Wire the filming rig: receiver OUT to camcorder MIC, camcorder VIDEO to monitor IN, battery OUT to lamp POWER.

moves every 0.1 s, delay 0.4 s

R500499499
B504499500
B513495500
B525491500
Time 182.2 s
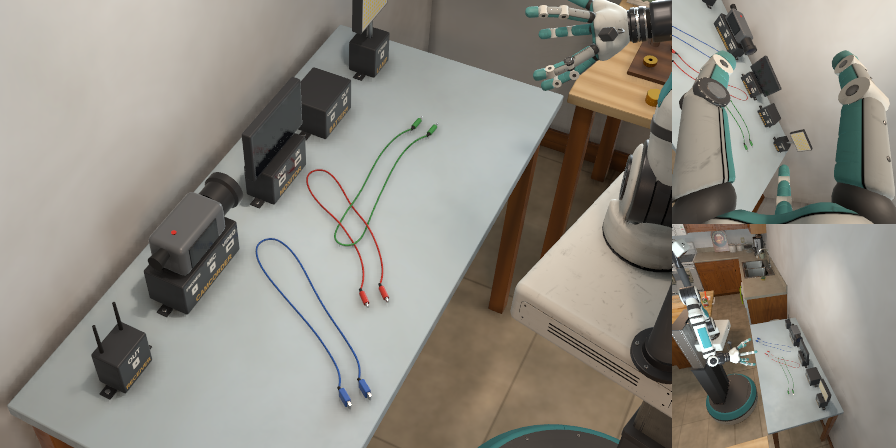C547 R594761596406530517515492599158t500410647i585472647m553573647r447573647l415472647e631665523

B536488500
B543485500
B545484499
R501500500 B543485499
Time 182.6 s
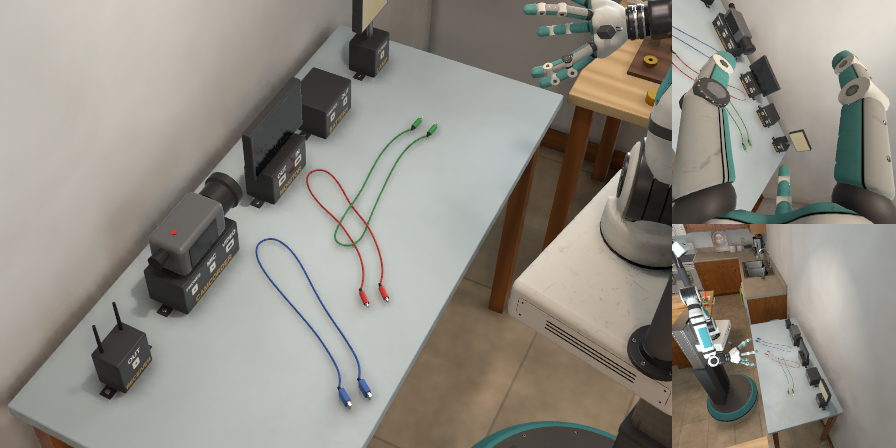C547 R591760600406530517515492598158t500410647i585472647m553573647r447573647l415472647e628665528

B537487500
B528490500
B516495500
hold
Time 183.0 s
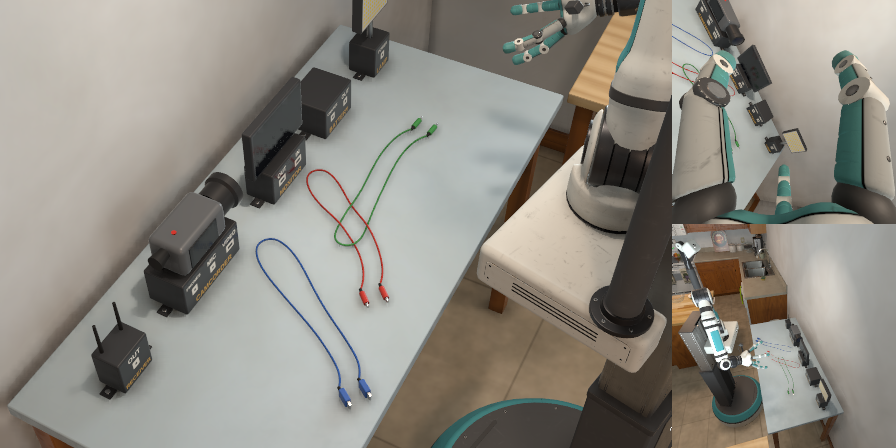C547 R581761619406530517515492599158t500410647i585472647m553573647r447573647l415472647e619665546

hold
hold
hold
hold
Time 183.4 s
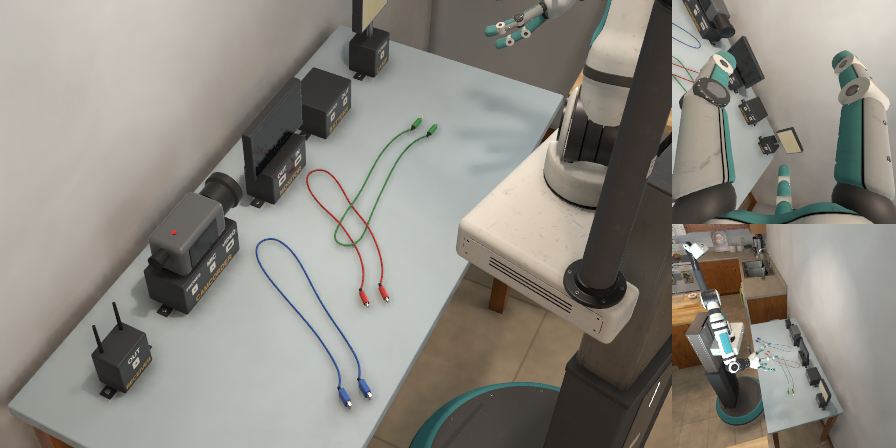C547 R577761626406530517515492599158t500410647i585472647m553573647r447573647l415472647e614665553

hold
hold
hold
R496503498500498499500t500503500i497501500m498498500r502498500l503501500
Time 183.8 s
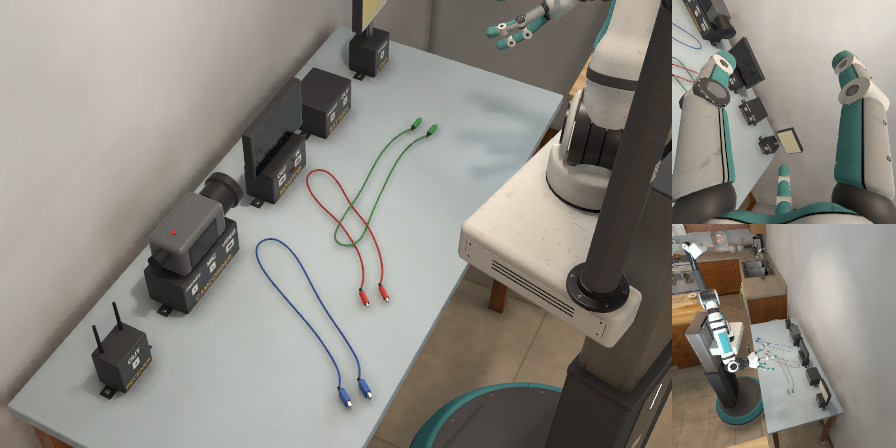C547 R577761626406530517515492599158t500410647i585472647m553573647r447573647l415472647e614665553

R491507498499496498500t500506500i494502500m496495500r504495500l506502500
R486511497498494498500t500509500i491503500m494492500r506492500l509503500
R482514496498492497500t500511500i490503500m494491500r506491500l510503500
R479517494499490496500t500509500i490503500m494491500r506491500l510503500
R478519493498489496500t500507500i490503500m494491500r506491500l510503500
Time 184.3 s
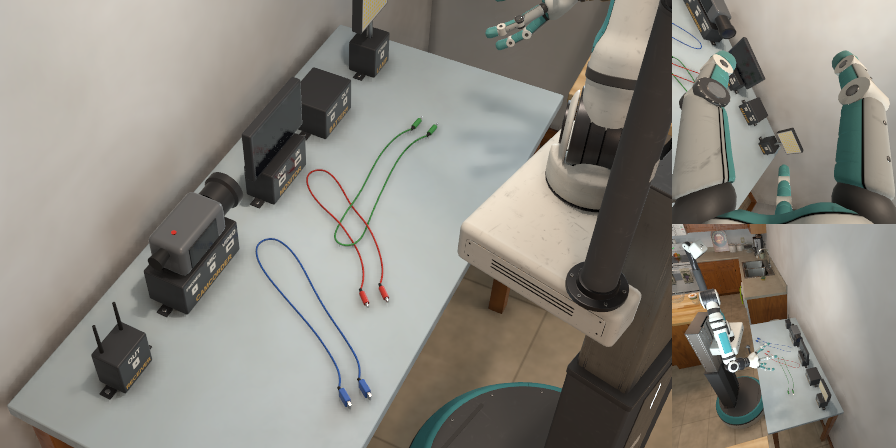C547 R575762626406531514512492599158t500413647i582473647m551570647r449570647l418473647e614665555

R478519492498489496500t500505500i490504500m494491500r506491500l510503500
R478519491499489496500t500505500i490504500m494491500r506491500l510504500
R478520490499489496500t500506500i490504500m493491500r507491500l510504500
R478520490499489496500t500507500i489503500m493491500r507491500l510504500
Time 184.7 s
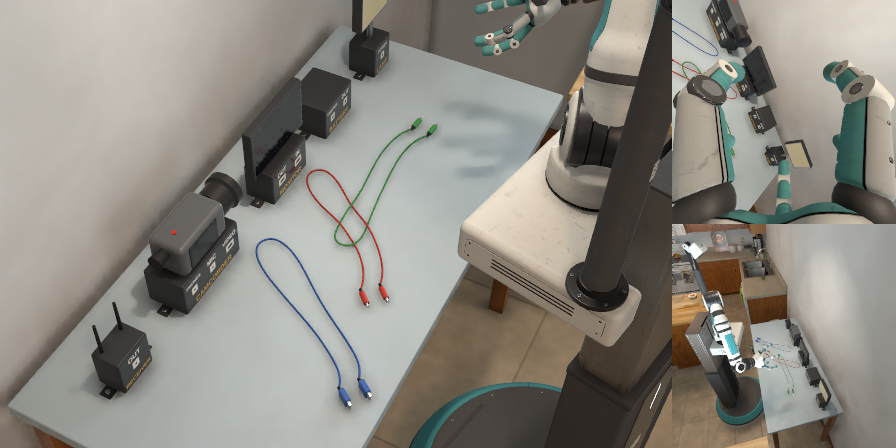C547 R566770623407536499497495600132t500425647i570477647m543560647r457560647l430477647e612668561

R479520489499489495500t500508500i489503500m493491500r507491500l511503500
R480520488499489495500t500509500i489503500m493491500r507491500l511503500
R480520487499489496500t500509500i489504500m493491500r507491500l511503500
R481520486499488496500t500509500i489504500m493490500r507490500l511504500
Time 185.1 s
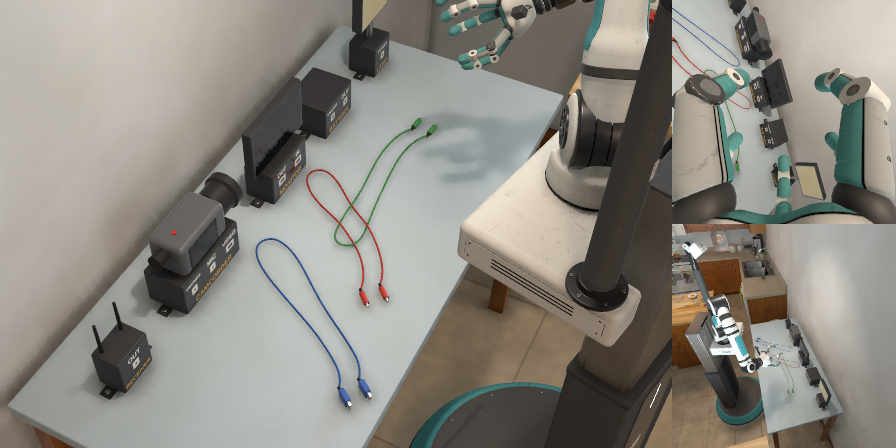C547 R556779619411542482480498598111t500432647i559481647m536549647r464549647l441481647e607672569

R481520486500488496500t500509500i489504500m493490500r507490500l511504500
R482520485500489496500t500510500i488504500m493490500r507490500l512504500
R483520484500489496500t500510500i488504500m493490500r507490500l512504500
R483520484500489496500t500511500i488504500m493490500r507490500l512504500
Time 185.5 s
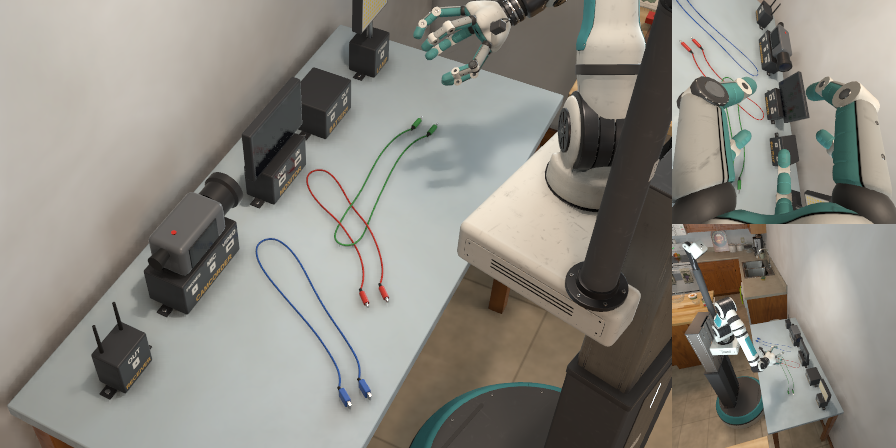C547 R547789613418547466463502593086t500443647i546485647m528539647r472539647l454485647e601677575

R483520484500488496500t500511499i488504499m493490499r507490499l512504499
R484520483501488496500t500512499i488504499m493490499r507490499l512504499
R485520483501489496500t500511500i489503500l511504500
R486521482501489496500t500512500i495501500m497496500r503496500l505501500
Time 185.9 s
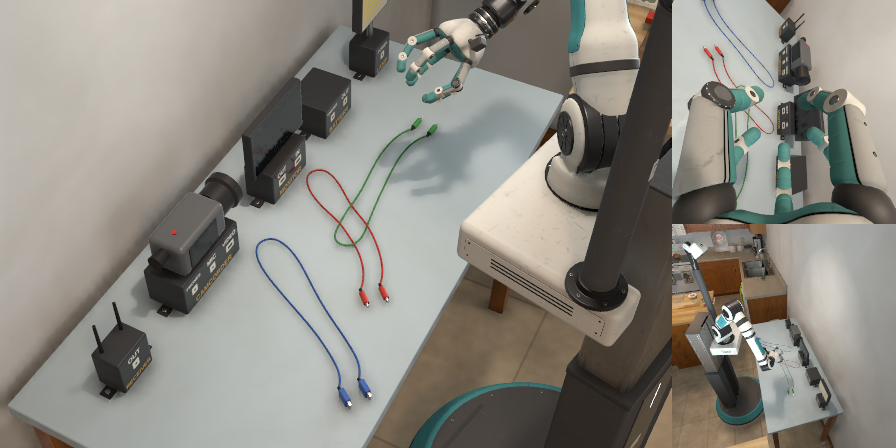C547 R540797608427551454449504586063t500453647i535489647m521529647r479529647l465489647e593682580

R487521482501488496500t500511500i496501500m497496500r503496500l505501500
R487521481501488496500t500512500
R488521481501488497500t500501499i495502498m498497498r502497498l505502498
R489520481501488497500t500504498i491503496m494492496r506492496l509503496
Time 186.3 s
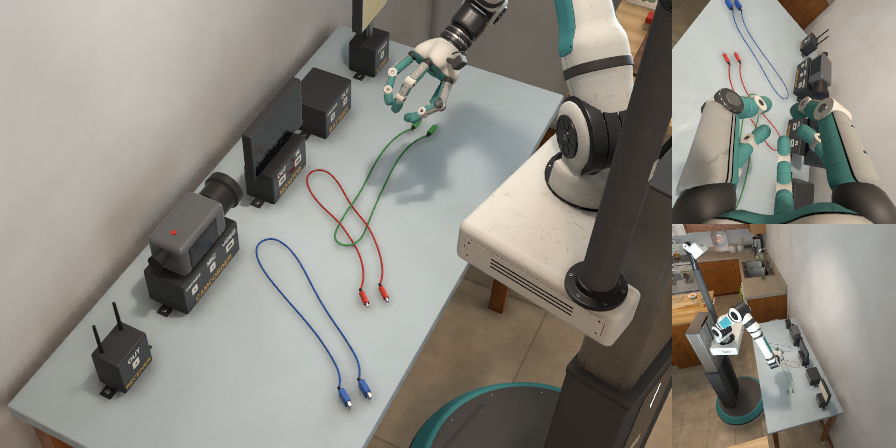C547 R533807600440555442435507575037t500467647i522493647m514519646r486519646l478493647e584687584

R489520481501488497500t500502500i499500500m500500501r500500501l500501500
R490521480502489497500t500502500i501500500m500500501r500500501l500501500
R491520481502489497500t500504499i498501499m499498499r501498499l503501499
R492519482502489497500t500500501i503499501m501502500r499502500l497499501
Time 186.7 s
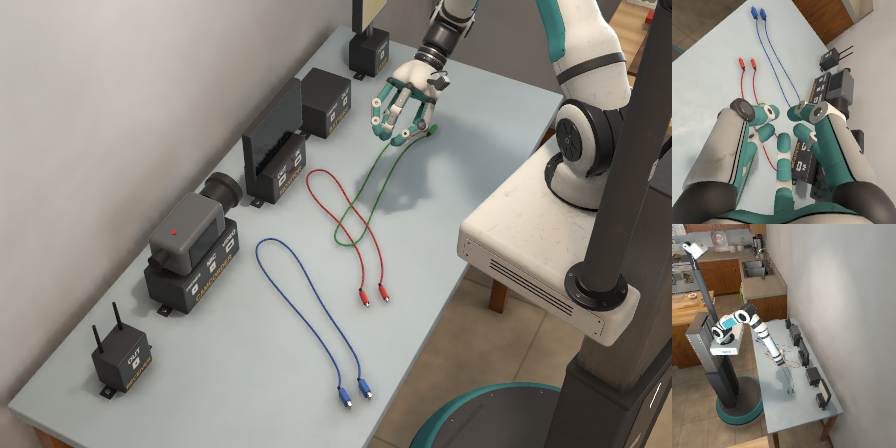C547 R527818591457559432421511560024t500476646i516495645m511514645r489514645l484495645e575693586

R492520481502489497500t500499500i501500500m500501500r500501500l499499500
R492520480502488497500t500502499i497501499m498498499r502498499l502500499
R493520480502488497500t500506497i491503496m495493496r505493496l508502496
R494521480502488498500t500507497i490503495m494491495r506491495l510503495
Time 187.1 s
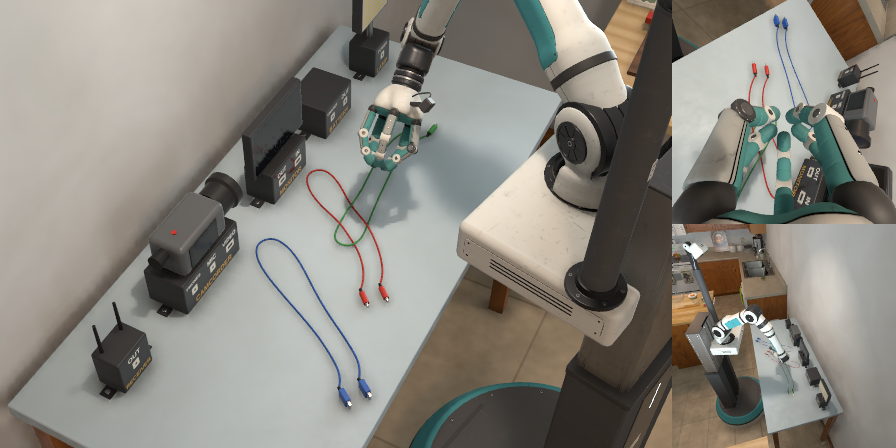C547 R523826584470562428413513547019t500480645i515495645m510513645r490513645l485496645e565699585

R495521479502488498500
R496520480502488498500t500496503i508498504m505506504r495506504l492498504
R497520481502488498500r495507504
R497519482502489498500t500496503
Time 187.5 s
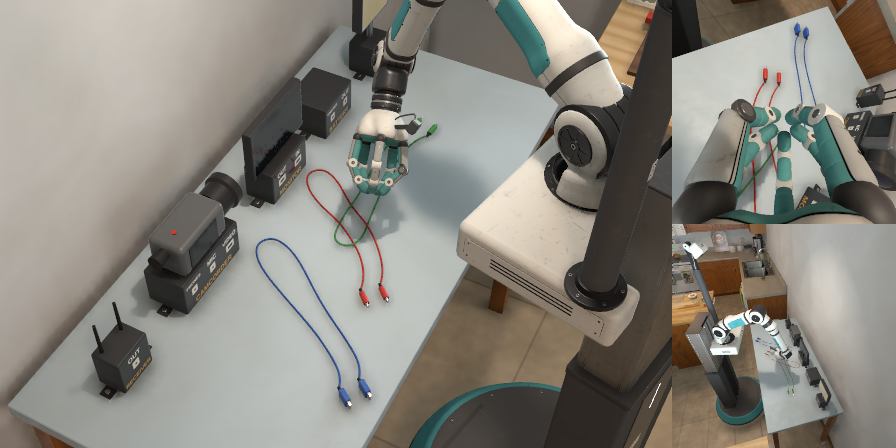C547 R519837574489565425406517529010t500484644i510496643m507509643r493509643l489496643e555706583

R498519481502489498500
R498520480502488498500
R499519482502488499500
R499516485502490499500
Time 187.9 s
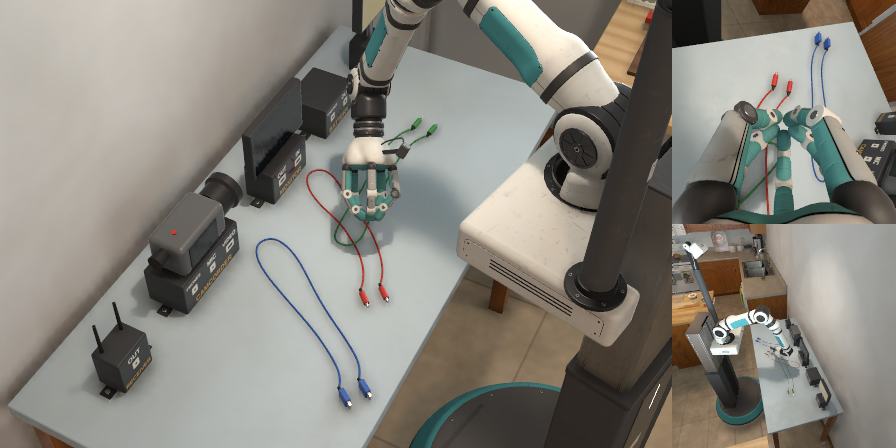C547 R518847566505567426403520512020t500481646i517495646m511514646r489514646l483494646e546713580

R501511489501494499500
R501505494501497500500
R501501498
hold
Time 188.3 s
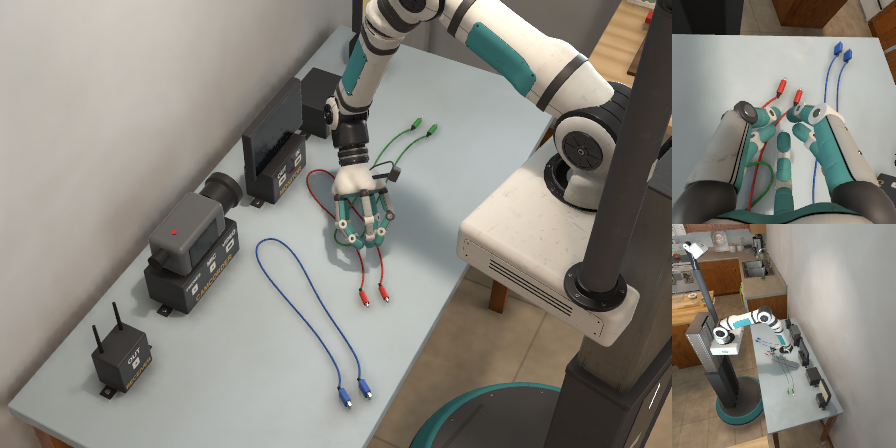C547 R517854559518569430402522497022t500480647i518494647m511515647r489515646l482494647e538719574

R501499500500500500500
hold
hold
hold
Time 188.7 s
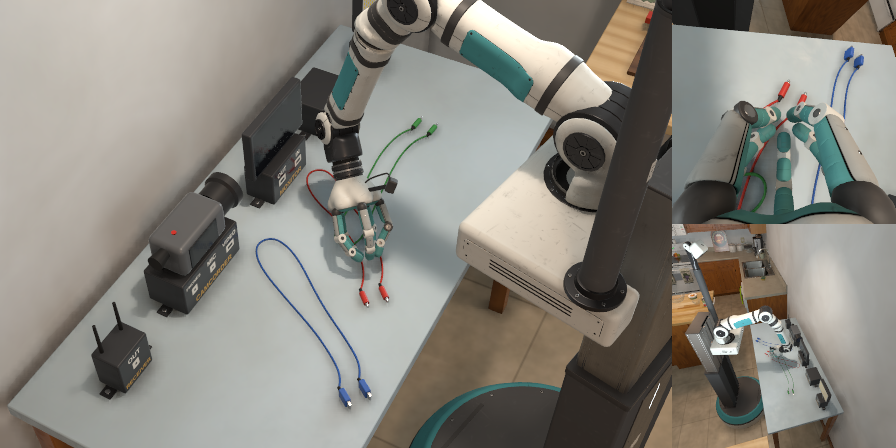C547 R517857556521570431403522493022t500480647i518494647m511515647r489515646l482494647e537720573

hold
R502499501
R503498501
hold
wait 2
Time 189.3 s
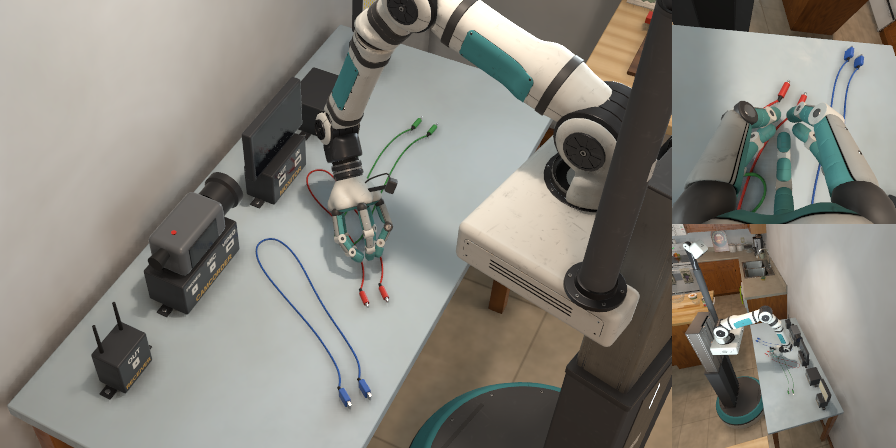C547 R517857556521570431403522493022t500480647i518494647m511515647r489515646l482494647e537720573

R504501496502500501500
R507501493505500502500
R509501490508501503500
R511502488510502503500
R512502488510502503500
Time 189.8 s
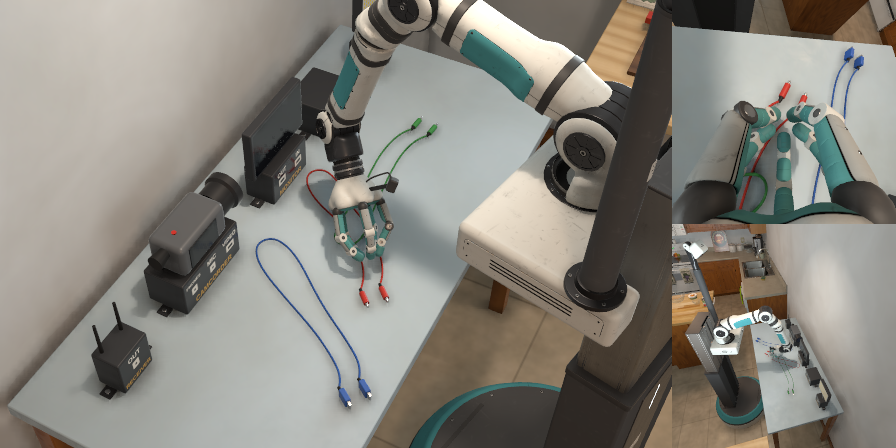C547 R517857556521570432403522493022t500480647i518494647m511515647r489515646l482494647e537719573

R511502490509501503500
R508501492507501502500
R506501494505500501500
R503500497503500501500
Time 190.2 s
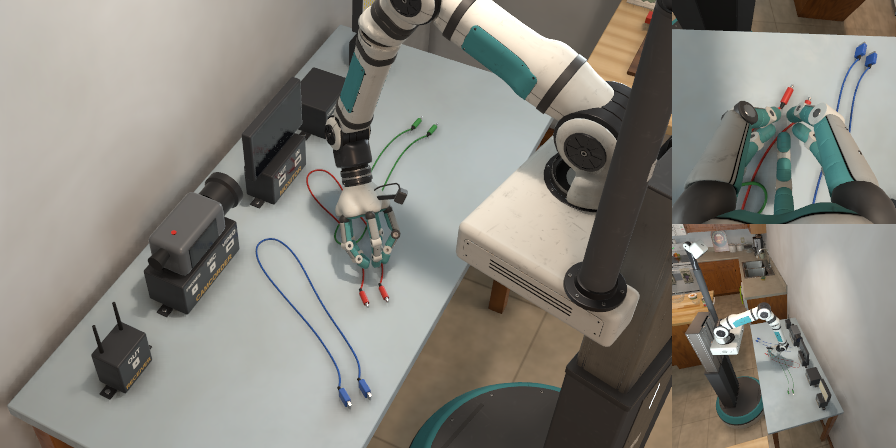C547 R521858552517579441402519497022t500480647i518494647m511515647r489515646l482494647e537711569

R502499499
hold
hold
hold
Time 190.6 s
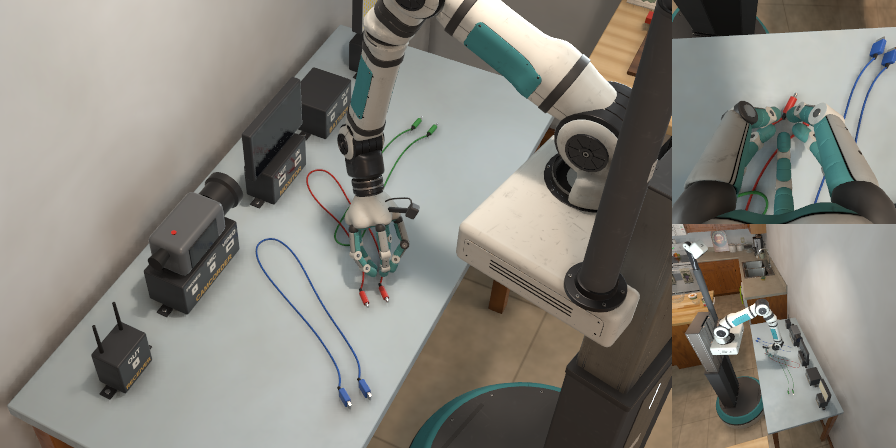C547 R524859549514585449401517500022t500480647i518494647m511515647r489515646l482494647e537708566

R501499491498498499500
R502499483497497499500
R503505485498498500500
R503511491498499500500
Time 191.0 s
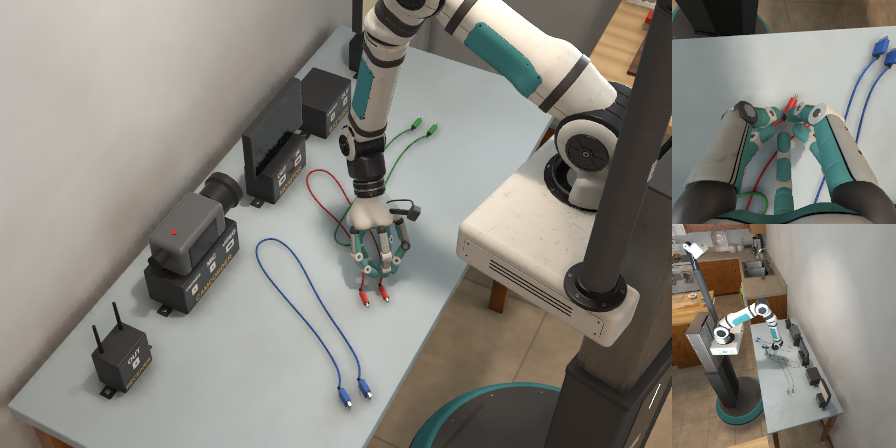C547 R524859548514585449401517500022t500480647i518494647m511515647r489515646l482494647e537708566

R502512497
R501508499
R502503500
R501500500
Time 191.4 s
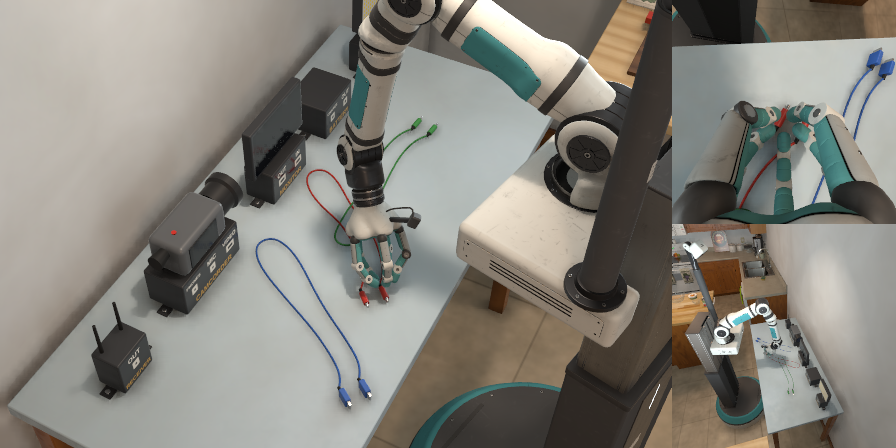C547 R524862542517583446402517496022t500480647i518494647m511515647r489515646l482494647e534711564

hold
hold
hold
hold
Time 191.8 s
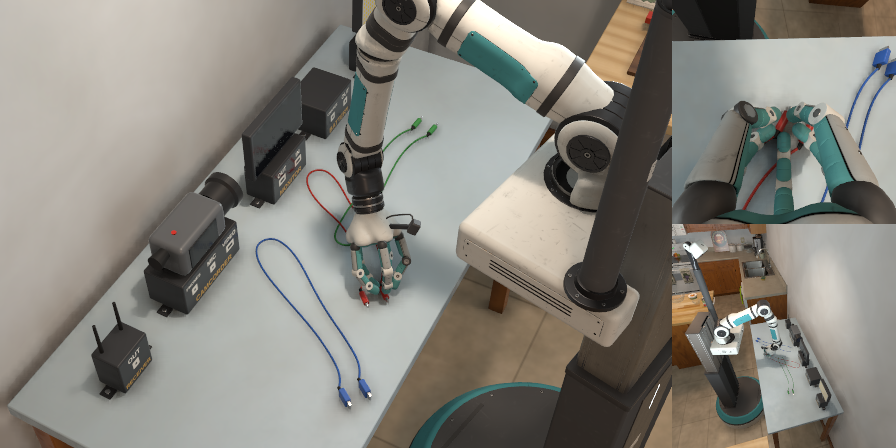C547 R524864542517583446402517496022t500480647i518494647m511515647r489515646l482494647e533713564

hold
R501501500
R501502500
hold
hold
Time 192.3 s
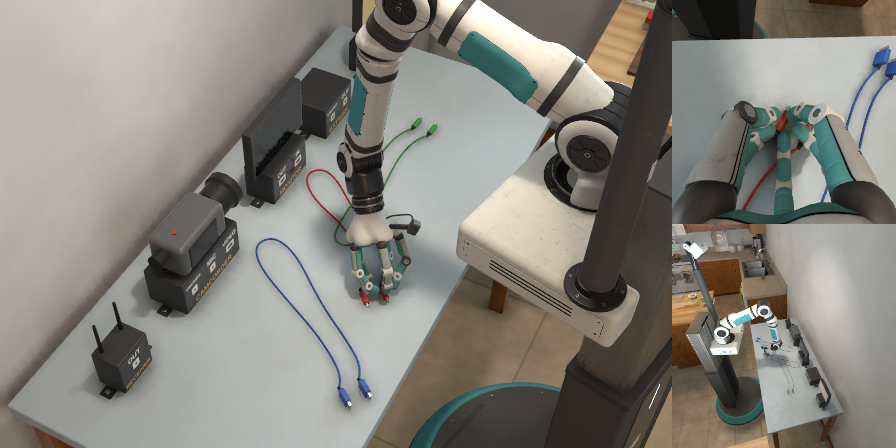C547 R524864542517583446402517496022t500480647i518494647m511515647r489515646l482494647e533713564

R501501499t500502500i498500500m499499500r500500501l500501501
Rt500506500i495501500m497496500r502497501l504502501
R502502499
R502502499t500506500i495502500m496496500r499500500l499501500
R502502499t500502499i498501499m498498499r500498499l501502499
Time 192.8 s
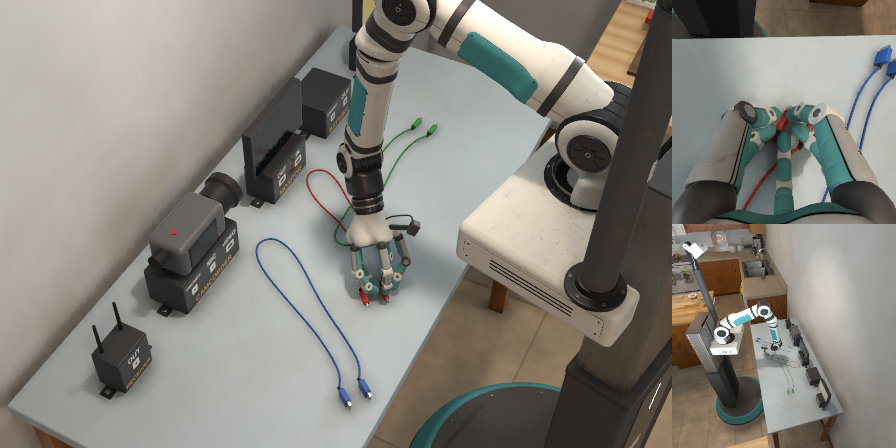C547 R524865542517583446402517496021t500481647i518494647m511515647r490514646l483494646e533714564

R502503498t500505498i494502497m496494497r502494497l506504497
Rt500507496i490503494m494491494r505490495l511505495
Rt500509495i489504493m493490493r506489494l511506494
Rt500504498i494502497m496496497r502493498l506504497
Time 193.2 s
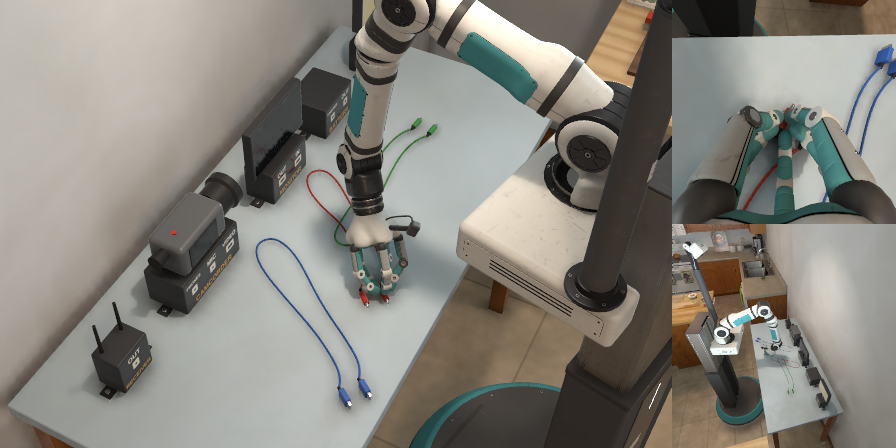C547 R524865542516583446402517496012t500487647i513496647m508511647r493513646l487494646e533714564

Rr502493497
hold
Rt500504498
hold
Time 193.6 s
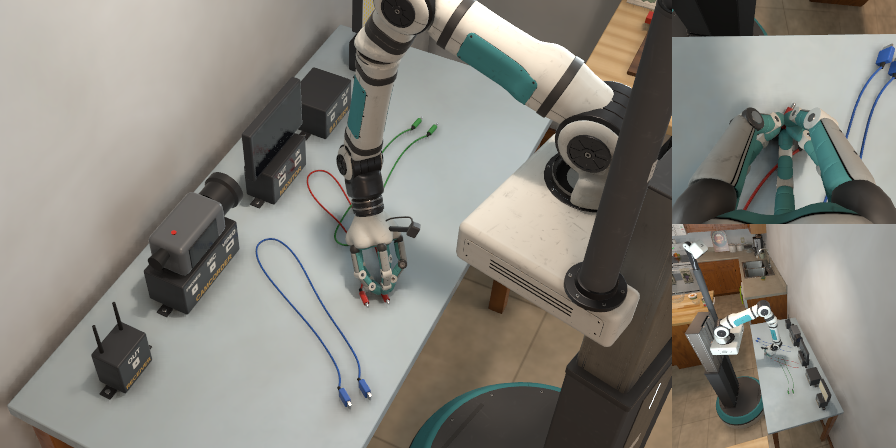C547 R524865542517583446402517496006t500489645i511496645m506508645r495511645l489494645e533714564

R502500499
R502499499
R502498499
R501496499i494502497m496496497r502493497
R501495500l507504496
R501495500
R501494500
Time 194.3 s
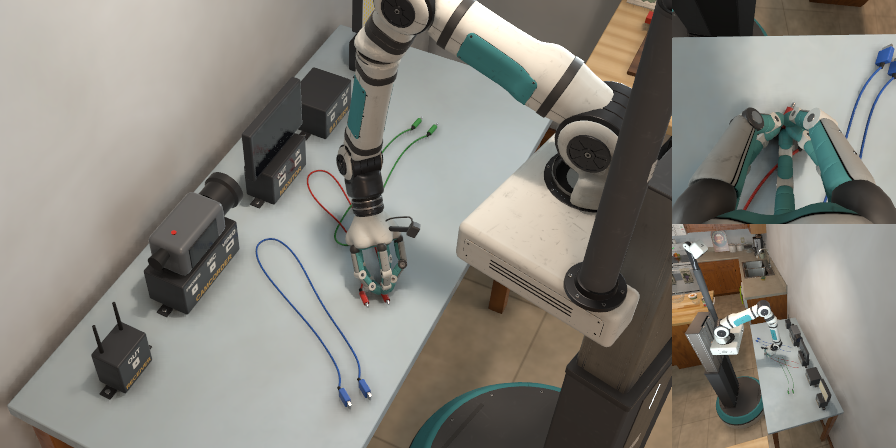C547 R524865542517583446402517496007t500489646i511496645m507508645r495511646l489494646e533714564

R501492500
R501491500
R502490500
R502489500
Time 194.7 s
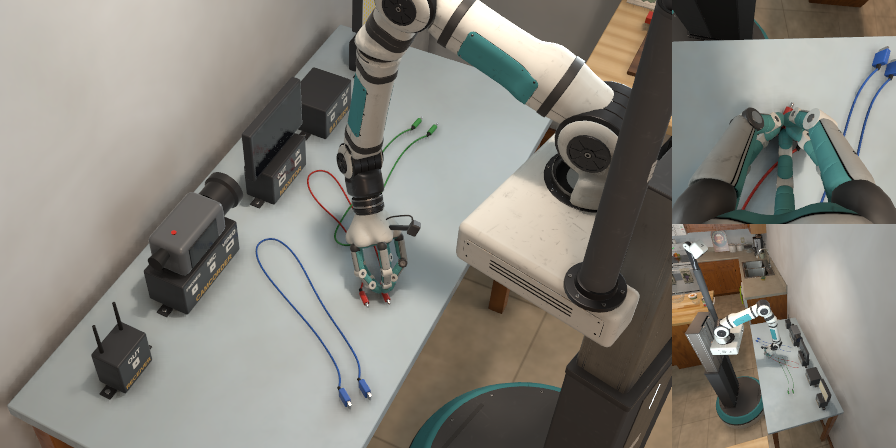C547 R524864542517583446402517496007t500489646i510496645m506508645r494511646l489494646e533712563

R501489500
R501493500
hold
hold
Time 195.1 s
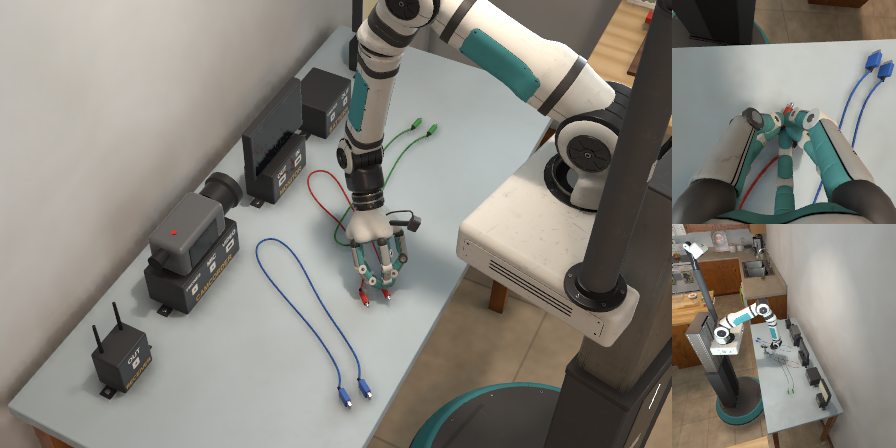C547 R524860542517583446402517496007t500489646i510496645m506508645r494511646l489494646e535708563

R504499505500496500500
R507499511500492500500
R509499517499488500500
R511498521499486499500
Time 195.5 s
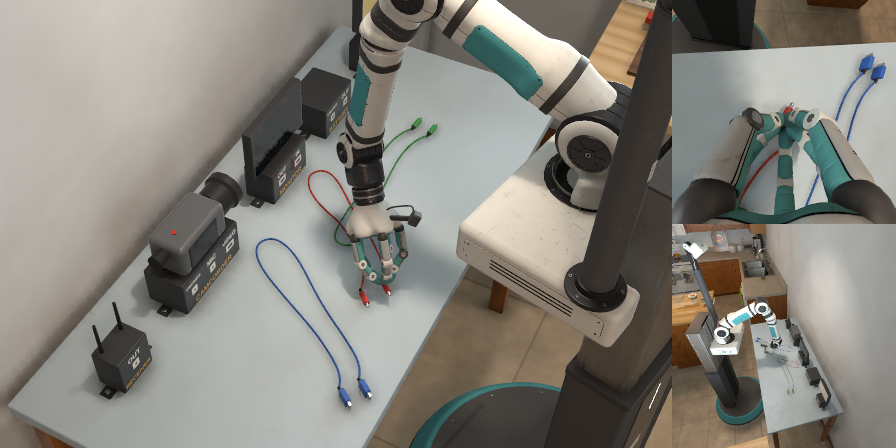C547 R524858542517583446402517496007t500489646i510496645m506508645r494511646l489494646e535707562

R513497523499484499500
R513498524499482499500
R513498524499482499500
R513498524499482499500
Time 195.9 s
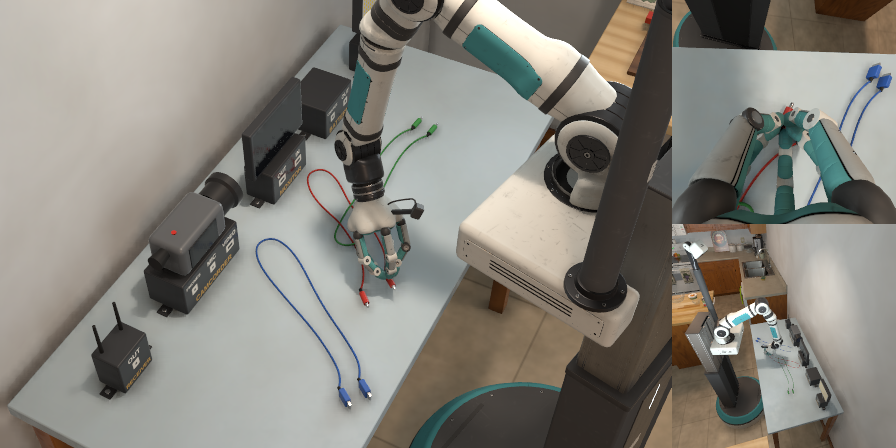C547 R528857549526582449404518480007t500489646i510496645m506508645r494511646l489494646e536708565

R512498524499482498500
R510498523499482498500
R509499523500482499500
R508499523500482499500
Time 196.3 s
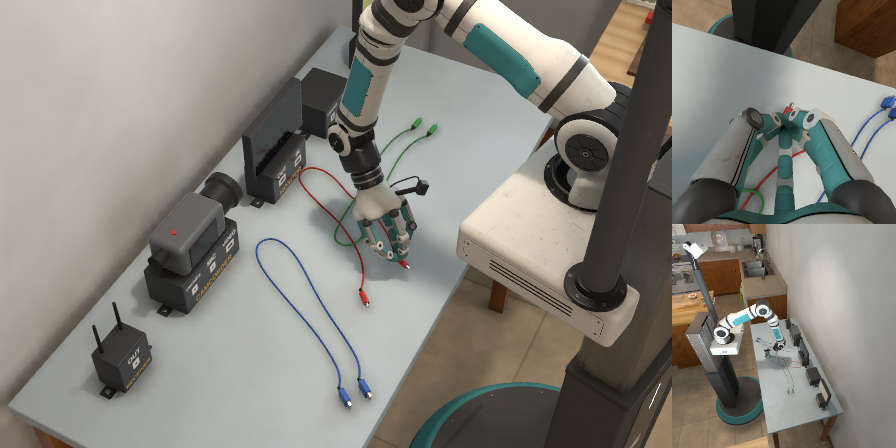C547 R533856558538581455411518458007t500489646i510496645m506508645r494511646l489494646e537710567

R507498522500482499500
R506499522500482499500
R504499522500482499500
R502499521500482499500
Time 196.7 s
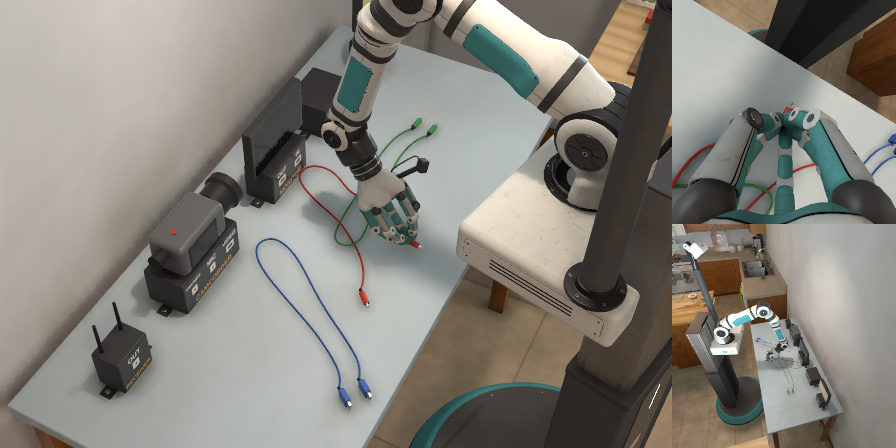C547 R538856569551579466427519435007t500489646i510496645m506508645r494511646l489494646e537712568

R502499521500482500500
R501500521500482500500
R501500520501482499500
R501499520501482499500
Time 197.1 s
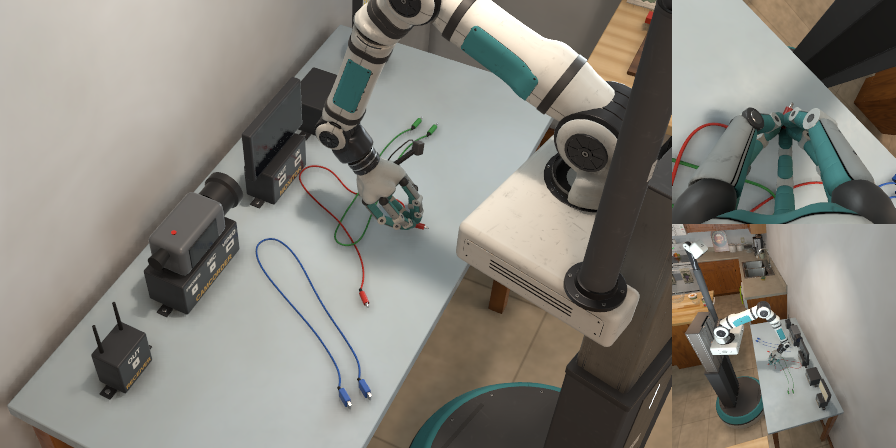C547 R540856579559578480447519417007t500489646i510496645m506508645r494511646l489494646e536713568

R501499521500482500500
R501499521500482500500
R501500521501482499500
R501500520501482499500
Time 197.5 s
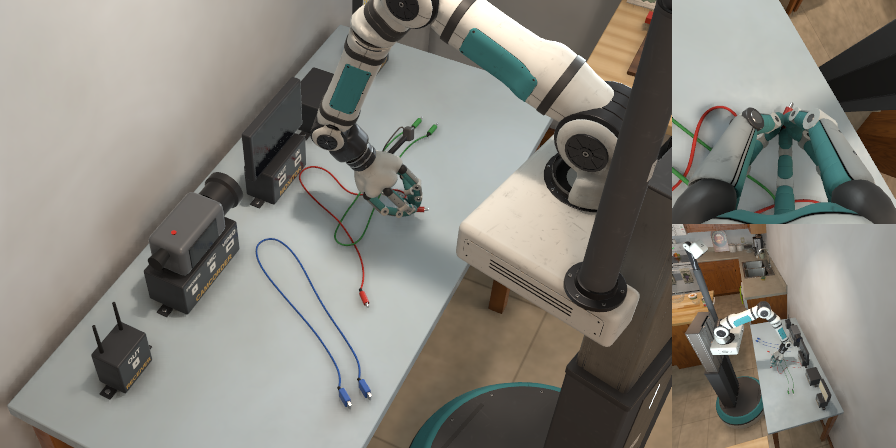C547 R540856590563577499475520405007t500489646i510496645m506508645r494511646l489495646e535714567

R501500520500482500500
R500500521500482501500
R499501521501482500500
R499501520501482500500
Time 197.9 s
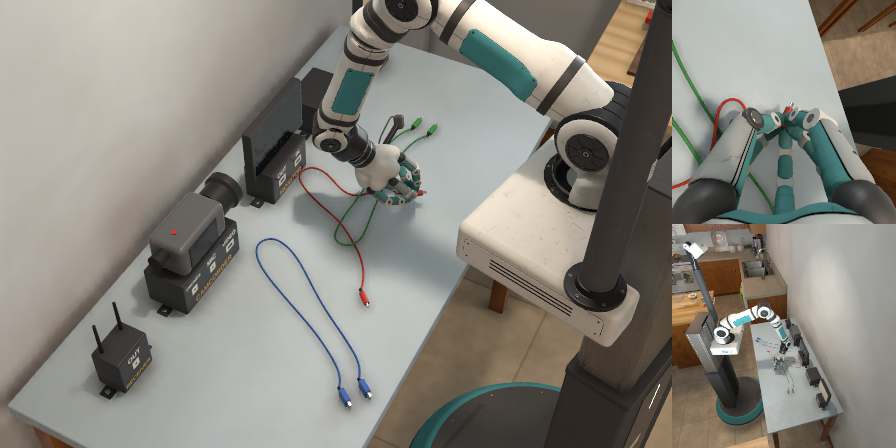C547 R540856600562577517502520402007t500489646i510496645m506508645r494511646l489495646e535714567

R498501519500482501500
R497501520500483501500
R497502520500483501500
R497502520500482501500
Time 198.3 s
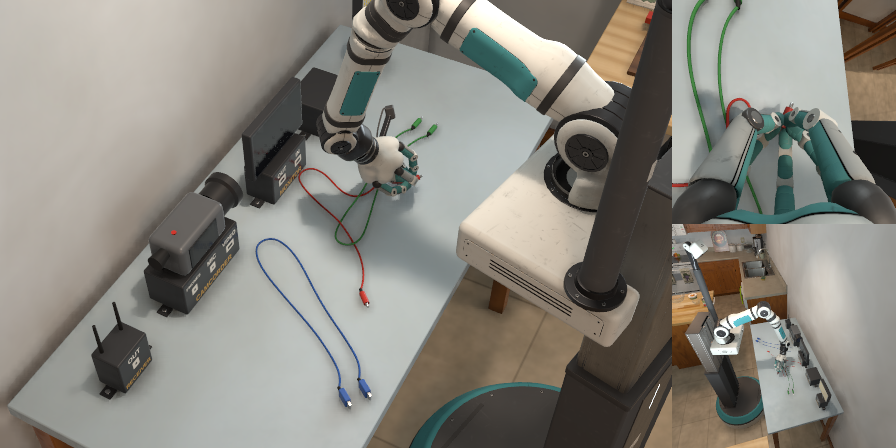C547 R539857609556577531526520405007t500489646i510496645m506508645r494511646l489495646e536714568

R497502520500482501500
R496502519499482501500
R496502518499484501500
R497501516500486501500
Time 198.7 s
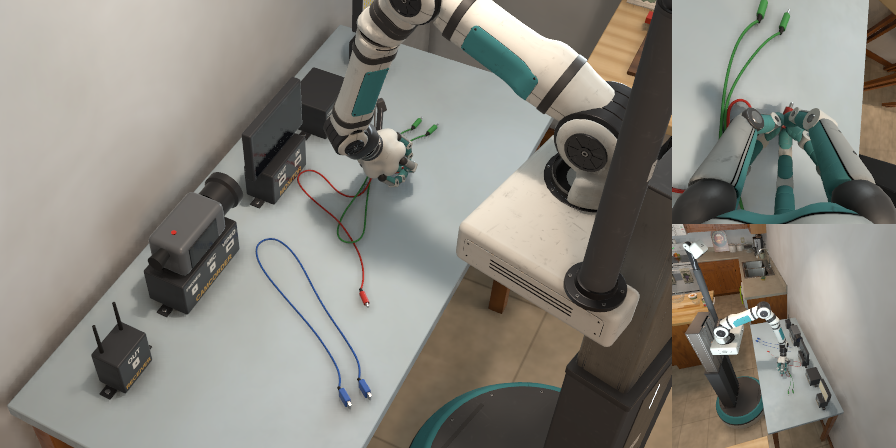C547 R537858618545577544550519415007t500489646i510496645m506508645r494511646l489495646e537713570

R498501511500489500500
R499501508500493500500
R500500504500496501500
hold
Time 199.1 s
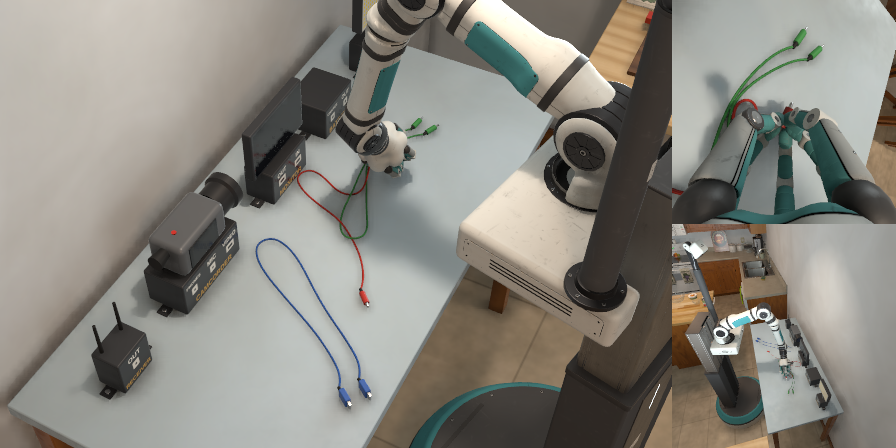C547 R535859627532578553569519430007t500489646i510496645m506508645r494511646l489495646e540713573

hold
hold
hold
R505498507498503501500
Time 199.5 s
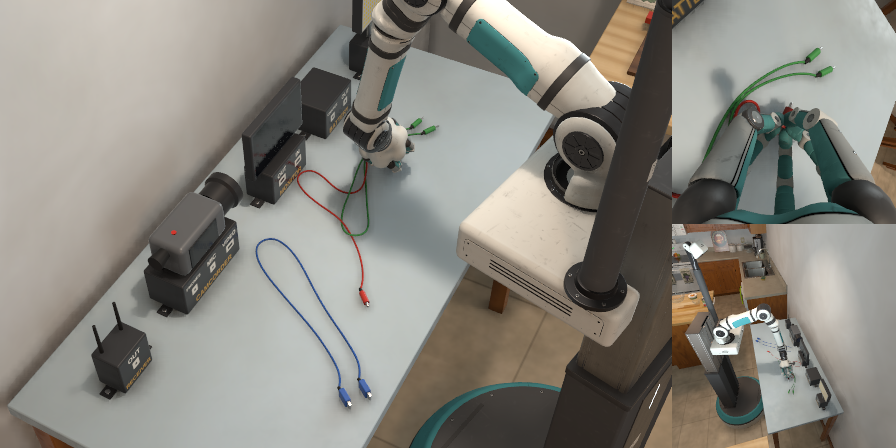C547 R534859630526579556576519438007t500489646i510496645m506508645r494511646l489495646e541713574

R510496514497506502500
R514494521495508503500
R516493525493509504500
R516495527493508504500
R515497527494507504500
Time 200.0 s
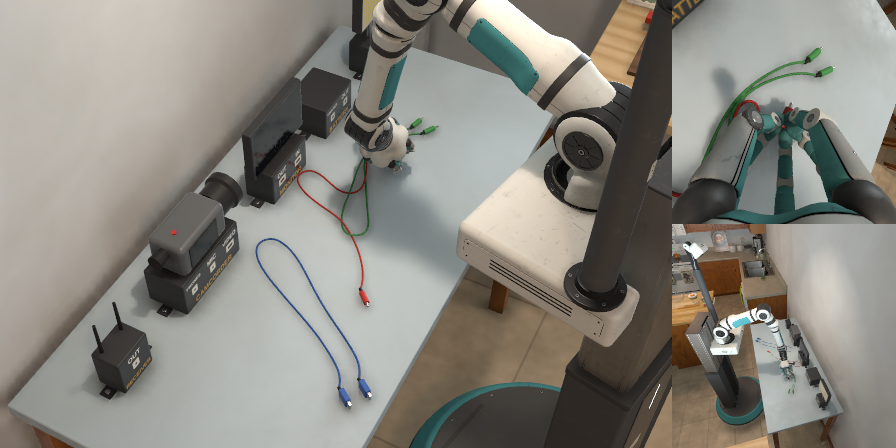C547 R535859631527580554574519435007t500489646i510496645m506508645r494511646l489495646e543712576

R514500524495507504500
R512501521495505503500
R509502518496503503500
R507502514497503503500
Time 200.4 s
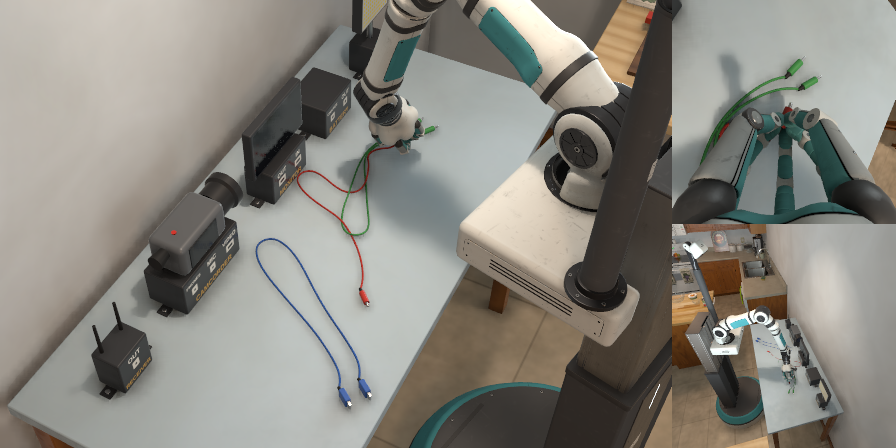C547 R542857642529586542564516425007t500489646i510496645m506508645r494511646l489495646e552711584

R504501508
hold
hold
hold
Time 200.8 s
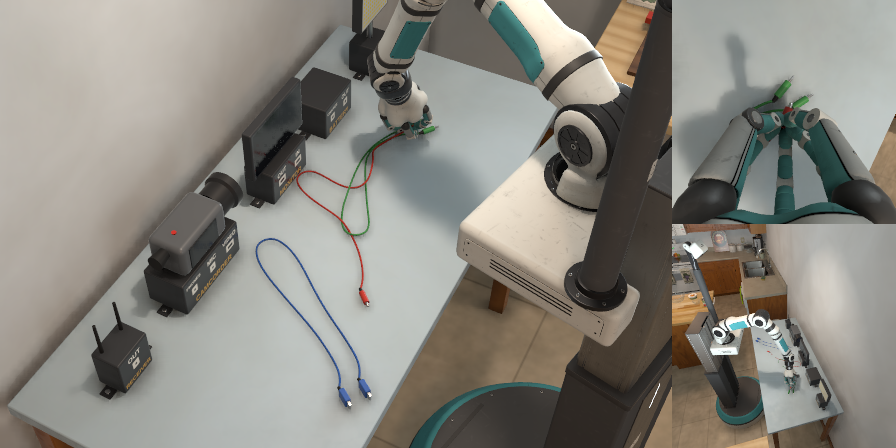C547 R546858651527590534558513419007t500489646i510496645m506508645r494511646l489495646e558713589

R501499499
hold
hold
hold
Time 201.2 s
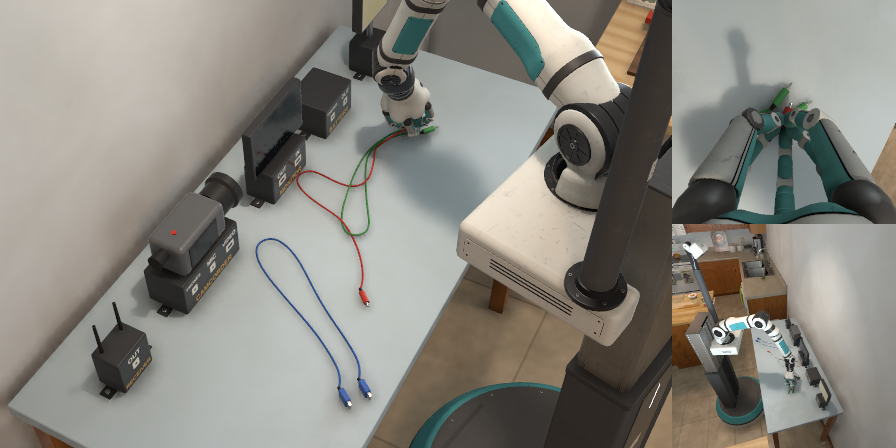C547 R547859652526591533557513419007t500489646i510496645m506508645r494511646l489495646e558713589

hold
hold
R500499499
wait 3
R500506497
R500512496500499500500
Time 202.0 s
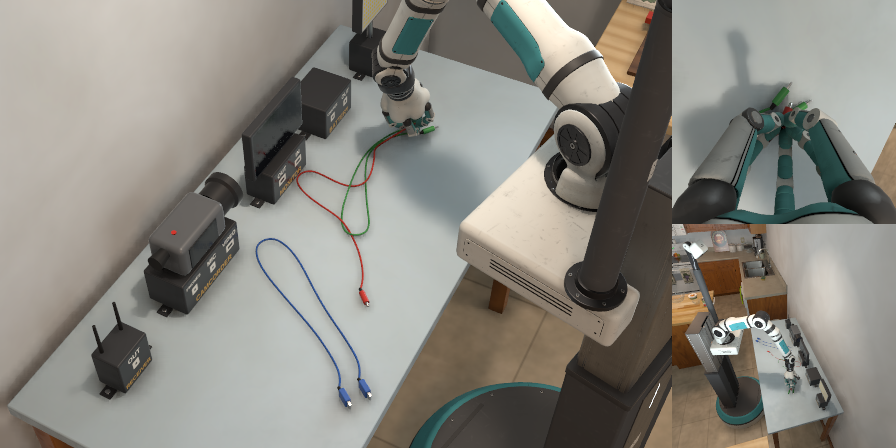C547 R547859652526591533557513419007t500489646i510496645m506508645r494511646l489495646e558713589

R503509496
R506502496
R508499496
R508499496
R509499496
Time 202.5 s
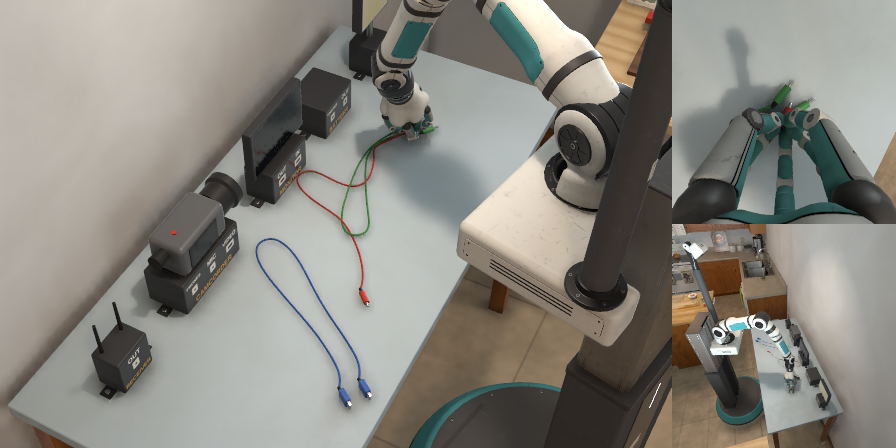C547 R547862651526591533557513419007t500489646i510496645m506508645r494511646l489495646e557715590

R509499496
R509499496
R509499495
R509499495
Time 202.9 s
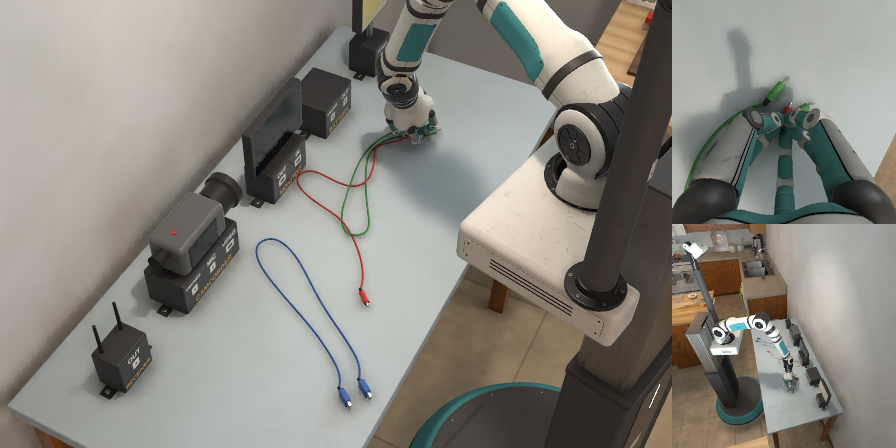C547 R550862649526591533557513419007t500489646i510496645m506508645r494511646l489495646e558714590

R510500495
R511499495
R511499495
R511499494
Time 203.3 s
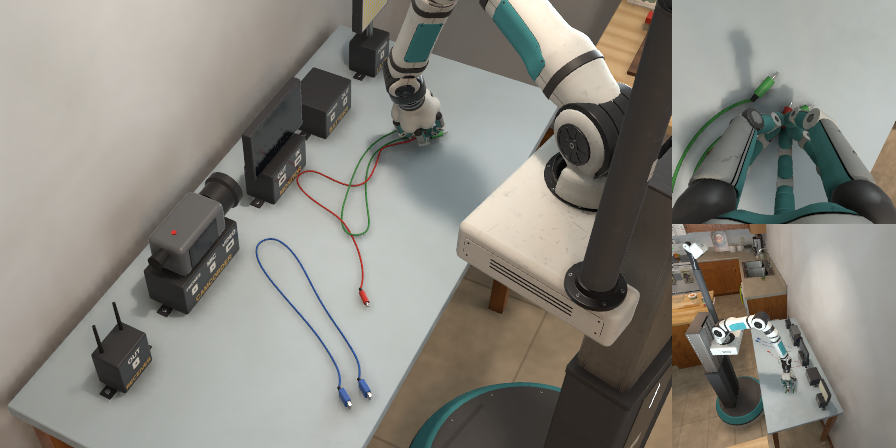C547 R553862648526591533557513419007t500489646i510496645m506508645r494511646l489495646e560712590

R512499494
R513499494
R513500494
R513500494
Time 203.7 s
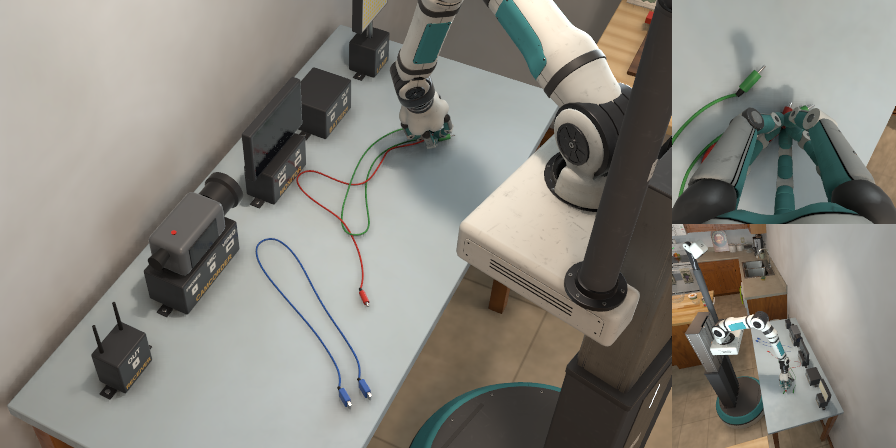C547 R558862645526591534557513419007t500489646i510496645m506508645r494511646l489495646e562711591

R513499494
R515499493
R515499493
R513498493500501499500
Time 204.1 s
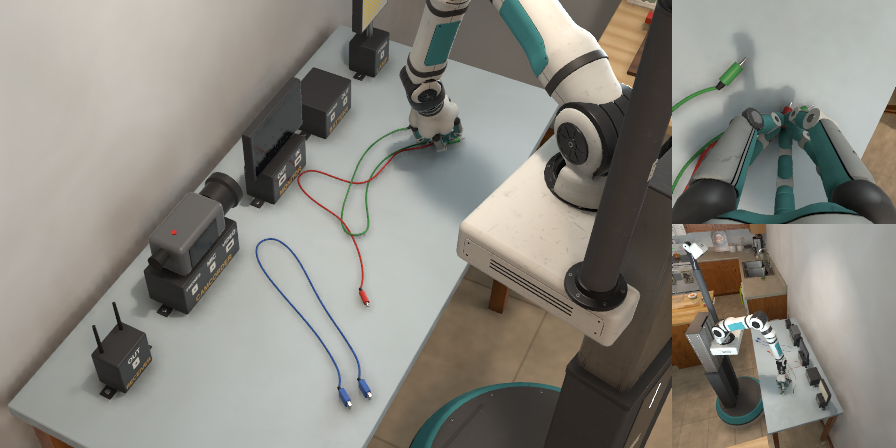C547 R563862643526591533557513419007t500489646i510496645m506508645r494511646l489495646e564710591

R509495496501501498500
R501492500503502497500
R492490504505504497500
R487492507505504496500t500505498i494503497m496495497r503492496l507504496
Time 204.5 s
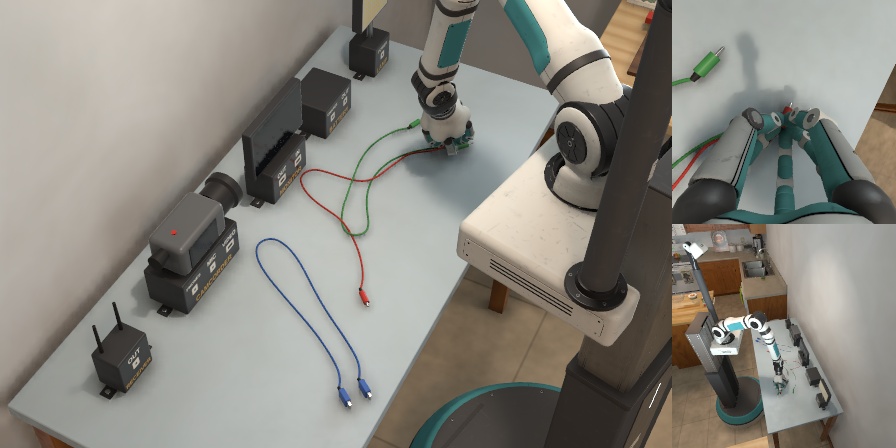C547 R569862640526591533557513419007t500489646i510496645m506508645r494511646l489495646e567708592

R486496509504504496500t500504498i495502497m497496497r503493496
R484499510504504497500t500505498i494503497m496495497r503492496
R484501510504503497500i494502497m496496497
R485503509503503497500
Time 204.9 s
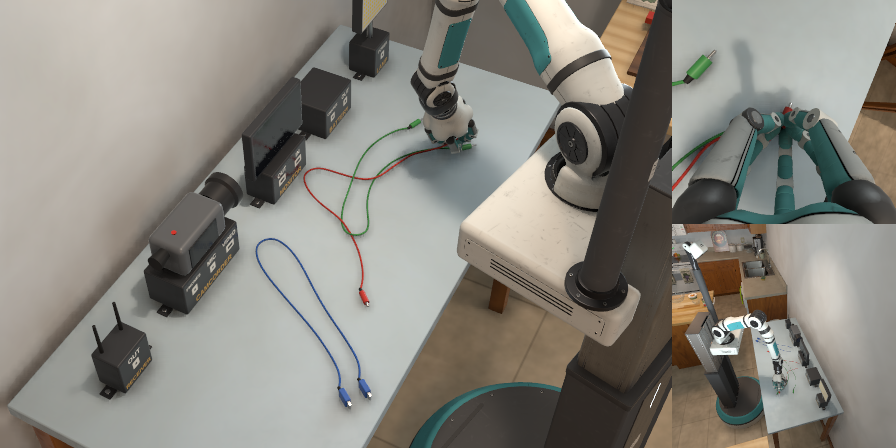C547 R568859641532587537554515417007t500489646i510496645m506508645r494511646l489495646e563708590

R486502509503503497500
R492501505m496495497
R498500501
hold
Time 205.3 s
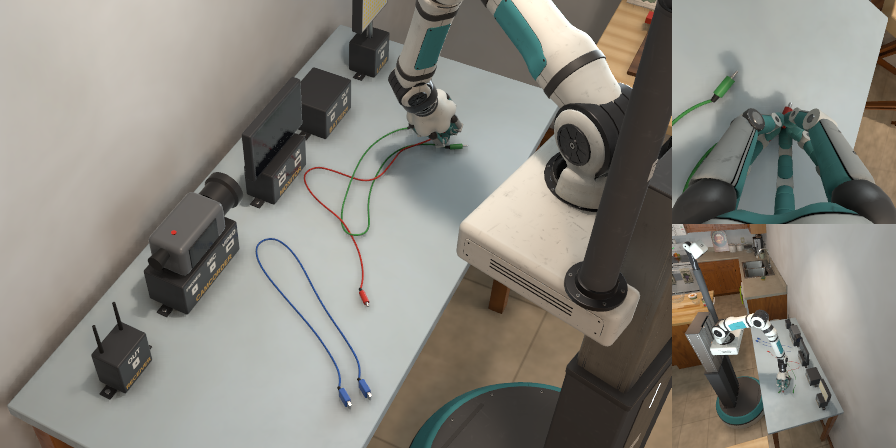C547 R560859646539583539550517415006t500489646i510496646m506508645r494512646l489495646e558713589

hold
hold
R500497510500501500500
R500496521501502500500
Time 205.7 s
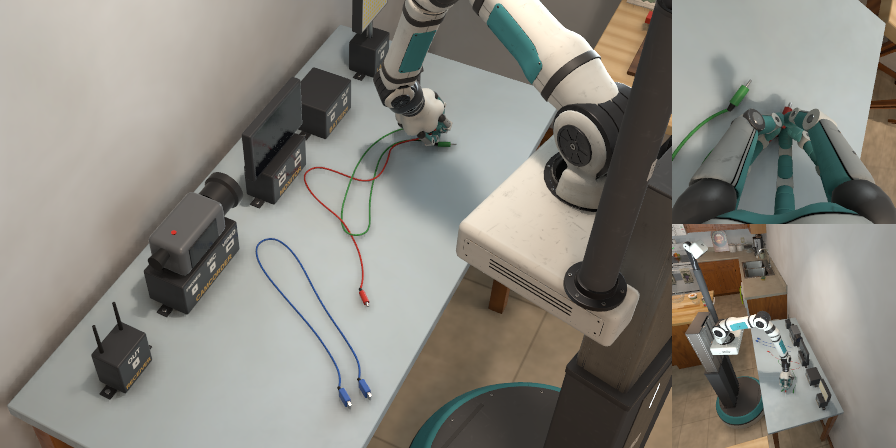C547 R558859648541582540549517415006t500489646i510496646m506508646r494512646l489495646e556715589

R502498526501503500500
R504500526
R507504521501501500500
R510507515
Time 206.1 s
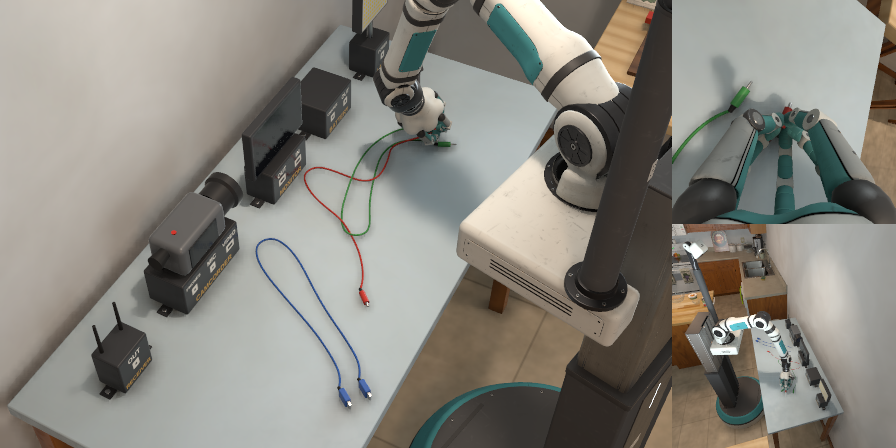C547 R558859651541582540548518414006t500489646i510496646m506508646r494512646l489495646e557716590

R510508510
R508507508
R506507504
R504506502500500500500
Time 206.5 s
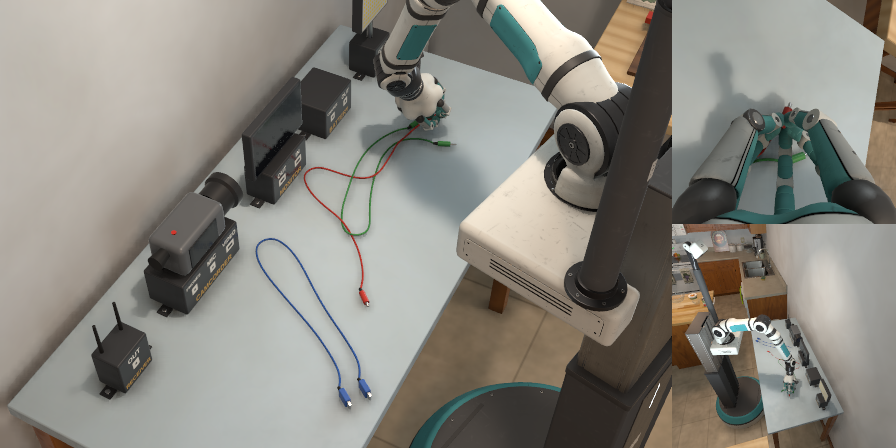C547 R561861662543581540546518413006t500489646i510496646m506508646r494512646l489495646e560721594

R502503501
hold
hold
hold
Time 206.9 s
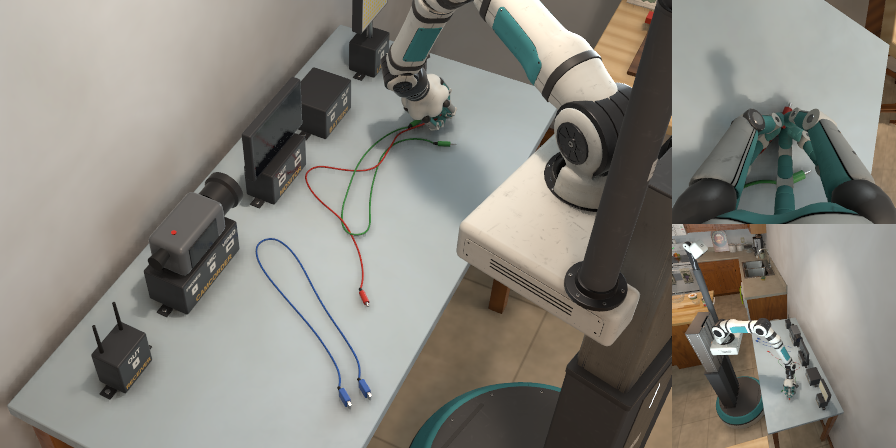C547 R563864664543581540546518413006t500489646i510496646m506508646r494512646l489495646e561724596

Rt500501498i497501498m499498498r501495497l504503498
Rt500495500i504499500m502504500r497500499l497501500
Rt500492500i508498501m505507501r495504500l493499501
Rt500493501m505507501r494504501l492499501
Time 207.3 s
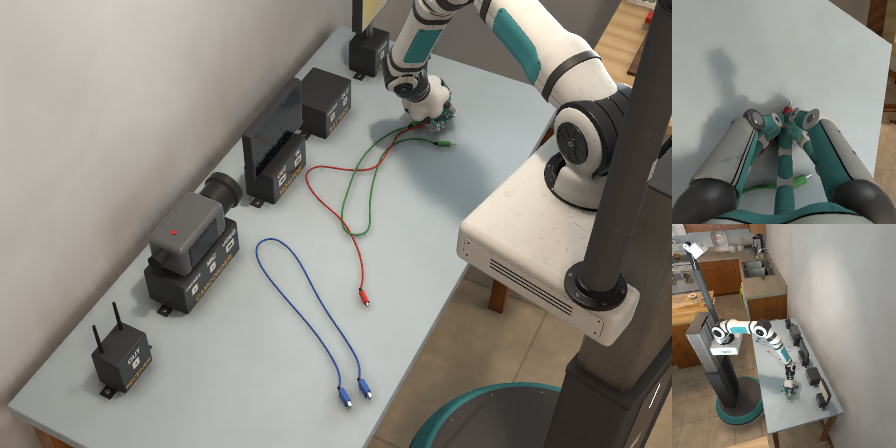C547 R563864665543581540546518413006t500489646i510496646m506508646r494512646l489495646e561725596

Rr495504501l493499501
Rl497499500
Rt500499500
hold
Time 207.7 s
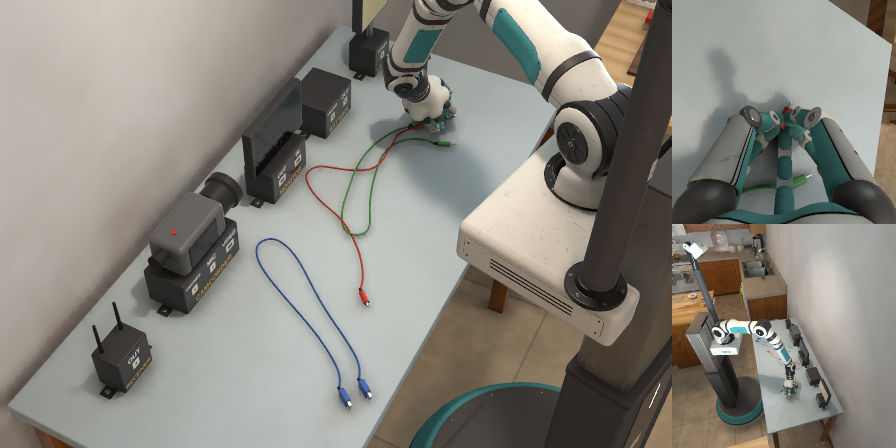C547 R563864665543581540546518413018t500483646i516495646m510513646r491514646l484495646e561725596

hold
Rl499500501
R500499499r499501501
R500498499
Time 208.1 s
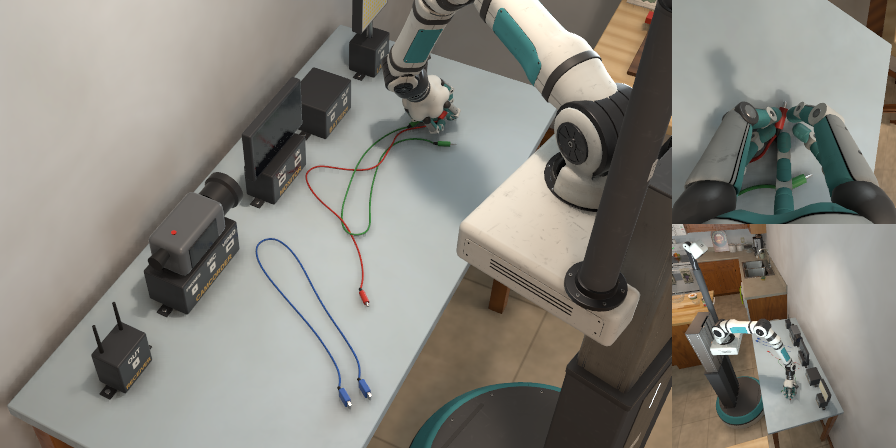C547 R563864665543581540546518413022t500481647i518494647m512516646r489516646l482494646e561725596

R501497499
R501495499
R499490499501500499500
R497486497502501498500r500499500
R494485493502505498500
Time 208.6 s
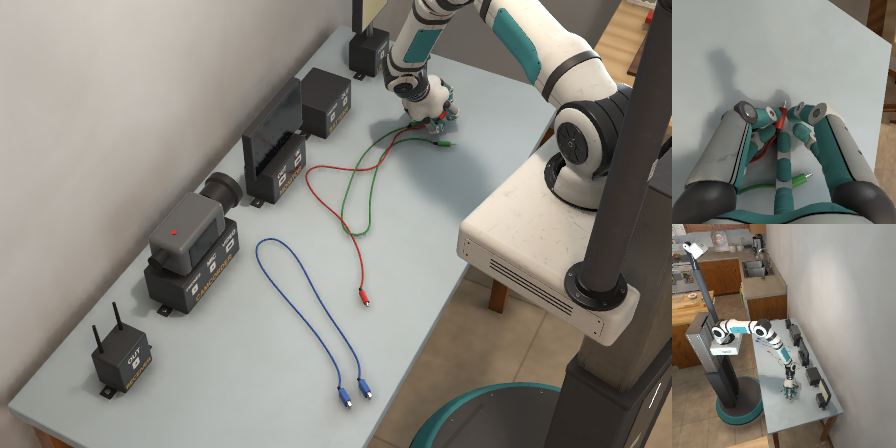C547 R563864664543581540546518413023t500481647i518494647m512516646r488516647l481494647e561724595

R491487488502510498500
R489492486501514498500
R487497485501516498500
R488500485501517498500
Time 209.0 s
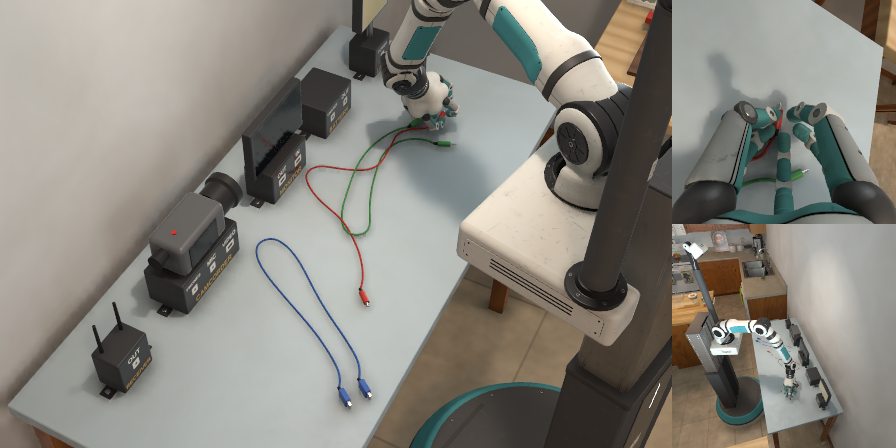C547 R562859663545580540545519413023t500481647i518494647m512516646r488516647l481494647e560721594

R488500485500517499500
R488499485500517499500
R488499485500517498500
R488500485500517498500
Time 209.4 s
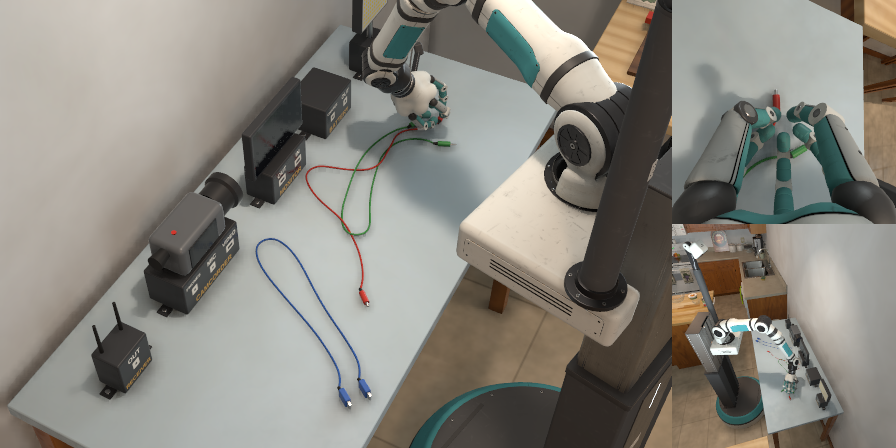C547 R557857657555577531526520405023t500481647i518494647m512516646r488516647l481494647e554724591

R488500485500517499500
R490499487500515499500
R492499489500513499500
R494500491500510499500
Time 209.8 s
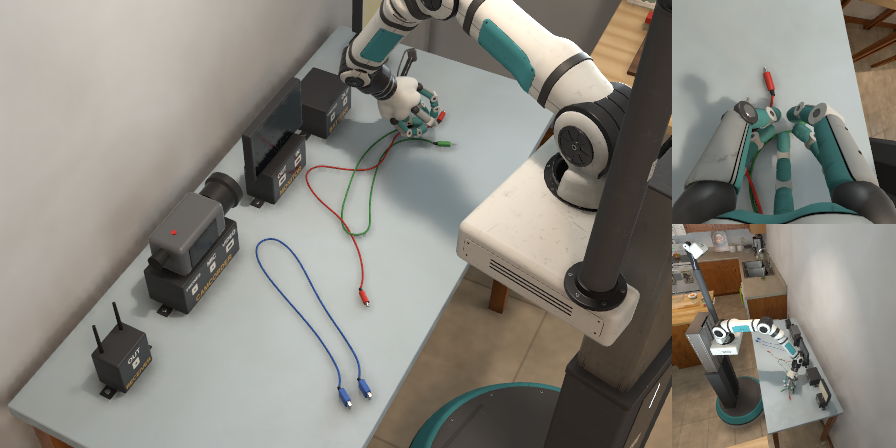C547 R552857650563576516501520402023t500481647i518494647m512516646r488516647l481494647e550730590

R496500494500507499500
hold
R500499499
hold
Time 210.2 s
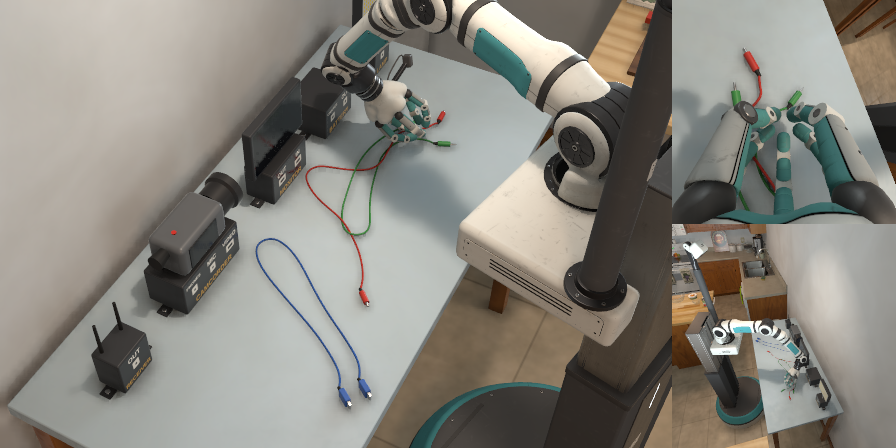C547 R547857645566575502480520404023t500481647i518494647m512516646r488516647l481494647e548735589

hold
hold
R512500501500502503500
R524501503500505506500
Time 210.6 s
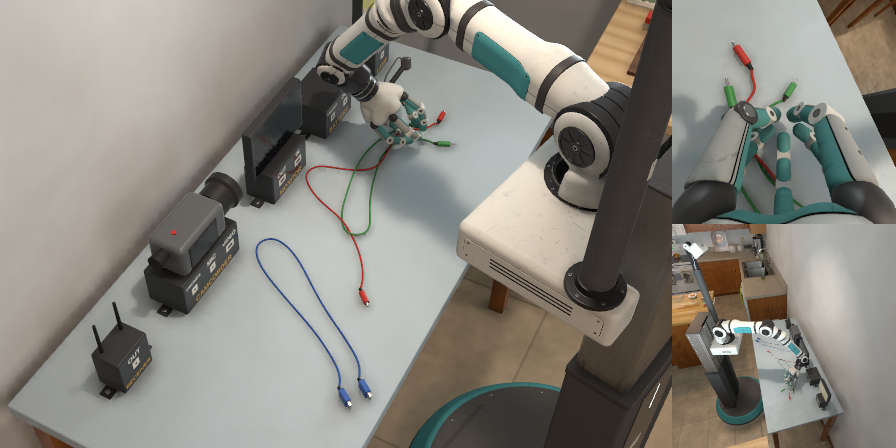C547 R546857643567574499476521405023t500481647i518494647m512516646r488516647l481494647e548736589

R532502504501507509500
R534504504501507509500
R526509503500505506500
R515514501500502503500
R506513500
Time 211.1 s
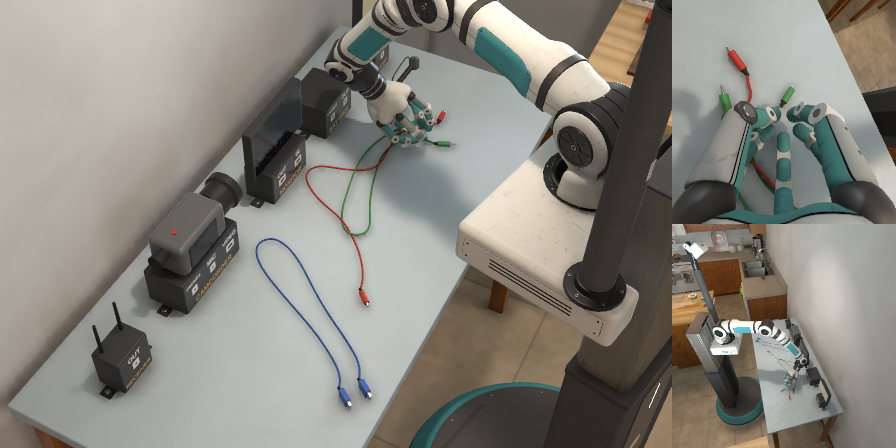C547 R552858644562578496470519407023t500481647i518494647m512516646r488516647l481494647e554730593

R502509499
R501504499
R501501499r500501500l499500500
Rr499501500
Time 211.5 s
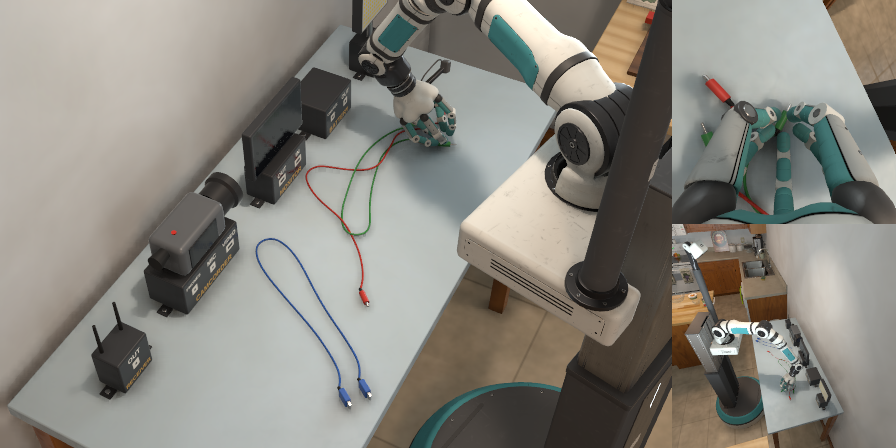C547 R562863645556583493463517409023t500481647i518494647m512516646r488516647l481494647e559731596

hold
hold
R501501499t500504500i496501500m498497500r501498501l502501501
R502502499t500505500i495502500m497496500r501497501l503502501
R502502499t500505500r501497501l503502501
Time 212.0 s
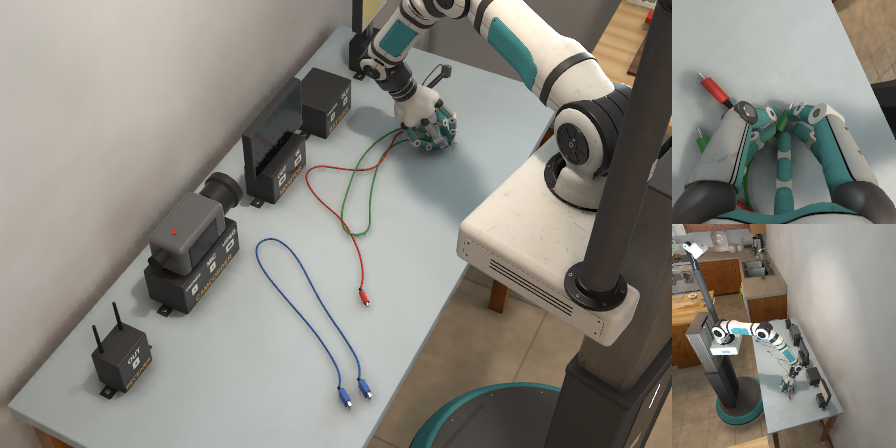C547 R562864645555583493463517409022t500481647i518494647m512516646r490515646l483494646e559731596

R502502499t500505500i494502500m497496500r498501501l498501501
R502502499t500503500i498501499r499499500l500501500
R502503499t500503498i495501497m497496497r501496498l504503498
Rt500505496i492502494m495493494r504492495l508504495
R503502498500500500500t500508495i488504493m493490493r506488494l512506494
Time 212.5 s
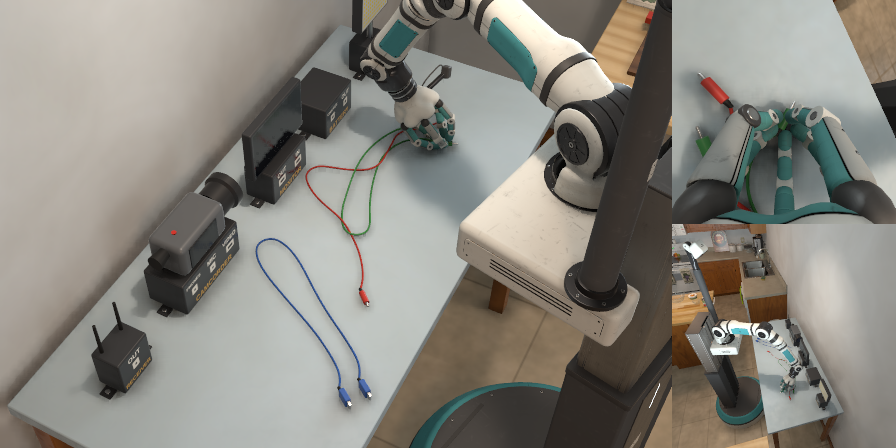C547 R562865645555583493463517409014t500485647i514496647m509512647r493513646l487494646e559732596

Rt500505498i493502497m496495497r503492497l507504497
hold
hold
hold
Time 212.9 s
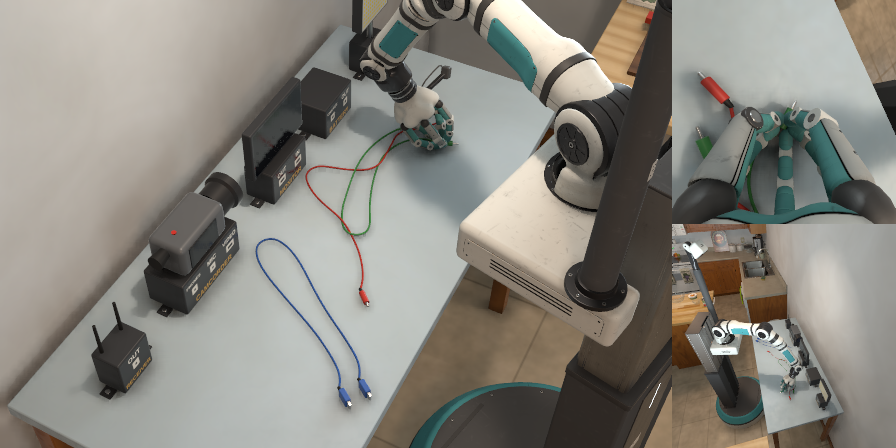C547 R562865645555583493463517409008t500488645i511496645m507509645r494512645l489494645e559732596

R502501499
R502500499
R502498499
R502497499
R501496499
R501494499
R501493500
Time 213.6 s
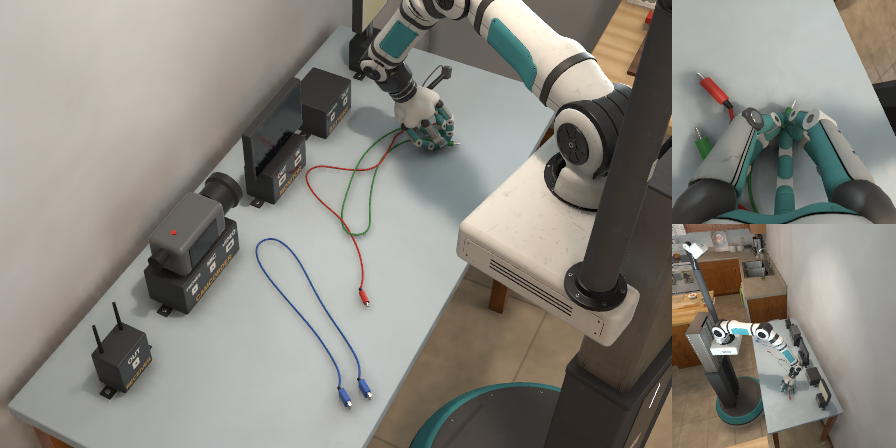C547 R562865645555583493463517409007t500489646i510496646m507508645r494511646l489495646e559732596

R501492500
R501492499
R500491499
R500489499
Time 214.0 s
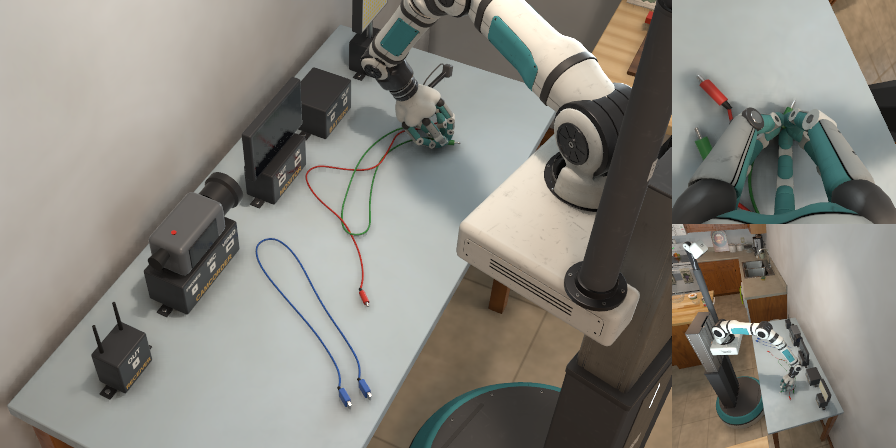C547 R562863645555583493463517409007t500489646i510496646m507508645r494511646l489495646e559730596

R501489499
R501493499
hold
hold
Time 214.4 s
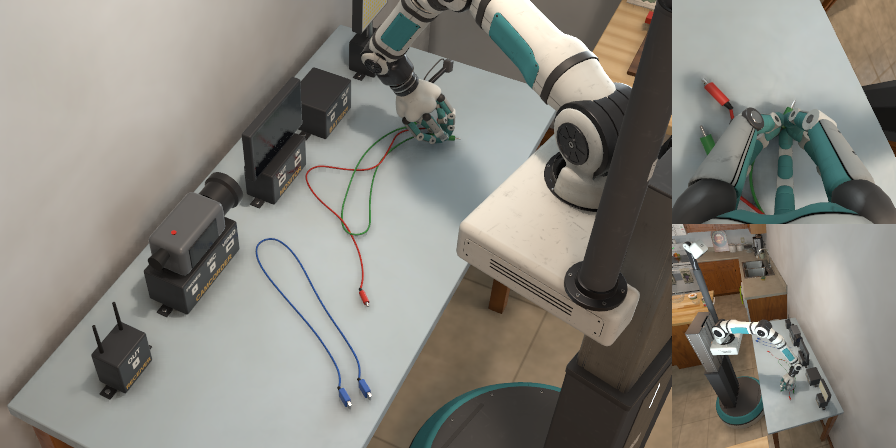C547 R562859645555583494463517409007t500489646i510496646m507508645r494511646l489495646e559726595

hold
R505496490500499498500
R509493478500497496500
R509491468500494495500
R508490462499492494500
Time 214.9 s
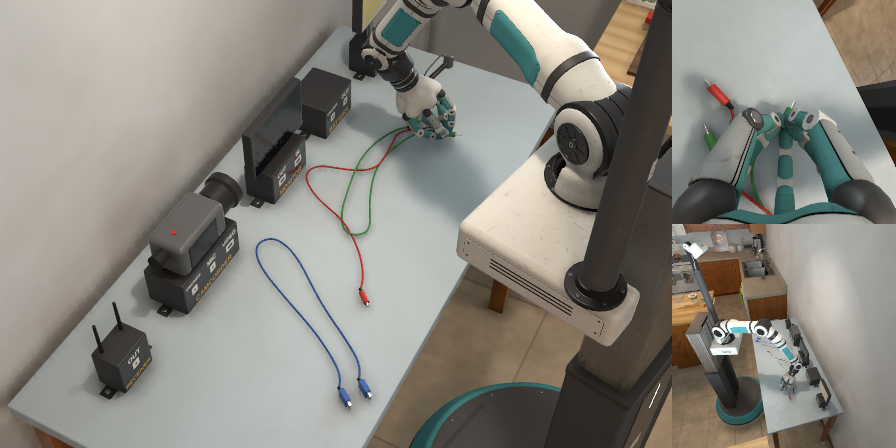C547 R562858645555583493463517409007t500489646i510496646m507508645r494511646l489495646e559725595

R502490459499490494500
R495491459500488495500
R488492460500486496500
R482494461500485496500
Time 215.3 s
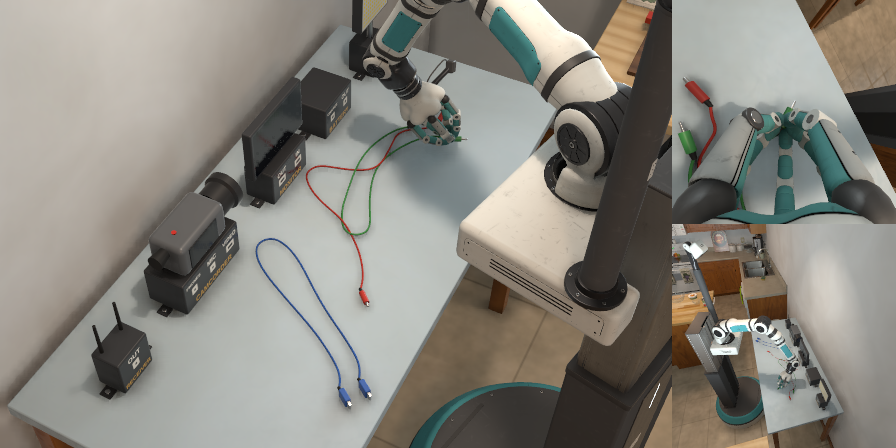C547 R565855634561579497471519406007t500489646i510496646m507508645r494511646l489495646e556717590

R480494462501484497500
R479494461501484497500
R479494460501484497500
R479494460500483497500
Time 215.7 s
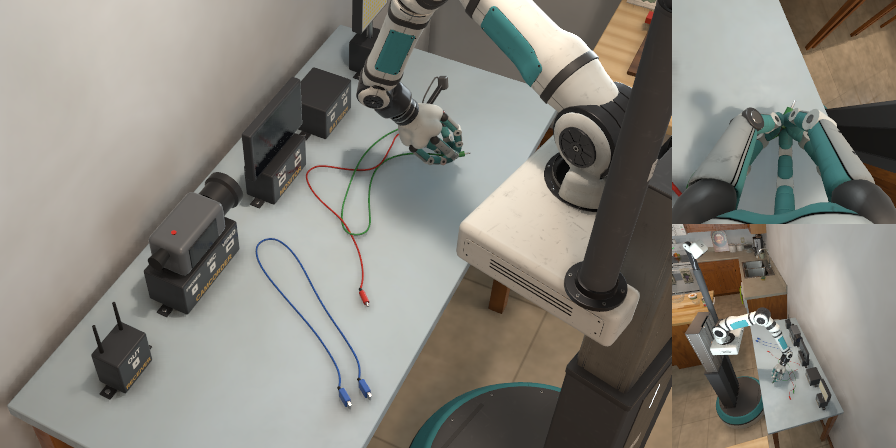C547 R560851615566574512494521402007t500489646i510496646m507508645r494511646l489495646e547711579

R478493460500483498500
R478494459501483498500
R477495459502483498500
R476495459501483498500
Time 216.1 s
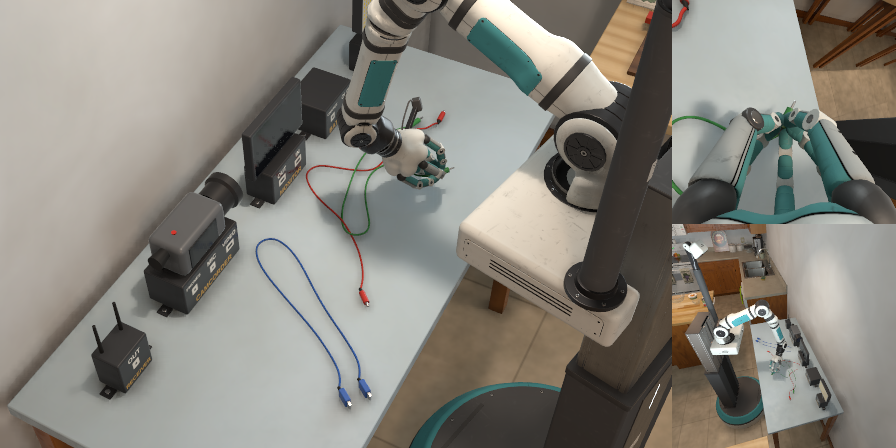C547 R551849600564571528517522404007t500489646i510496646m507509645r494511646l489495646e536707563

R475495459501483499500
R474497460501482499500
R473498461500482499500
R471499461499483500500
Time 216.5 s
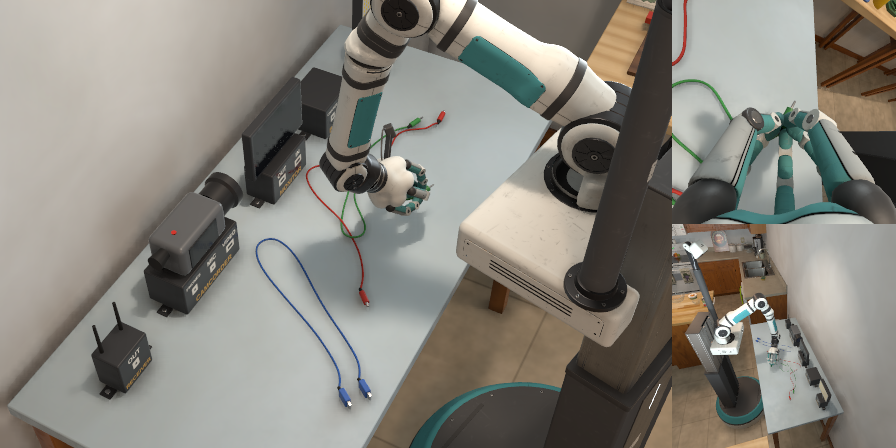C547 R540846583557568546543523413007t500489646i510496646m507509645r494511646l489495646e528705543

R471499461499483501500
R471499461500482500500
R470499461500482500500
R470499461500482501500
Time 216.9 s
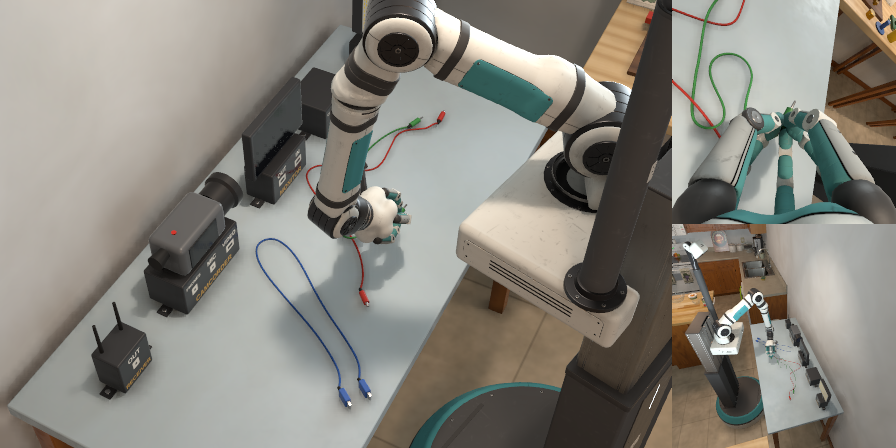C547 R526845565543567561566523428007t500489646i510496646m507509645r494511646l489495646e525705523

R471499461500482501500
R471499461499482500500
R470500462499482500500
R470500462500482500500
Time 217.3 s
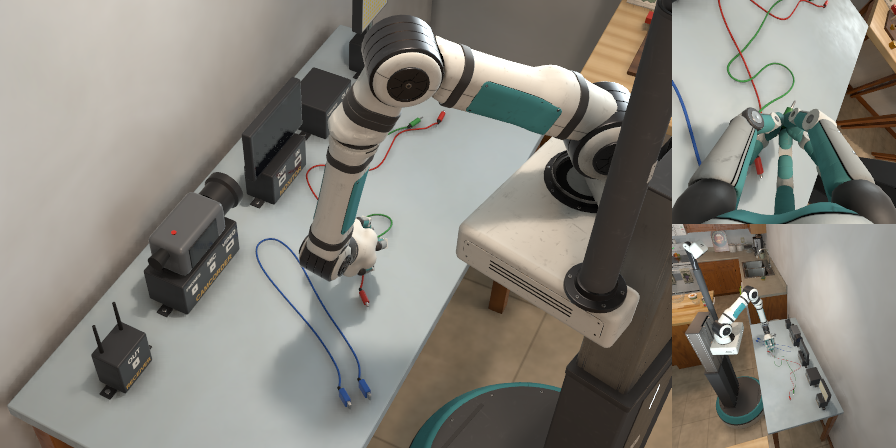C547 R512845548525567570583523449007t500489646i510496646m507509645r494511646l489495646e526706507

R470500461500482500500
R471500460499482501500
R472500460499482501500
R472501460499482500500
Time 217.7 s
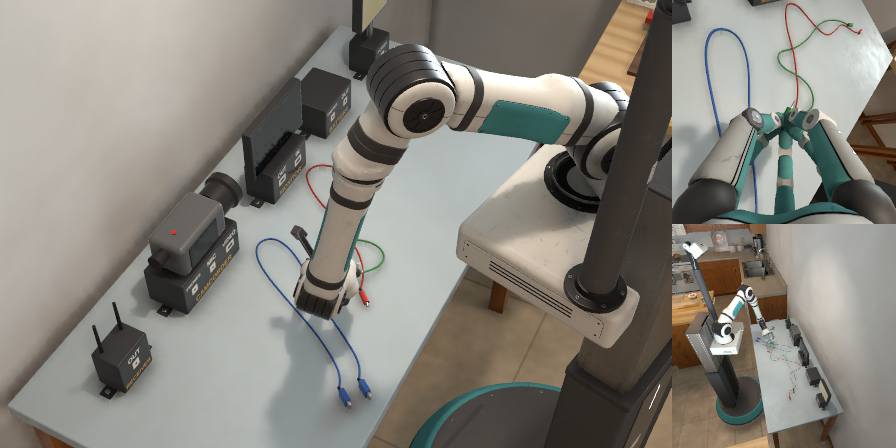C547 R497845531505567574594523473007t500489646i510496646m507509645r494511646l489495646e528708494

R471502460499482500500
R471502460499482500500
R471502460499482500500
R471502459498482500500
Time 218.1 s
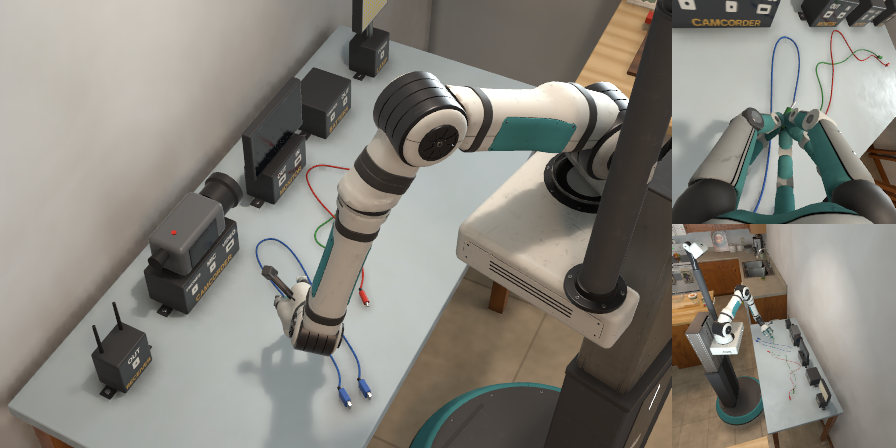C547 R481846511482567572597523503007t500489646i510496646m507509645r494511646l489495646e530711485

R472503459498482500500
R471502460499481500500
R471502461499481500500
R471502466499482500500
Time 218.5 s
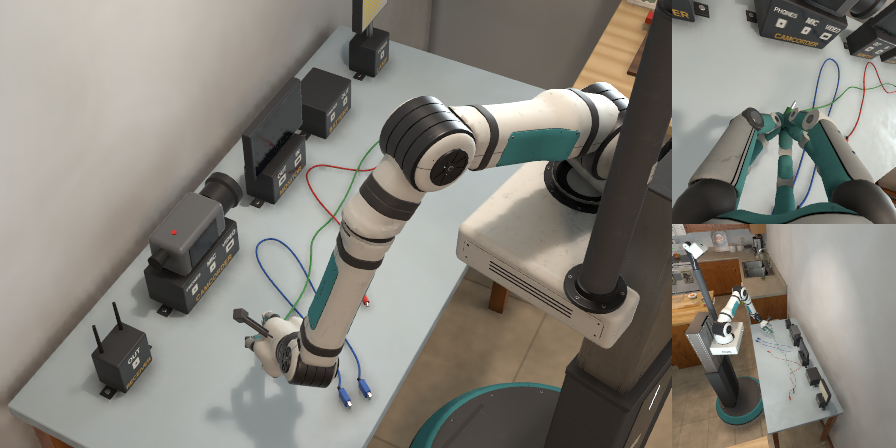C547 R467847493464568564593522529007t500489646i510496646m507509645r494511646l489495646e532715478

R469503483498483499500
R468504501497483498500
R470503518497486497500i493503496
R475503526497489497500t500505497i492503495m496495496r504492495l508504495
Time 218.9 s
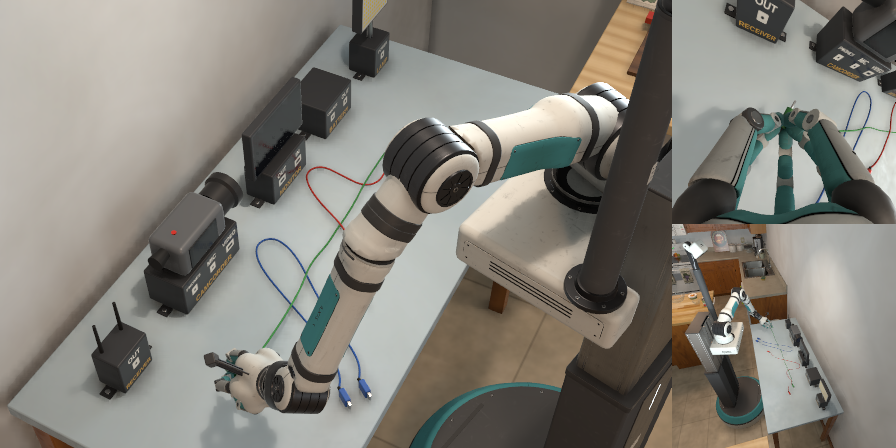C547 R454849477450569552584522550007t500489646i510496646m507508645r494511646l489495646e532720474

R481502525497492498500t500500501i501500501m500500502r498500501l498501501
R487501519498494499500t500501500i498501499m499499500r500497499l503502499
R494499510t500502499m499499499r501496498l503502498
R500499503500499500500t500501500i499500500m499500500r499500500l500501500
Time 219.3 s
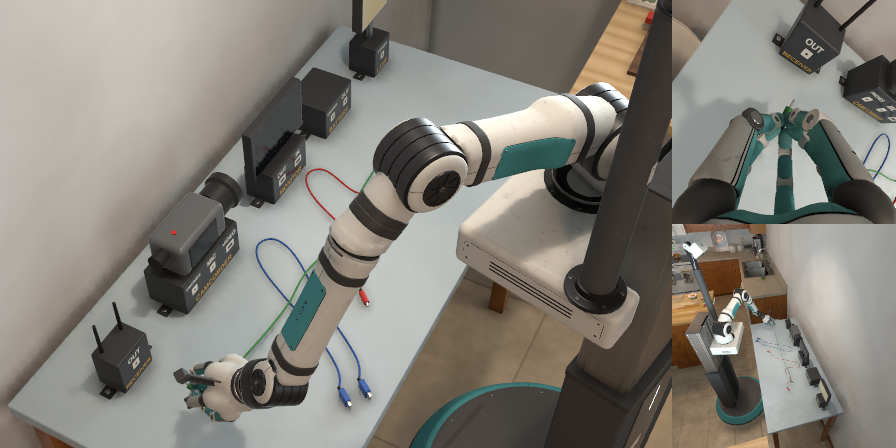C547 R441851478443573538571520567006t500489646i510497645m506508645r494511646l489495646e527721483

Rt500503499i496501498m498497499r502496498l504502498
Rm497496499l505502498
Rt500504498m497496497l505502497
R501498501t500501500i499500500m500499500r501497500l502501500
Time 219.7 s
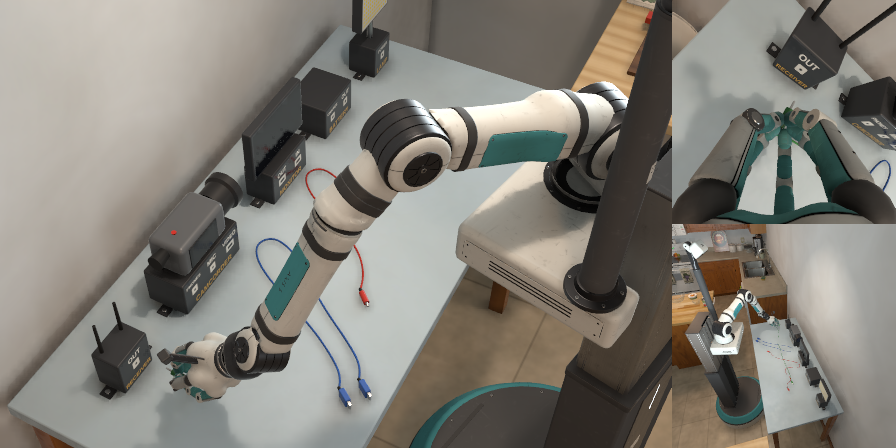C547 R435852485442574532566521572008t500489646i511496646m507509646r493511646l488495646e525720487

Rt500501500m501500500l501501500
Rt500501500r501496500
Rt500501499i499500500
Rm499499500
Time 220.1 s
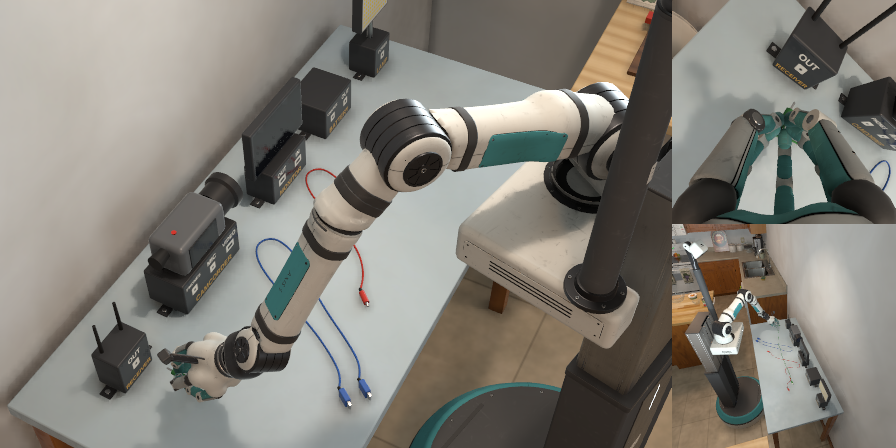C547 R436852485442574532566521572007t500489647i511496646m506509646r493511647l489496647e525720487

Rr502496498
Rr501499498
Rr501499499
hold
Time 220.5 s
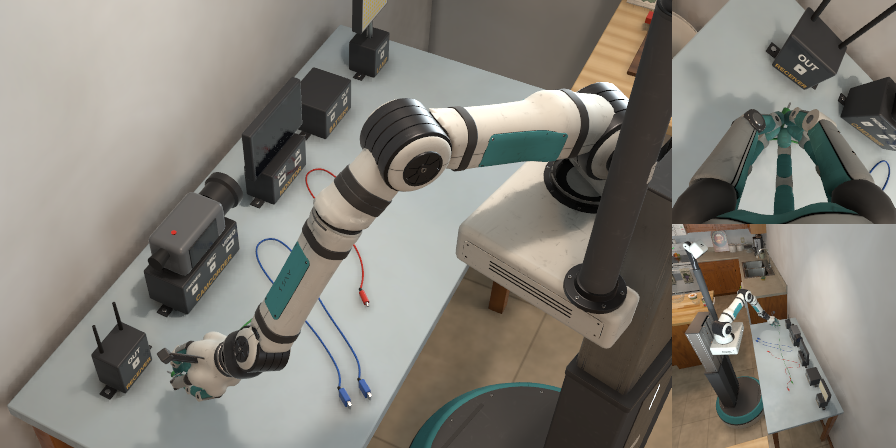C547 R436851485442574532566521572008t500488647i512496647m507510647r493510648l488496647e525720487

Rr501500500
hold
R502499499500502500500t500498499i502499499m501502499r499502499l498500499
R504500496500504500500t500494499i505498499m503505499r496505499l495499499
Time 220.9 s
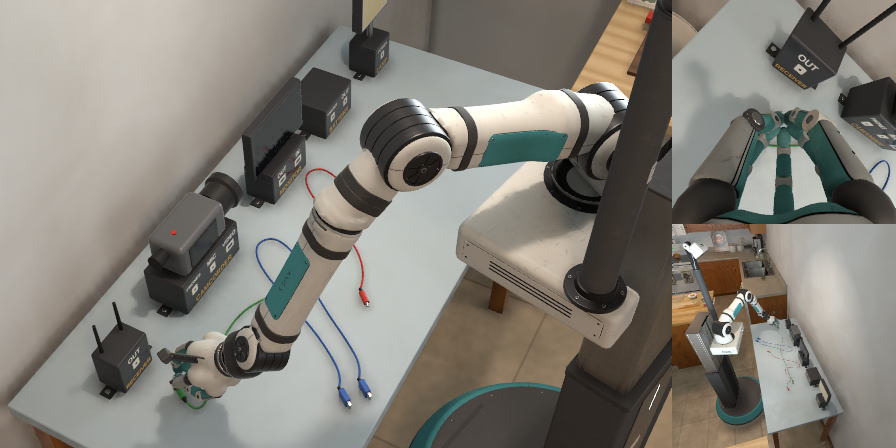C547 R436851485442574532566521572008t500488647i512496647m507510648r493509647l488496647e525720487

R506502492500507501500t500493499i507498499m504506499r496506499l494498499
R507503488501511502500t500494500
R508505486502514502500
R509505485501515502500
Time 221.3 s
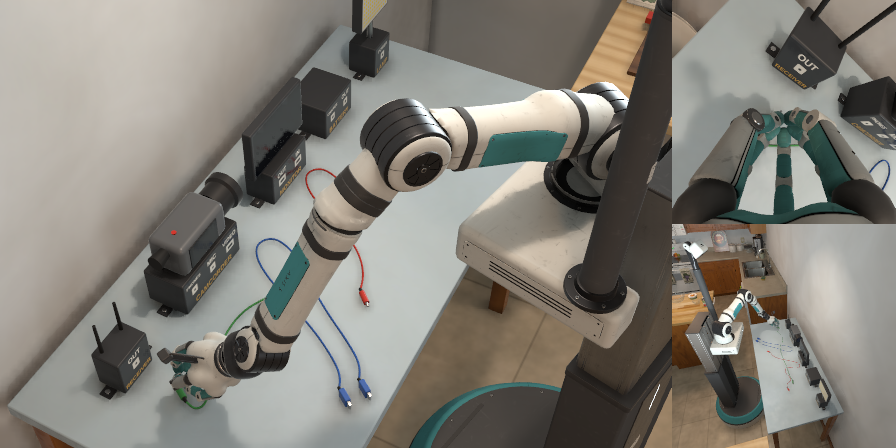C547 R436852484442575534568521571009t500487647i512496647m508510647r493510647l487496647e526721486

R510505484501515501500
R509505484502515501500
R508505486502515501500
R508504487501513501500
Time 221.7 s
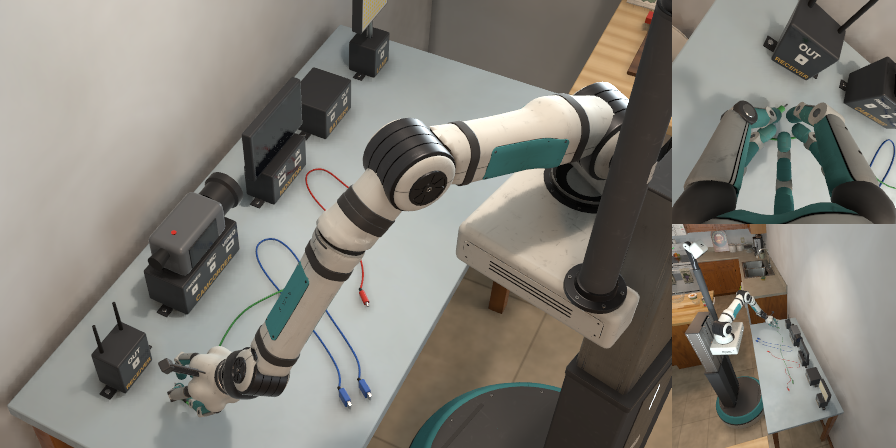C547 R439854479448573544579521558022t500480646i518494646m511516646r489515646l482494646e527728480

R507503490501510501500
R505502493501507501500
R503500496501504501500
hold
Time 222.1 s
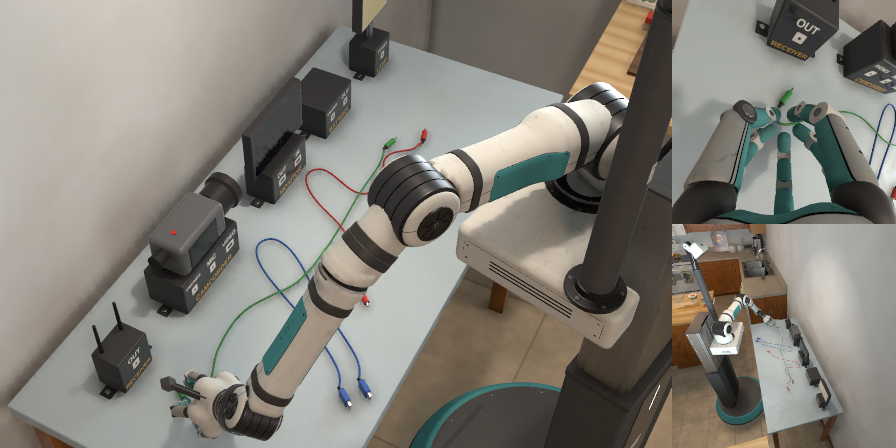C547 R442856473458571557590522539023t500480646i519494646m511516646r489515646l482494646e528738474

hold
hold
hold
hold
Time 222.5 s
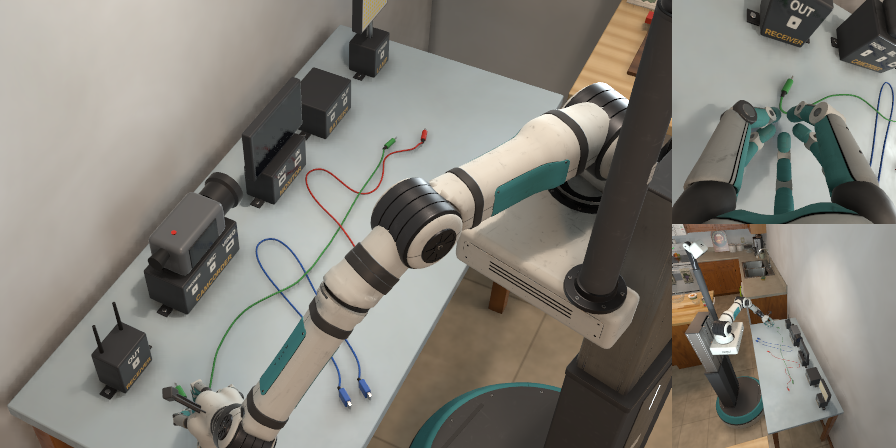C547 R444857470463569562592522531023t500480646i519494646m511516646r489515646l482494646e529743472

R495500507497501499500
R489500514495502497500
R483500520492502495500
R481501523491502495500
R480502524491503495500
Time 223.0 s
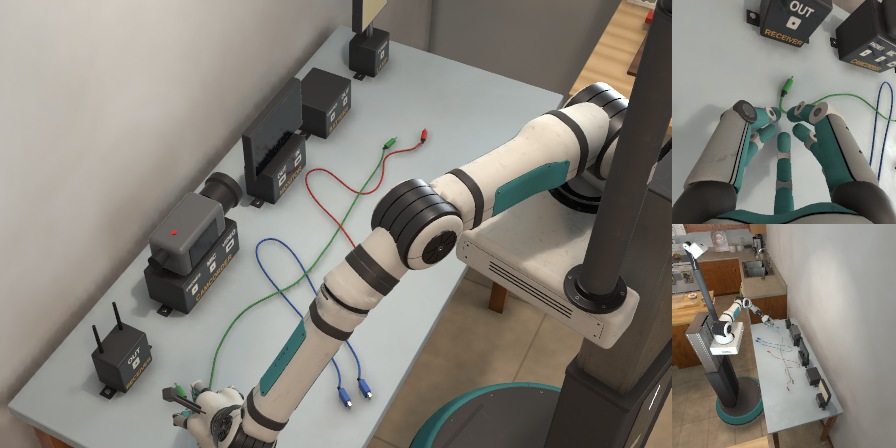C547 R442857472464572560593522529023t500480646i519494646m511516646r489515646l482494646e529743473

R483505521492502496500
R490509514495501498500
R498512506
R501510501
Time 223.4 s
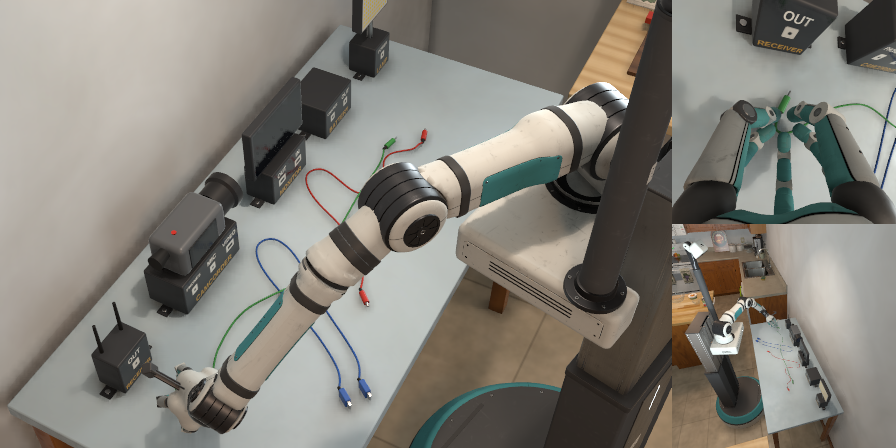C547 R435859480471580553595518524023t500480646i519494646m511516646r489515646l482494646e524743482

R501506501500500500500
R501502501
hold
Rr499500501l499500501
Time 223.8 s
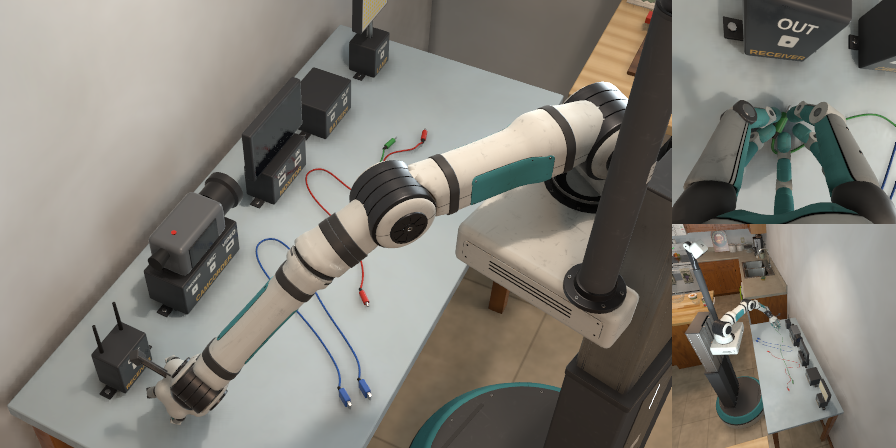C547 R432864484474583549596517522023t500480646i519494646m511516646r489516646l482494646e522748485

hold
Rl498500501
Rr498501501
Rt500501500i499500500m499499500r500499500l500501500
R501501501t500504500i496501500m497496500r502496500l504502500
R501502501
Rt500504500i496501500m497496500r499501500l499500500
R502502502t500504500i495502500m497496500
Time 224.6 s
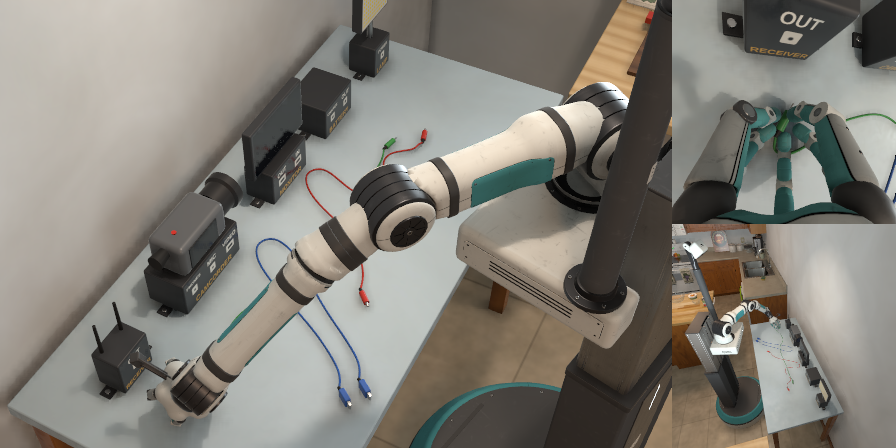C547 R432864484474583549596517522022t500480646i519494646m511516646r490515646l483494646e522749485

Rt500504500m498496500
R502502502t500500499i499500499m499499499r498500501l499501501
Rt500503498i495502497m497495496r502495499l504503499
Rt500506496i491503494m494492494r505491496l509505496
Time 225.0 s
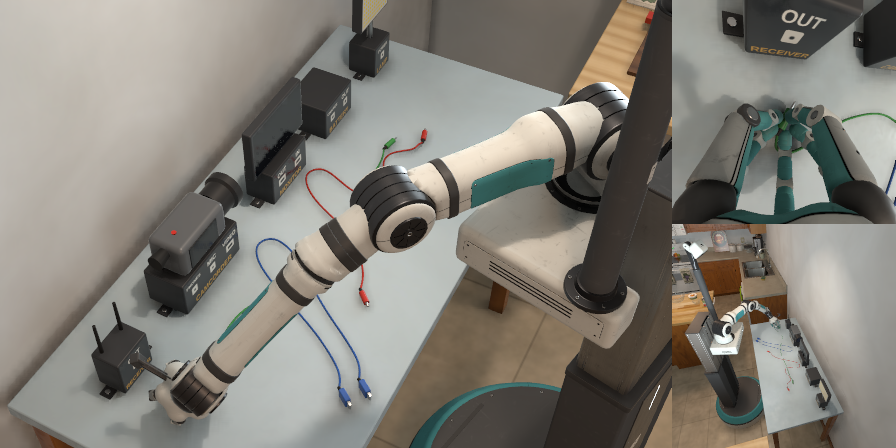C547 R432865484474583549596517522013t500485646i514495647m508512647r492513645l486494645e522749485

R501502502t500508497i489504494m493490494r506490495l510506495
Rt500504498i493503496m496495497r503493497l506504497
Rt500502499i494502497r502494498l505504498
hold
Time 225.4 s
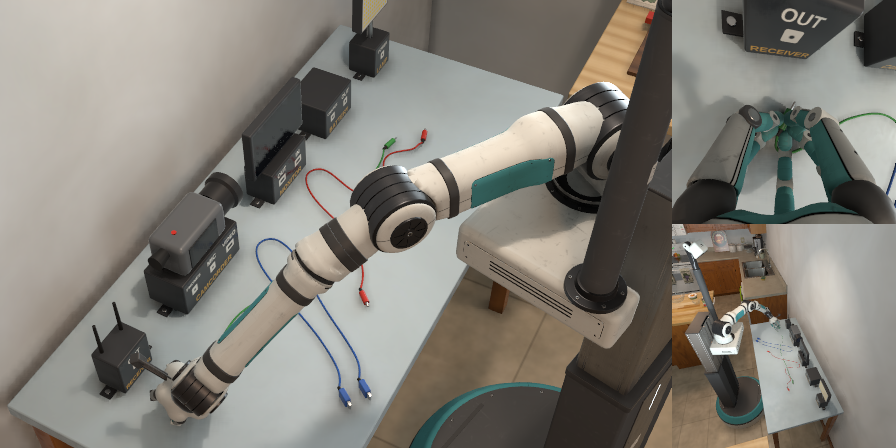C547 R432865484474583549596517522007t500489645i512496646m506508645r493512645l488494645e522749485

hold
R501500502i494503497r502494497l505504497
Rt500504498i492503496m496495496r503493496l507504496
R501498501t500505498i491503495m495494496r504492495l508505495
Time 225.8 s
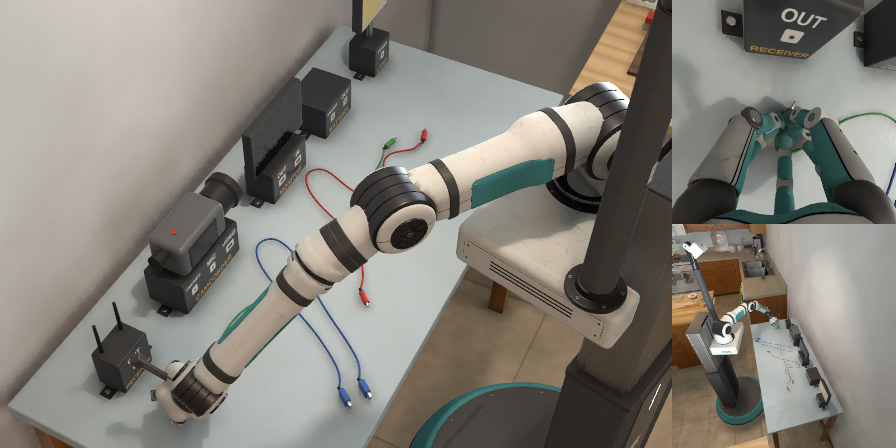C547 R432865484474583549596517522006t500489645i511496646m506507645r494512646l488494645e522750485

R502497501
R501495501t500503498i493503496m497496497r503493496l506504496
R501494501m497496497
R502493500
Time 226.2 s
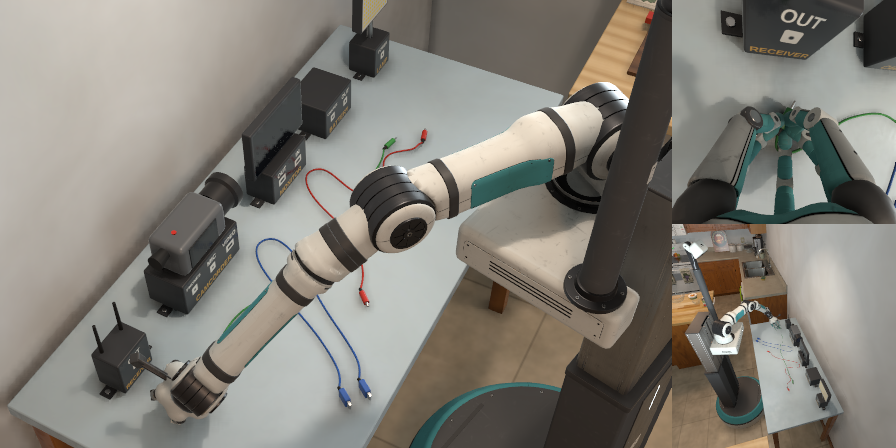C547 R432865484474583549596517522006t500489645i511496645m505507645r494512646l488494645e522749485

R502491500
R501490500t500504498i493503496m496495496l507505496
R501490501t500505498i492503495m495494496r504492495l508505496
R501491501t500506497i490504494m494493495r505490494l509506495
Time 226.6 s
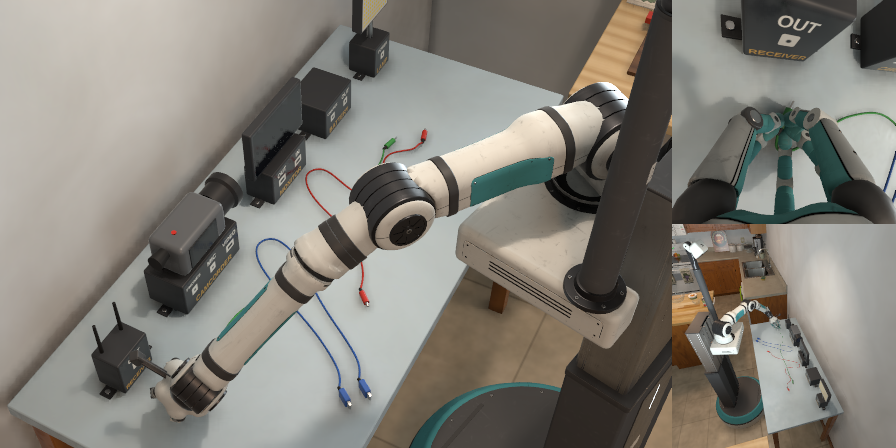C547 R432863484474583549596517522006t500489645i511496645m505507645r494512645l488494645e522747485

R501494500t500504498i493503496m496495497r503492496l507505496
Rt500502499m497496497r503493497l505505497
hold
R502496500m497495497r503493496
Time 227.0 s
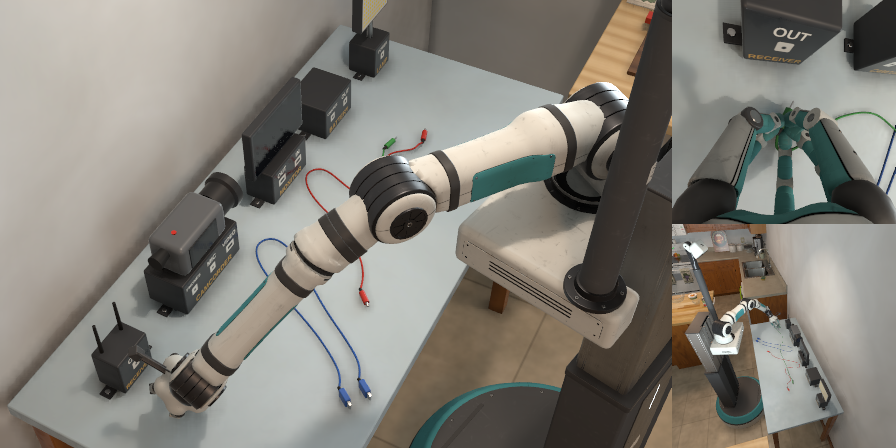C547 R432860484474583549596517522005t500490645i510496645m505507645r494511645l489494645e522744485

R502492500t500504498i492503496m496494496r504492495l507505495
R502493500i491503495m495493496r505491494l509505495
R502496500t500505497i490504494m495492495r505490494l510506494
Rt500504498i492503495m496494496r504491495l508505495
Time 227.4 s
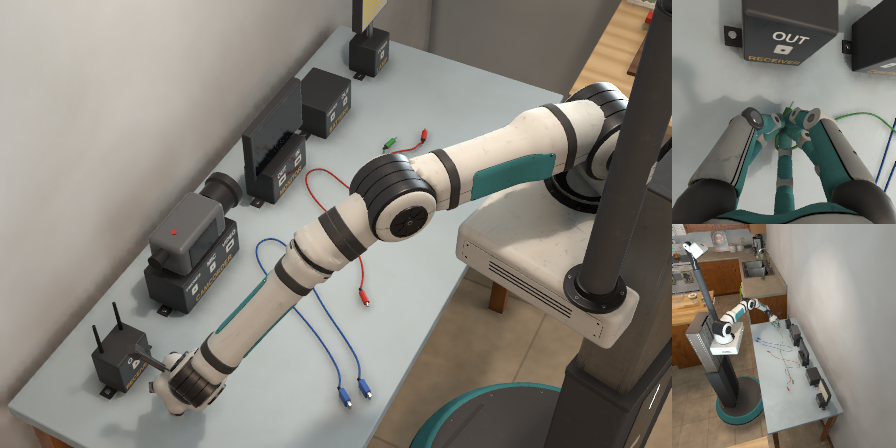C547 R432859484474583549596517522005t500490645i511496645m505507645r493512646l488494646e522743485

Rt500503499i493503496m497495497r503493496l506505496
hold
hold
Rt500504498i492503495m496494496r505491495l508505495
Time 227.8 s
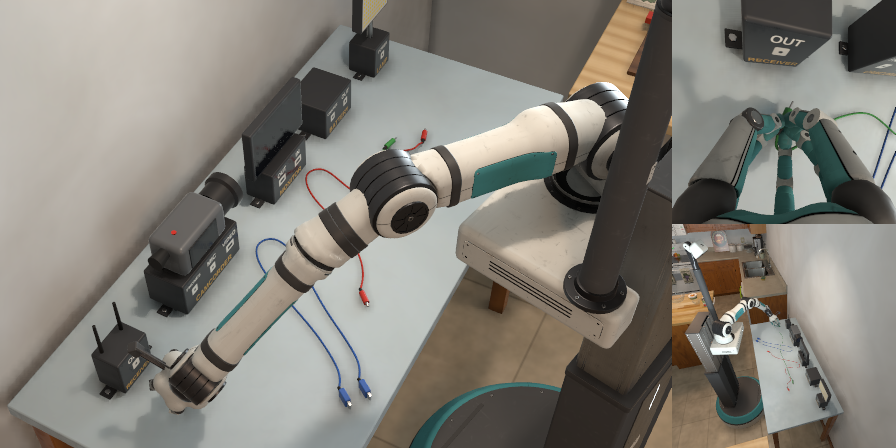C547 R432857484474583549596517522005t500490645i510496645m504506645r493512646l488494646e522741485

Rt500505497i490503494m495493495r505490494l510505494
Rt500506496i489504493m494492494r506489493l511506493
Rt500503498i493503496m497495497r504492496l507505496
hold
hold
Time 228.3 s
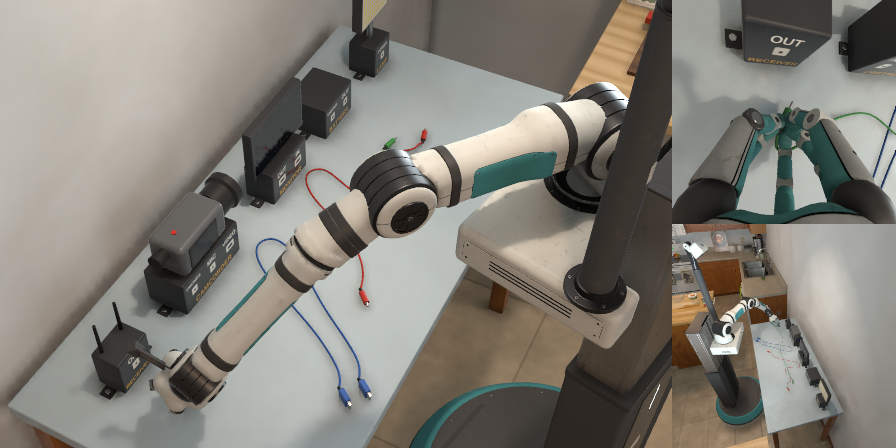C547 R432858484474583549596517522005t500490645i510496646m504507645r493512646l488494646e522742485

Rt500504498i492503496m496494496r504492495l508505496
Ri491503495m496493495r505491494l509505495
Rt500506497i489504494m494492494r506489493l511506494
hold
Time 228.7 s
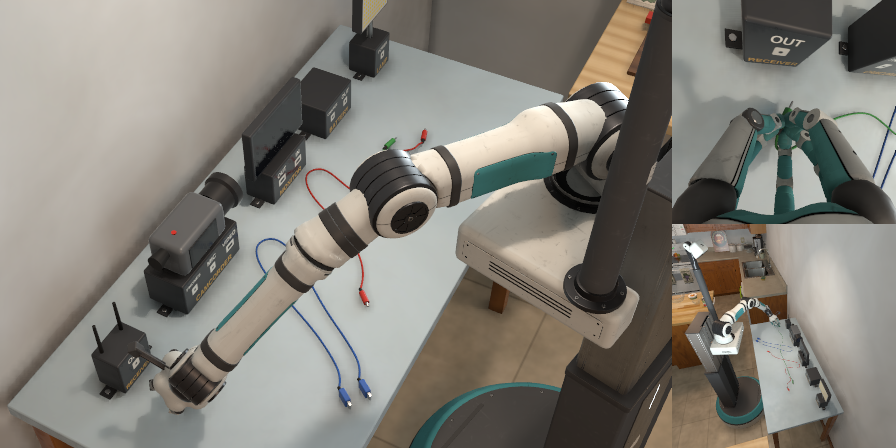C547 R432858484474583549596517522005t500490645i511496646m504507645r493512646l488494646e522742485

Rt500504498i491503495m496494496r505491495l509505495
Ri493503496m497495497r504492496l507505496
hold
Ri491503495m496494496r505491495l508505495
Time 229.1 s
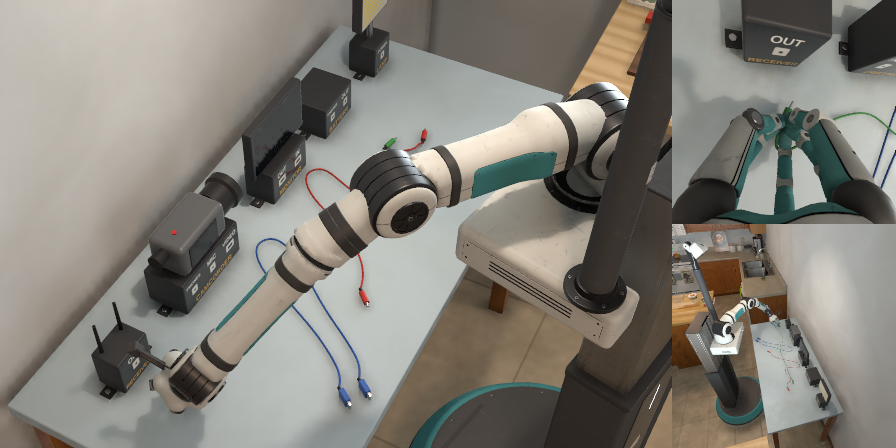C547 R432858484474583549596517522004t500491645i510497646m504506645r494511646l489494646e522742485

Rt500505497i490503494m495492495r506490493l510506494
Rt500506497i489504493m494491494r506489493l511506493
hold
Rr506489493
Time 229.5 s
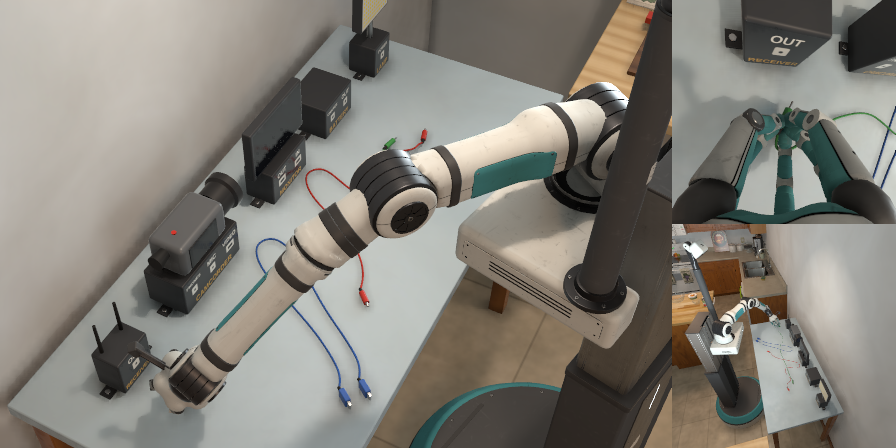C547 R432858484474583549596517522005t500491645i510497646m504507645r493512647l488494646e522742485

R501498501500498500500t500503498i492503495m497495496r504492495l507505495
R500497501501495501500
R499496502501492501500
R498496503502488501500t500504498m496494496r505491495l508505495
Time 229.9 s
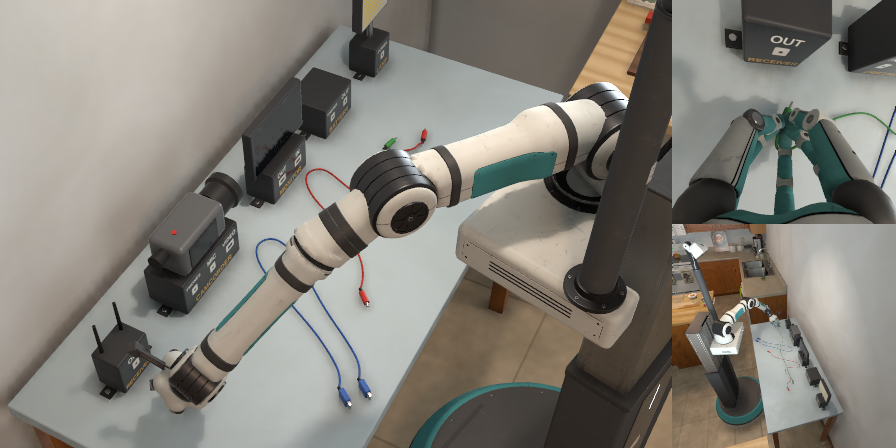C547 R432858484474583549596517522004t500491645i510497646m504506645r494511646l489494646e522742485

R497495504502485502500t500505497i490503494m495493495r505490494l509505494
R496495504502484502500t500506497i489504494m495492495r506489493l511506494
R496494504502483502500m494491495
R496494504502483503500t500503498i492503496m497495497r504492495l508505496
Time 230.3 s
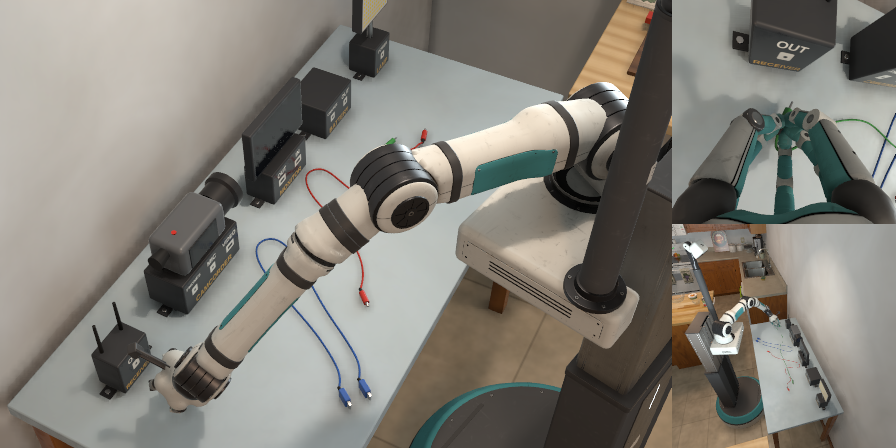C547 R431856485467582547592517534004t500491645i510496646m504506645r493512646l488494646e522738486

R497494503501484503500
R497495503501486502500t500504498m496494496r505491495l508505495
R498497503501489502500t500505497i490503494m495493495r505490494l509505494
R499497502501492501500t500506497i489504493m495492494r506489493l511506493
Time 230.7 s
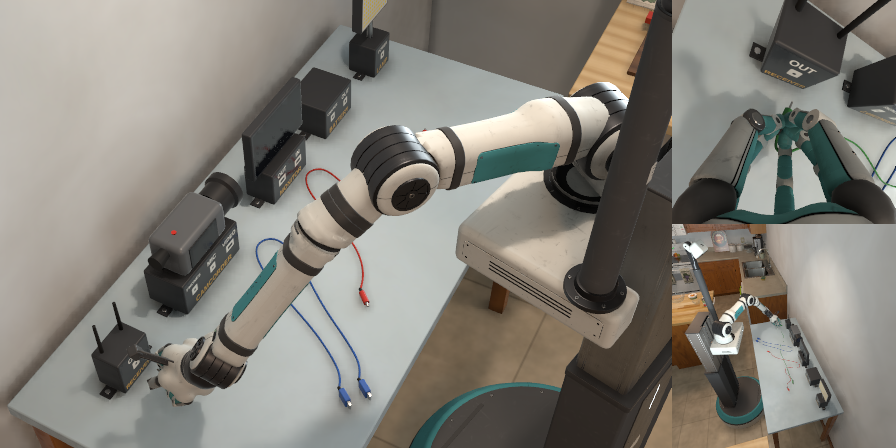C547 R428855486453579540580519557004t500491645i510496646m504506645r493512646l488494646e522730488

R500498501500495501500i488504493m494492494
R500498501500498501500t500506497
Rr506489493
R502498500
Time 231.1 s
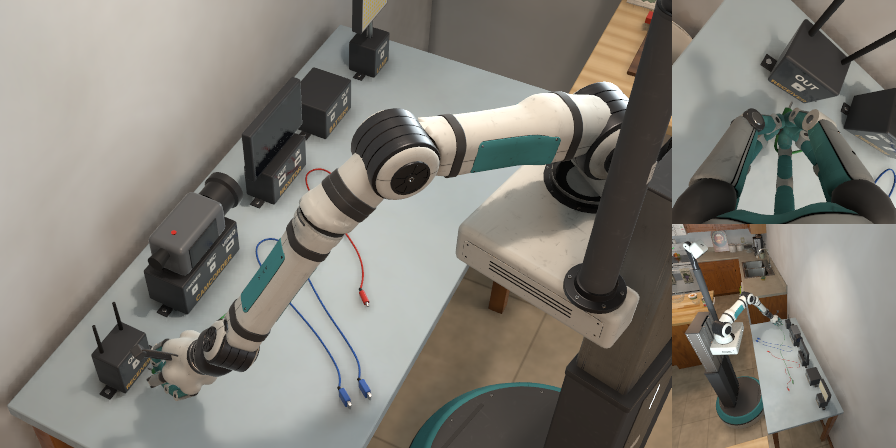C547 R426853487445577532568519570004t500491645i510496646m504506645r493512646l488494646e522726490

Ri489504493
Rm495492494
hold
hold
R499501502502499503500i489504494m495492495l510506494
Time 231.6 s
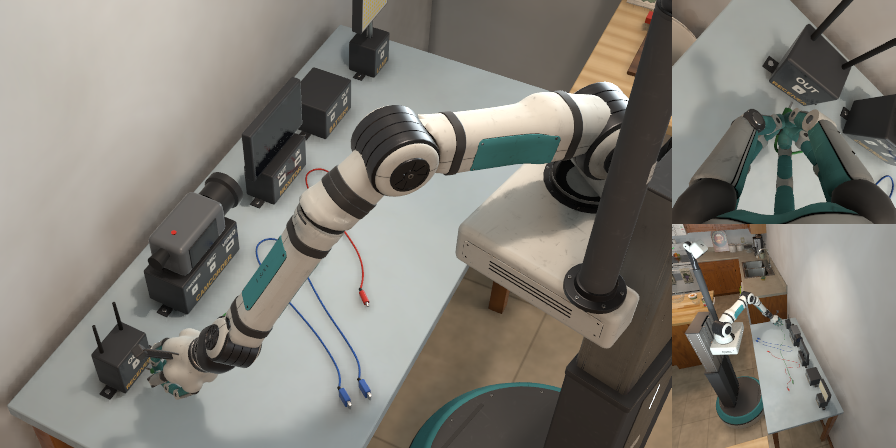C547 R426853487444577531567520572003t500491645i510497646m504506645r493512646l488494646e522726491

R497502503503499505500
R496503504503499506500t500505497
R494502505503499506500
R494501504502500504500i490503494m495493495r506490494
R495499503
R498499503m496493495l509505494
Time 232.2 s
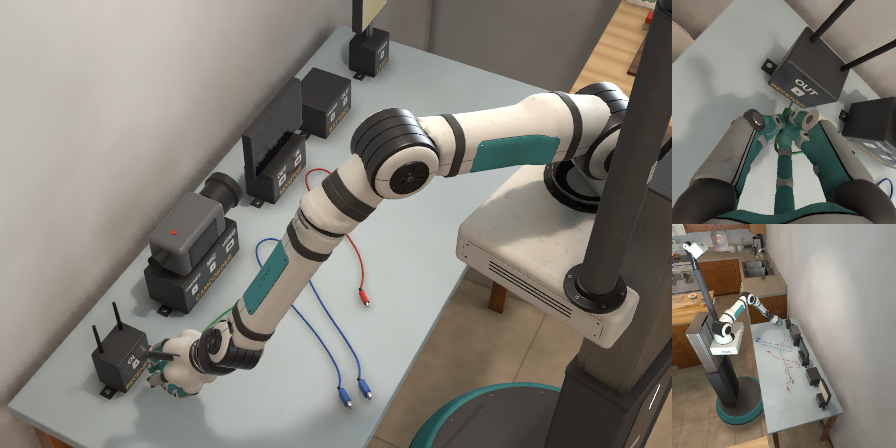C547 R425854488440573533565521573004t500491645i510497646m504506645r493512646l488494646e522729490

R499498502t500498501i500500501m503503501r500497500l501503500
R500498501r500496500
R499498501l502504500
R499498502i498501499r502494499
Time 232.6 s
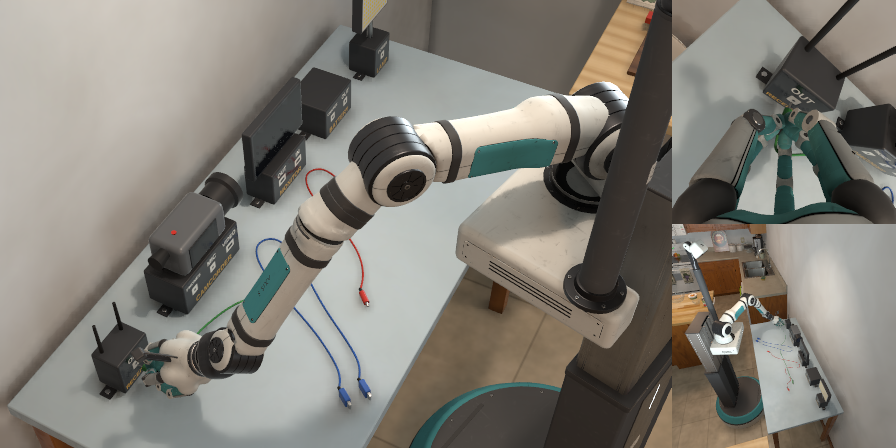C547 R422855490437570534564522574004t500491645i510497646m504506645r493512647l488494646e521731491

R499498502r502493498l505505499
R498498502r503492497l505505498
R498498502r503492496l506506498
Rr503491495l506506496
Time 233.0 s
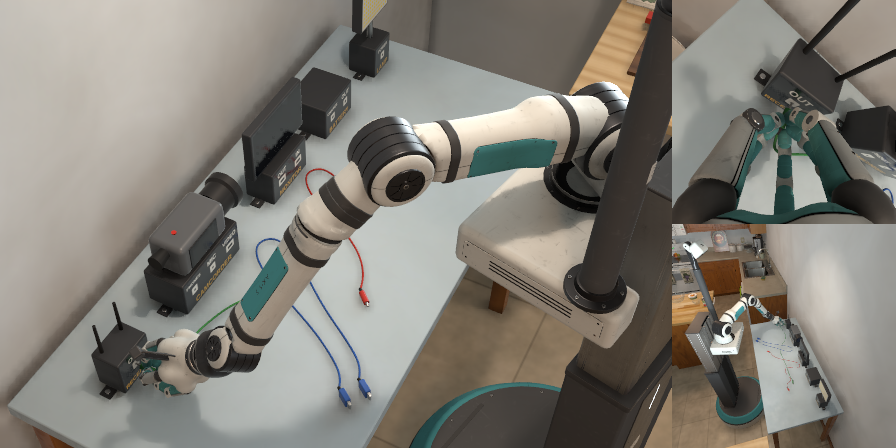C547 R421855490437570534564522574009t500489646i512496648m506509646r492513648l487494648e521731491

Rl507506496
Rr504490494l507507495
hold
Rr504489494l507507495
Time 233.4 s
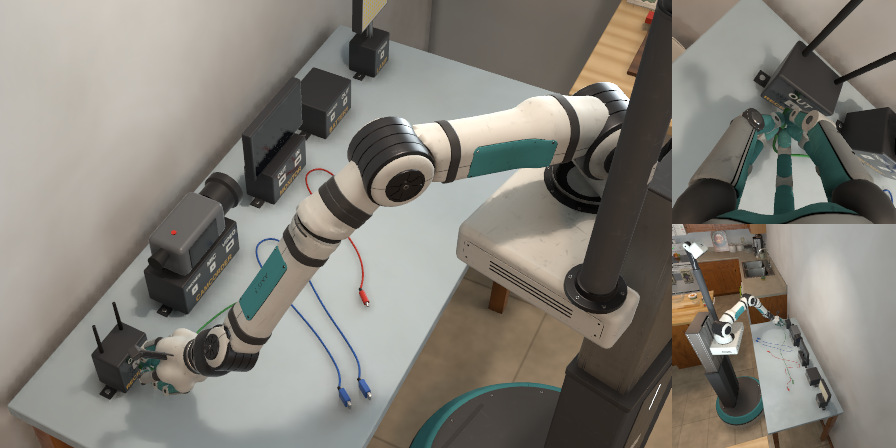C547 R420855490437570534564522574009t500489646i512496648m506509646r492512649l487494649e521732491

Rl507508495
Rr503488493
Rr504488493l508509494
Rr504487493
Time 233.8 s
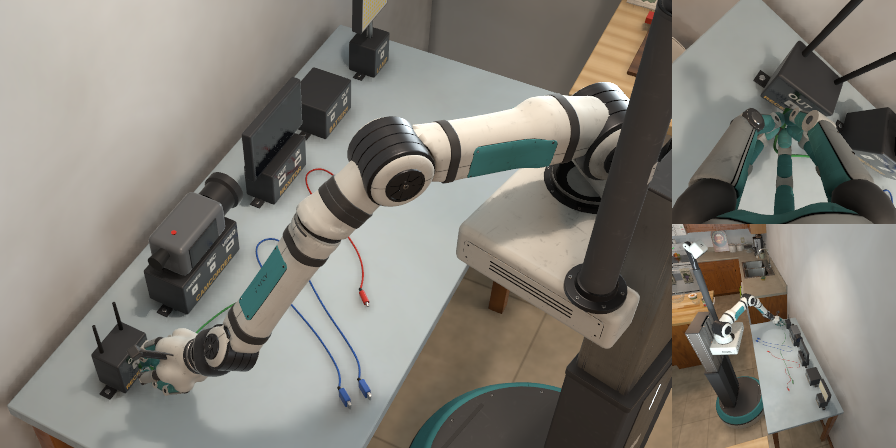C547 R420855490437570534564522574008t500489646i512496648m507509646r493512648l488495648e521732491

Rl508509494
R499499502500500500500r503486493l509509494
Rl509510494
R500498502499500500500r504485492
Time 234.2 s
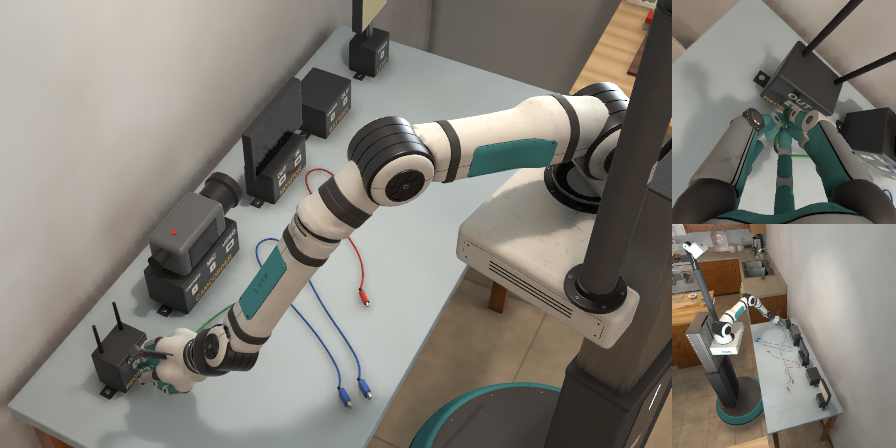C547 R420855490437570534564522574008t500489646i512496648m507509646r493512647l488495647e521732491

R500498502
R499498502500500500500r504484492l510511493
R498498502
R497498502r504484491l510512493
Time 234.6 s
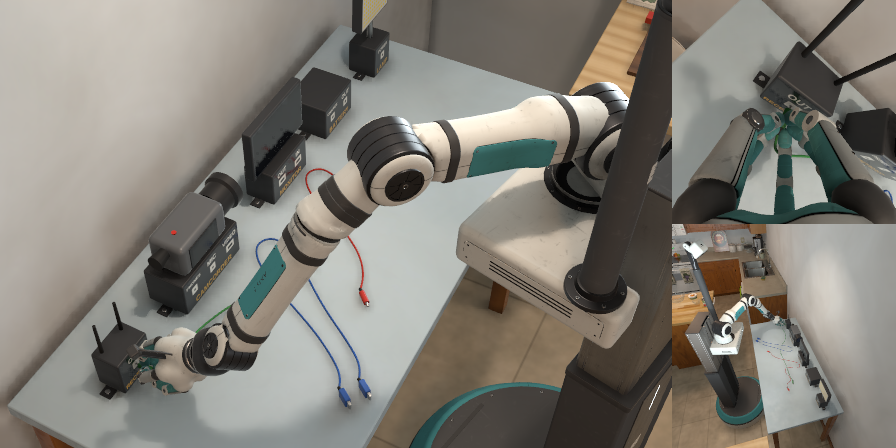C547 R420854491438571533564522573008t500489646i512496648m507509646r494511647l488495647e521731492

R496498503r504483491
R496498503l511512492
R495498503r504482490
R494498504l512513492
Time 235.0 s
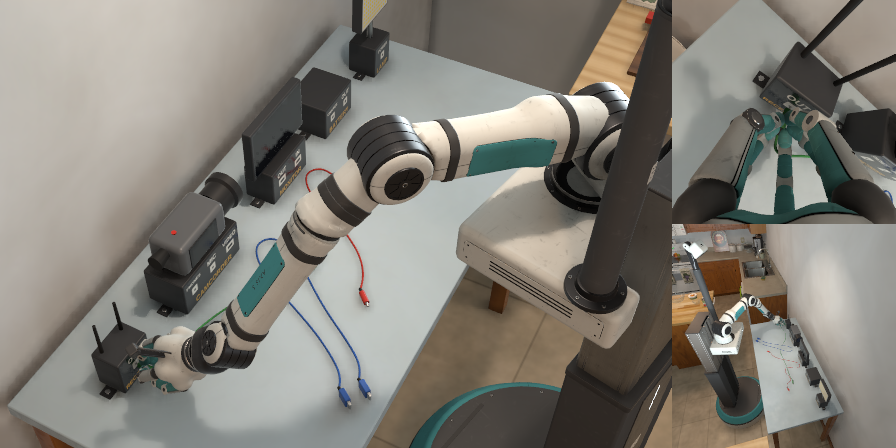C547 R420854491438571533564522573008t500489646i512496648m507509646r493511648l488495647e521731492

R494497504l512513491
R494497504r504481490
R493497505r505481489
R492497505r505480489l513514490
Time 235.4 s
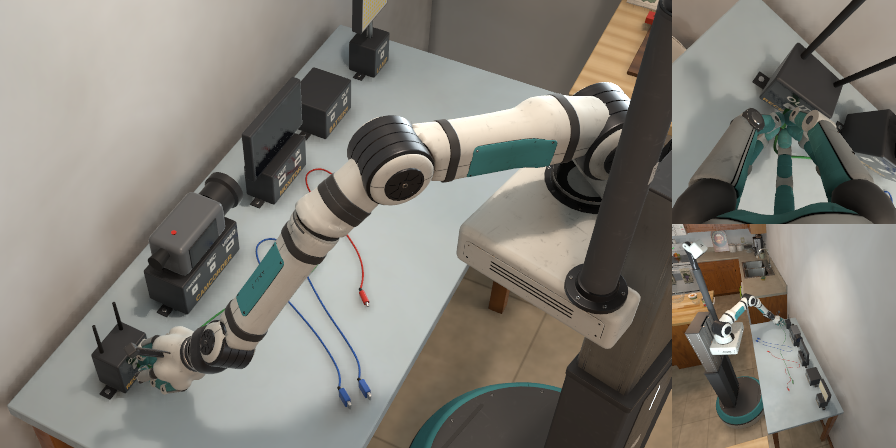C547 R419854491438571533564521574008t500489646i512496648m507509646r493511647l488495648e521732492

R491497506l514514490
Rr506479488
R491498506r507479488l515514489
Rr507479487l516515489
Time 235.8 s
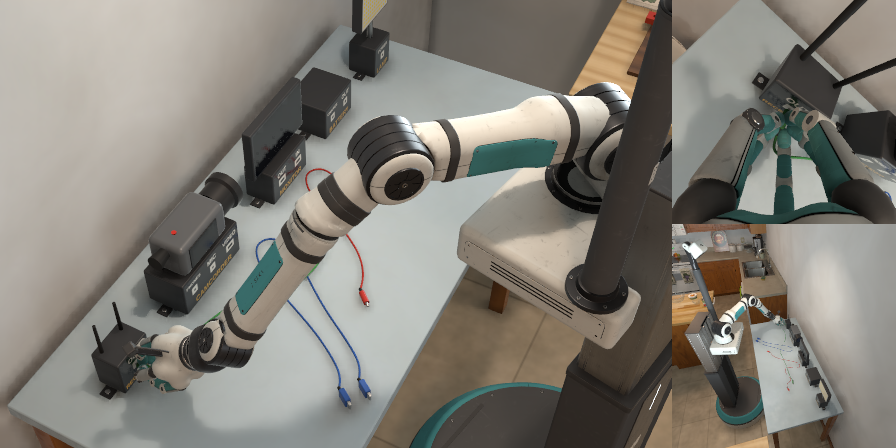C547 R419854491438572533564521573009t500489646i512496648m507510646r492511648l487495648e520732492

R494498504r508478487l516515488
R499499502l517515488
Rr508477486
Rl517516487
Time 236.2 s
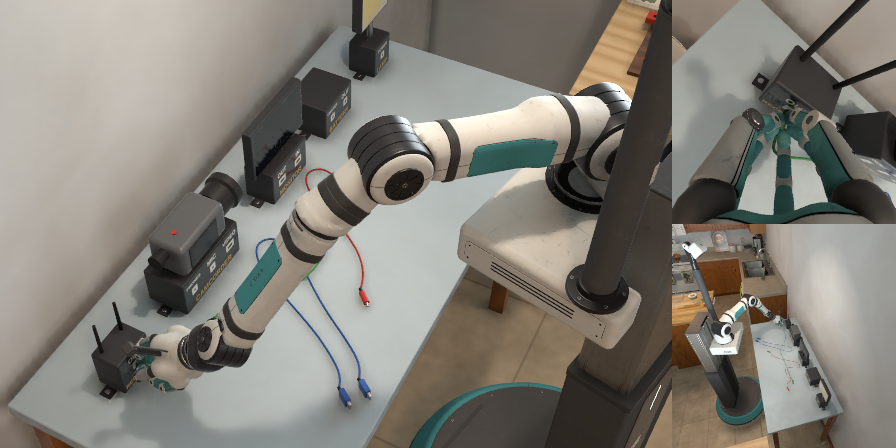C547 R418854492439572533564521574009t500489646i512496648m507510646r492511648l487495648e520732493

hold
Rr507477486
R498497502t500498500i501500499m501501500r505479486l515516487
Rt500495500i504499499m503504500r502482487l511515488
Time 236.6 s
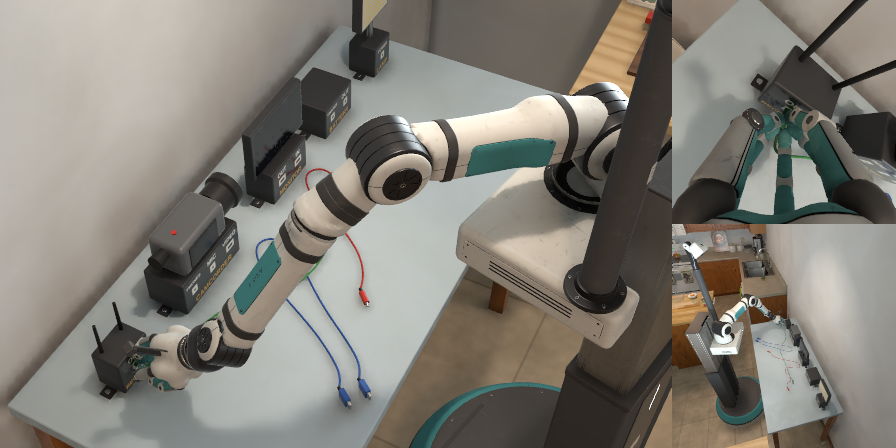C547 R418854492438571533564522573008t500489646i512496648m507510647r494511647l488495647e520732492

Rt500491500i507498499m504507500r500485487l506514488
R499496502t500489500i509497499m506509500r496489488l501512489
R500495501r496490489l499512490
Rr496491491l500511491
R503495499i506498501r497491493l501510493
R504495499i506498502r498492495l501509496
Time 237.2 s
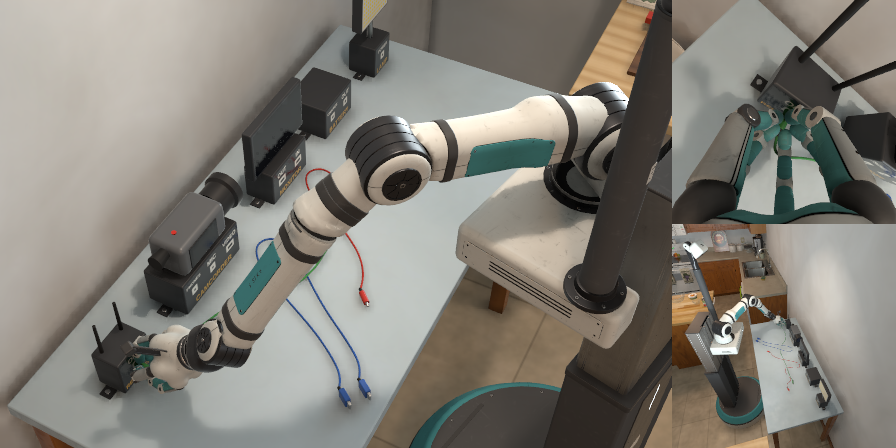C547 R417854492438571533564522573022t500479646i518495646m512516646r490512644l485495644e520732493

R506495498i507497503r498493497l501508498
R509494496i506498503r499494498l501507499
R512492494500500501500i502499501r499495499l501507500
R516490494i499500499r499499502l501499502
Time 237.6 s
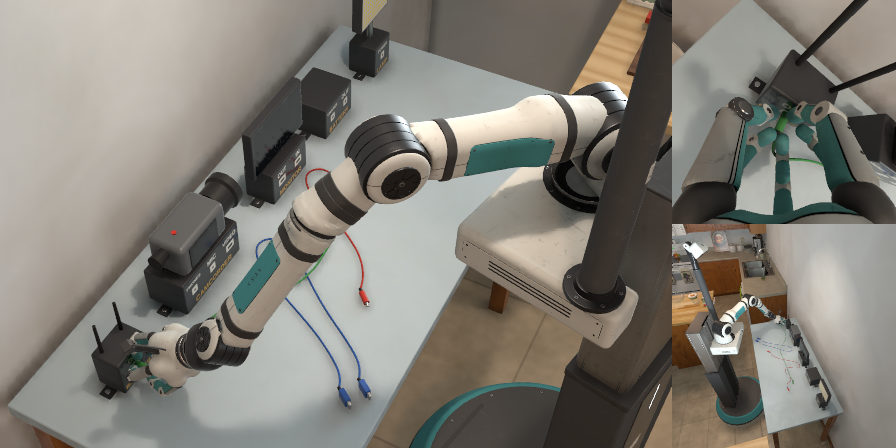C547 R418854492438571534564522573028t500477646i519494645m514519647r487513642l480497641e520732493

R520490494i498501499r499505504l499494504
R523489494r499506504l499493503
R524490494500500499500r501506503l499494503
R521491495
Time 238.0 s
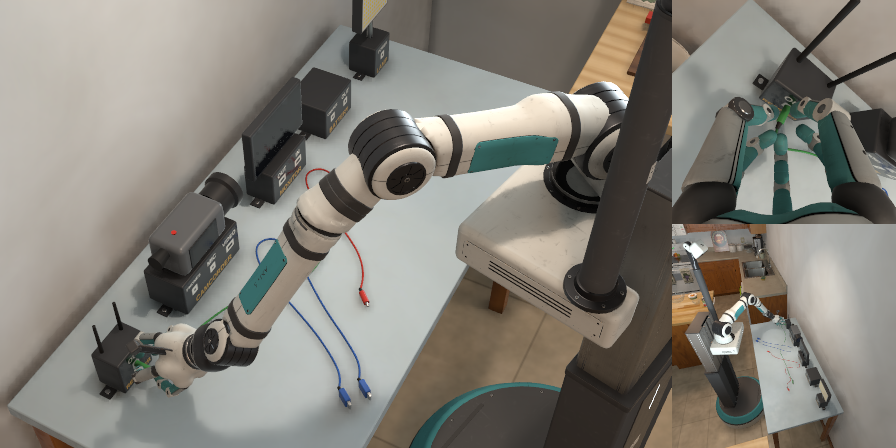C547 R423850489437570533564523573028t500477646i524492647m514519647r485512643l479500643e522727491

R517493496l499498501
R510496498
hold
hold
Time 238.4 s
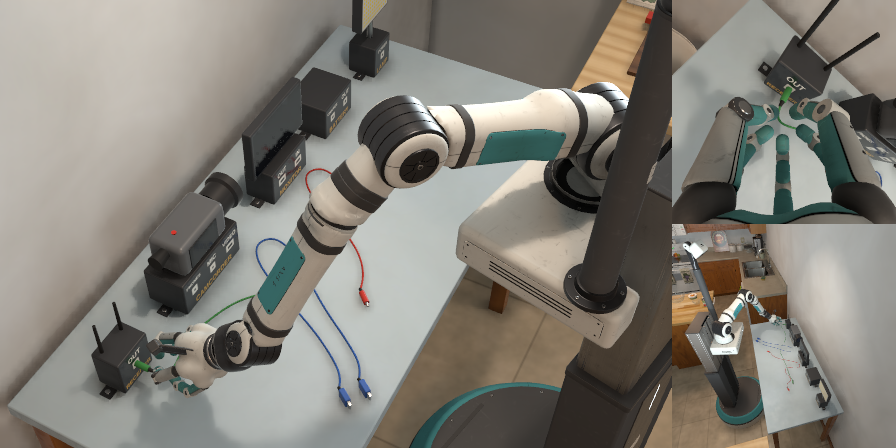C547 R432846486437570533564522574031t500477646i523493646m514519647r486518646l478493647e525719488

hold
hold
R505498501500503500500t500502500i497501500m498497500r502498500l504501500
R510498501500508499500t500501500i498500499m499499499r501499499l502501499
R515497501500512499500t500504498i494502497m496495497r504495497l507502497
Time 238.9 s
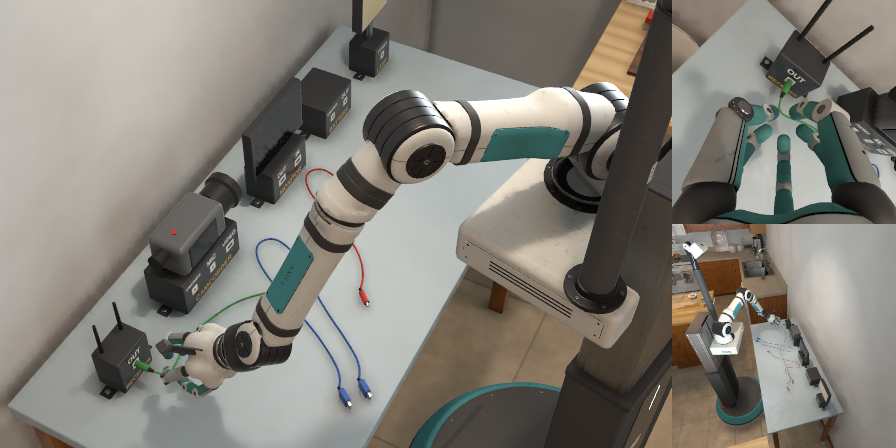C547 R434846486438571533564522573031t500477646i523493646m514519647r486519646l477493647e526717488

R518497502499515499500t500501500i498501500m499498500r501499500l502501500
R520497503499516499500i499500500m500499500l501500500
R521498503500517499500t500502500i497501499m498497499r502497499l504501499
R521498503500518499500t500499501i501500501m500501501r499501501l500500501
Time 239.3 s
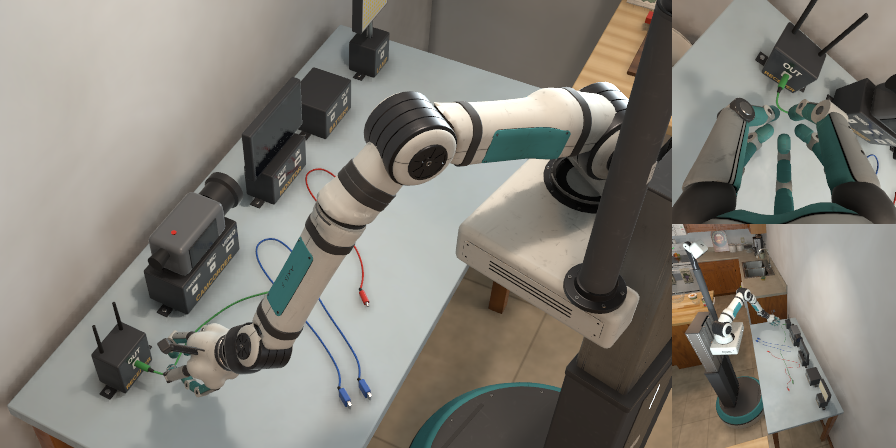C547 R437845487442571540572522566027t500478646i520493646m512517646r488517645l480494646e527717486

R521498503499518499500l499500501
R521497503499518499500t500502499i497501499m498498499r502498499l503501499
R521497504500519499500t500501501i500500501m500500501r500500501l499500501
R520498505500519500500t500501499i498500499m499498499r501499499l502500499
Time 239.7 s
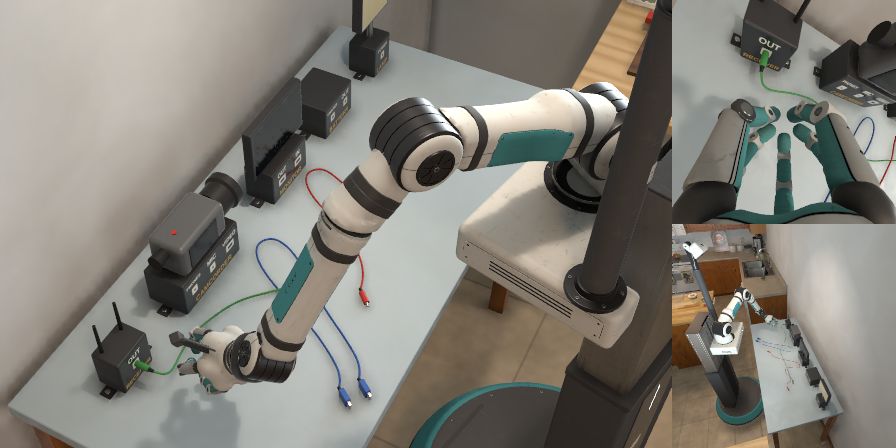C547 R447845488457573554588521542023t500479646i518494645m511515646r489515645l483495646e529717483

R519498505499518500500t500503499i495501498m497495498r503496498l505501498
R518498507499518499500t500501500i499500500m500499500r500499500l499500500
R518498509499518499500t500500501i502499501m501502501r499501501l497499501
R517499510499518500500
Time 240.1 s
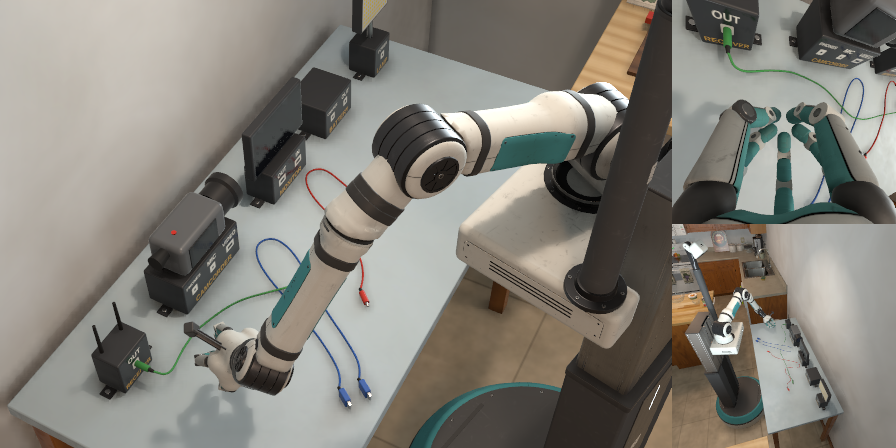C547 R456844490472573562596521519022t500480646i518494646m511515646r489515646l483495646e529718481

R516499511499518500500
R516500513500518499500i501500501
R516500514500518499500
R515500514499518500500
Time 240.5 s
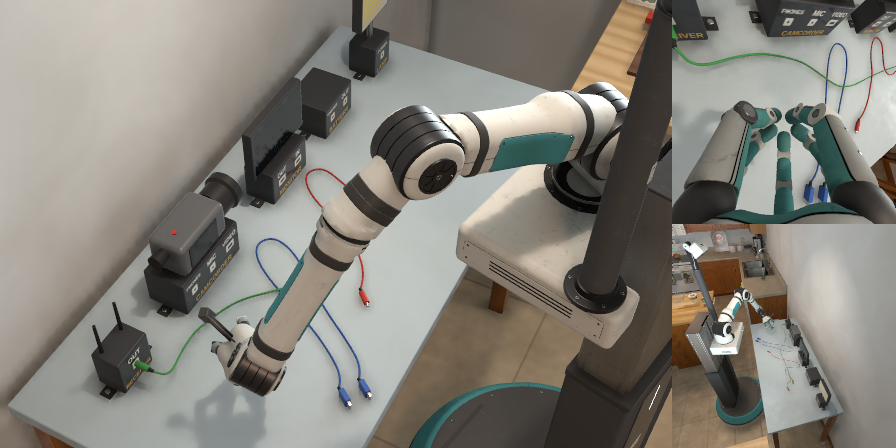C547 R464844493490575566597521492021t500481646i517494646m511515646r489515646l483494646e528718482

R514500515499518500500
R514500516499518500500
R514500516500518500500
R514500516500518500500
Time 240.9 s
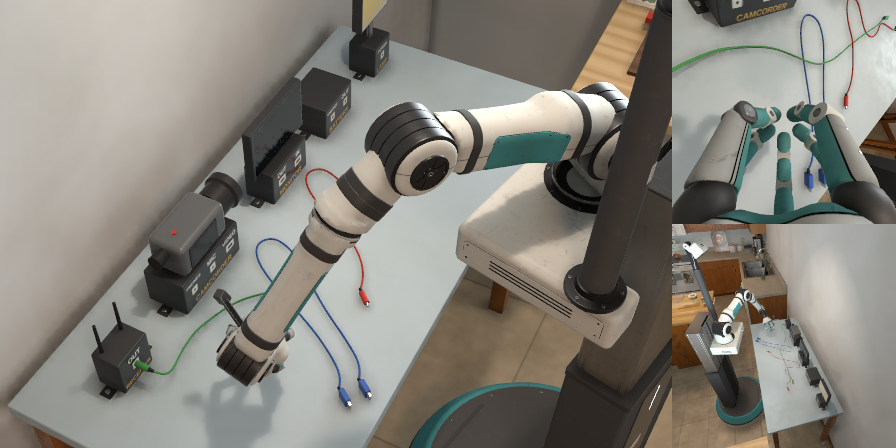C547 R471844499508575565591520465022t500481647i519494647m511516646r489515646l482494646e526719486

R515500516499518500500
R515500516499518500500
R514500516499518501500
R515501516500518501500
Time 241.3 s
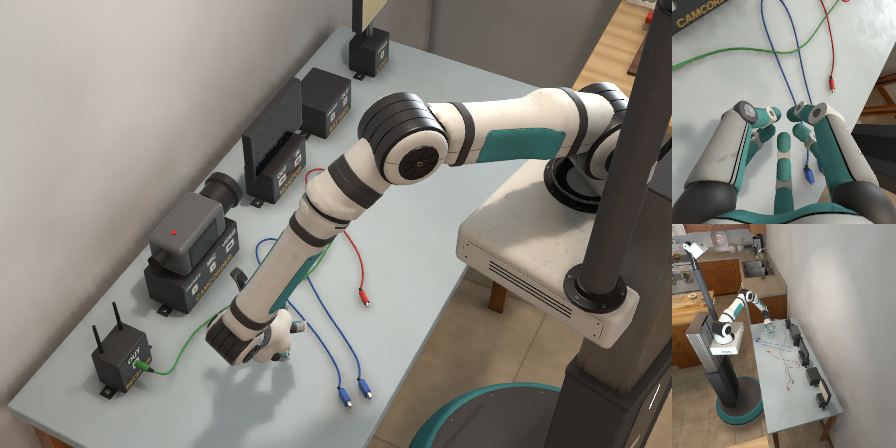C547 R477845506526576560578520441022t500481647i518494647m511516646r489515646l482494646e524720491

R515500516500518500500
R514500516499518500500
R514500517499518500500
R515500517500518500500
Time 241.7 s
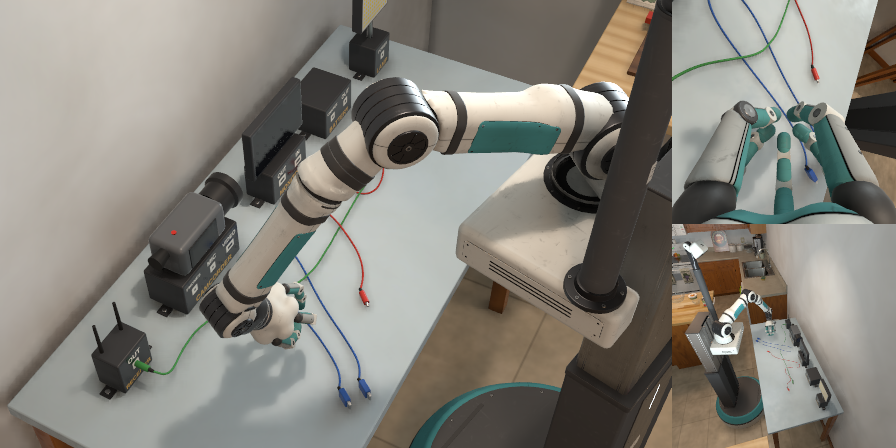C547 R484846512540577550559520422022t500481647i518494647m511516646r489515646l482494646e522719498

R515500516500518501500
R515500516500517501500
R515500516500517501500
R514501516499518500500
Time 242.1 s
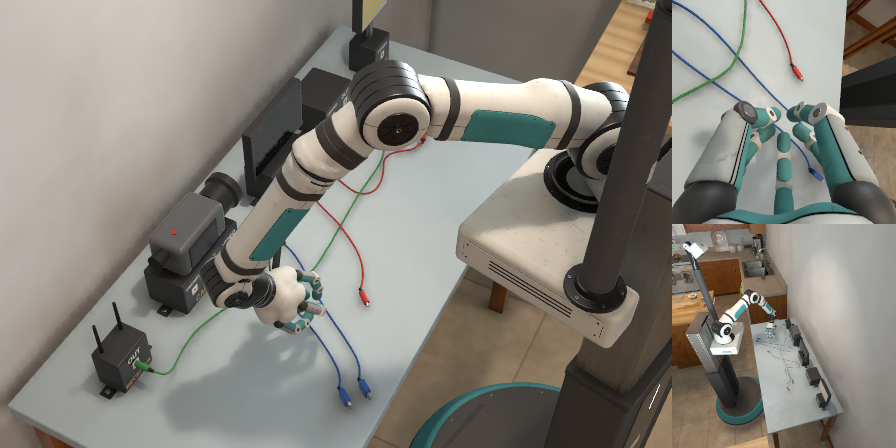C547 R490846519552577536535519408022t500481647i518494647m511516646r489515646l482494646e520718507

R513501516499518500500
R511501515500518500500
R510501514500518500500
R510502514500518499500
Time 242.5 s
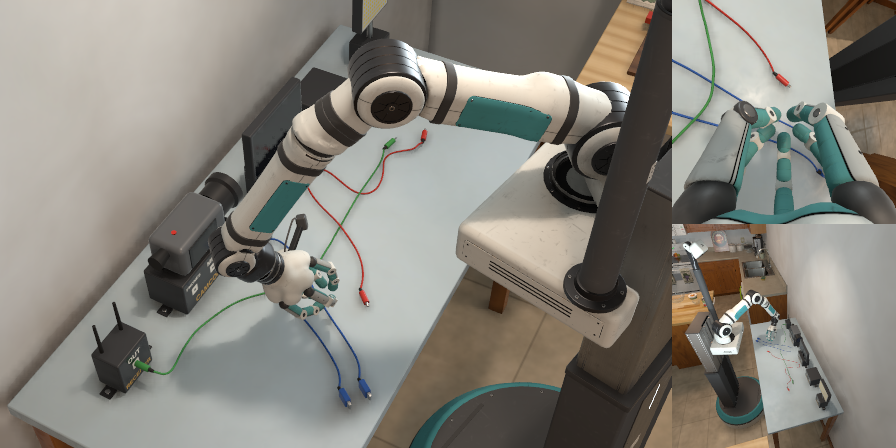C547 R497847526559578521509519402022t500481647i518494647m511516646r489515646l482494646e520716516

R508502514500518499500
R507502514500518499500
R506503513500518499500
R505503512500517499500
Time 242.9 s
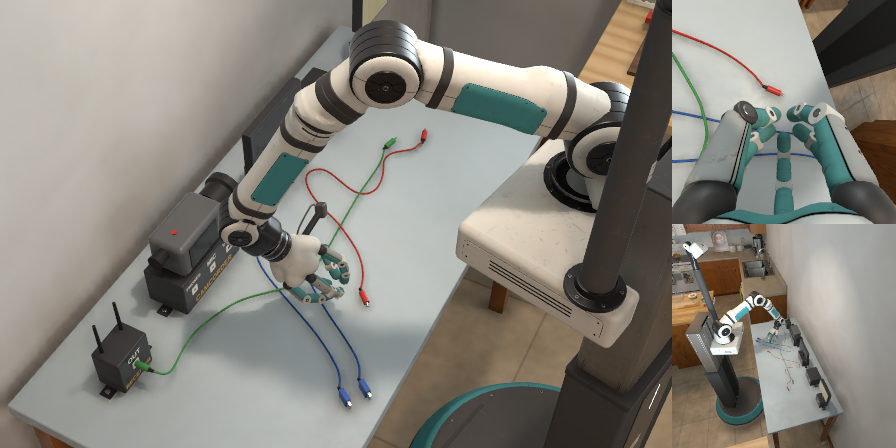C547 R501848531563578503482519404022t500481647i518494647m511516646r489515646l482494646e520716526

R504503512500517499500
R503503512500518498500
R503504512499518498500
R503504512499518499500
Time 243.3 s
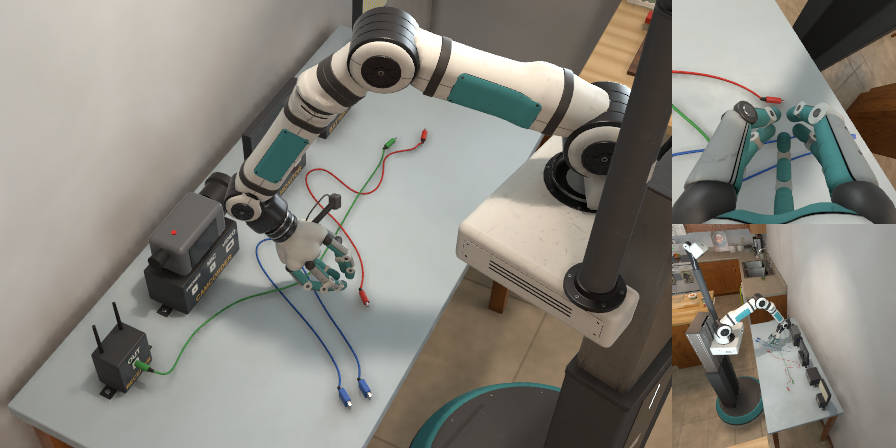C547 R503850537562576484454520414022t500481647i518494647m511516646r489515646l482494646e521717535

R504503512499518499500
R504503512499517499500
R504504512499517499500
R503504512499518499500
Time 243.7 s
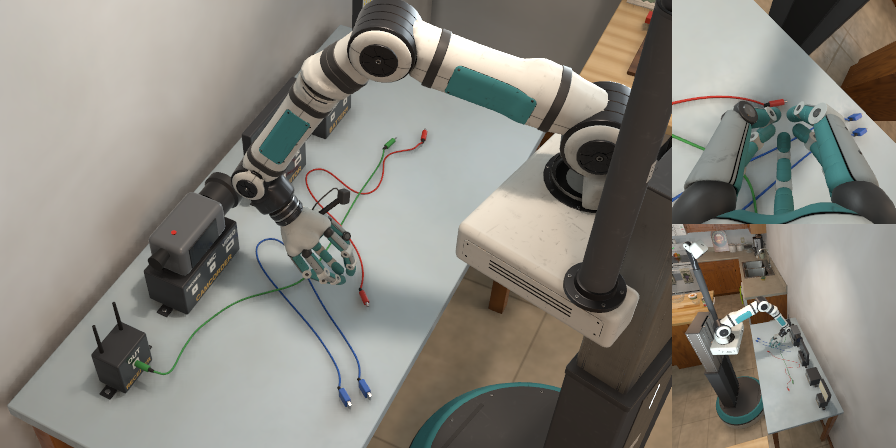C547 R504852541558575468434521427022t500481647i518494647m511516646r489515646l482494646e522720545

R504503512499518499500
R504503511499518499500
R504504511499518499500
R504504512498518499500
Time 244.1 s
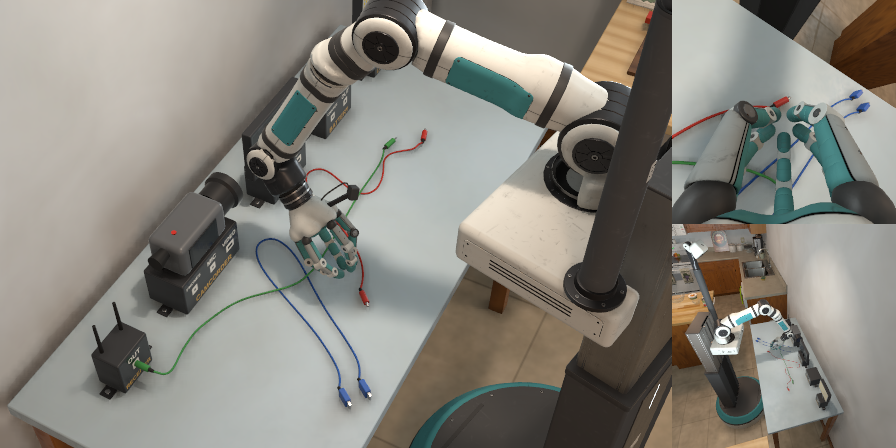C547 R505853546549573453418521447022t500481647i518494647m511516646r489515646l482494646e525722554

R504503512498517499500
R504503510499516499500
R504503508499514500500
R503501507499510500500
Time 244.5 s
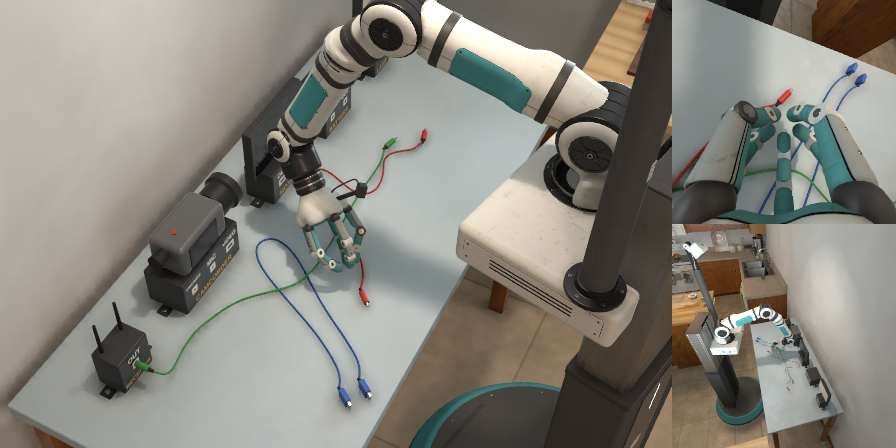C547 R506856552533571438406522474022t500481647i518494647m511516646r489515646l482494646e529723563

R503500505499507500500
R502500502500504500500
hold
hold
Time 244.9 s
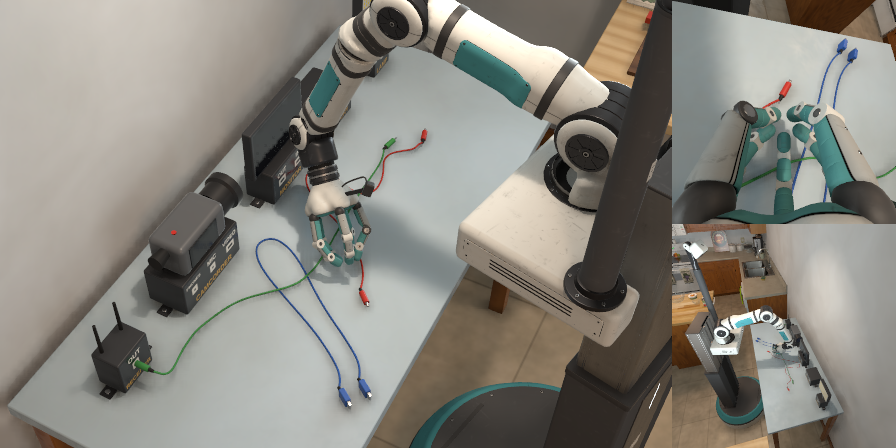C547 R507857555522569431403523492022t500481647i518494647m511516646r489515646l482494646e533724569

hold
hold
R506500491503500502500
R512501480507500503500
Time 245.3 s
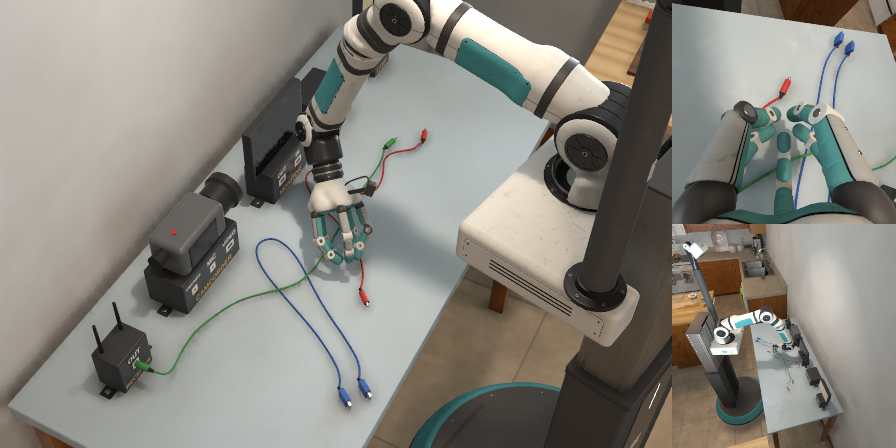C547 R507857555520570431403523494022t500481647i518494647m511516646r489515646l482494646e533723570

R517501471511500504500
R518502469512500504500
R515508476509500503500
R510514486506500502500
R505513494
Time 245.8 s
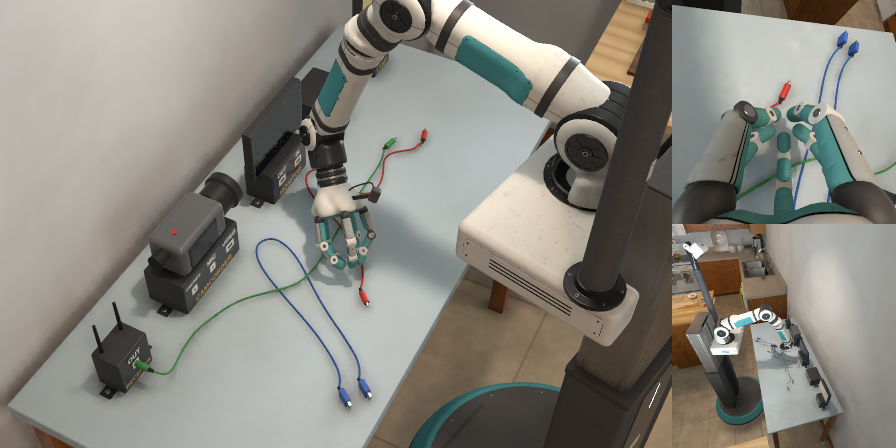C547 R511858547517577438402520496022t500481647i518494647m511516646r489515646l482494646e533716565

R502509498
R501504500
hold
hold
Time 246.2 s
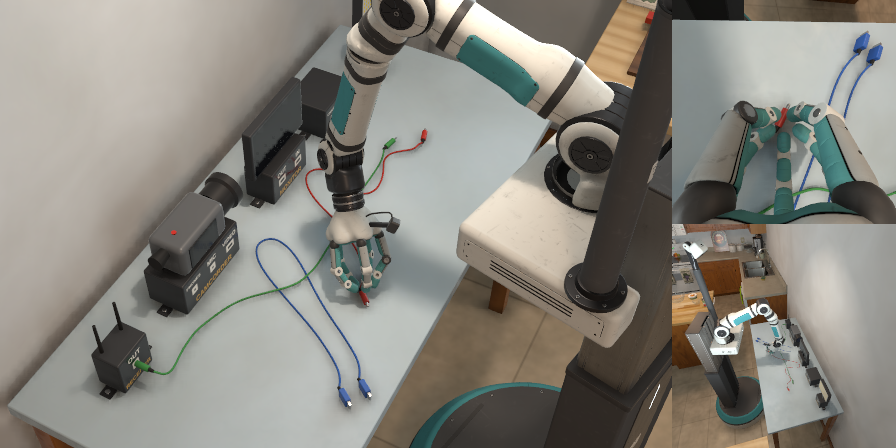C547 R515863540515583446401517498022t500481647i518494647m511516646r489515646l482494646e531713560

R501500500t500503500i496501499m499497500r501498500l502501500
R501501500t500505500i495502499m498496500r502497500l504502500
R501502499t500505500i495502500r502497501
R501502499t500505500i496501500m497496500r499501501l499500501
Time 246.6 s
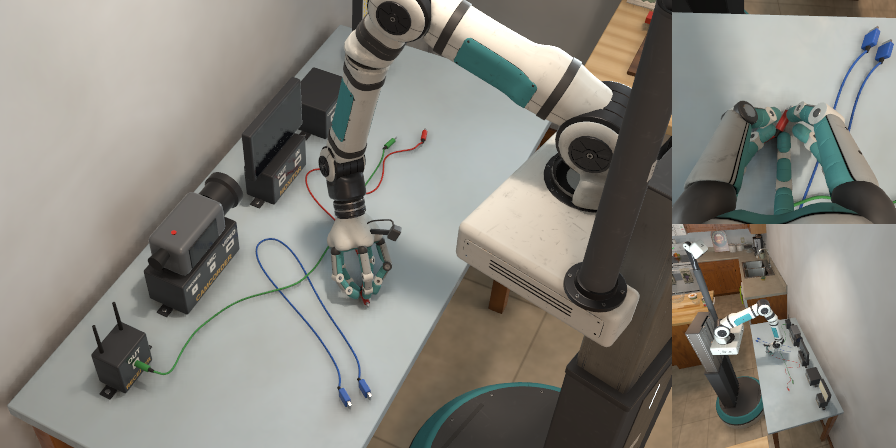C547 R515864540515583446401517498022t500481647i518494647m511516646r489515646l482494646e530715560

R502502499t500504500i496501500m497496500
R502502499t500501499i499500499m499499499r499499500l500502500
R502502499t500504498i494502497m497496497r502494498l505503498
Rt500507496i490503494m494492494r505490496l510505496
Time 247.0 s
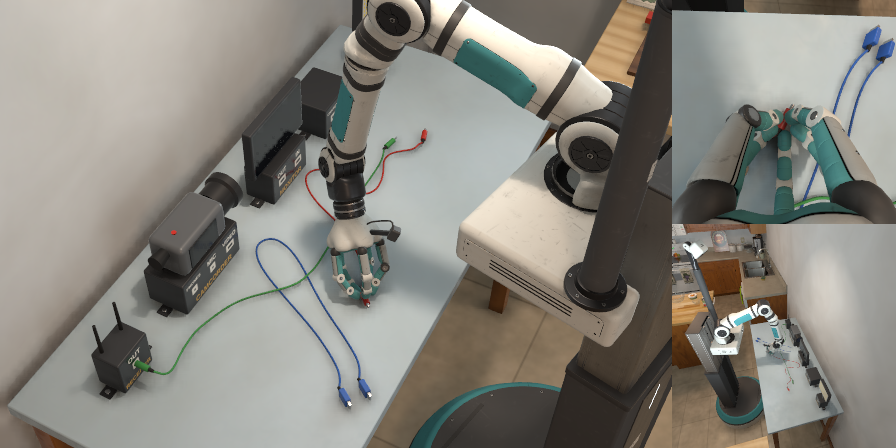C547 R515865540515583446401517498013t500486647i513496647m509512647r492513646l487494646e530715560

Rt500508496i488504494m493491494r506489495l511506495
Rt500504498i493502497m496496497r502493497l506504497
Ri494502497m497497498r502494497
hold
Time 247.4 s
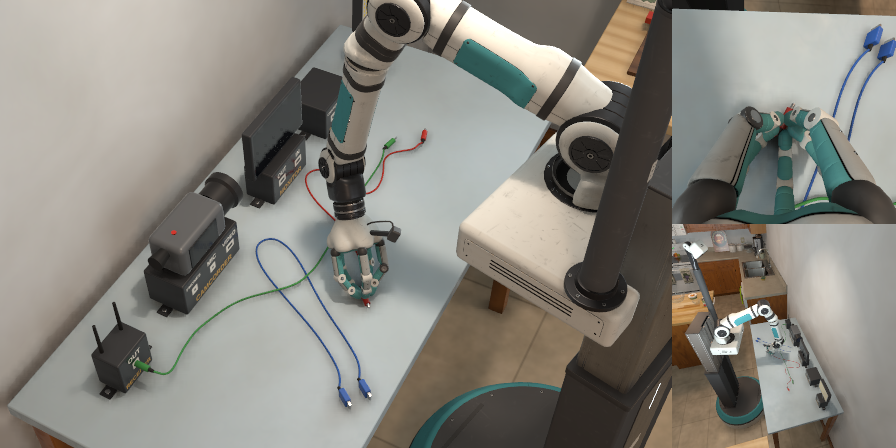C547 R515865540515583446401517498008t500489646i511496646m507509645r494511645l488494645e530715560

hold
R502500499
R502499499
R502498499
R501497499
R501495500t500504498i493502496m497496497r503493496l506504496
R501494500t500505497i492503495m496495496r504492495l507504495
R501493500t500506497i491503495m495494496r504491495l509505495
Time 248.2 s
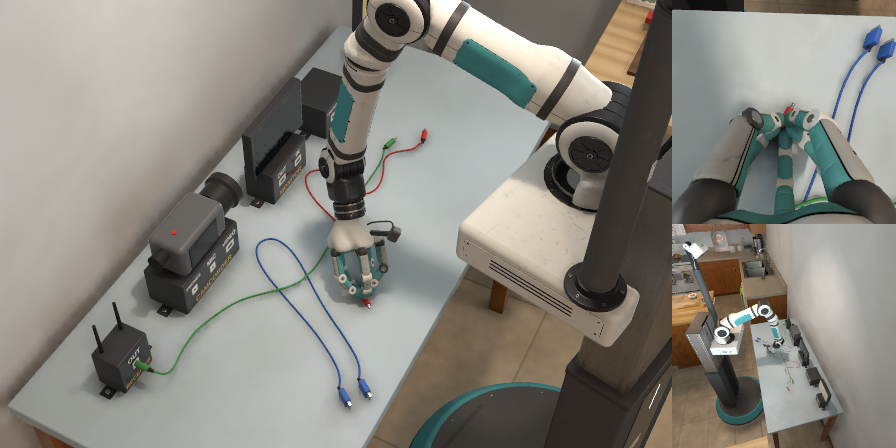C547 R515865540515583446401517498007t500489646i510496645m506509645r494511646l489494646e530715560

R501493500t500507496i490503494m494493495r505490494l510505494
R501492500
R502490500i490503494
R502489500m495493495r505490494
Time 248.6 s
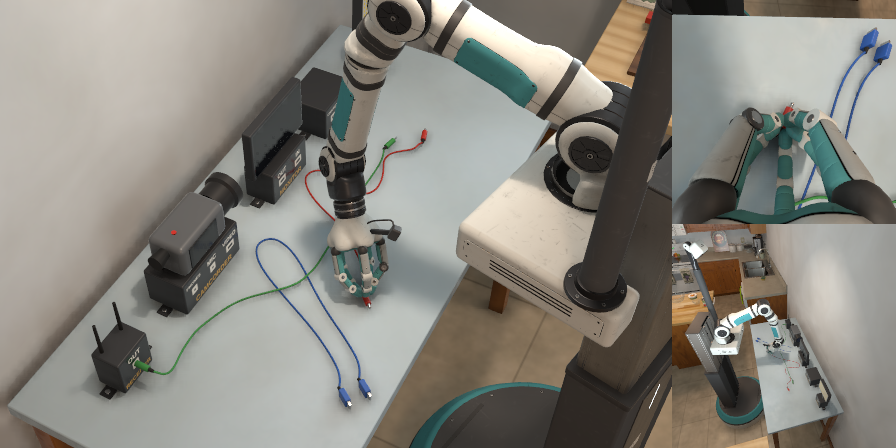C547 R515863540515583446401517498006t500489645i510497645m506508645r494511646l489495645e531713560

R501489500
hold
R501497500
R502499500
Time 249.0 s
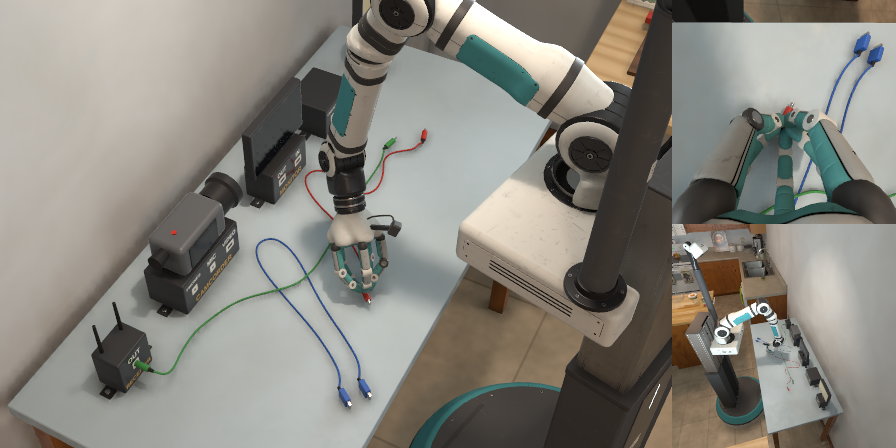C547 R515859539515583446401517498006t500490645i509497645m506508645r494511645l489495645e532710559

hold
hold
hold
R509496507499496500500
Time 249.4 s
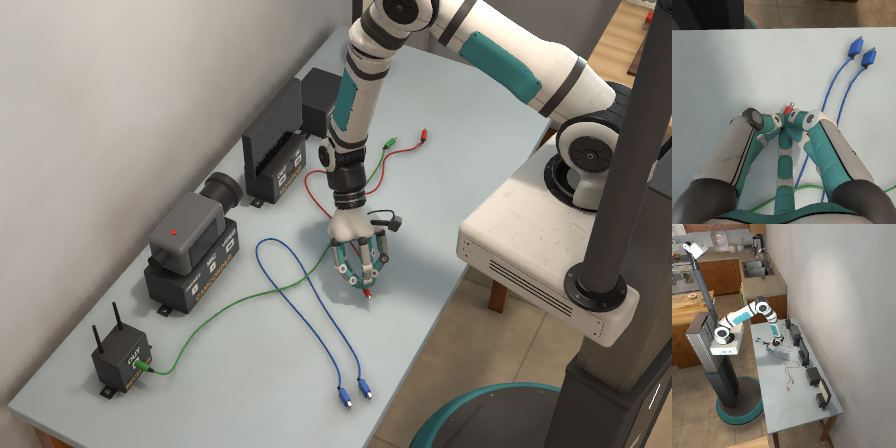C547 R515858540515583446401517498006t500490645i509497645m506508645r494511645l489495645e533708559

R517491515498492499500
R525487523498489499500
R531485527498486499500
R535484530497483498500
R536483532497482498500
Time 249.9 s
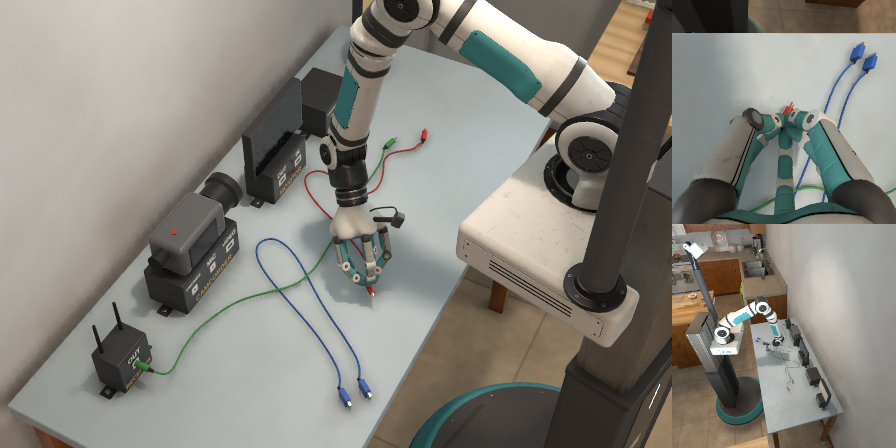C547 R520855544520582446402518490006t500490645i509497645m506508645r494511645l489495645e534708561

R535483534498482498500
R533484535498482497500
R530485537498481497500
R526487539499481498500
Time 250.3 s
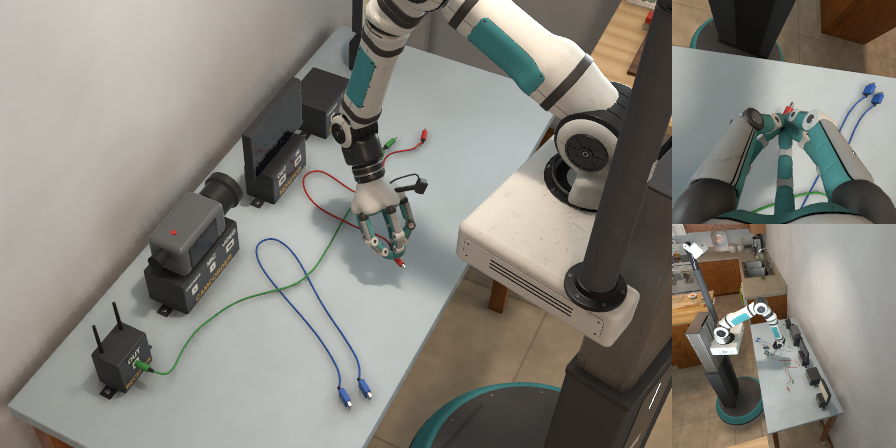C547 R535848557534579449408518466006t500490645i509497645m506508645r495511645l489495645e541704567

R523488541499481498500
R521489542500481498500
R518490543500482499500
R517491542500482499500
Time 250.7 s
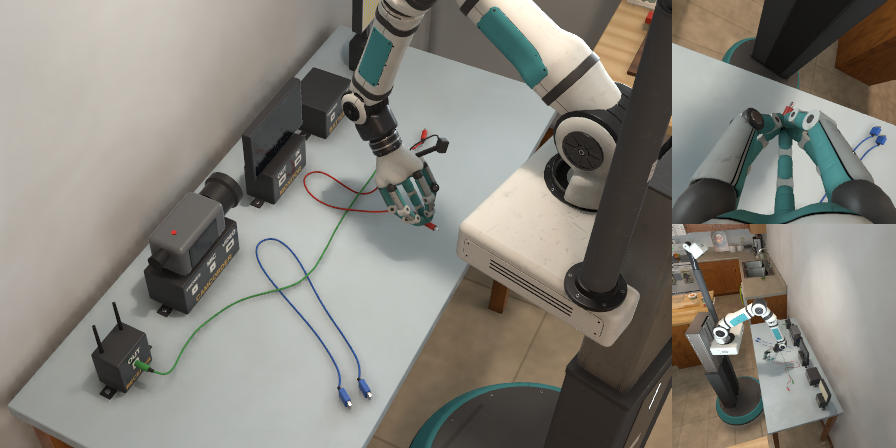C547 R548842574549576459421519442006t500490645i509497645m506508645r495511645l489495645e547701572

R516491543500481499500
R515491543501481499500
R513492544501481499500
R510493545500481499500
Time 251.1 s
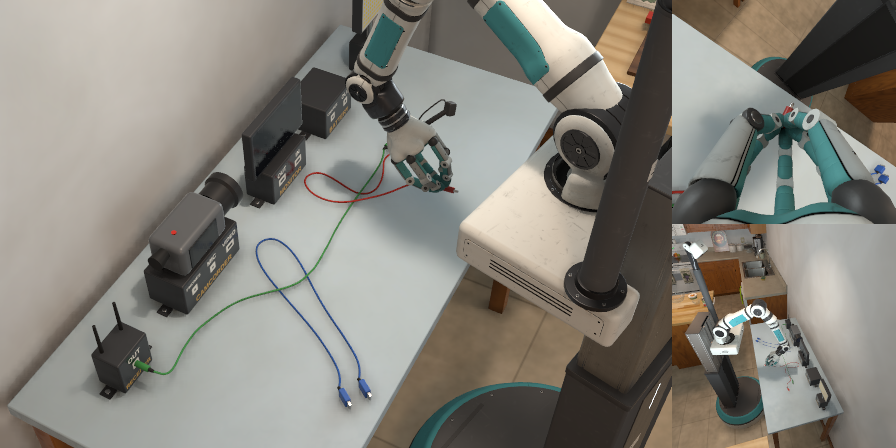C547 R556838591559575471437519425006t500490645i509497645m506508645r495511645l489495645e551700576

R506495546500481499500
R502497546501481499500
R498499546501481499500
R494500547501481499500
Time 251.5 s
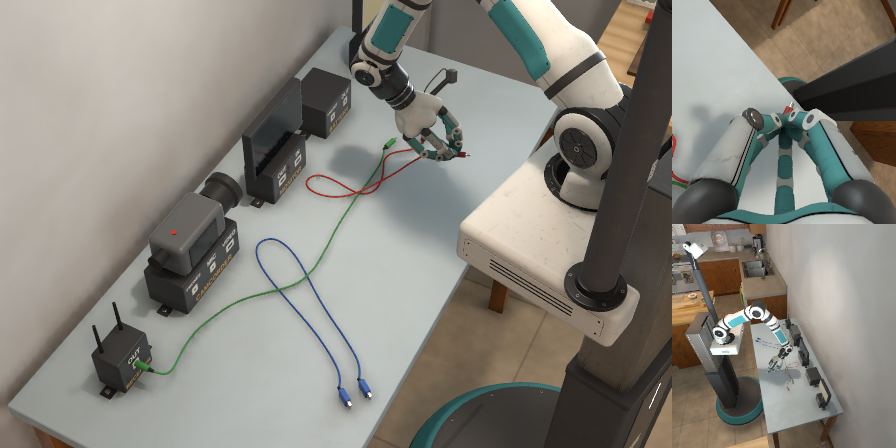C547 R562835611565575488461520410006t500490645i509497645m506508645r495511645l489495645e554700579

R490501548501481499500
R489502548501481500500
R489503548501481500500
R488503547501481500500
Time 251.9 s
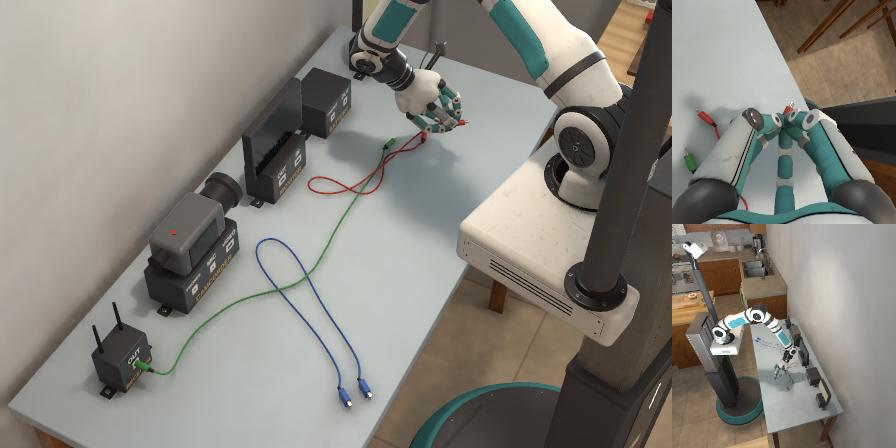C547 R562834632568573507488520403006t500490645i509497645m506508645r495511645l489495645e555704582

R487506546501481500500
R486509545501481500500
R484514541500481501500
R482518537500482502500
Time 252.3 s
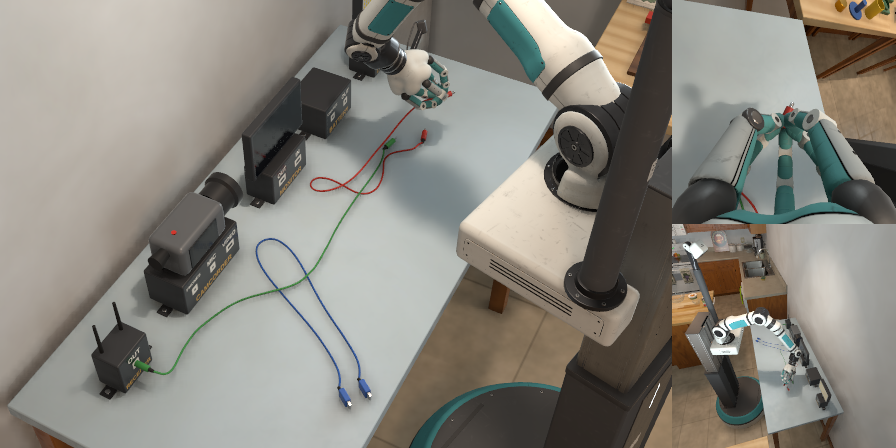C547 R557836654564573525515520403006t500490645i509497645m506508645r494511645l489495645e555711586

R481522533500483502500
R481524528499484503500
R482525524499485503500
R484524520499486502500
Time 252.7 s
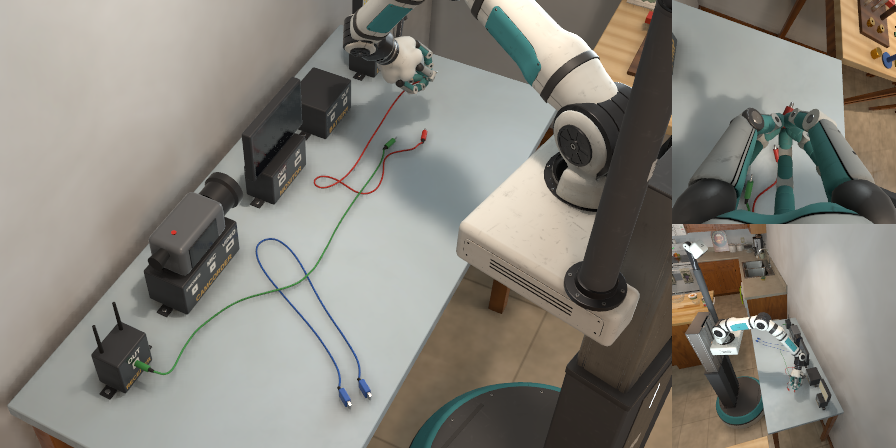C547 R550842673554573541540520411006t500490645i509497645m506508645r494511645l489495645e555720590

R486520515499489502500
R489514512499492502500
R494507506500495502500
hold
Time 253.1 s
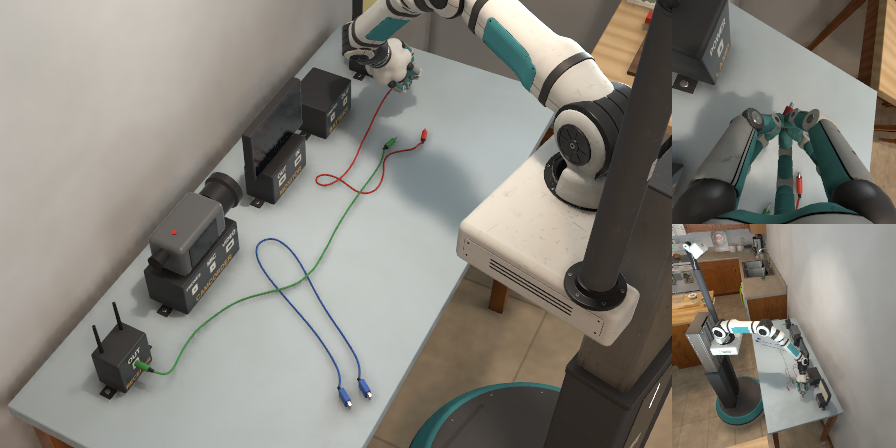C547 R543853684543576550558519421006t500490645i509497645m506508645r494511645l489495645e555732594

hold
hold
hold
hold
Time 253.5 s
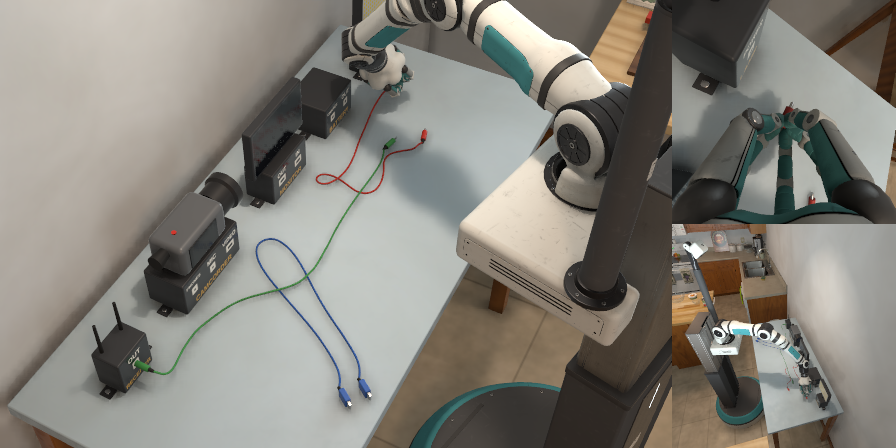C547 R539857688537577552564520426006t500490645i509497645m506508645r494511645l489495645e555736595

hold
R500499499
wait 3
R501506499498501501500
R502513499497502502500
R502514499496503502500
R502512499497503502500
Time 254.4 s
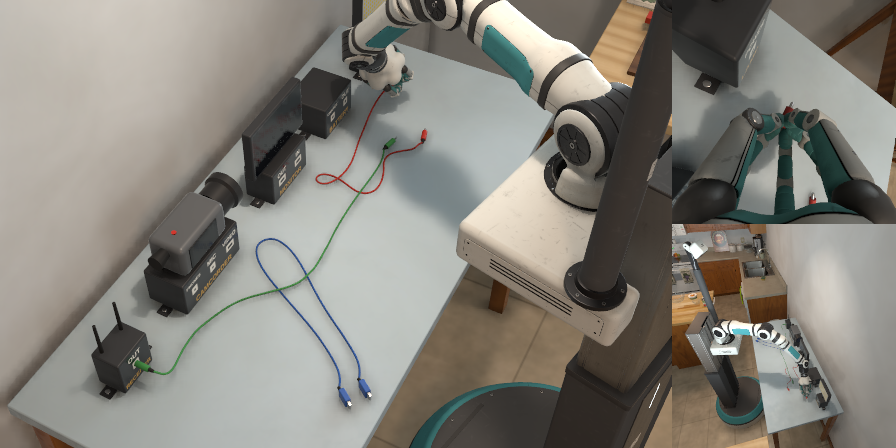C547 R539857688537577552564520426006t500490645i509497645m506508645r494511645l489495645e555736594

R502509499499501502500
R502507499499500501500
hold
hold
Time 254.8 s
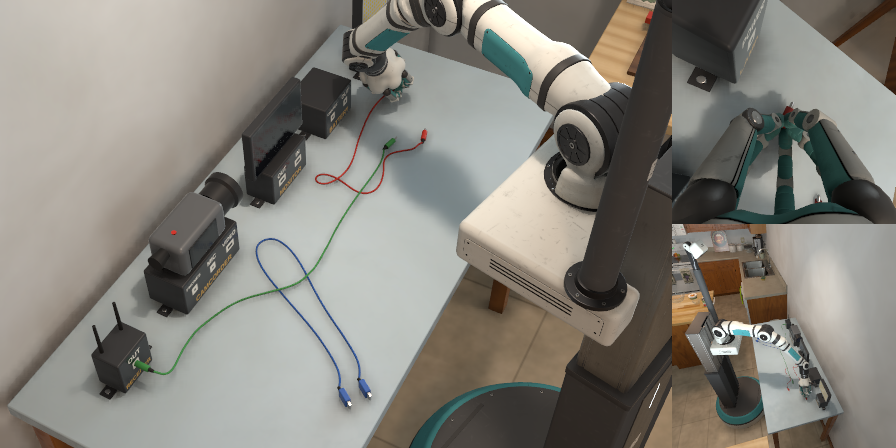C547 R539862687537580547561518422006t500490645i509497645m506508645r494511645l489495645e556742596

hold
Rt500505497i492503495m496494496r504491495l508505495
Rt500499499i499501498m500500499r500497498l502502498
Rt500493501i506498501m504506502r496503501l495500501
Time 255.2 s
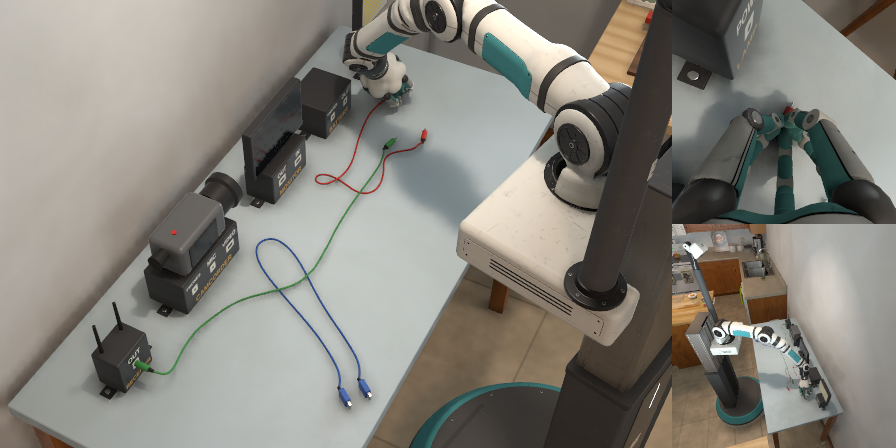C547 R540865687536581546560518422006t500490645i509497645m506508645r494511645l489495645e556743596

Rt500491501i509497501m505508502r494505501l492499501
Rr494504501l492500501
Ri505499501r494504501l493500501
Rl494500502
Rr495503502l494500502
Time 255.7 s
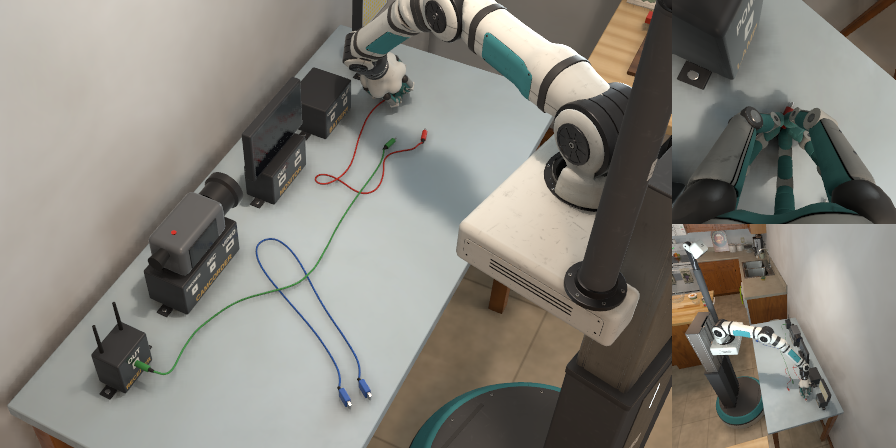C547 R540865687536581546560518422012t500486646i512496645m508511645r493513646l487494646e556743596

Rr495503502l494500502
hold
Rr495503502l493500502
R500500499l493500503
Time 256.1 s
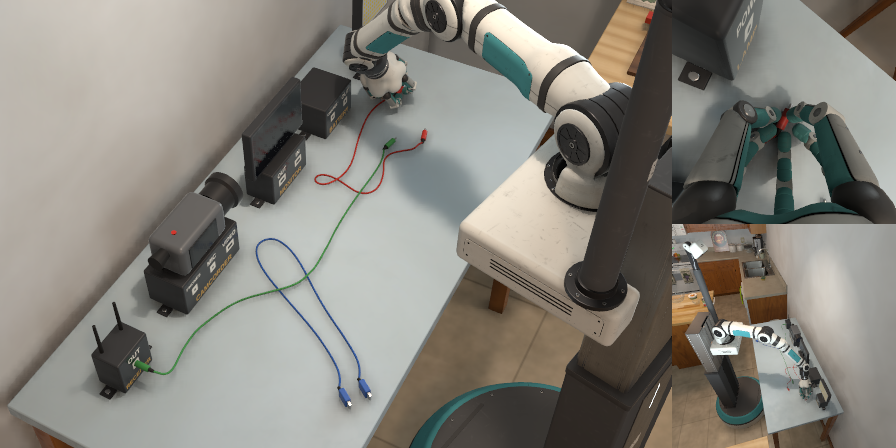C547 R540864687536581546560518422022t500480646i518494646m511516647r490515645l483494645e556743596

R500499499r495504503
R501498499
R500495498501500500500
R499489496502500499500r497502502l496499502
R497484491502500498500r499500500l499499501
R496483483502501498500r503498499l504500499
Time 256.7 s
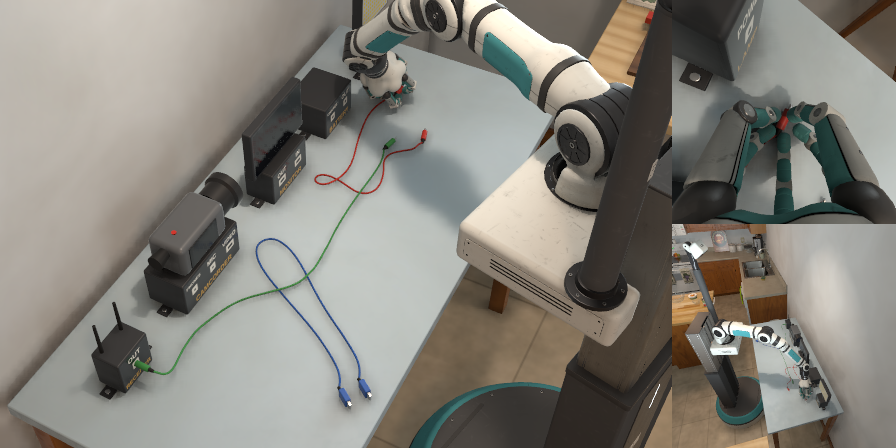C547 R540864687536581546560518422024t500480646i518494646m511516647r488516646l481494646e556743596

R494486476503501498500
R493491472503501498500r503498499
R493494467502502498500l502500499
R492495463502502498500r501499499
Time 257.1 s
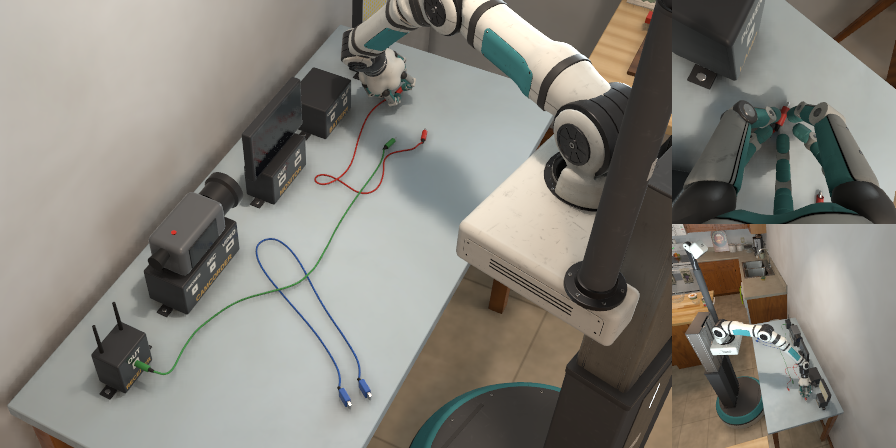C547 R538858683538579548560519422026t500480646i518494646m511516647r485518648l477493648e554736594

R490495459502501498500
R489496455502502498500
R488499452502502498500
R487503451502501498500
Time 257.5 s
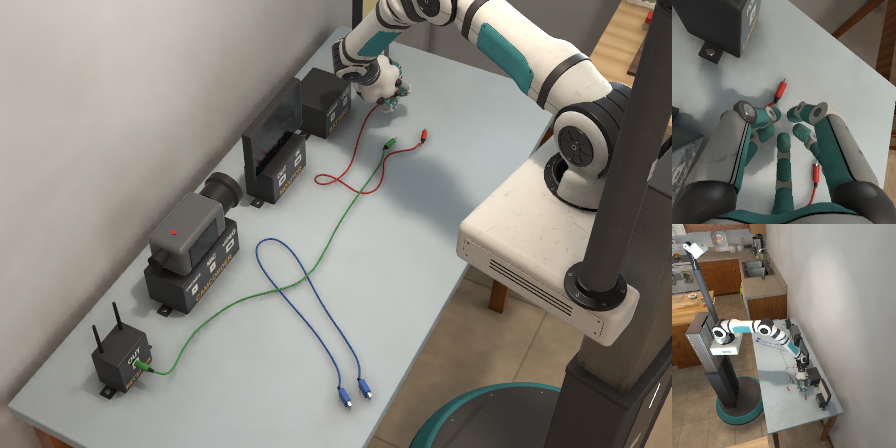C547 R535856672541576550559520422024t500480646i518494646m511516647r488516647l481494647e549728588

R488505453502500498500
R489505457502500497500
R491504464502500498500
R494503473
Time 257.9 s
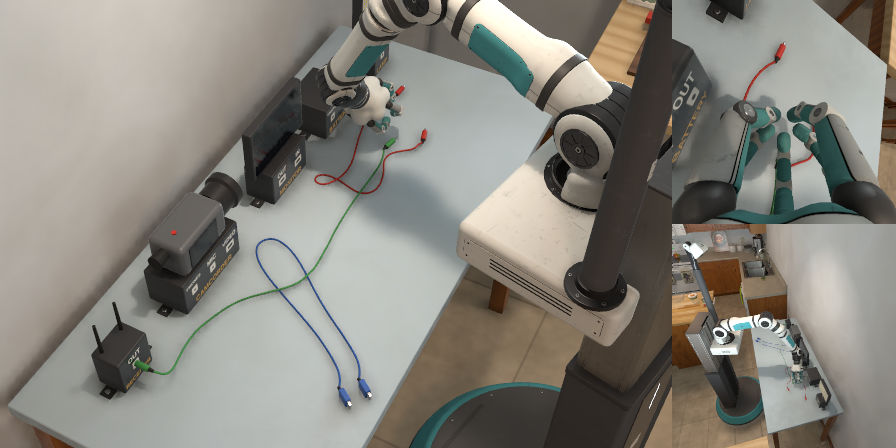C547 R529855652544573552558521422023t500480646i518494646m511516647r488516646l481494647e540723579

R497502484500500499500
hold
hold
hold
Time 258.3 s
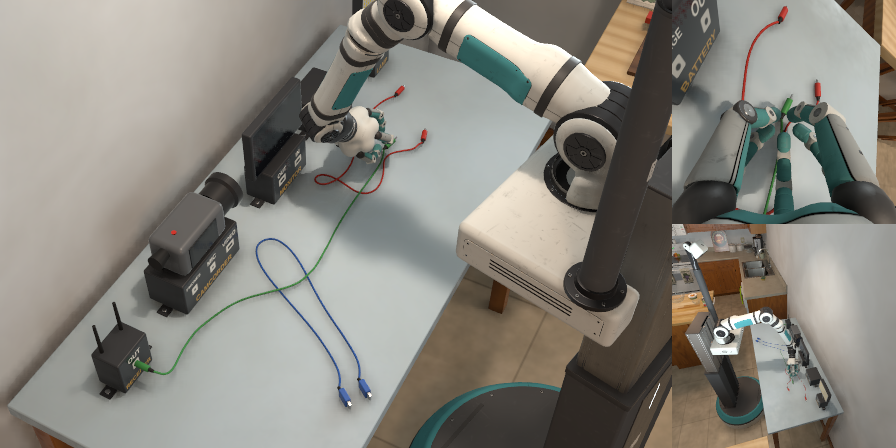C547 R524857634546570555559522423023t500480646i518494646m511516647r488516646l481494647e534723570

hold
hold
hold
hold
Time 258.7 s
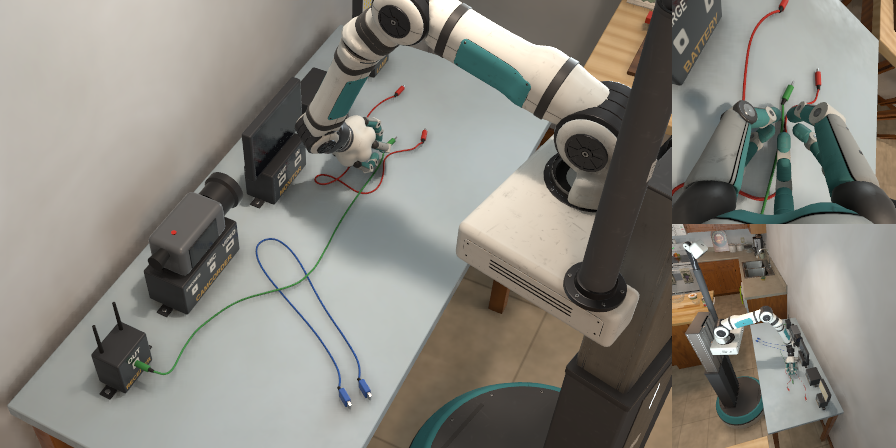C547 R523858631547569555560521423023t500480646i518494646m511516647r488516646l481494647e533724570

hold
R502499500
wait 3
R506499508498500503500
R512500517495500506500
R518501524491500508500
R520502526490499509500
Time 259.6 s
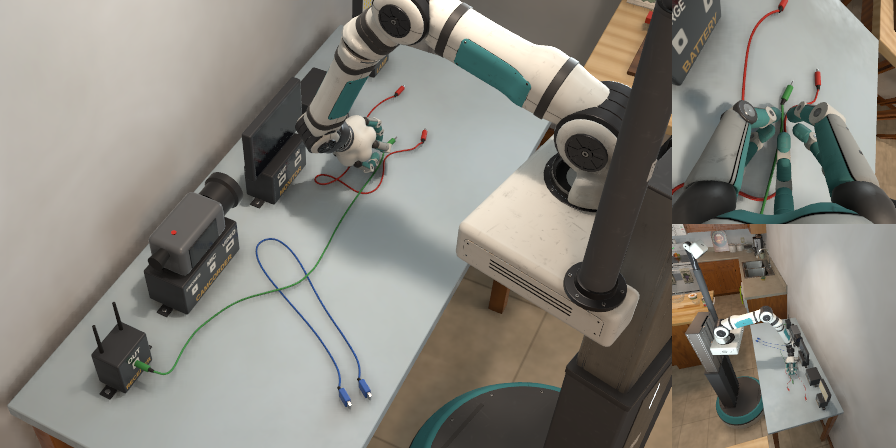C547 R523857631547569555560521423023t500480646i518494646m511516647r488516646l481494647e533724570

R516507522493499507500
R510513513496500504500
R504514505498500502500
R502509501
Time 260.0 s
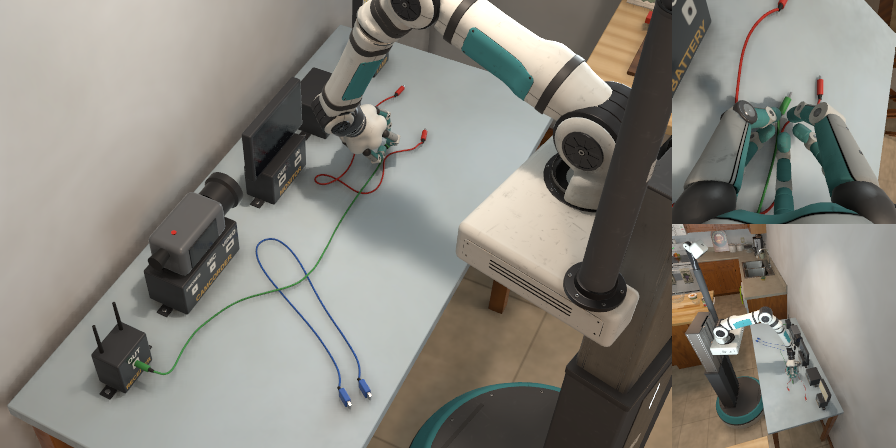C547 R530859641538580547558519421023t500480646i518494646m511516647r488516646l481494647e541719578

R501504500
R501501500
hold
hold
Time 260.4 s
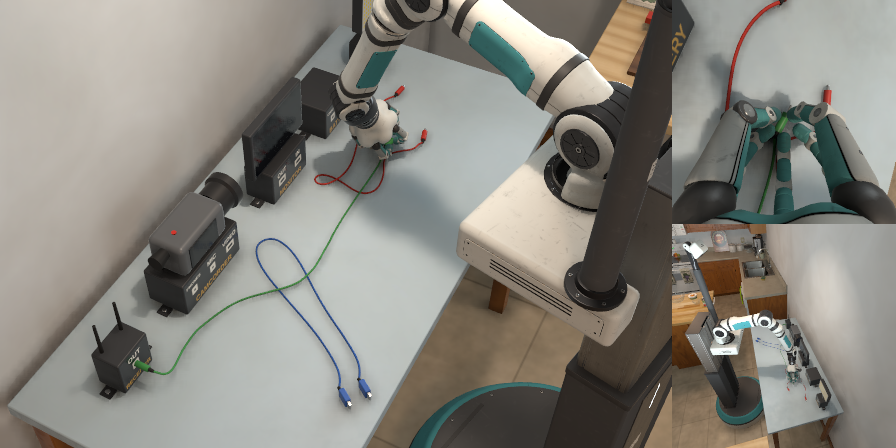C547 R532864644535583544557518420023t500480646i518494646m511516647r489516646l481494647e544722582

Rt500503500i497501500m498497500r501498500l503501500
R502501500t500505500i496501500m497496500r502496500l504502500
R502502500i496501500m497495500
R502502501t500505500i495501500m497495499r498501500l498501500
R501502501t500505500i495501500
R501502501t500501500i499500499m499498499r499499500l500501500
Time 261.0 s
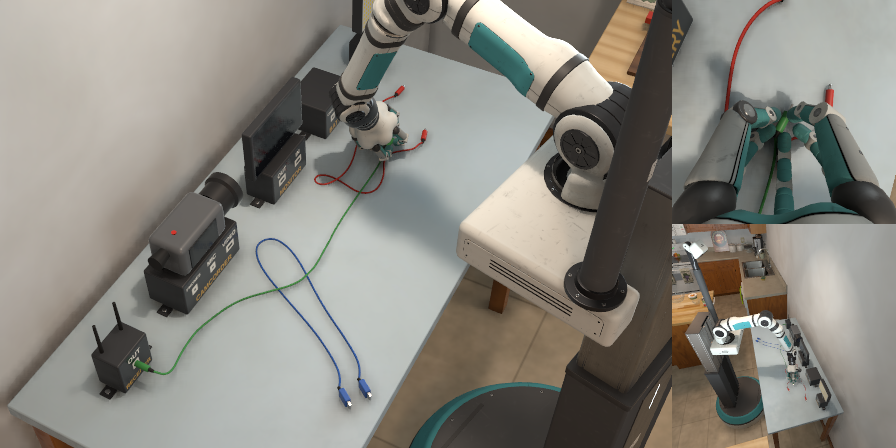C547 R532864644535583544557518420021t500481646i518495646m511515647r490515646l483494646e544723582

R502502500t500503498i495502497m496495497r502494499l505503499
R502502500t500504497i493502496m495493496r504492498l508504498
Rl507504497
Rm496495497
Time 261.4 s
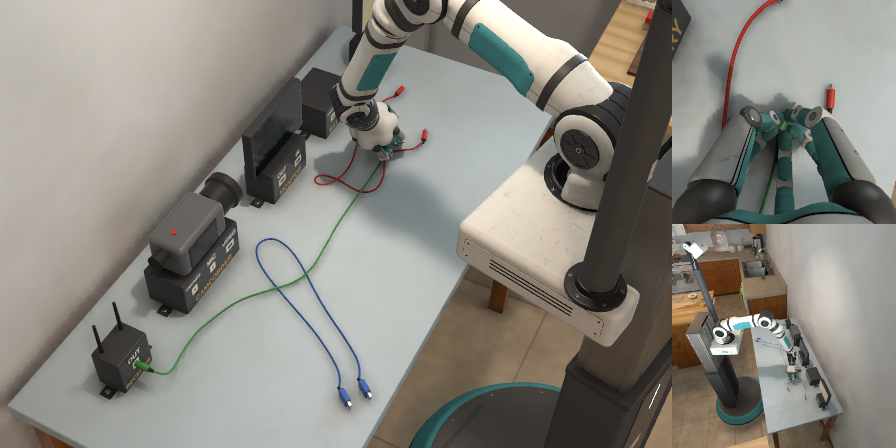C547 R532865644535583544557518420011t500488647i512496647m507510646r492514645l486495645e544723582

hold
hold
Rr502494497
hold
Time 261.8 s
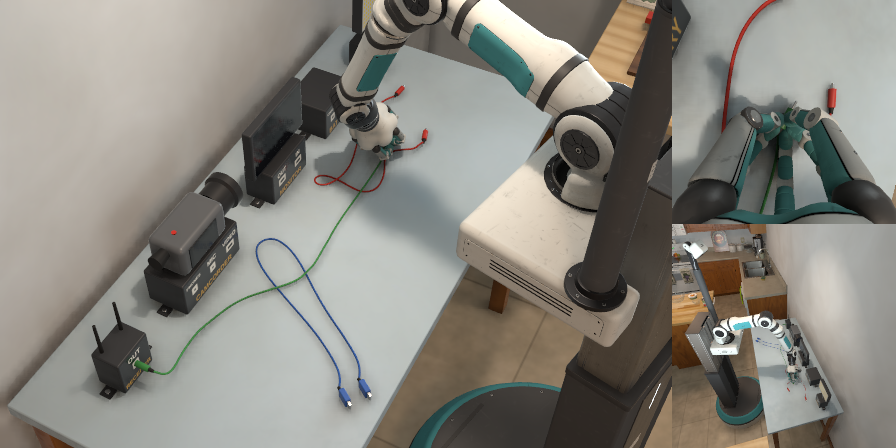C547 R532865644535583544557518420007t500489645i511496645m506508645r494512645l489494645e544723582

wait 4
R502500501
R502499501
R502498500
R502496500
R501495500
R501494500
R501494500
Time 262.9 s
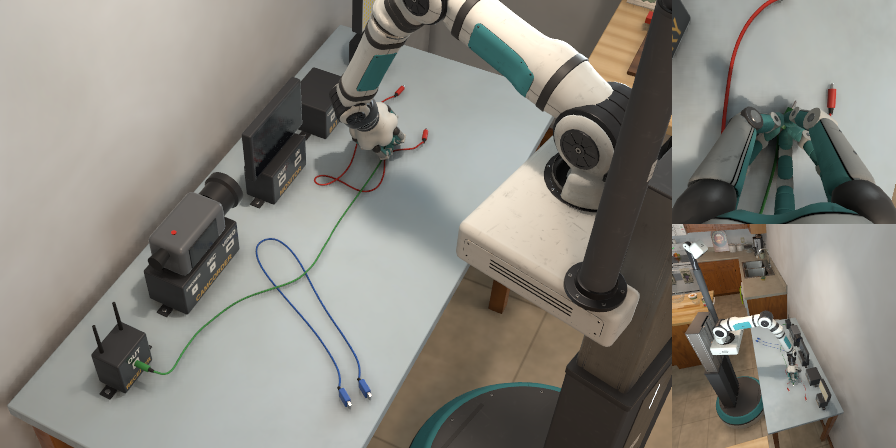C547 R532865644535583544557518420007t500489645i511496645m506508645r494512645l489494645e544723582

R501493500
R501492499
R501490499
R501489500
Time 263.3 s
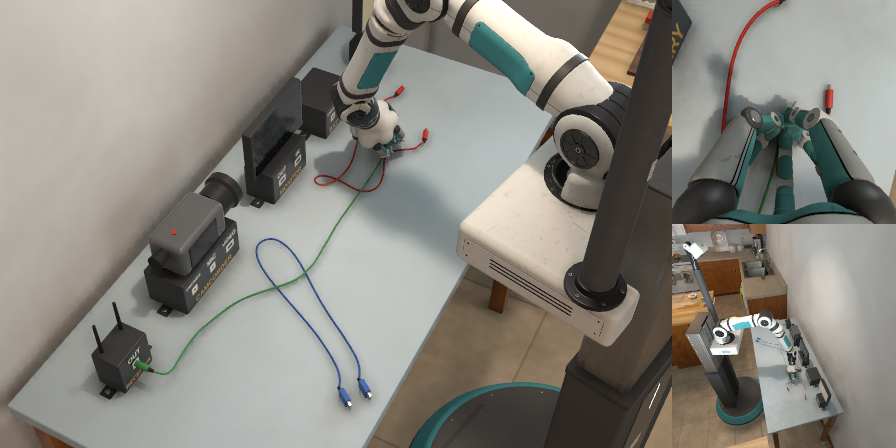C547 R532863644535583544557518420007t500489645i511496645m506508645r494512645l489494645e544721582

R501489500
R501493500
hold
hold
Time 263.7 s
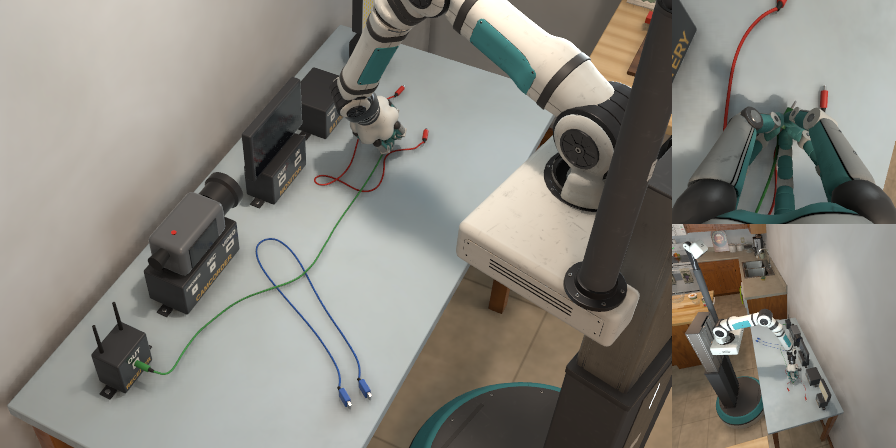C547 R532860644535583544557518420007t500489645i511496645m506508645r494512645l489494645e545718581

hold
hold
hold
hold
hold
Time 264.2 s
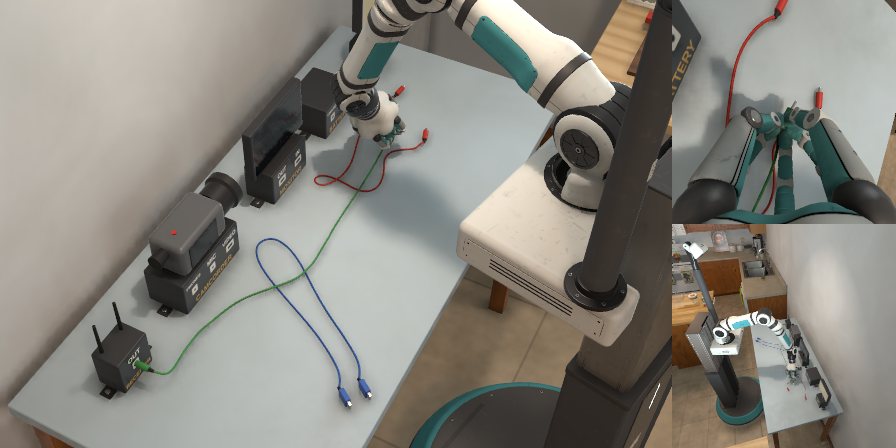C547 R532858644535583544557518420007t500489645i511496645m506508645r494512645l489494645e545717581

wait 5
R502498498
R503491491501498499500
R505483483502497498500
R508475474503496497500
R510469467504494497500
R509466462505493496500
R509467460505493496500
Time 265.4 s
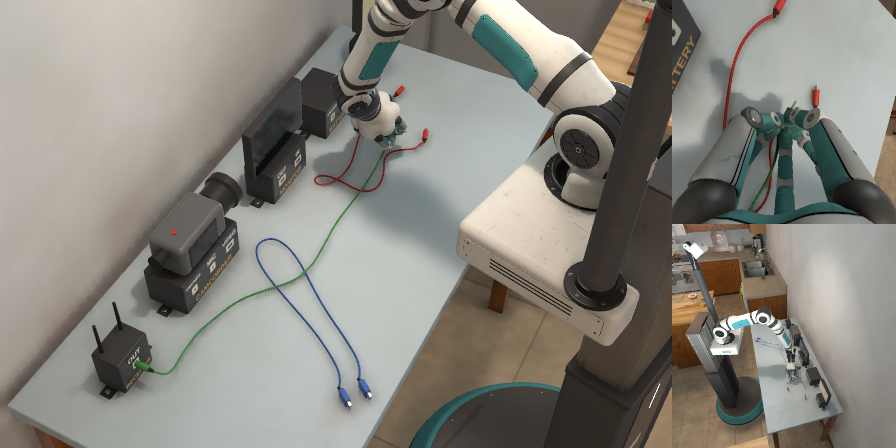C547 R533854641535582546559518422007t500489645i511496645m506508645r494512645l489494645e545712578

R506470457504492497500
R503473454503492498500
R499479452502491498500
R495484451500491499500
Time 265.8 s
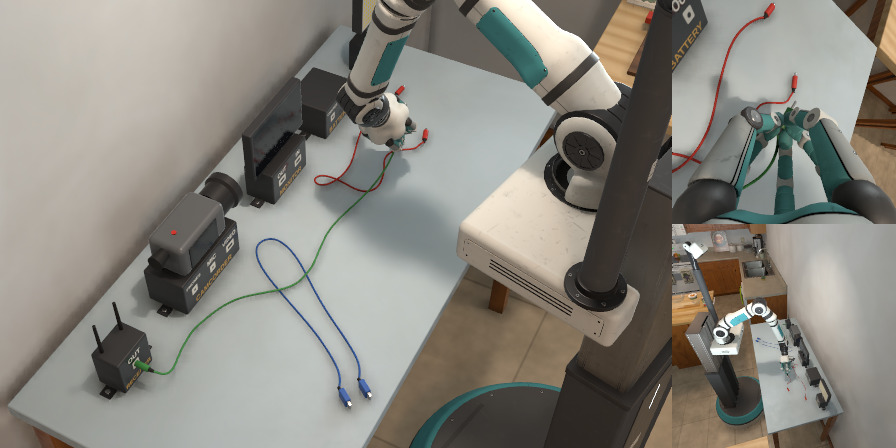C547 R537838622533576556570521431007t500489645i511496645m506508645r494512645l489494645e545697566

R492487450499491500500
R491489449499490500500
R490490449499490500500
R489491450499490500500
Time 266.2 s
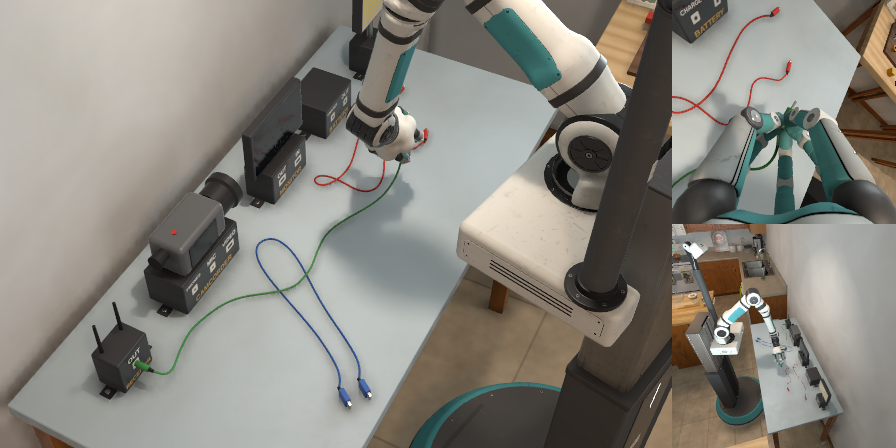C547 R534829601526574562579521442007t500489645i511496645m506508645r494512645l489495645e545687551

R488492450498490500500
R486494450498489500500
R484499450499487500500
R481503451499485500500
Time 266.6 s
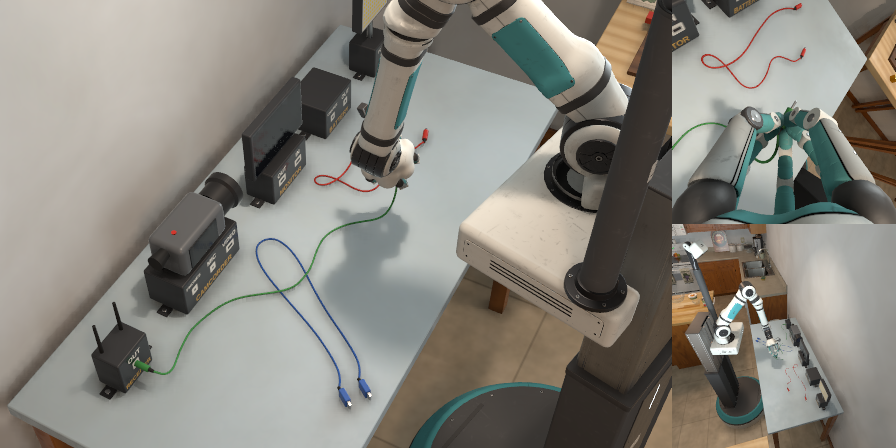C547 R529826581517574565586521454007t500489645i511496645m506508645r494512645l489494645e545681534

R478507454499484500500
R476511456499483500500
R475514458499482500500
R475514460500482500500
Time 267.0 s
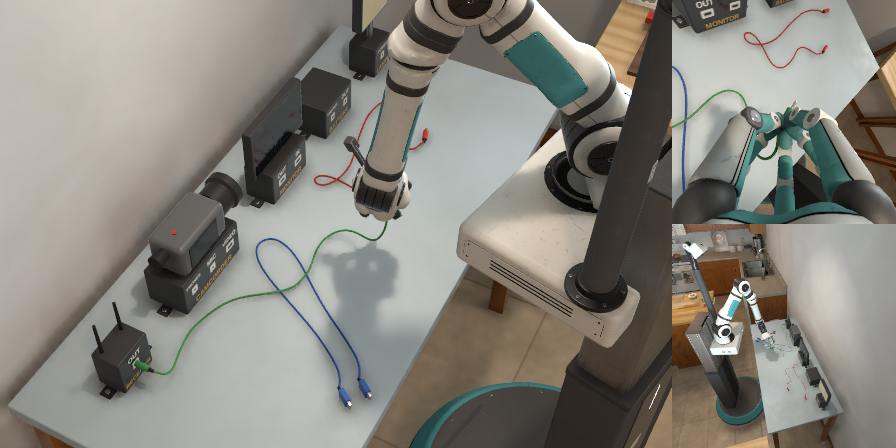C547 R520825556502575566595520475007t500489645i511496645m506508645r494512645l489494645e545679518

R475514460500481501500
R475514461499481501500
R475515463499482500500
R474515467500482500500
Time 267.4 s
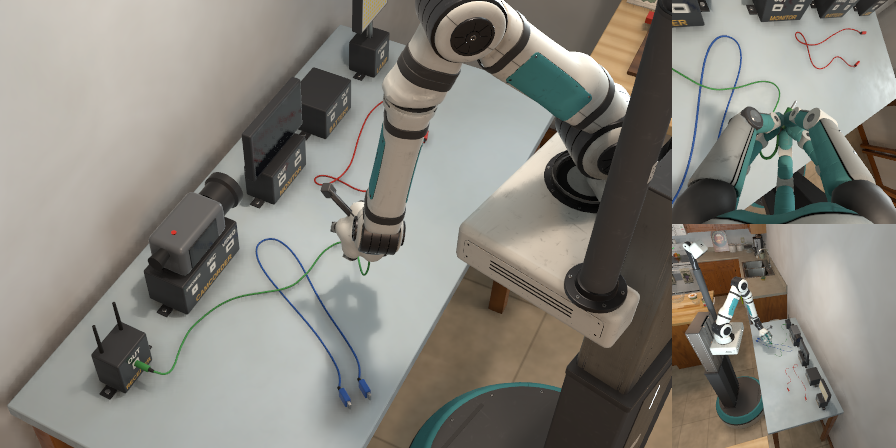C547 R507831538484575565598520501007t500489645i511496645m506508645r494512645l489494645e541685505

R471515477499481501500
R467515488499481501500
R465515503499483500500
R464515515498484499500
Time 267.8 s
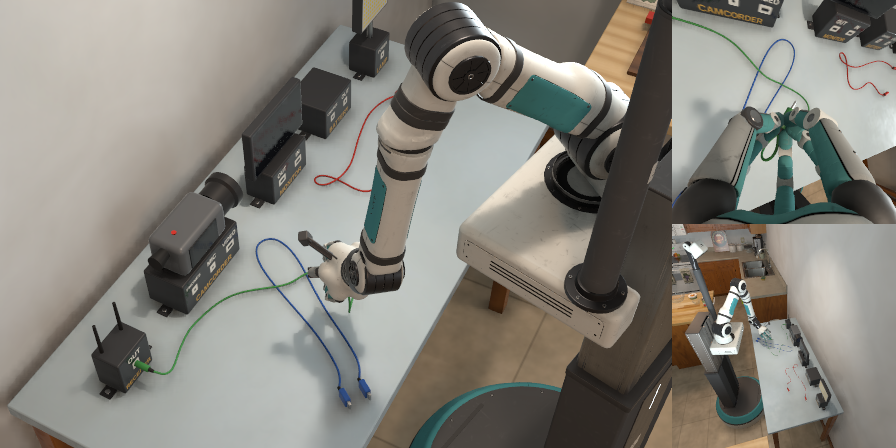C547 R495838522467574558594520529007t500489645i511496645m506508645r494512645l489494645e538692495

R466513523498485500500
R469511525499487500500
R472510525499489500500
R473509524499490500500
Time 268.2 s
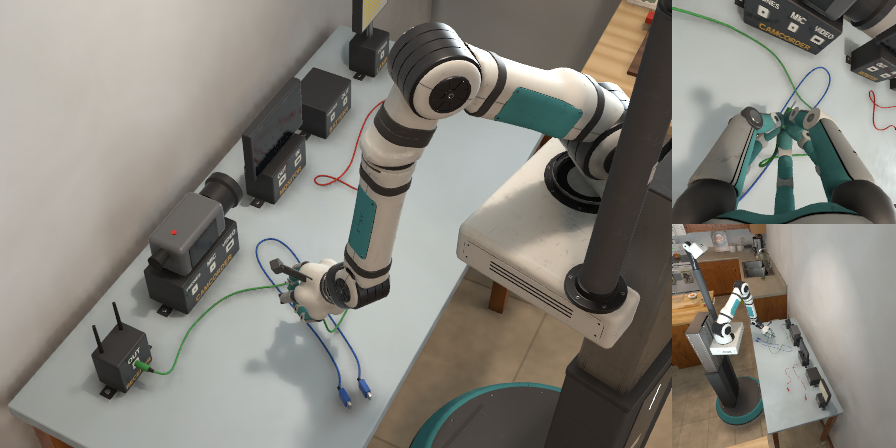C547 R478845524454576546584520551007t500489645i511496645m506508645r494512645l489494645e532698500

R476508523499490500500
R478507521499491500500
R482506518499493500500
R486504514500494500500
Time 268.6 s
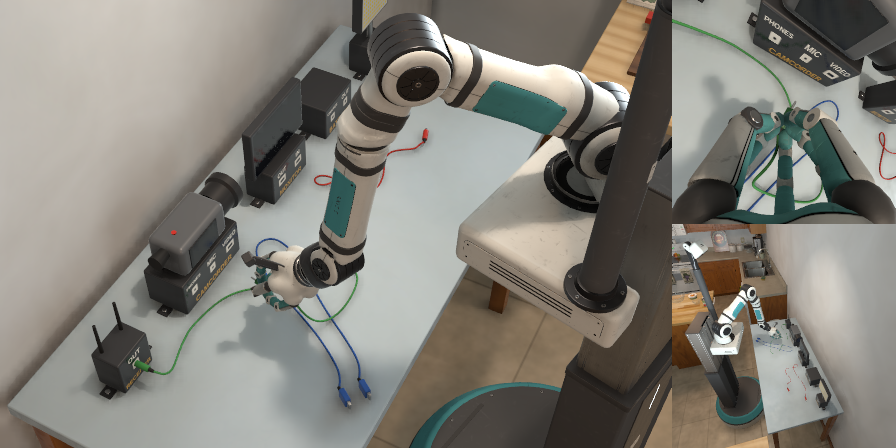C547 R467850533448576538575520563007t500489645i511496645m506508645r494512645l489494645e526703512

R493502507
hold
R501499500
hold
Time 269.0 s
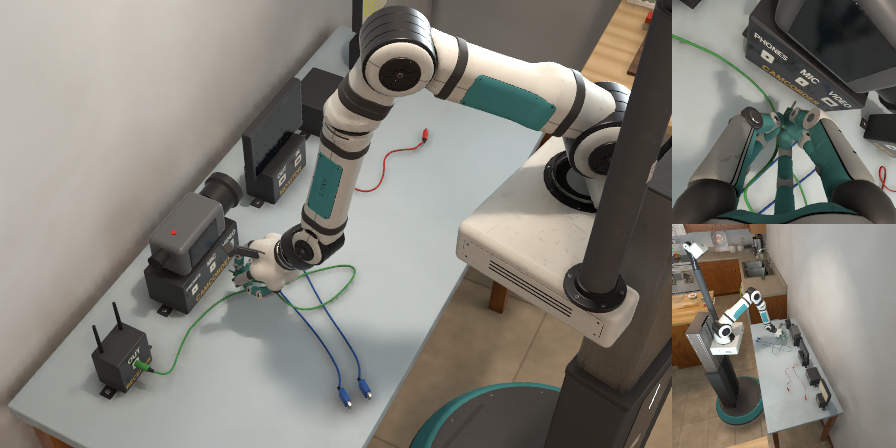C547 R458853541445577531567519571007t500489645i511496645m506508645r494511645l489494645e524707521

hold
hold
hold
hold
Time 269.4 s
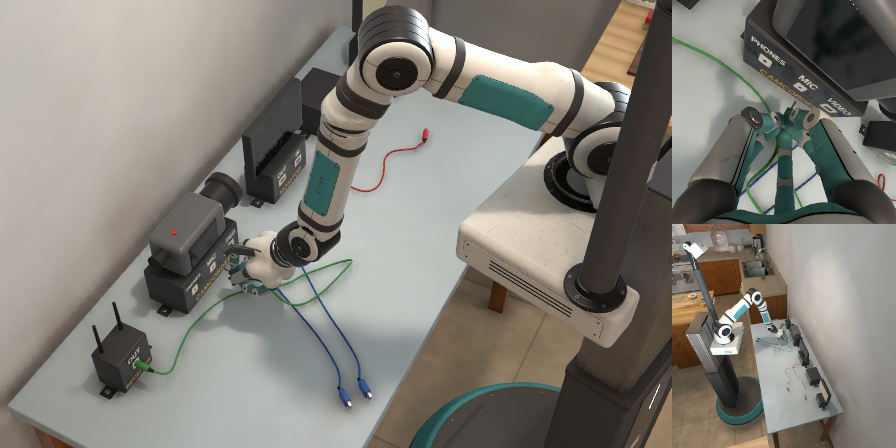C547 R457853541444577531567519572007t500489645i511496645m506508645r494511645l489494645e523708522

hold
hold
hold
hold
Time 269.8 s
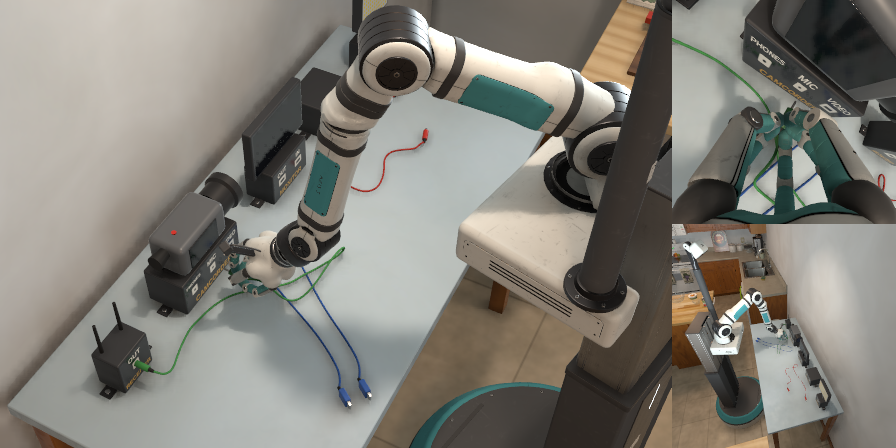C547 R457853541444577531567520572007t500489645i511496645m506508645r494511645l489494645e523708522

hold
hold
hold
hold
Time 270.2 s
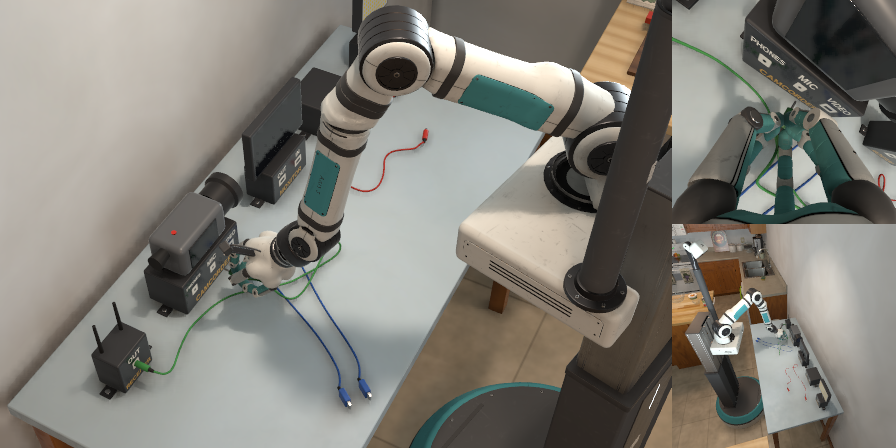C547 R457853541444577531567520572007t500489645i511496645m506508645r494511645l489494645e523708522

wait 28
R496501503499498498500
R491503506498497497500
R490503508498497497500
R492502507498497498500
R493500504499498499500
R496499503
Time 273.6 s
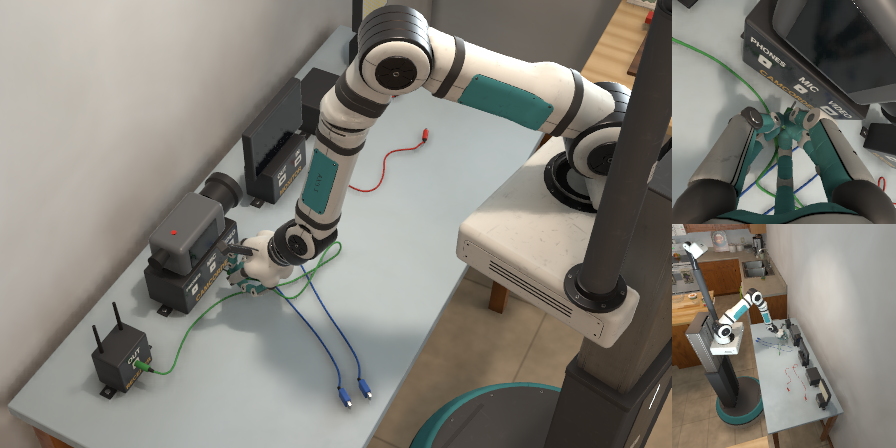C547 R455854543446579529566519573007t500489645i511496645m506508645r494511645l489494645e523709523

R498498502
R500498501
R499499501
R499499501
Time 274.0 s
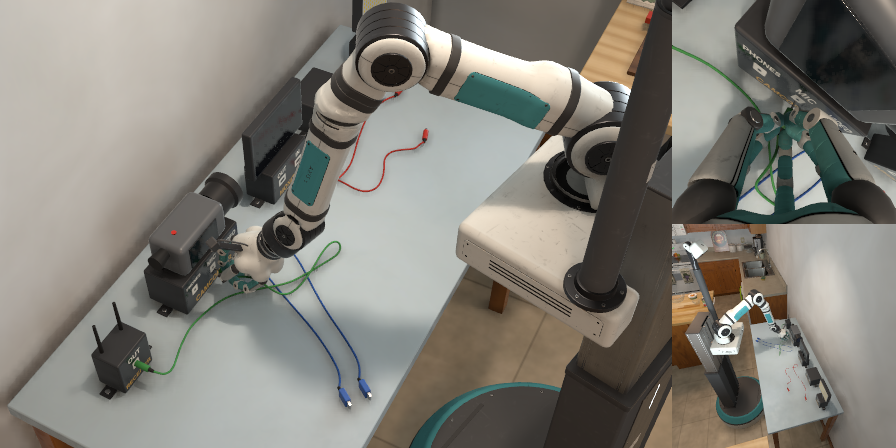C547 R452855545447580526564518574007t500489645i511496645m506508645r494511645l489494645e523710526

R499498502r502494497
R498498502
R498498502
R498498502
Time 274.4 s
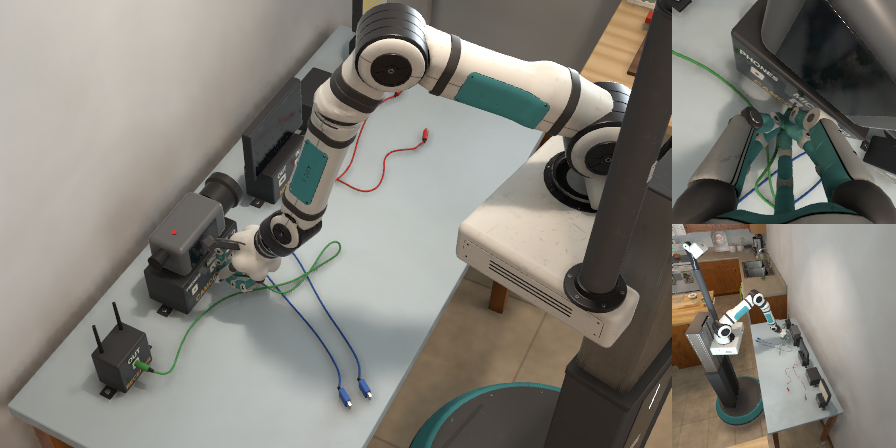C547 R451855545447581526564518574007t500489645i510496645m506508645r494511646l489495645e522710526

R498498501
R498498501
hold
hold
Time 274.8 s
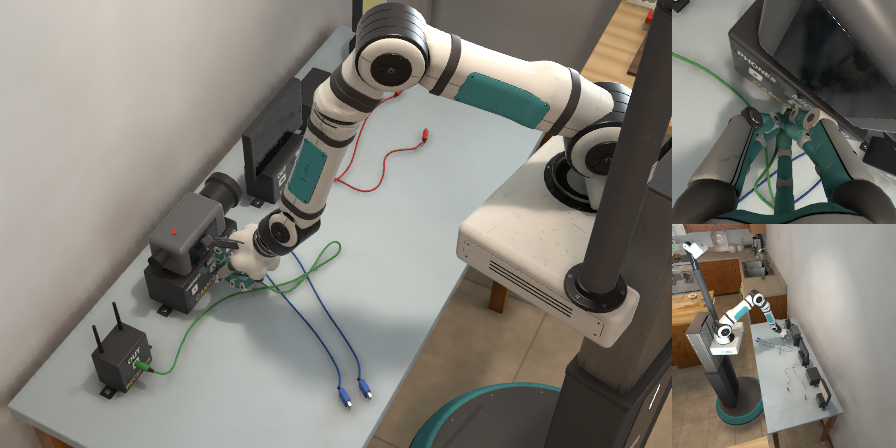C547 R450855546447581526564518574007t500489645i510496645m506508645r493512646l488495646e522710527

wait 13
R499498500502500504500
R500498500504500508500
R502498499504500510500
R502498498504500509500
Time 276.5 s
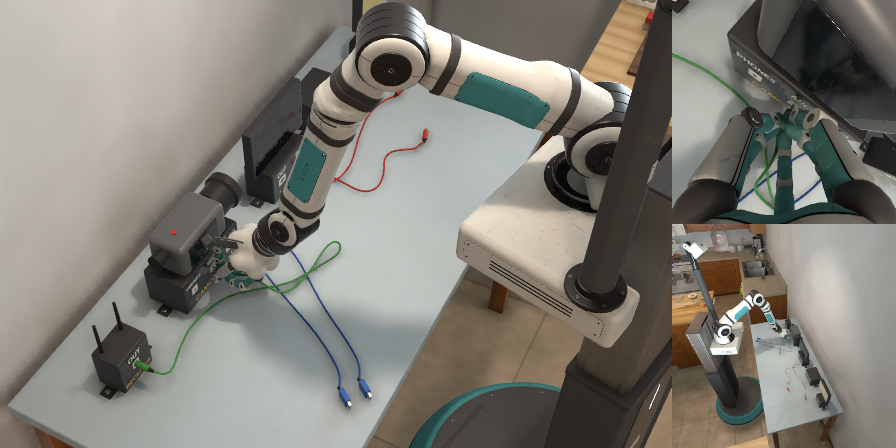C547 R450855546447581526564518574007t500489645i510496645m505508645r493512646l488495646e522710527

R500499499503500505500
R499499501r504493496l507504496
R498498502500500501500t500504498i493503496m496494496r504492495l508504496
R497498502t500505497i492503495m495493495r505491495l509505495
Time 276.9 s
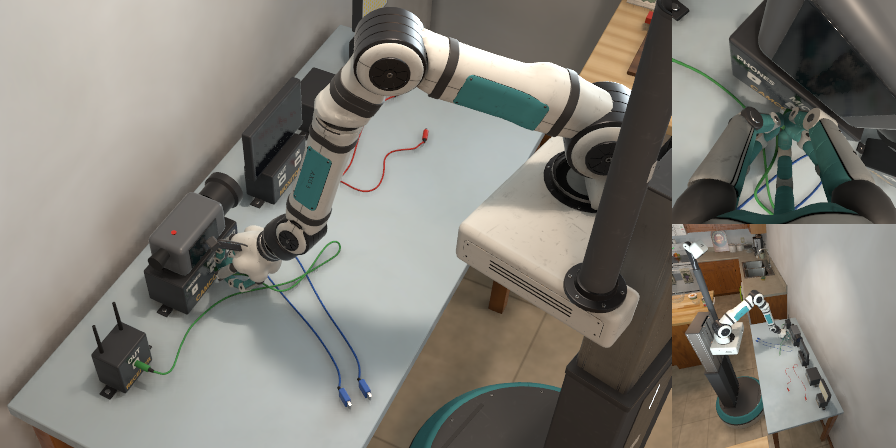C547 R450855545439573530562521575007t500489645i510496645m505508645r493512646l488495646e521712525

R497498502t500506497i491504495m495492495r506490494l510505494
R496497503i491504495l511505494
R495497503t500506497m495493495
R495497503r506489494
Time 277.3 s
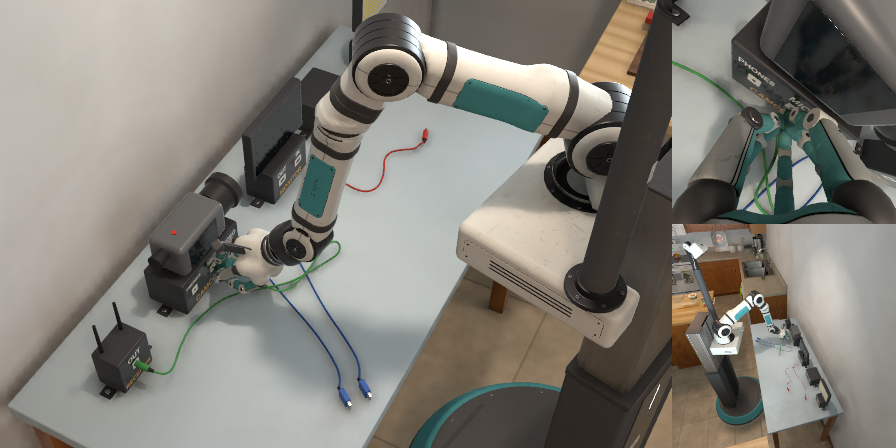C547 R450855545437571531562522576007t500489645i510496645m505507645r493512646l488495646e521713525

R494497504
R493497504i491503494r507489493
R493497504l512505493
R492497505
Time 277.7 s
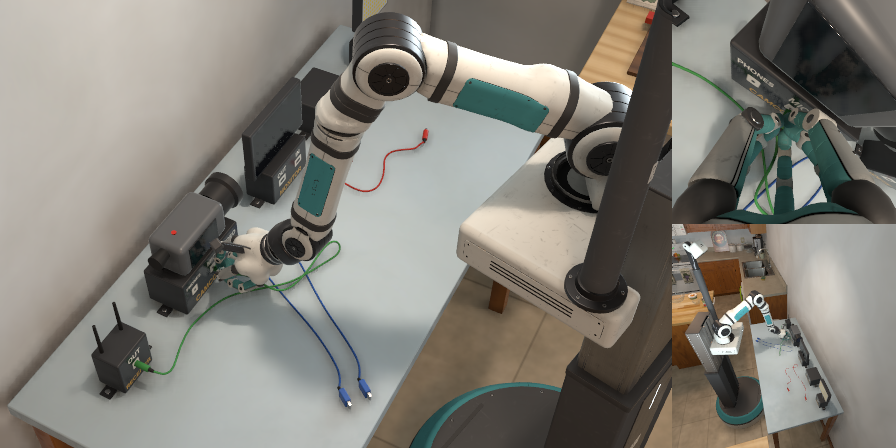C547 R450855546437572531562522576005t500490645i509497645m504507645r492512646l488495646e521713525

R492496505m497493496
R493497504
hold
hold
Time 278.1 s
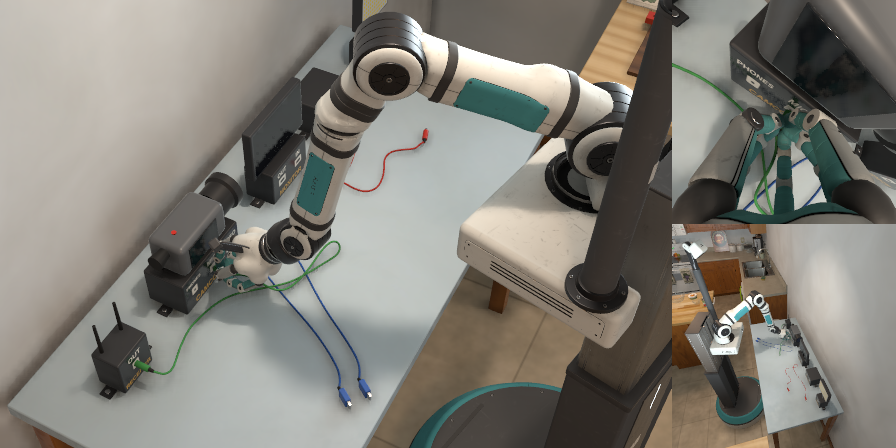C547 R449854546437572531562522576005t500490645i509497645m502506644r492512647l487495646e521713525

R497497502t500505497
R499498501
R499498501
Rt500503498i493502496m499496497r506491494l510504494
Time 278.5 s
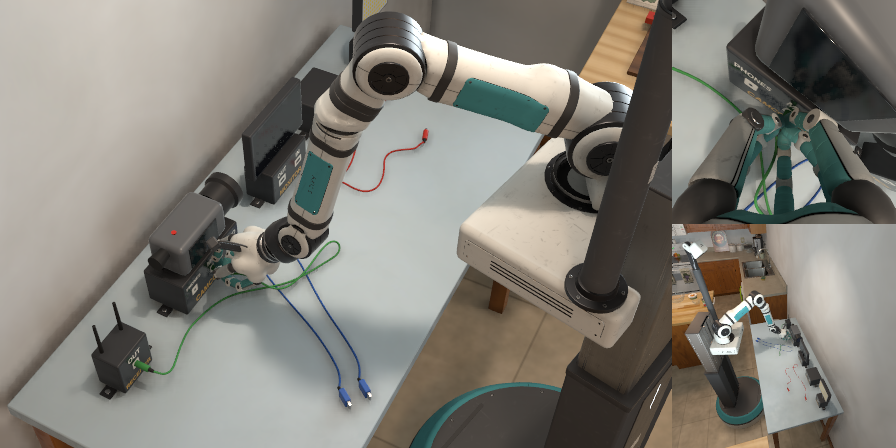C547 R448854546438572531562522576004t500490645i510497645m502506643r492512647l487495646e521713525

Rt500502499i495501498m500498499r505492496l508503496
hold
Rt500502499r505493496l507503496
R499497501t500499500i499500498m503501500r502496497l504502497
Rt500492501i506498500m508508502r498502499l496500499
R499497501t500488501i511496501m511513503r495506500l491498500
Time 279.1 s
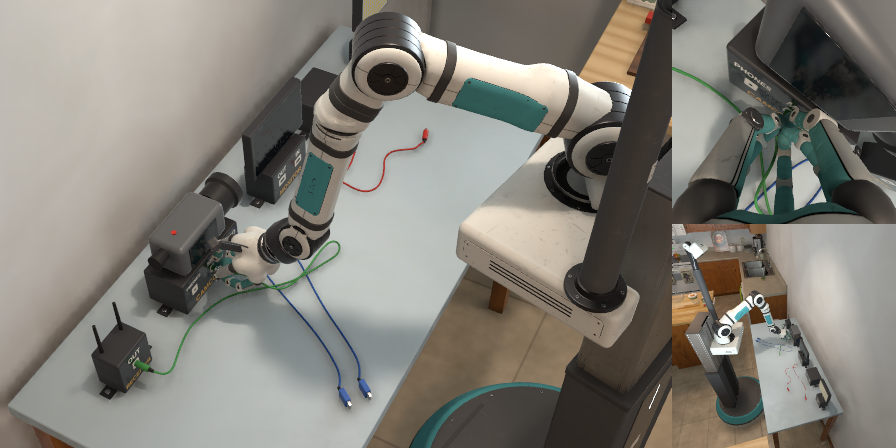C547 R448854546437571531562522576005t500490645i511497646m502506644r492512647l487495647e521713525

R500497501t500489501i510497501m510512503r495506500l491498500
R502497500r495506500
Rr497503500
R503497499i504499501r499501500
R504497498
R508495497
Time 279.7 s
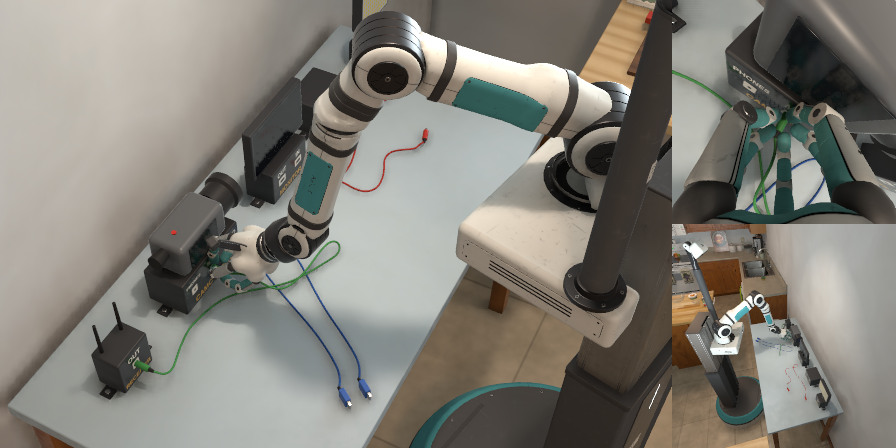C547 R448854547437571531562522576027t500478646i519494646m512517646r487518647l479494646e521713525

R512493496500500501500i500500501
R516491494i499500500
R519490493i499500500
R523489493
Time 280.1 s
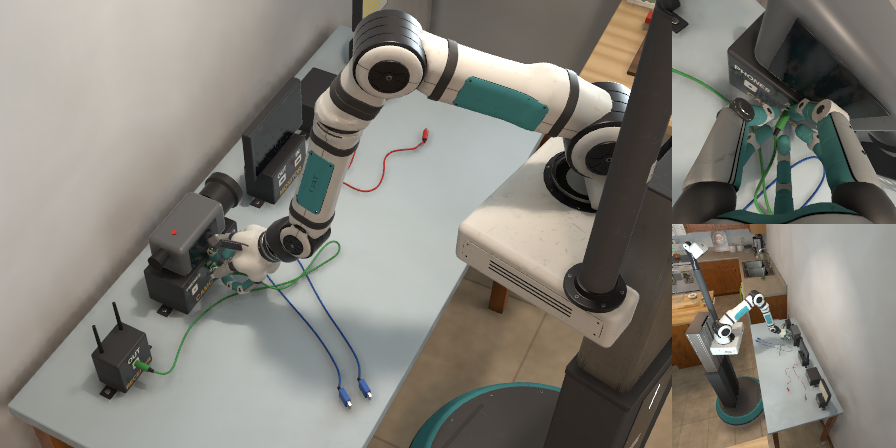C547 R450852546437571531562522576031t500477646i523493647m514519646r486519646l477493646e522711525

R525489494
R522491495
R516493496500500499500
R509496498
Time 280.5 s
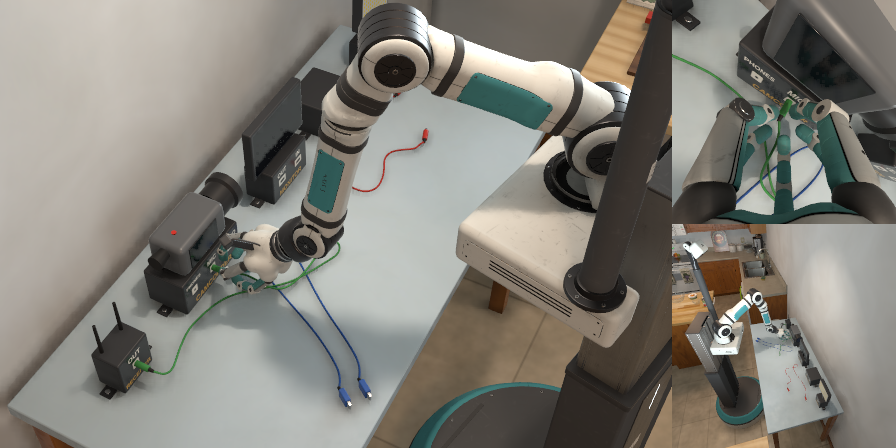C547 R457848542436570531561523576031t500477646i522493647m514519646r486519646l477493646e524706522

hold
hold
hold
R502499500
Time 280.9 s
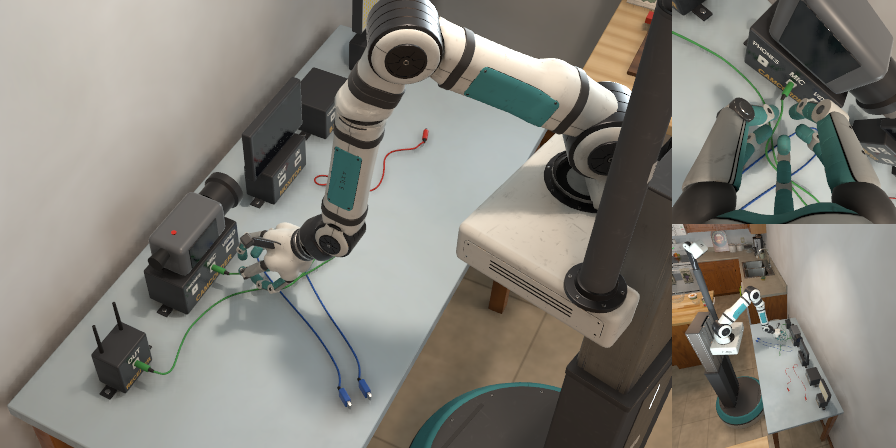C547 R464846541436571531562522576031t500477646i522493647m514519646r486519646l477493646e527702521

hold
hold
hold
R502498500t500503500i496501499m498497500r502497500l503500500
R502497499t500504500r503496500l504501500
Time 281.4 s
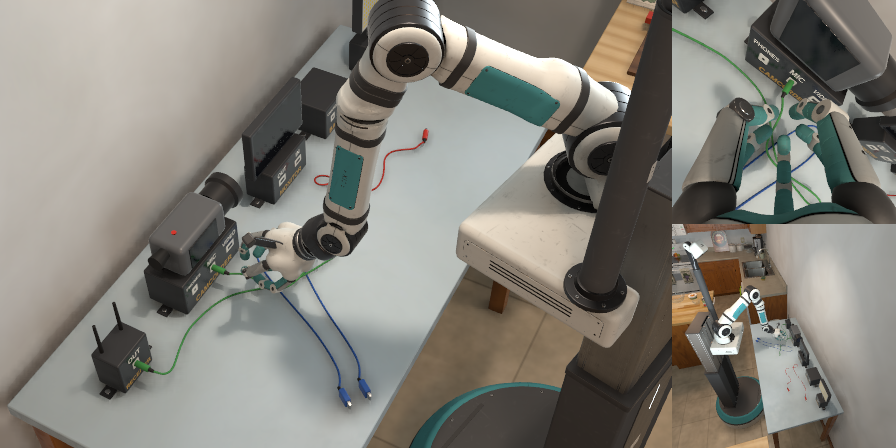C547 R464846541437571531562522576031t500477646i522493647m514519646r486519646l477493646e527702521

R504496498t500501499i498501499m499499499r501499499l501500499
R506495496498501500500t500504498i493502497m496495497r504495497l506502497
R507494495495504500500t500501500i499500500m499499500r501499500l502501500
R508493494492507500500t500503499i497501499m498497499r503496499l504501499
R509492493489510500500t500505498i494502497m496494497r505494497l506502497
R510491492485513500500t500508496i489504494m493490494r507490494l511504494
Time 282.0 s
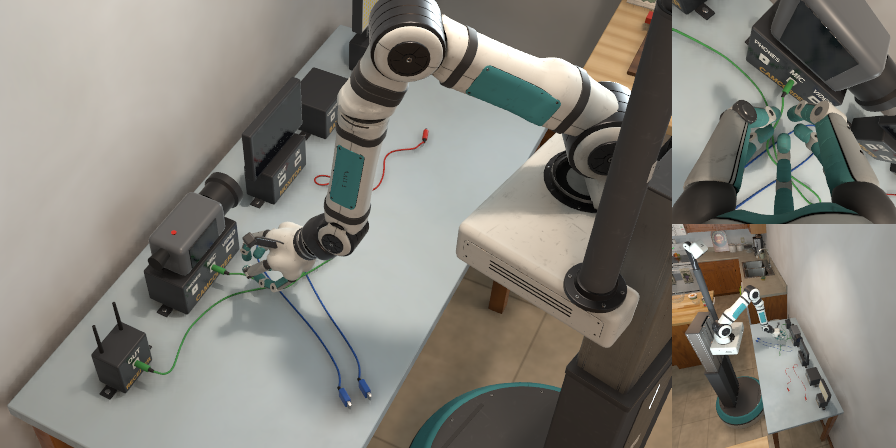C547 R465845540437571531562522575025t500479646i519494646m512517646r488517646l480493646e527700521

R510491491482516499500t500497501i502499501m501502501r499502501l497499501
R510492491480519499500t500499501i501500501m500501501r500500501l499500501
R510493490480521499500t500494503i508498504m504506504r495506504l493498504
R511493489480522498500i505499503l496499503
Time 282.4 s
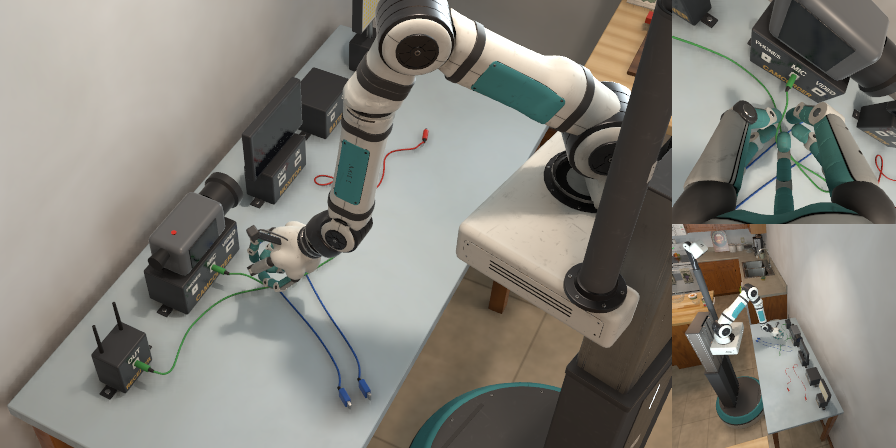C547 R468842537440575528570532563014t500484644i514495644m509512644r492512644l485495644e531695520

R511494489480523497500m503503502r497504502
R510495489480523497500t500499501
R509495489481523497500
R510496489482523496500
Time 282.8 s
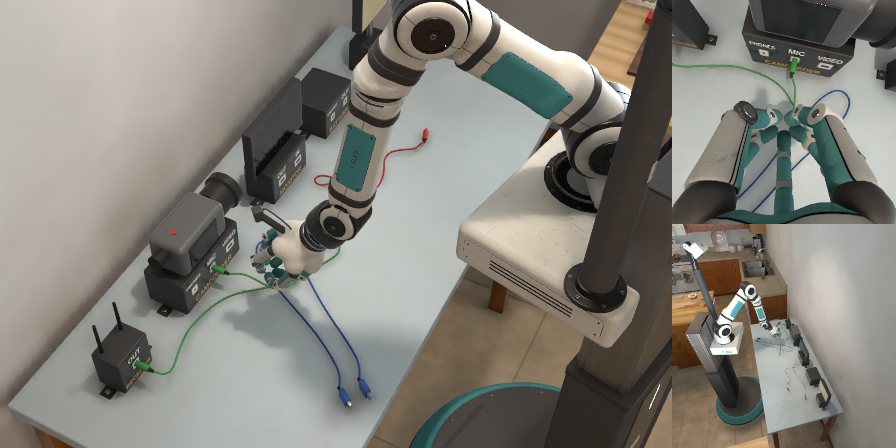C547 R473839532448583521585546528017t500482645i515495645m509513645r491513645l484495645e536689520

R510497489482524495500
R509498489484523494500
R506498492489516496500
R504499495493509497500
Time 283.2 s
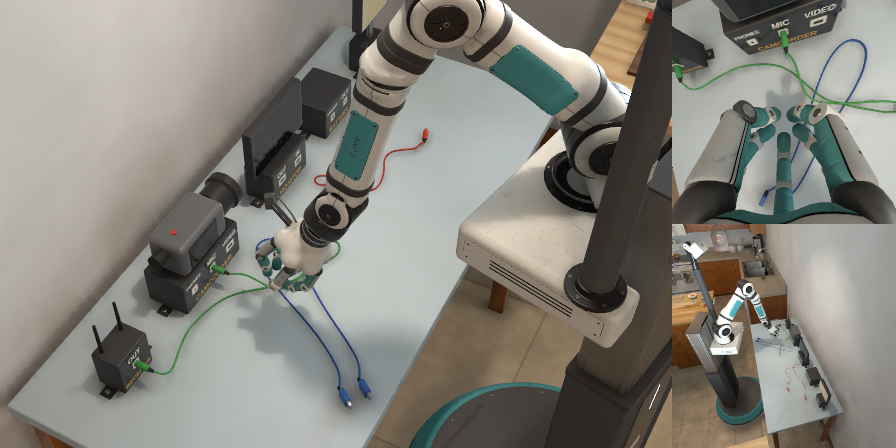C547 R477837526459591510588542477023t500480647i518494647m511515646r489515646l482494647e539685520

R504500497495506498500
R504499498496506499500
R504499498497506499500
R504500498497506498500
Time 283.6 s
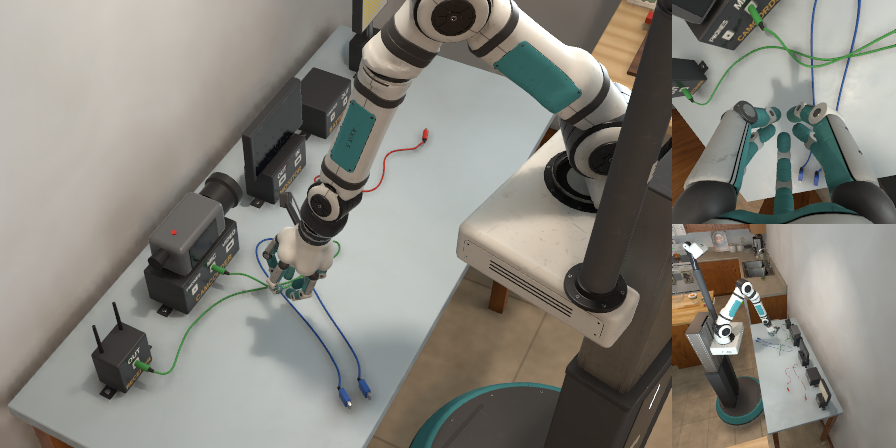C547 R480837522467594503580530449023t500480647i518494647m511515646r489516646l482494647e540684520

R503500499497504499500
R502500500
hold
R502500500500500500500
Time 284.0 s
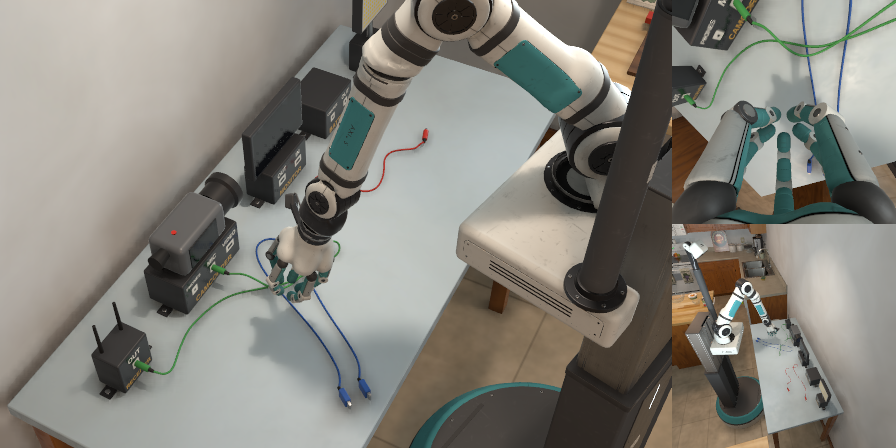C547 R481837521469595501576526441023t500480647i518494647m511515646r489516646l482494647e540684520

hold
hold
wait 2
R502500500499502500500
R502501499498504499500
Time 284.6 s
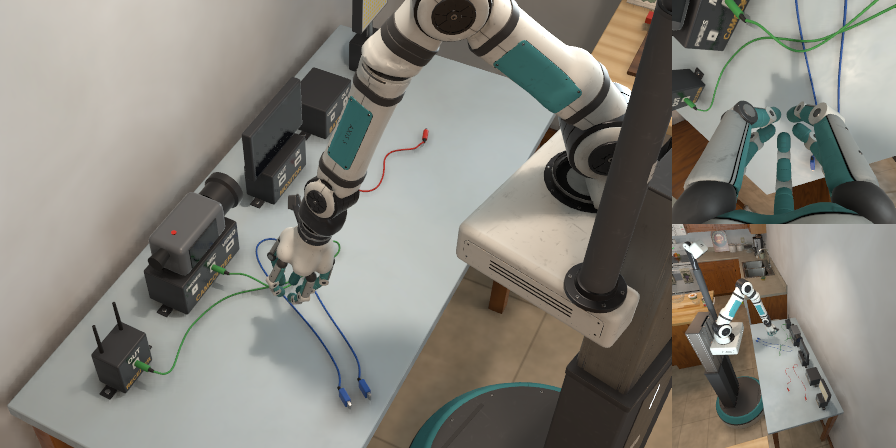C547 R481837520470595500575524438023t500480647i518494647m511515646r489516646l482494647e540684521

R502503498496505498500
R502505497495507497500
R503506496494510497500
R503506495493512496500
R502507494492513495500
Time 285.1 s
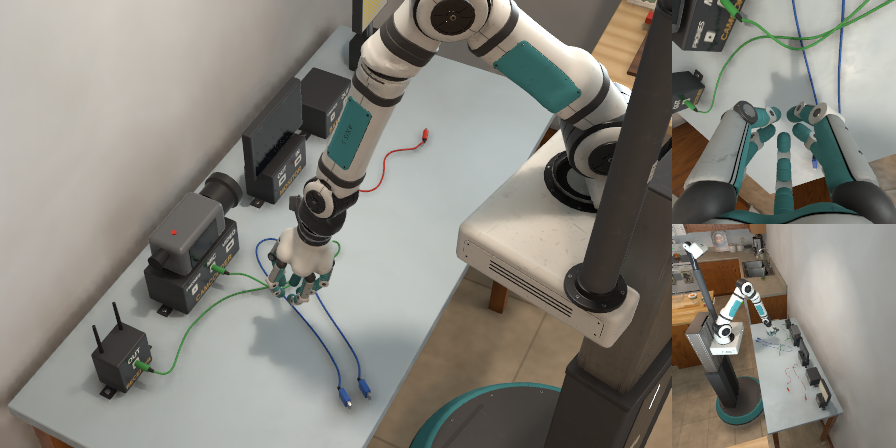C547 R481838520471596498572520434023t500480647i518494647m511515646r489516646l482494647e540685521

R502509493491515494500
R503509493491517493500
R503509492490518492500
R503510492490519491500
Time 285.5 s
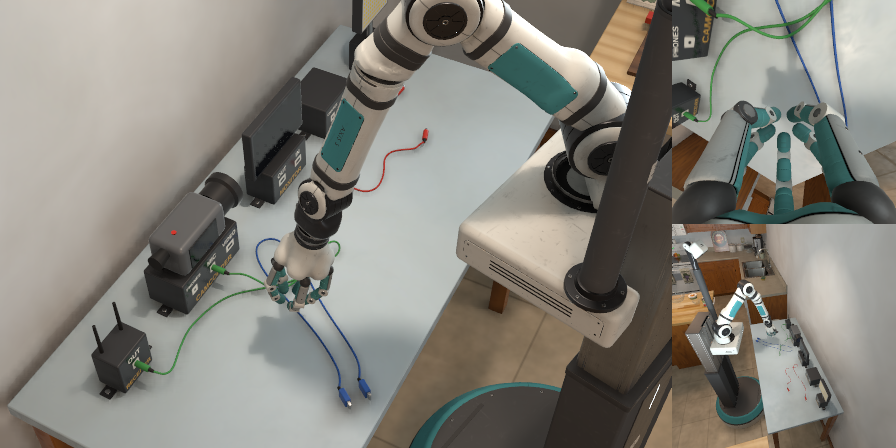C547 R481842517477597493560509421023t500480647i518494647m511515646r489516646l482494647e537687522

R504510492490521489500
R504509491490522488500
R505509491490522487500
R506509491491523486500
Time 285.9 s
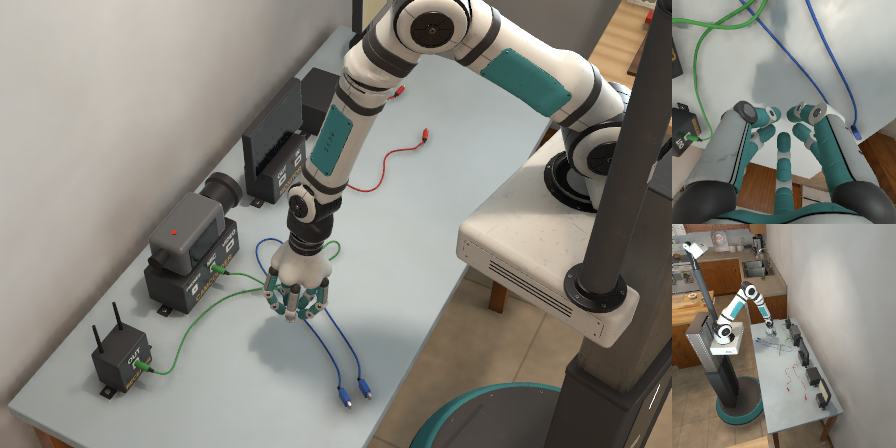C547 R483847513487598482532487406023t500480647i518494647m511515646r489516646l482494647e533692523

R505509491491524485500
R505508491492524485500
R506507492493523484500
R507506492493523483500
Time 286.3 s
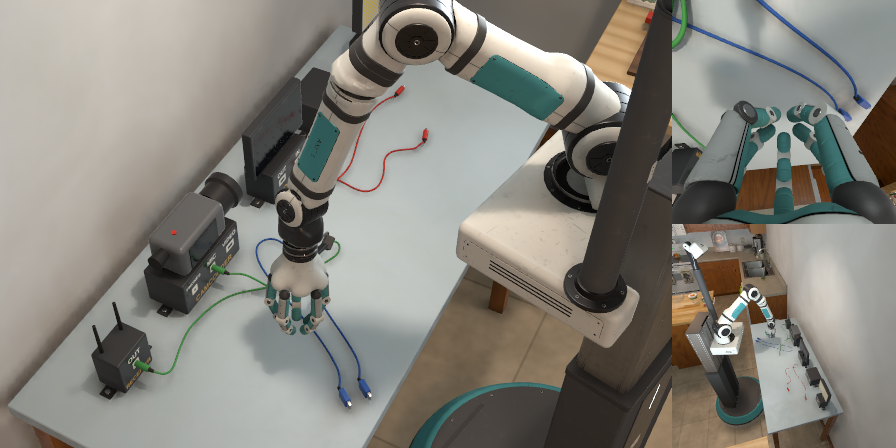C547 R484851509497596472498472404023t500480647i518494647m511515646r489516646l482494647e529698524

R507506493494523482500
R506505493495521481500
R506504493496520482500
R506503494497520482500
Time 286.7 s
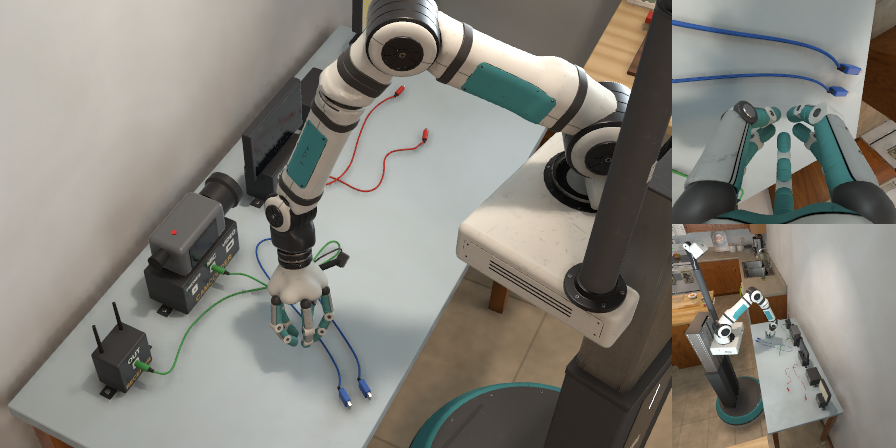C547 R487854505508591460457467416023t500480647i518494647m511515646r489516646l482494647e525705527

R507502495497518482500
R507502496498516483500
R505501497499515484500
R505501497499514484500
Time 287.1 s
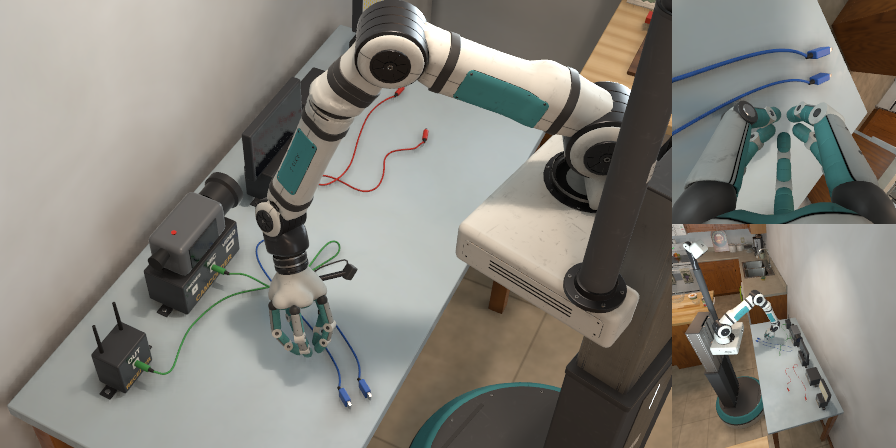C547 R489857502519585450425480437023t500480647i518494647m511515646r489516646l482494647e522712529

R505500497499512485500
R505500498499510487500
R505500499500509489500
R504500499500507491500
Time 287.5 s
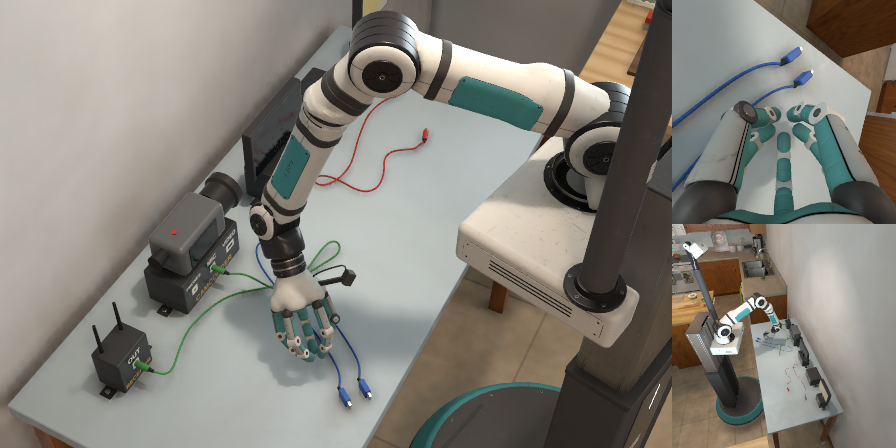C547 R492857499528576442409503459023t500480647i518494647m511515646r489516646l482494647e520718530

R503499499500505493500
R503499499500504494500
R503499499500503496500
R502499500
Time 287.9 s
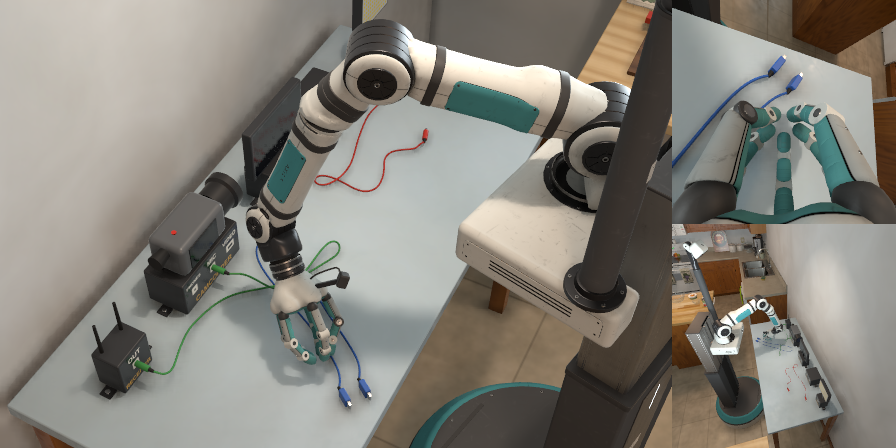C547 R493857499532571438406516470023t500480647i518494647m511515646r489516646l482494647e519722532

hold
hold
Rt500496499i497501500m501502500r498502500l497499500
hold
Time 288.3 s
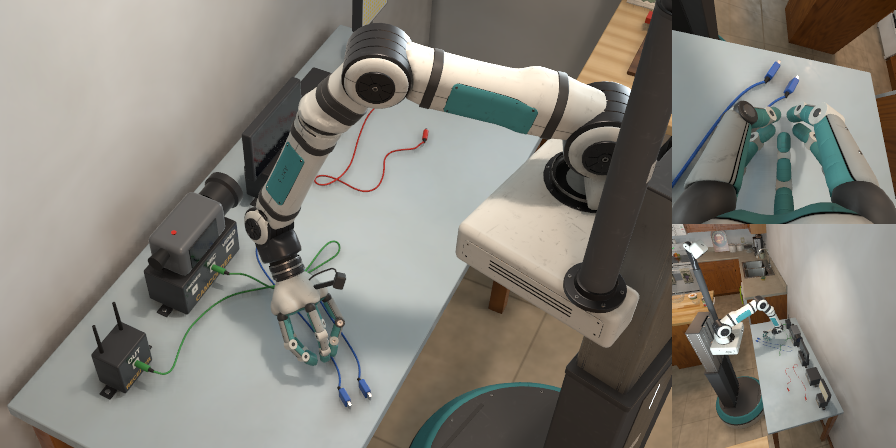C547 R494857498534569437406522474023t500480647i518494647m511515646r489516646l482494647e518723532

hold
Rt500495500i497501500m502502500r499502500l497499500
Rt500494501m502502500r499502500
Rt500494501i497501500r499502500l497499500
Rm501502500r499502500
Rt500498500i497501500m501502500r499502500l497499500
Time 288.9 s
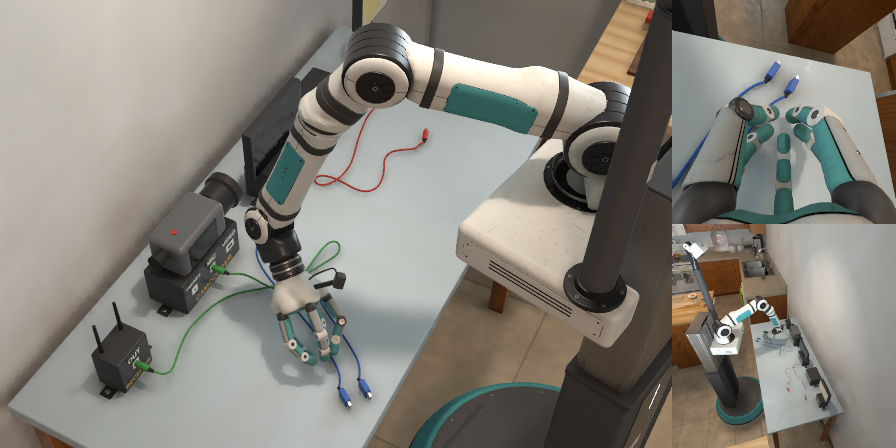C547 R494857498534569437406522474029t500476646i516495647m513517646r487517646l479493646e518723532

Rm501502500r498502500l497499500
Ri497501500m501502500r498503500l497499500
Rm502502500r498503500
Ri497501500m502503500
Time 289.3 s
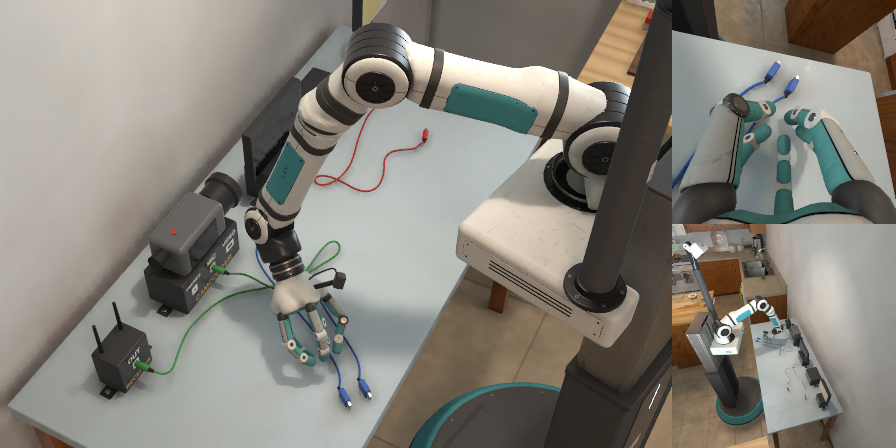C547 R494857498534569437406522474037t500470647i512496647m515520646r485520646l475492646e518723532

R502499499
R505499495503500502500i497501499m502503500
R509499489506499503500
R513499483509497505500
R516499479512496507500
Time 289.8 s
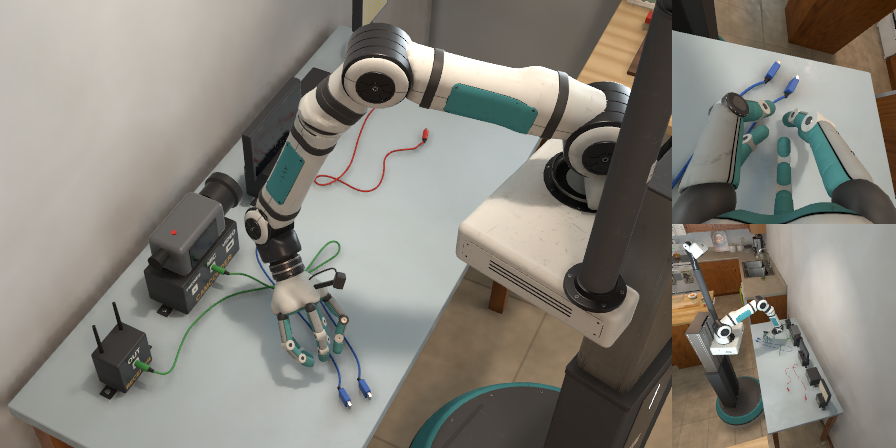C547 R494857498534569437406522474041t500470646i509497647m516522646r483523646l473491646e518723532

R518499477513496508500
R518499478512496508500
R515503484509496506500
R511507491506495504500
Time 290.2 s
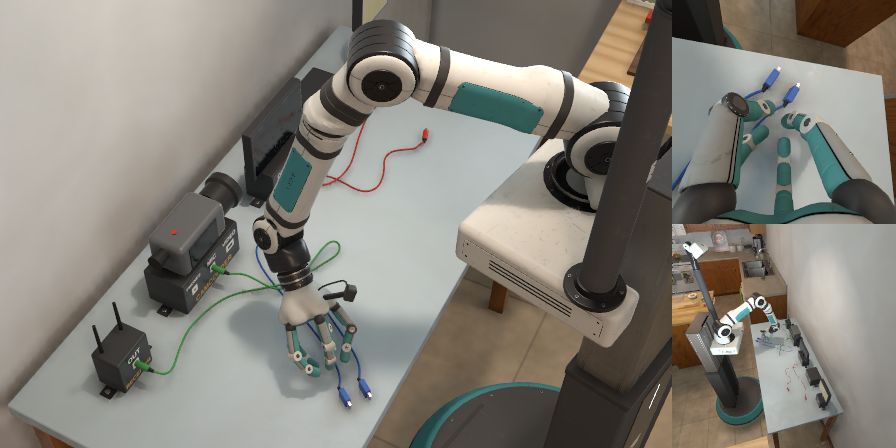C547 R499858490530581450405518473043t500470646i507498646m518524646r483523646l473491646e521715523

R509509497503494502500
R507509500501494501500
R504508501
R501506501t500499501
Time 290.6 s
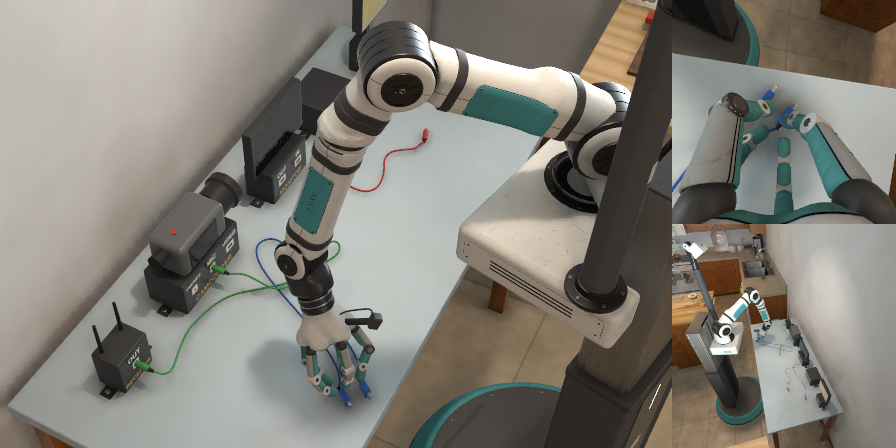C547 R505860484526589463406514468043t500470646i507498646m518524646r483523646l473491646e523709512

R498507500500503500500t500498502
R495506498500507501500
R493506497500509502500
R493506496499511502500
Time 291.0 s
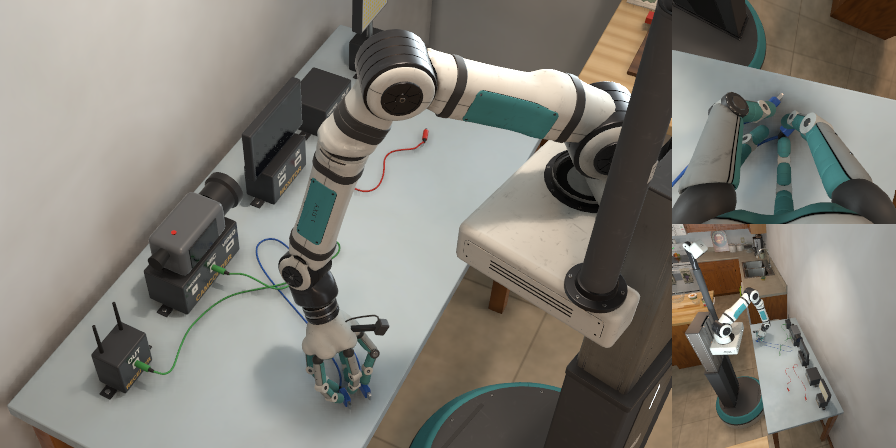C547 R506862484528589464408515465043t500471645i507498646m518524646r483523646l473491646e523711511

R493505495499513503500
R494503495500515503500
R495503495500515503500
R497502497499514503500
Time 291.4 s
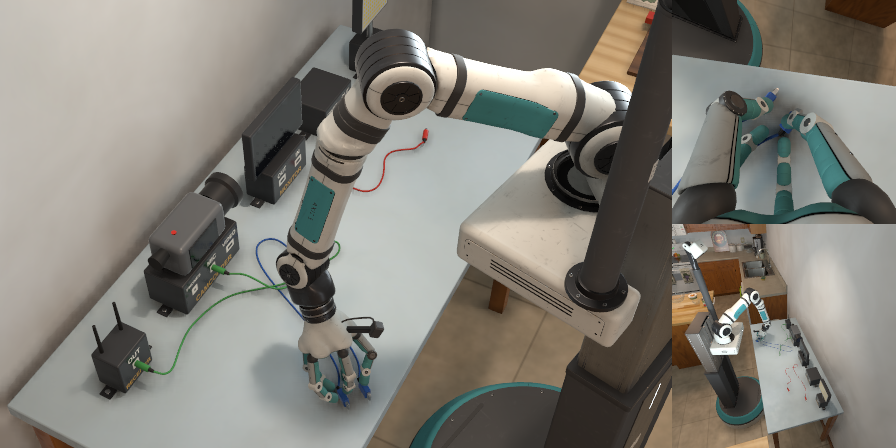C547 R503862484525589461404517476047t500464648i507498646m518524646r483523646l473491646e522711512

R498500499499511502500
R499501500499507501500
R500501500500504501500
hold
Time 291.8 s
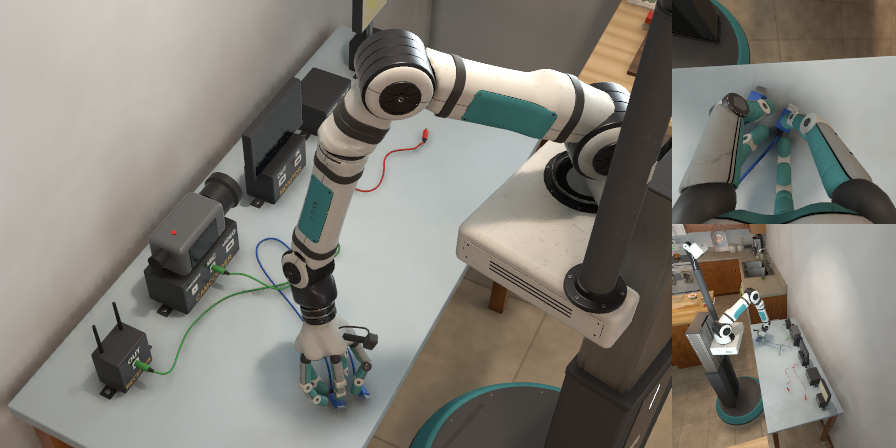C547 R500863482514589457401515499044t500469647i507498646m518524646r483523646l473491646e523710512

Rr499501501l498500501
Rr498501501
Rt500504499i504499500m499499500r500500501l501501500
R501500501498500500500t500508499m497496500r502497500l504502500
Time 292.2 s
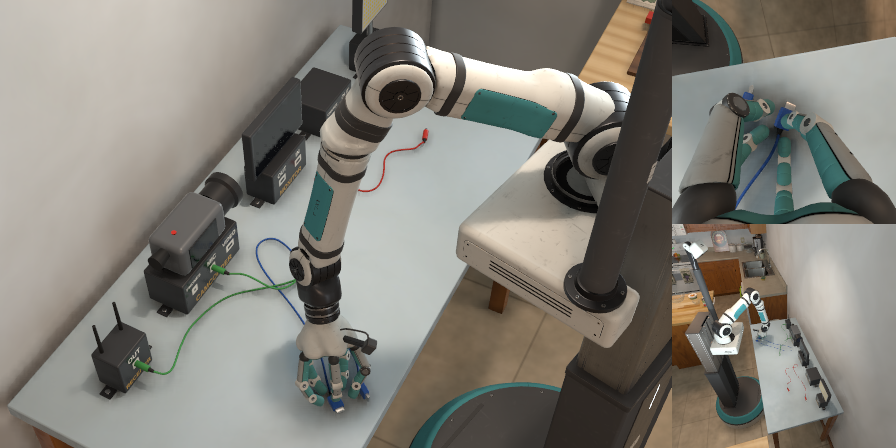C547 R500864482511589456401514504043t500469648i507498646m518524646r484523646l474491646e523710512

R501501502497500499500t500511499m495494500r504494500l507503500
R501501502497500499500t500511499m494491500r506492500l510503500
R501501502497500499500t500511500m493491500r506491500l511504500
R501501502496500499500t500505500m493490500r506492500l507502500
R501501502496500499500t500504500m497496500r503496500l505502500
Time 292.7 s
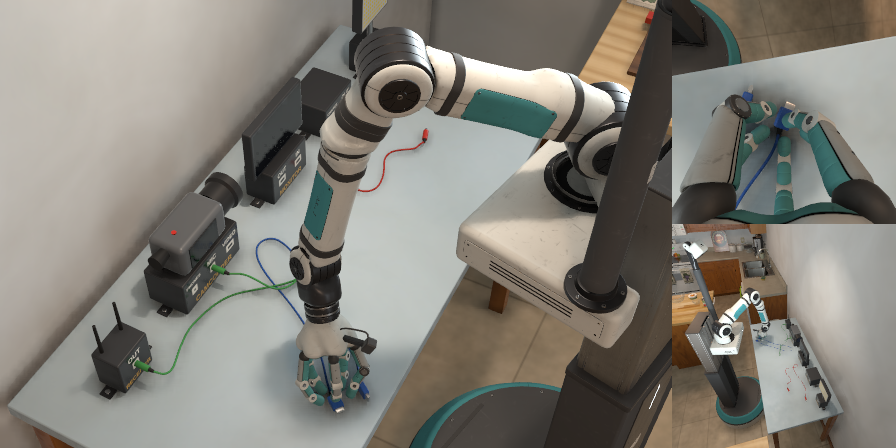C547 R499864482511588454401515504035t500476647i510497646m516522646r486520646l477492646e522711514

R500501502497500500500t500503500m497496500r502497500l503501500
R501502501497500500500t500504498i495501498m498497497r502496497l505502497
R501502501497500499500t500506497i491502496m495494495r504493495l508504495
R501502501497500499500t500507497i491503496
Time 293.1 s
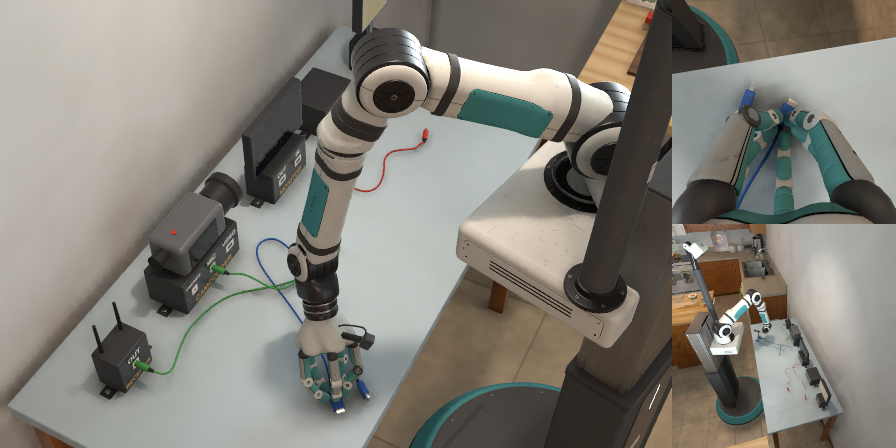C547 R499865483513585450401517503014t500485647i511497646m509512647r492512647l486494647e521713516

R501502501m496494497
Ri495502497
Rm496495497
hold
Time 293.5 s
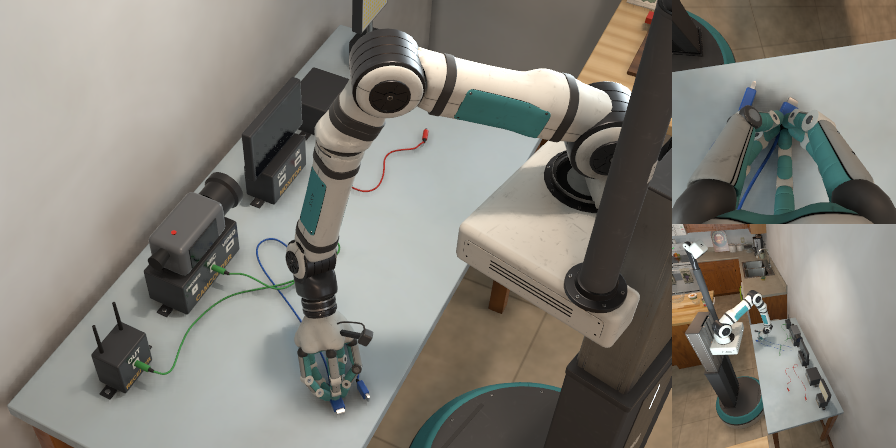C547 R499865484514583446402518502010t500486646i508497645m508511645r494511645l489495646e520716518

Rt500506497i494502497r503493497l507504497
hold
Rt500497500i499501500m501502500r499502500l498499500
Rl498499500
Rt500496500i499500500m501502500r498502500
Rt500496500i498501500m502502500l497500500
Rt500496500r498502500
Rt500496500i498502500m502502500
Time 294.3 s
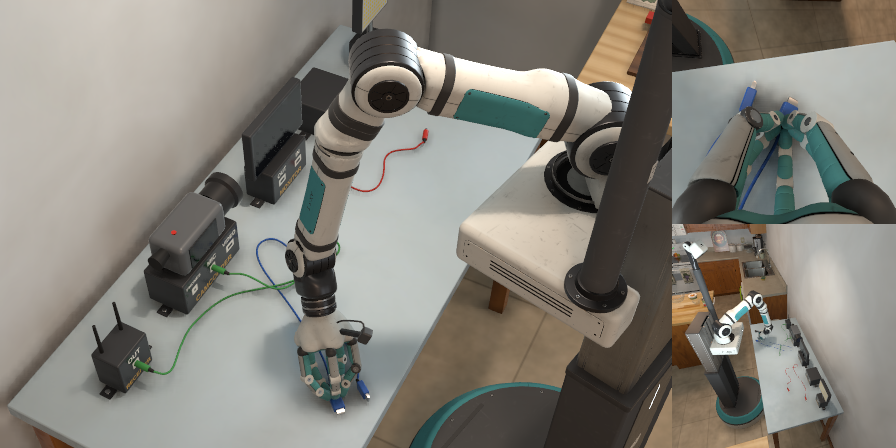C547 R499865484514582445402518502012t500486647i507497645m508511646r494512646l489495646e520716519

Rt500496500l498499500
Rt500496500m501502500r498502500l498499500
Ri499503500m501502500l498499500
Rm501502500l498499500
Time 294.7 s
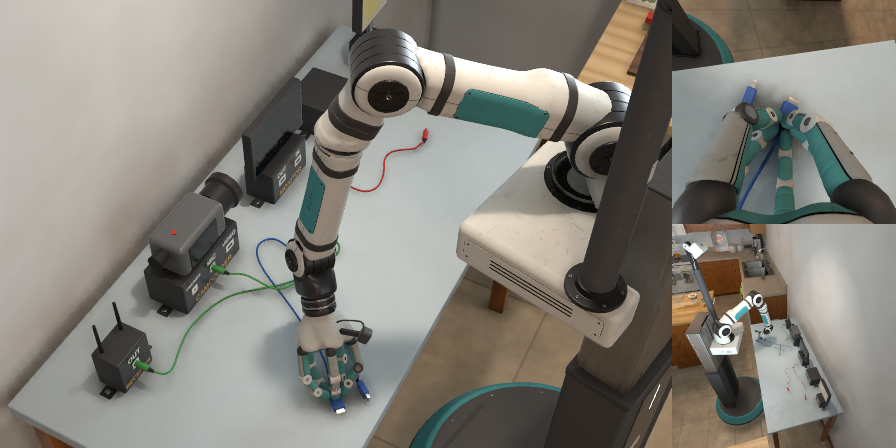C547 R499865484514582445402518502018t500481646i507497646m510513646r493514645l486494645e520716519

Ri500503500m501502500r498501500l497500500
Rm502502500r498501500
Ri501503500
R501502499t500502500i500501500m500500501r497501502l498501502
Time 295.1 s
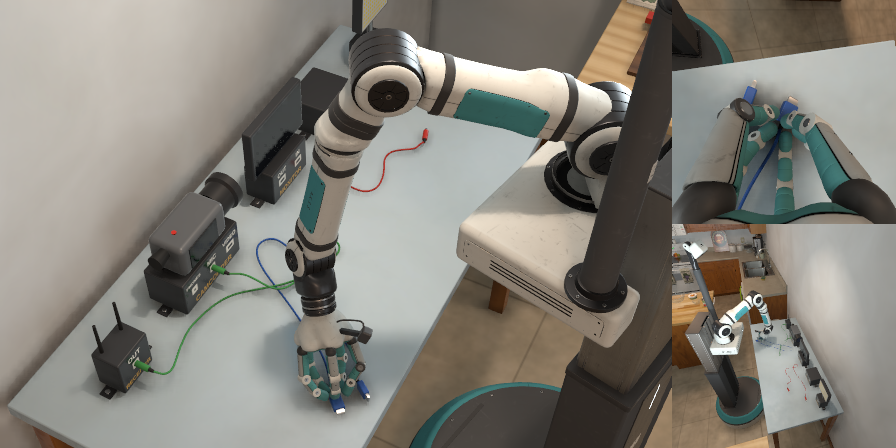C547 R499865484514582445402518502025t500477646i507498647m512516646r491515645l484493645e520716519

R501501499t500503500i499500500r497502502l496500502
R501500499t500503499i495502497m498498499r499499500l501502500
R501500498t500504498i492503495m496495497r501496498l503502498
R502500498t500502500i513496500m499499500r498500502l498501501
R502500498i517495501l497500502
R502501498i518494501
R502501498i507498501r498503502
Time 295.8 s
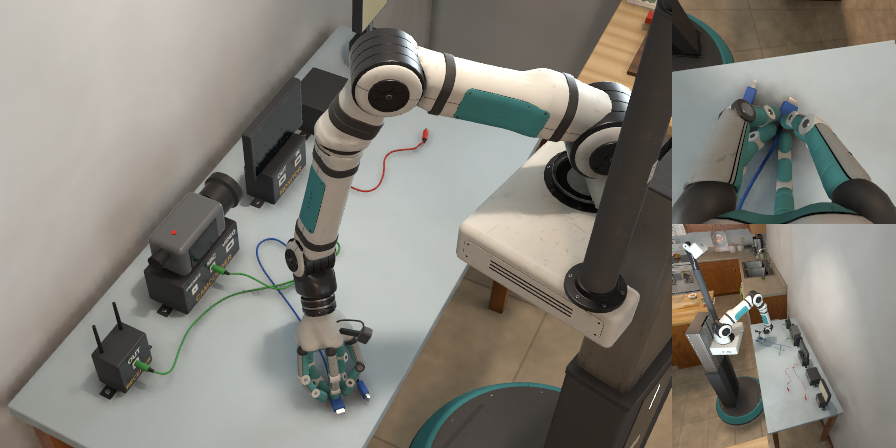C547 R499865484514583445402518502023t500479646i506498646m512516646r490515645l484494645e520715519

R502502498i500500501l497499502
Rr497504502l496499502
hold
Rr496505503l495499503
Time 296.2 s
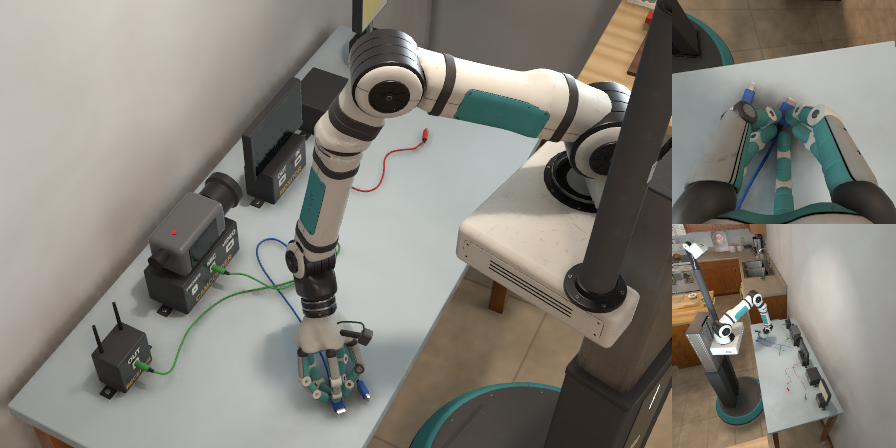C547 R499865483514583446402518502020t500481646i521493646m511516646r490513645l484495645e520715518

R502502499l494499503
Rr502498500l502501500
Rr501498500
hold
Rl499501500
Rr498500501l498501501
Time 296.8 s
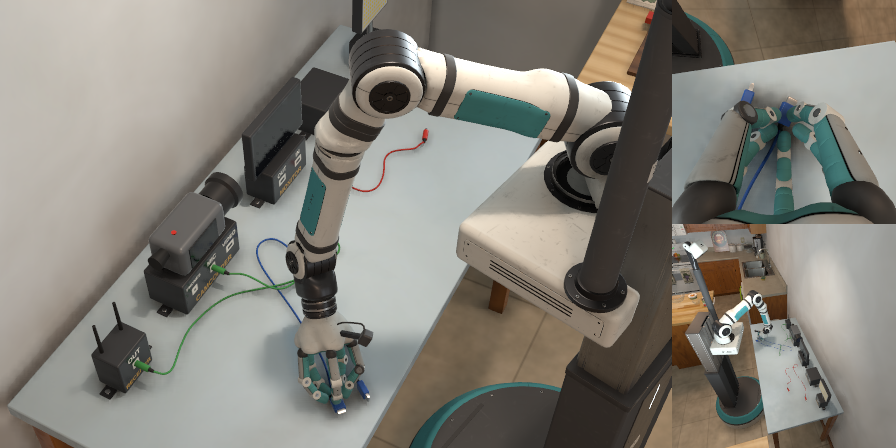C547 R499865483514583446402518502020t500481646i518494647m512516646r491513645l485495645e520715518

Rr498501501
hold
hold
hold
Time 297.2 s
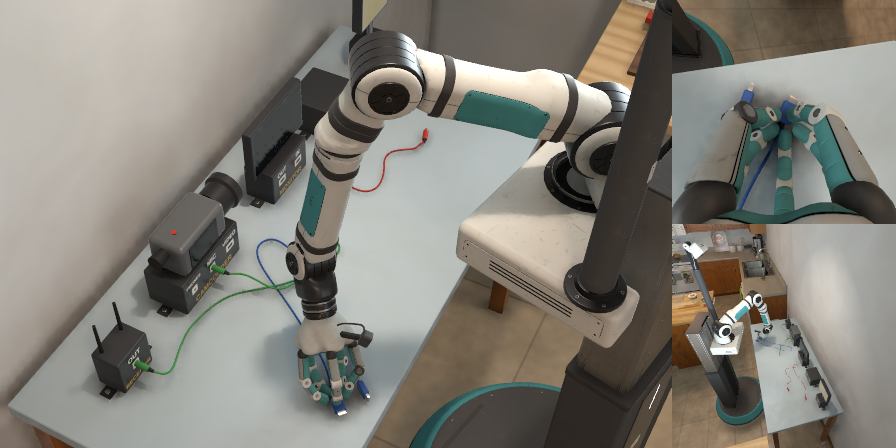C547 R499865483514583446402518502019t500481646i518494647m512516646r493511645l487494645e520716518

hold
R502499499r495505502l493500502
R502497499r494505503l492500503
R501496499498500500500r494506503l492500503
R501496499495500499500r495505502l493499502
R501498499494500498500r496504502
R501499499494500499500
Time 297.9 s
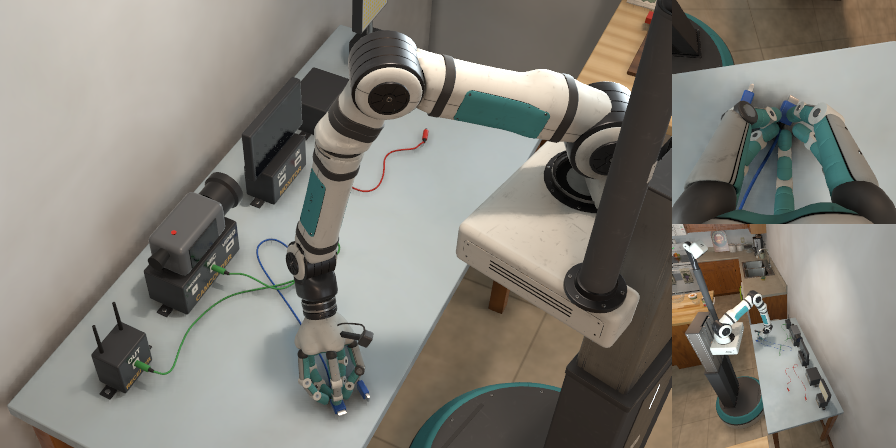C547 R500865482514583446402518502020t500481646i518494647m511516646r492513645l486495645e520715518

R502500499496500499500r498502501
R502502499498500499500l499500501
Rr499501501
Rr499501501
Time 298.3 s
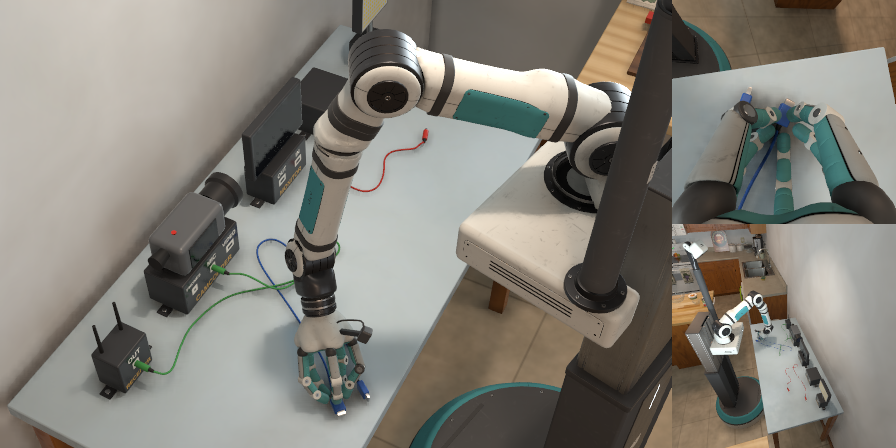C547 R499864482515578439402519501024t500481646i518494647m511516646r487516647l480494647e520717520

Rl498500501
Rl498500501
Rt500501500i498501500m499499500r500500501l500500501
R502501499t500505500i495502500m497497500r502496500l504502500
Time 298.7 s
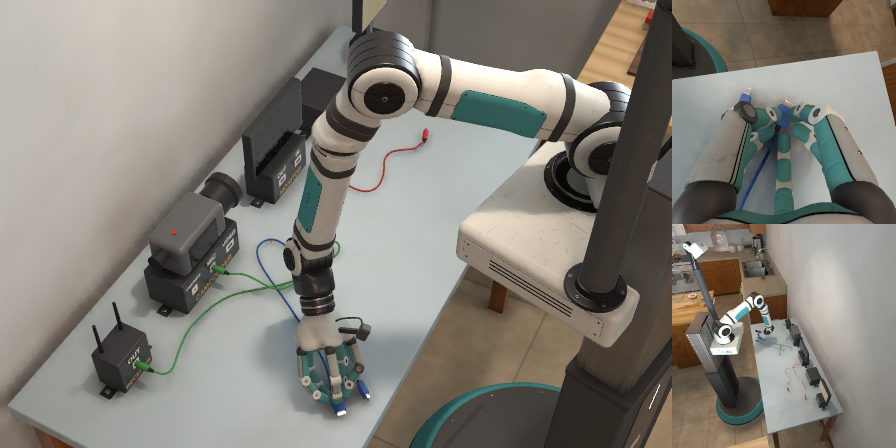C547 R499864482516577438402520500023t500481646i518494647m511516646r489516646l481494646e519718521

Rr502496500l504502500
R502501499t500505500i495502500m497496500r502496500l505502500
R502501499t500504500m498496500r502496500
Rt500503499i495501497m498497498r502496498l504502498
Rt500506497i490503494m495493495r505492495l509504495
R501500499t500508496i488504494m494491495r506490494l511505494
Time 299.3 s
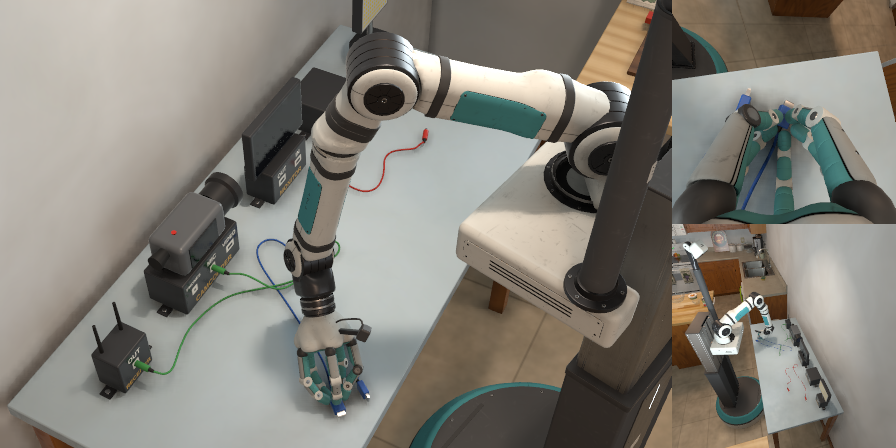C547 R500864481516577438402520500014t500486646i514496647m509513646r491513647l485495647e519718520

R501500499t500506497i491503496m496494496r504491495l509504495
Rt500504498i494502497m497495497r503493496l507504496
hold
hold
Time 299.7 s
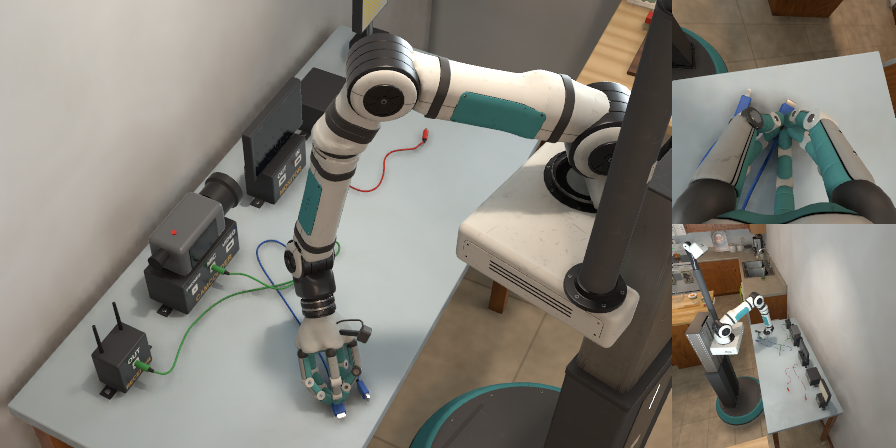C547 R500865481516577438402520500008t500489645i509497645m507510645r494511646l488495646e519719520

R502501500
hold
R501502500m496495497
Rt500505497i493502495m495494496r504492495l508504495
R502502500t500504498i494502497m496495498r503493497l506504497
Rt500505498i493502496m496495497r503493496l507504496
R502501499t500504498i494502497
R502500499t500505497i492502496m495494496r504492495l508504495
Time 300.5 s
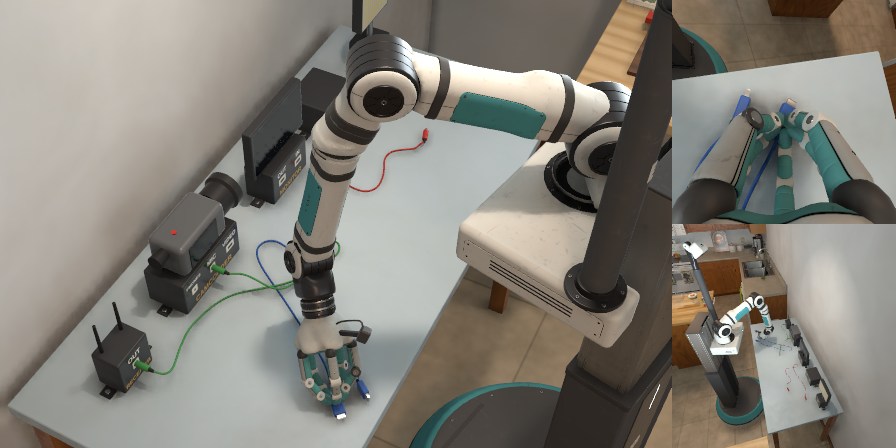C547 R500865481516577438402520500008t500489646i509497645m507510645r494511646l489495646e519719520

R502499499t500506497i491503495m495493495r504491495l509505495
R502498500t500504498i494502497m496495497r503493497l506504497
R502497500l506504496
R501496500t500503499i496501498m497496498r502495497l505503497
R501494500i496501498m498497498r502495497l504503497
R501493500t500502499i497501498m498498499r501496498l504503498
R501493500
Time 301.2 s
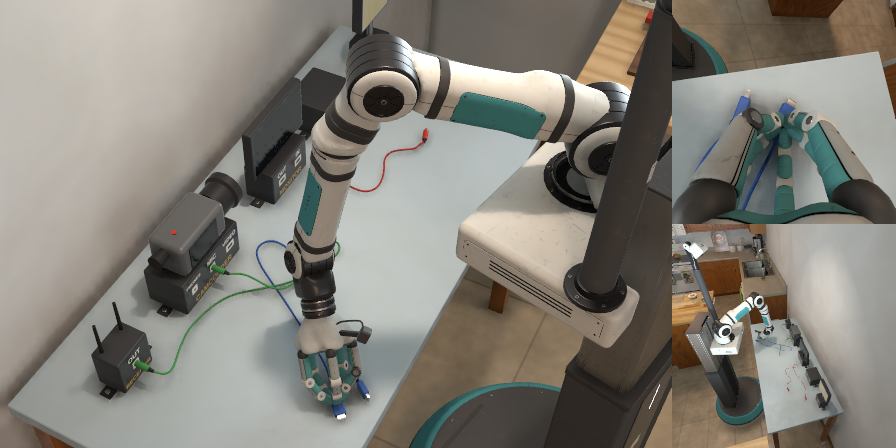C547 R500865481516577438402520500007t500489646i509497646m507509645r494510646l489495646e519718520

R501494500l504503498
R502496500t500499500i502499501m500500501r499499500l500502500
hold
Rr499498500
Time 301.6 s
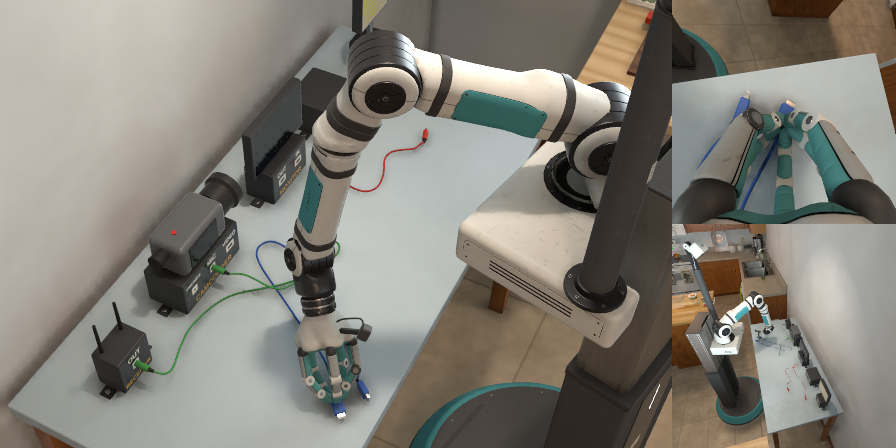C547 R500862481516577438402520500008t500489646i509497646m507510646r494511646l488495646e520716520

hold
Rr499497499l502503499
Rt500501500
Rr500496499
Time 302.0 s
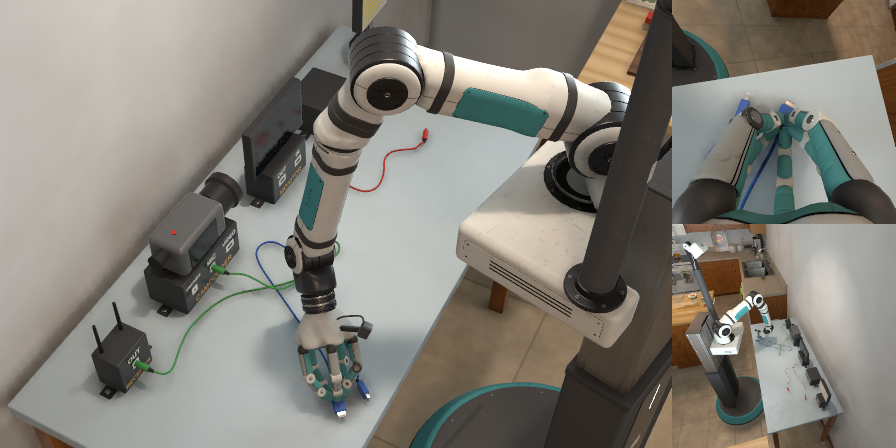C547 R500861481516577438402520500010t500487647i511496647m508511647r493512647l487495647e520716520

hold
R501498500l503503498
Rr500495498
Rl504504498
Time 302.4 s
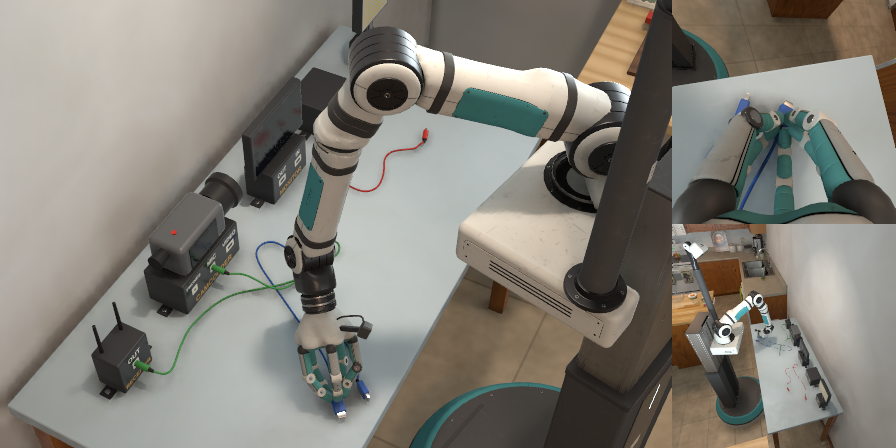C547 R500861481516577438402520500011t500487647i512496647m508511647r492512647l487495648e520716520

hold
Rr500495498l504505498
Rl504505497
R501500500
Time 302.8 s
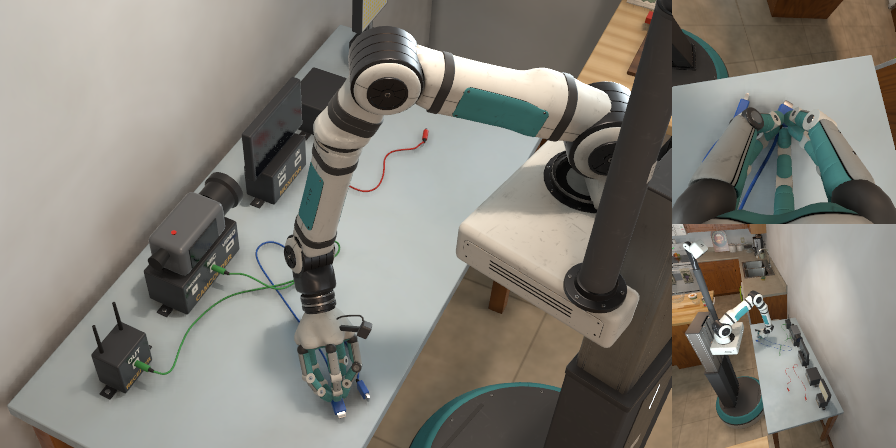C547 R500861481516577438402520500010t500487647i512496647m508511647r493511647l487495647e520715520

R501503500503499502500r500494498
R501505499506499502500r500494497l504505497
R502505498506500502500
R502504499506500502500
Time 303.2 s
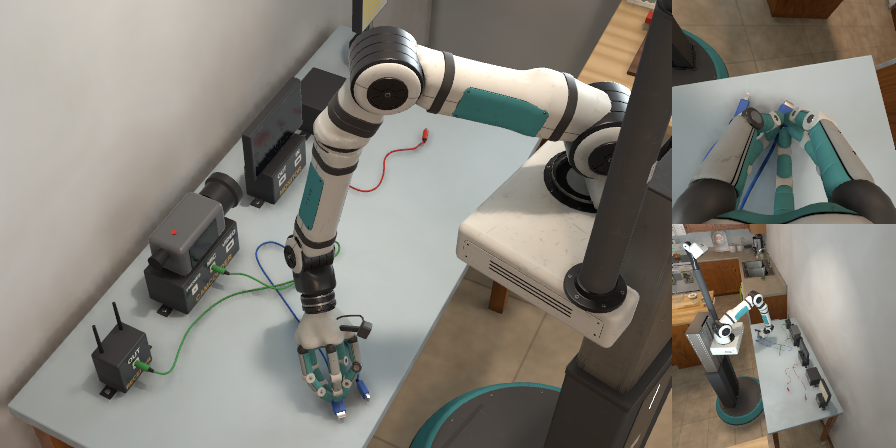C547 R500861481516577438402520500010t500487647i512496647m508511647r493511647l488495647e520716520

R501503500505500501500l504505497
Rr499494497
R502500500l505506496
R502500500m499499499r499493497
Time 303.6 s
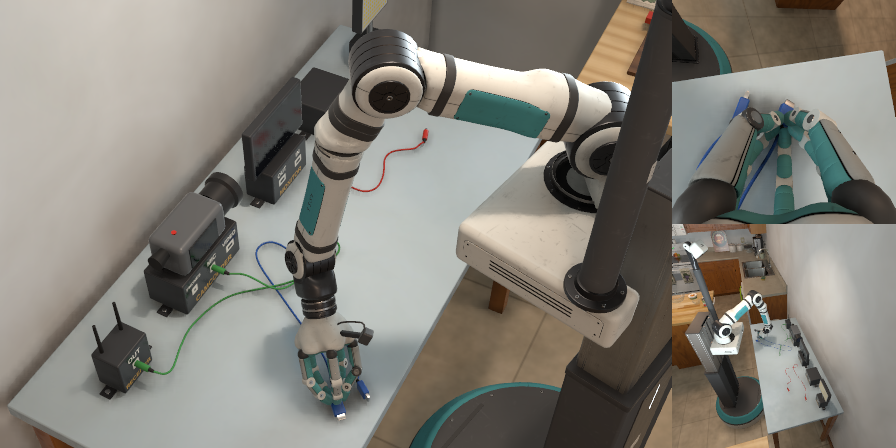C547 R500864481514582444402518501010t500487647i512496647m508511647r493511647l488495647e521715517

hold
hold
R502498499t500498499i502499499m501501499r498495497l502505496
R502498498t500494499i506498500m503505499r495498497l498504497
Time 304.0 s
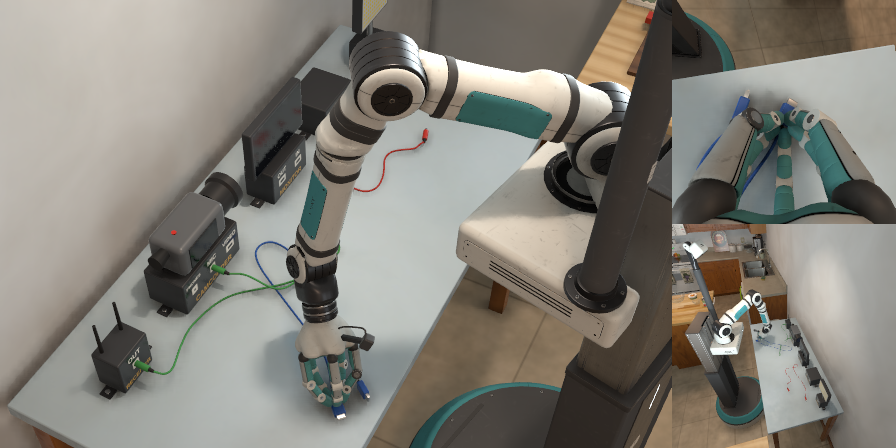C547 R500865481514583447402517502010t500487647i512496647m508510647r493511646l488496647e521715516

Rt500492500i506498500m504506499r494500498l496504497
R501498499r494500498l496504498
R501499500t500498501m502502501r495500500l497503499
Rr497500500
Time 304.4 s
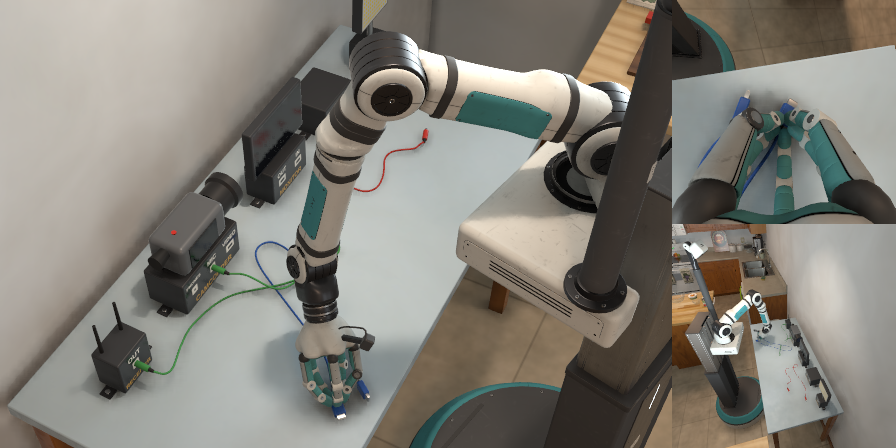C547 R500864480514583447402517501010t500487646i512496646m508511646r493511646l488495646e521714515

R501500500t500501500l499501500
Rr499500501l500501500
hold
Rr500500501l500500501
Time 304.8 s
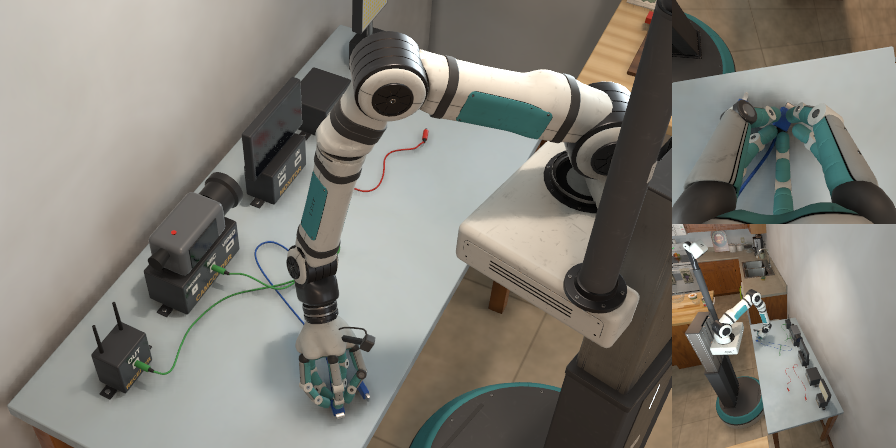C547 R500864480514584447402517501023t500480647i517494647m512516646r487514645l482497645e521714515

Rr500501501l501500501
R501501501r500501501
R501502501r500501501l501499501
Rr500502502
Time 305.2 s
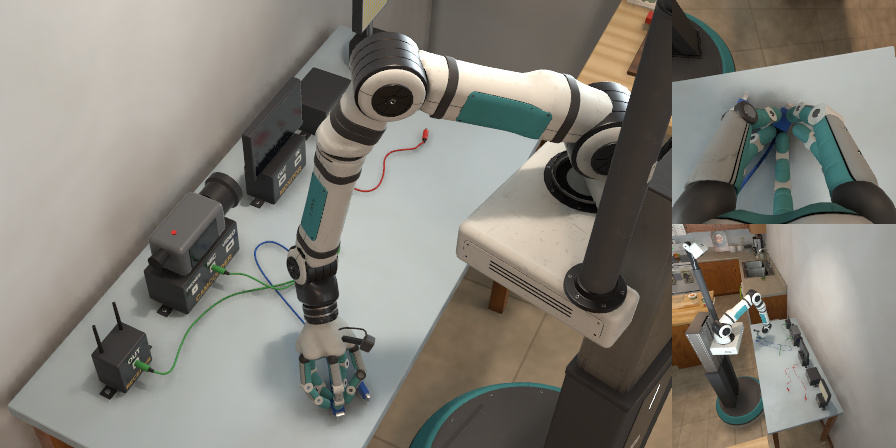C547 R500864480514584447402517502022t500481647i518494647m512515647r487514645l481496645e521714515

hold
Rr498503502l498499501
Rl497499502
Rr497504502
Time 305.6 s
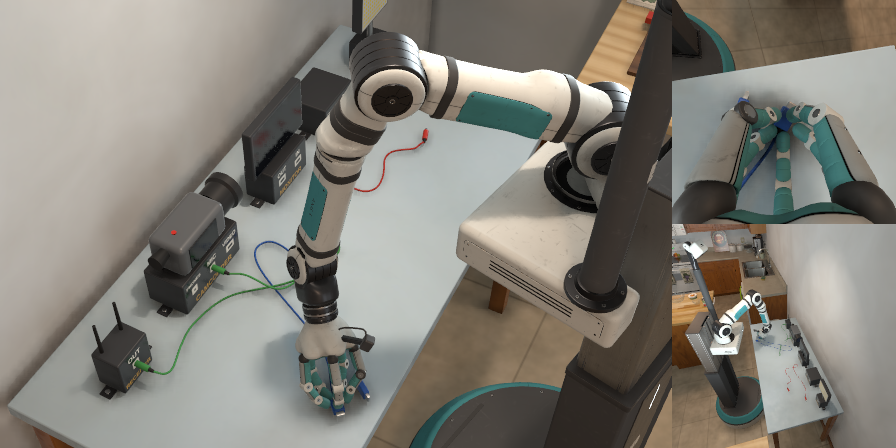C547 R500865480514584447402517502021t500481647i518494647m512515647r489513645l484495645e521715515

Rr505494500l507502500
R502501500
hold
Rr504493499l506504499
Rr502492499l506506499
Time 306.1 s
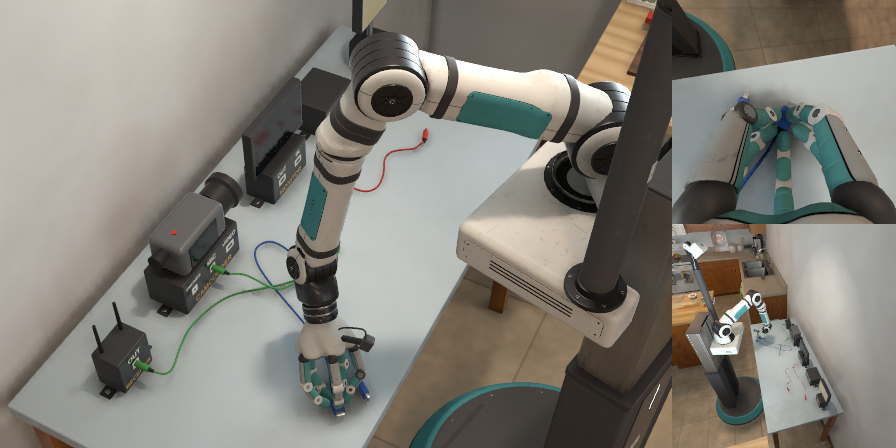C547 R500865480514584447402517502021t500481647i518494647m512515647r490513646l484495646e521715515

Rr500491499l505509499
hold
hold
Rr493502501l494503500
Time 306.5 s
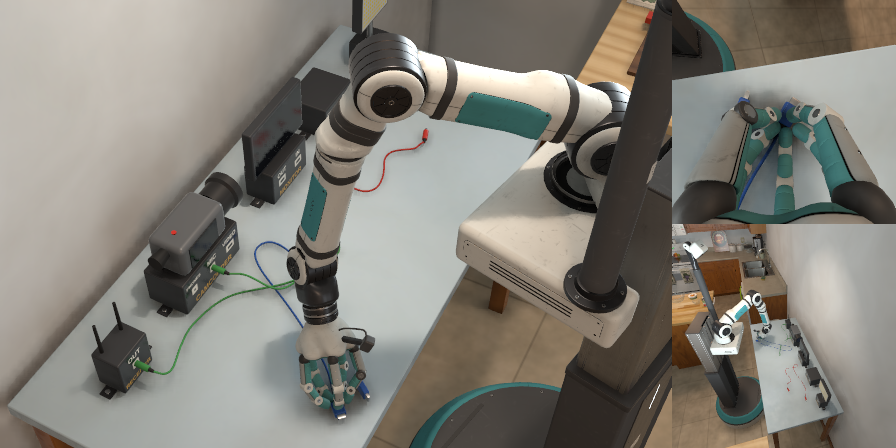C547 R500865480514584447402517501017t500481647i518494647m512515647r496510647l490494647e520715515

Rr490502501l491504501
Rr488501501l490507501
Rr487500500l490509500
Rr488498499l493510499
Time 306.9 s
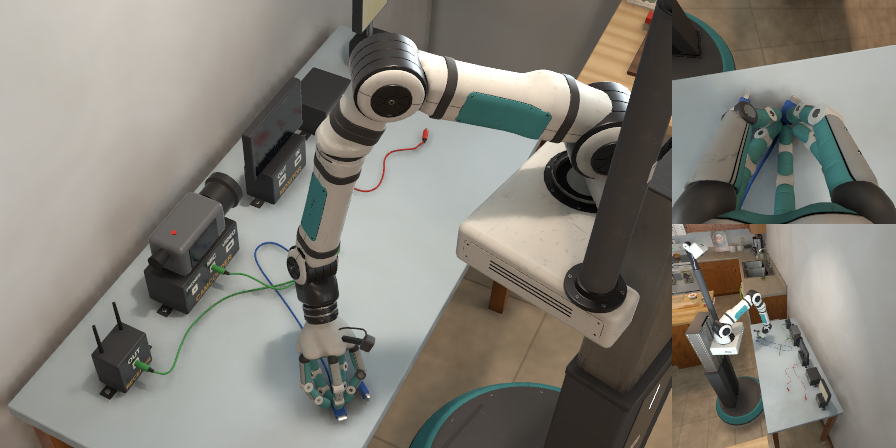C547 R500865480514584447402517502016t500481647i518494647m512515647r497509648l492495648e521715516

R501501500501500501500r490495498l496511498
Rr494491498l501511498
Rr497489499l505510499
Rr498489499l505509499
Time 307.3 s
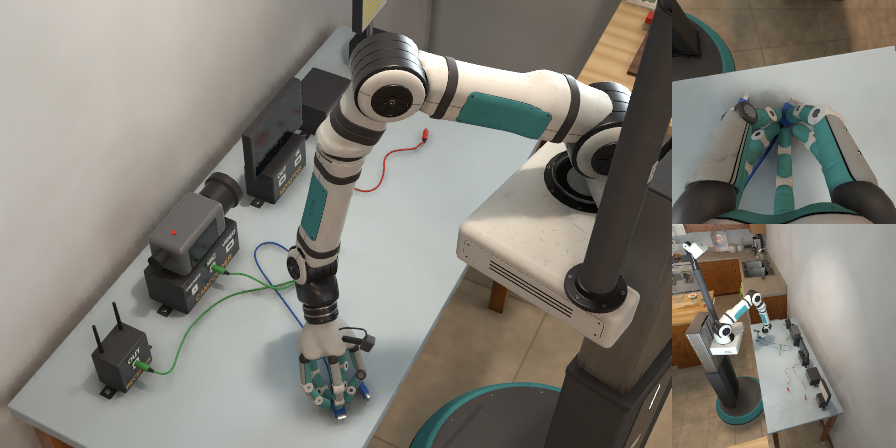C547 R500865480514583447402517501019t500481647i518494647m512515647r491511647l486496647e521715515

R501500500r498490499l505508499
R501499500r499490498l506508498
R502498499r500488497l509508496
R502497499r502486494l511508493
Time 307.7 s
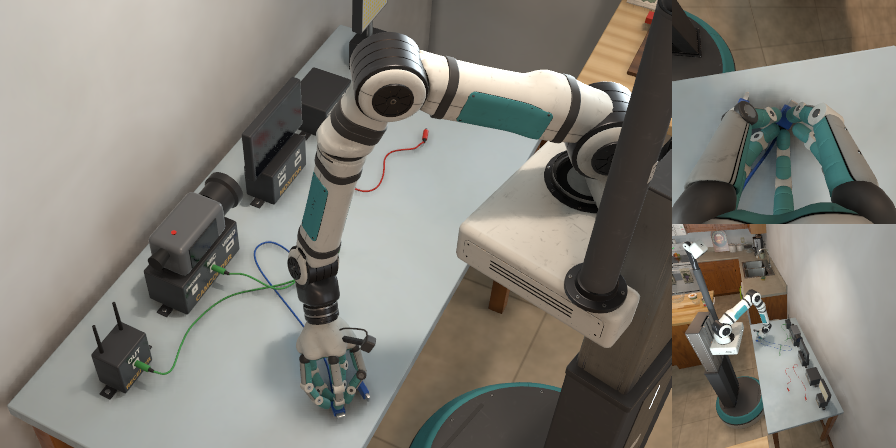C547 R500865480513584447401517502019t500481647i518494647m512515647r491511648l487497648e521714515

R501496500r503485492l509508493
R501495501r499489494l505508495
R501494500
R501493500
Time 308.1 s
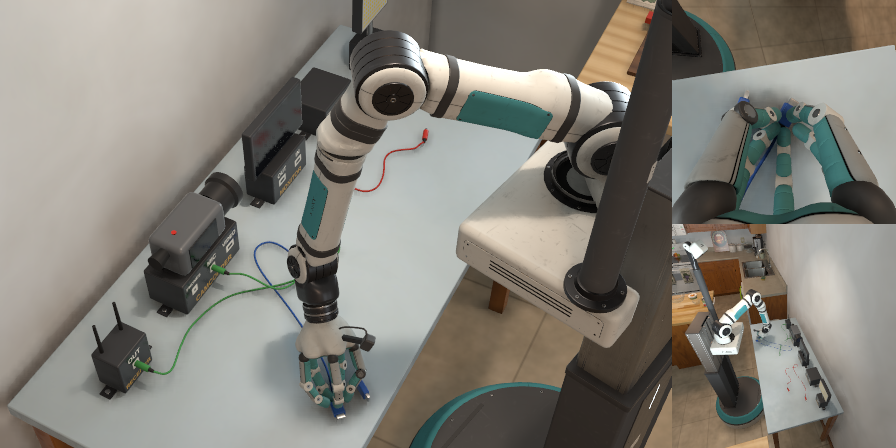C547 R500864480513584447401517502018t500481647i518494647m512515647r493510649l489496649e521713515

R501492500
R501493500
hold
R502499500
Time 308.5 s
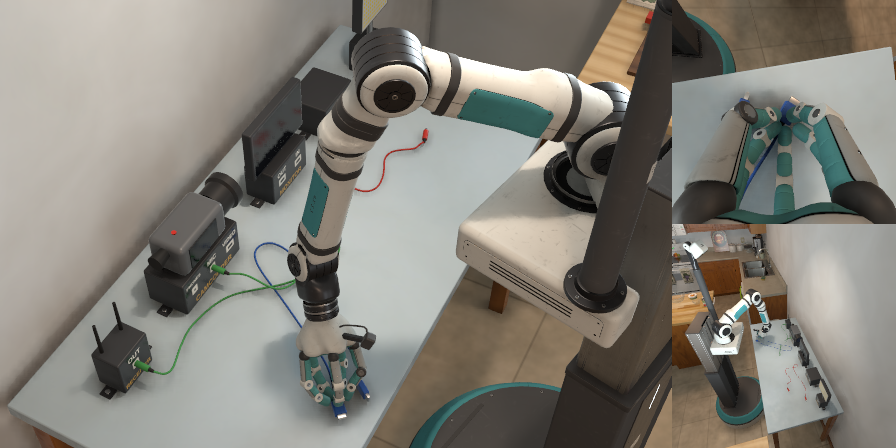C547 R500862480513584447401517502016t500481647i518494647m512515647r495509647l491495648e522712515

hold
hold
R498496502499504500500
R494493504499508500500
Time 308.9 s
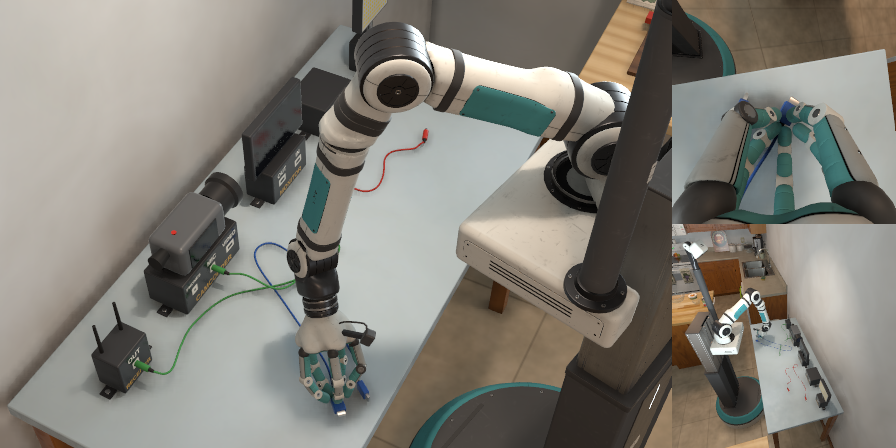C547 R500860480513584447401517502016t500481647i518494647m512515647r495509647l490495648e522710515

R491489506498512499500
R488487507497514499500
R487486508497516500500
R487486508498518500500
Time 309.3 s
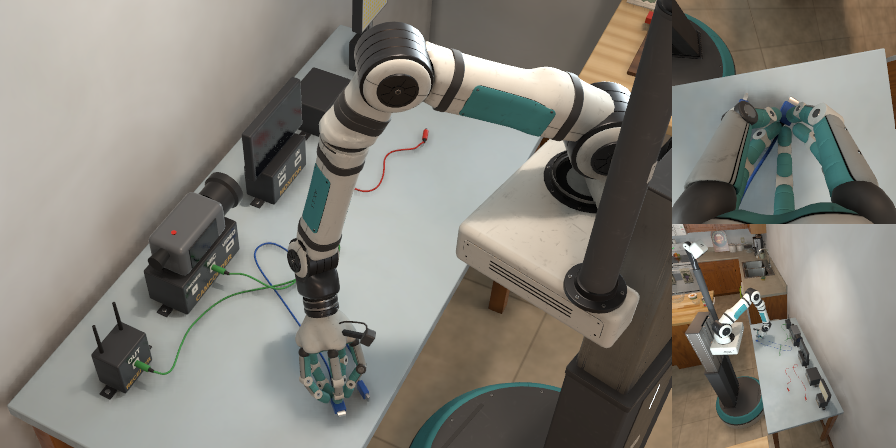C547 R499859481511584446402517506016t500481647i518494647m512515647r495509647l490495648e523709517

R488486508498518501500
R489487509497517501500
R489488510498517501500
R490489511498518500500
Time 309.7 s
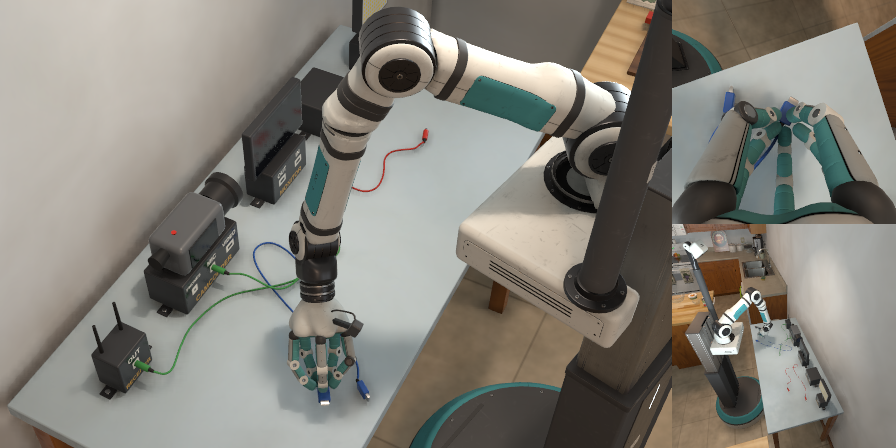C547 R493854484499581442406518527016t500481647i518494647m512515647r495509647l490495648e525705521

R492490511498518501500
R493491511498518501500
R494492512498518501500
R495493512499518501500
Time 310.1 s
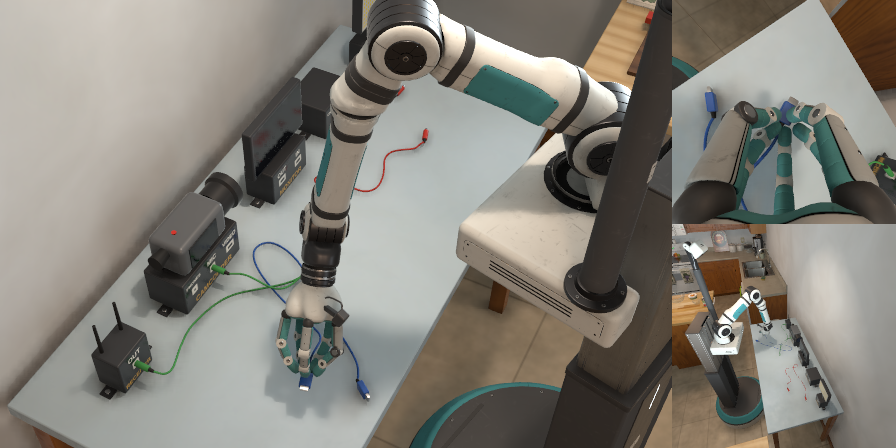C547 R486848489481579442418520554016t500481647i518494647m512515647r495509647l490495648e527701524

R496493513499518501500
R497493513499518501500
R497494513499518501500
R497495513500518501500
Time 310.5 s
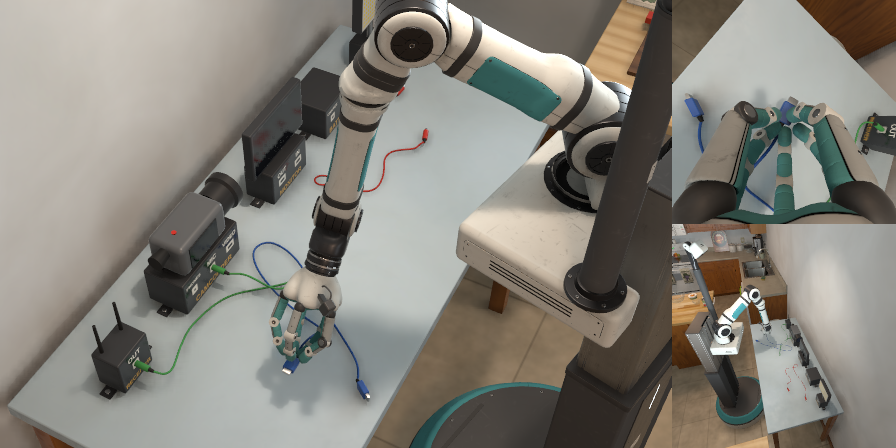C547 R483845494464577448436520574016t500481647i518494647m512515647r495509647l490495648e529697525

R497495514500518502500
R498495514500517502500
R499496515500517501500
R500497516500518501500
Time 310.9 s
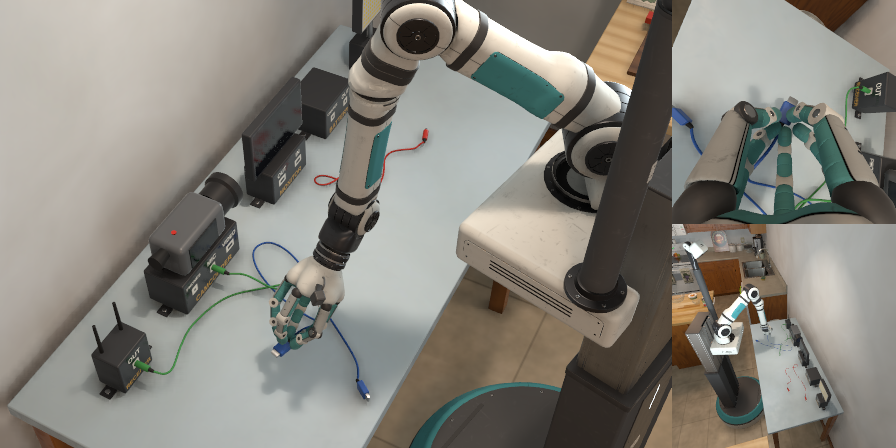C547 R480843499452576457455521587016t500481647i518494647m512515647r495509647l490495648e531695525

R501497518500518501500
R502498519500518500500
R503499521500518500500
R505500522500518500500
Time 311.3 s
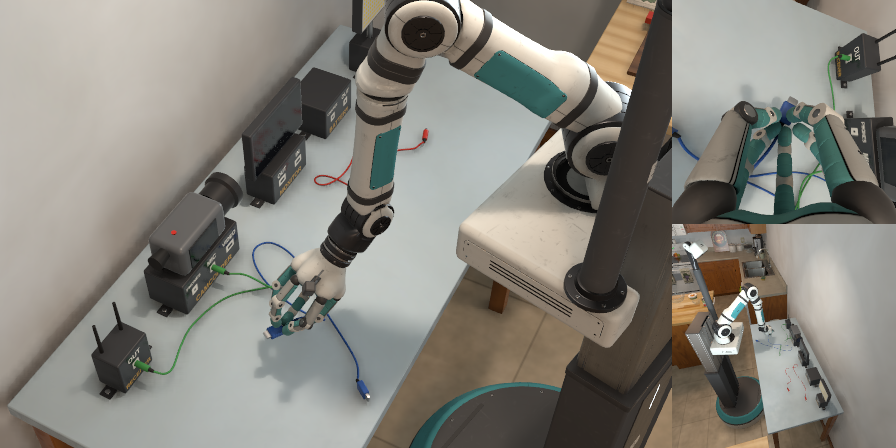C547 R479841507440575473483521596016t500481647i518494647m512515647r495509647l490495648e532693524

R507501524501519500500
R507502526501518500500
R507503527500518499500
R506504529500518499500
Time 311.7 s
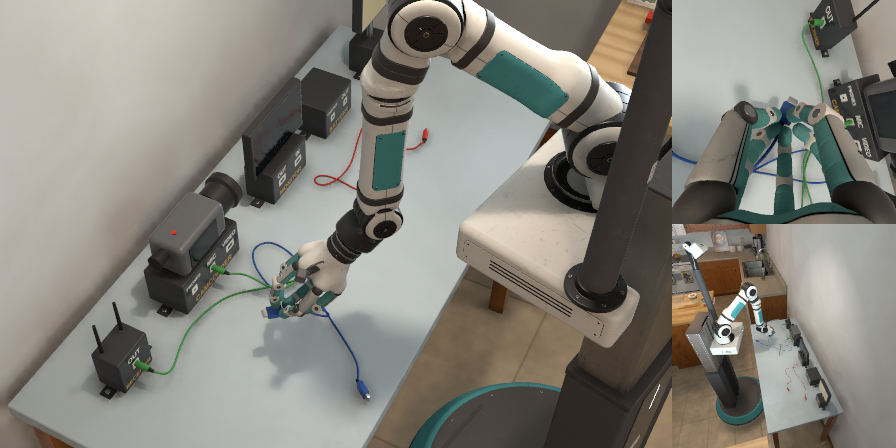C547 R479841516435575488506521598016t500481647i518494647m512515647r495508647l490495648e533693523

R503506530501518499500
R497508531501518498500
R489510532500516497500
R481511532499514497500
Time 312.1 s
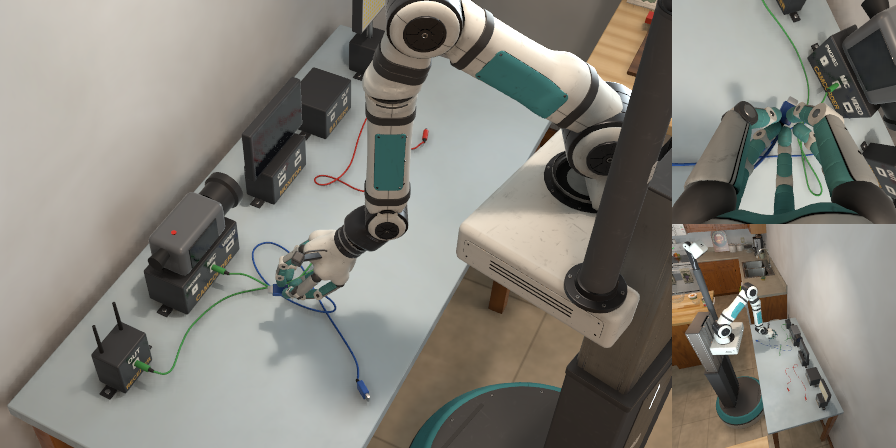C547 R482843528435576506533521592016t500481647i518494647m512515647r495508647l490495648e532694524

R476511528499511497500
R475510522499507497500
R477509518499505498500
R479508516499504498500
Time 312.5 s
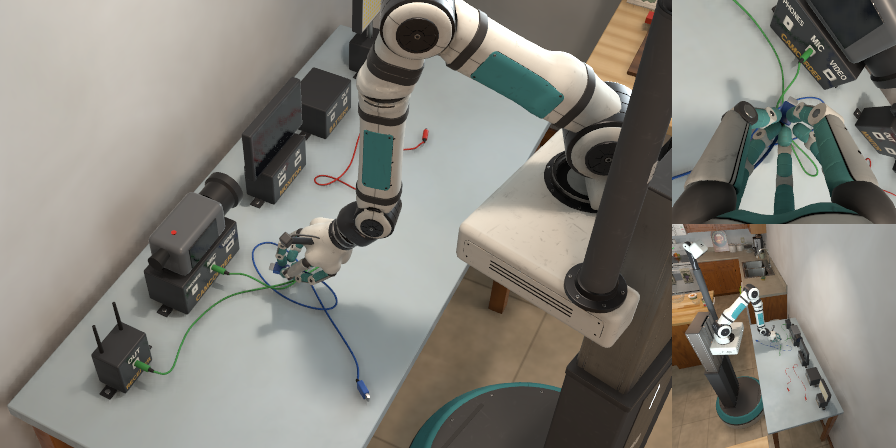C547 R478848544443579523558520579016t500481647i518494647m512515647r495508647l490495648e530698529

R482507513499503498500
R486504511500502499500
R493502506
R499499502500501500500
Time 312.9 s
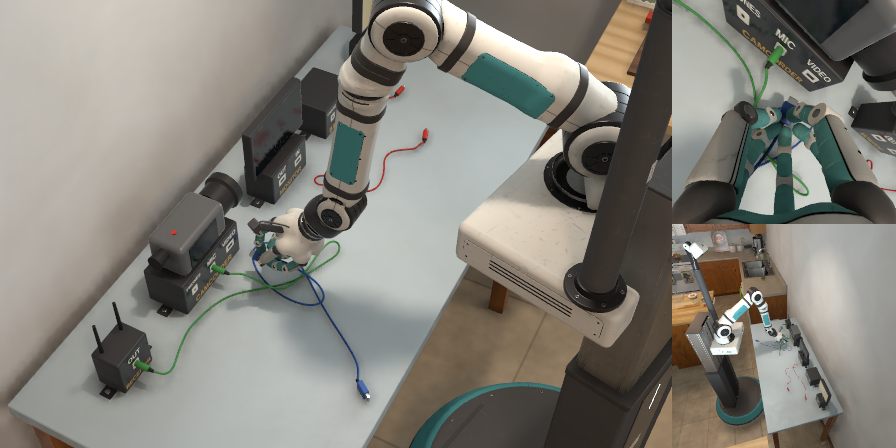C547 R468852553448581526565519574016t500481647i518494647m512515647r495508647l490495648e527703533

hold
hold
R501499500
hold
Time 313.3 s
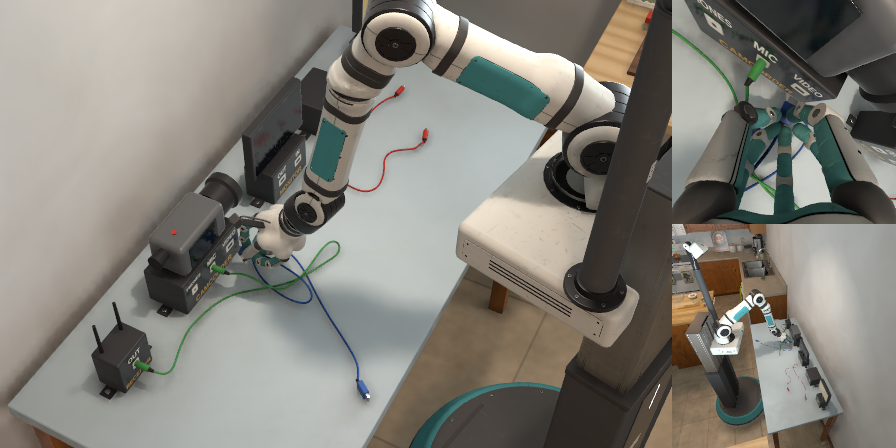C547 R463854557450582527568518572016t500481647i518494647m512515647r495508647l490495648e526706534

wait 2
R499500501500502499500
R497500501499505498500
R495500502499506498500
R494501502499505498500
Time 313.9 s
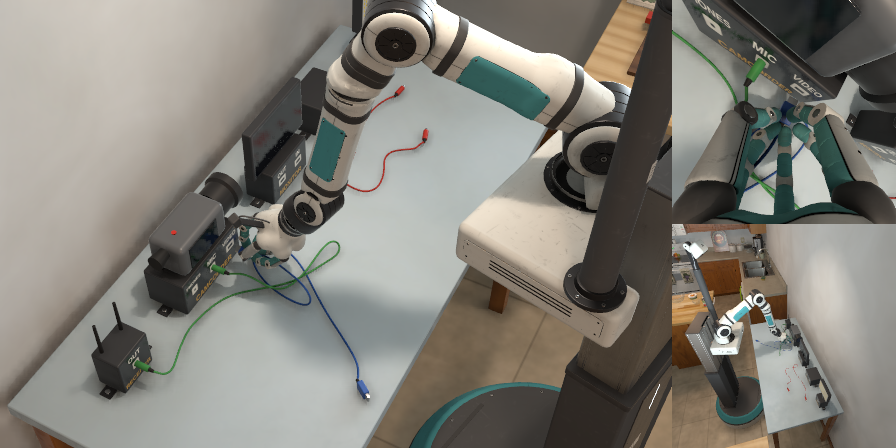C547 R463854557450582527568518571016t500481647i518494647m512515647r495508647l490495648e526706534

R494500503
R496499503
R498498503
R499498501499500501500
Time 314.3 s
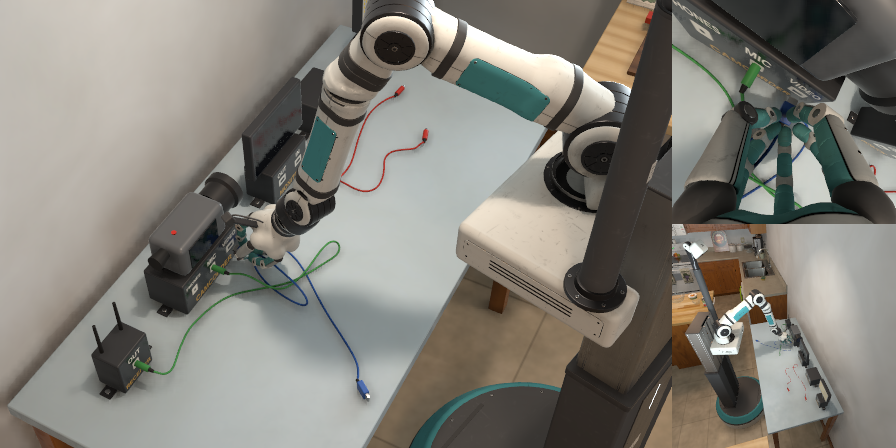C547 R460855557455584530574516566016t500481647i518494647m512515647r495508647l490495648e525707533

R499498502496500503500
R500499503495500503500
R499499501500500500500
R498499500506500497500
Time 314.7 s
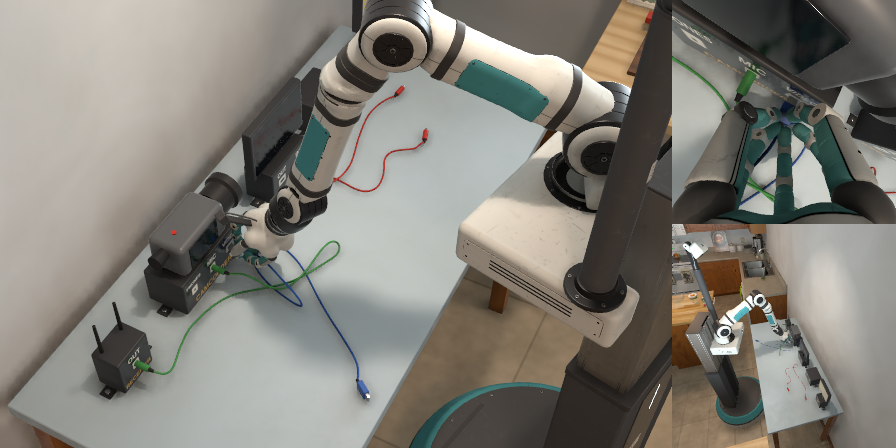C547 R459855558455584529574517565016t500481647i518494647m512515647r494509647l489496648e525707534

R497498499508500497500
R497498500506500498500
R498498502501500500500
R499498503496500503500
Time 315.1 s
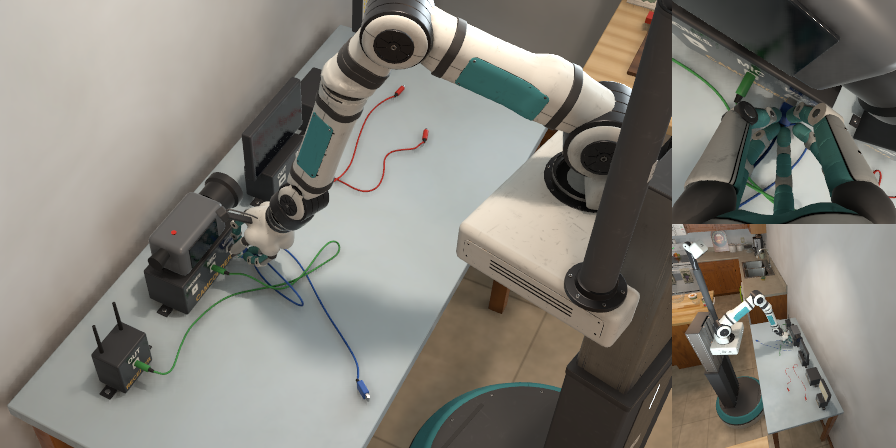C547 R459855559455585529574517565017t500481647i518494647m512515647r493509648l488496648e525708534

R499499503496500503500
hold
hold
hold
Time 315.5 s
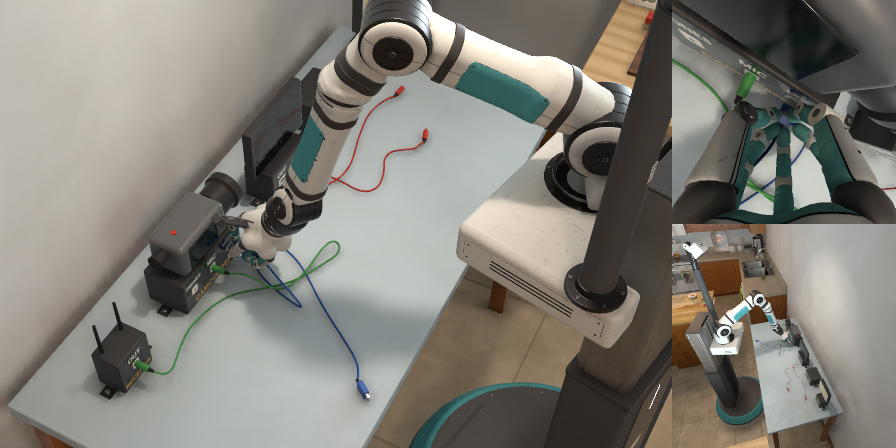C547 R459855559456585530574516565018t500481647i518494647m512515647r492509648l487496649e524708533

hold
R500498500
R501498500
R502498499501500501500
R504498498501500502500
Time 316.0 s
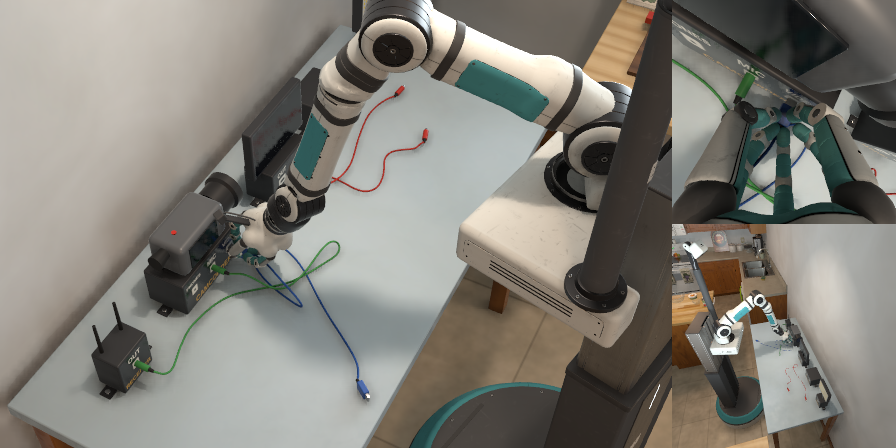C547 R458855559456585529574516565018t500481647i518494647m512515647r492509648l487496649e525708534

R505499498502500503500
R506499499503500504500
R505499499503500505500
R504499498502500504500
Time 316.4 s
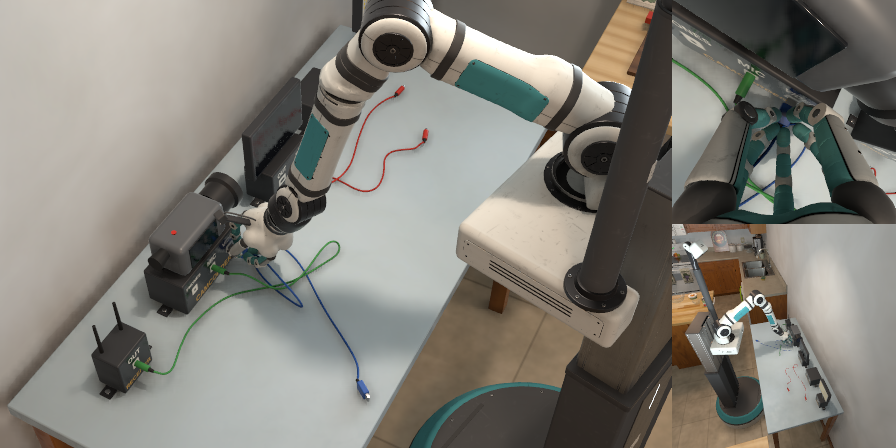C547 R459855558455584530574516565017t500481647i518494647m512515647r493509648l488496648e525707533

R503499499501500502500
hold
R501499500
hold
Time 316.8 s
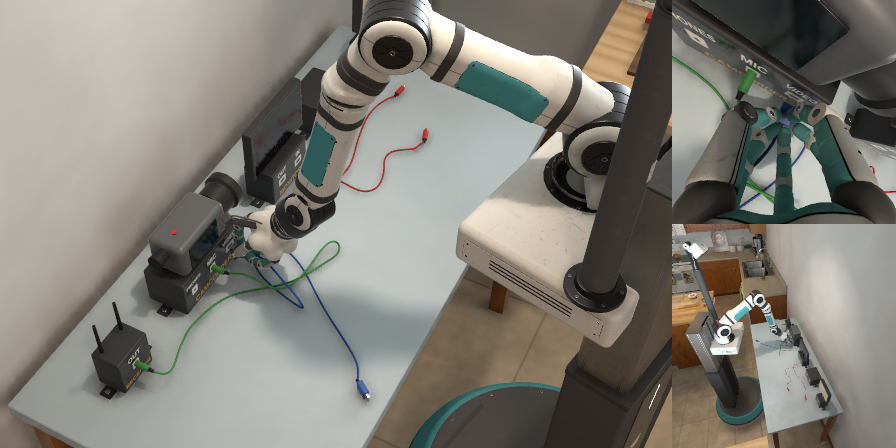C547 R460855558450580533573519566017t500481647i518494647m512515647r493509648l488496648e524708532

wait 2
R500499501
R499499501
R499499501
R499499501
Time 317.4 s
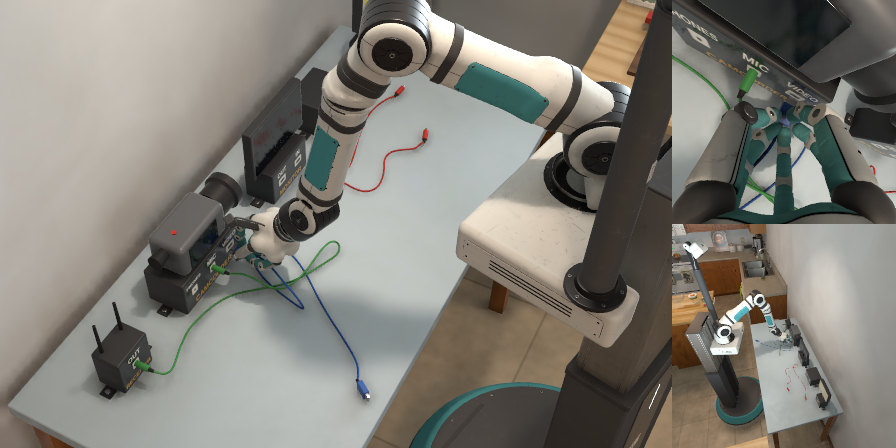C547 R460855557449579533573519566017t500481647i518494647m512515647r493509648l488496648e524708532

R500499501
R500499501
R500499501
R500499501
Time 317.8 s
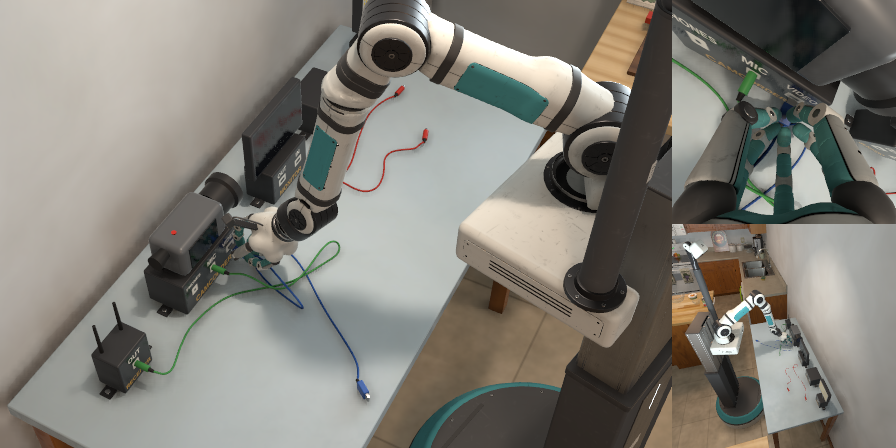C547 R459855558449579533573519566017t500481647i518494647m512515647r493509648l488496648e524708532

R500499502498500502500
R500498502496500503500
R499498502500500501500
R498499501505500498500
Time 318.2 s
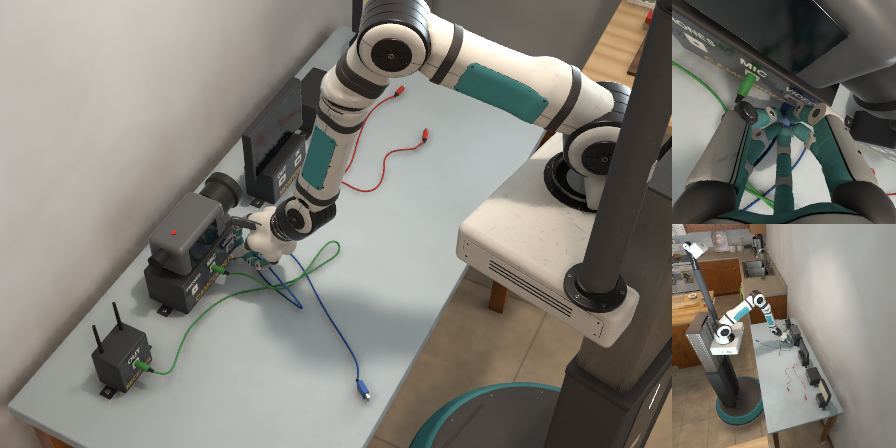C547 R459855558449579533573519566017t500481647i518494647m512515647r493509648l488496648e524709532

R498499499506500497500
R498498500504500498500
R499498501500500500500
R499498502497500503500
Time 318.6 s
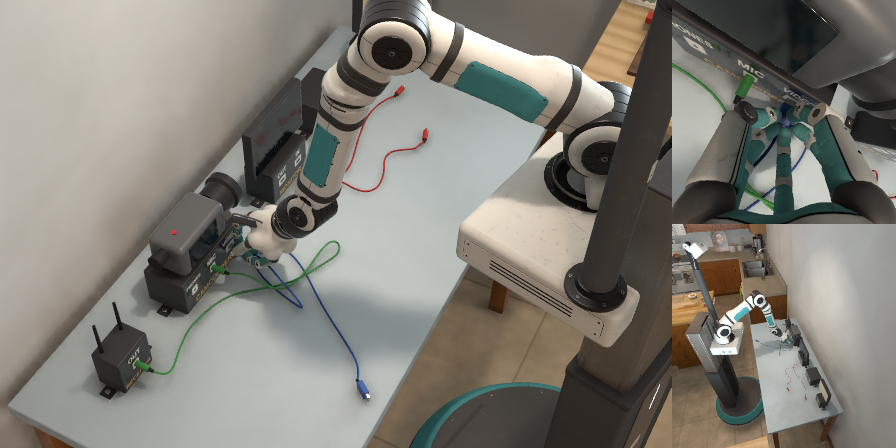C547 R459855558449579534573519566017t500481647i518494647m512515647r493509648l488496648e524709532

R499498503497500503500
hold
hold
hold
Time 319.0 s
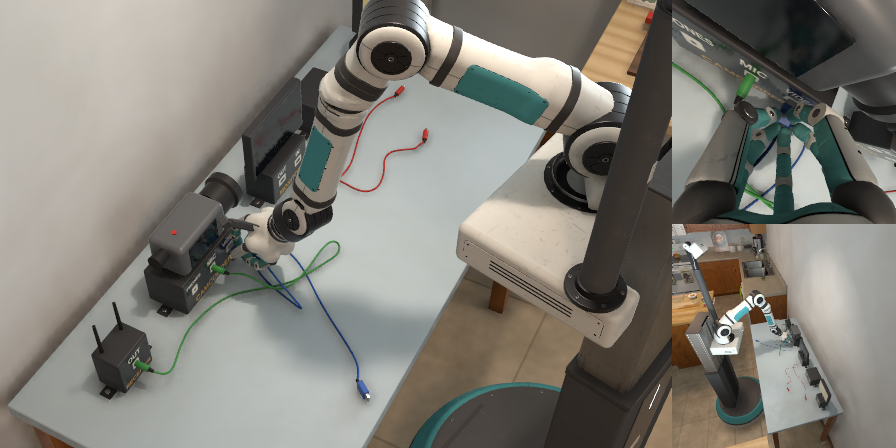C547 R458855558450579534573517566017t500481647i518494647m512515647r493509648l488496648e524709532

hold
R499497501
R499497501501500502500
R499497501502500503500
R499497501502500503500
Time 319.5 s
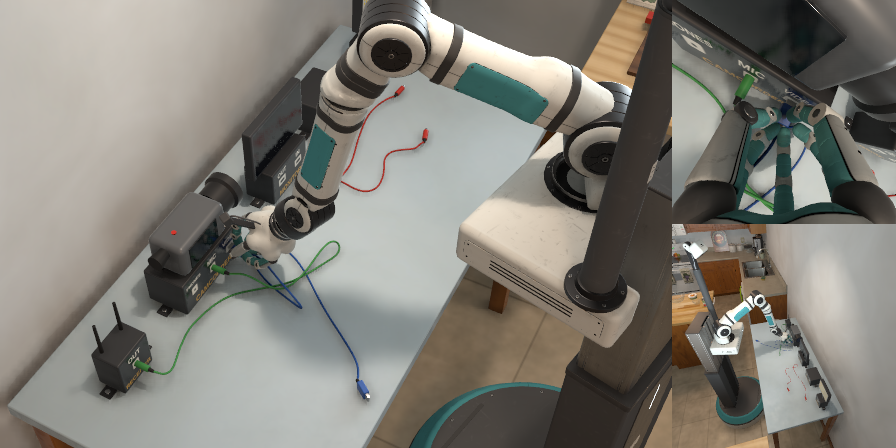C547 R458855559449580533573519566017t500481647i518494647m512515647r493509648l488496648e524709533

R498497501502500503500
R498497501501500503500r502498498l504501497
R498497501501500503500r504497497l507502495
R499498502502500503500r506495495l509502494
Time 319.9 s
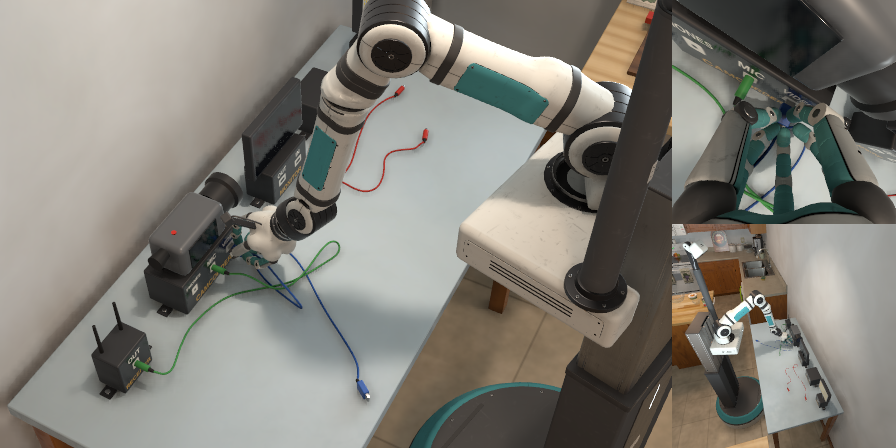C547 R458854559447578535572519566018t500481647i518494647m512515647r492509648l487496649e524709532

R499498502r506493495l513503493
R498498501501500502500r505491494l513503493
Rr503490495l512504494
R497498502
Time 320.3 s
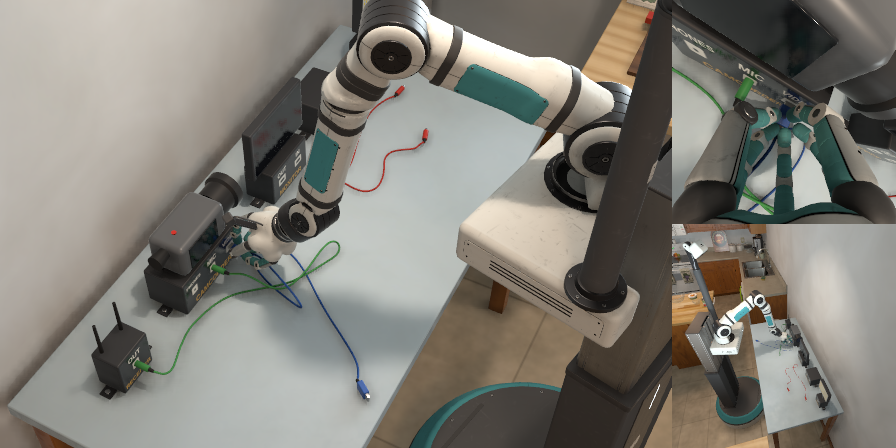C547 R458854559445576536572520567017t500481647i518494647m512515647r495510647l487496647e523710532

hold
hold
hold
hold
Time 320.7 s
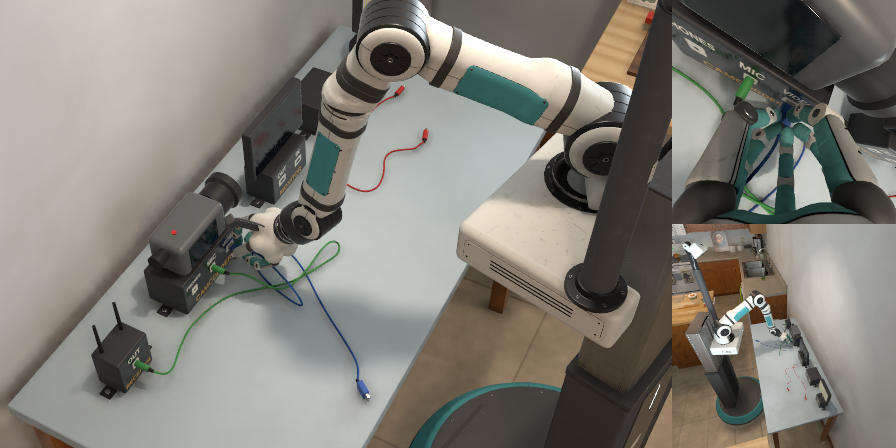C547 R459854558445575536571520567016t500481647i518494647m512515647r498509646l491495646e523710532

hold
R496499503
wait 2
R496499502
hold
R495498503r495499501l500503500
Rr492498502l499505500
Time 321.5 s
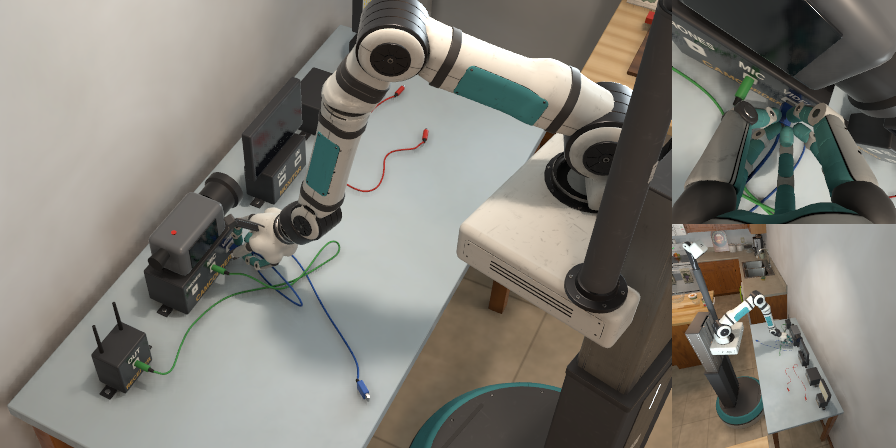C547 R458854558445575536571520567016t500481647i518494647m512515647r498509646l491495646e523710532

R496498503r489497502l500507500
Rr491494501l505507498
Rr496492498l511507495
Rr502489495l515506492
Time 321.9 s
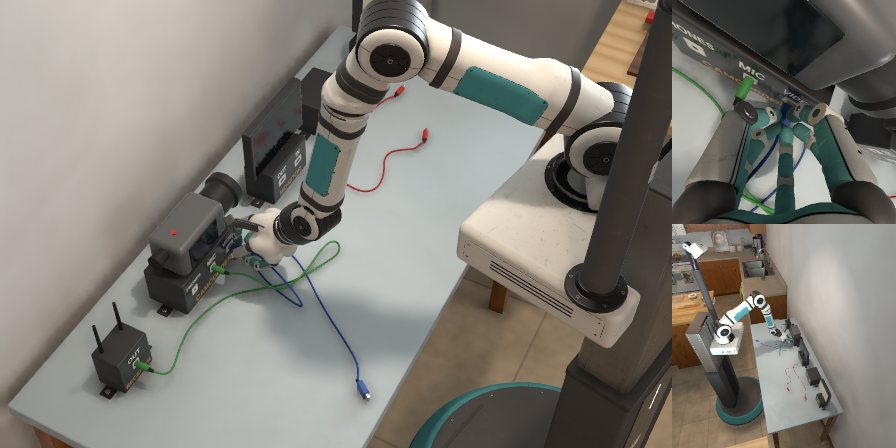C547 R458854559445575536571520567018t500481647i518494647m512515647r492511648l486496649e523710532

hold
hold
hold
R499498501t500501500m499499500r499506498l500500496
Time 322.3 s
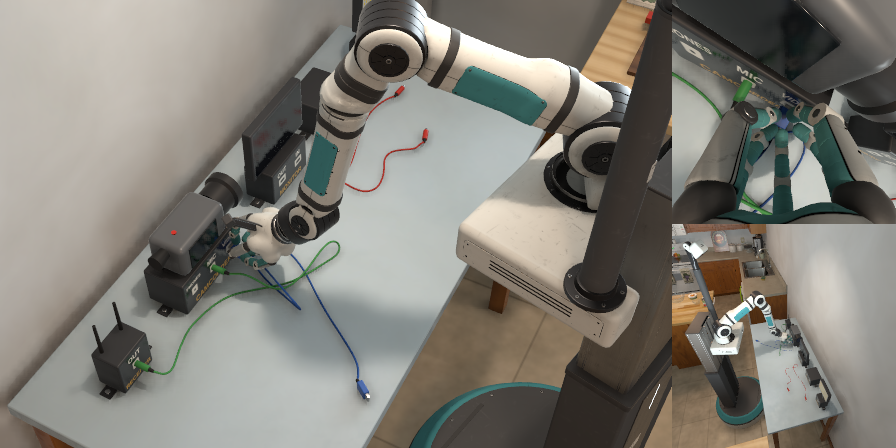C547 R457855559444575536571520567020t500481647i518494647m512515647r488511649l484497650e523711532

R499499501t500499500i502499500m500501500r498509497l494498495
Rr497510497l493498495
Rr497507499l493497497
R501498500t500499500i501500500r499502501l497499501
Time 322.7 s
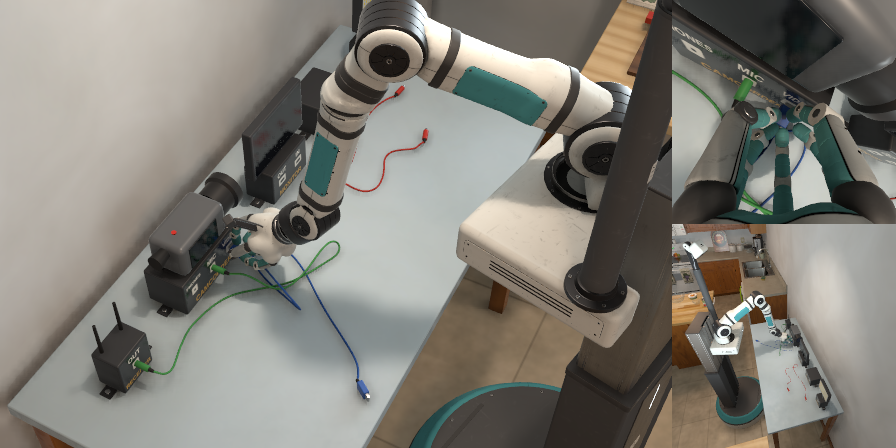C547 R458855559444575536571520567019t500481647i518494647m512515647r490510648l485495649e523711532

R501498500501499501500r500499502l500500502
R501499500501498502500
R501500500501497502500
R501501500501496502500
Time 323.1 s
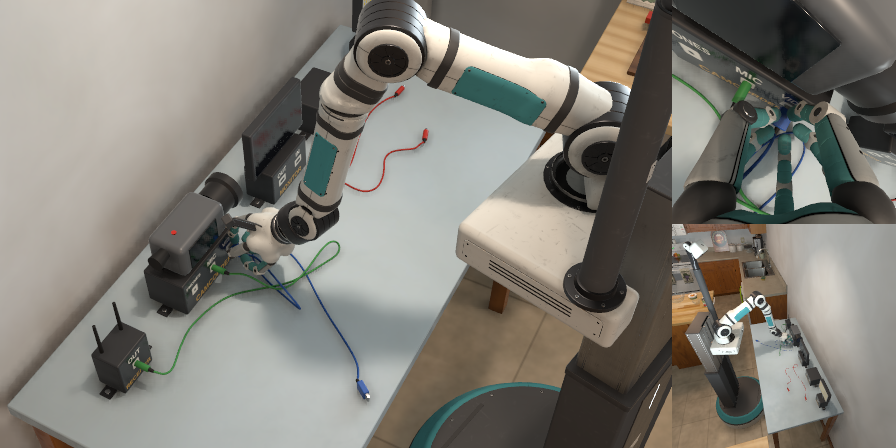C547 R457855559444574537571521567025t500480647i519493647m512516647r488518645l479493644e523711532

R502501500501497502500
R502501500501497502500
hold
R501499501500499501500
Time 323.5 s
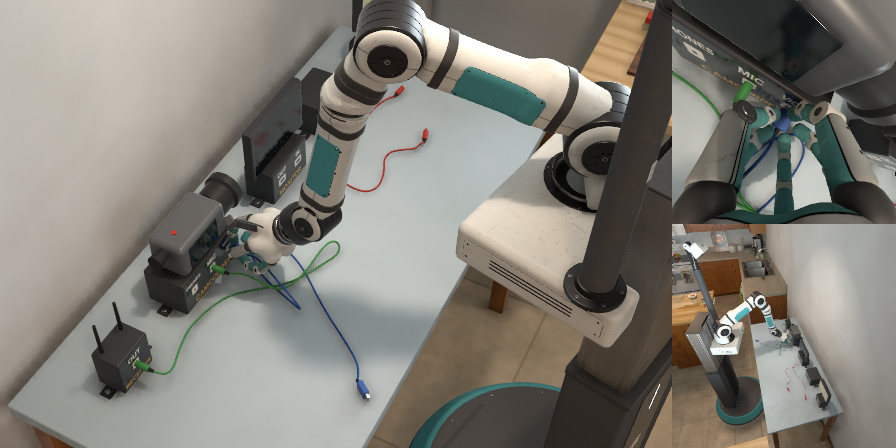C547 R457855559441572535568521570025t500480647i520494647m512516647r488517647l480494646e522712533

hold
hold
hold
hold
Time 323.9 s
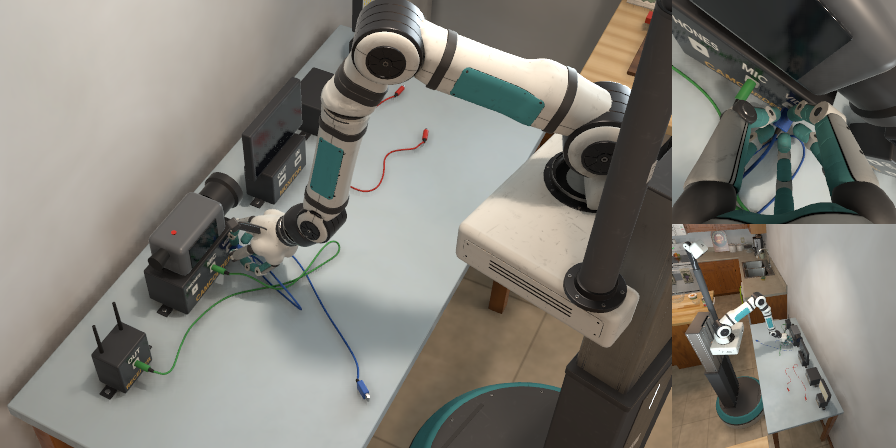C547 R457856559438571534565522573025t500480647i520494647m512516647r488517647l480494646e522713533

R501499500t500504500i497501500m498497500r503496499l503501500
R502500500t500505500i495502500m497496500r503495499l504501500
Rt500505500m497496500r500499499l504501500
R501500500t500505500i495502500m497495500l499500500
Rt500501499i498501499m499498499r502498499l502501499
R500499501t500504497i493502496m496494496r506493497l507503496
Rt500504498i493502496m496494496r507491497l509503497
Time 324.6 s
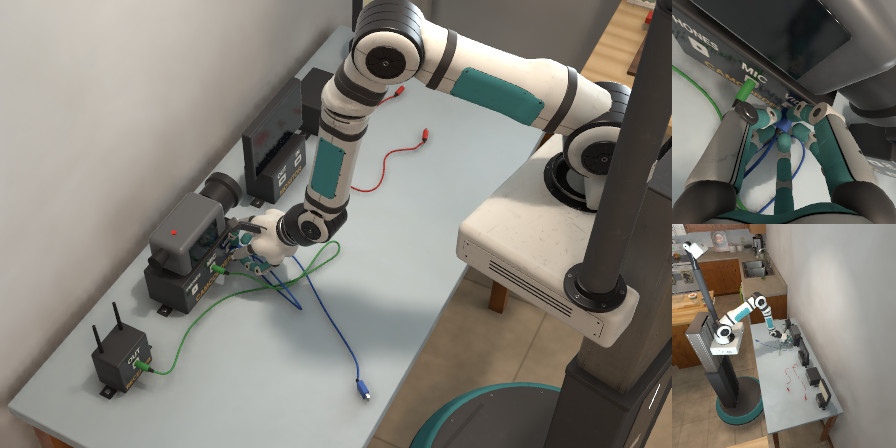C547 R457856559438571534565522573019t500483647i517495647m510514647r489515647l482494647e522713534

R500497501t500505498m496495497r507491496l508503497
R499496501t500503499m496495497
R498496501i496501498l507504496
R497496502
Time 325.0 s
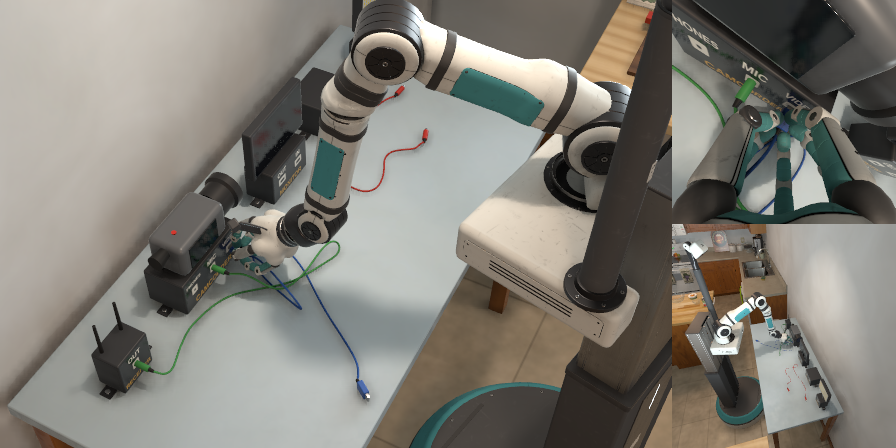C547 R457856559438571534565522573013t500487645i512496645m508510646r489514647l484494646e522713534

R496495502
R495495503
R494495503
R493495504
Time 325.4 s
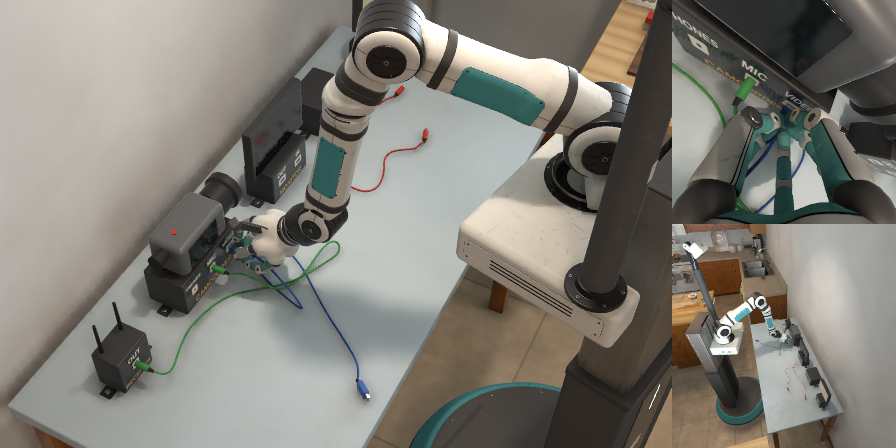C547 R457856559439571534565522573010t500489645i510497644m507510645r490513647l485494646e522713534

R493495504
hold
R493496503
hold
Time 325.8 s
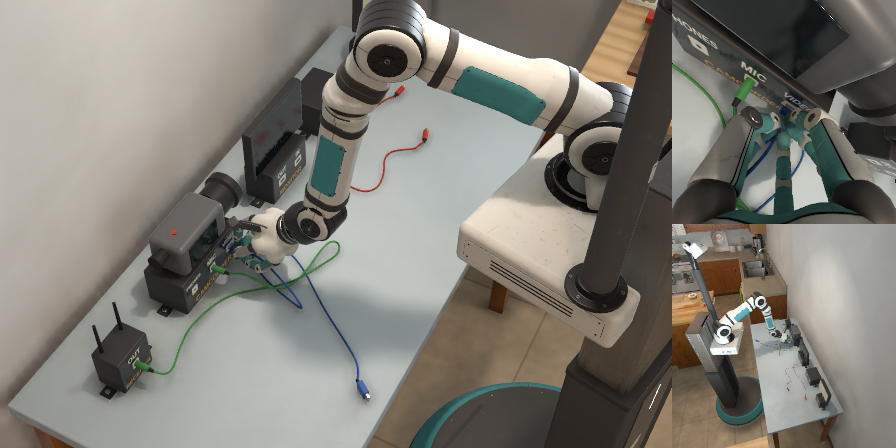C547 R457855559439572534565521573010t500489645i510497644m506510645r489513647l484494647e523712534

hold
R501499500500500500500
hold
hold
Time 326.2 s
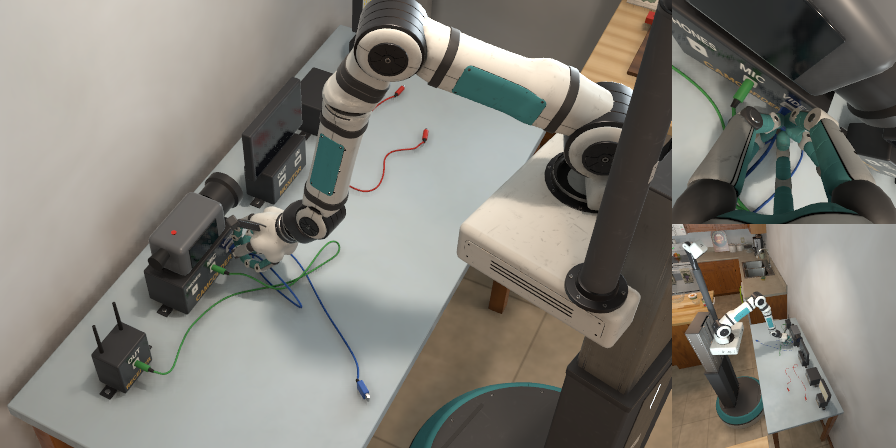C547 R457855560439572534566521572010t500489645i510497644m505509645r489513648l483494647e523712534

hold
hold
R498498501
R497498502501500502500
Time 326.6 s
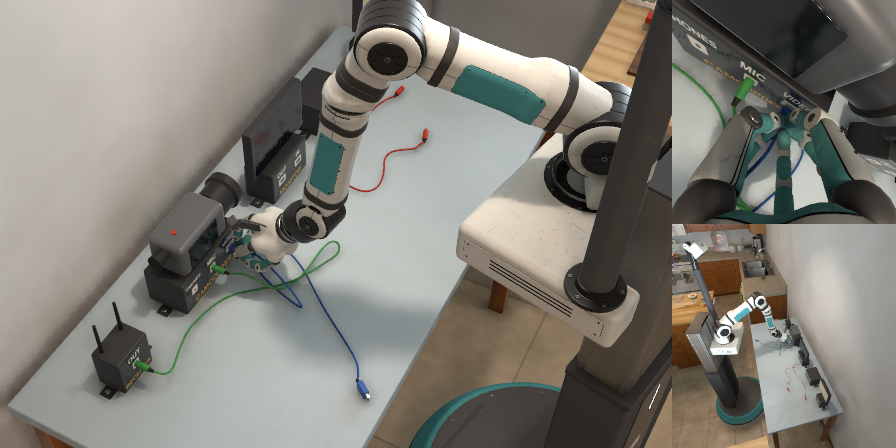C547 R457855559440573534566521572009t500489645i510497644m506509645r491512647l485494646e523712534

R496497502
R495496502500500502500
R494496502500500503500
R493496503501500503500
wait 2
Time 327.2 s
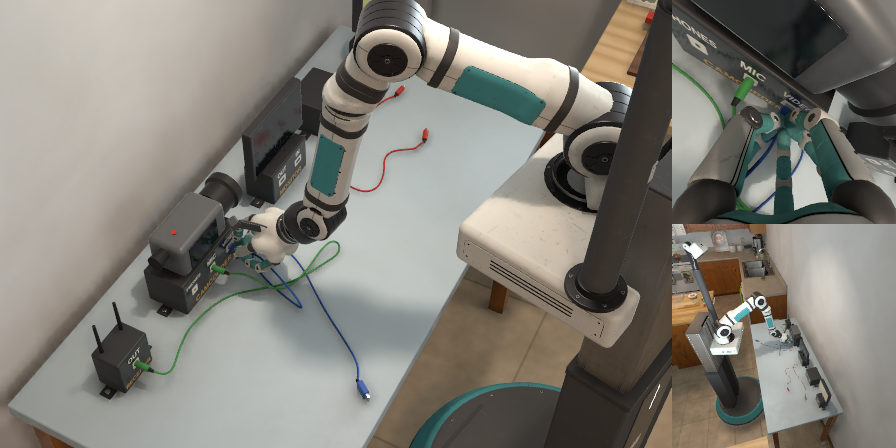C547 R457855559439572534566521572009t500489645i510497644m506510645r491512647l485494646e523712534

hold
hold
R501499500500500500500
hold
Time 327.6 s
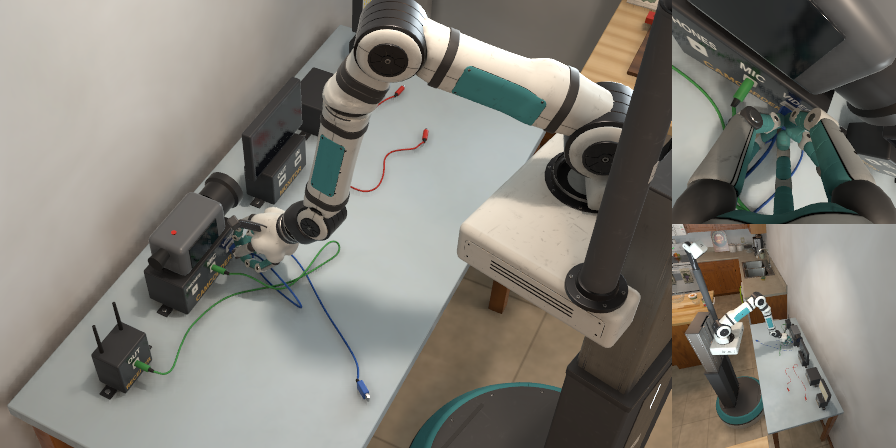C547 R457855559439572534566521572009t500489645i510497644m505509645r490513647l484494646e523712534

hold
hold
hold
R498498502
R497498502
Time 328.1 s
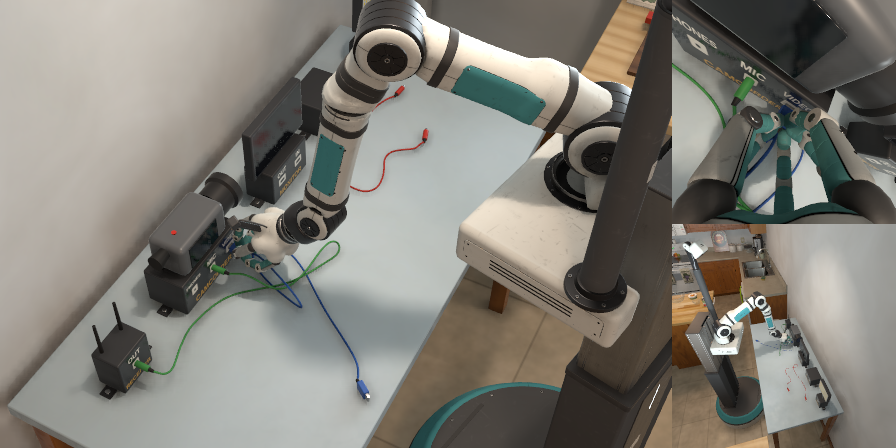C547 R458855559440572534566521572008t500489645i510497644m506509645r491512647l486494646e523712534

R496497502500500502500
R495497502
R494497502501500502500
R493496503
hold
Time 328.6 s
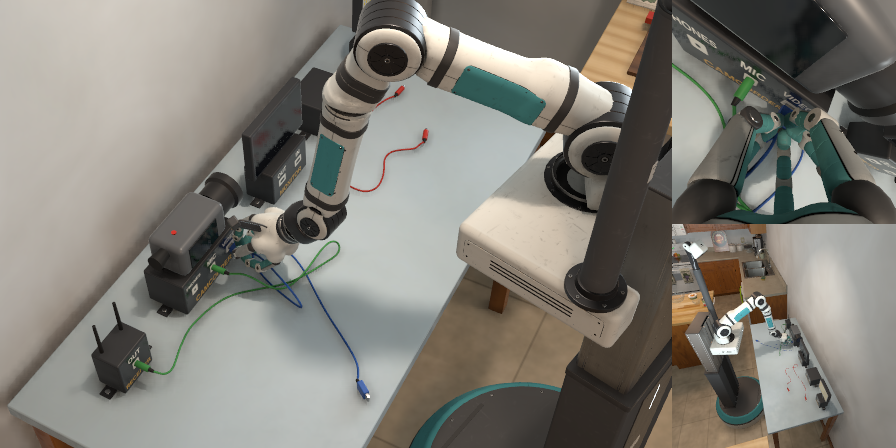C547 R457855559439572534566521572009t500489645i510497644m506509645r491512647l485494646e523712534

hold
hold
hold
hold
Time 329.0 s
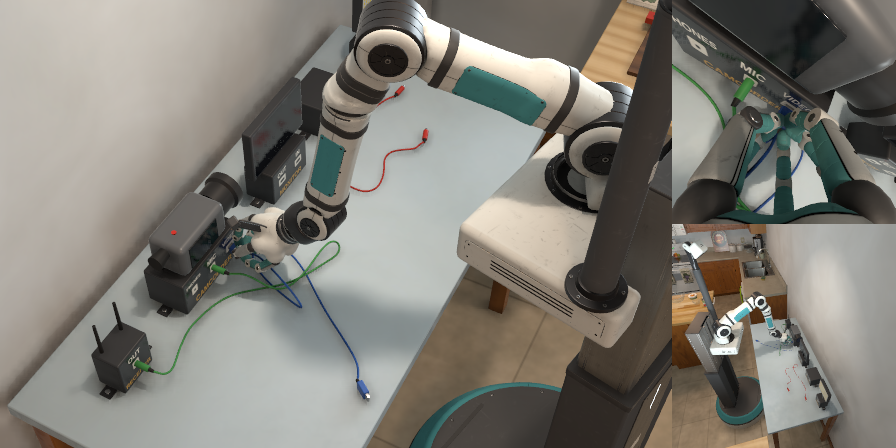C547 R457855559439572534566521572009t500489645i510497644m505509645r490513647l484494646e523712534

R501499500500500500500
hold
R500500501
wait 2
R498498501
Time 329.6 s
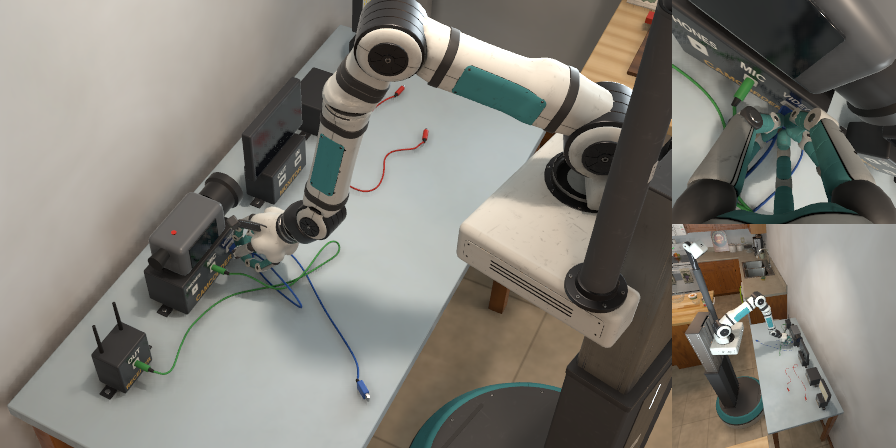C547 R458855559440572534566521572008t500489645i510497644m506509645r491512646l486494646e523712534

R497497502500500502500
R496497502
R495496502501500502500
R494496502
R493496503501500503500
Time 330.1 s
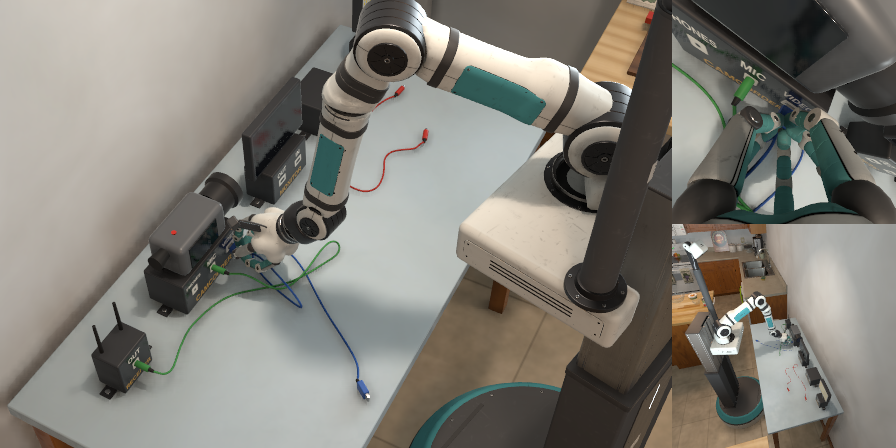C547 R458855559439572534566521572008t500489645i510497644m506509645r491512646l485494646e523712534

hold
hold
hold
hold
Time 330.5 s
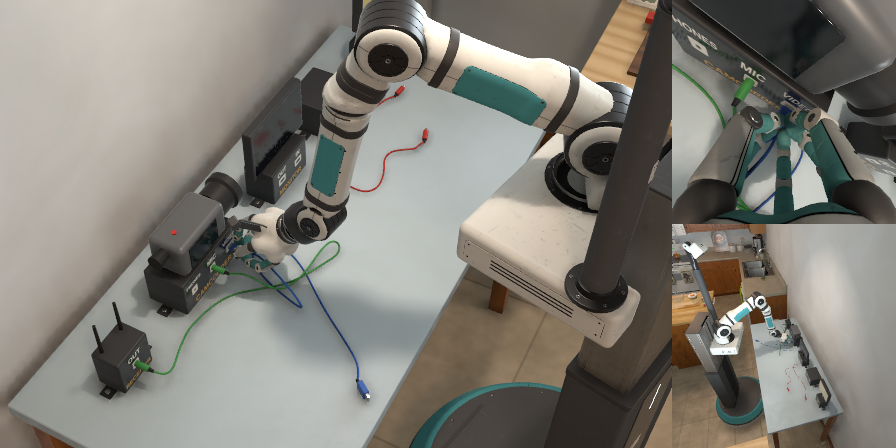C547 R457855559439571534566521572009t500489645i510497644m505509645r490513647l484494646e523712534

R501499500500500500500
hold
R500500501
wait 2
R498498502
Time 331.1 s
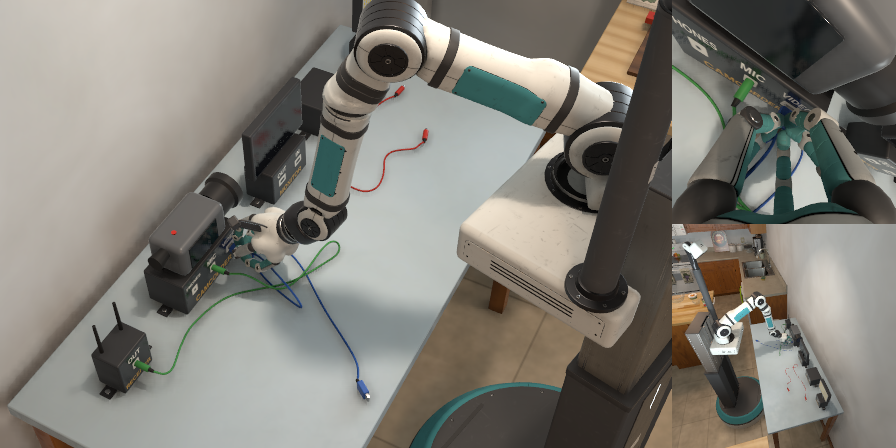C547 R458855559439572534566521572008t500489645i510497644m506509645r491512646l486494646e523712534

R497497502
R496497502500500502500
R495496502
R494496503
R493496503501500502500
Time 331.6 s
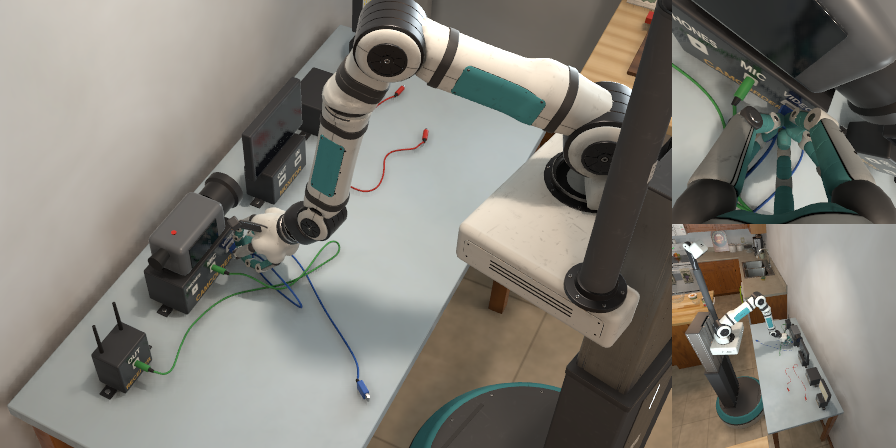C547 R458855559439572534566521572008t500489645i510497644m505509645r491512646l486494646e523712534

hold
hold
R501499501500500500500
hold
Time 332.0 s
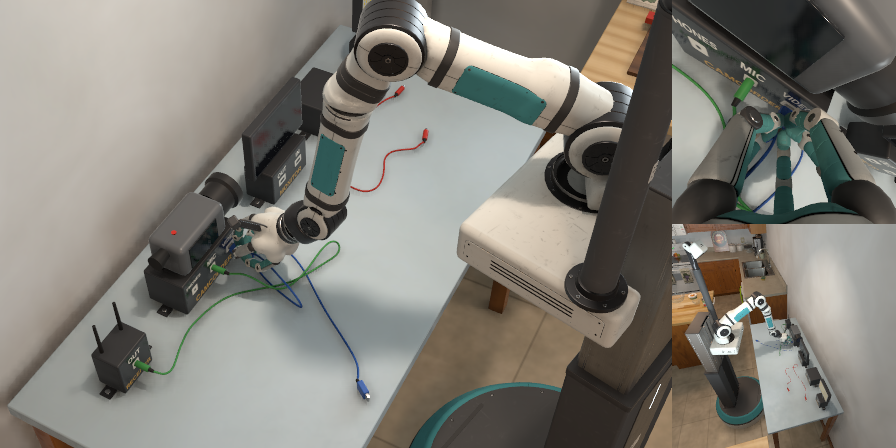C547 R457855559439572534566521572009t500489645i510497644m505509645r490512647l485494646e523712534

R500500501
hold
hold
hold
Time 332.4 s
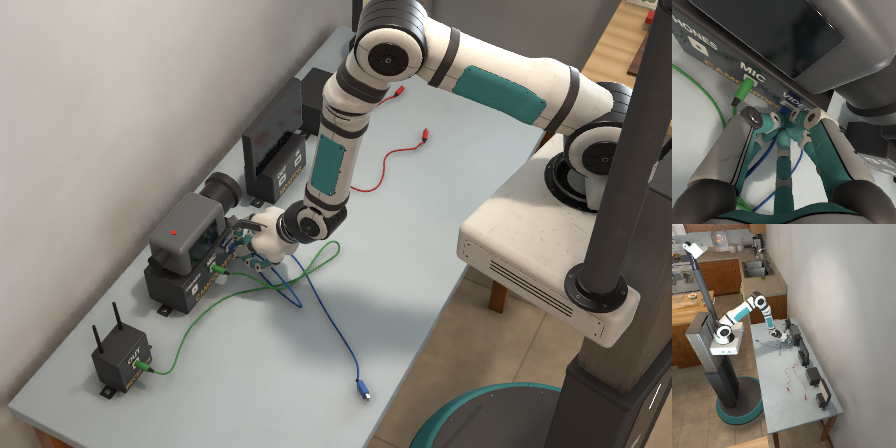C547 R458855559440572534566521572008t500489645i510497644m506509645r492511646l486494646e523711534

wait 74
Rt500494501i503499500m502502500r500499500l501500500
Rr500499500l501500500
Rt500494501r500499500l501500500
Rt500495501i504499501m502502500r501499499
Rt500496501i505499502m502503500
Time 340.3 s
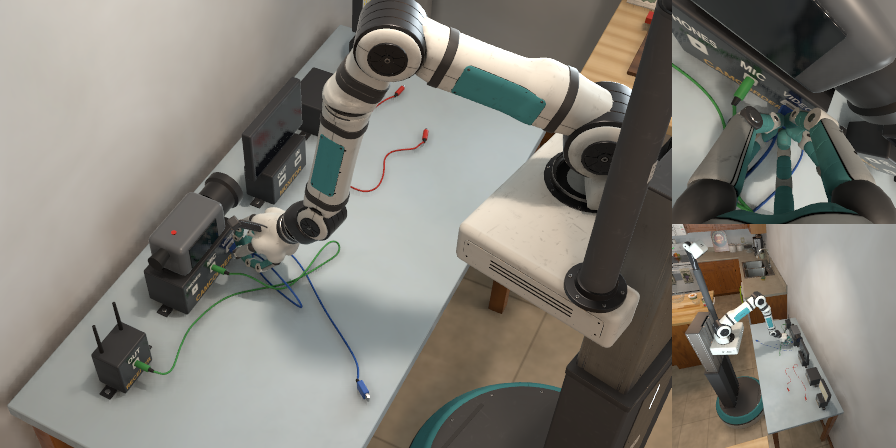C547 R458855559440572534566521572008t500488645i511497644m506509645r492511646l486494646e523712534

hold
hold
hold
hold
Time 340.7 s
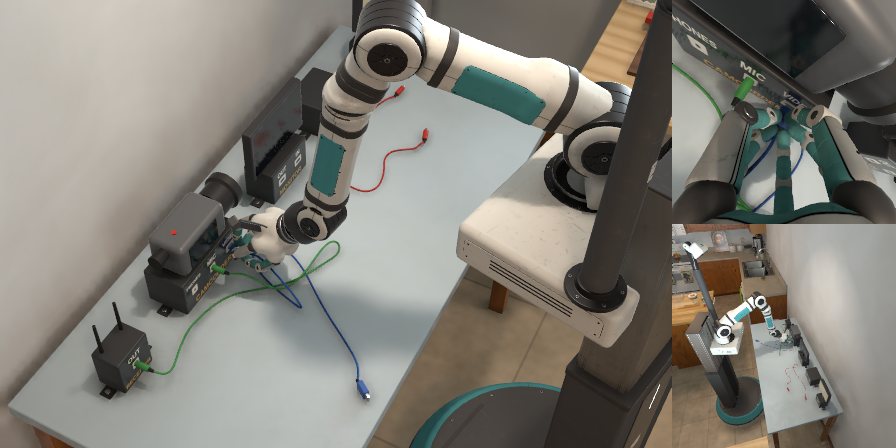C547 R458855559440572534566521572016t500481646i515495645m508512645r491512647l485493646e523712534

R499498501
R498498501
R497498502
R496498502i502499500m502503500
R496497502
R496497503r504498498
R495497503r504498498l504500498
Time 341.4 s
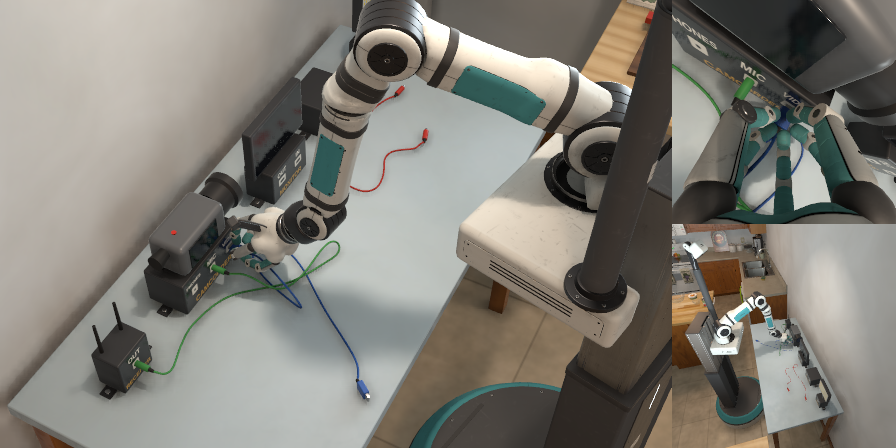C547 R457855559440572534566521572019t500480647i517495646m509513645r490512647l485494647e523712534

R494497503l505500498
R494496503m501501499l504499498
R494496504
hold
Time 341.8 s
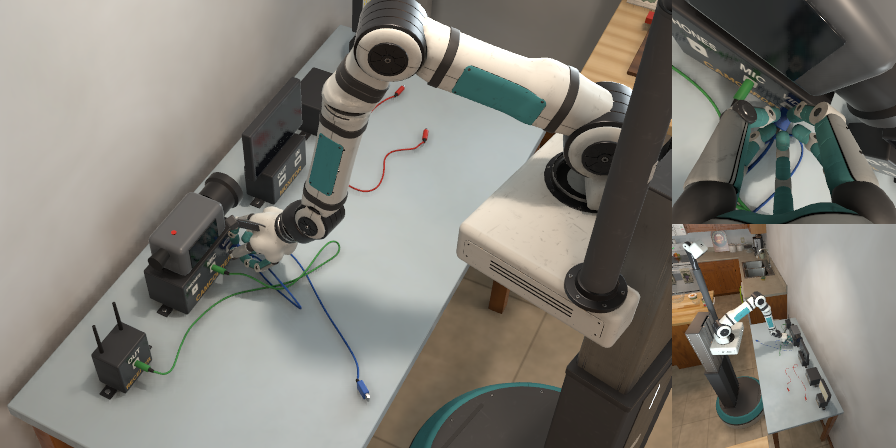C547 R457855560440573534566521572023t500480647i519494646m511516645r488513647l482494647e523712534

hold
hold
R496497502
hold
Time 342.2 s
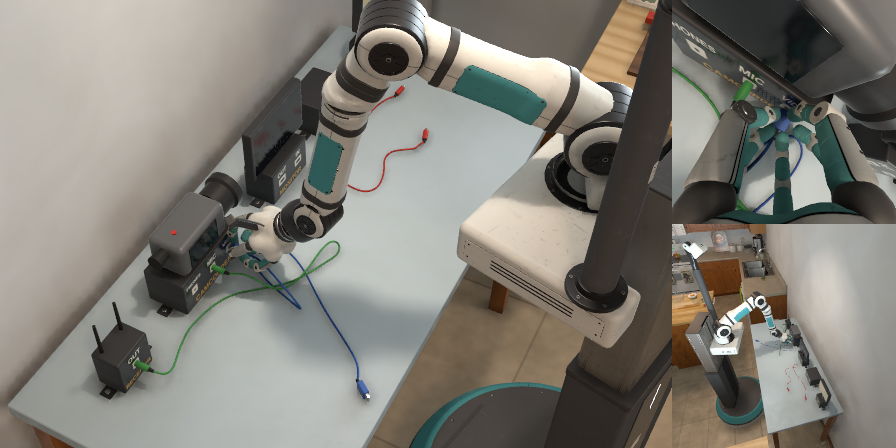C547 R456854560440573534566521572024t500480647i519494646m511517644r487514648l481494647e523711534

R497497502
R497497502
R497496502
hold
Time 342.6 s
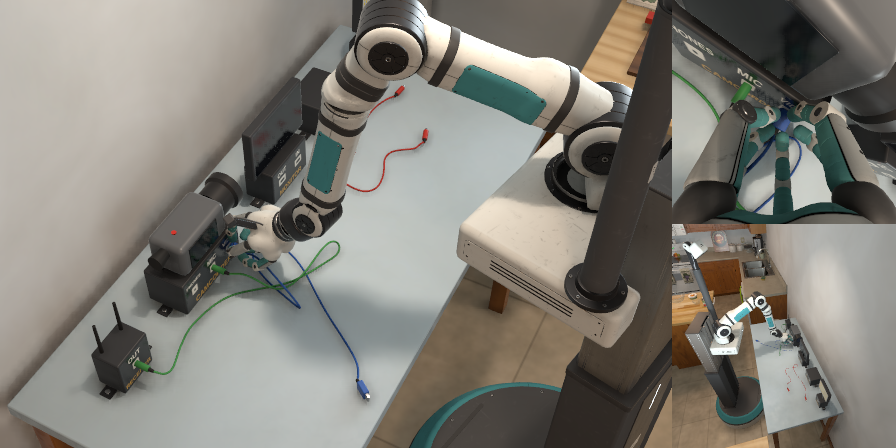C547 R456854560440573534566521572024t500480647i519494646m512517644r487514647l481494647e523711534

R496497502
R496497502
hold
hold
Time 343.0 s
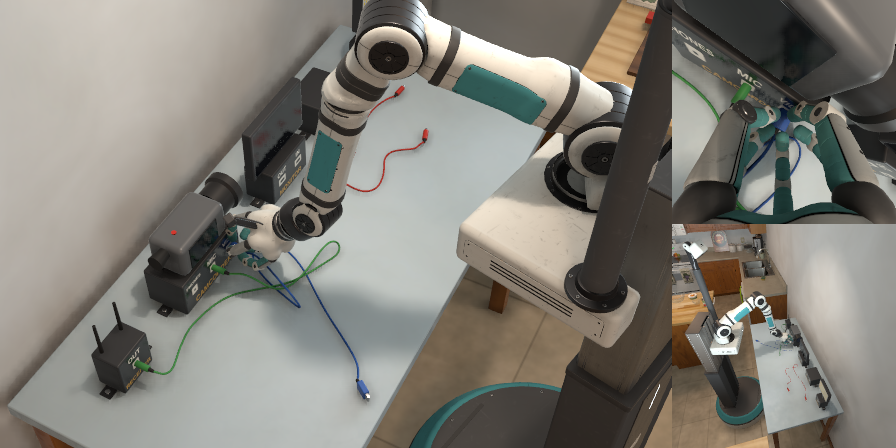C547 R456854560440572534566521572024t500480647i519494646m512517644r487514647l481494647e523711534

hold
R498498502r503498499l502500499
R499498501r500499500l500501500
R500498500t500499500i501500500r500501500l499500500
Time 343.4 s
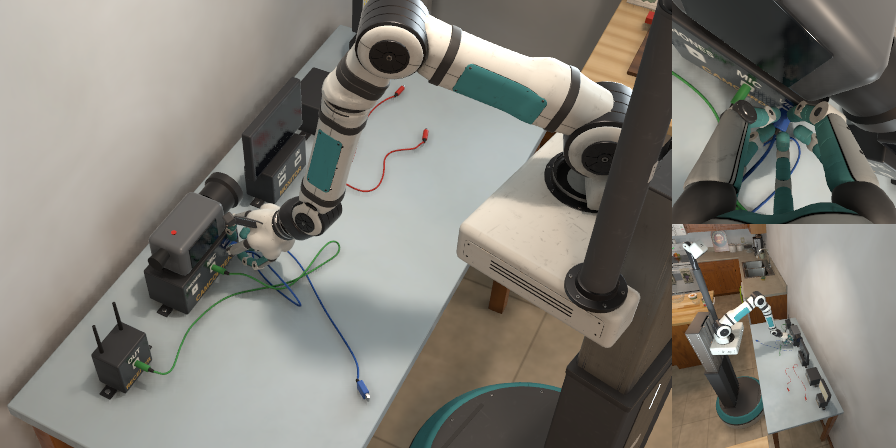C547 R456853560440572534566521572024t500480647i519494646m512517644r488514648l481493647e523711534

R501499500m501501500r499501500
R502499500t500498500i502499500m501502500r499501500l499499500
R502498499t500498500i502499500m502502500r499502500l498499500
R502498499m501501500l498499500
R503498499m501501501r499502500l498499500
R504497499i501500500m501501502r499503499l498499500
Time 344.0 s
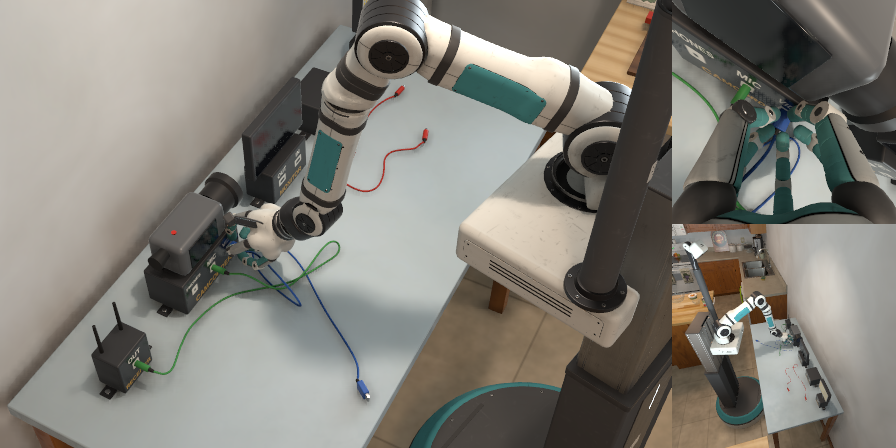C547 R456853560439572534566521572026t500479647i520494646m512517644r487515648l480494647e523711534

R505496499
R507495497500500501500r500502499
R511493495m500499501
R515491494500501501500
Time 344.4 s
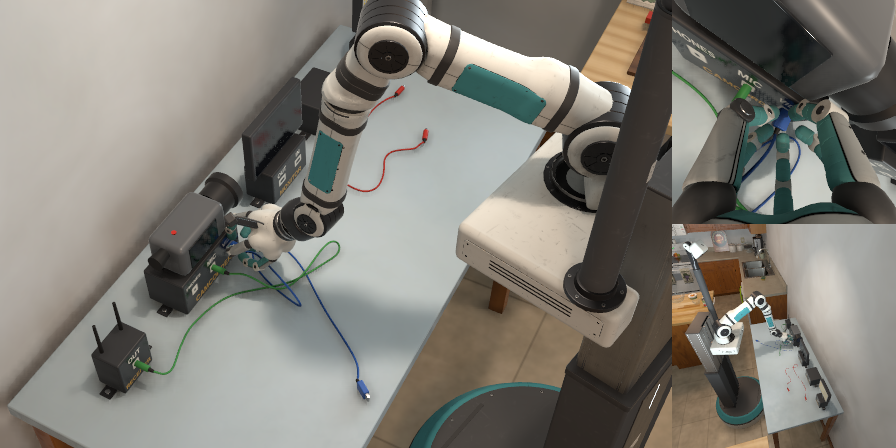C547 R456853560439572534566521572030t500477647i521493646m514519645r486517648l478493647e523710534

R519490494500501501500
R521490494
R523491493
R520492494
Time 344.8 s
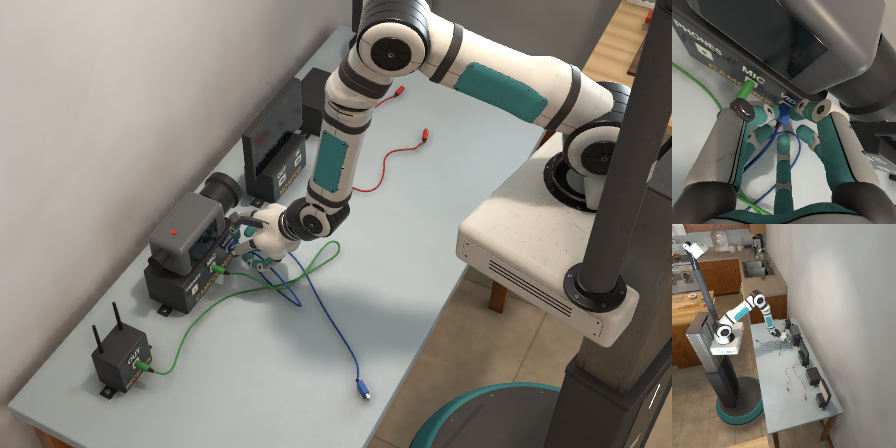C547 R460851558439571534566522572031t500477647i522493646m514520646r486519647l477492647e525707532

R516494496
R509496498500500501500
hold
hold
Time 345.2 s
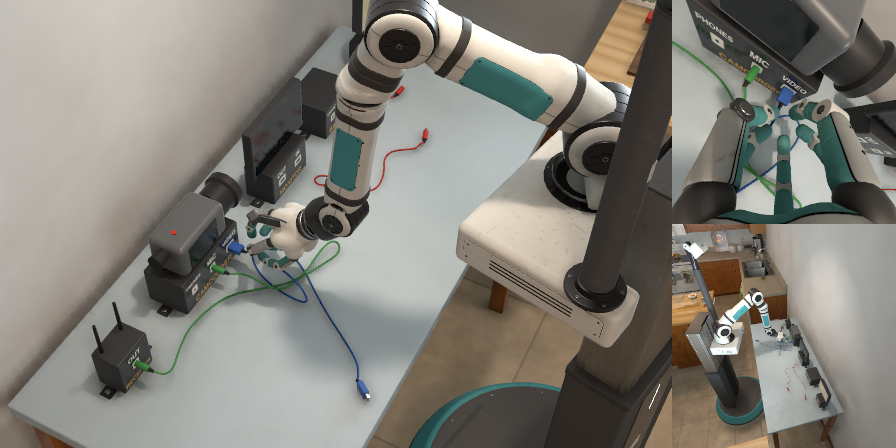C547 R469847555438571535566522572031t500477647i522493646m514519646r486519647l477492647e527702530

hold
hold
R503498498501496500500t500503500i497501500m498498500r502498500l504502499
R505498496501492500500t500502499i498500499m499499499r502498499
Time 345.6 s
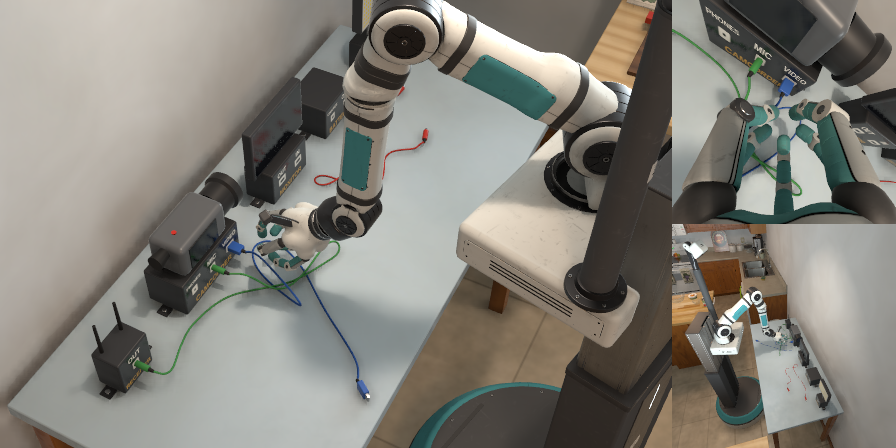C547 R471846554438570535566523572031t500477647i522493646m514519646r486519647l477492647e527701530

R507497494500488500500t500505498i494502497m496495497r505494497l508503496
R509496491500485500500t500502500i499500500m499499500r501498500l502501500
R510496490500483501500t500501500i499500500m499499500r501499499l501500499
R510497489500482501500t500503499i496501498m497496498r503496498l504501498
R510497489499482501500t500500501i500500501m500500501r500500501l499500501
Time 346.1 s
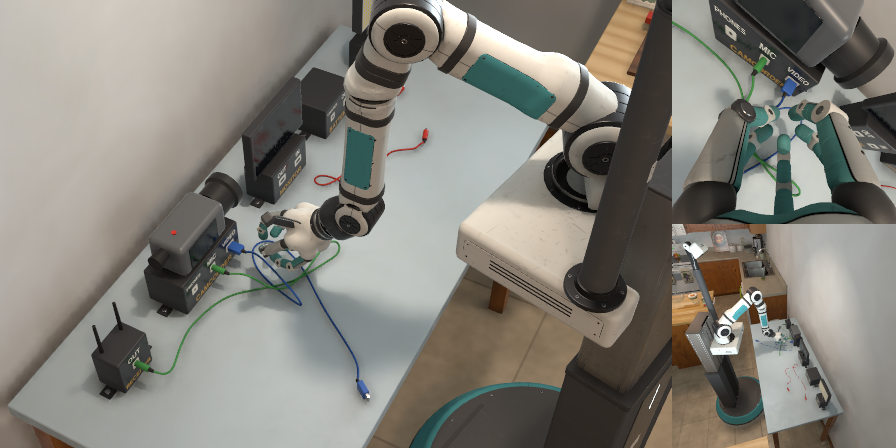C547 R472846553435570530560522577027t500479646i520494646m513518646r487518646l480494646e528700532

R510496489499482500500t500501500i499500500m500499500r500499500l501500500
R510496490500482500500t500503498i496501498m498497498r502497498l504501498
R510497489500482501500t500499500i502499501m501502501r499502501l498499501
R510497489499482501500t500498501i502500502m501501502r499502502
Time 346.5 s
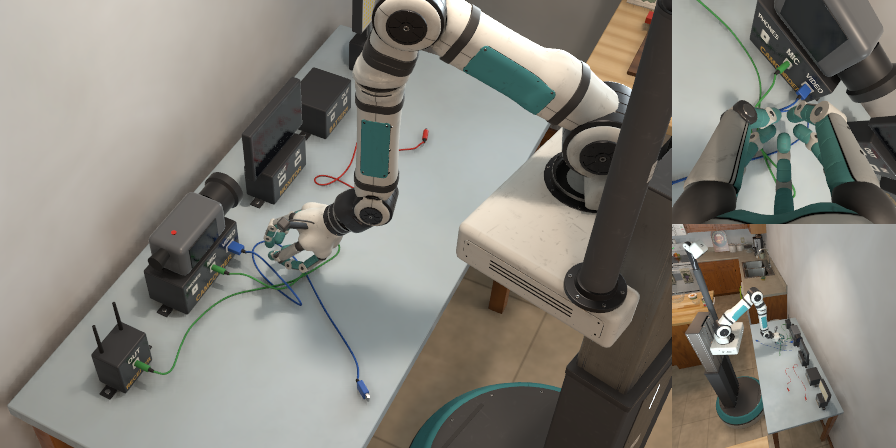C547 R476844547429570513538522590020t500482645i517494644m511515645r490514644l484495644e530699538

R509497489499481500500
R509497490500481500500
R509497490500482501500
R509498489499482501500
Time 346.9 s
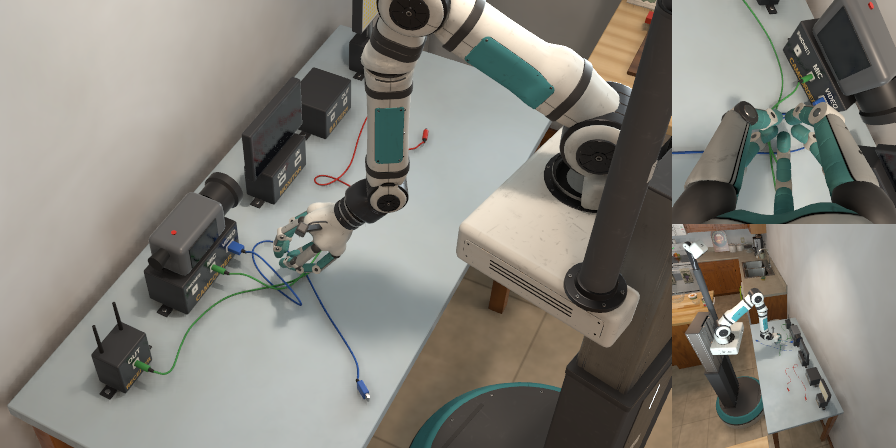C547 R480843541428569490508522597020t500482645i517494645m511515645r489514645l484494645e533698544

R509499489499482500500
R509500489500482500500
R508501489500482500500
R508502489499482500500
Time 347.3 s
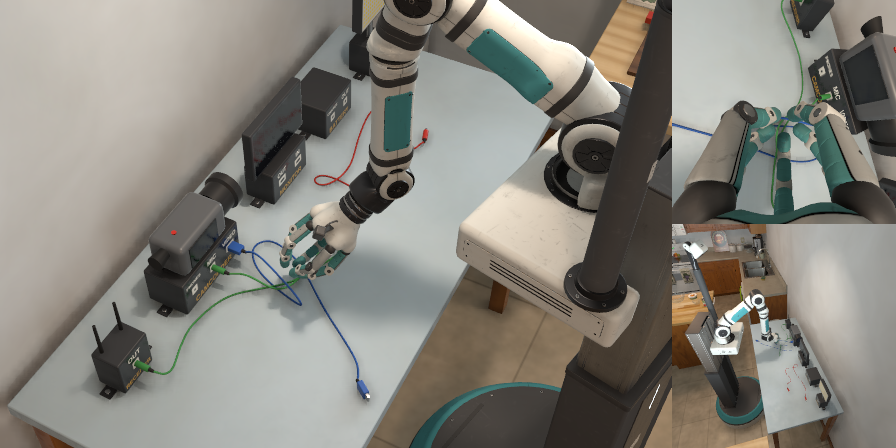C547 R484842535433569471481522596023t500481646i519494647m512516647r489516647l482494646e535698550

R508503489499482500500
R508504488500481500500
R507504488500481500500
R508505488500482500500
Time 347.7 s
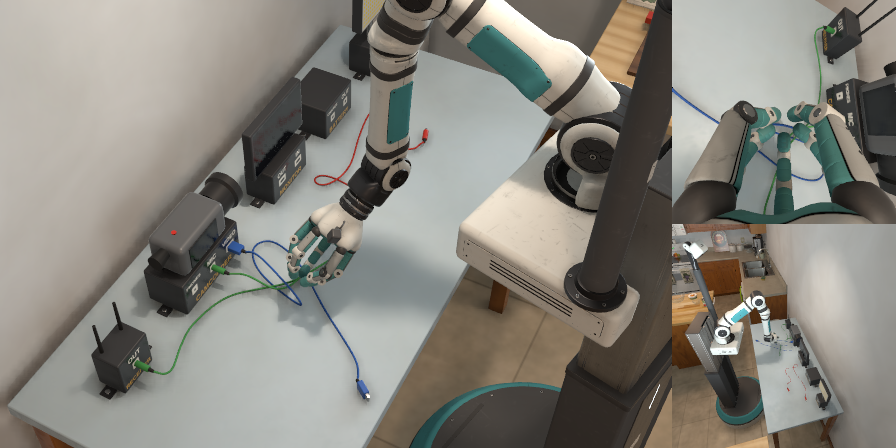C547 R487843530442569456459522588023t500481646i519494647m512516647r489516647l482494646e535699553

R508506488500482500500
R507506488500482500500
R507506488500482499500
R507506488500482499500
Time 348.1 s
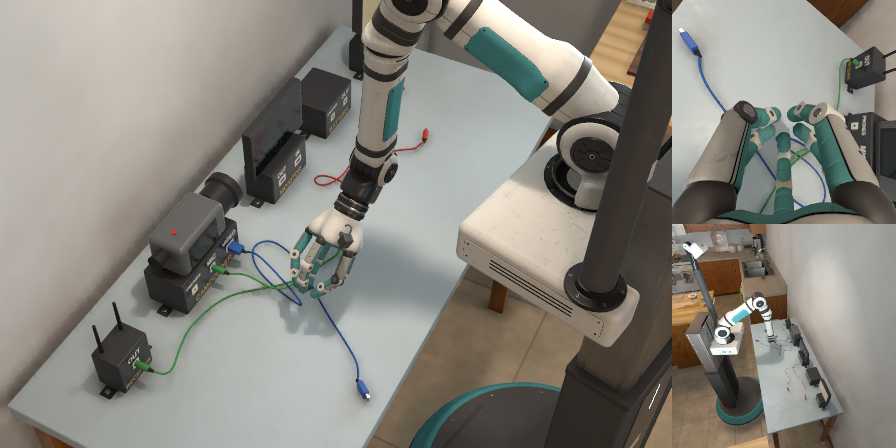C547 R491846524459569440433522571023t500481646i519494647m512516647r489516647l482494646e534702554

R507505488500482500500
R508505488500482500500
R508506488500482500500
R507506488500482500500
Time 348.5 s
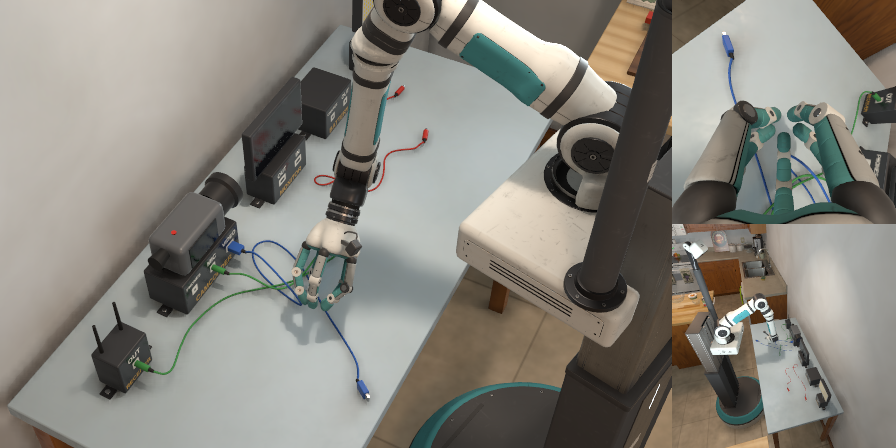C547 R494848519475569432418523553023t500481646i519494647m512516647r489516647l482494646e530706552

R507506488500482500500
R507506488500482500500
R507506487500482500500
R507505487500482500500
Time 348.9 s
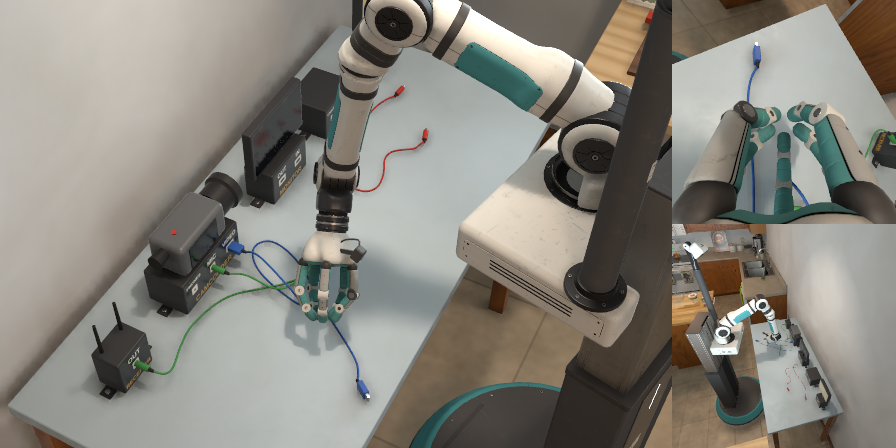C547 R497851514495569428407523528023t500481646i519494647m512516647r489516647l482494646e527711548

R508505487500482500500
R507505488501484500500
R506505490501486500500
R505503492500489500500
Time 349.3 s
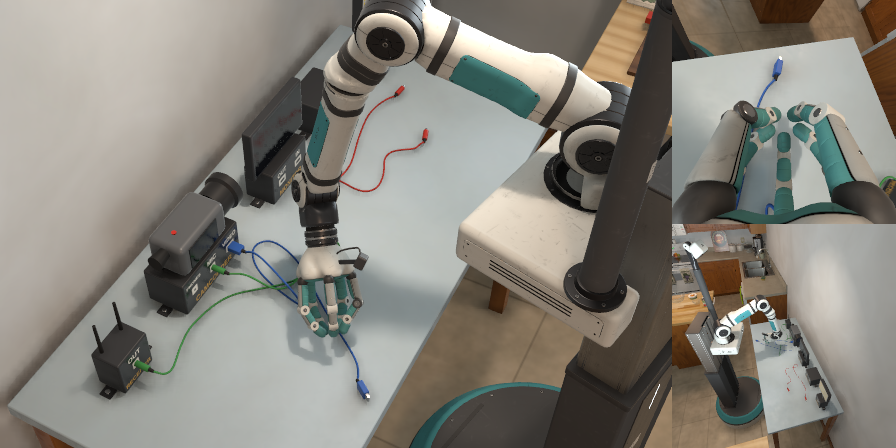C547 R500854508515569429403523501023t500481646i519494647m512516647r489516647l482494646e523715542

R504501495500493500500
R502500498500497500500
hold
hold
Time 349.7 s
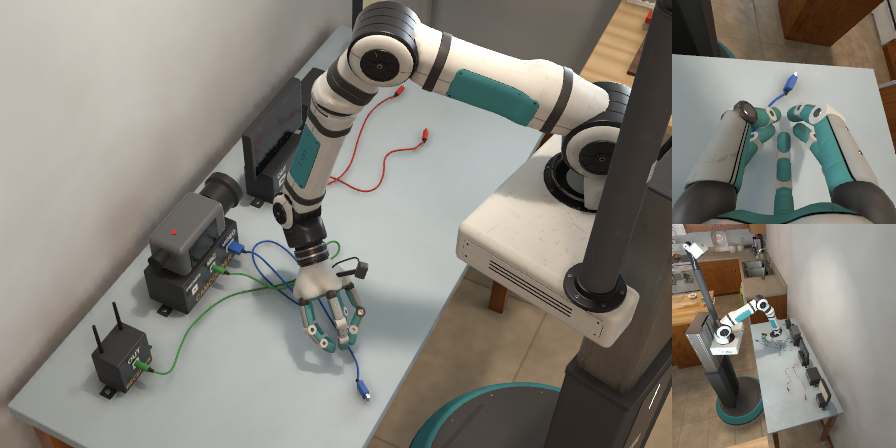C547 R503857503531570436405523479023t500481646i519494647m512516647r489516647l482494646e520719536

hold
hold
Rt500496500i497501500m501502500r498502500l497499500
hold
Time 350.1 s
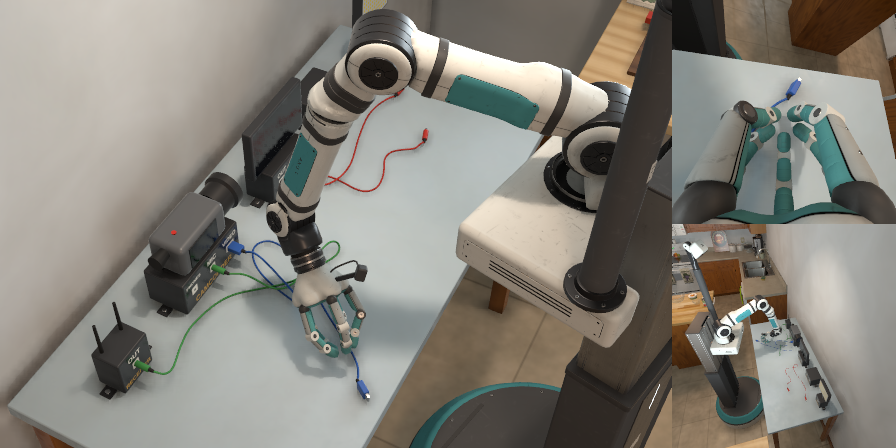C547 R503857502534570437406523474023t500481646i519494647m512516647r489516647l482494646e520719535

hold
Rt500496499i497501500m501502500r499502500l497499500
Rt500496500m502502500r499502500
Rt500495500i497501500r499502500l497499500
Rt500495501m502502500r499502500l497499500
Ri497501500m501502500r498502500l496499501
Rm501502500r498502500
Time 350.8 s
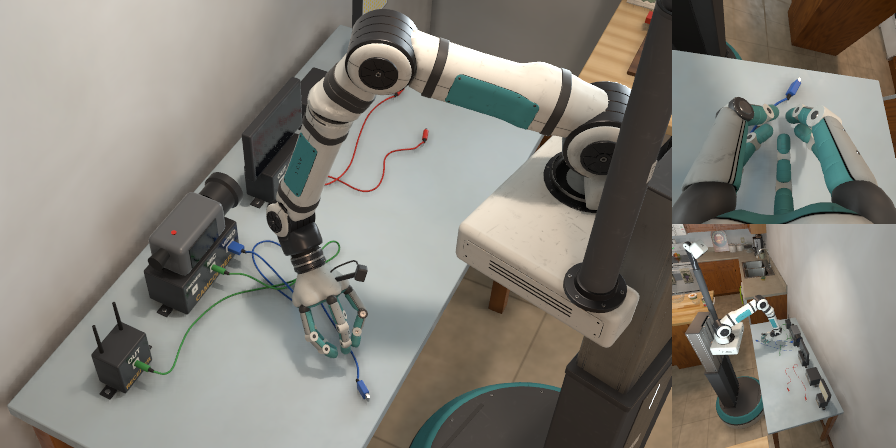C547 R503857502534570437406523475032t500474646i515495647m514518647r486519647l478493646e520719535

Rt500499500i497501500m501502500r498502500
Rm501502500r498503500
Ri497501500m502502500r499502500l499500500
R502499499500499501500m502502500
R505499494503499502500i497501499m502502500
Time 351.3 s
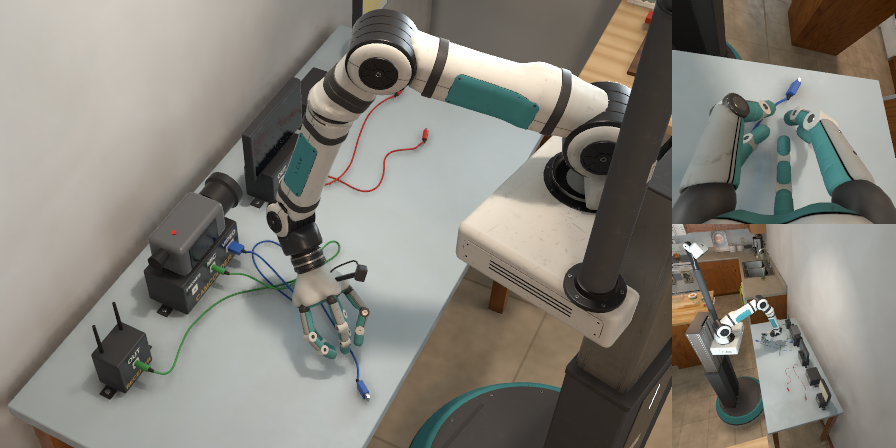C547 R503857502534570437406523475039t500470647i511497647m515521647r484522647l474491647e520719535

R508499489506498504500m501502500
R511499483509497506500m501502500
R514499479511496507500
R516498477512496508500
R516499478512496508500
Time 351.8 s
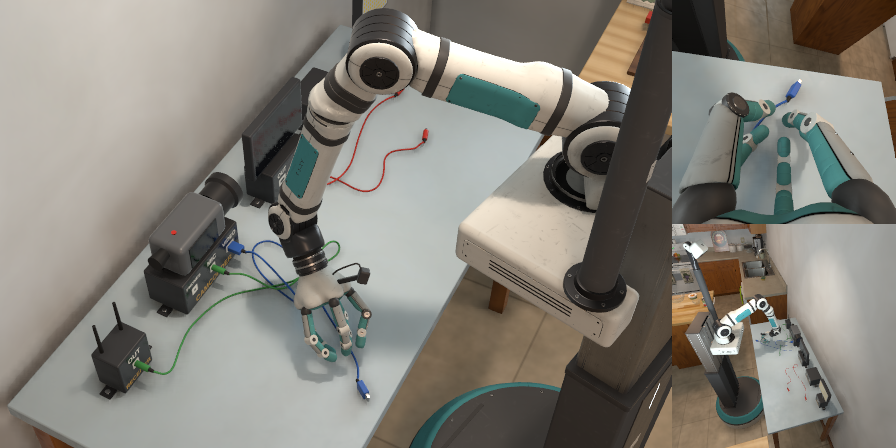C547 R505858500533573441406521474042t500470647i508498647m517523647r483523647l473491647e521716532

R513503484509495507500
R510507490505494505500
R508509497502494502500
R507509501501495500500
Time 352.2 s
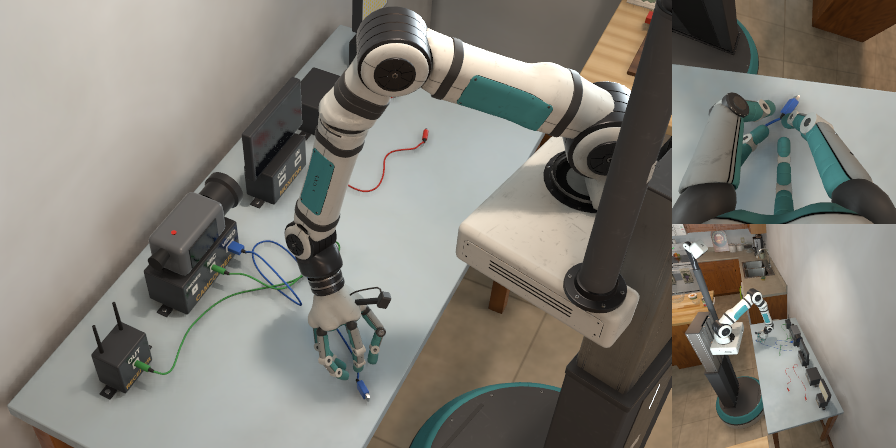C547 R511858491527586457406516471043t500470647i508498646m518525647r483523647l473491647e524707519

R504507501500497500500
R501505500
R498503499500503500500
R496501498500507500500
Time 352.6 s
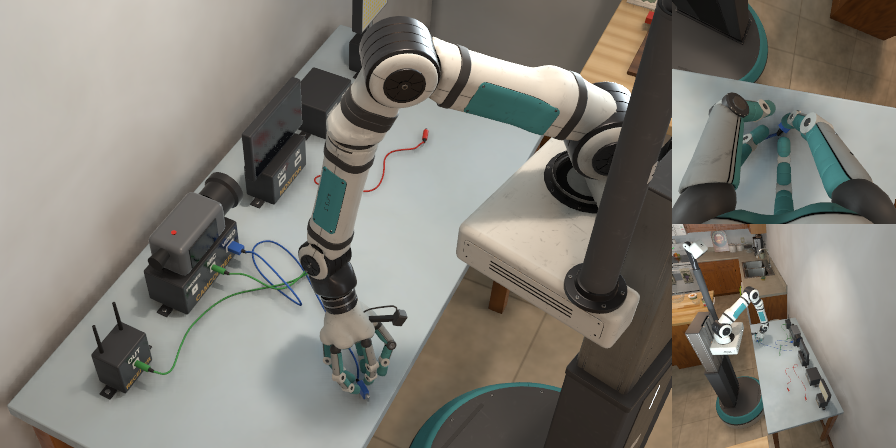C547 R514862489527589464408514464043t500470647i508498646m518525647r483523647l473491647e524708514

R495500498500509500500l499500500
R494499497500510500500r499501500l498500500
R494497497500512500500r499502500
R495496497500514500500l497500500
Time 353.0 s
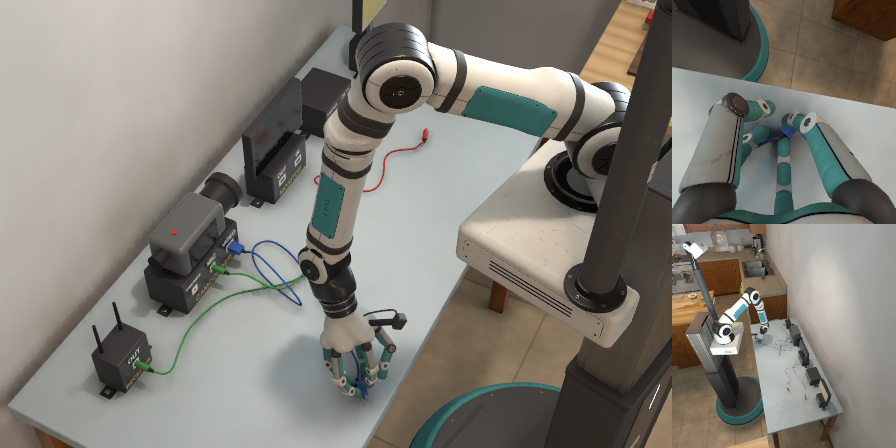C547 R513864488526589462406514468043t500470647i508498646m518525647r484523647l474491647e523709514

R497496498500515501500r500501500l499500500
R497498498500514501500r500499500l501500500
R498501499500510500500
R499503500500506500500
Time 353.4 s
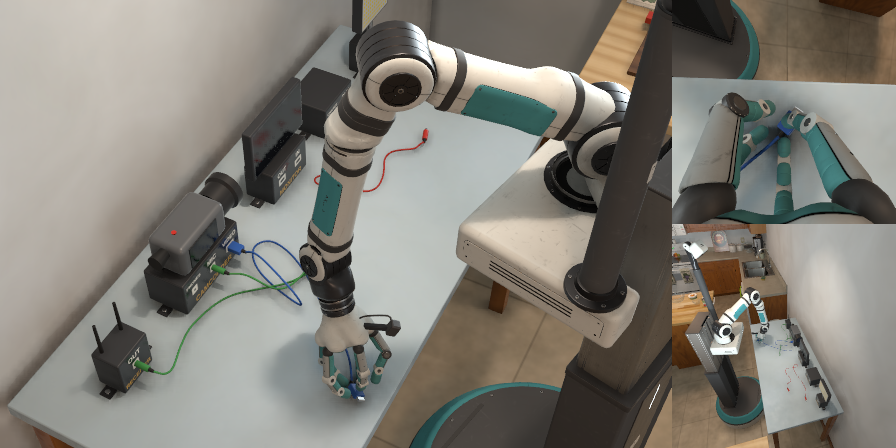C547 R509863486518589458402514488044t500470647i508498646m518525647r483524646l472491647e523708515

hold
R501500500500501500500
hold
hold
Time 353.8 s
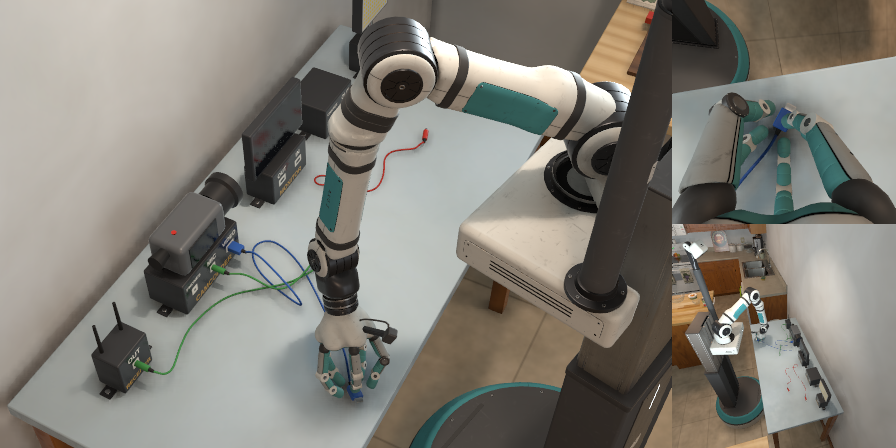C547 R508864486512589456401514501044t500470647i508498646m518525647r483523646l473491647e523708515

Rr500501501
R501499500499499500500t500504500i510496500m497497500r502498500l503501500
R501500501497498500500t500507500m495494500r503497500l504502500
R500500501496497499500t500510500m494491500r503496500l504502500
R500500501496496499500t500505500m497495500r503496500l504502500
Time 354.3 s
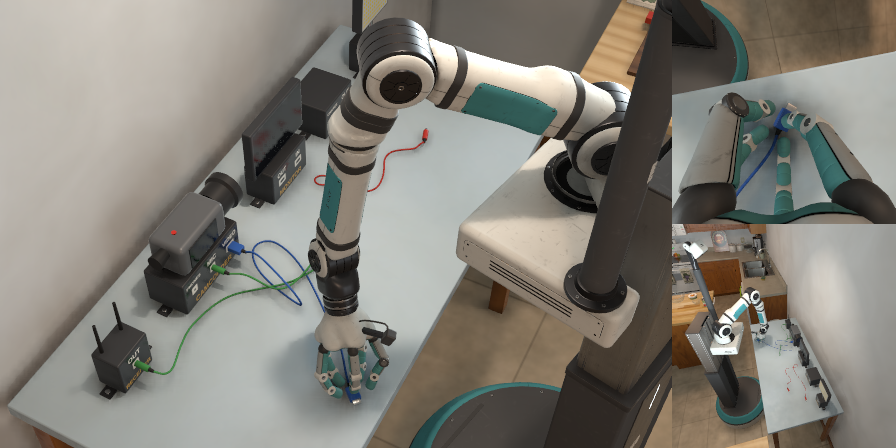C547 R508864486512589456401514502043t500470647i508498646m518525647r483523646l473491646e523708515

R500500501496496499500t500505500m497495499r503496500l504501500
R500501502496496499500i501500500r503496500l504501500
R500501502496497499500t500503499i497501499m497496498r502497499l503501499
R500501501t500507496i491503495m493491495r505492495l508503495
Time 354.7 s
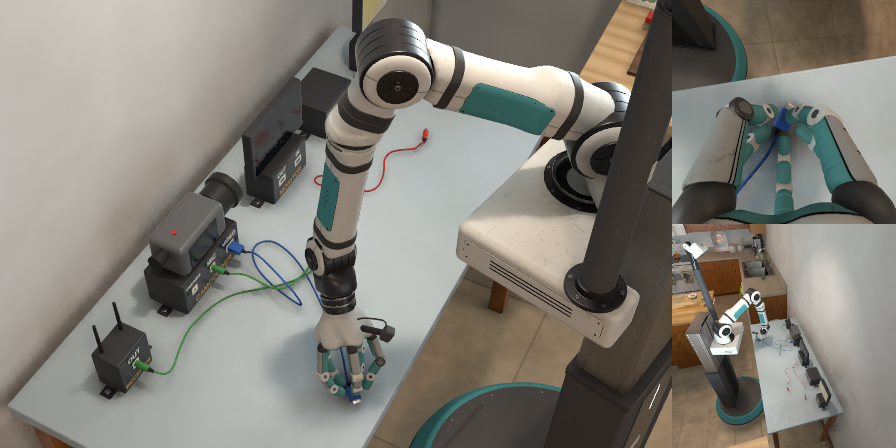C547 R507864486515587452401515497029t500478647i517494646m513518647r486519647l477493646e522710517

R501501500499499500500t500501500i501500500m500500501r500499500l501501500
Rt500499501m501502501
Rl497499503
Rr498502502
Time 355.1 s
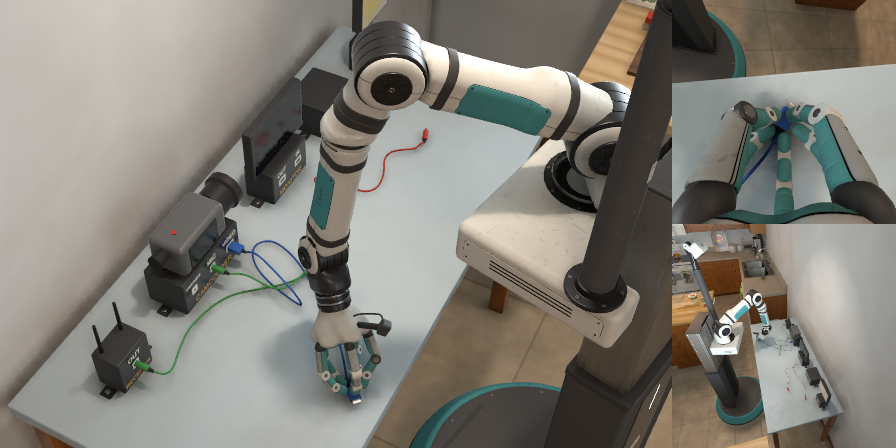C547 R507865487518584449402516492015t500484645i513495644m509512644r491513644l484495644e521713519

Ri501500501
hold
Rr498502501l498499502
R501501500r498503501l497499502
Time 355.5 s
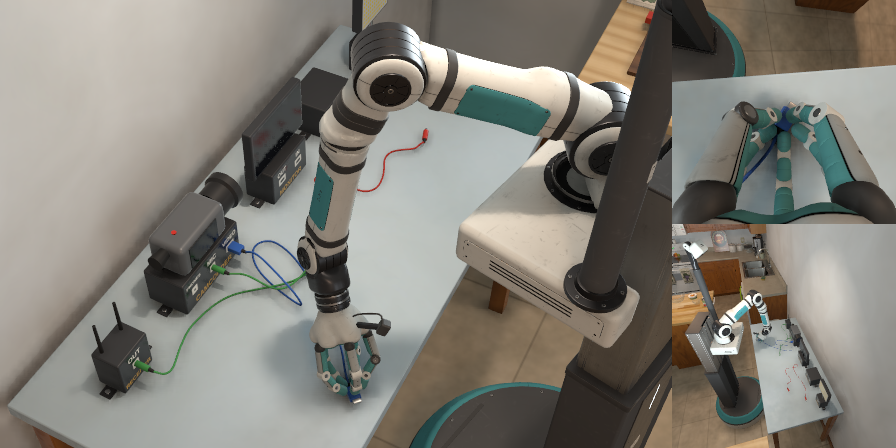C547 R507865487518584449402516491020t500481646i518494646m511515646r490514646l483495646e521713520

Rr498503502
Rr497503502
Rr497503502l495499502
hold
Rr496504502
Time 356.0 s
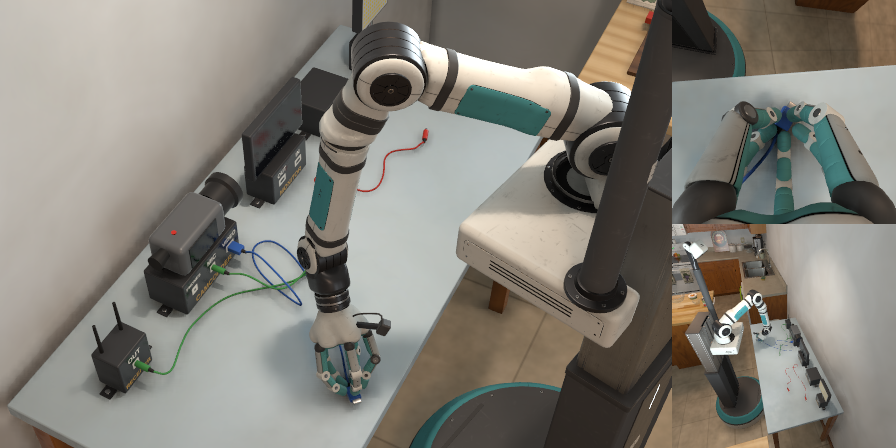C547 R507865487518584449402516491021t500481647i518494647m511515646r490514646l484494646e521713520

Rr504494500l507503500
Rl506504500
Rr504494500l506505500
Rr503493499l506506499
Rr501492499l505507499
Rr499490499l505509499
hold
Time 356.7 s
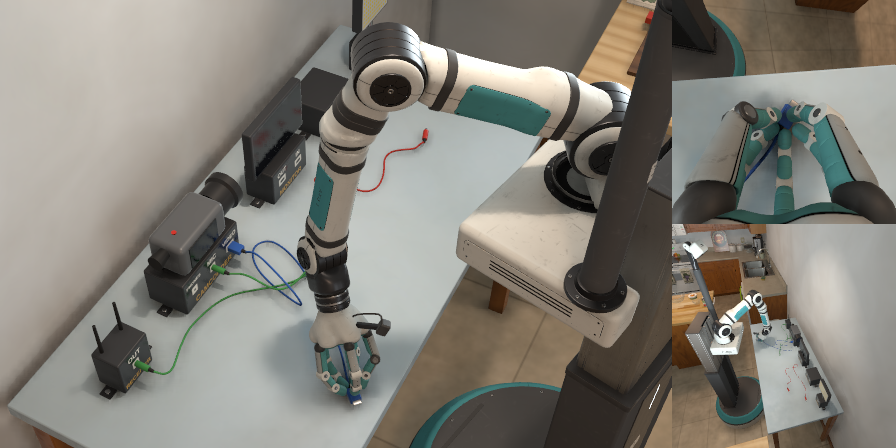C547 R507865487518584449402516491018t500481647i518494647m511515646r494512647l488495647e521714520

hold
Rr496499499l495502500
Rr491501500l492502501
Rr488500501l491504501
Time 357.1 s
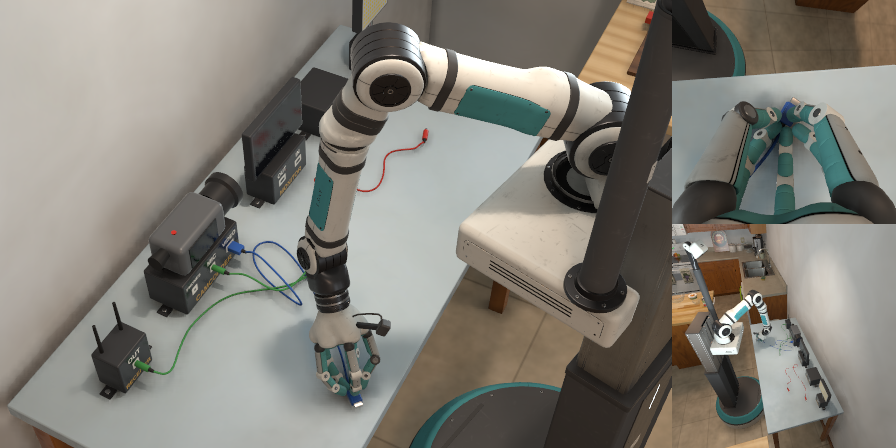C547 R507865487518584449402516491016t500481646i518494647m511515646r496510649l491495649e521713520

Rr487498500l490506500
Rr489495498l492508499
Rr492492497l496509498
Rr496489497l501510498
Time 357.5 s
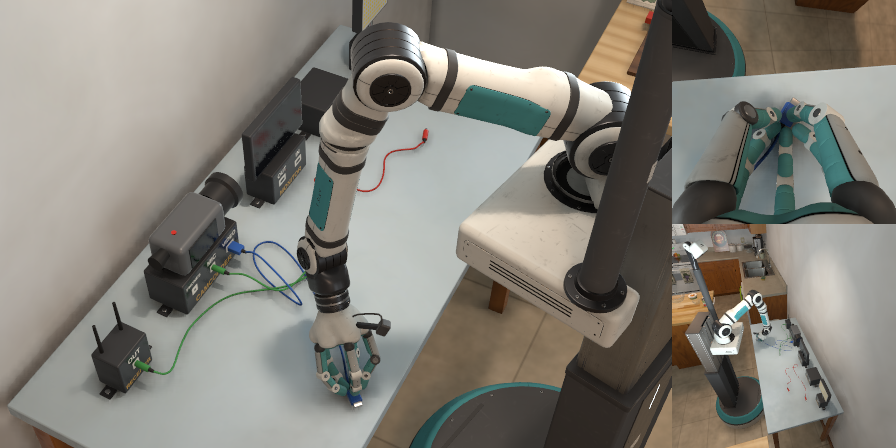C547 R507865487518584448402516491018t500481646i518494647m511515646r494512648l489495648e521713519

Rr498489499l504511499
Rr499490499l504511499
R502500500r500491499l504511499
R502499499r500490498l504512498
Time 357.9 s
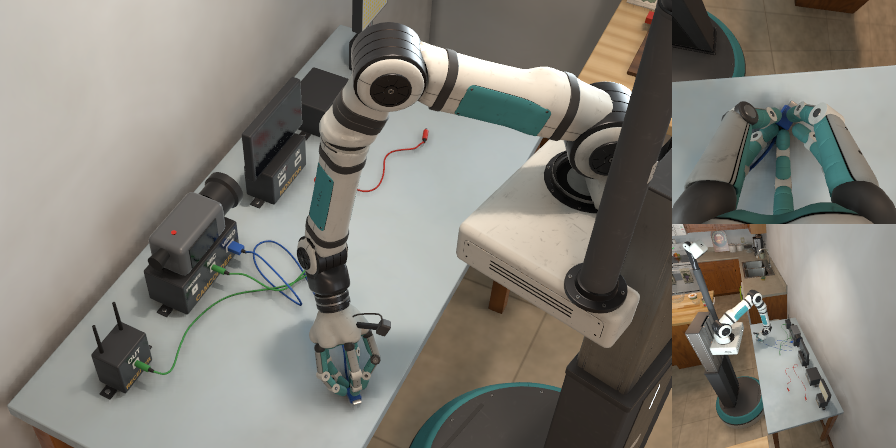C547 R507865487518584448402516491019t500481646i518494647m511515646r490511647l485495647e521713519

R502498499r502489496l506512497
R502497499r503487494l509513494
R502496499
R501494500
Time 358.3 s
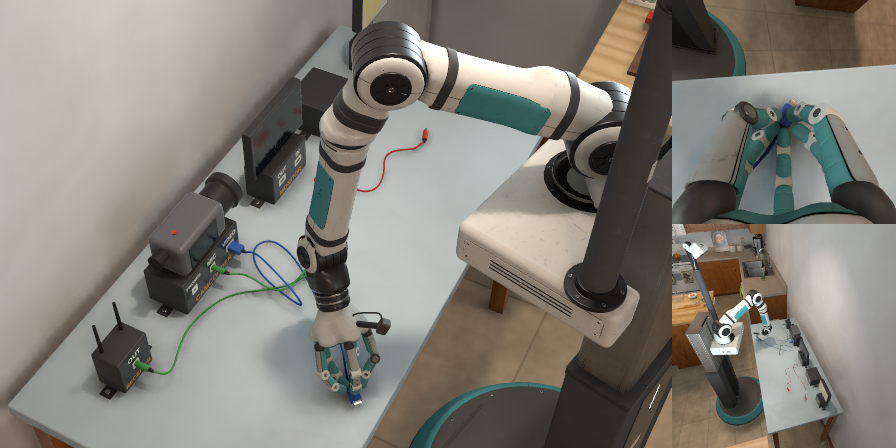C547 R507864487518584449402516492018t500481647i518494647m511515646r492511649l487496649e521713520

R501493501
R501492501
R501491501
R500490502
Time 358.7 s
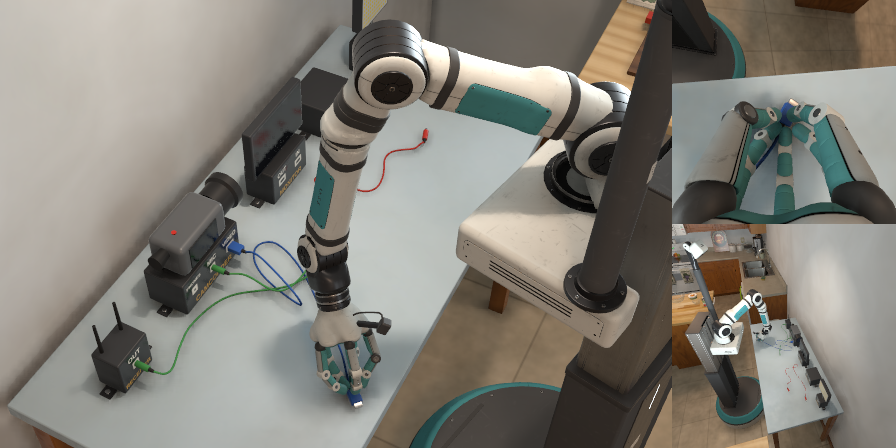C547 R507863487518584449402516491017t500481647i518494647m511515646r495511649l490496649e522712519

R500489502
R501491502
R501495501
R501498500
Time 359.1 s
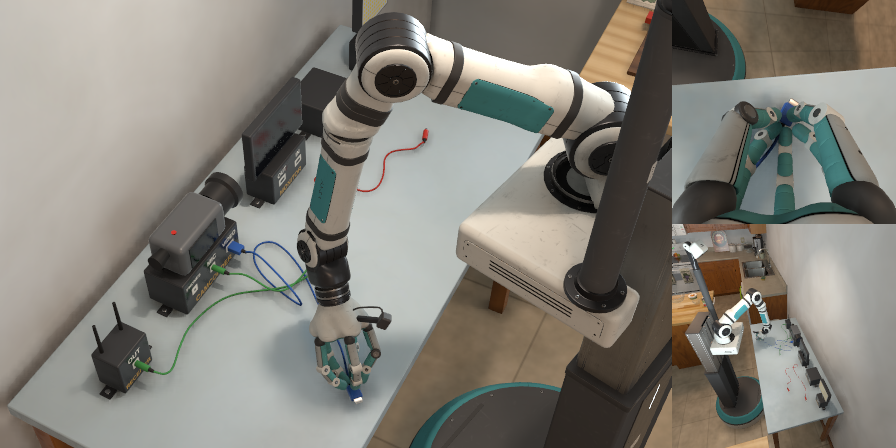C547 R507859487518584449402516492017t500481647i518494647m511515646r495511649l490497649e523709520

hold
hold
R502494506499504499500
R503489512498508499500
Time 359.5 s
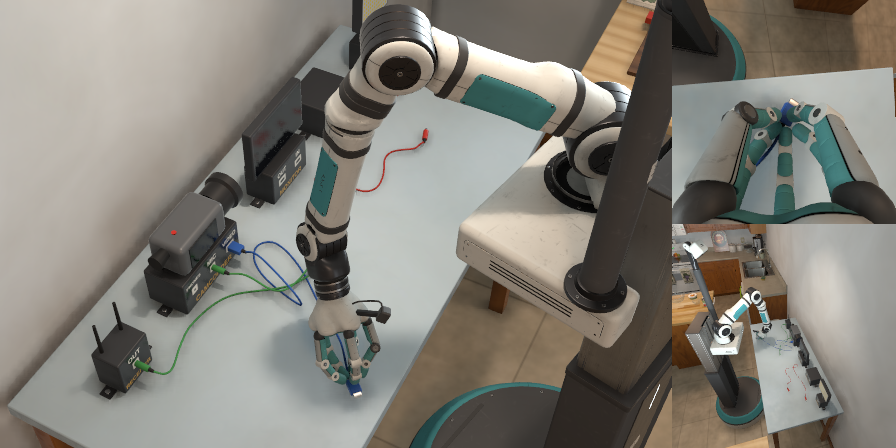C547 R507857488518584449402516491017t500481647i518494647m511515646r495511649l490497649e524707520

R503485516498512499500
R502484518498514499500
R500484519498516500500
R498485518498518500500
R497486517499518500500
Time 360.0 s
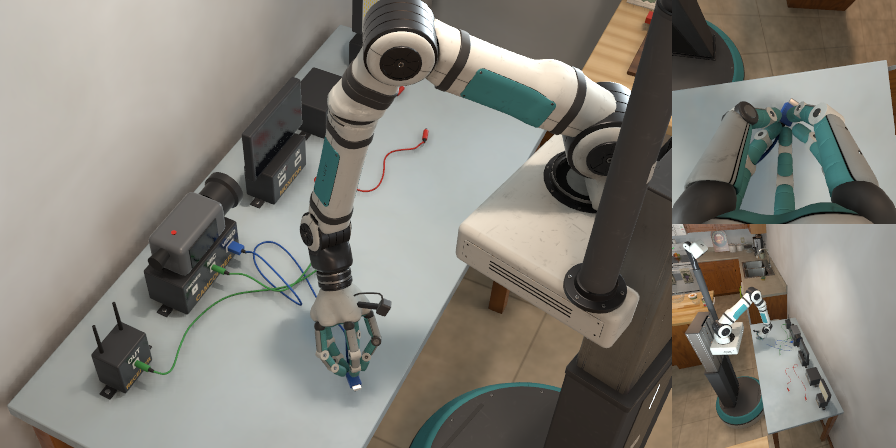C547 R507853492513582445402517502017t500481647i518494647m511515646r495511649l490497649e526703525

R496487516499518500500
R495488515499518500500
R494490514500517500500
R494490513500517500500
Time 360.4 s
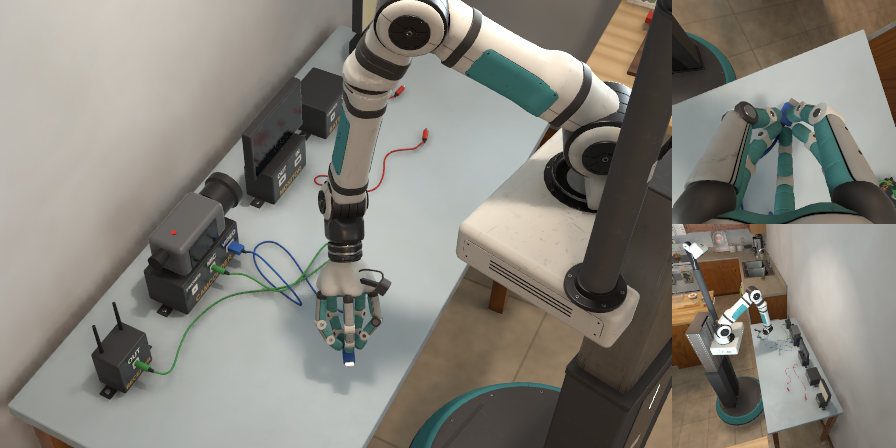C547 R506847500499581441406518527017t500481647i518494647m511515646r495511649l490497649e531697533

R494490513500518500500
R494490513500518500500
R494490513500518501500
R495491515500518501500
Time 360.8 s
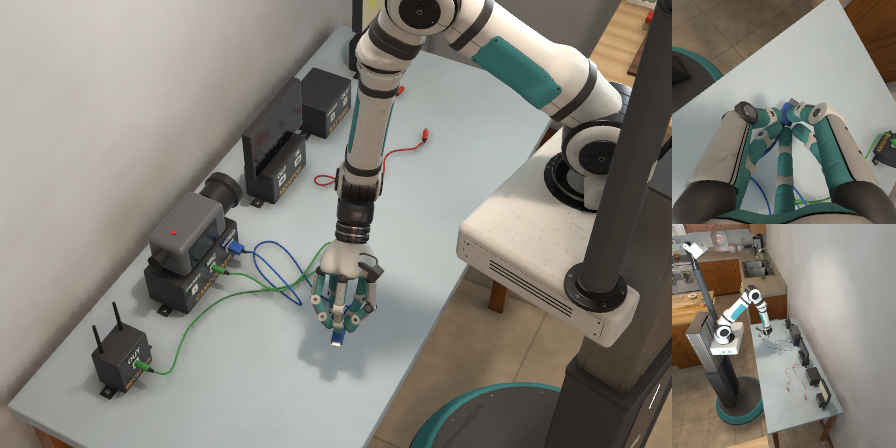C547 R502842506483580443416519552017t500481647i518494647m511515646r495511649l490497649e535692537

R496492516500518500500
R495492517500518500500
R496493519500518501500
R497495522500518501500
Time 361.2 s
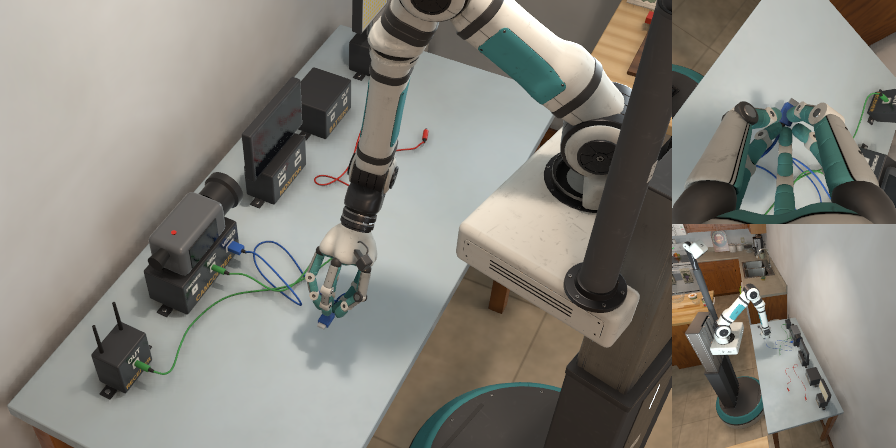C547 R499838514466580451437519575017t500481647i518494647m511515646r495511649l490497649e539688539

R498496523500518500500
R499497525500518500500
R499497526501518500500
R499498528501518500500
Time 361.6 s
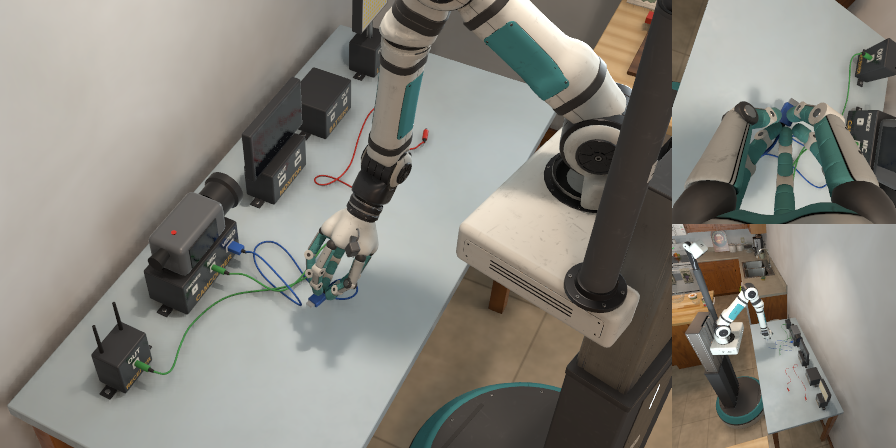C547 R496836523453580462459519589017t500481647i518494647m511515646r495511649l490497649e542685541

R499498528500518500500
R499499528500518500500
R499499529501518500500
R500499529501518500500
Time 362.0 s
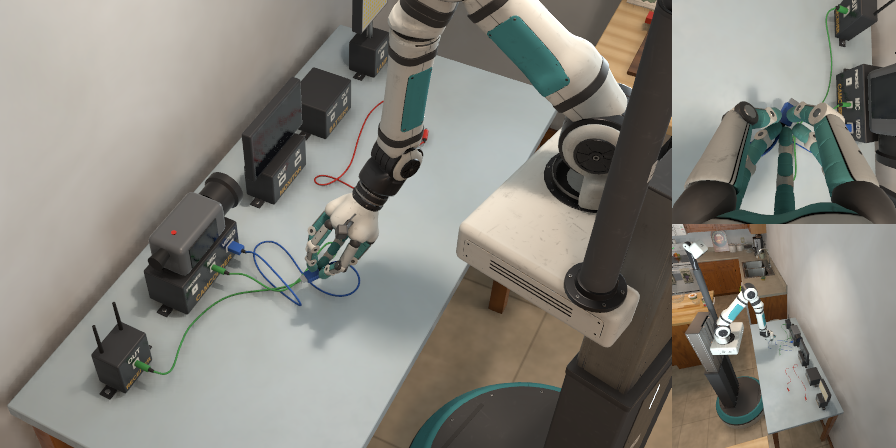C547 R495835534446580475482519597017t500481647i518494647m511515646r495511649l490497649e544684544

R501499530500518500500
R503500533500518500500
R505501536501518500500
R508502539501518500500
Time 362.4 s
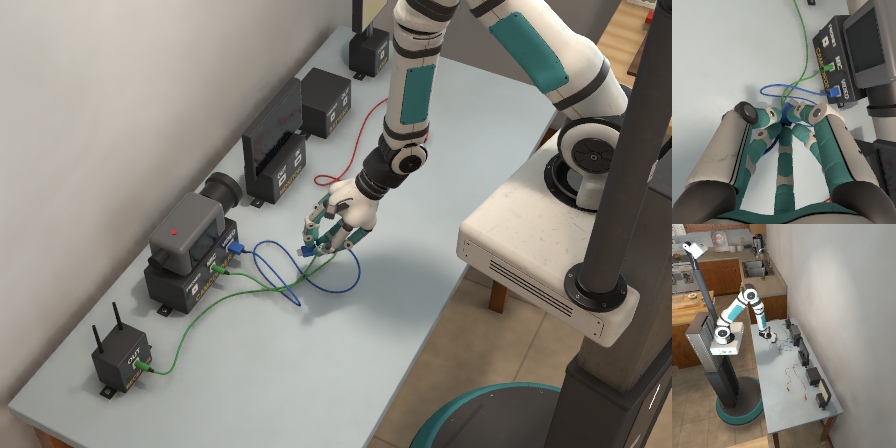C547 R494835547442581490509519598017t500481647i518494647m511515646r495511649l490497649e546684547

R510503542501517501500
R513505543501516501500
R515506544501515501500
R515507544501515501500
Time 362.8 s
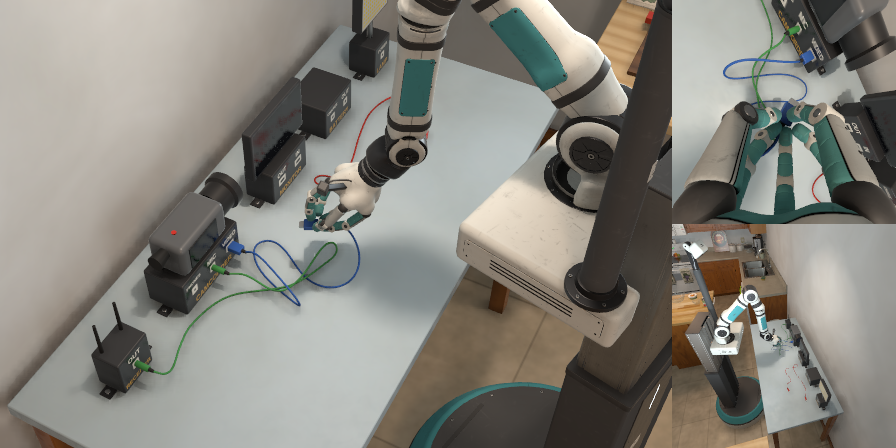C547 R497836566441581508539519590017t500481647i518494647m511515646r495511649l490497649e548685552

R514508544501514501500
R510512543501511502500
R505515542501509502500
R500518538502506502500
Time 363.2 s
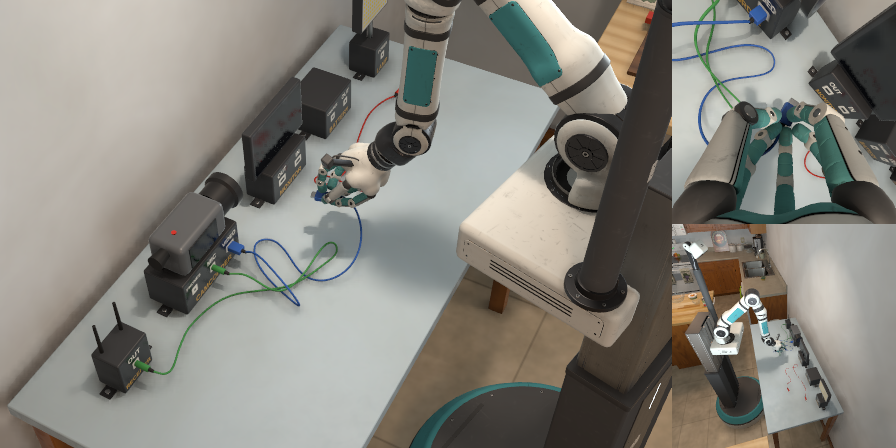C547 R502839583443580521556519581017t500481647i518494647m511515646r495511649l490497649e550688561

R495520534502504503500
R489519530
R485516526501501502500
R484510518
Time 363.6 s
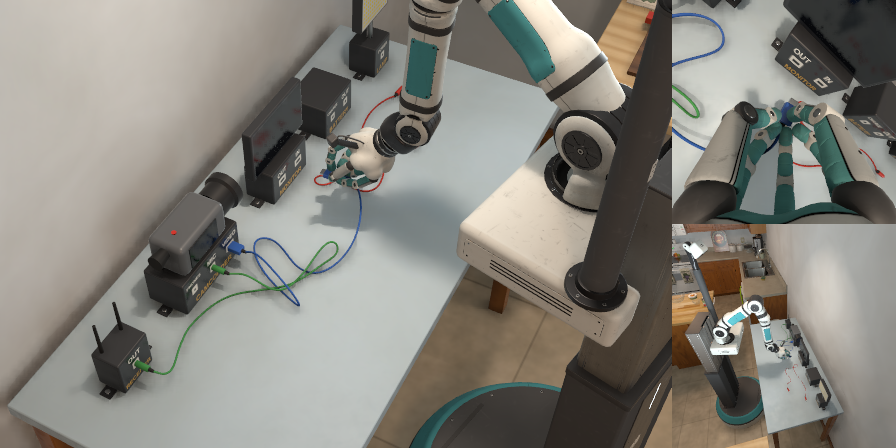C547 R505846602444578529566519573017t500481647i518494647m511515646r495511649l490497649e551696572

R486505512
R492501506
hold
hold
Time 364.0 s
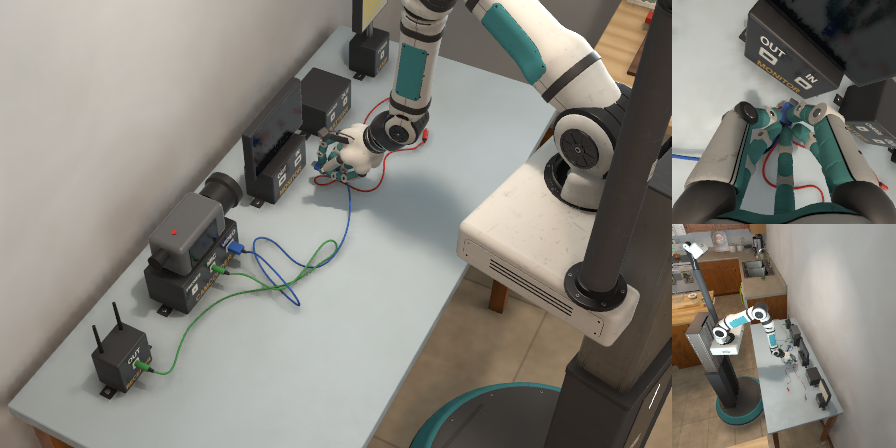C547 R498853613443576532567521572017t500481647i518494647m511515646r495511649l490497649e549706578

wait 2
R499500501
R498501502498500501500
R497501502497500502500
R497501503497500502500
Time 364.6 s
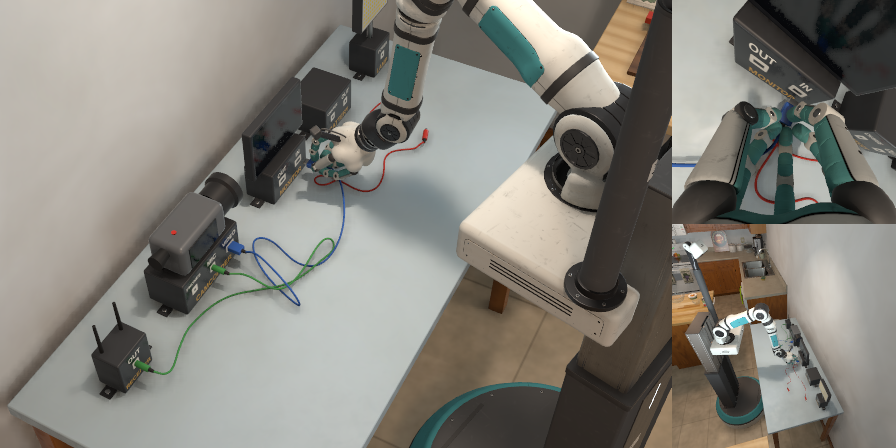C547 R496854615443576532567520572017t500481647i518494647m511515646r495511649l490497649e548707578

R498501502
R498500501
hold
hold
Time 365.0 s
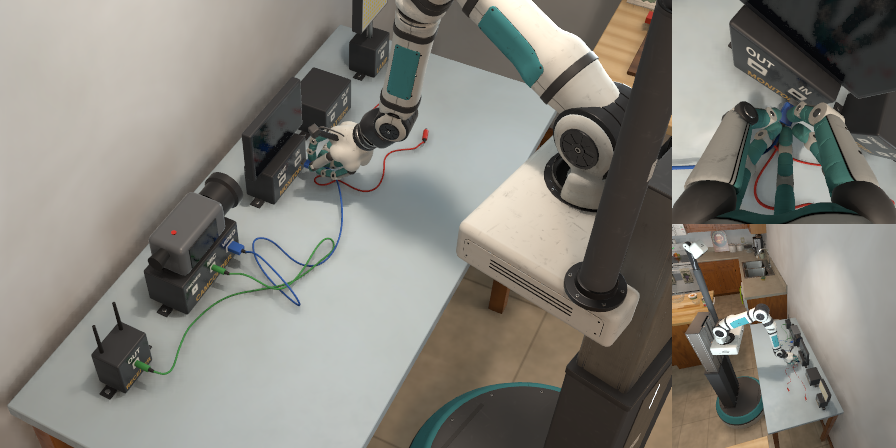C547 R494854616441575529566524571017t500481647i518494647m511515646r495511649l490497649e549708579

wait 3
R500499501
hold
R499499501
hold
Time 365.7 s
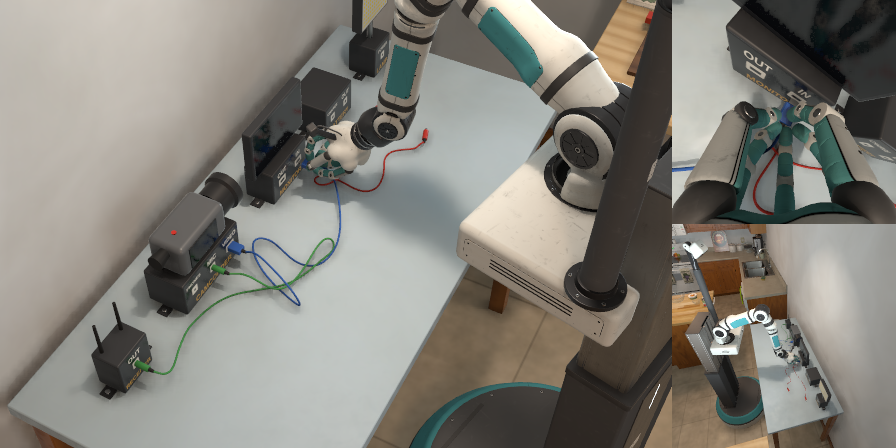C547 R494855616441576529566525571017t500481647i518494647m511515646r495511649l490497649e548709579

R500499500
R500499501499500501500
R500499501497500502500
R500499501496500502500
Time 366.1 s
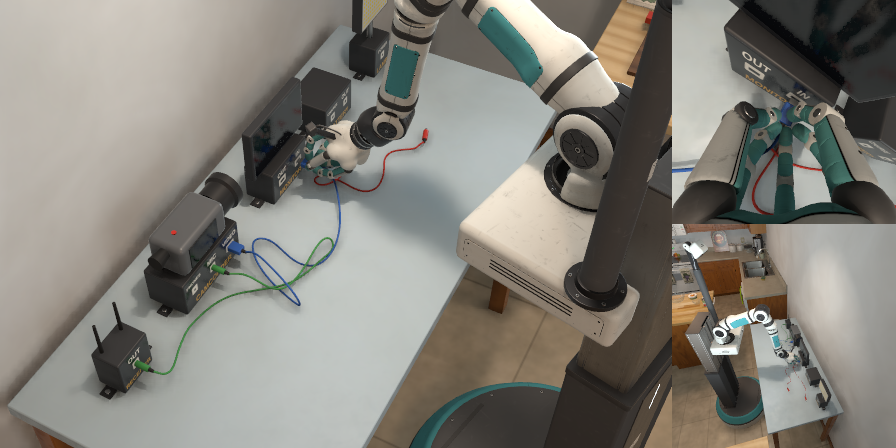C547 R493855617441576529566525571017t500481647i518494647m511515646r495511649l490497649e548709579

R499499501500500500500
R499499500505500498500
R498498499507500497500
R498498500506500497500
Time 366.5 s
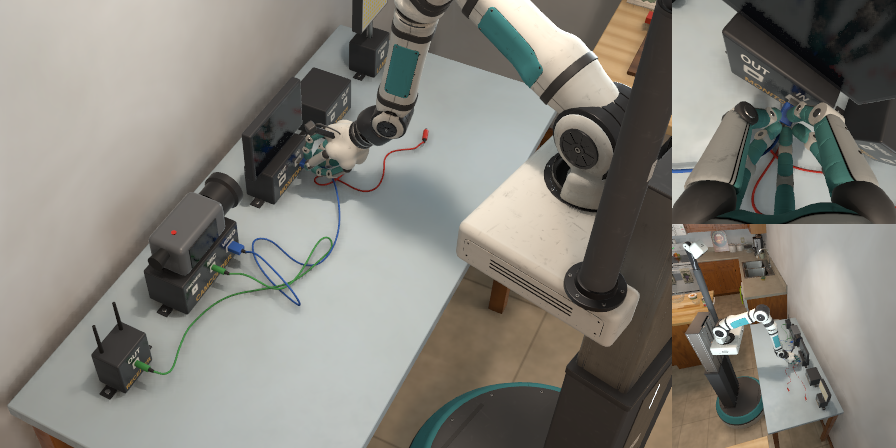C547 R493855617440575527566528570017t500481647i518494647m511515646r495511649l490497649e549709580

R499498501501500499500
R499498502497500502500
R500498502497500503500
R499499502498500502500
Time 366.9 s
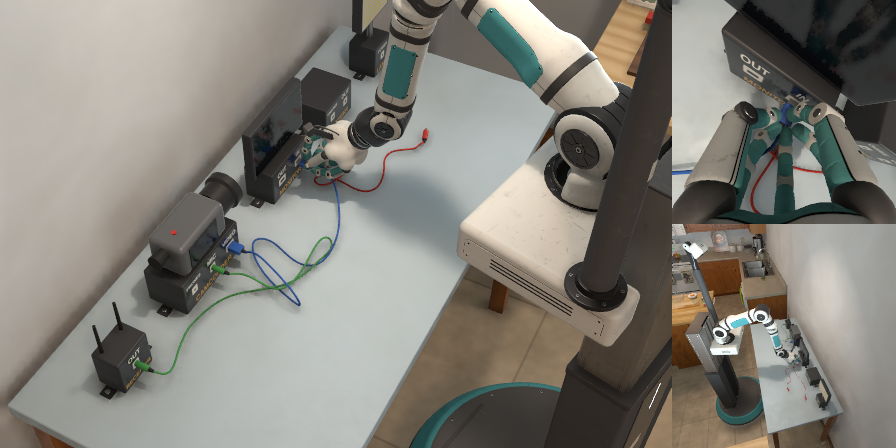C547 R492855617443576532567520572017t500481647i518494647m511515646r495511649l490497649e547709578

hold
hold
R499498501
hold
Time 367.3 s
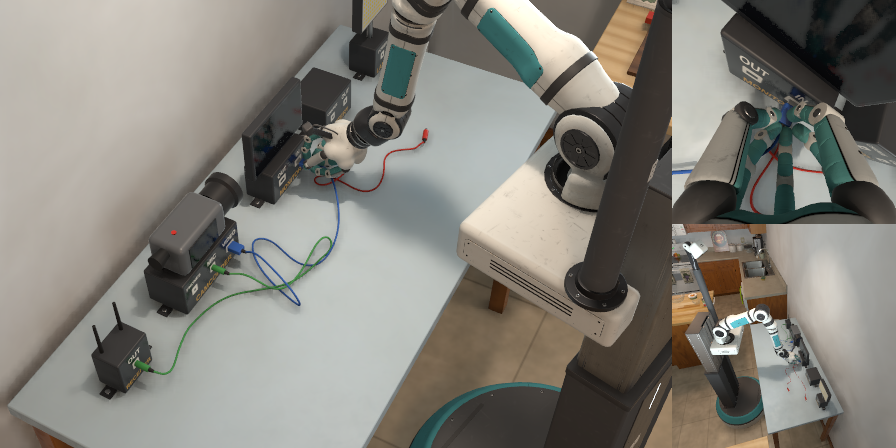C547 R492854617441576529566524571017t500481647i518494647m511515646r495511649l490497649e548709579

hold
hold
R499498501500499502500
R499498502501499503500
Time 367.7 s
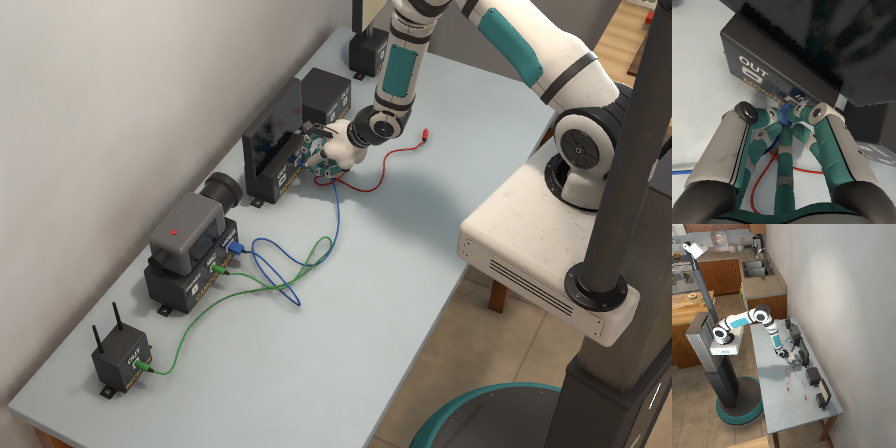C547 R492855617441576529566525571017t500481647i518494647m511515646r495511649l490497649e548709579

hold
R498498501501500502500
R498499501501500503500
R498499502502500503500
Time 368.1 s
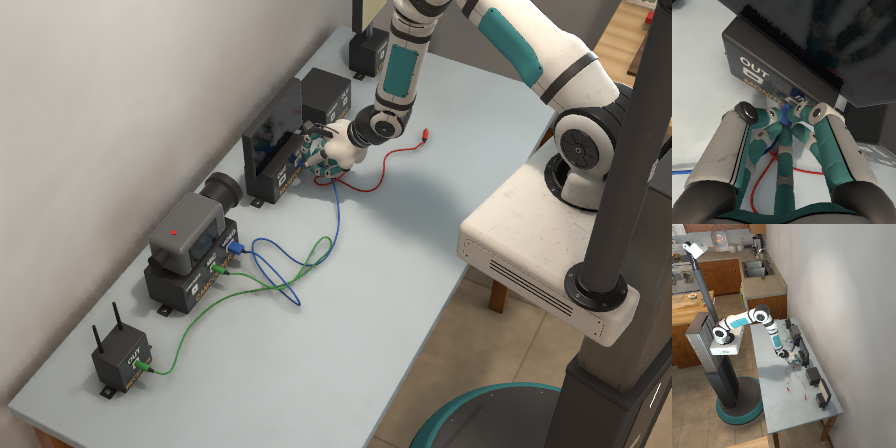C547 R492854617440575528565526571017t500481647i518494647m511515646r495511649l490497649e548709580

R498499503502500503500
hold
R497498502501500502500
hold
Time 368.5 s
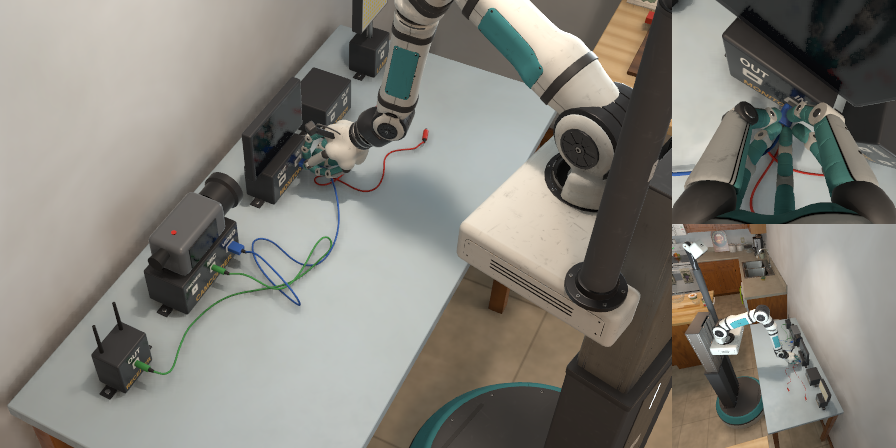C547 R492854618438573530565526571017t500481647i518494647m511515646r495511649l489497649e548710580

R497498501
hold
hold
R497498502
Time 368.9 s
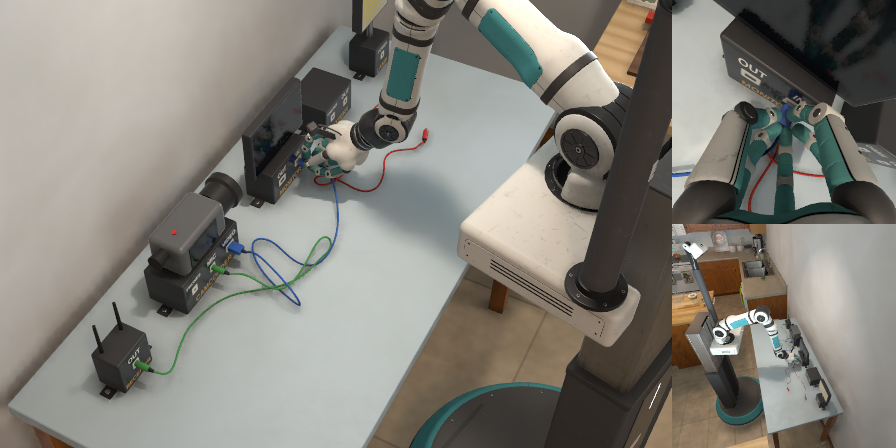C547 R492854618437572530565527571017t500481647i518494647m511515646r494511649l489498649e548711580

R496498501r499496498l500498499
R496497501r497496498l497496500
R496497501r495496498l496494500
R497498501r498494497l498496499
R498497501r504492495l502499498
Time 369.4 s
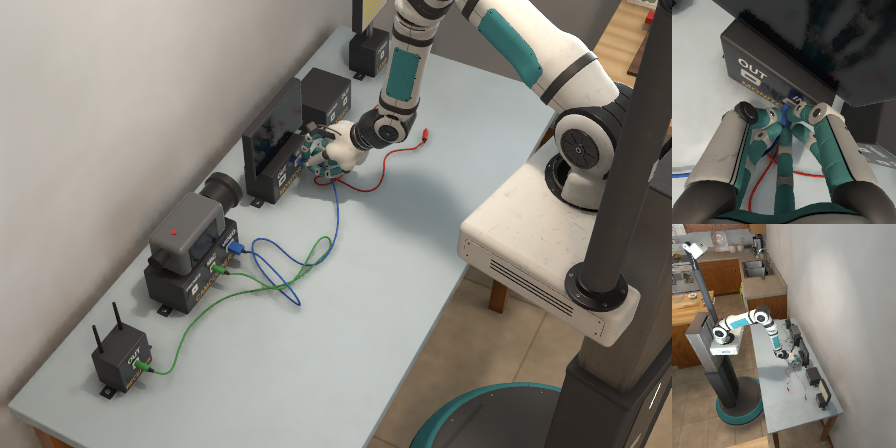C547 R491854618437572530565527571018t500481647i518494647m511515646r493512649l487497649e548711580

R498497502r509491493l507504496
Rl510507496
Rl508510496
R497499503l506513497
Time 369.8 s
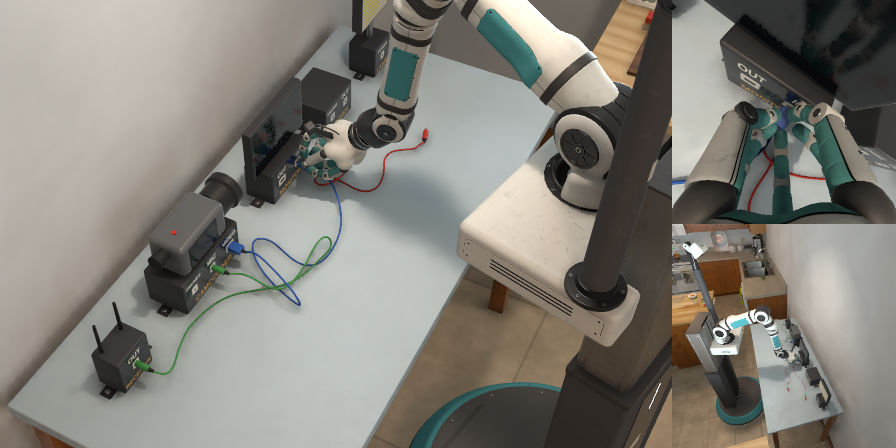C547 R490854618437571530565527572020t500481647i518494647m511515646r486510649l485492648e548710580

Rr507492495l507514496
Rl507514495
Rl509515493
hold
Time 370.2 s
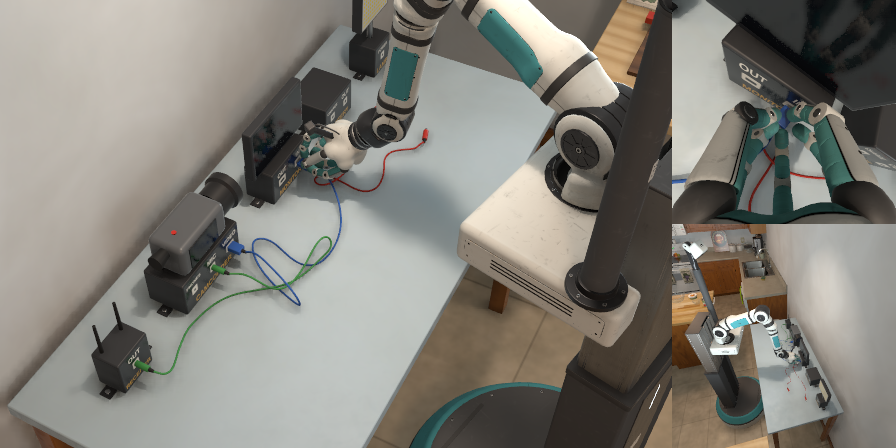C547 R491854617437572530564527572019t500481647i518494647m511515646r489510648l489493648e548711580

hold
hold
hold
hold
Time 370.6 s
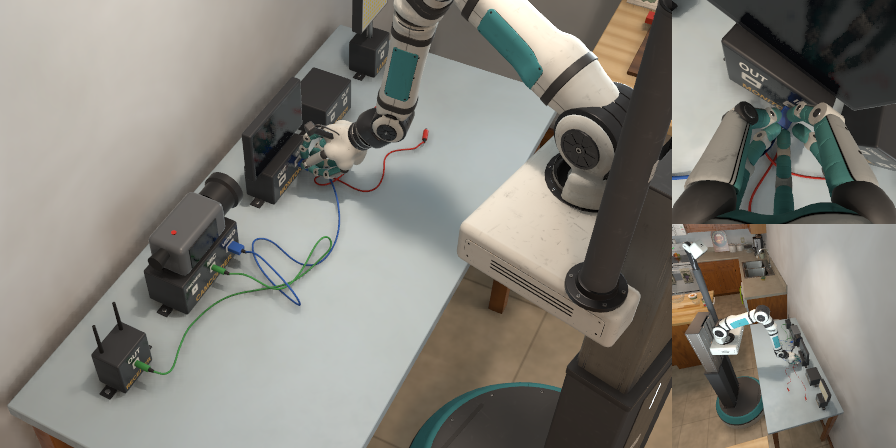C547 R491854618437572530565527572020t500481647i518494647m511515646r491514649l488499649e548711580

R498498503504497500500t500499500i501500500m501501501r496503498l492494498
R499499502506494499500t500498500i502499500r495504497l490492497
Rm501501500r494505497l489491496
R502499500502499500500m501501500r496504498l493496499
R502498500r499501500l499500501
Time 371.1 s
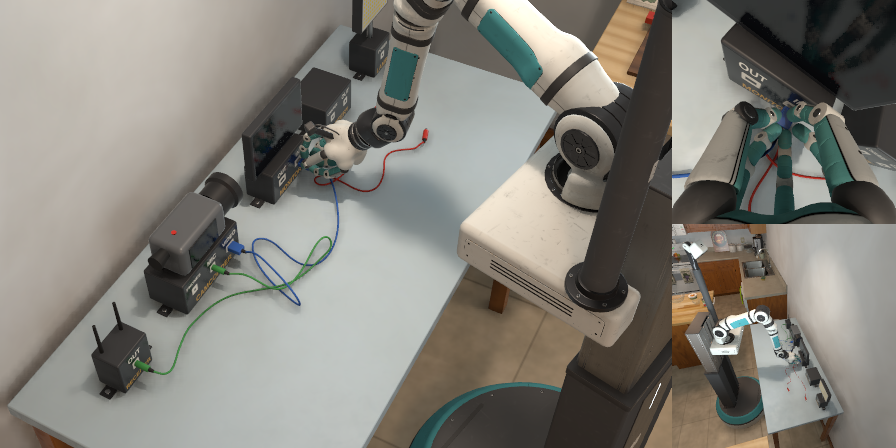C547 R491854618437572530563525573020t500481647i518494647m511516646r491514648l487499648e548711580

R500498500r501500501
R500500500500502501500
R501502500500503501500
R501502500500503500500
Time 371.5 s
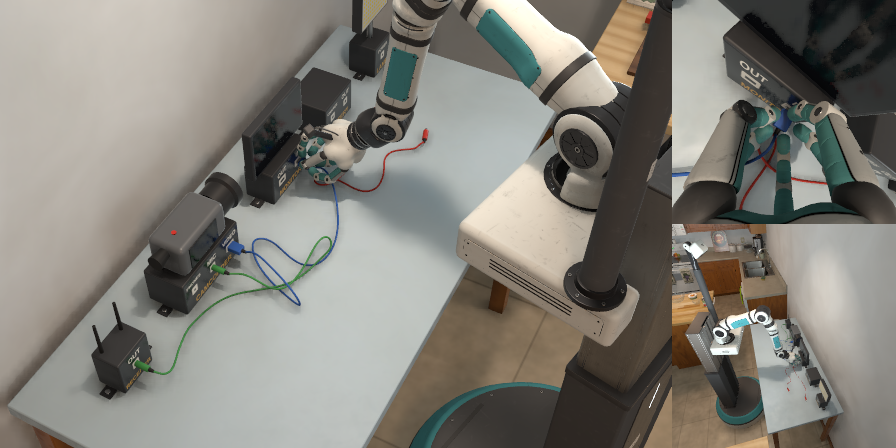C547 R490854618437571531561521576027t500479647i520493647m512517647r486518645l478492645e548711580

R501502500500503500500r501499500
R501502500500502500500
R501501500500502500500
hold
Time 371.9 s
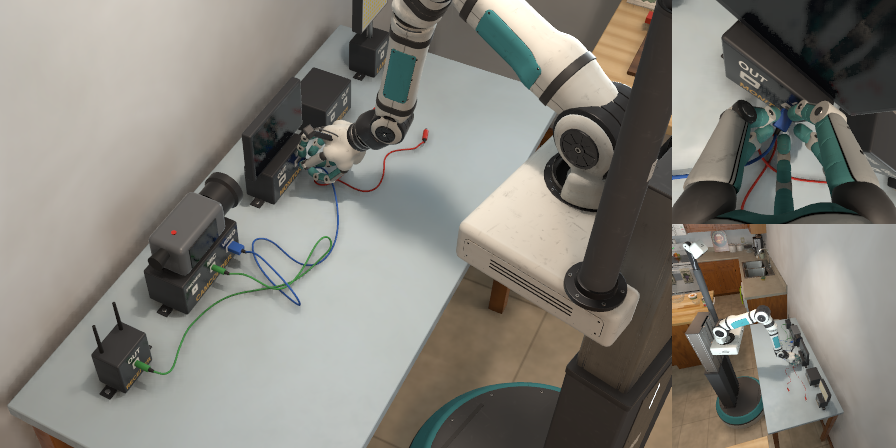C547 R490855618437571533563522575026t500479647i520493647m512517647r487518646l480493646e547712580

hold
hold
hold
hold
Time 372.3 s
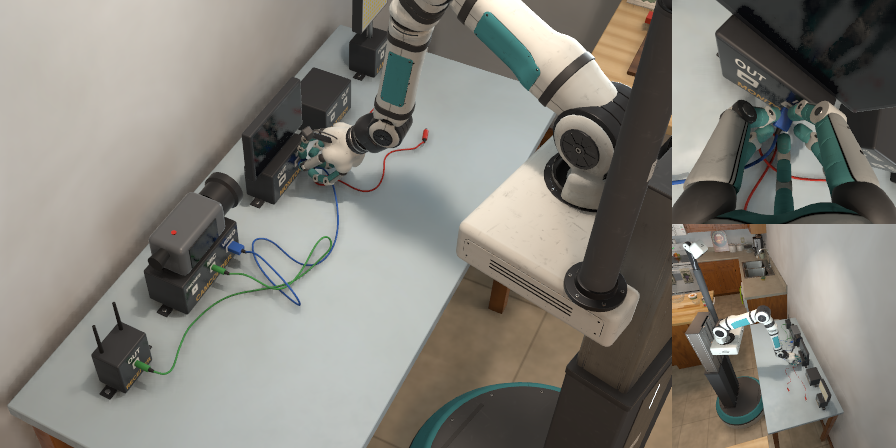C547 R490856619438571535566522572026t500479647i520493647m512517647r488517646l480493646e546712579

Rr502498500l503501500
hold
Rr502498500
Rr501497500l503501500
Rr501497500l503501500
hold
Rr502498500l503502500
R500499500r502498500
Rl502503500
Rr501497500l502503500
Rl502503500
hold
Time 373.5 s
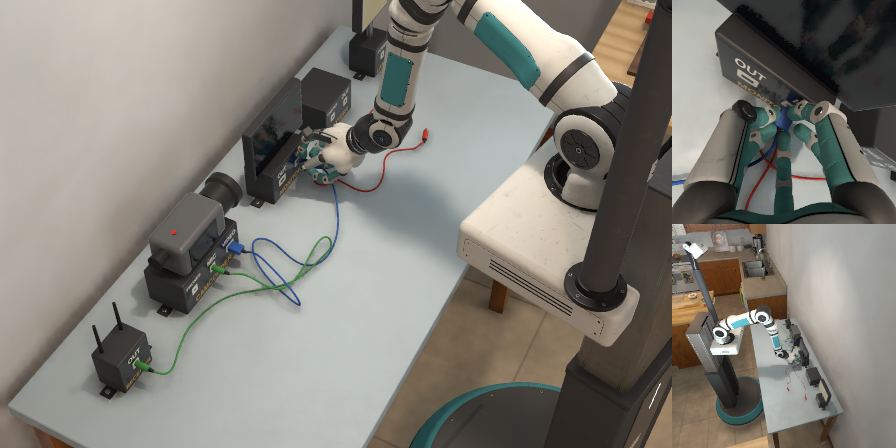C547 R490856618439571535566522572023t500479647i520493647m512517647r490514647l484494647e546712579

hold
R500498501
R500497501
R499497501
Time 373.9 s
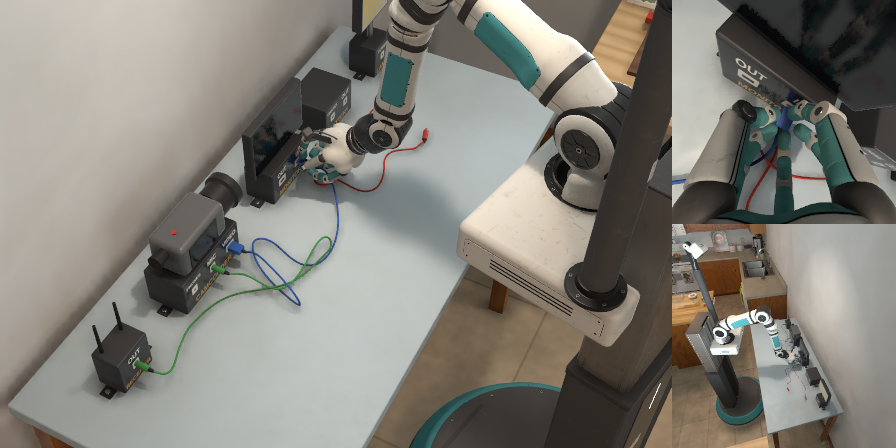C547 R490856618439571535566522572023t500479647i520493647m512517647r490514648l484495648e546712579

R499497501
R498497502
R497497502
R497497502
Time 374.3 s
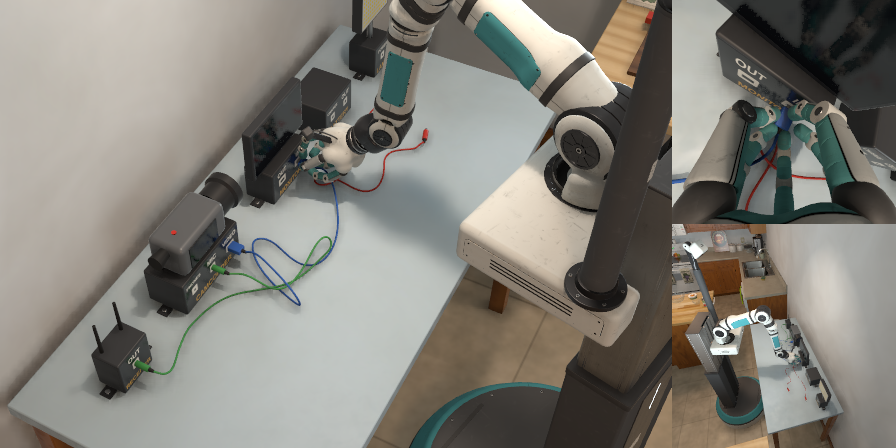C547 R490855618439571535566522572023t500479647i520493647m512517647r490514649l483496649e546712579

R496497503
R496497503l505501498
R495496503l504500498
R494496504r505496498l505500498
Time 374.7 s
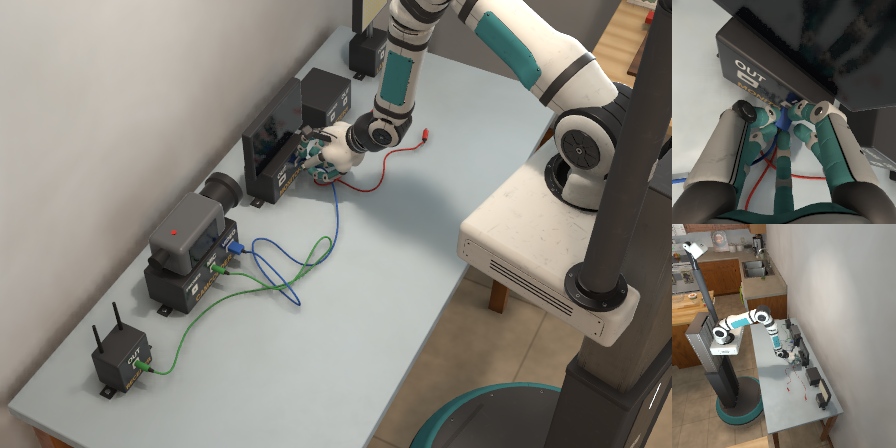C547 R490855618439571534566522572024t500479647i520493647m512517647r488515649l482496649e546711579

hold
R495496504
R494496504
hold
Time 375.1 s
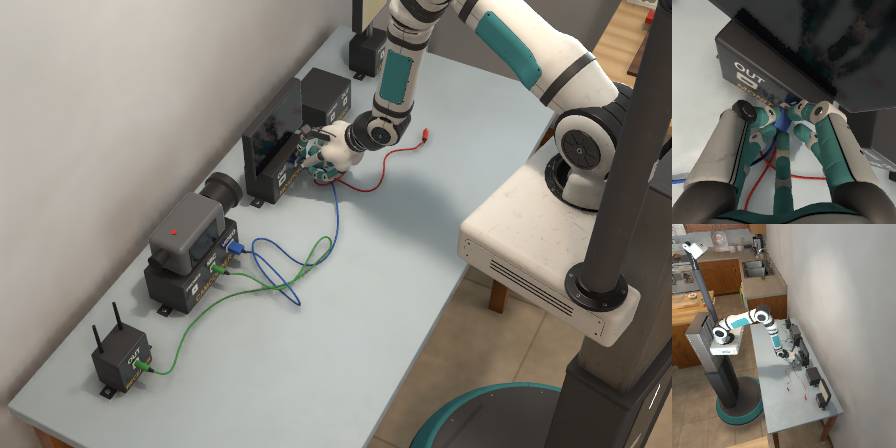C547 R490854619439572534566521572026t500479647i520493647m512517647r486516650l479496650e546711579

hold
hold
R495497503
R495496503
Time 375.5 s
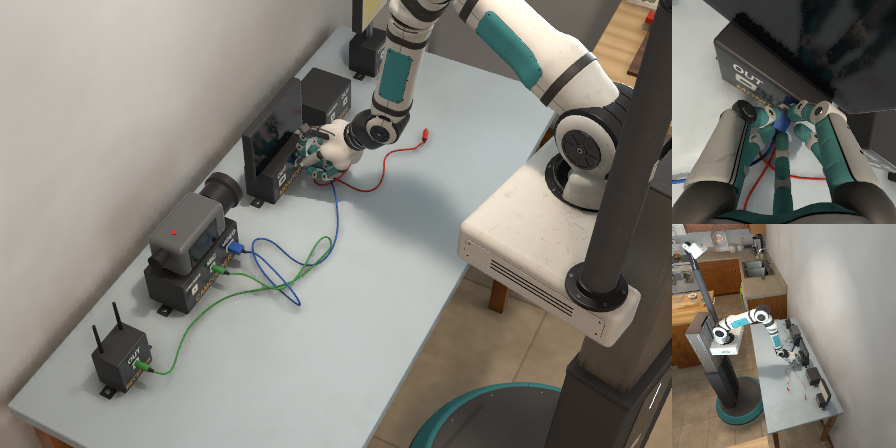C547 R489854619440572534566521572026t500479647i520493647m512517647r485516650l478497650e546711578

R496496503
R496496503
hold
R496496503
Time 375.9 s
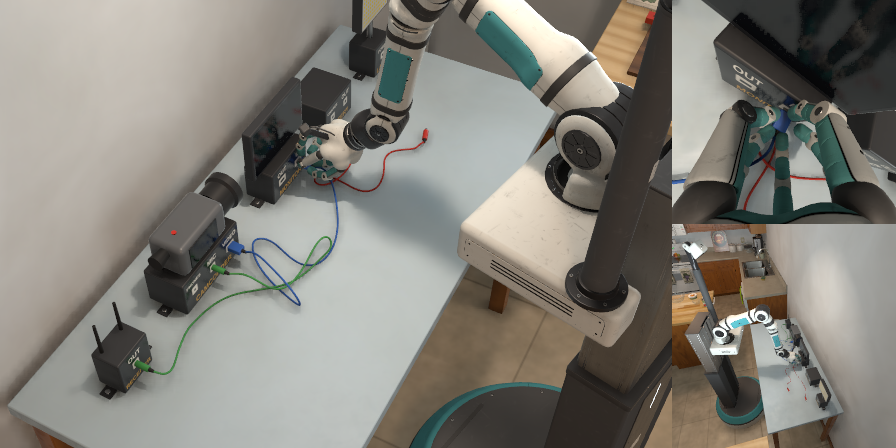C547 R489854619440572534566521572027t500479647i520493647m512517647r485516650l479497650e546710578

hold
R495496503
hold
hold
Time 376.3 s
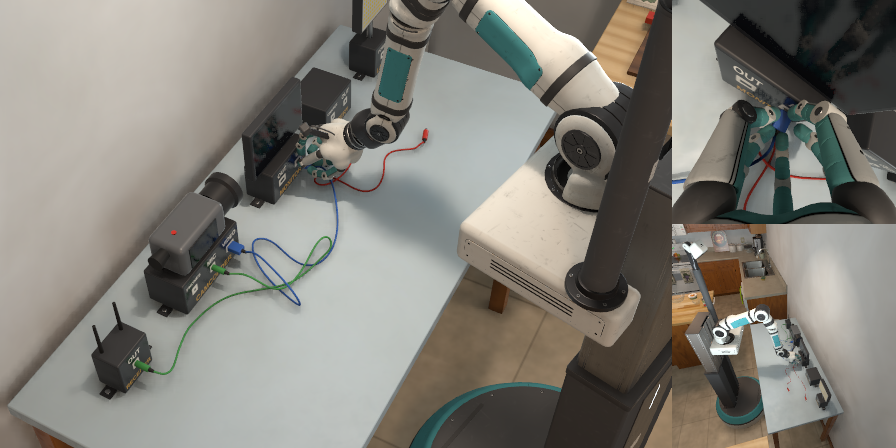C547 R489853619439572534566521572027t500479647i520493647m512517647r485516650l479497650e546710578

hold
hold
R499498501r505496498l505500498
R500499501r502499499l502500499
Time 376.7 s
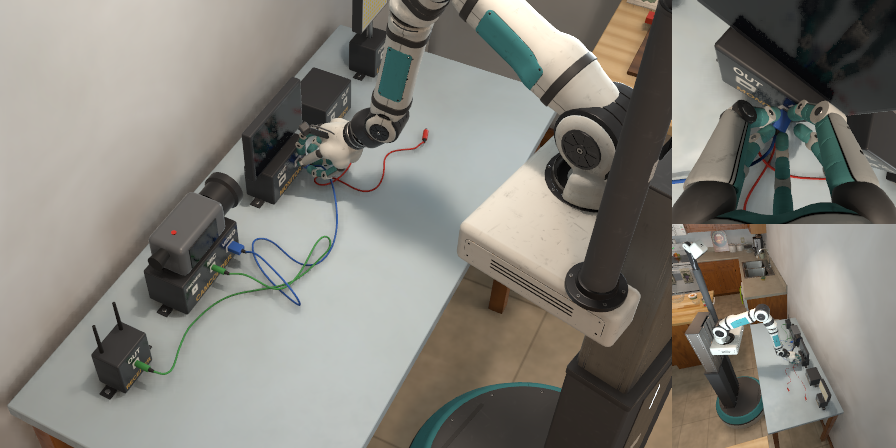C547 R489853619439572534566521572026t500479647i520493647m512517647r485516650l479497650e546710578

R501500500r499500500l499500500
R502500500t500499500i501500500m501501500r499501500l498500500
R503500500t500498500i502499500r498502500l498500500
R503499499m501502500l497500500
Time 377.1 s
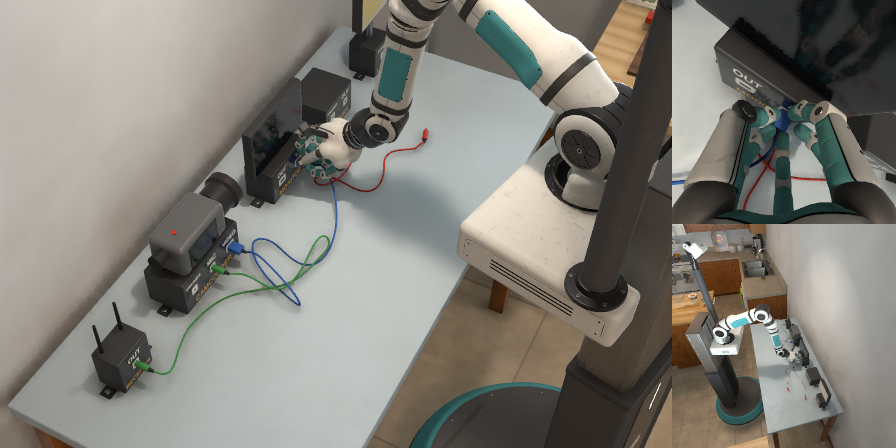C547 R489853619439571534566521572026t500479647i520493647m512517647r486516650l481496649e546710578

Rt500496500i504499500m502503500r497503500l496499500
R502497499t500498500i502499500r499502500
R503497499t500499500i501500500m501501500r500502498l498497499
R505497498t500501500i499500500r501502497l500497498
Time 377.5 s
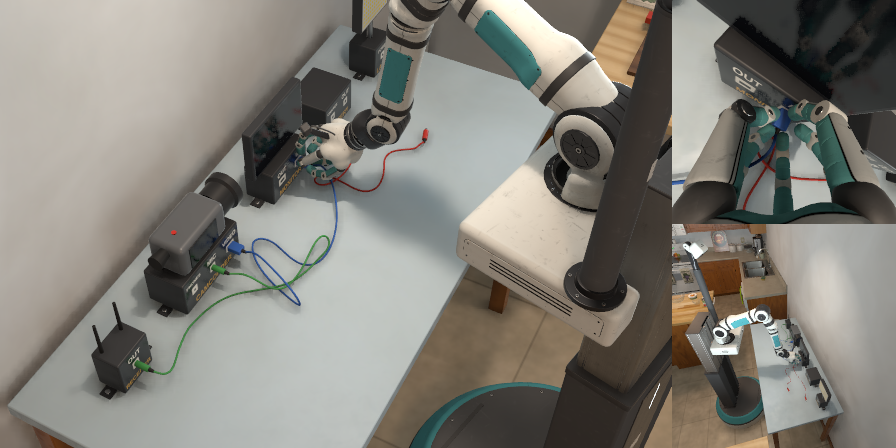C547 R489853619438571535566522572029t500478647i522493647m513518647r485518650l478496649e546710578

R508495497r501501497l501498498
R510493495501500501500r501500498
R514491494l501500499
R518490494500500501500
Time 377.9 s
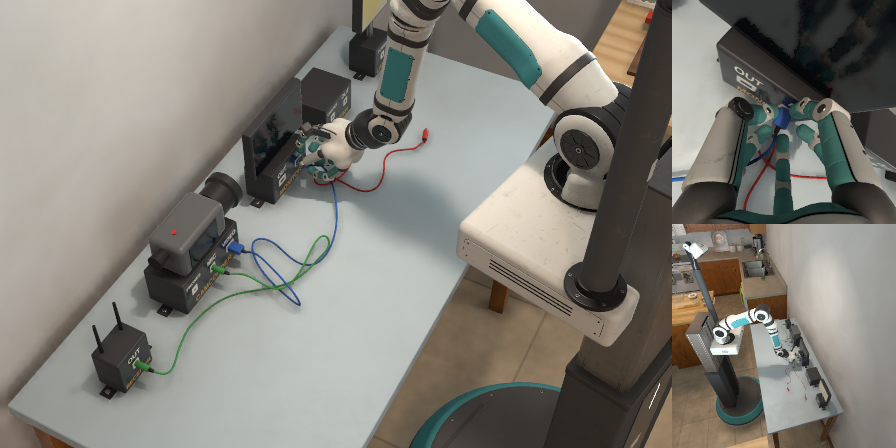C547 R490852618438571535566522572033t500476647i523492647m514520647r485519648l476494648e547709578

R522490494r501500500
R524492494499500499500
R520492495
R515494496
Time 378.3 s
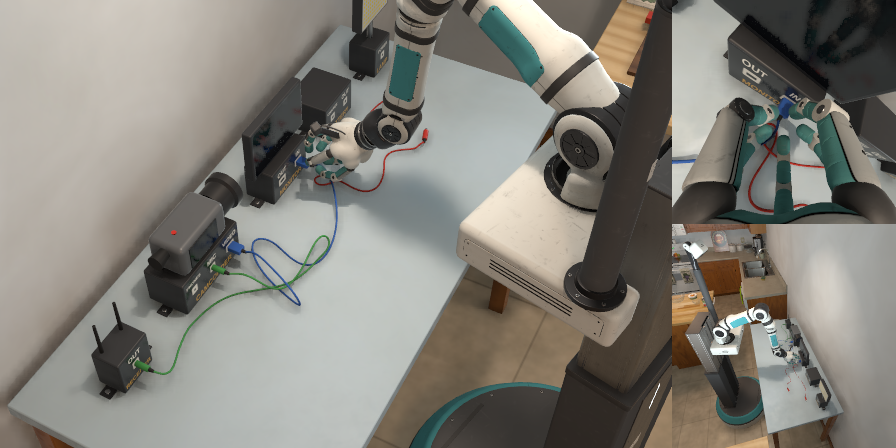C547 R497848615438570535565522573032t500477647i523492647m514520647r485519647l478493647e550705578

R508496498
hold
hold
hold
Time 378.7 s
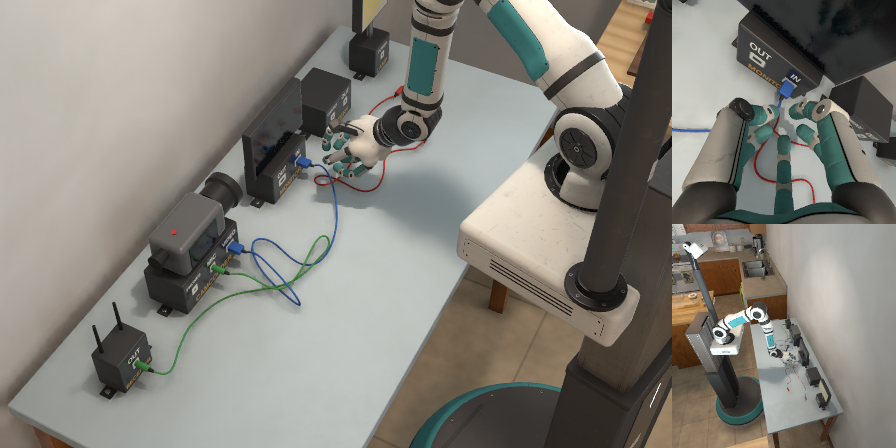C547 R505846613438571535565522572032t500477647i523492647m514520647r486519647l478493647e554701579

hold
B501497500
B503487500
R502500501 B506474500
B508461500
B511451500
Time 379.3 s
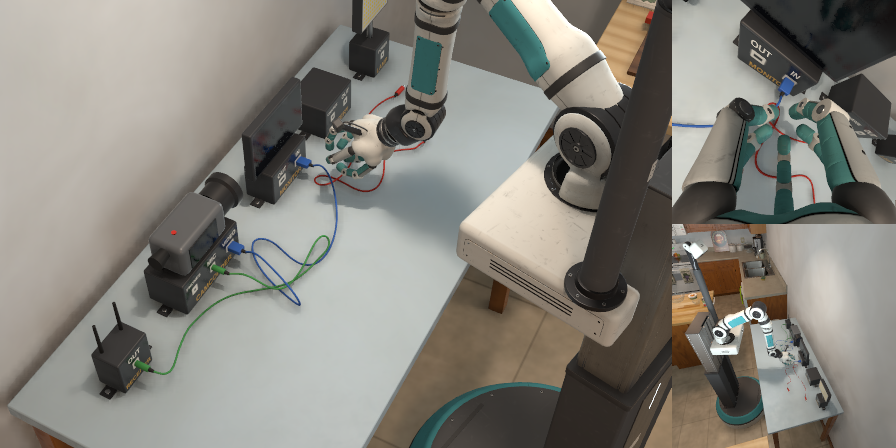C547 R505846613438571535565522572032t500477647i523492647m514520647r486519647l478493647e554701579

B512445500
B513443500
B513443500
B512448500
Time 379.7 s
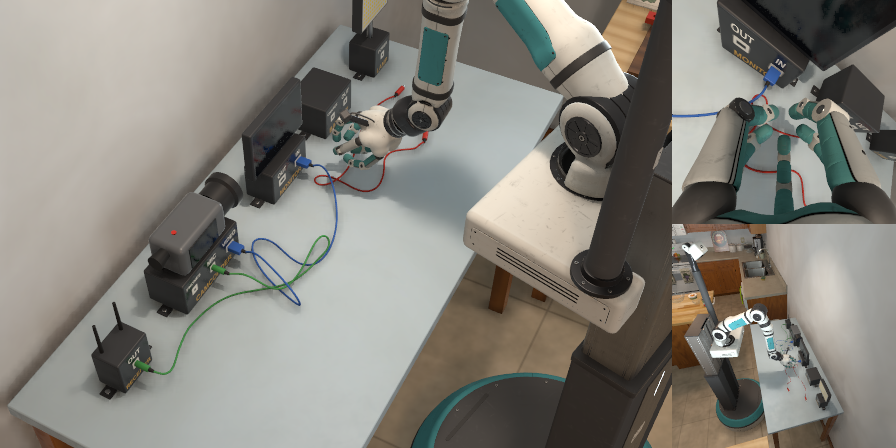C547 R511846625438571535566522572032t500477647i523492647m514520647r486519647l478493647e563701594

B510456500
B507466500
B504479500
hold
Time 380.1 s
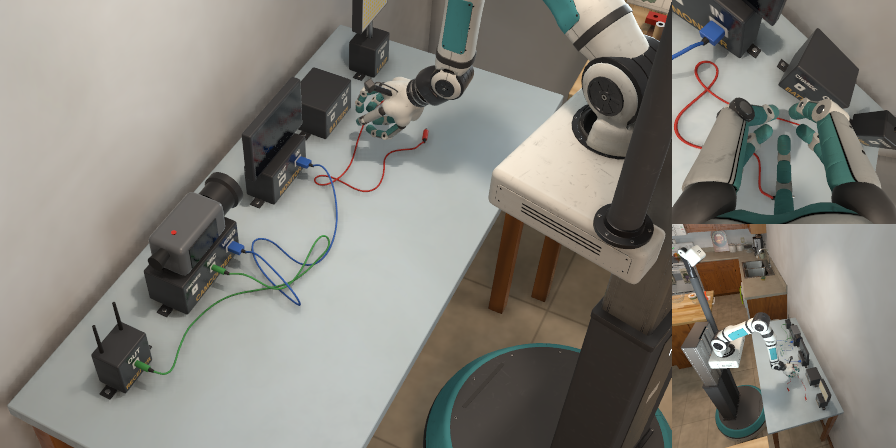C547 R524846648438571534565522572032t500477647i523492647m514520647r486519647l478493647e575701616

hold
hold
hold
hold
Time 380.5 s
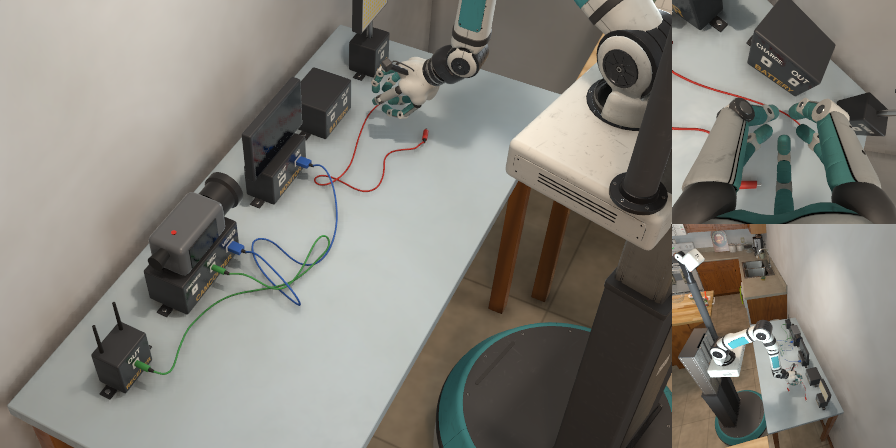C547 R531846659438571534565522572032t500477647i523492647m514520647r486519647l478493647e580701625

hold
hold
hold
R502500497500503500500t500502500i498501500m499498500r501498500l502500500
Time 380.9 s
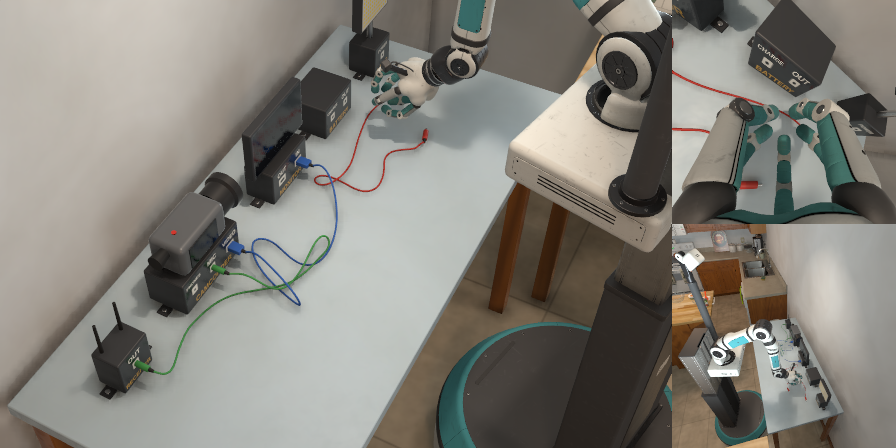C547 R530846659438571535565522572032t500477647i523492647m514520647r486519647l478493647e580701624

R504500495500507500500t500501500i499501500m499499500r500499500l501500500
R506501492500511500500t500504499i494502498m496495498r503495498l506502498
R507502490500515500500t500501500i499501500m499499500r501499500l501500500
R508502489500516500500i499500500
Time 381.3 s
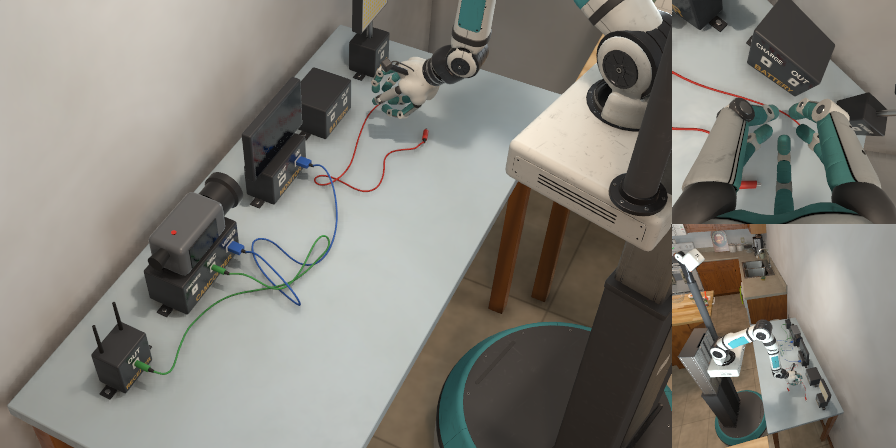C547 R531846658439571536567522571031t500477647i522492647m514520647r486519647l478493647e579701624

R509502488500517500500t500503499i496501498m498497498r503497498l504501498
R509503488501518500500t500501500i499500500m500499500r500500501l500500501
R508503488501518500500i498501499m499498499r501498499l502501499
R508503489500517500500t500503499i495502498m497496498r503496498l505502498
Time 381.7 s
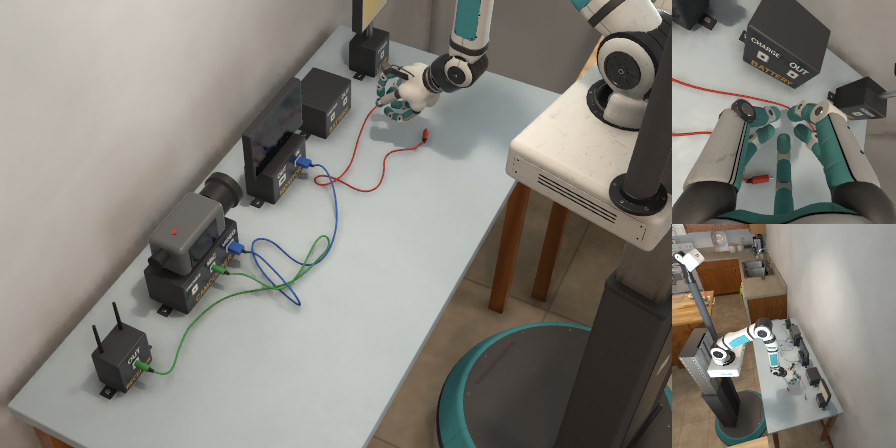C547 R533847655446571545578522558025t500479646i519494646m512517646r488517646l481494646e574701619

R508503489500517500500t500500501i501500501m500501501r500500501l500500501
R509503489500518500500t500501500i499500500m499500500r501499500l501500500
R508503489501518500500t500498501i503499502m501502502r498502502l497499502
R508504489501518500500
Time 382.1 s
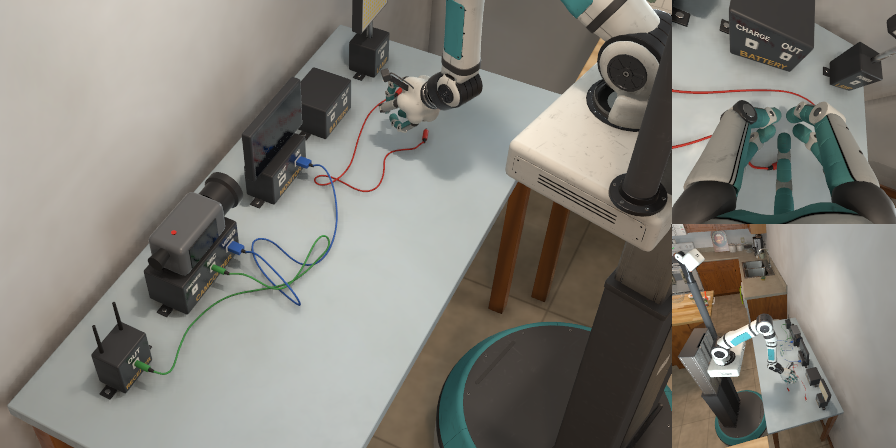C547 R537848650460571558591522536023t500481646i518494646m512516646r488516646l482494646e565703610

R509505489500518500500
R509505490500517500500
R508505490500517500500
R508506490500518500500
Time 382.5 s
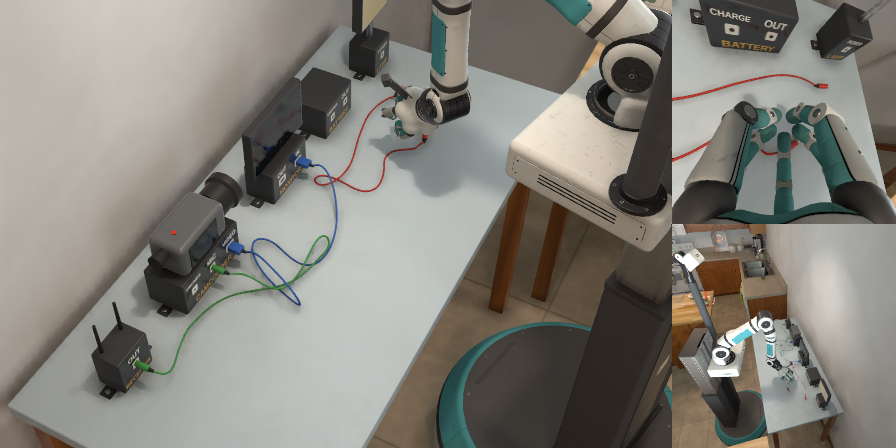C547 R541851645479570568597522507022t500481646i518494646m511516646r489515646l482494646e558705600

R508506489501518499500
R508506489501517499500
R509506490500517500500
R508505491500516500500
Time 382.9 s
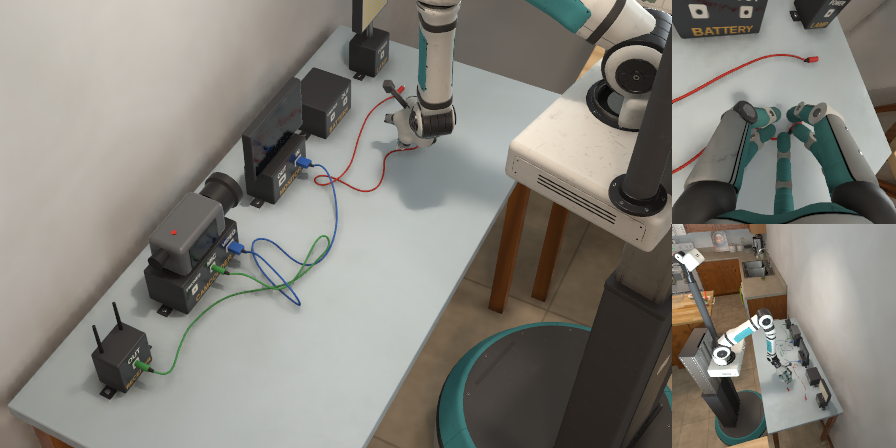C547 R544853641495570571596523485023t500480647i518494646m511516647r488516647l482494647e554708593

R507504492500514500500
R506503494500510500500
R504502496500507500500
hold
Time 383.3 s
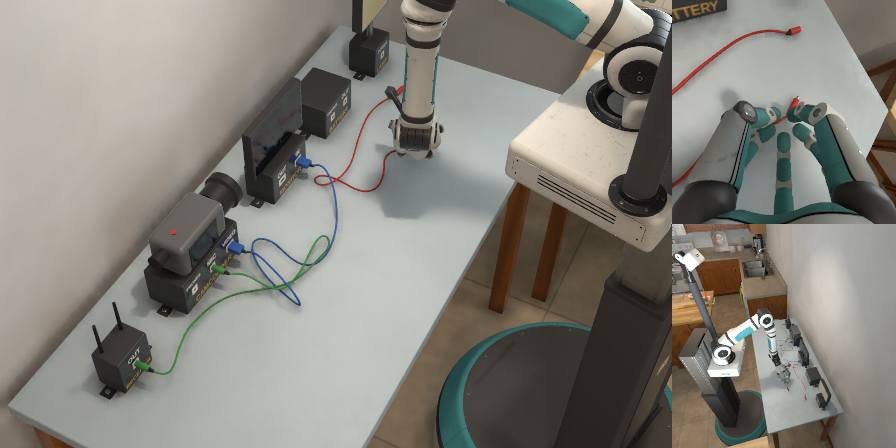C547 R548856636514570570589522460023t500480647i518494646m511516647r488516647l482494647e550711588

R501500500500501500500
R502499500
hold
hold
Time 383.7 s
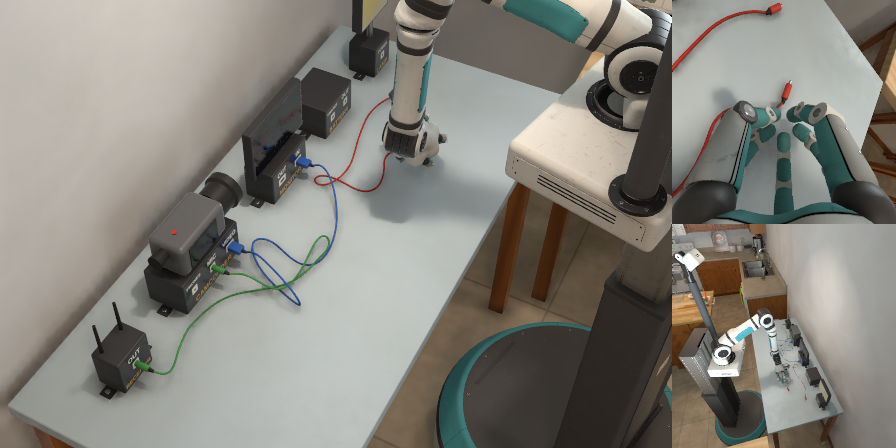C547 R549857634524570568583522448023t500480647i518494646m511516647r488516647l482494647e549713587

hold
R503500507498498501500
R504500514495496502500
R505500521492495502500
R506500526490494503500
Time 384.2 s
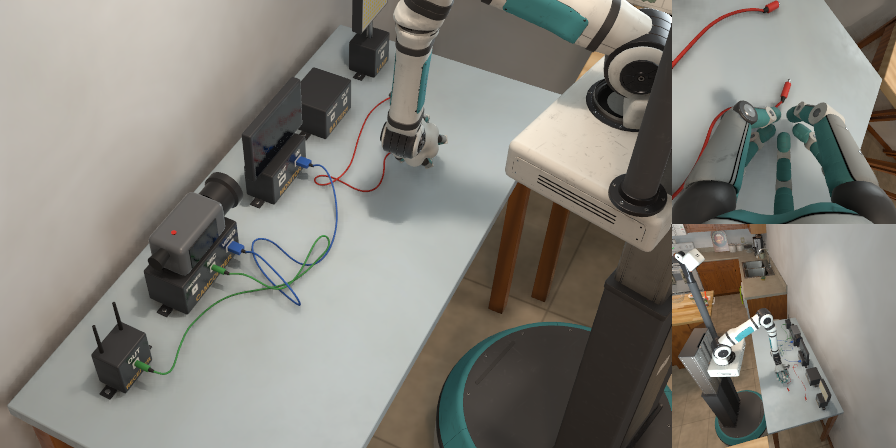C547 R550857634524570568583522448023t500480647i518494646m511516647r488516647l482494647e549713587

R508502526490493503500
R507504524491494502500
R505509516494496501500
R502513508
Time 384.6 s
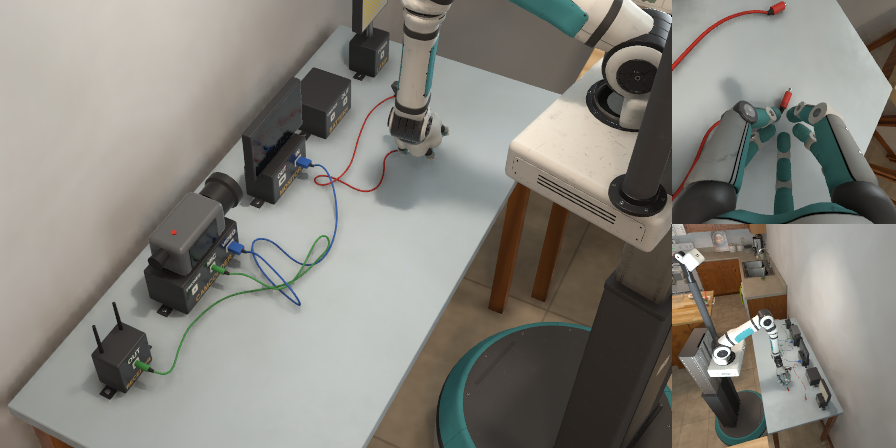C547 R551858642517577561585519452023t500480647i518494647m511516647r488516647l482494647e555709598

R501511502
R501507500
R502503500
hold
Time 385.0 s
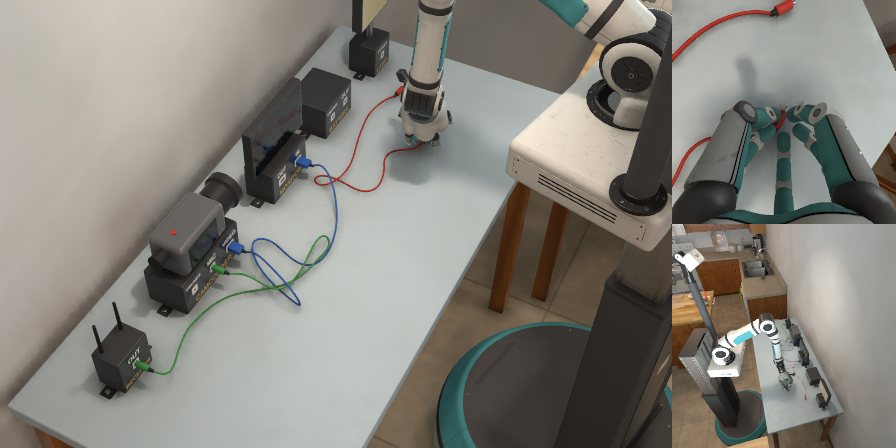C547 R553862649512583555588517456023t500480647i518494647m511516647r488516647l482494647e559710607

hold
hold
R501500500
Rt500504500i497501500m498497500r502498500l503501500
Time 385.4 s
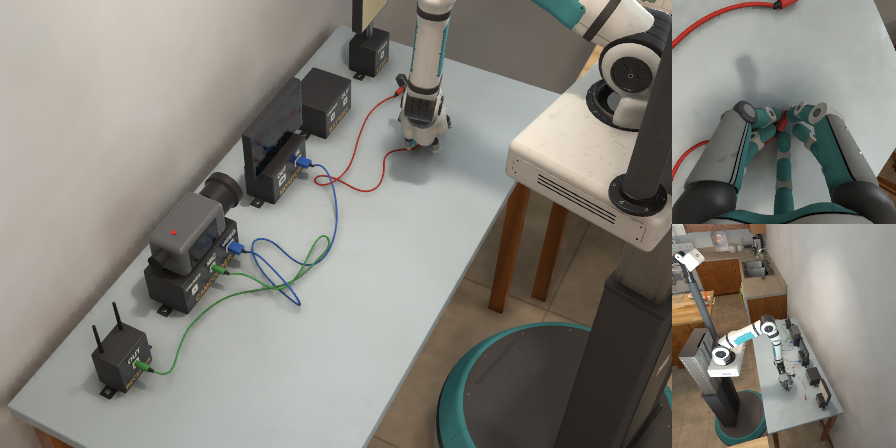C547 R553864649512583555588517456022t500480647i518494647m511516647r489515646l482494646e559712608

R501501501t500505500i495501500m497496500r503497500l504502500
R501502501t500505500i495502500m497496500r502496500l504502500
R502502501t500505500i495502500m497495500r499500500l499500500
R502502501t500501499i498501499m499498499r499498499l501502499
R501502501t500505497i494502496m496494496r502494497l506504497
R501502501t500505497i492502495m495493495r503493497l507505497
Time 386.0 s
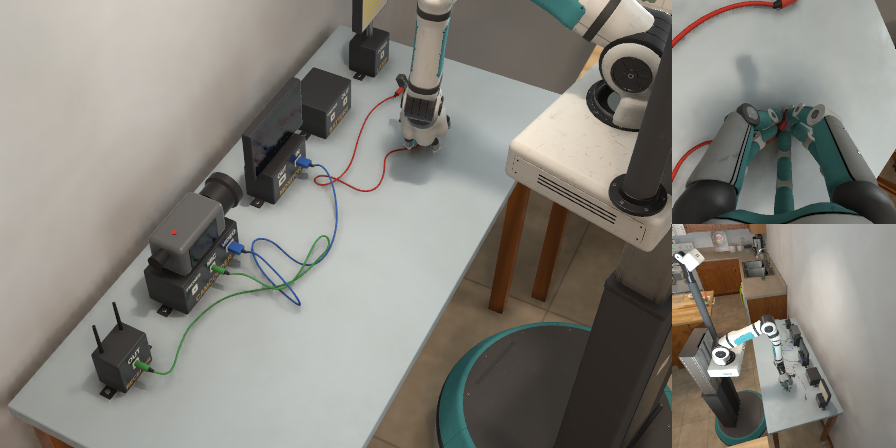C547 R553865650512583555588517456015t500485647i515495647m509513647r492513646l486494646e558712608

Rm496494496
Ri494502497
hold
hold
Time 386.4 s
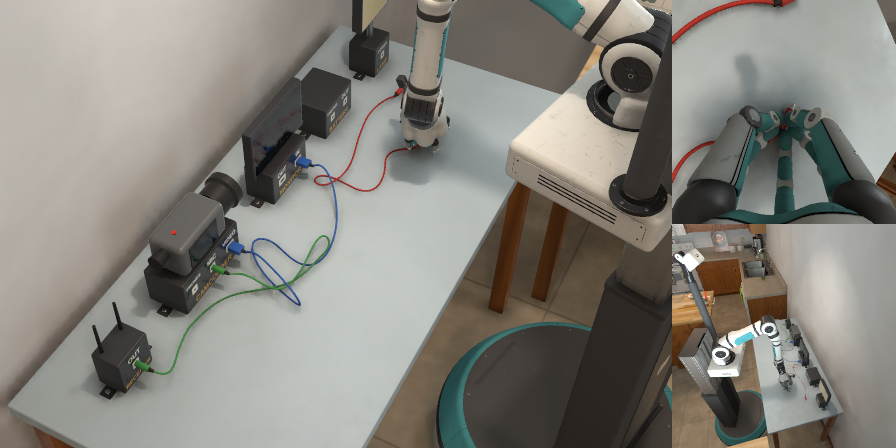C547 R553865650512583555588517456008t500488645i511496645m507508645r494512645l489494645e558713608

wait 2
R502500501
R502499501
R501498501
R501496501r502493497
R501495500
R501494500
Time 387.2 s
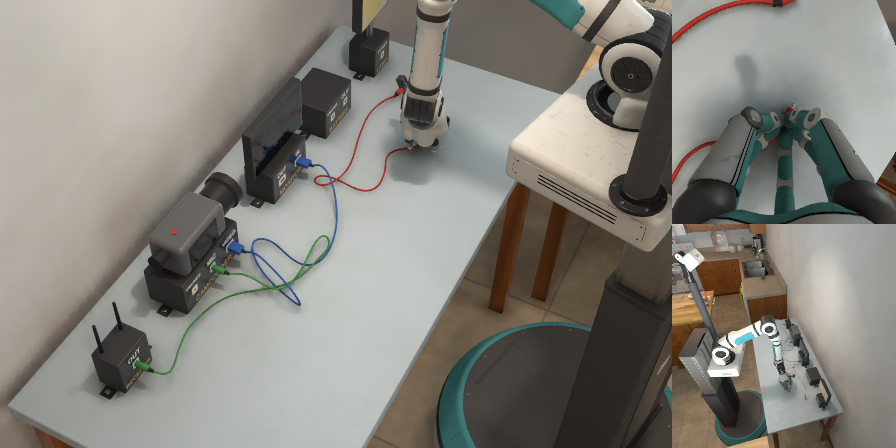C547 R553865650512583555588517456008t500488645i510496645m507508645r494512645l489495645e558713608

R501494500
R502493500
R502492500
R501490500
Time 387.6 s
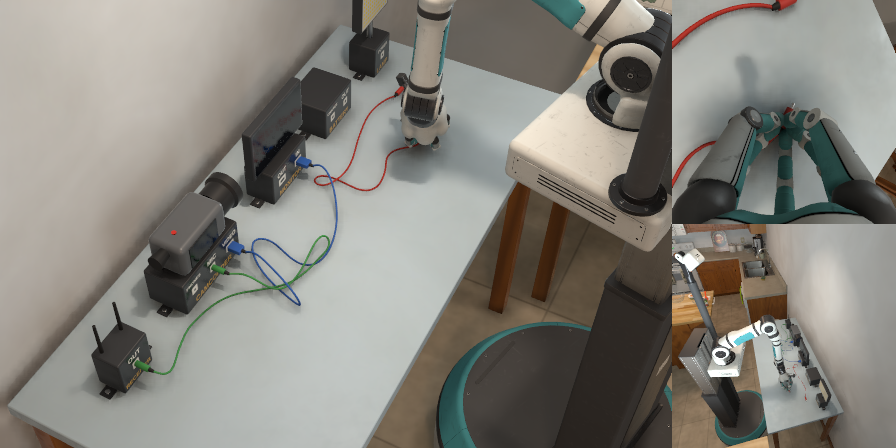C547 R553864650512583555588517456008t500488645i510496645m506508645r494512646l489495645e559711608

R501489500
R501489500
R501493500
hold
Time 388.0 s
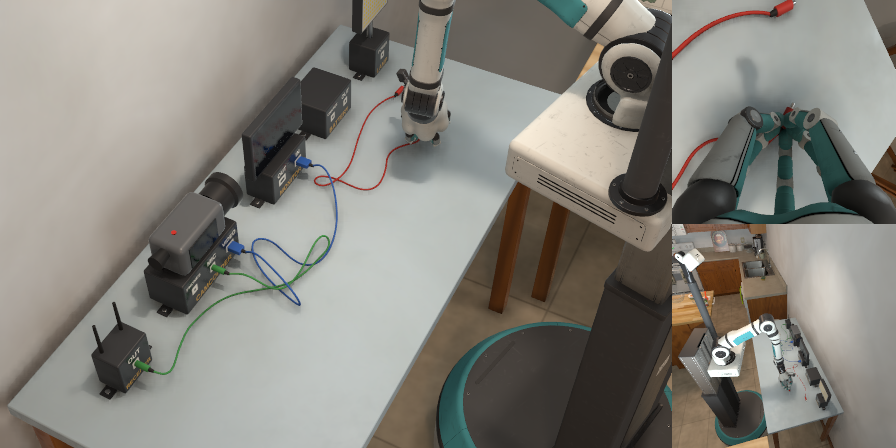C547 R553860650512583555588517456008t500488645i510496645m506508645r494512646l489495645e560708607

hold
hold
hold
hold
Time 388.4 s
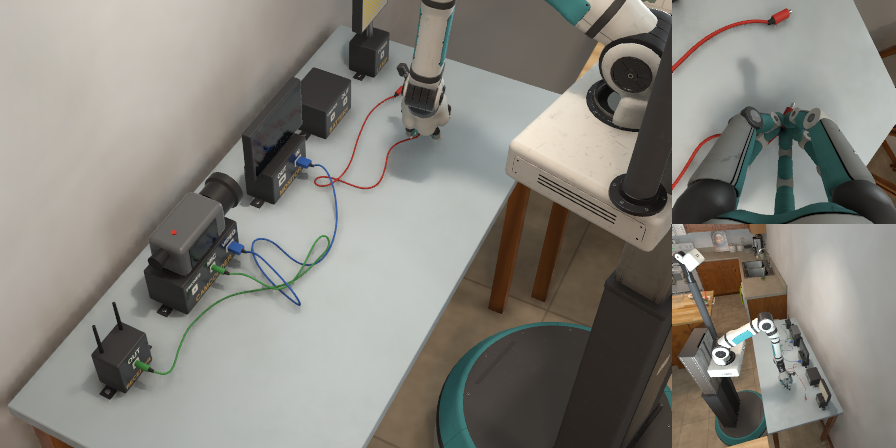C547 R553858650512583555588517456008t500488645i510496645m506508645r494512646l489495645e561705606

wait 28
R500498501500497500500
R498497501501493500500
R495496502502489501500
R494495502503486501500
R494494503503484500500
R493494503503483500500
R493495504503483501500
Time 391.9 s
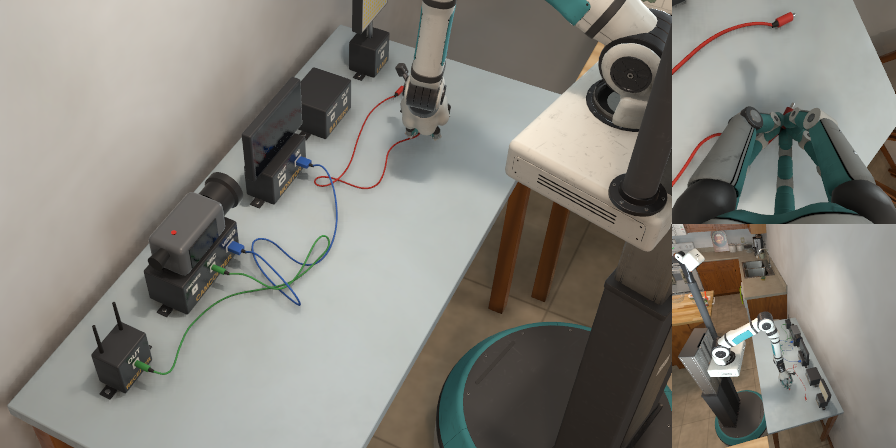C547 R552857650508582556591517462008t500488645i510496645m506508645r494512646l489495645e562705606

R493495504502483501500
R492495504502483501500
R491495504502483501500
R491496504502483501500
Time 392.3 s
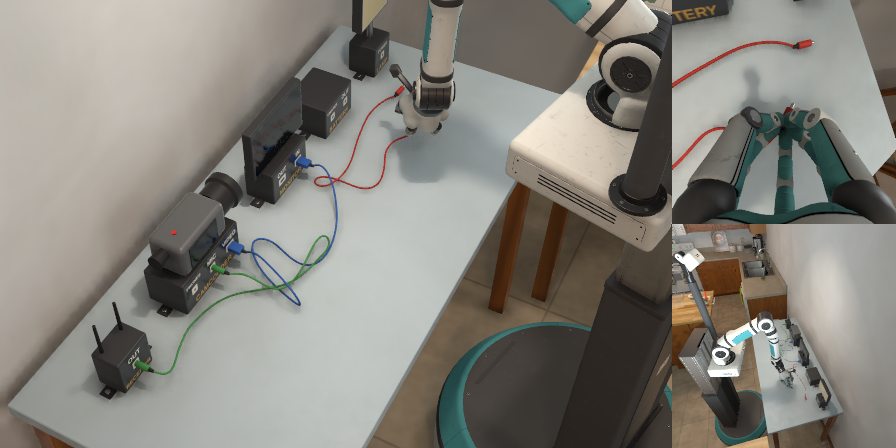C547 R547855652491579560598519490008t500488645i510496645m506508645r494512646l489495645e563704608

R490497504502482502500
R489499505501482501500
R489500506501483501500l506504497
R488500507500483501500
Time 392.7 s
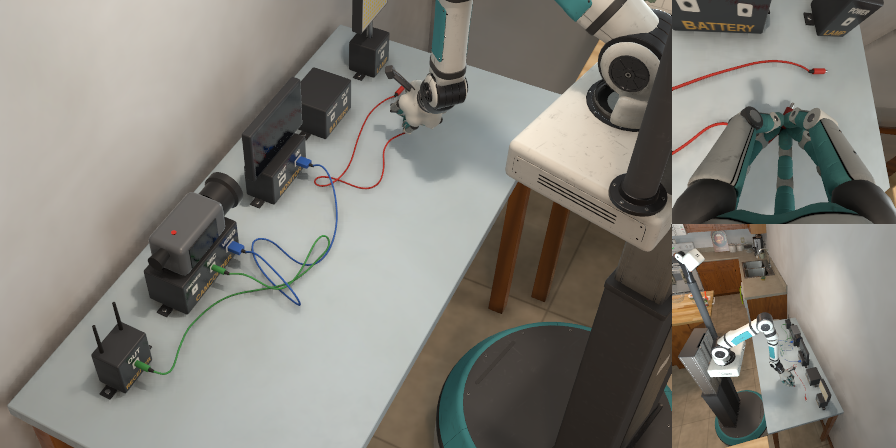C547 R543853653477578559597519513008t500488645i510496645m506508645r494512646l489495645e566703611

R486500507500482501500
R485500508500482501500t500505498i494502497m496495497r503492496l507504496
R484500509500483500500t500505497i493503496m495494496r504491495l508504495
R484499510499484500500t500506496i491503495m495493495r505490494l509505494
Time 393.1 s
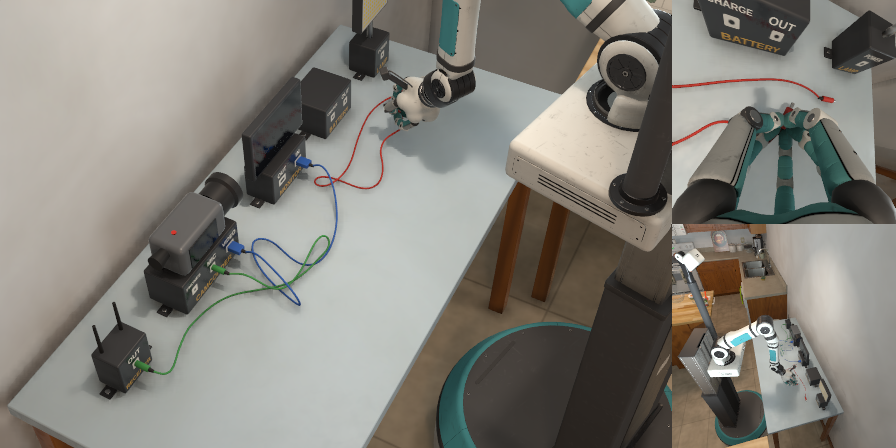C547 R537853656461576552590520538008t500488645i510496645m506508645r494512646l489495646e570704617

R484499510499486500500t500506497m494492495r505489494l510505494
R487499508499489500500t500506497
R491499506499493499500t500503499i496502498m497497498r502494497l505503497
R496499503m498497498r501494497
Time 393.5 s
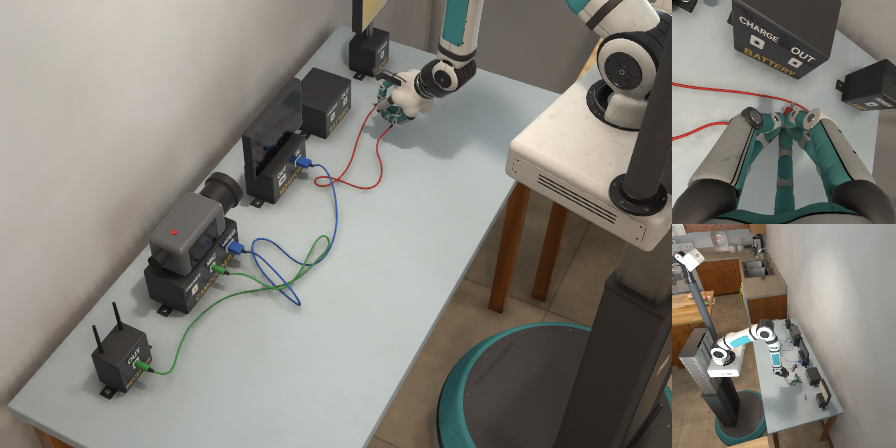C547 R529853659449576540577520561007t500489645i510497645m506508645r494512646l489495645e574705622

R499499500500499500500l505504497
hold
R501499500i495502497
hold
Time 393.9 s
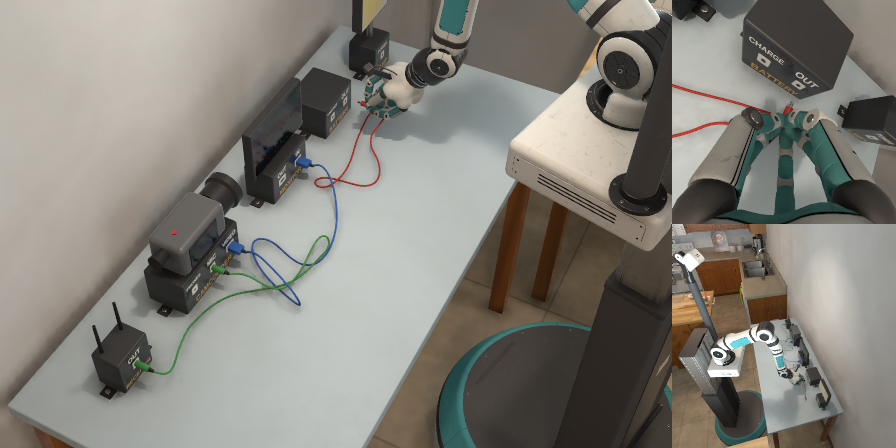C547 R524853662445577531568520571006t500489646i510496645m505508645r495512646l489495645e576706624

hold
hold
R495501502499501499500
R489503505498502497500
R488503505498502496500
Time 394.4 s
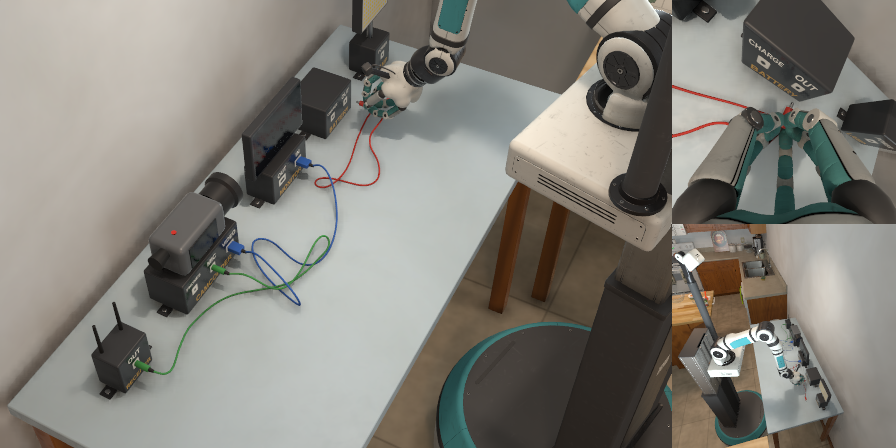C547 R524853662444577531568520571007t500489646i510496645m506508645r494512646l489495646e576706624

R490501505499502498500
R493500504
R496499503
R498499501
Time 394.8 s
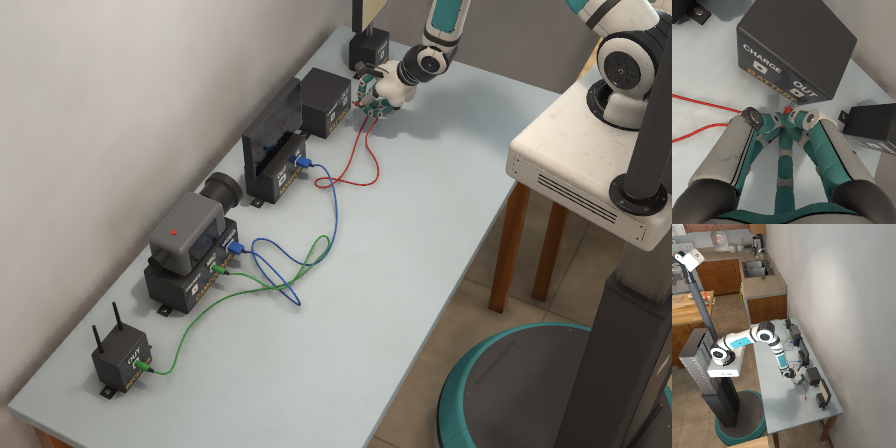C547 R520855664448580531570519569007t500489646i510496645m506508645r494512646l489495646e574707623

R499499501500500500500
Rt500504498m497496497r503493496l506503496
R499499501t500505497i494503496m496495496r504492495l508503495
R499499501500500500500i492503496m496494496r505491495l509504495
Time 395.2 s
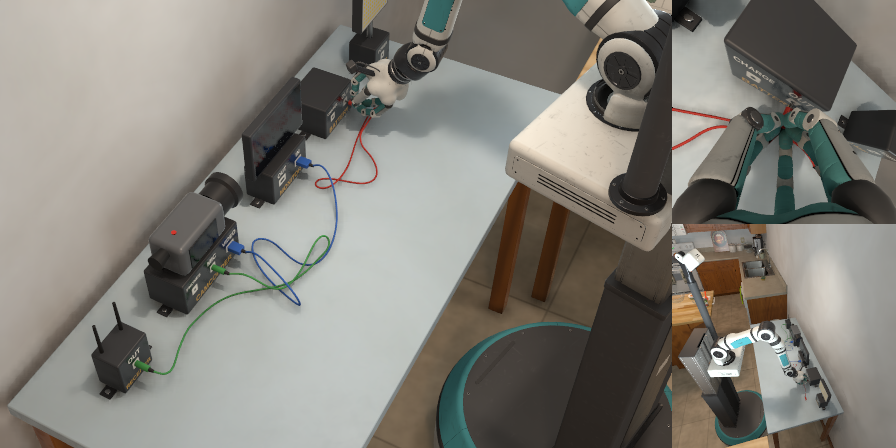C547 R517855665449580531571519568007t500489646i510496645m506508645r494511646l489496646e573708623

R498498502t500503499i495502498m497496498r503493497l506503497
Rt500501500i498501500m499499500r501496499l503502499
R498498502i499501499m499499499r501496498
Rt500501499
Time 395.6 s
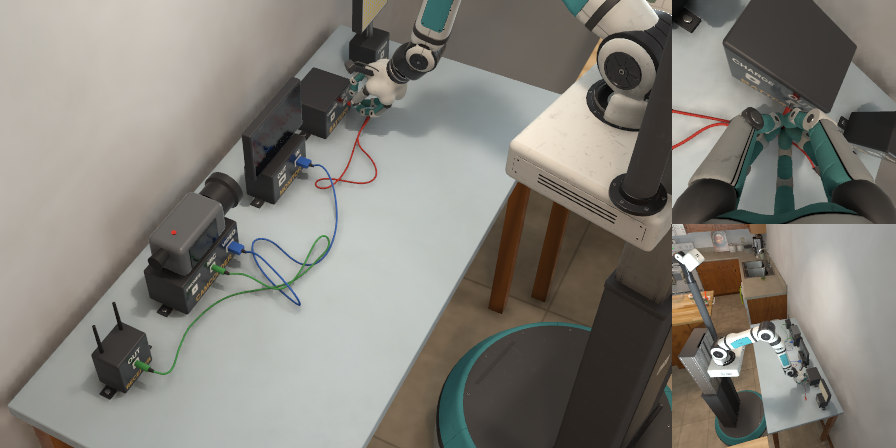C547 R517855666449580531571519568006t500489645i509497645m505508645r494511646l489496645e572708623

hold
hold
hold
hold
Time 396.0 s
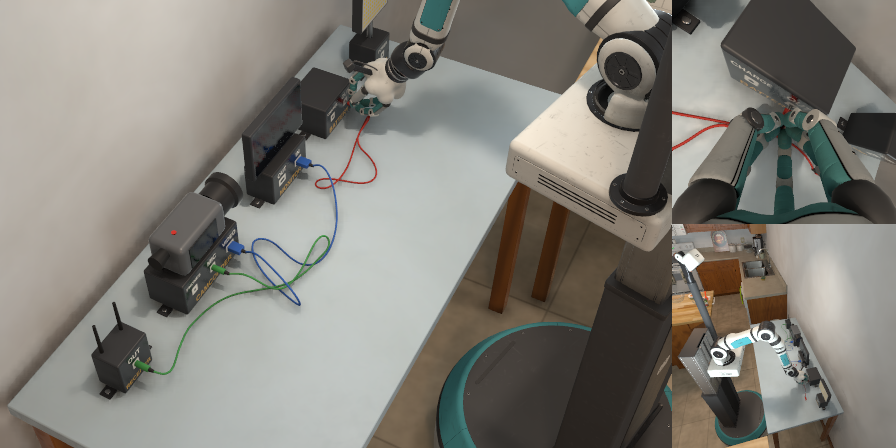C547 R517855666449581531571518568008t500489646i510497646m506509645r492512647l487496647e572708623

R500498501502500504500
R501498500504500508500
R502498500506500509500l505501497
R501498501505500508500
R500498501503500506500
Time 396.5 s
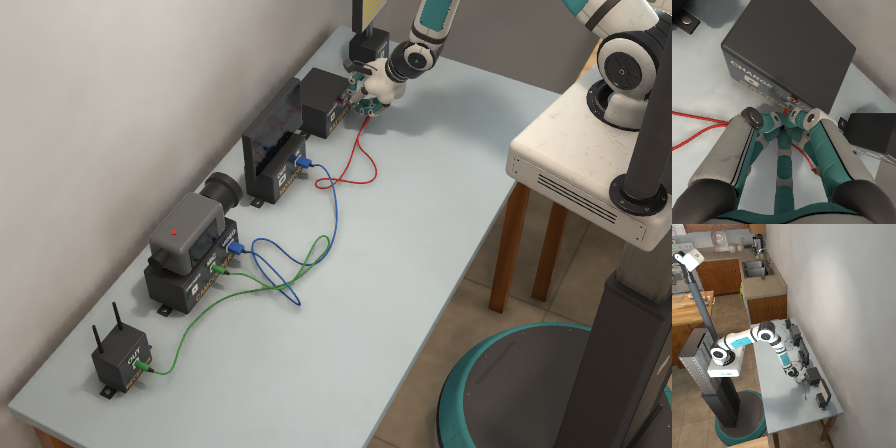C547 R516855666449580531570519568008t500488646i510497645m506509645r492512647l487497647e572709623

R498498502t500503499i496501498m498496498r504494497l507502497
R497498503t500504498i494502497m497495497r505492496l509502496
R496498503
R495498503l509502495
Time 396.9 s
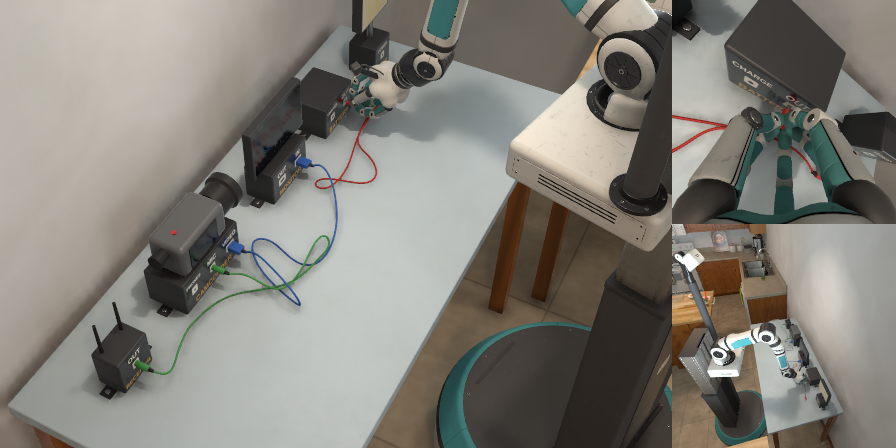C547 R517854666440571536568522570008t500488646i510497645m506509645r492512647l486496647e572711625

R494497504
R494496504
R493496504t500501500i498500499m500498499r503495497l506501497
R492497505
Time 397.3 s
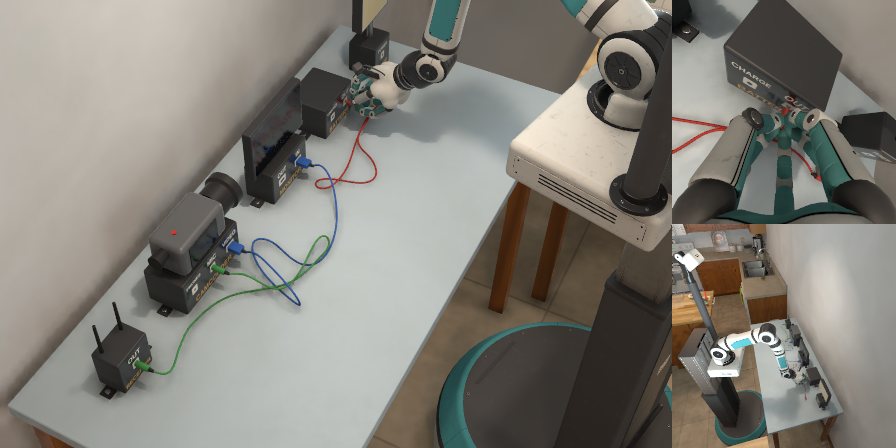C547 R517855666440571536568522570007t500489645i510497645m505509645r492512647l486496647e572711625

R492497505t500500499i499501499
R492497505t500501499
R491497505
Ri497501498
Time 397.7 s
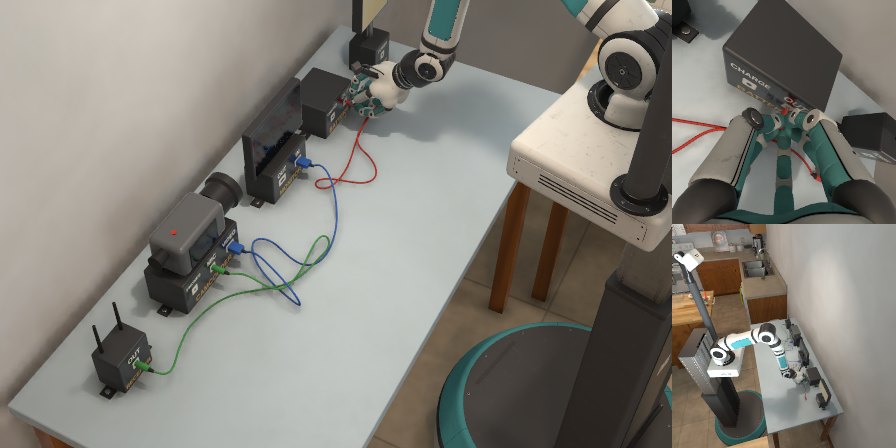C547 R516854666440572536568522570009t500489646i510497645m505509645r490513648l484496648e572711624

R492497505i497501499
R495498504
R497498502
R498498502
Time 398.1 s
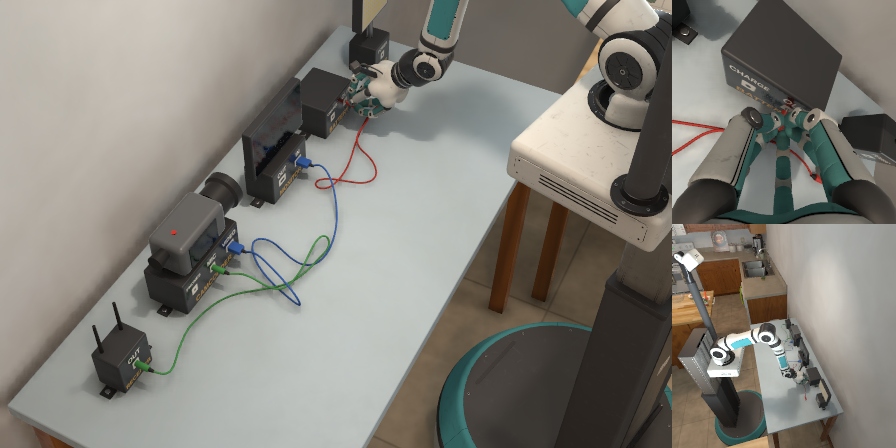C547 R516854666441572536568522570010t500489645i510497645m505509645r488514648l483497648e572711624

hold
hold
hold
R496497503
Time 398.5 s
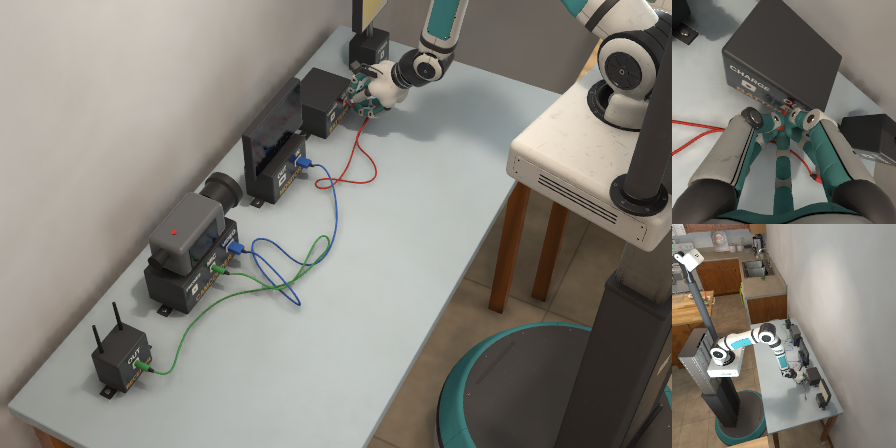C547 R516854666440572536568522570010t500489646i510497646m505509645r489513648l484497648e572711624

R496496503
hold
R496496504
hold
R495496504
hold
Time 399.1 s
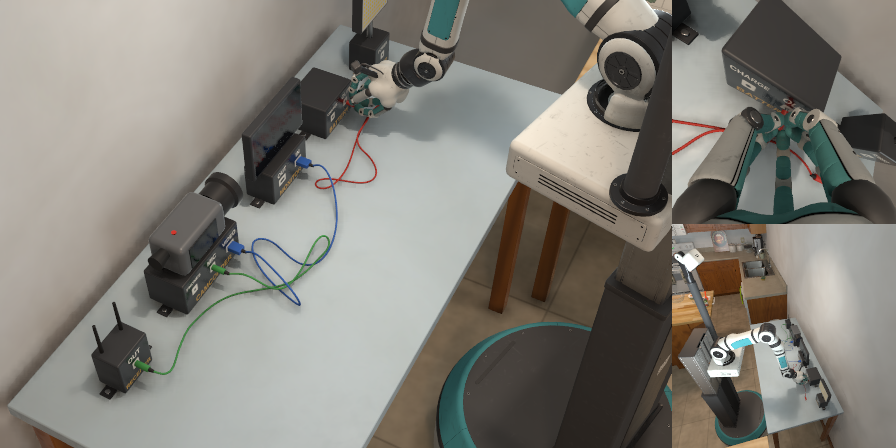C547 R516854666440572536568522570009t500489646i510497646m505509645r489513648l484496648e572711624

R494496504
R494496504
hold
hold
hold
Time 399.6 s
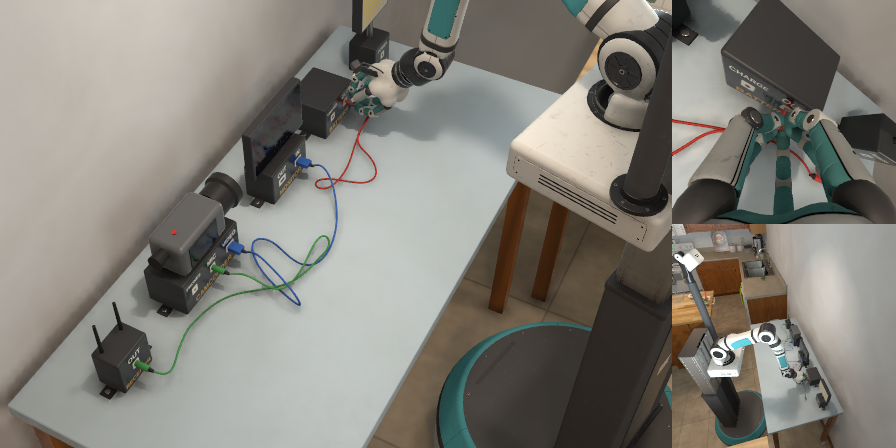C547 R516854667440572536568522570010t500489646i510497646m505509645r489513648l483497648e573711624

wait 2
R495496504
hold
R494496503
R494495503
hold
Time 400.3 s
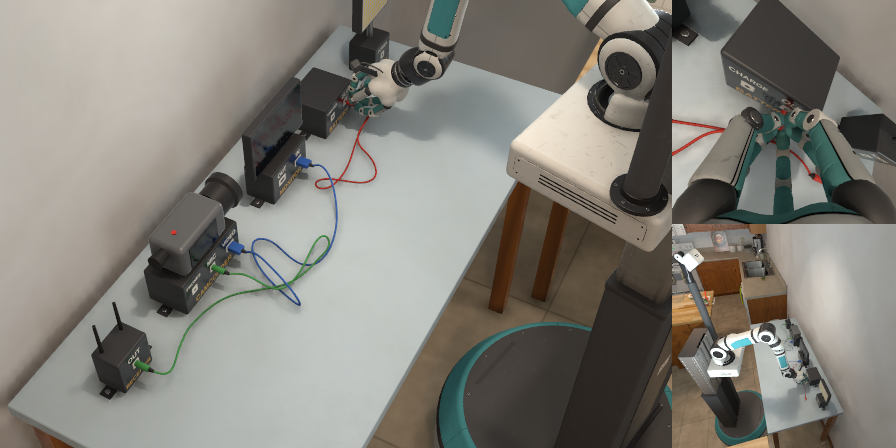C547 R516853667440572536568522570010t500489646i510497646m505509645r489513648l483497648e573710624

hold
R496497503
hold
Rt500504498i494502496m498495497r507491494l512502494
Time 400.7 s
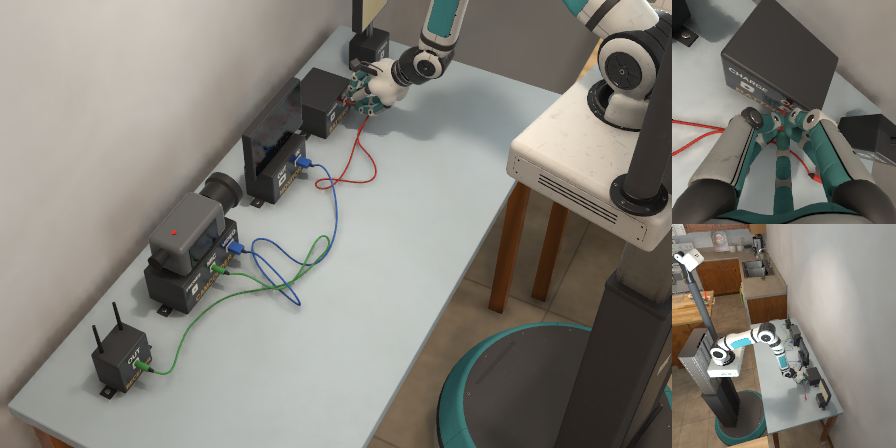C547 R516852667440572536568522570010t500489646i510497646m505509645r489513648l483496648e573710624

hold
Ri495502497
Rm499496498r506492495
hold
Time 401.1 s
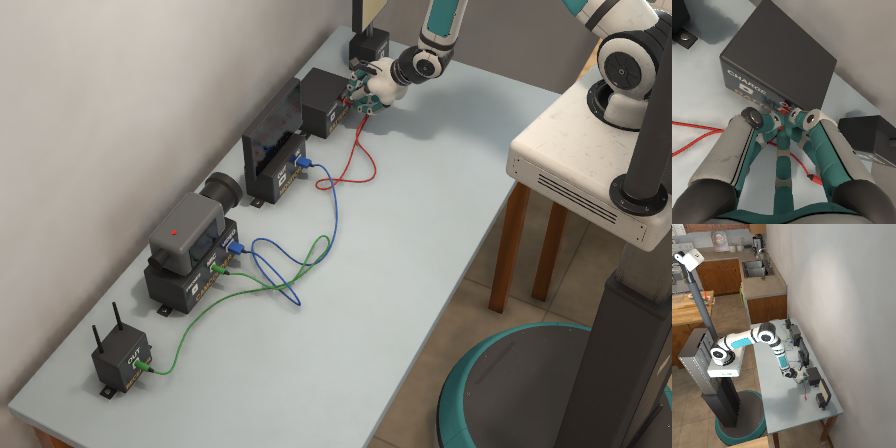C547 R515852667440572536568522570008t500489645i510497645m504509645r490513647l484496648e573710624

hold
R497498502t500501499i497501498m500497499r505493496l509502495
R499498501t500495501i503498500m504502501r501499498l502500498
R499498501t500489501i510496501m508508502r496504499l495498499
R500499501t500488502i512496502m509510502r495507500l493497500
R501499500t500491501r495507501l493497500
R503498499i506498501r497505501
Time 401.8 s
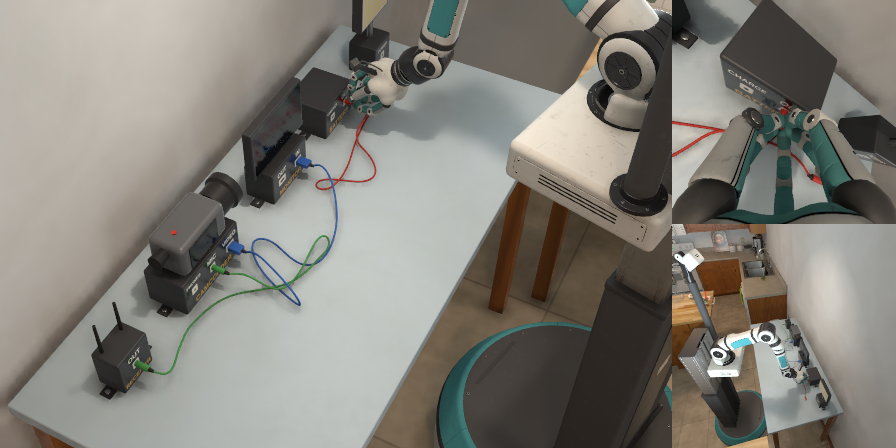C547 R516853667440571536568522570008t500489645i511497645m505509645r491512647l485495647e573710624

Rr499502500l498499500
R502497499
R503497499
R504497498
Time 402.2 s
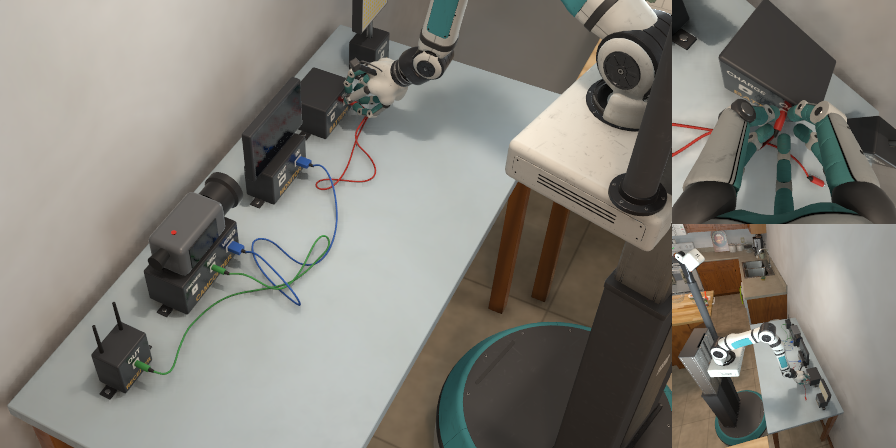C547 R515852667439571536568522570030t500477647i521493647m513518647r486519647l478493647e573710624

R508495496
R511493495501500501500
R515492495
R519491494
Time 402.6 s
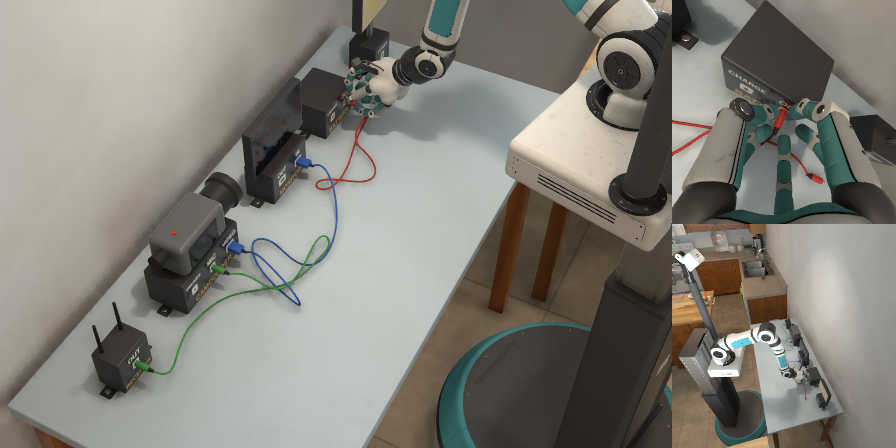C547 R516851667439570536568522570031t500476647i523493647m514519647r486519646l478492647e573709624

R523490494
R524490494499500499500
R521492496
R516494497
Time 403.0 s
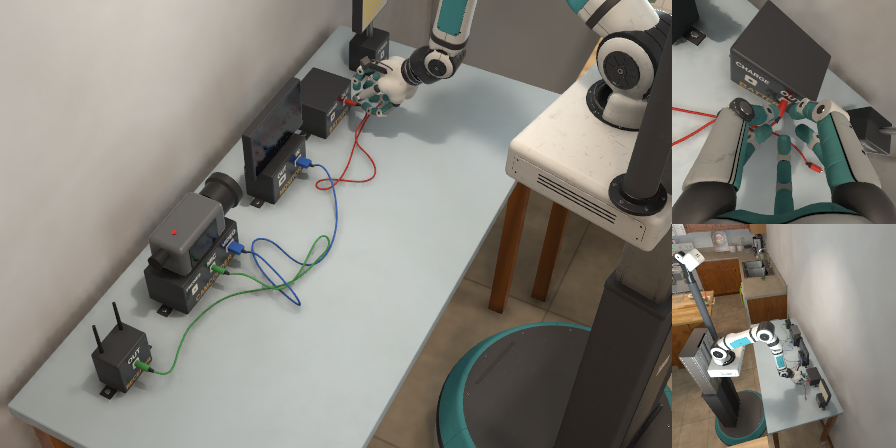C547 R522848664439570537568522570031t500476647i523493647m514519647r486519646l478492647e576705624

R509497498
hold
R501499500
hold
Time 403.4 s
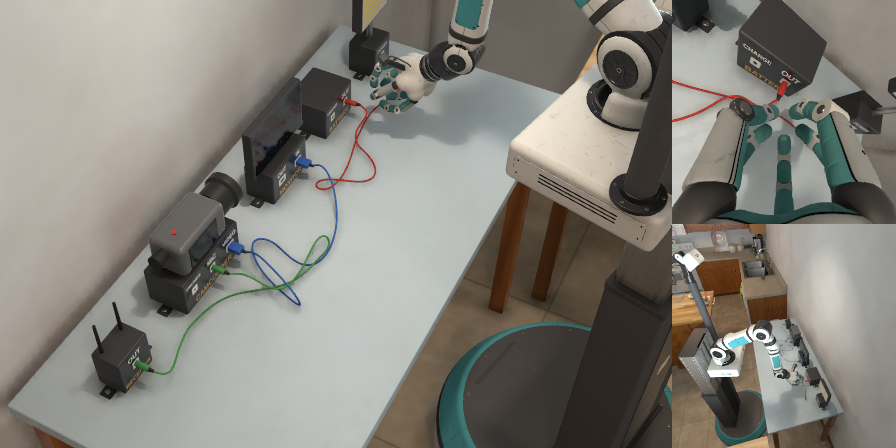C547 R531845662439571537568522570031t500476647i523493647m514519647r486519646l478492647e581701625

hold
R501499501500504500500t500504500i497501500m498497500r502497500l503501500
R501499501500508499500t500502499i497501499m498497499r501498499l503501499
R502500502500511499500t500506498i492503497m495493497r504494497l508503497
R502500503499514499500t500502500i498501500m499499500r501498500l502501500
R502500503499516499500t500501499i498501499m499498499r501499499l502501499
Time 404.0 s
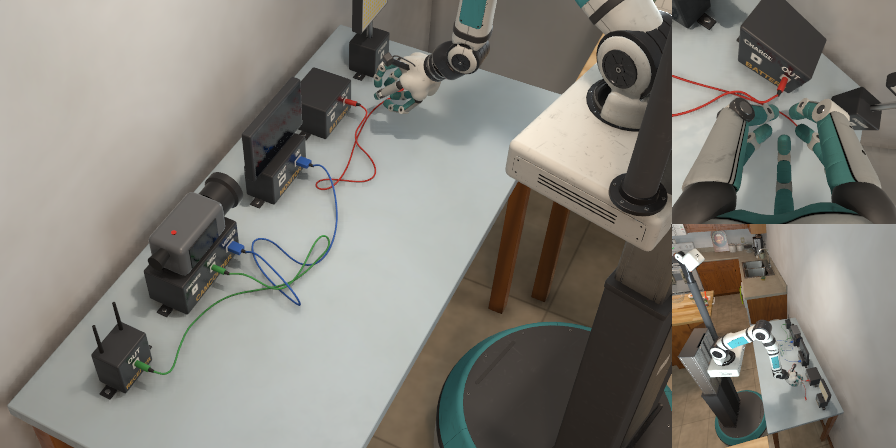C547 R532845662440571538570522568030t500477647i522493647m514518647r486519646l478493647e581700624

R502499504499517499500t500503499i496501498m497496498r503496498l504501498
R503500504499517498500t500499501i501500501m501501501r500500501l499500501
R503500504499518498500t500501500i498500500m499499500r501499500l502501500
R502500503499518499500t500504499i495502498m497496498r503496499l505502498
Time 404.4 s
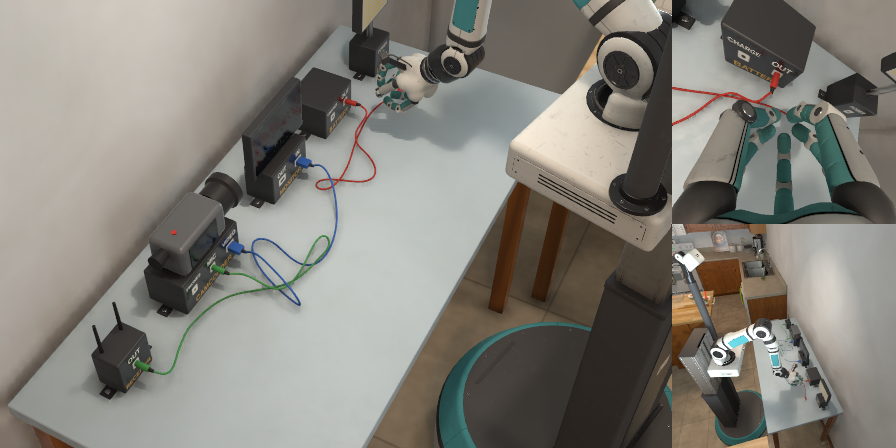C547 R532845663449572547580522555021t500481646i518494646m511514646r489515645l483494645e576700620

R502500503499517499500t500499500i502499501m501502501r499501501l498499501
R503500504498517499500t500498501
R503500505498518499500
R501501505499518499500i502499501
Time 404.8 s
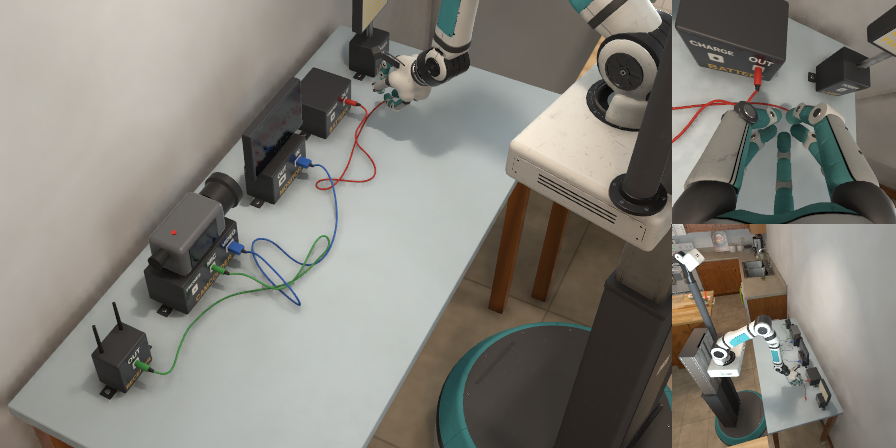C547 R534846666466574558594521528018t500482645i516495645m509513645r490514645l485495645e572700615

R501502505499518499500
R501502505498517500500
R502502505498517500500
R501502506498518500500
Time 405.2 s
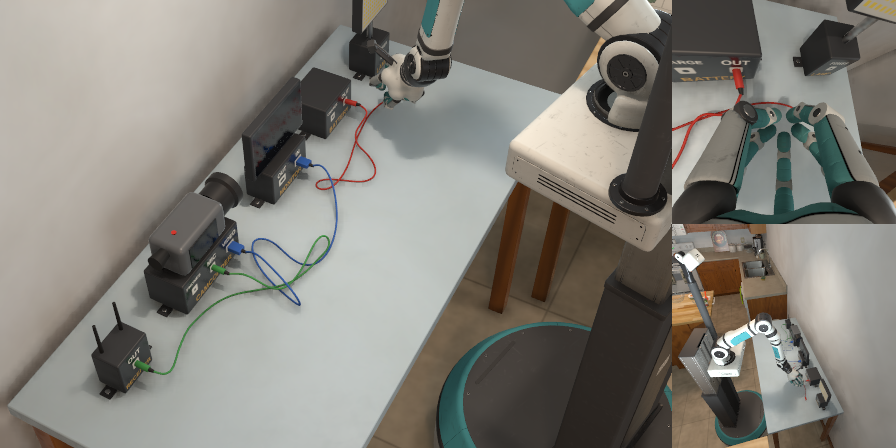C547 R535846668483576563598520502022t500481646i518494646m511515646r489515646l482494646e568701612

R500503506498518500500
R500504506498517500500
R501504506498517500500
R501503506499518500500
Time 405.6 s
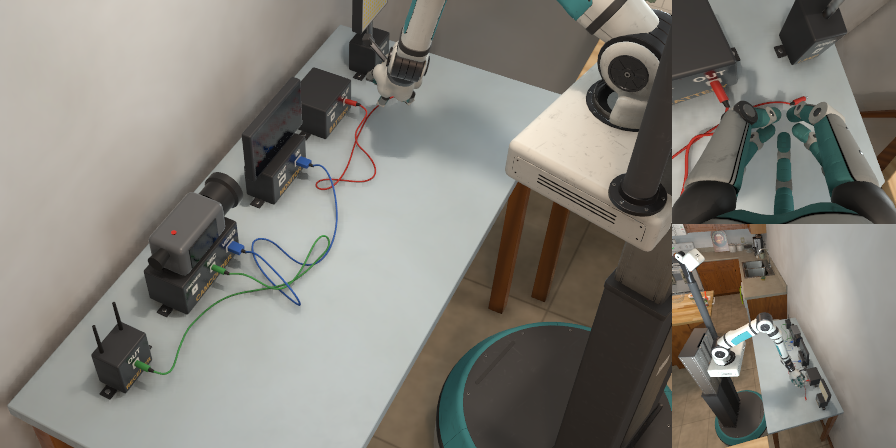C547 R535847670498578563596520479022t500481646i518494646m511515646r489515646l481494646e565704610

R500503506499518500500
R500503507498517501500
R501504507498517501500
R501503505498516501500
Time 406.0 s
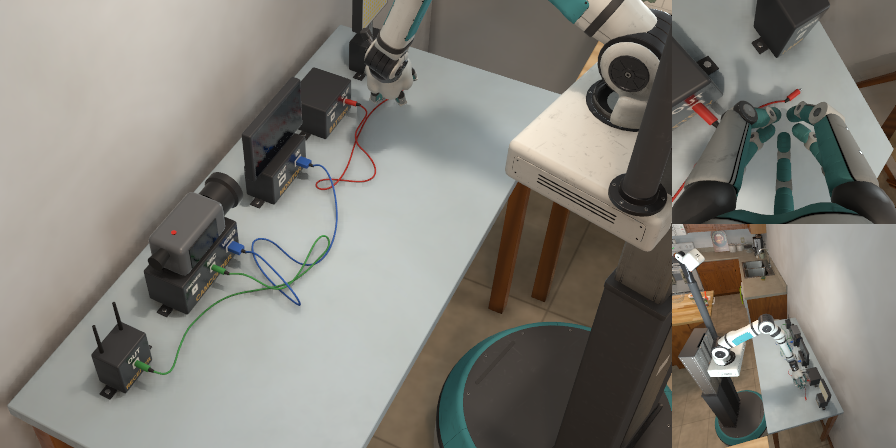C547 R535849673514579559587519454022t500481646i518494646m511515646r489515646l481494646e562708611

R500502504499513501500
R500502504499510501500
R501501503499507500500
R501500501500503500500
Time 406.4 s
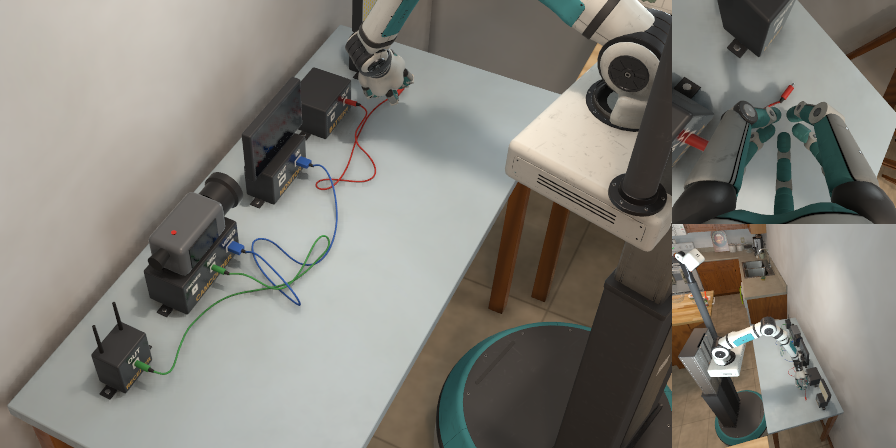C547 R535852675530581550569518430022t500481646i518494646m511515646r489515646l481494646e561714613

hold
R502499500
hold
hold
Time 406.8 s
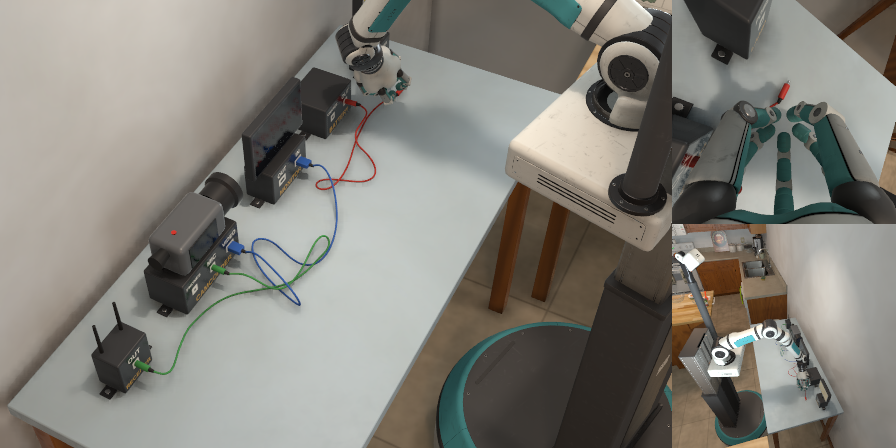C547 R535852676534582546561518423022t500481646i518494646m511515646r489515646l481494646e560717614

hold
R505503509500499501500
R508508518499497501500
R512513524499496501500
R512515525499496501500
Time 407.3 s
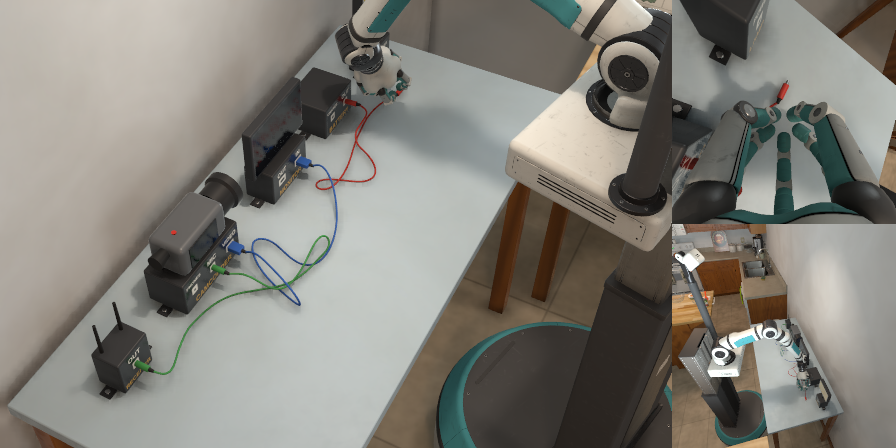C547 R535852676534582546561518423022t500481646i518494646m511515646r489515646l481494646e561717614

R509517518499497501500
R506517509
R503513503500499500500
R501508501
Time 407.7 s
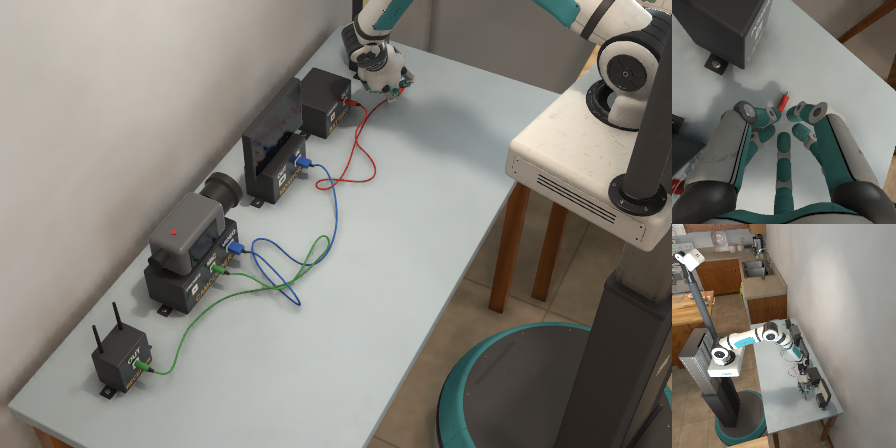C547 R539857685532583547564518425022t500481646i518494646m511515646r489515646l481494646e563721620

R501503500
hold
hold
R501500500r499501501l499501501
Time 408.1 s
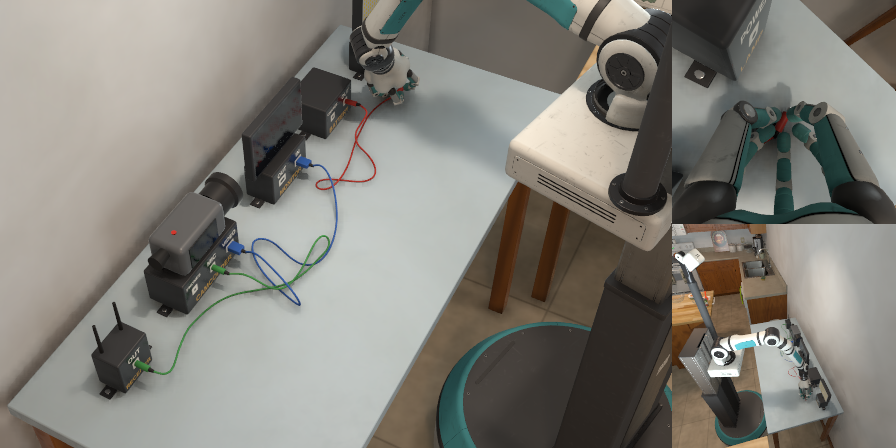C547 R540864688530583547566517427022t500481646i518494646m511515646r489515646l481494646e563727623

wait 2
R502501500t500502500i499501500m499499500r500499500l500501500
Rt500505500i496502500m497496500r502496500l504502500
R502502501
R502502501t500505500i495501500m497496500l499500500
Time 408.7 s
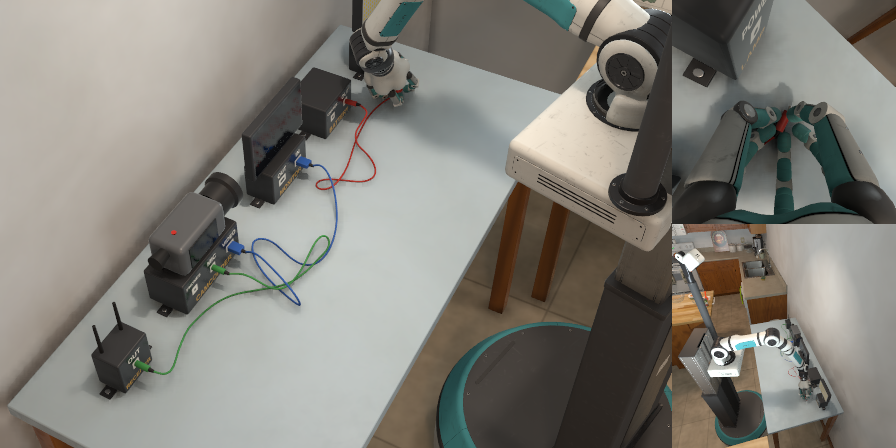C547 R540864688530583547566517427022t500481647i518494646m511515646r489515646l483494646e563727623

R502502501t500505500i495501500m497496500r498501500
R502502500t500501500i499500500m500499500r499499500l500502500
R502502500t500502498i496502497m497496497r501496498l504503499
Rt500503497i494502495m496495495r503493497l507504497
Ri494502496m496495496l506504497
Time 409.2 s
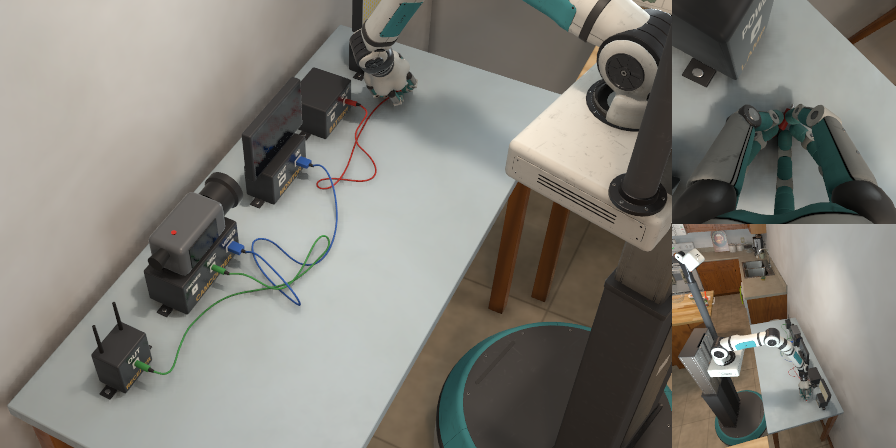C547 R540865689530583547566517427012t500486647i514495647m508512647r493513646l486494646e563727623

Rt500504498m496495497l506504497
Rm497496498
hold
hold
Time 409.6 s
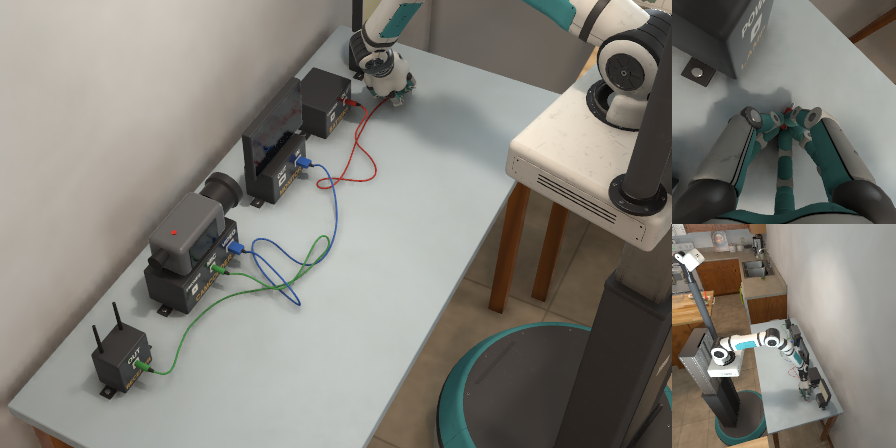C547 R540865689530583547566517427008t500488645i511496645m507509645r494511645l488494645e563728623

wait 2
R502499501
hold
R502497500i495502498m496496497r502493497
R502496500t500504498i494502497m496495496r503492496l507504496
R501495500t500503499i496502498m497496497r502494497l505504497
R501494500
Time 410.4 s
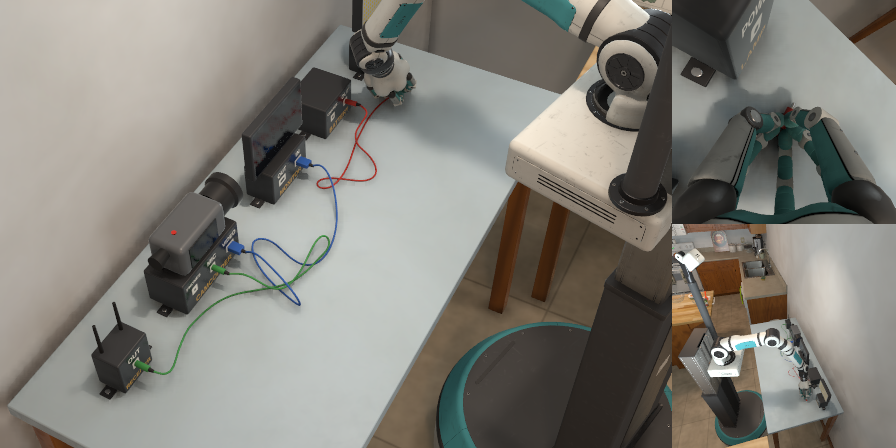C547 R540865689530583547566517427007t500489645i511496645m507508645r494511645l489494645e563728623

R501493500
R501492500t500504498i495502497m496495497r503493497l507504497
R501491500t500505497i493503496m495494496r504492496l508505496
R501491500t500506497i492503496r504491495l509505495
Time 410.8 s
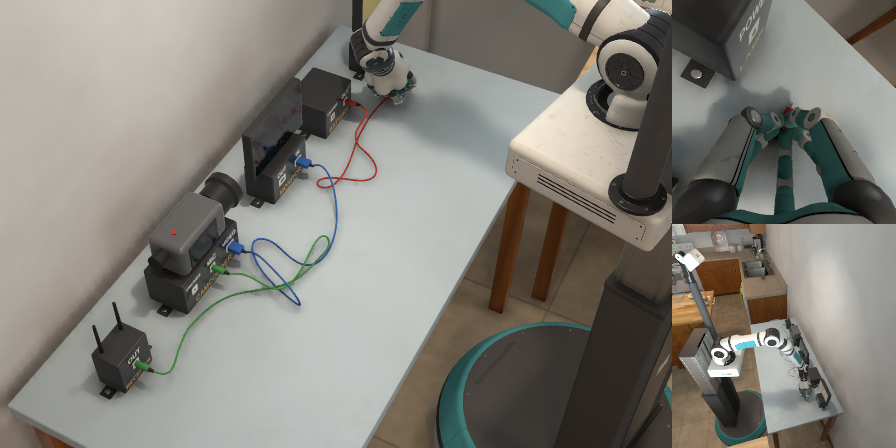C547 R541864689530583547566517427007t500489646i511496645m506508645r494511645l489494645e564726623

R502490500t500503499i495502498m497496498r502493497l506504497
R501489500t500503499
R501492500t500503498m497496497
Rt500505498i494502497m496495497r503492496l507504496
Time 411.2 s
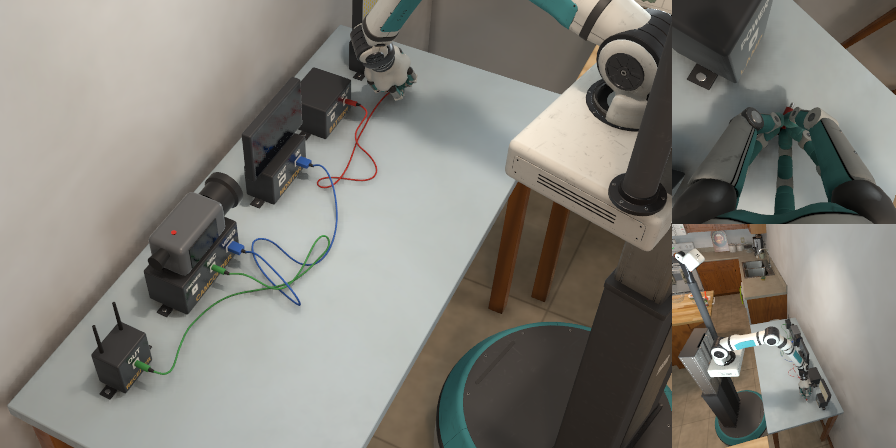C547 R541861689530583547566517427006t500489645i510496645m506508645r494511646l489494646e564723622

Rt500505497i493503496m495494496r504491495l509505495
Rt500506497i492503495m494493495r505490494l510505494
R502499500500499500500t500504498i495502497m496495497r503493496l507504496
R505499502501496500500
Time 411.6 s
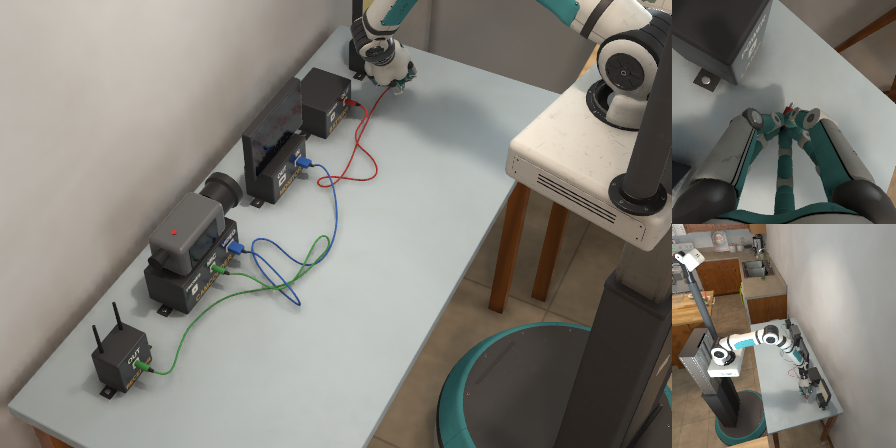C547 R541857689530583547566517427006t500489646i510496645m506508645r494511646l489494646e565721622

R510498503501493500500i495502497
R515497505502488500500
R518496507502485499500
R520496507502483499500
R522496507503482500500t500505497i494503496m496495496r504492495l508505495
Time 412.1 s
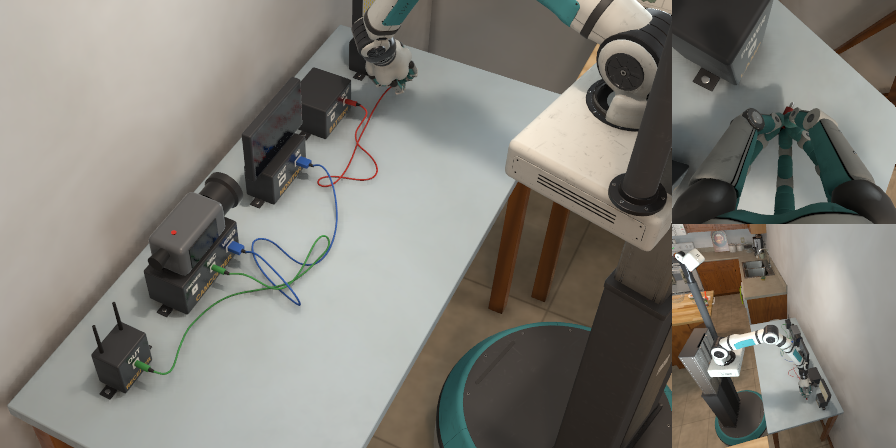C547 R542857689529583549569517430006t500489646i510496645m506508646r494511646l489494646e566719622

R522496507503482500500t500506497i492503496m495494495r504491495l509505495
R521496507503482499500t500506496i491503495m494493494r505490494l510505494
R518496508503481500500t500507496i490504494m494492494r506489493l511506493
R516497507502481500500m494492494
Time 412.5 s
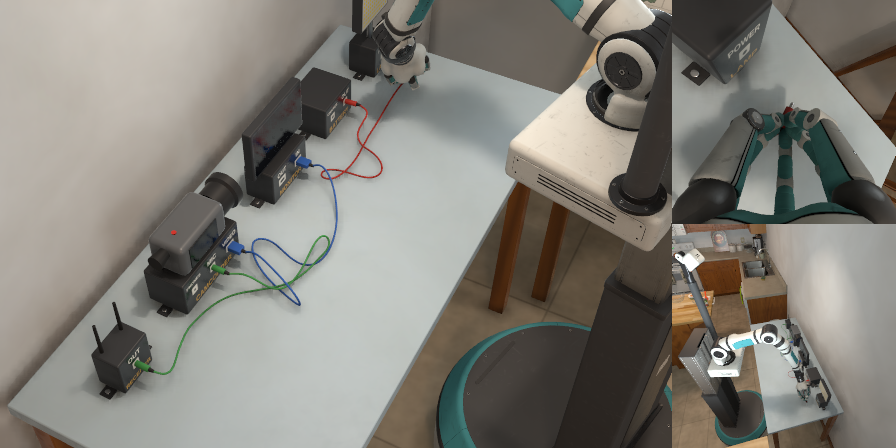C547 R550856693515580558585519452006t500489646i510496645m506508646r494511646l489494646e572713625

R512497505502481500500
R508498505502481500500
R505499504501481501500
R502498503501481501500
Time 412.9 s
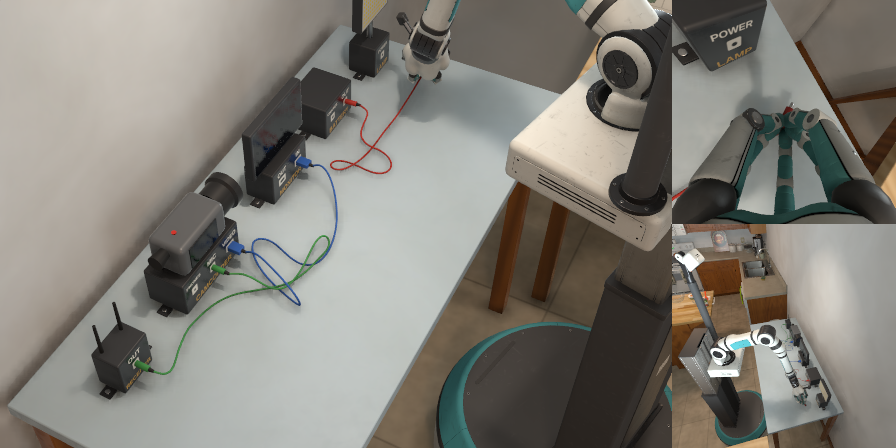C547 R557855696501578562595519474005t500490645i510497645m506507645r495511646l489495646e580709630

R501498502501481500500
R500498503501481501500
R499499504501482501500
R498499504501482501500
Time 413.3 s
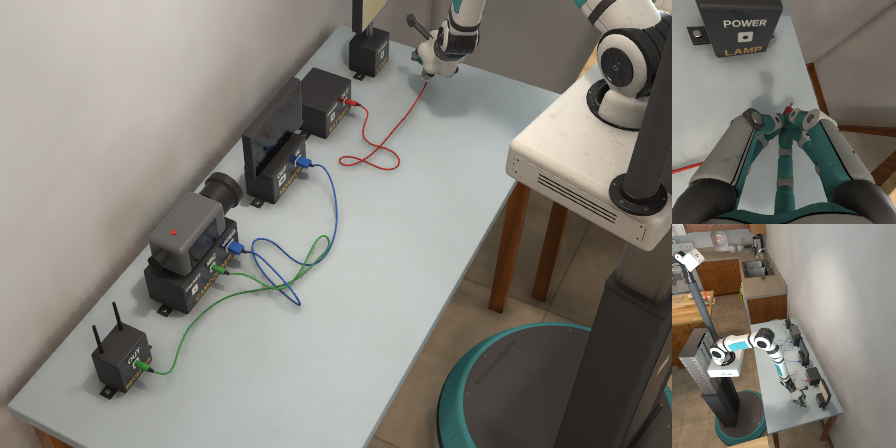C547 R560854698480577561598520506005t500490645i510497645m506507645r495511646l489495646e587708634

R495498504500481501500
R492498505500481500500
R488499506500481500500
R484499507500481500500
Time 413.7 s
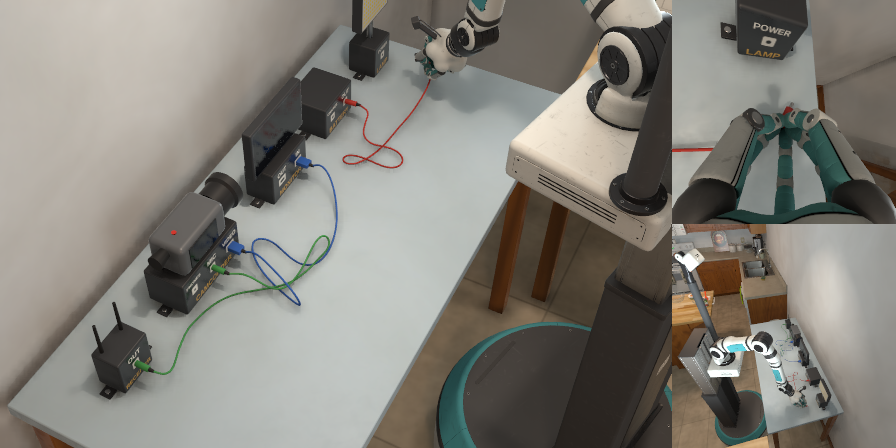C547 R558854699464576555592520533005t500490645i510497645m506507645r495511646l489495646e594709638

R483498507499483500500
R483499506499485499500
R487499504500488499500
R491498503500492500500
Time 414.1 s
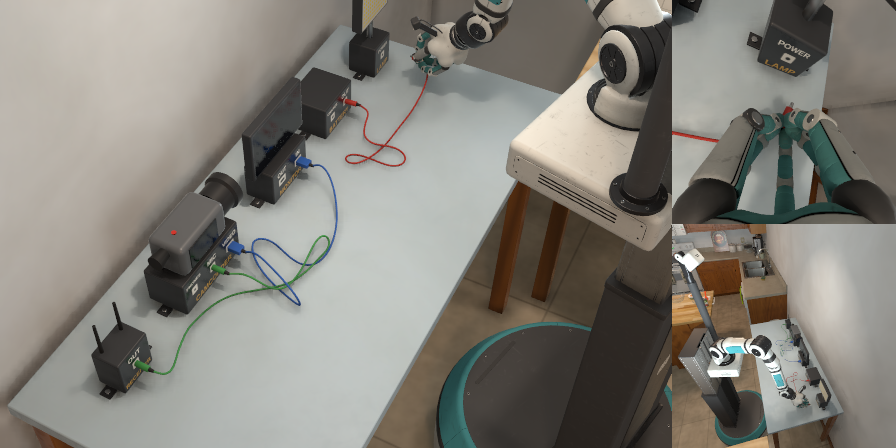C547 R553853702450576542579520558005t500490645i510497645m506507645r495511646l489495646e598711641

R496498501500496500500
hold
hold
hold
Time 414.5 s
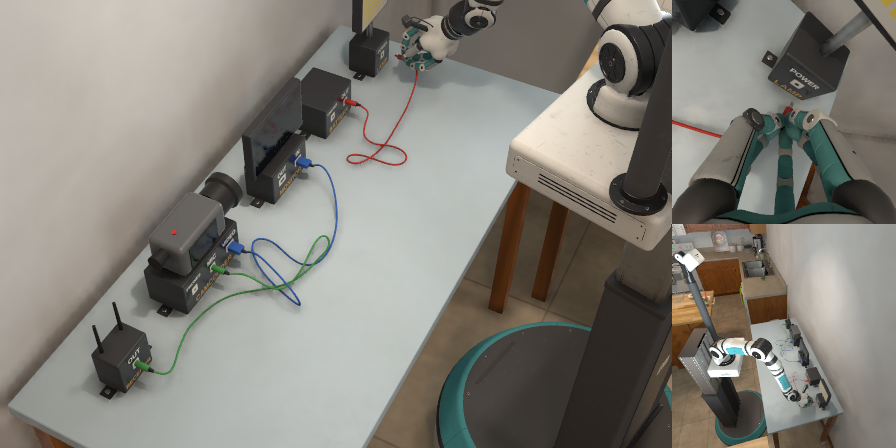C547 R547853704445577533568519570005t500490645i510497645m506507645r495511646l489495646e598714642

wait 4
R500499498
hold
hold
hold
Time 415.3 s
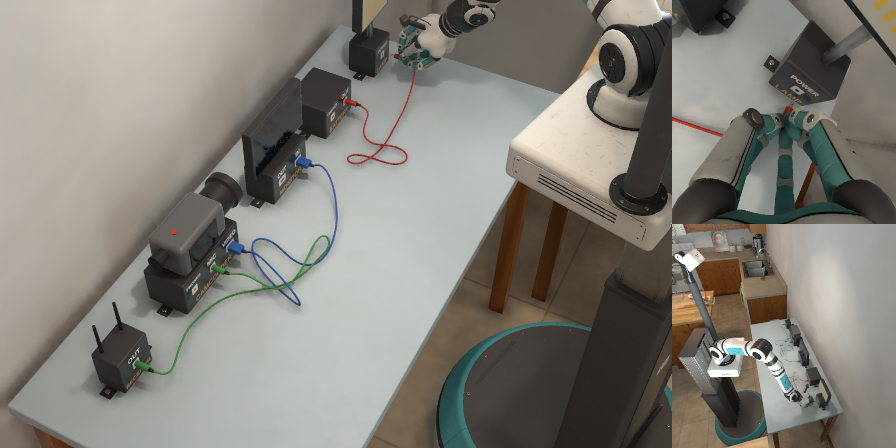C547 R546853704444577531567519572005t500490645i510497645m506507645r495511646l489495646e598714642

R494503502500502501500
R488506505499503501500
R488504505
R492500504500501500500
R496499502
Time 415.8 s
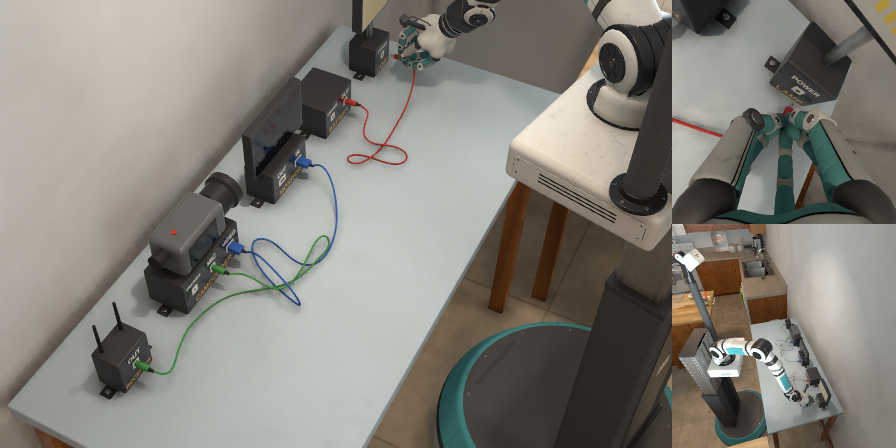C547 R546853704444577532567519571005t500490645i510497645m506507645r495511646l489495646e597715642

hold
R499498500
R499498500
R499498500
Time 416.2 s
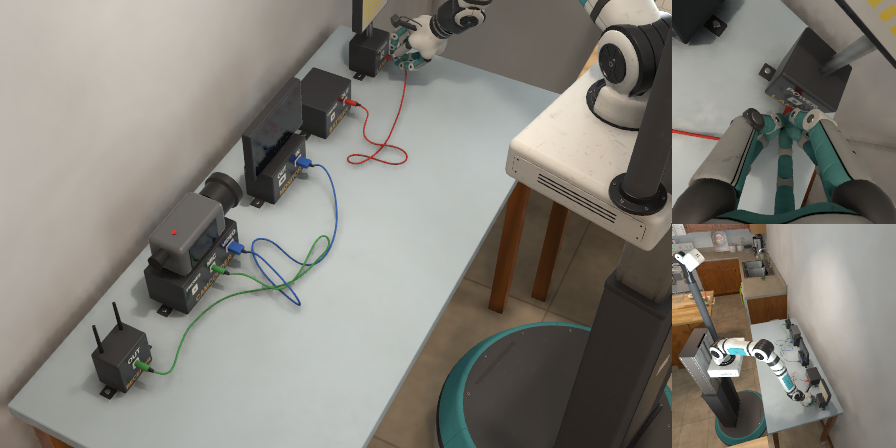C547 R541855706445577532569520569005t500490645i510497645m506507645r495511646l489495646e595717642

R498498501
R497498501t500504497i494502496m496494496r504491495l508504495
Rt500503498i495502497m497496497r503493496l506504496
R498499501
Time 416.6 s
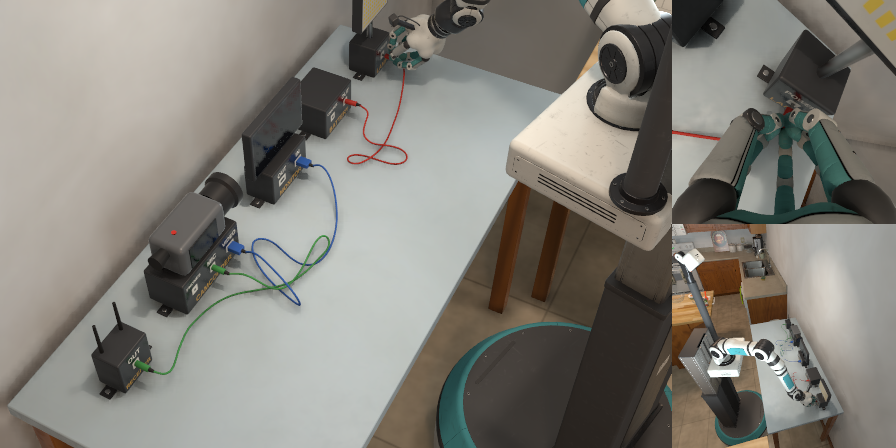C547 R540855707445577532569520569005t500490645i510497645m506507645r495511646l489495646e595717642

hold
hold
hold
hold
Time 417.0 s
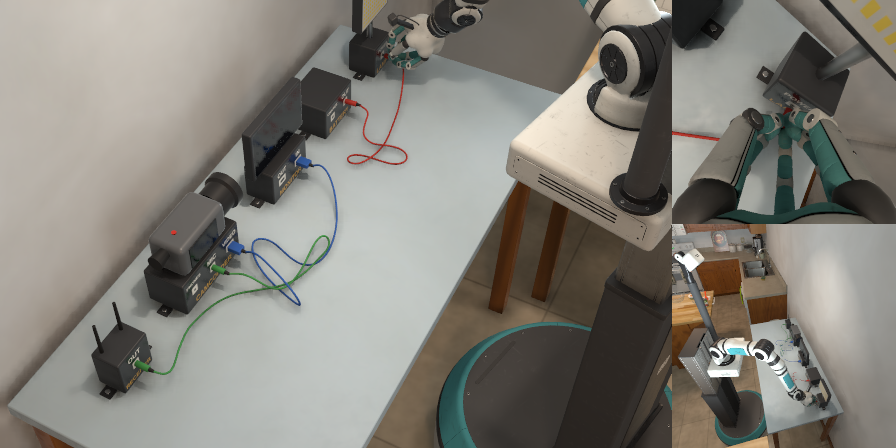C547 R540855707445577532569520569006t500490645i510496645m506508645r494511646l489495646e594717642

R499498500502500503500
R500498500503500505500
R500498500503500505500
R500498500503500505500
R499497501
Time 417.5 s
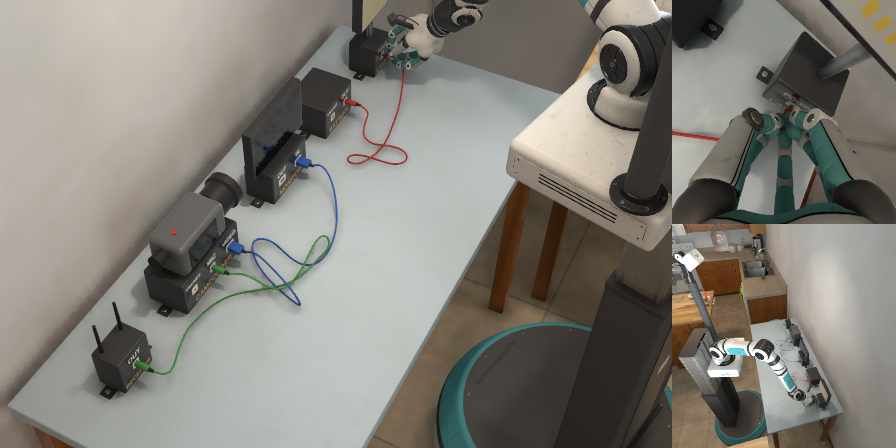C547 R540855707445577533569520569006t500490645i510496645m506508645r494512646l488495646e595717642

R498497501r504492496
R497497502501500501500
R496497502
R496497503
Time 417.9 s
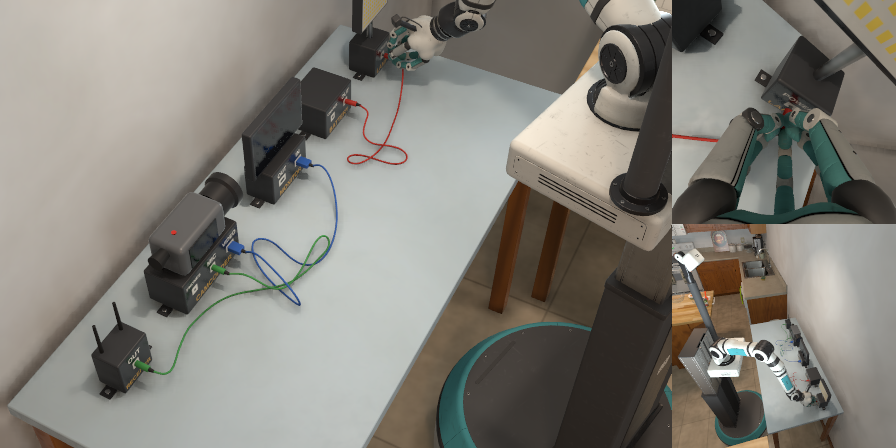C547 R540855707440572536568522570006t500490645i510497645m506508645r493512646l488495646e595718643

R495497503
R495497503
R494496503l509503496
R494496503
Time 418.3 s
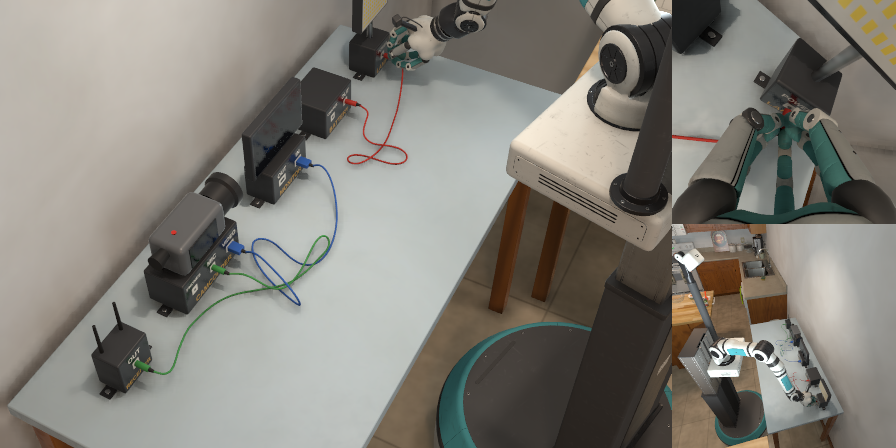C547 R540854707440571536568522570007t500490645i510497645m505508645r493512647l487495646e595718643

R494496504
R493496504
R493496505
R494497504t500504498i494502497m498495497
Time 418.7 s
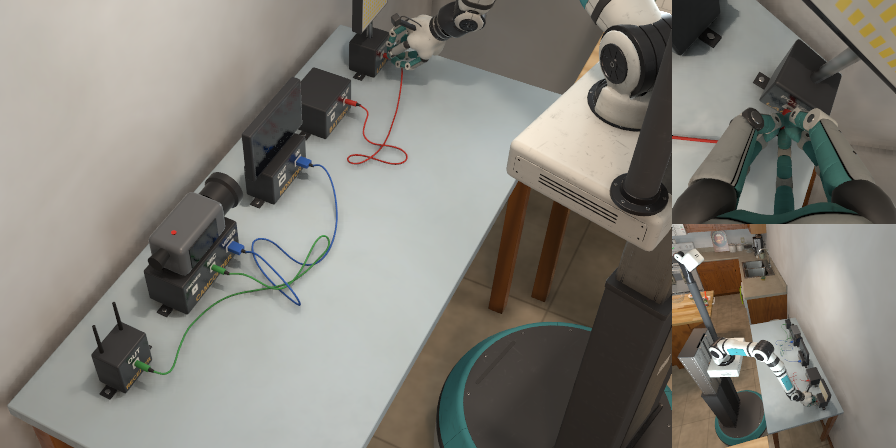C547 R539854707440572536568522570007t500490645i510497645m505508645r492512647l486495647e595718643

R494496504m498495498
hold
R494497503m498494497r507490494l511505494
Rt500505498i492502496m497494496r508489493l512505493
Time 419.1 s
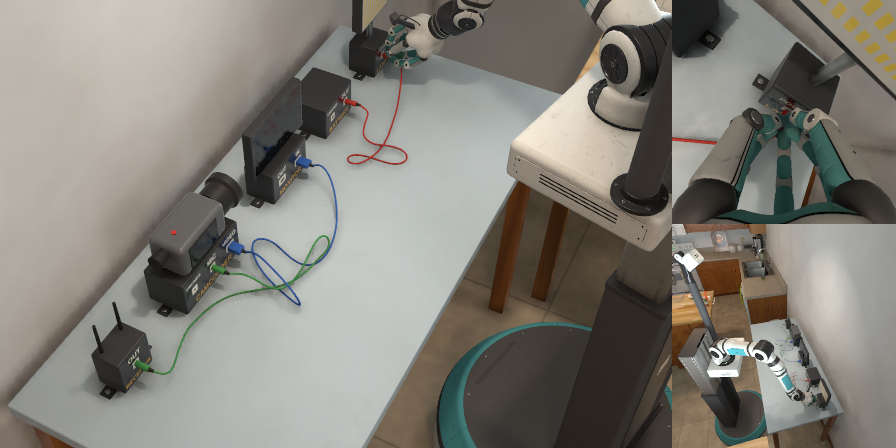C547 R539853708440572536568522570007t500490645i510497645m504508645r491512647l486494647e595718643

Rt500505497i491502495m497493495r508488492l513505492
Rt500506497i490503494m496492495r509487492l514506492
hold
hold
hold
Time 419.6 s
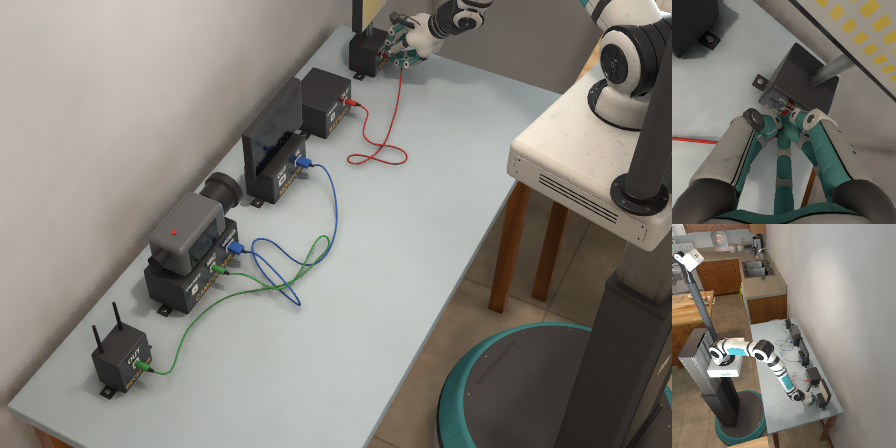C547 R539853708440572536568522570005t500491645i510497645m503507644r491512647l486495647e595718643

R495497504
hold
R495496505l514506492
hold
R496497505
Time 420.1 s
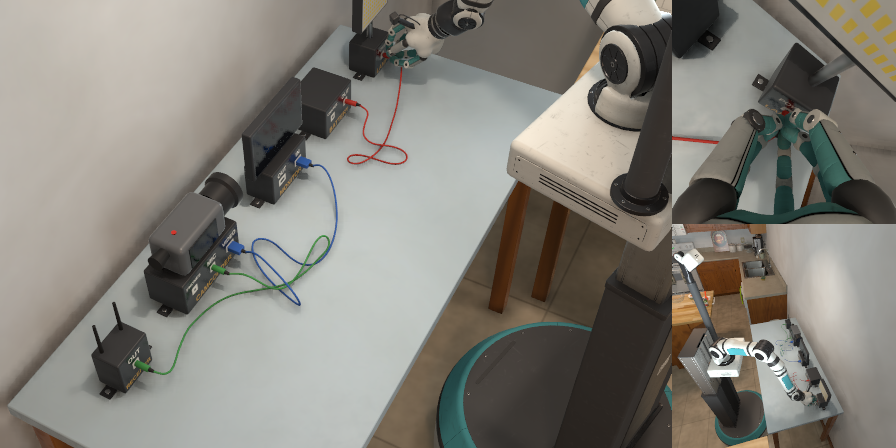C547 R539853708440572536568522570003t500491645i510498645m501505643r491513647l486495647e595718643

hold
R495497505
hold
hold
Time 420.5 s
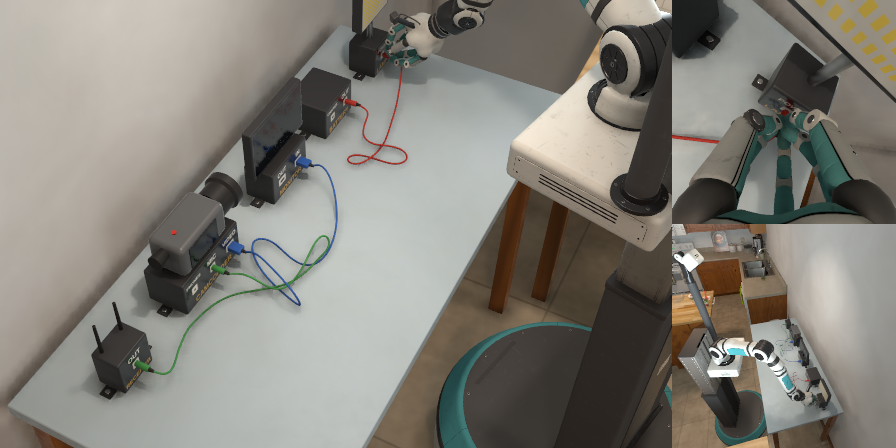C547 R539853708440572535568522570003t500491645i510498645m501505642r491512647l486494647e595718643

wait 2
R495498504
R495499504
R495499504
R496499503l514506492
R496499503
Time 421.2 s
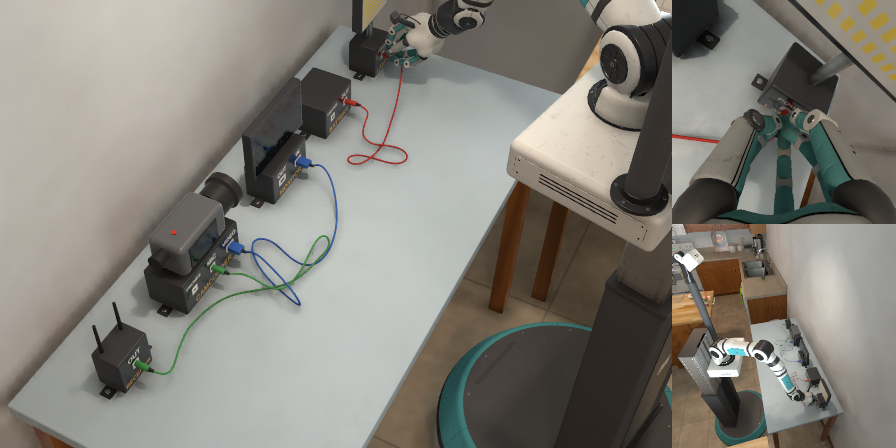C547 R539853708440572535568522570003t500491645i510498645m501505642r492512647l486494647e595718643

R496500503
hold
R497499502t500503498i494501496m501498499r506490494l510505494
Rt500500499i498500499m503501502r503494497l506503497
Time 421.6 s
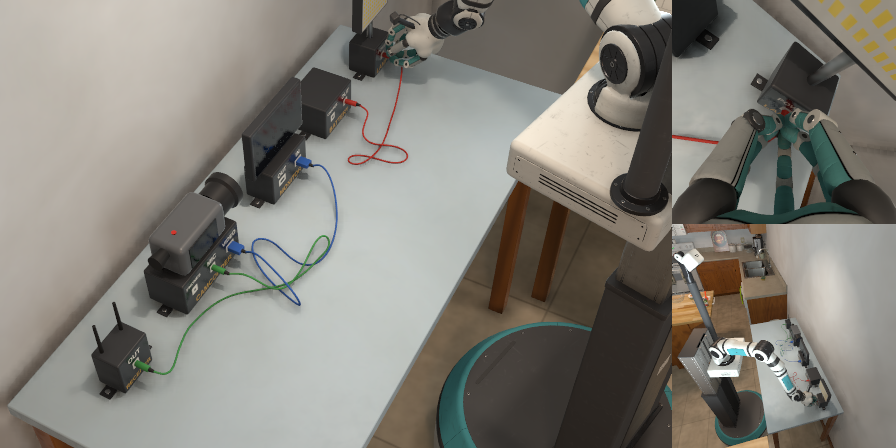C547 R539854708440571536568522570003t500491645i510498645m501504642r492512647l487494647e595719643

Ri498500499m502501502
hold
Rt500501500
hold
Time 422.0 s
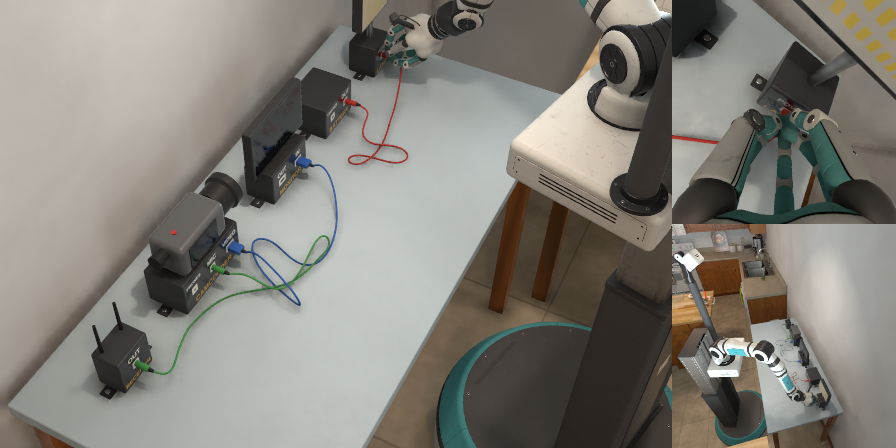C547 R538854708440571536568522570004t500490645i511497646m502505643r492512647l487494647e595719643

Rl506504497
Rt500502499
Ri497501498
R499499500t500498500i501500499m504504501r502497497l502503498
R500499500t500492501i507497500m508510502r498502498l496501499
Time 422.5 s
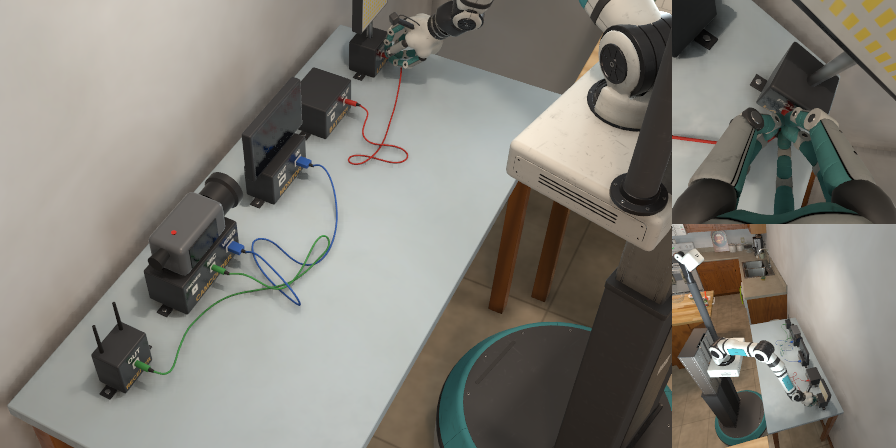C547 R538854709440571536568522570005t500490646i512497646m502505644r491513648l487494647e595719643

R501499499t500488501i511496501m510513503r495506499l491499500
R502499498t500489501m509512503l491499500
R503498498r495505500l492499500
R502497499r498502500l496499500
R502496499i501499500m502501500l499500500
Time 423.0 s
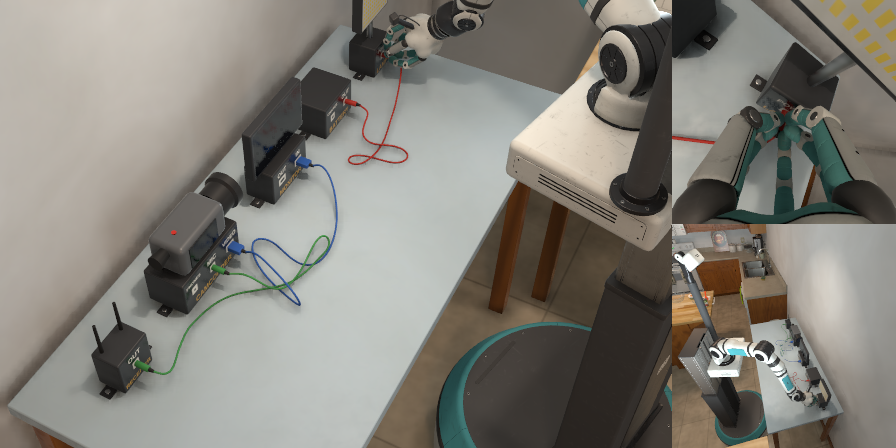C547 R538854708439571536568522570016t500483646i517495646m507512645r490515646l484494646e595719643

R502496499
R502496498
R503495498
R507492497
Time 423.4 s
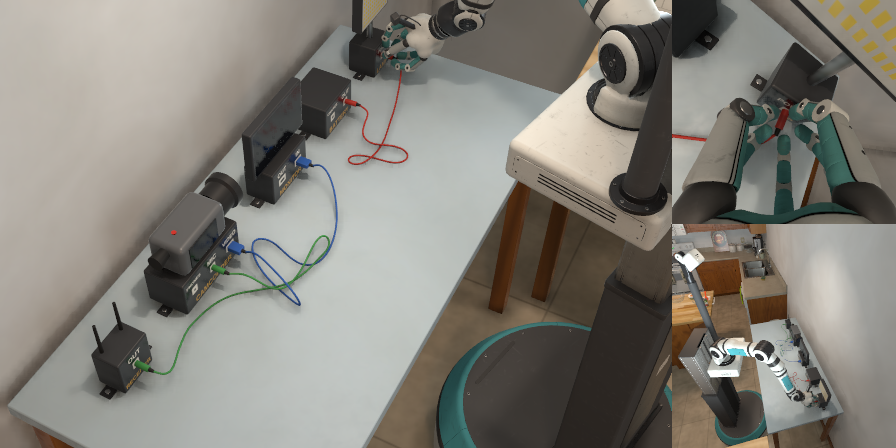C547 R539853708439571536568522570030t500477647i523493647m513519647r486519646l477493646e595718643

R511490495501500501500
R515490493
R519489492501500501500
R524489492
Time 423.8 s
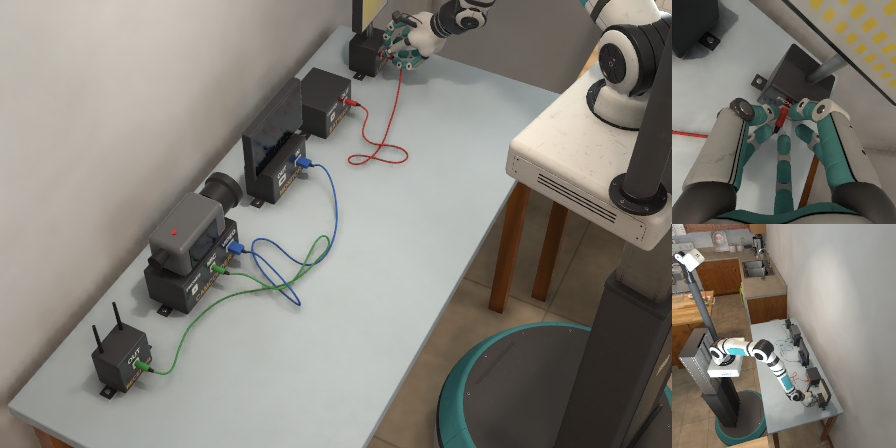C547 R541851707439570536568522570031t500477647i522493647m514519647r486519646l477493647e596716643

R526489492
R523490493
R518492495
R510496497
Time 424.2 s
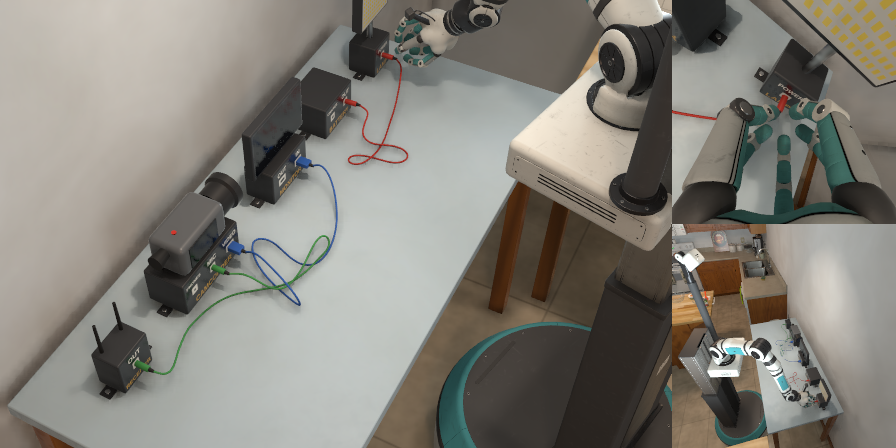C547 R549847704438569537567522570031t500477647i522493647m514519647r486519646l477493647e601710642

hold
hold
hold
hold
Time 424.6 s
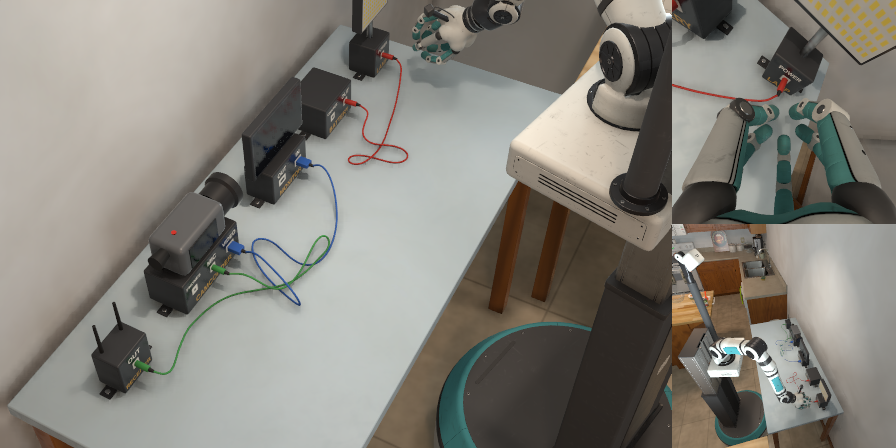C547 R556844702438569537567522571031t500477647i522493647m514519647r486519646l477493647e606706642

R504495492500501501500t500496500i503499500m502503500r498503500l497499500
R508492484t500493500i507498500m504506500r496506500l493498500
R512488478501502501500t500490500i510497500m506508500r494508500l490497500
R514487473501504502500t500489500i511497500m507509500r493509500l489496500
R514486472501504502500t500488500i511496500m507510500r493510500l489496500
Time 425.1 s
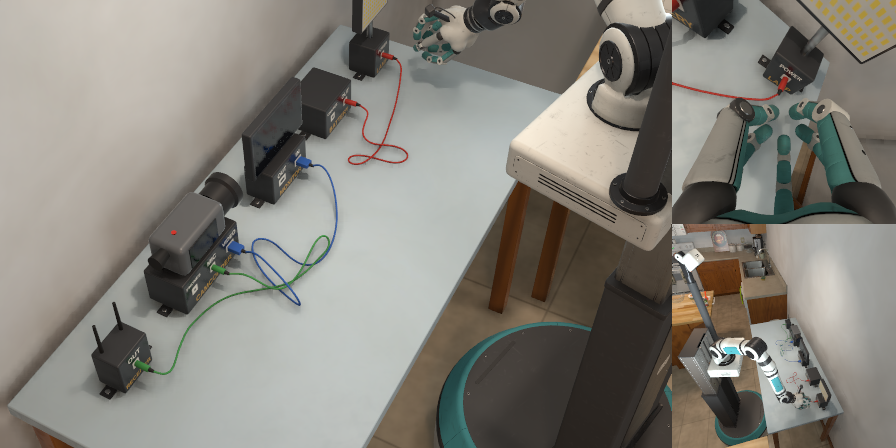C547 R556844702438569537567522570031t500477647i523493647m514519647r486519646l477493647e606705641

R513487472502503502500t500488500i511496500m507510500r493510500l488496500
R513488474502503502500t500491500i509497500m506508500r494508500
R512489477501503502500l494498500
R509490481
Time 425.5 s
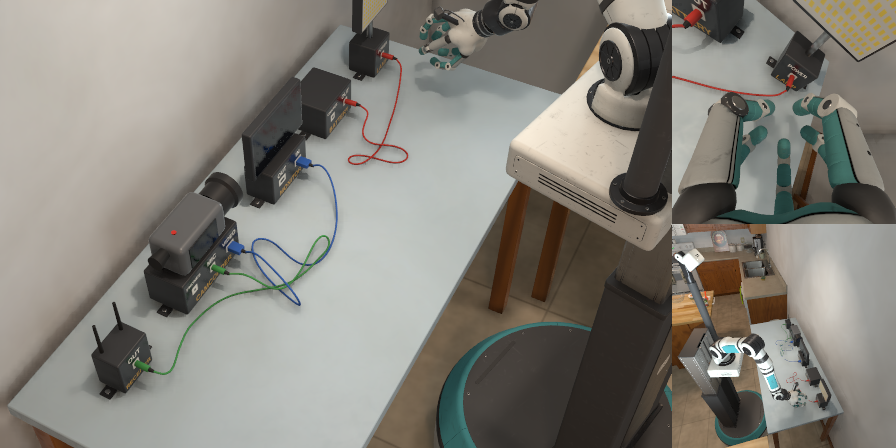C547 R562838690438567541570523567055t500464647i534489646m521529647r479529646l466489646e608698637

R507493485500501501500
R504496492i501500500
hold
hold
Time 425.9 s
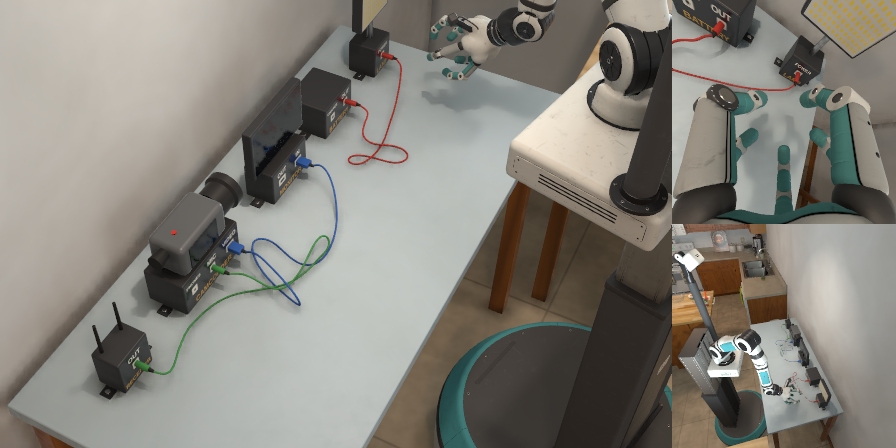C547 R566834681439565545572524565073t500455647i542486646m526536647r474536646l458486647e610692634

hold
hold
hold
hold
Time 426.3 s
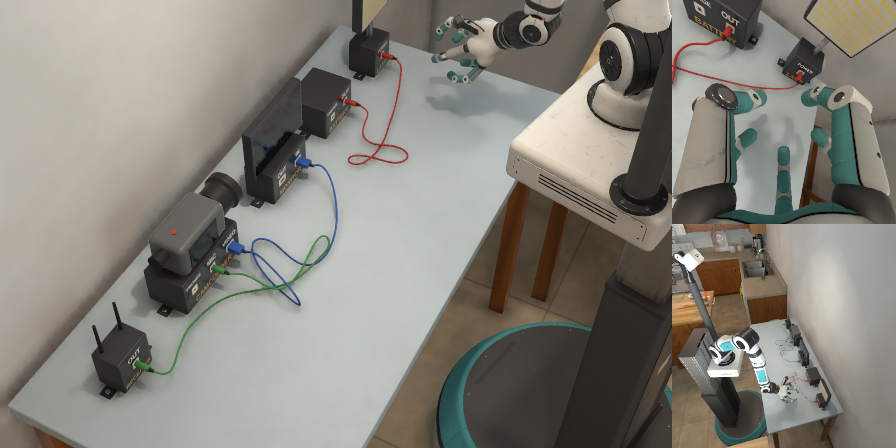C547 R567832678438564545573524564075t500455647i543486646m527536647r473537646l457486647e611692633

hold
hold
hold
hold
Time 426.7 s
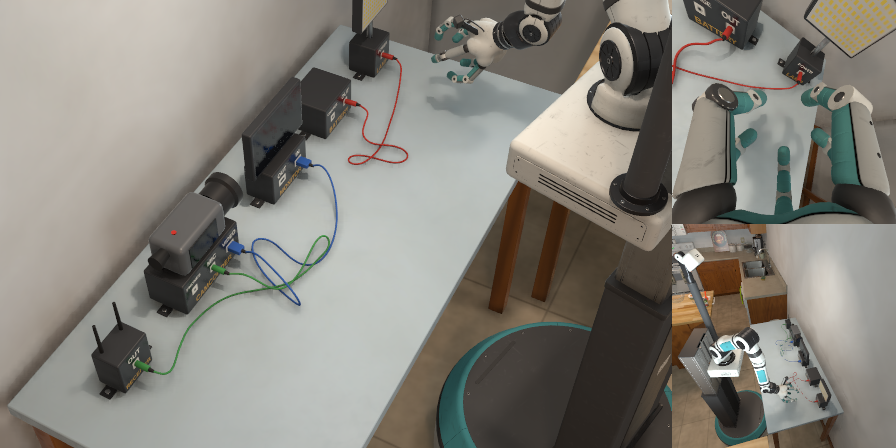C547 R568832678438564545573524564075t500455647i543486647m527537647r473537646l457486647e611692633

hold
hold
hold
hold
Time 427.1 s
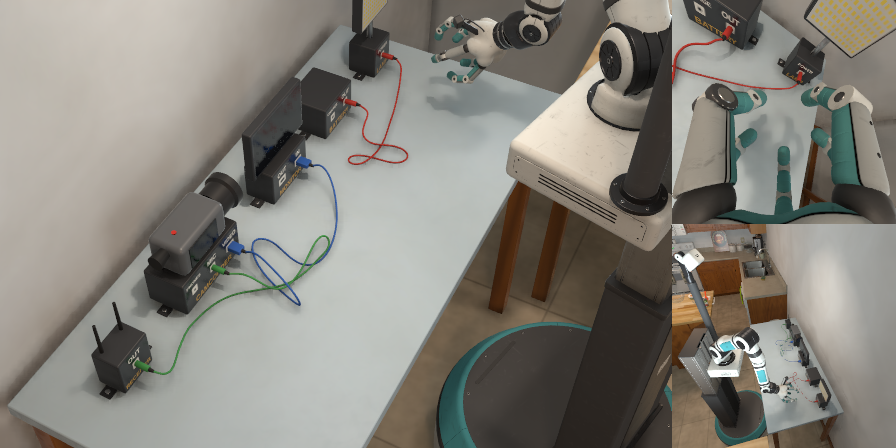C547 R568832678438565545573524564075t500455647i543486646m527537647r473537646l457486647e611692633

done
